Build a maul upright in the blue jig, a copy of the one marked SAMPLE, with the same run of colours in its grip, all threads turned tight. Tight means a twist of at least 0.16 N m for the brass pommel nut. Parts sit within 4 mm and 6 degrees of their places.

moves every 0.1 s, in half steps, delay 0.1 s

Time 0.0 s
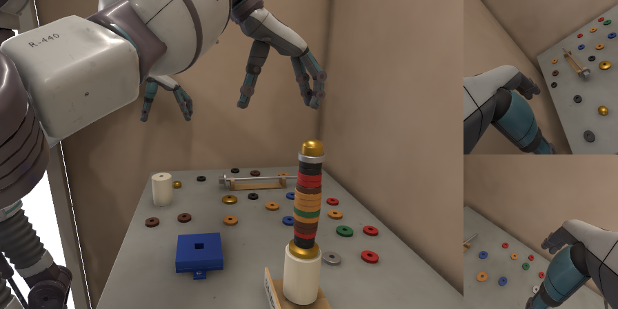C518 R523519402500600499599501515119t521486652i530630654m506630655e444512307 L445547497500600500401500484119t521513652i530370654m506370654e341567469

hold
B500498500
B501492500
B501485500
B501477500
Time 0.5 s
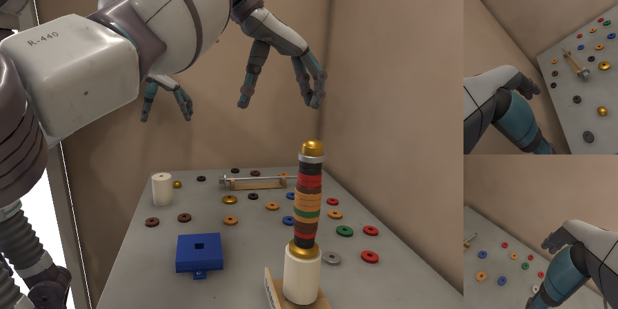C518 R524519400500600499599500515119t521486652i530630654m506630655e445512304 L446547495500600499401500484119t521513652i530370654m506370654e342567466

B502471500
B503467500
B503466500
B502467500
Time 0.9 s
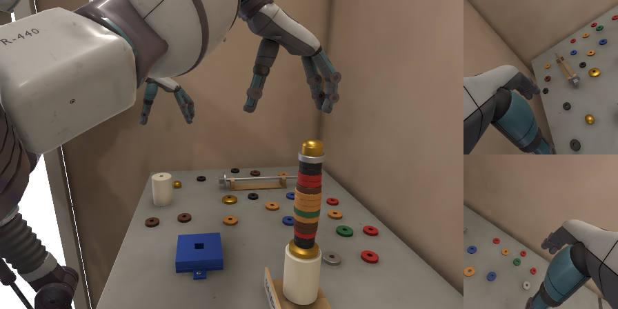C518 R527519386500600499599500515119t521486652i530630654m506630655e448512292 L449546482500600500401500484119t521513652i530370654m506370654e345567453

B502470500
B501475499
B501481499
B501488500
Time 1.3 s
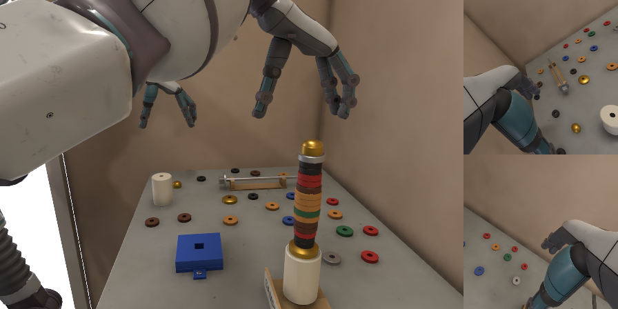C518 R529519375500600500599500515119t521486652i530630654m506630655e450512281 L451546471500600500401500484119t521513652i530370654m506370654e347567443

hold
hold
hold
hold
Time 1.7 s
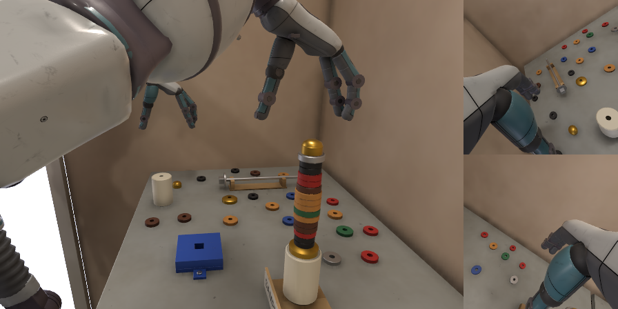C518 R530519375500600499599501515119t521486652i530630654m506630655e451512280 L452547470500600500401499484119t521513652i530370654m506370654e347567442

hold
hold
hold
hold
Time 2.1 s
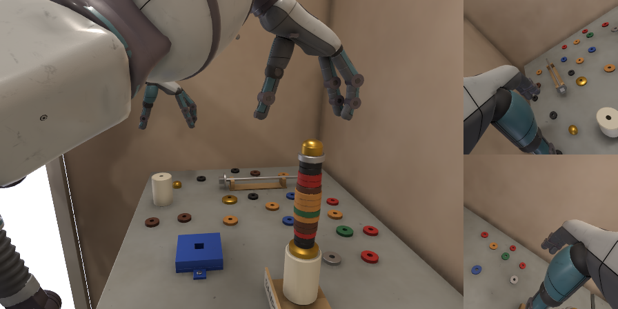C518 R530519374500600499599500515119t521486652i530630654m506630655e451512280 L452547470500600500401500484119t521513652i530370654m506370654e347567442

hold
hold
hold
hold
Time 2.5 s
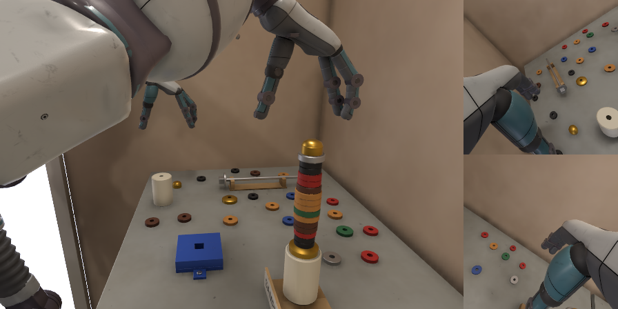C518 R529519374500600499599500515119t521486652i530630654m506630655e451512280 L452547470500600500401500484119t521513652i530370654m506370654e347567442

Ri501500500m501500500
Ri503500500m502500500
Ri503500500m503500500
hold
hold
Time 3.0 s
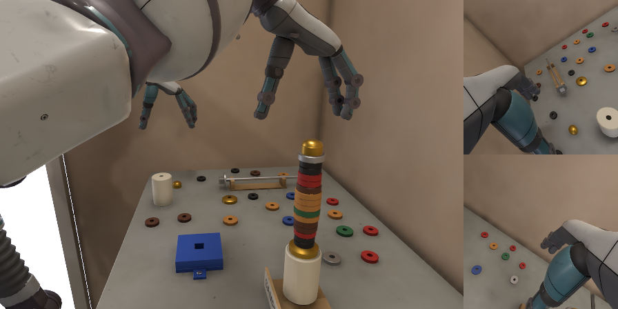C518 R530519374500600499599500515119t521486652i533629654m508630655e451512280 L452547470500600500401500484119t521513652i530370654m506370654e347567442

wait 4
Li501500500m501500500
Li503500500m502500500
Li503500500m503500500
hold
hold
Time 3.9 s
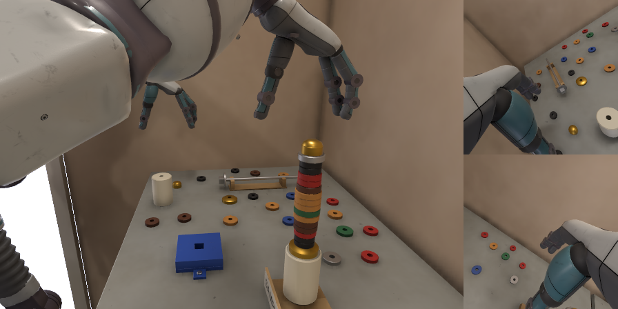C518 R530519374500600499599500515119t521486652i533629654m509630655e451512280 L452547470500600500401500484119t521514652i533371654m508370655e347567442

hold
hold
R498510515500492500500i501497501m500499500 L501506492496504501500i501503501m500501500e492500507
R493522535501484502500t500504501i501493501m500496500 L500512482490506501500t500496501i501507501m500504500e483498517
R489536555501474502500t500507501i500490501m500493500 L500518476486510499500t500493501i500510501m500508500e473498529
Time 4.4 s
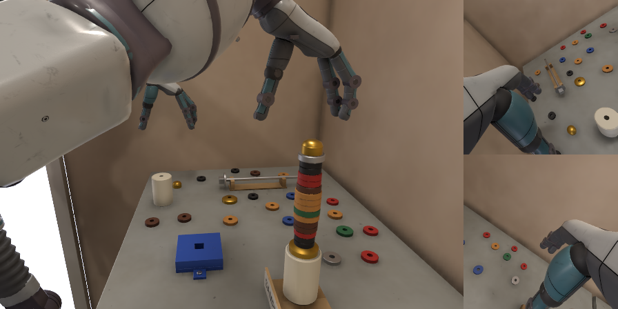C518 R529521378499600499598501521119t521487652i534626655m509629654e451513281 L452548468499600497401499486119t521513652i534374655m509371654e346566443

R487544567503468503500t500510501i500490500m500490500 L502522472483512499500t500490501i500510500m500510500e466498537
R487550576503464503500t500510500i500490500m500489500 L501526465479514500500t500490500i500510499m500510500e465496542
R486548578504462502500t500510500i500490500m500489500 L501526462477514501500t500490500i500510500m500510500e465494542
R486552581505460503500t500510500i500490500m500490500 L501530459476516500500t500490500i500510500m500511500e463492540
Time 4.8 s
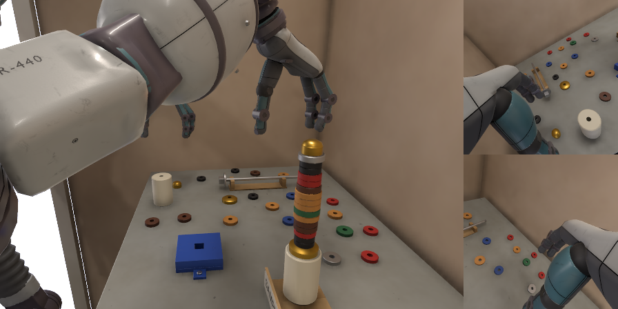C518 R526531393497600500590503544093t522500653i534612655m509616654e452517287 L452553461498599484400497496093t522500653i534388654m509384654e339565452

R485552580504460505500t500510500i500490500m500490500 L500530457475516498500t500490500i500506500m500511500e463490540
R485554580503462503500t500511500i500490500m500489500 L500532457473518500500t500495500i500504500m500505500e465490542
R486552581504462502500t500511500i500489500m500489500 L503530458473516500500t500496500m500504500e469488543
R487552583504460502500t500511500i500489500m500489500 L503530458476516500500t500497500i500502500e473488539
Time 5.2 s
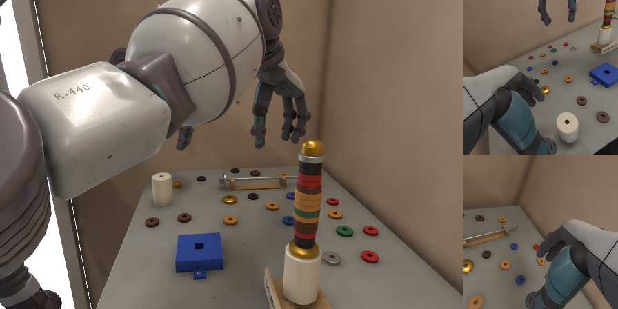C518 R523542409494600500573504568067t522513653i534599655m509602655e454519296 L452559451494594468400497508076t522491653i534395655m509394654e333563461

R486554581505460503500t500510500i500489500m500489500 L500530460476514500500t500489500i500506500m500506499e480492520
R485554580505462503500t500509500i500489500m500489500 L501526465479514500500t500498500i500501500m500501500e490498498
R485552580504462505500t500509500i500494500m500489500 L502522469482512500500i500499500e497502487
R485552583503460503500t500509500i500494500m500495500 L502518475486510499500i500497500
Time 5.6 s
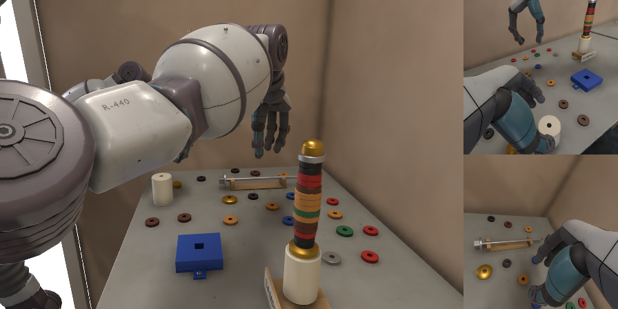C518 R520553426491600501551504586041t522525653i534585655m509588655e456521308 L452564443490589455402499519069t522486653i534397655m509397654e331562463

R485556583503460503500t500508500m500495500 L500516482489506499500t500502500
R485552583504462502500t500502499i500495499m500497499 L501508492
R486548581504462502500t501513497i499492498m500491498 L500502497497500500500
R486554581503462503500t500501500i500501500m500499500
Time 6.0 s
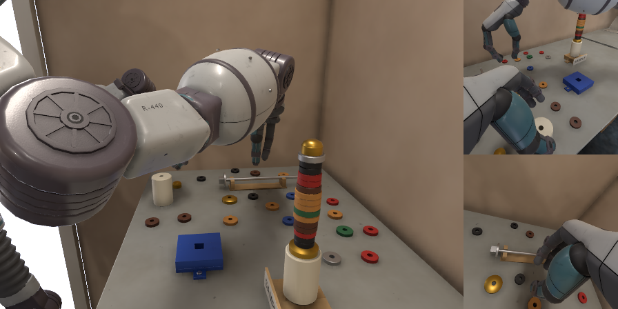C518 R517564443489599499524503597026t522534652i533579654m509581654e459521324 L452566440489587451402500521072t521488653i534396655m509396654e330563461

R486554581503462503500t500504500i500499500m500499500 L500500500
R487548576504464502500t499496502i501504501m500503501
R488542569504468502500
R488536553501476502500
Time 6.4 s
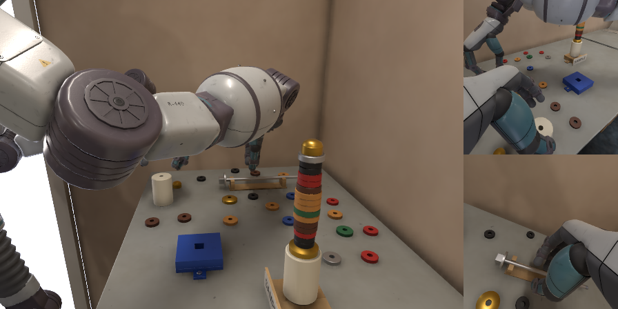C518 R515574459487599498498501600027t521534653i534581655m509582654e460520344 L452566440489587451402500521072t521488653i534396655m509396654e330563461

R490524538501482502500i500501500
R497510518
hold
hold
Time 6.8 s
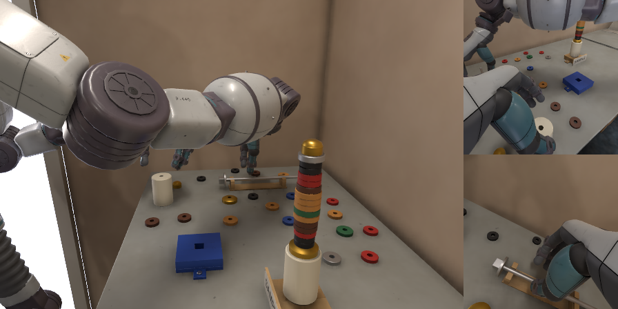C518 R513578464486599498490501599028t521533654i534582655m509582654e460519351 L452566440489587451402500521072t521488653i534396655m509396654e330563461

R499500498
R498504501
R497516500500498500500
R493528498
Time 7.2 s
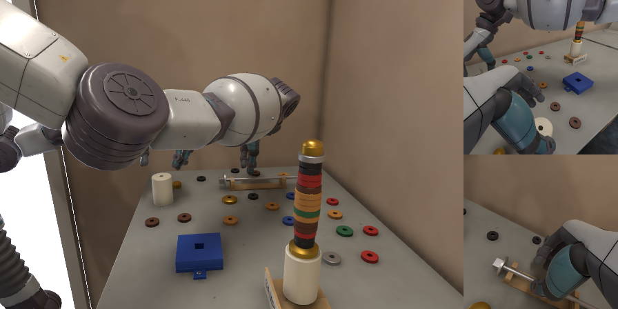C518 R513579464486599498490501599028t521533654i534582655m509582654e460519351 L452566440489587451402500521072t521488653i534396655m509396654e330563461

R495534497
R499530498
R500526500
R498522501
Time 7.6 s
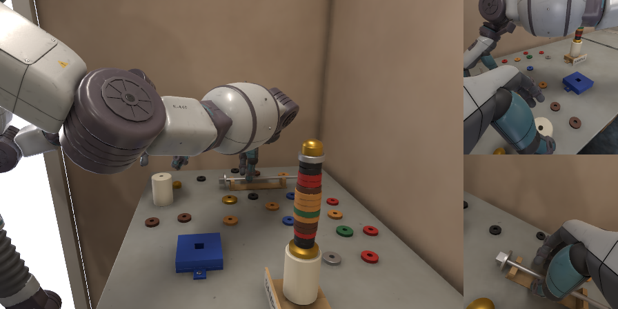C518 R512586464486599498489500599028t521533654i534582655m509582654e458521353 L452566440489587451402500521072t521488653i534396655m509396654e330563461

L500500500
R500504500
hold
hold
R500498500t500504499i500498500m500499500
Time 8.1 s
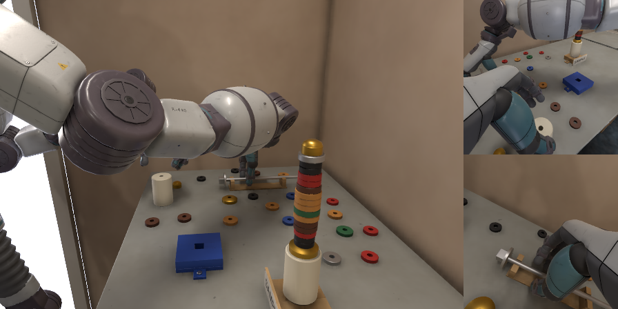C518 R512587464486599498489500599028t521534654i534582655m509582654e458521353 L452566440489587451402500521072t521488653i534396655m509396654e330563461

Rt500507499i500495500m500495500
R503498500t500506500i500495500
Rt500504500i500495500m500495500
R500500500t500503500i500495500m500495500
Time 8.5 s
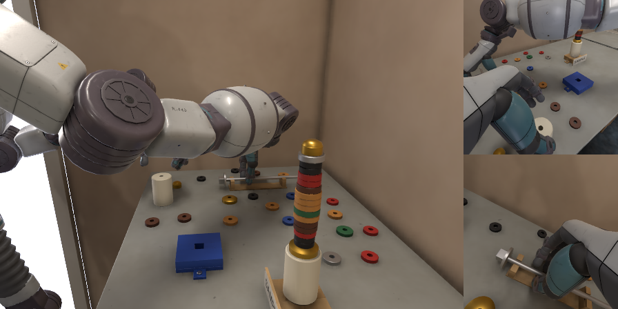C518 R513587464486599498489501599017t521540653i534577655m509577654e458521353 L452566440489587451402500521072t521488653i534396655m509396654e330563461

Rt500504500i500495500m500495500
Rt500504500i500494500m500495500
Rt500504500i500494500m500495500
Rt500499500i500494500m500495500
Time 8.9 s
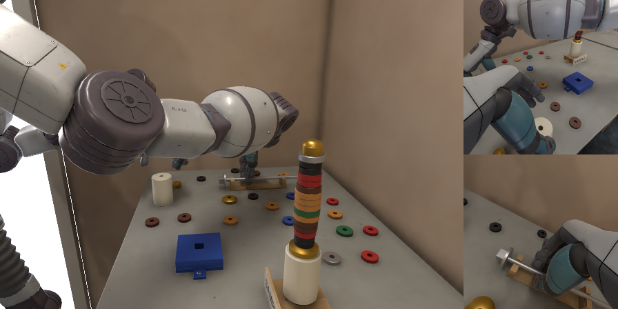C518 R513587464486599498489500599008t522543654i534571655m509571655e458521353 L452566440489587451402500521072t521488653i534396655m509396654e330563461

Rt500501500i499498500m500499500
Rt501509497i499496498m500498498
Rt501517495i498494497m500496497
R500498500t502520493i498492496m499493496
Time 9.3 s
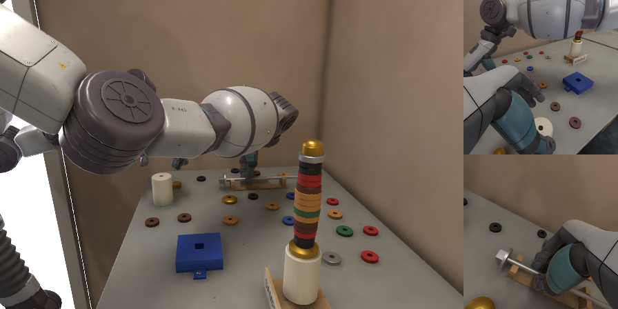C518 R513587464486599498489501599006t522544653i534569655m509570654e458521353 L452566440489587451402500521072t521488653i534396655m509396654e330563461

R500492500t502518494i498491497
R501486502
R501482502
hold
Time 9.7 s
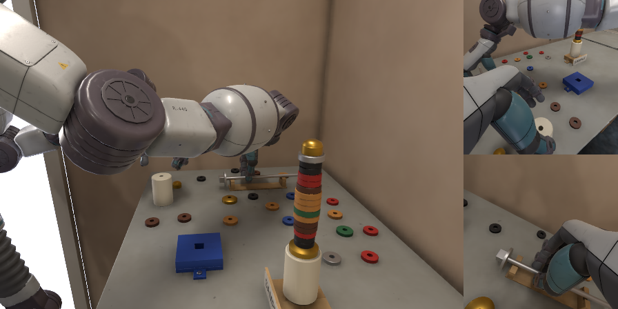C518 R513584464486599498489501599005t521545653i534569655m508570654e458521352 L452566440489587451402500521072t521488653i534396655m509396654e330563461

R499494498
hold
hold
R499476498500500497500
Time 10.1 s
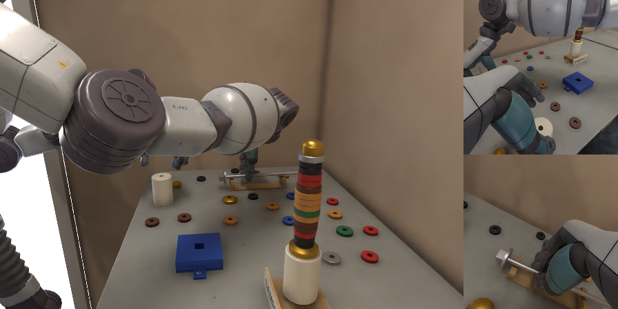C518 R513584464486599498489501599005t521545653i534569655m508570654e458521352 L452566440489587451402500521072t521488653i534396655m509396654e330563461

R498456494499500496500
R492450475499500487500
R480462453499500477500e503510412
R472472434499500469500e496518386
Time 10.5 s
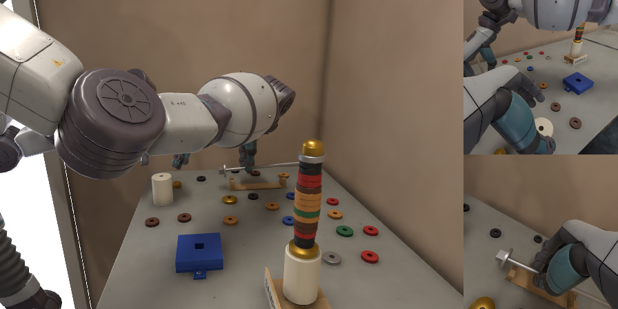C518 R511576459495600497490503599005t521545653i534569655m508570654e459522341 L452566440489586451402500521072t521488653i534396655m509396654e330563461

R468472427498498464500
R465476421498498464500
R465478424500500463500
R465480424500500463500
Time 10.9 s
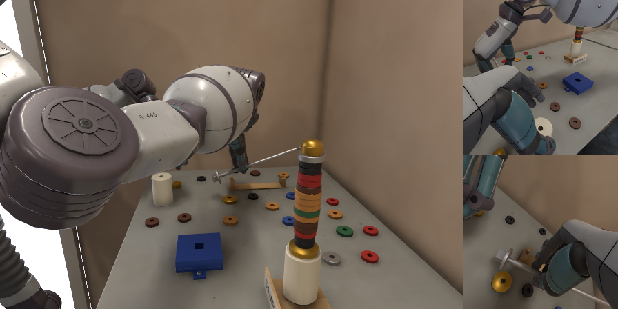C518 R506571443523597496491506599005t521545653i534569655m508570654e456525317 L452566440489586451402500521072t521488653i534396655m509396654e330563461

R465482424497498463500
R467482423497498463500
R468482424497500463500
R468482424497500463500
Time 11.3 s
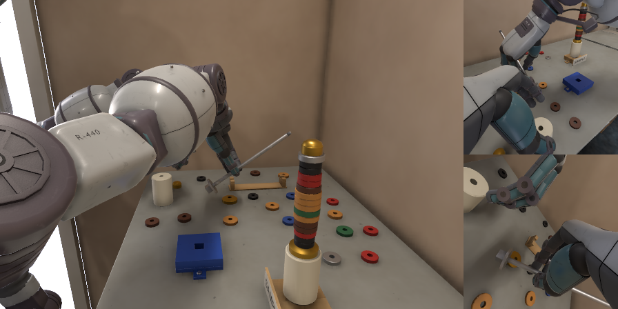C518 R500566427548587495492510599005t521545653i534569655m508570654e448527297 L452566440489586451402500521072t521488653i534396655m509396654e330563461

R468484424497500460500
R467484423497500460500
R467484423497500463500
R470484423497500463500
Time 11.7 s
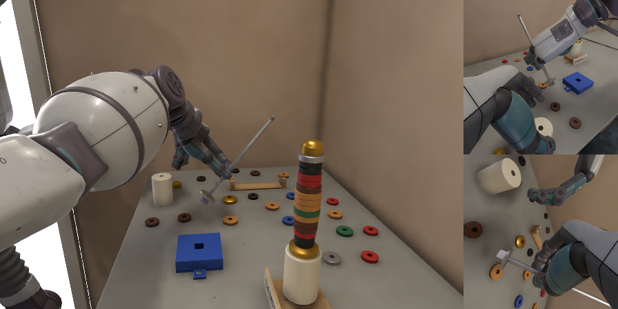C518 R494562411570571493496514599005t521545653i534569655m508570654e436528280 L452566440489586451402500521072t521488653i534396655m509396654e330563461

R470486423497500460500
R470486423497500460500i498490496m500493497
R470486423497500460500
R471486424497500460500
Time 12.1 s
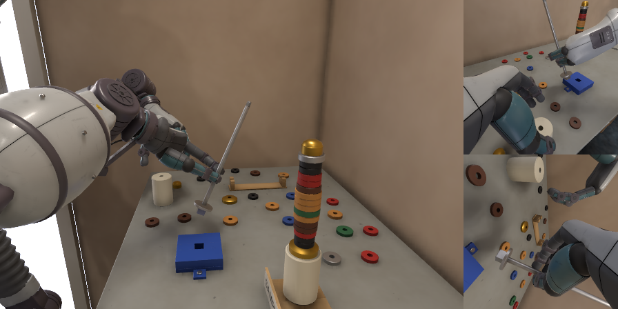C518 R489558395587549493500516599005t521545653i534569655m509570654e421527264 L452566440489586451402500521072t521488653i534396655m509396654e330563461

R472492429497500463500
R478506442498500470500e434488449
R484524458499500477500
R490536477498500486500
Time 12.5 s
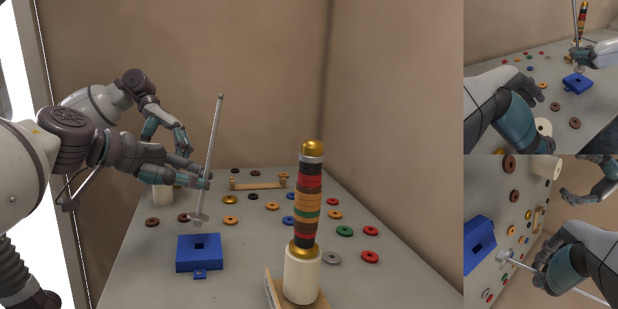C518 R484558383596529492503517599005t521545653i534569655m509570654e406525252 L452566440489586451402500521072t521488653i534396655m509396654e330563461

R495540491
R499526498
hold
hold
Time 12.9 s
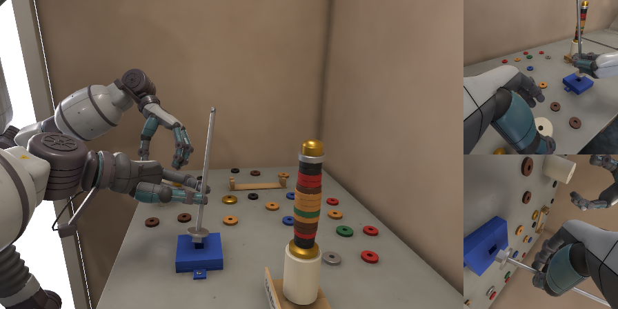C518 R484563382596526492503517598005t521545653i534569655m509570654e402527252 L452566440489587451402500521072t521488653i534396655m509396654e330563461

hold
R502504499503494500500
R502510499507490502500
R502512496508488503500
R502510499507490502500
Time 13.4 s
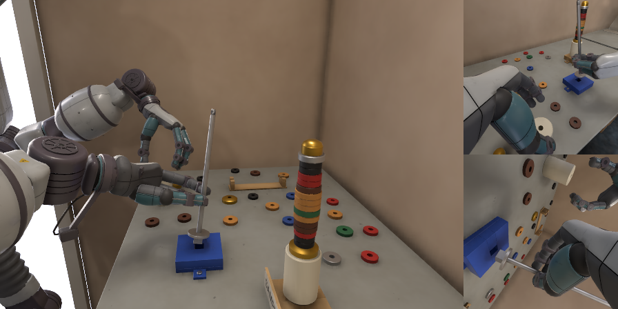C518 R484565382596527498498514599005t521545653i534569655m509570654e402525250 L452566440489587451402500521072t521488653i534396655m509396654e330563461

R503508497503494500500
R503508500
R503502503
R502500506
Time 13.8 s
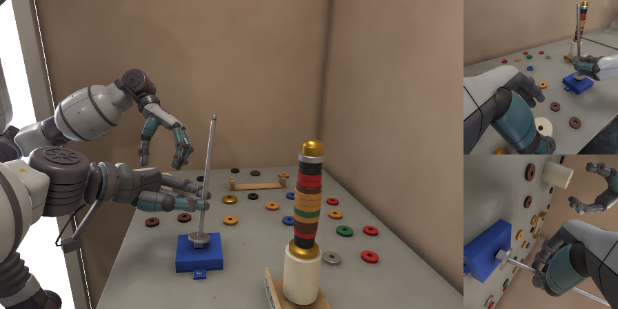C518 R484567382596527501495512599005t521545653i534569655m509570654e401524249 L452566440489587451402500521072t521488653i534396655m509396654e330563461

hold
R503500503
R503500503
R501502502502500499500
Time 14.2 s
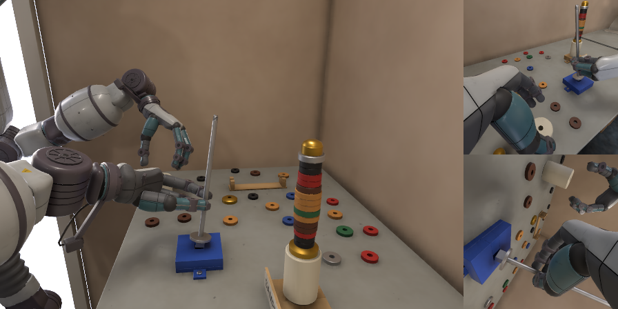C518 R485567383596527501495512599005t521545653i534569655m509570654e402525250 L452566440489587451402500521072t521488653i534396655m509396654e330563461

R497504497506500498500
R492506491510500494500
R488508486512500489500
R487510485514500488500e442518498
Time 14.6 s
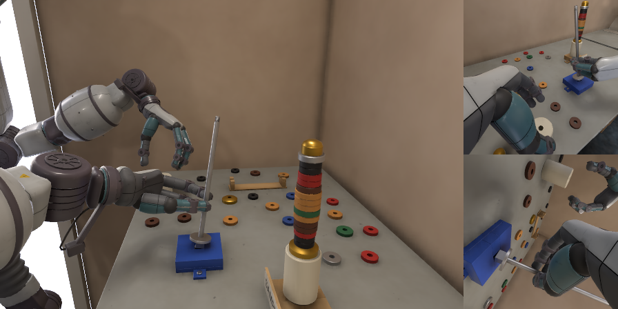C518 R484568381597524503496507600005t521545653i534569655m509570654e395527250 L452566440489586451402500521072t521488653i534396655m509396654e330563461

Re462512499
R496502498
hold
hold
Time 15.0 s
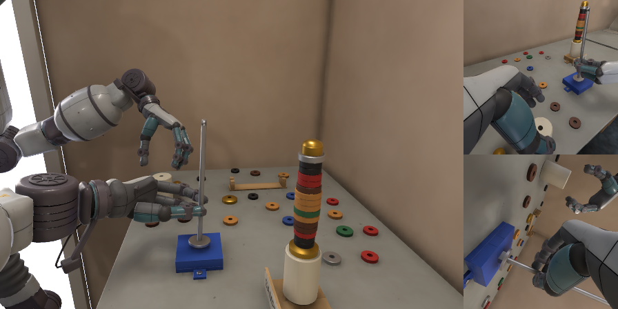C518 R483568380598520504496503600005t521545653i534569655m509570654e390529250 L452566440489587451402500521072t521488653i534396655m509396654e330563461

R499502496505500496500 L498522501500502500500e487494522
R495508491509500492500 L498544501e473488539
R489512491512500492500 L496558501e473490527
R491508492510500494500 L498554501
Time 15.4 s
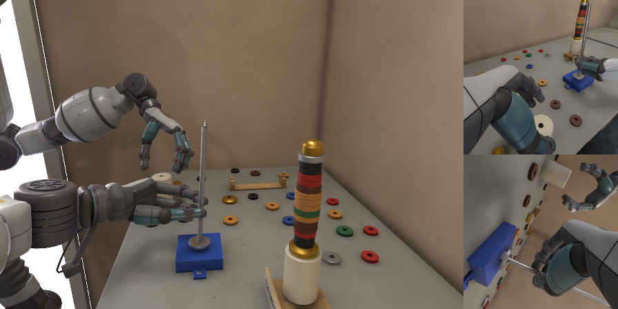C518 R482570379598517505496499600005t521545653i534569655m509570654e382532251 L452572440488587451403499522072t521488653i534396655m509396654e326561466

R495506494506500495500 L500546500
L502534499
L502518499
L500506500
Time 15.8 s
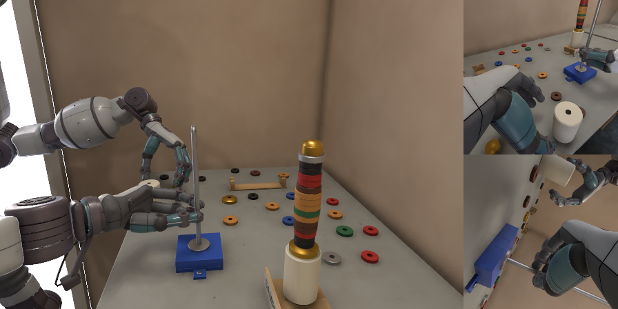C518 R482570378599514505495495600005t521545653i534569655m509570654e378533252 L452580440488586451403500522072t521488653i534396655m509396654e324561465

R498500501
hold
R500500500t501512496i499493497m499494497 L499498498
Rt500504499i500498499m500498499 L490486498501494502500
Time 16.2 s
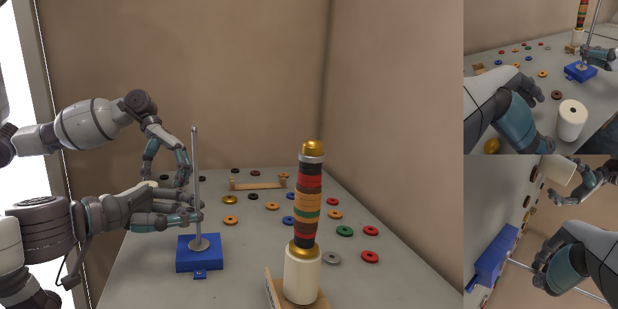C518 R482570379599514505495495600005t521545653i534569655m509570654e378533252 L452580440489586451402500522072t521488653i534396655m509396654e324561465

R500498500t500499500i500501500m500501500 L482472497501488502500
L475462493501482502500
Rt500499500i499501500m500501500 L473458487503478503500e457494482
Rm500501500 L475458474501476502500e458488492
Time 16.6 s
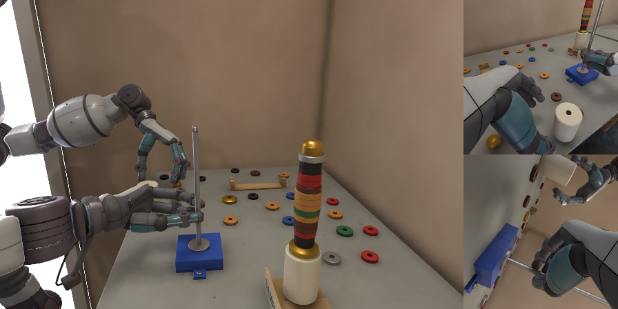C518 R482570379599514505495495600008t521543653i534571655m509572655e378533252 L448575439492587451401498513072t521488653i534396655m509396654e318560461

Rt500497500i500503500m500503500 L481462466502476499500e460492479
Rt500494500i500509500m500507500 L487470458500476500500e466496471
R497500500t500491500i500511500m500509500 L494476454499478498500e473494481
R482494497t500489500i500512500m500510500 L503482458497482497500e480492502
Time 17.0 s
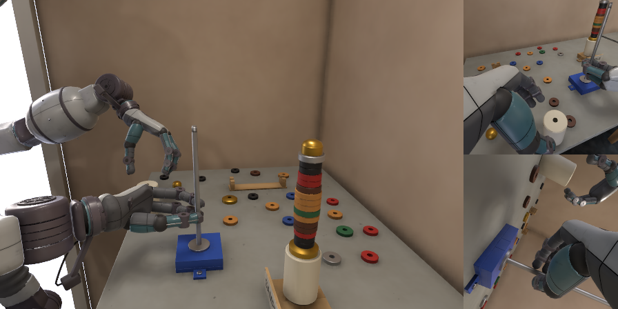C518 R481570379599514505495495600018t521539653i534577655m509577655e378533252 L445567432501587451400498495072t521488653i534396655m509396654e311559457

R460492497m500508500 L504492465497488497500e485494510
R446472496t500496500 L503496479e492498509
R445454495503502503500m500502500 L499498493499498498500e495498504
R455462491508506515500
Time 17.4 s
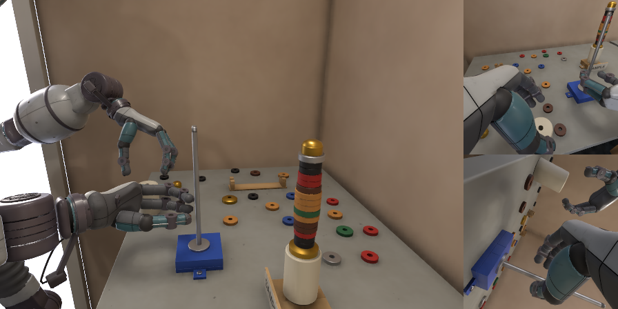C518 R473566378599514505495495600036t521530653i534586655m509586655e375530247 L446565426506587450401499487072t521488653i534396655m509396654e309558459

R468486485511508525500 L500502500
R483504483515510532500
R491516481516512534500
R497520481516512534500
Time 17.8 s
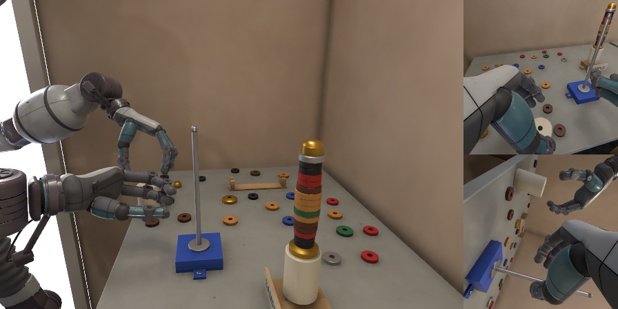C518 R467565375595532501503486599037t521529653i534586655m509587655e375525244 L446565426506586450401500487072t521488653i534396655m509396654e309558459

R497522481516512534500
R500520482518512535500
R500520479518514535500
R501516477515514535500
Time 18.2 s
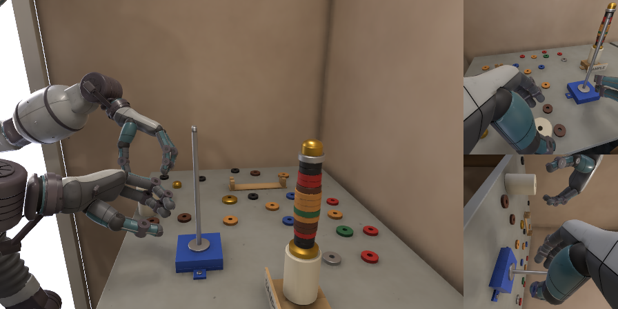C518 R466570371584554499517476596037t521529653i534586655m509587655e376522241 L446565426506586450401500487072t521488653i534396655m509396654e309558459

R504512478515514535500e531470481
R510504475515514535500e537464478
R513500473513514536500
R516496470510514536500
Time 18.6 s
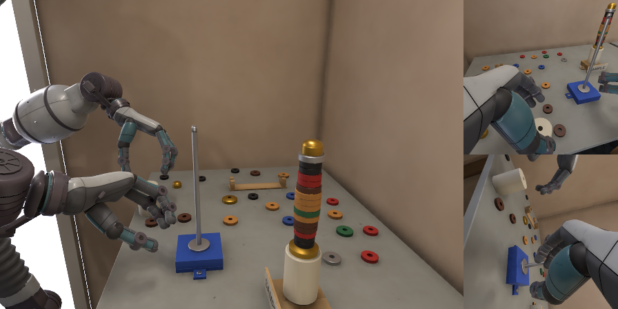C518 R466573366568574498533472590037t521529653i534586655m509587655e383516237 L446565426506586450401500487072t521488653i534396655m509396654e309558459

R518490469512516535500
R522486467510518536500
R525482465510518536500
R531474462509518535500
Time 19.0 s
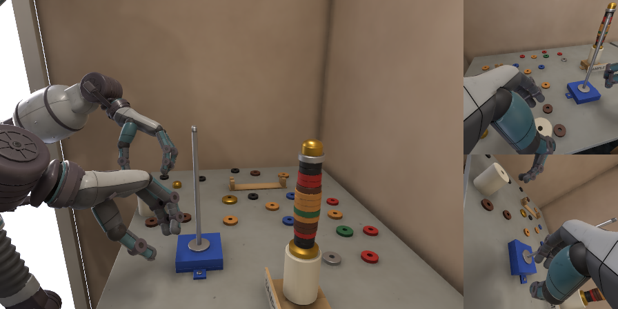C518 R469572359546589498550476583037t521529653i534586655m509587655e391506233 L446565426506586450401500487072t521488653i534396655m509396654e309558459

R534470460508518536500
R538464459505518536500
R538462459505518536500
R537462460505518533500
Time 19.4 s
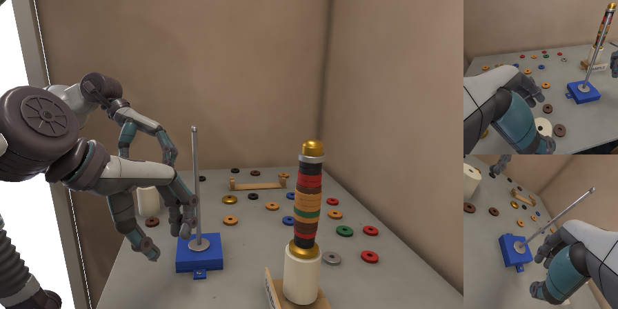C518 R475566351522597498565486575037t521529653i534586655m509587655e399494229 L446565426506586450401500487072t521488653i534396655m509396654e309558459

R534464463505516530500
R529470469503512524500
R520478480502510517500
R509488489501506510500
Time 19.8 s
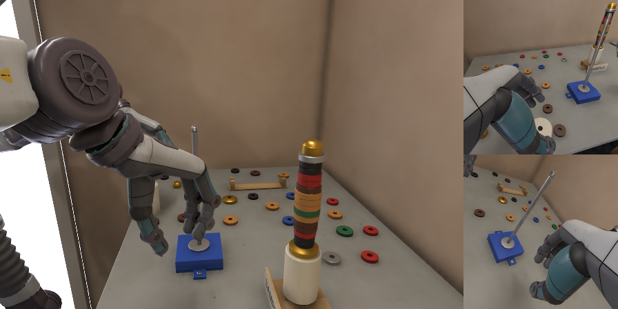C518 R480559344503600500574498567037t521529653i534586655m509587655e404487227 L446565426506586450401500487072t521488653i534396655m509396654e309558459

hold
hold
hold
L498522501
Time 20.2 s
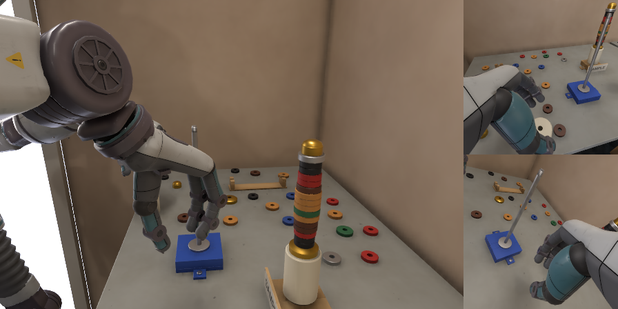C518 R481558343500600500575500566037t521529653i534586655m509587655e404487227 L446565426506586450401500487072t521488653i534396655m509396654e309558459

L500546503
L498560501
L500556500502500499500
L500546500
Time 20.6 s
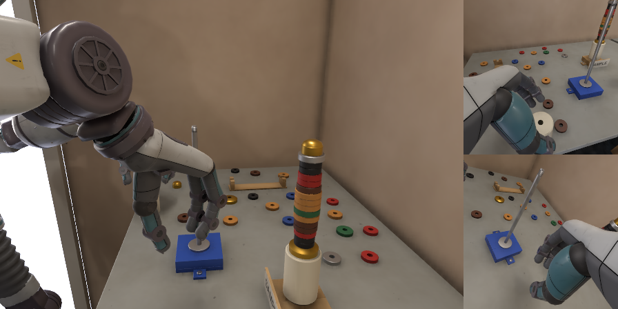C518 R481558343500600500575500566037t521529653i534586655m509587655e404487227 L445575426506586450401499487072t521488653i534396655m509396654e305556458

L500534500
L500516500
hold
hold
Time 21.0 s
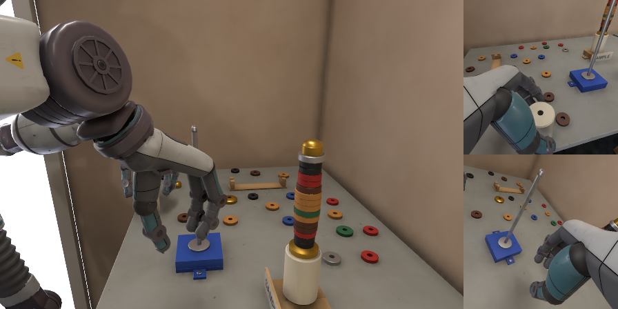C518 R481558343500600500575500566037t521529653i534586655m509587655e404487227 L445580426506587451401500487072t521488653i534396655m509396654e304556458

L500500500
hold
Lt500496500i500503500m500503500
Lt500493500i500507500m500507500
Lt500490500i500510500m500510500
Lt500489500i500511500m500511500
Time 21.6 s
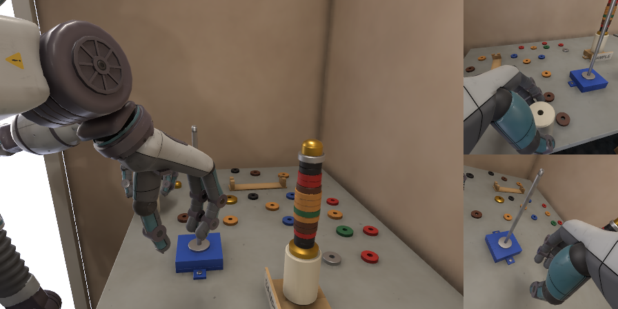C518 R481558343500600500575500566037t521529653i534586655m509587655e404487227 L445580426506587451401500487055t522480653i534404655m509404654e304556458

Lt500490500i500511500m500511500
Lt500492500i500505500m500505500
Lt500498499m500502499
Lt501486497i499506498m500507497
Lt502475494i499512497m500512496
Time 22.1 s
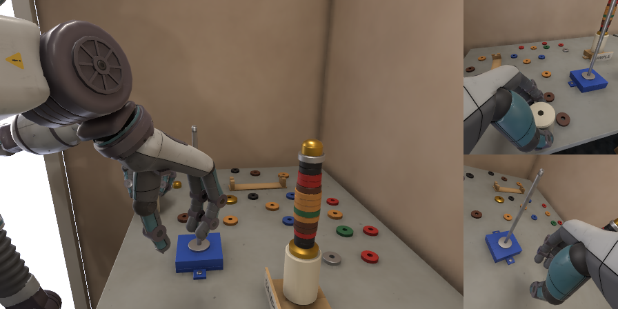C518 R481558343500600500575500566037t521529653i534586655m509587655e404487227 L445580426506587451401500487047t522477653i534410655m509408654e304556458

Lt502471493i499513497m500514496
L500486500t502471493i499514497m499515496
L502466499m499516496
L513444494i498514497
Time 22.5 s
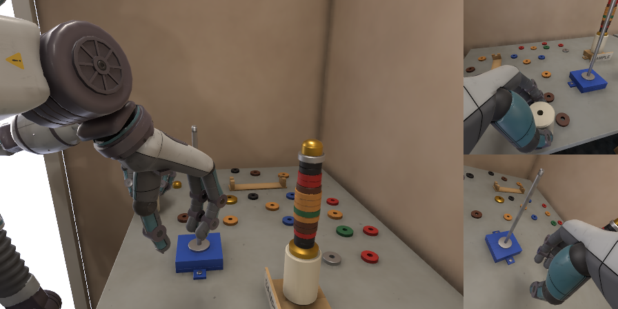C518 R481558343500600500575500566037t521529653i534586655m509587655e404487227 L446578426507587451401500487045t522475653i534411654m509409654e305556458

L529434485502502499500t502471493
L549426473500506497500
L563422463500508494500e605526522
L572418461500508494500e619522539
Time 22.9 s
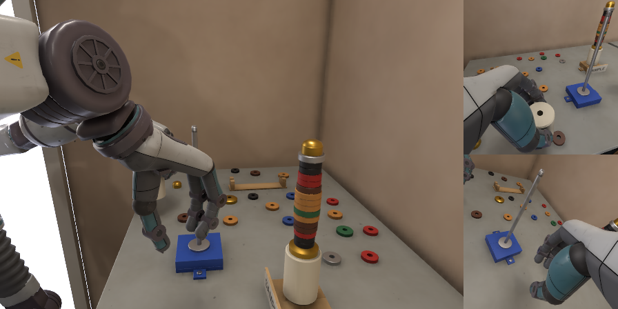C518 R481558343500600500575500566037t521529653i534586655m509587655e404487227 L455563421507587451401503490045t522476653i534412654m508410655e320561460

L574420459500506494500e627518527
L575418461500506494500e630516506
R500502500 L574420459500508494500e632508499
L572416458500508494500e636494530
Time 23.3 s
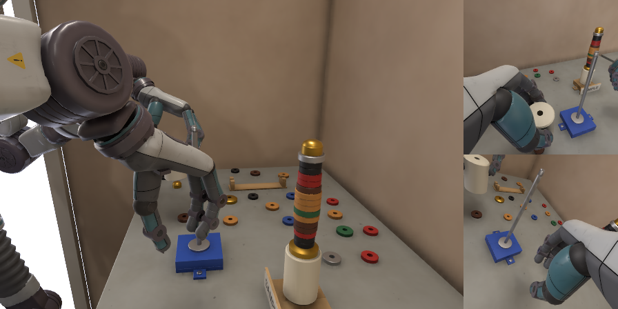C518 R481558343500600500575500566037t521529653i534586655m509587655e404487227 L470546413508587451400506495045t522476653i534412654m508410655e347564463

L572418458500508494500e636486530
L572420461500506494500
L572418458500508494500e633474509
L560414450500510497500e634460526
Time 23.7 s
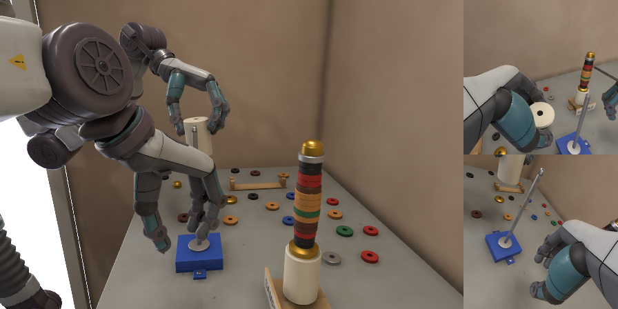C518 R481559343500600500575500566037t521529653i534586655m509587655e404487227 L485530404508587451400510501045t522476653i534412654m508410655e375560466

L543412443498516501500e633454519
L520416438498520507500e623446522
L493424434499522511500e608450511
L477438443499520511500e582456505
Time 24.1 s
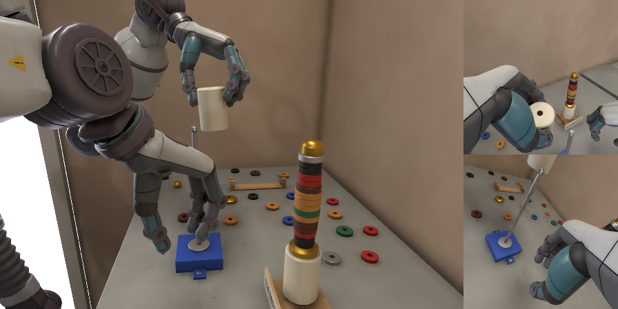C518 R481558343500600500575500566037t521529653i534586655m509587655e404487227 L490512391498587451401506514045t522476653i534412654m508410655e402549470

L470462457498516513500e556466515
L478476474499510508500e537472524
L489490491498506504500e516486515
Le502498506
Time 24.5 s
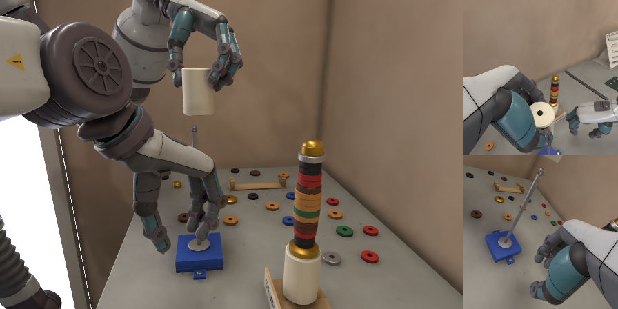C518 R481559343500600500575500566037t521529653i534586655m509587655e404487227 L485507384489587452402500522045t522476653i534412654m508410655e410544473

hold
hold
L497506484
L495516470
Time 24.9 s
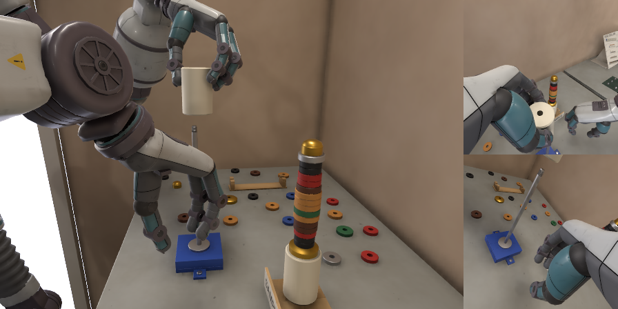C518 R481558343500600500575500566037t521529653i534586655m509587655e404487227 L485507383489586451403500522045t522476653i534412654m508410655e410544473

L496522471
L498522486500498500500
L499520496
L498518501
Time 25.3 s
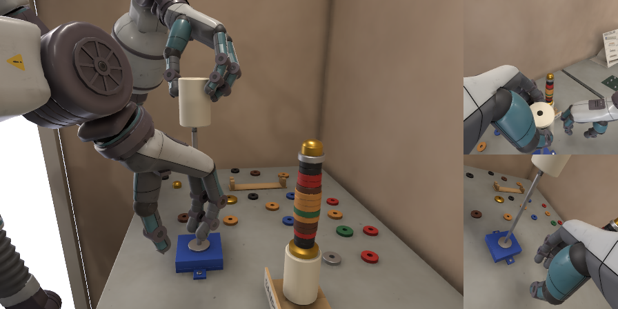C518 R481558343500600500575500566037t521529653i534586655m509587655e404487227 L484512379489586451402500522045t522476653i534411654m509410655e408546470

hold
hold
hold
hold
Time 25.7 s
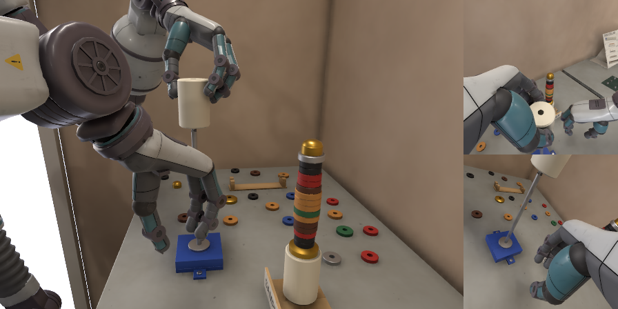C518 R481559343500600500575500566037t521529653i534586655m509587655e404487227 L484512380489586451402500522045t524476653i534411654m509410654e407547471

L500502500
L500492500
L500496500
L498502501
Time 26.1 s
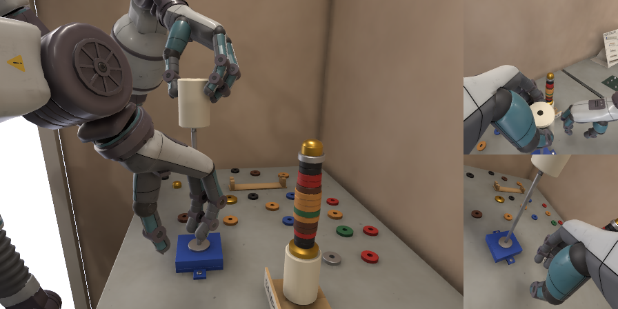C518 R481559343500600500575500566037t521529653i534586655m509587655e404487227 L484512379489586451402500522045t522476653i534411654m508410655e408546471

L497510503
L498514501
Lt500471492
L500514500
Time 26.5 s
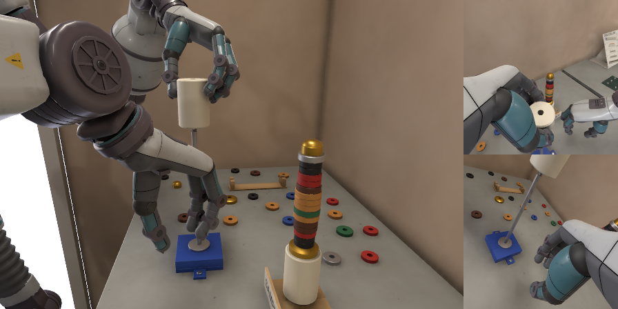C518 R481558343500600500575500566037t521529653i534586655m509587655e404487227 L484512380490586451402501522045t523475653i534411654m509410654e407547471

hold
hold
L500502500t498471493
L500492500
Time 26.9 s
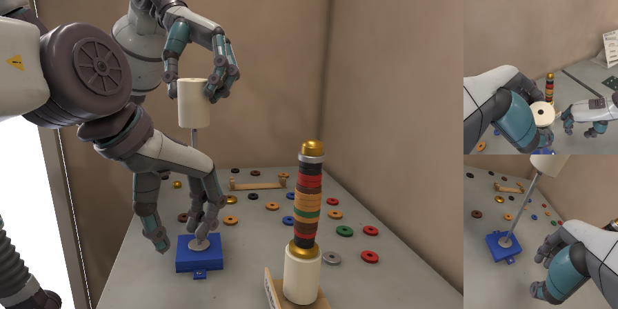C518 R481559343500600500575500566037t521529653i534586655m509587655e404487227 L484512380489586451402500522045t523475653i534411654m509410654e407547471

L503496500
L503502500
L500510500
L500512500
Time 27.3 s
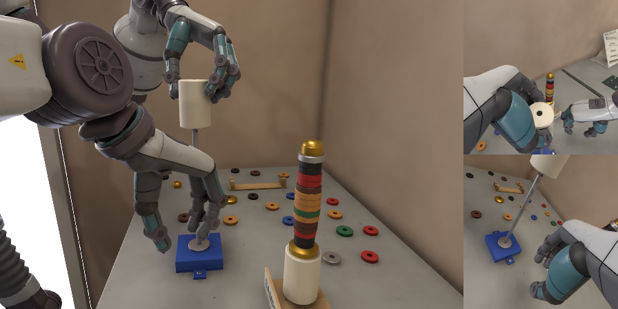C518 R481558343500600500575500566037t521529653i534586655m509587655e404487227 L484512380489586451402500522045t520476653i534412654m508409655e407547471

L500508500
Lt503471493
hold
hold
L497522500
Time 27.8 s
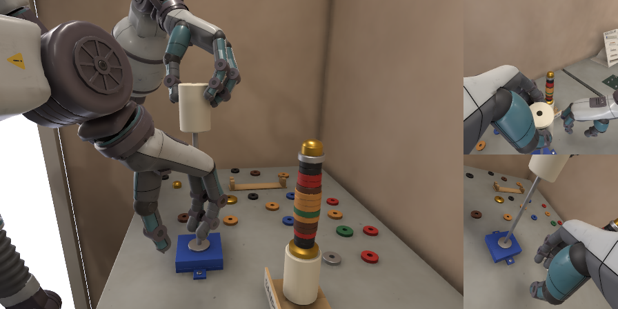C518 R481558343500600500575500566037t521529653i534586655m509587655e404487227 L484513380489586451402500522045t520476653i534412654m508409655e406547471

L497544500
L497568500
L500578500
L500588500
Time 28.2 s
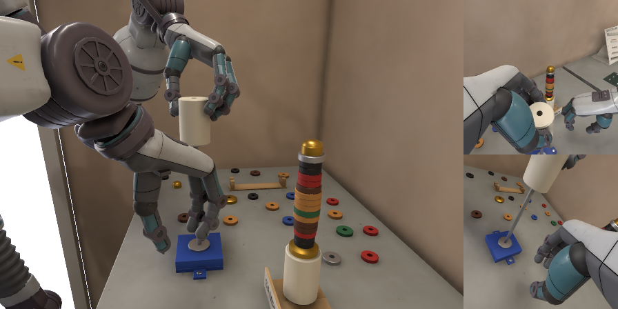C518 R481558343500600500575500566037t521529653i534586655m509587655e404487227 L484526379489586451402500522045t520476653i534412654m508409655e398551473

L500588500t504471493
L498588501
L497588500
L499588498
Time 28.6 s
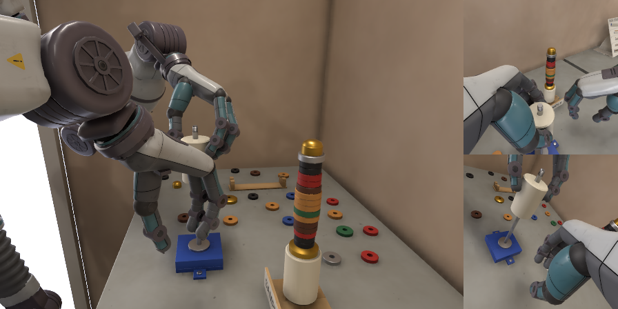C518 R481558343500600500575500566037t521529653i534586655m509587655e404487227 L484542379489586451402500522045t521476653i534412654m508409655e386555474

L500588500
L501588502
L498584501
L497568500
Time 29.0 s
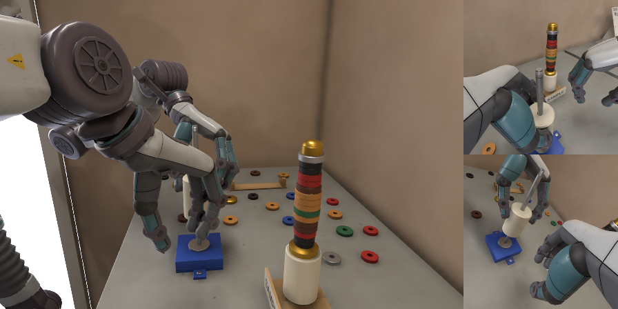C518 R481558343500600500575500566037t521529653i534586655m509587655e404487227 L484561379489586451402500522045t521476653i534412654m508410655e377557475

L499554498
L500538500
L500528500
L500514500
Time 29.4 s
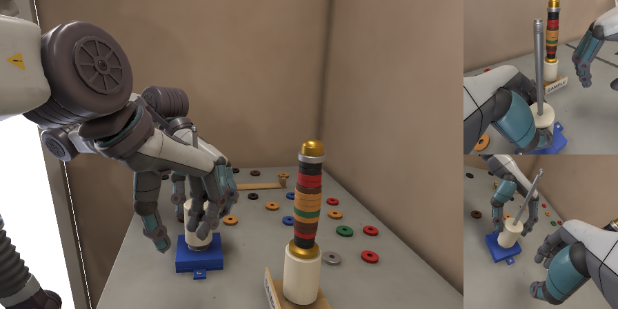C518 R481558343500600500575500566037t521529653i534586655m509587655e404487227 L484571379489586451402500522045t521476653i534412654m508410655e373558475

hold
hold
Le495502491
Le486512469
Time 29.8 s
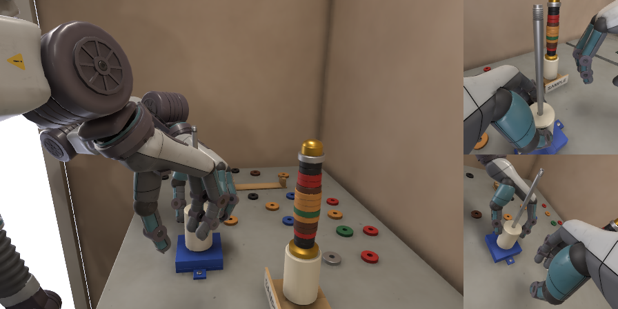C518 R481558343500600500575500566037t521529653i534586655m509587655e404487227 L484572379489586451402500521045t521476653i534412654m508410655e373559474

Le477520446
Le472524432
Le472522426
Le474518425
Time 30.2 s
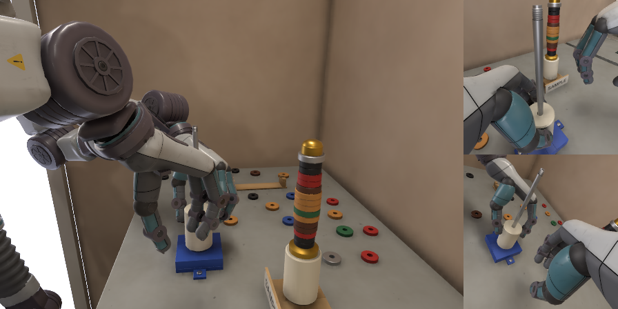C518 R481558343500600500575500566037t521529653i534586655m509587655e404487227 L484572379489586451402500522045t521476653i534412654m508410655e367563462

Le477516422
Le481512429
hold
Le498502483
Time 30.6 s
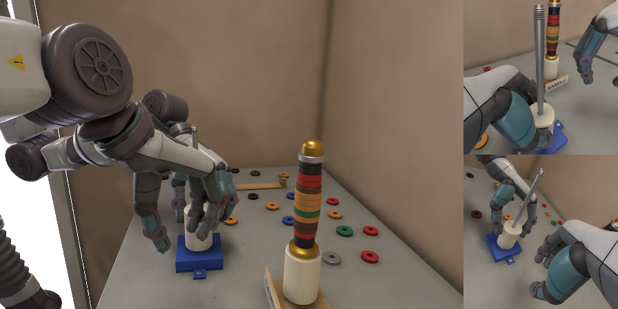C518 R481559343500600500575500566037t521529653i534586655m509587655e404487227 L483573379489586451402500521045t521476653i534412654m508410655e363565449

hold
hold
hold
L500498500t503473494i498512497m500514495e505498512
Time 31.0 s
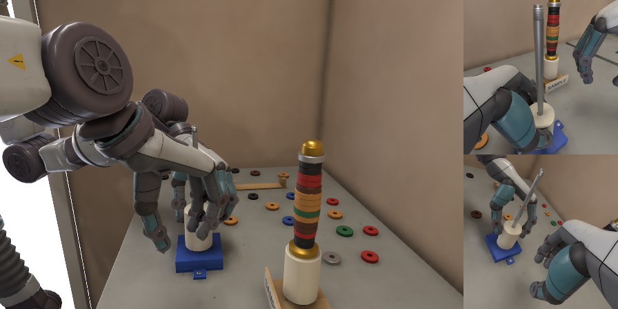C518 R481558343500600500575500566037t521529653i534586655m509587655e404487227 L484573379489586451402500521045t521476653i534412654m508410655e363566448

Lt501488498i499505499m500506498e507496523
Lt500501500i501500500m500500501
Li500499500m500499500
Li500499500m500499500
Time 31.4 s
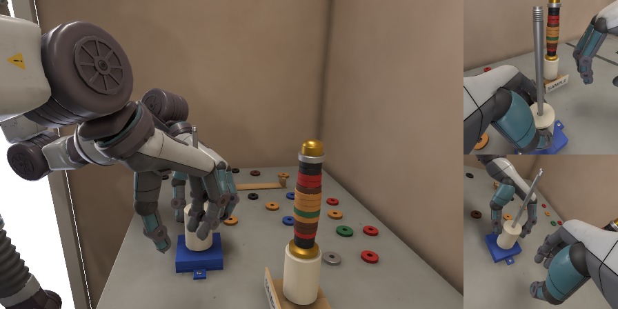C518 R481558343500600500575500566037t521529653i534586655m509587655e404487227 L484572379489586451402500521049t521478653i534411654m508408655e364565451

Lt500499500
Lt500501500i500498500m500498500
Lt500505500i500494500m500494500
Lt500508500i500490500m500491500
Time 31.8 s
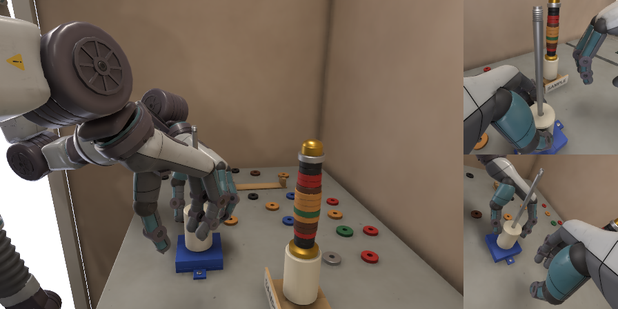C518 R481558343500600500575500566037t521529653i534586655m509587655e404487227 L484572379489586451402500521053t521480653i534407654m508405655e364565451

L500500503i500491500
L503496519t500503500i500495500e510494539
L509490537e522486577
L515482559e526478597
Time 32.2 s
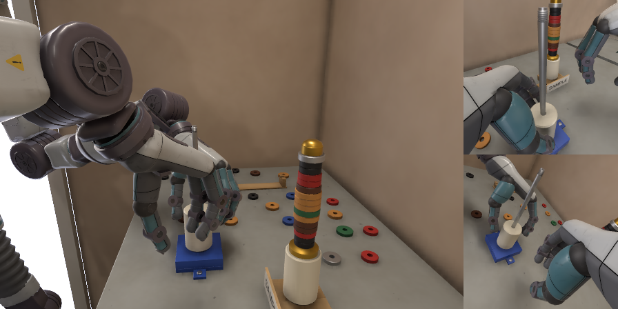C518 R481559342500600500575500566037t521529653i534586655m509587655e404487227 L484571383489587451402500521067t521486653i534399654m508398655e366564458

L517478571
L512476559
L506476537
L503482516
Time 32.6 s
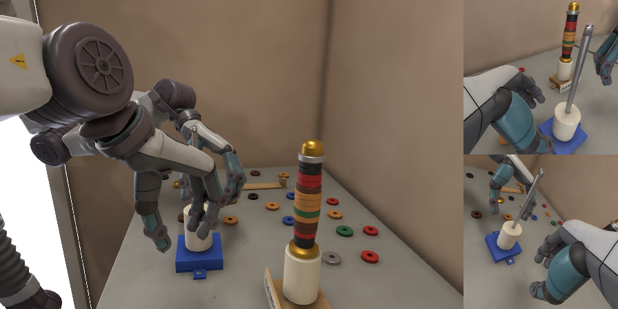C518 R481559343500600500575500566037t521529653i534586655m509587655e404487227 L487566395489586451402500521067t521486653i534399654m508398655e369561470

hold
hold
L501500502
hold
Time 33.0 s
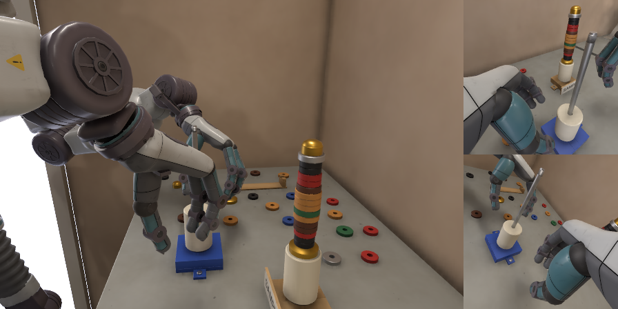C518 R481559343500600500575500566037t521529653i534586655m509587655e404487227 L487566395489586451402500521067t521486653i534399654m508398655e370560470

hold
Li499498500m500501499
Lt500506501i497491501m499514494
Lt500516501i493484501m499536475
Lt501523499i493478499m500543453
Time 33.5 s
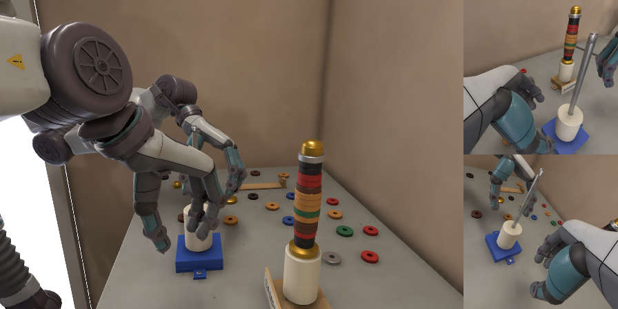C518 R481558343500600500575500566037t521529653i534586655m509587655e404487227 L487566395489586451402500521070t521493654i530389656m508417645e370560470

Lt501521498i493482498m501529449
Li494489497m501511471
Lt500505499m501503490
Lm500500495
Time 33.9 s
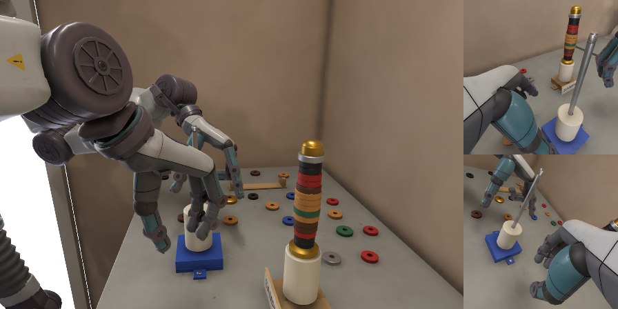C518 R481558343500600500575500566037t521529653i534586655m509587655e404487227 L487566395489586451402500521085t522514652i522371653m508447598e370560470

Lm500499495
hold
L500500503t500498500i500509502
L502504511504494502500t500495501i500513502
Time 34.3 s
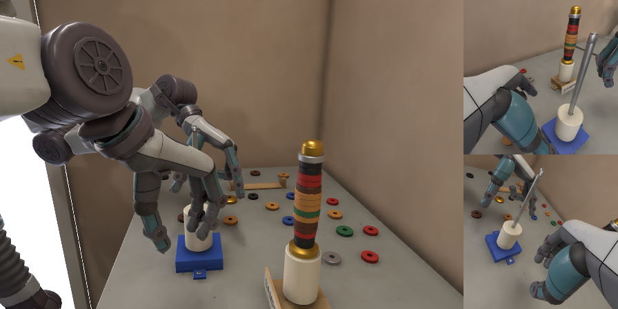C518 R481558343500600500575500566037t521529653i534586655m509587655e404487227 L487566395489586451402500521084t522513652i522373653m508445593e370560471

L504510523507486502500t500492501i500514501
L505516533511478504500t500491501i500511500
L506520540514474504500t500490500i500510500
L508520546517470504500t500489500i500510498
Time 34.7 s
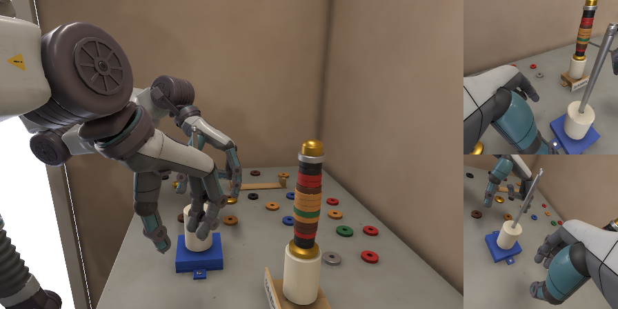C518 R481558343500600500575500566037t521529653i534586655m509587655e404487227 L489569403494590457400496505061t522500653i522392654m508445593e367561470

L509522550518468505500t499489500i500511492
L509524550518466505500t499490500i500507492
L509524550518466505500t500491496i501504492
L509522550518466505500t502489489i502504492
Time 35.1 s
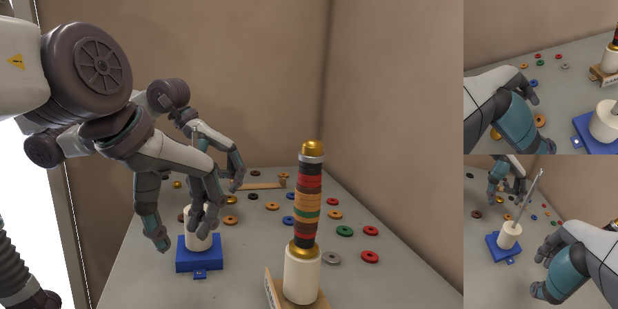C518 R481559343500600500575500566037t521529653i534586655m509587655e404487227 L491574413499594466402493483045t521489652i522402645m508445593e365562466

L511522552518468505500t502490486i501503495
L511524552520468504500t501491498i501507496m500500498
L511524552521466506500t499502502i500500498m500501500e511498498
L509524550519466507500t500500495m500500501e520494517
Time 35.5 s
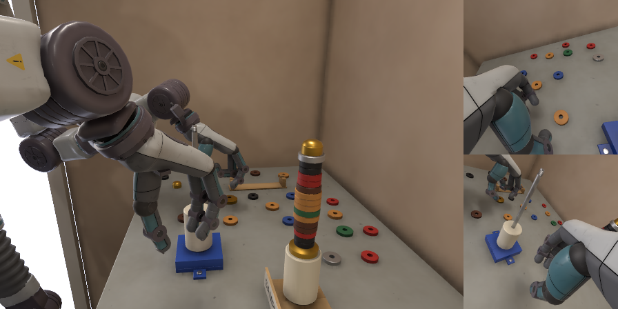C518 R481558343500600500575500566037t521529653i534586655m509587655e404487227 L493579424502597478409493460031t523479645i524408639m508446592e365563463

L512522550518466505500t500495495i500503500m500500499e524492516
L512526550518468505500t501487495i502511498m500500496
L514522549520468504500t500501498i500499500m500500501
L510522545518470505500t500505497m500500502e524500487
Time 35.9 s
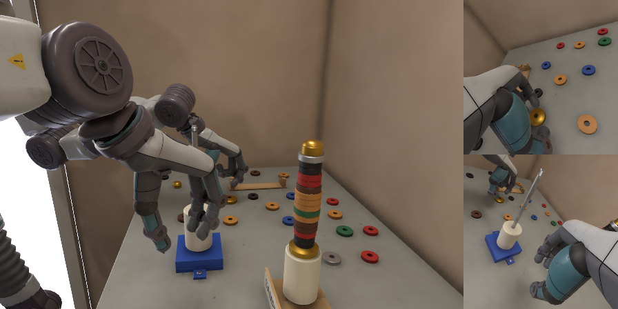C518 R481558343500600500575500566037t521529653i534586655m509587655e404487227 L495584436502600490421496439022t524472639i525413638m508446591e369562464

L509520537515474505500e527494506
L508514533514480504500e526490520
L508508525510486502500e523490520
L502506511504492502500e512496511
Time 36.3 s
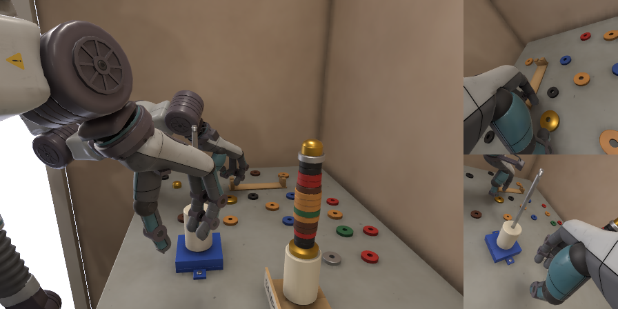C518 R481558343500600500575500566037t521529653i534586655m509587655e404487227 L497587443500600499431500427032t523478637i524406639m508446593e374561466

hold
hold
hold
L502516496
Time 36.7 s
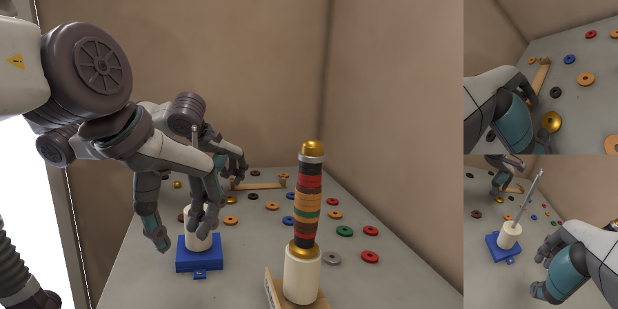C518 R481558343500600500575500566037t521529653i534586655m509587655e404487227 L497587443500600500432500426032t523478637i524406639m508446593e375560467

R500500500 L505532493
L506538492
L505534493
L502528496
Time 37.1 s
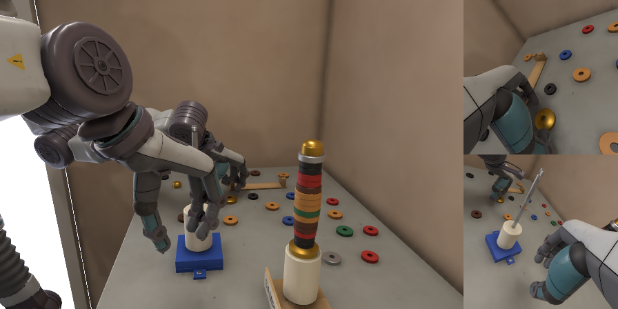C518 R481558343500600500575500566037t521529653i534586655m509587655e404487227 L498594442500600500432500426032t523478637i524406639m508446593e374561465

L500522497
L500512500500500500500
hold
hold
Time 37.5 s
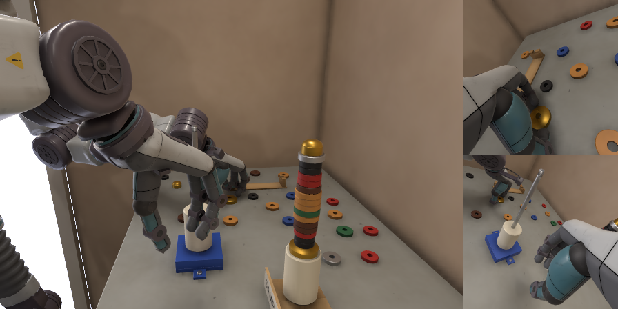C518 R481558343500600500575500566037t521529653i534586655m509587655e404487227 L498596442500600500432500426032t523478636i524406638m508446593e373561464

hold
Lt501498497i501501497
Lt501494497i501505497
Lt500491497i501508498
Lt500490499i501510500
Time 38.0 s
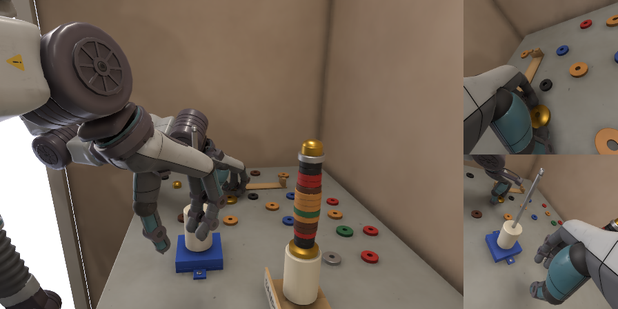C518 R481558343500600500575500566037t521529653i534586655m509587655e404487227 L498597442500600500432500426025t524473634i525411635m508446593e373561464

Lt500498501i501504500
Li501504498m500500498
Lt500502500i500501498m500500497
L500494500t500497498i500505499m500500497
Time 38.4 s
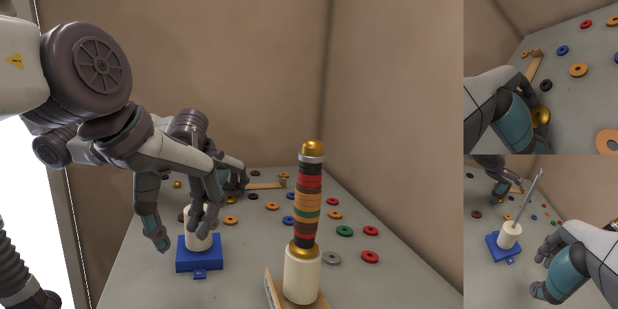C518 R481558343500600500575500566037t521529653i534586655m509587655e404487227 L498597442500600500432500426023t524473634i525413634m508446591e373561464

L500488500i500504500m500500498
L500480500t501496498
L499476498500502500500t501496499i501504499m500500499
L499462496500506500500t501495499i501505498m500500498e509494513
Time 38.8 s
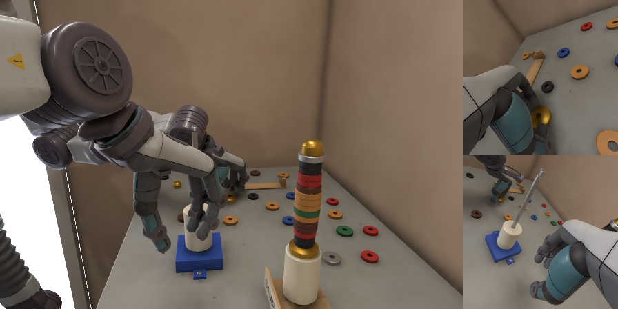C518 R481558343500600500575500566037t521529653i534586655m509587655e404487227 L498593442500600500432500427021t525471633i525414636m508446589e374561464

L496446490500510500500i501506498e512492519
L491422481500520500500t500494498i501507498m500500498
L483408472500530500500t500493498
L479396467500536503500i501508497
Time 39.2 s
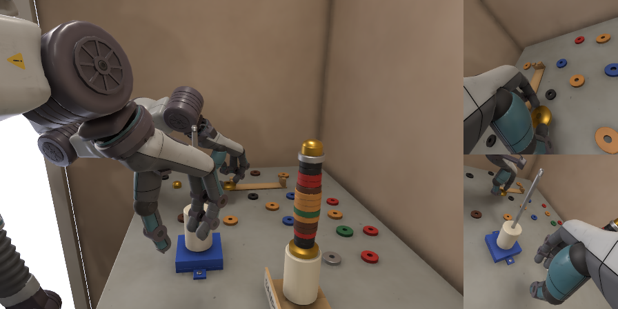C518 R481558343500600500575500566037t521529653i534586655m509587655e404487227 L496578438500600500423501437021t525471634i525414636m508445587e376559469

L480392465500538503500t500492498i501509497e528484534
L481392461498540501500t500491497e535480533
L482398455498540501500i501510496m500500499e540480524
L484404448498540501500e546482513
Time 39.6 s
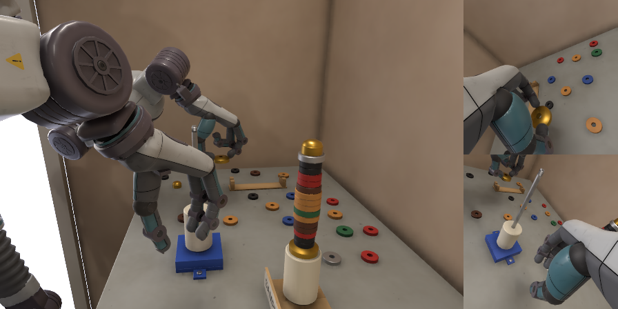C518 R481558343500600500575500566037t521529653i534586655m509587655e404487227 L492557430500600500408500461021t525471634i525415636m508445586e382556475

L484412442498540501500t501490496i502511495
L486422432498540501500
L487428424498540501500t500488496i502512495m500500499
L488438417500542503500
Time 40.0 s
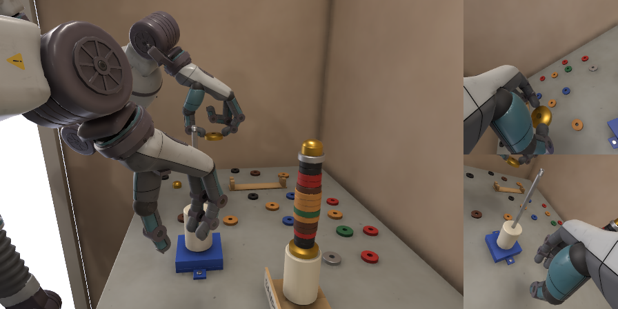C518 R481558343500600500575500566037t521529653i534586655m509587655e404487227 L489540416501600500401501488021t525471634i525415636m508445586e392553475

L490446410498542501500
L492452403498540501500t501487495i503513494m500500499
L491456402498540501500e566470484
L492460406498538501500t501486495i502515494m500500499e569460500
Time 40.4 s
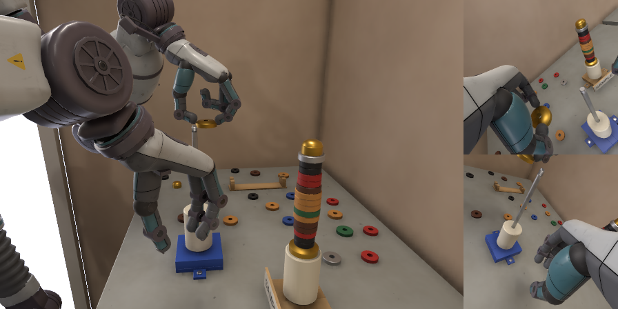C518 R481558343500600500575500566037t521529653i534586655m509587655e404487227 L486530397500600501402500518021t525471634i526415636m509445584e405548469

L493464416498534501500e568456507
L494472433496528501500t501484494m500500499e557460511
L497480452496520501500i503516493e541472507
L500490476
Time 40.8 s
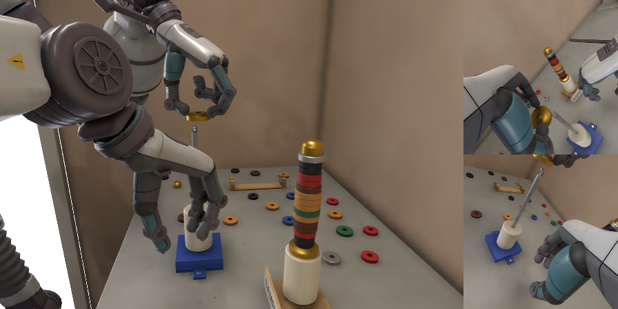C518 R481559343500600500575500566037t521529653i534586655m509587655e404487227 L485524383500600501407500537021t525471634i525415636m509445583e417540471

L499494490498504501500t501483493i503517492m500500499
L499498498
hold
L500502500t501481493i503519492m500499499
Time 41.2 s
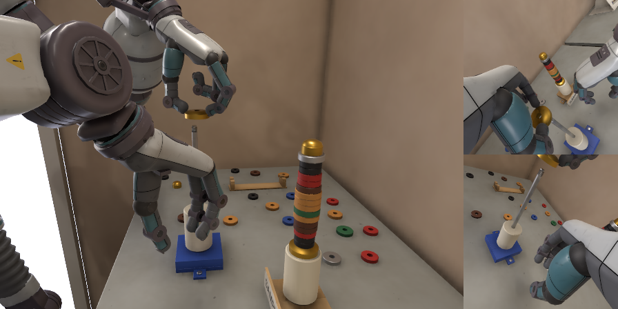C518 R481558343500600500575500566037t521529653i534586655m509587655e404487227 L485523382500600500408500539021t525471634i525415636m509445583e418540470

L496506493497500500500
L492512485i504520491m500500499
L494518487t501480492i504520490m500500499
L498518494
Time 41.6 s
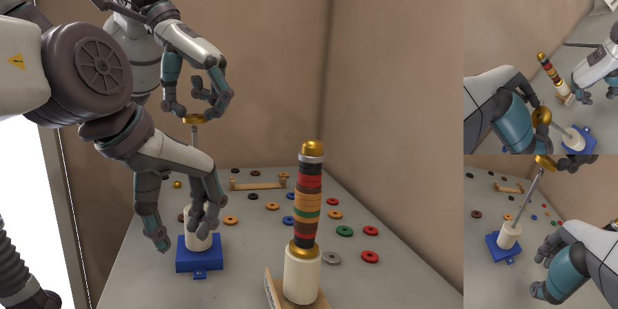C518 R481558343500600500575500566037t521529653i534586655m509587655e404487227 L484526379500600499408500539021t525471634i526415636m509445581e416541469

L500518500t501478491i503521489m500500499
L498516501
hold
L500502500t502477491i505522489m500500499
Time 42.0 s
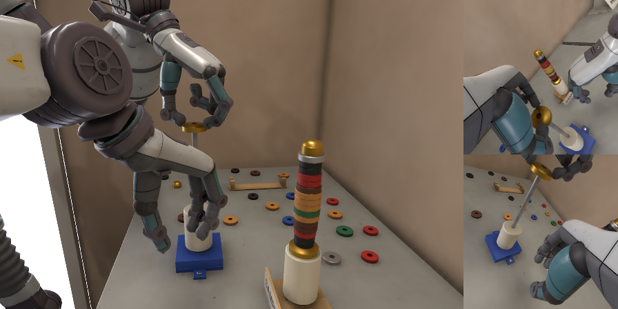C518 R481558343500600500575500566037t521529653i534586655m509587655e404487227 L484529379500600499408500539021t525471634i525415636m509445580e414543470

Lt502476490i505523488
hold
L500504500
L501520502494500502500
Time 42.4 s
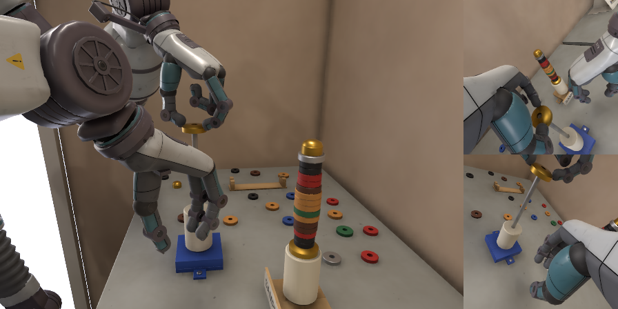C518 R481558343500600500575500566037t521529653i534586655m509587655e404487227 L484529379500600499408500539021t525471634i528415636m509445580e414543470

L500538503488500505500
L500546506478500508500
L501544504472500511500m500499499
L501546504468500512500
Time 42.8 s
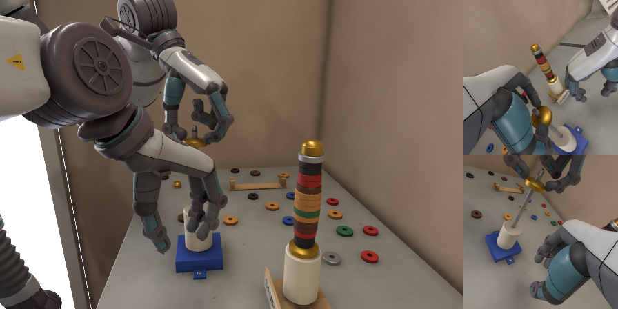C518 R481558343500600500575500566037t521529653i534586655m509587655e404487227 L484537379494599486408500539021t524471634i528415636m509445579e404548472

L501548504467500513500
L501558504471500512500
L501566504478500508500
L500578503
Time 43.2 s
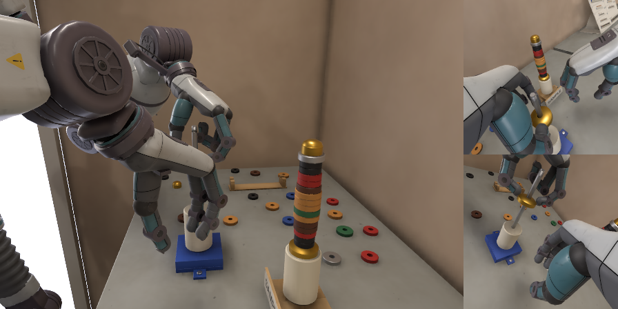C518 R481558343500600500575500566037t521529653i534586655m509587655e404487227 L484549379485593467408500539021t524471634i528415636m509444579e392553474

L500580500
L500570500499498498500
L499558498
L500544500
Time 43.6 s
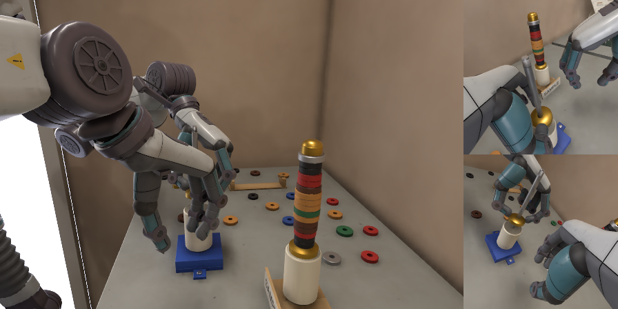C518 R481558343500600500575500566037t521529653i534586655m509587655e404487227 L484564379485592465408500539021t524471634i528415636m509444579e384556475

L499530498
L500514500500500500500
hold
Lt504476490i502523488
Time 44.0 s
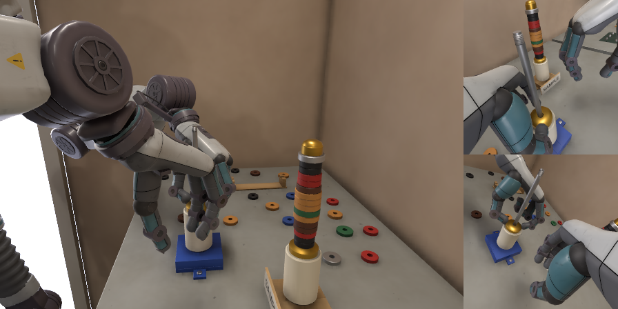C518 R481558343500600500575500566037t521529653i534586655m509587655e404487227 L484568379485592465408500539021t524471634i528415636m509444579e382556475

hold
L500502500t503482493i502518491
L500502500t499494498i502506498
L500500500t498500500i501500500
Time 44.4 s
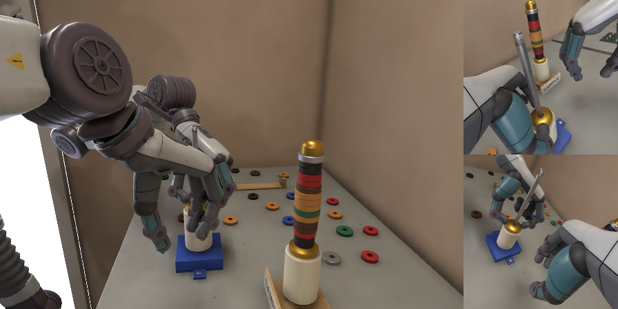C518 R481558343500600500575500566037t521529653i534586655m509587655e404487227 L484568379485592465408500539022t526471634i526415636m509444579e382556475

Lt498501500i501499501
L500498500i501498501
Lt500502500i501498500
L500498500t500503499i500495499m500501503
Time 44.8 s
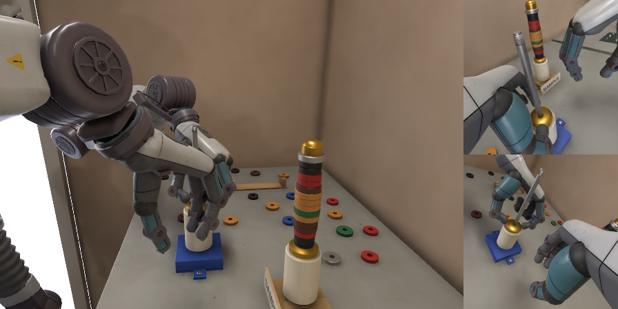C518 R481558343500600500575500566037t521529653i534586655m509587655e404487227 L484567379485592465408500539024t524473634i527413637m509444579e382556475

L500498500t499506502i498493499m500501507
Lt499506504i497493503m500500507
L500498500t499504503m500500508
L501496502t500501501m500500507
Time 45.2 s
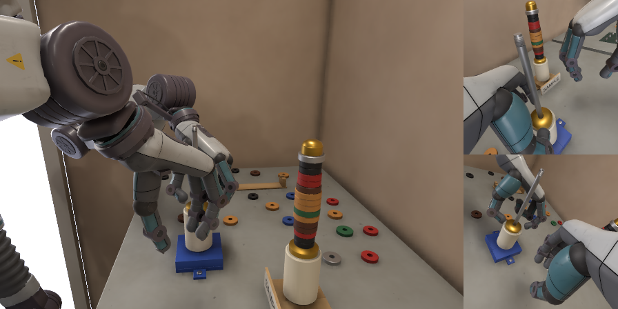C518 R481558343500600500575500566037t521529653i534586655m509587655e404487227 L484567379485592465408500539034t523479637i525405639m509445587e382556475

L507492517m500501505
L515486535i499500500m500501503
L522474558501496502500
L522464568503490500500m500500501
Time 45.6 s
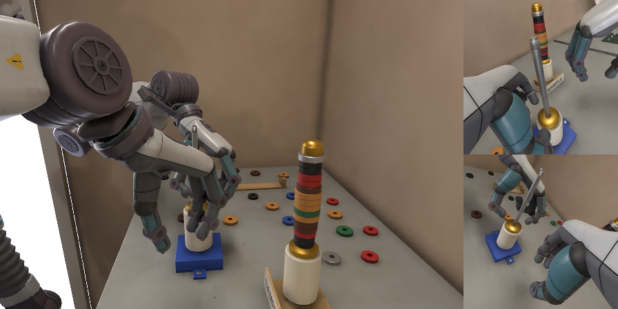C518 R481558343500600500575500566037t521529653i534586655m509587655e404487227 L486564386485592465407500538033t524479637i524405639m509446592e384554479

L509452553506478500500
L491444526508468503500
L482436510511462504500
L481436506513460502500
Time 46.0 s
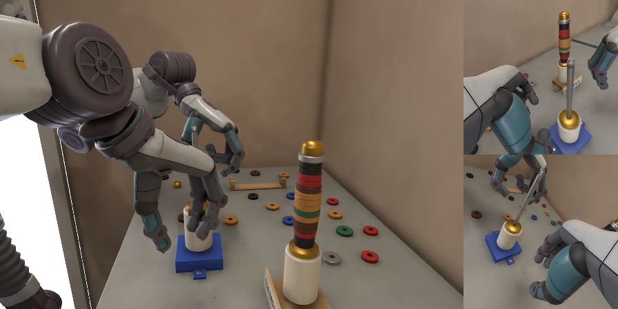C518 R481558343500600500575500566037t521529653i534586655m509587655e404487227 L486553394491594467402497518033t524479637i524405639m509446593e384554479

L481438506513460502500
L483440507511462504500
L484446512511462504500
L483454517512462505500
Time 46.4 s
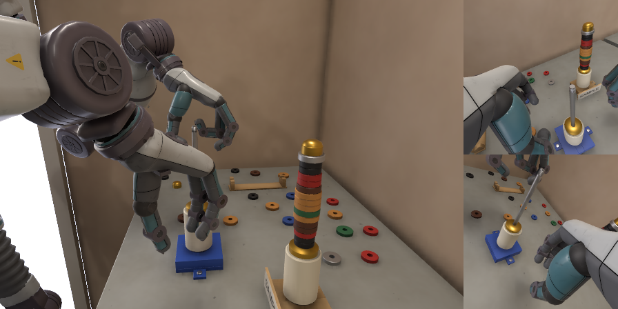C518 R481558343500600500575500566037t521529653i534586655m509587655e404487227 L483541397498596472401495490033t524479637i524405639m509446593e388555472

L483464523512460505500
L485474529511460504500
L488488537510462505500
L487498543510462505500e501506477
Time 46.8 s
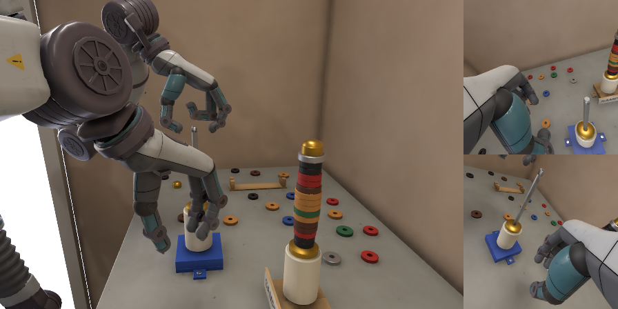C518 R481558343500600500575500566037t521529653i534586655m509587655e404487227 L480536403502598478408494462033t524479637i524405639m509446593e392555466

L490506543508466503500e467530417
L490514540508470503500e441542369
L489522542507470505500e440534380
L489532555510466505500e453518437
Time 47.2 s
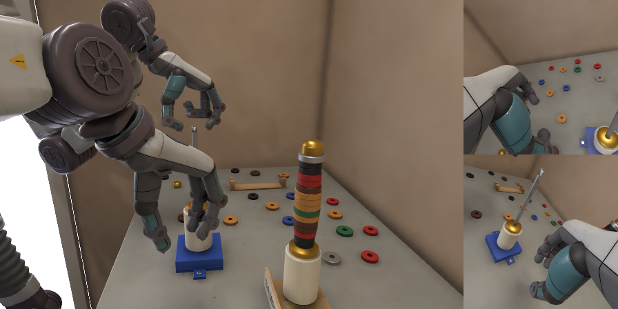C518 R481558342500600500575500566037t521529653i534586655m509587655e404487227 L478538414504598483421493439033t524479637i524405639m509446593e382562447

L490546570510462505500e456512480
L492558582507460505500e454510503
L491566587507460505500
L490570589507460505500
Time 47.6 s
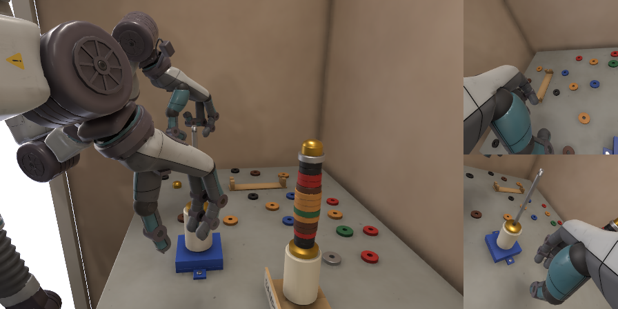C518 R481558343500600500575500566037t521529653i534586655m509587655e404487227 L476551431504599488441493419033t524479637i524405639m509446593e373564445

L491570587507460505500
L491572587507458505500e467506511
L493574589507458505500e472504511
L494572590507460505500e477502507
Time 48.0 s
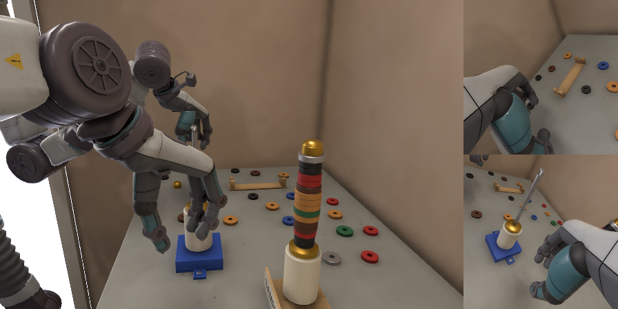C518 R481558343500600500575500566037t521529653i534586655m509587655e404487227 L475565450503600493467494406033t524479637i524405639m509446593e366565447

L494570590507460505500e483502502
L490570589507460505500e489502502
L491572587507460505500e493502501
L495566582505462503500e501500502
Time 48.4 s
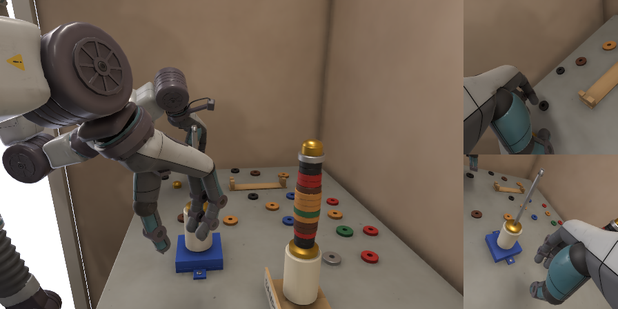C518 R481559343500600500575500566037t521529653i534586655m509587655e404487227 L473578466501600496492496400033t524479637i524405639m509446593e363565447

L495558573505466503500
L495548558505474503500
L497532540504482502500
L499516520
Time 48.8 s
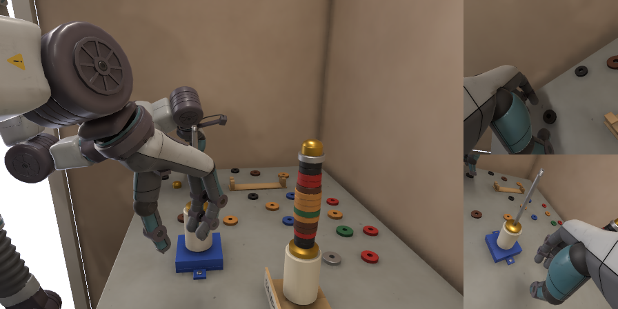C518 R481558343500600500575500566037t521529653i534586655m509587655e404487227 L472588479500600499511499401033t524479637i524405639m509446593e365565447

hold
hold
hold
L504514502t500498496i501502496
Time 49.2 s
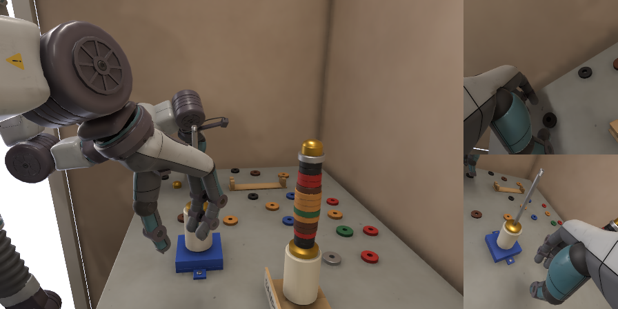C518 R481558343500600500575500566037t521529653i534586655m509587655e404487227 L472589479500600499512500401033t524479637i524405639m509446593e365565447

L510528502t500495496i501505496
L510534502501498502500i501505497
L506528500t500499501i500501500
L503524500502500499500t501493498i501507498m500500497
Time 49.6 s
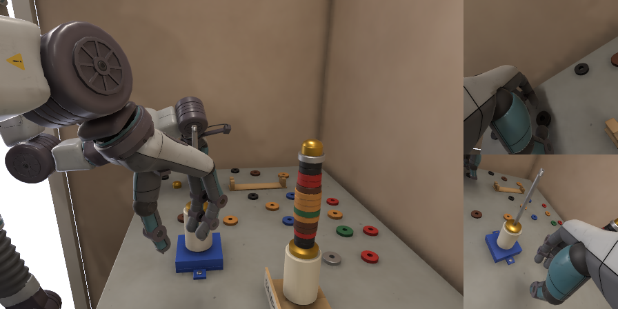C518 R481558343500600500575500566037t521529653i534586655m509587655e404487227 L474595480499600500513500401026t524474634i525410635m509446593e366565446

L500520500t500500499i500501500m499500500
L500512500t500499499i500502500m500500501
Li500497501
L500502500
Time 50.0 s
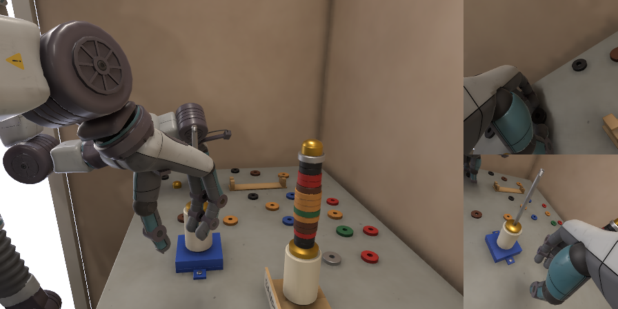C518 R481558343500600500575500566037t521529653i534586655m509587655e404487227 L474597480500600501513501401023t524472633i525413635m508446593e365565446

hold
Lt500499500i500501501
Lt500495500i500505501
Lt500492500i500508501
Lt500490500i501510500
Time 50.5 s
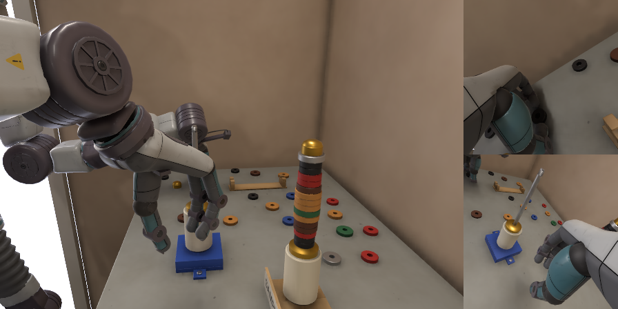C518 R481558343500600500575500566037t521529653i534586655m509587655e404487227 L474597480500600501513501401017t524468633i526417635m509446593e364565446

Lt500491500i500505500
Lt500504500i500501500
Lt501501498i501504498m500500497
Lt501497497i501508496m500501496
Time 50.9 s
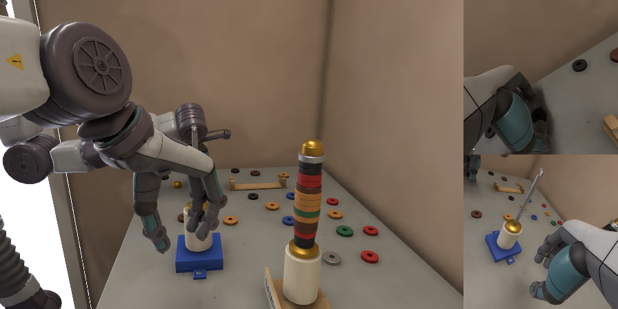C518 R481559343500600500575500566037t521529653i534586655m509587655e404487227 L474597480500600501513501401014t524467633i526420635m509446592e364565446

L500500500t501493497m500501496
L502480499t501493498i501507498m500500496
L503458495500504500500t500493498i501508498m500500496e508498512
L508442485500514497500t500492498i501509498m500500496e503498519
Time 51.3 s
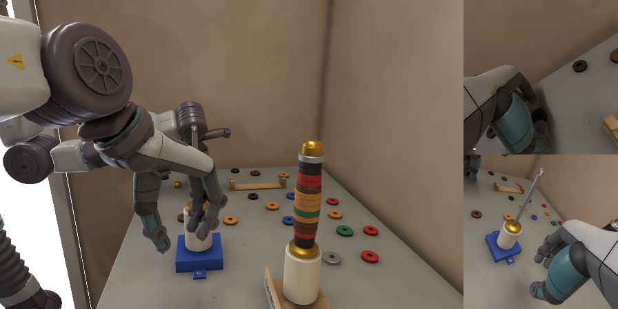C518 R481558343500600500575500566037t521529653i534586655m509587655e404487227 L474593479500600500512500401012t525465633i526421635m509446587e365565447

L512442474502524496500t501491497i502510497m500500496e496498520
L514444461502532496500t501491496m500500496e492500518
L518442457503536495500t501490496i502510496m500500496e492498521
L519444454502538493500e491498524
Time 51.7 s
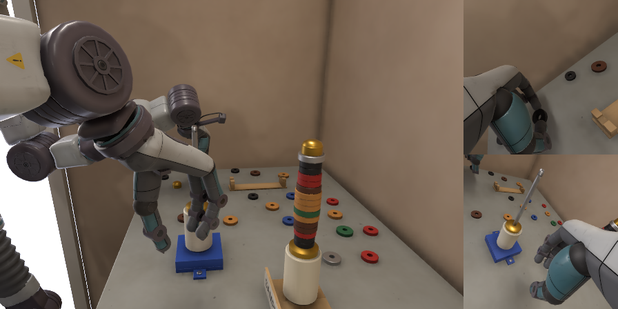C518 R481558343500600500575500566037t521529653i534586655m509587655e404487227 L478580471504600502487503401011t524466634i527422636m509446581e364565451

L519444454502538493500m500499498
L517446456502538493500
L520444456502538493500m500498498
L520442456502538493500
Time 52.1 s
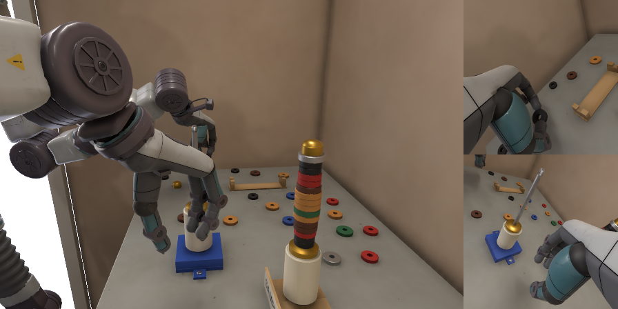C518 R481558343500600500575500566037t521529653i534586655m509587655e404487227 L481569463509600503464506407012t524466634i527422636m509445579e364564456

L518444457502540493500e505494533
L517446456502540493500e506494534
L518446457502538493500e512492532
L520444456501538492500e517492528
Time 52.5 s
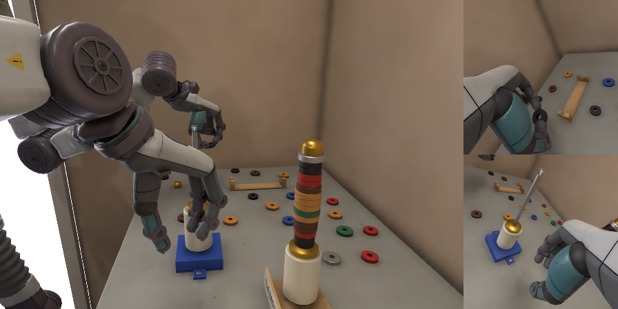C518 R481558343500600500575500566037t521529653i534586655m509587655e404487227 L485558454514599502440510421012t524466634i527422636m509444578e366563462

L520442456501538492500e519490528
L517448456500538494500
L519446454502540493500
L516448449502540496500
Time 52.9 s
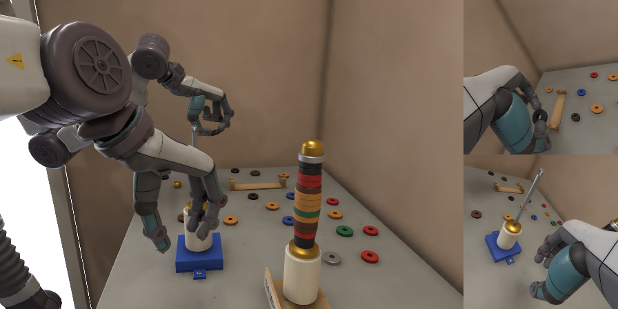C518 R481558343500600500575500566037t521529653i534586655m509587655e404487227 L490546444519598499421515440012t524466634i527422636m509444578e371561468

L513452446502540496500
L511454443502540499500
L508458437503540500500
L506460431501538502500e547484512
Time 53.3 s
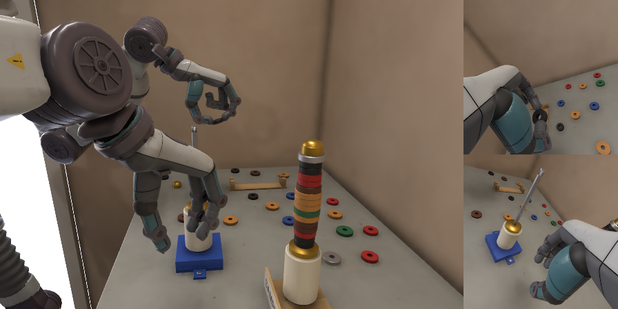C518 R481558343500600500575500566037t521529653i534586655m509587655e404487227 L492536432520598496408517466012t524466634i527422636m509444578e378558471

L503464428503538503500e549484507
L498468425502540506500
L497470420502540506500
L496472416504538507500
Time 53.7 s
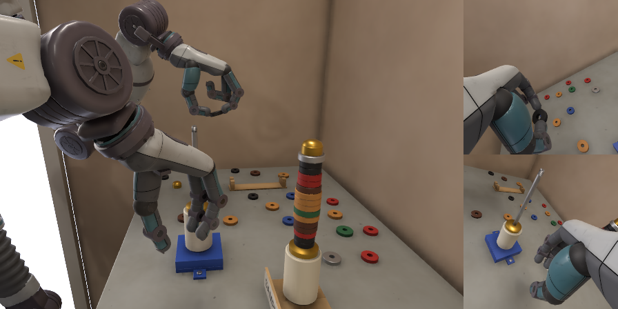C518 R481558343500600500575500566037t521529653i534586655m509587655e404487227 L491529416516599495401515493012t524466634i527422636m509444578e389555471

L492476412505538509500
L489480406505538512500e571472493
L486486406505536512500e576462505
L485488410506534513500e575460501
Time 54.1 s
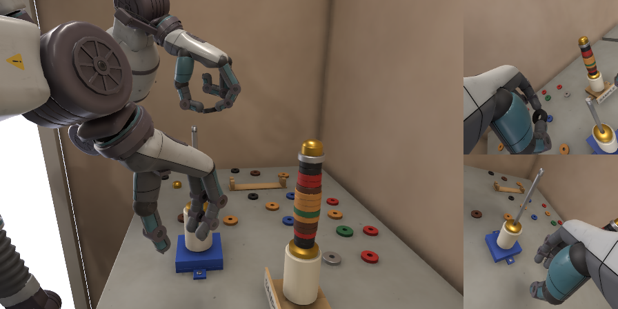C518 R481558343500600500575500566037t521529653i534586655m509587655e404487227 L489525397508600497402509520012t524466634i527422636m509444578e403549469

L484492415506530513500e574456502
L487494431504524510500e567454513
L491498450502518509500e551460519
L496500474e528476510
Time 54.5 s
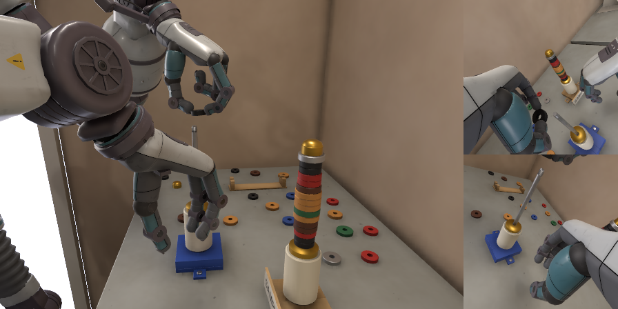C518 R481559343500600500575500566037t521529653i534586655m509587655e404487227 L485524383501600501407501538012t524466634i527422636m509444578e417541471

Le510490505
hold
L500500500
hold
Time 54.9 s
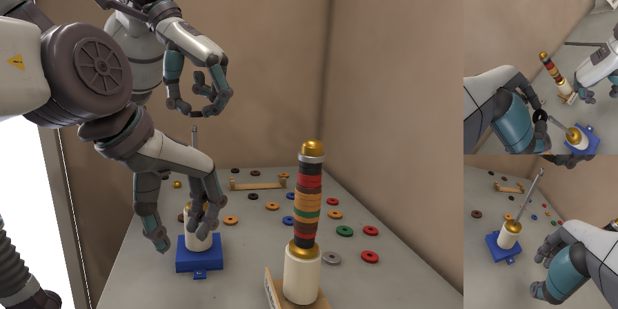C518 R481558343500600500575500566037t521529653i534586655m509587655e404487227 L485524382500600500408500539012t524466634i527422636m509444578e418539471

L500500500498500501500
L498504494
L494508484
L493514483
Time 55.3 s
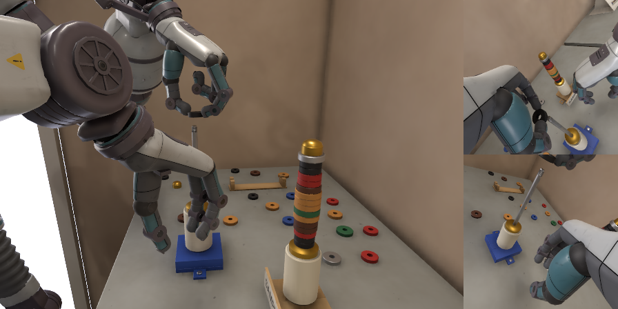C518 R481558343500600500575500566037t521529653i534586655m509587655e404487227 L484524380500600500408500539012t524466634i527422636m509444578e418540470

L495518488
L497520497
L500518500t502489496
L501514502
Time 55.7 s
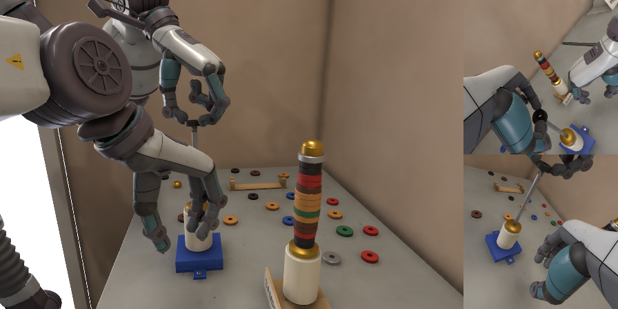C518 R481558343500600500575500566037t521529653i534586655m509587655e404487227 L484528379499600500408500539012t524466634i527422636m509444578e415541470

hold
hold
hold
L498520501494500502500
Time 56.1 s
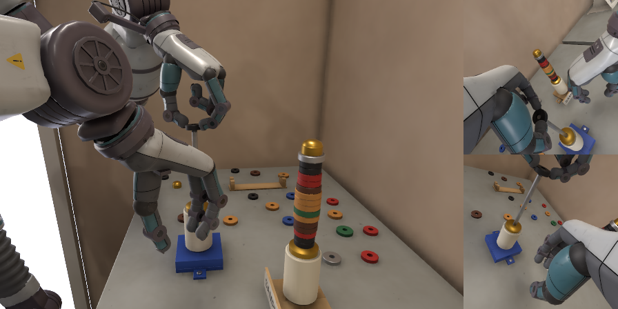C518 R481558343500600500575500566037t521529653i534586655m509587655e404487227 L484529379500600500408500539012t525466634i527422636m509444578e415542471

L500538503488500505500
L501548504481500509500
L501542504474500510500
L501544504468500512500
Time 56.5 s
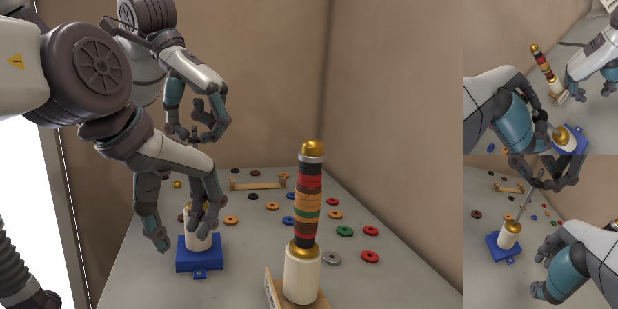C518 R481558343500600500575500566037t521529653i534586655m509587655e404487227 L484537379494599487408499539012t525466634i527422636m509444578e406547473

L501548504468500512500
L501552504471500512500
L500560503475500508500
L500570500486498505500
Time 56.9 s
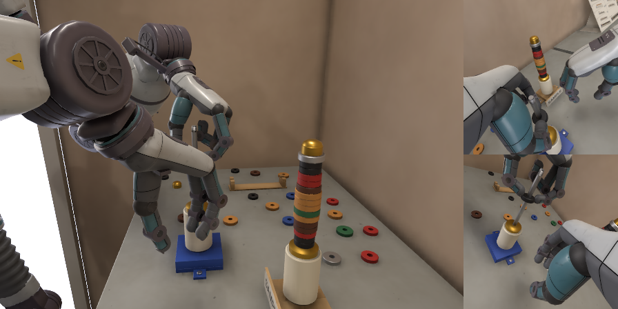C518 R481558343500600500575500566037t521529653i534586655m509587655e404487227 L484547379485593467408499539012t525466634i527422636m509444578e393552475

L500576500
L499568498
L500556500500500500500
L500540500
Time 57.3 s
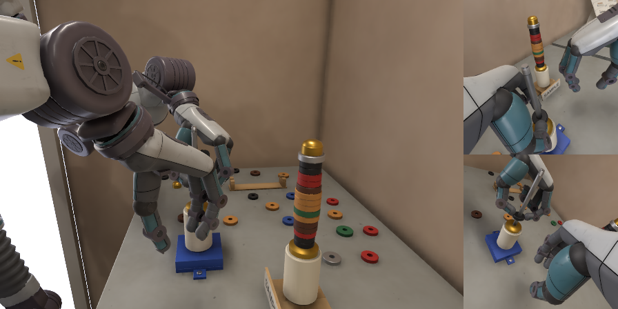C518 R481558343500600500575500566037t521529653i534586655m509587655e404487227 L484561379485593465408499539012t525466634i527422636m509444578e386555475

L500530500t502491496i501508497
L499516498t501494497i500505498
Lt501495497
hold
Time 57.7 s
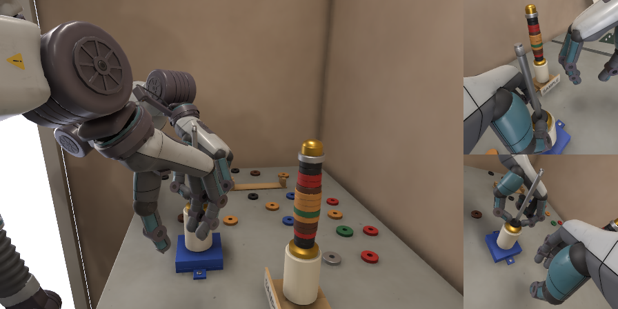C518 R481558343500600500575500566037t521529653i534586655m509587655e404487227 L484565379485593465408499539013t525465634i526422636m509444578e384555475

Li501505498
L500500500t501496499i501504499
Lt500499500i500501500
L500498500t500501500i499500500
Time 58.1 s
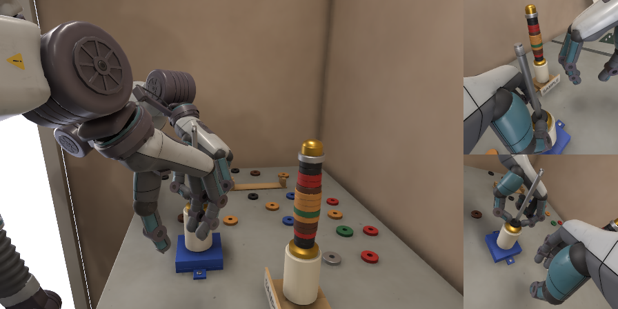C518 R481558343500600500575500566037t521529653i534586655m509587655e404487227 L484565379485592465408499539013t525466634i526421636m509444578e384555475

Li500499500
L500498500t500501500
L500496500t500503500i500495500m500501504
L503494503t500506500i499492499m500502509
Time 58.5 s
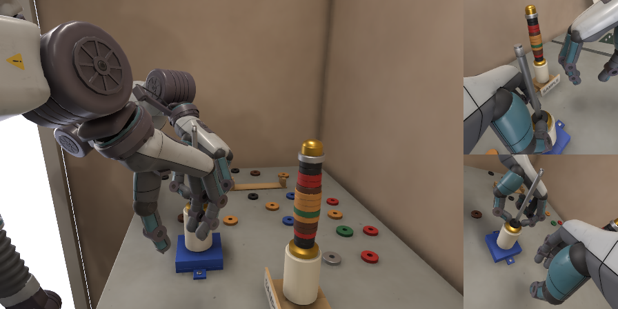C518 R481558343500600500575500566037t521529653i534586655m509587655e404487227 L484564379485593465408499539015t525467634i526420636m509444579e384555475

L506490516t500508501i499491499m500502509
L513488533t499504499m500500509
L526484554500498500500t499501499
L541488565503494500500m500500504
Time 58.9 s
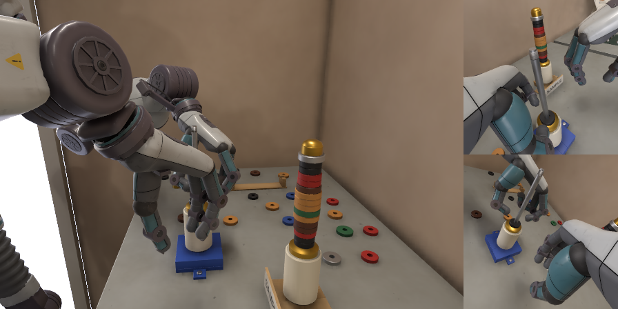C518 R481558343500600500575500566037t521529653i534586655m509587655e404487227 L486562385485593465408500538025t524474633i525411635m509446591e386553479

L560502556508484501500m500500502
L576518535514474501500
L581528519517466501500
L581528514520464501500
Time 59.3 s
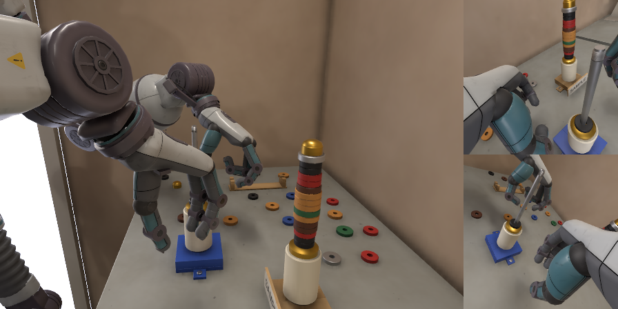C518 R481558343500600500575500566037t521529653i534586655m509587655e404487227 L501565394489595470403496522025t524473633i525411635m509446593e392552477

L574530518520464501500
L568530526520466498500
L556534539518464500500
L545532551517464498500
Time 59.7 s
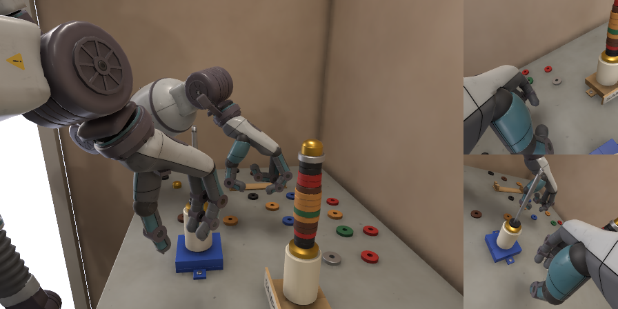C518 R481558343500600500575500566037t521529653i534586655m509587655e404487227 L515571400494598481400493497025t524473633i525411635m509446593e399551469

L531534566517464498500
L518536578516464500500
L501536589514464498500
L488536598513464499500e467508523
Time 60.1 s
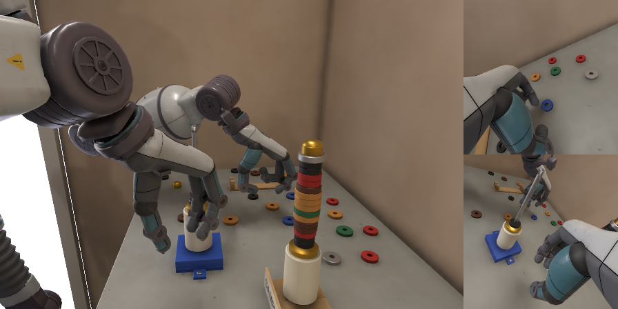C518 R481558343500600500575500566037t521529653i534586655m509587655e404487227 L520578416497599489404494471025t524473633i525411635m509446593e398552469

L482534604513466499500
L480532605511468498500
L480532595510470499500
L482530585508472501500
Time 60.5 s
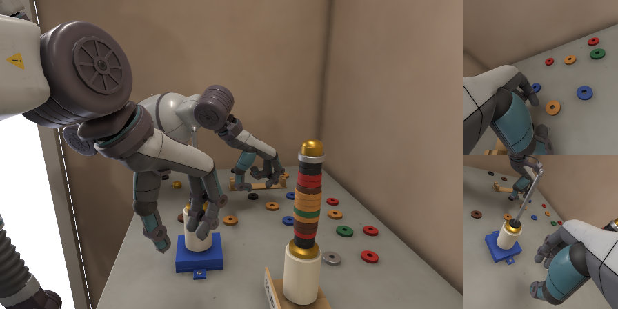C518 R481558343500600500575500566037t521529653i534586655m509587655e404487227 L516585438500600496414498450025t524473633i525411635m509446593e390554474

L489522566508478501500
L491516548507484499500e489498512
L494510524
L497504508
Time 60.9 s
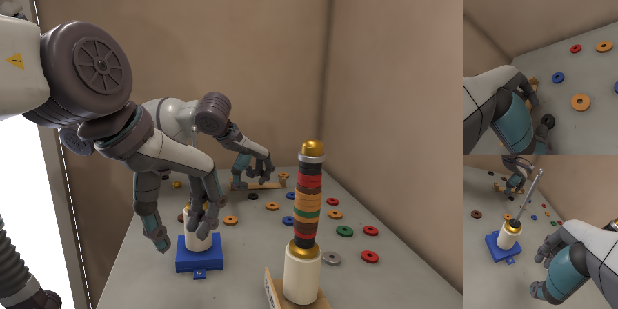C518 R481558343500600500575500566037t521529653i534586655m509587655e404487227 L515589448500600500420500440025t524473633i525411635m509446593e387554476

L498502501501500502500
L500500500
L502502499
L503514495
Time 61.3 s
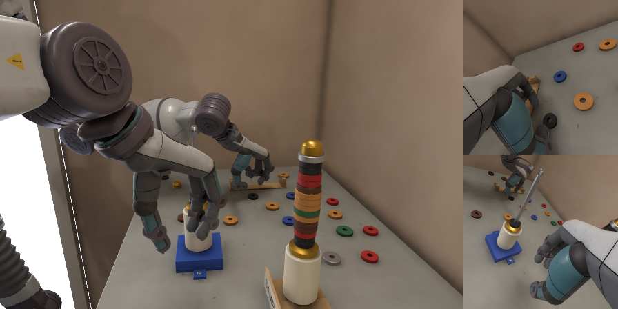C518 R481558343500600500575500566037t521529653i534586655m509587655e404487227 L514589448500600500420500440025t524473633i525411635m509446593e387554476

L503526492
L503530492
L505528493
L502524496
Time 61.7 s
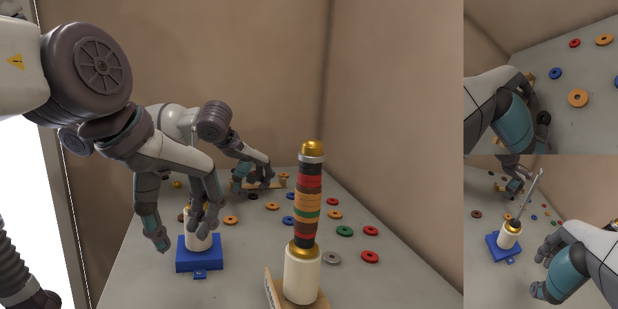C518 R481558343500600500575500566037t521529653i534586655m509587655e404487227 L515595447499600500420500440025t524473633i525411635m509446593e387554474

L500520497
L500512500
hold
hold
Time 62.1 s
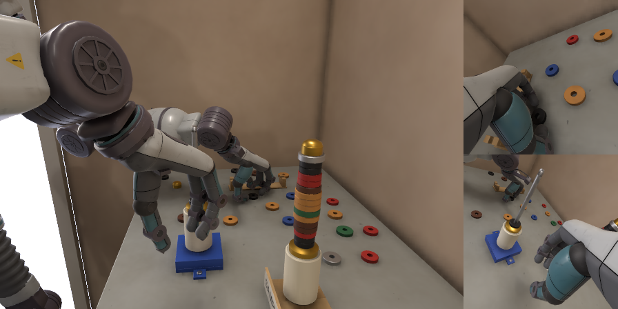C518 R481558343500600500575500566037t521529653i534586655m509587655e404487227 L515597447500600500420500440025t524473633i525411635m509446593e387555474

Lt500498500i500501500
Lt500495500i500505500
Lt500492500i501508501
Lt500490500i501510501
Lt500492500i500506501
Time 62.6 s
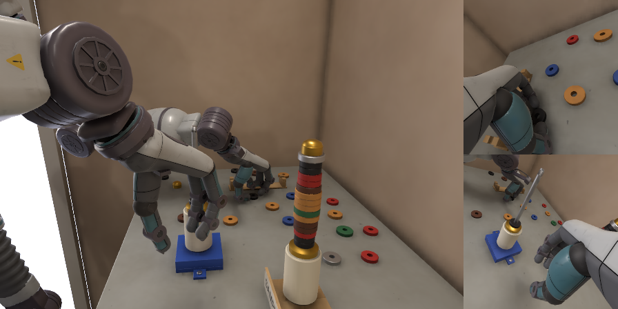C518 R481558343500600500575500566037t521529653i534586655m509587655e404487227 L515597447500600500420500440013t524466633i526419635m509446593e387555474

Lt500500501i500499500
Lt501503499i501502499m500500499
Lt501499497i501506497m500501496
L500498500t501495497i501509497
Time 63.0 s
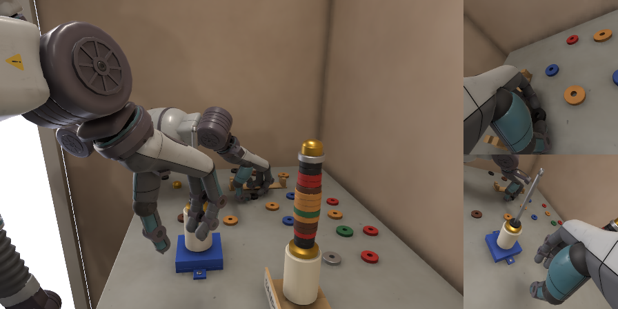C518 R481559343500600500575500566037t521529653i534586655m509587655e404487227 L515597447500600500420500440013t524466633i526420634m509446591e387555474

L500478497498500501500m500500496
L502456493498502501500t500492497i501510497m500500496
L503436476498510501500m500500496e521490508
L503428458497518503500t500491497i502510497m500500496e528488507
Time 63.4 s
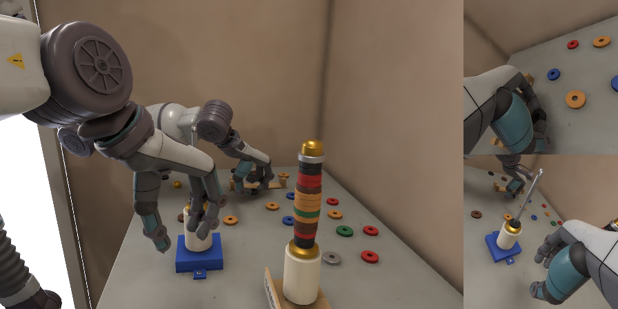C518 R481558343500600500575500566037t521529653i534586655m509587655e404487227 L515589445499600499419499442012t525465633i526421635m509446586e389554474

L505422439495526504500m500500496e535486501
L506418428494530505500e543484494
L506414422492532507500m500500497e549482492
L507416420492532507500e553480488
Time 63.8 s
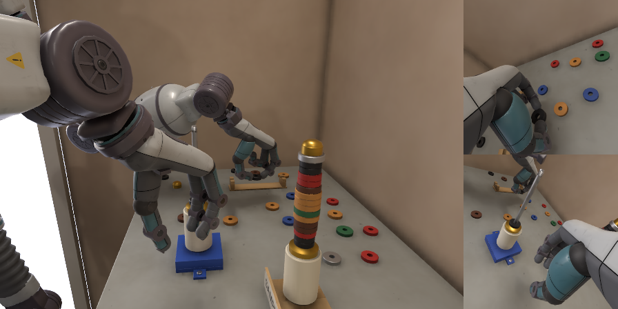C518 R481558343500600500575500566037t521529653i534586655m509587655e404487227 L516573430496600496409495459011t524465633i527421636m509446582e397551474

L508414421492532507500i501510495m500499498
L506414422492532507500
L504414422492534507500m500498498
L501414419493534504500e564462497
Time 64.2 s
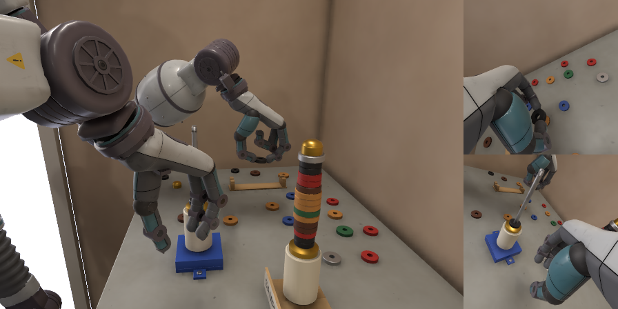C518 R481558343500600500575500566037t521529653i534586655m509587655e404487227 L517555414491599493402490482012t524465633i526421636m509445579e408546470

L491414420494534502500e564454513
L478418423496536501500e555460505
L461424425497536500500e536476492
L445428426497536497500e532474506
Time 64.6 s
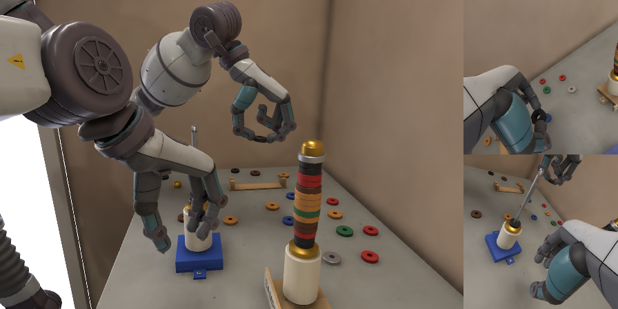C518 R481559343500600500575500566037t521529653i534586655m509587655e404487227 L513538398489599494401490507013t524465633i526421636m509444578e419539471

L428436430500534494500e525470526
L416448441503532492500e511482522
L410462452502530490500e495498512
L410472462502526490500
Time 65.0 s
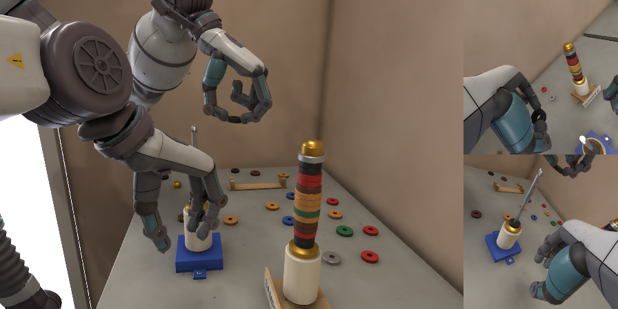C518 R481558343500600500575500566037t521529653i534586655m509587655e404487227 L497526386495600498405496530013t524465633i526421636m509444578e422535474

L425484472503518492500
L447488482503512495500
L471498491
hold
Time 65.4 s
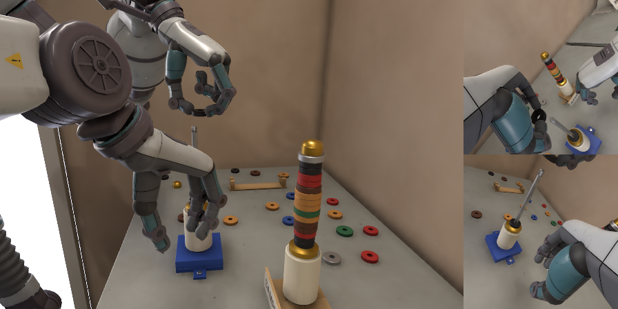C518 R481558343500600500575500566037t521529653i534586655m509587655e404487227 L485524382500600500408500539013t524465633i526421636m509444578e420536475

hold
hold
L495506488
L490512480
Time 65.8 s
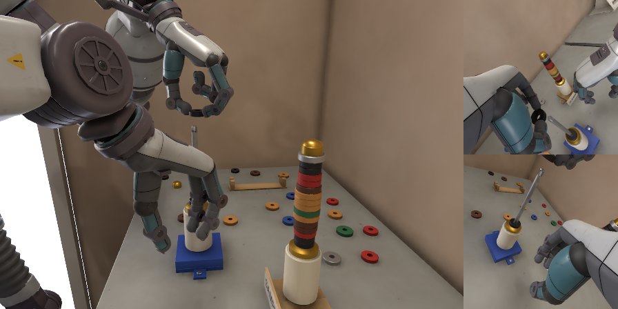C518 R481558343500600500575500566037t521529653i534586655m509587655e404487227 L485524381500600500408500538013t524465633i526421636m509444578e420537475

L491518481
L496520493500502500500
L500520500
L501516502
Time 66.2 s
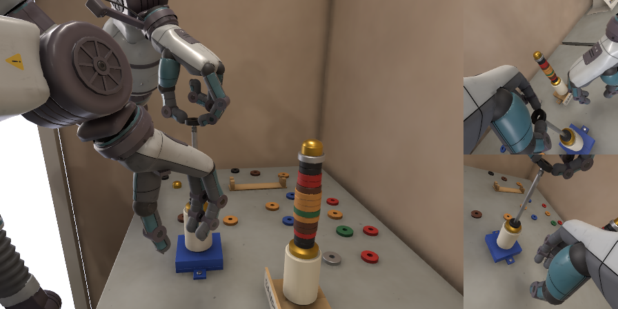C518 R481558343500600500575500566037t521529653i534586655m509587655e404487227 L483528379500600500408500539013t524465633i526421636m509444578e418538474

L500510500
L500504500
hold
hold
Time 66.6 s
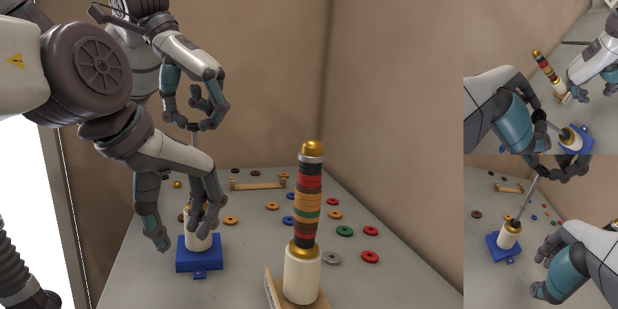C518 R481558343500600500575500566037t521529653i534586655m509587655e404487227 L484529379500600500408500539013t524465633i526421636m509444578e417539474

L501522502493500504500
L500544503484500506500
L500554506477500510500
L501548504471500512500
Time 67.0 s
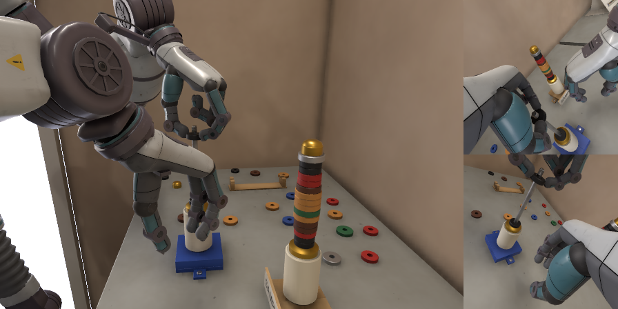C518 R481559343500600500575500566037t521529653i534586655m509587655e404487227 L483536379495599490408499539013t524465633i526421636m509444578e410543477

L503546503465498515500
L501554504464498513500
L501566504471500509500
L500578503484500506500
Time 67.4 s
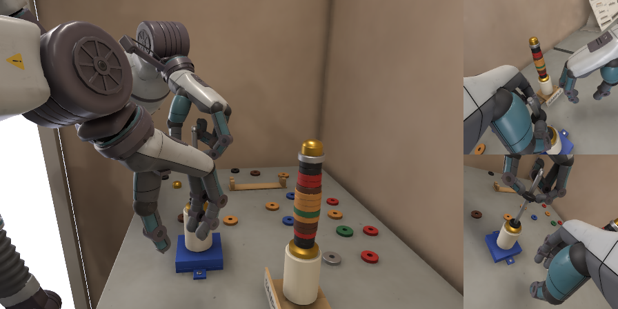C518 R481558343500600500575500566037t521529653i534586655m509587655e404487227 L483547378486594468408500539013t524465633i526421636m509444578e396549479

L500576500493500504500
L500566500
L500550500
L500536500
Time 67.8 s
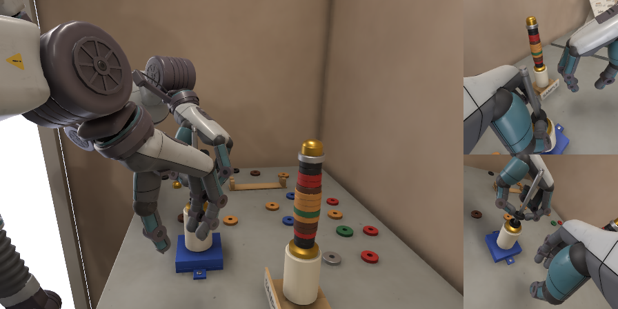C518 R481558343500600500575500566037t521529653i534586655m509587655e404487227 L483560378484592465408499539013t524465633i526421636m509444578e389552480

L500520500
L500506500
hold
hold
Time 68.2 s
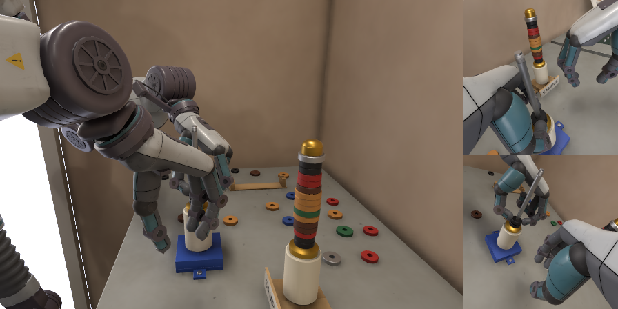C518 R481558343500600500575500566037t521529653i534586655m509587655e404487227 L483563378484593465408499539013t524465634i526421636m509444578e387552480

Lt501496499i501505498
L500498500t501500500i500501500
Lt500501500i500499500
L500496500
L500496500t499502500i500498500
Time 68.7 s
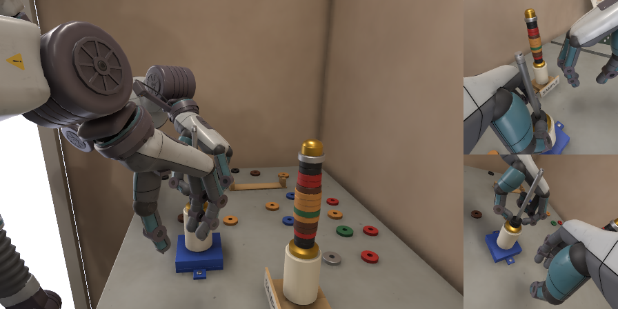C518 R481558343500600500575500566037t521529653i534586655m509587655e404487227 L483563378484593465408499539014t525466634i526421636m509444578e388552480

L501494502t499504500i499494500m500501506
L507492517t500507500i499492500m500501507
L516486534t500507500i499491500m500500507
L535484552503500500500t500504500m500500507
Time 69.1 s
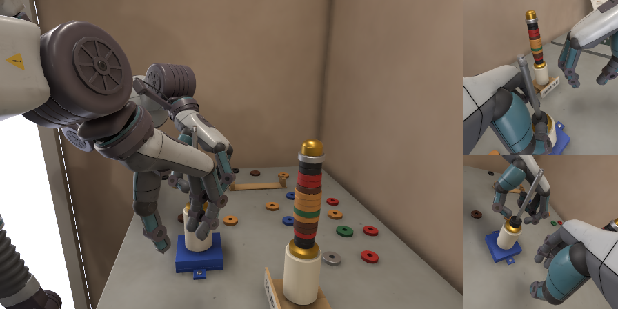C518 R481558343500600500575500566037t521529653i534586655m509587655e404487227 L484561381485593465408499539022t524472634i525414636m509445584e388551482

L554486556507500502500t500501500m500500506
L580500528515500505500i500500499m500501505
L601514488524500506500i500500499m500501503
L614522466529502506500
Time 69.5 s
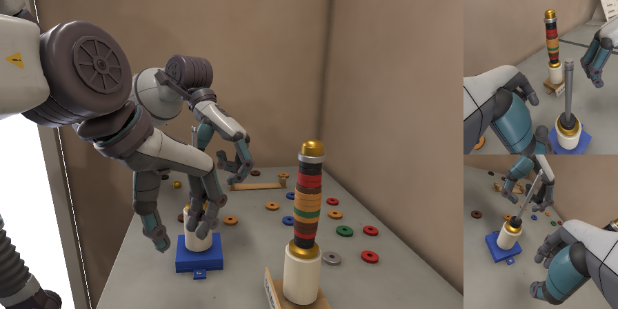C518 R481558343500600500575500566037t521529653i534586655m509587655e404487227 L497560389482594472408494539026t524474634i525410635m509446591e403545481

L614524466530504503500m500500501
L612528479527508500500
L610530492524512495500
L609532506519516488500
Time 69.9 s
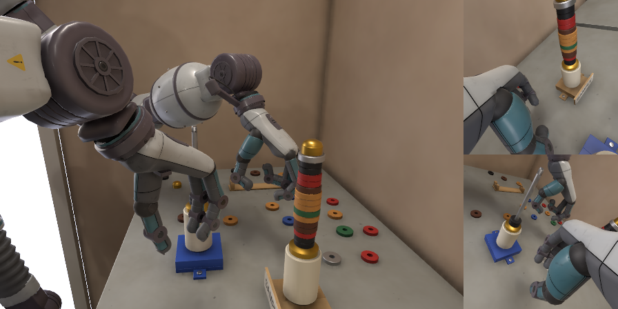C518 R481559342500600500575500566037t521529653i534586655m509587655e404487227 L520566384479597492410484541026t524474634i525410635m509446593e425535468

L607536515514522482500
L603540527511526479500
L603538532510528478500
L601538536509528476500
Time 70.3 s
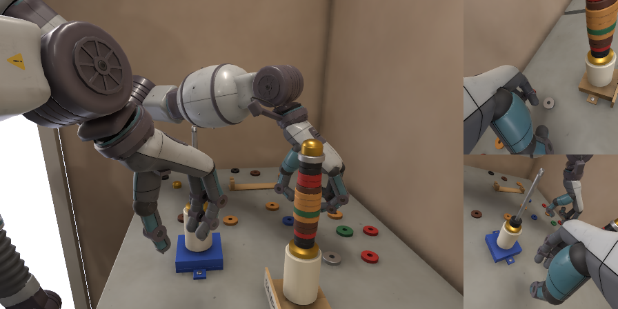C518 R481558343500600500575500566037t521529653i534586655m509587655e404487227 L543573388489599505417488554026t524474634i525410635m509446593e435526463

L601540536509528476500
L600542538509530476500
L600540535509530476500
L591538534510526478500
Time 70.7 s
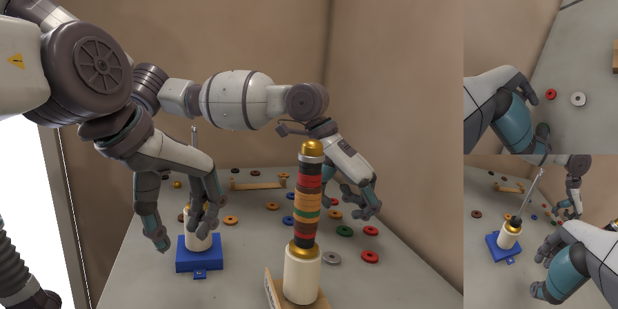C518 R481558343500600500575500566037t521529653i534586655m509587655e404487227 L564581395505599511429495570026t524474634i525410635m509446593e445517456

L585534530508524479500
L566526524507520483500
L550520517505514488500
L526512509503508492500e522464467
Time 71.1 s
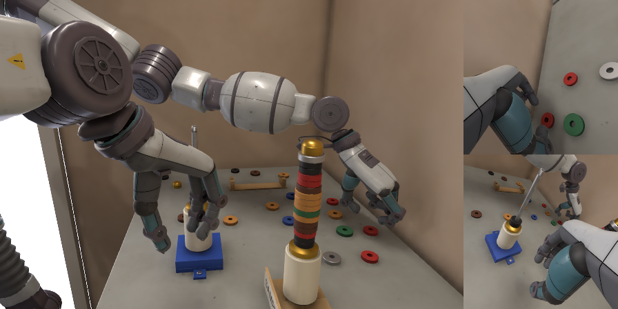C518 R481558343500600500575500566037t521529653i534586655m509587655e404487227 L581588401518597514441499581026t524474634i525410635m509446593e454506443

hold
hold
L498502501
hold
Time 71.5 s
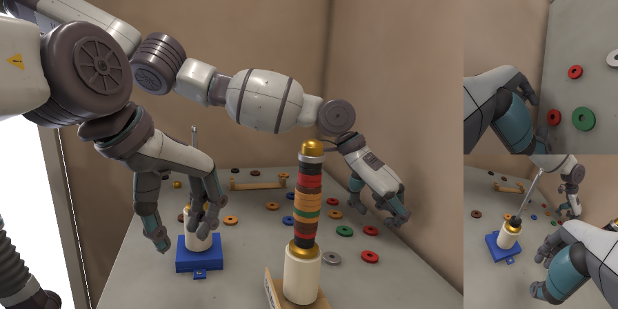C518 R481558343500600500575500566037t521529653i534586655m509587655e404487227 L583589402521597515443500582026t524474634i525410635m509446593e455504442

hold
L495516494
L491528492e500502494
L489534491e502498493
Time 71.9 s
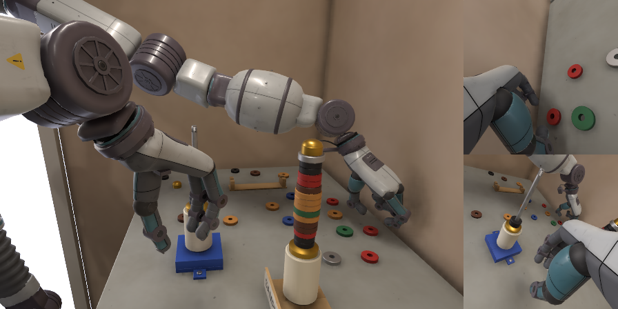C518 R481558343500600500575500566037t521529653i534586655m509587655e404487227 L582591401521597515443500582026t524474634i525410635m509446593e454504441

L496528495e504492489
L497526497e506490476
L497522500e506488473
Le505490482
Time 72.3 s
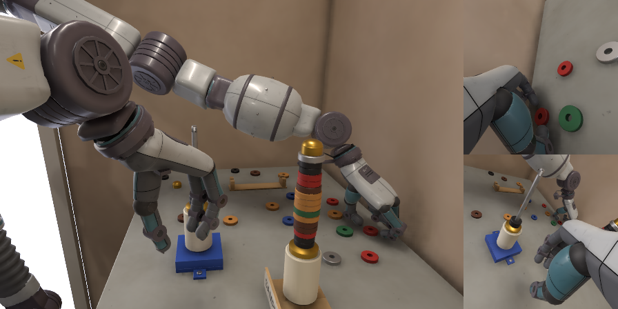C518 R481558343500600500575500566037t521529653i534586655m509587655e404487227 L581597400521597515443500582026t524474634i525410634m509446593e455502437

L498506501e503496492
Li500499501e502502499
hold
Lt500498500i500501502
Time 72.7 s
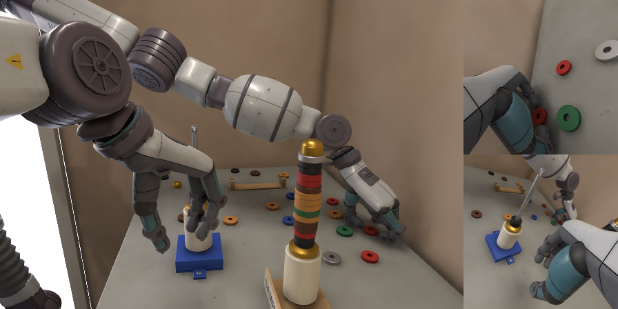C518 R481559343500600500575500566037t521529653i534586655m509587655e404487227 L581597400521597514442501582026t524474633i525410634m509446593e456502436

Lt500494500i500504501
Lt500491500i501508501
Lt500489500i501510501
Li501510501
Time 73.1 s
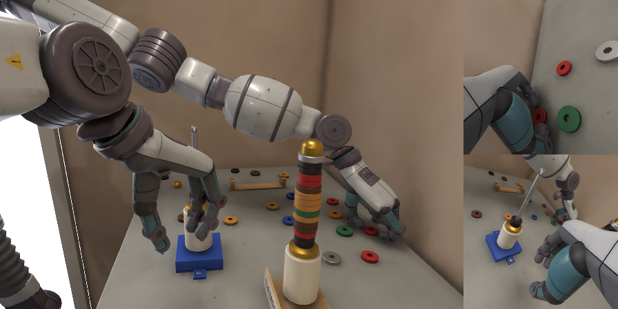C518 R481559343500600500575500566037t521529653i534586655m509587655e404487227 L581597400521597514442501582017t524467634i525415634m509446593e456502436

Lt500501500i500499501
Lt501504498i501501499m500500499
Lt501503498m500500497
L500502503t501499499i501505500m500500496
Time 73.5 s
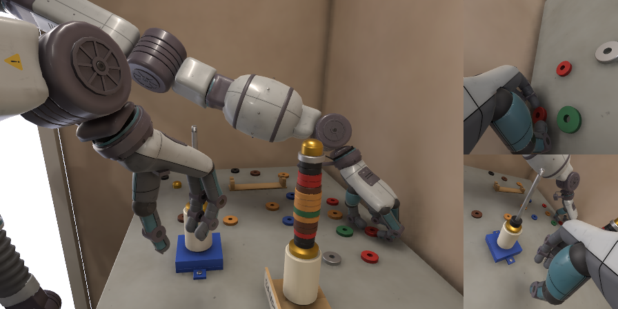C518 R481559343500600500575500566037t521529653i534586655m509587655e404487227 L581597400521597514442501582015t524467633i526417634m509446592e456502436

L500482503t500498500m500500496
L496460501502500499500i500503500
L488444495498498494500t500497499i500503499m500500498e479522604
L477442489496494490500t500496499i500504499
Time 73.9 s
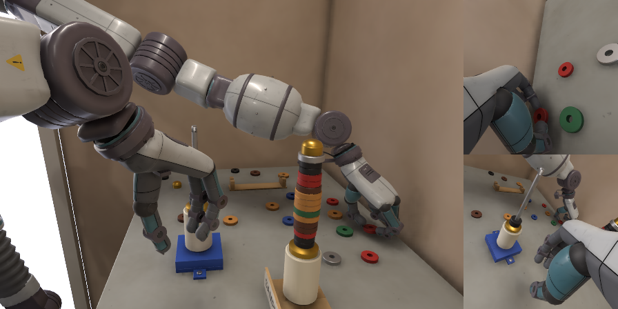C518 R481558343500600500575500566037t521529653i534586655m509587655e404487227 L581591400522596515442500582013t524467633i526420635m509446588e453505449

L466442482495492488500t500496499i501505499m500500498
L459432475493492483500t500495498i501506498m500500498
L452424470492490478500t500494498i501507498m500500497
L447416467490488477500t500493497i501507497
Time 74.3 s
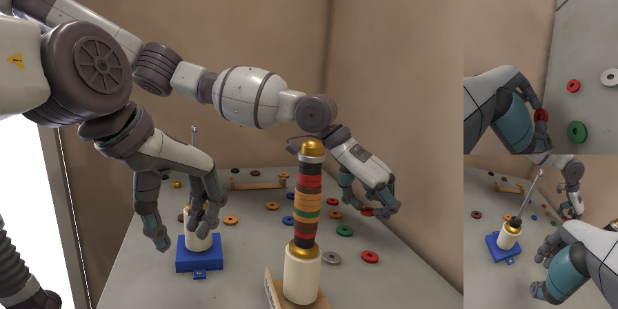C518 R481558343500600500575500566037t521529653i534586655m509587655e404487227 L575577396532594514438510578013t525466634i526420635m509446585e446510470

L444410464492488475500
L443406465492488475500t500492497i501509497m500499498
L441410464492486475500
L438412469494484478500t501491497i502510496m500499498
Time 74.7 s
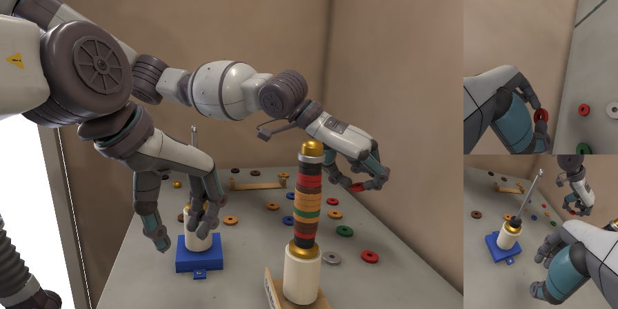C518 R481558343500600500575500566037t521529653i534586655m509587655e404487227 L563558389547588511434526571013t524466634i526421636m509445583e435520479

L433414469494484481500
L425418472495484486500t501490496i502511495m500500498
L418428476496484493500e472530495
L412436479499484498500
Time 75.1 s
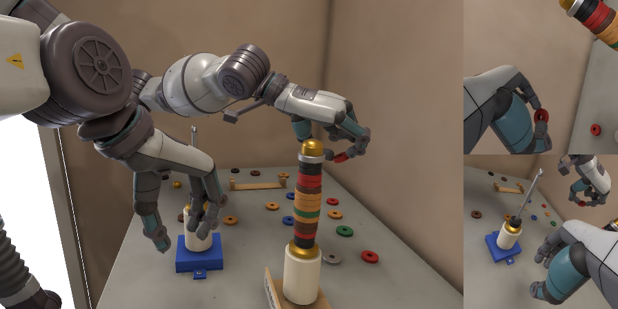C518 R481558343500600500575500566037t521529653i534586655m509587655e404487227 L549540383555582513431537562013t525466634i526421636m509444581e427528479

L408442483500484506500
L402454488501484513500m500500498
L397462492500484518500
L395470496501486523500e498508483
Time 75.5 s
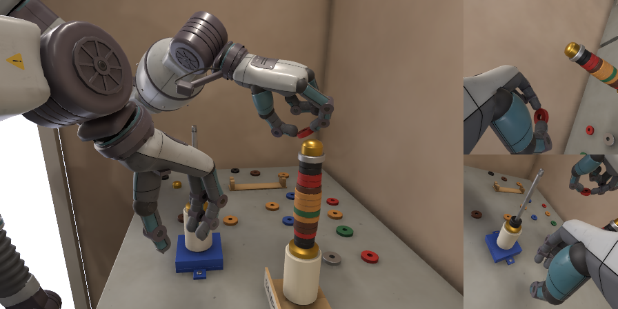C518 R481558343500600500575500566037t521529653i534586655m509587655e404487227 L529529381550585517423535553013t525466634i526421636m509444579e424532476

L394478500502486527500e504506480
L394486503504486531500e508502482
L394494503502486536500e514496482
L400490505502488533500e514494480
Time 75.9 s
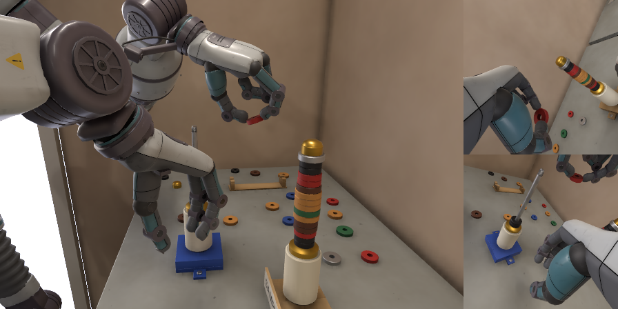C518 R481559343500600500575500566037t521529653i534586655m509587655e404487227 L505525381532592521413520546013t525466634i526421636m509445578e424533474

L410492504504490531500e509502474
L428496502502492527500e506508471
L450496501502494520500
L474500501502496511500
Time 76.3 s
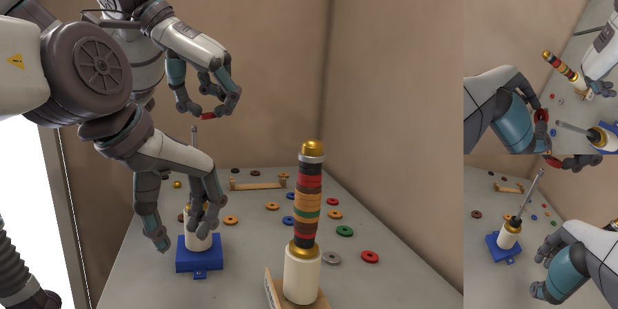C518 R481559343500600500575500566037t521529653i534586655m509587655e404487227 L486524382513597523408503540013t525466634i526421636m509445578e424534471

hold
hold
hold
L495504488498500504500e513488502
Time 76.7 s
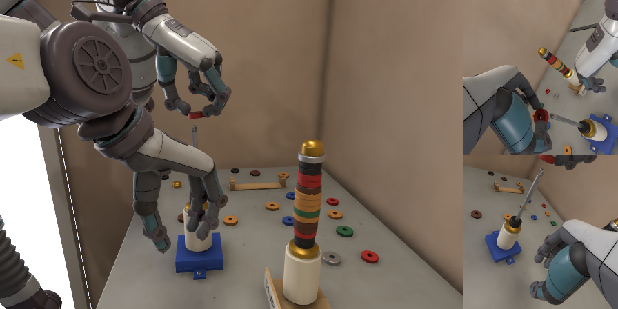C518 R481558343500600500575500566037t521529653i534586655m509587655e404487227 L485523382511597523408501539013t525466634i526421636m509445578e425534469

L489508478e519478507
L491512484498500504500e512486508
L496518493e497498505
L499522498
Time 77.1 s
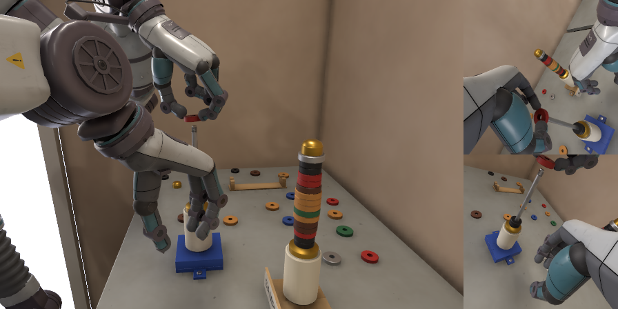C518 R481558343500600500575500566037t521529653i534586655m509587655e404487227 L484525379508597523408499539013t525466634i526421636m509445578e427532471

L500516500
L500512500
hold
hold
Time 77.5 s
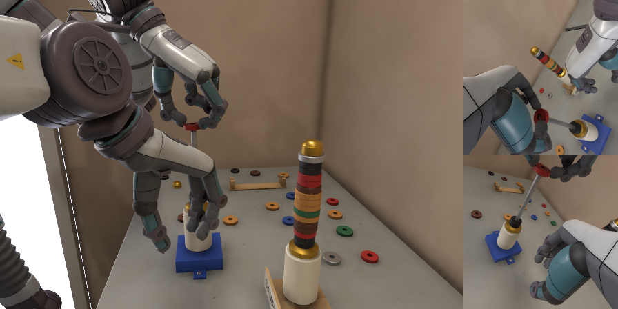C518 R481558343500600500575500566037t521529653i534586655m509587655e404487227 L483528379508597522408499539013t525466634i526421636m509445578e426533471

hold
L500514503494500502500
L500530503486500505500
L501538504478500508500
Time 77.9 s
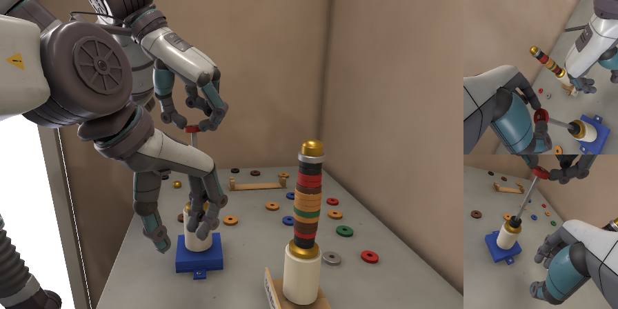C518 R481558343500600500575500566037t521529653i534586655m509587655e404487227 L483531379506598518408498539013t525466634i526421636m509445578e422535473

L501534504472500511500
L502530506468498512500
L502532506467498513500
L502530506467500513500
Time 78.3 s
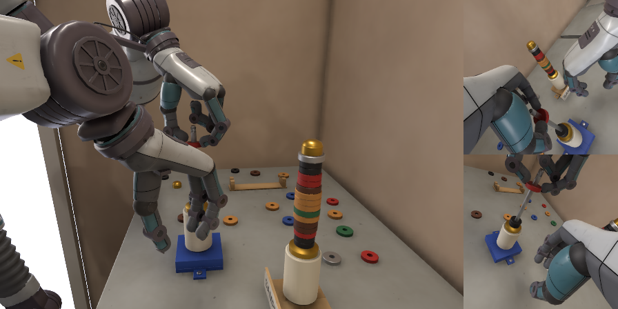C518 R481558343500600500575500566037t521529653i534586655m509587655e404487227 L484538379497600497408498538013t525466634i526421636m509445578e411542477

L501530504464500513500
L502530506464500513500
L502534506467500513500
L501548504474498510500
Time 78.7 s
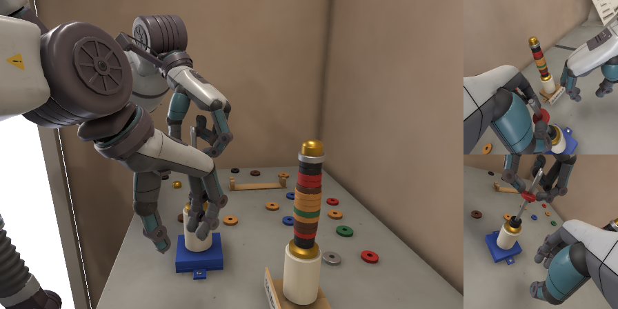C518 R481558343500600500575500566037t521529653i534586655m509587655e404487227 L484544379487595473408498539013t525466634i526421636m509445578e400547480

L500562503484498506500
L498564501491500502500
L500554500
L499544498
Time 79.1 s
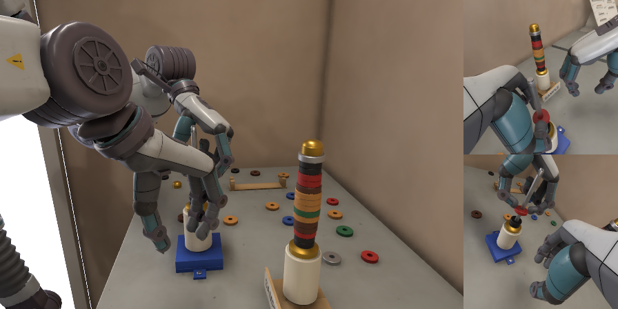C518 R481558343500600500575500566037t521529653i534586655m509587655e404487227 L484556379484592465408499539013t525466634i526421636m509445578e391551481

L499532498t499490496i502511494
Lt499492497i502510495
Li502509495
L500500500t500496498i501506497
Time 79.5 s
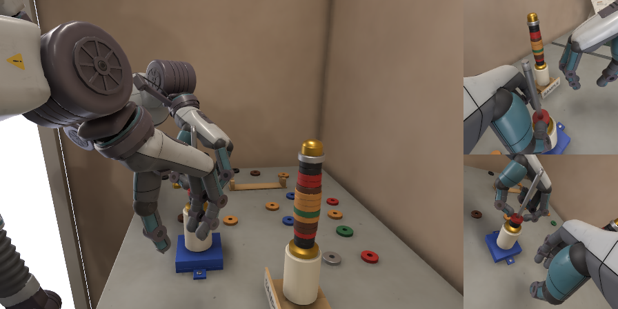C518 R481558343500600500575500566037t521529653i534586655m509587655e404487227 L484560379484592465408499539013t524466634i526421636m509445578e389551481

hold
hold
Rt500496501i499506501m499495497
Rt500483503i496520503m498480483
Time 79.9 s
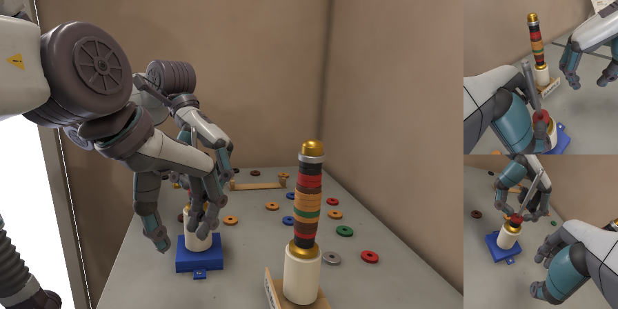C518 R481558343500600500575500566038t521529653i534588655m509585654e404487227 L484560379484592465408499539013t524466634i526421636m509445578e389551481

Rt500468501i495534501m498472464
Rt501464498i492533497m500477453
Rt501474496i493522495m501490460
Ri493509497m501496481
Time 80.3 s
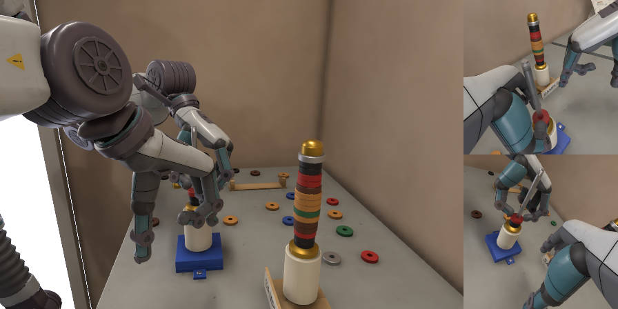C518 R481558343500600500575500566080t522491653i525627654m508555603e404487227 L484560379484592465408499539013t524466634i526421636m509445578e389551481

Rm501498492
Rm500499495
Ri500501500
Rt500501500i500494501 Li501505497
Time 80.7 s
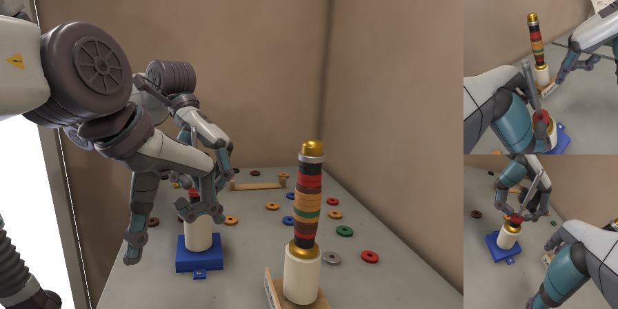C518 R481558343500600500575500566085t522486652i521630653m508554593e404487227 L484560379484592465408499539013t524466634i526421636m509445578e389551481

R490504506504500499500t500504501i500489502 Lt500498499i501502499
R478508514509502498500t500507501i500489501 Lt500501500i500500501
R466514525513502497500t500509501i500493499 L499498498i500499500
R458516534516504497500t500510500 L499496498
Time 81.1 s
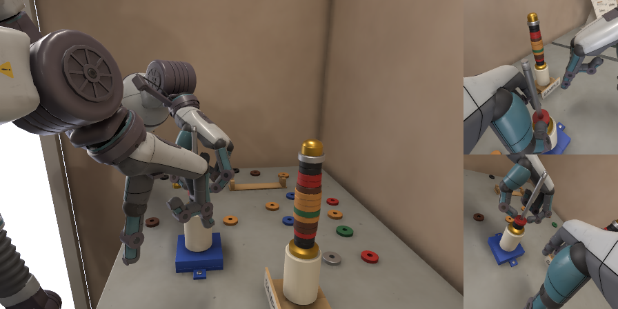C518 R476560347502600507576494565068t522495653i522613655m508554593e402487227 L484560379484592465408499539014t524467634i526420636m509445578e389551481

R452522542519504497500t500510500i500495499 L500496500t500502500i500498499
R450524546519504497500t500510500i500492500 L501496502t500503500i499495500m500501504
R450528552517504495500t500511500i500490496 L506492513t500506500i499492500m500501507
R449530558514504495500t500510498i501489490 L512488529t501508501i499491500m500499509
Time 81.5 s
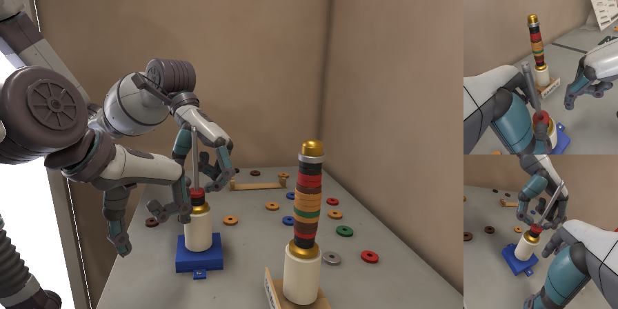C518 R467565356504598518578486561052t522507653i522604654m508554593e396495228 L484559380484592465408499539020t524471634i525415635m509446582e389551481

R455532564510502496500t500510492i502491485 L527484549503498500500t500506500i499493500m500500508
R459530568507502499500t502511484i503492485 L544482562506496500500t500502499m500500507
R464532571t502510483i501497492e488584547 L571484541514490498500
R468534573500500500500t501505490i501498496 L596492503524482497500m500500503
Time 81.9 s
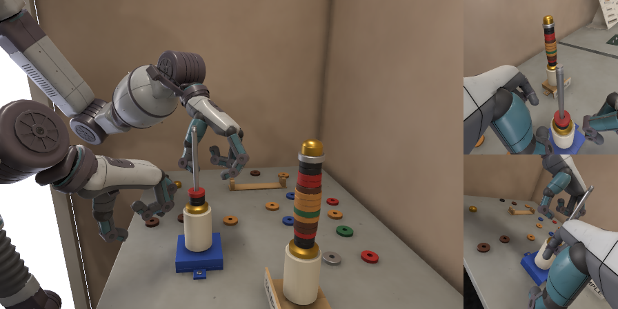C518 R459571370506597523578481559031t524522638i525593636m508554593e391511236 L493555390486594469407498536028t524476634i525409635m509445591e395547485

R474534573497498500500t500501498i500500499 L611498475531478496500
R480532574493498501500t500503500i501497499m501500499 L617496467534476497500
R484532575489498502500t500501498i500499500m501500500 L611498472534474494500
R486532581487496503500t500502499i500498499 L603502481532472494500
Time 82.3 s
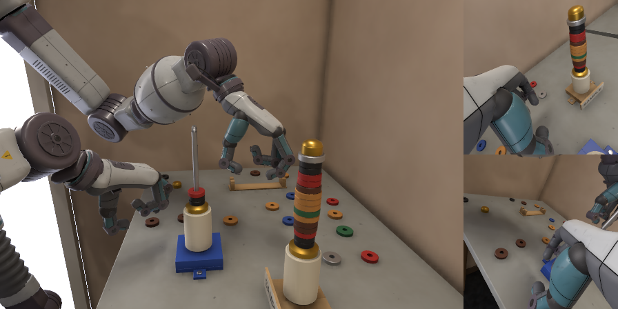C518 R454578385505598519578484561027t524525635i525591635m509554592e391530251 L516556386491599489402493519028t524475633i524408635m509445593e416541470

R491530580484496503500t500500498i499501500m500500501 L589506499529470493500e569462442
R495530576483496505500i500501500 L574510515526468496500e554466455
R498526568484496503500 L557516535522466494500
R499526559484496503500 L538524552516462494500
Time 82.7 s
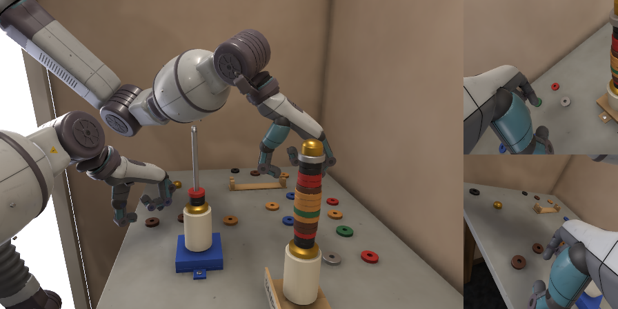C518 R453585401502600508576494564028t524525633i525591635m509554593e398543269 L532558389493600505400494495028t524475633i524408635m509445593e428534460

R500520551486498502500 L517526571512460495500
R499512541489498502500 L500524585506460495500
R498508525493498501500 L488528596502460496500e467518532
L482530601500460497500e464518537
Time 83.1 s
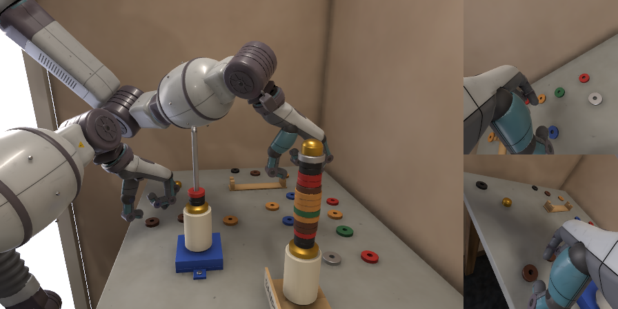C518 R453588409500600499575500566028t524525633i525592635m509554593e402548281 L534563406494600507406497467028t524475633i524408635m509445593e424537463

L481530599500460497500e464518534
L481532599502460496500e463520530
R500500500 L481532599502460496500e463518527
L481530602500460497500e466516528
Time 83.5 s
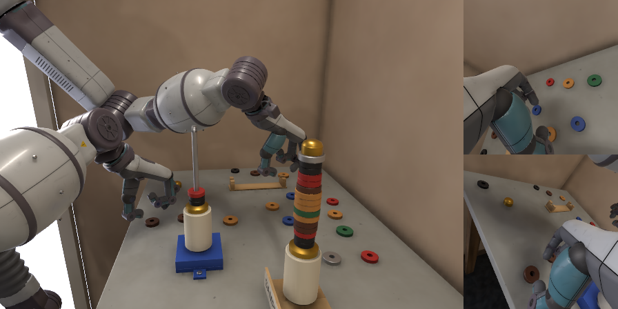C518 R453588409500600499575500566028t524525633i525592635m509554593e402549281 L530570427495600505419499441028t524475633i524408635m509445593e416541470

L481530602500460497500e469512525
L479534601500460497500e469512522
L482528601500460497500e472510519
L481530599500460497500e475508517
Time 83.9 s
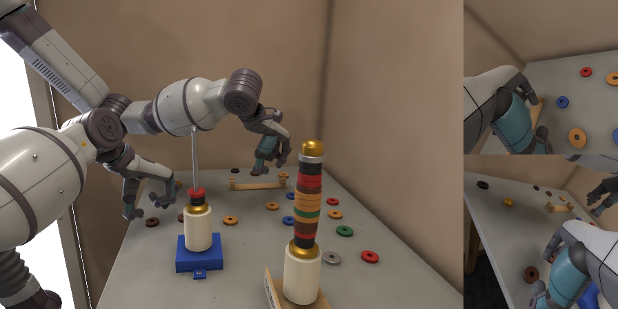C518 R453588409500600499575500566028t524525633i525592635m509554593e402548282 L526576448496600502439499421028t524475633i524408635m509445593e410543475

L481532602500460497500e478508517
L481530602500460497500e480506517
L481532602500460497500e483504515
L482530601500460497500e486502512
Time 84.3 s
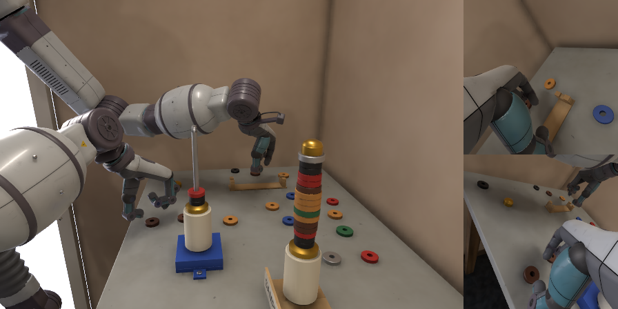C518 R453588409500600499575500566028t524525633i525592635m509554593e402549282 L522583469497600500465499406028t524475633i524408635m509445593e405545479

L481526597500462497500e489500512
L480528589502464499500e491500511
L485522574502470499500e497500508
L491514553502478499500
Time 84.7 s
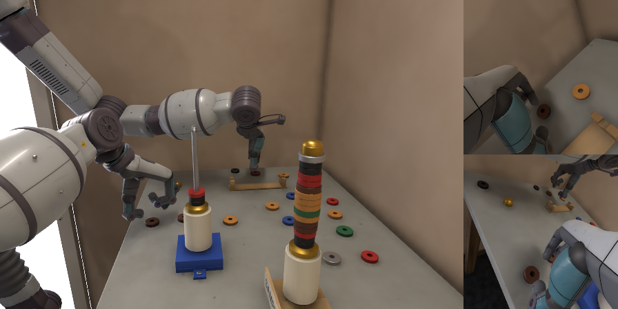C518 R453588409500600499575500566028t524525633i525592635m509554593e402549282 L519588488499600499490499401028t524475633i524408635m509445593e403545481

L494510529502488499500
hold
hold
hold
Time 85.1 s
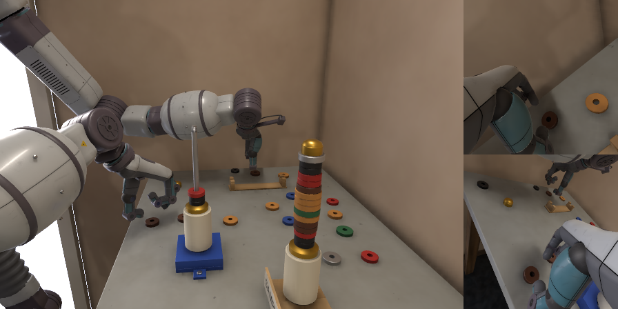C518 R453588409500600499575500566028t524525633i525592635m509554593e402549282 L518589492500600500495500400028t524475633i524408635m509445593e403545481

R495516504e501500502
R494530508
R494534508 L501500502
R497530505
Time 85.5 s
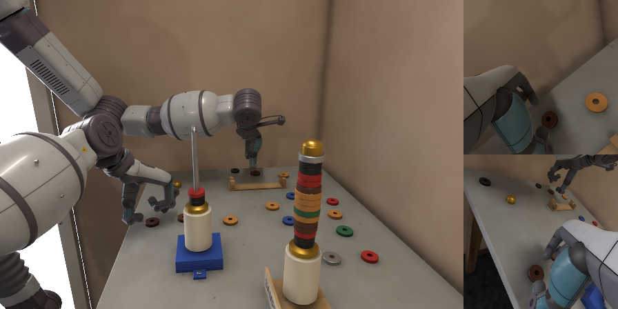C518 R452593410500600499575500566028t524525633i525592635m509554593e401549282 L518589492500600500495500400028t524475633i524408635m509445593e403545481

R498526501
R497522500500500503500
R499512498
hold
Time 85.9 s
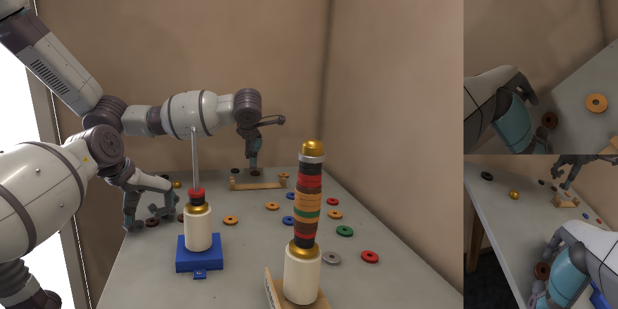C518 R452597410499600499575501566028t524525633i525591634m509554593e400550283 L518589492500600500495500400028t524475633i524408635m509445593e403545481

hold
Rt500503500i500497501
Rt500507500i500494501
Rt500510500i501491501
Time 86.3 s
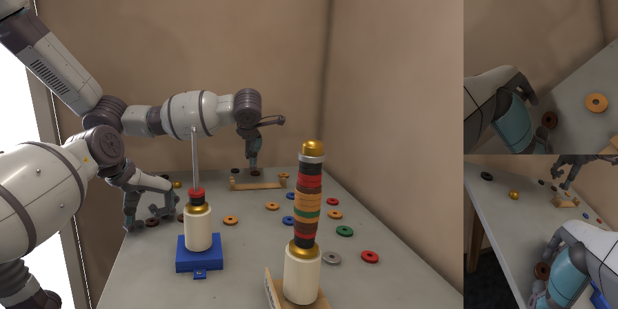C518 R452597410499600500575501566023t524528633i525589634m509554593e400550283 L518589492500600500495500400028t524475633i524408635m509445593e403545481

Rt500510500i501490501
Rt500507500i500496501
Rt500496499i500499500
Rt501499498i501496498m500500497
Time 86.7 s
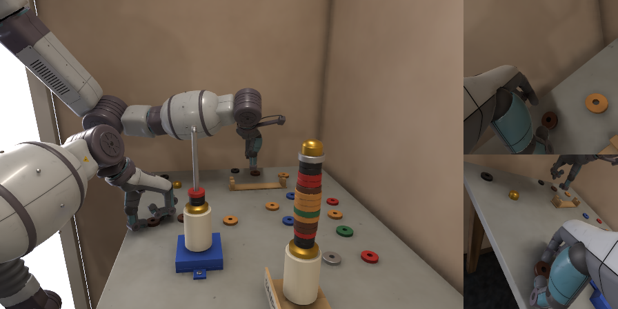C518 R452596410499600500575501566015t524533634i526583635m509554593e400550283 L518589492500600500495500400028t524475633i524408635m509445593e403545481

Rt501503497i501493497m500499496
R500492500t501506498m500499496
R502470499t501509498i501492498m500500496
R503444495498500501500i501491498m500500496
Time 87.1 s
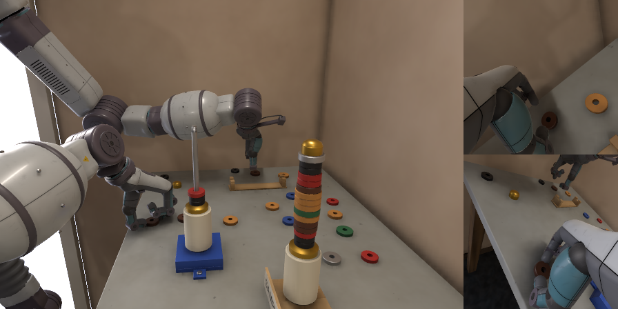C518 R452594410499600499575501566014t524533633i526581634m509553588e401550283 L518589492500600500495500400028t524475633i524408635m509445593e403545481

R508424488495498504500m500500496
R513410481492494509500t501509496m500500496e559476501
R517398477488492513500m500500496e575470503
R522392473486492515500e580466509
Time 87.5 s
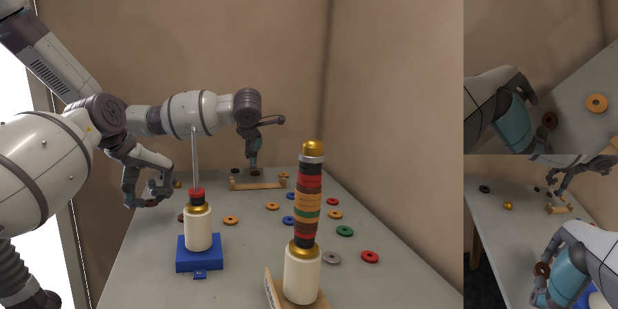C518 R453577406494600495573508568014t525533633i526581635m509554583e411546282 L518589492500600500495500400028t524475633i524408635m509445593e403545481

R520388472486492515500m500501497e580466515
R517388471488492516500e580466518
R517388471488492516500
R525388470488492513500t500508497m500501498
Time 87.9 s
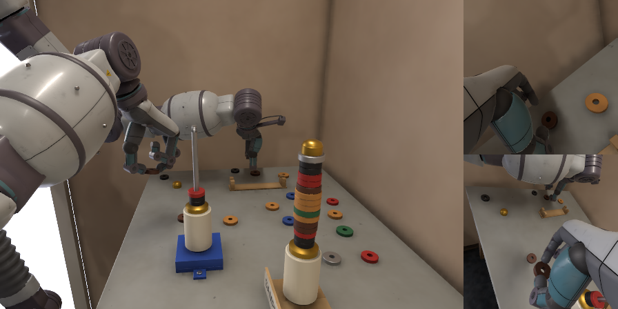C518 R457554400485598486568520571014t525534633i526581635m509555580e426538285 L518589492500600500495500400028t524475633i524408635m509445593e403545481

R529390466489494512500e577450515
R535396461494496508500i502490496m500501499e580424485
R547404453e571414462
R560418444503502497500e550406432
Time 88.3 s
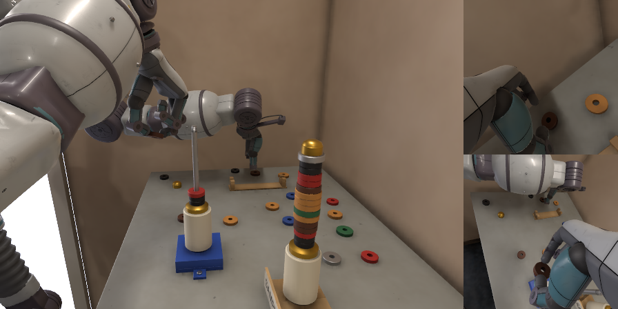C518 R464532392481596481565526572014t525534633i526581636m509556578e441525282 L518589492500600500495500400028t524475633i524408635m509445593e403545481

R571434438511508488500e513422414
R575456437517512480500
R569480442518514479500
R557498456517512480500
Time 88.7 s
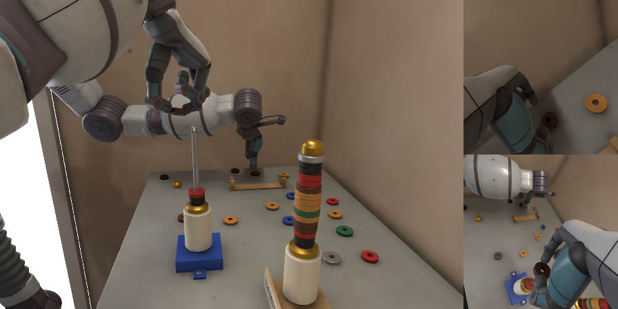C518 R479523380492599492572512569014t525534633i526581636m509556579e439513265 L518589492500600500495500400028t524475633i524408635m509445593e403545481

R543504470514508482500
R527506482509506489500
hold
hold
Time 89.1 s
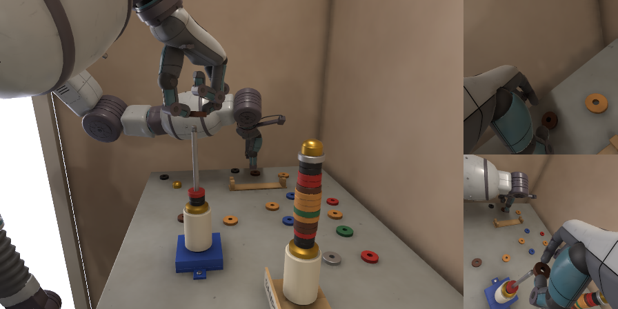C518 R485523376499600499575501566014t525534633i526581636m509556579e432513259 L518589492500600500495500400028t524475633i524408635m509445593e403545481

R500500500500500497500
hold
R500500500
R500502503504500499500
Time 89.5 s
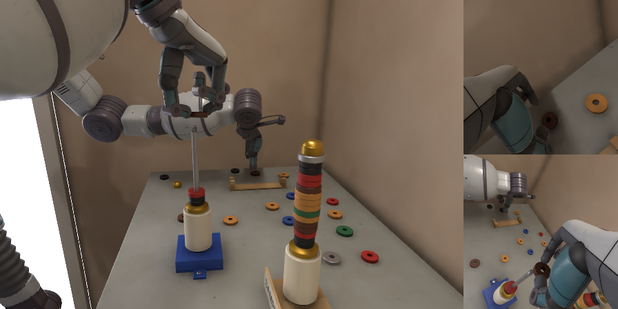C518 R485523376500600499575500566014t525534633i526581636m509556579e432513258 L518589492500600500495500400028t524475633i524408635m509445593e403545481

R497506505510500499500
R492510507516500497500
R488510508517500495500
R490512506516500497500
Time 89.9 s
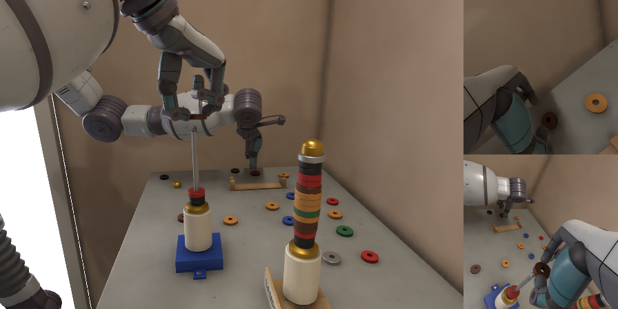C518 R484525378502600508575493566014t525534633i526581636m509556579e426515255 L518589492500600500495500400028t524475633i524408635m509445593e403545481

R495518504
R501522502504500499500
R501522502
R500516500
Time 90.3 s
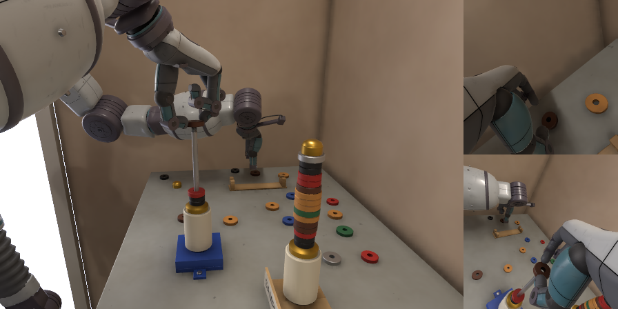C518 R484529378503599512575489565014t525534633i526581636m509556579e422516254 L518589492500600500495500400028t524475633i524408635m509445593e403545481

hold
hold
Rt500507498i502490495
hold
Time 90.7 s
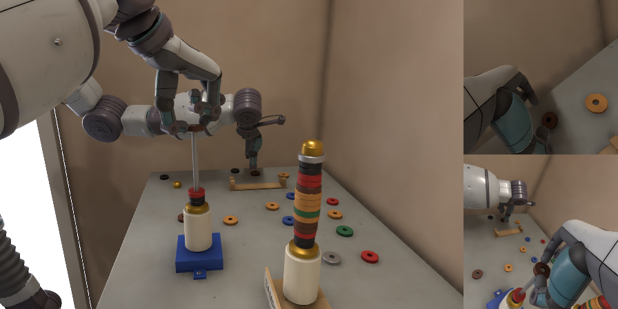C518 R484530378503599513575489565014t525534633i526581636m509556579e421517254 L518589492500600500495500400028t524475633i524408635m509445593e403545481

R500512500503500503500 L502506499
R502530499508500506500 L504516499
R500544497513500512500 L507522499
R502546496520500517500 L507522499
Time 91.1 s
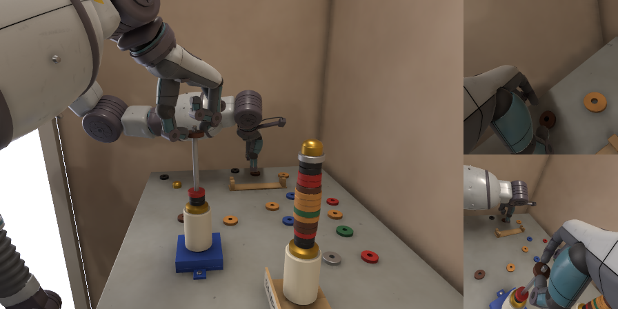C518 R483535378499598517575490565014t525534633i527581635m509556579e418518252 L519592492500600500495500400028t524475633i524408635m509445593e403545480

R503544497524500521500 L506520500
R503546497525500523500 L503522500
R505550496526500520500 L501520502
R503558497523502517500 L501518502
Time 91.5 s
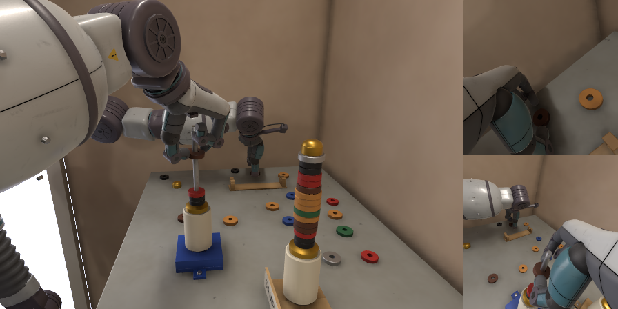C518 R483544379484593534577490563014t525534633i527581635m509556579e411519249 L520596492499600500495500400028t524475633i524408635m509445593e404545479

R502562499513502512500 L500512500
R500560500505500506500
R500550500501500502500
R500538500 L500504500498500501500
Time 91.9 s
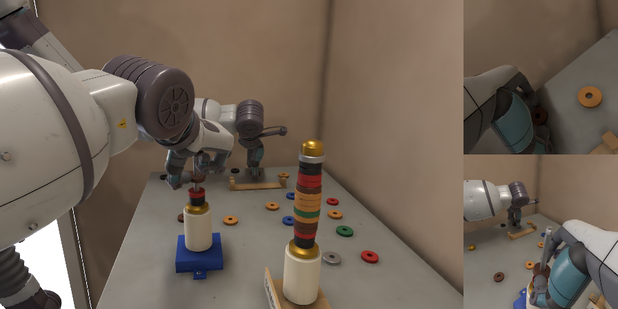C518 R483556379479589540577490563014t525534633i527581635m509556579e406522249 L520597492500600500495500400028t524475633i525409635m509445593e404545479

R500524500
hold
hold
hold
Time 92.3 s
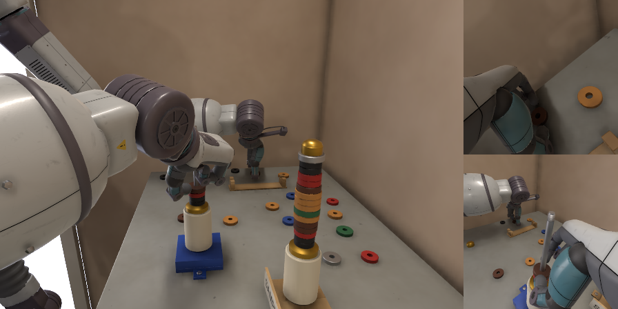C518 R483559379479589540578490562014t525534633i527581635m509556579e405523250 L520597492499600500495500400028t524475633i525409635m509445593e404545479

Rt500504499i500495498 Lt500496500i500503501
R503500500t500501500i500499500 Lt501493500i501507501
R503498500t500499500i500501500 Lt500490500i501510501
Lt500490500i501511500
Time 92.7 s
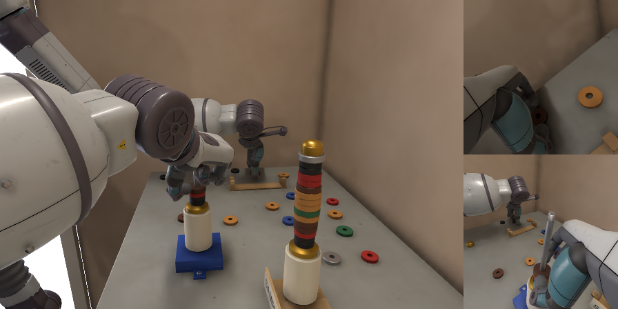C518 R483559379479589540578490562015t525533634i526582635m509556579e405523250 L520597492499600500495500400018t524469633i525415635m509445593e404545479

R501496502t500498500i500501500 Li501505500
R502494499t500498500i500502500 Lt500504499i500501499
R511492491t500495500i500505500m500500501 L502504499t501501498i501505498m500500497
R521490479t500492501i499509500m500499506 L502500499t501496497i501508497m500501496
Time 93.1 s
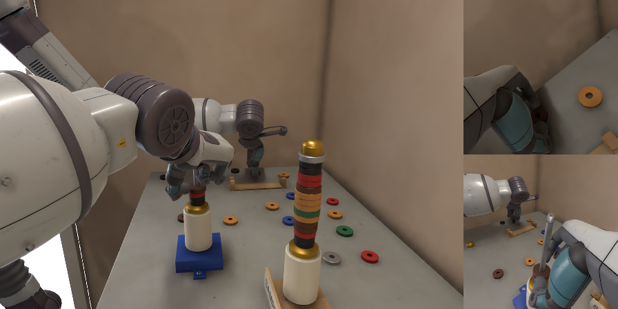C518 R484558378479589540578490562020t525530633i527584635m509556579e406522249 L520597492499600500495500400017t524469633i526418635m509445592e404545479

R531484465t499495500i498507500m500498509 L503480497t501493497m500501496
R534480454m500498509 L502458493500504500500t501490497i502509497m500500496
R533474447t500500499m500500507 L507444478506512500500i501510497m500500496e506490513
R529472442m500501505 L511446458511522504500m500500496e511490512
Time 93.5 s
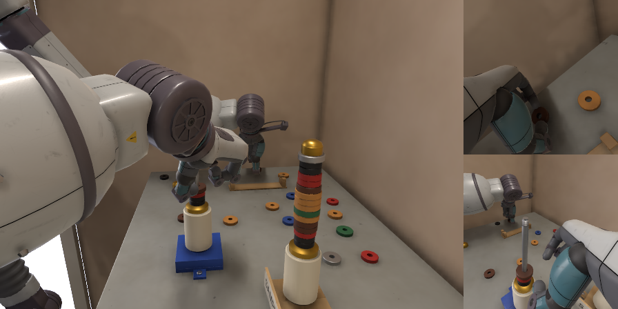C518 R490554369479589540578490562027t524525633i525591635m509554589e407516245 L521590490500600501491501400014t525467633i526419635m509446587e404545480

R522470443 L518446444512530505500i502510496m500500496e515488508
R516472446 L521448436514536507500m500500496
R511474455m500500501 L524446434515538505500
R506480468 L521450433515536505500m500499497
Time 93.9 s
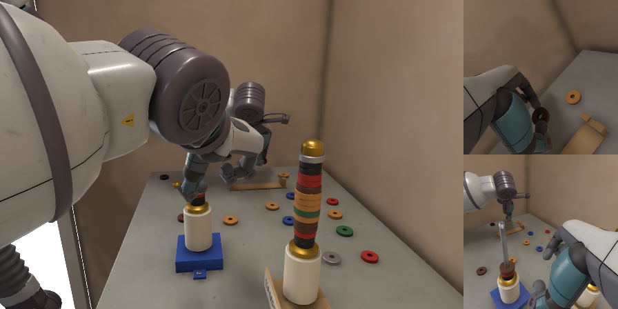C518 R494547358479589540578490562028t524525633i525591635m509555592e406508239 L525578478498599512467511406014t525467633i526419636m509446582e408542481

R503490482 L520450435512536505500
L521446436512536505500
L520450435512538505500m500499498e522480510
L516450433512538505500e523480511
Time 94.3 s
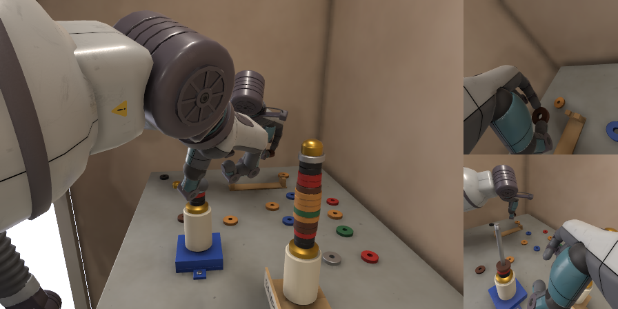C518 R494546356479589540577490562027t524525633i525591635m509554593e405506237 L530566463499597524441519422015t525467633i526419636m509444579e412539482

L510448433512538505500e519482510
L505450429510538505500e517486507
L496448426507538505500e512486508
L489450424505538506500
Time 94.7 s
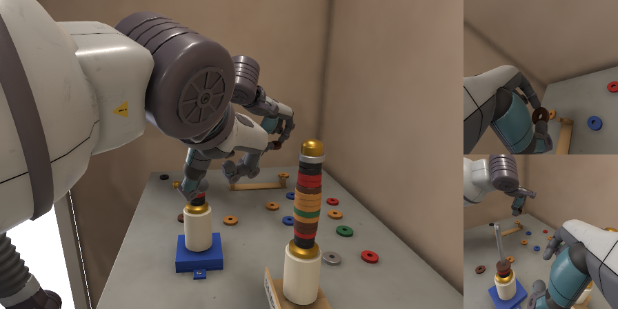C518 R494546356479589540577490562027t524525633i525591635m509554593e406506237 L530557450503595531423522440015t525467633i526419636m509444578e416535483

L484450424502540506500
L477454422498540507500
L468456421497538508500
L461456420495538507500e505492506
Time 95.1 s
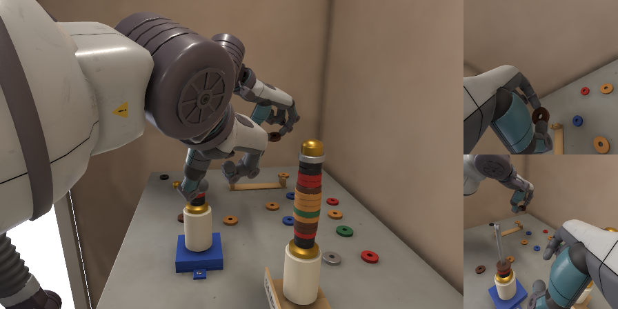C518 R494546356479589540577490562027t524525633i525591635m509554593e406506237 L526547434508595530408519464015t525467633i526419636m509444578e417534484

L454456418494538508500e504494507
L447456419489538509500e503498503
L440460417488538511500e502502496
L436462418486538512500e501504492
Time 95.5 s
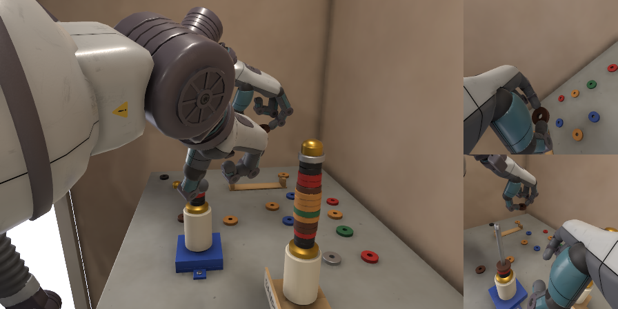C518 R494546356479589540577490562027t524525633i525591635m509554593e406506237 L515538416510597523401513490015t525467633i526419636m509444578e418533485

L432464416486536512500e499506487
L430466417485534513500e501508483
L429466419482534513500e503510479
L430466420482534513500e503510476
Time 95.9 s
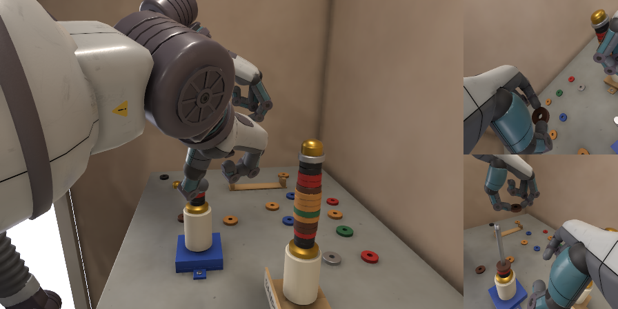C518 R494546356479589540577490562027t524525633i525591635m509554593e406506237 L500530399507599512401505515015t525467633i526419636m509444578e418535482

L431470425485532513500
L438470429486528512500
L451480444489522509500
L466484461491516508500
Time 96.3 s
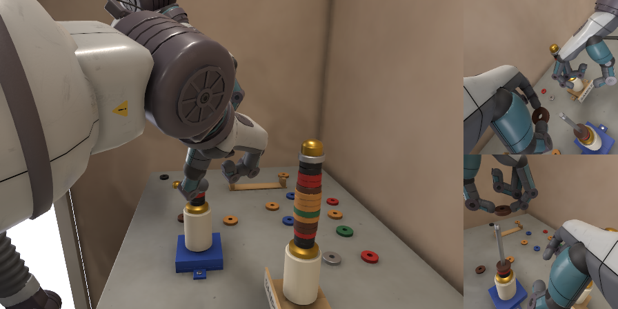C518 R494546356479589540577490562027t524525633i525591635m509554593e406506237 L487525384502600502406501535015t525467633i526419636m509444578e419536476

L483492480494510505500
hold
hold
hold
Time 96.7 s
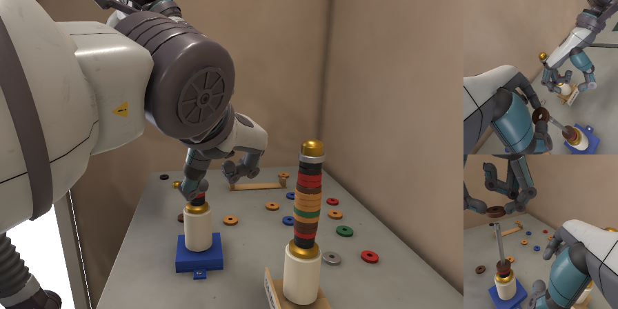C518 R494546356479589540577490562027t524525633i525591635m509554593e406506237 L485524382500600500408500539015t525467633i526419636m509444578e419537475

L495508491498498501500
L491514484
L494518487
L499518496
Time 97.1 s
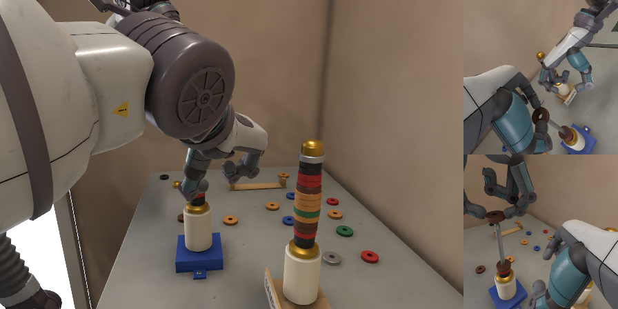C518 R494546356479589540577490562027t524525633i525591635m509554593e406506237 L484526380499600499408500538015t525467633i526419636m509444578e418538474

L500520500
L500518500
L500510500
hold
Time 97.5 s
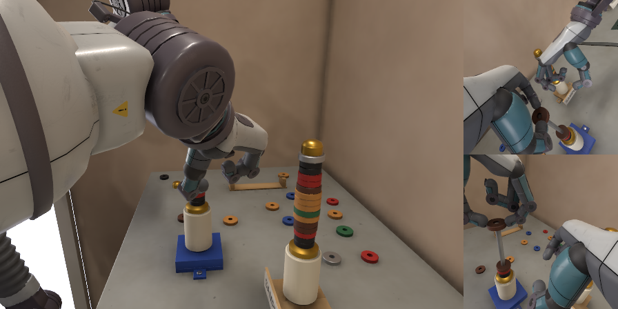C518 R494546356479589540577490562027t524525633i525591635m509554593e406506237 L484529380500600499408500538015t525467633i526419636m509444578e416539475

hold
L501520502494500502500
R500500500 L501538502488500505500
L501548504481500509500
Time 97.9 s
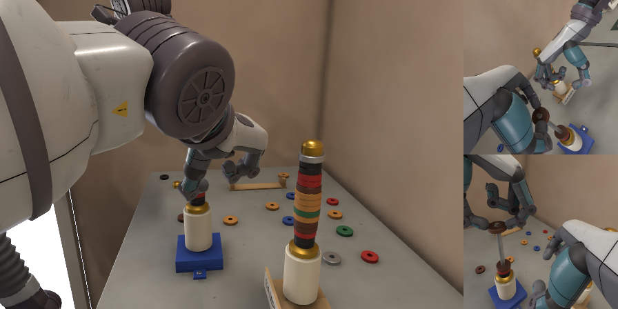C518 R494546356479589540578490562027t524525633i525591635m509554593e406506237 L484533379498600496408499538015t525467633i526419636m509444578e413541476

L501542504474500510500
L501544504470500511500
L501546504468498512500
L501550504471498512500
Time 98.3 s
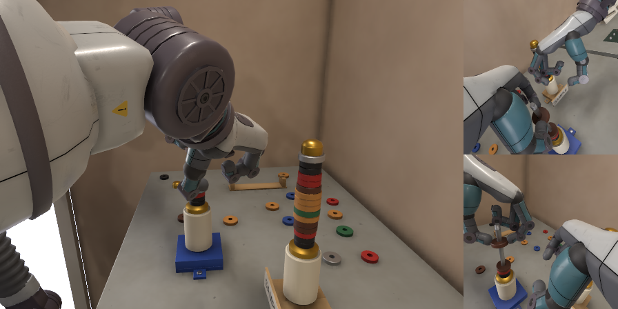C518 R494546356479589540577490562027t524525633i525591635m509554593e406506237 L484542379489597476408499538015t525467633i526419636m509444578e401547478

L500554503475500508500
L501556502486500505500
L500550500
L500538500
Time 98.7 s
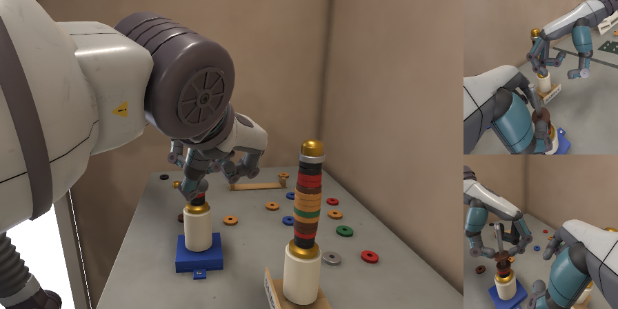C518 R494546356479589540578490562027t524525633i525591635m509554593e406506237 L484552379485593465408499538015t525467633i526419636m509444578e392551479

L500528500
L500516500
hold
hold
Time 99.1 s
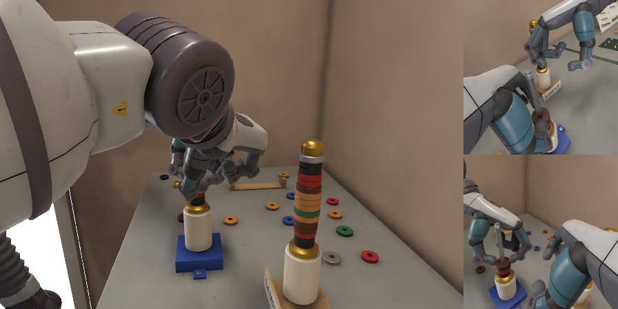C518 R494546356479589540577490562027t524525633i525591635m509554593e406506237 L484556379485593465408500538015t525467633i526419636m509444578e390552480

hold
Lt500496499i501506498
L500500500t500500501i500501500
L500498500t500501500i500499500
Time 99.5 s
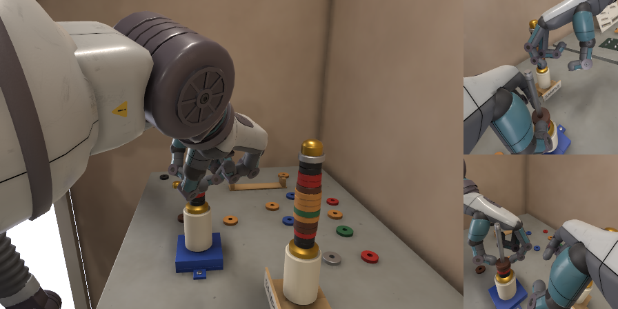C518 R494546356479589540577490562027t524525633i525591635m509554593e406506237 L484556379485593465408500538015t525467634i526419636m509444578e390552480

hold
L500496500t500502500i500498500
L501494502t499503500i499495500m500501505
L506490516t499506500i498493500m500501507
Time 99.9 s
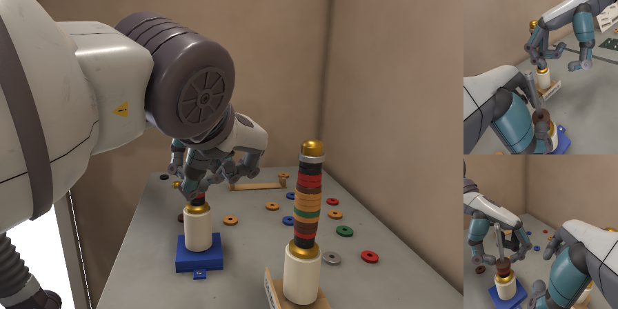C518 R494546356479589540577490562027t524525633i525591635m509554593e406506237 L484555380485593465408500538020t525470634i526415636m509445581e390552480

L516488534t499508501i498491500m500500507
L533488553501498502500t500505500m500500508
L550494554503494500500i500497499m500500507
L572516525507486499500t500500499m500501506
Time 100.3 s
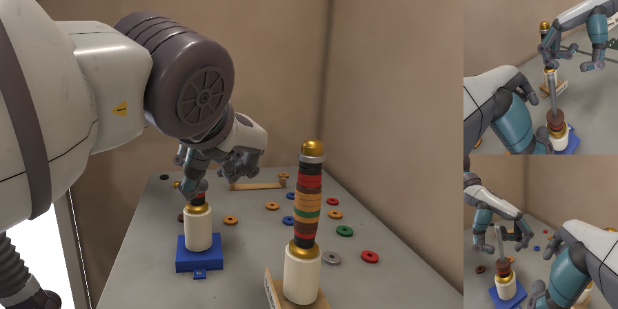C518 R494546356479589540577490562027t524525633i525591635m509554593e406506237 L490553389486593466407499536029t524476634i524408635m509445590e393549484

L586542483513478499500
L593554461517472498500
L593556461519470497500
L589560486519468497500
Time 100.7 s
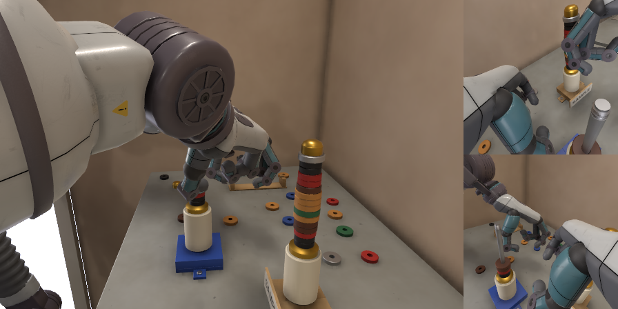C518 R494546356479589540577490562027t524525633i525591635m509554593e406506237 L509563384491596473402496519029t524476633i525408635m509446593e403549471

L581564514520468498500e540488467
L562560552520468496500e524486500
L543550582517470495500e503492519
L525544601516474497500
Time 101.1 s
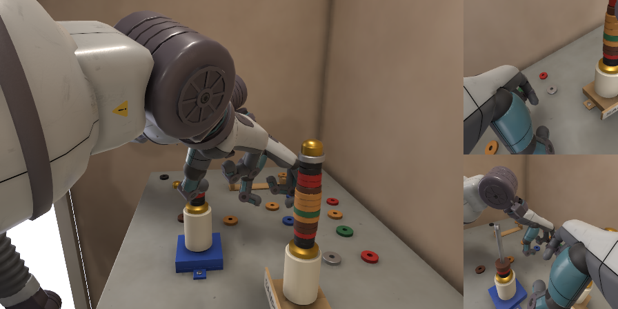C518 R494546356479589540577490562027t524525633i525591635m509554593e406506237 L523576393496599484400495497029t524476633i525408635m509446593e408547469

L513538606514478498500
L509536607513480497500
L509536607513480497500
L509534604513480499500
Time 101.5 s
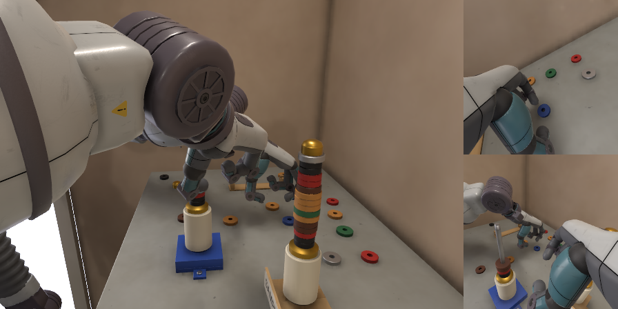C518 R494546356479589540577490562027t524525633i525591635m509554593e405506237 L525583416499600493402498481029t524476633i525408635m509446593e403547476

L508530591513482499500e487494530
L507522571510486499500
L504516550507490499500
L501510526
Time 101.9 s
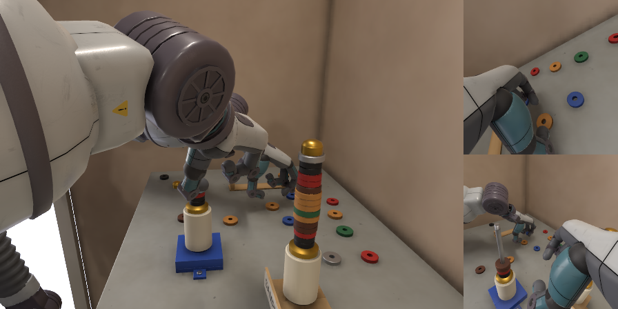C518 R494546356479589540577490562027t524525633i525591635m509554593e405506237 L527588432500600499404499471029t524476633i525408635m509446593e401546481

L501504510
hold
hold
L500514494
L501526489
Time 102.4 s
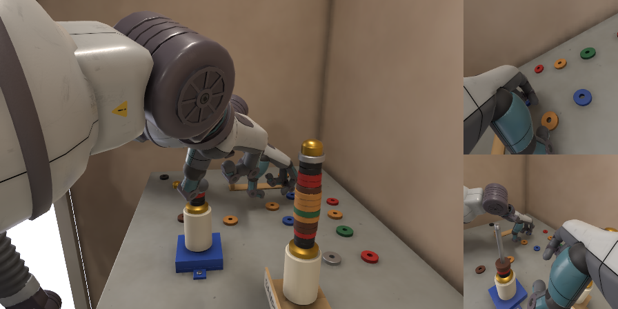C518 R494546356479589540577490562027t524525633i525591635m509554593e406506237 L527589433500600500404500470029t524476633i525408635m509446593e401546481

L501532489
L502528493
L500524497
L499522498
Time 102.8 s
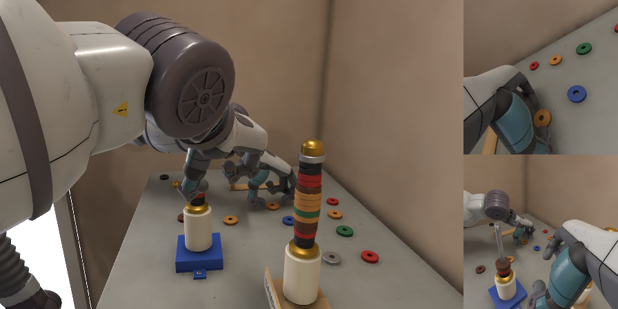C518 R494546356479589540577490562027t524525633i525591635m509554593e406506237 L527595431500600500404500470029t524476633i525408635m509446593e400547478

hold
hold
hold
Lt500497500i500503501
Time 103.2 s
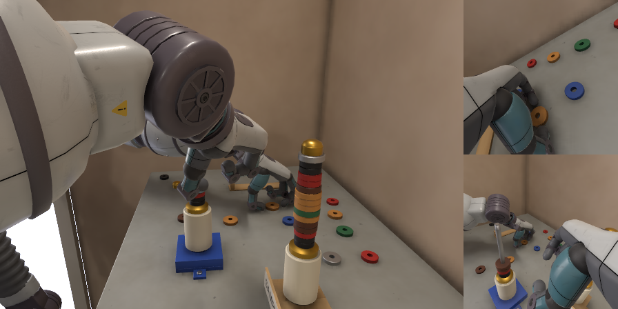C518 R494546356479589540577490562027t524525633i525591635m509554593e405506237 L527597431500600500404500470029t524476633i525408634m509446593e400548478

Lt500494500i501506501
Lt500491500i501509501
Lt500489500i501511500
Lt500501500i500501500
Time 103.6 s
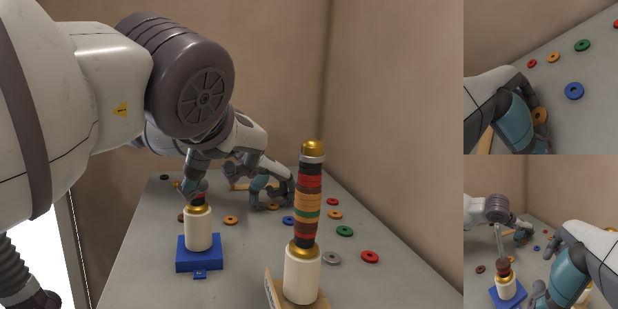C518 R494546356479589540577490562027t524525633i525591635m509554593e405506237 L527597431500600500404500470017t524468634i526416635m509446593e400548478

Lt500499498i500502498m500500497
L500504500t501495497i501505497m500501496
Lt501493497i501507497m500501496
L500488500t500491498i501508498m500500496
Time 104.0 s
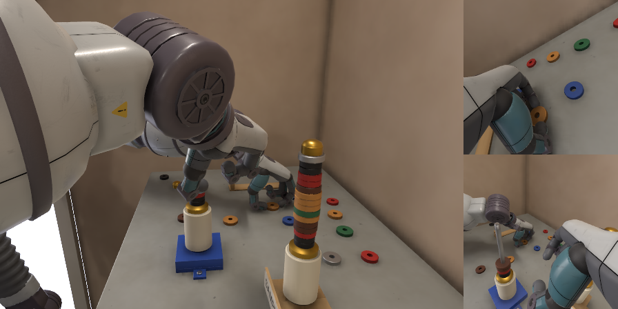C518 R494546356479589540577490562027t524525633i525591635m509554593e406506237 L527597431500600500404500470016t525468632i526417634m509447589e400548478

L500466497t500491498i501509498m500500496
L498442489500504500500m500500496e512490514
L490428474500510500500t501490497i502510497m500500496
L483420459498516501500m500500496
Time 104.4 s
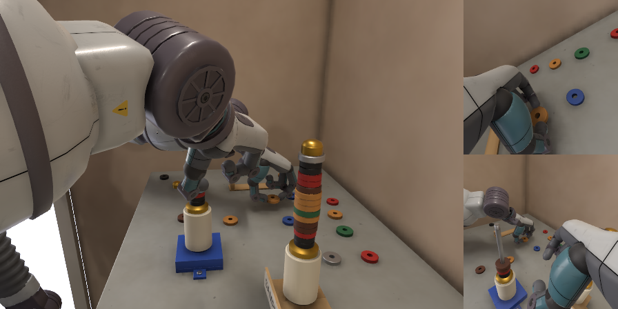C518 R494546356479589540577490562027t524525633i525591635m509554593e406506237 L526587429500600500404500474016t524468633i526417635m509446584e401546480

L478408448498522501500
L477402443498524501500m500499497
L474404440497524503500e529480506
L476404439497524503500e535478504
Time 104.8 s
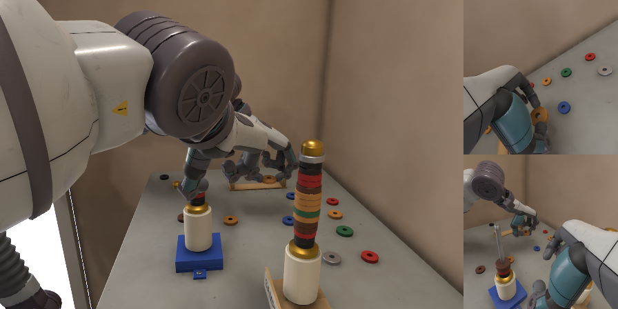C518 R494546356479589540577490562027t524525633i525591635m509554593e406506237 L521568417500600499401500489016t524468633i526417635m509446580e405544481

L476402439498526501500m500499498e538476498
L470406439500526503500e537478494
L463408437498526501500e537480491
L453414437498526501500
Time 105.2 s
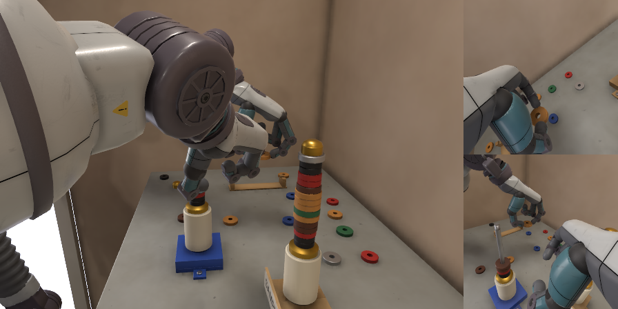C518 R494546356479589540577490562027t524525633i525591635m509554593e406506237 L515548404500600498400500508016t524467633i526417635m509445578e412539481

L445420437500526503500
L435422438500526503500
L426432437500524503500
L420444442501522502500
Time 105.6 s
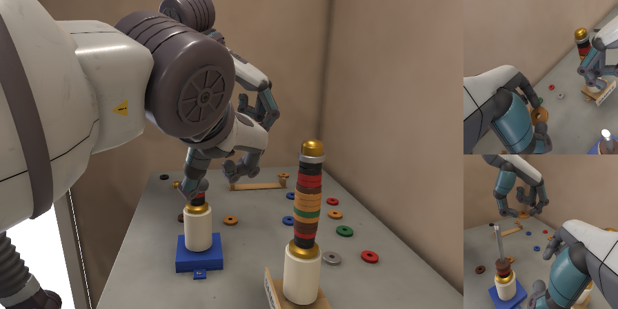C518 R494546356479589540577490562027t524525633i525591635m509554593e406506237 L500531390500600499404500527016t524467633i526417635m509445578e417537478

L418452446502522499500
L426466456500518500500
L444478469501512502500
L466488482501508502500
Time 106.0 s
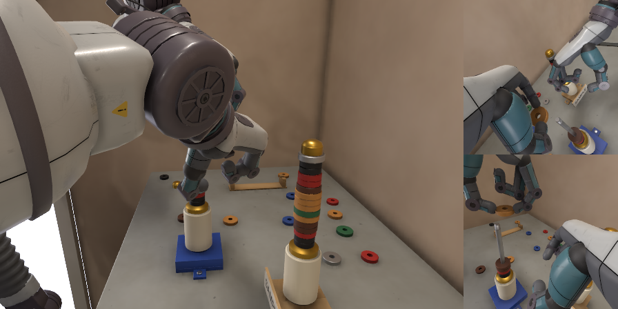C518 R494546356479589540577490562027t524525633i525591635m509554593e406506237 L487524383501600500407501537016t524467633i526417635m509445578e419538475

L485494492
hold
L500500500500500503500
hold
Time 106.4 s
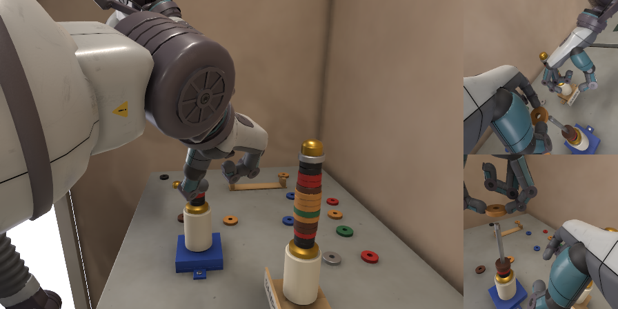C518 R494546356479589540577490562027t524525633i525591635m509554593e406506237 L485524382500600500408500539016t524467633i526417635m509445578e419537474

hold
L495508488
L492516478
L491522481
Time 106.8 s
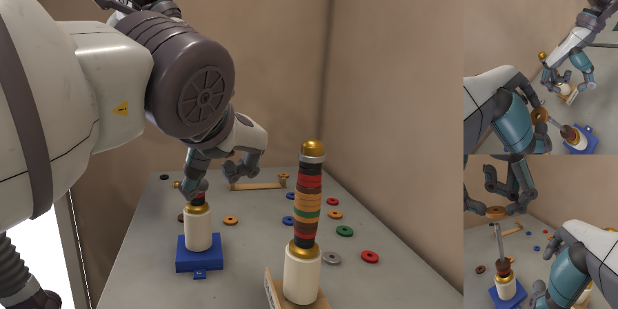C518 R494546356479589540577490562027t524525633i525591635m509554593e406506237 L484525380499600500408500539016t524467633i526417635m509445578e419538473

L496520493
L500520500
L501518502
L500512500
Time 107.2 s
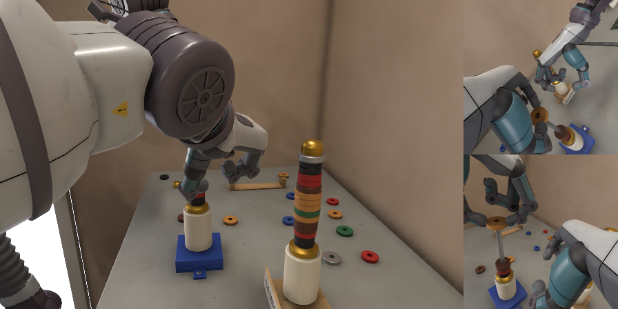C518 R494546356479589540577490562027t524525633i525591635m509554593e406506237 L484529379500600500408500539016t524467633i526417635m509445578e416540473

hold
hold
hold
L501518502494500502500
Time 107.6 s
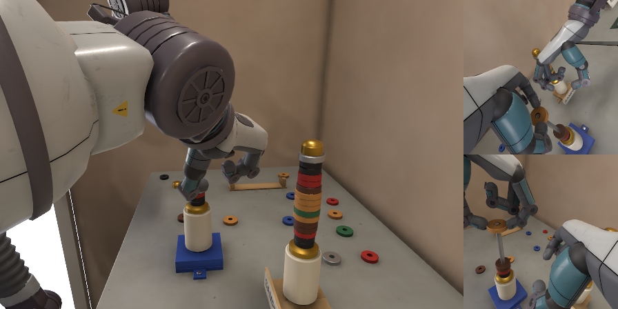C518 R494546356479589540577490562027t524525633i525591635m509554593e406506237 L484530379500600500408500539016t524467633i526417635m509445578e416540473

L501536502488500505500e466516516
L500546503481500509500
L501542504475500508500
L501542504471500512500
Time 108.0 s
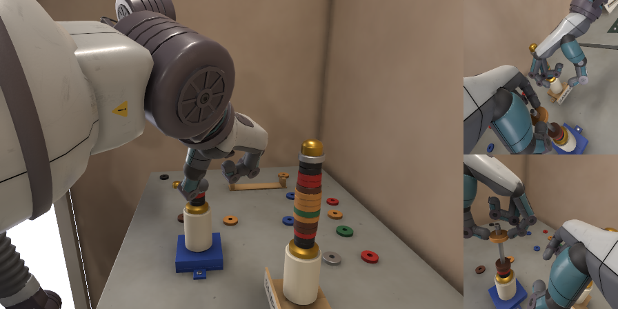C518 R494546356479589540577490562027t524525633i525591635m509554593e406506237 L484539379493599485408500539016t524467633i526417635m509445578e407544476

L501542504468500512500t502490496
L501542504470500511500
L500544503474500510500
L500544500484500506500
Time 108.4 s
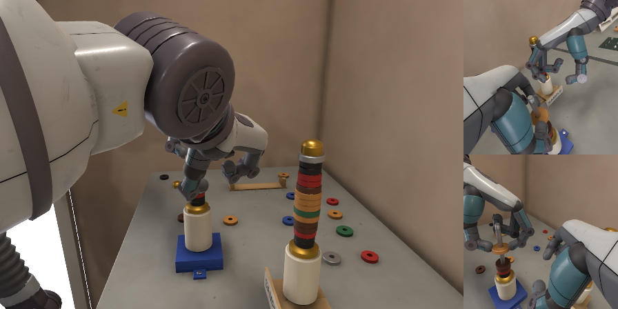C518 R494546356479589540578490562027t524525633i525591635m509554593e406506237 L483546379486594468408500539016t525467633i526417635m509445578e396549479

L500544500
L502536499
L500528500
L500514500
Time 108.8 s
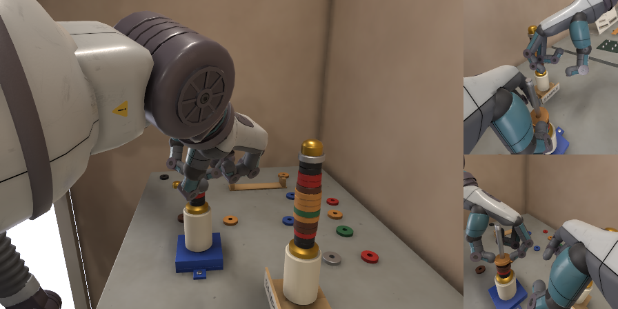C518 R494546356479589540577490562027t524525633i525591635m509554593e406506237 L483554378485593465408500539016t525467633i526417635m509445578e391551479

hold
hold
Rt500498501i500502500 Lt501493498i501507497
Lt500497499i500503499
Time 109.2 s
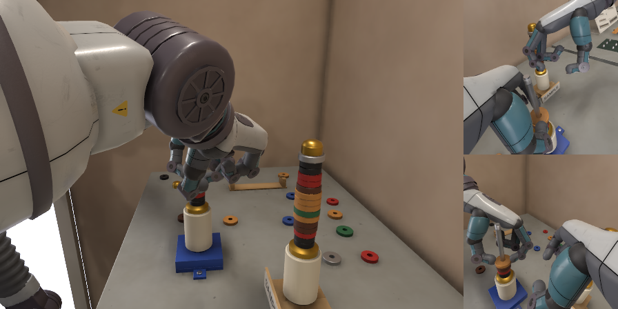C518 R494546356479589540577490562028t524525633i525592635m509554593e406506237 L483554378485593465408500539016t525467633i526417635m509445578e391551479

L500498500t500501500i500499500
hold
L502496499t500502500i500499500
L501496502i500498500
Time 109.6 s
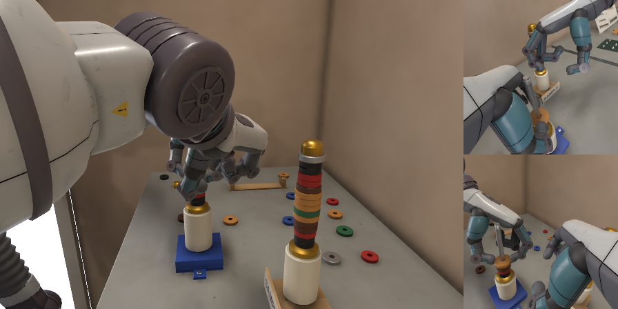C518 R494546356479589540577490562030t524523634i525593635m509554593e406506237 L483554378485593465408500539018t525469633i526416635m509445578e391551479

L507490517t500503500i500496500m500501504
L515486535t500506500i499493500m500501507
L534478550503500503500t499506500i498493500m500500507
L549474550510500505500m500500508
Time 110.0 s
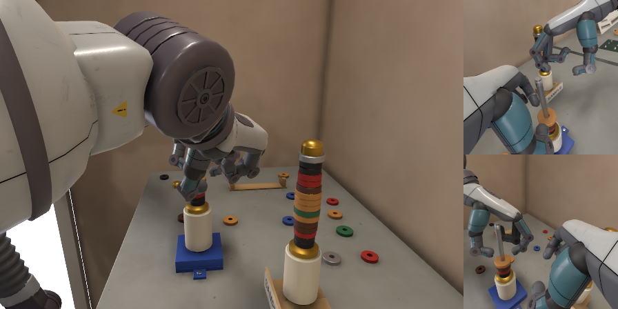C518 R494546356479589540577490562030t524523634i525593635m509554593e406506237 L487551384484593466408499539027t525474633i525410635m509446585e393549483

L568470517522502510500m500500507
L578468474530502513500m500500506
L582450457529502515500
L576430471522502510500
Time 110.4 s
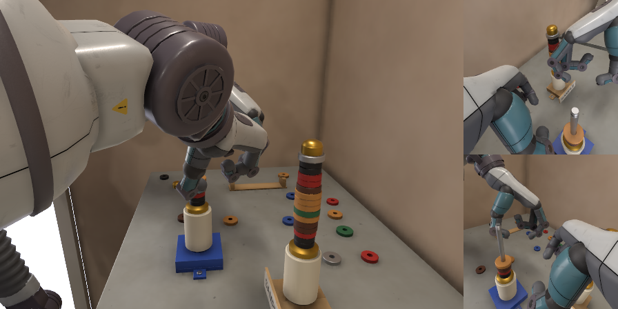C518 R494546356479589540577490562030t524523634i525593635m509554593e406506237 L501544384476595482409484539029t524476633i524408635m509446592e417539475

L549410505503500500500
L522398537484498490500
L502402554475498487500
L498410555474498486500
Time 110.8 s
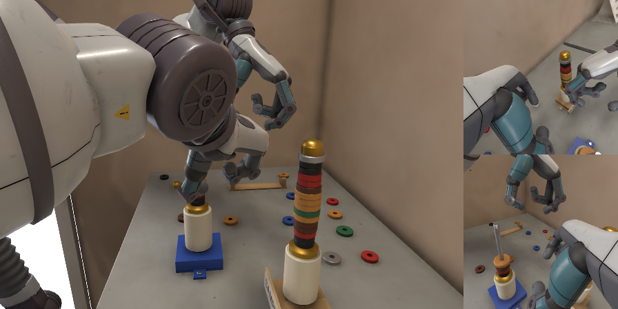C518 R494546356479589540577490562030t524523634i525593635m509554593e406506237 L508524388479595477409490539029t524476633i524408635m509445593e425532476

L497432540478498490500
R504504499 L500454527483498493500
R512510505497506497500 L501476513
R520520514493512495500
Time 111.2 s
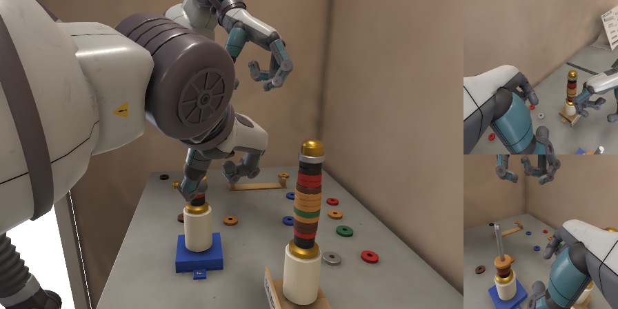C518 R495547356480589540578490561030t524523634i525593635m509554593e406507238 L509513394485593466408499539029t524476633i524408635m509445593e422532481

R534534526489520494500 L498500501
R549544534485524492500
R561552542482526492500
R571554547481528490500
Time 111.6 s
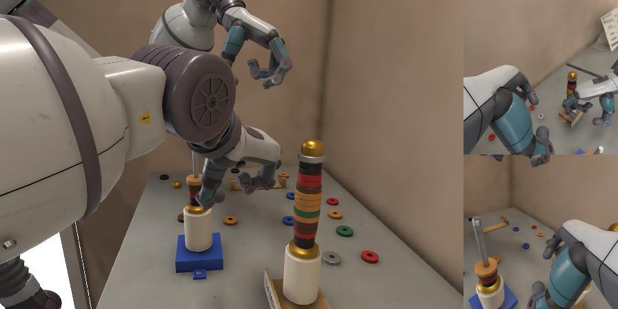C518 R505555363490594534587492549030t524523634i525593635m509554593e411517247 L508513394485593466408499539029t524476633i524408635m509445593e422532481

R573558550481528490500
R577554552479526492500
R580552552481522493500
R582550554482518495500
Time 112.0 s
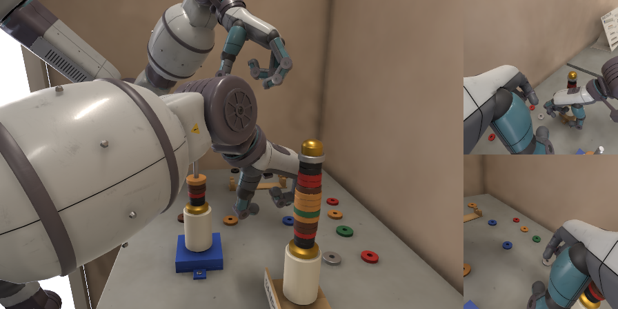C518 R522567372499597522594493534030t524523634i525593635m509554593e420531267 L508513394485593466408499539029t524476633i524408635m509445593e422532481

R583550552483516496500
R583546552483514496500
R586542552486512496500
R586542555485510498500
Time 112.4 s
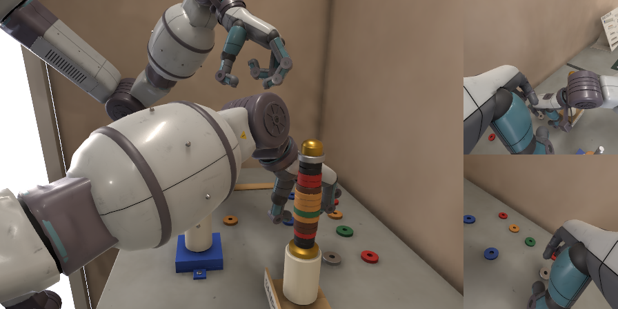C518 R542578383501599511597496524030t524523634i525593635m509554593e432536288 L508513394485593466408499539029t524476633i524408635m509445593e422532481

R587540554486508499500
R586538555487506501500e564484598
R582534548490506501500
R574528544492504499500
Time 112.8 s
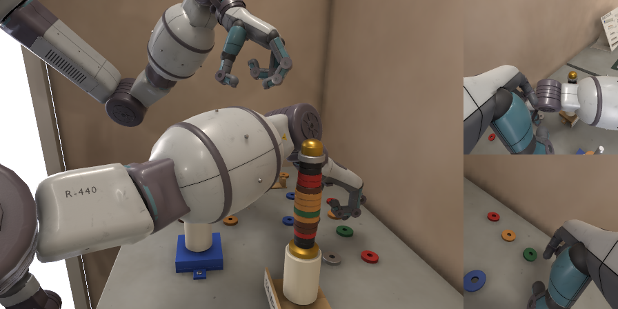C518 R557585393500600503598499521030t524523634i525593635m509554593e445533309 L508513394485593466408499539029t524476633i524408635m509445593e422532481

R556522533493502501500
R540516524494502500500
R522508513
hold
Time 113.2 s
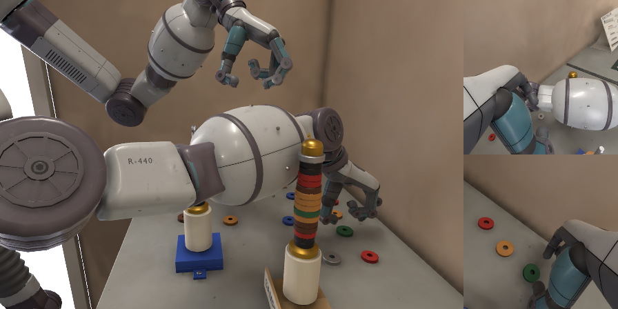C518 R566588398499600499598501519030t524523634i525593635m509554593e451530320 L508513394485593466408499539029t524476633i524408635m509445593e422532481

hold
hold
R498514504
R499528508
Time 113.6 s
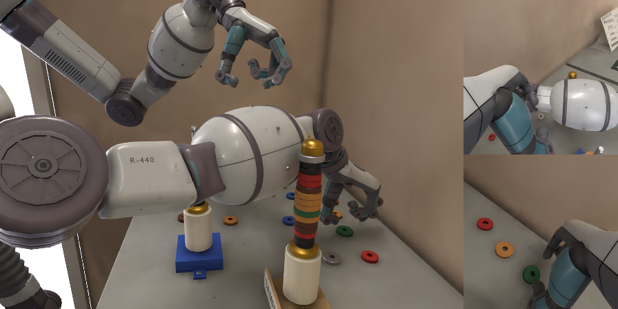C518 R566590398499600500598501519030t524523634i525593635m509554593e451530320 L508513394485593466408499539029t524476633i524408635m509445593e422532481

R498534510
R500528506
R500524503499500498500
R498522501
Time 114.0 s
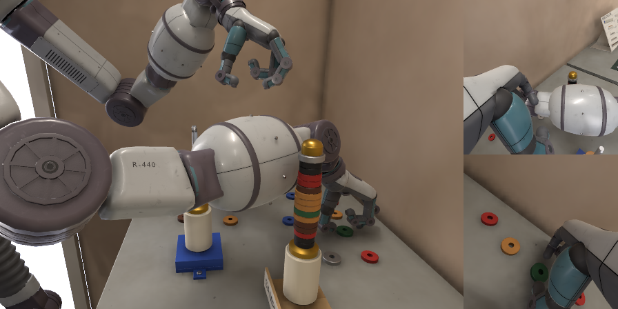C518 R566595399500600499598501519030t524523634i525593635m509554593e450531323 L508513394485593466408499539029t524476633i524408635m509445593e422532481

R498512501
hold
hold
Rt500504499i500496500
Rt500507499i501493500
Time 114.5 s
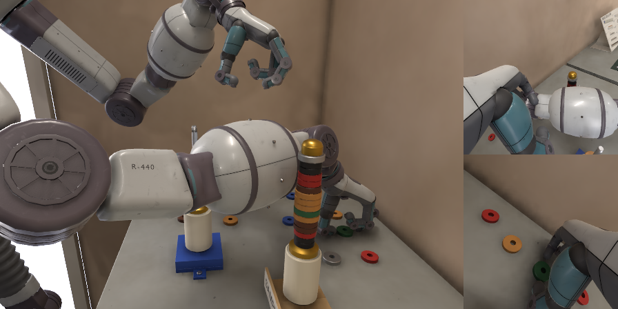C518 R566596399500600499598500519030t524523634i525593635m509554593e450532323 L508513394485593466408499539029t524476633i524408635m509445593e422532481

Rt500510499i501490500
Rt500511500i501490501
Rt500500499i500499500m500500499
Rt500502498i500498498m500500496
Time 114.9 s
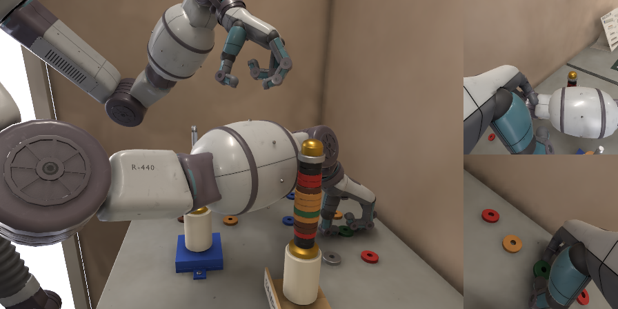C518 R566596400500600499598500519017t524532634i525584635m509554593e450532323 L508513394485593466408499539029t524476633i524408635m509445593e422532481

Rt501506497i501494496
Rm500500496
R499490498t501508498i501492498m500500496
R497468497i501491498m500500496
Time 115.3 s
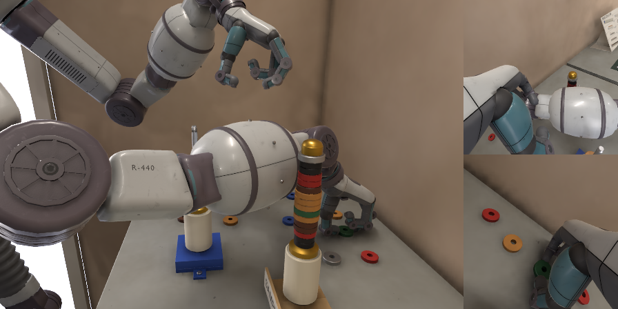C518 R566596399500600499598500519017t525532632i526584634m509555588e450532323 L508513394485593466408499539029t524476633i524408635m509445593e422532481

R484448488502496499500t500509498m500500496
R462442475502492496500i501491497m500500496e482504431
R438448456502488496500m500500496e467510404
R421444447503486495500e455510391
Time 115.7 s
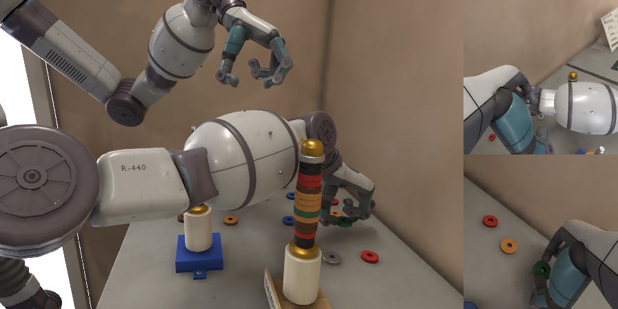C518 R560587396502600500597498523016t524533633i526584635m509555583e446533311 L509513394485593465408499539029t524476633i524408635m509445593e422532481

R415442442505484496500t501510497i502490497m500501497e448506386
R412444442505484496500e448498389
R412446445505484496500e450492392
R413440449502484496500
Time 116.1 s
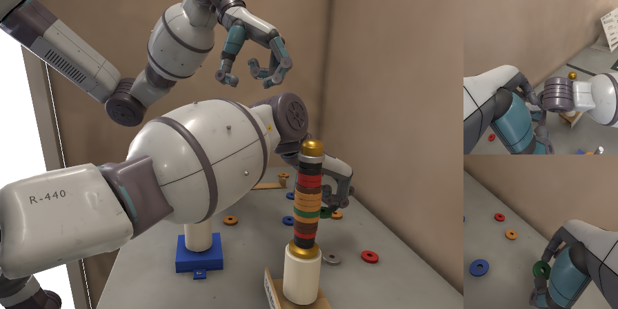C518 R543575385507600503594492533017t524533633i526583635m509556579e435533287 L508513394485593466408499539029t524476633i524408635m509445593e422532481

R414436456502484499500
R412432463501482502500
R413430470500482503500
R414426477498484504500
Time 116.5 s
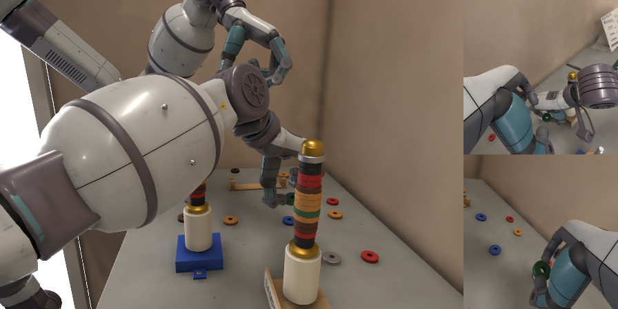C518 R525561376510599504589489544017t524533633i526583635m509556579e427528270 L508513394485593466408499539029t524476633i524408635m509445593e422532481

R413424486497484505500
R415422494497482505500
R418418500495482507500
R419416505495484510500e521458476
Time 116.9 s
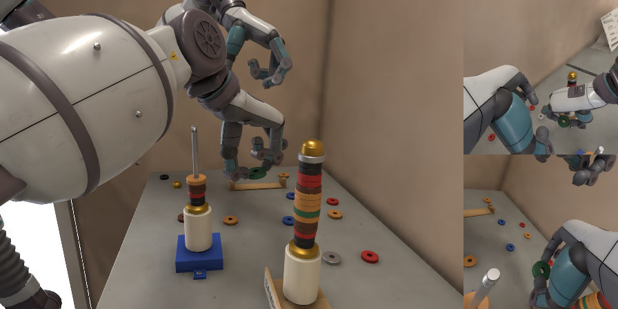C518 R507545374508600504583492554017t524533634i526583635m509556579e425521260 L508513394485593466408499539029t524476633i524408635m509445593e422532481

R422418508494486511500
R426424509495486510500
R437436507497486508500
R453452504495490507500
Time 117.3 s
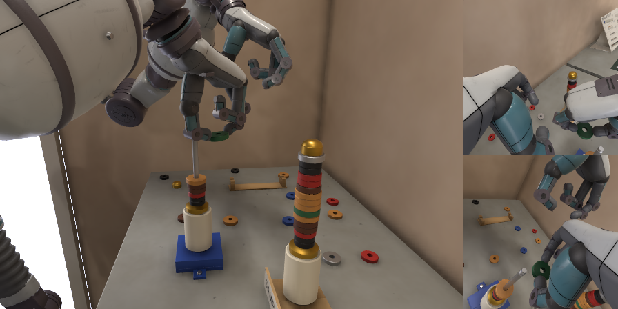C518 R491529375503600501578498563017t524533634i526583635m509556579e430514258 L508513394485593466408499539029t524476633i524408635m509445593e422532481

R471470504497494505500
R489486502
R498496501
hold
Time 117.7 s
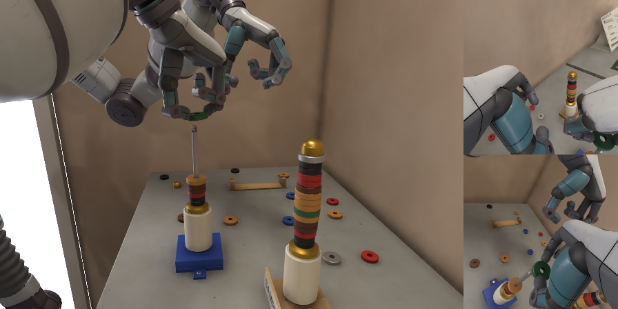C518 R485524376500600499575500566017t524533634i526583635m509556579e432513258 L508513394485593466408499539029t524476633i524408635m509445593e422532481

hold
R494506508
R488514516
R488520513
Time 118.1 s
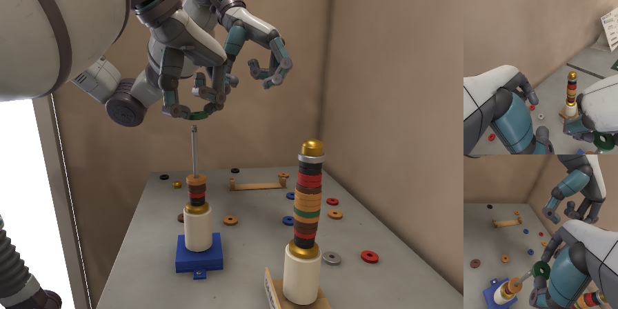C518 R484524377500600499575501566017t524533634i526583635m509556579e432514260 L508513394485593466408499539029t524476633i524408635m509445593e422532481

R494520505
R498518501
R500518500
hold
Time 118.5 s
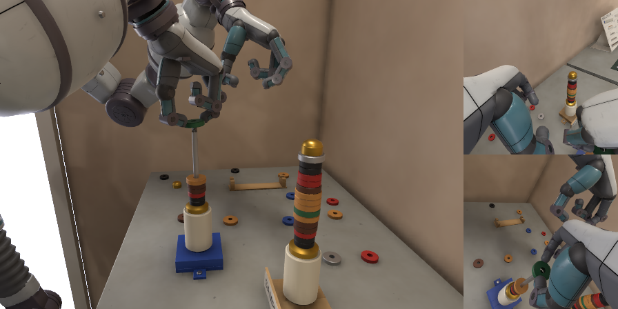C518 R483528378500600499575501566017t524533634i526583635m509556579e430516260 L508513394485593466408499539029t524476633i524408635m509445593e422532481

R500504500
hold
hold
R502522499504500505500
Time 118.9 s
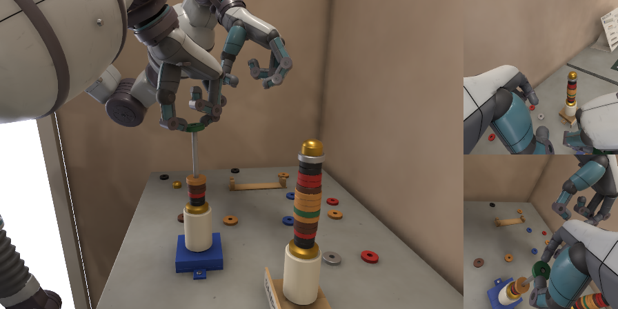C518 R483529378500600499575501566017t524533634i526583635m509556579e430516259 L508513394485593466408499539029t524476633i524408635m509445593e422532481

R502544499512500511500
R502554496519500518500
R502550496524500521500
R505548496528500523500
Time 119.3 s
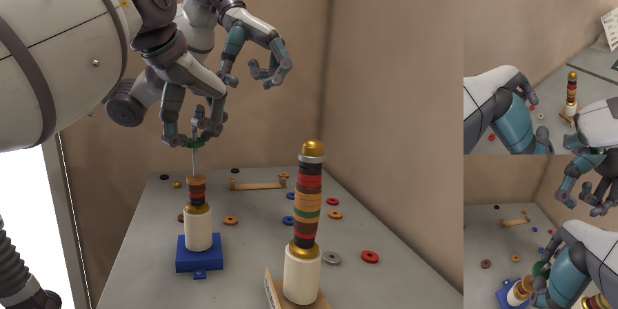C518 R483540378486598513575502566017t524533634i526583635m509556579e423518256 L508513394485593466408499539029t524476633i524408635m509445593e422532481

R503548497528500523500
R503544497521500518500
R503542497515500511500
R502538499508502506500
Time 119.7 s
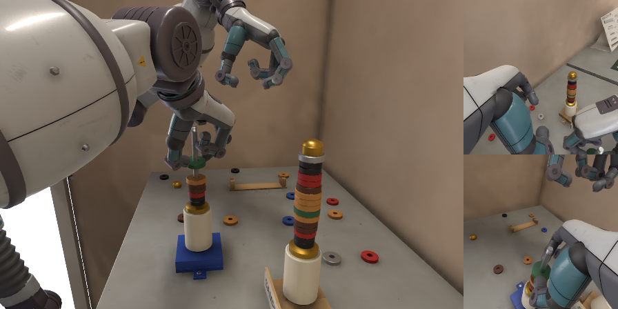C518 R483549378475593526575501567017t524532634i526583635m509556579e416520253 L508513394485593466408499539029t524476633i524408635m509445593e422532481

R499532498
hold
R500506500
hold
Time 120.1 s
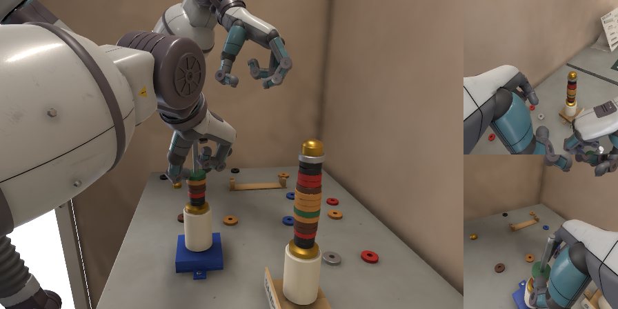C518 R483552378475593527575501566017t525533634i526583635m509556579e414521253 L508513394485593466408499539029t524476633i524408635m509445593e422532481

hold
Rt501505498i500495498 L514516507502500499500
R501500502t499500500i500499500 L527534513503500497500
R501498502t500499500i500501500 L544556520506500498500
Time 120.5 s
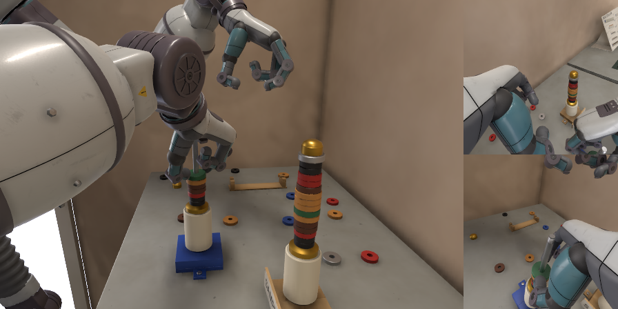C518 R483552378475593527575501566017t525532633i526583635m509556579e414521253 L511517395486593467408500539029t524476633i524408635m509445593e421533481

L552568523510500496500
R500496500t500498500i500502500 L561578527512500495500
R502496499t500498500i500502500 L563582530510500494500
R508494491t500495500i499505500m500499505 L565584531510500494500
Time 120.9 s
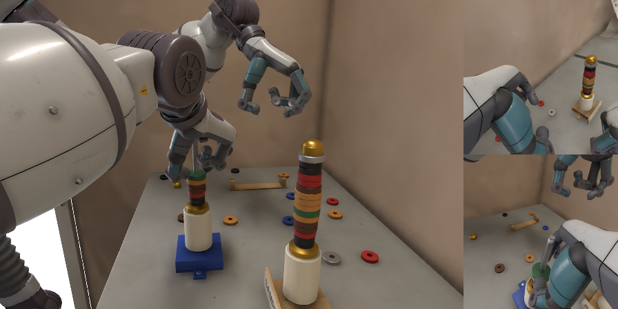C518 R483551378475593527575501566020t525530634i526585635m509556579e414521253 L523532401488596473408499539029t524476633i524408635m509445593e421532481

R517490480t500493501i499508500m500498509 L565584531512500492500
R528486468i499507500m500498509 L565584528512498492500
R534486457t499497500i499504500m500500507 L566584527512498492500
R533488450m500501505 L565584528513500494500
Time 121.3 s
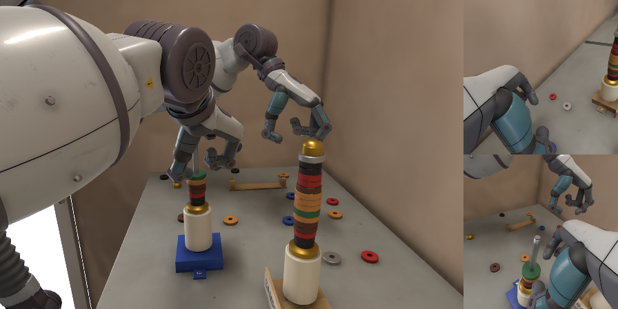C518 R488549372475593527575501566029t524524634i525593635m509553589e415518250 L537550407491598481408499539029t524476633i524408635m509445593e423532480

R531490444 L565582528513500494500
R524494442 L566582530512498492500
R519496443m500500501 L565584528512498492500
R512498453 L565584528512500492500
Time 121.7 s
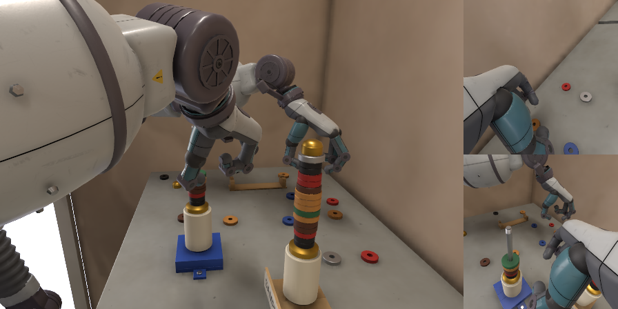C518 R493547361475593527575501566030t524524634i524593635m509554592e413511244 L550568414494599490408499539029t524476633i524408635m509445593e427530476

R507500465 L566582527512500492500
R504502480 L562578528512500492500
R502502493 L554570525510500494500
R500500500 L543552518508498493500
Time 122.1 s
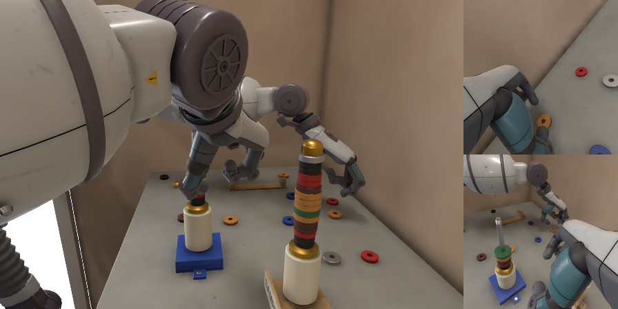C518 R494547356475593527575501566030t524524634i524593635m509554593e411509241 L563584420497600497408499539029t524476633i524408635m509445593e434527469

L530538513506498495500
L517520507505500496500
hold
hold
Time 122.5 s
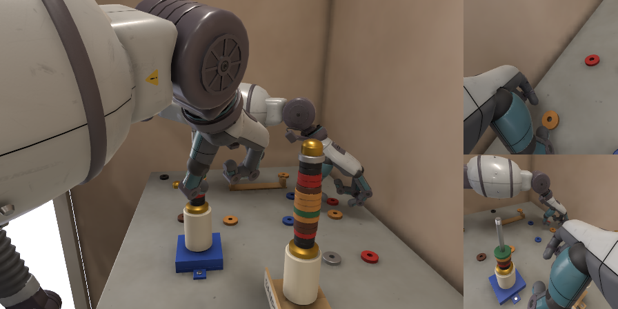C518 R494547356475593527575501566030t524524634i524593635m509554593e411509241 L567589421499600500408500539029t524476633i524408635m509445593e436525465

hold
L498514494
L495526491
L494532490
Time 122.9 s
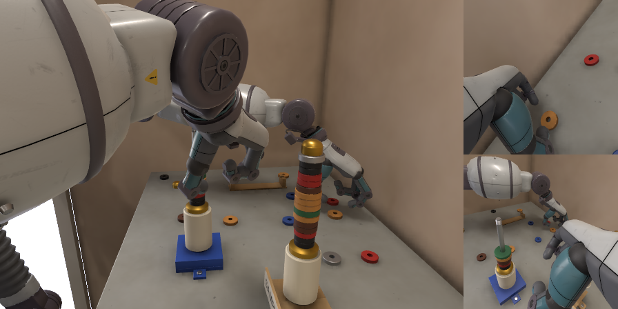C518 R494547356475593527575501566030t524524634i524593635m509554593e411509241 L567592420499600500408500539029t524476633i524408635m509445593e436526464

L496526493
L499522496
L498522501
L500512500
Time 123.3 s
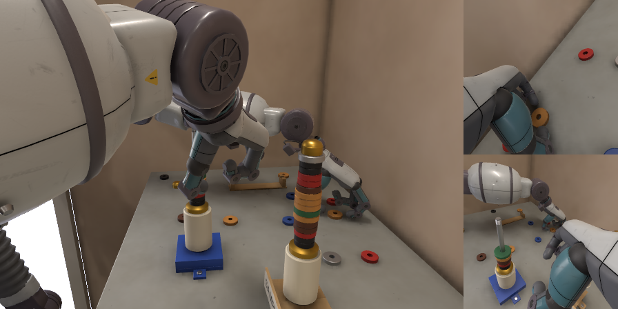C518 R494547356475593527575501566030t524524634i524593635m509554593e411509241 L566597419500600500408500539029t524476633i524408635m509445593e435527463

L500504500
hold
L500504500500498500500
hold
hold
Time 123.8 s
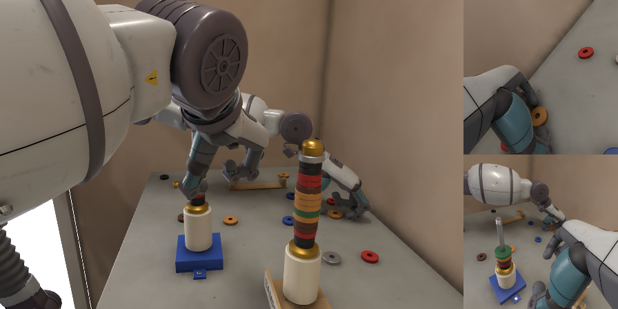C518 R494547356475593527575501566030t524524634i524593635m509554593e411509241 L566597419500600500408500538029t524476633i525408635m509445593e435527462

Lt500499500i500501501
Lt500495500i500505501
Lt500492500i501508501
Lt500490500i501510500
Lt500496500i500501500
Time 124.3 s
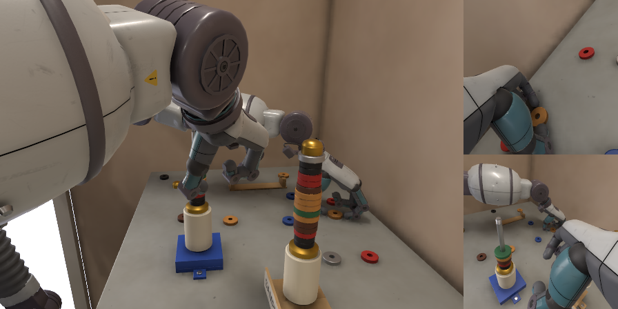C518 R494547356475593527575501566030t524524634i524593635m509554593e411509241 L566597419500600500408501538018t524469633i525416635m509445593e435527462

Lt500500499i500501499m500500499
Lt501497498i501504498m500500496
Lt501494497i501508497
L500496500m500500496
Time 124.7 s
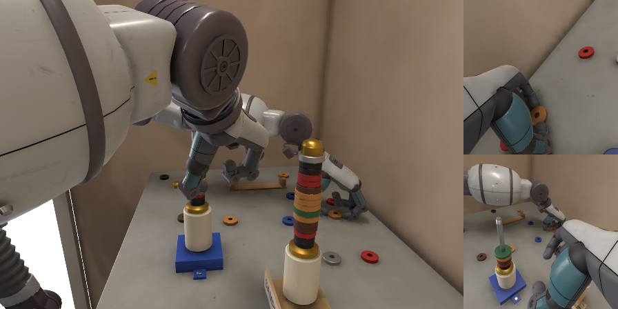C518 R494547356475593527575501566030t524524634i524593635m509554593e411509241 L566597419500600500408500538017t524468632i526417634m509445589e435527462

L497478500t500492498i501509498m500500496
L493456495m500500496
L476438484t500491498m500500496
L457434472t501490497i502510497m500500496
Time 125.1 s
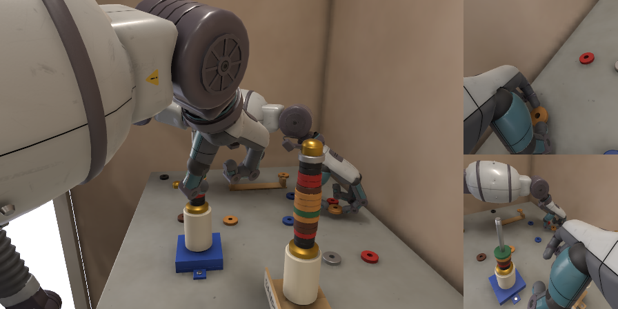C518 R494547356475593527575501566030t524524634i524593635m509554593e411509241 L563588417500600500408500538016t524468633i526417635m509445584e433528466

L439432461497498500500
L429428453497496500500m500500496
L424428450497496500500e463522525
L424426450
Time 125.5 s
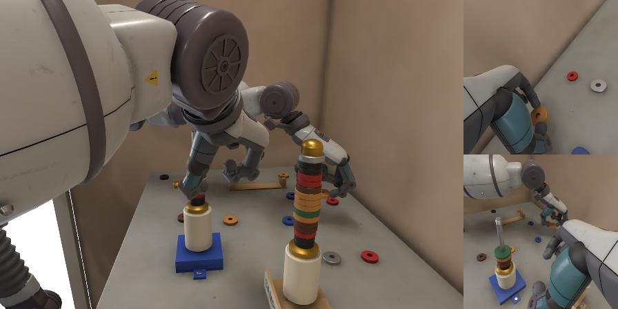C518 R494547356475593527575501566030t524524634i524593635m509554593e411509241 L548572408502600498407503536016t524468634i526418635m509445579e424534471

L425424451498498501500
L423428448498496501500
L424428450498496501500
L424426450498498501500
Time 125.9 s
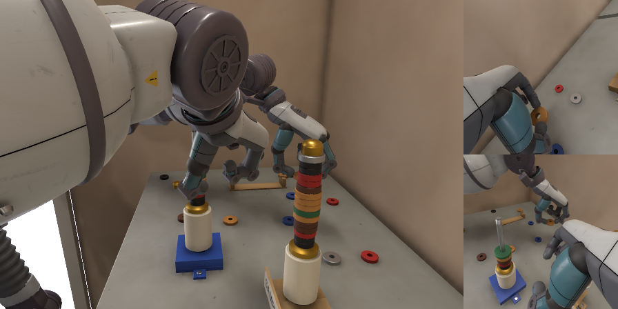C518 R494547356475593527575501566030t524524634i524593635m509554593e411509241 L535559399503600497406504533016t524468634i526418635m509445579e419538473

L424426450498498501500
L424424450498496501500
L424426450
L425426448498496501500
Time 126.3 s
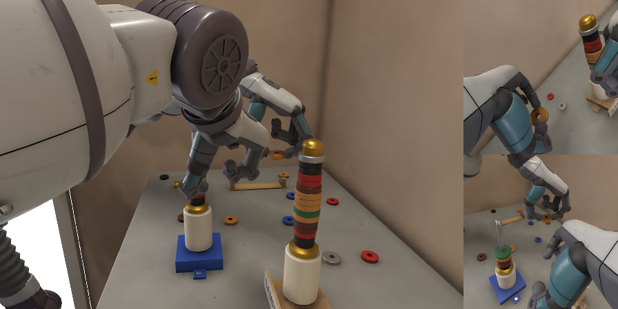C518 R494547356475593527575501566030t524524634i524593635m509554593e411509241 L519543389504600496405505531016t524468634i526418635m509445579e417540471

L425426448e522486494
L424424450498498501500e534472505
L424424452498498501500e537472500
L421432458e539466505
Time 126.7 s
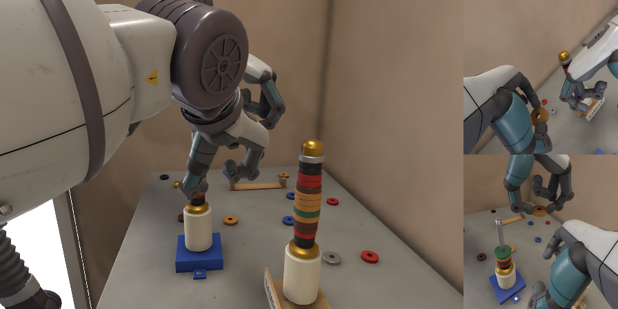C518 R494547356475593527575501566030t524524634i524593635m509554593e411509241 L503527379505600495404506529016t524468634i526418635m509445579e422536471

L416456480502506506500e527470522
L422480508507514508500
L440506526508516509500
L461514529507514508500
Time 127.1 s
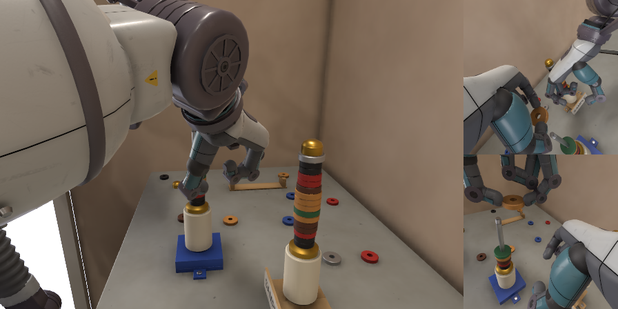C518 R494547356475593527575501566030t524524634i524593635m509554593e411509241 L487522379502600498406502535016t524468634i526418635m509445579e423533476

L482512519
hold
hold
L502500499
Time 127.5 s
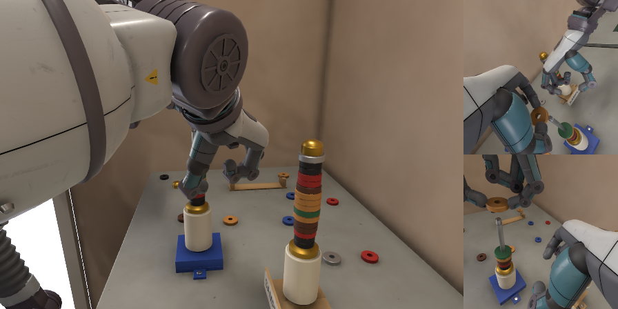C518 R494547356475593527575501566030t524524634i524593635m509554593e411509241 L485524382500600500408500538016t524468634i526417635m509445579e422533479

L500502500
L495508491
L493516483500502500500
L494520484
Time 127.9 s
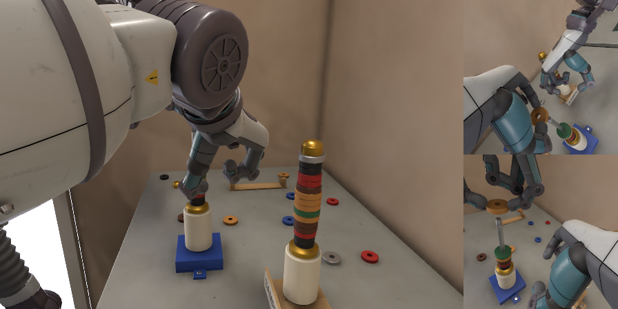C518 R494547356475593527575501566030t524524634i524593635m509554593e411509241 L484525380500600500408500539016t524468634i526417635m509445579e421534478

L496520493
L499520498
L500518500
L501510502
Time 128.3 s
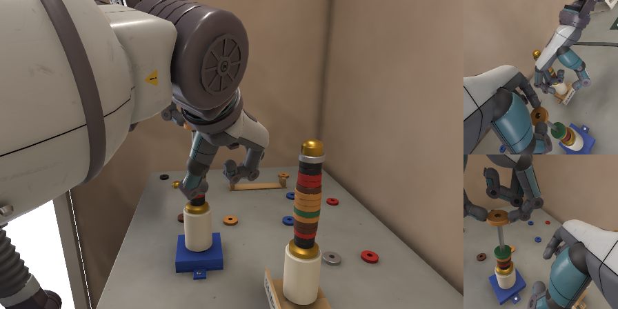C518 R494547356475593527575501566030t524524634i524593635m509554593e411509241 L484529379500600500408500539016t524468634i526417635m509445579e419536478

L500504500
hold
hold
L501512502494500502500
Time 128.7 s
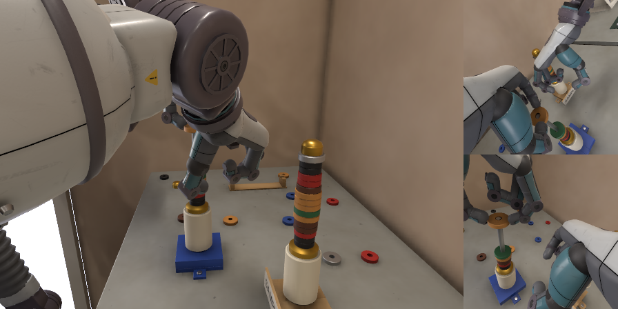C518 R494547356475593527575501566030t524524634i524593635m509554593e411509241 L484530379500600500408500539016t524468634i526418635m509445579e419536478

L501524504487500506500t502490496m500499499
L501538504477500510500
L501546504472500511500
L501554504471500512500
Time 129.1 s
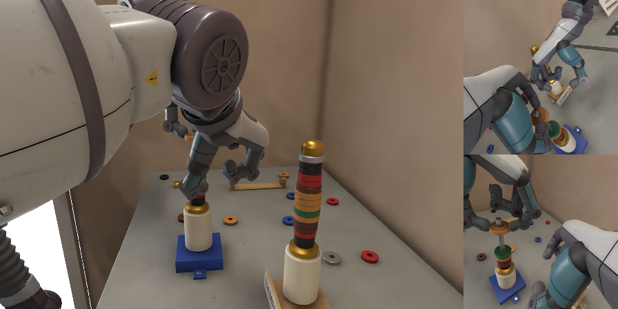C518 R494547356475593527575501566030t524524634i524593635m509554593e411509241 L484537379493599486408499539017t525468634i526417635m509444578e410541481

L501554504470498511500
L503548503472498511500
L501540502478500508500
L501532502487500503500
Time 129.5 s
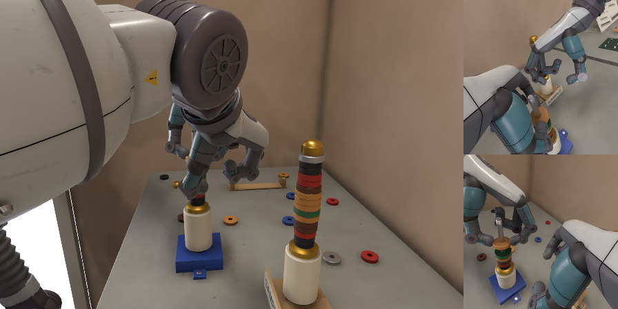C518 R494547356475593527575501566030t524524634i524593635m509554593e411509241 L484546379486594468408499539016t525468634i526418635m509444578e398546483

L500528500494500502500
L500518500
hold
hold
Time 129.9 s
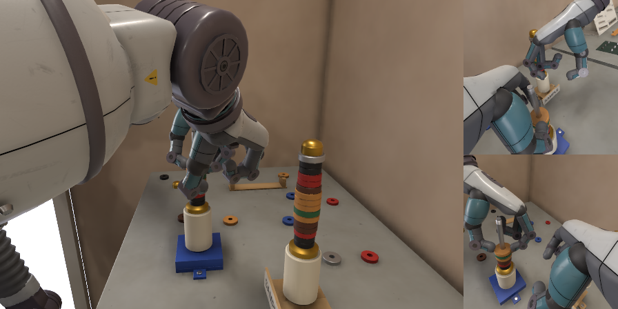C518 R494547356475593527575501566030t524524634i524593635m509554593e411509241 L484550379485593466408499539016t525468633i526418635m509444578e396548484

hold
L502500499e492508488
Le480524462
Le470536439
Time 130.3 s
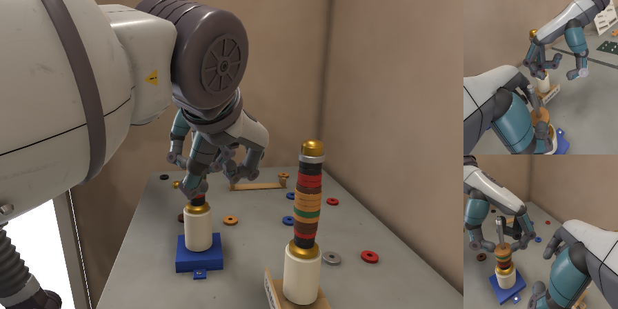C518 R494547356475593527575501566030t524524634i524593635m509554593e411509241 L484550379485593465408499539016t525468634i526418635m509444578e394550480

Le468540427
Le470538423
Le470534420
Le470530417
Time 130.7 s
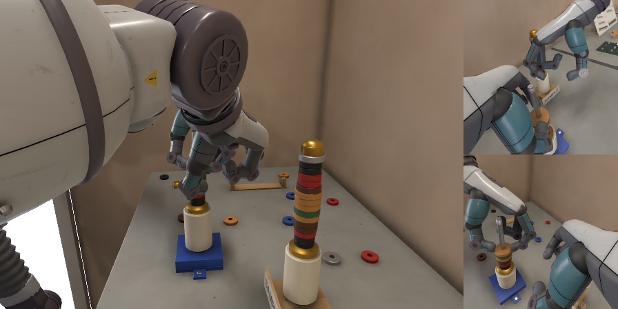C518 R494547356475593527575501566030t524524634i524593635m509554593e411509241 L484550379484592465408499539016t525468633i526418635m509444578e387557465

L502500499502500499500e471526416
Le474522416
Le483514438
hold
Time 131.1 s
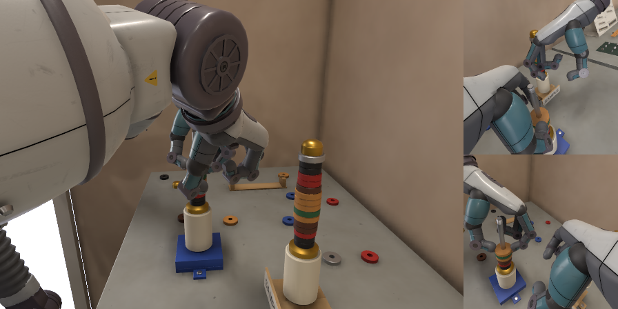C518 R494547356475593527575501566030t524524634i524593635m509554593e411509241 L484550379485592465408500539016t525468633i526418635m509444578e382562449

hold
hold
L500500500
hold
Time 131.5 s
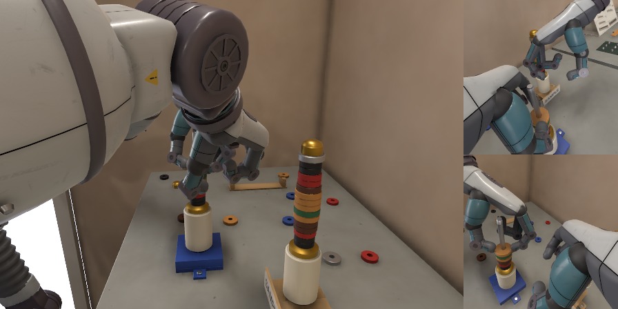C518 R494547356475593527575501566030t524524634i524593635m509554593e411509241 L484550379485593465408500539016t525468633i526418635m509444578e382562449

Ri500499500 Lt500495498i500505498
L500498500t501500500i500501500e505496517
Lt500501500i500499500e509494529
L501498502e511492533
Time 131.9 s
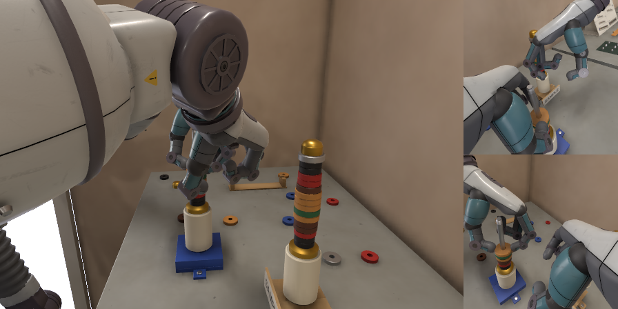C518 R494547356475593527575501566029t524524634i524592635m509554593e411509241 L484549379485593466408500539017t526468634i526418635m509444578e383561452

R502496506499502498500 L500498500t500502500i500498500e509494529
R508482515496508498500 Lt500502500i500498500e511492530
R510472526492512499500 L502494509t499505500i499494500m500501505e514488541
R513462536490516498500 L510488523t499507501i499492500m500502509e523480560
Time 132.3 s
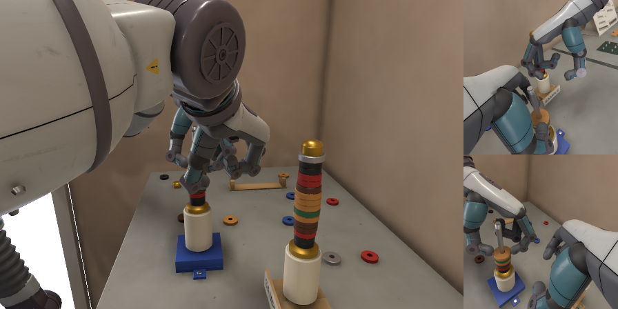C518 R495544358476594526578503562029t524524634i524592635m509554593e414509243 L484549379485593466408500539021t526471634i526414635m509445579e386559459

R517458544487520498500 L521486548t499505500m500501510e524476567
R519458549485524498500 L529486570500498500500m500500508e519478561
R519456552485524498500 L537496582501496502500m500499505
R519458555485524498500 L545514588506492500500m500500503
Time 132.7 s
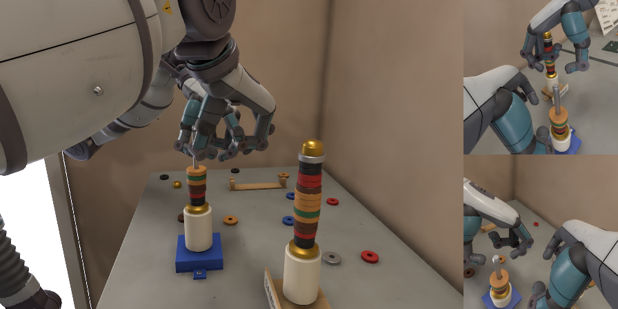C518 R500535368482596520587507548029t524524634i524592635m509554593e424513253 L490546392486593466407499538029t525476634i525408635m509446591e390555471

R518466556483526496500 L548532591507488499500m500500502
R517474559483526496500 L549538593509486498500
R516484563483526496500 L551540591511486498500
R513500566485526495500 L551540591511486498500
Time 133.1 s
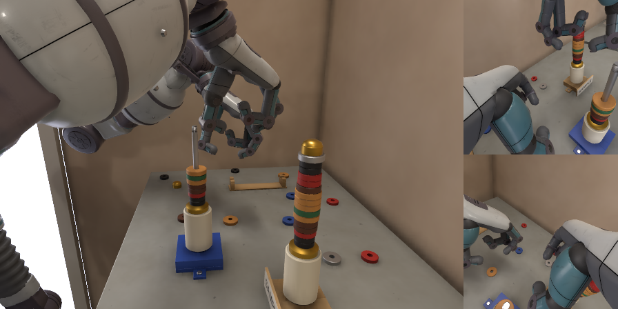C518 R504530379487598512595509530029t524524634i524592635m509554593e438517269 L500554411489595471404498530029t525476634i525408635m509446593e389552479

R508520567485524495500 L551540591511486498500
R504538563485522495500 L551540591511484498500
R502552560486518493500 L551538588510486496500
R496568554489516494500 L548540588510486496500
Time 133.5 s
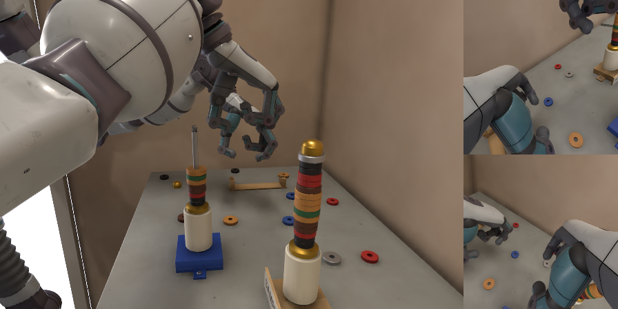C518 R506538393492600504599507512029t524524634i524592635m509554593e445523286 L512563432492597478402497519029t525476634i525408635m509446593e390549485

R493578546492512494500 L549542590513486497500
R492582539493510495500e488532535 L549540590513486497500
R489586533496506495500e483528526 L551540588511486498500
R488586526497504497500e476530515 L551540588510484496500
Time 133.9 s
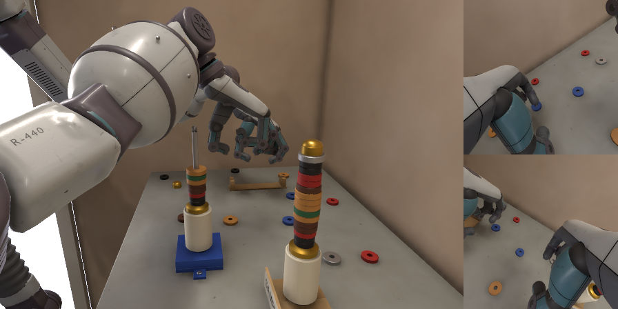C518 R504552400495600500600505505029t524524634i524592635m509554593e443530294 L522571449495599484401496510029t525476634i525408635m509446593e392546489

R486588523500502497500e471532512 L551542588510484496500
R484588522500502497500e470532511 L549542590513486497500
R487586522499502496500e471528512 L551538591513486497500
R487582522499502496500e472526514 L551540591511486498500
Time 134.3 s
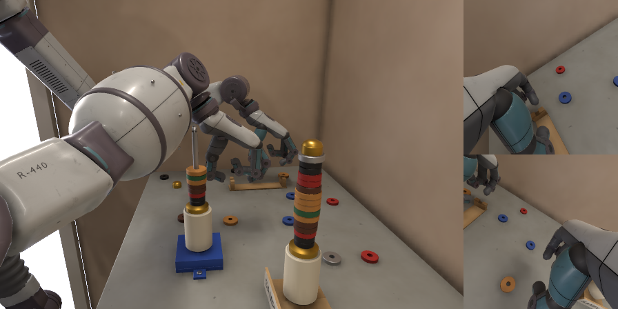C518 R502570405497600500600503503029t524524634i524592635m509554593e438536297 L532580468497600491400497499029t525476634i525408635m509446593e397543491

R487576519e474524512 L550540587510486496500
R488570516500502497500e477522510 L545538578510488496500
R491556514 L538530565510490496500
R494544511 L529522549509492498500
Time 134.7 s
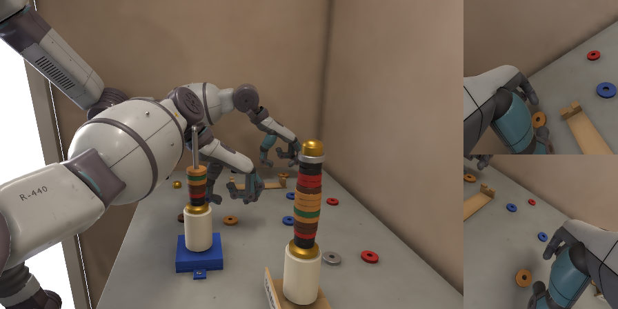C518 R500584409499600499600501502029t524524634i524592635m509554593e433540300 L542587485499600497400498490029t525476634i525408635m509446593e403540492

R495528507502500499500 L519514528506494498500
R497514503
L500502500
L499500498
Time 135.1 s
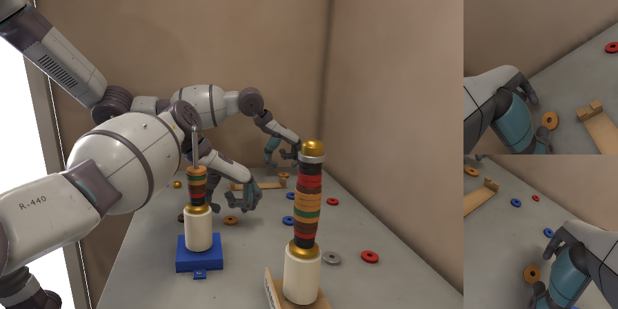C518 R499588410500600500600500502029t524524634i524592635m509554593e432542301 L544589489500600499401499488029t525476634i525408635m509446593e405539491

hold
R500506503
R501520507499500498500
R501530510
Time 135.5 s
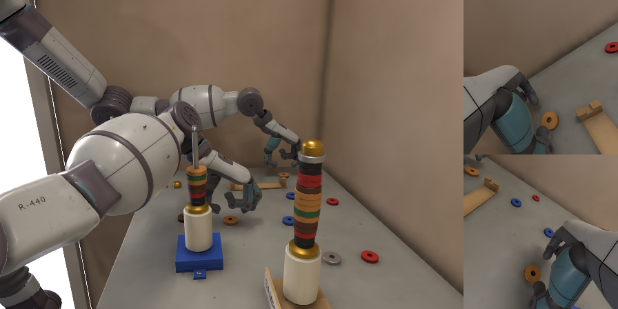C518 R499590410500600499600500502029t524524634i524592635m509554593e431542302 L544589489500600500401500488029t525476634i525408635m509446593e405539491

R499532508
R500526506
R500522503
R501514502
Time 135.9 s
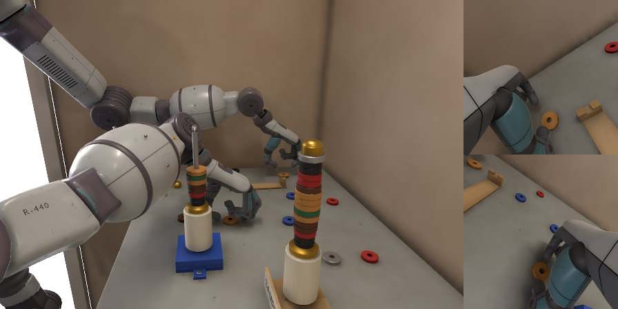C518 R499596412500600499600500502029t524524634i524592635m509554593e430544304 L544589489500600500401500488029t525476634i525408635m509446593e405539491

hold
R500504500i500501500
hold
hold
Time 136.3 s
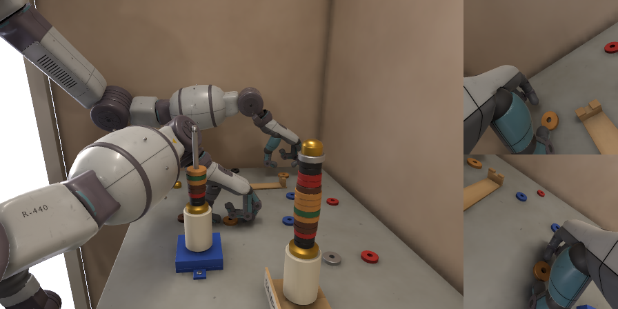C518 R499596412500600499600500502029t524524634i525592634m509554593e430544304 L544589489500600500401500488029t525476634i525408635m509446593e405539491

Rt500503500i500497501
Rt501507500i501493501
Rt500510500i501490501
Rt500511499i501490500
Rt500500499i500499500
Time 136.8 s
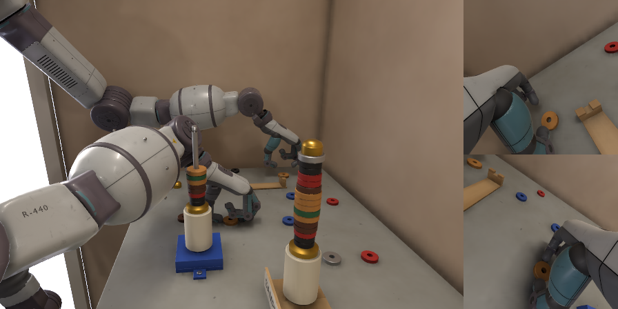C518 R500596412501600499600499502018t524531634i525584635m509554593e430544304 L544589489500600500401500488029t525476634i525408635m509446593e405539491

R499504498t501502498i501497498m500500497
Rt501505497i501494497m500499496
Rt501507498i501493498m500500496
R500488500t501509498i501491498m500500496e509494498
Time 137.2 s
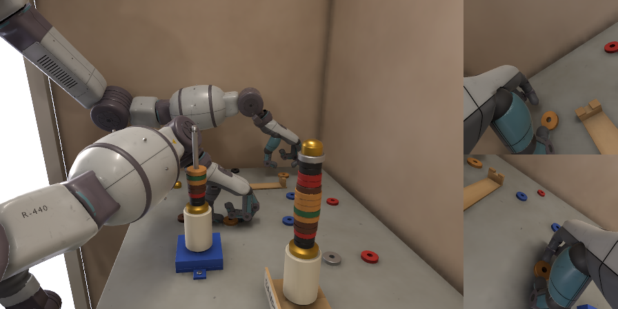C518 R499597412500600499600500502017t524532633i526584634m509554589e429544304 L544589489500600500401500488029t525476634i525408635m509446593e405539491

R500468497m500500496e514490495
R498442494498494501500i502490497m500500496e519482486
R491424489498484504500t501510497m500500496e524474473
R486408481497476508500e532462461
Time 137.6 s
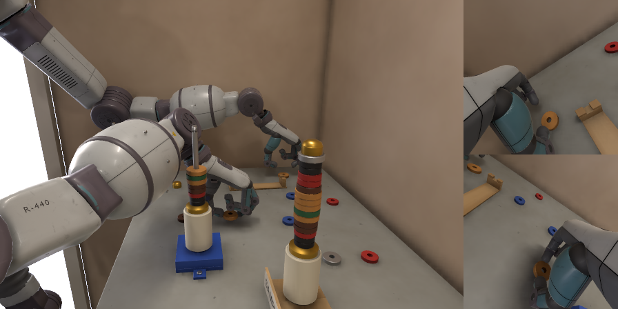C518 R499588411500600499600500505016t524532633i526583635m509554584e433540300 L544589489500600500401500488029t525476634i525408635m509446593e405539491

R482398476496468511500i501490496m500500496e537454454
R479390473495464512500e540446452
R476388473496462514500e540442454
R476388473496462514500m500501498e541442459
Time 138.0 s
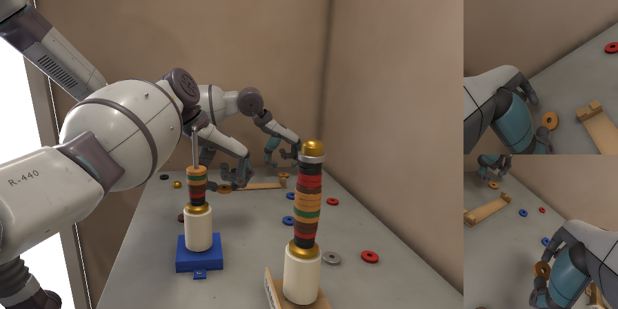C518 R494567406494600495596507527016t524532633i526583635m509554580e441530291 L544589489500600500401500488029t525476634i525408635m509446593e405539491

R476388473496462514500e542440466
R478390472495462512500
R478388469495462512500
R477394459498466510500
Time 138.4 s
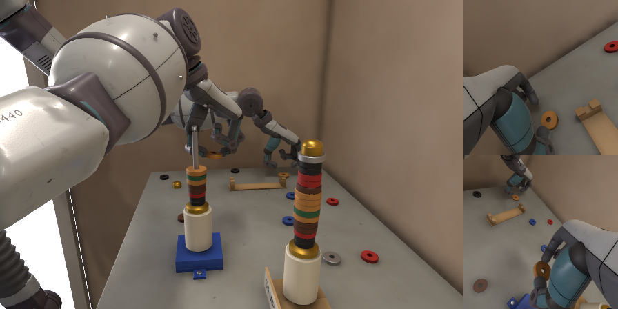C518 R489544400489599490584515552017t525532633i526583635m509555579e448518284 L544589489500600500401500488029t525476634i525408635m509446593e405539491

R480400443502470506500
R485418425507480496500
R490444410514490488500
R493472413517498485500
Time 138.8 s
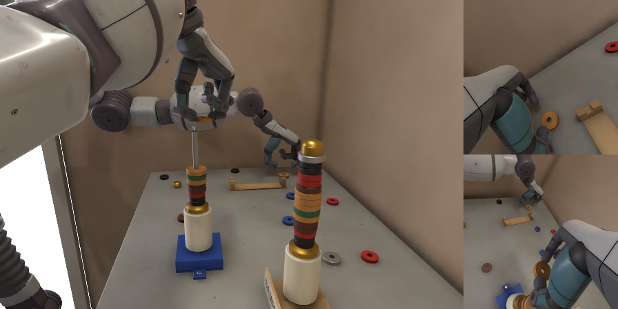C518 R485526388491599490574513567017t525532633i526583635m509555578e445509268 L545589489500600499401500488029t525476634i525408635m509446593e405539491

R497490430514504485500
R501498459508504491500
R502502485503502497500
hold
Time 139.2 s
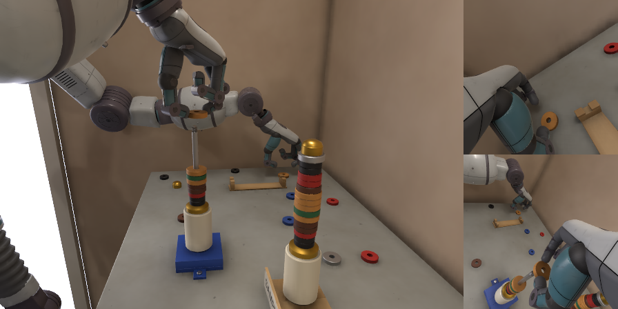C518 R485523376500600499575500566017t525532633i526583635m509555578e434505255 L544589489500600500401500488029t525476634i525408635m509446593e405539491

hold
R499500498
hold
hold
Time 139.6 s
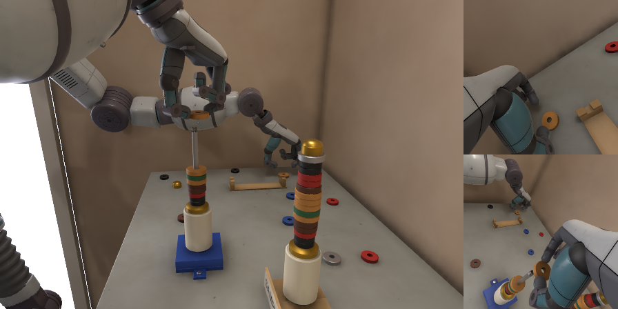C518 R485524376500600499575501566017t525532633i526583635m509555578e434505255 L544589489500600500401500488029t525476634i525408635m509446593e405539491

R499502498
hold
hold
hold
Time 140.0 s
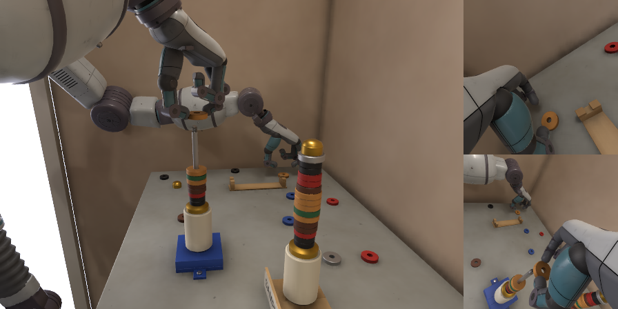C518 R485524376500600499575501566017t525532633i526583635m509555578e434505254 L544589489500600500401500488029t525476634i525408635m509446593e405539491

R494508508
R490516516500502500500
R492520515
R497518508
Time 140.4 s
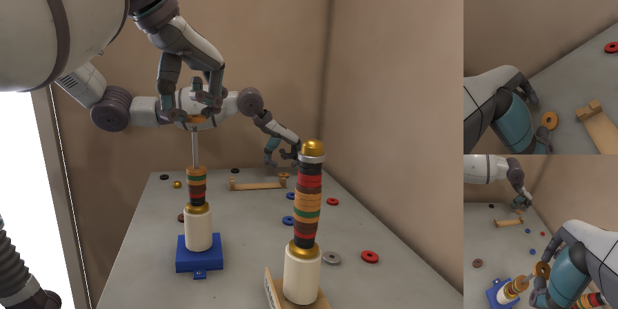C518 R484526378500600499576501565017t525532633i526583635m509555578e434508256 L544589489500600500401500488029t525476634i525408635m509446593e405539491

R498520501
R499518498
R500512500
R500504500
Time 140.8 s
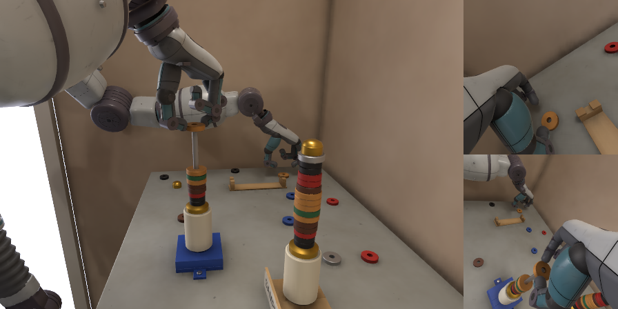C518 R483530378500600499576501565017t525532633i526583635m509555578e433509256 L544589489500600500401500488029t525476634i525408635m509446593e405539491

hold
hold
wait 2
R501500502
R503500503
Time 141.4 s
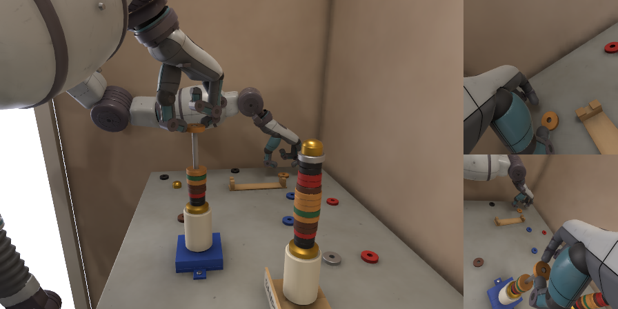C518 R484530378500600499576501565017t525532633i526583635m509555578e433509256 L544589489500600500401500488029t525476634i525408635m509446593e405539491

hold
hold
hold
R500510500507500505500 L499510496
R502522499512500511500 L499518493
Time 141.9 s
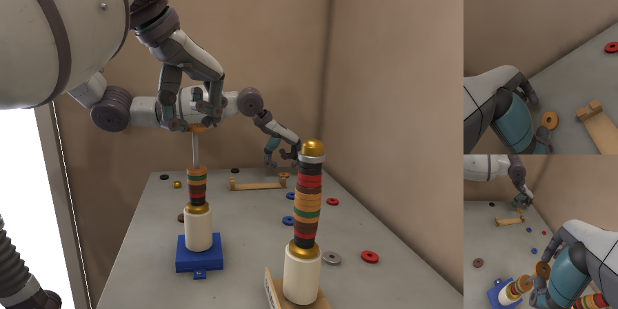C518 R484530378500600499576501565017t525532633i526583635m509555578e432509256 L544589489500600500401500488029t525476634i525408635m509446593e405539491

R503534497518500514500e470500475 L499524490
R503540497521500518500 L501522492
R505544496524500521500 L500522494
R503546497527500522500 L499520496
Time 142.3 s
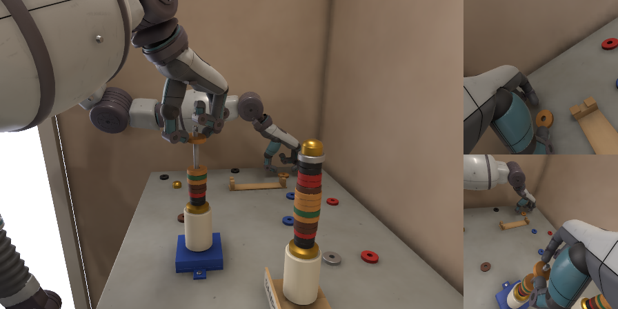C518 R484537379488599512575501566017t525532633i526583635m509555578e426510251 L544594487500600500401500488029t525476634i525408635m509446593e404540489

R503542497523500517500 L500516497
R503536497518500514500 L500514500
R502530499511500509500t500509497i502489495m500501500 L500510500
R500528500 L500504500i499500500
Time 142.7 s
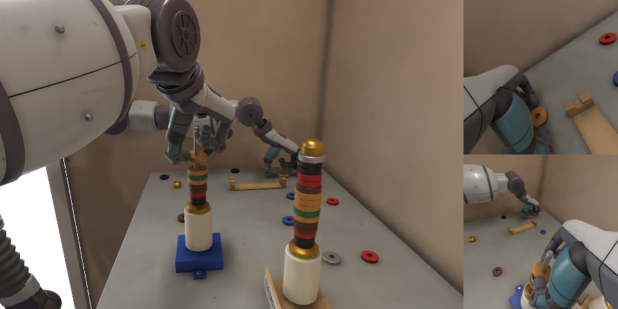C518 R484545379476593527575501566017t525532634i526583635m509555578e420511249 L544597487500600500401500488029t525476634i525408635m509446593e404540488

R500518500
hold
hold
hold
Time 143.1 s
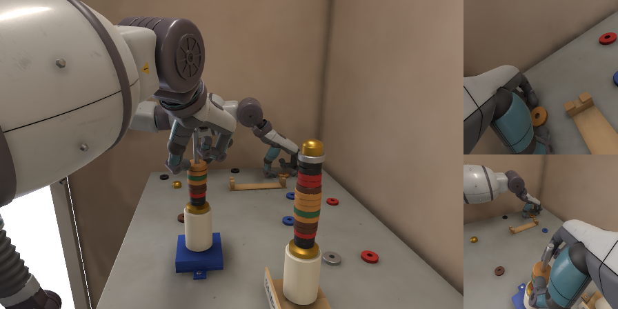C518 R483547379476593527575501566017t525532634i526583635m509556578e420512249 L544597487500600500401500488029t525476634i524408635m509446593e404541488

hold
R501500502501500502500t500505499i501495498 Lt499497500i500503500
Rt500500499i500499500 Lt500494499i501507500
R501498502t500499500i500501500 Lt500491500i501510501
R500496500t500499500 Lt500489500i501510501
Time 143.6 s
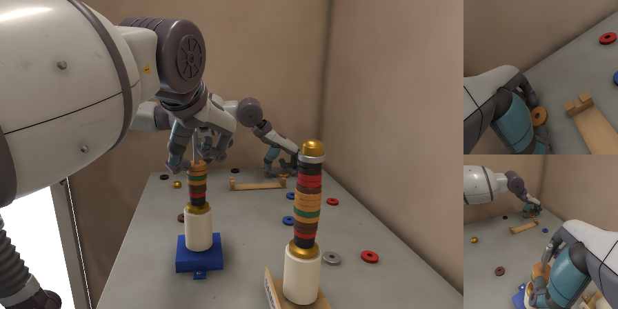C518 R483547379475593527575501566018t525531633i526583635m509556578e420512249 L544597487500600500401500488020t524471633i525415635m509446593e404541488

R500496500t500498500i500502500 Lt500501500i500500499
R502496499i500502500m500500501 Lt500499498i500502498m500500497
R509494492t500495500i499506500m500499506 Lt501495497i501506497m500501496
R518490481t500494500i499508500m500500507 L501496502i501506498m500500496
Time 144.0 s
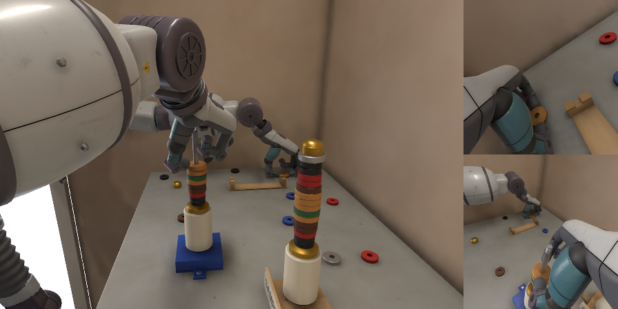C518 R484546378475593527575501566022t525528634i525586635m509556580e420511248 L544597487500600500401500488017t524469632i526417634m509446590e404541488

R528488468m500500507 L504478499501498502500t501496499i501504499m500500496
R534486457m500500507 L509460492503496503500t500499500i500501500m500500496
R535486448m500499506 L527456473510488505500t500499499m500500496
R529490442m500499505 L541466453515482508500m500500496
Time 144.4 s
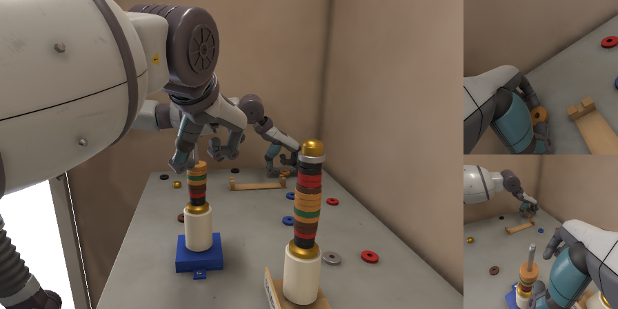C518 R489544372475593527575501566030t525524633i525592635m509555589e419506244 L545592486499600501401499485017t525468633i526416634m509446586e408539487

R525494441 L532464427516486510500t500496499i501505499m500500496
R521496442 L504454411512494508500t500495499i501506499m500500496
R512500453 L472448407507504505500t500494498i501507498m500499497
R502500466 L449446412501512502500t500493498i501507498
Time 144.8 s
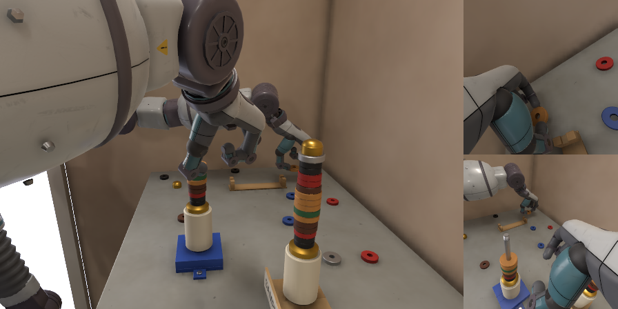C518 R494543360475593528575501566029t525524634i525592635m509554593e416500239 L549584471493599510403495478017t525468633i526417635m509446580e414540478

R500498482499500498500 L437444417497516500500t500491497i501508497m500499499
L437444417496518501500i501509497m500499499
L440446414496518501500
L440448414496518501500t501489496i502510496
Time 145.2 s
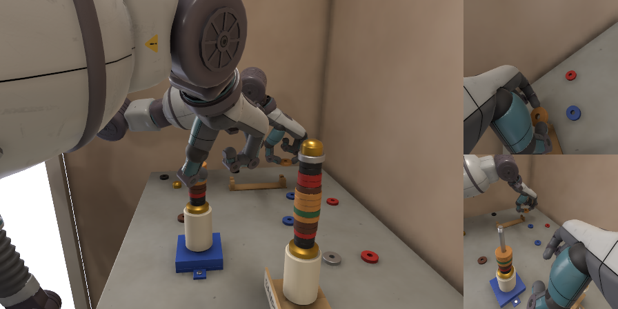C518 R494542356475593527575500566029t525524634i525592635m509554593e415499237 L537571454495599509401496489017t524468634i526417635m509444579e406544478

L440446414496518501500
R500500500 L439444415496518501500
L439444415496518501500
L439446415496518501500
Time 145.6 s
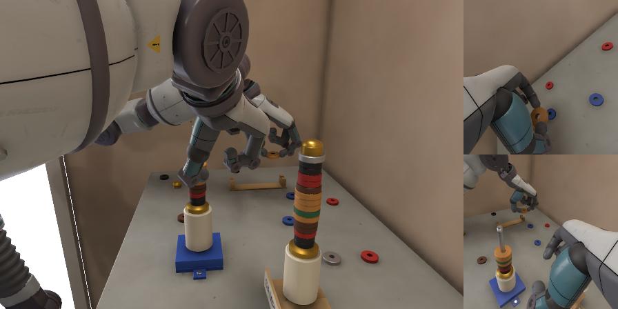C518 R494543356475593527575501566029t525524634i525592635m509554593e415499237 L524560436497600507400497501017t524468634i526417635m509444579e402547476

L439446415496518501500
L439446415496518501500
L440444414497518503500
L440444414495518504500e514500477
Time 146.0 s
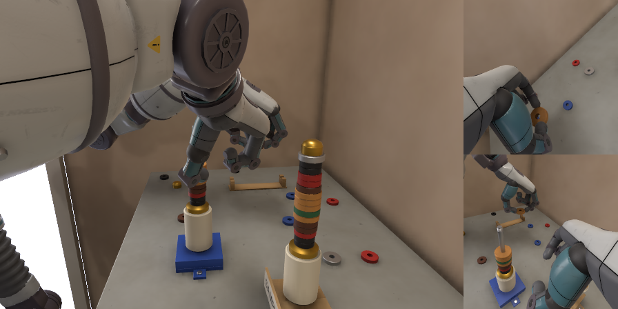C518 R495543356475593527575501566029t525524634i525592635m509554593e415499237 L512549419499600505401498514017t524468634i526417635m509444579e402549472

L440444414496518501500e517500474
L439444415496516501500e525490492
L438444414496516501500e534482502
L442442418496518501500e543470510
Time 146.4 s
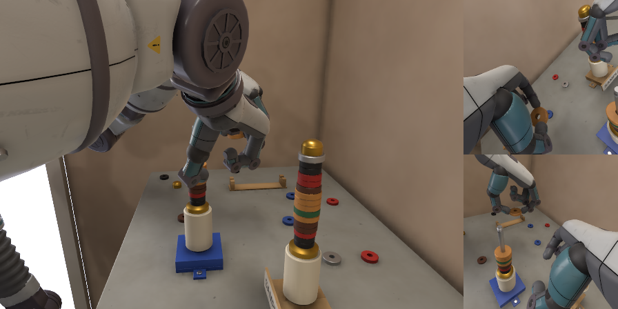C518 R495543356475593527575501566029t525524634i525592635m509554593e415499237 L498535399500600503404499527017t524468634i526417635m509444579e407547470

L444450421496518501500e545472506
L449454427496516501500e540478491
L460462442496512501500e534478494
L470470457497508503500e532474506
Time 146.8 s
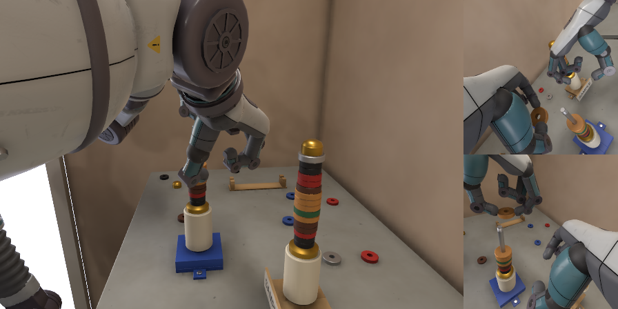C518 R494543356475593527575501566029t525524634i525592635m509554593e415499237 L488527386501600501407500536017t524468634i526417635m509444579e415542469

L484486479e523480511
hold
L500500500498502501500
hold
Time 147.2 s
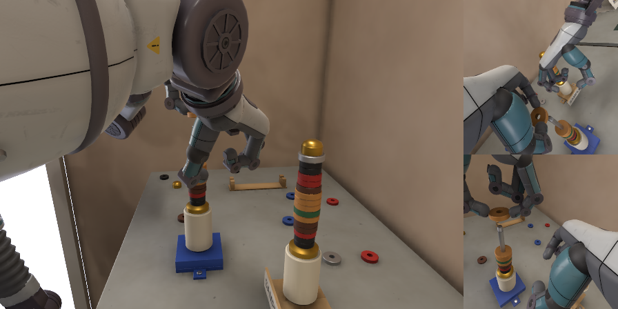C518 R494543356475593527575501566029t525524634i525592635m509554593e415499237 L485524382500600500408500538017t524468634i526417635m509444579e418540471

hold
L500502500
L500502500
R500502500
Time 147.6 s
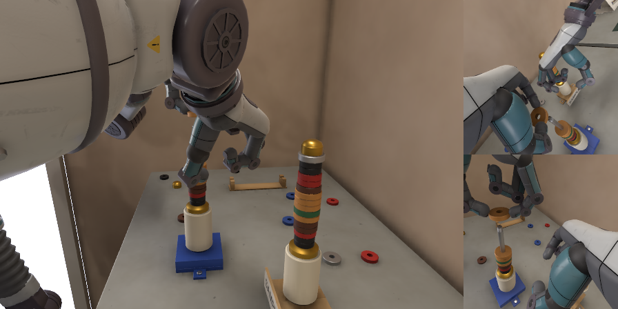C518 R494543356475593527575501566029t525524634i525592635m509554593e415499237 L485524382500600500408500539017t524468634i526417635m509444579e418540471

L500502500
R499500498
hold
hold
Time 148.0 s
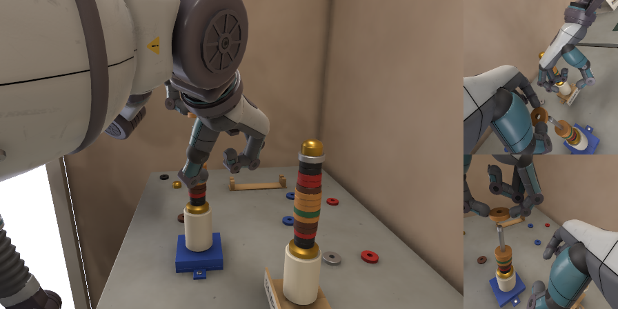C518 R494543356475593527575501566029t525524634i525592635m509554593e415499237 L485524382500600500408500539017t524468634i526417635m509444579e417540471

L494506490503500503500
L490512482504500505500e514488498
L493516483504500505500e516482512
L498518494t502489496e508484522
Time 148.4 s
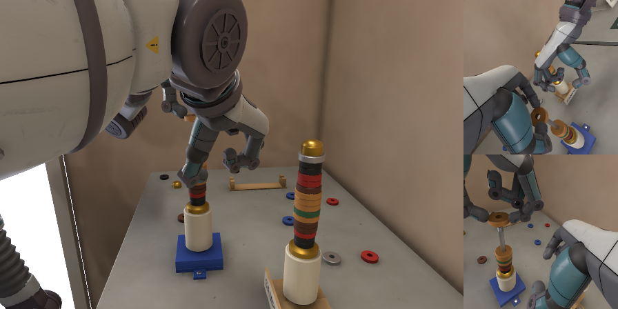C518 R494543356475593527575501566029t525524634i525592635m509554593e415499237 L483526379498600502408497539017t524468634i526417635m509444579e420538471

L500520500e497496518
L498518501
L500510500
hold
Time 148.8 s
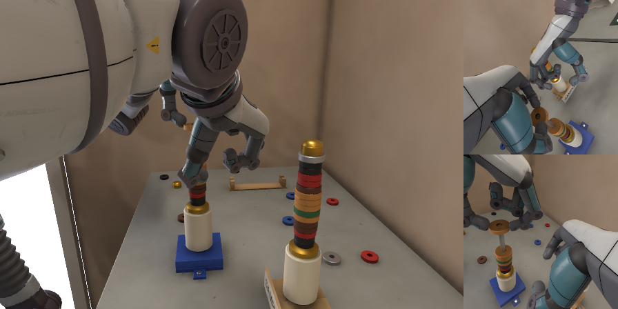C518 R494543356475593527575501566029t525524634i525592635m509554593e415499237 L483529379497600502408496539017t525468634i526417635m509444579e419538474

hold
hold
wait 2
L500498500
hold
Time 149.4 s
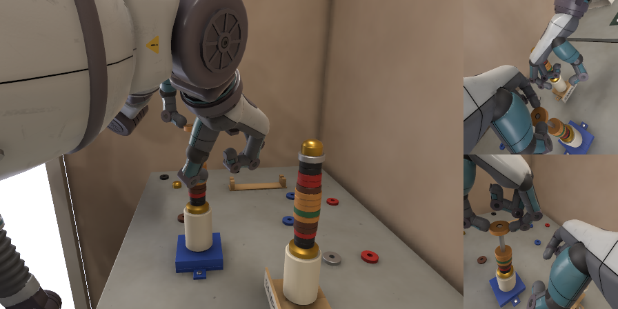C518 R494543356475593527575501566029t525524634i525592635m509554593e415499237 L483529379497600502408496539017t525468634i526417635m509444579e419538474

L500498500
hold
hold
L498516501496500501500
L498534501493500504500
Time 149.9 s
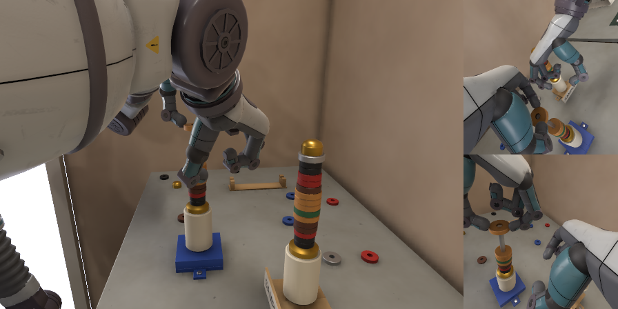C518 R494543356475593527575501566029t525524634i525592635m509554593e415499237 L484529379497600502408497539017t525468634i526417635m509444579e418538474

L500550503490500504500
L501552502488500505500
L501548502490500504500
L500538500493500501500
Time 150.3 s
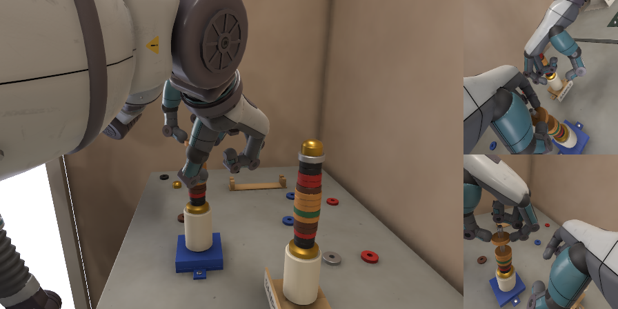C518 R494543356475593527575501566029t525524634i525592635m509554593e415499237 L483539379493600495408496539017t525468634i526417635m509444579e410543476

L500528500496500501500
L498524501
L500514500
hold
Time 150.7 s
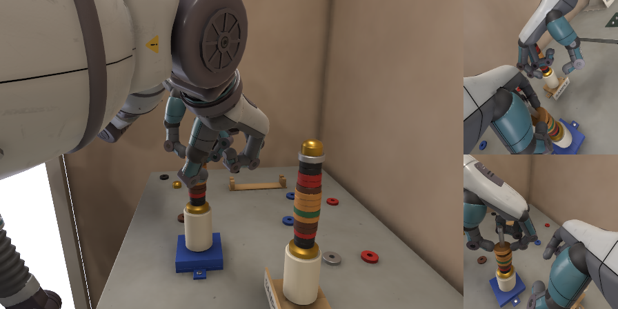C518 R494543356475593527575501566029t525524634i525592635m509554593e415499237 L483545379493599492408496539017t525468634i526417635m509444579e406544477

hold
hold
Rt499501500i500499500 L500500500t501494498i501505498
Rt499503500i500497499m500500499 L500498500t500501500i500501500
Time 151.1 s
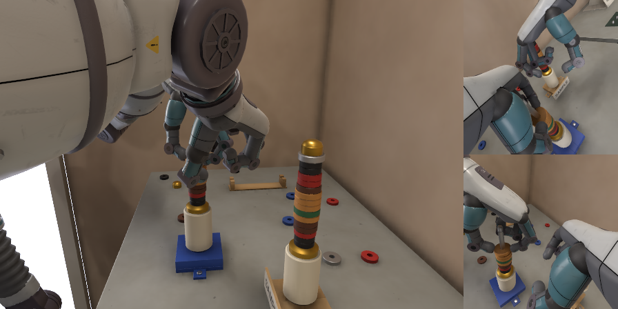C518 R494543356475593527575501566029t524524634i525592635m509554593e415499237 L483545379493599492408496539017t525468634i526417635m509444579e406544477

Rt500501500i500499500m499500500 Li500499500
L500496500t500501500
Rm500500501 Lt500501500i500498500
L501496504t500502500
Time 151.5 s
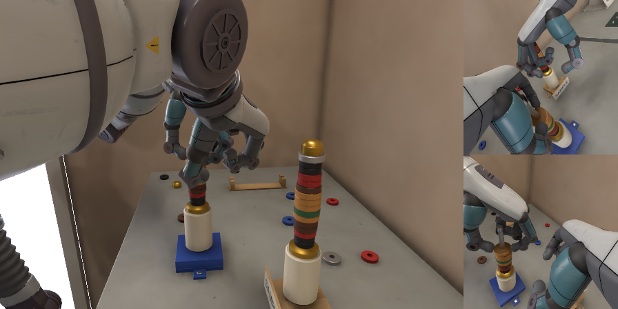C518 R494543356475593527575501566027t524525634i525591635m508554593e415499237 L483544379493599492408496539019t525469634i526416635m509444579e407544477

L506492516t500505500i499495500m500501505
L516486534t500507501i499492500m500500507
L531480553502498499500t500505500m500500507
L546478561506496498500i499497500m500500507
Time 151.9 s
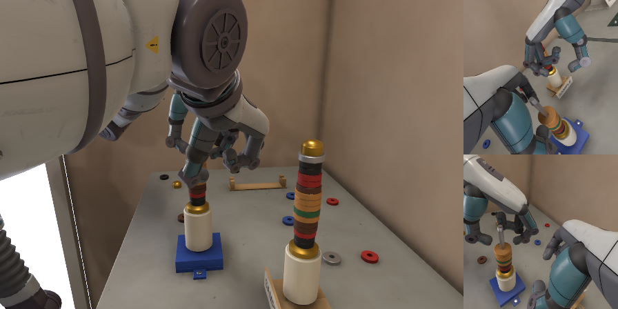C518 R494543356475593527575501566028t524525634i525591635m509554593e415499237 L487542385493600493408497539029t525476634i525408635m509445585e407542481

L571478541517492493500m500501506
L593482512528490489500m500501505
L607484491533488487500
L609488487535486488500m500500502
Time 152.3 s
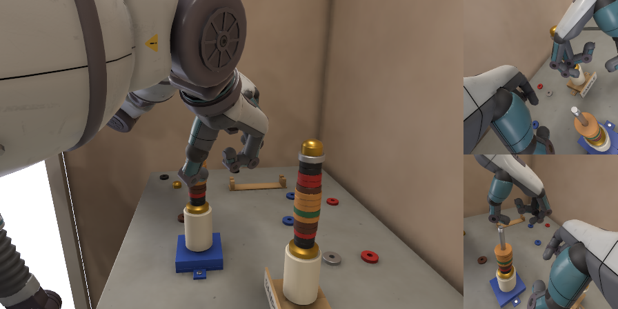C518 R494543356475593527575501566028t524525634i525591635m509554593e415499237 L504538391499600509405497532029t525476634i524408635m509446592e420534478

L609494494532486488500e579448457
L607504507526490488500e563452469
L603522527518494490500t499500500e541466486
L594538540509498492500e518482500
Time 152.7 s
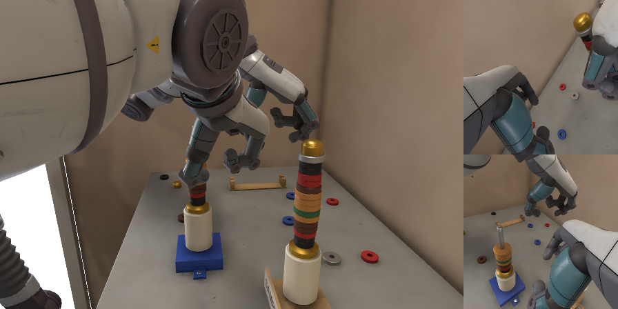C518 R494543356475593527575501566028t524525634i525591635m509554593e415499237 L527539393504596527403497524029t525476634i524408635m509446593e434525471

L580554552502502496500e499494517
R501498504 L570562561493504498500e487500527
R505494524499498498500 L562570568489506499500
R510488547495494497500 L559574570487508501500
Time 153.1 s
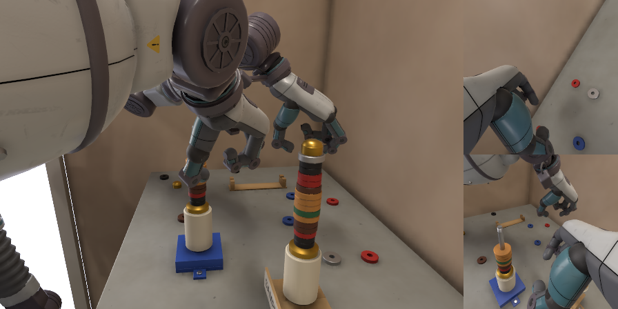C518 R495542358475593527575500567028t524525634i525591635m509554593e416500238 L542551404505597525403498526029t524476634i524408635m509446593e433524475

R518480575490490495500 L558574572486508502500
R522476595489488494500 L558574572483508502500
R523480611488486492500 L556576573483508502500
R517486616486486491500 L556576573484508503500
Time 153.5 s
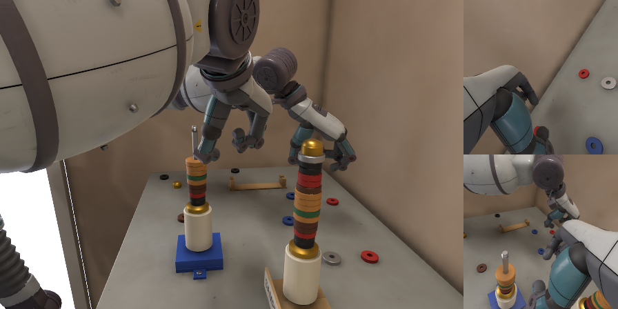C518 R499538375477596518569503572028t524525634i525591635m509554593e431508254 L554567419503599515405498532029t524476634i524408635m509446593e431524479

R508496618485488489500 L556572570486508502500
R498512616487492488500 L555570569484506500500
R484534610487494488500 L551570564484506500500
R471554597488496486500 L549562558487506501500
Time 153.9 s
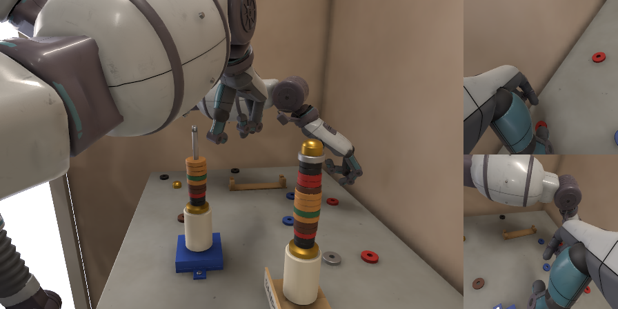C518 R500541399484598507564506576028t524525634i525591635m509554593e445515275 L565581433500600505407498536029t524476634i524408635m509446593e434521478

R458572577491500487500 L538546546492504499500
R448586556492504488500 L525534531494504500500
R441594536495508488500e465552520 L512518514
R438598523496510490500e453552510 L504506505499500498500
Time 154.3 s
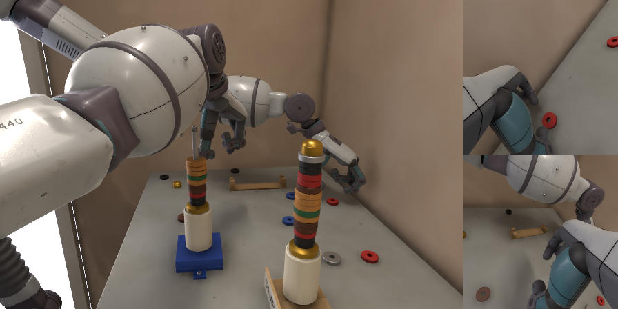C518 R491558412492600501566505575028t524525634i525591635m509554593e443525285 L572589440499600500408499539029t524476634i524408635m509446593e439518474

R434602513498510491500e440554502
R436600506498512491500e435552499
R439596500499512493500
R445586501500510494500
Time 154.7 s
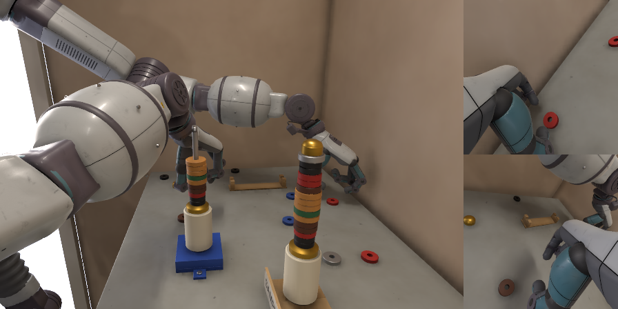C518 R478578414497600499573502569028t525525634i525591635m509554593e430536285 L571589440500600500408500539029t524476634i524408635m509446593e439518474

R456568501500508494500 L502500499
R469548501
R484524500499502498500
hold
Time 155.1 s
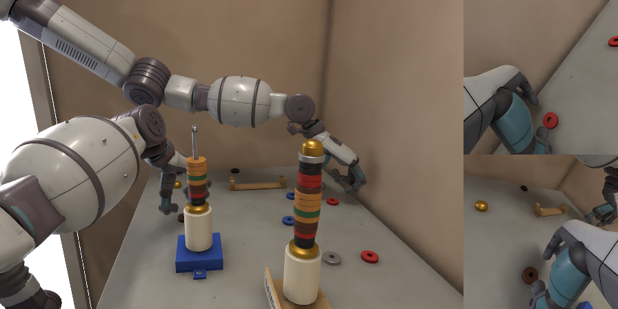C518 R472588414500600499575501566028t524525634i525591635m509554593e422541285 L572589439500600500408500539029t524476634i524408635m509446593e439518474

R500502500
hold
hold
hold
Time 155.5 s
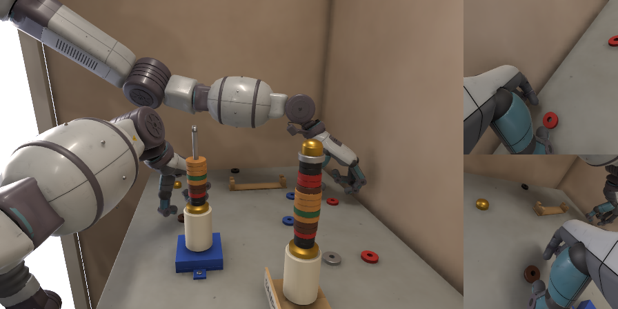C518 R472589414500600499575501566028t524525634i525591635m509554593e422541286 L572589439500600500408500539029t524476634i524408635m509446593e439518474

R501498502
hold
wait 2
R497514503
R495526507
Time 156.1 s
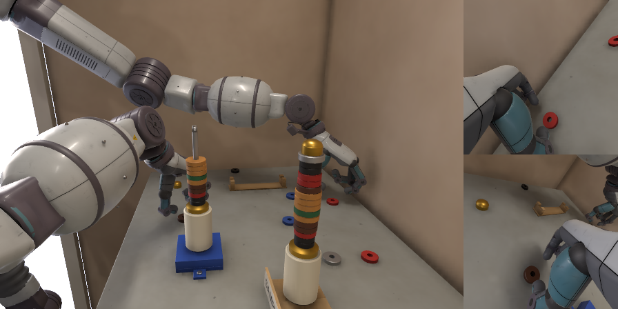C518 R471590414499600499575501566028t525525634i525591635m509554593e422541286 L572589439500600500408500539029t524476634i524408635m509446593e439518474

R492532507499500498500
R495530504
R497526503
R498520501e497502500
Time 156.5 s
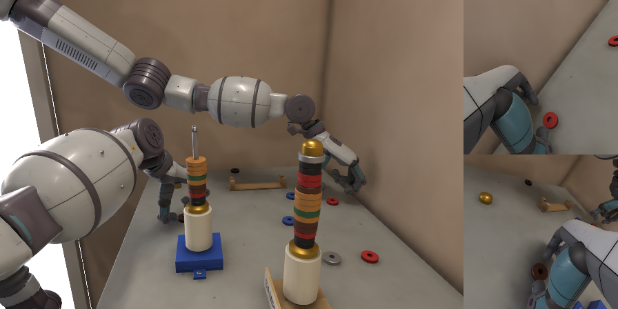C518 R471596415500600498575501566028t524525634i525591635m509554593e420543287 L572589440500600500408500539029t524476634i524408635m509446593e439518474

R500512500e500500497
Re500500497
R500504500
R500504500500500500500
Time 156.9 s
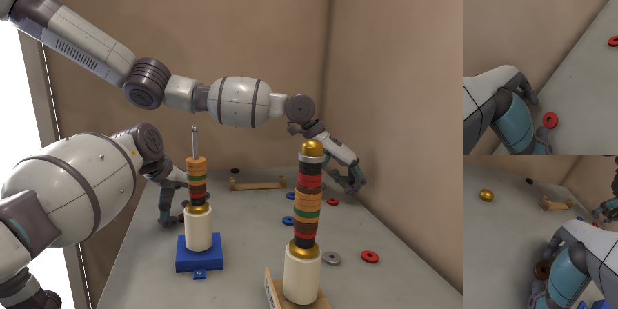C518 R471597415500600499575500566027t524525633i525591634m509554593e420543287 L571589439500600500408500539029t524476634i524408635m509446593e439518474

Ri500501501
hold
Rt500502500i500499501
Rt499505500i500496501
Rt500509500i501492501
Rt500511500i501490501
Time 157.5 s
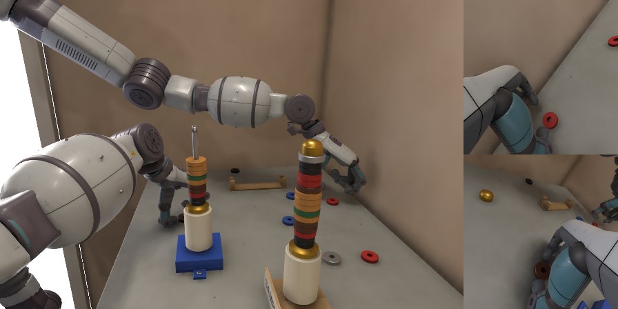C518 R471597415501600500575500566023t524528633i525588634m509554593e420543287 L572589439500600500408500539029t524476634i524408635m509446593e439518474

Rt500505500i500497501
Rt500499499i500499500m500500498
Rt501502498i501496498m500499496
Rt501505497i501493497
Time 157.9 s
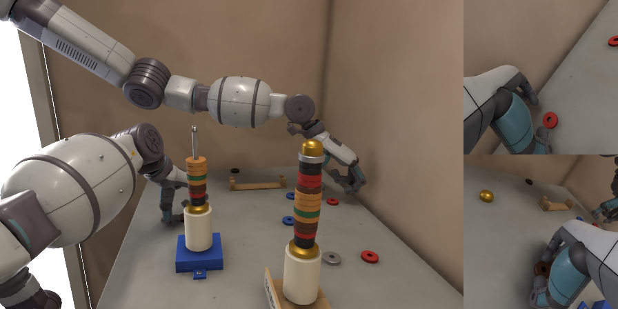C518 R471597415501600500575500566016t524533633i526584635m509554592e420543287 L571589439500600500408500539029t524476634i524408635m509446593e439518474

R502500499m500500496
R502480499t500509498i501492498m500500496
R502458496i501492498m500500496
R506436492503502500500t501509497i501492498m500500496
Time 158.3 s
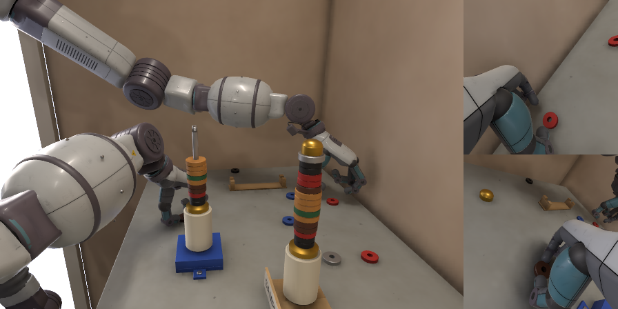C518 R471594415501600499575500566014t524533633i526582634m509554587e421543287 L572589439500600500408500539029t524476634i524408635m509446593e439518474

R508426485504502502500t501509497i501491498m500500496e521476479
R514414477505500503500m500500496
R520404472507500505500
R520398469508500503500i501491496m500501497
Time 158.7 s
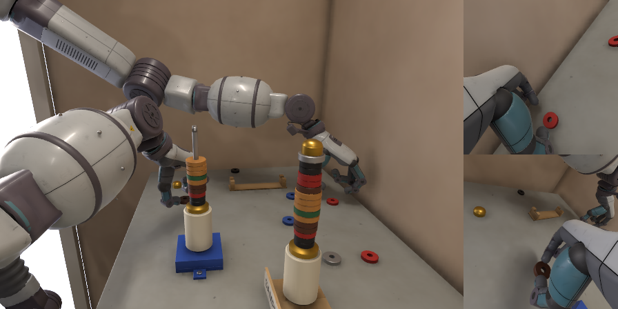C518 R473578412500600503576498565014t524534633i526582635m509554581e425537281 L572589440500600500408500539029t524476634i524408635m509446593e439518474

R520396469508502503500
R522396467508502503500e531456465
R520398469508500506500
R522398467508500506500
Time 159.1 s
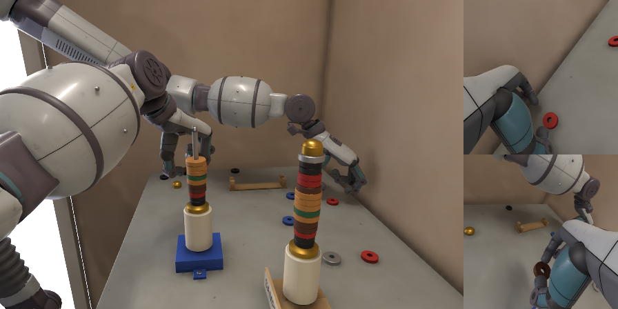C518 R477556405498600509576496564014t524534633i526581635m509555579e431528274 L572589439500600500408500539029t524476634i524408635m509446593e439518474

R522396467510500505500
R522398467508502503500
R521400463505502503500
R520412447498500501500
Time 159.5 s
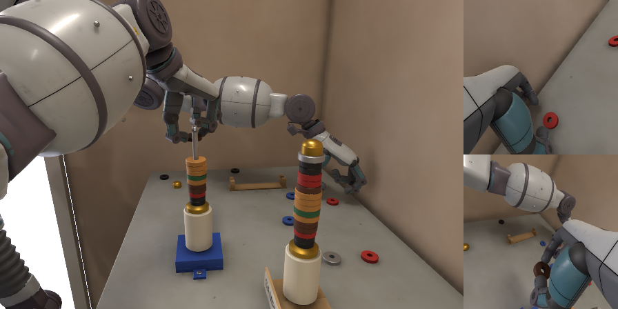C518 R481535399496599515577494564014t524534633i526581635m509555579e435519268 L572589439500600500408500539029t524476634i524408635m509446593e439518474

R520428432493498498500
R516458422486498496500
R511484421479498494500
R507500435479498494500
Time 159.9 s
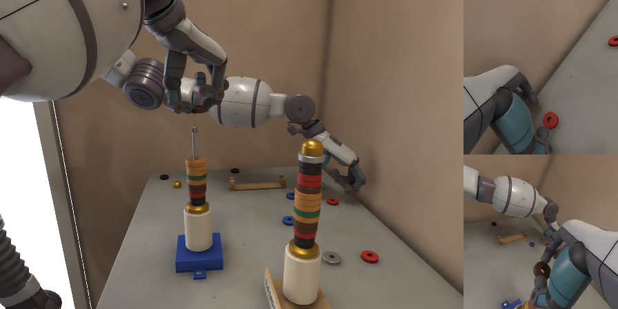C518 R485523384497600508576497565014t524534633i526581635m509555579e436508257 L572589439500600500408500539029t524476634i524408635m509446593e439518474

R504508456485498498500
R501508477492498499500
hold
hold
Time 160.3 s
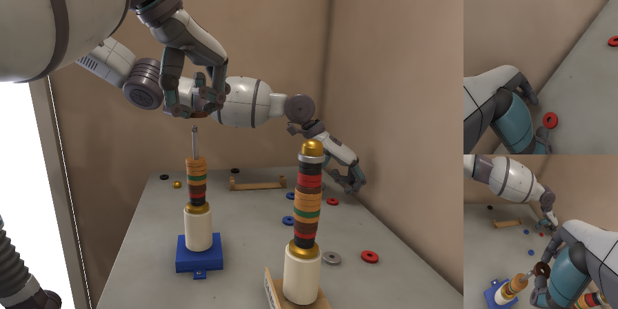C518 R485524376499600499575501566014t524534633i526581635m509555579e435505254 L572589439500600500408500539029t524476634i524408635m509446593e439518474

hold
R494508511499500498500
R489516518
R489522515
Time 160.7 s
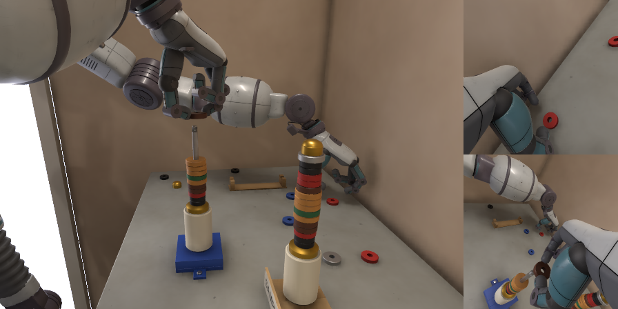C518 R484525377500600499575501566014t524534633i526581635m509555579e435506256 L572589439500600500408500539029t524476634i524408635m509446593e439518474

R495522507
R498520501
R500516500e493498495
R500510500e496496495
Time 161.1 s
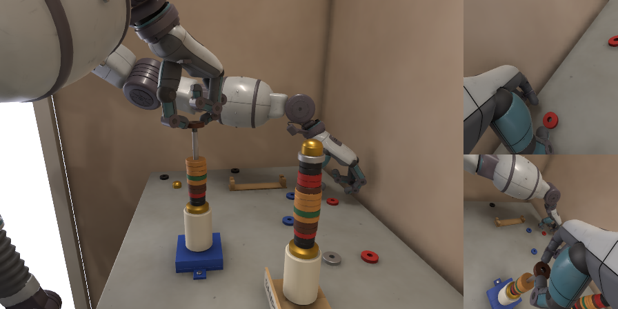C518 R484529378500600499575501566014t524534633i526581635m509555579e434508256 L572589439500600500408500539029t524476634i524408635m509446593e439518474

hold
hold
hold
R502520499505500503500 L499510496t500499500i500502500
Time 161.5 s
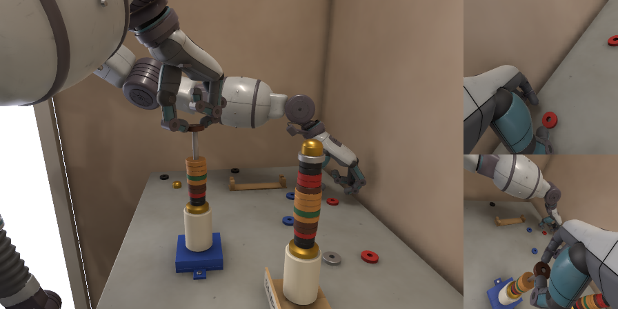C518 R484530378500600499575501566014t524534633i526581635m509555579e434507255 L572589440500600500408500539029t524476634i524408635m509446593e439518474

R500544497509500508500 L494524490
R500556497511500509500 L492534488t501496499i501504499m500500498
R502548499509500508500 L498528491t500498500i500501500m499500500
R502540499507500505500 L500522497t500499500i500499500
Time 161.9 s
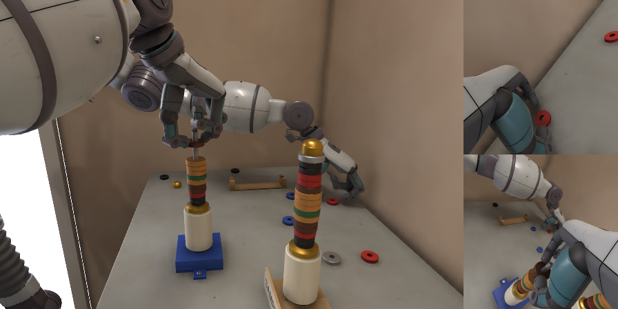C518 R484539378494600505575501566014t524534633i526581635m509555579e428510253 L571594437500600500408500539025t524473633i525411635m509446592e439519471

R500532500 L498520501m500500501
R500518500 L500512503i500499500
hold
hold
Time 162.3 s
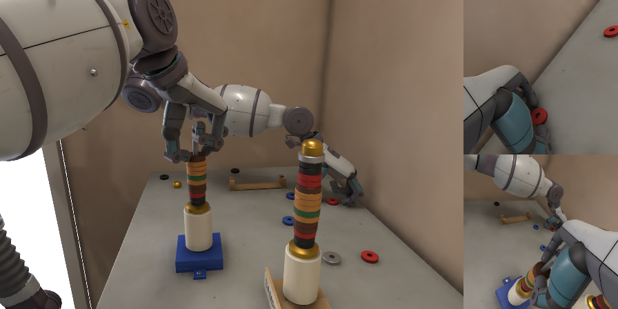C518 R484543378494600507575500566014t524534633i526581635m509555579e426511252 L571597438500600500408500539026t524474633i525410635m509446593e439519470

hold
hold
Rt502509497m500501499 L500502500
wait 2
R500500500t501505498i501496498 Lt500496500i500503501
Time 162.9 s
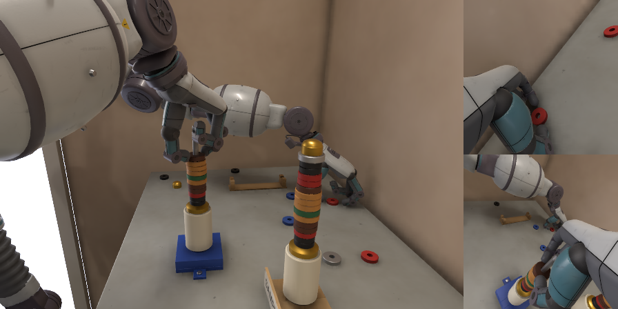C518 R483543378494600507575500566015t525533634i526581635m509556578e426511252 L571597438500600500408500539026t524474633i525410635m509446593e439520470

R500498500t499500500i500500501m500499501 Lt500493500i500507501
R501496502t499499500i500501500 Lt500490500i501510501
L500502500t500491500i501511500
R501496502t500499499i500501499 Lt500493500i500505500
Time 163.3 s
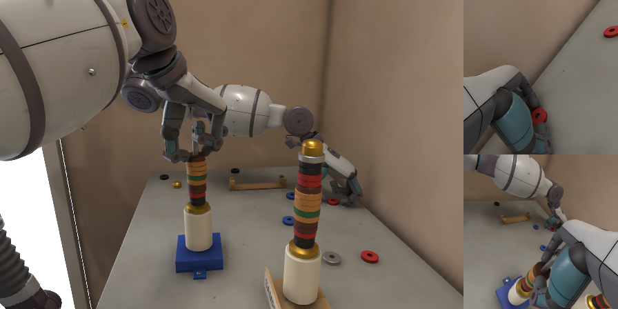C518 R483543378494600507575500566016t524533634i526583635m509555579e426511252 L571597437500600500408500539014t524466634i526418635m509446593e439520470

R503496497t500498500 Lt500504499i500501499
R514490485t500495500i499505500 Lt501501497i501505497m500500497
R527486471t500492501i499508500m500499506 Lt501497497i501508496m500501496
R545484455503504500500t500495500m500498509 Lt501494497i501507497m500500496
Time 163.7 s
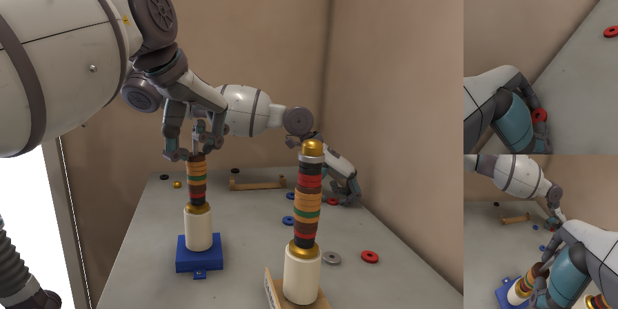C518 R485542377494600506575501566021t524529633i525586635m509555579e426509251 L570597438500600500408500539015t524468633i526420634m509446591e439520470

R557490447506510498500m500499509 L500496500t501491498i502509498m500500496
R553508464510520494500m500501507 L499480498m500500496
R542526487516528491500m500501505 L497456497t500491497i501510497m500500496
R541538504516534491500 L491434492503498497500i501510496m500500496e488498537
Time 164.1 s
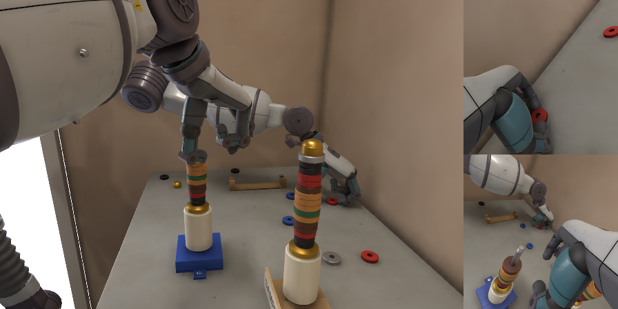C518 R496541369497599512581495558027t524525634i525591635m509554590e421508246 L570594437500600500408500539013t525466634i527421636m509446586e438520472

R546542507513538491500 L482420486506494498500e481500546
R558546508510540494500 L475408477507492496500t501491496m500500496
R569552509506540498500 L468400472509490498500
R580554509503540500500e514560568 L466394471509490498500
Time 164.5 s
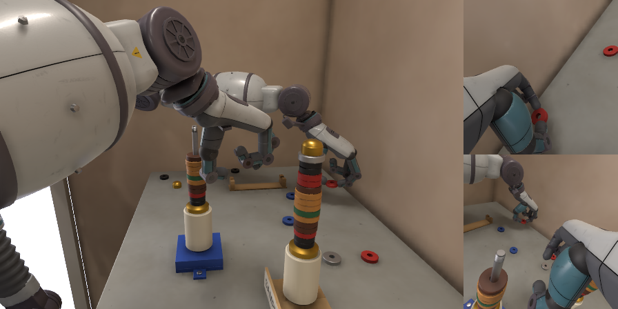C518 R507550370506598521593487534027t524525634i525591635m509554592e419520254 L566577434503600504406501535013t524466634i526421636m509446581e434520481

R584556511500540503500 L467394468509490498500m500499498
R587556509500542506500 L466396471510488496500
R586558510500542506500 L465398469510488496500
R586556510498540504500 L461400468510490499500
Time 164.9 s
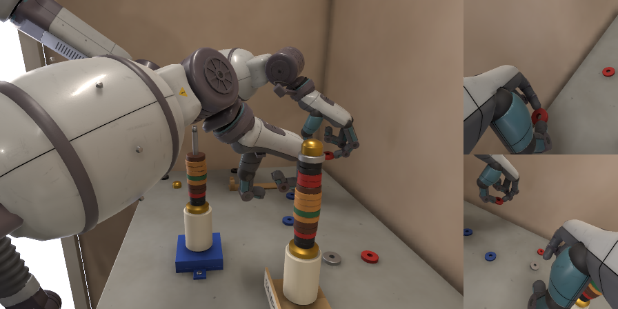C518 R525561371508598521599491506027t524525634i525591635m509554592e424530271 L559555429506599511404503527013t525466634i526421636m509445579e433519485

R587554511497540503500e536536593 L457400463510492499500
R589556510498542504500e541528595 L449404460507494499500
R589556510498542504500 L440414456506494500500
R587556511498540504500 L432426453e510488499
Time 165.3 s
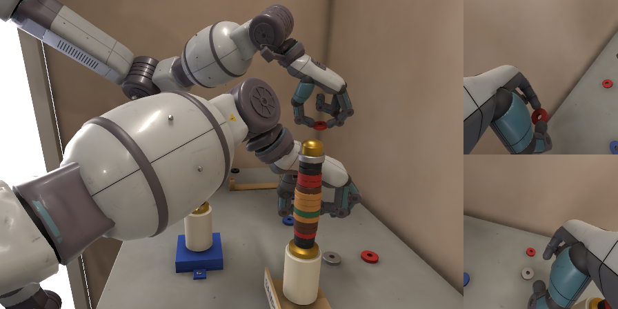C518 R543573372509598518597496477027t524525634i525591635m509554592e432536289 L550534421508598517402504522013t525466634i526421636m509445579e434516486

R587552511498540504500 L424434447e507492499
R583550510498538504500 L416448443500502503500
R575546509497536503500 L409464442495504504500
R558538508498528501500 L405478440494508505500
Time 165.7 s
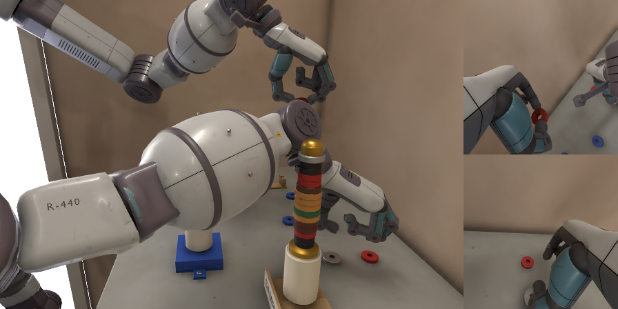C518 R561584374509598516588500452027t524525634i525591635m509554592e442537310 L533522411508598518402504521013t525466634i526421636m509445579e434517485

R542524508497520500500 L403488441492510507500
R522512504497512500500 L402500440491510508500
L402510440489510509500e478532490
L403516441489512509500
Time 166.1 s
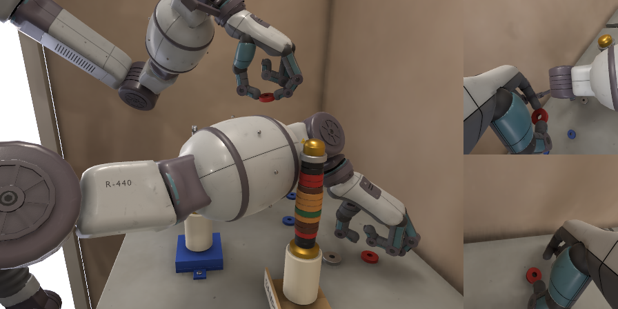C518 R569588374509599514581501441027t524525634i525591635m509554592e445535318 L513520399506599511404503527013t525466634i526421636m509445579e430523484

R498500501 L403516441489514509500
L409516444488512508500
L420514451490510506500
L436512460492508507500
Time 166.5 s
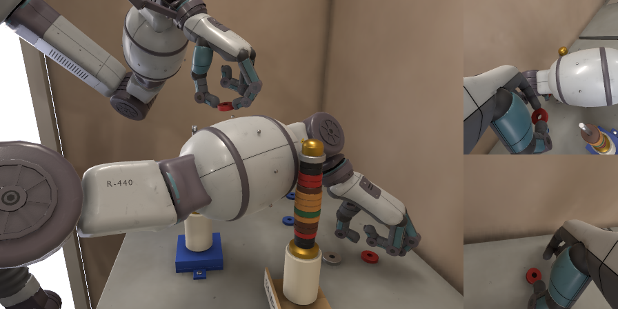C518 R569588375510599514581500441027t524525634i525591635m509554592e445535318 L493523387503600503406501535013t525466634i526421636m509445579e423531481

L454508471494506505500
L476506484
hold
hold
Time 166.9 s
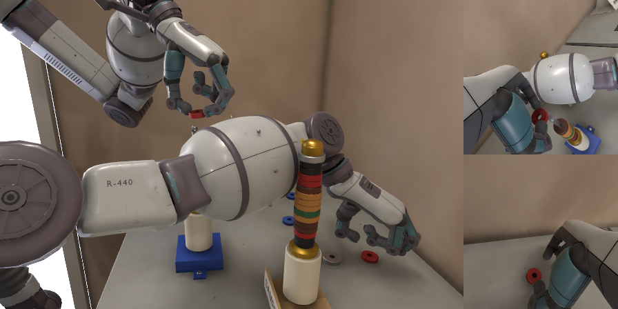C518 R569588375510599514581500441027t524525634i525591635m509554592e445535318 L485524382501600500408501538013t525466634i526421636m509445579e422533479

hold
L495504488500502503500
L490508480
L491514484
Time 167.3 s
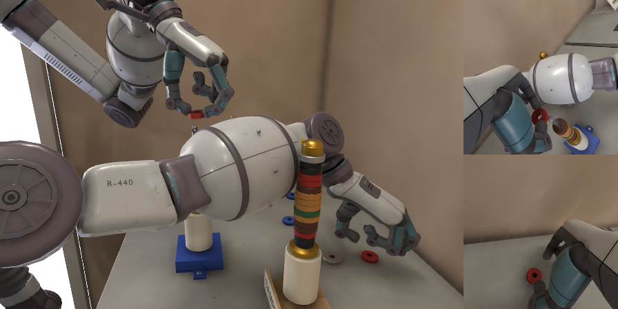C518 R569588375510599513581500441027t524525634i525591635m509554592e445535318 L484524380499600500408499539013t525466634i526421636m509445579e422534478

L496518493
L500520500
L501518502
hold
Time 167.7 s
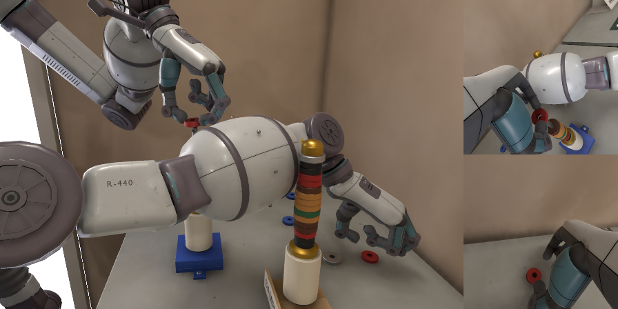C518 R568588375510599513581500441027t524525634i525591635m509554592e445535318 L484528379499600500408499539013t525466634i526421636m509445579e420535478

L500504500
hold
hold
R504514505t500501500i500499501 L501518502494500502500
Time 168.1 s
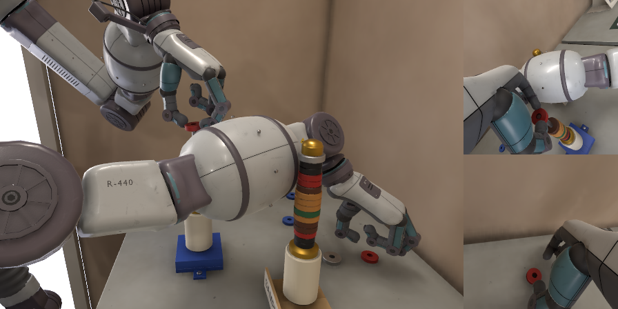C518 R569588375510599514581500441027t524525634i525591635m509554592e445535318 L484529379499600499408499539013t525466634i526421636m509445579e420535478

R505526509 L501536502488500505500
R506534510i500499500 L501546504486500505500
R507528508500500497500e501498507 L500540503487500503500
R503522503 L500534500
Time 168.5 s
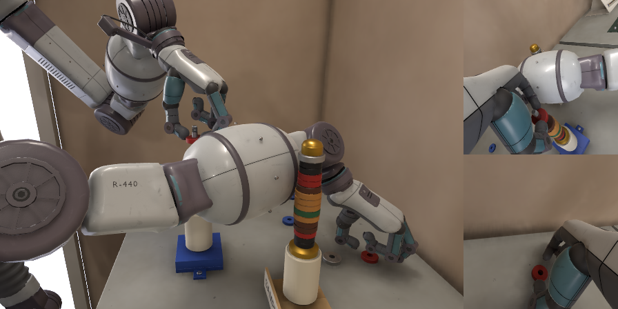C518 R570594376510599514581500441026t524526634i525590635m509554592e446535320 L484537379496600491408499539013t525466634i526421636m509445579e412540481

R499520498 L500526500496500501500
R499514498 L500516500
hold
hold
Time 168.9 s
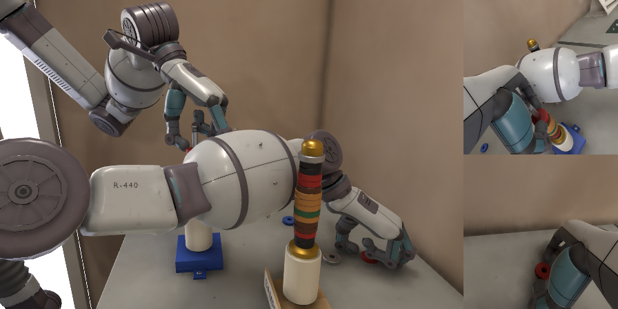C518 R570596376511598514581500441026t524526633i525590635m509554592e445535321 L484540379495599490408500539013t525466634i526421636m509445579e409541481

hold
L500500500
hold
hold
Ri500501500
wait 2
Le498506491
Ri500500501 Le484526466
Le470542444
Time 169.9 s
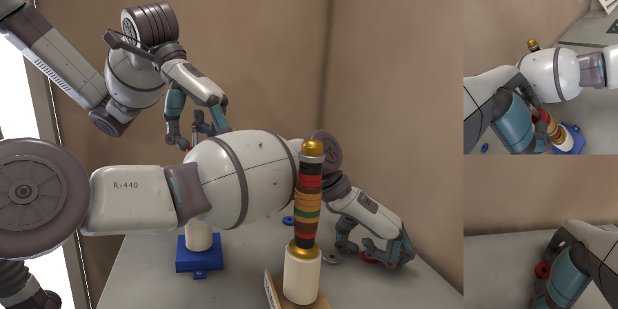C518 R570596376510598514581500441026t524526633i525590635m509554592e445536321 L484540379495599490408500539013t525466634i526420636m509445579e408543479

Rt501500501 Le463546431
L502498499e465542427
Le467538426
Le470530436
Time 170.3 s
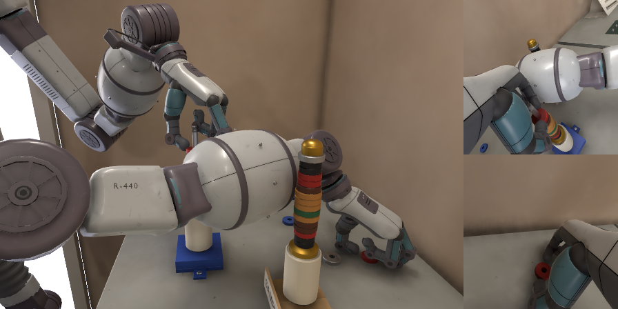C518 R570596376511598514581499441026t524526633i525590635m509554592e445536321 L484540379495599489408500539013t525466634i526421636m509445579e400552465

L500502500
hold
Rt500499500i499501500
hold
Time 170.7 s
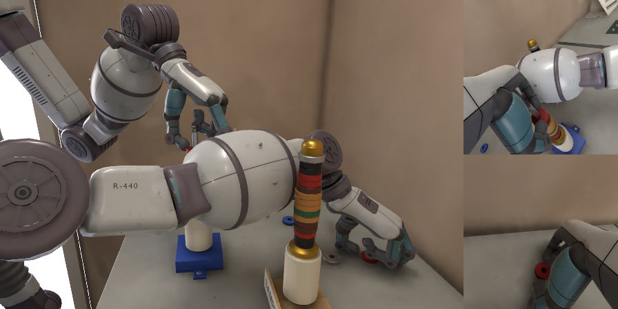C518 R570596376511598514581499441026t524526633i525590635m509554592e445536321 L484540379495599489408500539013t525466634i526420636m509445579e398554460

hold
Rt500502500i500499500 L500498500t500493497i501508496
Rt500505500i501495500 Lt500498499i500503499e510492515
Rt500509500i501491500 L501498502t500501500i500499500e515486527
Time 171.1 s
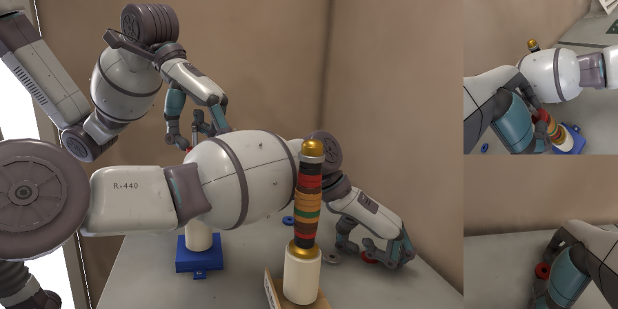C518 R570596376511598514581499441023t525528633i525589635m509554592e445536321 L484540379495599489408500539013t525466634i526420636m509445579e399554461

Rt499511500i501489500 L501498502e517484528
Ri500496500 L500496500t500502500i500499500e517484525
R500502500t500497500 L501496502i500499500e514486525
Rt501498499i501496498m500500498 L507492517t500503500i500497500
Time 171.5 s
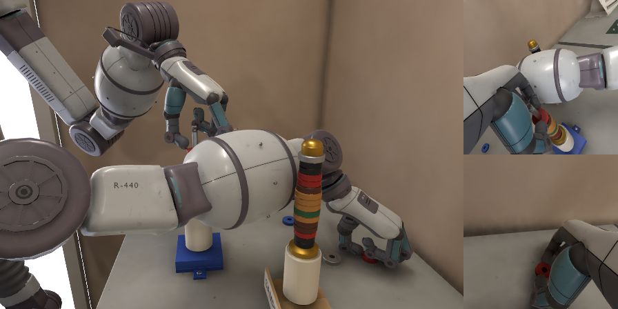C518 R570596376511598514581500441015t524533633i526582635m509554592e445536321 L484539380495599490408500539016t524468634i526419636m509445579e402551467

R502498499t501502498i502492497m500499496 L516486536500500500500t500506500i499492499m500501506
R500482500t501506498i502492497 L527484561500498500500t500507500i499491499m500500507
R496462501500498500500t500509497i501491497m500500496 L534486582499492498500t500504500m500499509
R483444505500490500500t500509497m500500496 L539500590495482494500t500501500m500500507
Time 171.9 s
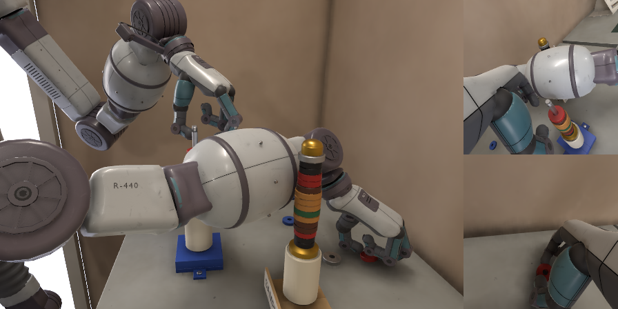C518 R570593376511598514581500441011t525534633i527577633m509553588e445535320 L489536391496599489407500537027t524475634i525410635m509445586e402548474

R468436506500484500500t501509497i501493499m500500496 L539514590492470491500m500501506
R454430508500478500500t501510496i501493499m500500496e488500444 L538524589491464487500m500501504
R447424509498472501500t501510496m500500496 L540524588491462487500
R443420510500468503500i501492498m500500496 L538526586491462487500
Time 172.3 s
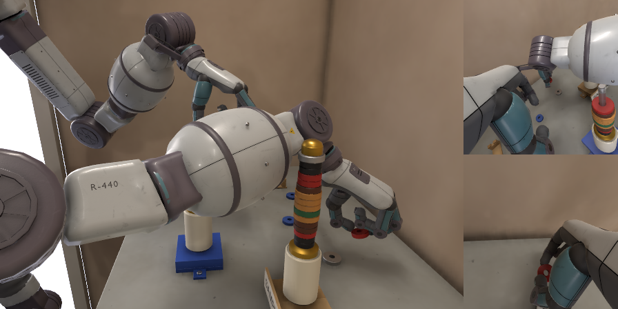C518 R559576378509599515590498457010t524535634i527576634m509554582e443536309 L499540411508598482401510511027t524475634i525409635m509446592e392550481

R440418513500466503500 L540526588492462485500
R437420513501466502500t502510495m500501498 L540528588492462485500
R434420510501466502500e494482441 L538526586492462485500
R433422508501466504500t502509495i501494498m500502499 L537530587492460488500
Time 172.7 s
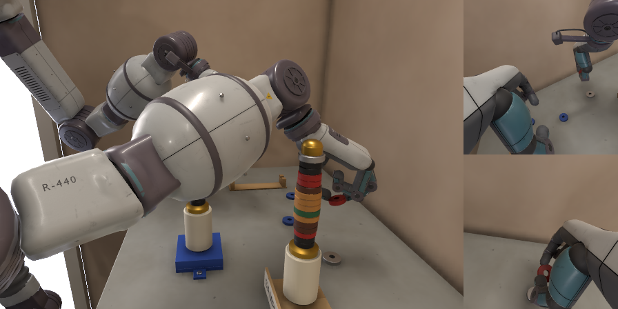C518 R548561381506599516597498476010t524535634i527575634m509554580e440534297 L507545427520596480402517487027t524475634i525409635m509446592e381554482

R432424507501464504500 L535532589494460490500
R427430505501464504500t501508496i500495499m500501499 L531540593495460491500
R425434502500464503500 L525544598496460493500
R422438499501464502500 L516550600499460498500
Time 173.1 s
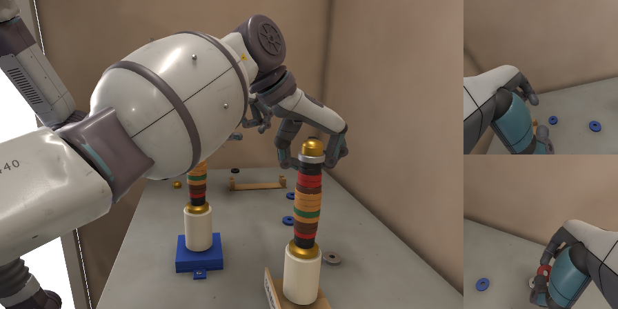C518 R533546382501599516600499501011t525535634i526576635m509556579e438530286 L514552447530594482411521460027t524475634i525409635m509446592e374557478

R421444498500462503500t501507496i501495498e488472441 L508554600500460503500e483510483
R418450495501462504500e488470441 L499558599501460507500e488506489
R418454492501464504500i501496498 L492560597502462511500
R416462489501464504500 L484566594503466516500
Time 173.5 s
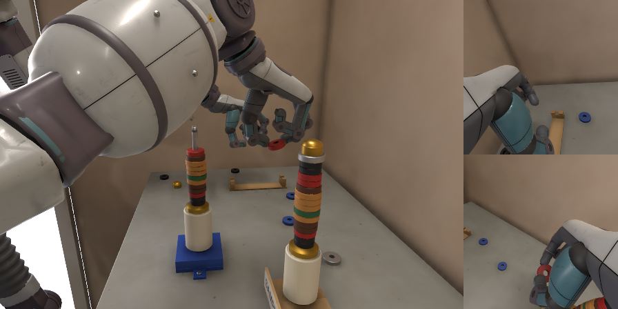C518 R516536381496599515596500527011t525535634i527576635m509556578e435524274 L514564468529595489424516437027t524475634i525409635m509446592e372558476

R416462489501462502500t500508496i500495499 L478566591504470520500
R416464489501462502500t501509495i501494498 L473568588504472523500
R417468487500464503500t501510495i501493498 L468568584504474526500e505496509
R422472486501468504500t501509495 L464568577505476527500e506494513
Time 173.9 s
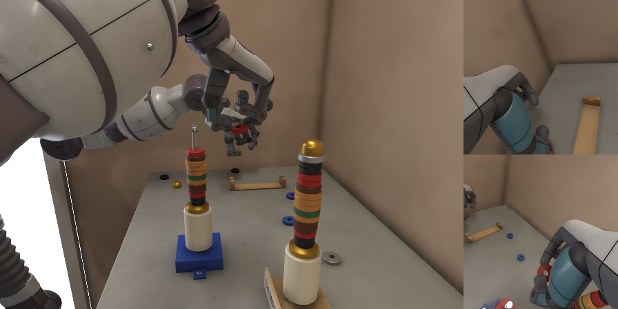C518 R498529378493599513586500551011t525535634i527577635m509556578e431519263 L508578487516599495436507423027t524475634i525409635m509446592e372558477

R431474488501470504500 L464562569507480526500
R445478492500476503500 L471550552504484520500
R461484495500482503500 L479534537503488516500
R479492497 L490518519
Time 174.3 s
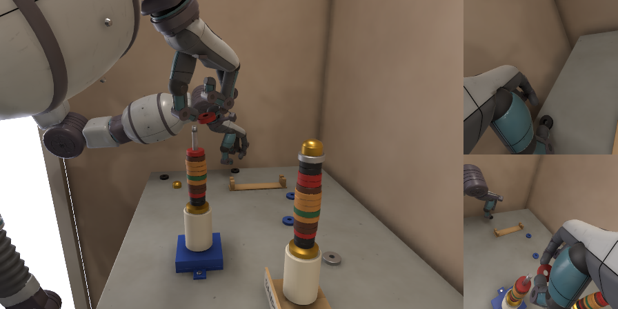C518 R486524376490599512576500565011t525535634i527577635m509556578e428515257 L502588499501600499445500416027t524475634i525409635m509446592e373557479

R493498498
hold
hold
R508516493502498496500t501506497i501495499
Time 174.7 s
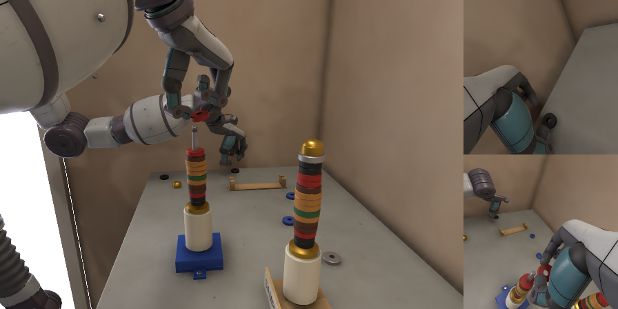C518 R485524376488599512575501566011t525535634i527577635m509556578e428514256 L501589500500600500446500416027t524475634i525409635m509446592e373557479

R515536487502498493500t500502499i500498500
R521560479503496492500t500499500i500500499
R529572472505496488500i500500499
R532584469504494486500t500499500i500501500
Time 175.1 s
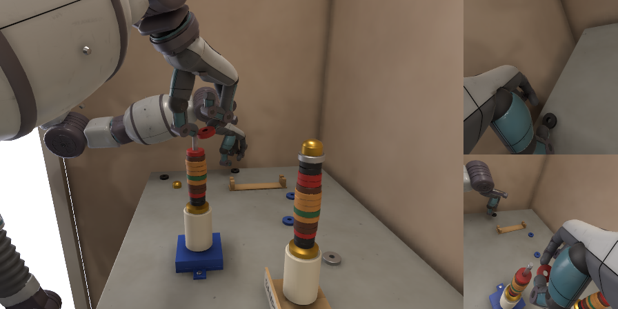C518 R490534372494599513573495568012t525534634i526577635m509556578e420516252 L501589500500600500446500416027t524475634i525409635m509446592e373557479

R533592471502492485500i500502500
R534596475501490486500t500497499i499504500
R534598484499490487500t500494500i499508500m500499504 L500500500
R533598492496488490500t500492500i499510500m500500507
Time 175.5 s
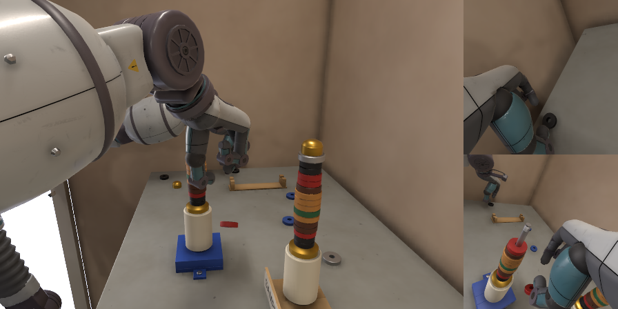C518 R497554368502599514568488573018t525531634i526582635m509555579e412518249 L501589499500600500446500416027t524475634i525409635m509446592e373557479

R533600501492484494500t499494500i499508500m500500507
R532600509490482498500t499498499m500500508
R530598516489482499500m500500506
R526588520487482501500m500499505
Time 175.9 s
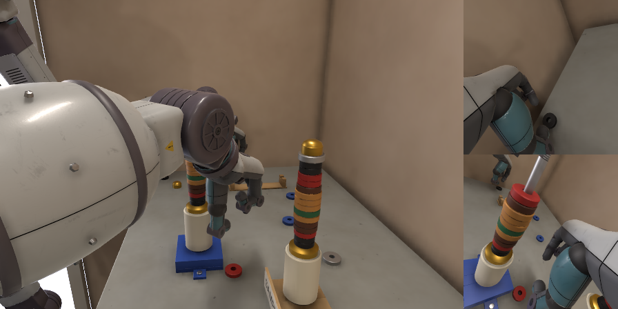C518 R504574369503600508558492581027t524525633i525590635m509555590e416523255 L501589499500600500446500416027t524475634i525409635m509446592e373557479

R521576524487482503500m500499503
R517558520487486503500
R512542516491490502500
R505520509496494501500
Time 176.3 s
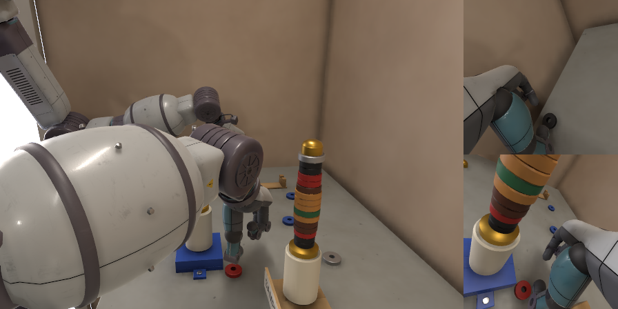C518 R507588372500600500549500587026t524526633i525590635m509554592e422526264 L501589499500600500446500416027t524475634i525409635m509446592e373557479

R500506503
hold
hold
R487510488
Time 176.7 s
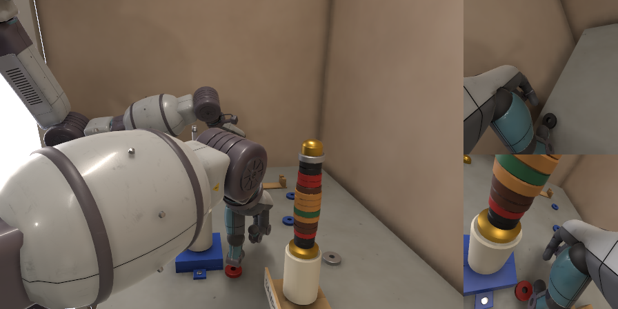C518 R507588373499600499548501588026t524526633i525590635m509554592e423526265 L501589499500600500446500416027t524475634i525409635m509446592e373557479

R475522477
R468530470
R471528473
R481528482
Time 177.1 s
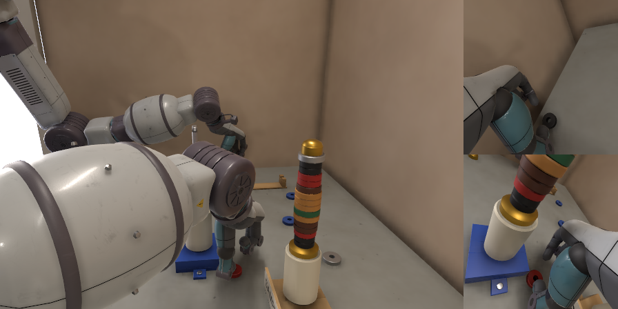C518 R502593368500600499548501588026t524526633i525590635m509554592e417526260 L501589499500600500446500416027t524475634i525409635m509446592e373557479

R492526494
R500516500
R501506502
hold
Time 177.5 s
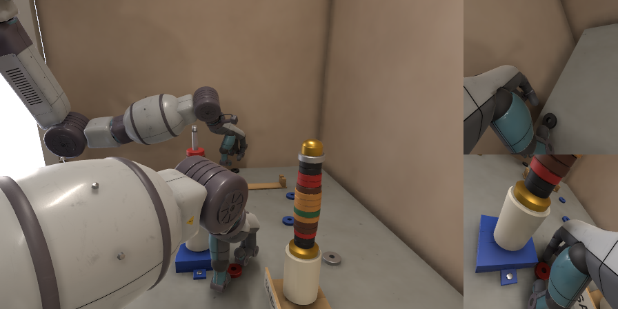C518 R501597367500600500548500588025t524526633i525589634m509554592e416526260 L501589499500600500446500416027t524475634i525409635m509446592e373557479

Ri499502501
Rt500502500i500500501
Rt500505500i500496501
Rt500508500i501492501
Rt500510500i501490501
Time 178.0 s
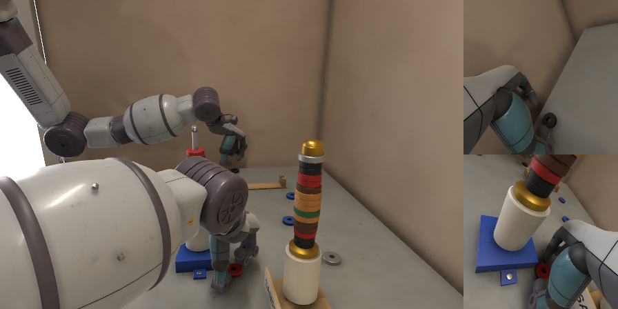C518 R501597367500600500548500588017t524532633i526583634m509554592e416527260 L501589499500600500446500416027t524475634i525409635m509446592e373557479

Rt500509500i500494501
Rt500499500i500501500
Rt501498499i501498499m500500499
Rt501501498i501494498m500500496
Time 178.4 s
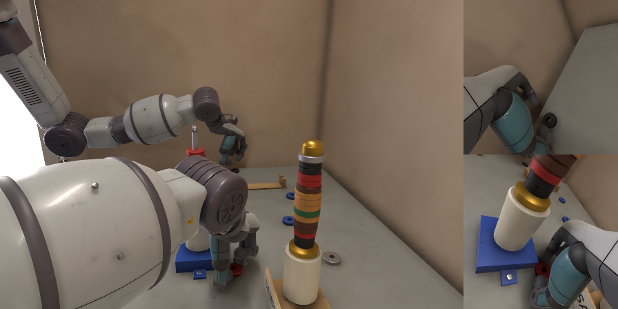C518 R501597367500600500548501588015t524533633i526582634m509554592e416527260 L501589499500600500446500416027t524475634i525409635m509446592e373557479

R500500500t501505497i501492497
R502480499i501494498m500500496
R503456497500502500500t500508498i501491498m500500496
R510428496502504499500m500500496
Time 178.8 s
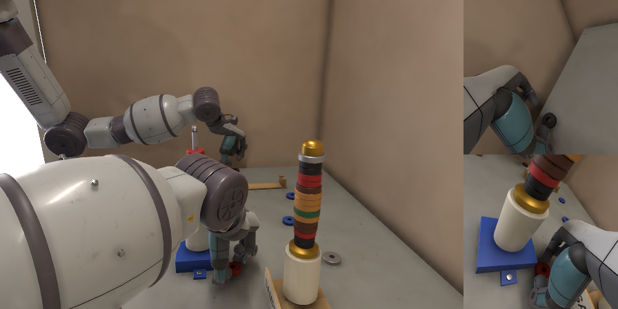C518 R501592367500600500548501588013t525534632i526580634m509554587e417525259 L501589499500600500446500416027t524475634i525409635m509446592e373557479

R516416494503504500500i501490497m500500496
R522402492505506503500t501508497i502490496m500500496
R528392489508508503500
R529388488508510503500m500500497
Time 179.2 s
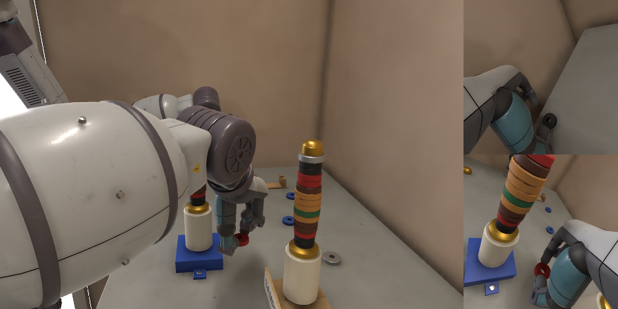C518 R505573365499600503552498585013t525534633i526580635m509554582e420519255 L501589499500600500446500416027t524475634i525409635m509446592e373557479

R529388488508510503500
R525386492507510502500m500501498
R516386497505510503500
R497386505504514502500
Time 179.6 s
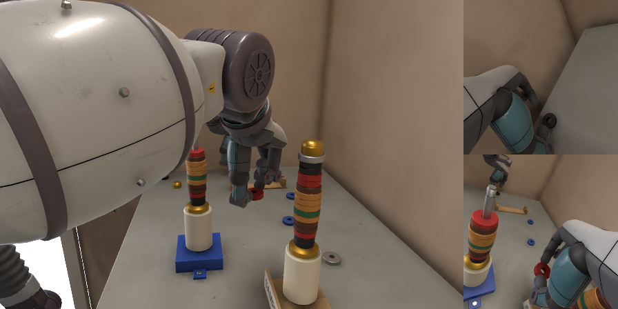C518 R510549363498600508559494581013t525534633i526580635m509555579e424512252 L501589499500600500446500416027t524475634i525409635m509446592e373557479

R478392514500516500500
R449406526496518501500
R428422539493518501500
R416446544490518501500
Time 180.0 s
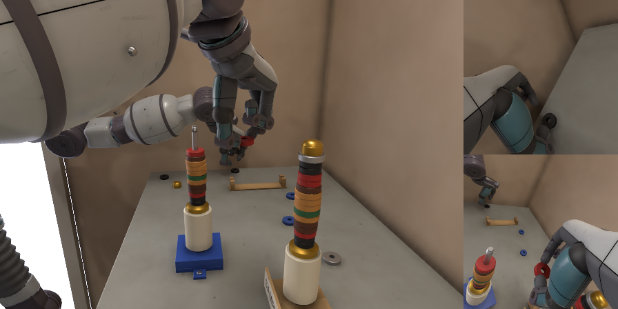C518 R501529368499600507569496573013t525534633i526580635m509555579e428508251 L501589499500600500446500416027t524475634i525409635m509446592e373557479

R416466544489516499500
R431482537490512501500
R450490525493506501500
R474498512496502501500
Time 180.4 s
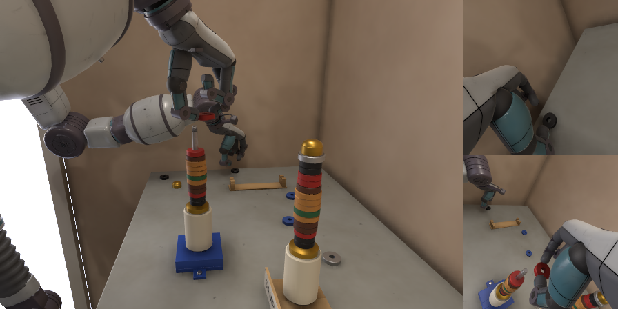C518 R487524375500600500575500566013t525534633i526580635m509555579e432511257 L501589500500600500446500416027t524475634i525409635m509446592e373557479

R491500505
R500500500498500501500
hold
hold
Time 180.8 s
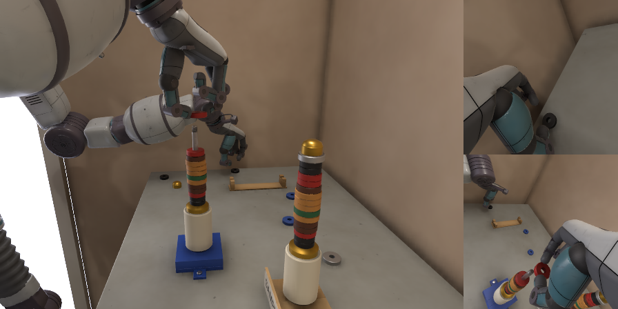C518 R485524376500600499575501566013t525534633i526580635m509555579e432511257 L501589499500600500446500416027t524475634i525409635m509446592e373557479

hold
hold
R498502501
hold
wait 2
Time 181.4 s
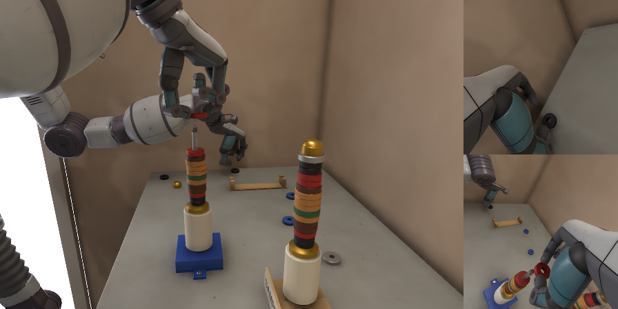C518 R485524376500600499575501566013t525534633i526580635m509555579e432511258 L501589499500600500446500416027t524475634i525409635m509446592e373557479

R494506511
R489512518
R489518515
R494520505
R497518500
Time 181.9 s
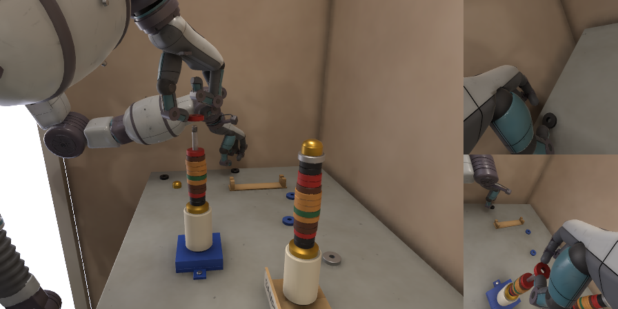C518 R484526379500600499575501566013t525534633i526580635m509555579e432514259 L501589499500600500446500416027t524475634i525409635m509446592e373557479

R500516497
R502510499
R500506500
hold
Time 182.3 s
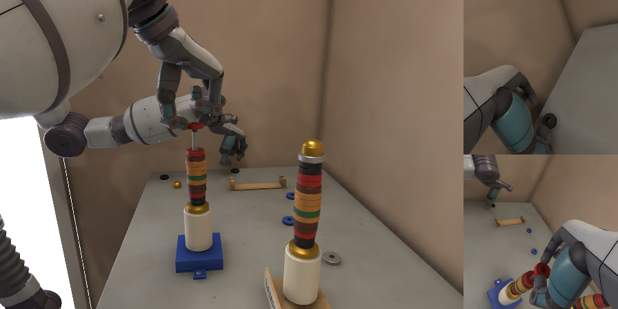C518 R484529378500600499575501566013t525534633i526580635m509555579e431514259 L501589499500600500446500416027t524475634i525409635m509446592e373557479

hold
R502512499504500505500 L503514497t500498499i500502500
R502526499509500508500 L508526493498500501500t500497499
R502534499511500509500 L508532493t500499500i500501500
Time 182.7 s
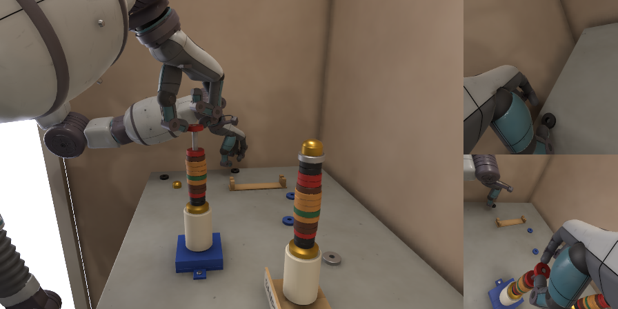C518 R483532378497600502575501566013t525534633i526580635m509555579e429515258 L502592499499600499446499416025t525473633i525411635m509446592e373557478

R502532499509500508500 L506526495
R502530499507500505500 L502524499
R499526498 L500522500
R498514501
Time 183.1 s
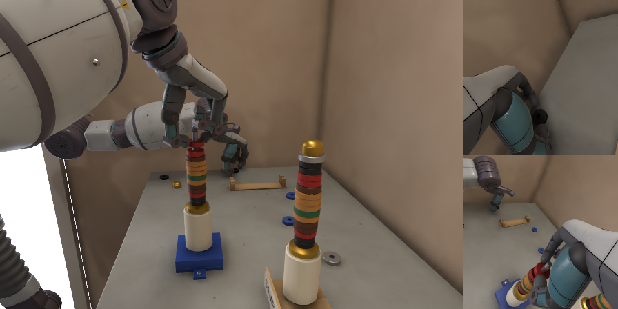C518 R484538378493600507575501566013t525534633i526580635m509555579e425517256 L503597498499600499446499416024t524473633i525411635m509446592e373558476

L500504500
hold
hold
R500498500t500506498i501492497 Lt500499500i500501501
Rt500502499i500497499 Lt500495500i501505501
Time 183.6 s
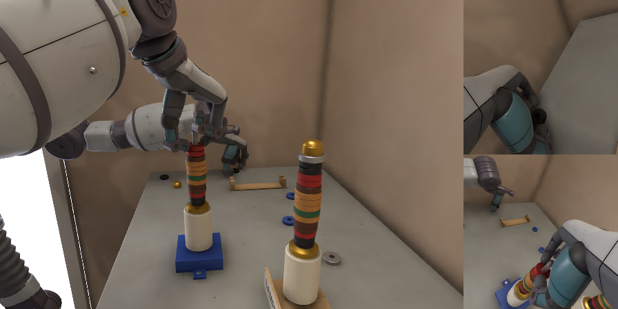C518 R483539379493600507575501566013t525534633i526580635m509555579e424517256 L503597498500600499446499416024t524473633i525411635m509446592e373558476

R500496500t500499500i500501500 Lt500492500i501508501
Lt500490500i501510501
R500496500t500499500i500501500 Lt499491500i500505500
R502496499t500499500 Lt499500500i499500500
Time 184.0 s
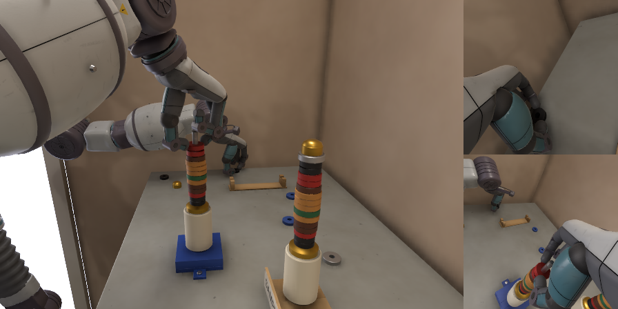C518 R483538378493600507575501566015t525533633i526581636m509555579e425517256 L503597498500600499446499416012t524464634i526419636m509446592e373558476

R511494491t500497500i500504500m500500502 L499502498t500503498i500503498m500500499
R518492481t500494500i499507500m500499507 L500498500t501500497i501507497m500500496
R525488470t500493500i499508500m500498509 L503480497t501495497i501509496
R528484459t500496500m500499509 L505458490501502502500t501495498i501505498m500500496e511494509
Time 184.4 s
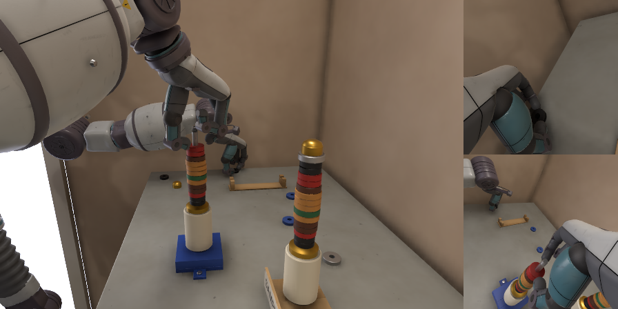C518 R486536375493600507575501566023t525527633i525588636m509554586e424514254 L503596498500600499446499416012t525466633i526421634m509446589e374558476

R529484451m500501506 L515446468503508500500t500493498i501508498m500500496e521494506
R524488442m500501504 L525444444504514502500m500500496e529494496
R510494433 L535446421504518502500t500493498i502510497m500500496e541494486
R498496425 L541442411504520502500t500491497i502511496m500500496e548492482
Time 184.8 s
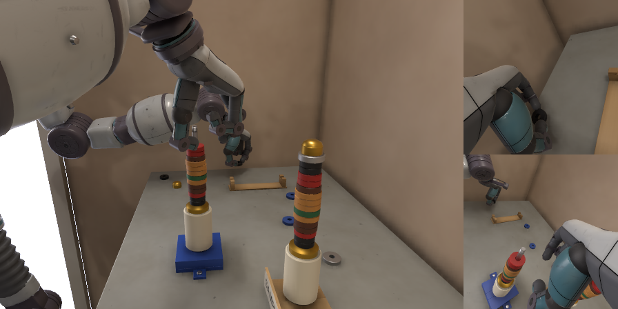C518 R491534364493600507575501566026t525526633i525590636m509554592e420507245 L508584488499600502439501421012t525466633i526421636m509446584e379556476

R489500424 L540446403505522503500m500500496
R486500430 L540446403505524503500t500490496m500500496
R488500438 L542446405504524502500
R489500448 L539446405503524503500m500499498
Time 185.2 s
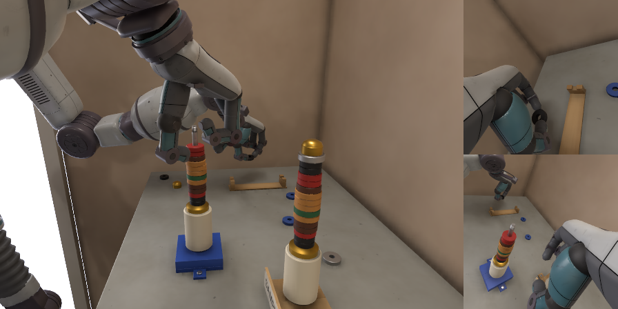C518 R488533349494600507575500566026t525526633i525590636m509554592e410495233 L516573468498600506426503432012t525466634i526422636m509446579e390555471

R491500457 L532444403503526503500e549486481
R494500466 L523442402503528500500e545484490
R497502481 L511442400501530502500e542476514
L499444399500532503500e539476517
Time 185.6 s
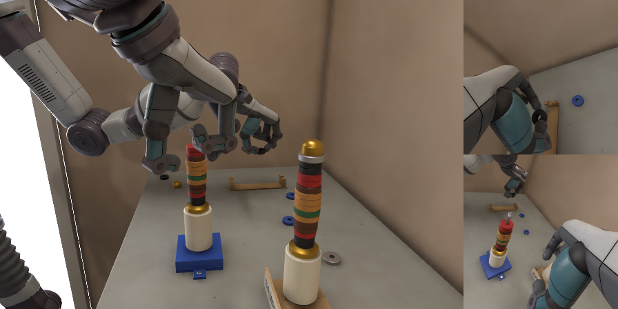C518 R487534342493600507575501566026t525526633i525590636m509554592e405487228 L521561447499600509414504448012t525466634i526422636m509445578e399551469

R500498500500502500500 L489442403498534501500e530484503
L480448401497534503500e521494487
L468444403496536501500
L458444404494538502500
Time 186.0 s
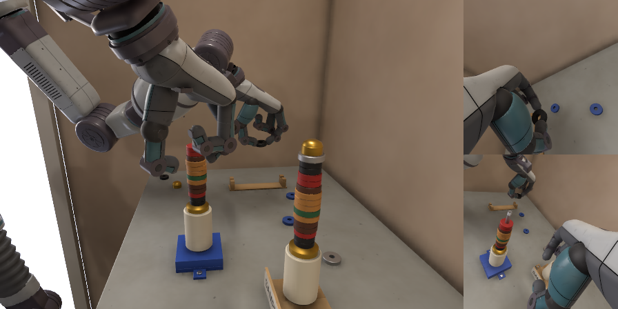C518 R487534342493600507576501566026t525526633i525590636m509554592e405487227 L517549427501600509404503471012t525466634i526422636m509445578e405549468

L449450409494538502500e514490509
L442452413494538502500e518482527
L439452418494538502500e516486518
L436454418494538505500e513494494
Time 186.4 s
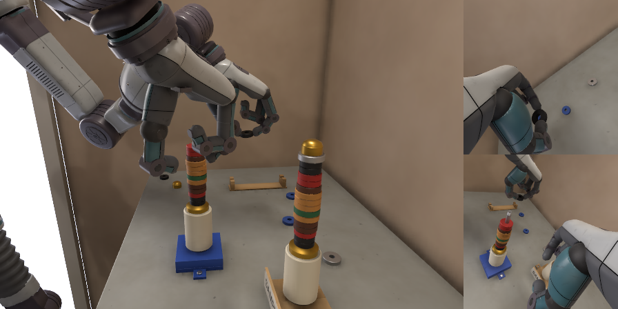C518 R487534342493600507576501566026t525526633i525590636m509554592e405487227 L505538408502600506400502498012t525466634i526422636m509445578e407546471

L435454416494540505500
L436452415493540504500e524486497
L440456420493536504500e532476509
L446460430494532505500e534478502
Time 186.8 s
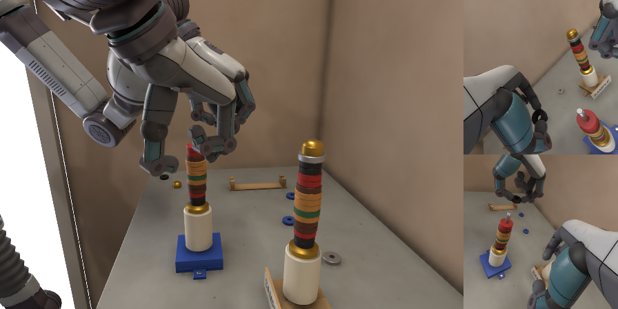C518 R487533342493600507576501566026t525526633i525590636m509554592e405487227 L491528389502600503404501528012t525466634i526422636m509445578e412544470

L457468445494526505500e530478503
L469478458495518504500e527476516
L484488479497510503500e517482517
L495496494e507494508
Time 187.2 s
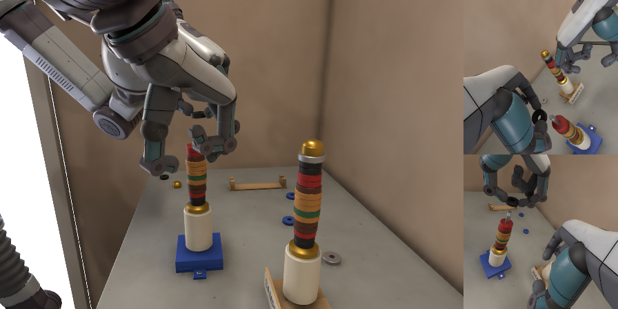C518 R487533342493600507576501566026t525526633i525590636m509554592e405487227 L485524382501600501408500539012t525466634i526422636m509445578e418539472

Le498502501
hold
hold
hold
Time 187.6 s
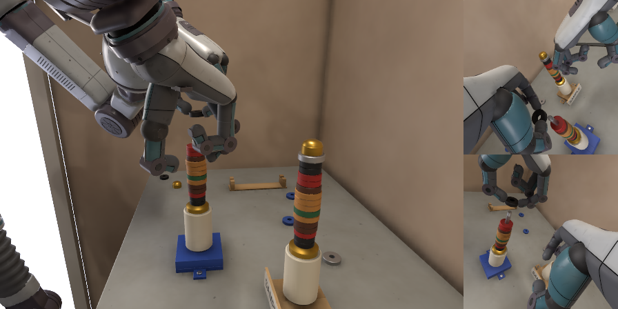C518 R487533342493600507576501566026t525526633i525590636m509554592e405487227 L485524382500600500408500539012t525466634i526422636m509445578e418539472

L495506488497500500500
L493510480
L493516483
L498518491500498500500
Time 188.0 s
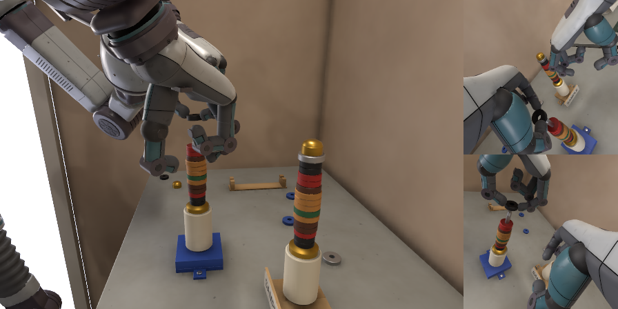C518 R487534342493600507576501566026t525526633i525590636m509554592e405487227 L484526379500600499408500539012t525466634i526422636m509445578e417540470

L499520498
L500518500
hold
L500504500
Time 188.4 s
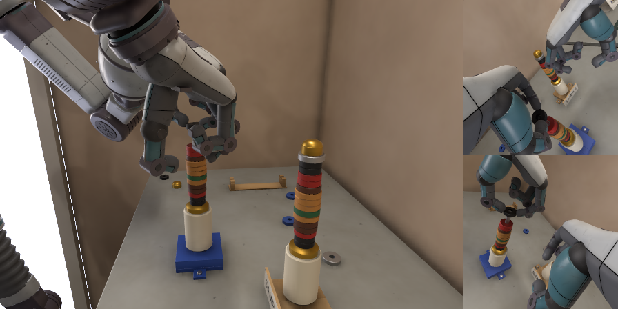C518 R487534342493600507576501566026t525526633i525590636m509554592e405487227 L484529379500600499408500538012t524466634i526422636m509445578e415542471

hold
hold
L500516500
L502532499
L500536500
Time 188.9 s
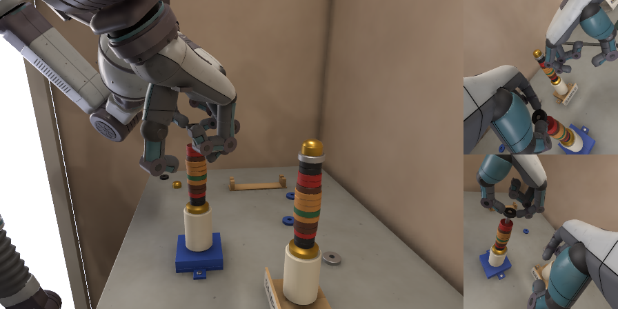C518 R487534342493600507576501566026t525526633i525590636m509554592e405487227 L484531379500600499408500538012t524466634i526422636m509445578e413543471

L500526500
L500516500
hold
hold
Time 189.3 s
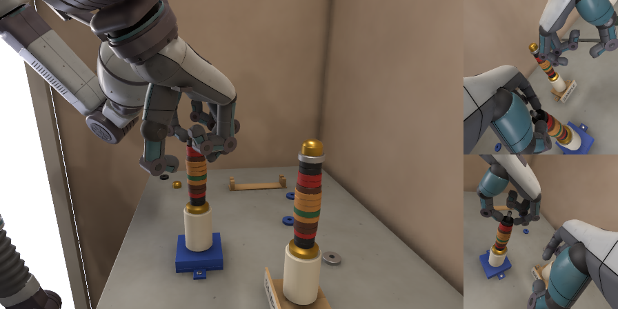C518 R487534342493600507576501566026t525526633i525590636m509554592e405487227 L484536379500600499408500538012t524466634i526422636m509445578e411544472

Lt501491496i502511494
Lt501493498i501509496
L500498500t500498499i500503499
Lt499500500i500499500
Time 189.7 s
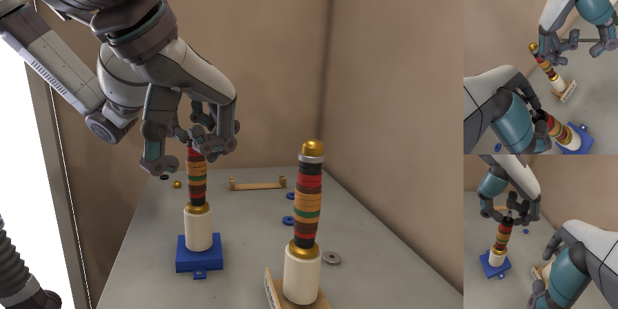C518 R487534342493600507576501566026t525526633i525590636m509554592e405487227 L484536379500600499408500538012t525466634i526422636m509445578e411544472

L502498499t500501500
L502496499i500499500
L500496500t500502500i500498500m500500501
L500496503t500504500i500495500m500501504
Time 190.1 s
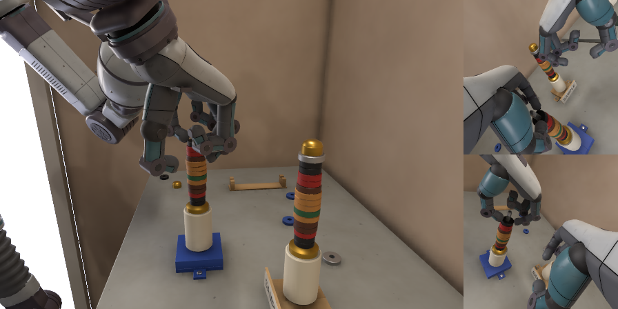C518 R487534342493600507576501566026t525526633i525590636m509554592e405487227 L484535379500600499408500538014t525467634i526421636m509445578e411544472

L507492517t500506499i499492499m500500507
L513486536t500506499i499492499m500500507
L520484562500496500500t500503500m500500508
L519488576501490502500m500500507
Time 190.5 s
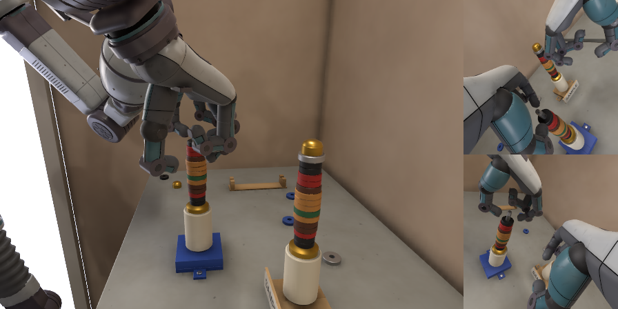C518 R487534342493600507576501566026t525526633i525590636m509554592e405487227 L486533383500600499408500538024t524473633i525412635m509445586e411542476

L505502570503478500500m500500505
L485516553503466500500
L472526541504460499500m500500501
L471526539506460500500
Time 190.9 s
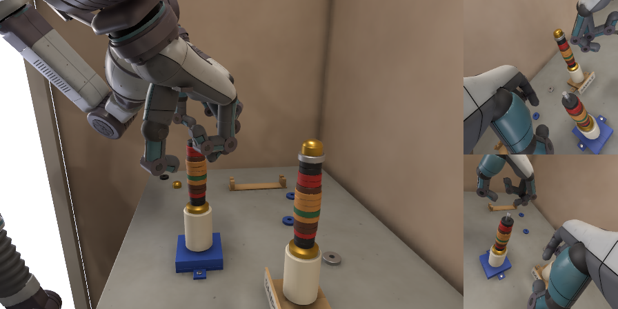C518 R487534342493600507576501566026t525526633i525590636m509554592e405487227 L486534397499600500402500521025t524473634i525411635m509445592e405544481

L472528538506460500500
L473526539506460500500e472514501
L472526541507458499500
L472526541507458499500
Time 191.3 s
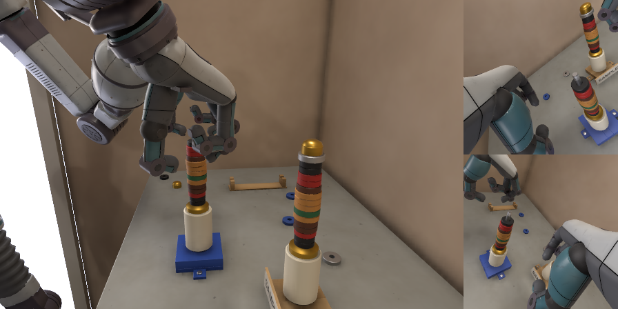C518 R487534342493600507576501566026t525526633i525590636m509554592e405487227 L480540406499600503400499492025t524473634i525411635m509445592e397548481

L472528538506460500500
R500500500 L474526534506462500500e469522480
L481518524504470499500e440552417
L483516520504476502500e424566380
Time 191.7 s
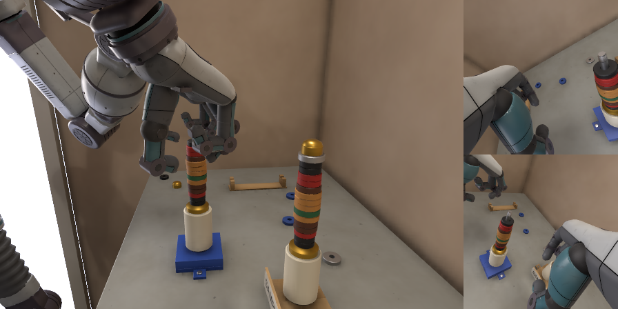C518 R487534342493600507576501566026t525526633i525590636m509554592e405487227 L475545414499600505406500465025t524473634i525411635m509445592e388554475

L483516517504480502500e441544408
L486512518506482500500e461524446
L486514523504480499500e461520449
L478526535504470499500e443524438
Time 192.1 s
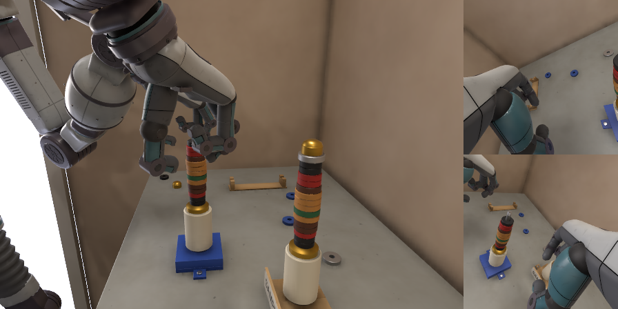C518 R487533342493600507576500566026t525526633i525590636m509554592e405487227 L472547418497600506412500452025t525473634i525411635m509445592e377561459

L473530545504462499500e436522439
L470532550504460499500e440516449
L468536555504460499500e439512455
L468542560504460499500e439510461
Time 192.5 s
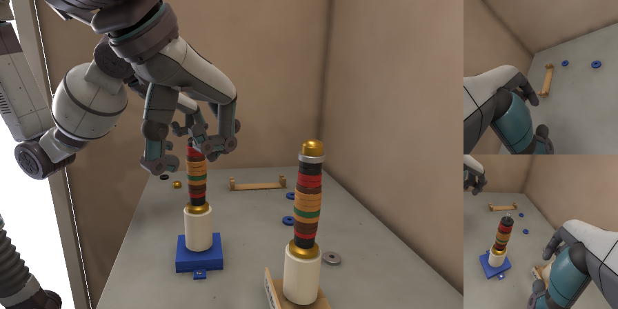C518 R487533342493600507576501566026t525526633i525590636m509554592e405487227 L466554428496600506427501431025t525473634i525411635m509445592e364565448

L466542564504460499500e445506477
L464544569502458499500e450504491
L464546574502458499500
L464548577500460497500
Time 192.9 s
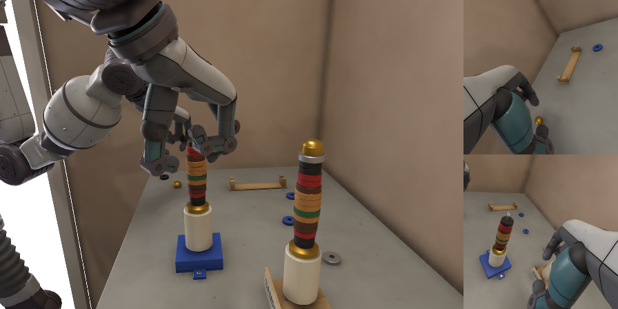C518 R487534342493600507576501566026t525526633i525590636m509554592e405487227 L459562441495600505451502413025t525473634i525411635m509445592e353566445

L462552581500460497500
L460556585500460497500e449500500
L460556588500460497500e453498501
L459558592499460496500e456498501
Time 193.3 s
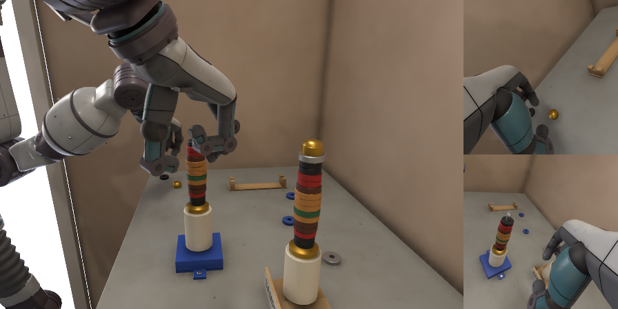C518 R487534342493600507576501566026t525526633i525590636m509554592e405487227 L452573458496600503477502403025t525473634i525411635m509445592e342566444

L460558591499462496500e459496517
L462556587499464496500e465496518
L468544576499470496500e474496507
L474536558499478496500e479498497
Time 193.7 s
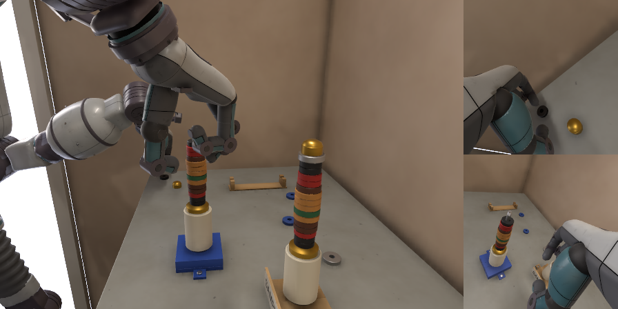C518 R487533342493600507576501566026t525526633i525590636m509554592e405487227 L443586479499600500506500400025t525473634i525411635m509445592e336566446

L482526537500486497500e487498498
L492512518502492499500
hold
hold
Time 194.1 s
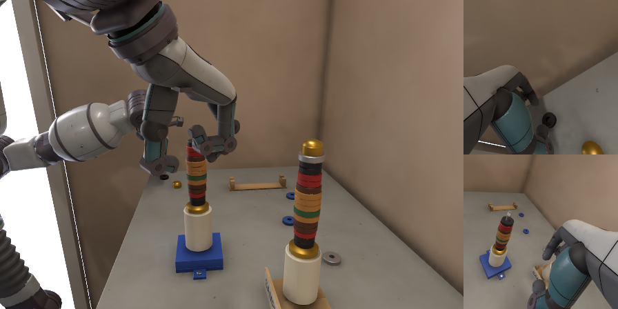C518 R487533342493600507576501566026t525526633i525590636m509554592e405487228 L441589483500600499513499401025t525473634i525411635m509445592e334565445

hold
L506512500
L508524501
L508530501
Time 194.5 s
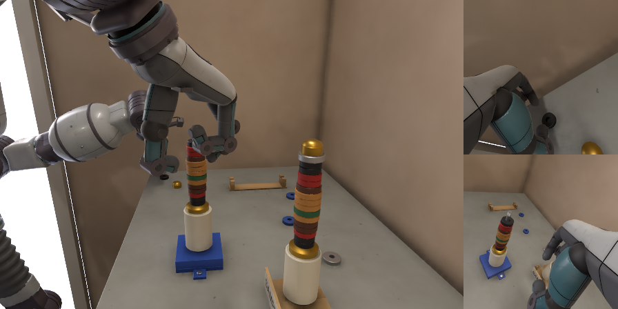C518 R487534342493600507576501566026t525526633i525590636m509554592e405487228 L441591483500600500513500401025t525473634i525411635m509445592e334565445

L507528499
L504524499
L501520502500500500500
L498512501
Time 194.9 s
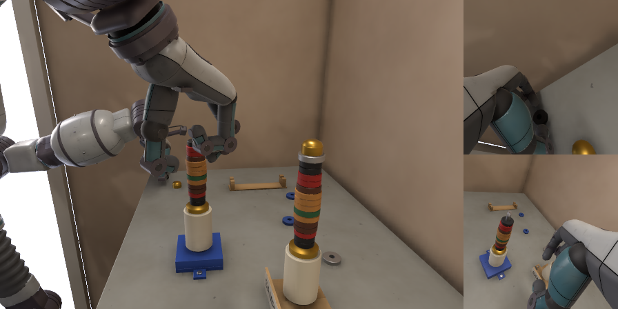C518 R487534342493600507576501566026t525526633i525590636m509554592e405487228 L443596483500600500513500401025t525473634i525411635m509445592e334565444

hold
hold
hold
Lt500496500i500503501
Lt500493500i501506501
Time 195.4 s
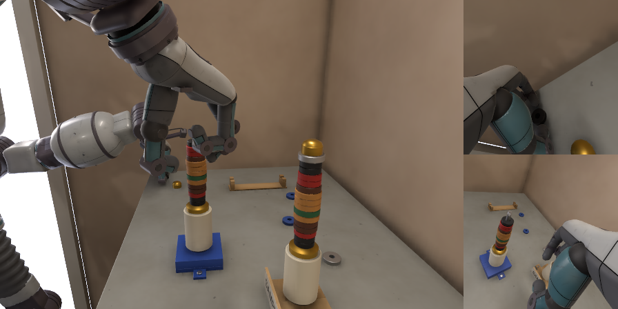C518 R487534342493600507576501566026t525526633i525590636m509554592e405487228 L442597484500600500513500401025t525473634i525411635m509445592e334565444

Lt500490500i501509501
L502502499t500490500i501510501
Li500505500
Lt500505499i500501499
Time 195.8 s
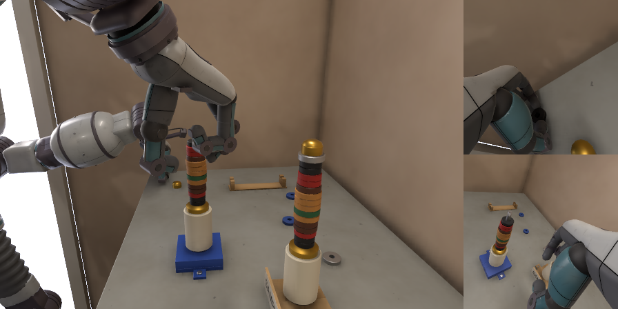C518 R487534342493600507576501566026t525526633i525590636m509554592e405487228 L443597484500600500513500401012t524464634i526419636m509445592e334565444

Lt500502497i501505497m500500497
Lt501497496i502508496m500501496
L500490500t501493497i501507497m500500496
L500468497500502500500t500491498i501508498m500500496e508500512
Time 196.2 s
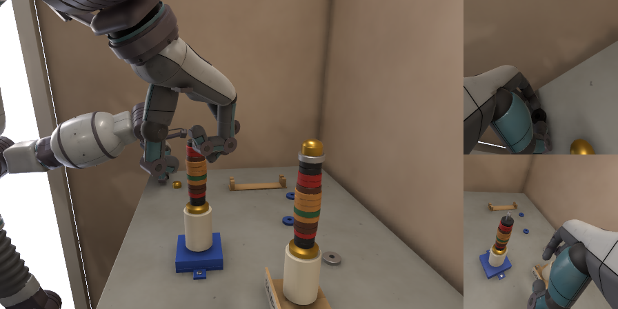C518 R487534342493600507576501566026t525526633i525590636m509554592e405487228 L443597483500600500513500401012t525466632i527421634m509446589e334566444

L509448486502508499500i501510497m500500496e509500516
L520438472503518497500t500492498m500500496e510500518
L531436457505526496500t500491497i502511496m500500496e512500516
L536438444505534493500e512500519
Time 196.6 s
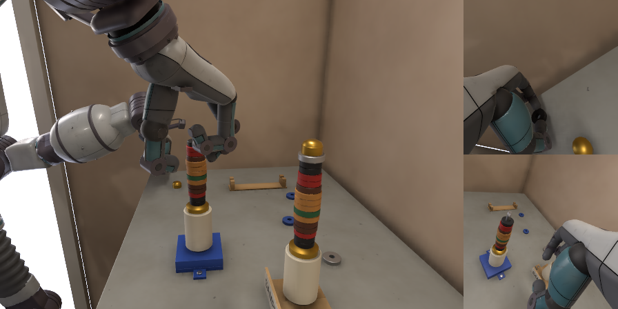C518 R487534342493600507576501566026t525526633i525590636m509554592e405487228 L446585478502600502501502400012t525465633i526421636m509445584e336565447

L542438436505538493500m500500496e513500521
L542438436505538493500e518500524
L545434439505538490500
L542438439506538492500i502511495m500499498
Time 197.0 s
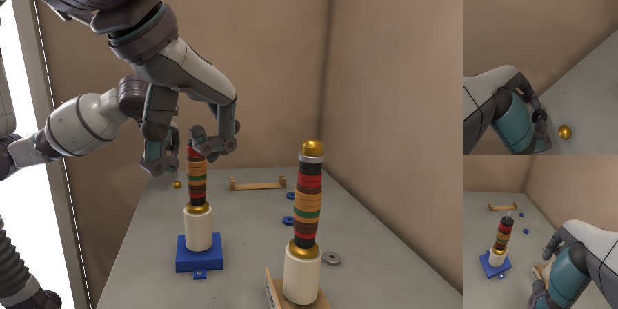C518 R487533342493600507576501566026t525526633i525590636m509554592e405487228 L454573467507600505478506403012t524465633i526421636m509445580e340565452

L544436438506540492500
L544436438503540492500e537498524
L542438436503538492500e541498525
L542438439503538492500
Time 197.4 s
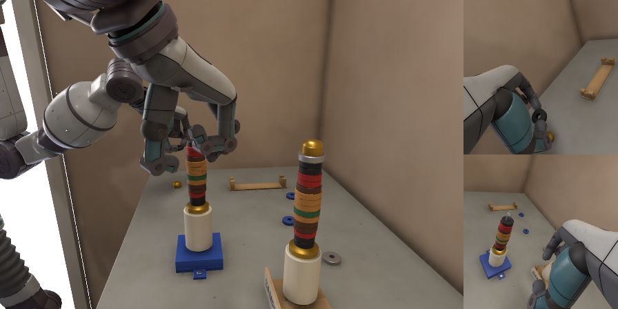C518 R487534342493600507576501566026t525526633i525590636m509554592e405487228 L464560454514599506453512413012t524465633i526421636m509444578e348565457

L541440437505540493500
L541440437505540493500
L537444436503540495500
L534448436502540496500e554492516
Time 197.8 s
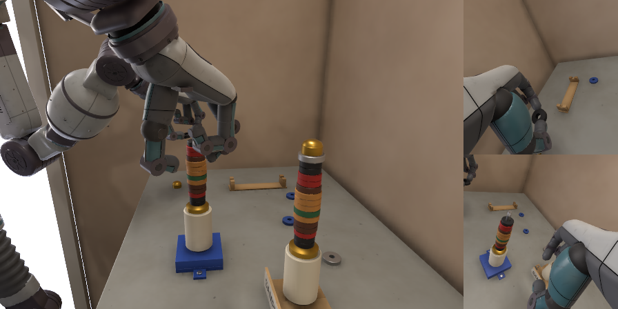C518 R487534342493600507576501566026t525526633i525590636m509554592e405487228 L472547441521598506431519430012t524465633i526421636m509444578e358564459

L532452437503538497500e557490516
L532454437504540499500e560490511
L528458435503540500500e559488507
L526462435501540502500
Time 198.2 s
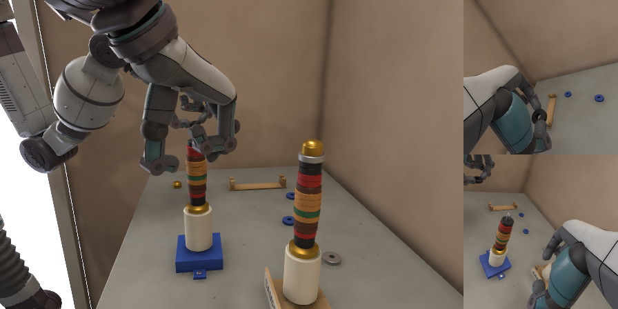C518 R487534342493600507576501566026t525526633i525590636m509554592e405487228 L479537427523597503415522453012t524465633i526421636m509444578e371562462

L524464434501540504500e567480519
L521468433502540506500e578470538
L517472435501540507500e576470529
L514478434501538510500
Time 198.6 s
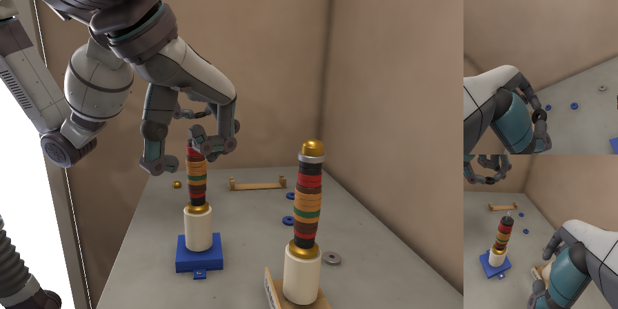C518 R487533342493600507576501566026t525526633i525590636m509554592e405487228 L483530413521598500404520479012t524465633i526421636m509444578e386557467

L513480433502538511500
L512482431502538511500e569468509
L507486432502538511500e572462522
L506490437502538514500e569462514
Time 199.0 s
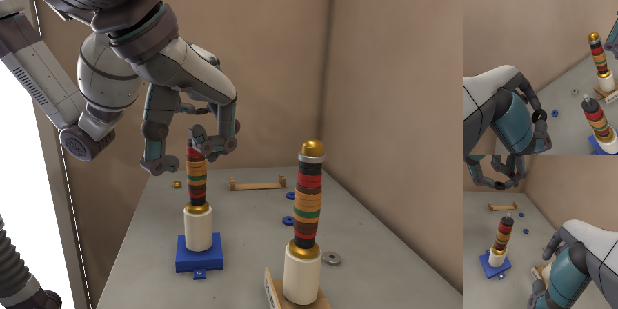C518 R487533342493600507576501566026t525526633i525590636m509554592e405487228 L485526399513599499401513506012t524465633i526421636m509444578e400551468

L504494438502536514500e567462510
L504490438502534514500e568454517
L502494448501528513500e558456518
L501496462501522510500t501492497i502511494e543466513
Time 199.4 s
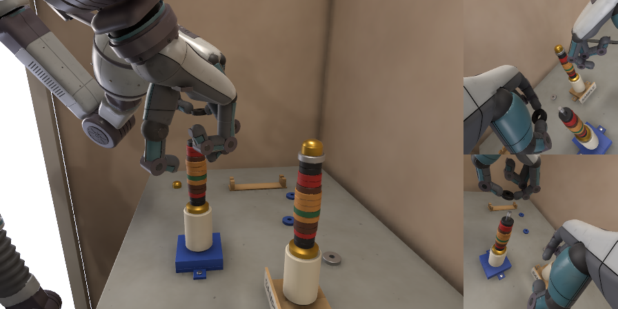C518 R487534342493600507576501566026t525526633i525590636m509554592e405487228 L485524386503600500405503531012t524465633i526421636m509444578e414542470

L501500477500514506500e525480507
Le511492504
hold
hold
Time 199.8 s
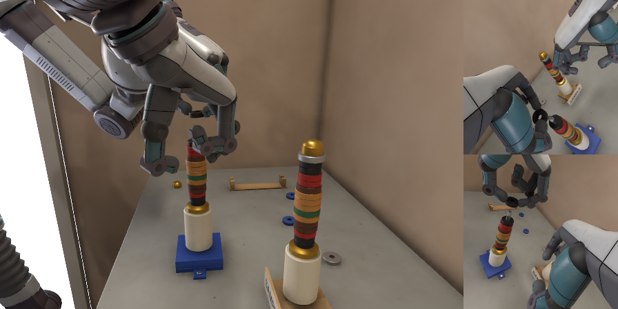C518 R487534342493600507576501566026t525526633i525590636m509554592e405487228 L485524382500600501408500539012t525465634i526422636m509444578e418540471

L500500500498500501500
hold
L500500500
L498502494
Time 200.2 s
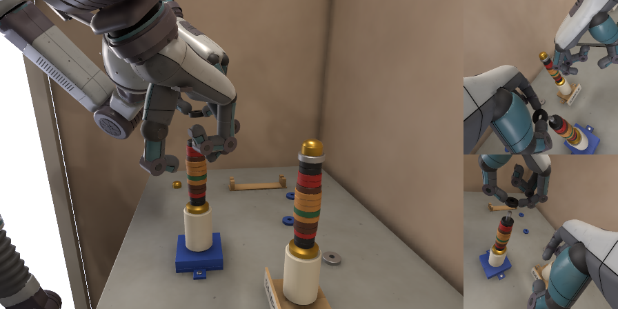C518 R487534342493600507576501566026t525526633i525590636m509554592e405487227 L485524382500600500408500539012t525465634i526422636m509444578e417540471

L491506484
L491512481
L495516488
L499518496
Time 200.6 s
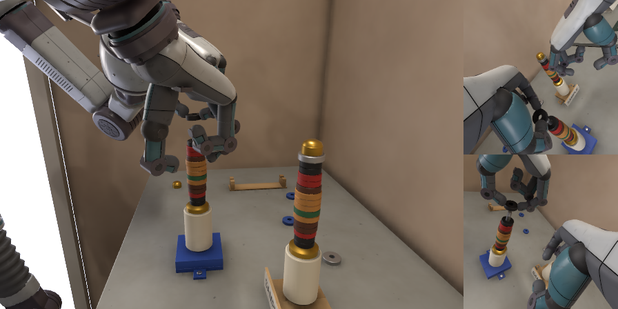C518 R487534342493600507576501566026t525526633i525590636m509554592e405487228 L484525379500600500408500539012t525465634i526422636m509444578e417541470

L500520500
L500514503
L498508501
hold
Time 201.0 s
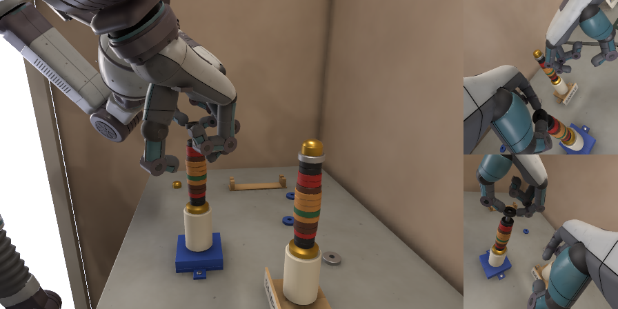C518 R487534342493600507576501566026t525526633i525590636m509554592e405487228 L484529379500600500408500539012t525465634i526422636m509444578e415542470

hold
hold
L500510500
L500520500
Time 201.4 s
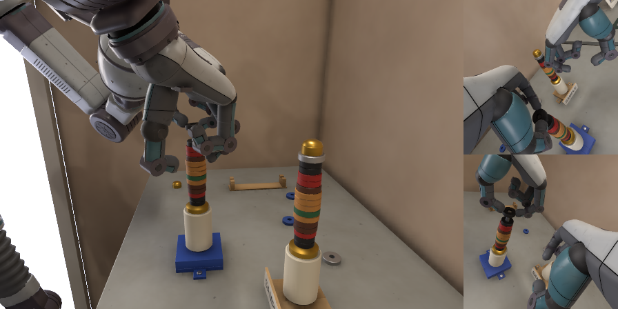C518 R487534342493600507576501566026t525526633i525590636m509554592e405487227 L484529379500600500408500539012t525465634i526422636m509444578e414542470

L500526500
L500520500
L500512500
hold
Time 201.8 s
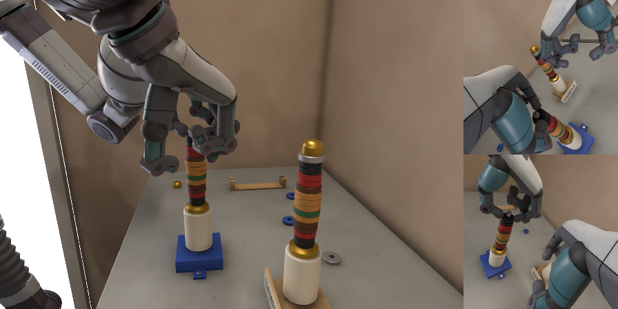C518 R487534342493600507576501566026t525526633i525590636m509554592e405487228 L484534379500600500408500539012t525465634i526422636m509444578e412543471

hold
hold
Rt500499500i500501500 Lt500496499i501506498
L500498500t500500499i500501500
L500496500t500501500i500499500
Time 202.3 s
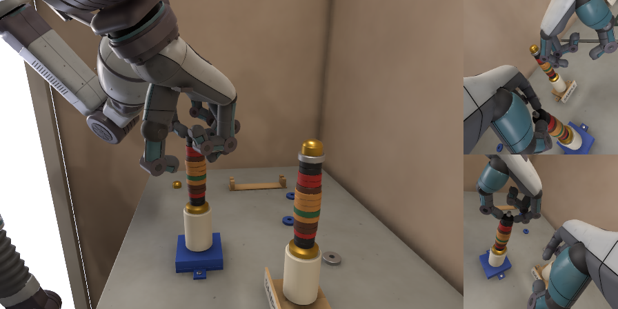C518 R487534342493600507576501566027t525525633i525591636m509554592e405487228 L484534379500600500408500539012t525466634i526422636m509444578e412543471

R501502502 L500496500t500501500
R512514514498506501500 L500496500t500502500i500498499
R525528529496514501500 L500496503i500498500
R541544547494524502500 L506492516t500505500i499494500m500501502
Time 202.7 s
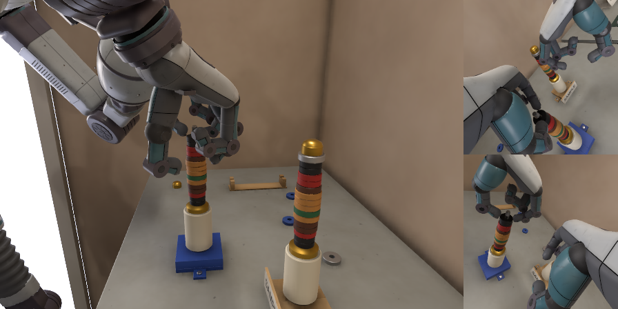C518 R489536344493600506579502562028t524525633i525591636m509554592e408493231 L483533379500600500408500539015t525468633i526420635m509444578e412543471

R553554557493530501500 L515488532t500507501i499491500m500501507
R564562564492534499500 L524482551t499505500m500501510
R568566563492534499500 L527476564t499501500i499496500m500501509
R573570559492534499500 L532460573m500500507
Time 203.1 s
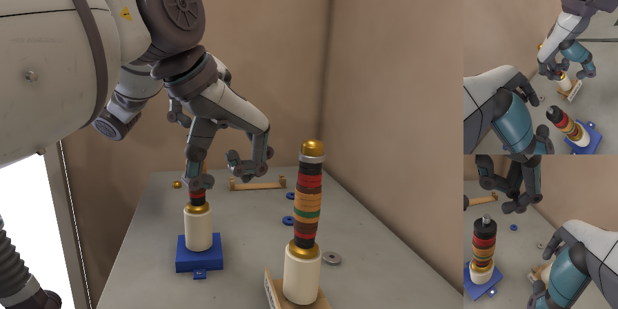C518 R502549356492600503590506542028t525525633i525591636m509554592e419514249 L488529389500600500408500539025t524474634i525411635m509446588e413541477

R575570552493534498500 L535446570
R578570546493534495500e539560593 L534440563m500499503
R581572541493532495500e535550589 L531442553
R584572535495532494500e531544587 L523456541
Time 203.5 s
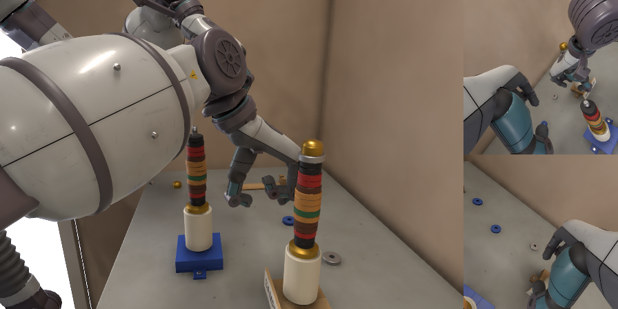C518 R518563365493600501598507519028t525525633i525591636m509554592e427526269 L495518402500600500408500539024t524473634i525411635m509445593e417534484

R583572531498530494500e529540584 L515468529
R585572524496528493500 L508484515
R587570520496528493500
R581564517498526491500 L500498500500498500500
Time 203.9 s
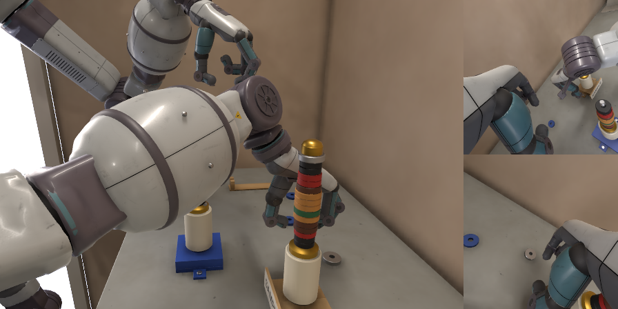C518 R536578371496600500600504498028t525525633i525591636m509554592e434534286 L497513406500600500408500539024t524473634i525411635m509445593e420532486

R574558515499522493500
R557548511498516494500
R541534507498512494500
R523518501499508496500 L500500500
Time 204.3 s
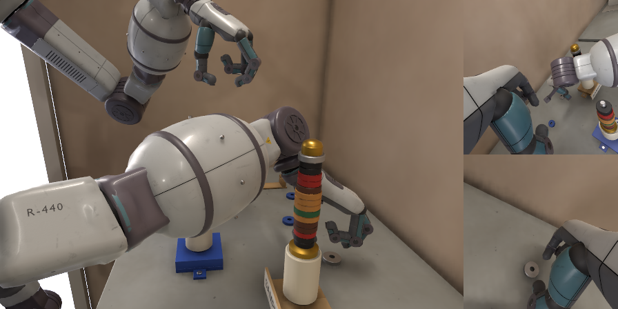C518 R549587373498600499599502486028t525525633i525591636m509554592e438536298 L497513406500600500408500538024t524473634i525411635m509445593e420532486

hold
R502500499500500497500
hold
R498502501
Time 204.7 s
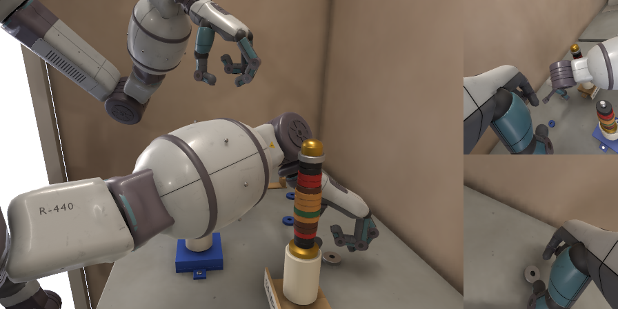C518 R550588373500600500599500485028t525525633i525591636m509554592e438536299 L497513406500600500408500538024t524473634i525411635m509445593e420532486

R501514504e501498502
R502526509
R504530510
R499530508500500497500
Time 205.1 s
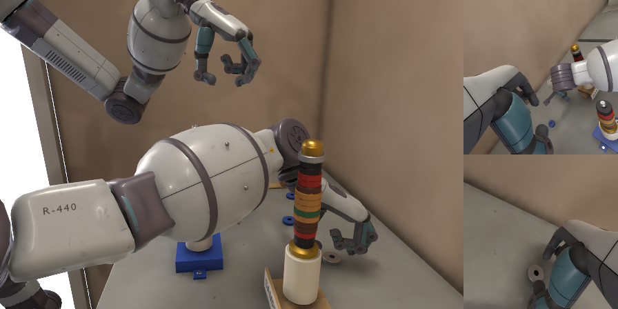C518 R550592374499600499599500485028t525525633i525591636m509554592e438537301 L497513406500600500408500538024t524473634i525411635m509445593e419531486

R500526503
R500520500
R502510499500500500500
hold
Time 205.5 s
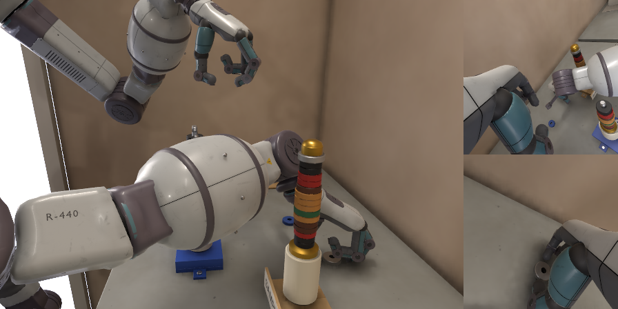C518 R550596375501600499599499484028t525525633i525591635m509554592e437538302 L497513406500600500408500538024t524473634i525411635m509445593e419531486

Ri499501500
hold
hold
Ri499501501 Le496518474
Le492534446
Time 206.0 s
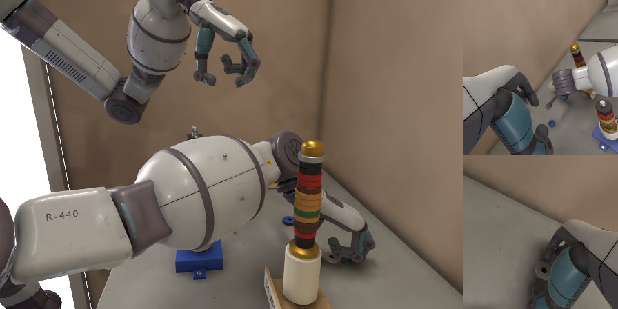C518 R550596375501600499599499485028t524525633i525591634m509554592e437538302 L497513406500600500408500538024t524473634i525411635m509445593e419533484

Rt499500500 Le489542430
Ri499502501 Le489538427
Le491534426
Le491532426
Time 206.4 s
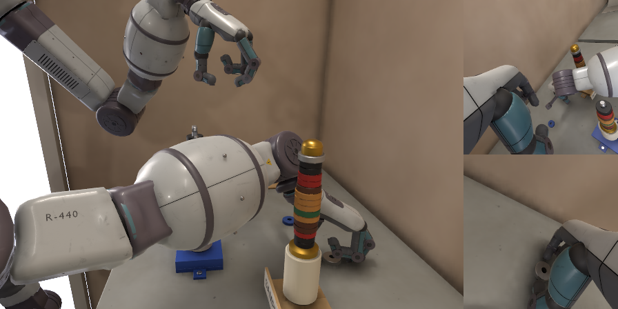C518 R550596375501600500599499485028t524525633i525591635m509554592e437538302 L497513406499600499408500538024t524473634i525411635m509445593e416541469

L502500499e491528423
Le493522432
hold
hold
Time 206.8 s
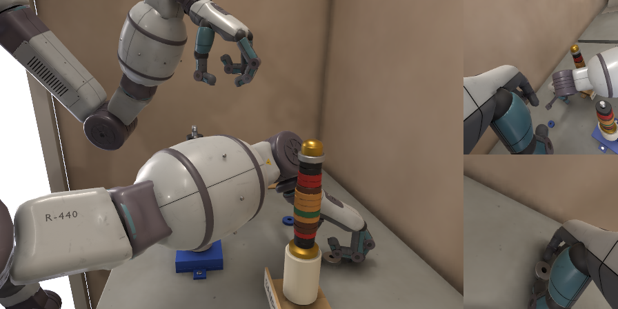C518 R550596375501600500599499485028t524525633i525592635m509554592e437538302 L497513406499600499408500538024t524473634i525411635m509445593e414546457

hold
Lt500501501i500499502
Ri499502502 Lt501506508i500491511m499499511
Lt500519517i501477518m498488536
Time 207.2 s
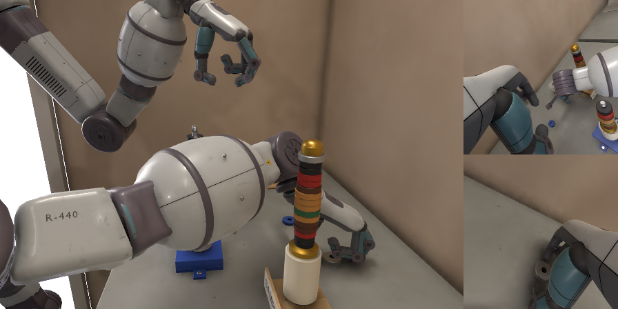C518 R550596375501600499599499485028t524525633i525592635m509554592e437538302 L497513406500600500408500538026t524473634i525410637m509445593e415546457

Lt501531518i504467515m499454556
Lt498531509i506472505m501436547
Lt497520501i508486500m502441522
Lt497509498i506496499m502467503
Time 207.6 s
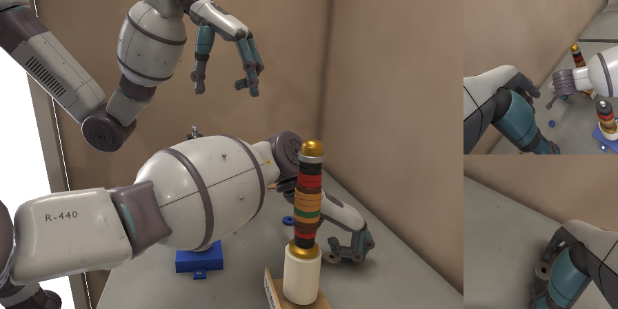C518 R550596375501600500599499485028t524525633i524592635m509554592e437538302 L497513406500600500408500538104t524507653i529373654m508393655e415546457

Lt498505499i503497499m501486499
hold
hold
Rt501502500i500499501 L496516511494500502500t500498501i500504501m500502500e483506520
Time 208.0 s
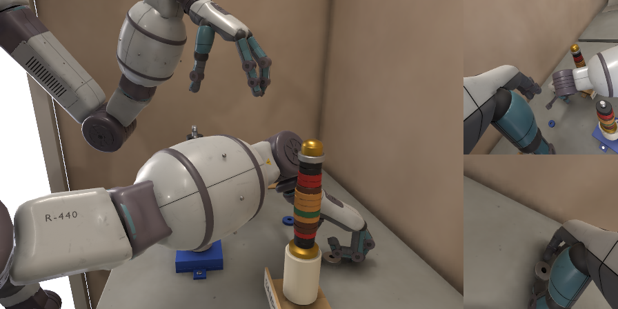C518 R550596375501600500599499485028t524525633i524591635m509554592e437538302 L497513406500600500408500538119t521514652i534370654m509371655e415546457

Rt501505500i501495500 L489532523488498505500t500495501i500508501m500506500e466510549
Rt500509500i501492500 L480548538483496507500t500492502i500510501m500509500e444514576
R498504501t500511500i501489500 L477556547477494510500t500490501i500510500m500510500e427522569
Rt500503500i500499500 L474564552472494511500t500489501i500510500m500510500
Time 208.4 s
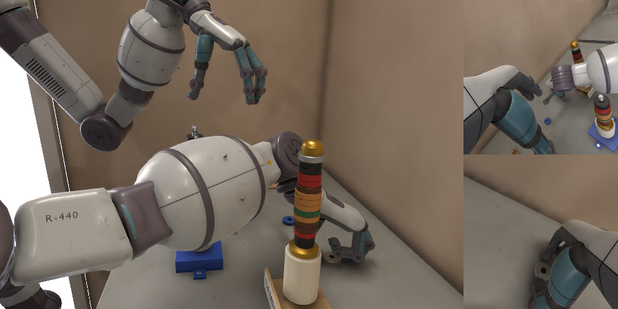C518 R550596375501600500599499485018t524531633i525585635m509554592e437538302 L494520411496600491407499537109t521508653i534380655m509378654e405548469

Rt500498499i500500499m500500499 L472570553471494509500i500510500m500511500
Rt501502497i501496497m500499496 L471574555471492509500i500510500m500511500
R499498498t501505497i501493497 L471574558472492511500t500498498i500510500m500511500
R499478498t501505498i501494498m500500496 L471576558475492511500t500494499i500511500m500511500
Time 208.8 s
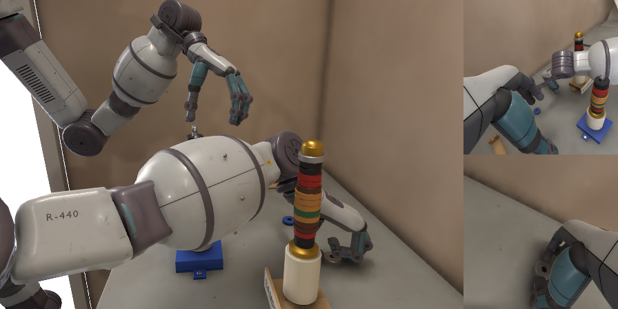C518 R550597375501600499599499484016t524532632i526584634m509554590e437538302 L488534421490595470405500532085t521498654i533394655m509392654e384556472

R496456501498496501500t500508498i501491498m500500496 L469576559477494510500t500491500i500511500m500511500e412524500
R484434500498490501500m500500496 L467574556480494510500t500490500i500511500m500511500e415520497
R467424499498482504500t501509497m500500496 L467574556483494507500t500489500i500505500m500506500e421514500
R453410498498474507500t501510497i501491498m500500496 L467570556487494506500t500490500i500505500m500505500e425508505
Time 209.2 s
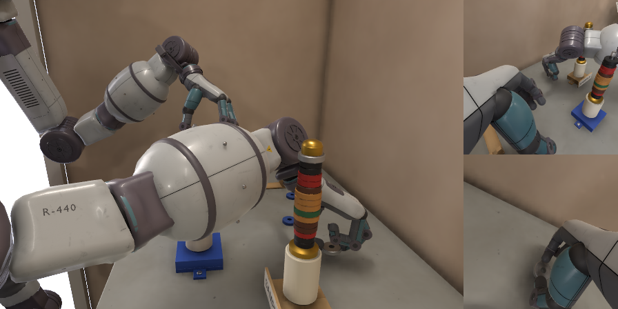C518 R548586375500600499599500489015t524532633i526582634m509554585e438535296 L481550432485588455404498528061t521488654i533407655m509406655e367560473

R445404498495468510500m500500496 L464572559491494505500t500490500m500504500e429506507
R441400499495464510500 L462568560495494504500t500496500i500501500m500501500e433502508
R439402500495464510500m500501498 L461566558501494502500t500497499i500503499m500503499
R442400500496464511500 L459558557511496498500t500499500i500501500m500501500
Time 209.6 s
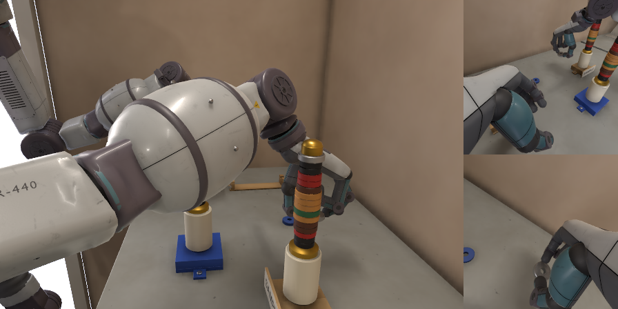C518 R536567375496600495599504512015t524533634i526582635m509554581e439528285 L474564444484584449403497524048t521478653i533410655m509409654e352561474

R439400500496464511500e523454459 L461556556519498497500t500496500
R438400499496464511500m500501499e522452462 L463546551524498495500t500496500i500501500m500501500
R436402500496466511500e519456467 L466538543529500493500t501489499i500504499m500505499
R429408501499468508500e510462470 L471526536532500491500t500498500i500499500m500499500
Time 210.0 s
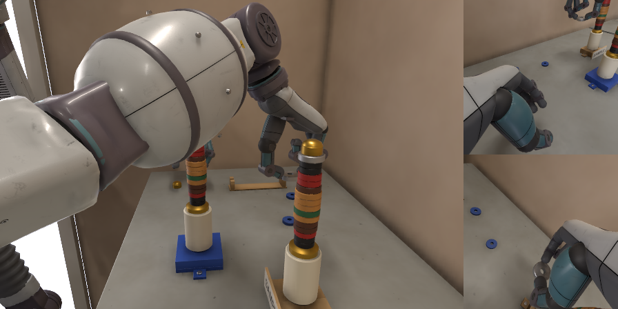C518 R523546375493599491593510537016t524533634i526582635m509555579e443519277 L466575456488591460402497522042t521474653i533412655m509411654e340559478

R500500500500500500500 L500500500500500500500t500501500m500498500
hold
hold
hold
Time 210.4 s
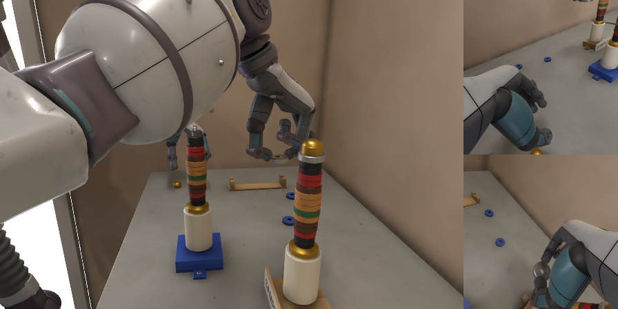C518 R521544374492599490591511539016t524532634i526582635m509556579e443520277 L465576457489592462402497521042t521473653i533411655m509411654e339559478

hold
R496500501
R490486501500496500500 L497502503503494500500
R482472500501492502500 L494502505506486500500
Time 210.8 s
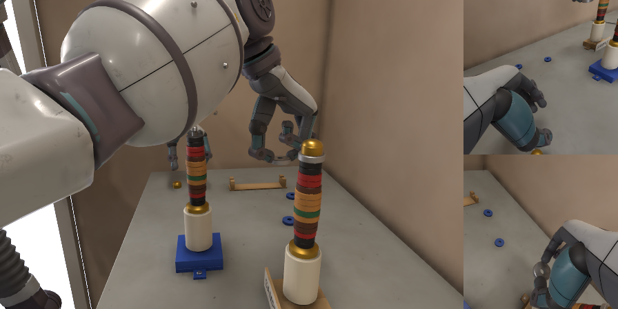C518 R521543374492599490591511539016t524532634i526582635m509556579e443519276 L466575457489592462402497521042t521473653i533411655m509410654e339559478

R470462499501490502500 L490502506508480501500
R462456496500488503500 L488504508513474502500
R452454497501484502500 L487506509514470504500
R445452498504482502500 L487508509515468502500
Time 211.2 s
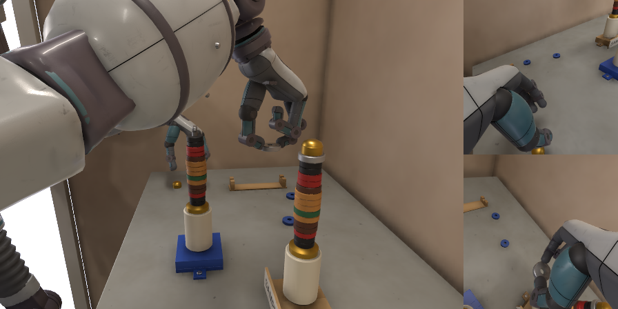C518 R515535374492599490588511547016t524532634i526582635m509556579e442516273 L464576459494594468400495505042t521473653i533411655m509410654e334560473

R436456500504482502500 L485508510515468502500
R432460501504484499500 L485508510515468502500
R427472505506486498500 L485506510517468504500
R429480504507486496500 L487508509517468504500e482504468
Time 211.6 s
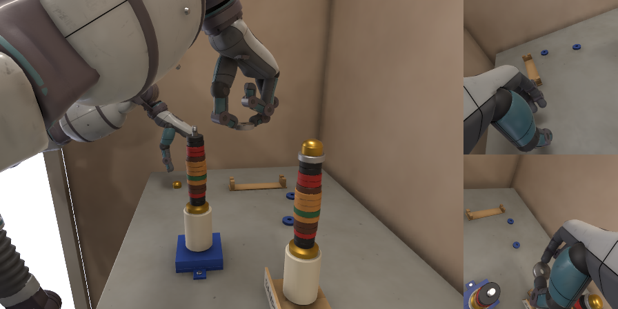C518 R499526375495600493581508559016t524532634i526582635m509556579e439515267 L461578462498597478403494478042t521473653i533411655m509410654e329562464

R436486503507488496500 L487508509517468504500e481500487
R443492505507490496500 L488508511517468501500e485500486
R454498506506492498500 L486508512517468504500e488500489
R464500505506494498500 L488508511517468504500e493500495
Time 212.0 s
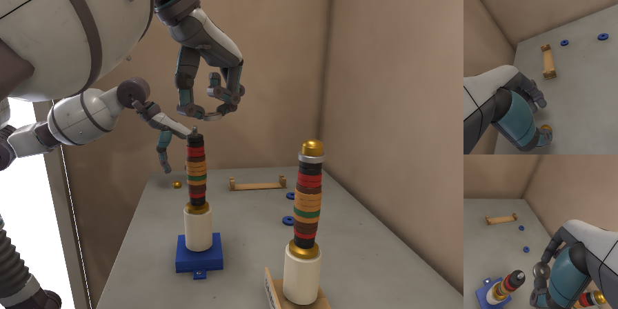C518 R488524376499600497577503564016t524532634i526582635m509556579e433515262 L458580465500599487409495458043t521473653i533411655m509410654e326562460

R483496502 L491504511515470502500e498500494
R493504501 L488510508513474502500e497500497
L494504505510480502500e502500509
L495502504507486502500e505498514
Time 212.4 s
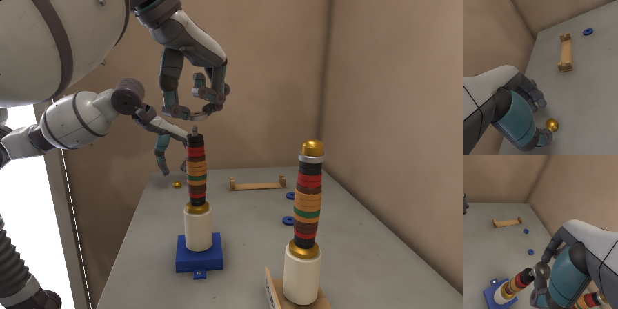C518 R485523376500600499575500566016t524532634i526582635m509556579e431515260 L456581467501600497420499440043t521473653i533411655m509410654e325562460

L497502503504492502500
hold
hold
hold
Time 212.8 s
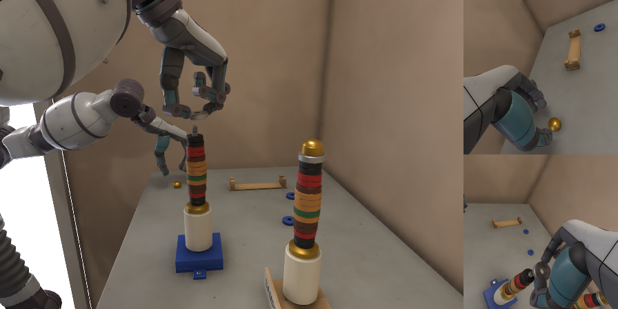C518 R485524376500600499575501566016t524532634i526582635m509556579e431515260 L455581467500600499423499436043t521473653i533411655m509410654e326562461

hold
R500500500
L501502502
Rt502510496i501492497
L500502500
hold
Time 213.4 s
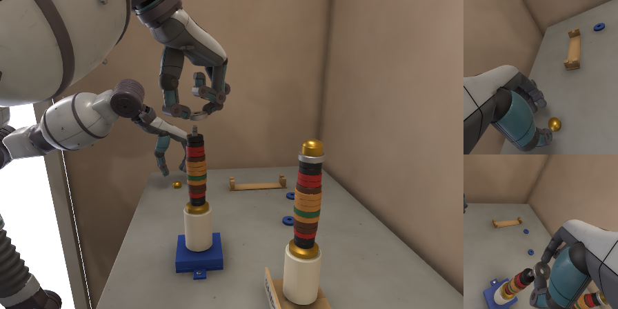C518 R485524376500600499575501566016t524532634i526582635m509556579e431515260 L456581468500600499423499437043t521473653i533411655m509410654e326562461

hold
hold
R495508507
R491516514
R492520512
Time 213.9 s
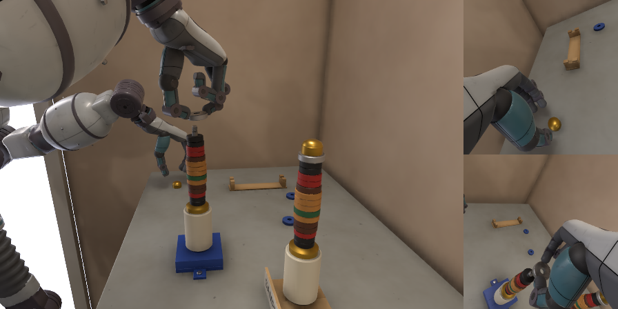C518 R485525377500600499575501566016t524532634i526582635m509556579e431517261 L456581467500600499423499437043t521473653i533411655m509410654e326562461

R497518505
R498518501
R499518498
hold
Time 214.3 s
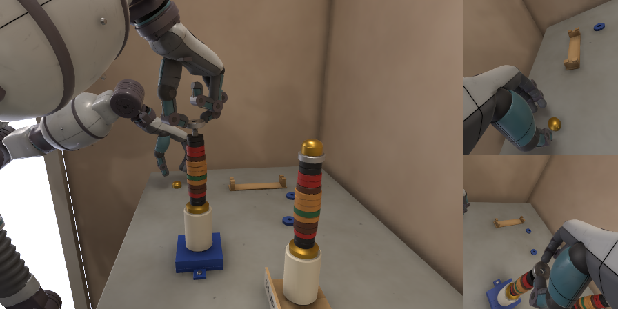C518 R484529378500600499575501566016t524532634i526582635m509556579e429518261 L455581467500600499423499437043t521473653i533411655m509410654e326562461

hold
hold
hold
R500510500 L503516495
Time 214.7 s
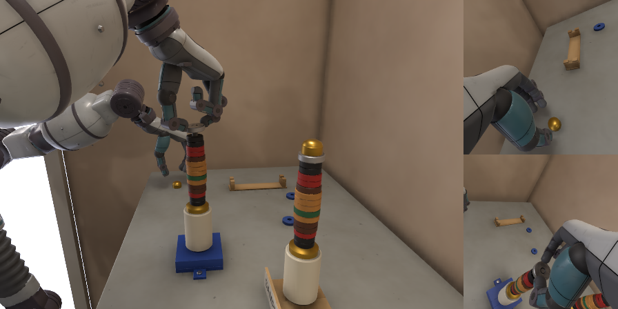C518 R484529378500600499575501566016t524532634i526582635m509556579e429518261 L456581468500600499423499437043t521473653i533411655m509410654e326562461

R500518500 L508532491502500499500
L508542491
L505538496
L502534499500500500500e493498501
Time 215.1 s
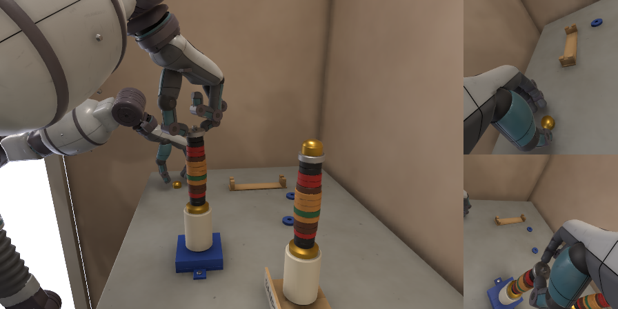C518 R484532378500600499575501566016t525533634i526582635m509556579e428519261 L457589466500600500423500437043t521473653i533411655m509410654e325562459

R500502500 L500524500e494498505
L500514500
hold
hold
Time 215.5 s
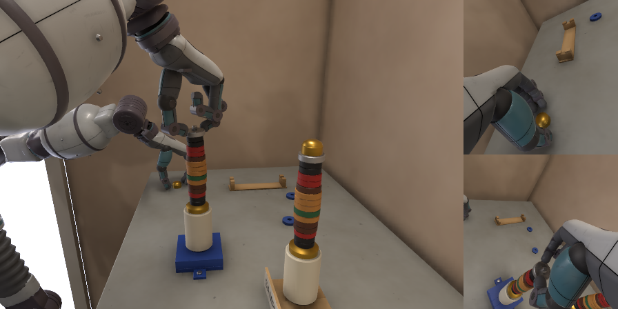C518 R484532378500600499575501566016t525533634i526582635m509556579e428519261 L457592466500600500423500437042t521473653i533411655m509410654e324562460

Rt501508497i501494498 Lt500499500i500502500m500501500
R501500502t500503499i500498499 Lt500495500i500506500m500504500
Rt500499500i500501500 Lt500492500i500509500m500508500
R501498502 Lt500489500i500511500m500510500
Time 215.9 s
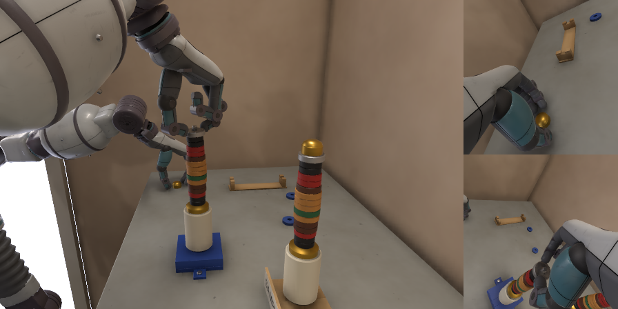C518 R484532378500600499575501566016t524532634i526583635m509556579e428519261 L457592466500600500423500437035t521471653i533416655m509414654e324562460

Rt500498500 Lt500489500i500511500m500511500
R502496499i500501500 Lt500489500i500506500m500506500
R508494491t500497500i499503500 Lt500501499i500501499m500501500
R518490481t500494500i499507500m500499504 Lt501495498i499503498m500501499
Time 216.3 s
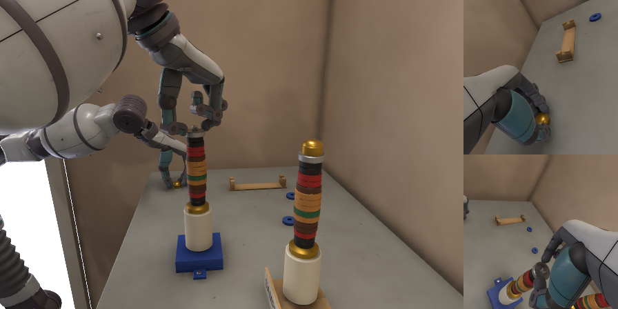C518 R484531378500600499575501566020t524530634i525584635m509556579e428518260 L457592466500600499423499437022t521465654i534423655m509422655e324562460

R526488472t500494500i499507500m500499508 Lt501490497i499506498m500503498
R529486464m500498509 Lt501486497i499507498m500505498
R531486457m500500508
R532488448m500500506
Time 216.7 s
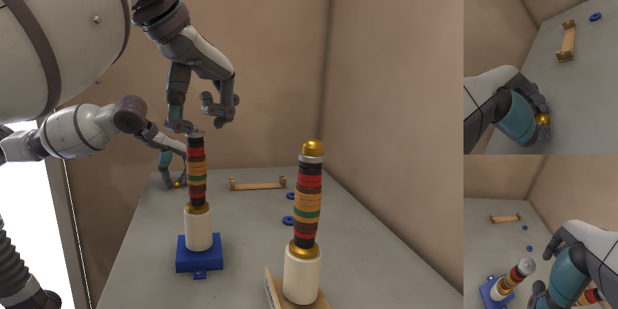C518 R490528370500600499575501566028t524524634i525591635m509554589e427514255 L457592466500600500423499437020t521464653i534424654m509423654e324562460

R530492437
R523496429 L500500500
R517498429 L502482499
R513500433 L505458493502502499500
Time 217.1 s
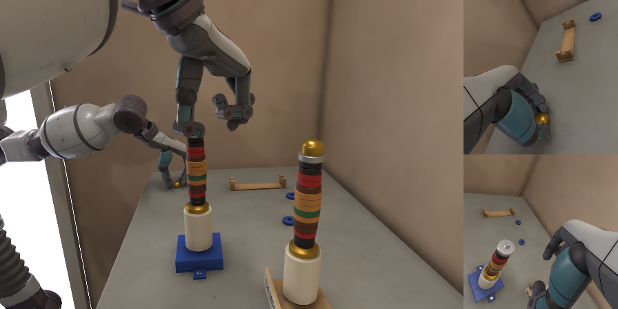C518 R495527357500600499575501566028t524524634i525591635m509554592e421506245 L457591466500600500423499437020t521464653i534424654m509423654e324562460

R511500440 L515438481502508499500
R509502447 L526430466503514500500
R508502458 L539422453504520499500
R506500468 L546418443503526497500e572506519
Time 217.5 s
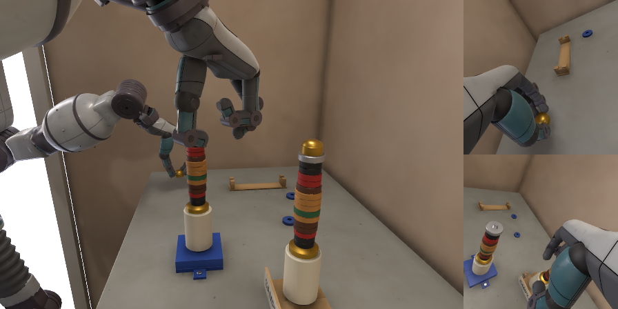C518 R497527345500600499575501566028t524524634i525591635m509554592e414499237 L463574458502600502416502446020t521464653i534424654m509423654e333563461

R503502482 L549416441503528497500e581504519
L549416441503526497500e588502513
R500500500 L549416441503526497500
L548416439503528497500
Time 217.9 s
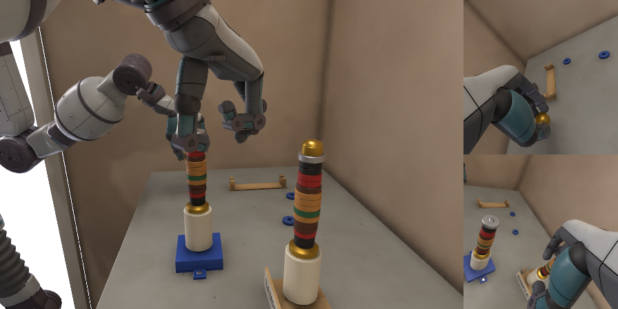C518 R497527343500600499575501566028t524524634i525591635m509554592e413497235 L472559447504600504408505461020t521464653i534424654m509423654e351564464

L547418438503528497500
L545418434503528497500e603488503
L541422429502528499500e610476528
L538424425500528500500e610472526
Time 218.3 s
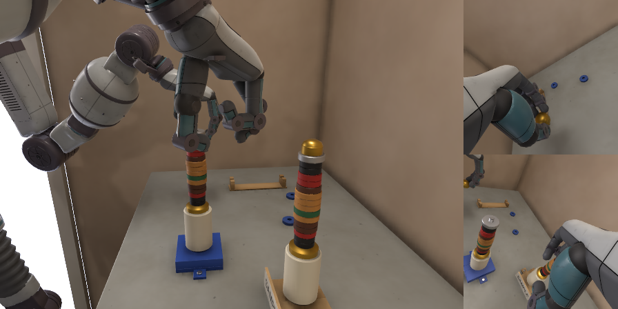C518 R497527343500600499575501566028t524524634i525591635m509554592e413497235 L481542433507600506402508481020t521464653i534424654m509423654e372561465

L532430418498530501500e605472504
L524434409497530503500e604466507
L518442402497530503500e604456521
L511448400498530504500e599452519
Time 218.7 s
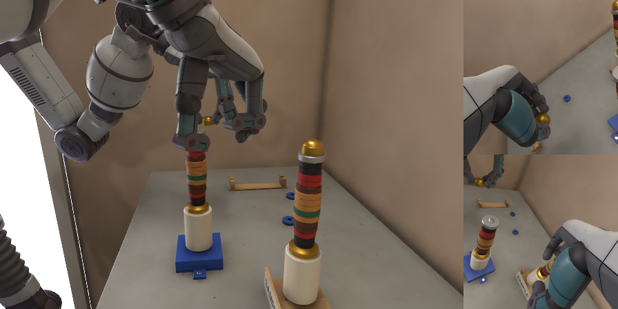C518 R497527343500600499575501566028t524524634i525591635m509554592e413497236 L487528415507600505400507502020t521464653i534424654m509423654e394554468

L503456397495528507500e594450510
L497462396494528508500e589448507
L492472400494526508500e578452501
L489478406494522508500e571452505
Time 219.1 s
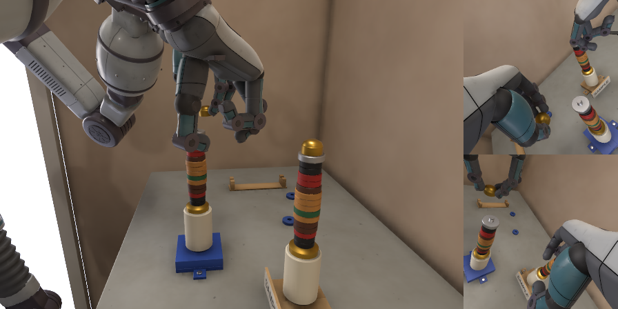C518 R497527343500600499575501566028t524524634i525591635m509554592e413497235 L486520393503600503402503522020t521464653i534424654m509423654e413543470

L488486426495516507500e556454512
L489492448495512504500e541462517
L493496474e521482511
L498502491e504496505
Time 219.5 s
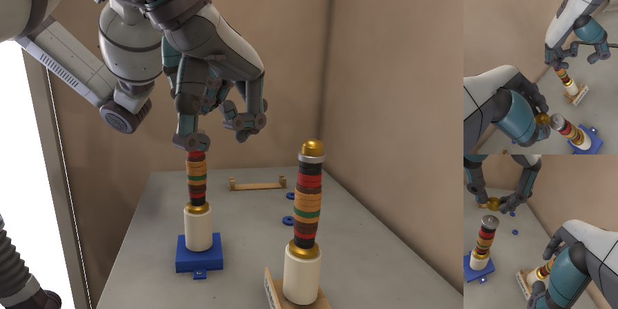C518 R497527343500600499575501566028t524524634i525591635m509554592e413497235 L484518381501600501405500531020t521464653i534424654m509423654e423535472

L500500500497500503500
hold
L500502500
hold
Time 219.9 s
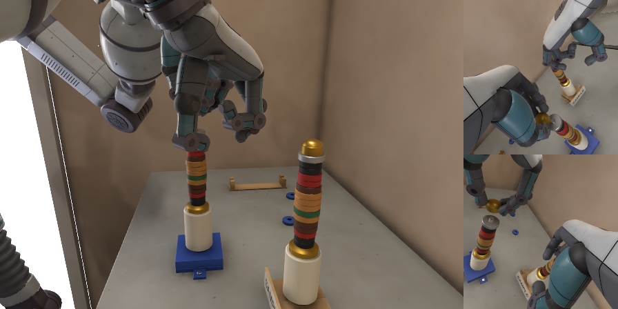C518 R497527343500600499575501566028t524524634i525591635m509554592e413497235 L484518381499600500405499531020t521464653i534424654m509423654e423535472

hold
hold
L502500499
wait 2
L500498500
hold
L499504496
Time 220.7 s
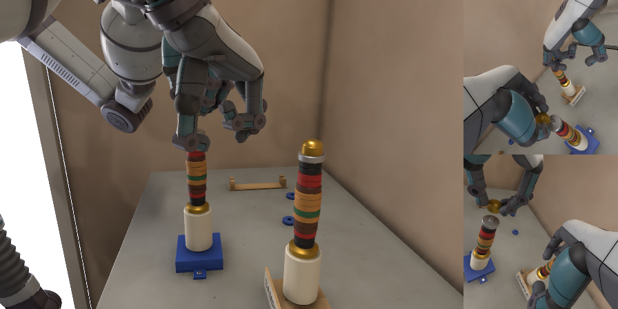C518 R497527343500600499575501566028t524524634i525591635m509554592e413497235 L484518381499600500405499531020t521464653i534424654m509423654e423535471

L495514486499500498500
L494518484
L496518490
L499516498
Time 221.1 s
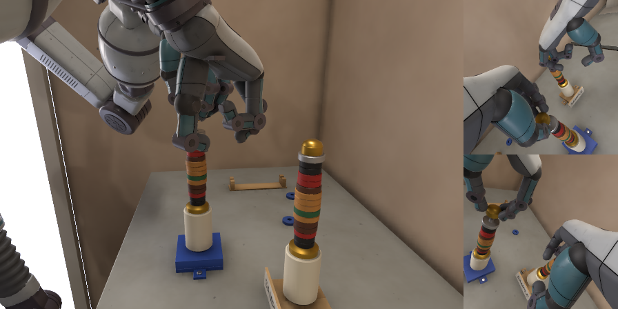C518 R497527343500600499575501566028t524524634i525591635m509554592e413497235 L483521379500600499405500531020t521464653i534424654m509423654e421537471

L500516500
L500510500
hold
hold
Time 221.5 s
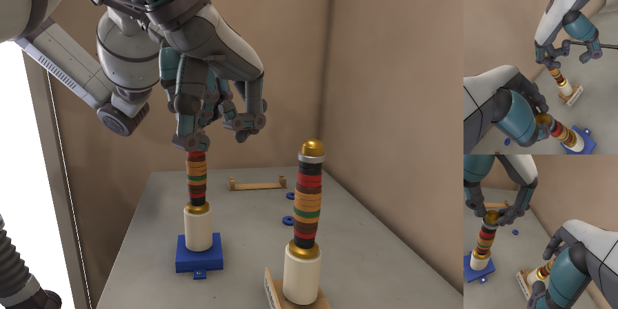C518 R497527343500600499575501566028t524524634i525591635m509554592e413497235 L483523379500600499405500531020t521464653i534424654m509423654e420537471

hold
hold
L500500500500504500500
L500500500500508500500
L500498500500516500500
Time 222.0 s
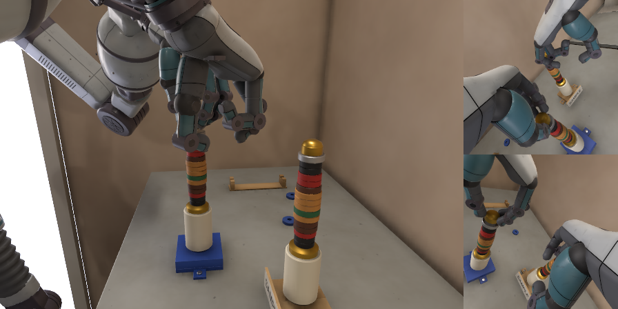C518 R497527343500600499575501566028t524524634i525591635m509554592e413497235 L483523379500600499406500534020t521464653i534424654m509423654e420537472

L500498500500524500500
L500498500500536500500
L500498500500546500500
L501498502499544498500m499506498
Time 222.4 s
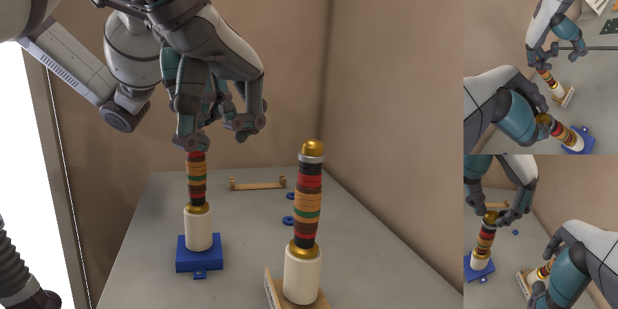C518 R497527343500600499575501566028t524524634i525591635m509554592e413497235 L483523379500600500416500555020t521463653i534424654m509423654e420535477

L503498500497536500500
L503498500498520501500
hold
L500500500t500487496i499507498
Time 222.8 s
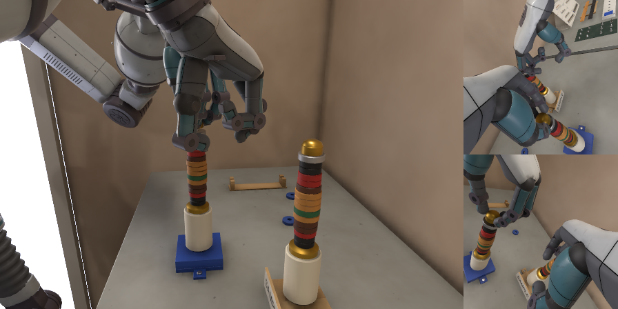C518 R497527343500600499575501566028t524524634i525591635m509554592e413497235 L484523379500600500427500568018t522463653i534425654m508424654e421533480

hold
Ri500501500 Lt500492498i499505499m500503499
Rt500498504i500505506m499500506 Lt500496499i499503500m501501499
Rt500489514i502516516m499502525
Rt500475518i504528517m498528550
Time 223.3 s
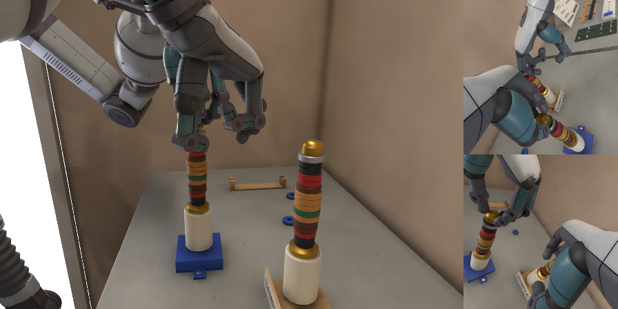C518 R497527343500600499575501566035t524521640i525599644m508553602e413497235 L483523379500600499426500568018t521463653i534425655m509424653e421533480

Rt500468513i505527511m500567553
Rt499476505i507519503m502564533
Rt497488499i506507499m503546509
Rt498495499i504503499m501520500
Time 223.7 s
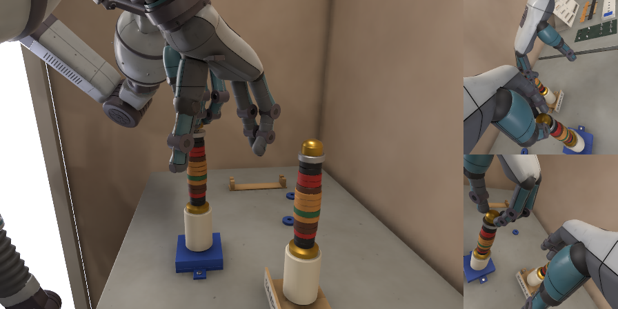C518 R497527343500600499575501566116t523488652i532627655m509621655e413497235 L483523379500600499426500568018t521463653i533425655m509424653e421533480

hold
hold
Rt499505502i500500499m500499500 L500502500t500496499i500502499m500501500
Rt499508502i500496500m500495500 Lt500499500i500501500
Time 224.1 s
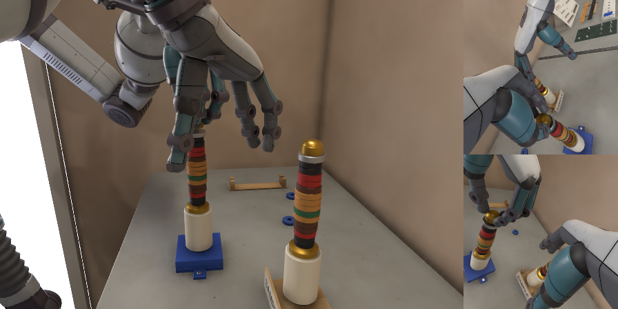C518 R497527343500600499575501566119t522487652i534626655m509630655e413497235 L483523379500600499426500568018t521463653i534425655m509424653e421533480

Rt500511501i500494500m500491500 Lt500501500i500499500m500499500
Rt500511500i500494498m500490499
Rm500489500 Lt500501500i500499500m500498500
Ri500495499m500489500 Lt500501500i500499500
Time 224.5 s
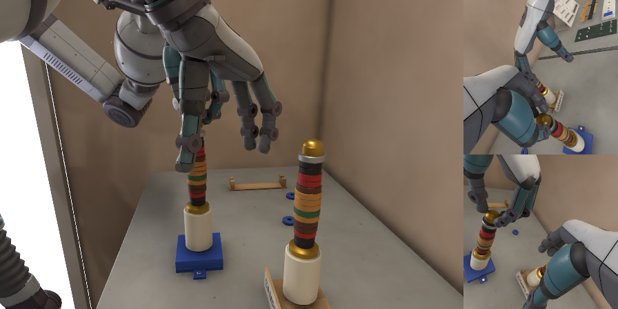C518 R497527343500600499575501566095t521502655i533615655m509618654e413497235 L483523379500600499426500568021t521465653i534424655m509423653e421533480

Rt500502498i500494500m500489500 Lt500503500i500497500m500497500
Rt500506500i500491500m500489500 L500496500t500507500i499491500m500493501
Rt500509500i500490500m500490500 L500478500t500509500i500488500m500491501
Rt500511500i501489500m500490500 L503460500t500505500i500492500m500493501
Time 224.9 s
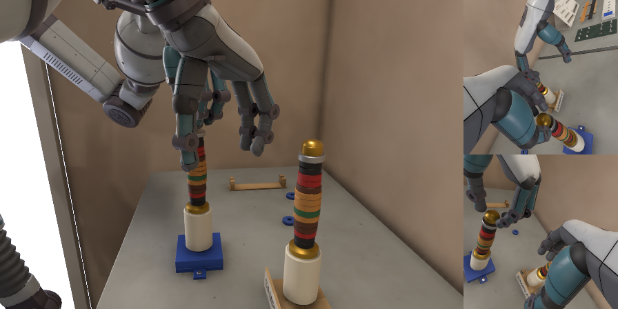C518 R497527343500600499575501566077t521507653i533606654m509604655e413497235 L483521379500600499426500568035t521471653i533415655m509416654e422532480

Rt500511500i501489500m500489500 L516460510500492500500t500501500m500496500
Rt500510500i500489500m500489500 L530472522500480500500
Rt500510500i500489500m501489500 L543492531500470500500
Rt500510500i500490500m501495500 L553504539500464500500
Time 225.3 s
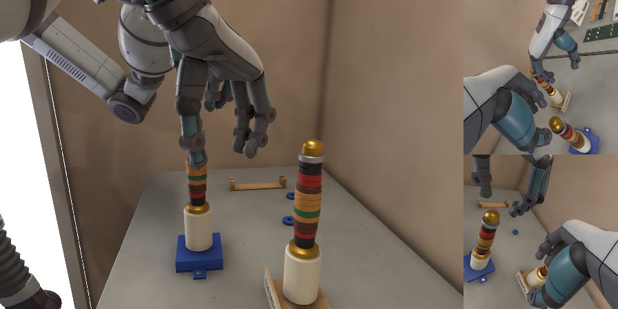C518 R497527343500600499575501566050t521520653i534592655m509590655e413497235 L489515382500600499419500558040t521473653i534412655m509412654e425530479

Rt500510500i500495500m500495500 L558510542500462500500
Rt500499500i500499500m500498500 L558510542502460499500
Rt501503499i499497499m500495499 L561518542502460499500
Rt500501500i500499500m500499500 L564526542502460499500
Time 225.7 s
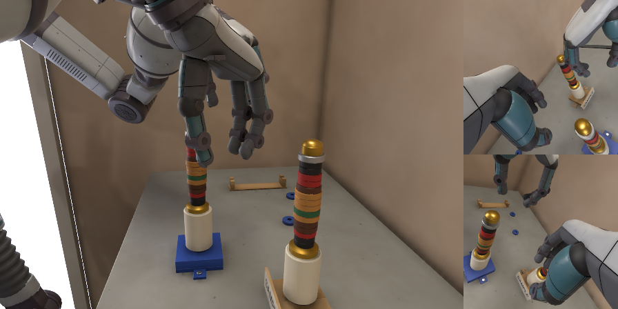C518 R497527343500600499575501566040t521526653i534586654m509585654e413497235 L501518391499600499406500533040t521472653i534412655m509412654e425530479

Rt500501500 L566546545502462499500
R500498503t500505500i500498500m500498500 L568562544502466499500
R498492515500494494500t500501500i500499500m500501500 L567578543502470499500
R494484532499488487500t500502500m500501500 L563586541502474499500
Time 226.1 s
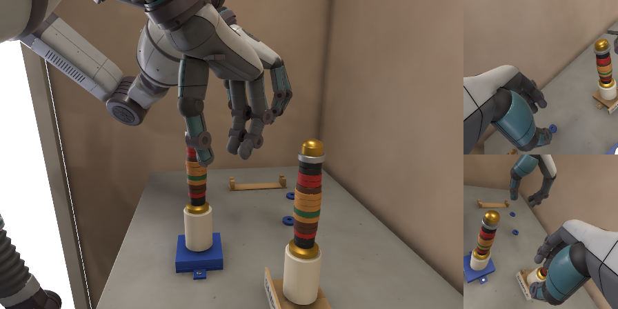C518 R497526344501600499574500567034t522530653i534584654m509584654e413497236 L515530400499600499400499509040t521472653i534412655m509412654e423532478

R490476552500482482500i500501500 L561590539500476497500e482516500
R487470564500478476500 L560590538500476497500
R485466571500474473500 L561592539500476497500
R484466570500470473500 L561592537500476497500
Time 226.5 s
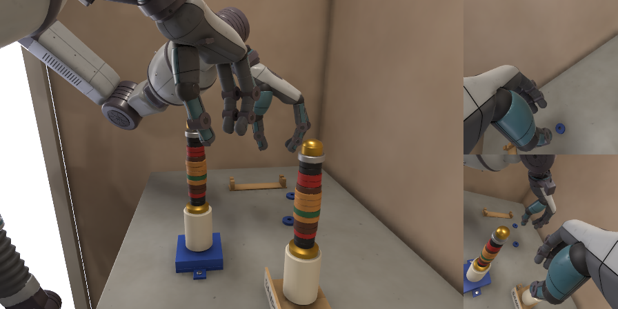C518 R495520357517598500562489577035t522530653i534585654m509585654e417501240 L528548408499600499400499492040t521472653i534412655m509412654e420535477

R486470566500468476500 L561590537502476496500
R486472560500466479500 L559590536503478497500
R487474554500464482500 L557586535502480499500e504504480
R487476552500464484500 L552576532500480497500e507502481
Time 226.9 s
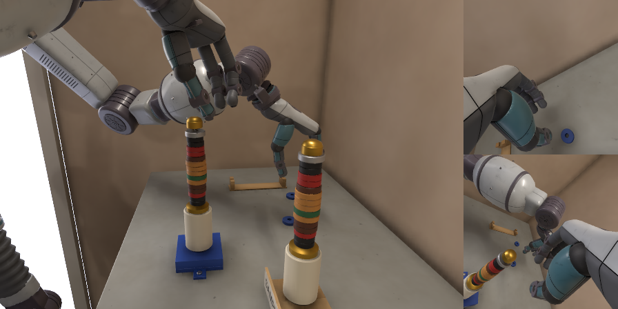C518 R493514370532594505539482590035t522530653i534585654m509585654e423504245 L540566416498600500403498476040t521472653i534412655m509412654e421537472

R489482545497462487500 L541560525500484497500e507502483
R489486539496462490500 L527544516500488497500e504502486
R491486529495462494500 L514522509
R490490522495462497500 L505506503
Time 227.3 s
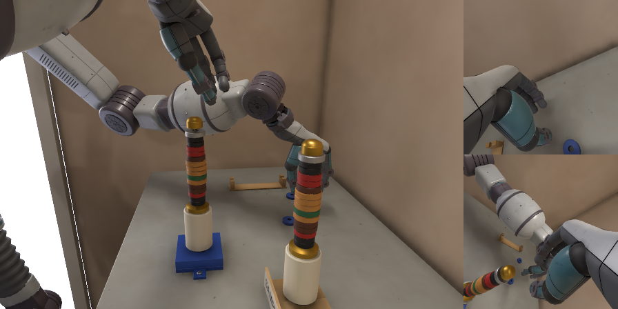C518 R491510378537592511512483598035t522530653i534585654m509585654e429503249 L547575420499600500406499467040t521472653i534412655m509412654e422536469

R490494516494460500500
R494498511491460502500
R497500505490462504500
R497504503490462506500
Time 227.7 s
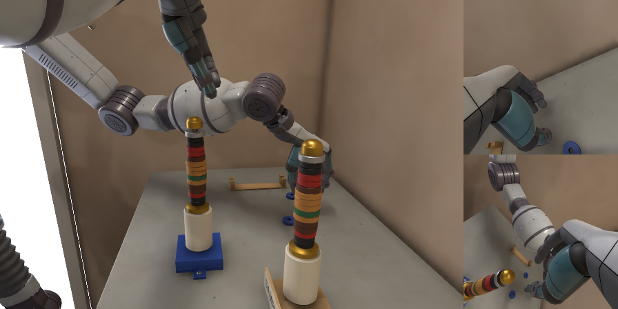C518 R489510381533593516484489598035t522530653i534585654m509585654e435500252 L547576420500600500406500467040t521472653i534412655m509412654e422537469

R496506498488462508500
R495506497487462509500
R495506497487464509500
R495506497487464509500
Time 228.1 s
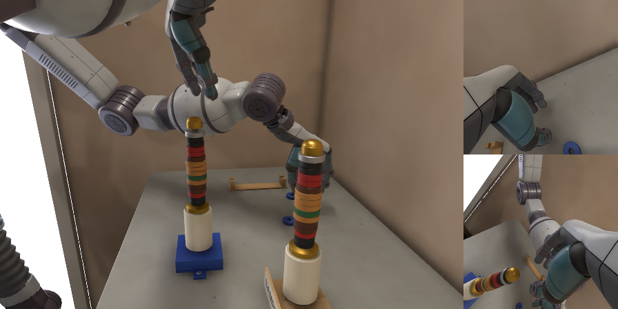C518 R487511381524596516458495591035t522530653i534585654m509585654e442499257 L547576420500600500406500467040t521472653i534412655m509412654e422537469

R495506497487464509500
R496508495485462508500
R496506498485462508500
R496506498485464508500
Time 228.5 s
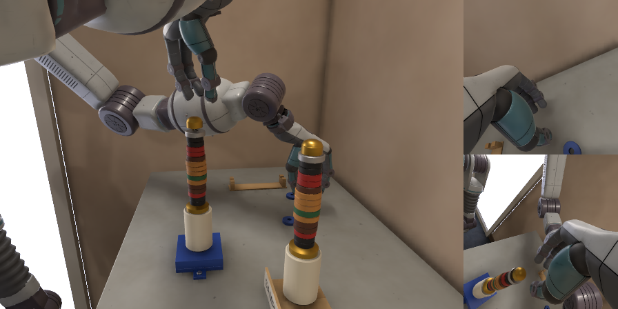C518 R486512380514598513432500574035t522530653i534585654m509585654e450498265 L547576420500600500406500467040t521472653i534412655m509412654e422537469

R495506497485464508500
R495508497485462508500
R493508498485462508500
R494508500485464508500
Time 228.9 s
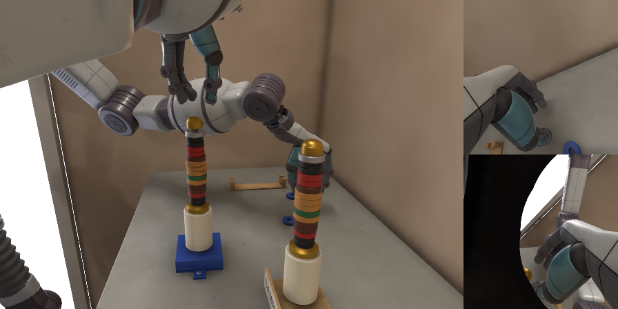C518 R484514379507599508417501556035t522530653i534585654m509585654e457497273 L547576420500600500406500467040t521472653i534412655m509412654e422537469

R494506500487466506500e535476533
R496506498487468506500e533460522
R497504497491476505500e527460516
R496502498493482504500
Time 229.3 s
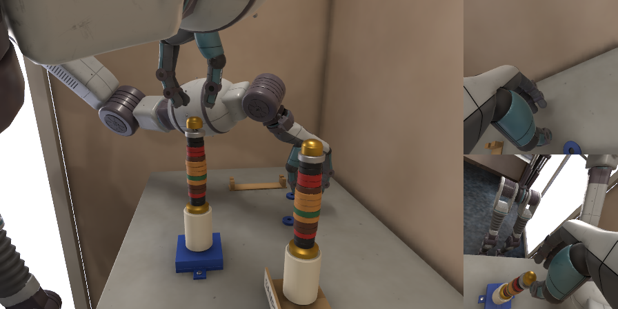C518 R483515379502600501407501535035t522530653i534585654m509585654e463491279 L547575420500600500406500467040t521472653i534412655m509412654e422536469

Re511488506
hold
R502498499500500500500
hold
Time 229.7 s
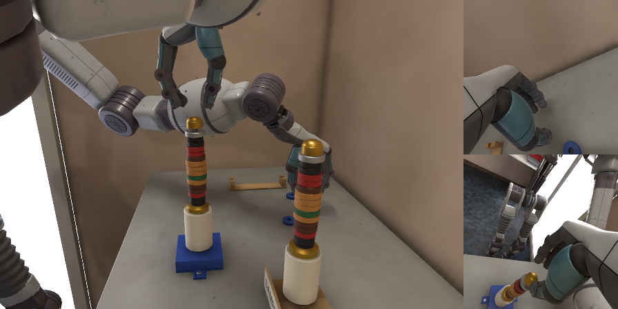C518 R483515378501600499405501532035t522530653i534585654m509585654e464489279 L547576420500600500406500467040t521472653i534412655m509412654e422537469

hold
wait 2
L497502500
hold
hold
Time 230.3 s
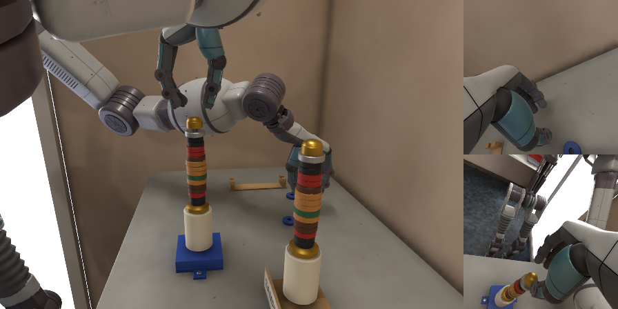C518 R483515378500600499405501532035t522530653i534585654m509585654e464489279 L546576420500600500406500467040t521472653i534412655m509412654e422537469

hold
R500500500500480500500e514472507
R500500500500458500500e530442516
R501498502499434498500e539438535
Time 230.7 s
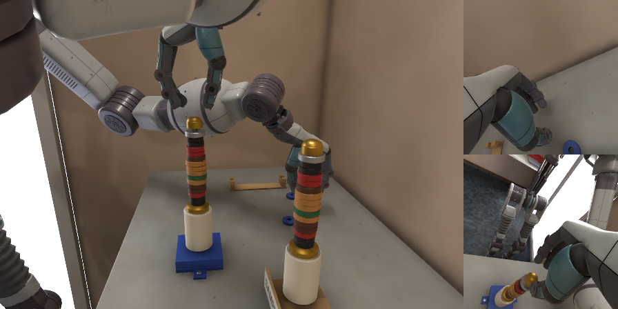C518 R483515378501600499403501522035t522530653i534585654m509585654e467484281 L546576420500600500406500467040t521472653i534412655m509412654e422537469

R500502503499416498500e544434550
R500502503498408501500e546412550
R500498500497408500500e544386544
R499498498499410498500e537376542
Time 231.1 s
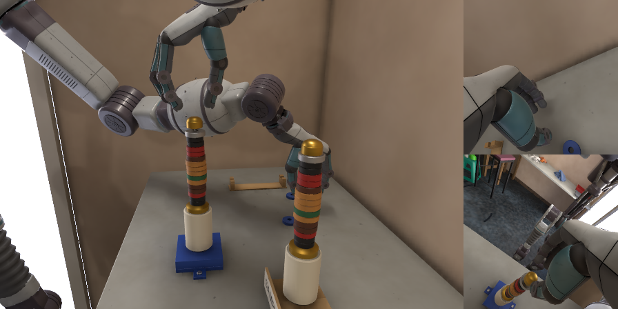C518 R483515378500600500407500464035t522530653i534585654m509585654e476466290 L547576420500600500406500467040t521472653i534412655m509412654e422537469

R499498498499412498500e528380542
R500498500499412498500e520392541
R500498500499412498500e513390539
R500498500499420498500e506384537
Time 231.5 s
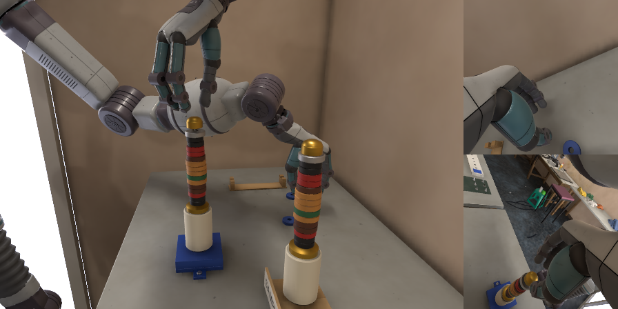C518 R483515378500600500447500416035t522530653i534585654m509585654e480443298 L546576420500600500406500467040t521472653i534412655m509412654e422537469

R500496500499430498500e499386535
R500496500500456500500e496424522
hold
R500500500500498500500
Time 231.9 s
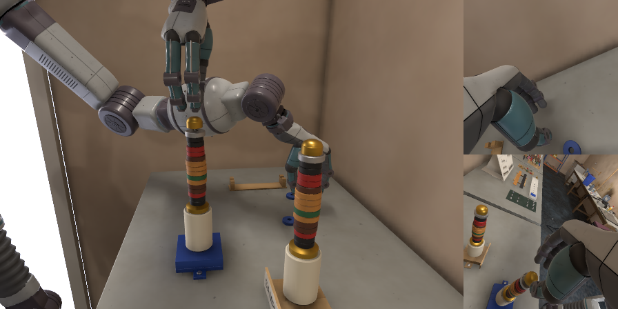C518 R483515378500600499485500401035t522530653i534585654m509585654e480427302 L546576420500600500406500467040t521472653i534412655m509412654e422537469

R502502499
R502502499 L503498500
R502514499e499490508
R502530499498500501500e502480520
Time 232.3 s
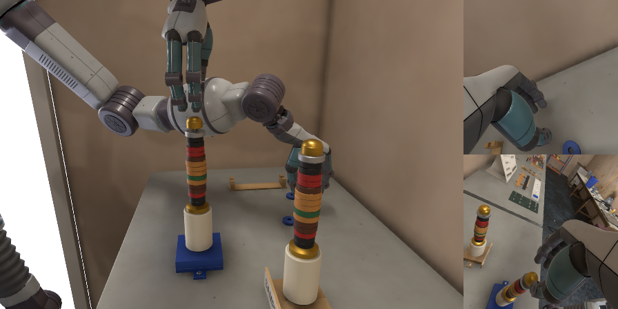C518 R483515378500600499485499401035t522530653i534585654m509585654e480427303 L547576420500600500406500467040t521472653i534412655m509412654e422537469

R502536499e503490519
R503534500e505506512
R501522502e502510506
R500508500
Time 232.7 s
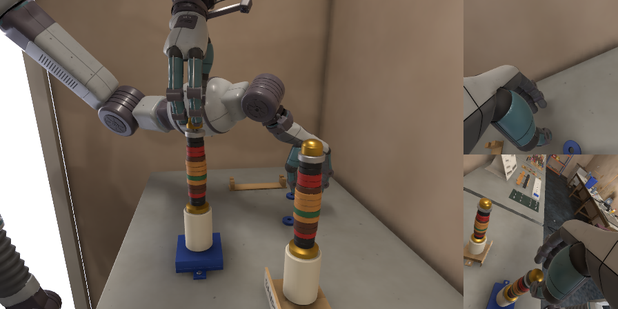C518 R484522378500600499485499401035t522530653i534585654m509585654e481426306 L546576420500600500406500467040t521472653i534412655m509412654e422537469

hold
hold
hold
hold
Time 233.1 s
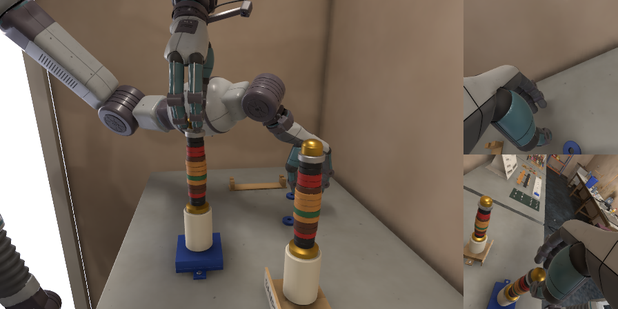C518 R483523378500600499485499401035t522530653i534585654m509585654e481426306 L546576420500600500406500467040t521472653i534412655m509412654e422537469

Rt500503500i500498500m500497500
Rt500507500i500494500m500493500
Rt500510500i500491500m500491500
Rt500504500i500496500m500495500
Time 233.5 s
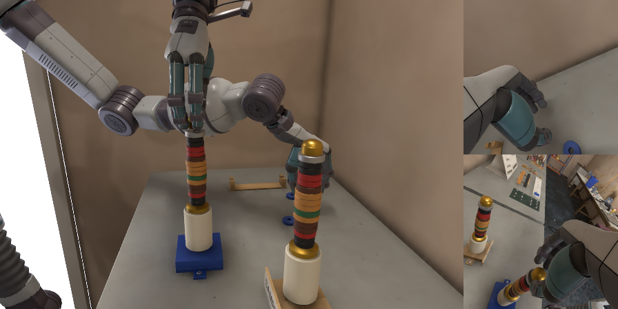C518 R483523378500600499485499401023t522536653i534580654m509579655e481426306 L547576420500600500406500467040t521472653i534412655m509412654e422537469

Rt500497500i500495500m500499500
Rt500503499i500499500m500498499
Rt500510498i499497499m500496499
Rt501514497i499497499m500495498
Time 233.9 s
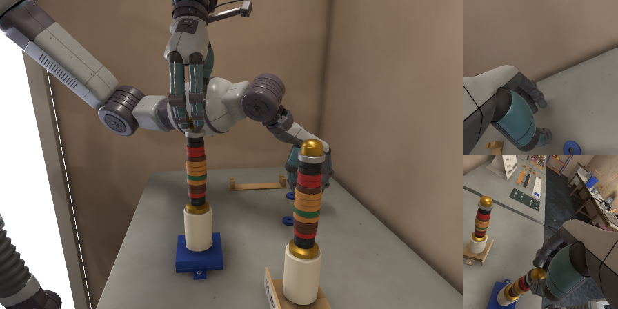C518 R483523378500600499485499401022t522535653i534577655m509578654e481426306 L547576420500600500406500467040t521472653i534412655m509412654e422537469

R500500500499508498500
R500500500499522498500t501512497i500495499m499494498
R500502500500542500500
R502502499500568500500t501512497m499493497e500516484
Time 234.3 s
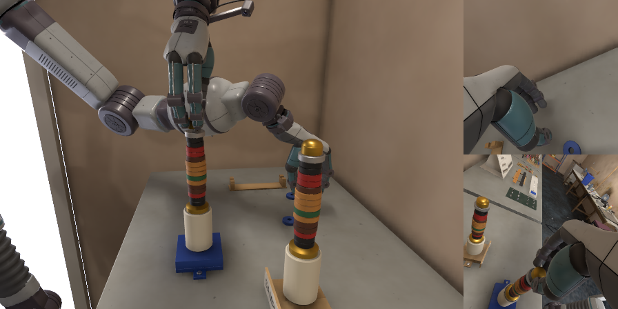C518 R483523378500600498475498403020t521537653i534577655m509577655e481428305 L547576420500600500406500467040t521472653i534412655m509412654e422537469

R502502499500588500500t501513497i499495498
R500502500502600499500t502513497e491520460
R499500498503604500500i499495498m500494498e487518445
R499500498501606502500e482514434
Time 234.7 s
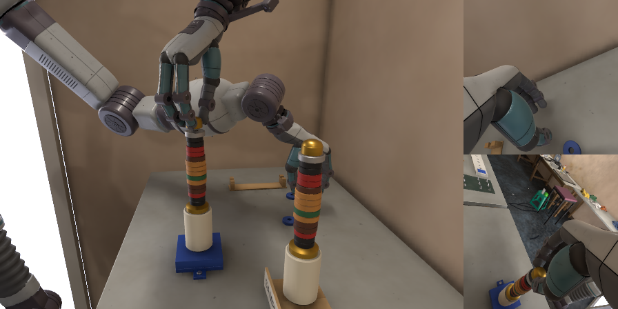C518 R483523378501600498422500437019t521537653i534577654m508577654e479431298 L547576420500600500406500467040t521472653i534412655m509412654e422537469

R500502497501608502500
R502502499503608500500e467512414
R502502499503608500500
R500500500503608500500e452502403
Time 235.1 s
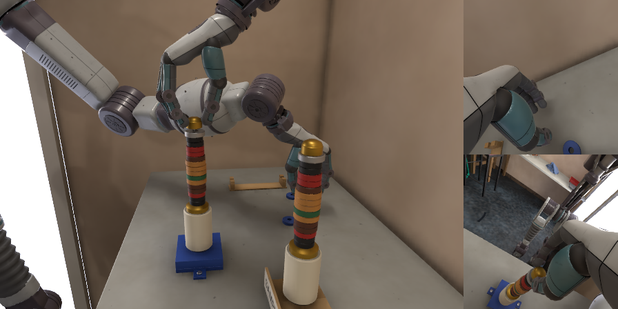C518 R483523378501600497400501508019t521537653i534577654m509577654e473433282 L547576420500600500406500467040t521472653i534412655m509412654e422537469

R499502498503608500500
R502502499504608499500e440490404
R502502499504604499500
R500500500503596497500e445472428
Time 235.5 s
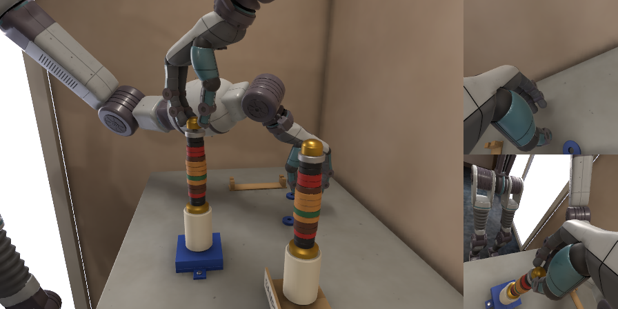C518 R483523378500600497435502576019t521538653i534577654m509577654e462431264 L547576420500600500406500467040t521472653i534412655m509412654e422536469

R500502500503588497500
R500502500503578497500e461452465
R500500500503568497500
R500502500503558497500e480432502
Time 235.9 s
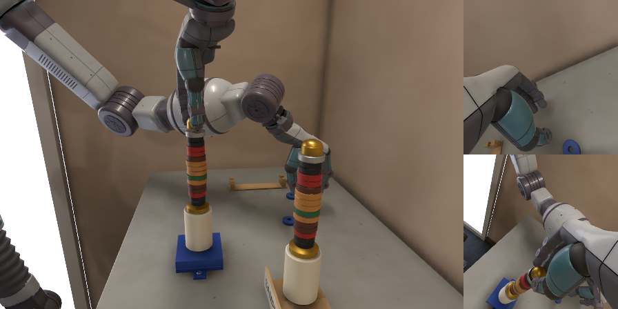C518 R483523378499600497490503599019t521538653i534577654m509577654e455421257 L547576420500600500406500467040t521472653i534412655m509412654e422536469

R498502501502550499500e488450505
R498500501502544499500e489482494
R500502500502544499500e489522478
R502502499502544499500e489556467
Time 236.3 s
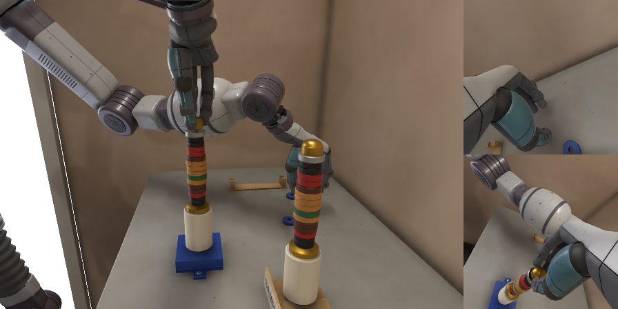C518 R483523379499600498526502597019t521538653i534577654m509577654e452417256 L546576420500600500406500467040t521472653i534412655m509412654e422537469

R502502499502552499500e491576465
R502502499500560497500
R500500500500568497500
R501502502500576497500
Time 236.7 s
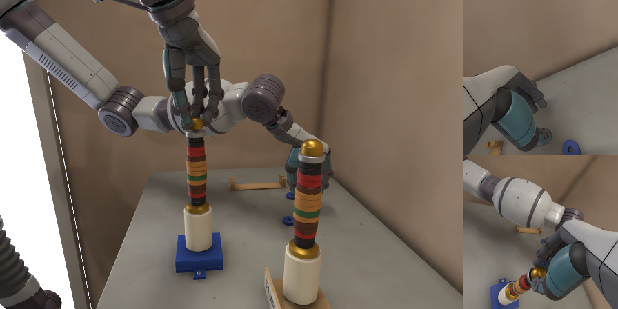C518 R483523378499600499566502575019t521538653i534577654m509577654e452430252 L547576420500600500406500467040t521472653i534412655m509412654e422537469

R501502502499582498500e536530535
R501502502499592498500
R501502502497600497500e569514588
R500502500497606497500e579512609
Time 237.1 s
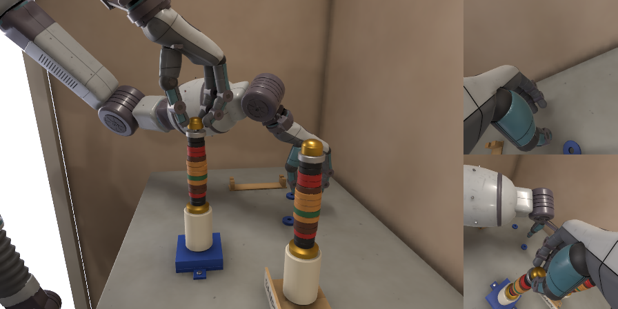C518 R484523378499600500596501528019t521538653i534577654m509577654e461435262 L547576420500600500406500467040t521472653i534412655m509412654e422537469

R501502502496604498500e577510618
R498504501494590500500e564502609
R498502501494568500500
R499502498494540500500e526500554
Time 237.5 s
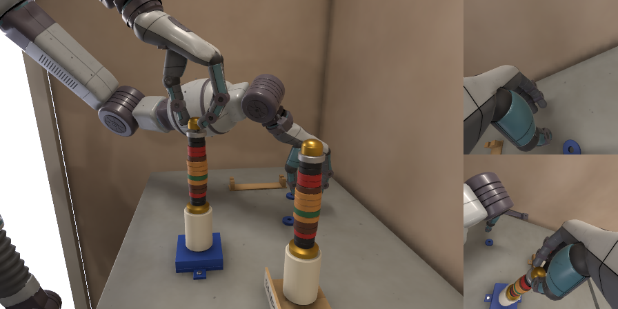C518 R484523378500600501592500461018t521538653i534577654m509577654e473436281 L547576420500600500406500467040t521472653i534412655m509412654e422536469

hold
hold
hold
hold
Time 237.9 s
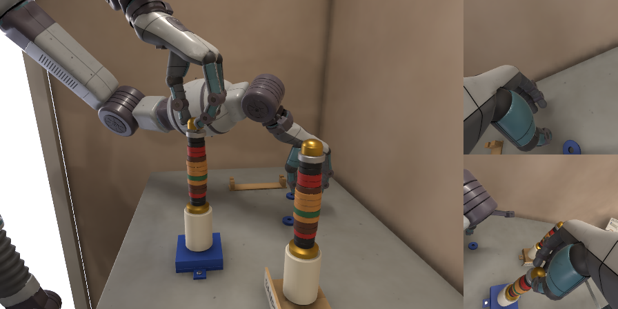C518 R484523378500600499587499451018t521538653i534576654m509576654e475436284 L547576420500600500406500467040t521472653i534412655m509412654e422537469

Rt502510497i499496499m500495498
Rt501504499i500498499m500498499
R500504500500500500500t500499500i500501500m500501500
hold
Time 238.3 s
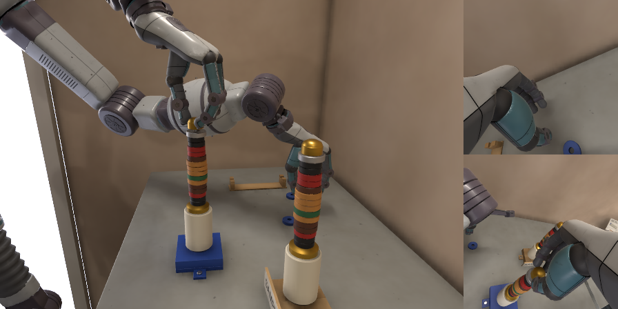C518 R484523378500600499587499451019t522537653i534576654m509577654e475436284 L547576420500600500406500467040t521472653i534412655m509412654e422537469

Ri500501500m500501500
Rt500500499i500501500m500501500
Rt500498500i500503500m500503500
Rt500494500i500508500m500508500
Rt500494500i500506500m500507500
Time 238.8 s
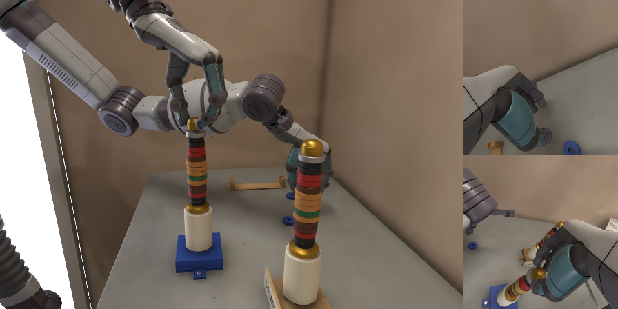C518 R484523378500600499587499451025t521534653i534580654m509580654e475437284 L547576420500600500406500467040t521472653i534412655m509412654e422537469

Rt500495500i500504501m500504500
R500500500500498500500t500499500
R500500500500482500500t500501500
R500500500500462500500
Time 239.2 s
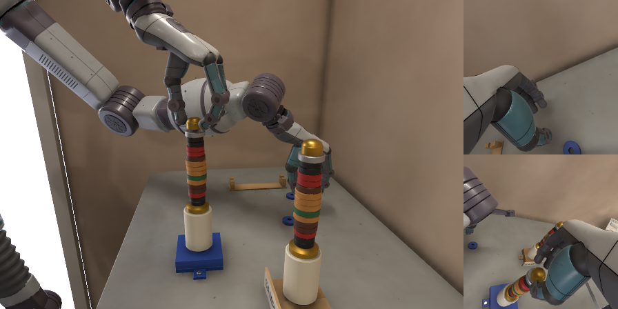C518 R484523378500600499588499453036t521529653i534585655m509585654e474436283 L547576420500600500406500467040t521472653i534412655m509412654e422537469

R499500498500436500500e465482435
R499500498501412502500
R500498497501398502500e429482389
R499500496501394502500
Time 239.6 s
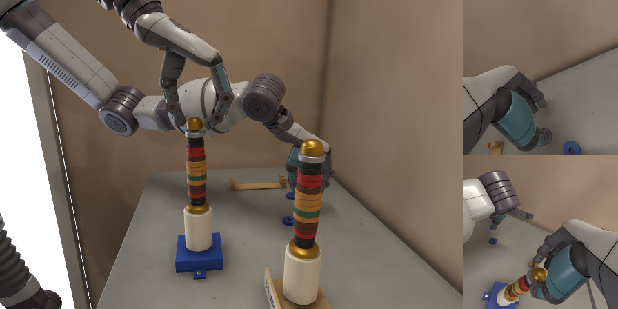C518 R484523379500600498600500501035t521530653i534585655m509585654e465433267 L547576420500600500406500467040t521472653i534412655m509412654e422537469

R500498497503400500500e428486406
R502498499504408502500
R501498502504416502500e455472455
R501500502504426502500
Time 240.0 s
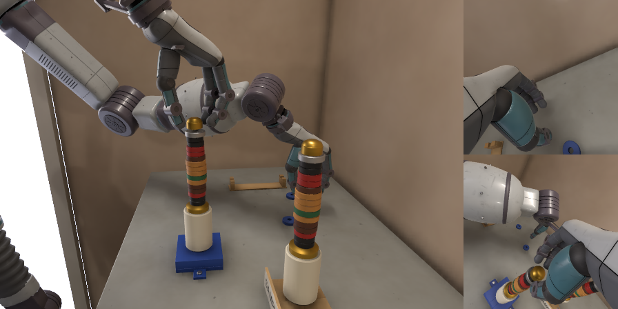C518 R483524378500600497576502565035t521530653i534585655m509585654e454429254 L546576420500600500406500467040t521472653i534412655m509412654e422537469

R501498502504436502500
R502500499503442503500
R502498499503448503500
R503498500501454502500e505480512
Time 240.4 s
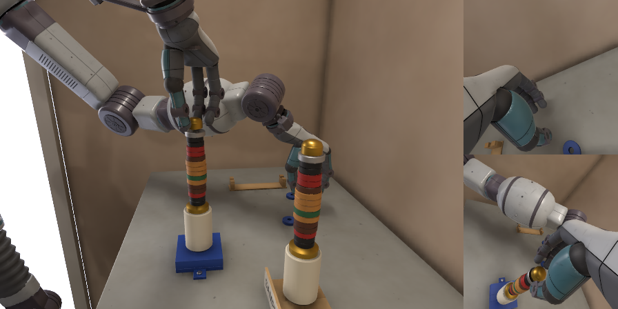C518 R483524378501600498539502592035t521530653i534585655m509585654e452420254 L547576420500600500406500467040t521472653i534412655m509412654e422537469

R503500503501456502500e506526498
R501500502500454503500
R502500496500448503500
R502500499501440502500
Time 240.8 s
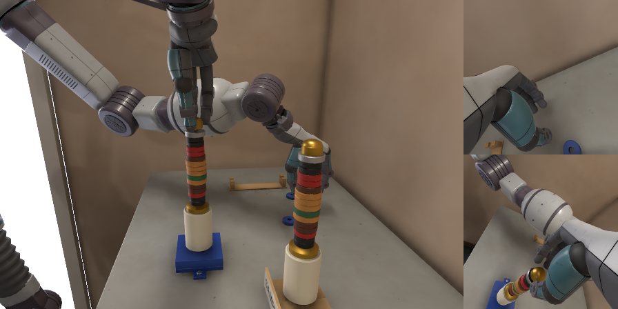C518 R483524378500600498506502600035t521530653i534585655m509585654e454426254 L546576420500600500406500467040t521472653i534412655m509412654e422537469

R498502501500434503500
R500500503500424503500e536542535
R501500502498412501500
R501500502498402501500e555526572
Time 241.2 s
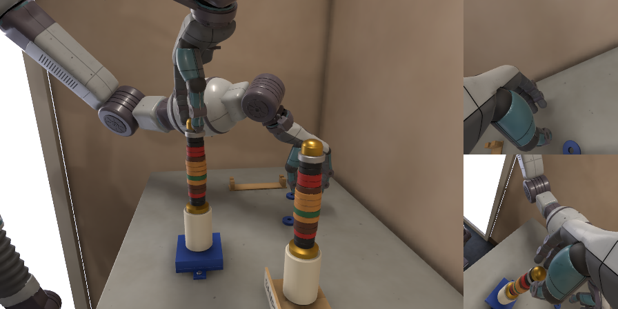C518 R483523378500600499456501590035t521530653i534585655m509585654e460435260 L547576420500600500406500467040t521472653i534412655m509412654e422537469

R498502501497394503500e562516589
R500500503497388503500e563506599
R500502503497386503500e560502605
R500502500496388501500
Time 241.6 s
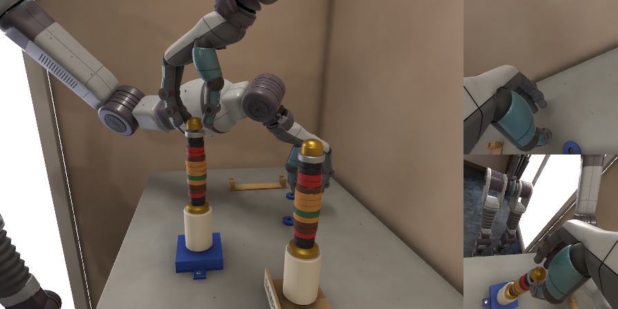C518 R483523378500600500406500534035t521530653i534585655m509585654e472438278 L547576420500600500406500467040t521472653i534412655m509412654e422537469

R500498500496388498500e545490599
R500498500496388498500e536482593
R500500500496386498500e530480586
R502500499496386498500
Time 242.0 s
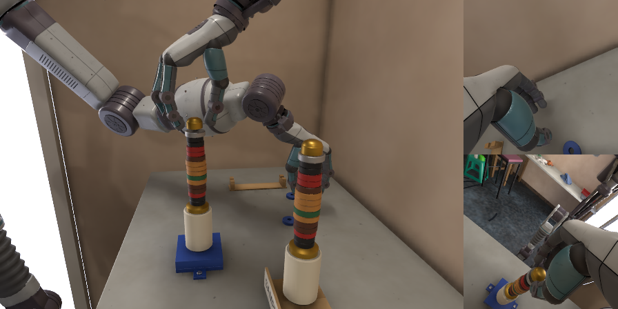C518 R483523378499600501410500456035t521530653i534585655m509585654e479436295 L547576420500600500406500467040t521472653i534412655m509412654e422537469

R502500499496388498500e515476559
R503500500496398495500e508452552
R503498500496414495500e501436544
R500498500497440497500
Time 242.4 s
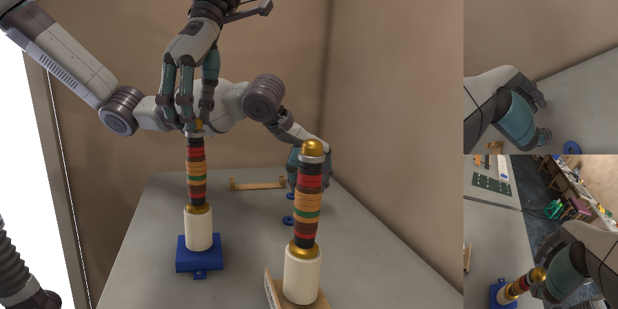C518 R484523378499600500466500406035t521530653i534585655m509585654e481428305 L547576420500600500406500467040t521472653i534412655m509412654e422537469

hold
R502500499499494498500
hold
hold
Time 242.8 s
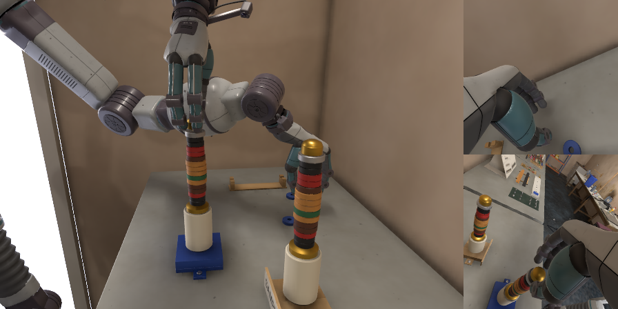C518 R483523378500600499484499401035t521530653i534585655m509585654e481426306 L546576420500600500406500467040t521472653i534412655m509412654e422537469

hold
Rt500502500i500497500m500499500
Rt500505500i500494500m500495500
Rt500508500i500494500m500492500
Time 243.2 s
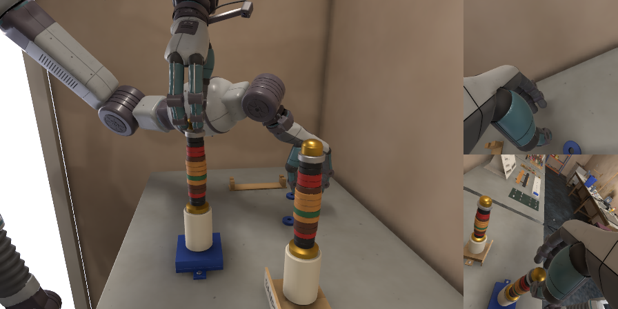C518 R484523378500600499484499401033t521531653i534584655m509585654e481426306 L547576420500600500406500467040t521472653i534412655m509412654e422537469

Ri499494500m500495500
Rt500498500i499494500m500495500
Rt500501499i500498499m500499499
Rt501507498i500498499m500498499
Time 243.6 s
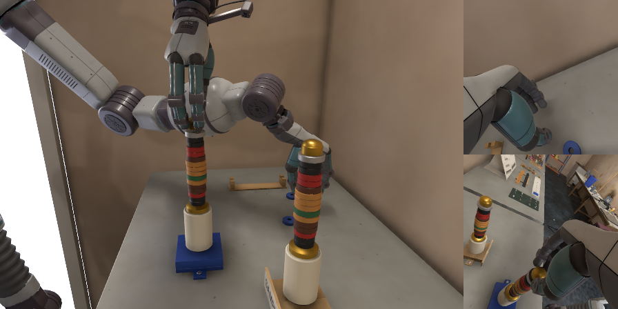C518 R484523378500600499484499401023t521534653i533576655m509578655e481426306 L547576420500600500406500467040t521472653i534412655m509412654e422537469

Rt501512498m500498499
R500500500500502500500t501510498i499498499
R499500498500514500500i499496499m500496499
R499500498500532500500e500504497
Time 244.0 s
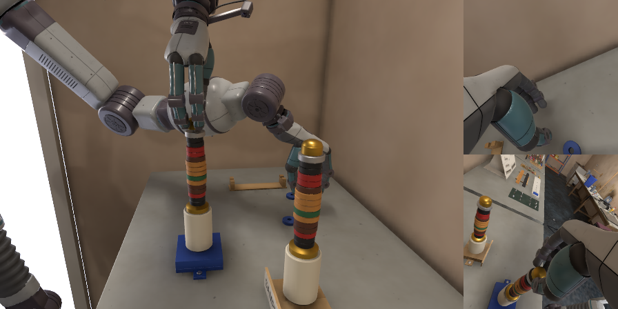C518 R484523378500600499483499402021t521537653i534577654m509579654e481427306 L547576420500600500406500467040t521472653i534412655m509412654e422537469

R502500499500558500500
R501502502500582500500t501509498m500495498e498516480
R500502500500600500500t501510498i499495499
R500500500500610500500t501512497m500494498e488520447
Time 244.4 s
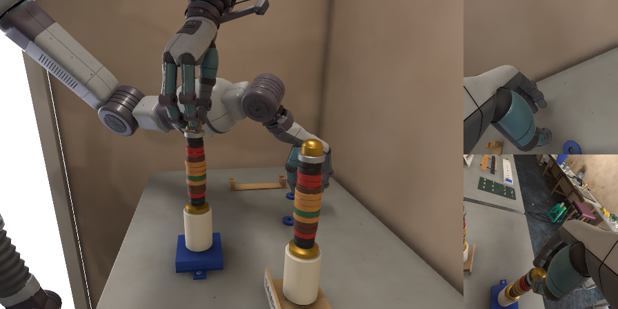C518 R483523378500600498440499420020t521537653i534577655m509578654e480430302 L547576420500600500406500467040t521472653i534412655m509412654e422537469

R500502497503614500500i499495498e482518431
R499502498503616500500
R499502498503616500500e466514407
R500500500503616500500
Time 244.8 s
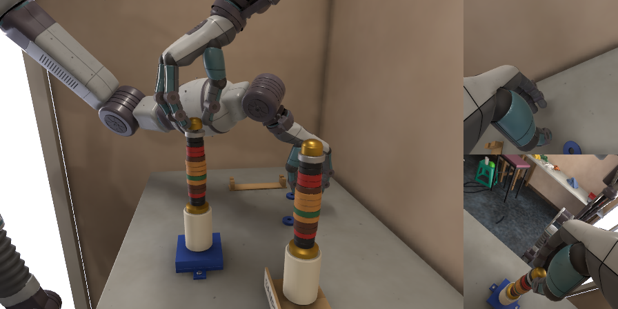C518 R483523378501600498401500488020t521537653i533576654m509578654e476433287 L547576420500600500406500467040t521472653i534412655m509412654e422537469

R500500500503616500500e447502397
R500502500503616500500e440496395
R502500499504614499500e437486401
R500502500504610499500
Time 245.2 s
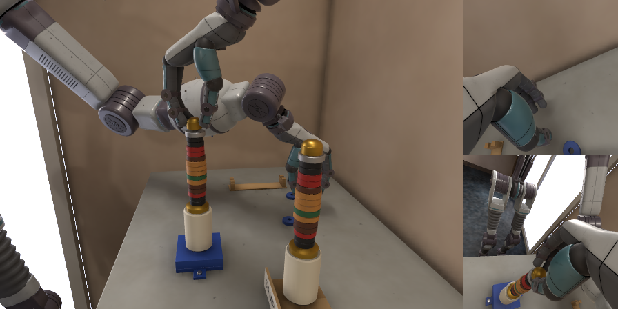C518 R483523378500600496424502565020t521537653i533576654m509578654e465431268 L547576420500600500406500467040t521472653i534412655m509412654e422537469

R500500500504598499500e444470430
R500500500506584498500
R501500502503574497500e465446472
R498500501503562497500e478438493
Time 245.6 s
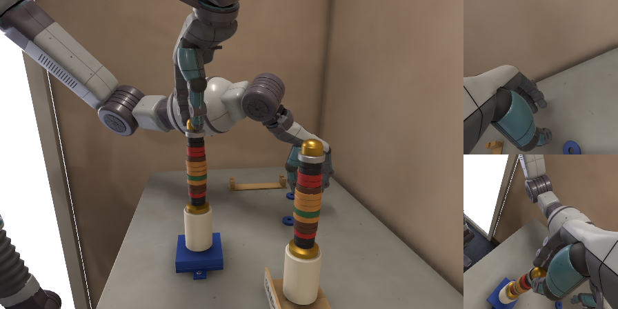C518 R483524378499600497482502598020t521537653i533577654m509578654e456423258 L547575420500600500406500467040t521472653i534412655m509412654e422537469

R500500500503550497500
R500500500502544499500
R500500500502542499500e492460509
R498500501500540500500e492506488
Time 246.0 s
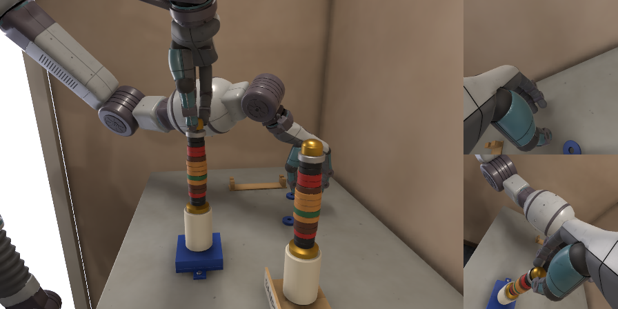C518 R483524378499600498519502598020t521537653i533577654m509578654e453411260 L547576420500600500406500467040t521472653i534412655m509412654e422537469

R497502500500544500500e490558464
R499502498502550499500e489592454
R502500499500558497500
R502502499500568497500
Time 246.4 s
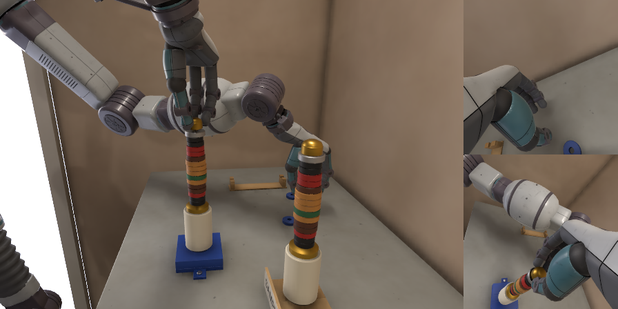C518 R483524378499600498550502586020t521537653i533577654m509578654e452425253 L547576420500600500406500467040t521472653i534412655m509412654e422537469

R501500502500574497500
R501500502502580499500
R500502500500588497500t502512497m499493497e549526556
R500502500499598498500
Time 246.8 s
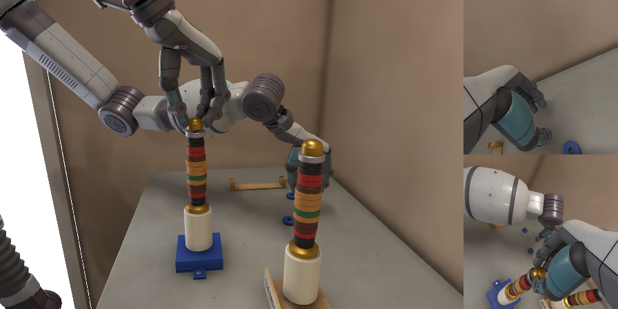C518 R483523378499600500588501547019t521538653i533576654m509578654e457433257 L546576420500600500406500467040t521472653i534412655m509412654e422537469

R498502501499606498500e578512607
R498504501497610500500t502510497i500496499m500496498e580512621
R500504500494594500500t501505499i500498500m500499500e566500615
R500504500494570500500t501503499i500499500
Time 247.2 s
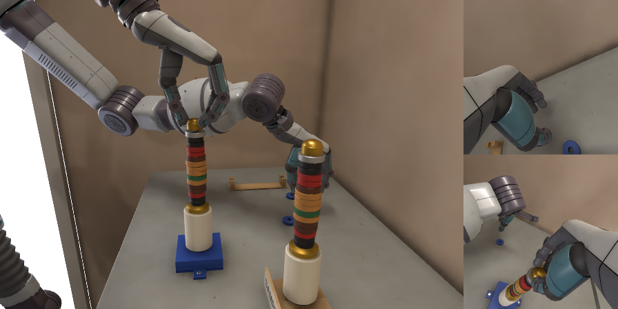C518 R483523378500600501597500475017t521539652i534576654m509576653e471435277 L546576420500600500406500467040t521472653i534412655m509412654e422537469

R499504498494540500500
R496504498496516501500
hold
R499504498
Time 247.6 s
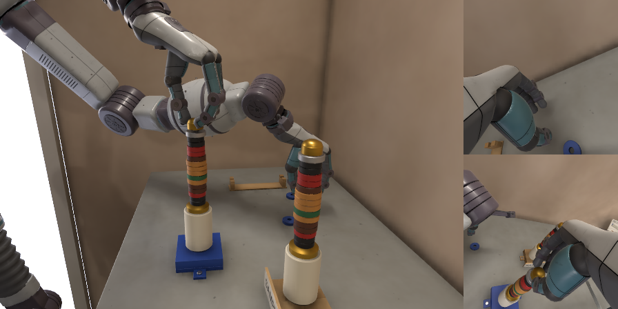C518 R483523378501600500588499452018t521538652i534576654m509576654e474436284 L546576420500600500406500467040t521472653i534412655m509412654e422537469

hold
hold
Rt500501500i500499500m500499500
Rt500499500i500501500m500501500
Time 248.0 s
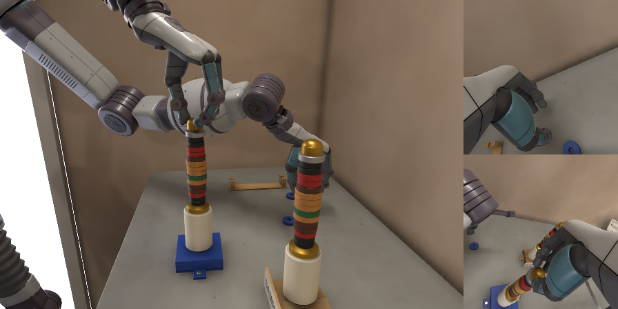C518 R483523378501600499588498452019t521537653i534576654m509576654e475436284 L547576420500600500406500467040t521472653i534412655m509412654e422537469

hold
Rt500499500i500502500m500502500
Rm500502500
Rt500498500i500503500m500503500
Rt501494500i500507500m500506500
Rt501493500
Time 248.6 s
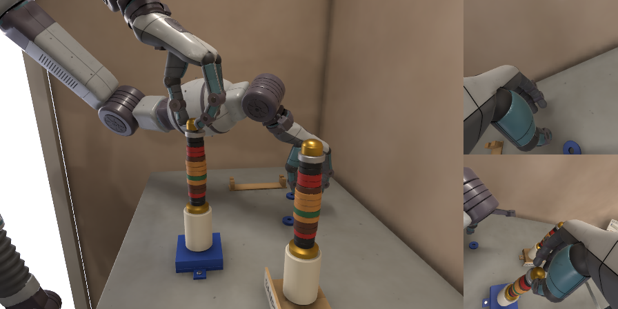C518 R483523378501600499588499452025t521535653i534580654m509580654e475436284 L547576420500600500406500467040t521472653i534412655m509412654e422537469

Rt500496500
R500500500500498500500t500500501m500502501e501492502
R500500500500482500500e494488487
R500500500500462500500t500501500
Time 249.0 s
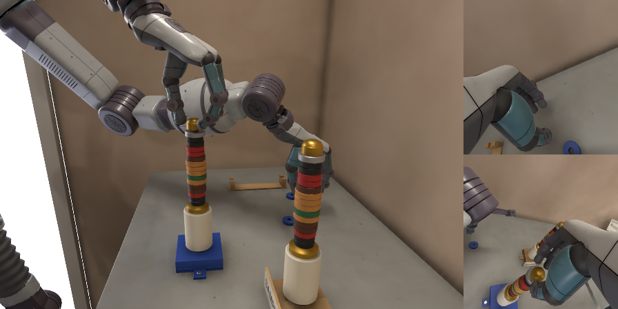C518 R483523378501600499589499454035t521530653i534585654m509585654e474435283 L547576420500600500406500467040t521472653i534412655m509412654e422537469

R500498500500436500500e463484434
R499500498501412502500
R500500497501398502500e429484389
R499502496501394502500
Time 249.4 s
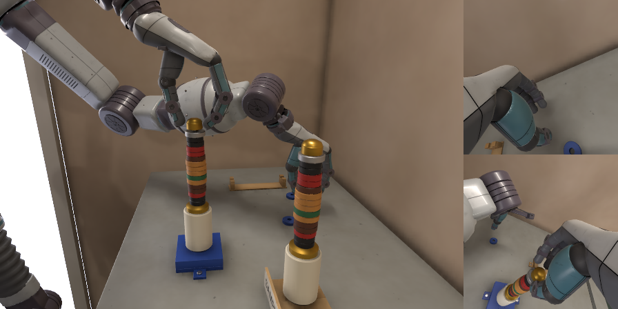C518 R483523379500600498600500502034t522531653i534585654m509585655e465432267 L547575420500600500406500467040t521472653i534412655m509412654e422537469

R499498498503400500500e428486409
R500498500504410502500
R501498502504418502500e456470456
R500500500503426503500
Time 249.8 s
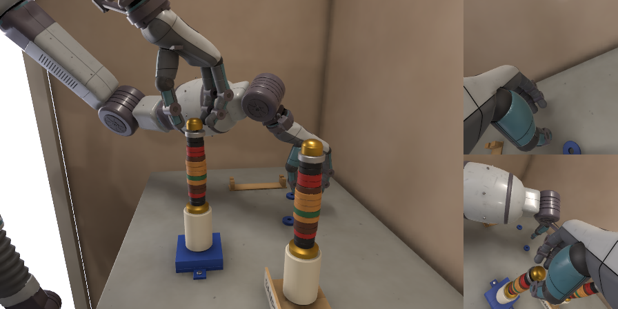C518 R483524378501600497576501565034t522531653i534585654m509585655e454427254 L547575420500600500406500467040t521472653i534412655m509412654e422537469

R503498500503434503500
R503496500503442503500
R503498500503450503500
R503500500501456502500e506474516
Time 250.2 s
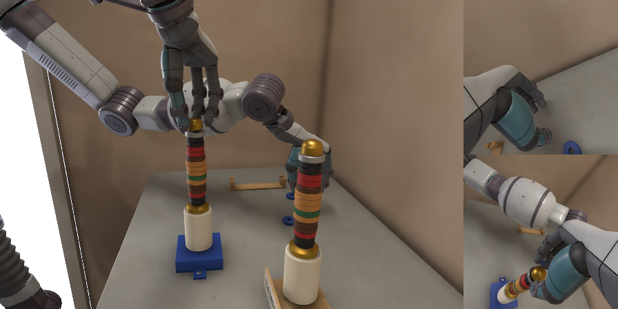C518 R483524378500600497538502592034t522531653i534585654m509585655e452418256 L547576420500600500406500467040t521472653i534412655m509412654e422537469

R501500502501456502500e504520499
R501500502501454502500e504562483
R502500499501452502500e505576485
R500502497500444503500e513580494
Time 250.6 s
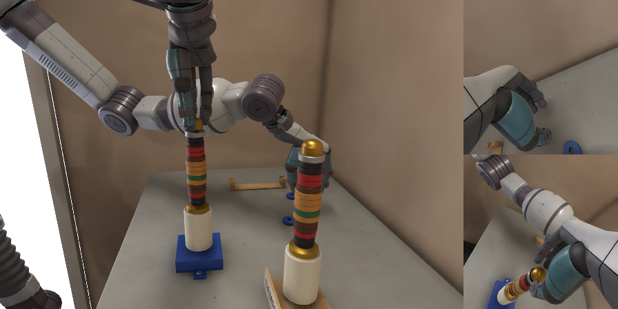C518 R483524379501600498506502600034t522531653i534585654m509585655e453426254 L547576420500600500406500467040t521472653i534412655m509412654e422537469

R500498500501436502500
R500500503501426502500
R500500503498414501500e545532551
R500502503498404501500
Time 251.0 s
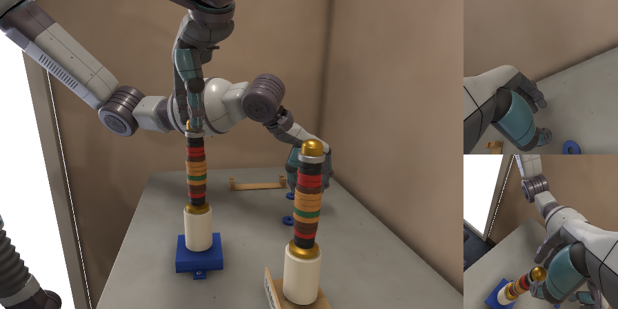C518 R482523378501600499458501591034t522531653i534585654m509585655e459437259 L547576420500600500406500467040t521472653i534412655m509412654e422537469

R501502502498394501500e562514586
R500504500496390501500
R501500502496388501500e561498606
R500500503496386501500
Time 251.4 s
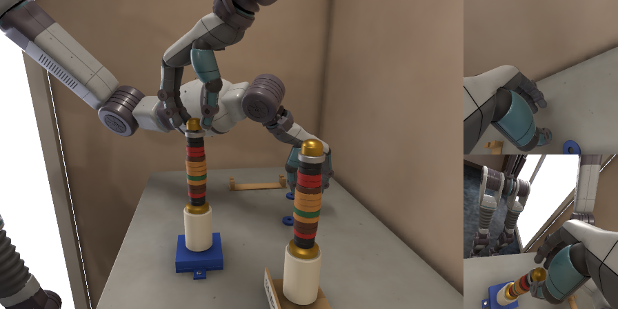C518 R482524378500600500407500537034t522531653i534585654m509585655e471440276 L547576420500600500406500467040t521472653i534412655m509412654e422537469

R500498503496386498500e547480605
R500502500495388497500e540466600
R502498499495388497500e531464590
R502500499496386498500e522474577
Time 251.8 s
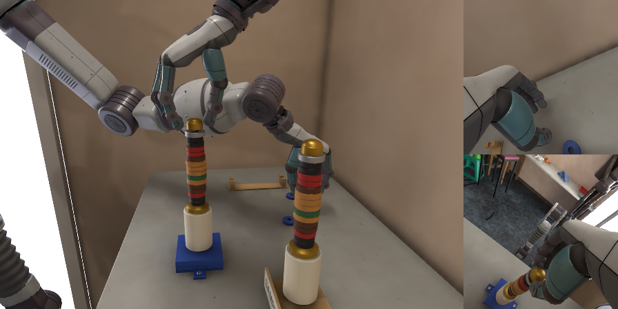C518 R483523378500600501409500458034t522531653i534585654m509585655e479436294 L547576420500600500406500467040t521472653i534412655m509412654e422537469

R502500499496386498500
R502500499495394497500e510474547
R502500499496410495500e504444544
R501498502497434497500e499438533
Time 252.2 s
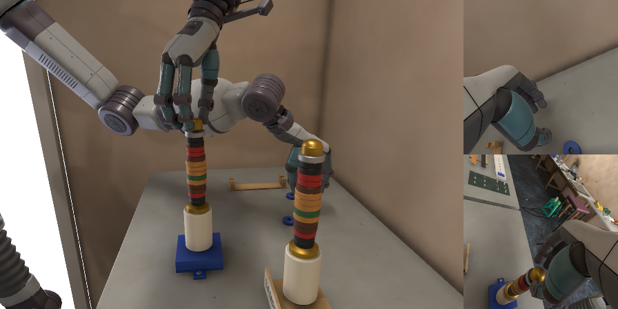C518 R483523378499600500464499407034t522531653i534585654m509585655e481430304 L547576420500600500406500467040t521472653i534412655m509412654e422537469

R500498500497466497500
hold
hold
hold
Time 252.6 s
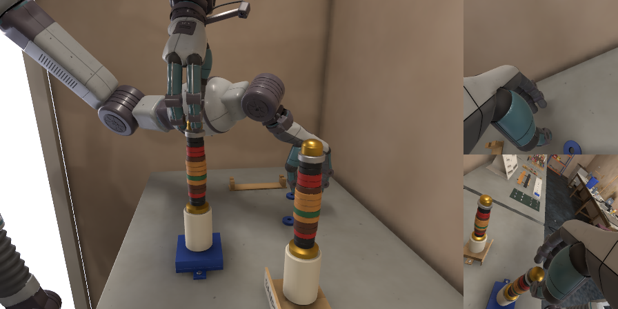C518 R483523378500600498486498401034t522531653i534585654m509585655e481425307 L546576420500600500406500467040t521472653i534412655m509412654e422537469

hold
Rm500499500
Rt500504500i500496500m500495500
Rt500507500i500493500m500492500
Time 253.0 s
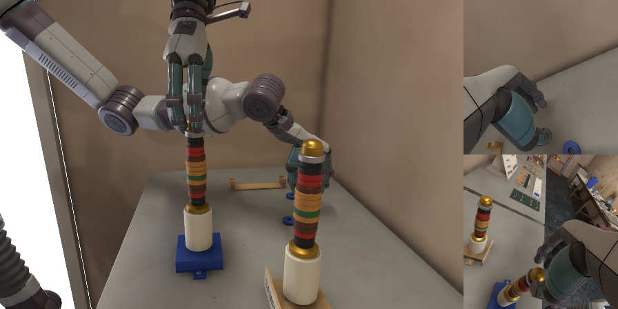C518 R483523378500600498485498401034t522531653i534585654m509584655e481425307 L547576420500600500406500467040t521472653i534412655m509412654e422537469

Rt500510500i500490500m500495500
Rt500499500i500495500m500495500
Rt500500499i499500500m500499500
Rt501506498i499499499m500498499
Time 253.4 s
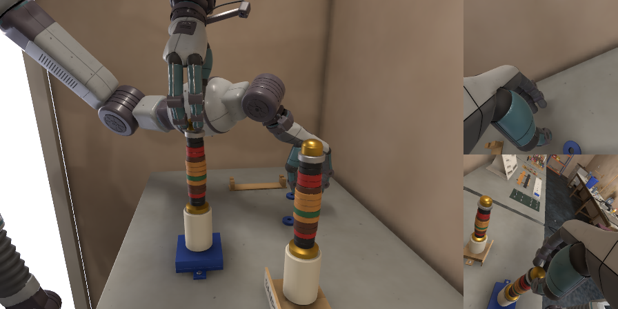C518 R483523378500600498485498401023t521534653i534578655m509577655e481425307 L547576420500600500406500467040t521472653i534412655m509412654e422537469

Rt501512498i499496499m500496498
Rt501513497i499494498
R500500500500512500500t500507499i499495499m500497499
R500500500500530500500m500497499
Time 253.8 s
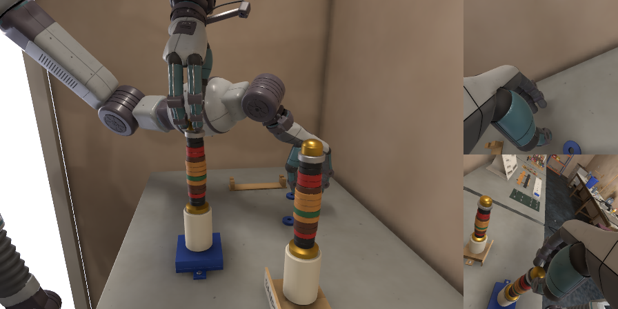C518 R483523378500600498485498401020t522537653i534578654m509576654e481426306 L547576420500600500406500467040t521472653i534412655m509412654e422537469

R502500499500554500500e501512489
R502502499502576499500t502509498i500495499m500496499
R500502500503596500500t502511498m500495499e495520467
R500502500501608502500t503512497i499495498m500495498
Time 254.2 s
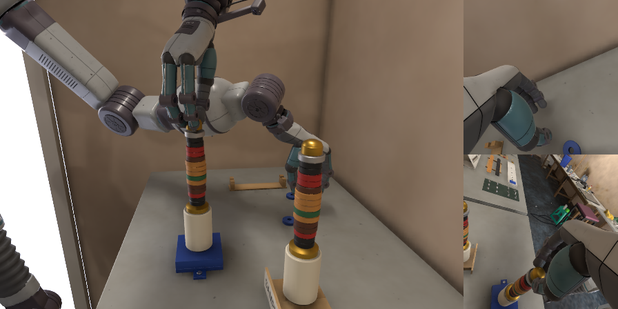C518 R483523378501600499444499417019t520537653i534576654m509576654e480429302 L546576420500600500406500467040t521472653i534412655m509412654e422537469

R502502499501614502500t503513497i499495498e484520437
R500502497501616502500t503512497e477516422
R500502497503618500500e466512410
R500502500503618500500e458510401
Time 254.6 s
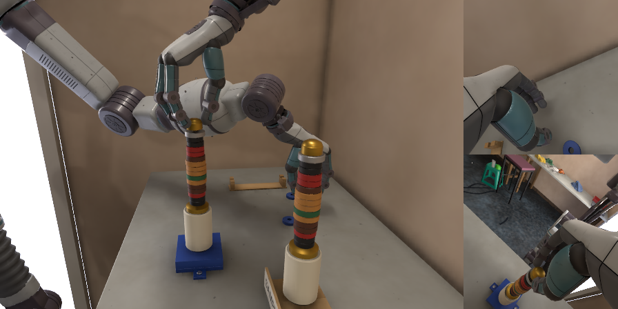C518 R483523378501600498400501494018t521537653i534576654m509575654e476432288 L547576420500600500406500467040t521472653i534412655m509412654e422537469

R500502500503616500500
R499502498504616502500e445502394
R500502497504614499500
R500502497504612499500e435480408
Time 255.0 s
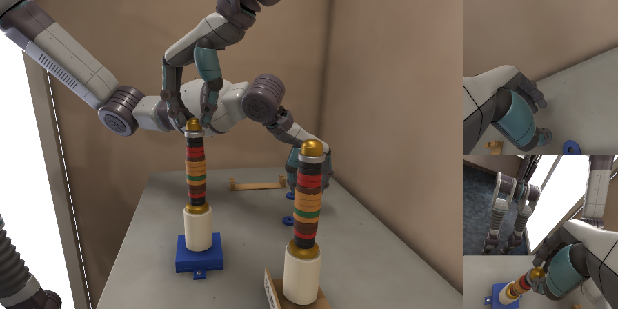C518 R483523378500600497428502570018t521538653i534576654m509575654e465431268 L547576420500600500406500467040t521472653i534412655m509412654e422537469

R499502498504600499500
R500502500504586499500e454460450
R498502501504576499500
R498502501504564499500
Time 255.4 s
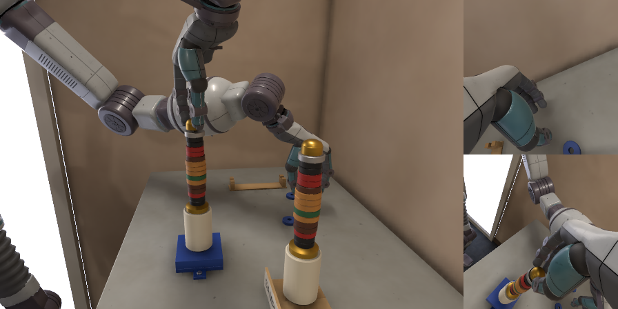C518 R483524379499600498485502599018t521538653i534576654m509575654e456423258 L546576420500600500406500467040t521472653i534412655m509412654e422537469

R498502501503552497500e485430508
R499502498502544499500
R497502500500540500500e493444517
R497502500500538500500e492490497
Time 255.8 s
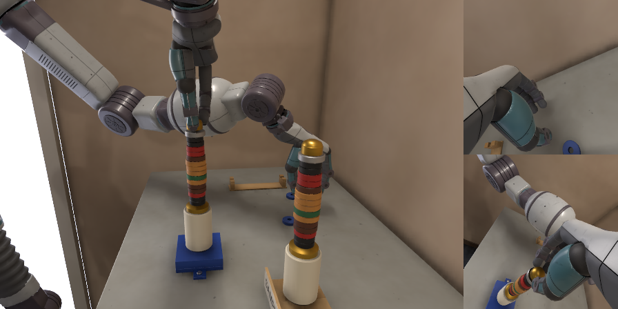C518 R483524378499600498520502598018t521538653i534576654m509575654e454410260 L546576420500600500406500467040t521472653i534412655m509412654e422537469

R497502500499540498500e491540471
R499504498500548497500t503508498i499496499m500497499e490584453
R502504499500554497500e493596456
R502504499502562499500
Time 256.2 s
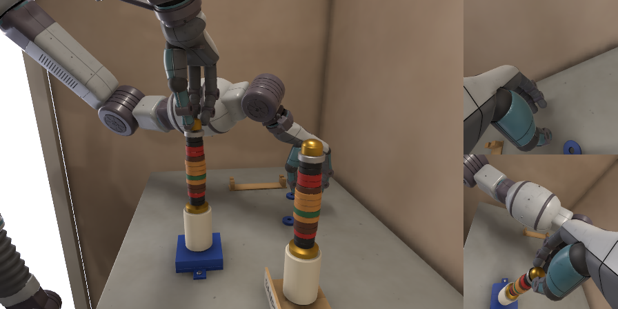C518 R483524379499600498547502588018t521538653i534576654m509575654e452422254 L546576420500600500406500467040t521472653i534412655m509412654e422537469

R501502502500570497500
R500502503500578497500e526540520
R500504503500586497500t502505499i499498500m500499500
R500502503499594498500e560518572
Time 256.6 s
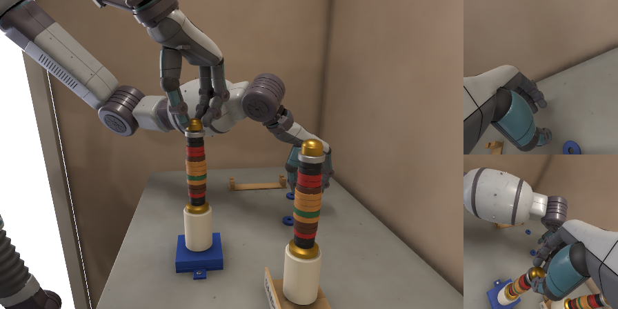C518 R483523378499600499585501553018t521538653i534576654m509575654e456432256 L546576420500600500406500467040t521472653i534412655m509412654e422537469

R498504501499604498500e576514598
R501504502499610498500e580514619
R500504503496600498500e572504618
R500504503494578500500e554498601
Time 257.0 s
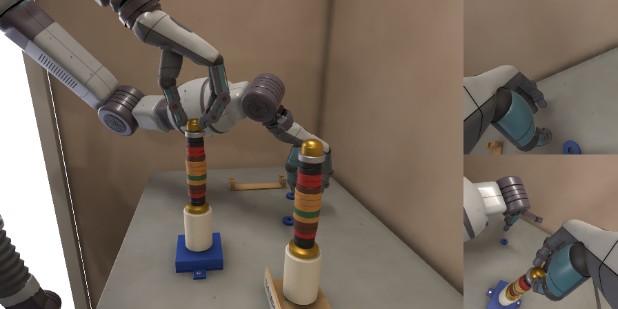C518 R484523378500600502598501482018t522538653i533577655m509575654e470434276 L546576420500600500406500467040t521472653i534412655m509412654e422537469

R498504501494550500500
R500504500
hold
R502504499499500498500
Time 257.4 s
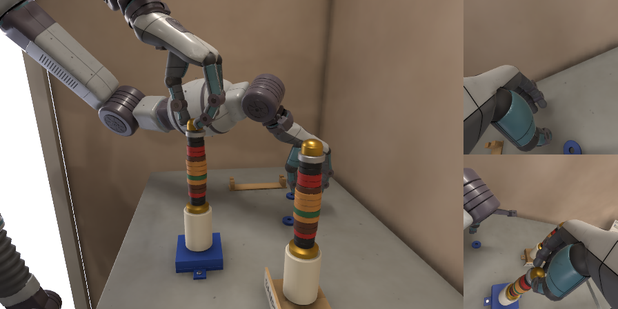C518 R484523378500600500589500454018t522538653i533577655m509576654e474434284 L546576420500600500406500467040t521472653i534412655m509412654e422537469

R500504500
hold
hold
hold
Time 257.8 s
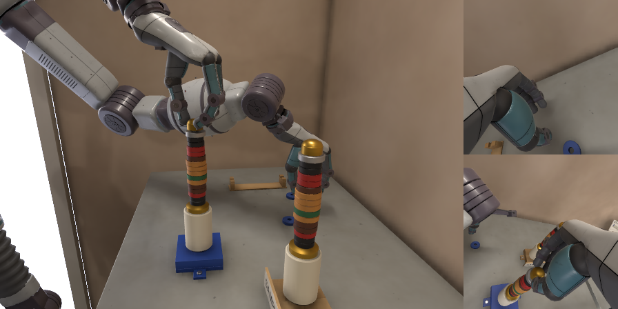C518 R483523378501600500588499453018t522538653i533577655m509576654e474434284 L546576420500600500406500467040t521472653i534412655m509412654e422537469

hold
Rt501502500i500499500m500499500
Rt500499500i500501500m500501500
hold
Ri500501500
Rt501500500i500501500m500501500
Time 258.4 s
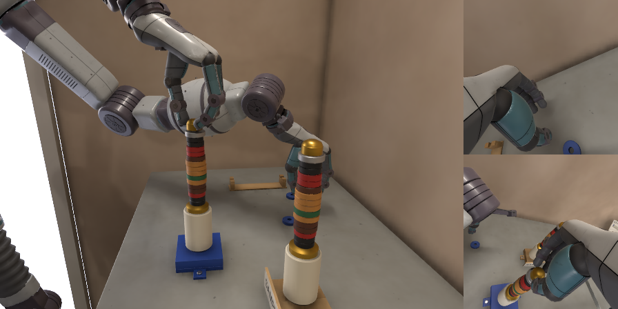C518 R484523378501600499589499453022t521535653i533578655m509577654e474434284 L547576420500600500406500467040t521472653i534412655m509412654e422537469

Rt500499500i500502500m500502500
Rt500495500i500506500m500507500
Rt500493500i500506500m500509500
Rm500506500
Rt500499500i500502500
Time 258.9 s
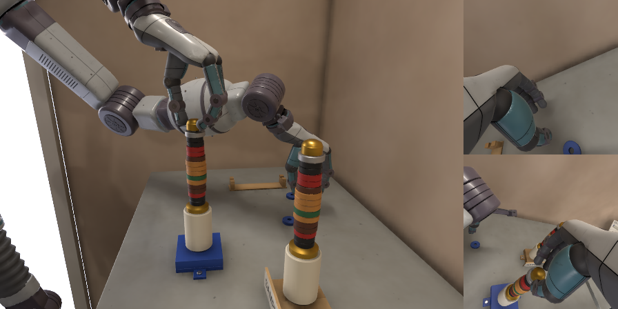C518 R484523378501600499589499454034t521530653i533584655m509585654e474434284 L547576420500600500406500467040t521472653i534412655m509412654e422537469

hold
Rt500502500
R500500500500488500500
R500500500500470500500
R500500500500442500500e470482444
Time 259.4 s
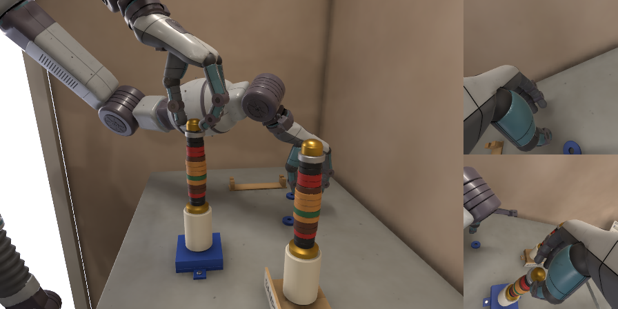C518 R484523378501600499591499459034t521531653i534585655m509585654e473434281 L547576420500600500406500467040t521472653i534412655m509412654e422537469

R499502498500418500500
R499500498501402502500e433484394
R497500497501394502500
R500498497503396500500e426484403
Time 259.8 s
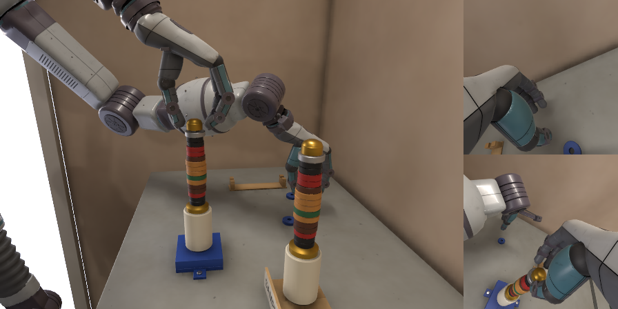C518 R483524379500600498599501517034t521531653i533585655m509585654e462430264 L547576420500600500406500467040t521472653i534412655m509412654e422536469

R500500497504406502500
R501500502504414502500e455472452
R501498502504424502500
R500498500503432503500
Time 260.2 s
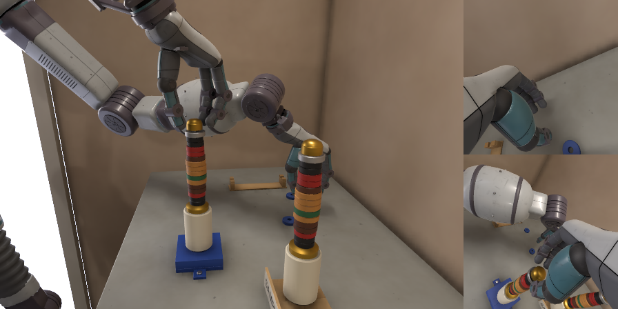C518 R483524379501600498567501574034t521531653i533585655m509585654e453424254 L547576420500600500406500467040t521472653i534412655m509412654e422537469

R500500500503442503500
R503500500503450500500e504442526
R503500500501458502500e506462522
R503498500501460502500e504506505
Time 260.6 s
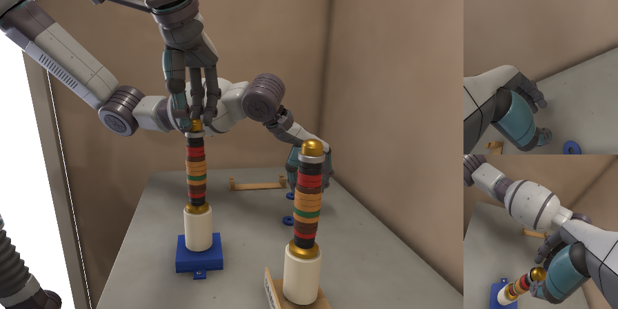C518 R483524379501600498529501596034t521531653i533585655m509585654e453414257 L546576420500600500406500467040t521472653i534412655m509412654e422537469

R501500502501458502500e504550486
R499504498500454503500e506582479
R499502498498448501500e510590484
R502498499500442500500
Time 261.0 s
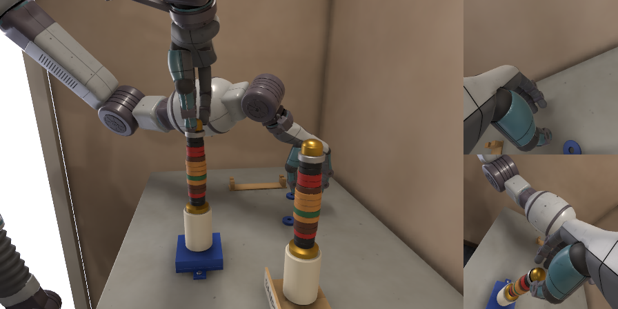C518 R483524379500600498500502600034t521531653i533585655m509585654e454428254 L546576420500600500406500467040t521472653i534412655m509412654e422537469

R500502500501432502500
R500500503501422502500e537536539
R500500503498412501500
R501500502497402500500e559518576
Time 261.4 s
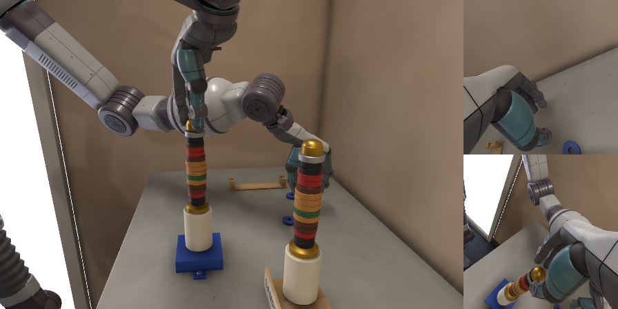C518 R482524378500600500451500587034t521531653i533585655m509585654e461437261 L547576420500600500406500467040t521472653i534412655m509412654e422537469

R501504502497396500500e562512589
R501502502497392500500
R501500502496390501500e556498603
R500502500494390500500e551490604
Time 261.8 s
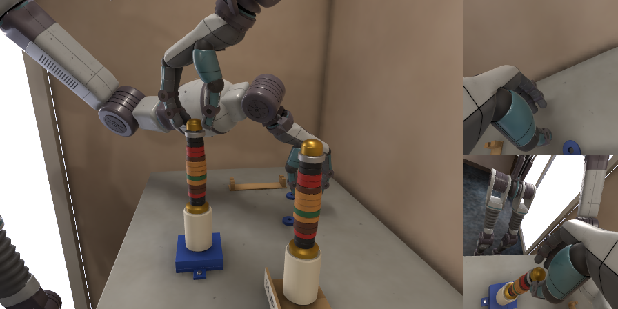C518 R483523378500600501405500530034t521531653i533585655m509585654e472439278 L547576420500600500406500467040t521472653i534412655m509412654e422537469

R500502500496390498500e544474602
R500502500496390498500e535468594
R503498500495390497500e527468585
R502500499495390497500e518474572
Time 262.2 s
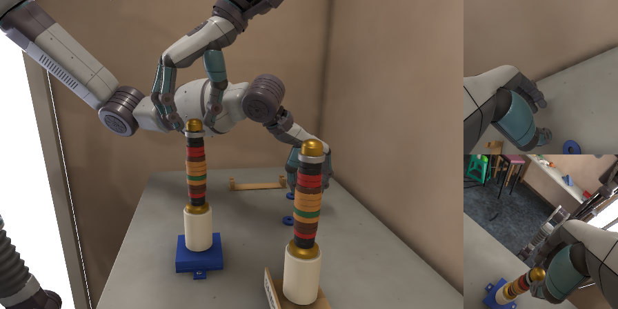C518 R483523378499600501411500454034t521531653i533585655m509585654e479434296 L547576420500600500406500467040t521472653i534412655m509412654e422537469

R500502500496396495500
R502500499496410495500e507478539
R502500499497432497500
R503500500497464497500
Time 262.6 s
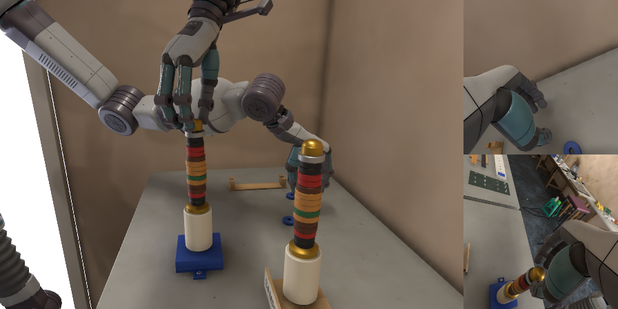C518 R483524378499600500461499408034t521531653i533585655m509585654e481431303 L547576420500600500406500467040t521472653i534412655m509412654e422537469

hold
hold
hold
hold
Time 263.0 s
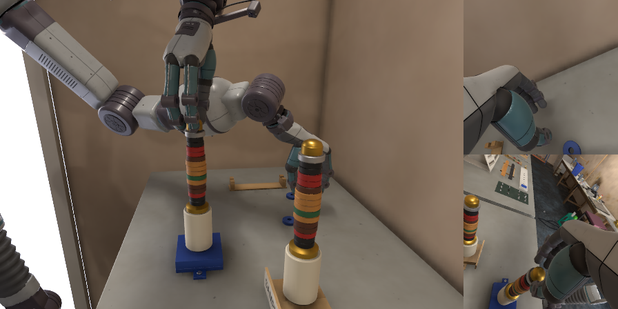C518 R483523378500600499470499405034t521531653i533585655m509585654e481431304 L547576420500600500406500467040t521472653i534412655m509412654e422537469

Rt500501500i500499500
Rt500504500i500495500m500497500
Rt500507500i500492500m500493500
Rt500505500i500494500m500490500
Rt500501500i500494500m500496500
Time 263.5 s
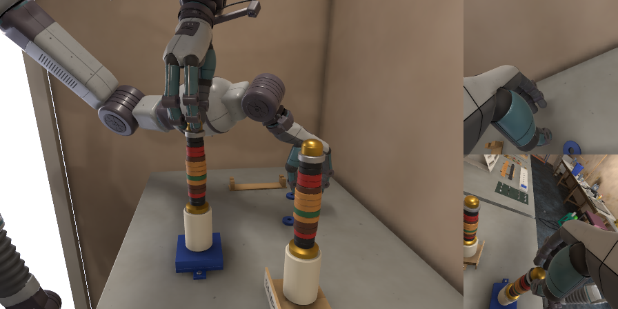C518 R483523378500600499470499405023t521535653i534579655m509579654e481431304 L547576420500600500406500467040t521472653i534412655m509412654e422537469

Rt500498500i500499500m500496500
Rt500505499i500498499m500500499
Rt501510498i499497499m500498499
R500500500t501511498i499496499m500498499
R500500500500510500500i499495499m500496499
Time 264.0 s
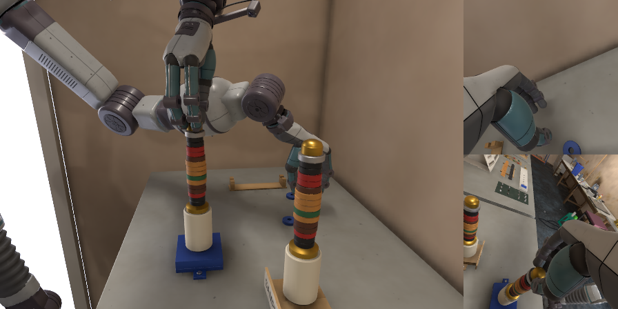C518 R483523378500600499470499405021t522537653i533578655m509578654e481431304 L547576420500600500406500467040t521472653i534412655m509412654e422537469

R499500498500526500500i499494498
R499500498500550500500e499508487
R502502499500574500500t501509498
R502502499500594500500t502511497m499496498e493518461
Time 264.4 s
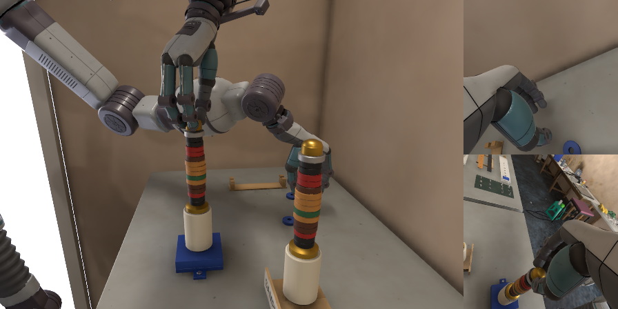C518 R483523378501600499440500420019t520537653i533576654m509577654e481433302 L546576420500600500406500467040t521472653i534412655m509412654e422537469

R500502500501606502500t502512497i499494499m499495499e485516444
R500502500501612502500t503513496m499495498
R499502498503614500500i499493498e470516417
R500502497503614500500t503512497m500495498
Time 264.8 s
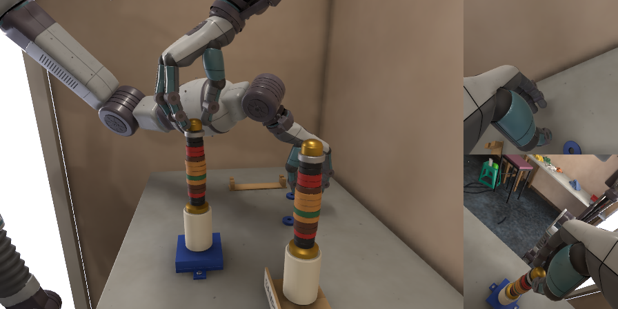C518 R483523378501600498400501495018t521538653i534576655m508576654e477436289 L547576420500600500406500467040t521472653i534412655m509412654e422537469

R502500499503614500500e454506399
R500502500504614502500e447502397
R500502500503614500500
R500502497504610499500e437490404
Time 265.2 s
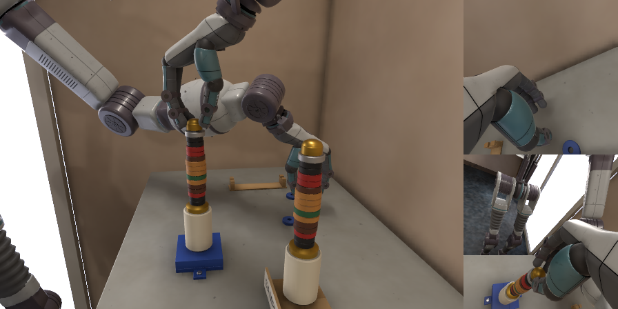C518 R483524379500600497421502562018t521538653i534576655m509576653e467436270 L547576420500600500406500467040t521472653i534412655m509412654e422537469

R500502497504604499500
R500502500504594499500e445472434
R500502500504580499500
R500502500503570497500e466454471
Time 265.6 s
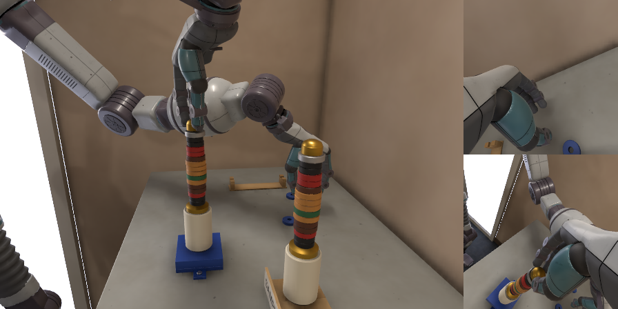C518 R483524378500600497478502597018t521538653i534576655m509576653e456430257 L547575420500600500406500467040t521472653i534412655m509412654e422536469

R500504500503562497500
R500502500502554499500
R499502498502548499500e484492485
R498504501502548499500e483536472
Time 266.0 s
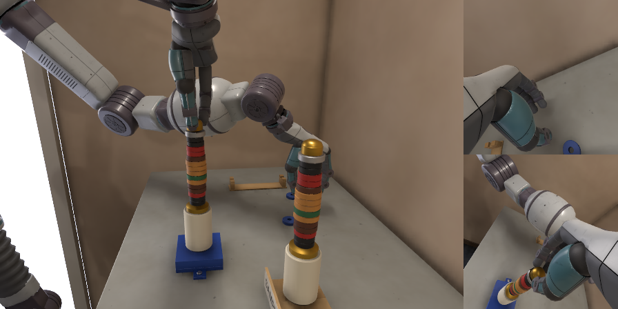C518 R483524379500600498518502598018t521538653i534576655m509576653e453422254 L547576420500600500406500467040t521472653i534412655m509412654e422537469

R499504498502550499500e485562468
R500502497502556499500
R502504499500560497500
R501502502500564497500
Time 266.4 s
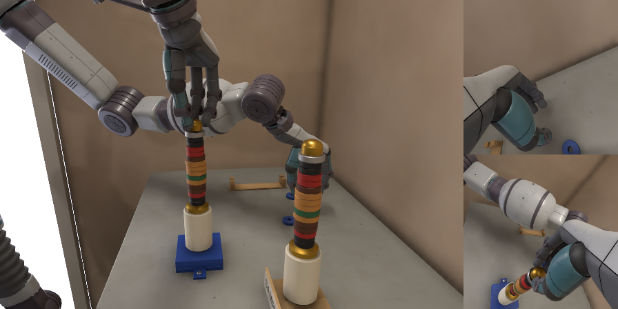C518 R483524378499600499555502583018t521538653i534576655m509576654e451433250 L546576420500600500406500467040t521472653i534412655m509412654e422537469

R500504503499570498500e519532515
R500504500499580498500
R500502500500588497500e549522556
R501504502500598497500
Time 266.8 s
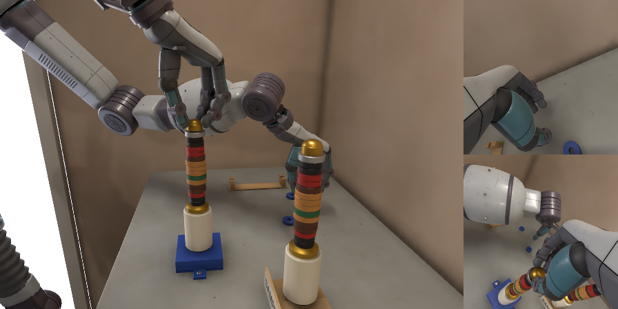C518 R483524378499600500591501541017t521538653i534576655m509576654e456439255 L547576420500600500406500467040t521472653i534412655m509412654e422537469

R501504502497606497500e580518603
R501504502496610498500
R501504502496604498500e572524618
R500504500494586500500e557504602
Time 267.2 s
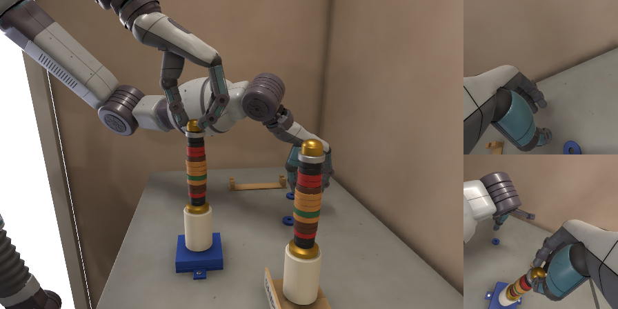C518 R483524378500600501595500467017t521538653i534576654m509576653e471444275 L547576420500600500406500467040t521472653i534412655m509412654e422537469

R500502500494558500500e539480578
R500502500496528498500
R499502498497510500500
hold
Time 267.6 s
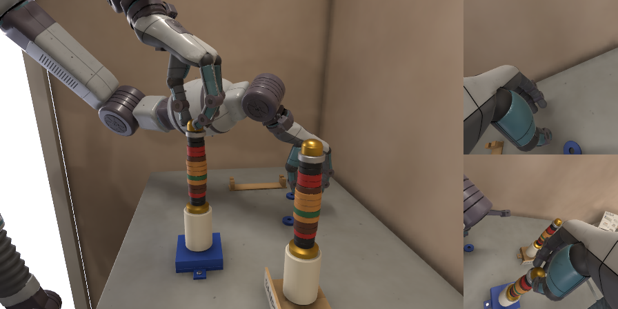C518 R483523378501600500582499443017t521538653i534576654m509576654e475441285 L547576420500600500406500467040t521472653i534412655m509412654e422537469

hold
hold
Rt502507499i499496499m500498500
Rt500501500i500499500m500499500
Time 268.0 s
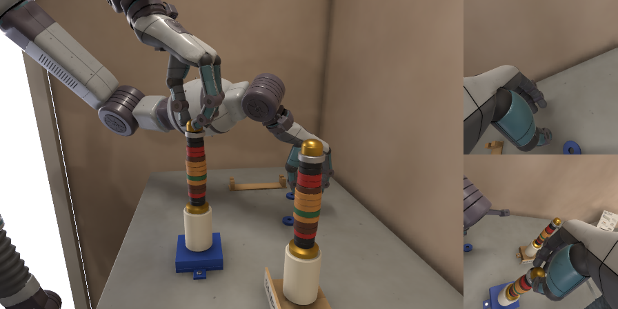C518 R483523378501600499582499443018t521538653i534576654m509576654e476441285 L547576420500600500406500467040t521472653i534412655m509412654e422537469

Rt500499500i500501500m500501500
R502504499
Ri500501500m500502500
Rt500499500i500501500m500502500
Rt500497500i500505500m500505500
Rt501494500i500509500m500507500
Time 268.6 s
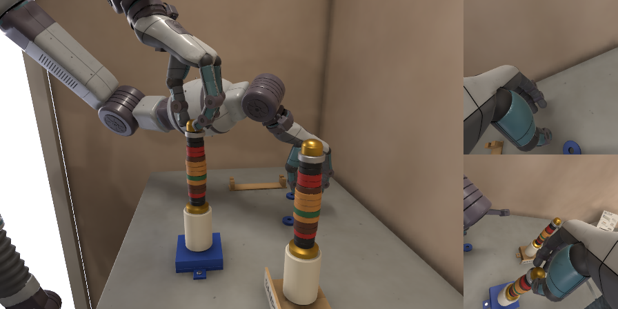C518 R483524378501600499582499443023t521535653i534578655m509578654e476441285 L547576420500600500406500467040t521472653i534412655m509412654e422537469

Rt501493500i500507500
Rt501497500i500503500
Rt500501500
Rt500502500m500501501
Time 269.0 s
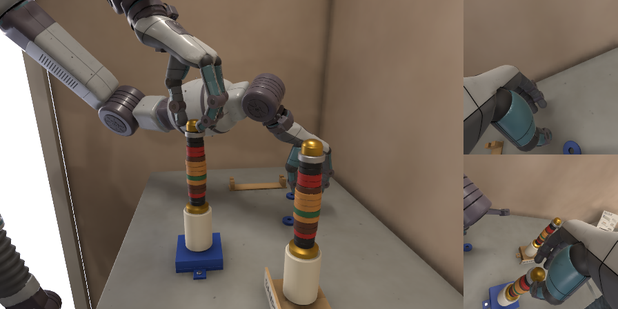C518 R483524378501600499582499443035t522530653i534586655m509584654e476442285 L547576420500600500406500467040t521472653i534412655m509412654e422537469

R500500500500492500500t500501500
R500500500500474500500e490486480
R500500500500452500500
R500500500500426500500e461476428
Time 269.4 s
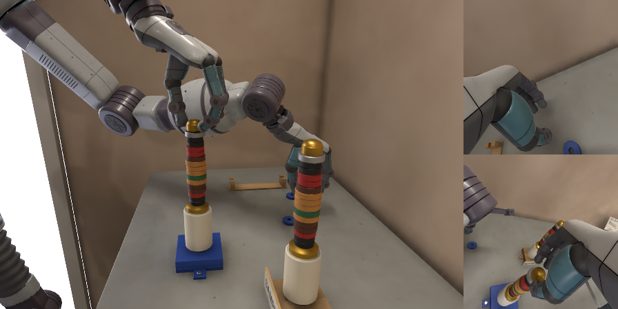C518 R484524378501600499591499459034t522531653i534585655m509585655e474439281 L547576420500600500406500467040t521472653i534412655m509412654e422537469

R500500497500406500500
R499498498501392502500e427478383
R497500497501392502500
R499498498504398502500e426484403
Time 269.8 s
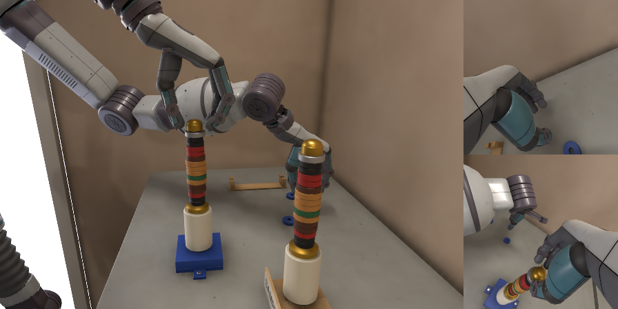C518 R483525378500600497596501529034t522531653i534585655m509585655e461435262 L546576420500600500406500467040t521472653i534412655m509412654e422537469

R502496499504404502500
R501498502504414502500e453472453
R501500502504426502500
R501498502504434502500
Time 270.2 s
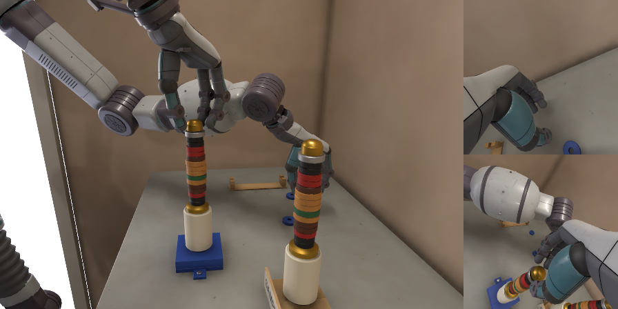C518 R483525378501600497556502583034t522531653i534585655m509585655e452429252 L547576420500600500406500467040t521472653i534412655m509412654e422537469

R502498499503442503500e495454507
R503500500501448502500
R504498502501452502500e506482510
R501500502501454502500e505528496
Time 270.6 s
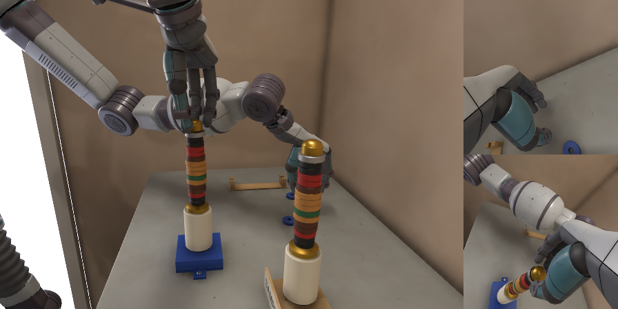C518 R483524378501600498525502597034t522531653i534585655m509585655e452422254 L547576420500600500406500467040t521472653i534412655m509412654e422537469

R498500501501452502500e505566490
R500500500500446503500e508582491
R502500499500438503500
R500502500500430503500
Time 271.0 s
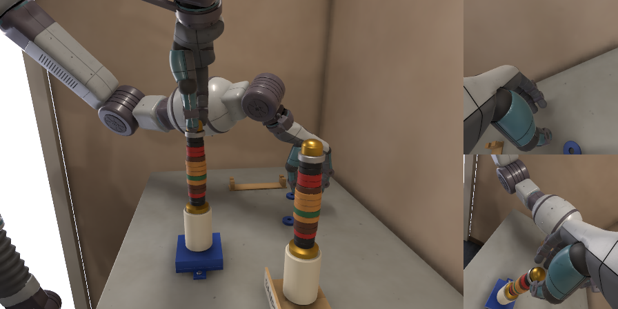C518 R483524378501600498486502599034t522531653i534585655m509585655e454436253 L547576420500600500406500467040t521472653i534412655m509412654e422537469

R500500503500420503500
R500500503498412501500e549524558
R500502503498402501500
R500502500498394501500e564508591
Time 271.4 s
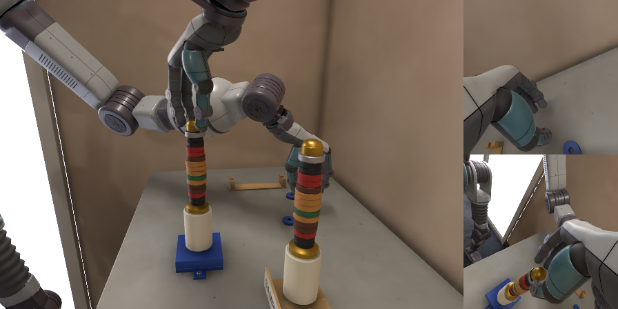C518 R483524378501600500431501572034t522531653i534585655m509585655e463442263 L547576420500600500406500467040t521472653i534412655m509412654e422537469

R500502500497388503500
R501500502496388501500e561496606
R500500503496388498500e553486605
R501500502495388497500e546468604
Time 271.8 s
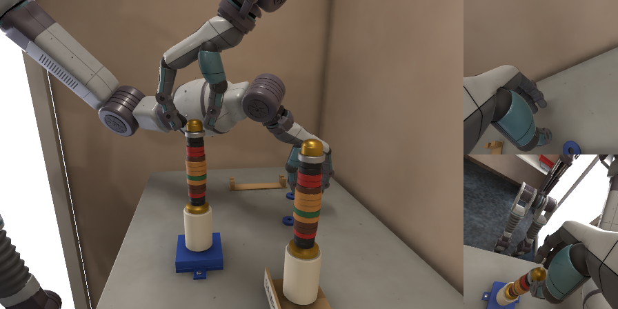C518 R483524378500600501400500501034t522531653i534585655m509585655e474442282 L547576420500600500406500467040t521472653i534412655m509412654e422537469

R500500500495386497500e538468597
R500500500494388500500
R500498500496388498500e521478569
R502500499495392497500e515464559
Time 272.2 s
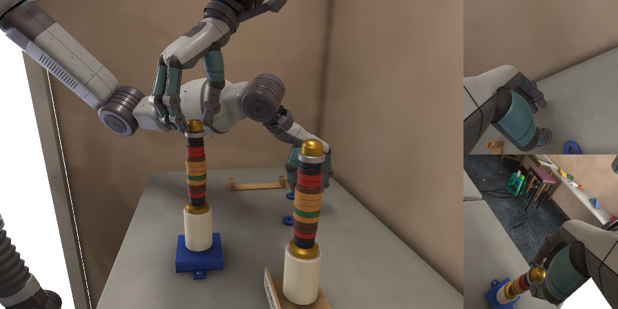C518 R483524378499600501430500428034t522531653i534585655m509585655e480438298 L547576420500600500406500467040t521472653i534412655m509412654e422537469

R502500499496406495500e508440552
R500498500496428495500e502446536
R500498500497460497500
hold
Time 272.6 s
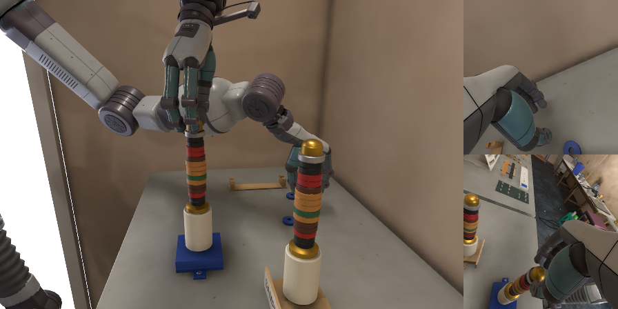C518 R483524378500600499475499403034t522531653i534585655m509585655e481429305 L547576420500600500406500467040t521472653i534412655m509412654e422537469

hold
hold
hold
Rm500499500
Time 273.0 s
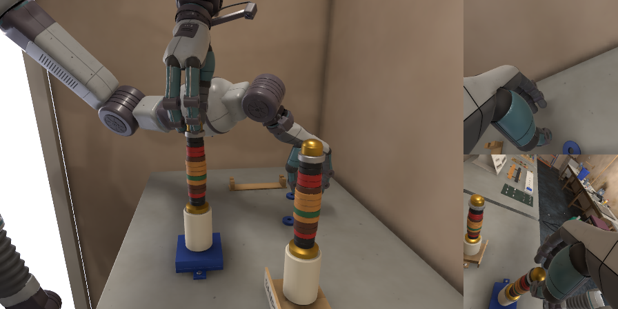C518 R483524378500600499476499403034t522531653i534585655m509585655e481429305 L547576420500600500406500467040t521472653i534412655m509412654e422537469

Rt500504500i500496500m500496500
Rt500507500i500493500m500492500
R502500499t500510500i500490500m500490500
Rt500503500i500495500m500494500
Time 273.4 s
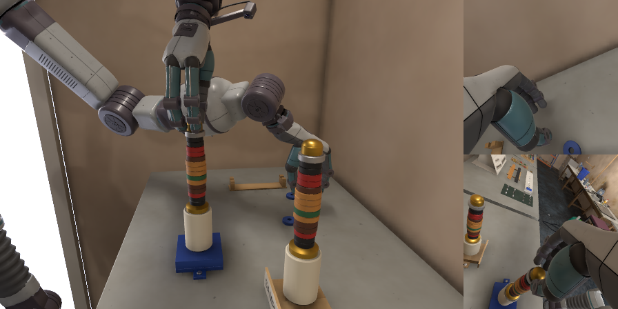C518 R483524378500600499476499403022t522536653i534579655m509578655e481429305 L547576420500600500406500467040t521472653i534412655m509412654e422537469

Ri500499500m500499500
Rt501515495i499494497m500493496
Rt503530489i498487495m499487493
Rt504538485i497483494m499483492
R500500500500510500500t504535486i497483494
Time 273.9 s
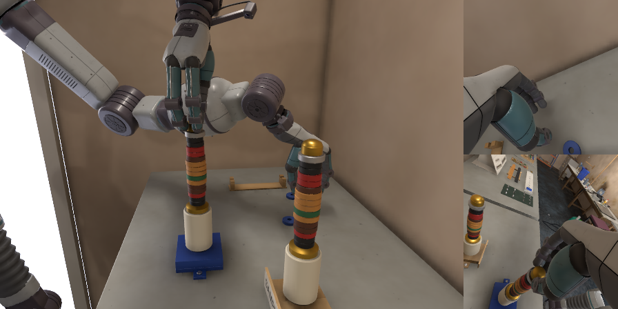C518 R483524378500600499476499403018t521539652i534577654m508576654e481429305 L547576420500600500406500467040t521472653i534412655m509412654e422537469

R500500500500524500500i497482493m500483492
R499504498500548500500t506532487i497481493m499482491e501510492
R502504499500572500500
R502504499500592500500e494520466
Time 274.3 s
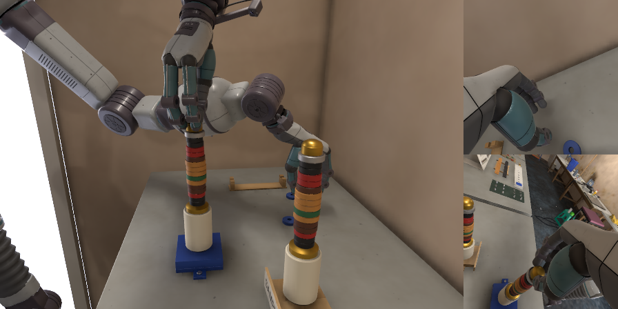C518 R483523378501600499453499412014t520541652i535576654m508575654e481431303 L546576420500600500406500467040t521472653i534412655m509412654e422537469

R502504499501604502500e489520451
R500504497501610502500
R500506497501610502500e475520423
R500506497503610500500
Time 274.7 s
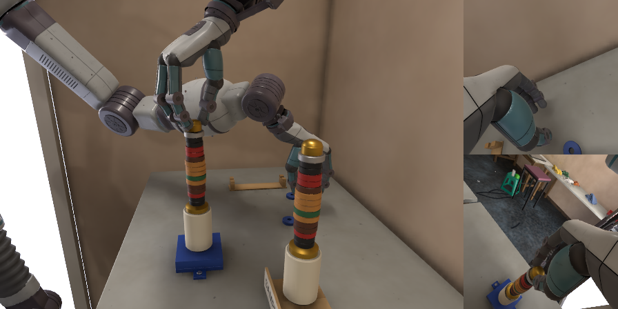C518 R483523378500600498406500466013t520542652i535576654m507574653e478434292 L546576420500600500406500467040t521472653i534412655m509412654e422537469

R502506499503610500500e461508407
R499506498503610500500
R499506498503610500500m501486493e447500400
R500506497503610500500
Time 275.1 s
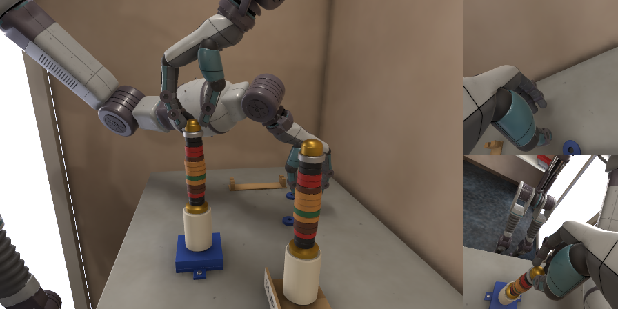C518 R483524379500600497409501542013t520542652i535576654m507574653e469435273 L546576420500600500406500467040t521472653i534412655m509412654e422537469

R500506497504610499500e436486409
R499506498504602499500
R499506498503590497500e450468443
R500506500502580499500t506530488i495481493
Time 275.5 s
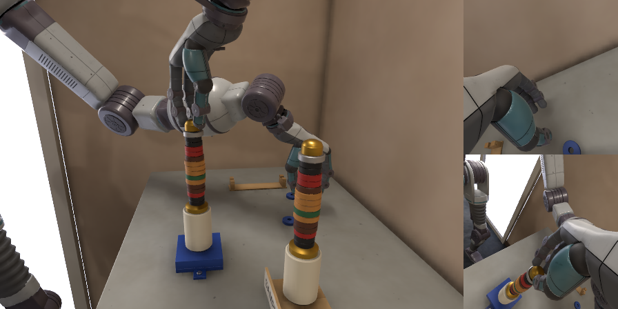C518 R483524378500600498462502592013t521542652i536576654m508574654e458430258 L546576420500600500406500467040t521472653i534412655m509412654e422537469

R500506500503568500500e473448481
R497506500503558500500
R499506498502552499500e487452501
R497506500500546500500e491486492
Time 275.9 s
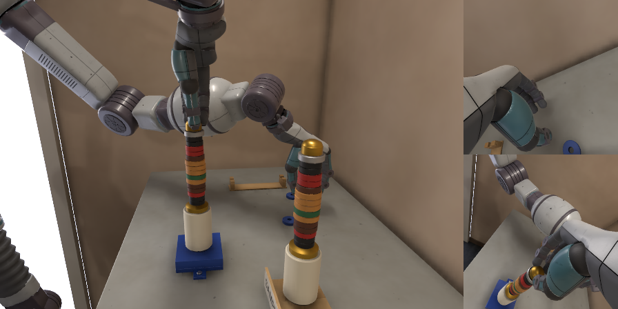C518 R483524379499600498508502600013t521542652i535576654m508574654e453419256 L546576420500600500406500467040t521472653i534412655m509412654e422537469

R497506500500546500500e490526480
R497506500499550498500e488566468
R500506497499556498500e488582468
R502506499502564499500
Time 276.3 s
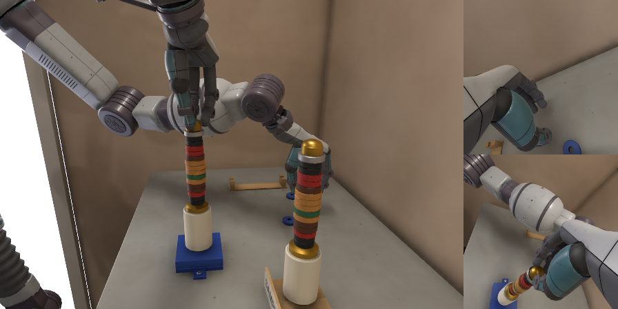C518 R483524379500600498542502591013t521542652i535576654m508574654e451429251 L547576420500600500406500467040t521472653i534412655m509412654e422536469

R500506500502570499500t507529488m500486493
R498506501500576497500e524536519
R500506503499584498500
R500506503499592498500e558524563
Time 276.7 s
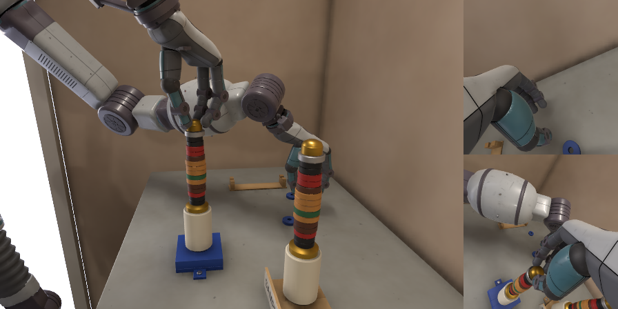C518 R483524378500600499581500558013t522542652i535577654m508574654e455437253 L546576420500600500406500467040t521472653i534412655m509412654e422537469

R501506502499600498500
R501506502499602498500e577516606
R500506503497584500500e566498599
R500506503497558500500
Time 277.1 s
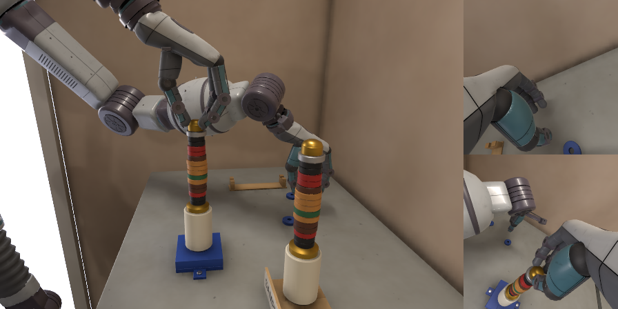C518 R484524378500600501600500493013t522542652i535577654m508574653e468440270 L546576420500600500406500467040t521472653i534412655m509412654e422537469

R498506501497542500500e532500557
R499506498496536501500
R499506498496528501500
R500506500498520501500
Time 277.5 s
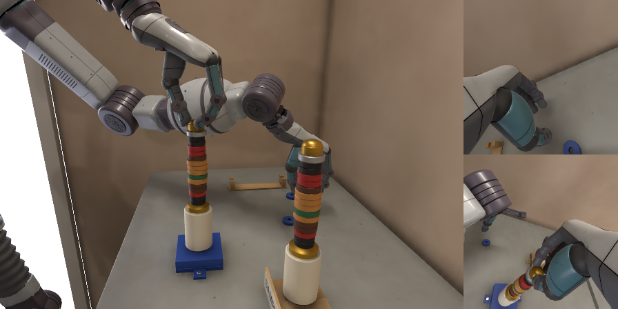C518 R483523378501600499593499464013t521542652i535576654m508574654e473440279 L546576420500600500406500467040t521472653i534412655m509412654e422537469

R500506500498512501500
R500506500498508501500
hold
hold
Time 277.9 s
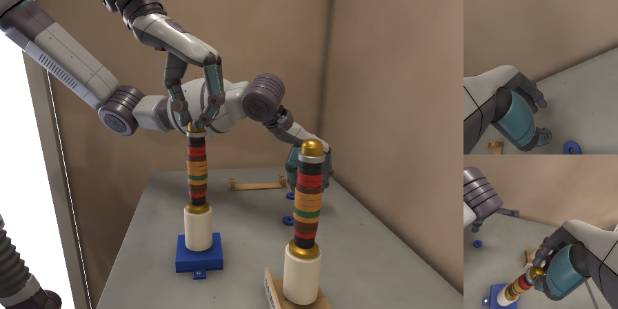C518 R483523378501600499590499457013t520542652i535576654m508574654e474441281 L546576420500600500406500467040t521472653i534412655m509412654e422537469

Rt508528489m500487494
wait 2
Rt504516495i497490496m500493496
Rt500501500i500499500m500499500
Rt500499500i500501500m500501500
hold
Rt501500500i500501500m500502500
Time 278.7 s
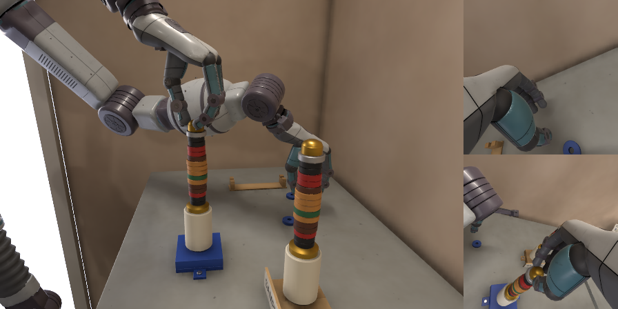C518 R483523378501600498590499457016t520540652i535577654m509575654e474441281 L546576420500600500406500467040t521472653i534412655m509412654e422537469

Rt501500500i500501500
Rt501497500i500505500m500505500
Rt502492500i499509500m500511500
Rt502490500i499509500
Rt502492501i499504501m500505501
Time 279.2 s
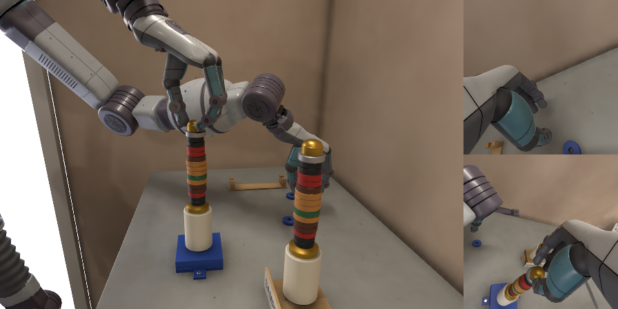C518 R483524378500600498590499457030t521534652i535584654m509583654e474441281 L547576420500600500406500467040t521472653i534412655m509412654e422537469

R500500500500494500500t500497501i499499500
R500500500500480500500t500501501m500499500
R500500500500460500500i500499500e480486462
R500500500500442500500
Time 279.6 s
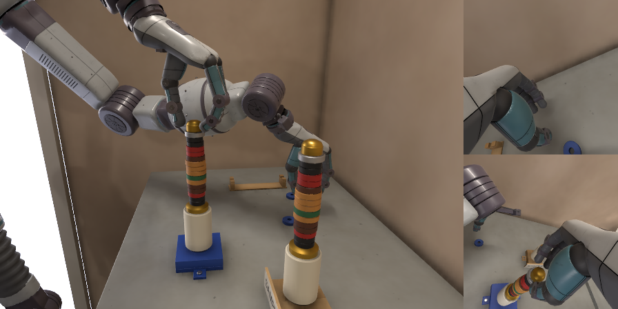C518 R483524378500600498594499465036t522529653i534585654m509586655e472440278 L547576420500600500406500467040t521472653i534412655m509412654e422537469

R499500498501434502500e458482428
R499500498503438500500
R499498498503454500500
R500500500503476500500
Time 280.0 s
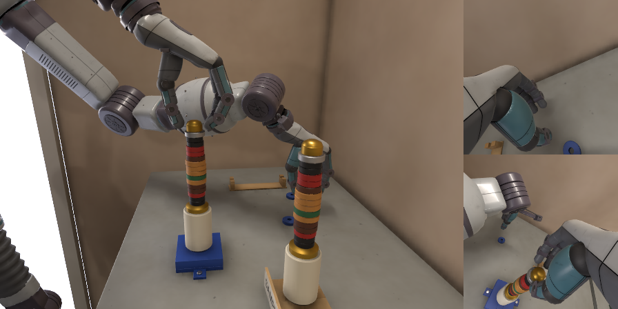C518 R483524378501600498600500508035t522530653i534586655m509585654e464438266 L547576420500600500406500467040t521472653i534412655m509412654e422537469

hold
hold
hold
Rt499503500i500497500m500497500
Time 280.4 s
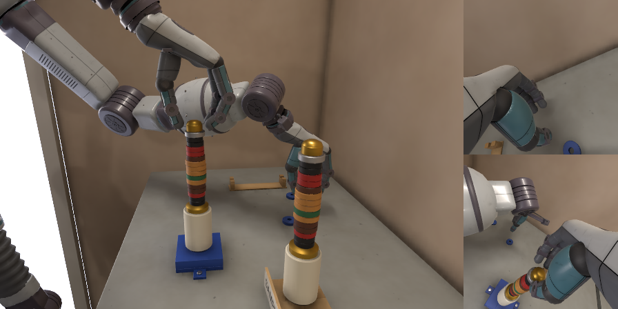C518 R483524379500600499599500514035t522530653i534586655m509585654e463438264 L547576420500600500406500467040t521472653i534412655m509412654e422537469

Rt499507500i500493500m500494500
Rt500510500i500491500m500491500
Rt500507500i500496500
Rt501506498i499498499m500499499
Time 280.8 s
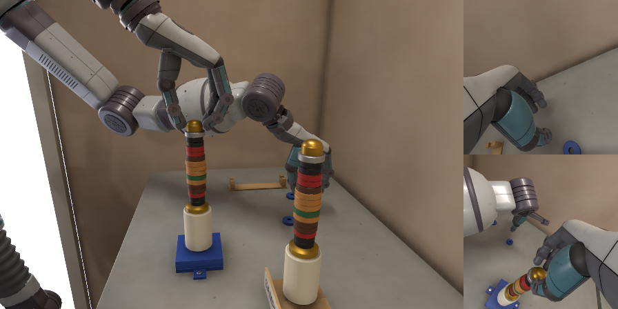C518 R483524378500600499599500514022t521536654i534578655m509579655e463438264 L547576420500600500406500467040t521472653i534412655m509412654e422537469

Rt502519493i498493497m500494496
Rt504532487i498486495m499487493
Rt504533486i498484494m499485493
R502502499500506500500t504529488i498483494m499484493
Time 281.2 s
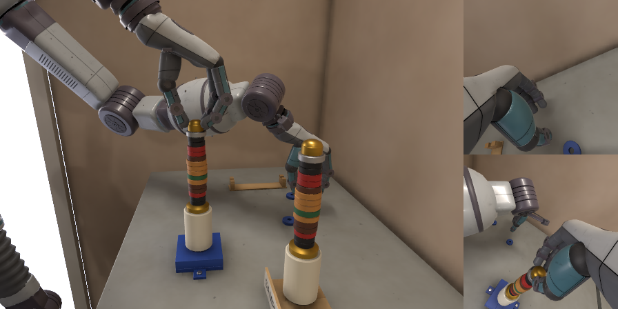C518 R483524378501600499599500514015t521543651i534577654m508578653e463438264 L547576420500600500406500467040t521472653i534412655m509412654e422537469

R502504499500516500500t504527489
R500504500500526500500i497484495m500483493e521500533
R500506500498534501500t505528489m500482492
R500506500498538501500t507529488
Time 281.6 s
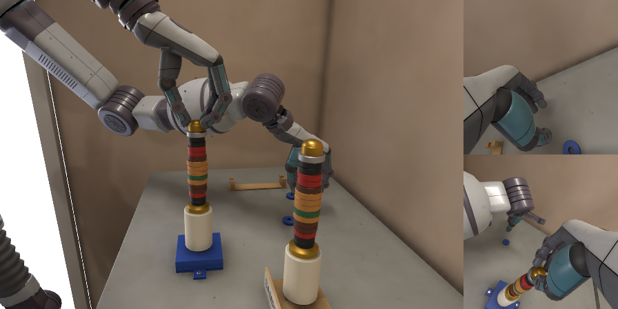C518 R483524378501600500600499501013t519543651i534574653m509578654e466438268 L546576420500600500406500467040t521472653i534412655m509412654e422537469

R500506500498540501500
R502508499498540501500e527510546
R502508499498538501500e524508543
R502508499498532501500t511529489i497488496m498481491e519510537
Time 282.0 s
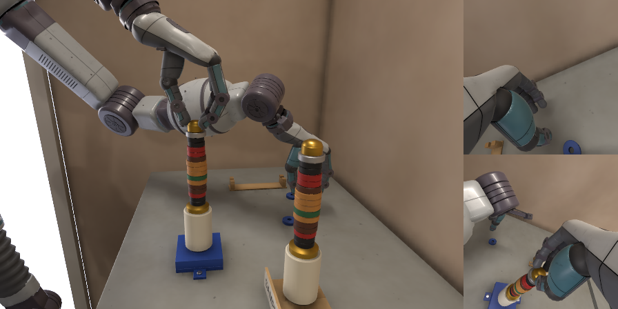C518 R483523378501600500597499474012t516543651i534573653m509579654e471440277 L546576420500600500406500467040t521472653i534412655m509412654e422537469

R502508499498526501500e515512527
R502510499498518501500t512529489i498490496m499479490e512510519
R500510497500512500500
hold
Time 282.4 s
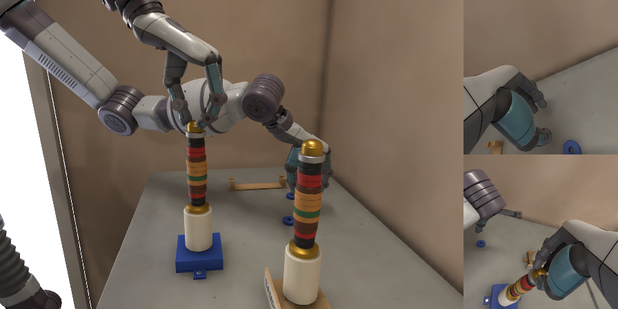C518 R483523379501600499591499460010t516545651i533572653m508579654e473441280 L546576420500600500406500467040t521472653i534412655m509412654e422537469

R502512499t513527489
hold
hold
hold
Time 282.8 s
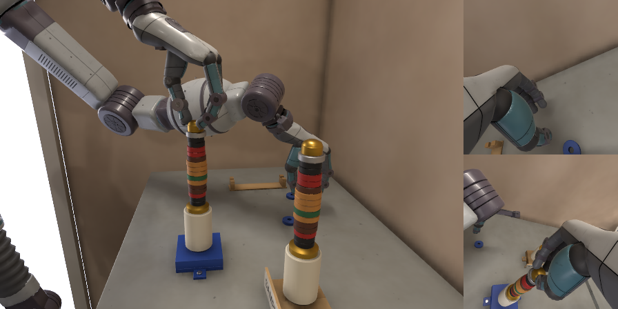C518 R483523379501600499591499458010t517545651i534572653m509579654e473441281 L546576420500600500406500467040t521472653i534412655m509412654e422537469

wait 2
Rt514527489m498479489
hold
R503512497
hold
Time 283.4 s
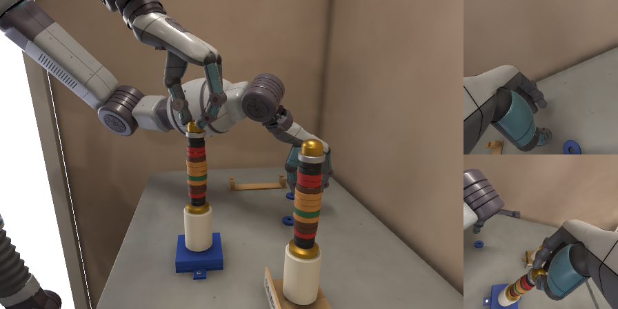C518 R483523379501600499591499459010t518545651i534572653m508578654e473441281 L546576420500600500406500467040t521472653i534412655m509412654e422537469

hold
Rt508515495i498494498m500488495
Rt501501500i500499500m500499500
Rt500499500i500501500m500501500
hold
Rt501500500i500501500m500502500
Ri500502500
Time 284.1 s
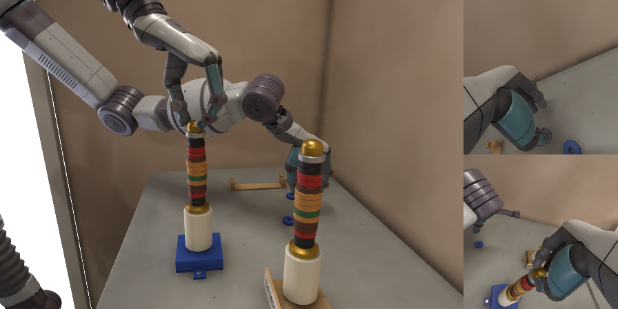C518 R484524378501600499591499458015t516541651i534573653m508580654e473441281 L546576420500600500406500467040t521472653i534412655m509412654e422537469

Rt501498499i500506500m500505500
Rt503491501i500512501m501508500
Rt505489502i500513502m501508500
Rt505489502m501503500
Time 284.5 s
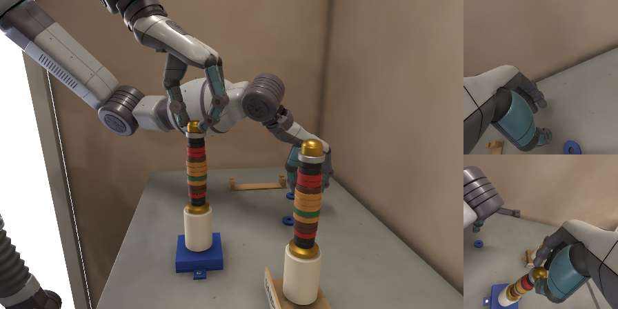C518 R484524378501600499591499458029t518535652i534582653m508586654e473442281 L547576420500600500406500467040t521472653i534412655m509412654e422537469

Ri500502501m501498501
Rt501500500i500499500
Rt499503500
hold
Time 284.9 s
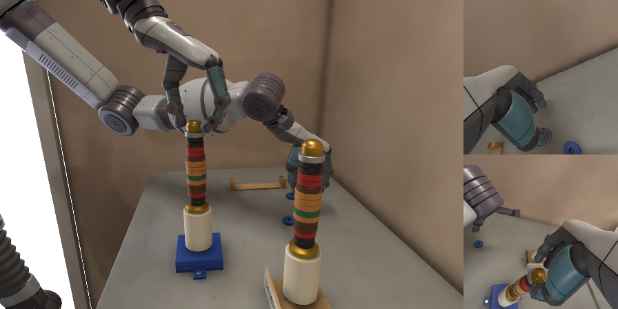C518 R484524378501600499591499458037t522529653i534586654m509586655e473442281 L547576420500600500406500467040t521472653i534412655m509412654e422537469

R500502500
hold
hold
R500504500
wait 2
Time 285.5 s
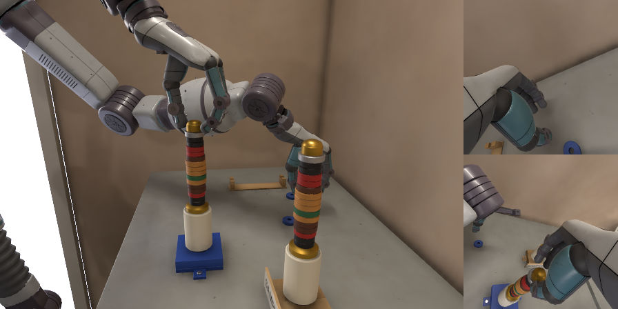C518 R484525378501600499591499458035t521531653i534586654m509586655e473442281 L547576420500600500406500467040t521472653i534412655m509412654e422537469

hold
R500500500500484500500
R500502500500464500500
R499502498501438502500e463482437
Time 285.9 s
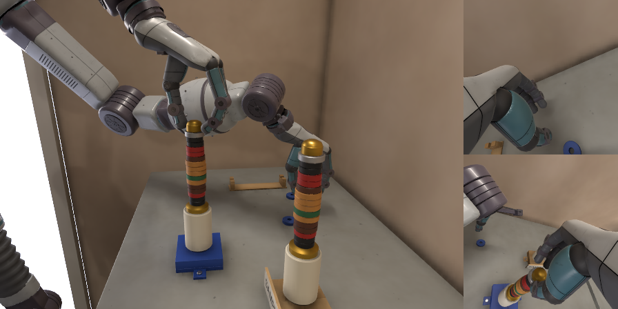C518 R484525379501600499595499469035t521531653i534586654m509586655e472441278 L547576420500600500406500467040t521472653i534412655m509412654e422537469

R497500497501422502500
R500498497502424499500e446482417
R499500498503436500500
R500500500503462500500
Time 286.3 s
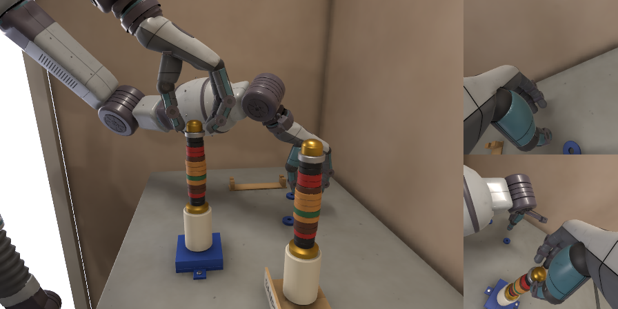C518 R484525378500600498598500519035t521531653i534586654m509586655e462437263 L547576420500600500406500467040t521472653i534412655m509412654e422537469

hold
hold
hold
Ri500499500m500497499
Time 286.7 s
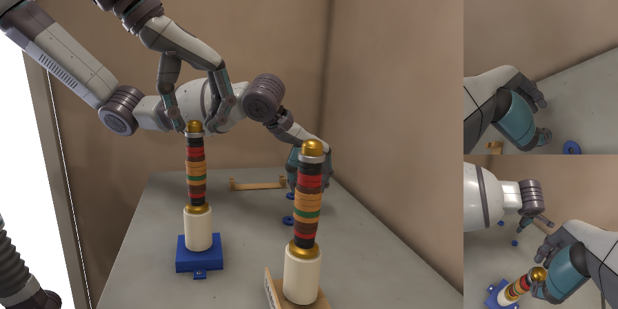C518 R484525378500600499597500525035t521531653i534586654m509586655e461438261 L547576420500600500406500467040t521472653i534412655m509412654e422537469

Rt500504500i500495500m500494499
Rt500507500i500492500m500491499
Rt500510500i500490500m500490500
Rt500498500i499495500m500496500
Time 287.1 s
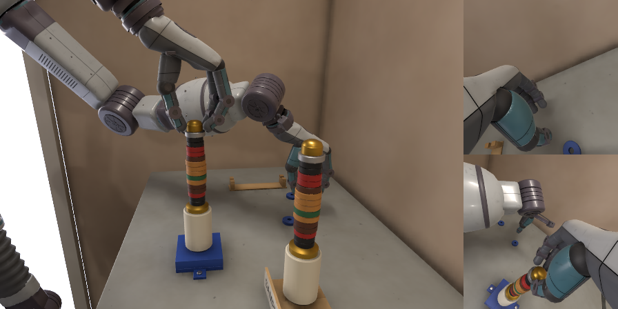C518 R484525378500600500597500525022t521535653i534578655m509578654e461438261 L547576420500600500406500467040t521472653i534412655m509412654e422537469

Ri499495500m500501500
Rt501515496i499495498m499495497
Rt503530491i498488496m499488495
Rt503532490i498487495m499486495
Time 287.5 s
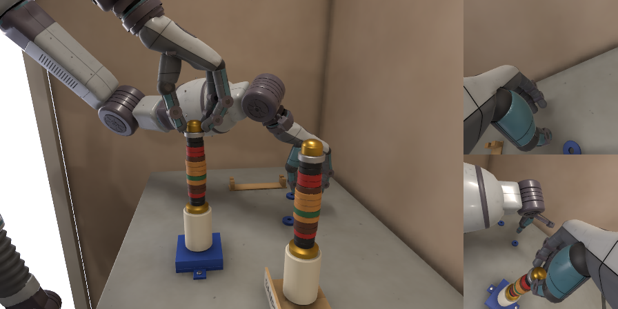C518 R484525378500600500597500525019t521536653i534576654m509576653e461438261 L547576420500600500406500467040t521472653i534412655m509412654e422537469

R500500500500508500500t503526492m499488496
R500500500500520500500t503526491m499488495
R498502501500528500500t503527491
R500502503498532501500t504530490i497486495m499487494e526500536
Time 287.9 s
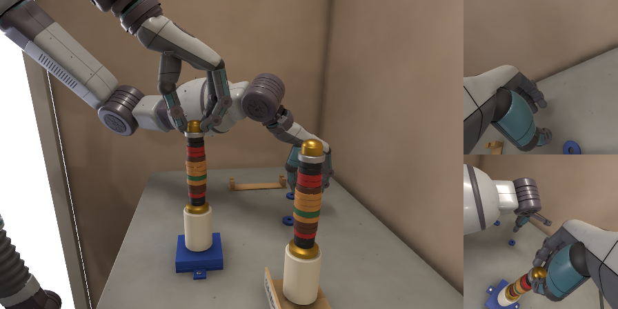C518 R483525378501600500599499511018t519537653i534575654m509576654e463439263 L547576420500600500406500467040t521472653i534412655m509412654e422537469

R500500500498534501500t506533488i497485494m499485493
R500500500500534500500t508537485i497483493m499482492
R500500500500534500500i497484494
R500500500498530501500t511536486e525502537
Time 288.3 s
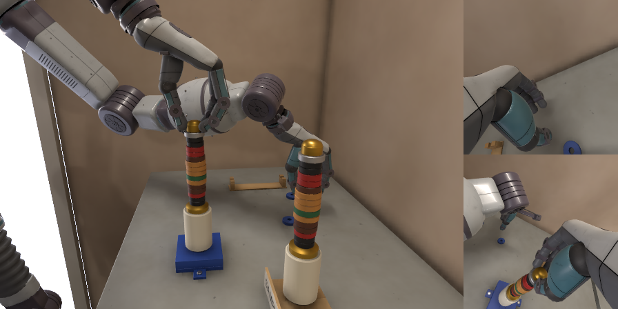C518 R484525378501600500599499487017t515537652i534573654m509577654e467440270 L547576420500600500406500467040t521472653i534412655m509412654e422537469

R500500500498524501500t513536486
R500500500498518501500
R500500500498512501500t514535487i497486495m499482492
hold
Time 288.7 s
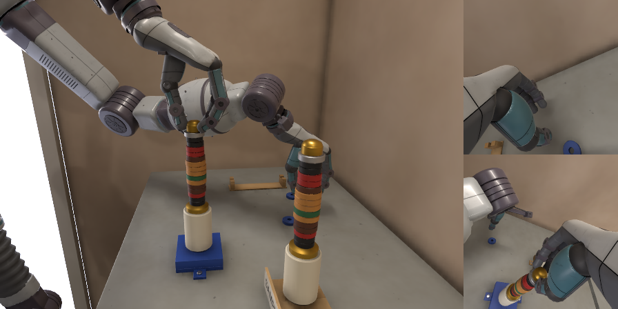C518 R484525379500600500597500477017t515538652i534574654m509576654e470440275 L547576420500600500406500467040t521472653i534412655m509412654e422537469

R499500498500504500500t515533488m499483493
Ri497486494
Rt515532489m498484493
Rt515531489
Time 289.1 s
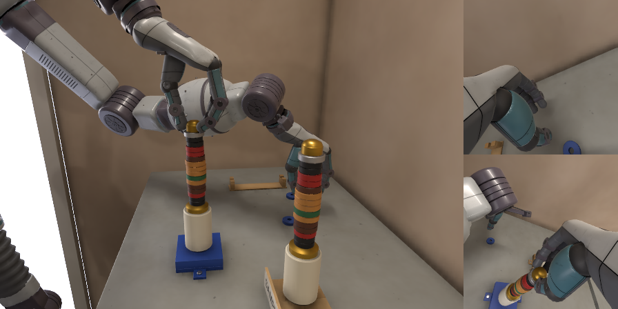C518 R483525378500600500597500476017t516537653i534574654m508575654e471440275 L547576420500600500406500467040t521472653i534412655m509412654e422537469

Ri497486495
Rt515532488
hold
Rt514533487i497484494
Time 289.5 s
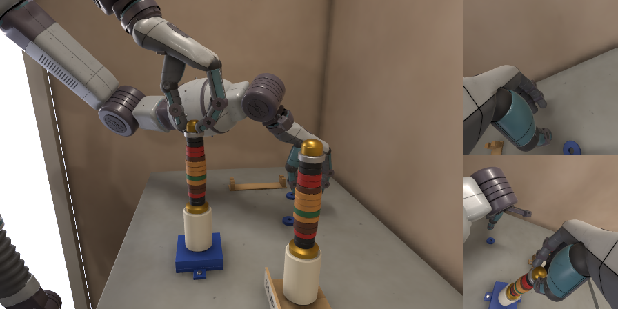C518 R483525378500600500597500477017t518538653i534575654m507575654e470440275 L547576420500600500406500467040t521472653i534412655m509412654e422537469

hold
R501500502
Rt511525492i497487495m500489495
Rt504508498i499496498m500496498
Rt500499500i499500500m500501500
Ri500501500
Rt501500500m500501500
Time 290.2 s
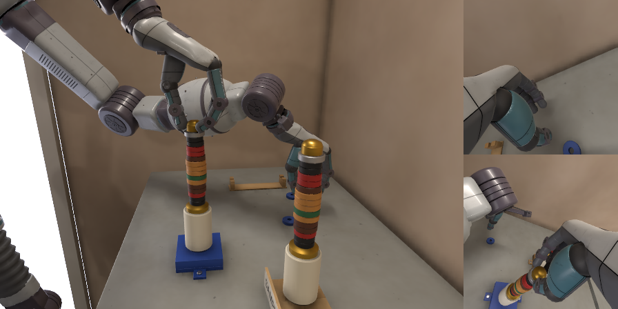C518 R483525378500600500597500476020t517535653i534576654m507576654e471440275 L547576420500600500406500467040t521472653i534412655m509412654e422537469

Rt501500500i500501500m500501500
Rt501498500i500503500m500503500
Rt502495500i500507500m500508500
Rt504494500i499508500m501510500
Rt503497500i499505500m501506501
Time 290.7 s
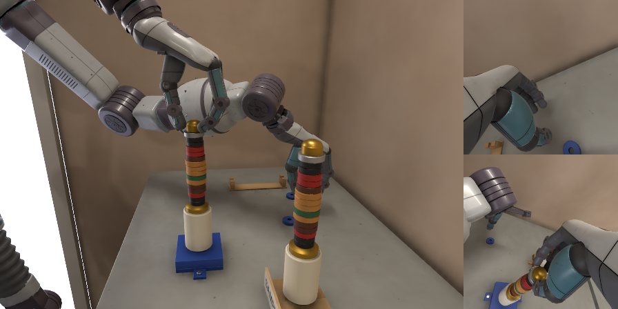C518 R483525378500600500597500476030t519532653i534582654m507582654e471441275 L547576420500600500406500467040t521472653i534412655m509412654e422537469

hold
Rt501501500
Rm501499500
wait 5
R500498500
hold
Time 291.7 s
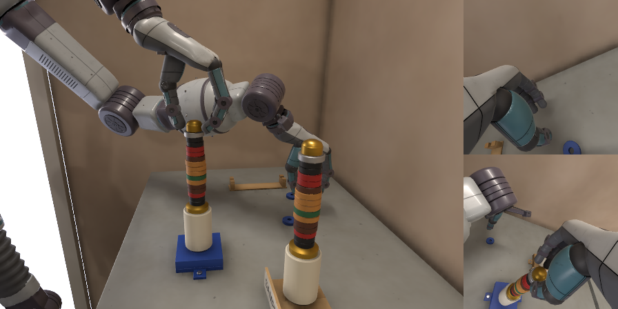C518 R483525378500600500597500476035t521530653i533585654m509585655e471440275 L547576420500600500406500467040t521472653i534412655m509412654e422537469

hold
hold
R500478497t500498500i500503500m500503500
R503458492t500497500
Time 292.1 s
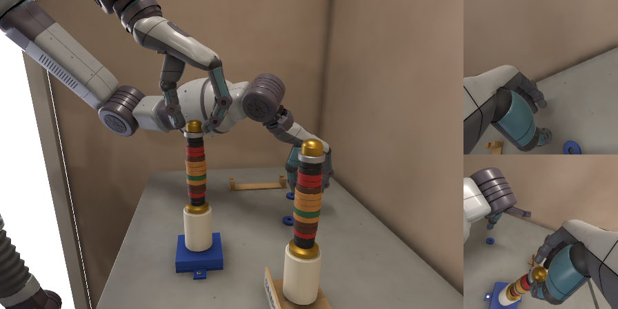C518 R483523378500600500597500476036t521530653i533586654m509586655e470440275 L547576420500600500406500467040t521472653i534412655m509412654e422537469

R512456465497498503500e472468458
R520474435495496507500e453472432
R527486407492494509500e436482409
R530498391492494509500e427496405
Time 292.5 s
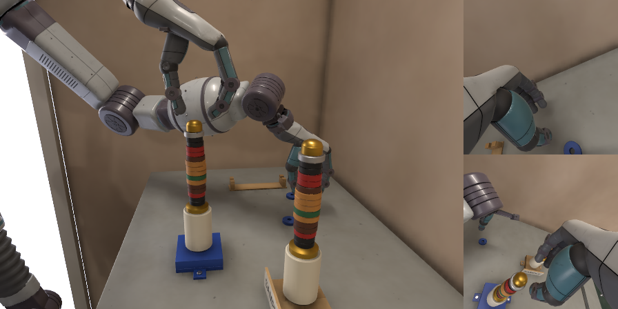C518 R487517367496600496598503478040t521527653i533588654m509588655e462435262 L546576420500600500406500467040t521472653i534412655m509412654e422537469

R530510389492496507500e421506404
R527522391495498504500e417518411
R520542395e416528417
R514558400502502496500e417536427
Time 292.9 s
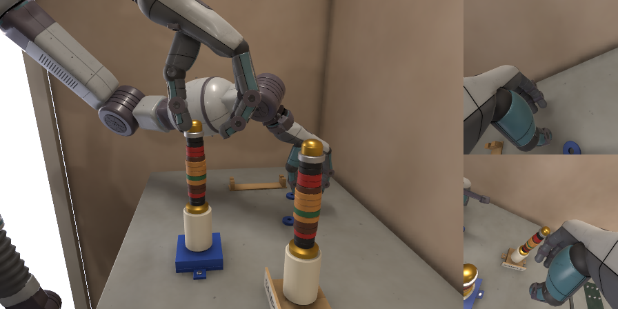C518 R492523341492599493598506480041t521527653i533588654m509588655e444438243 L547576420500600500406500467040t521472653i534412655m509412654e422537469

R506574407505504493500e419542432
R504574414506504492500
R502578421506504492500
R503570428508504491500
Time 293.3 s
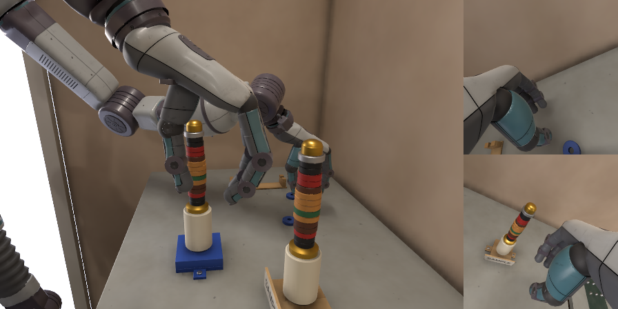C518 R493537326496600496597503478041t521527653i533588654m509588655e428446231 L546576420500600500406500467040t521472653i534412655m509412654e422537469

R501554443
R500540460505502496500
R500520482
R502506493
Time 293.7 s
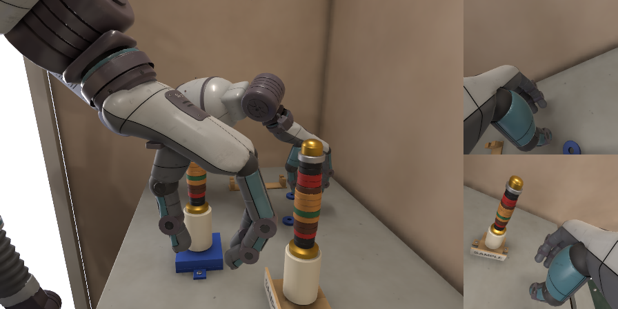C518 R493546317499600500597501476041t521527653i533588654m509588655e419450226 L546576420500600500406500467040t521472653i534412655m509412654e422537469

hold
hold
hold
hold
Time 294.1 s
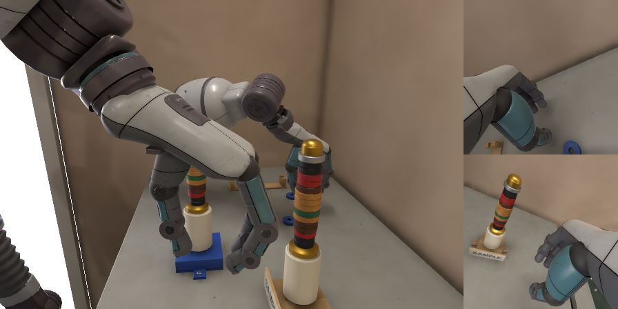C518 R493546317500600500597500476041t521527653i533588654m509588655e419450226 L547576420500600500406500467040t521472653i534412655m509412654e422537469

hold
hold
hold
hold
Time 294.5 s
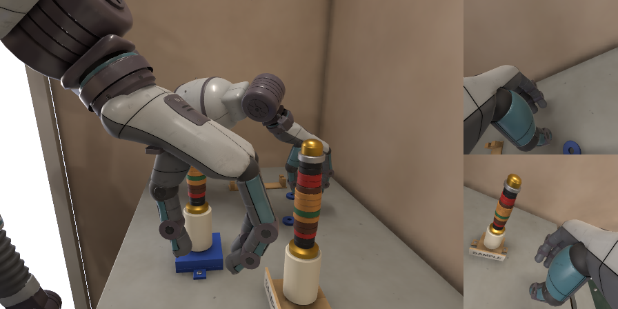C518 R493546317500600500597500476041t521527653i533588654m509588655e419450226 L547576420500600500406500467040t521472653i534412655m509412654e422537469

hold
hold
hold
hold
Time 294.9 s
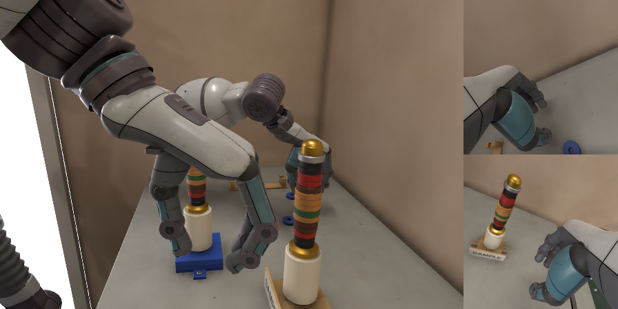C518 R493546317500600500597500476041t521527653i533588654m509588655e419450226 L547576420500600500406500467040t521472653i534412655m509412654e422537469

done
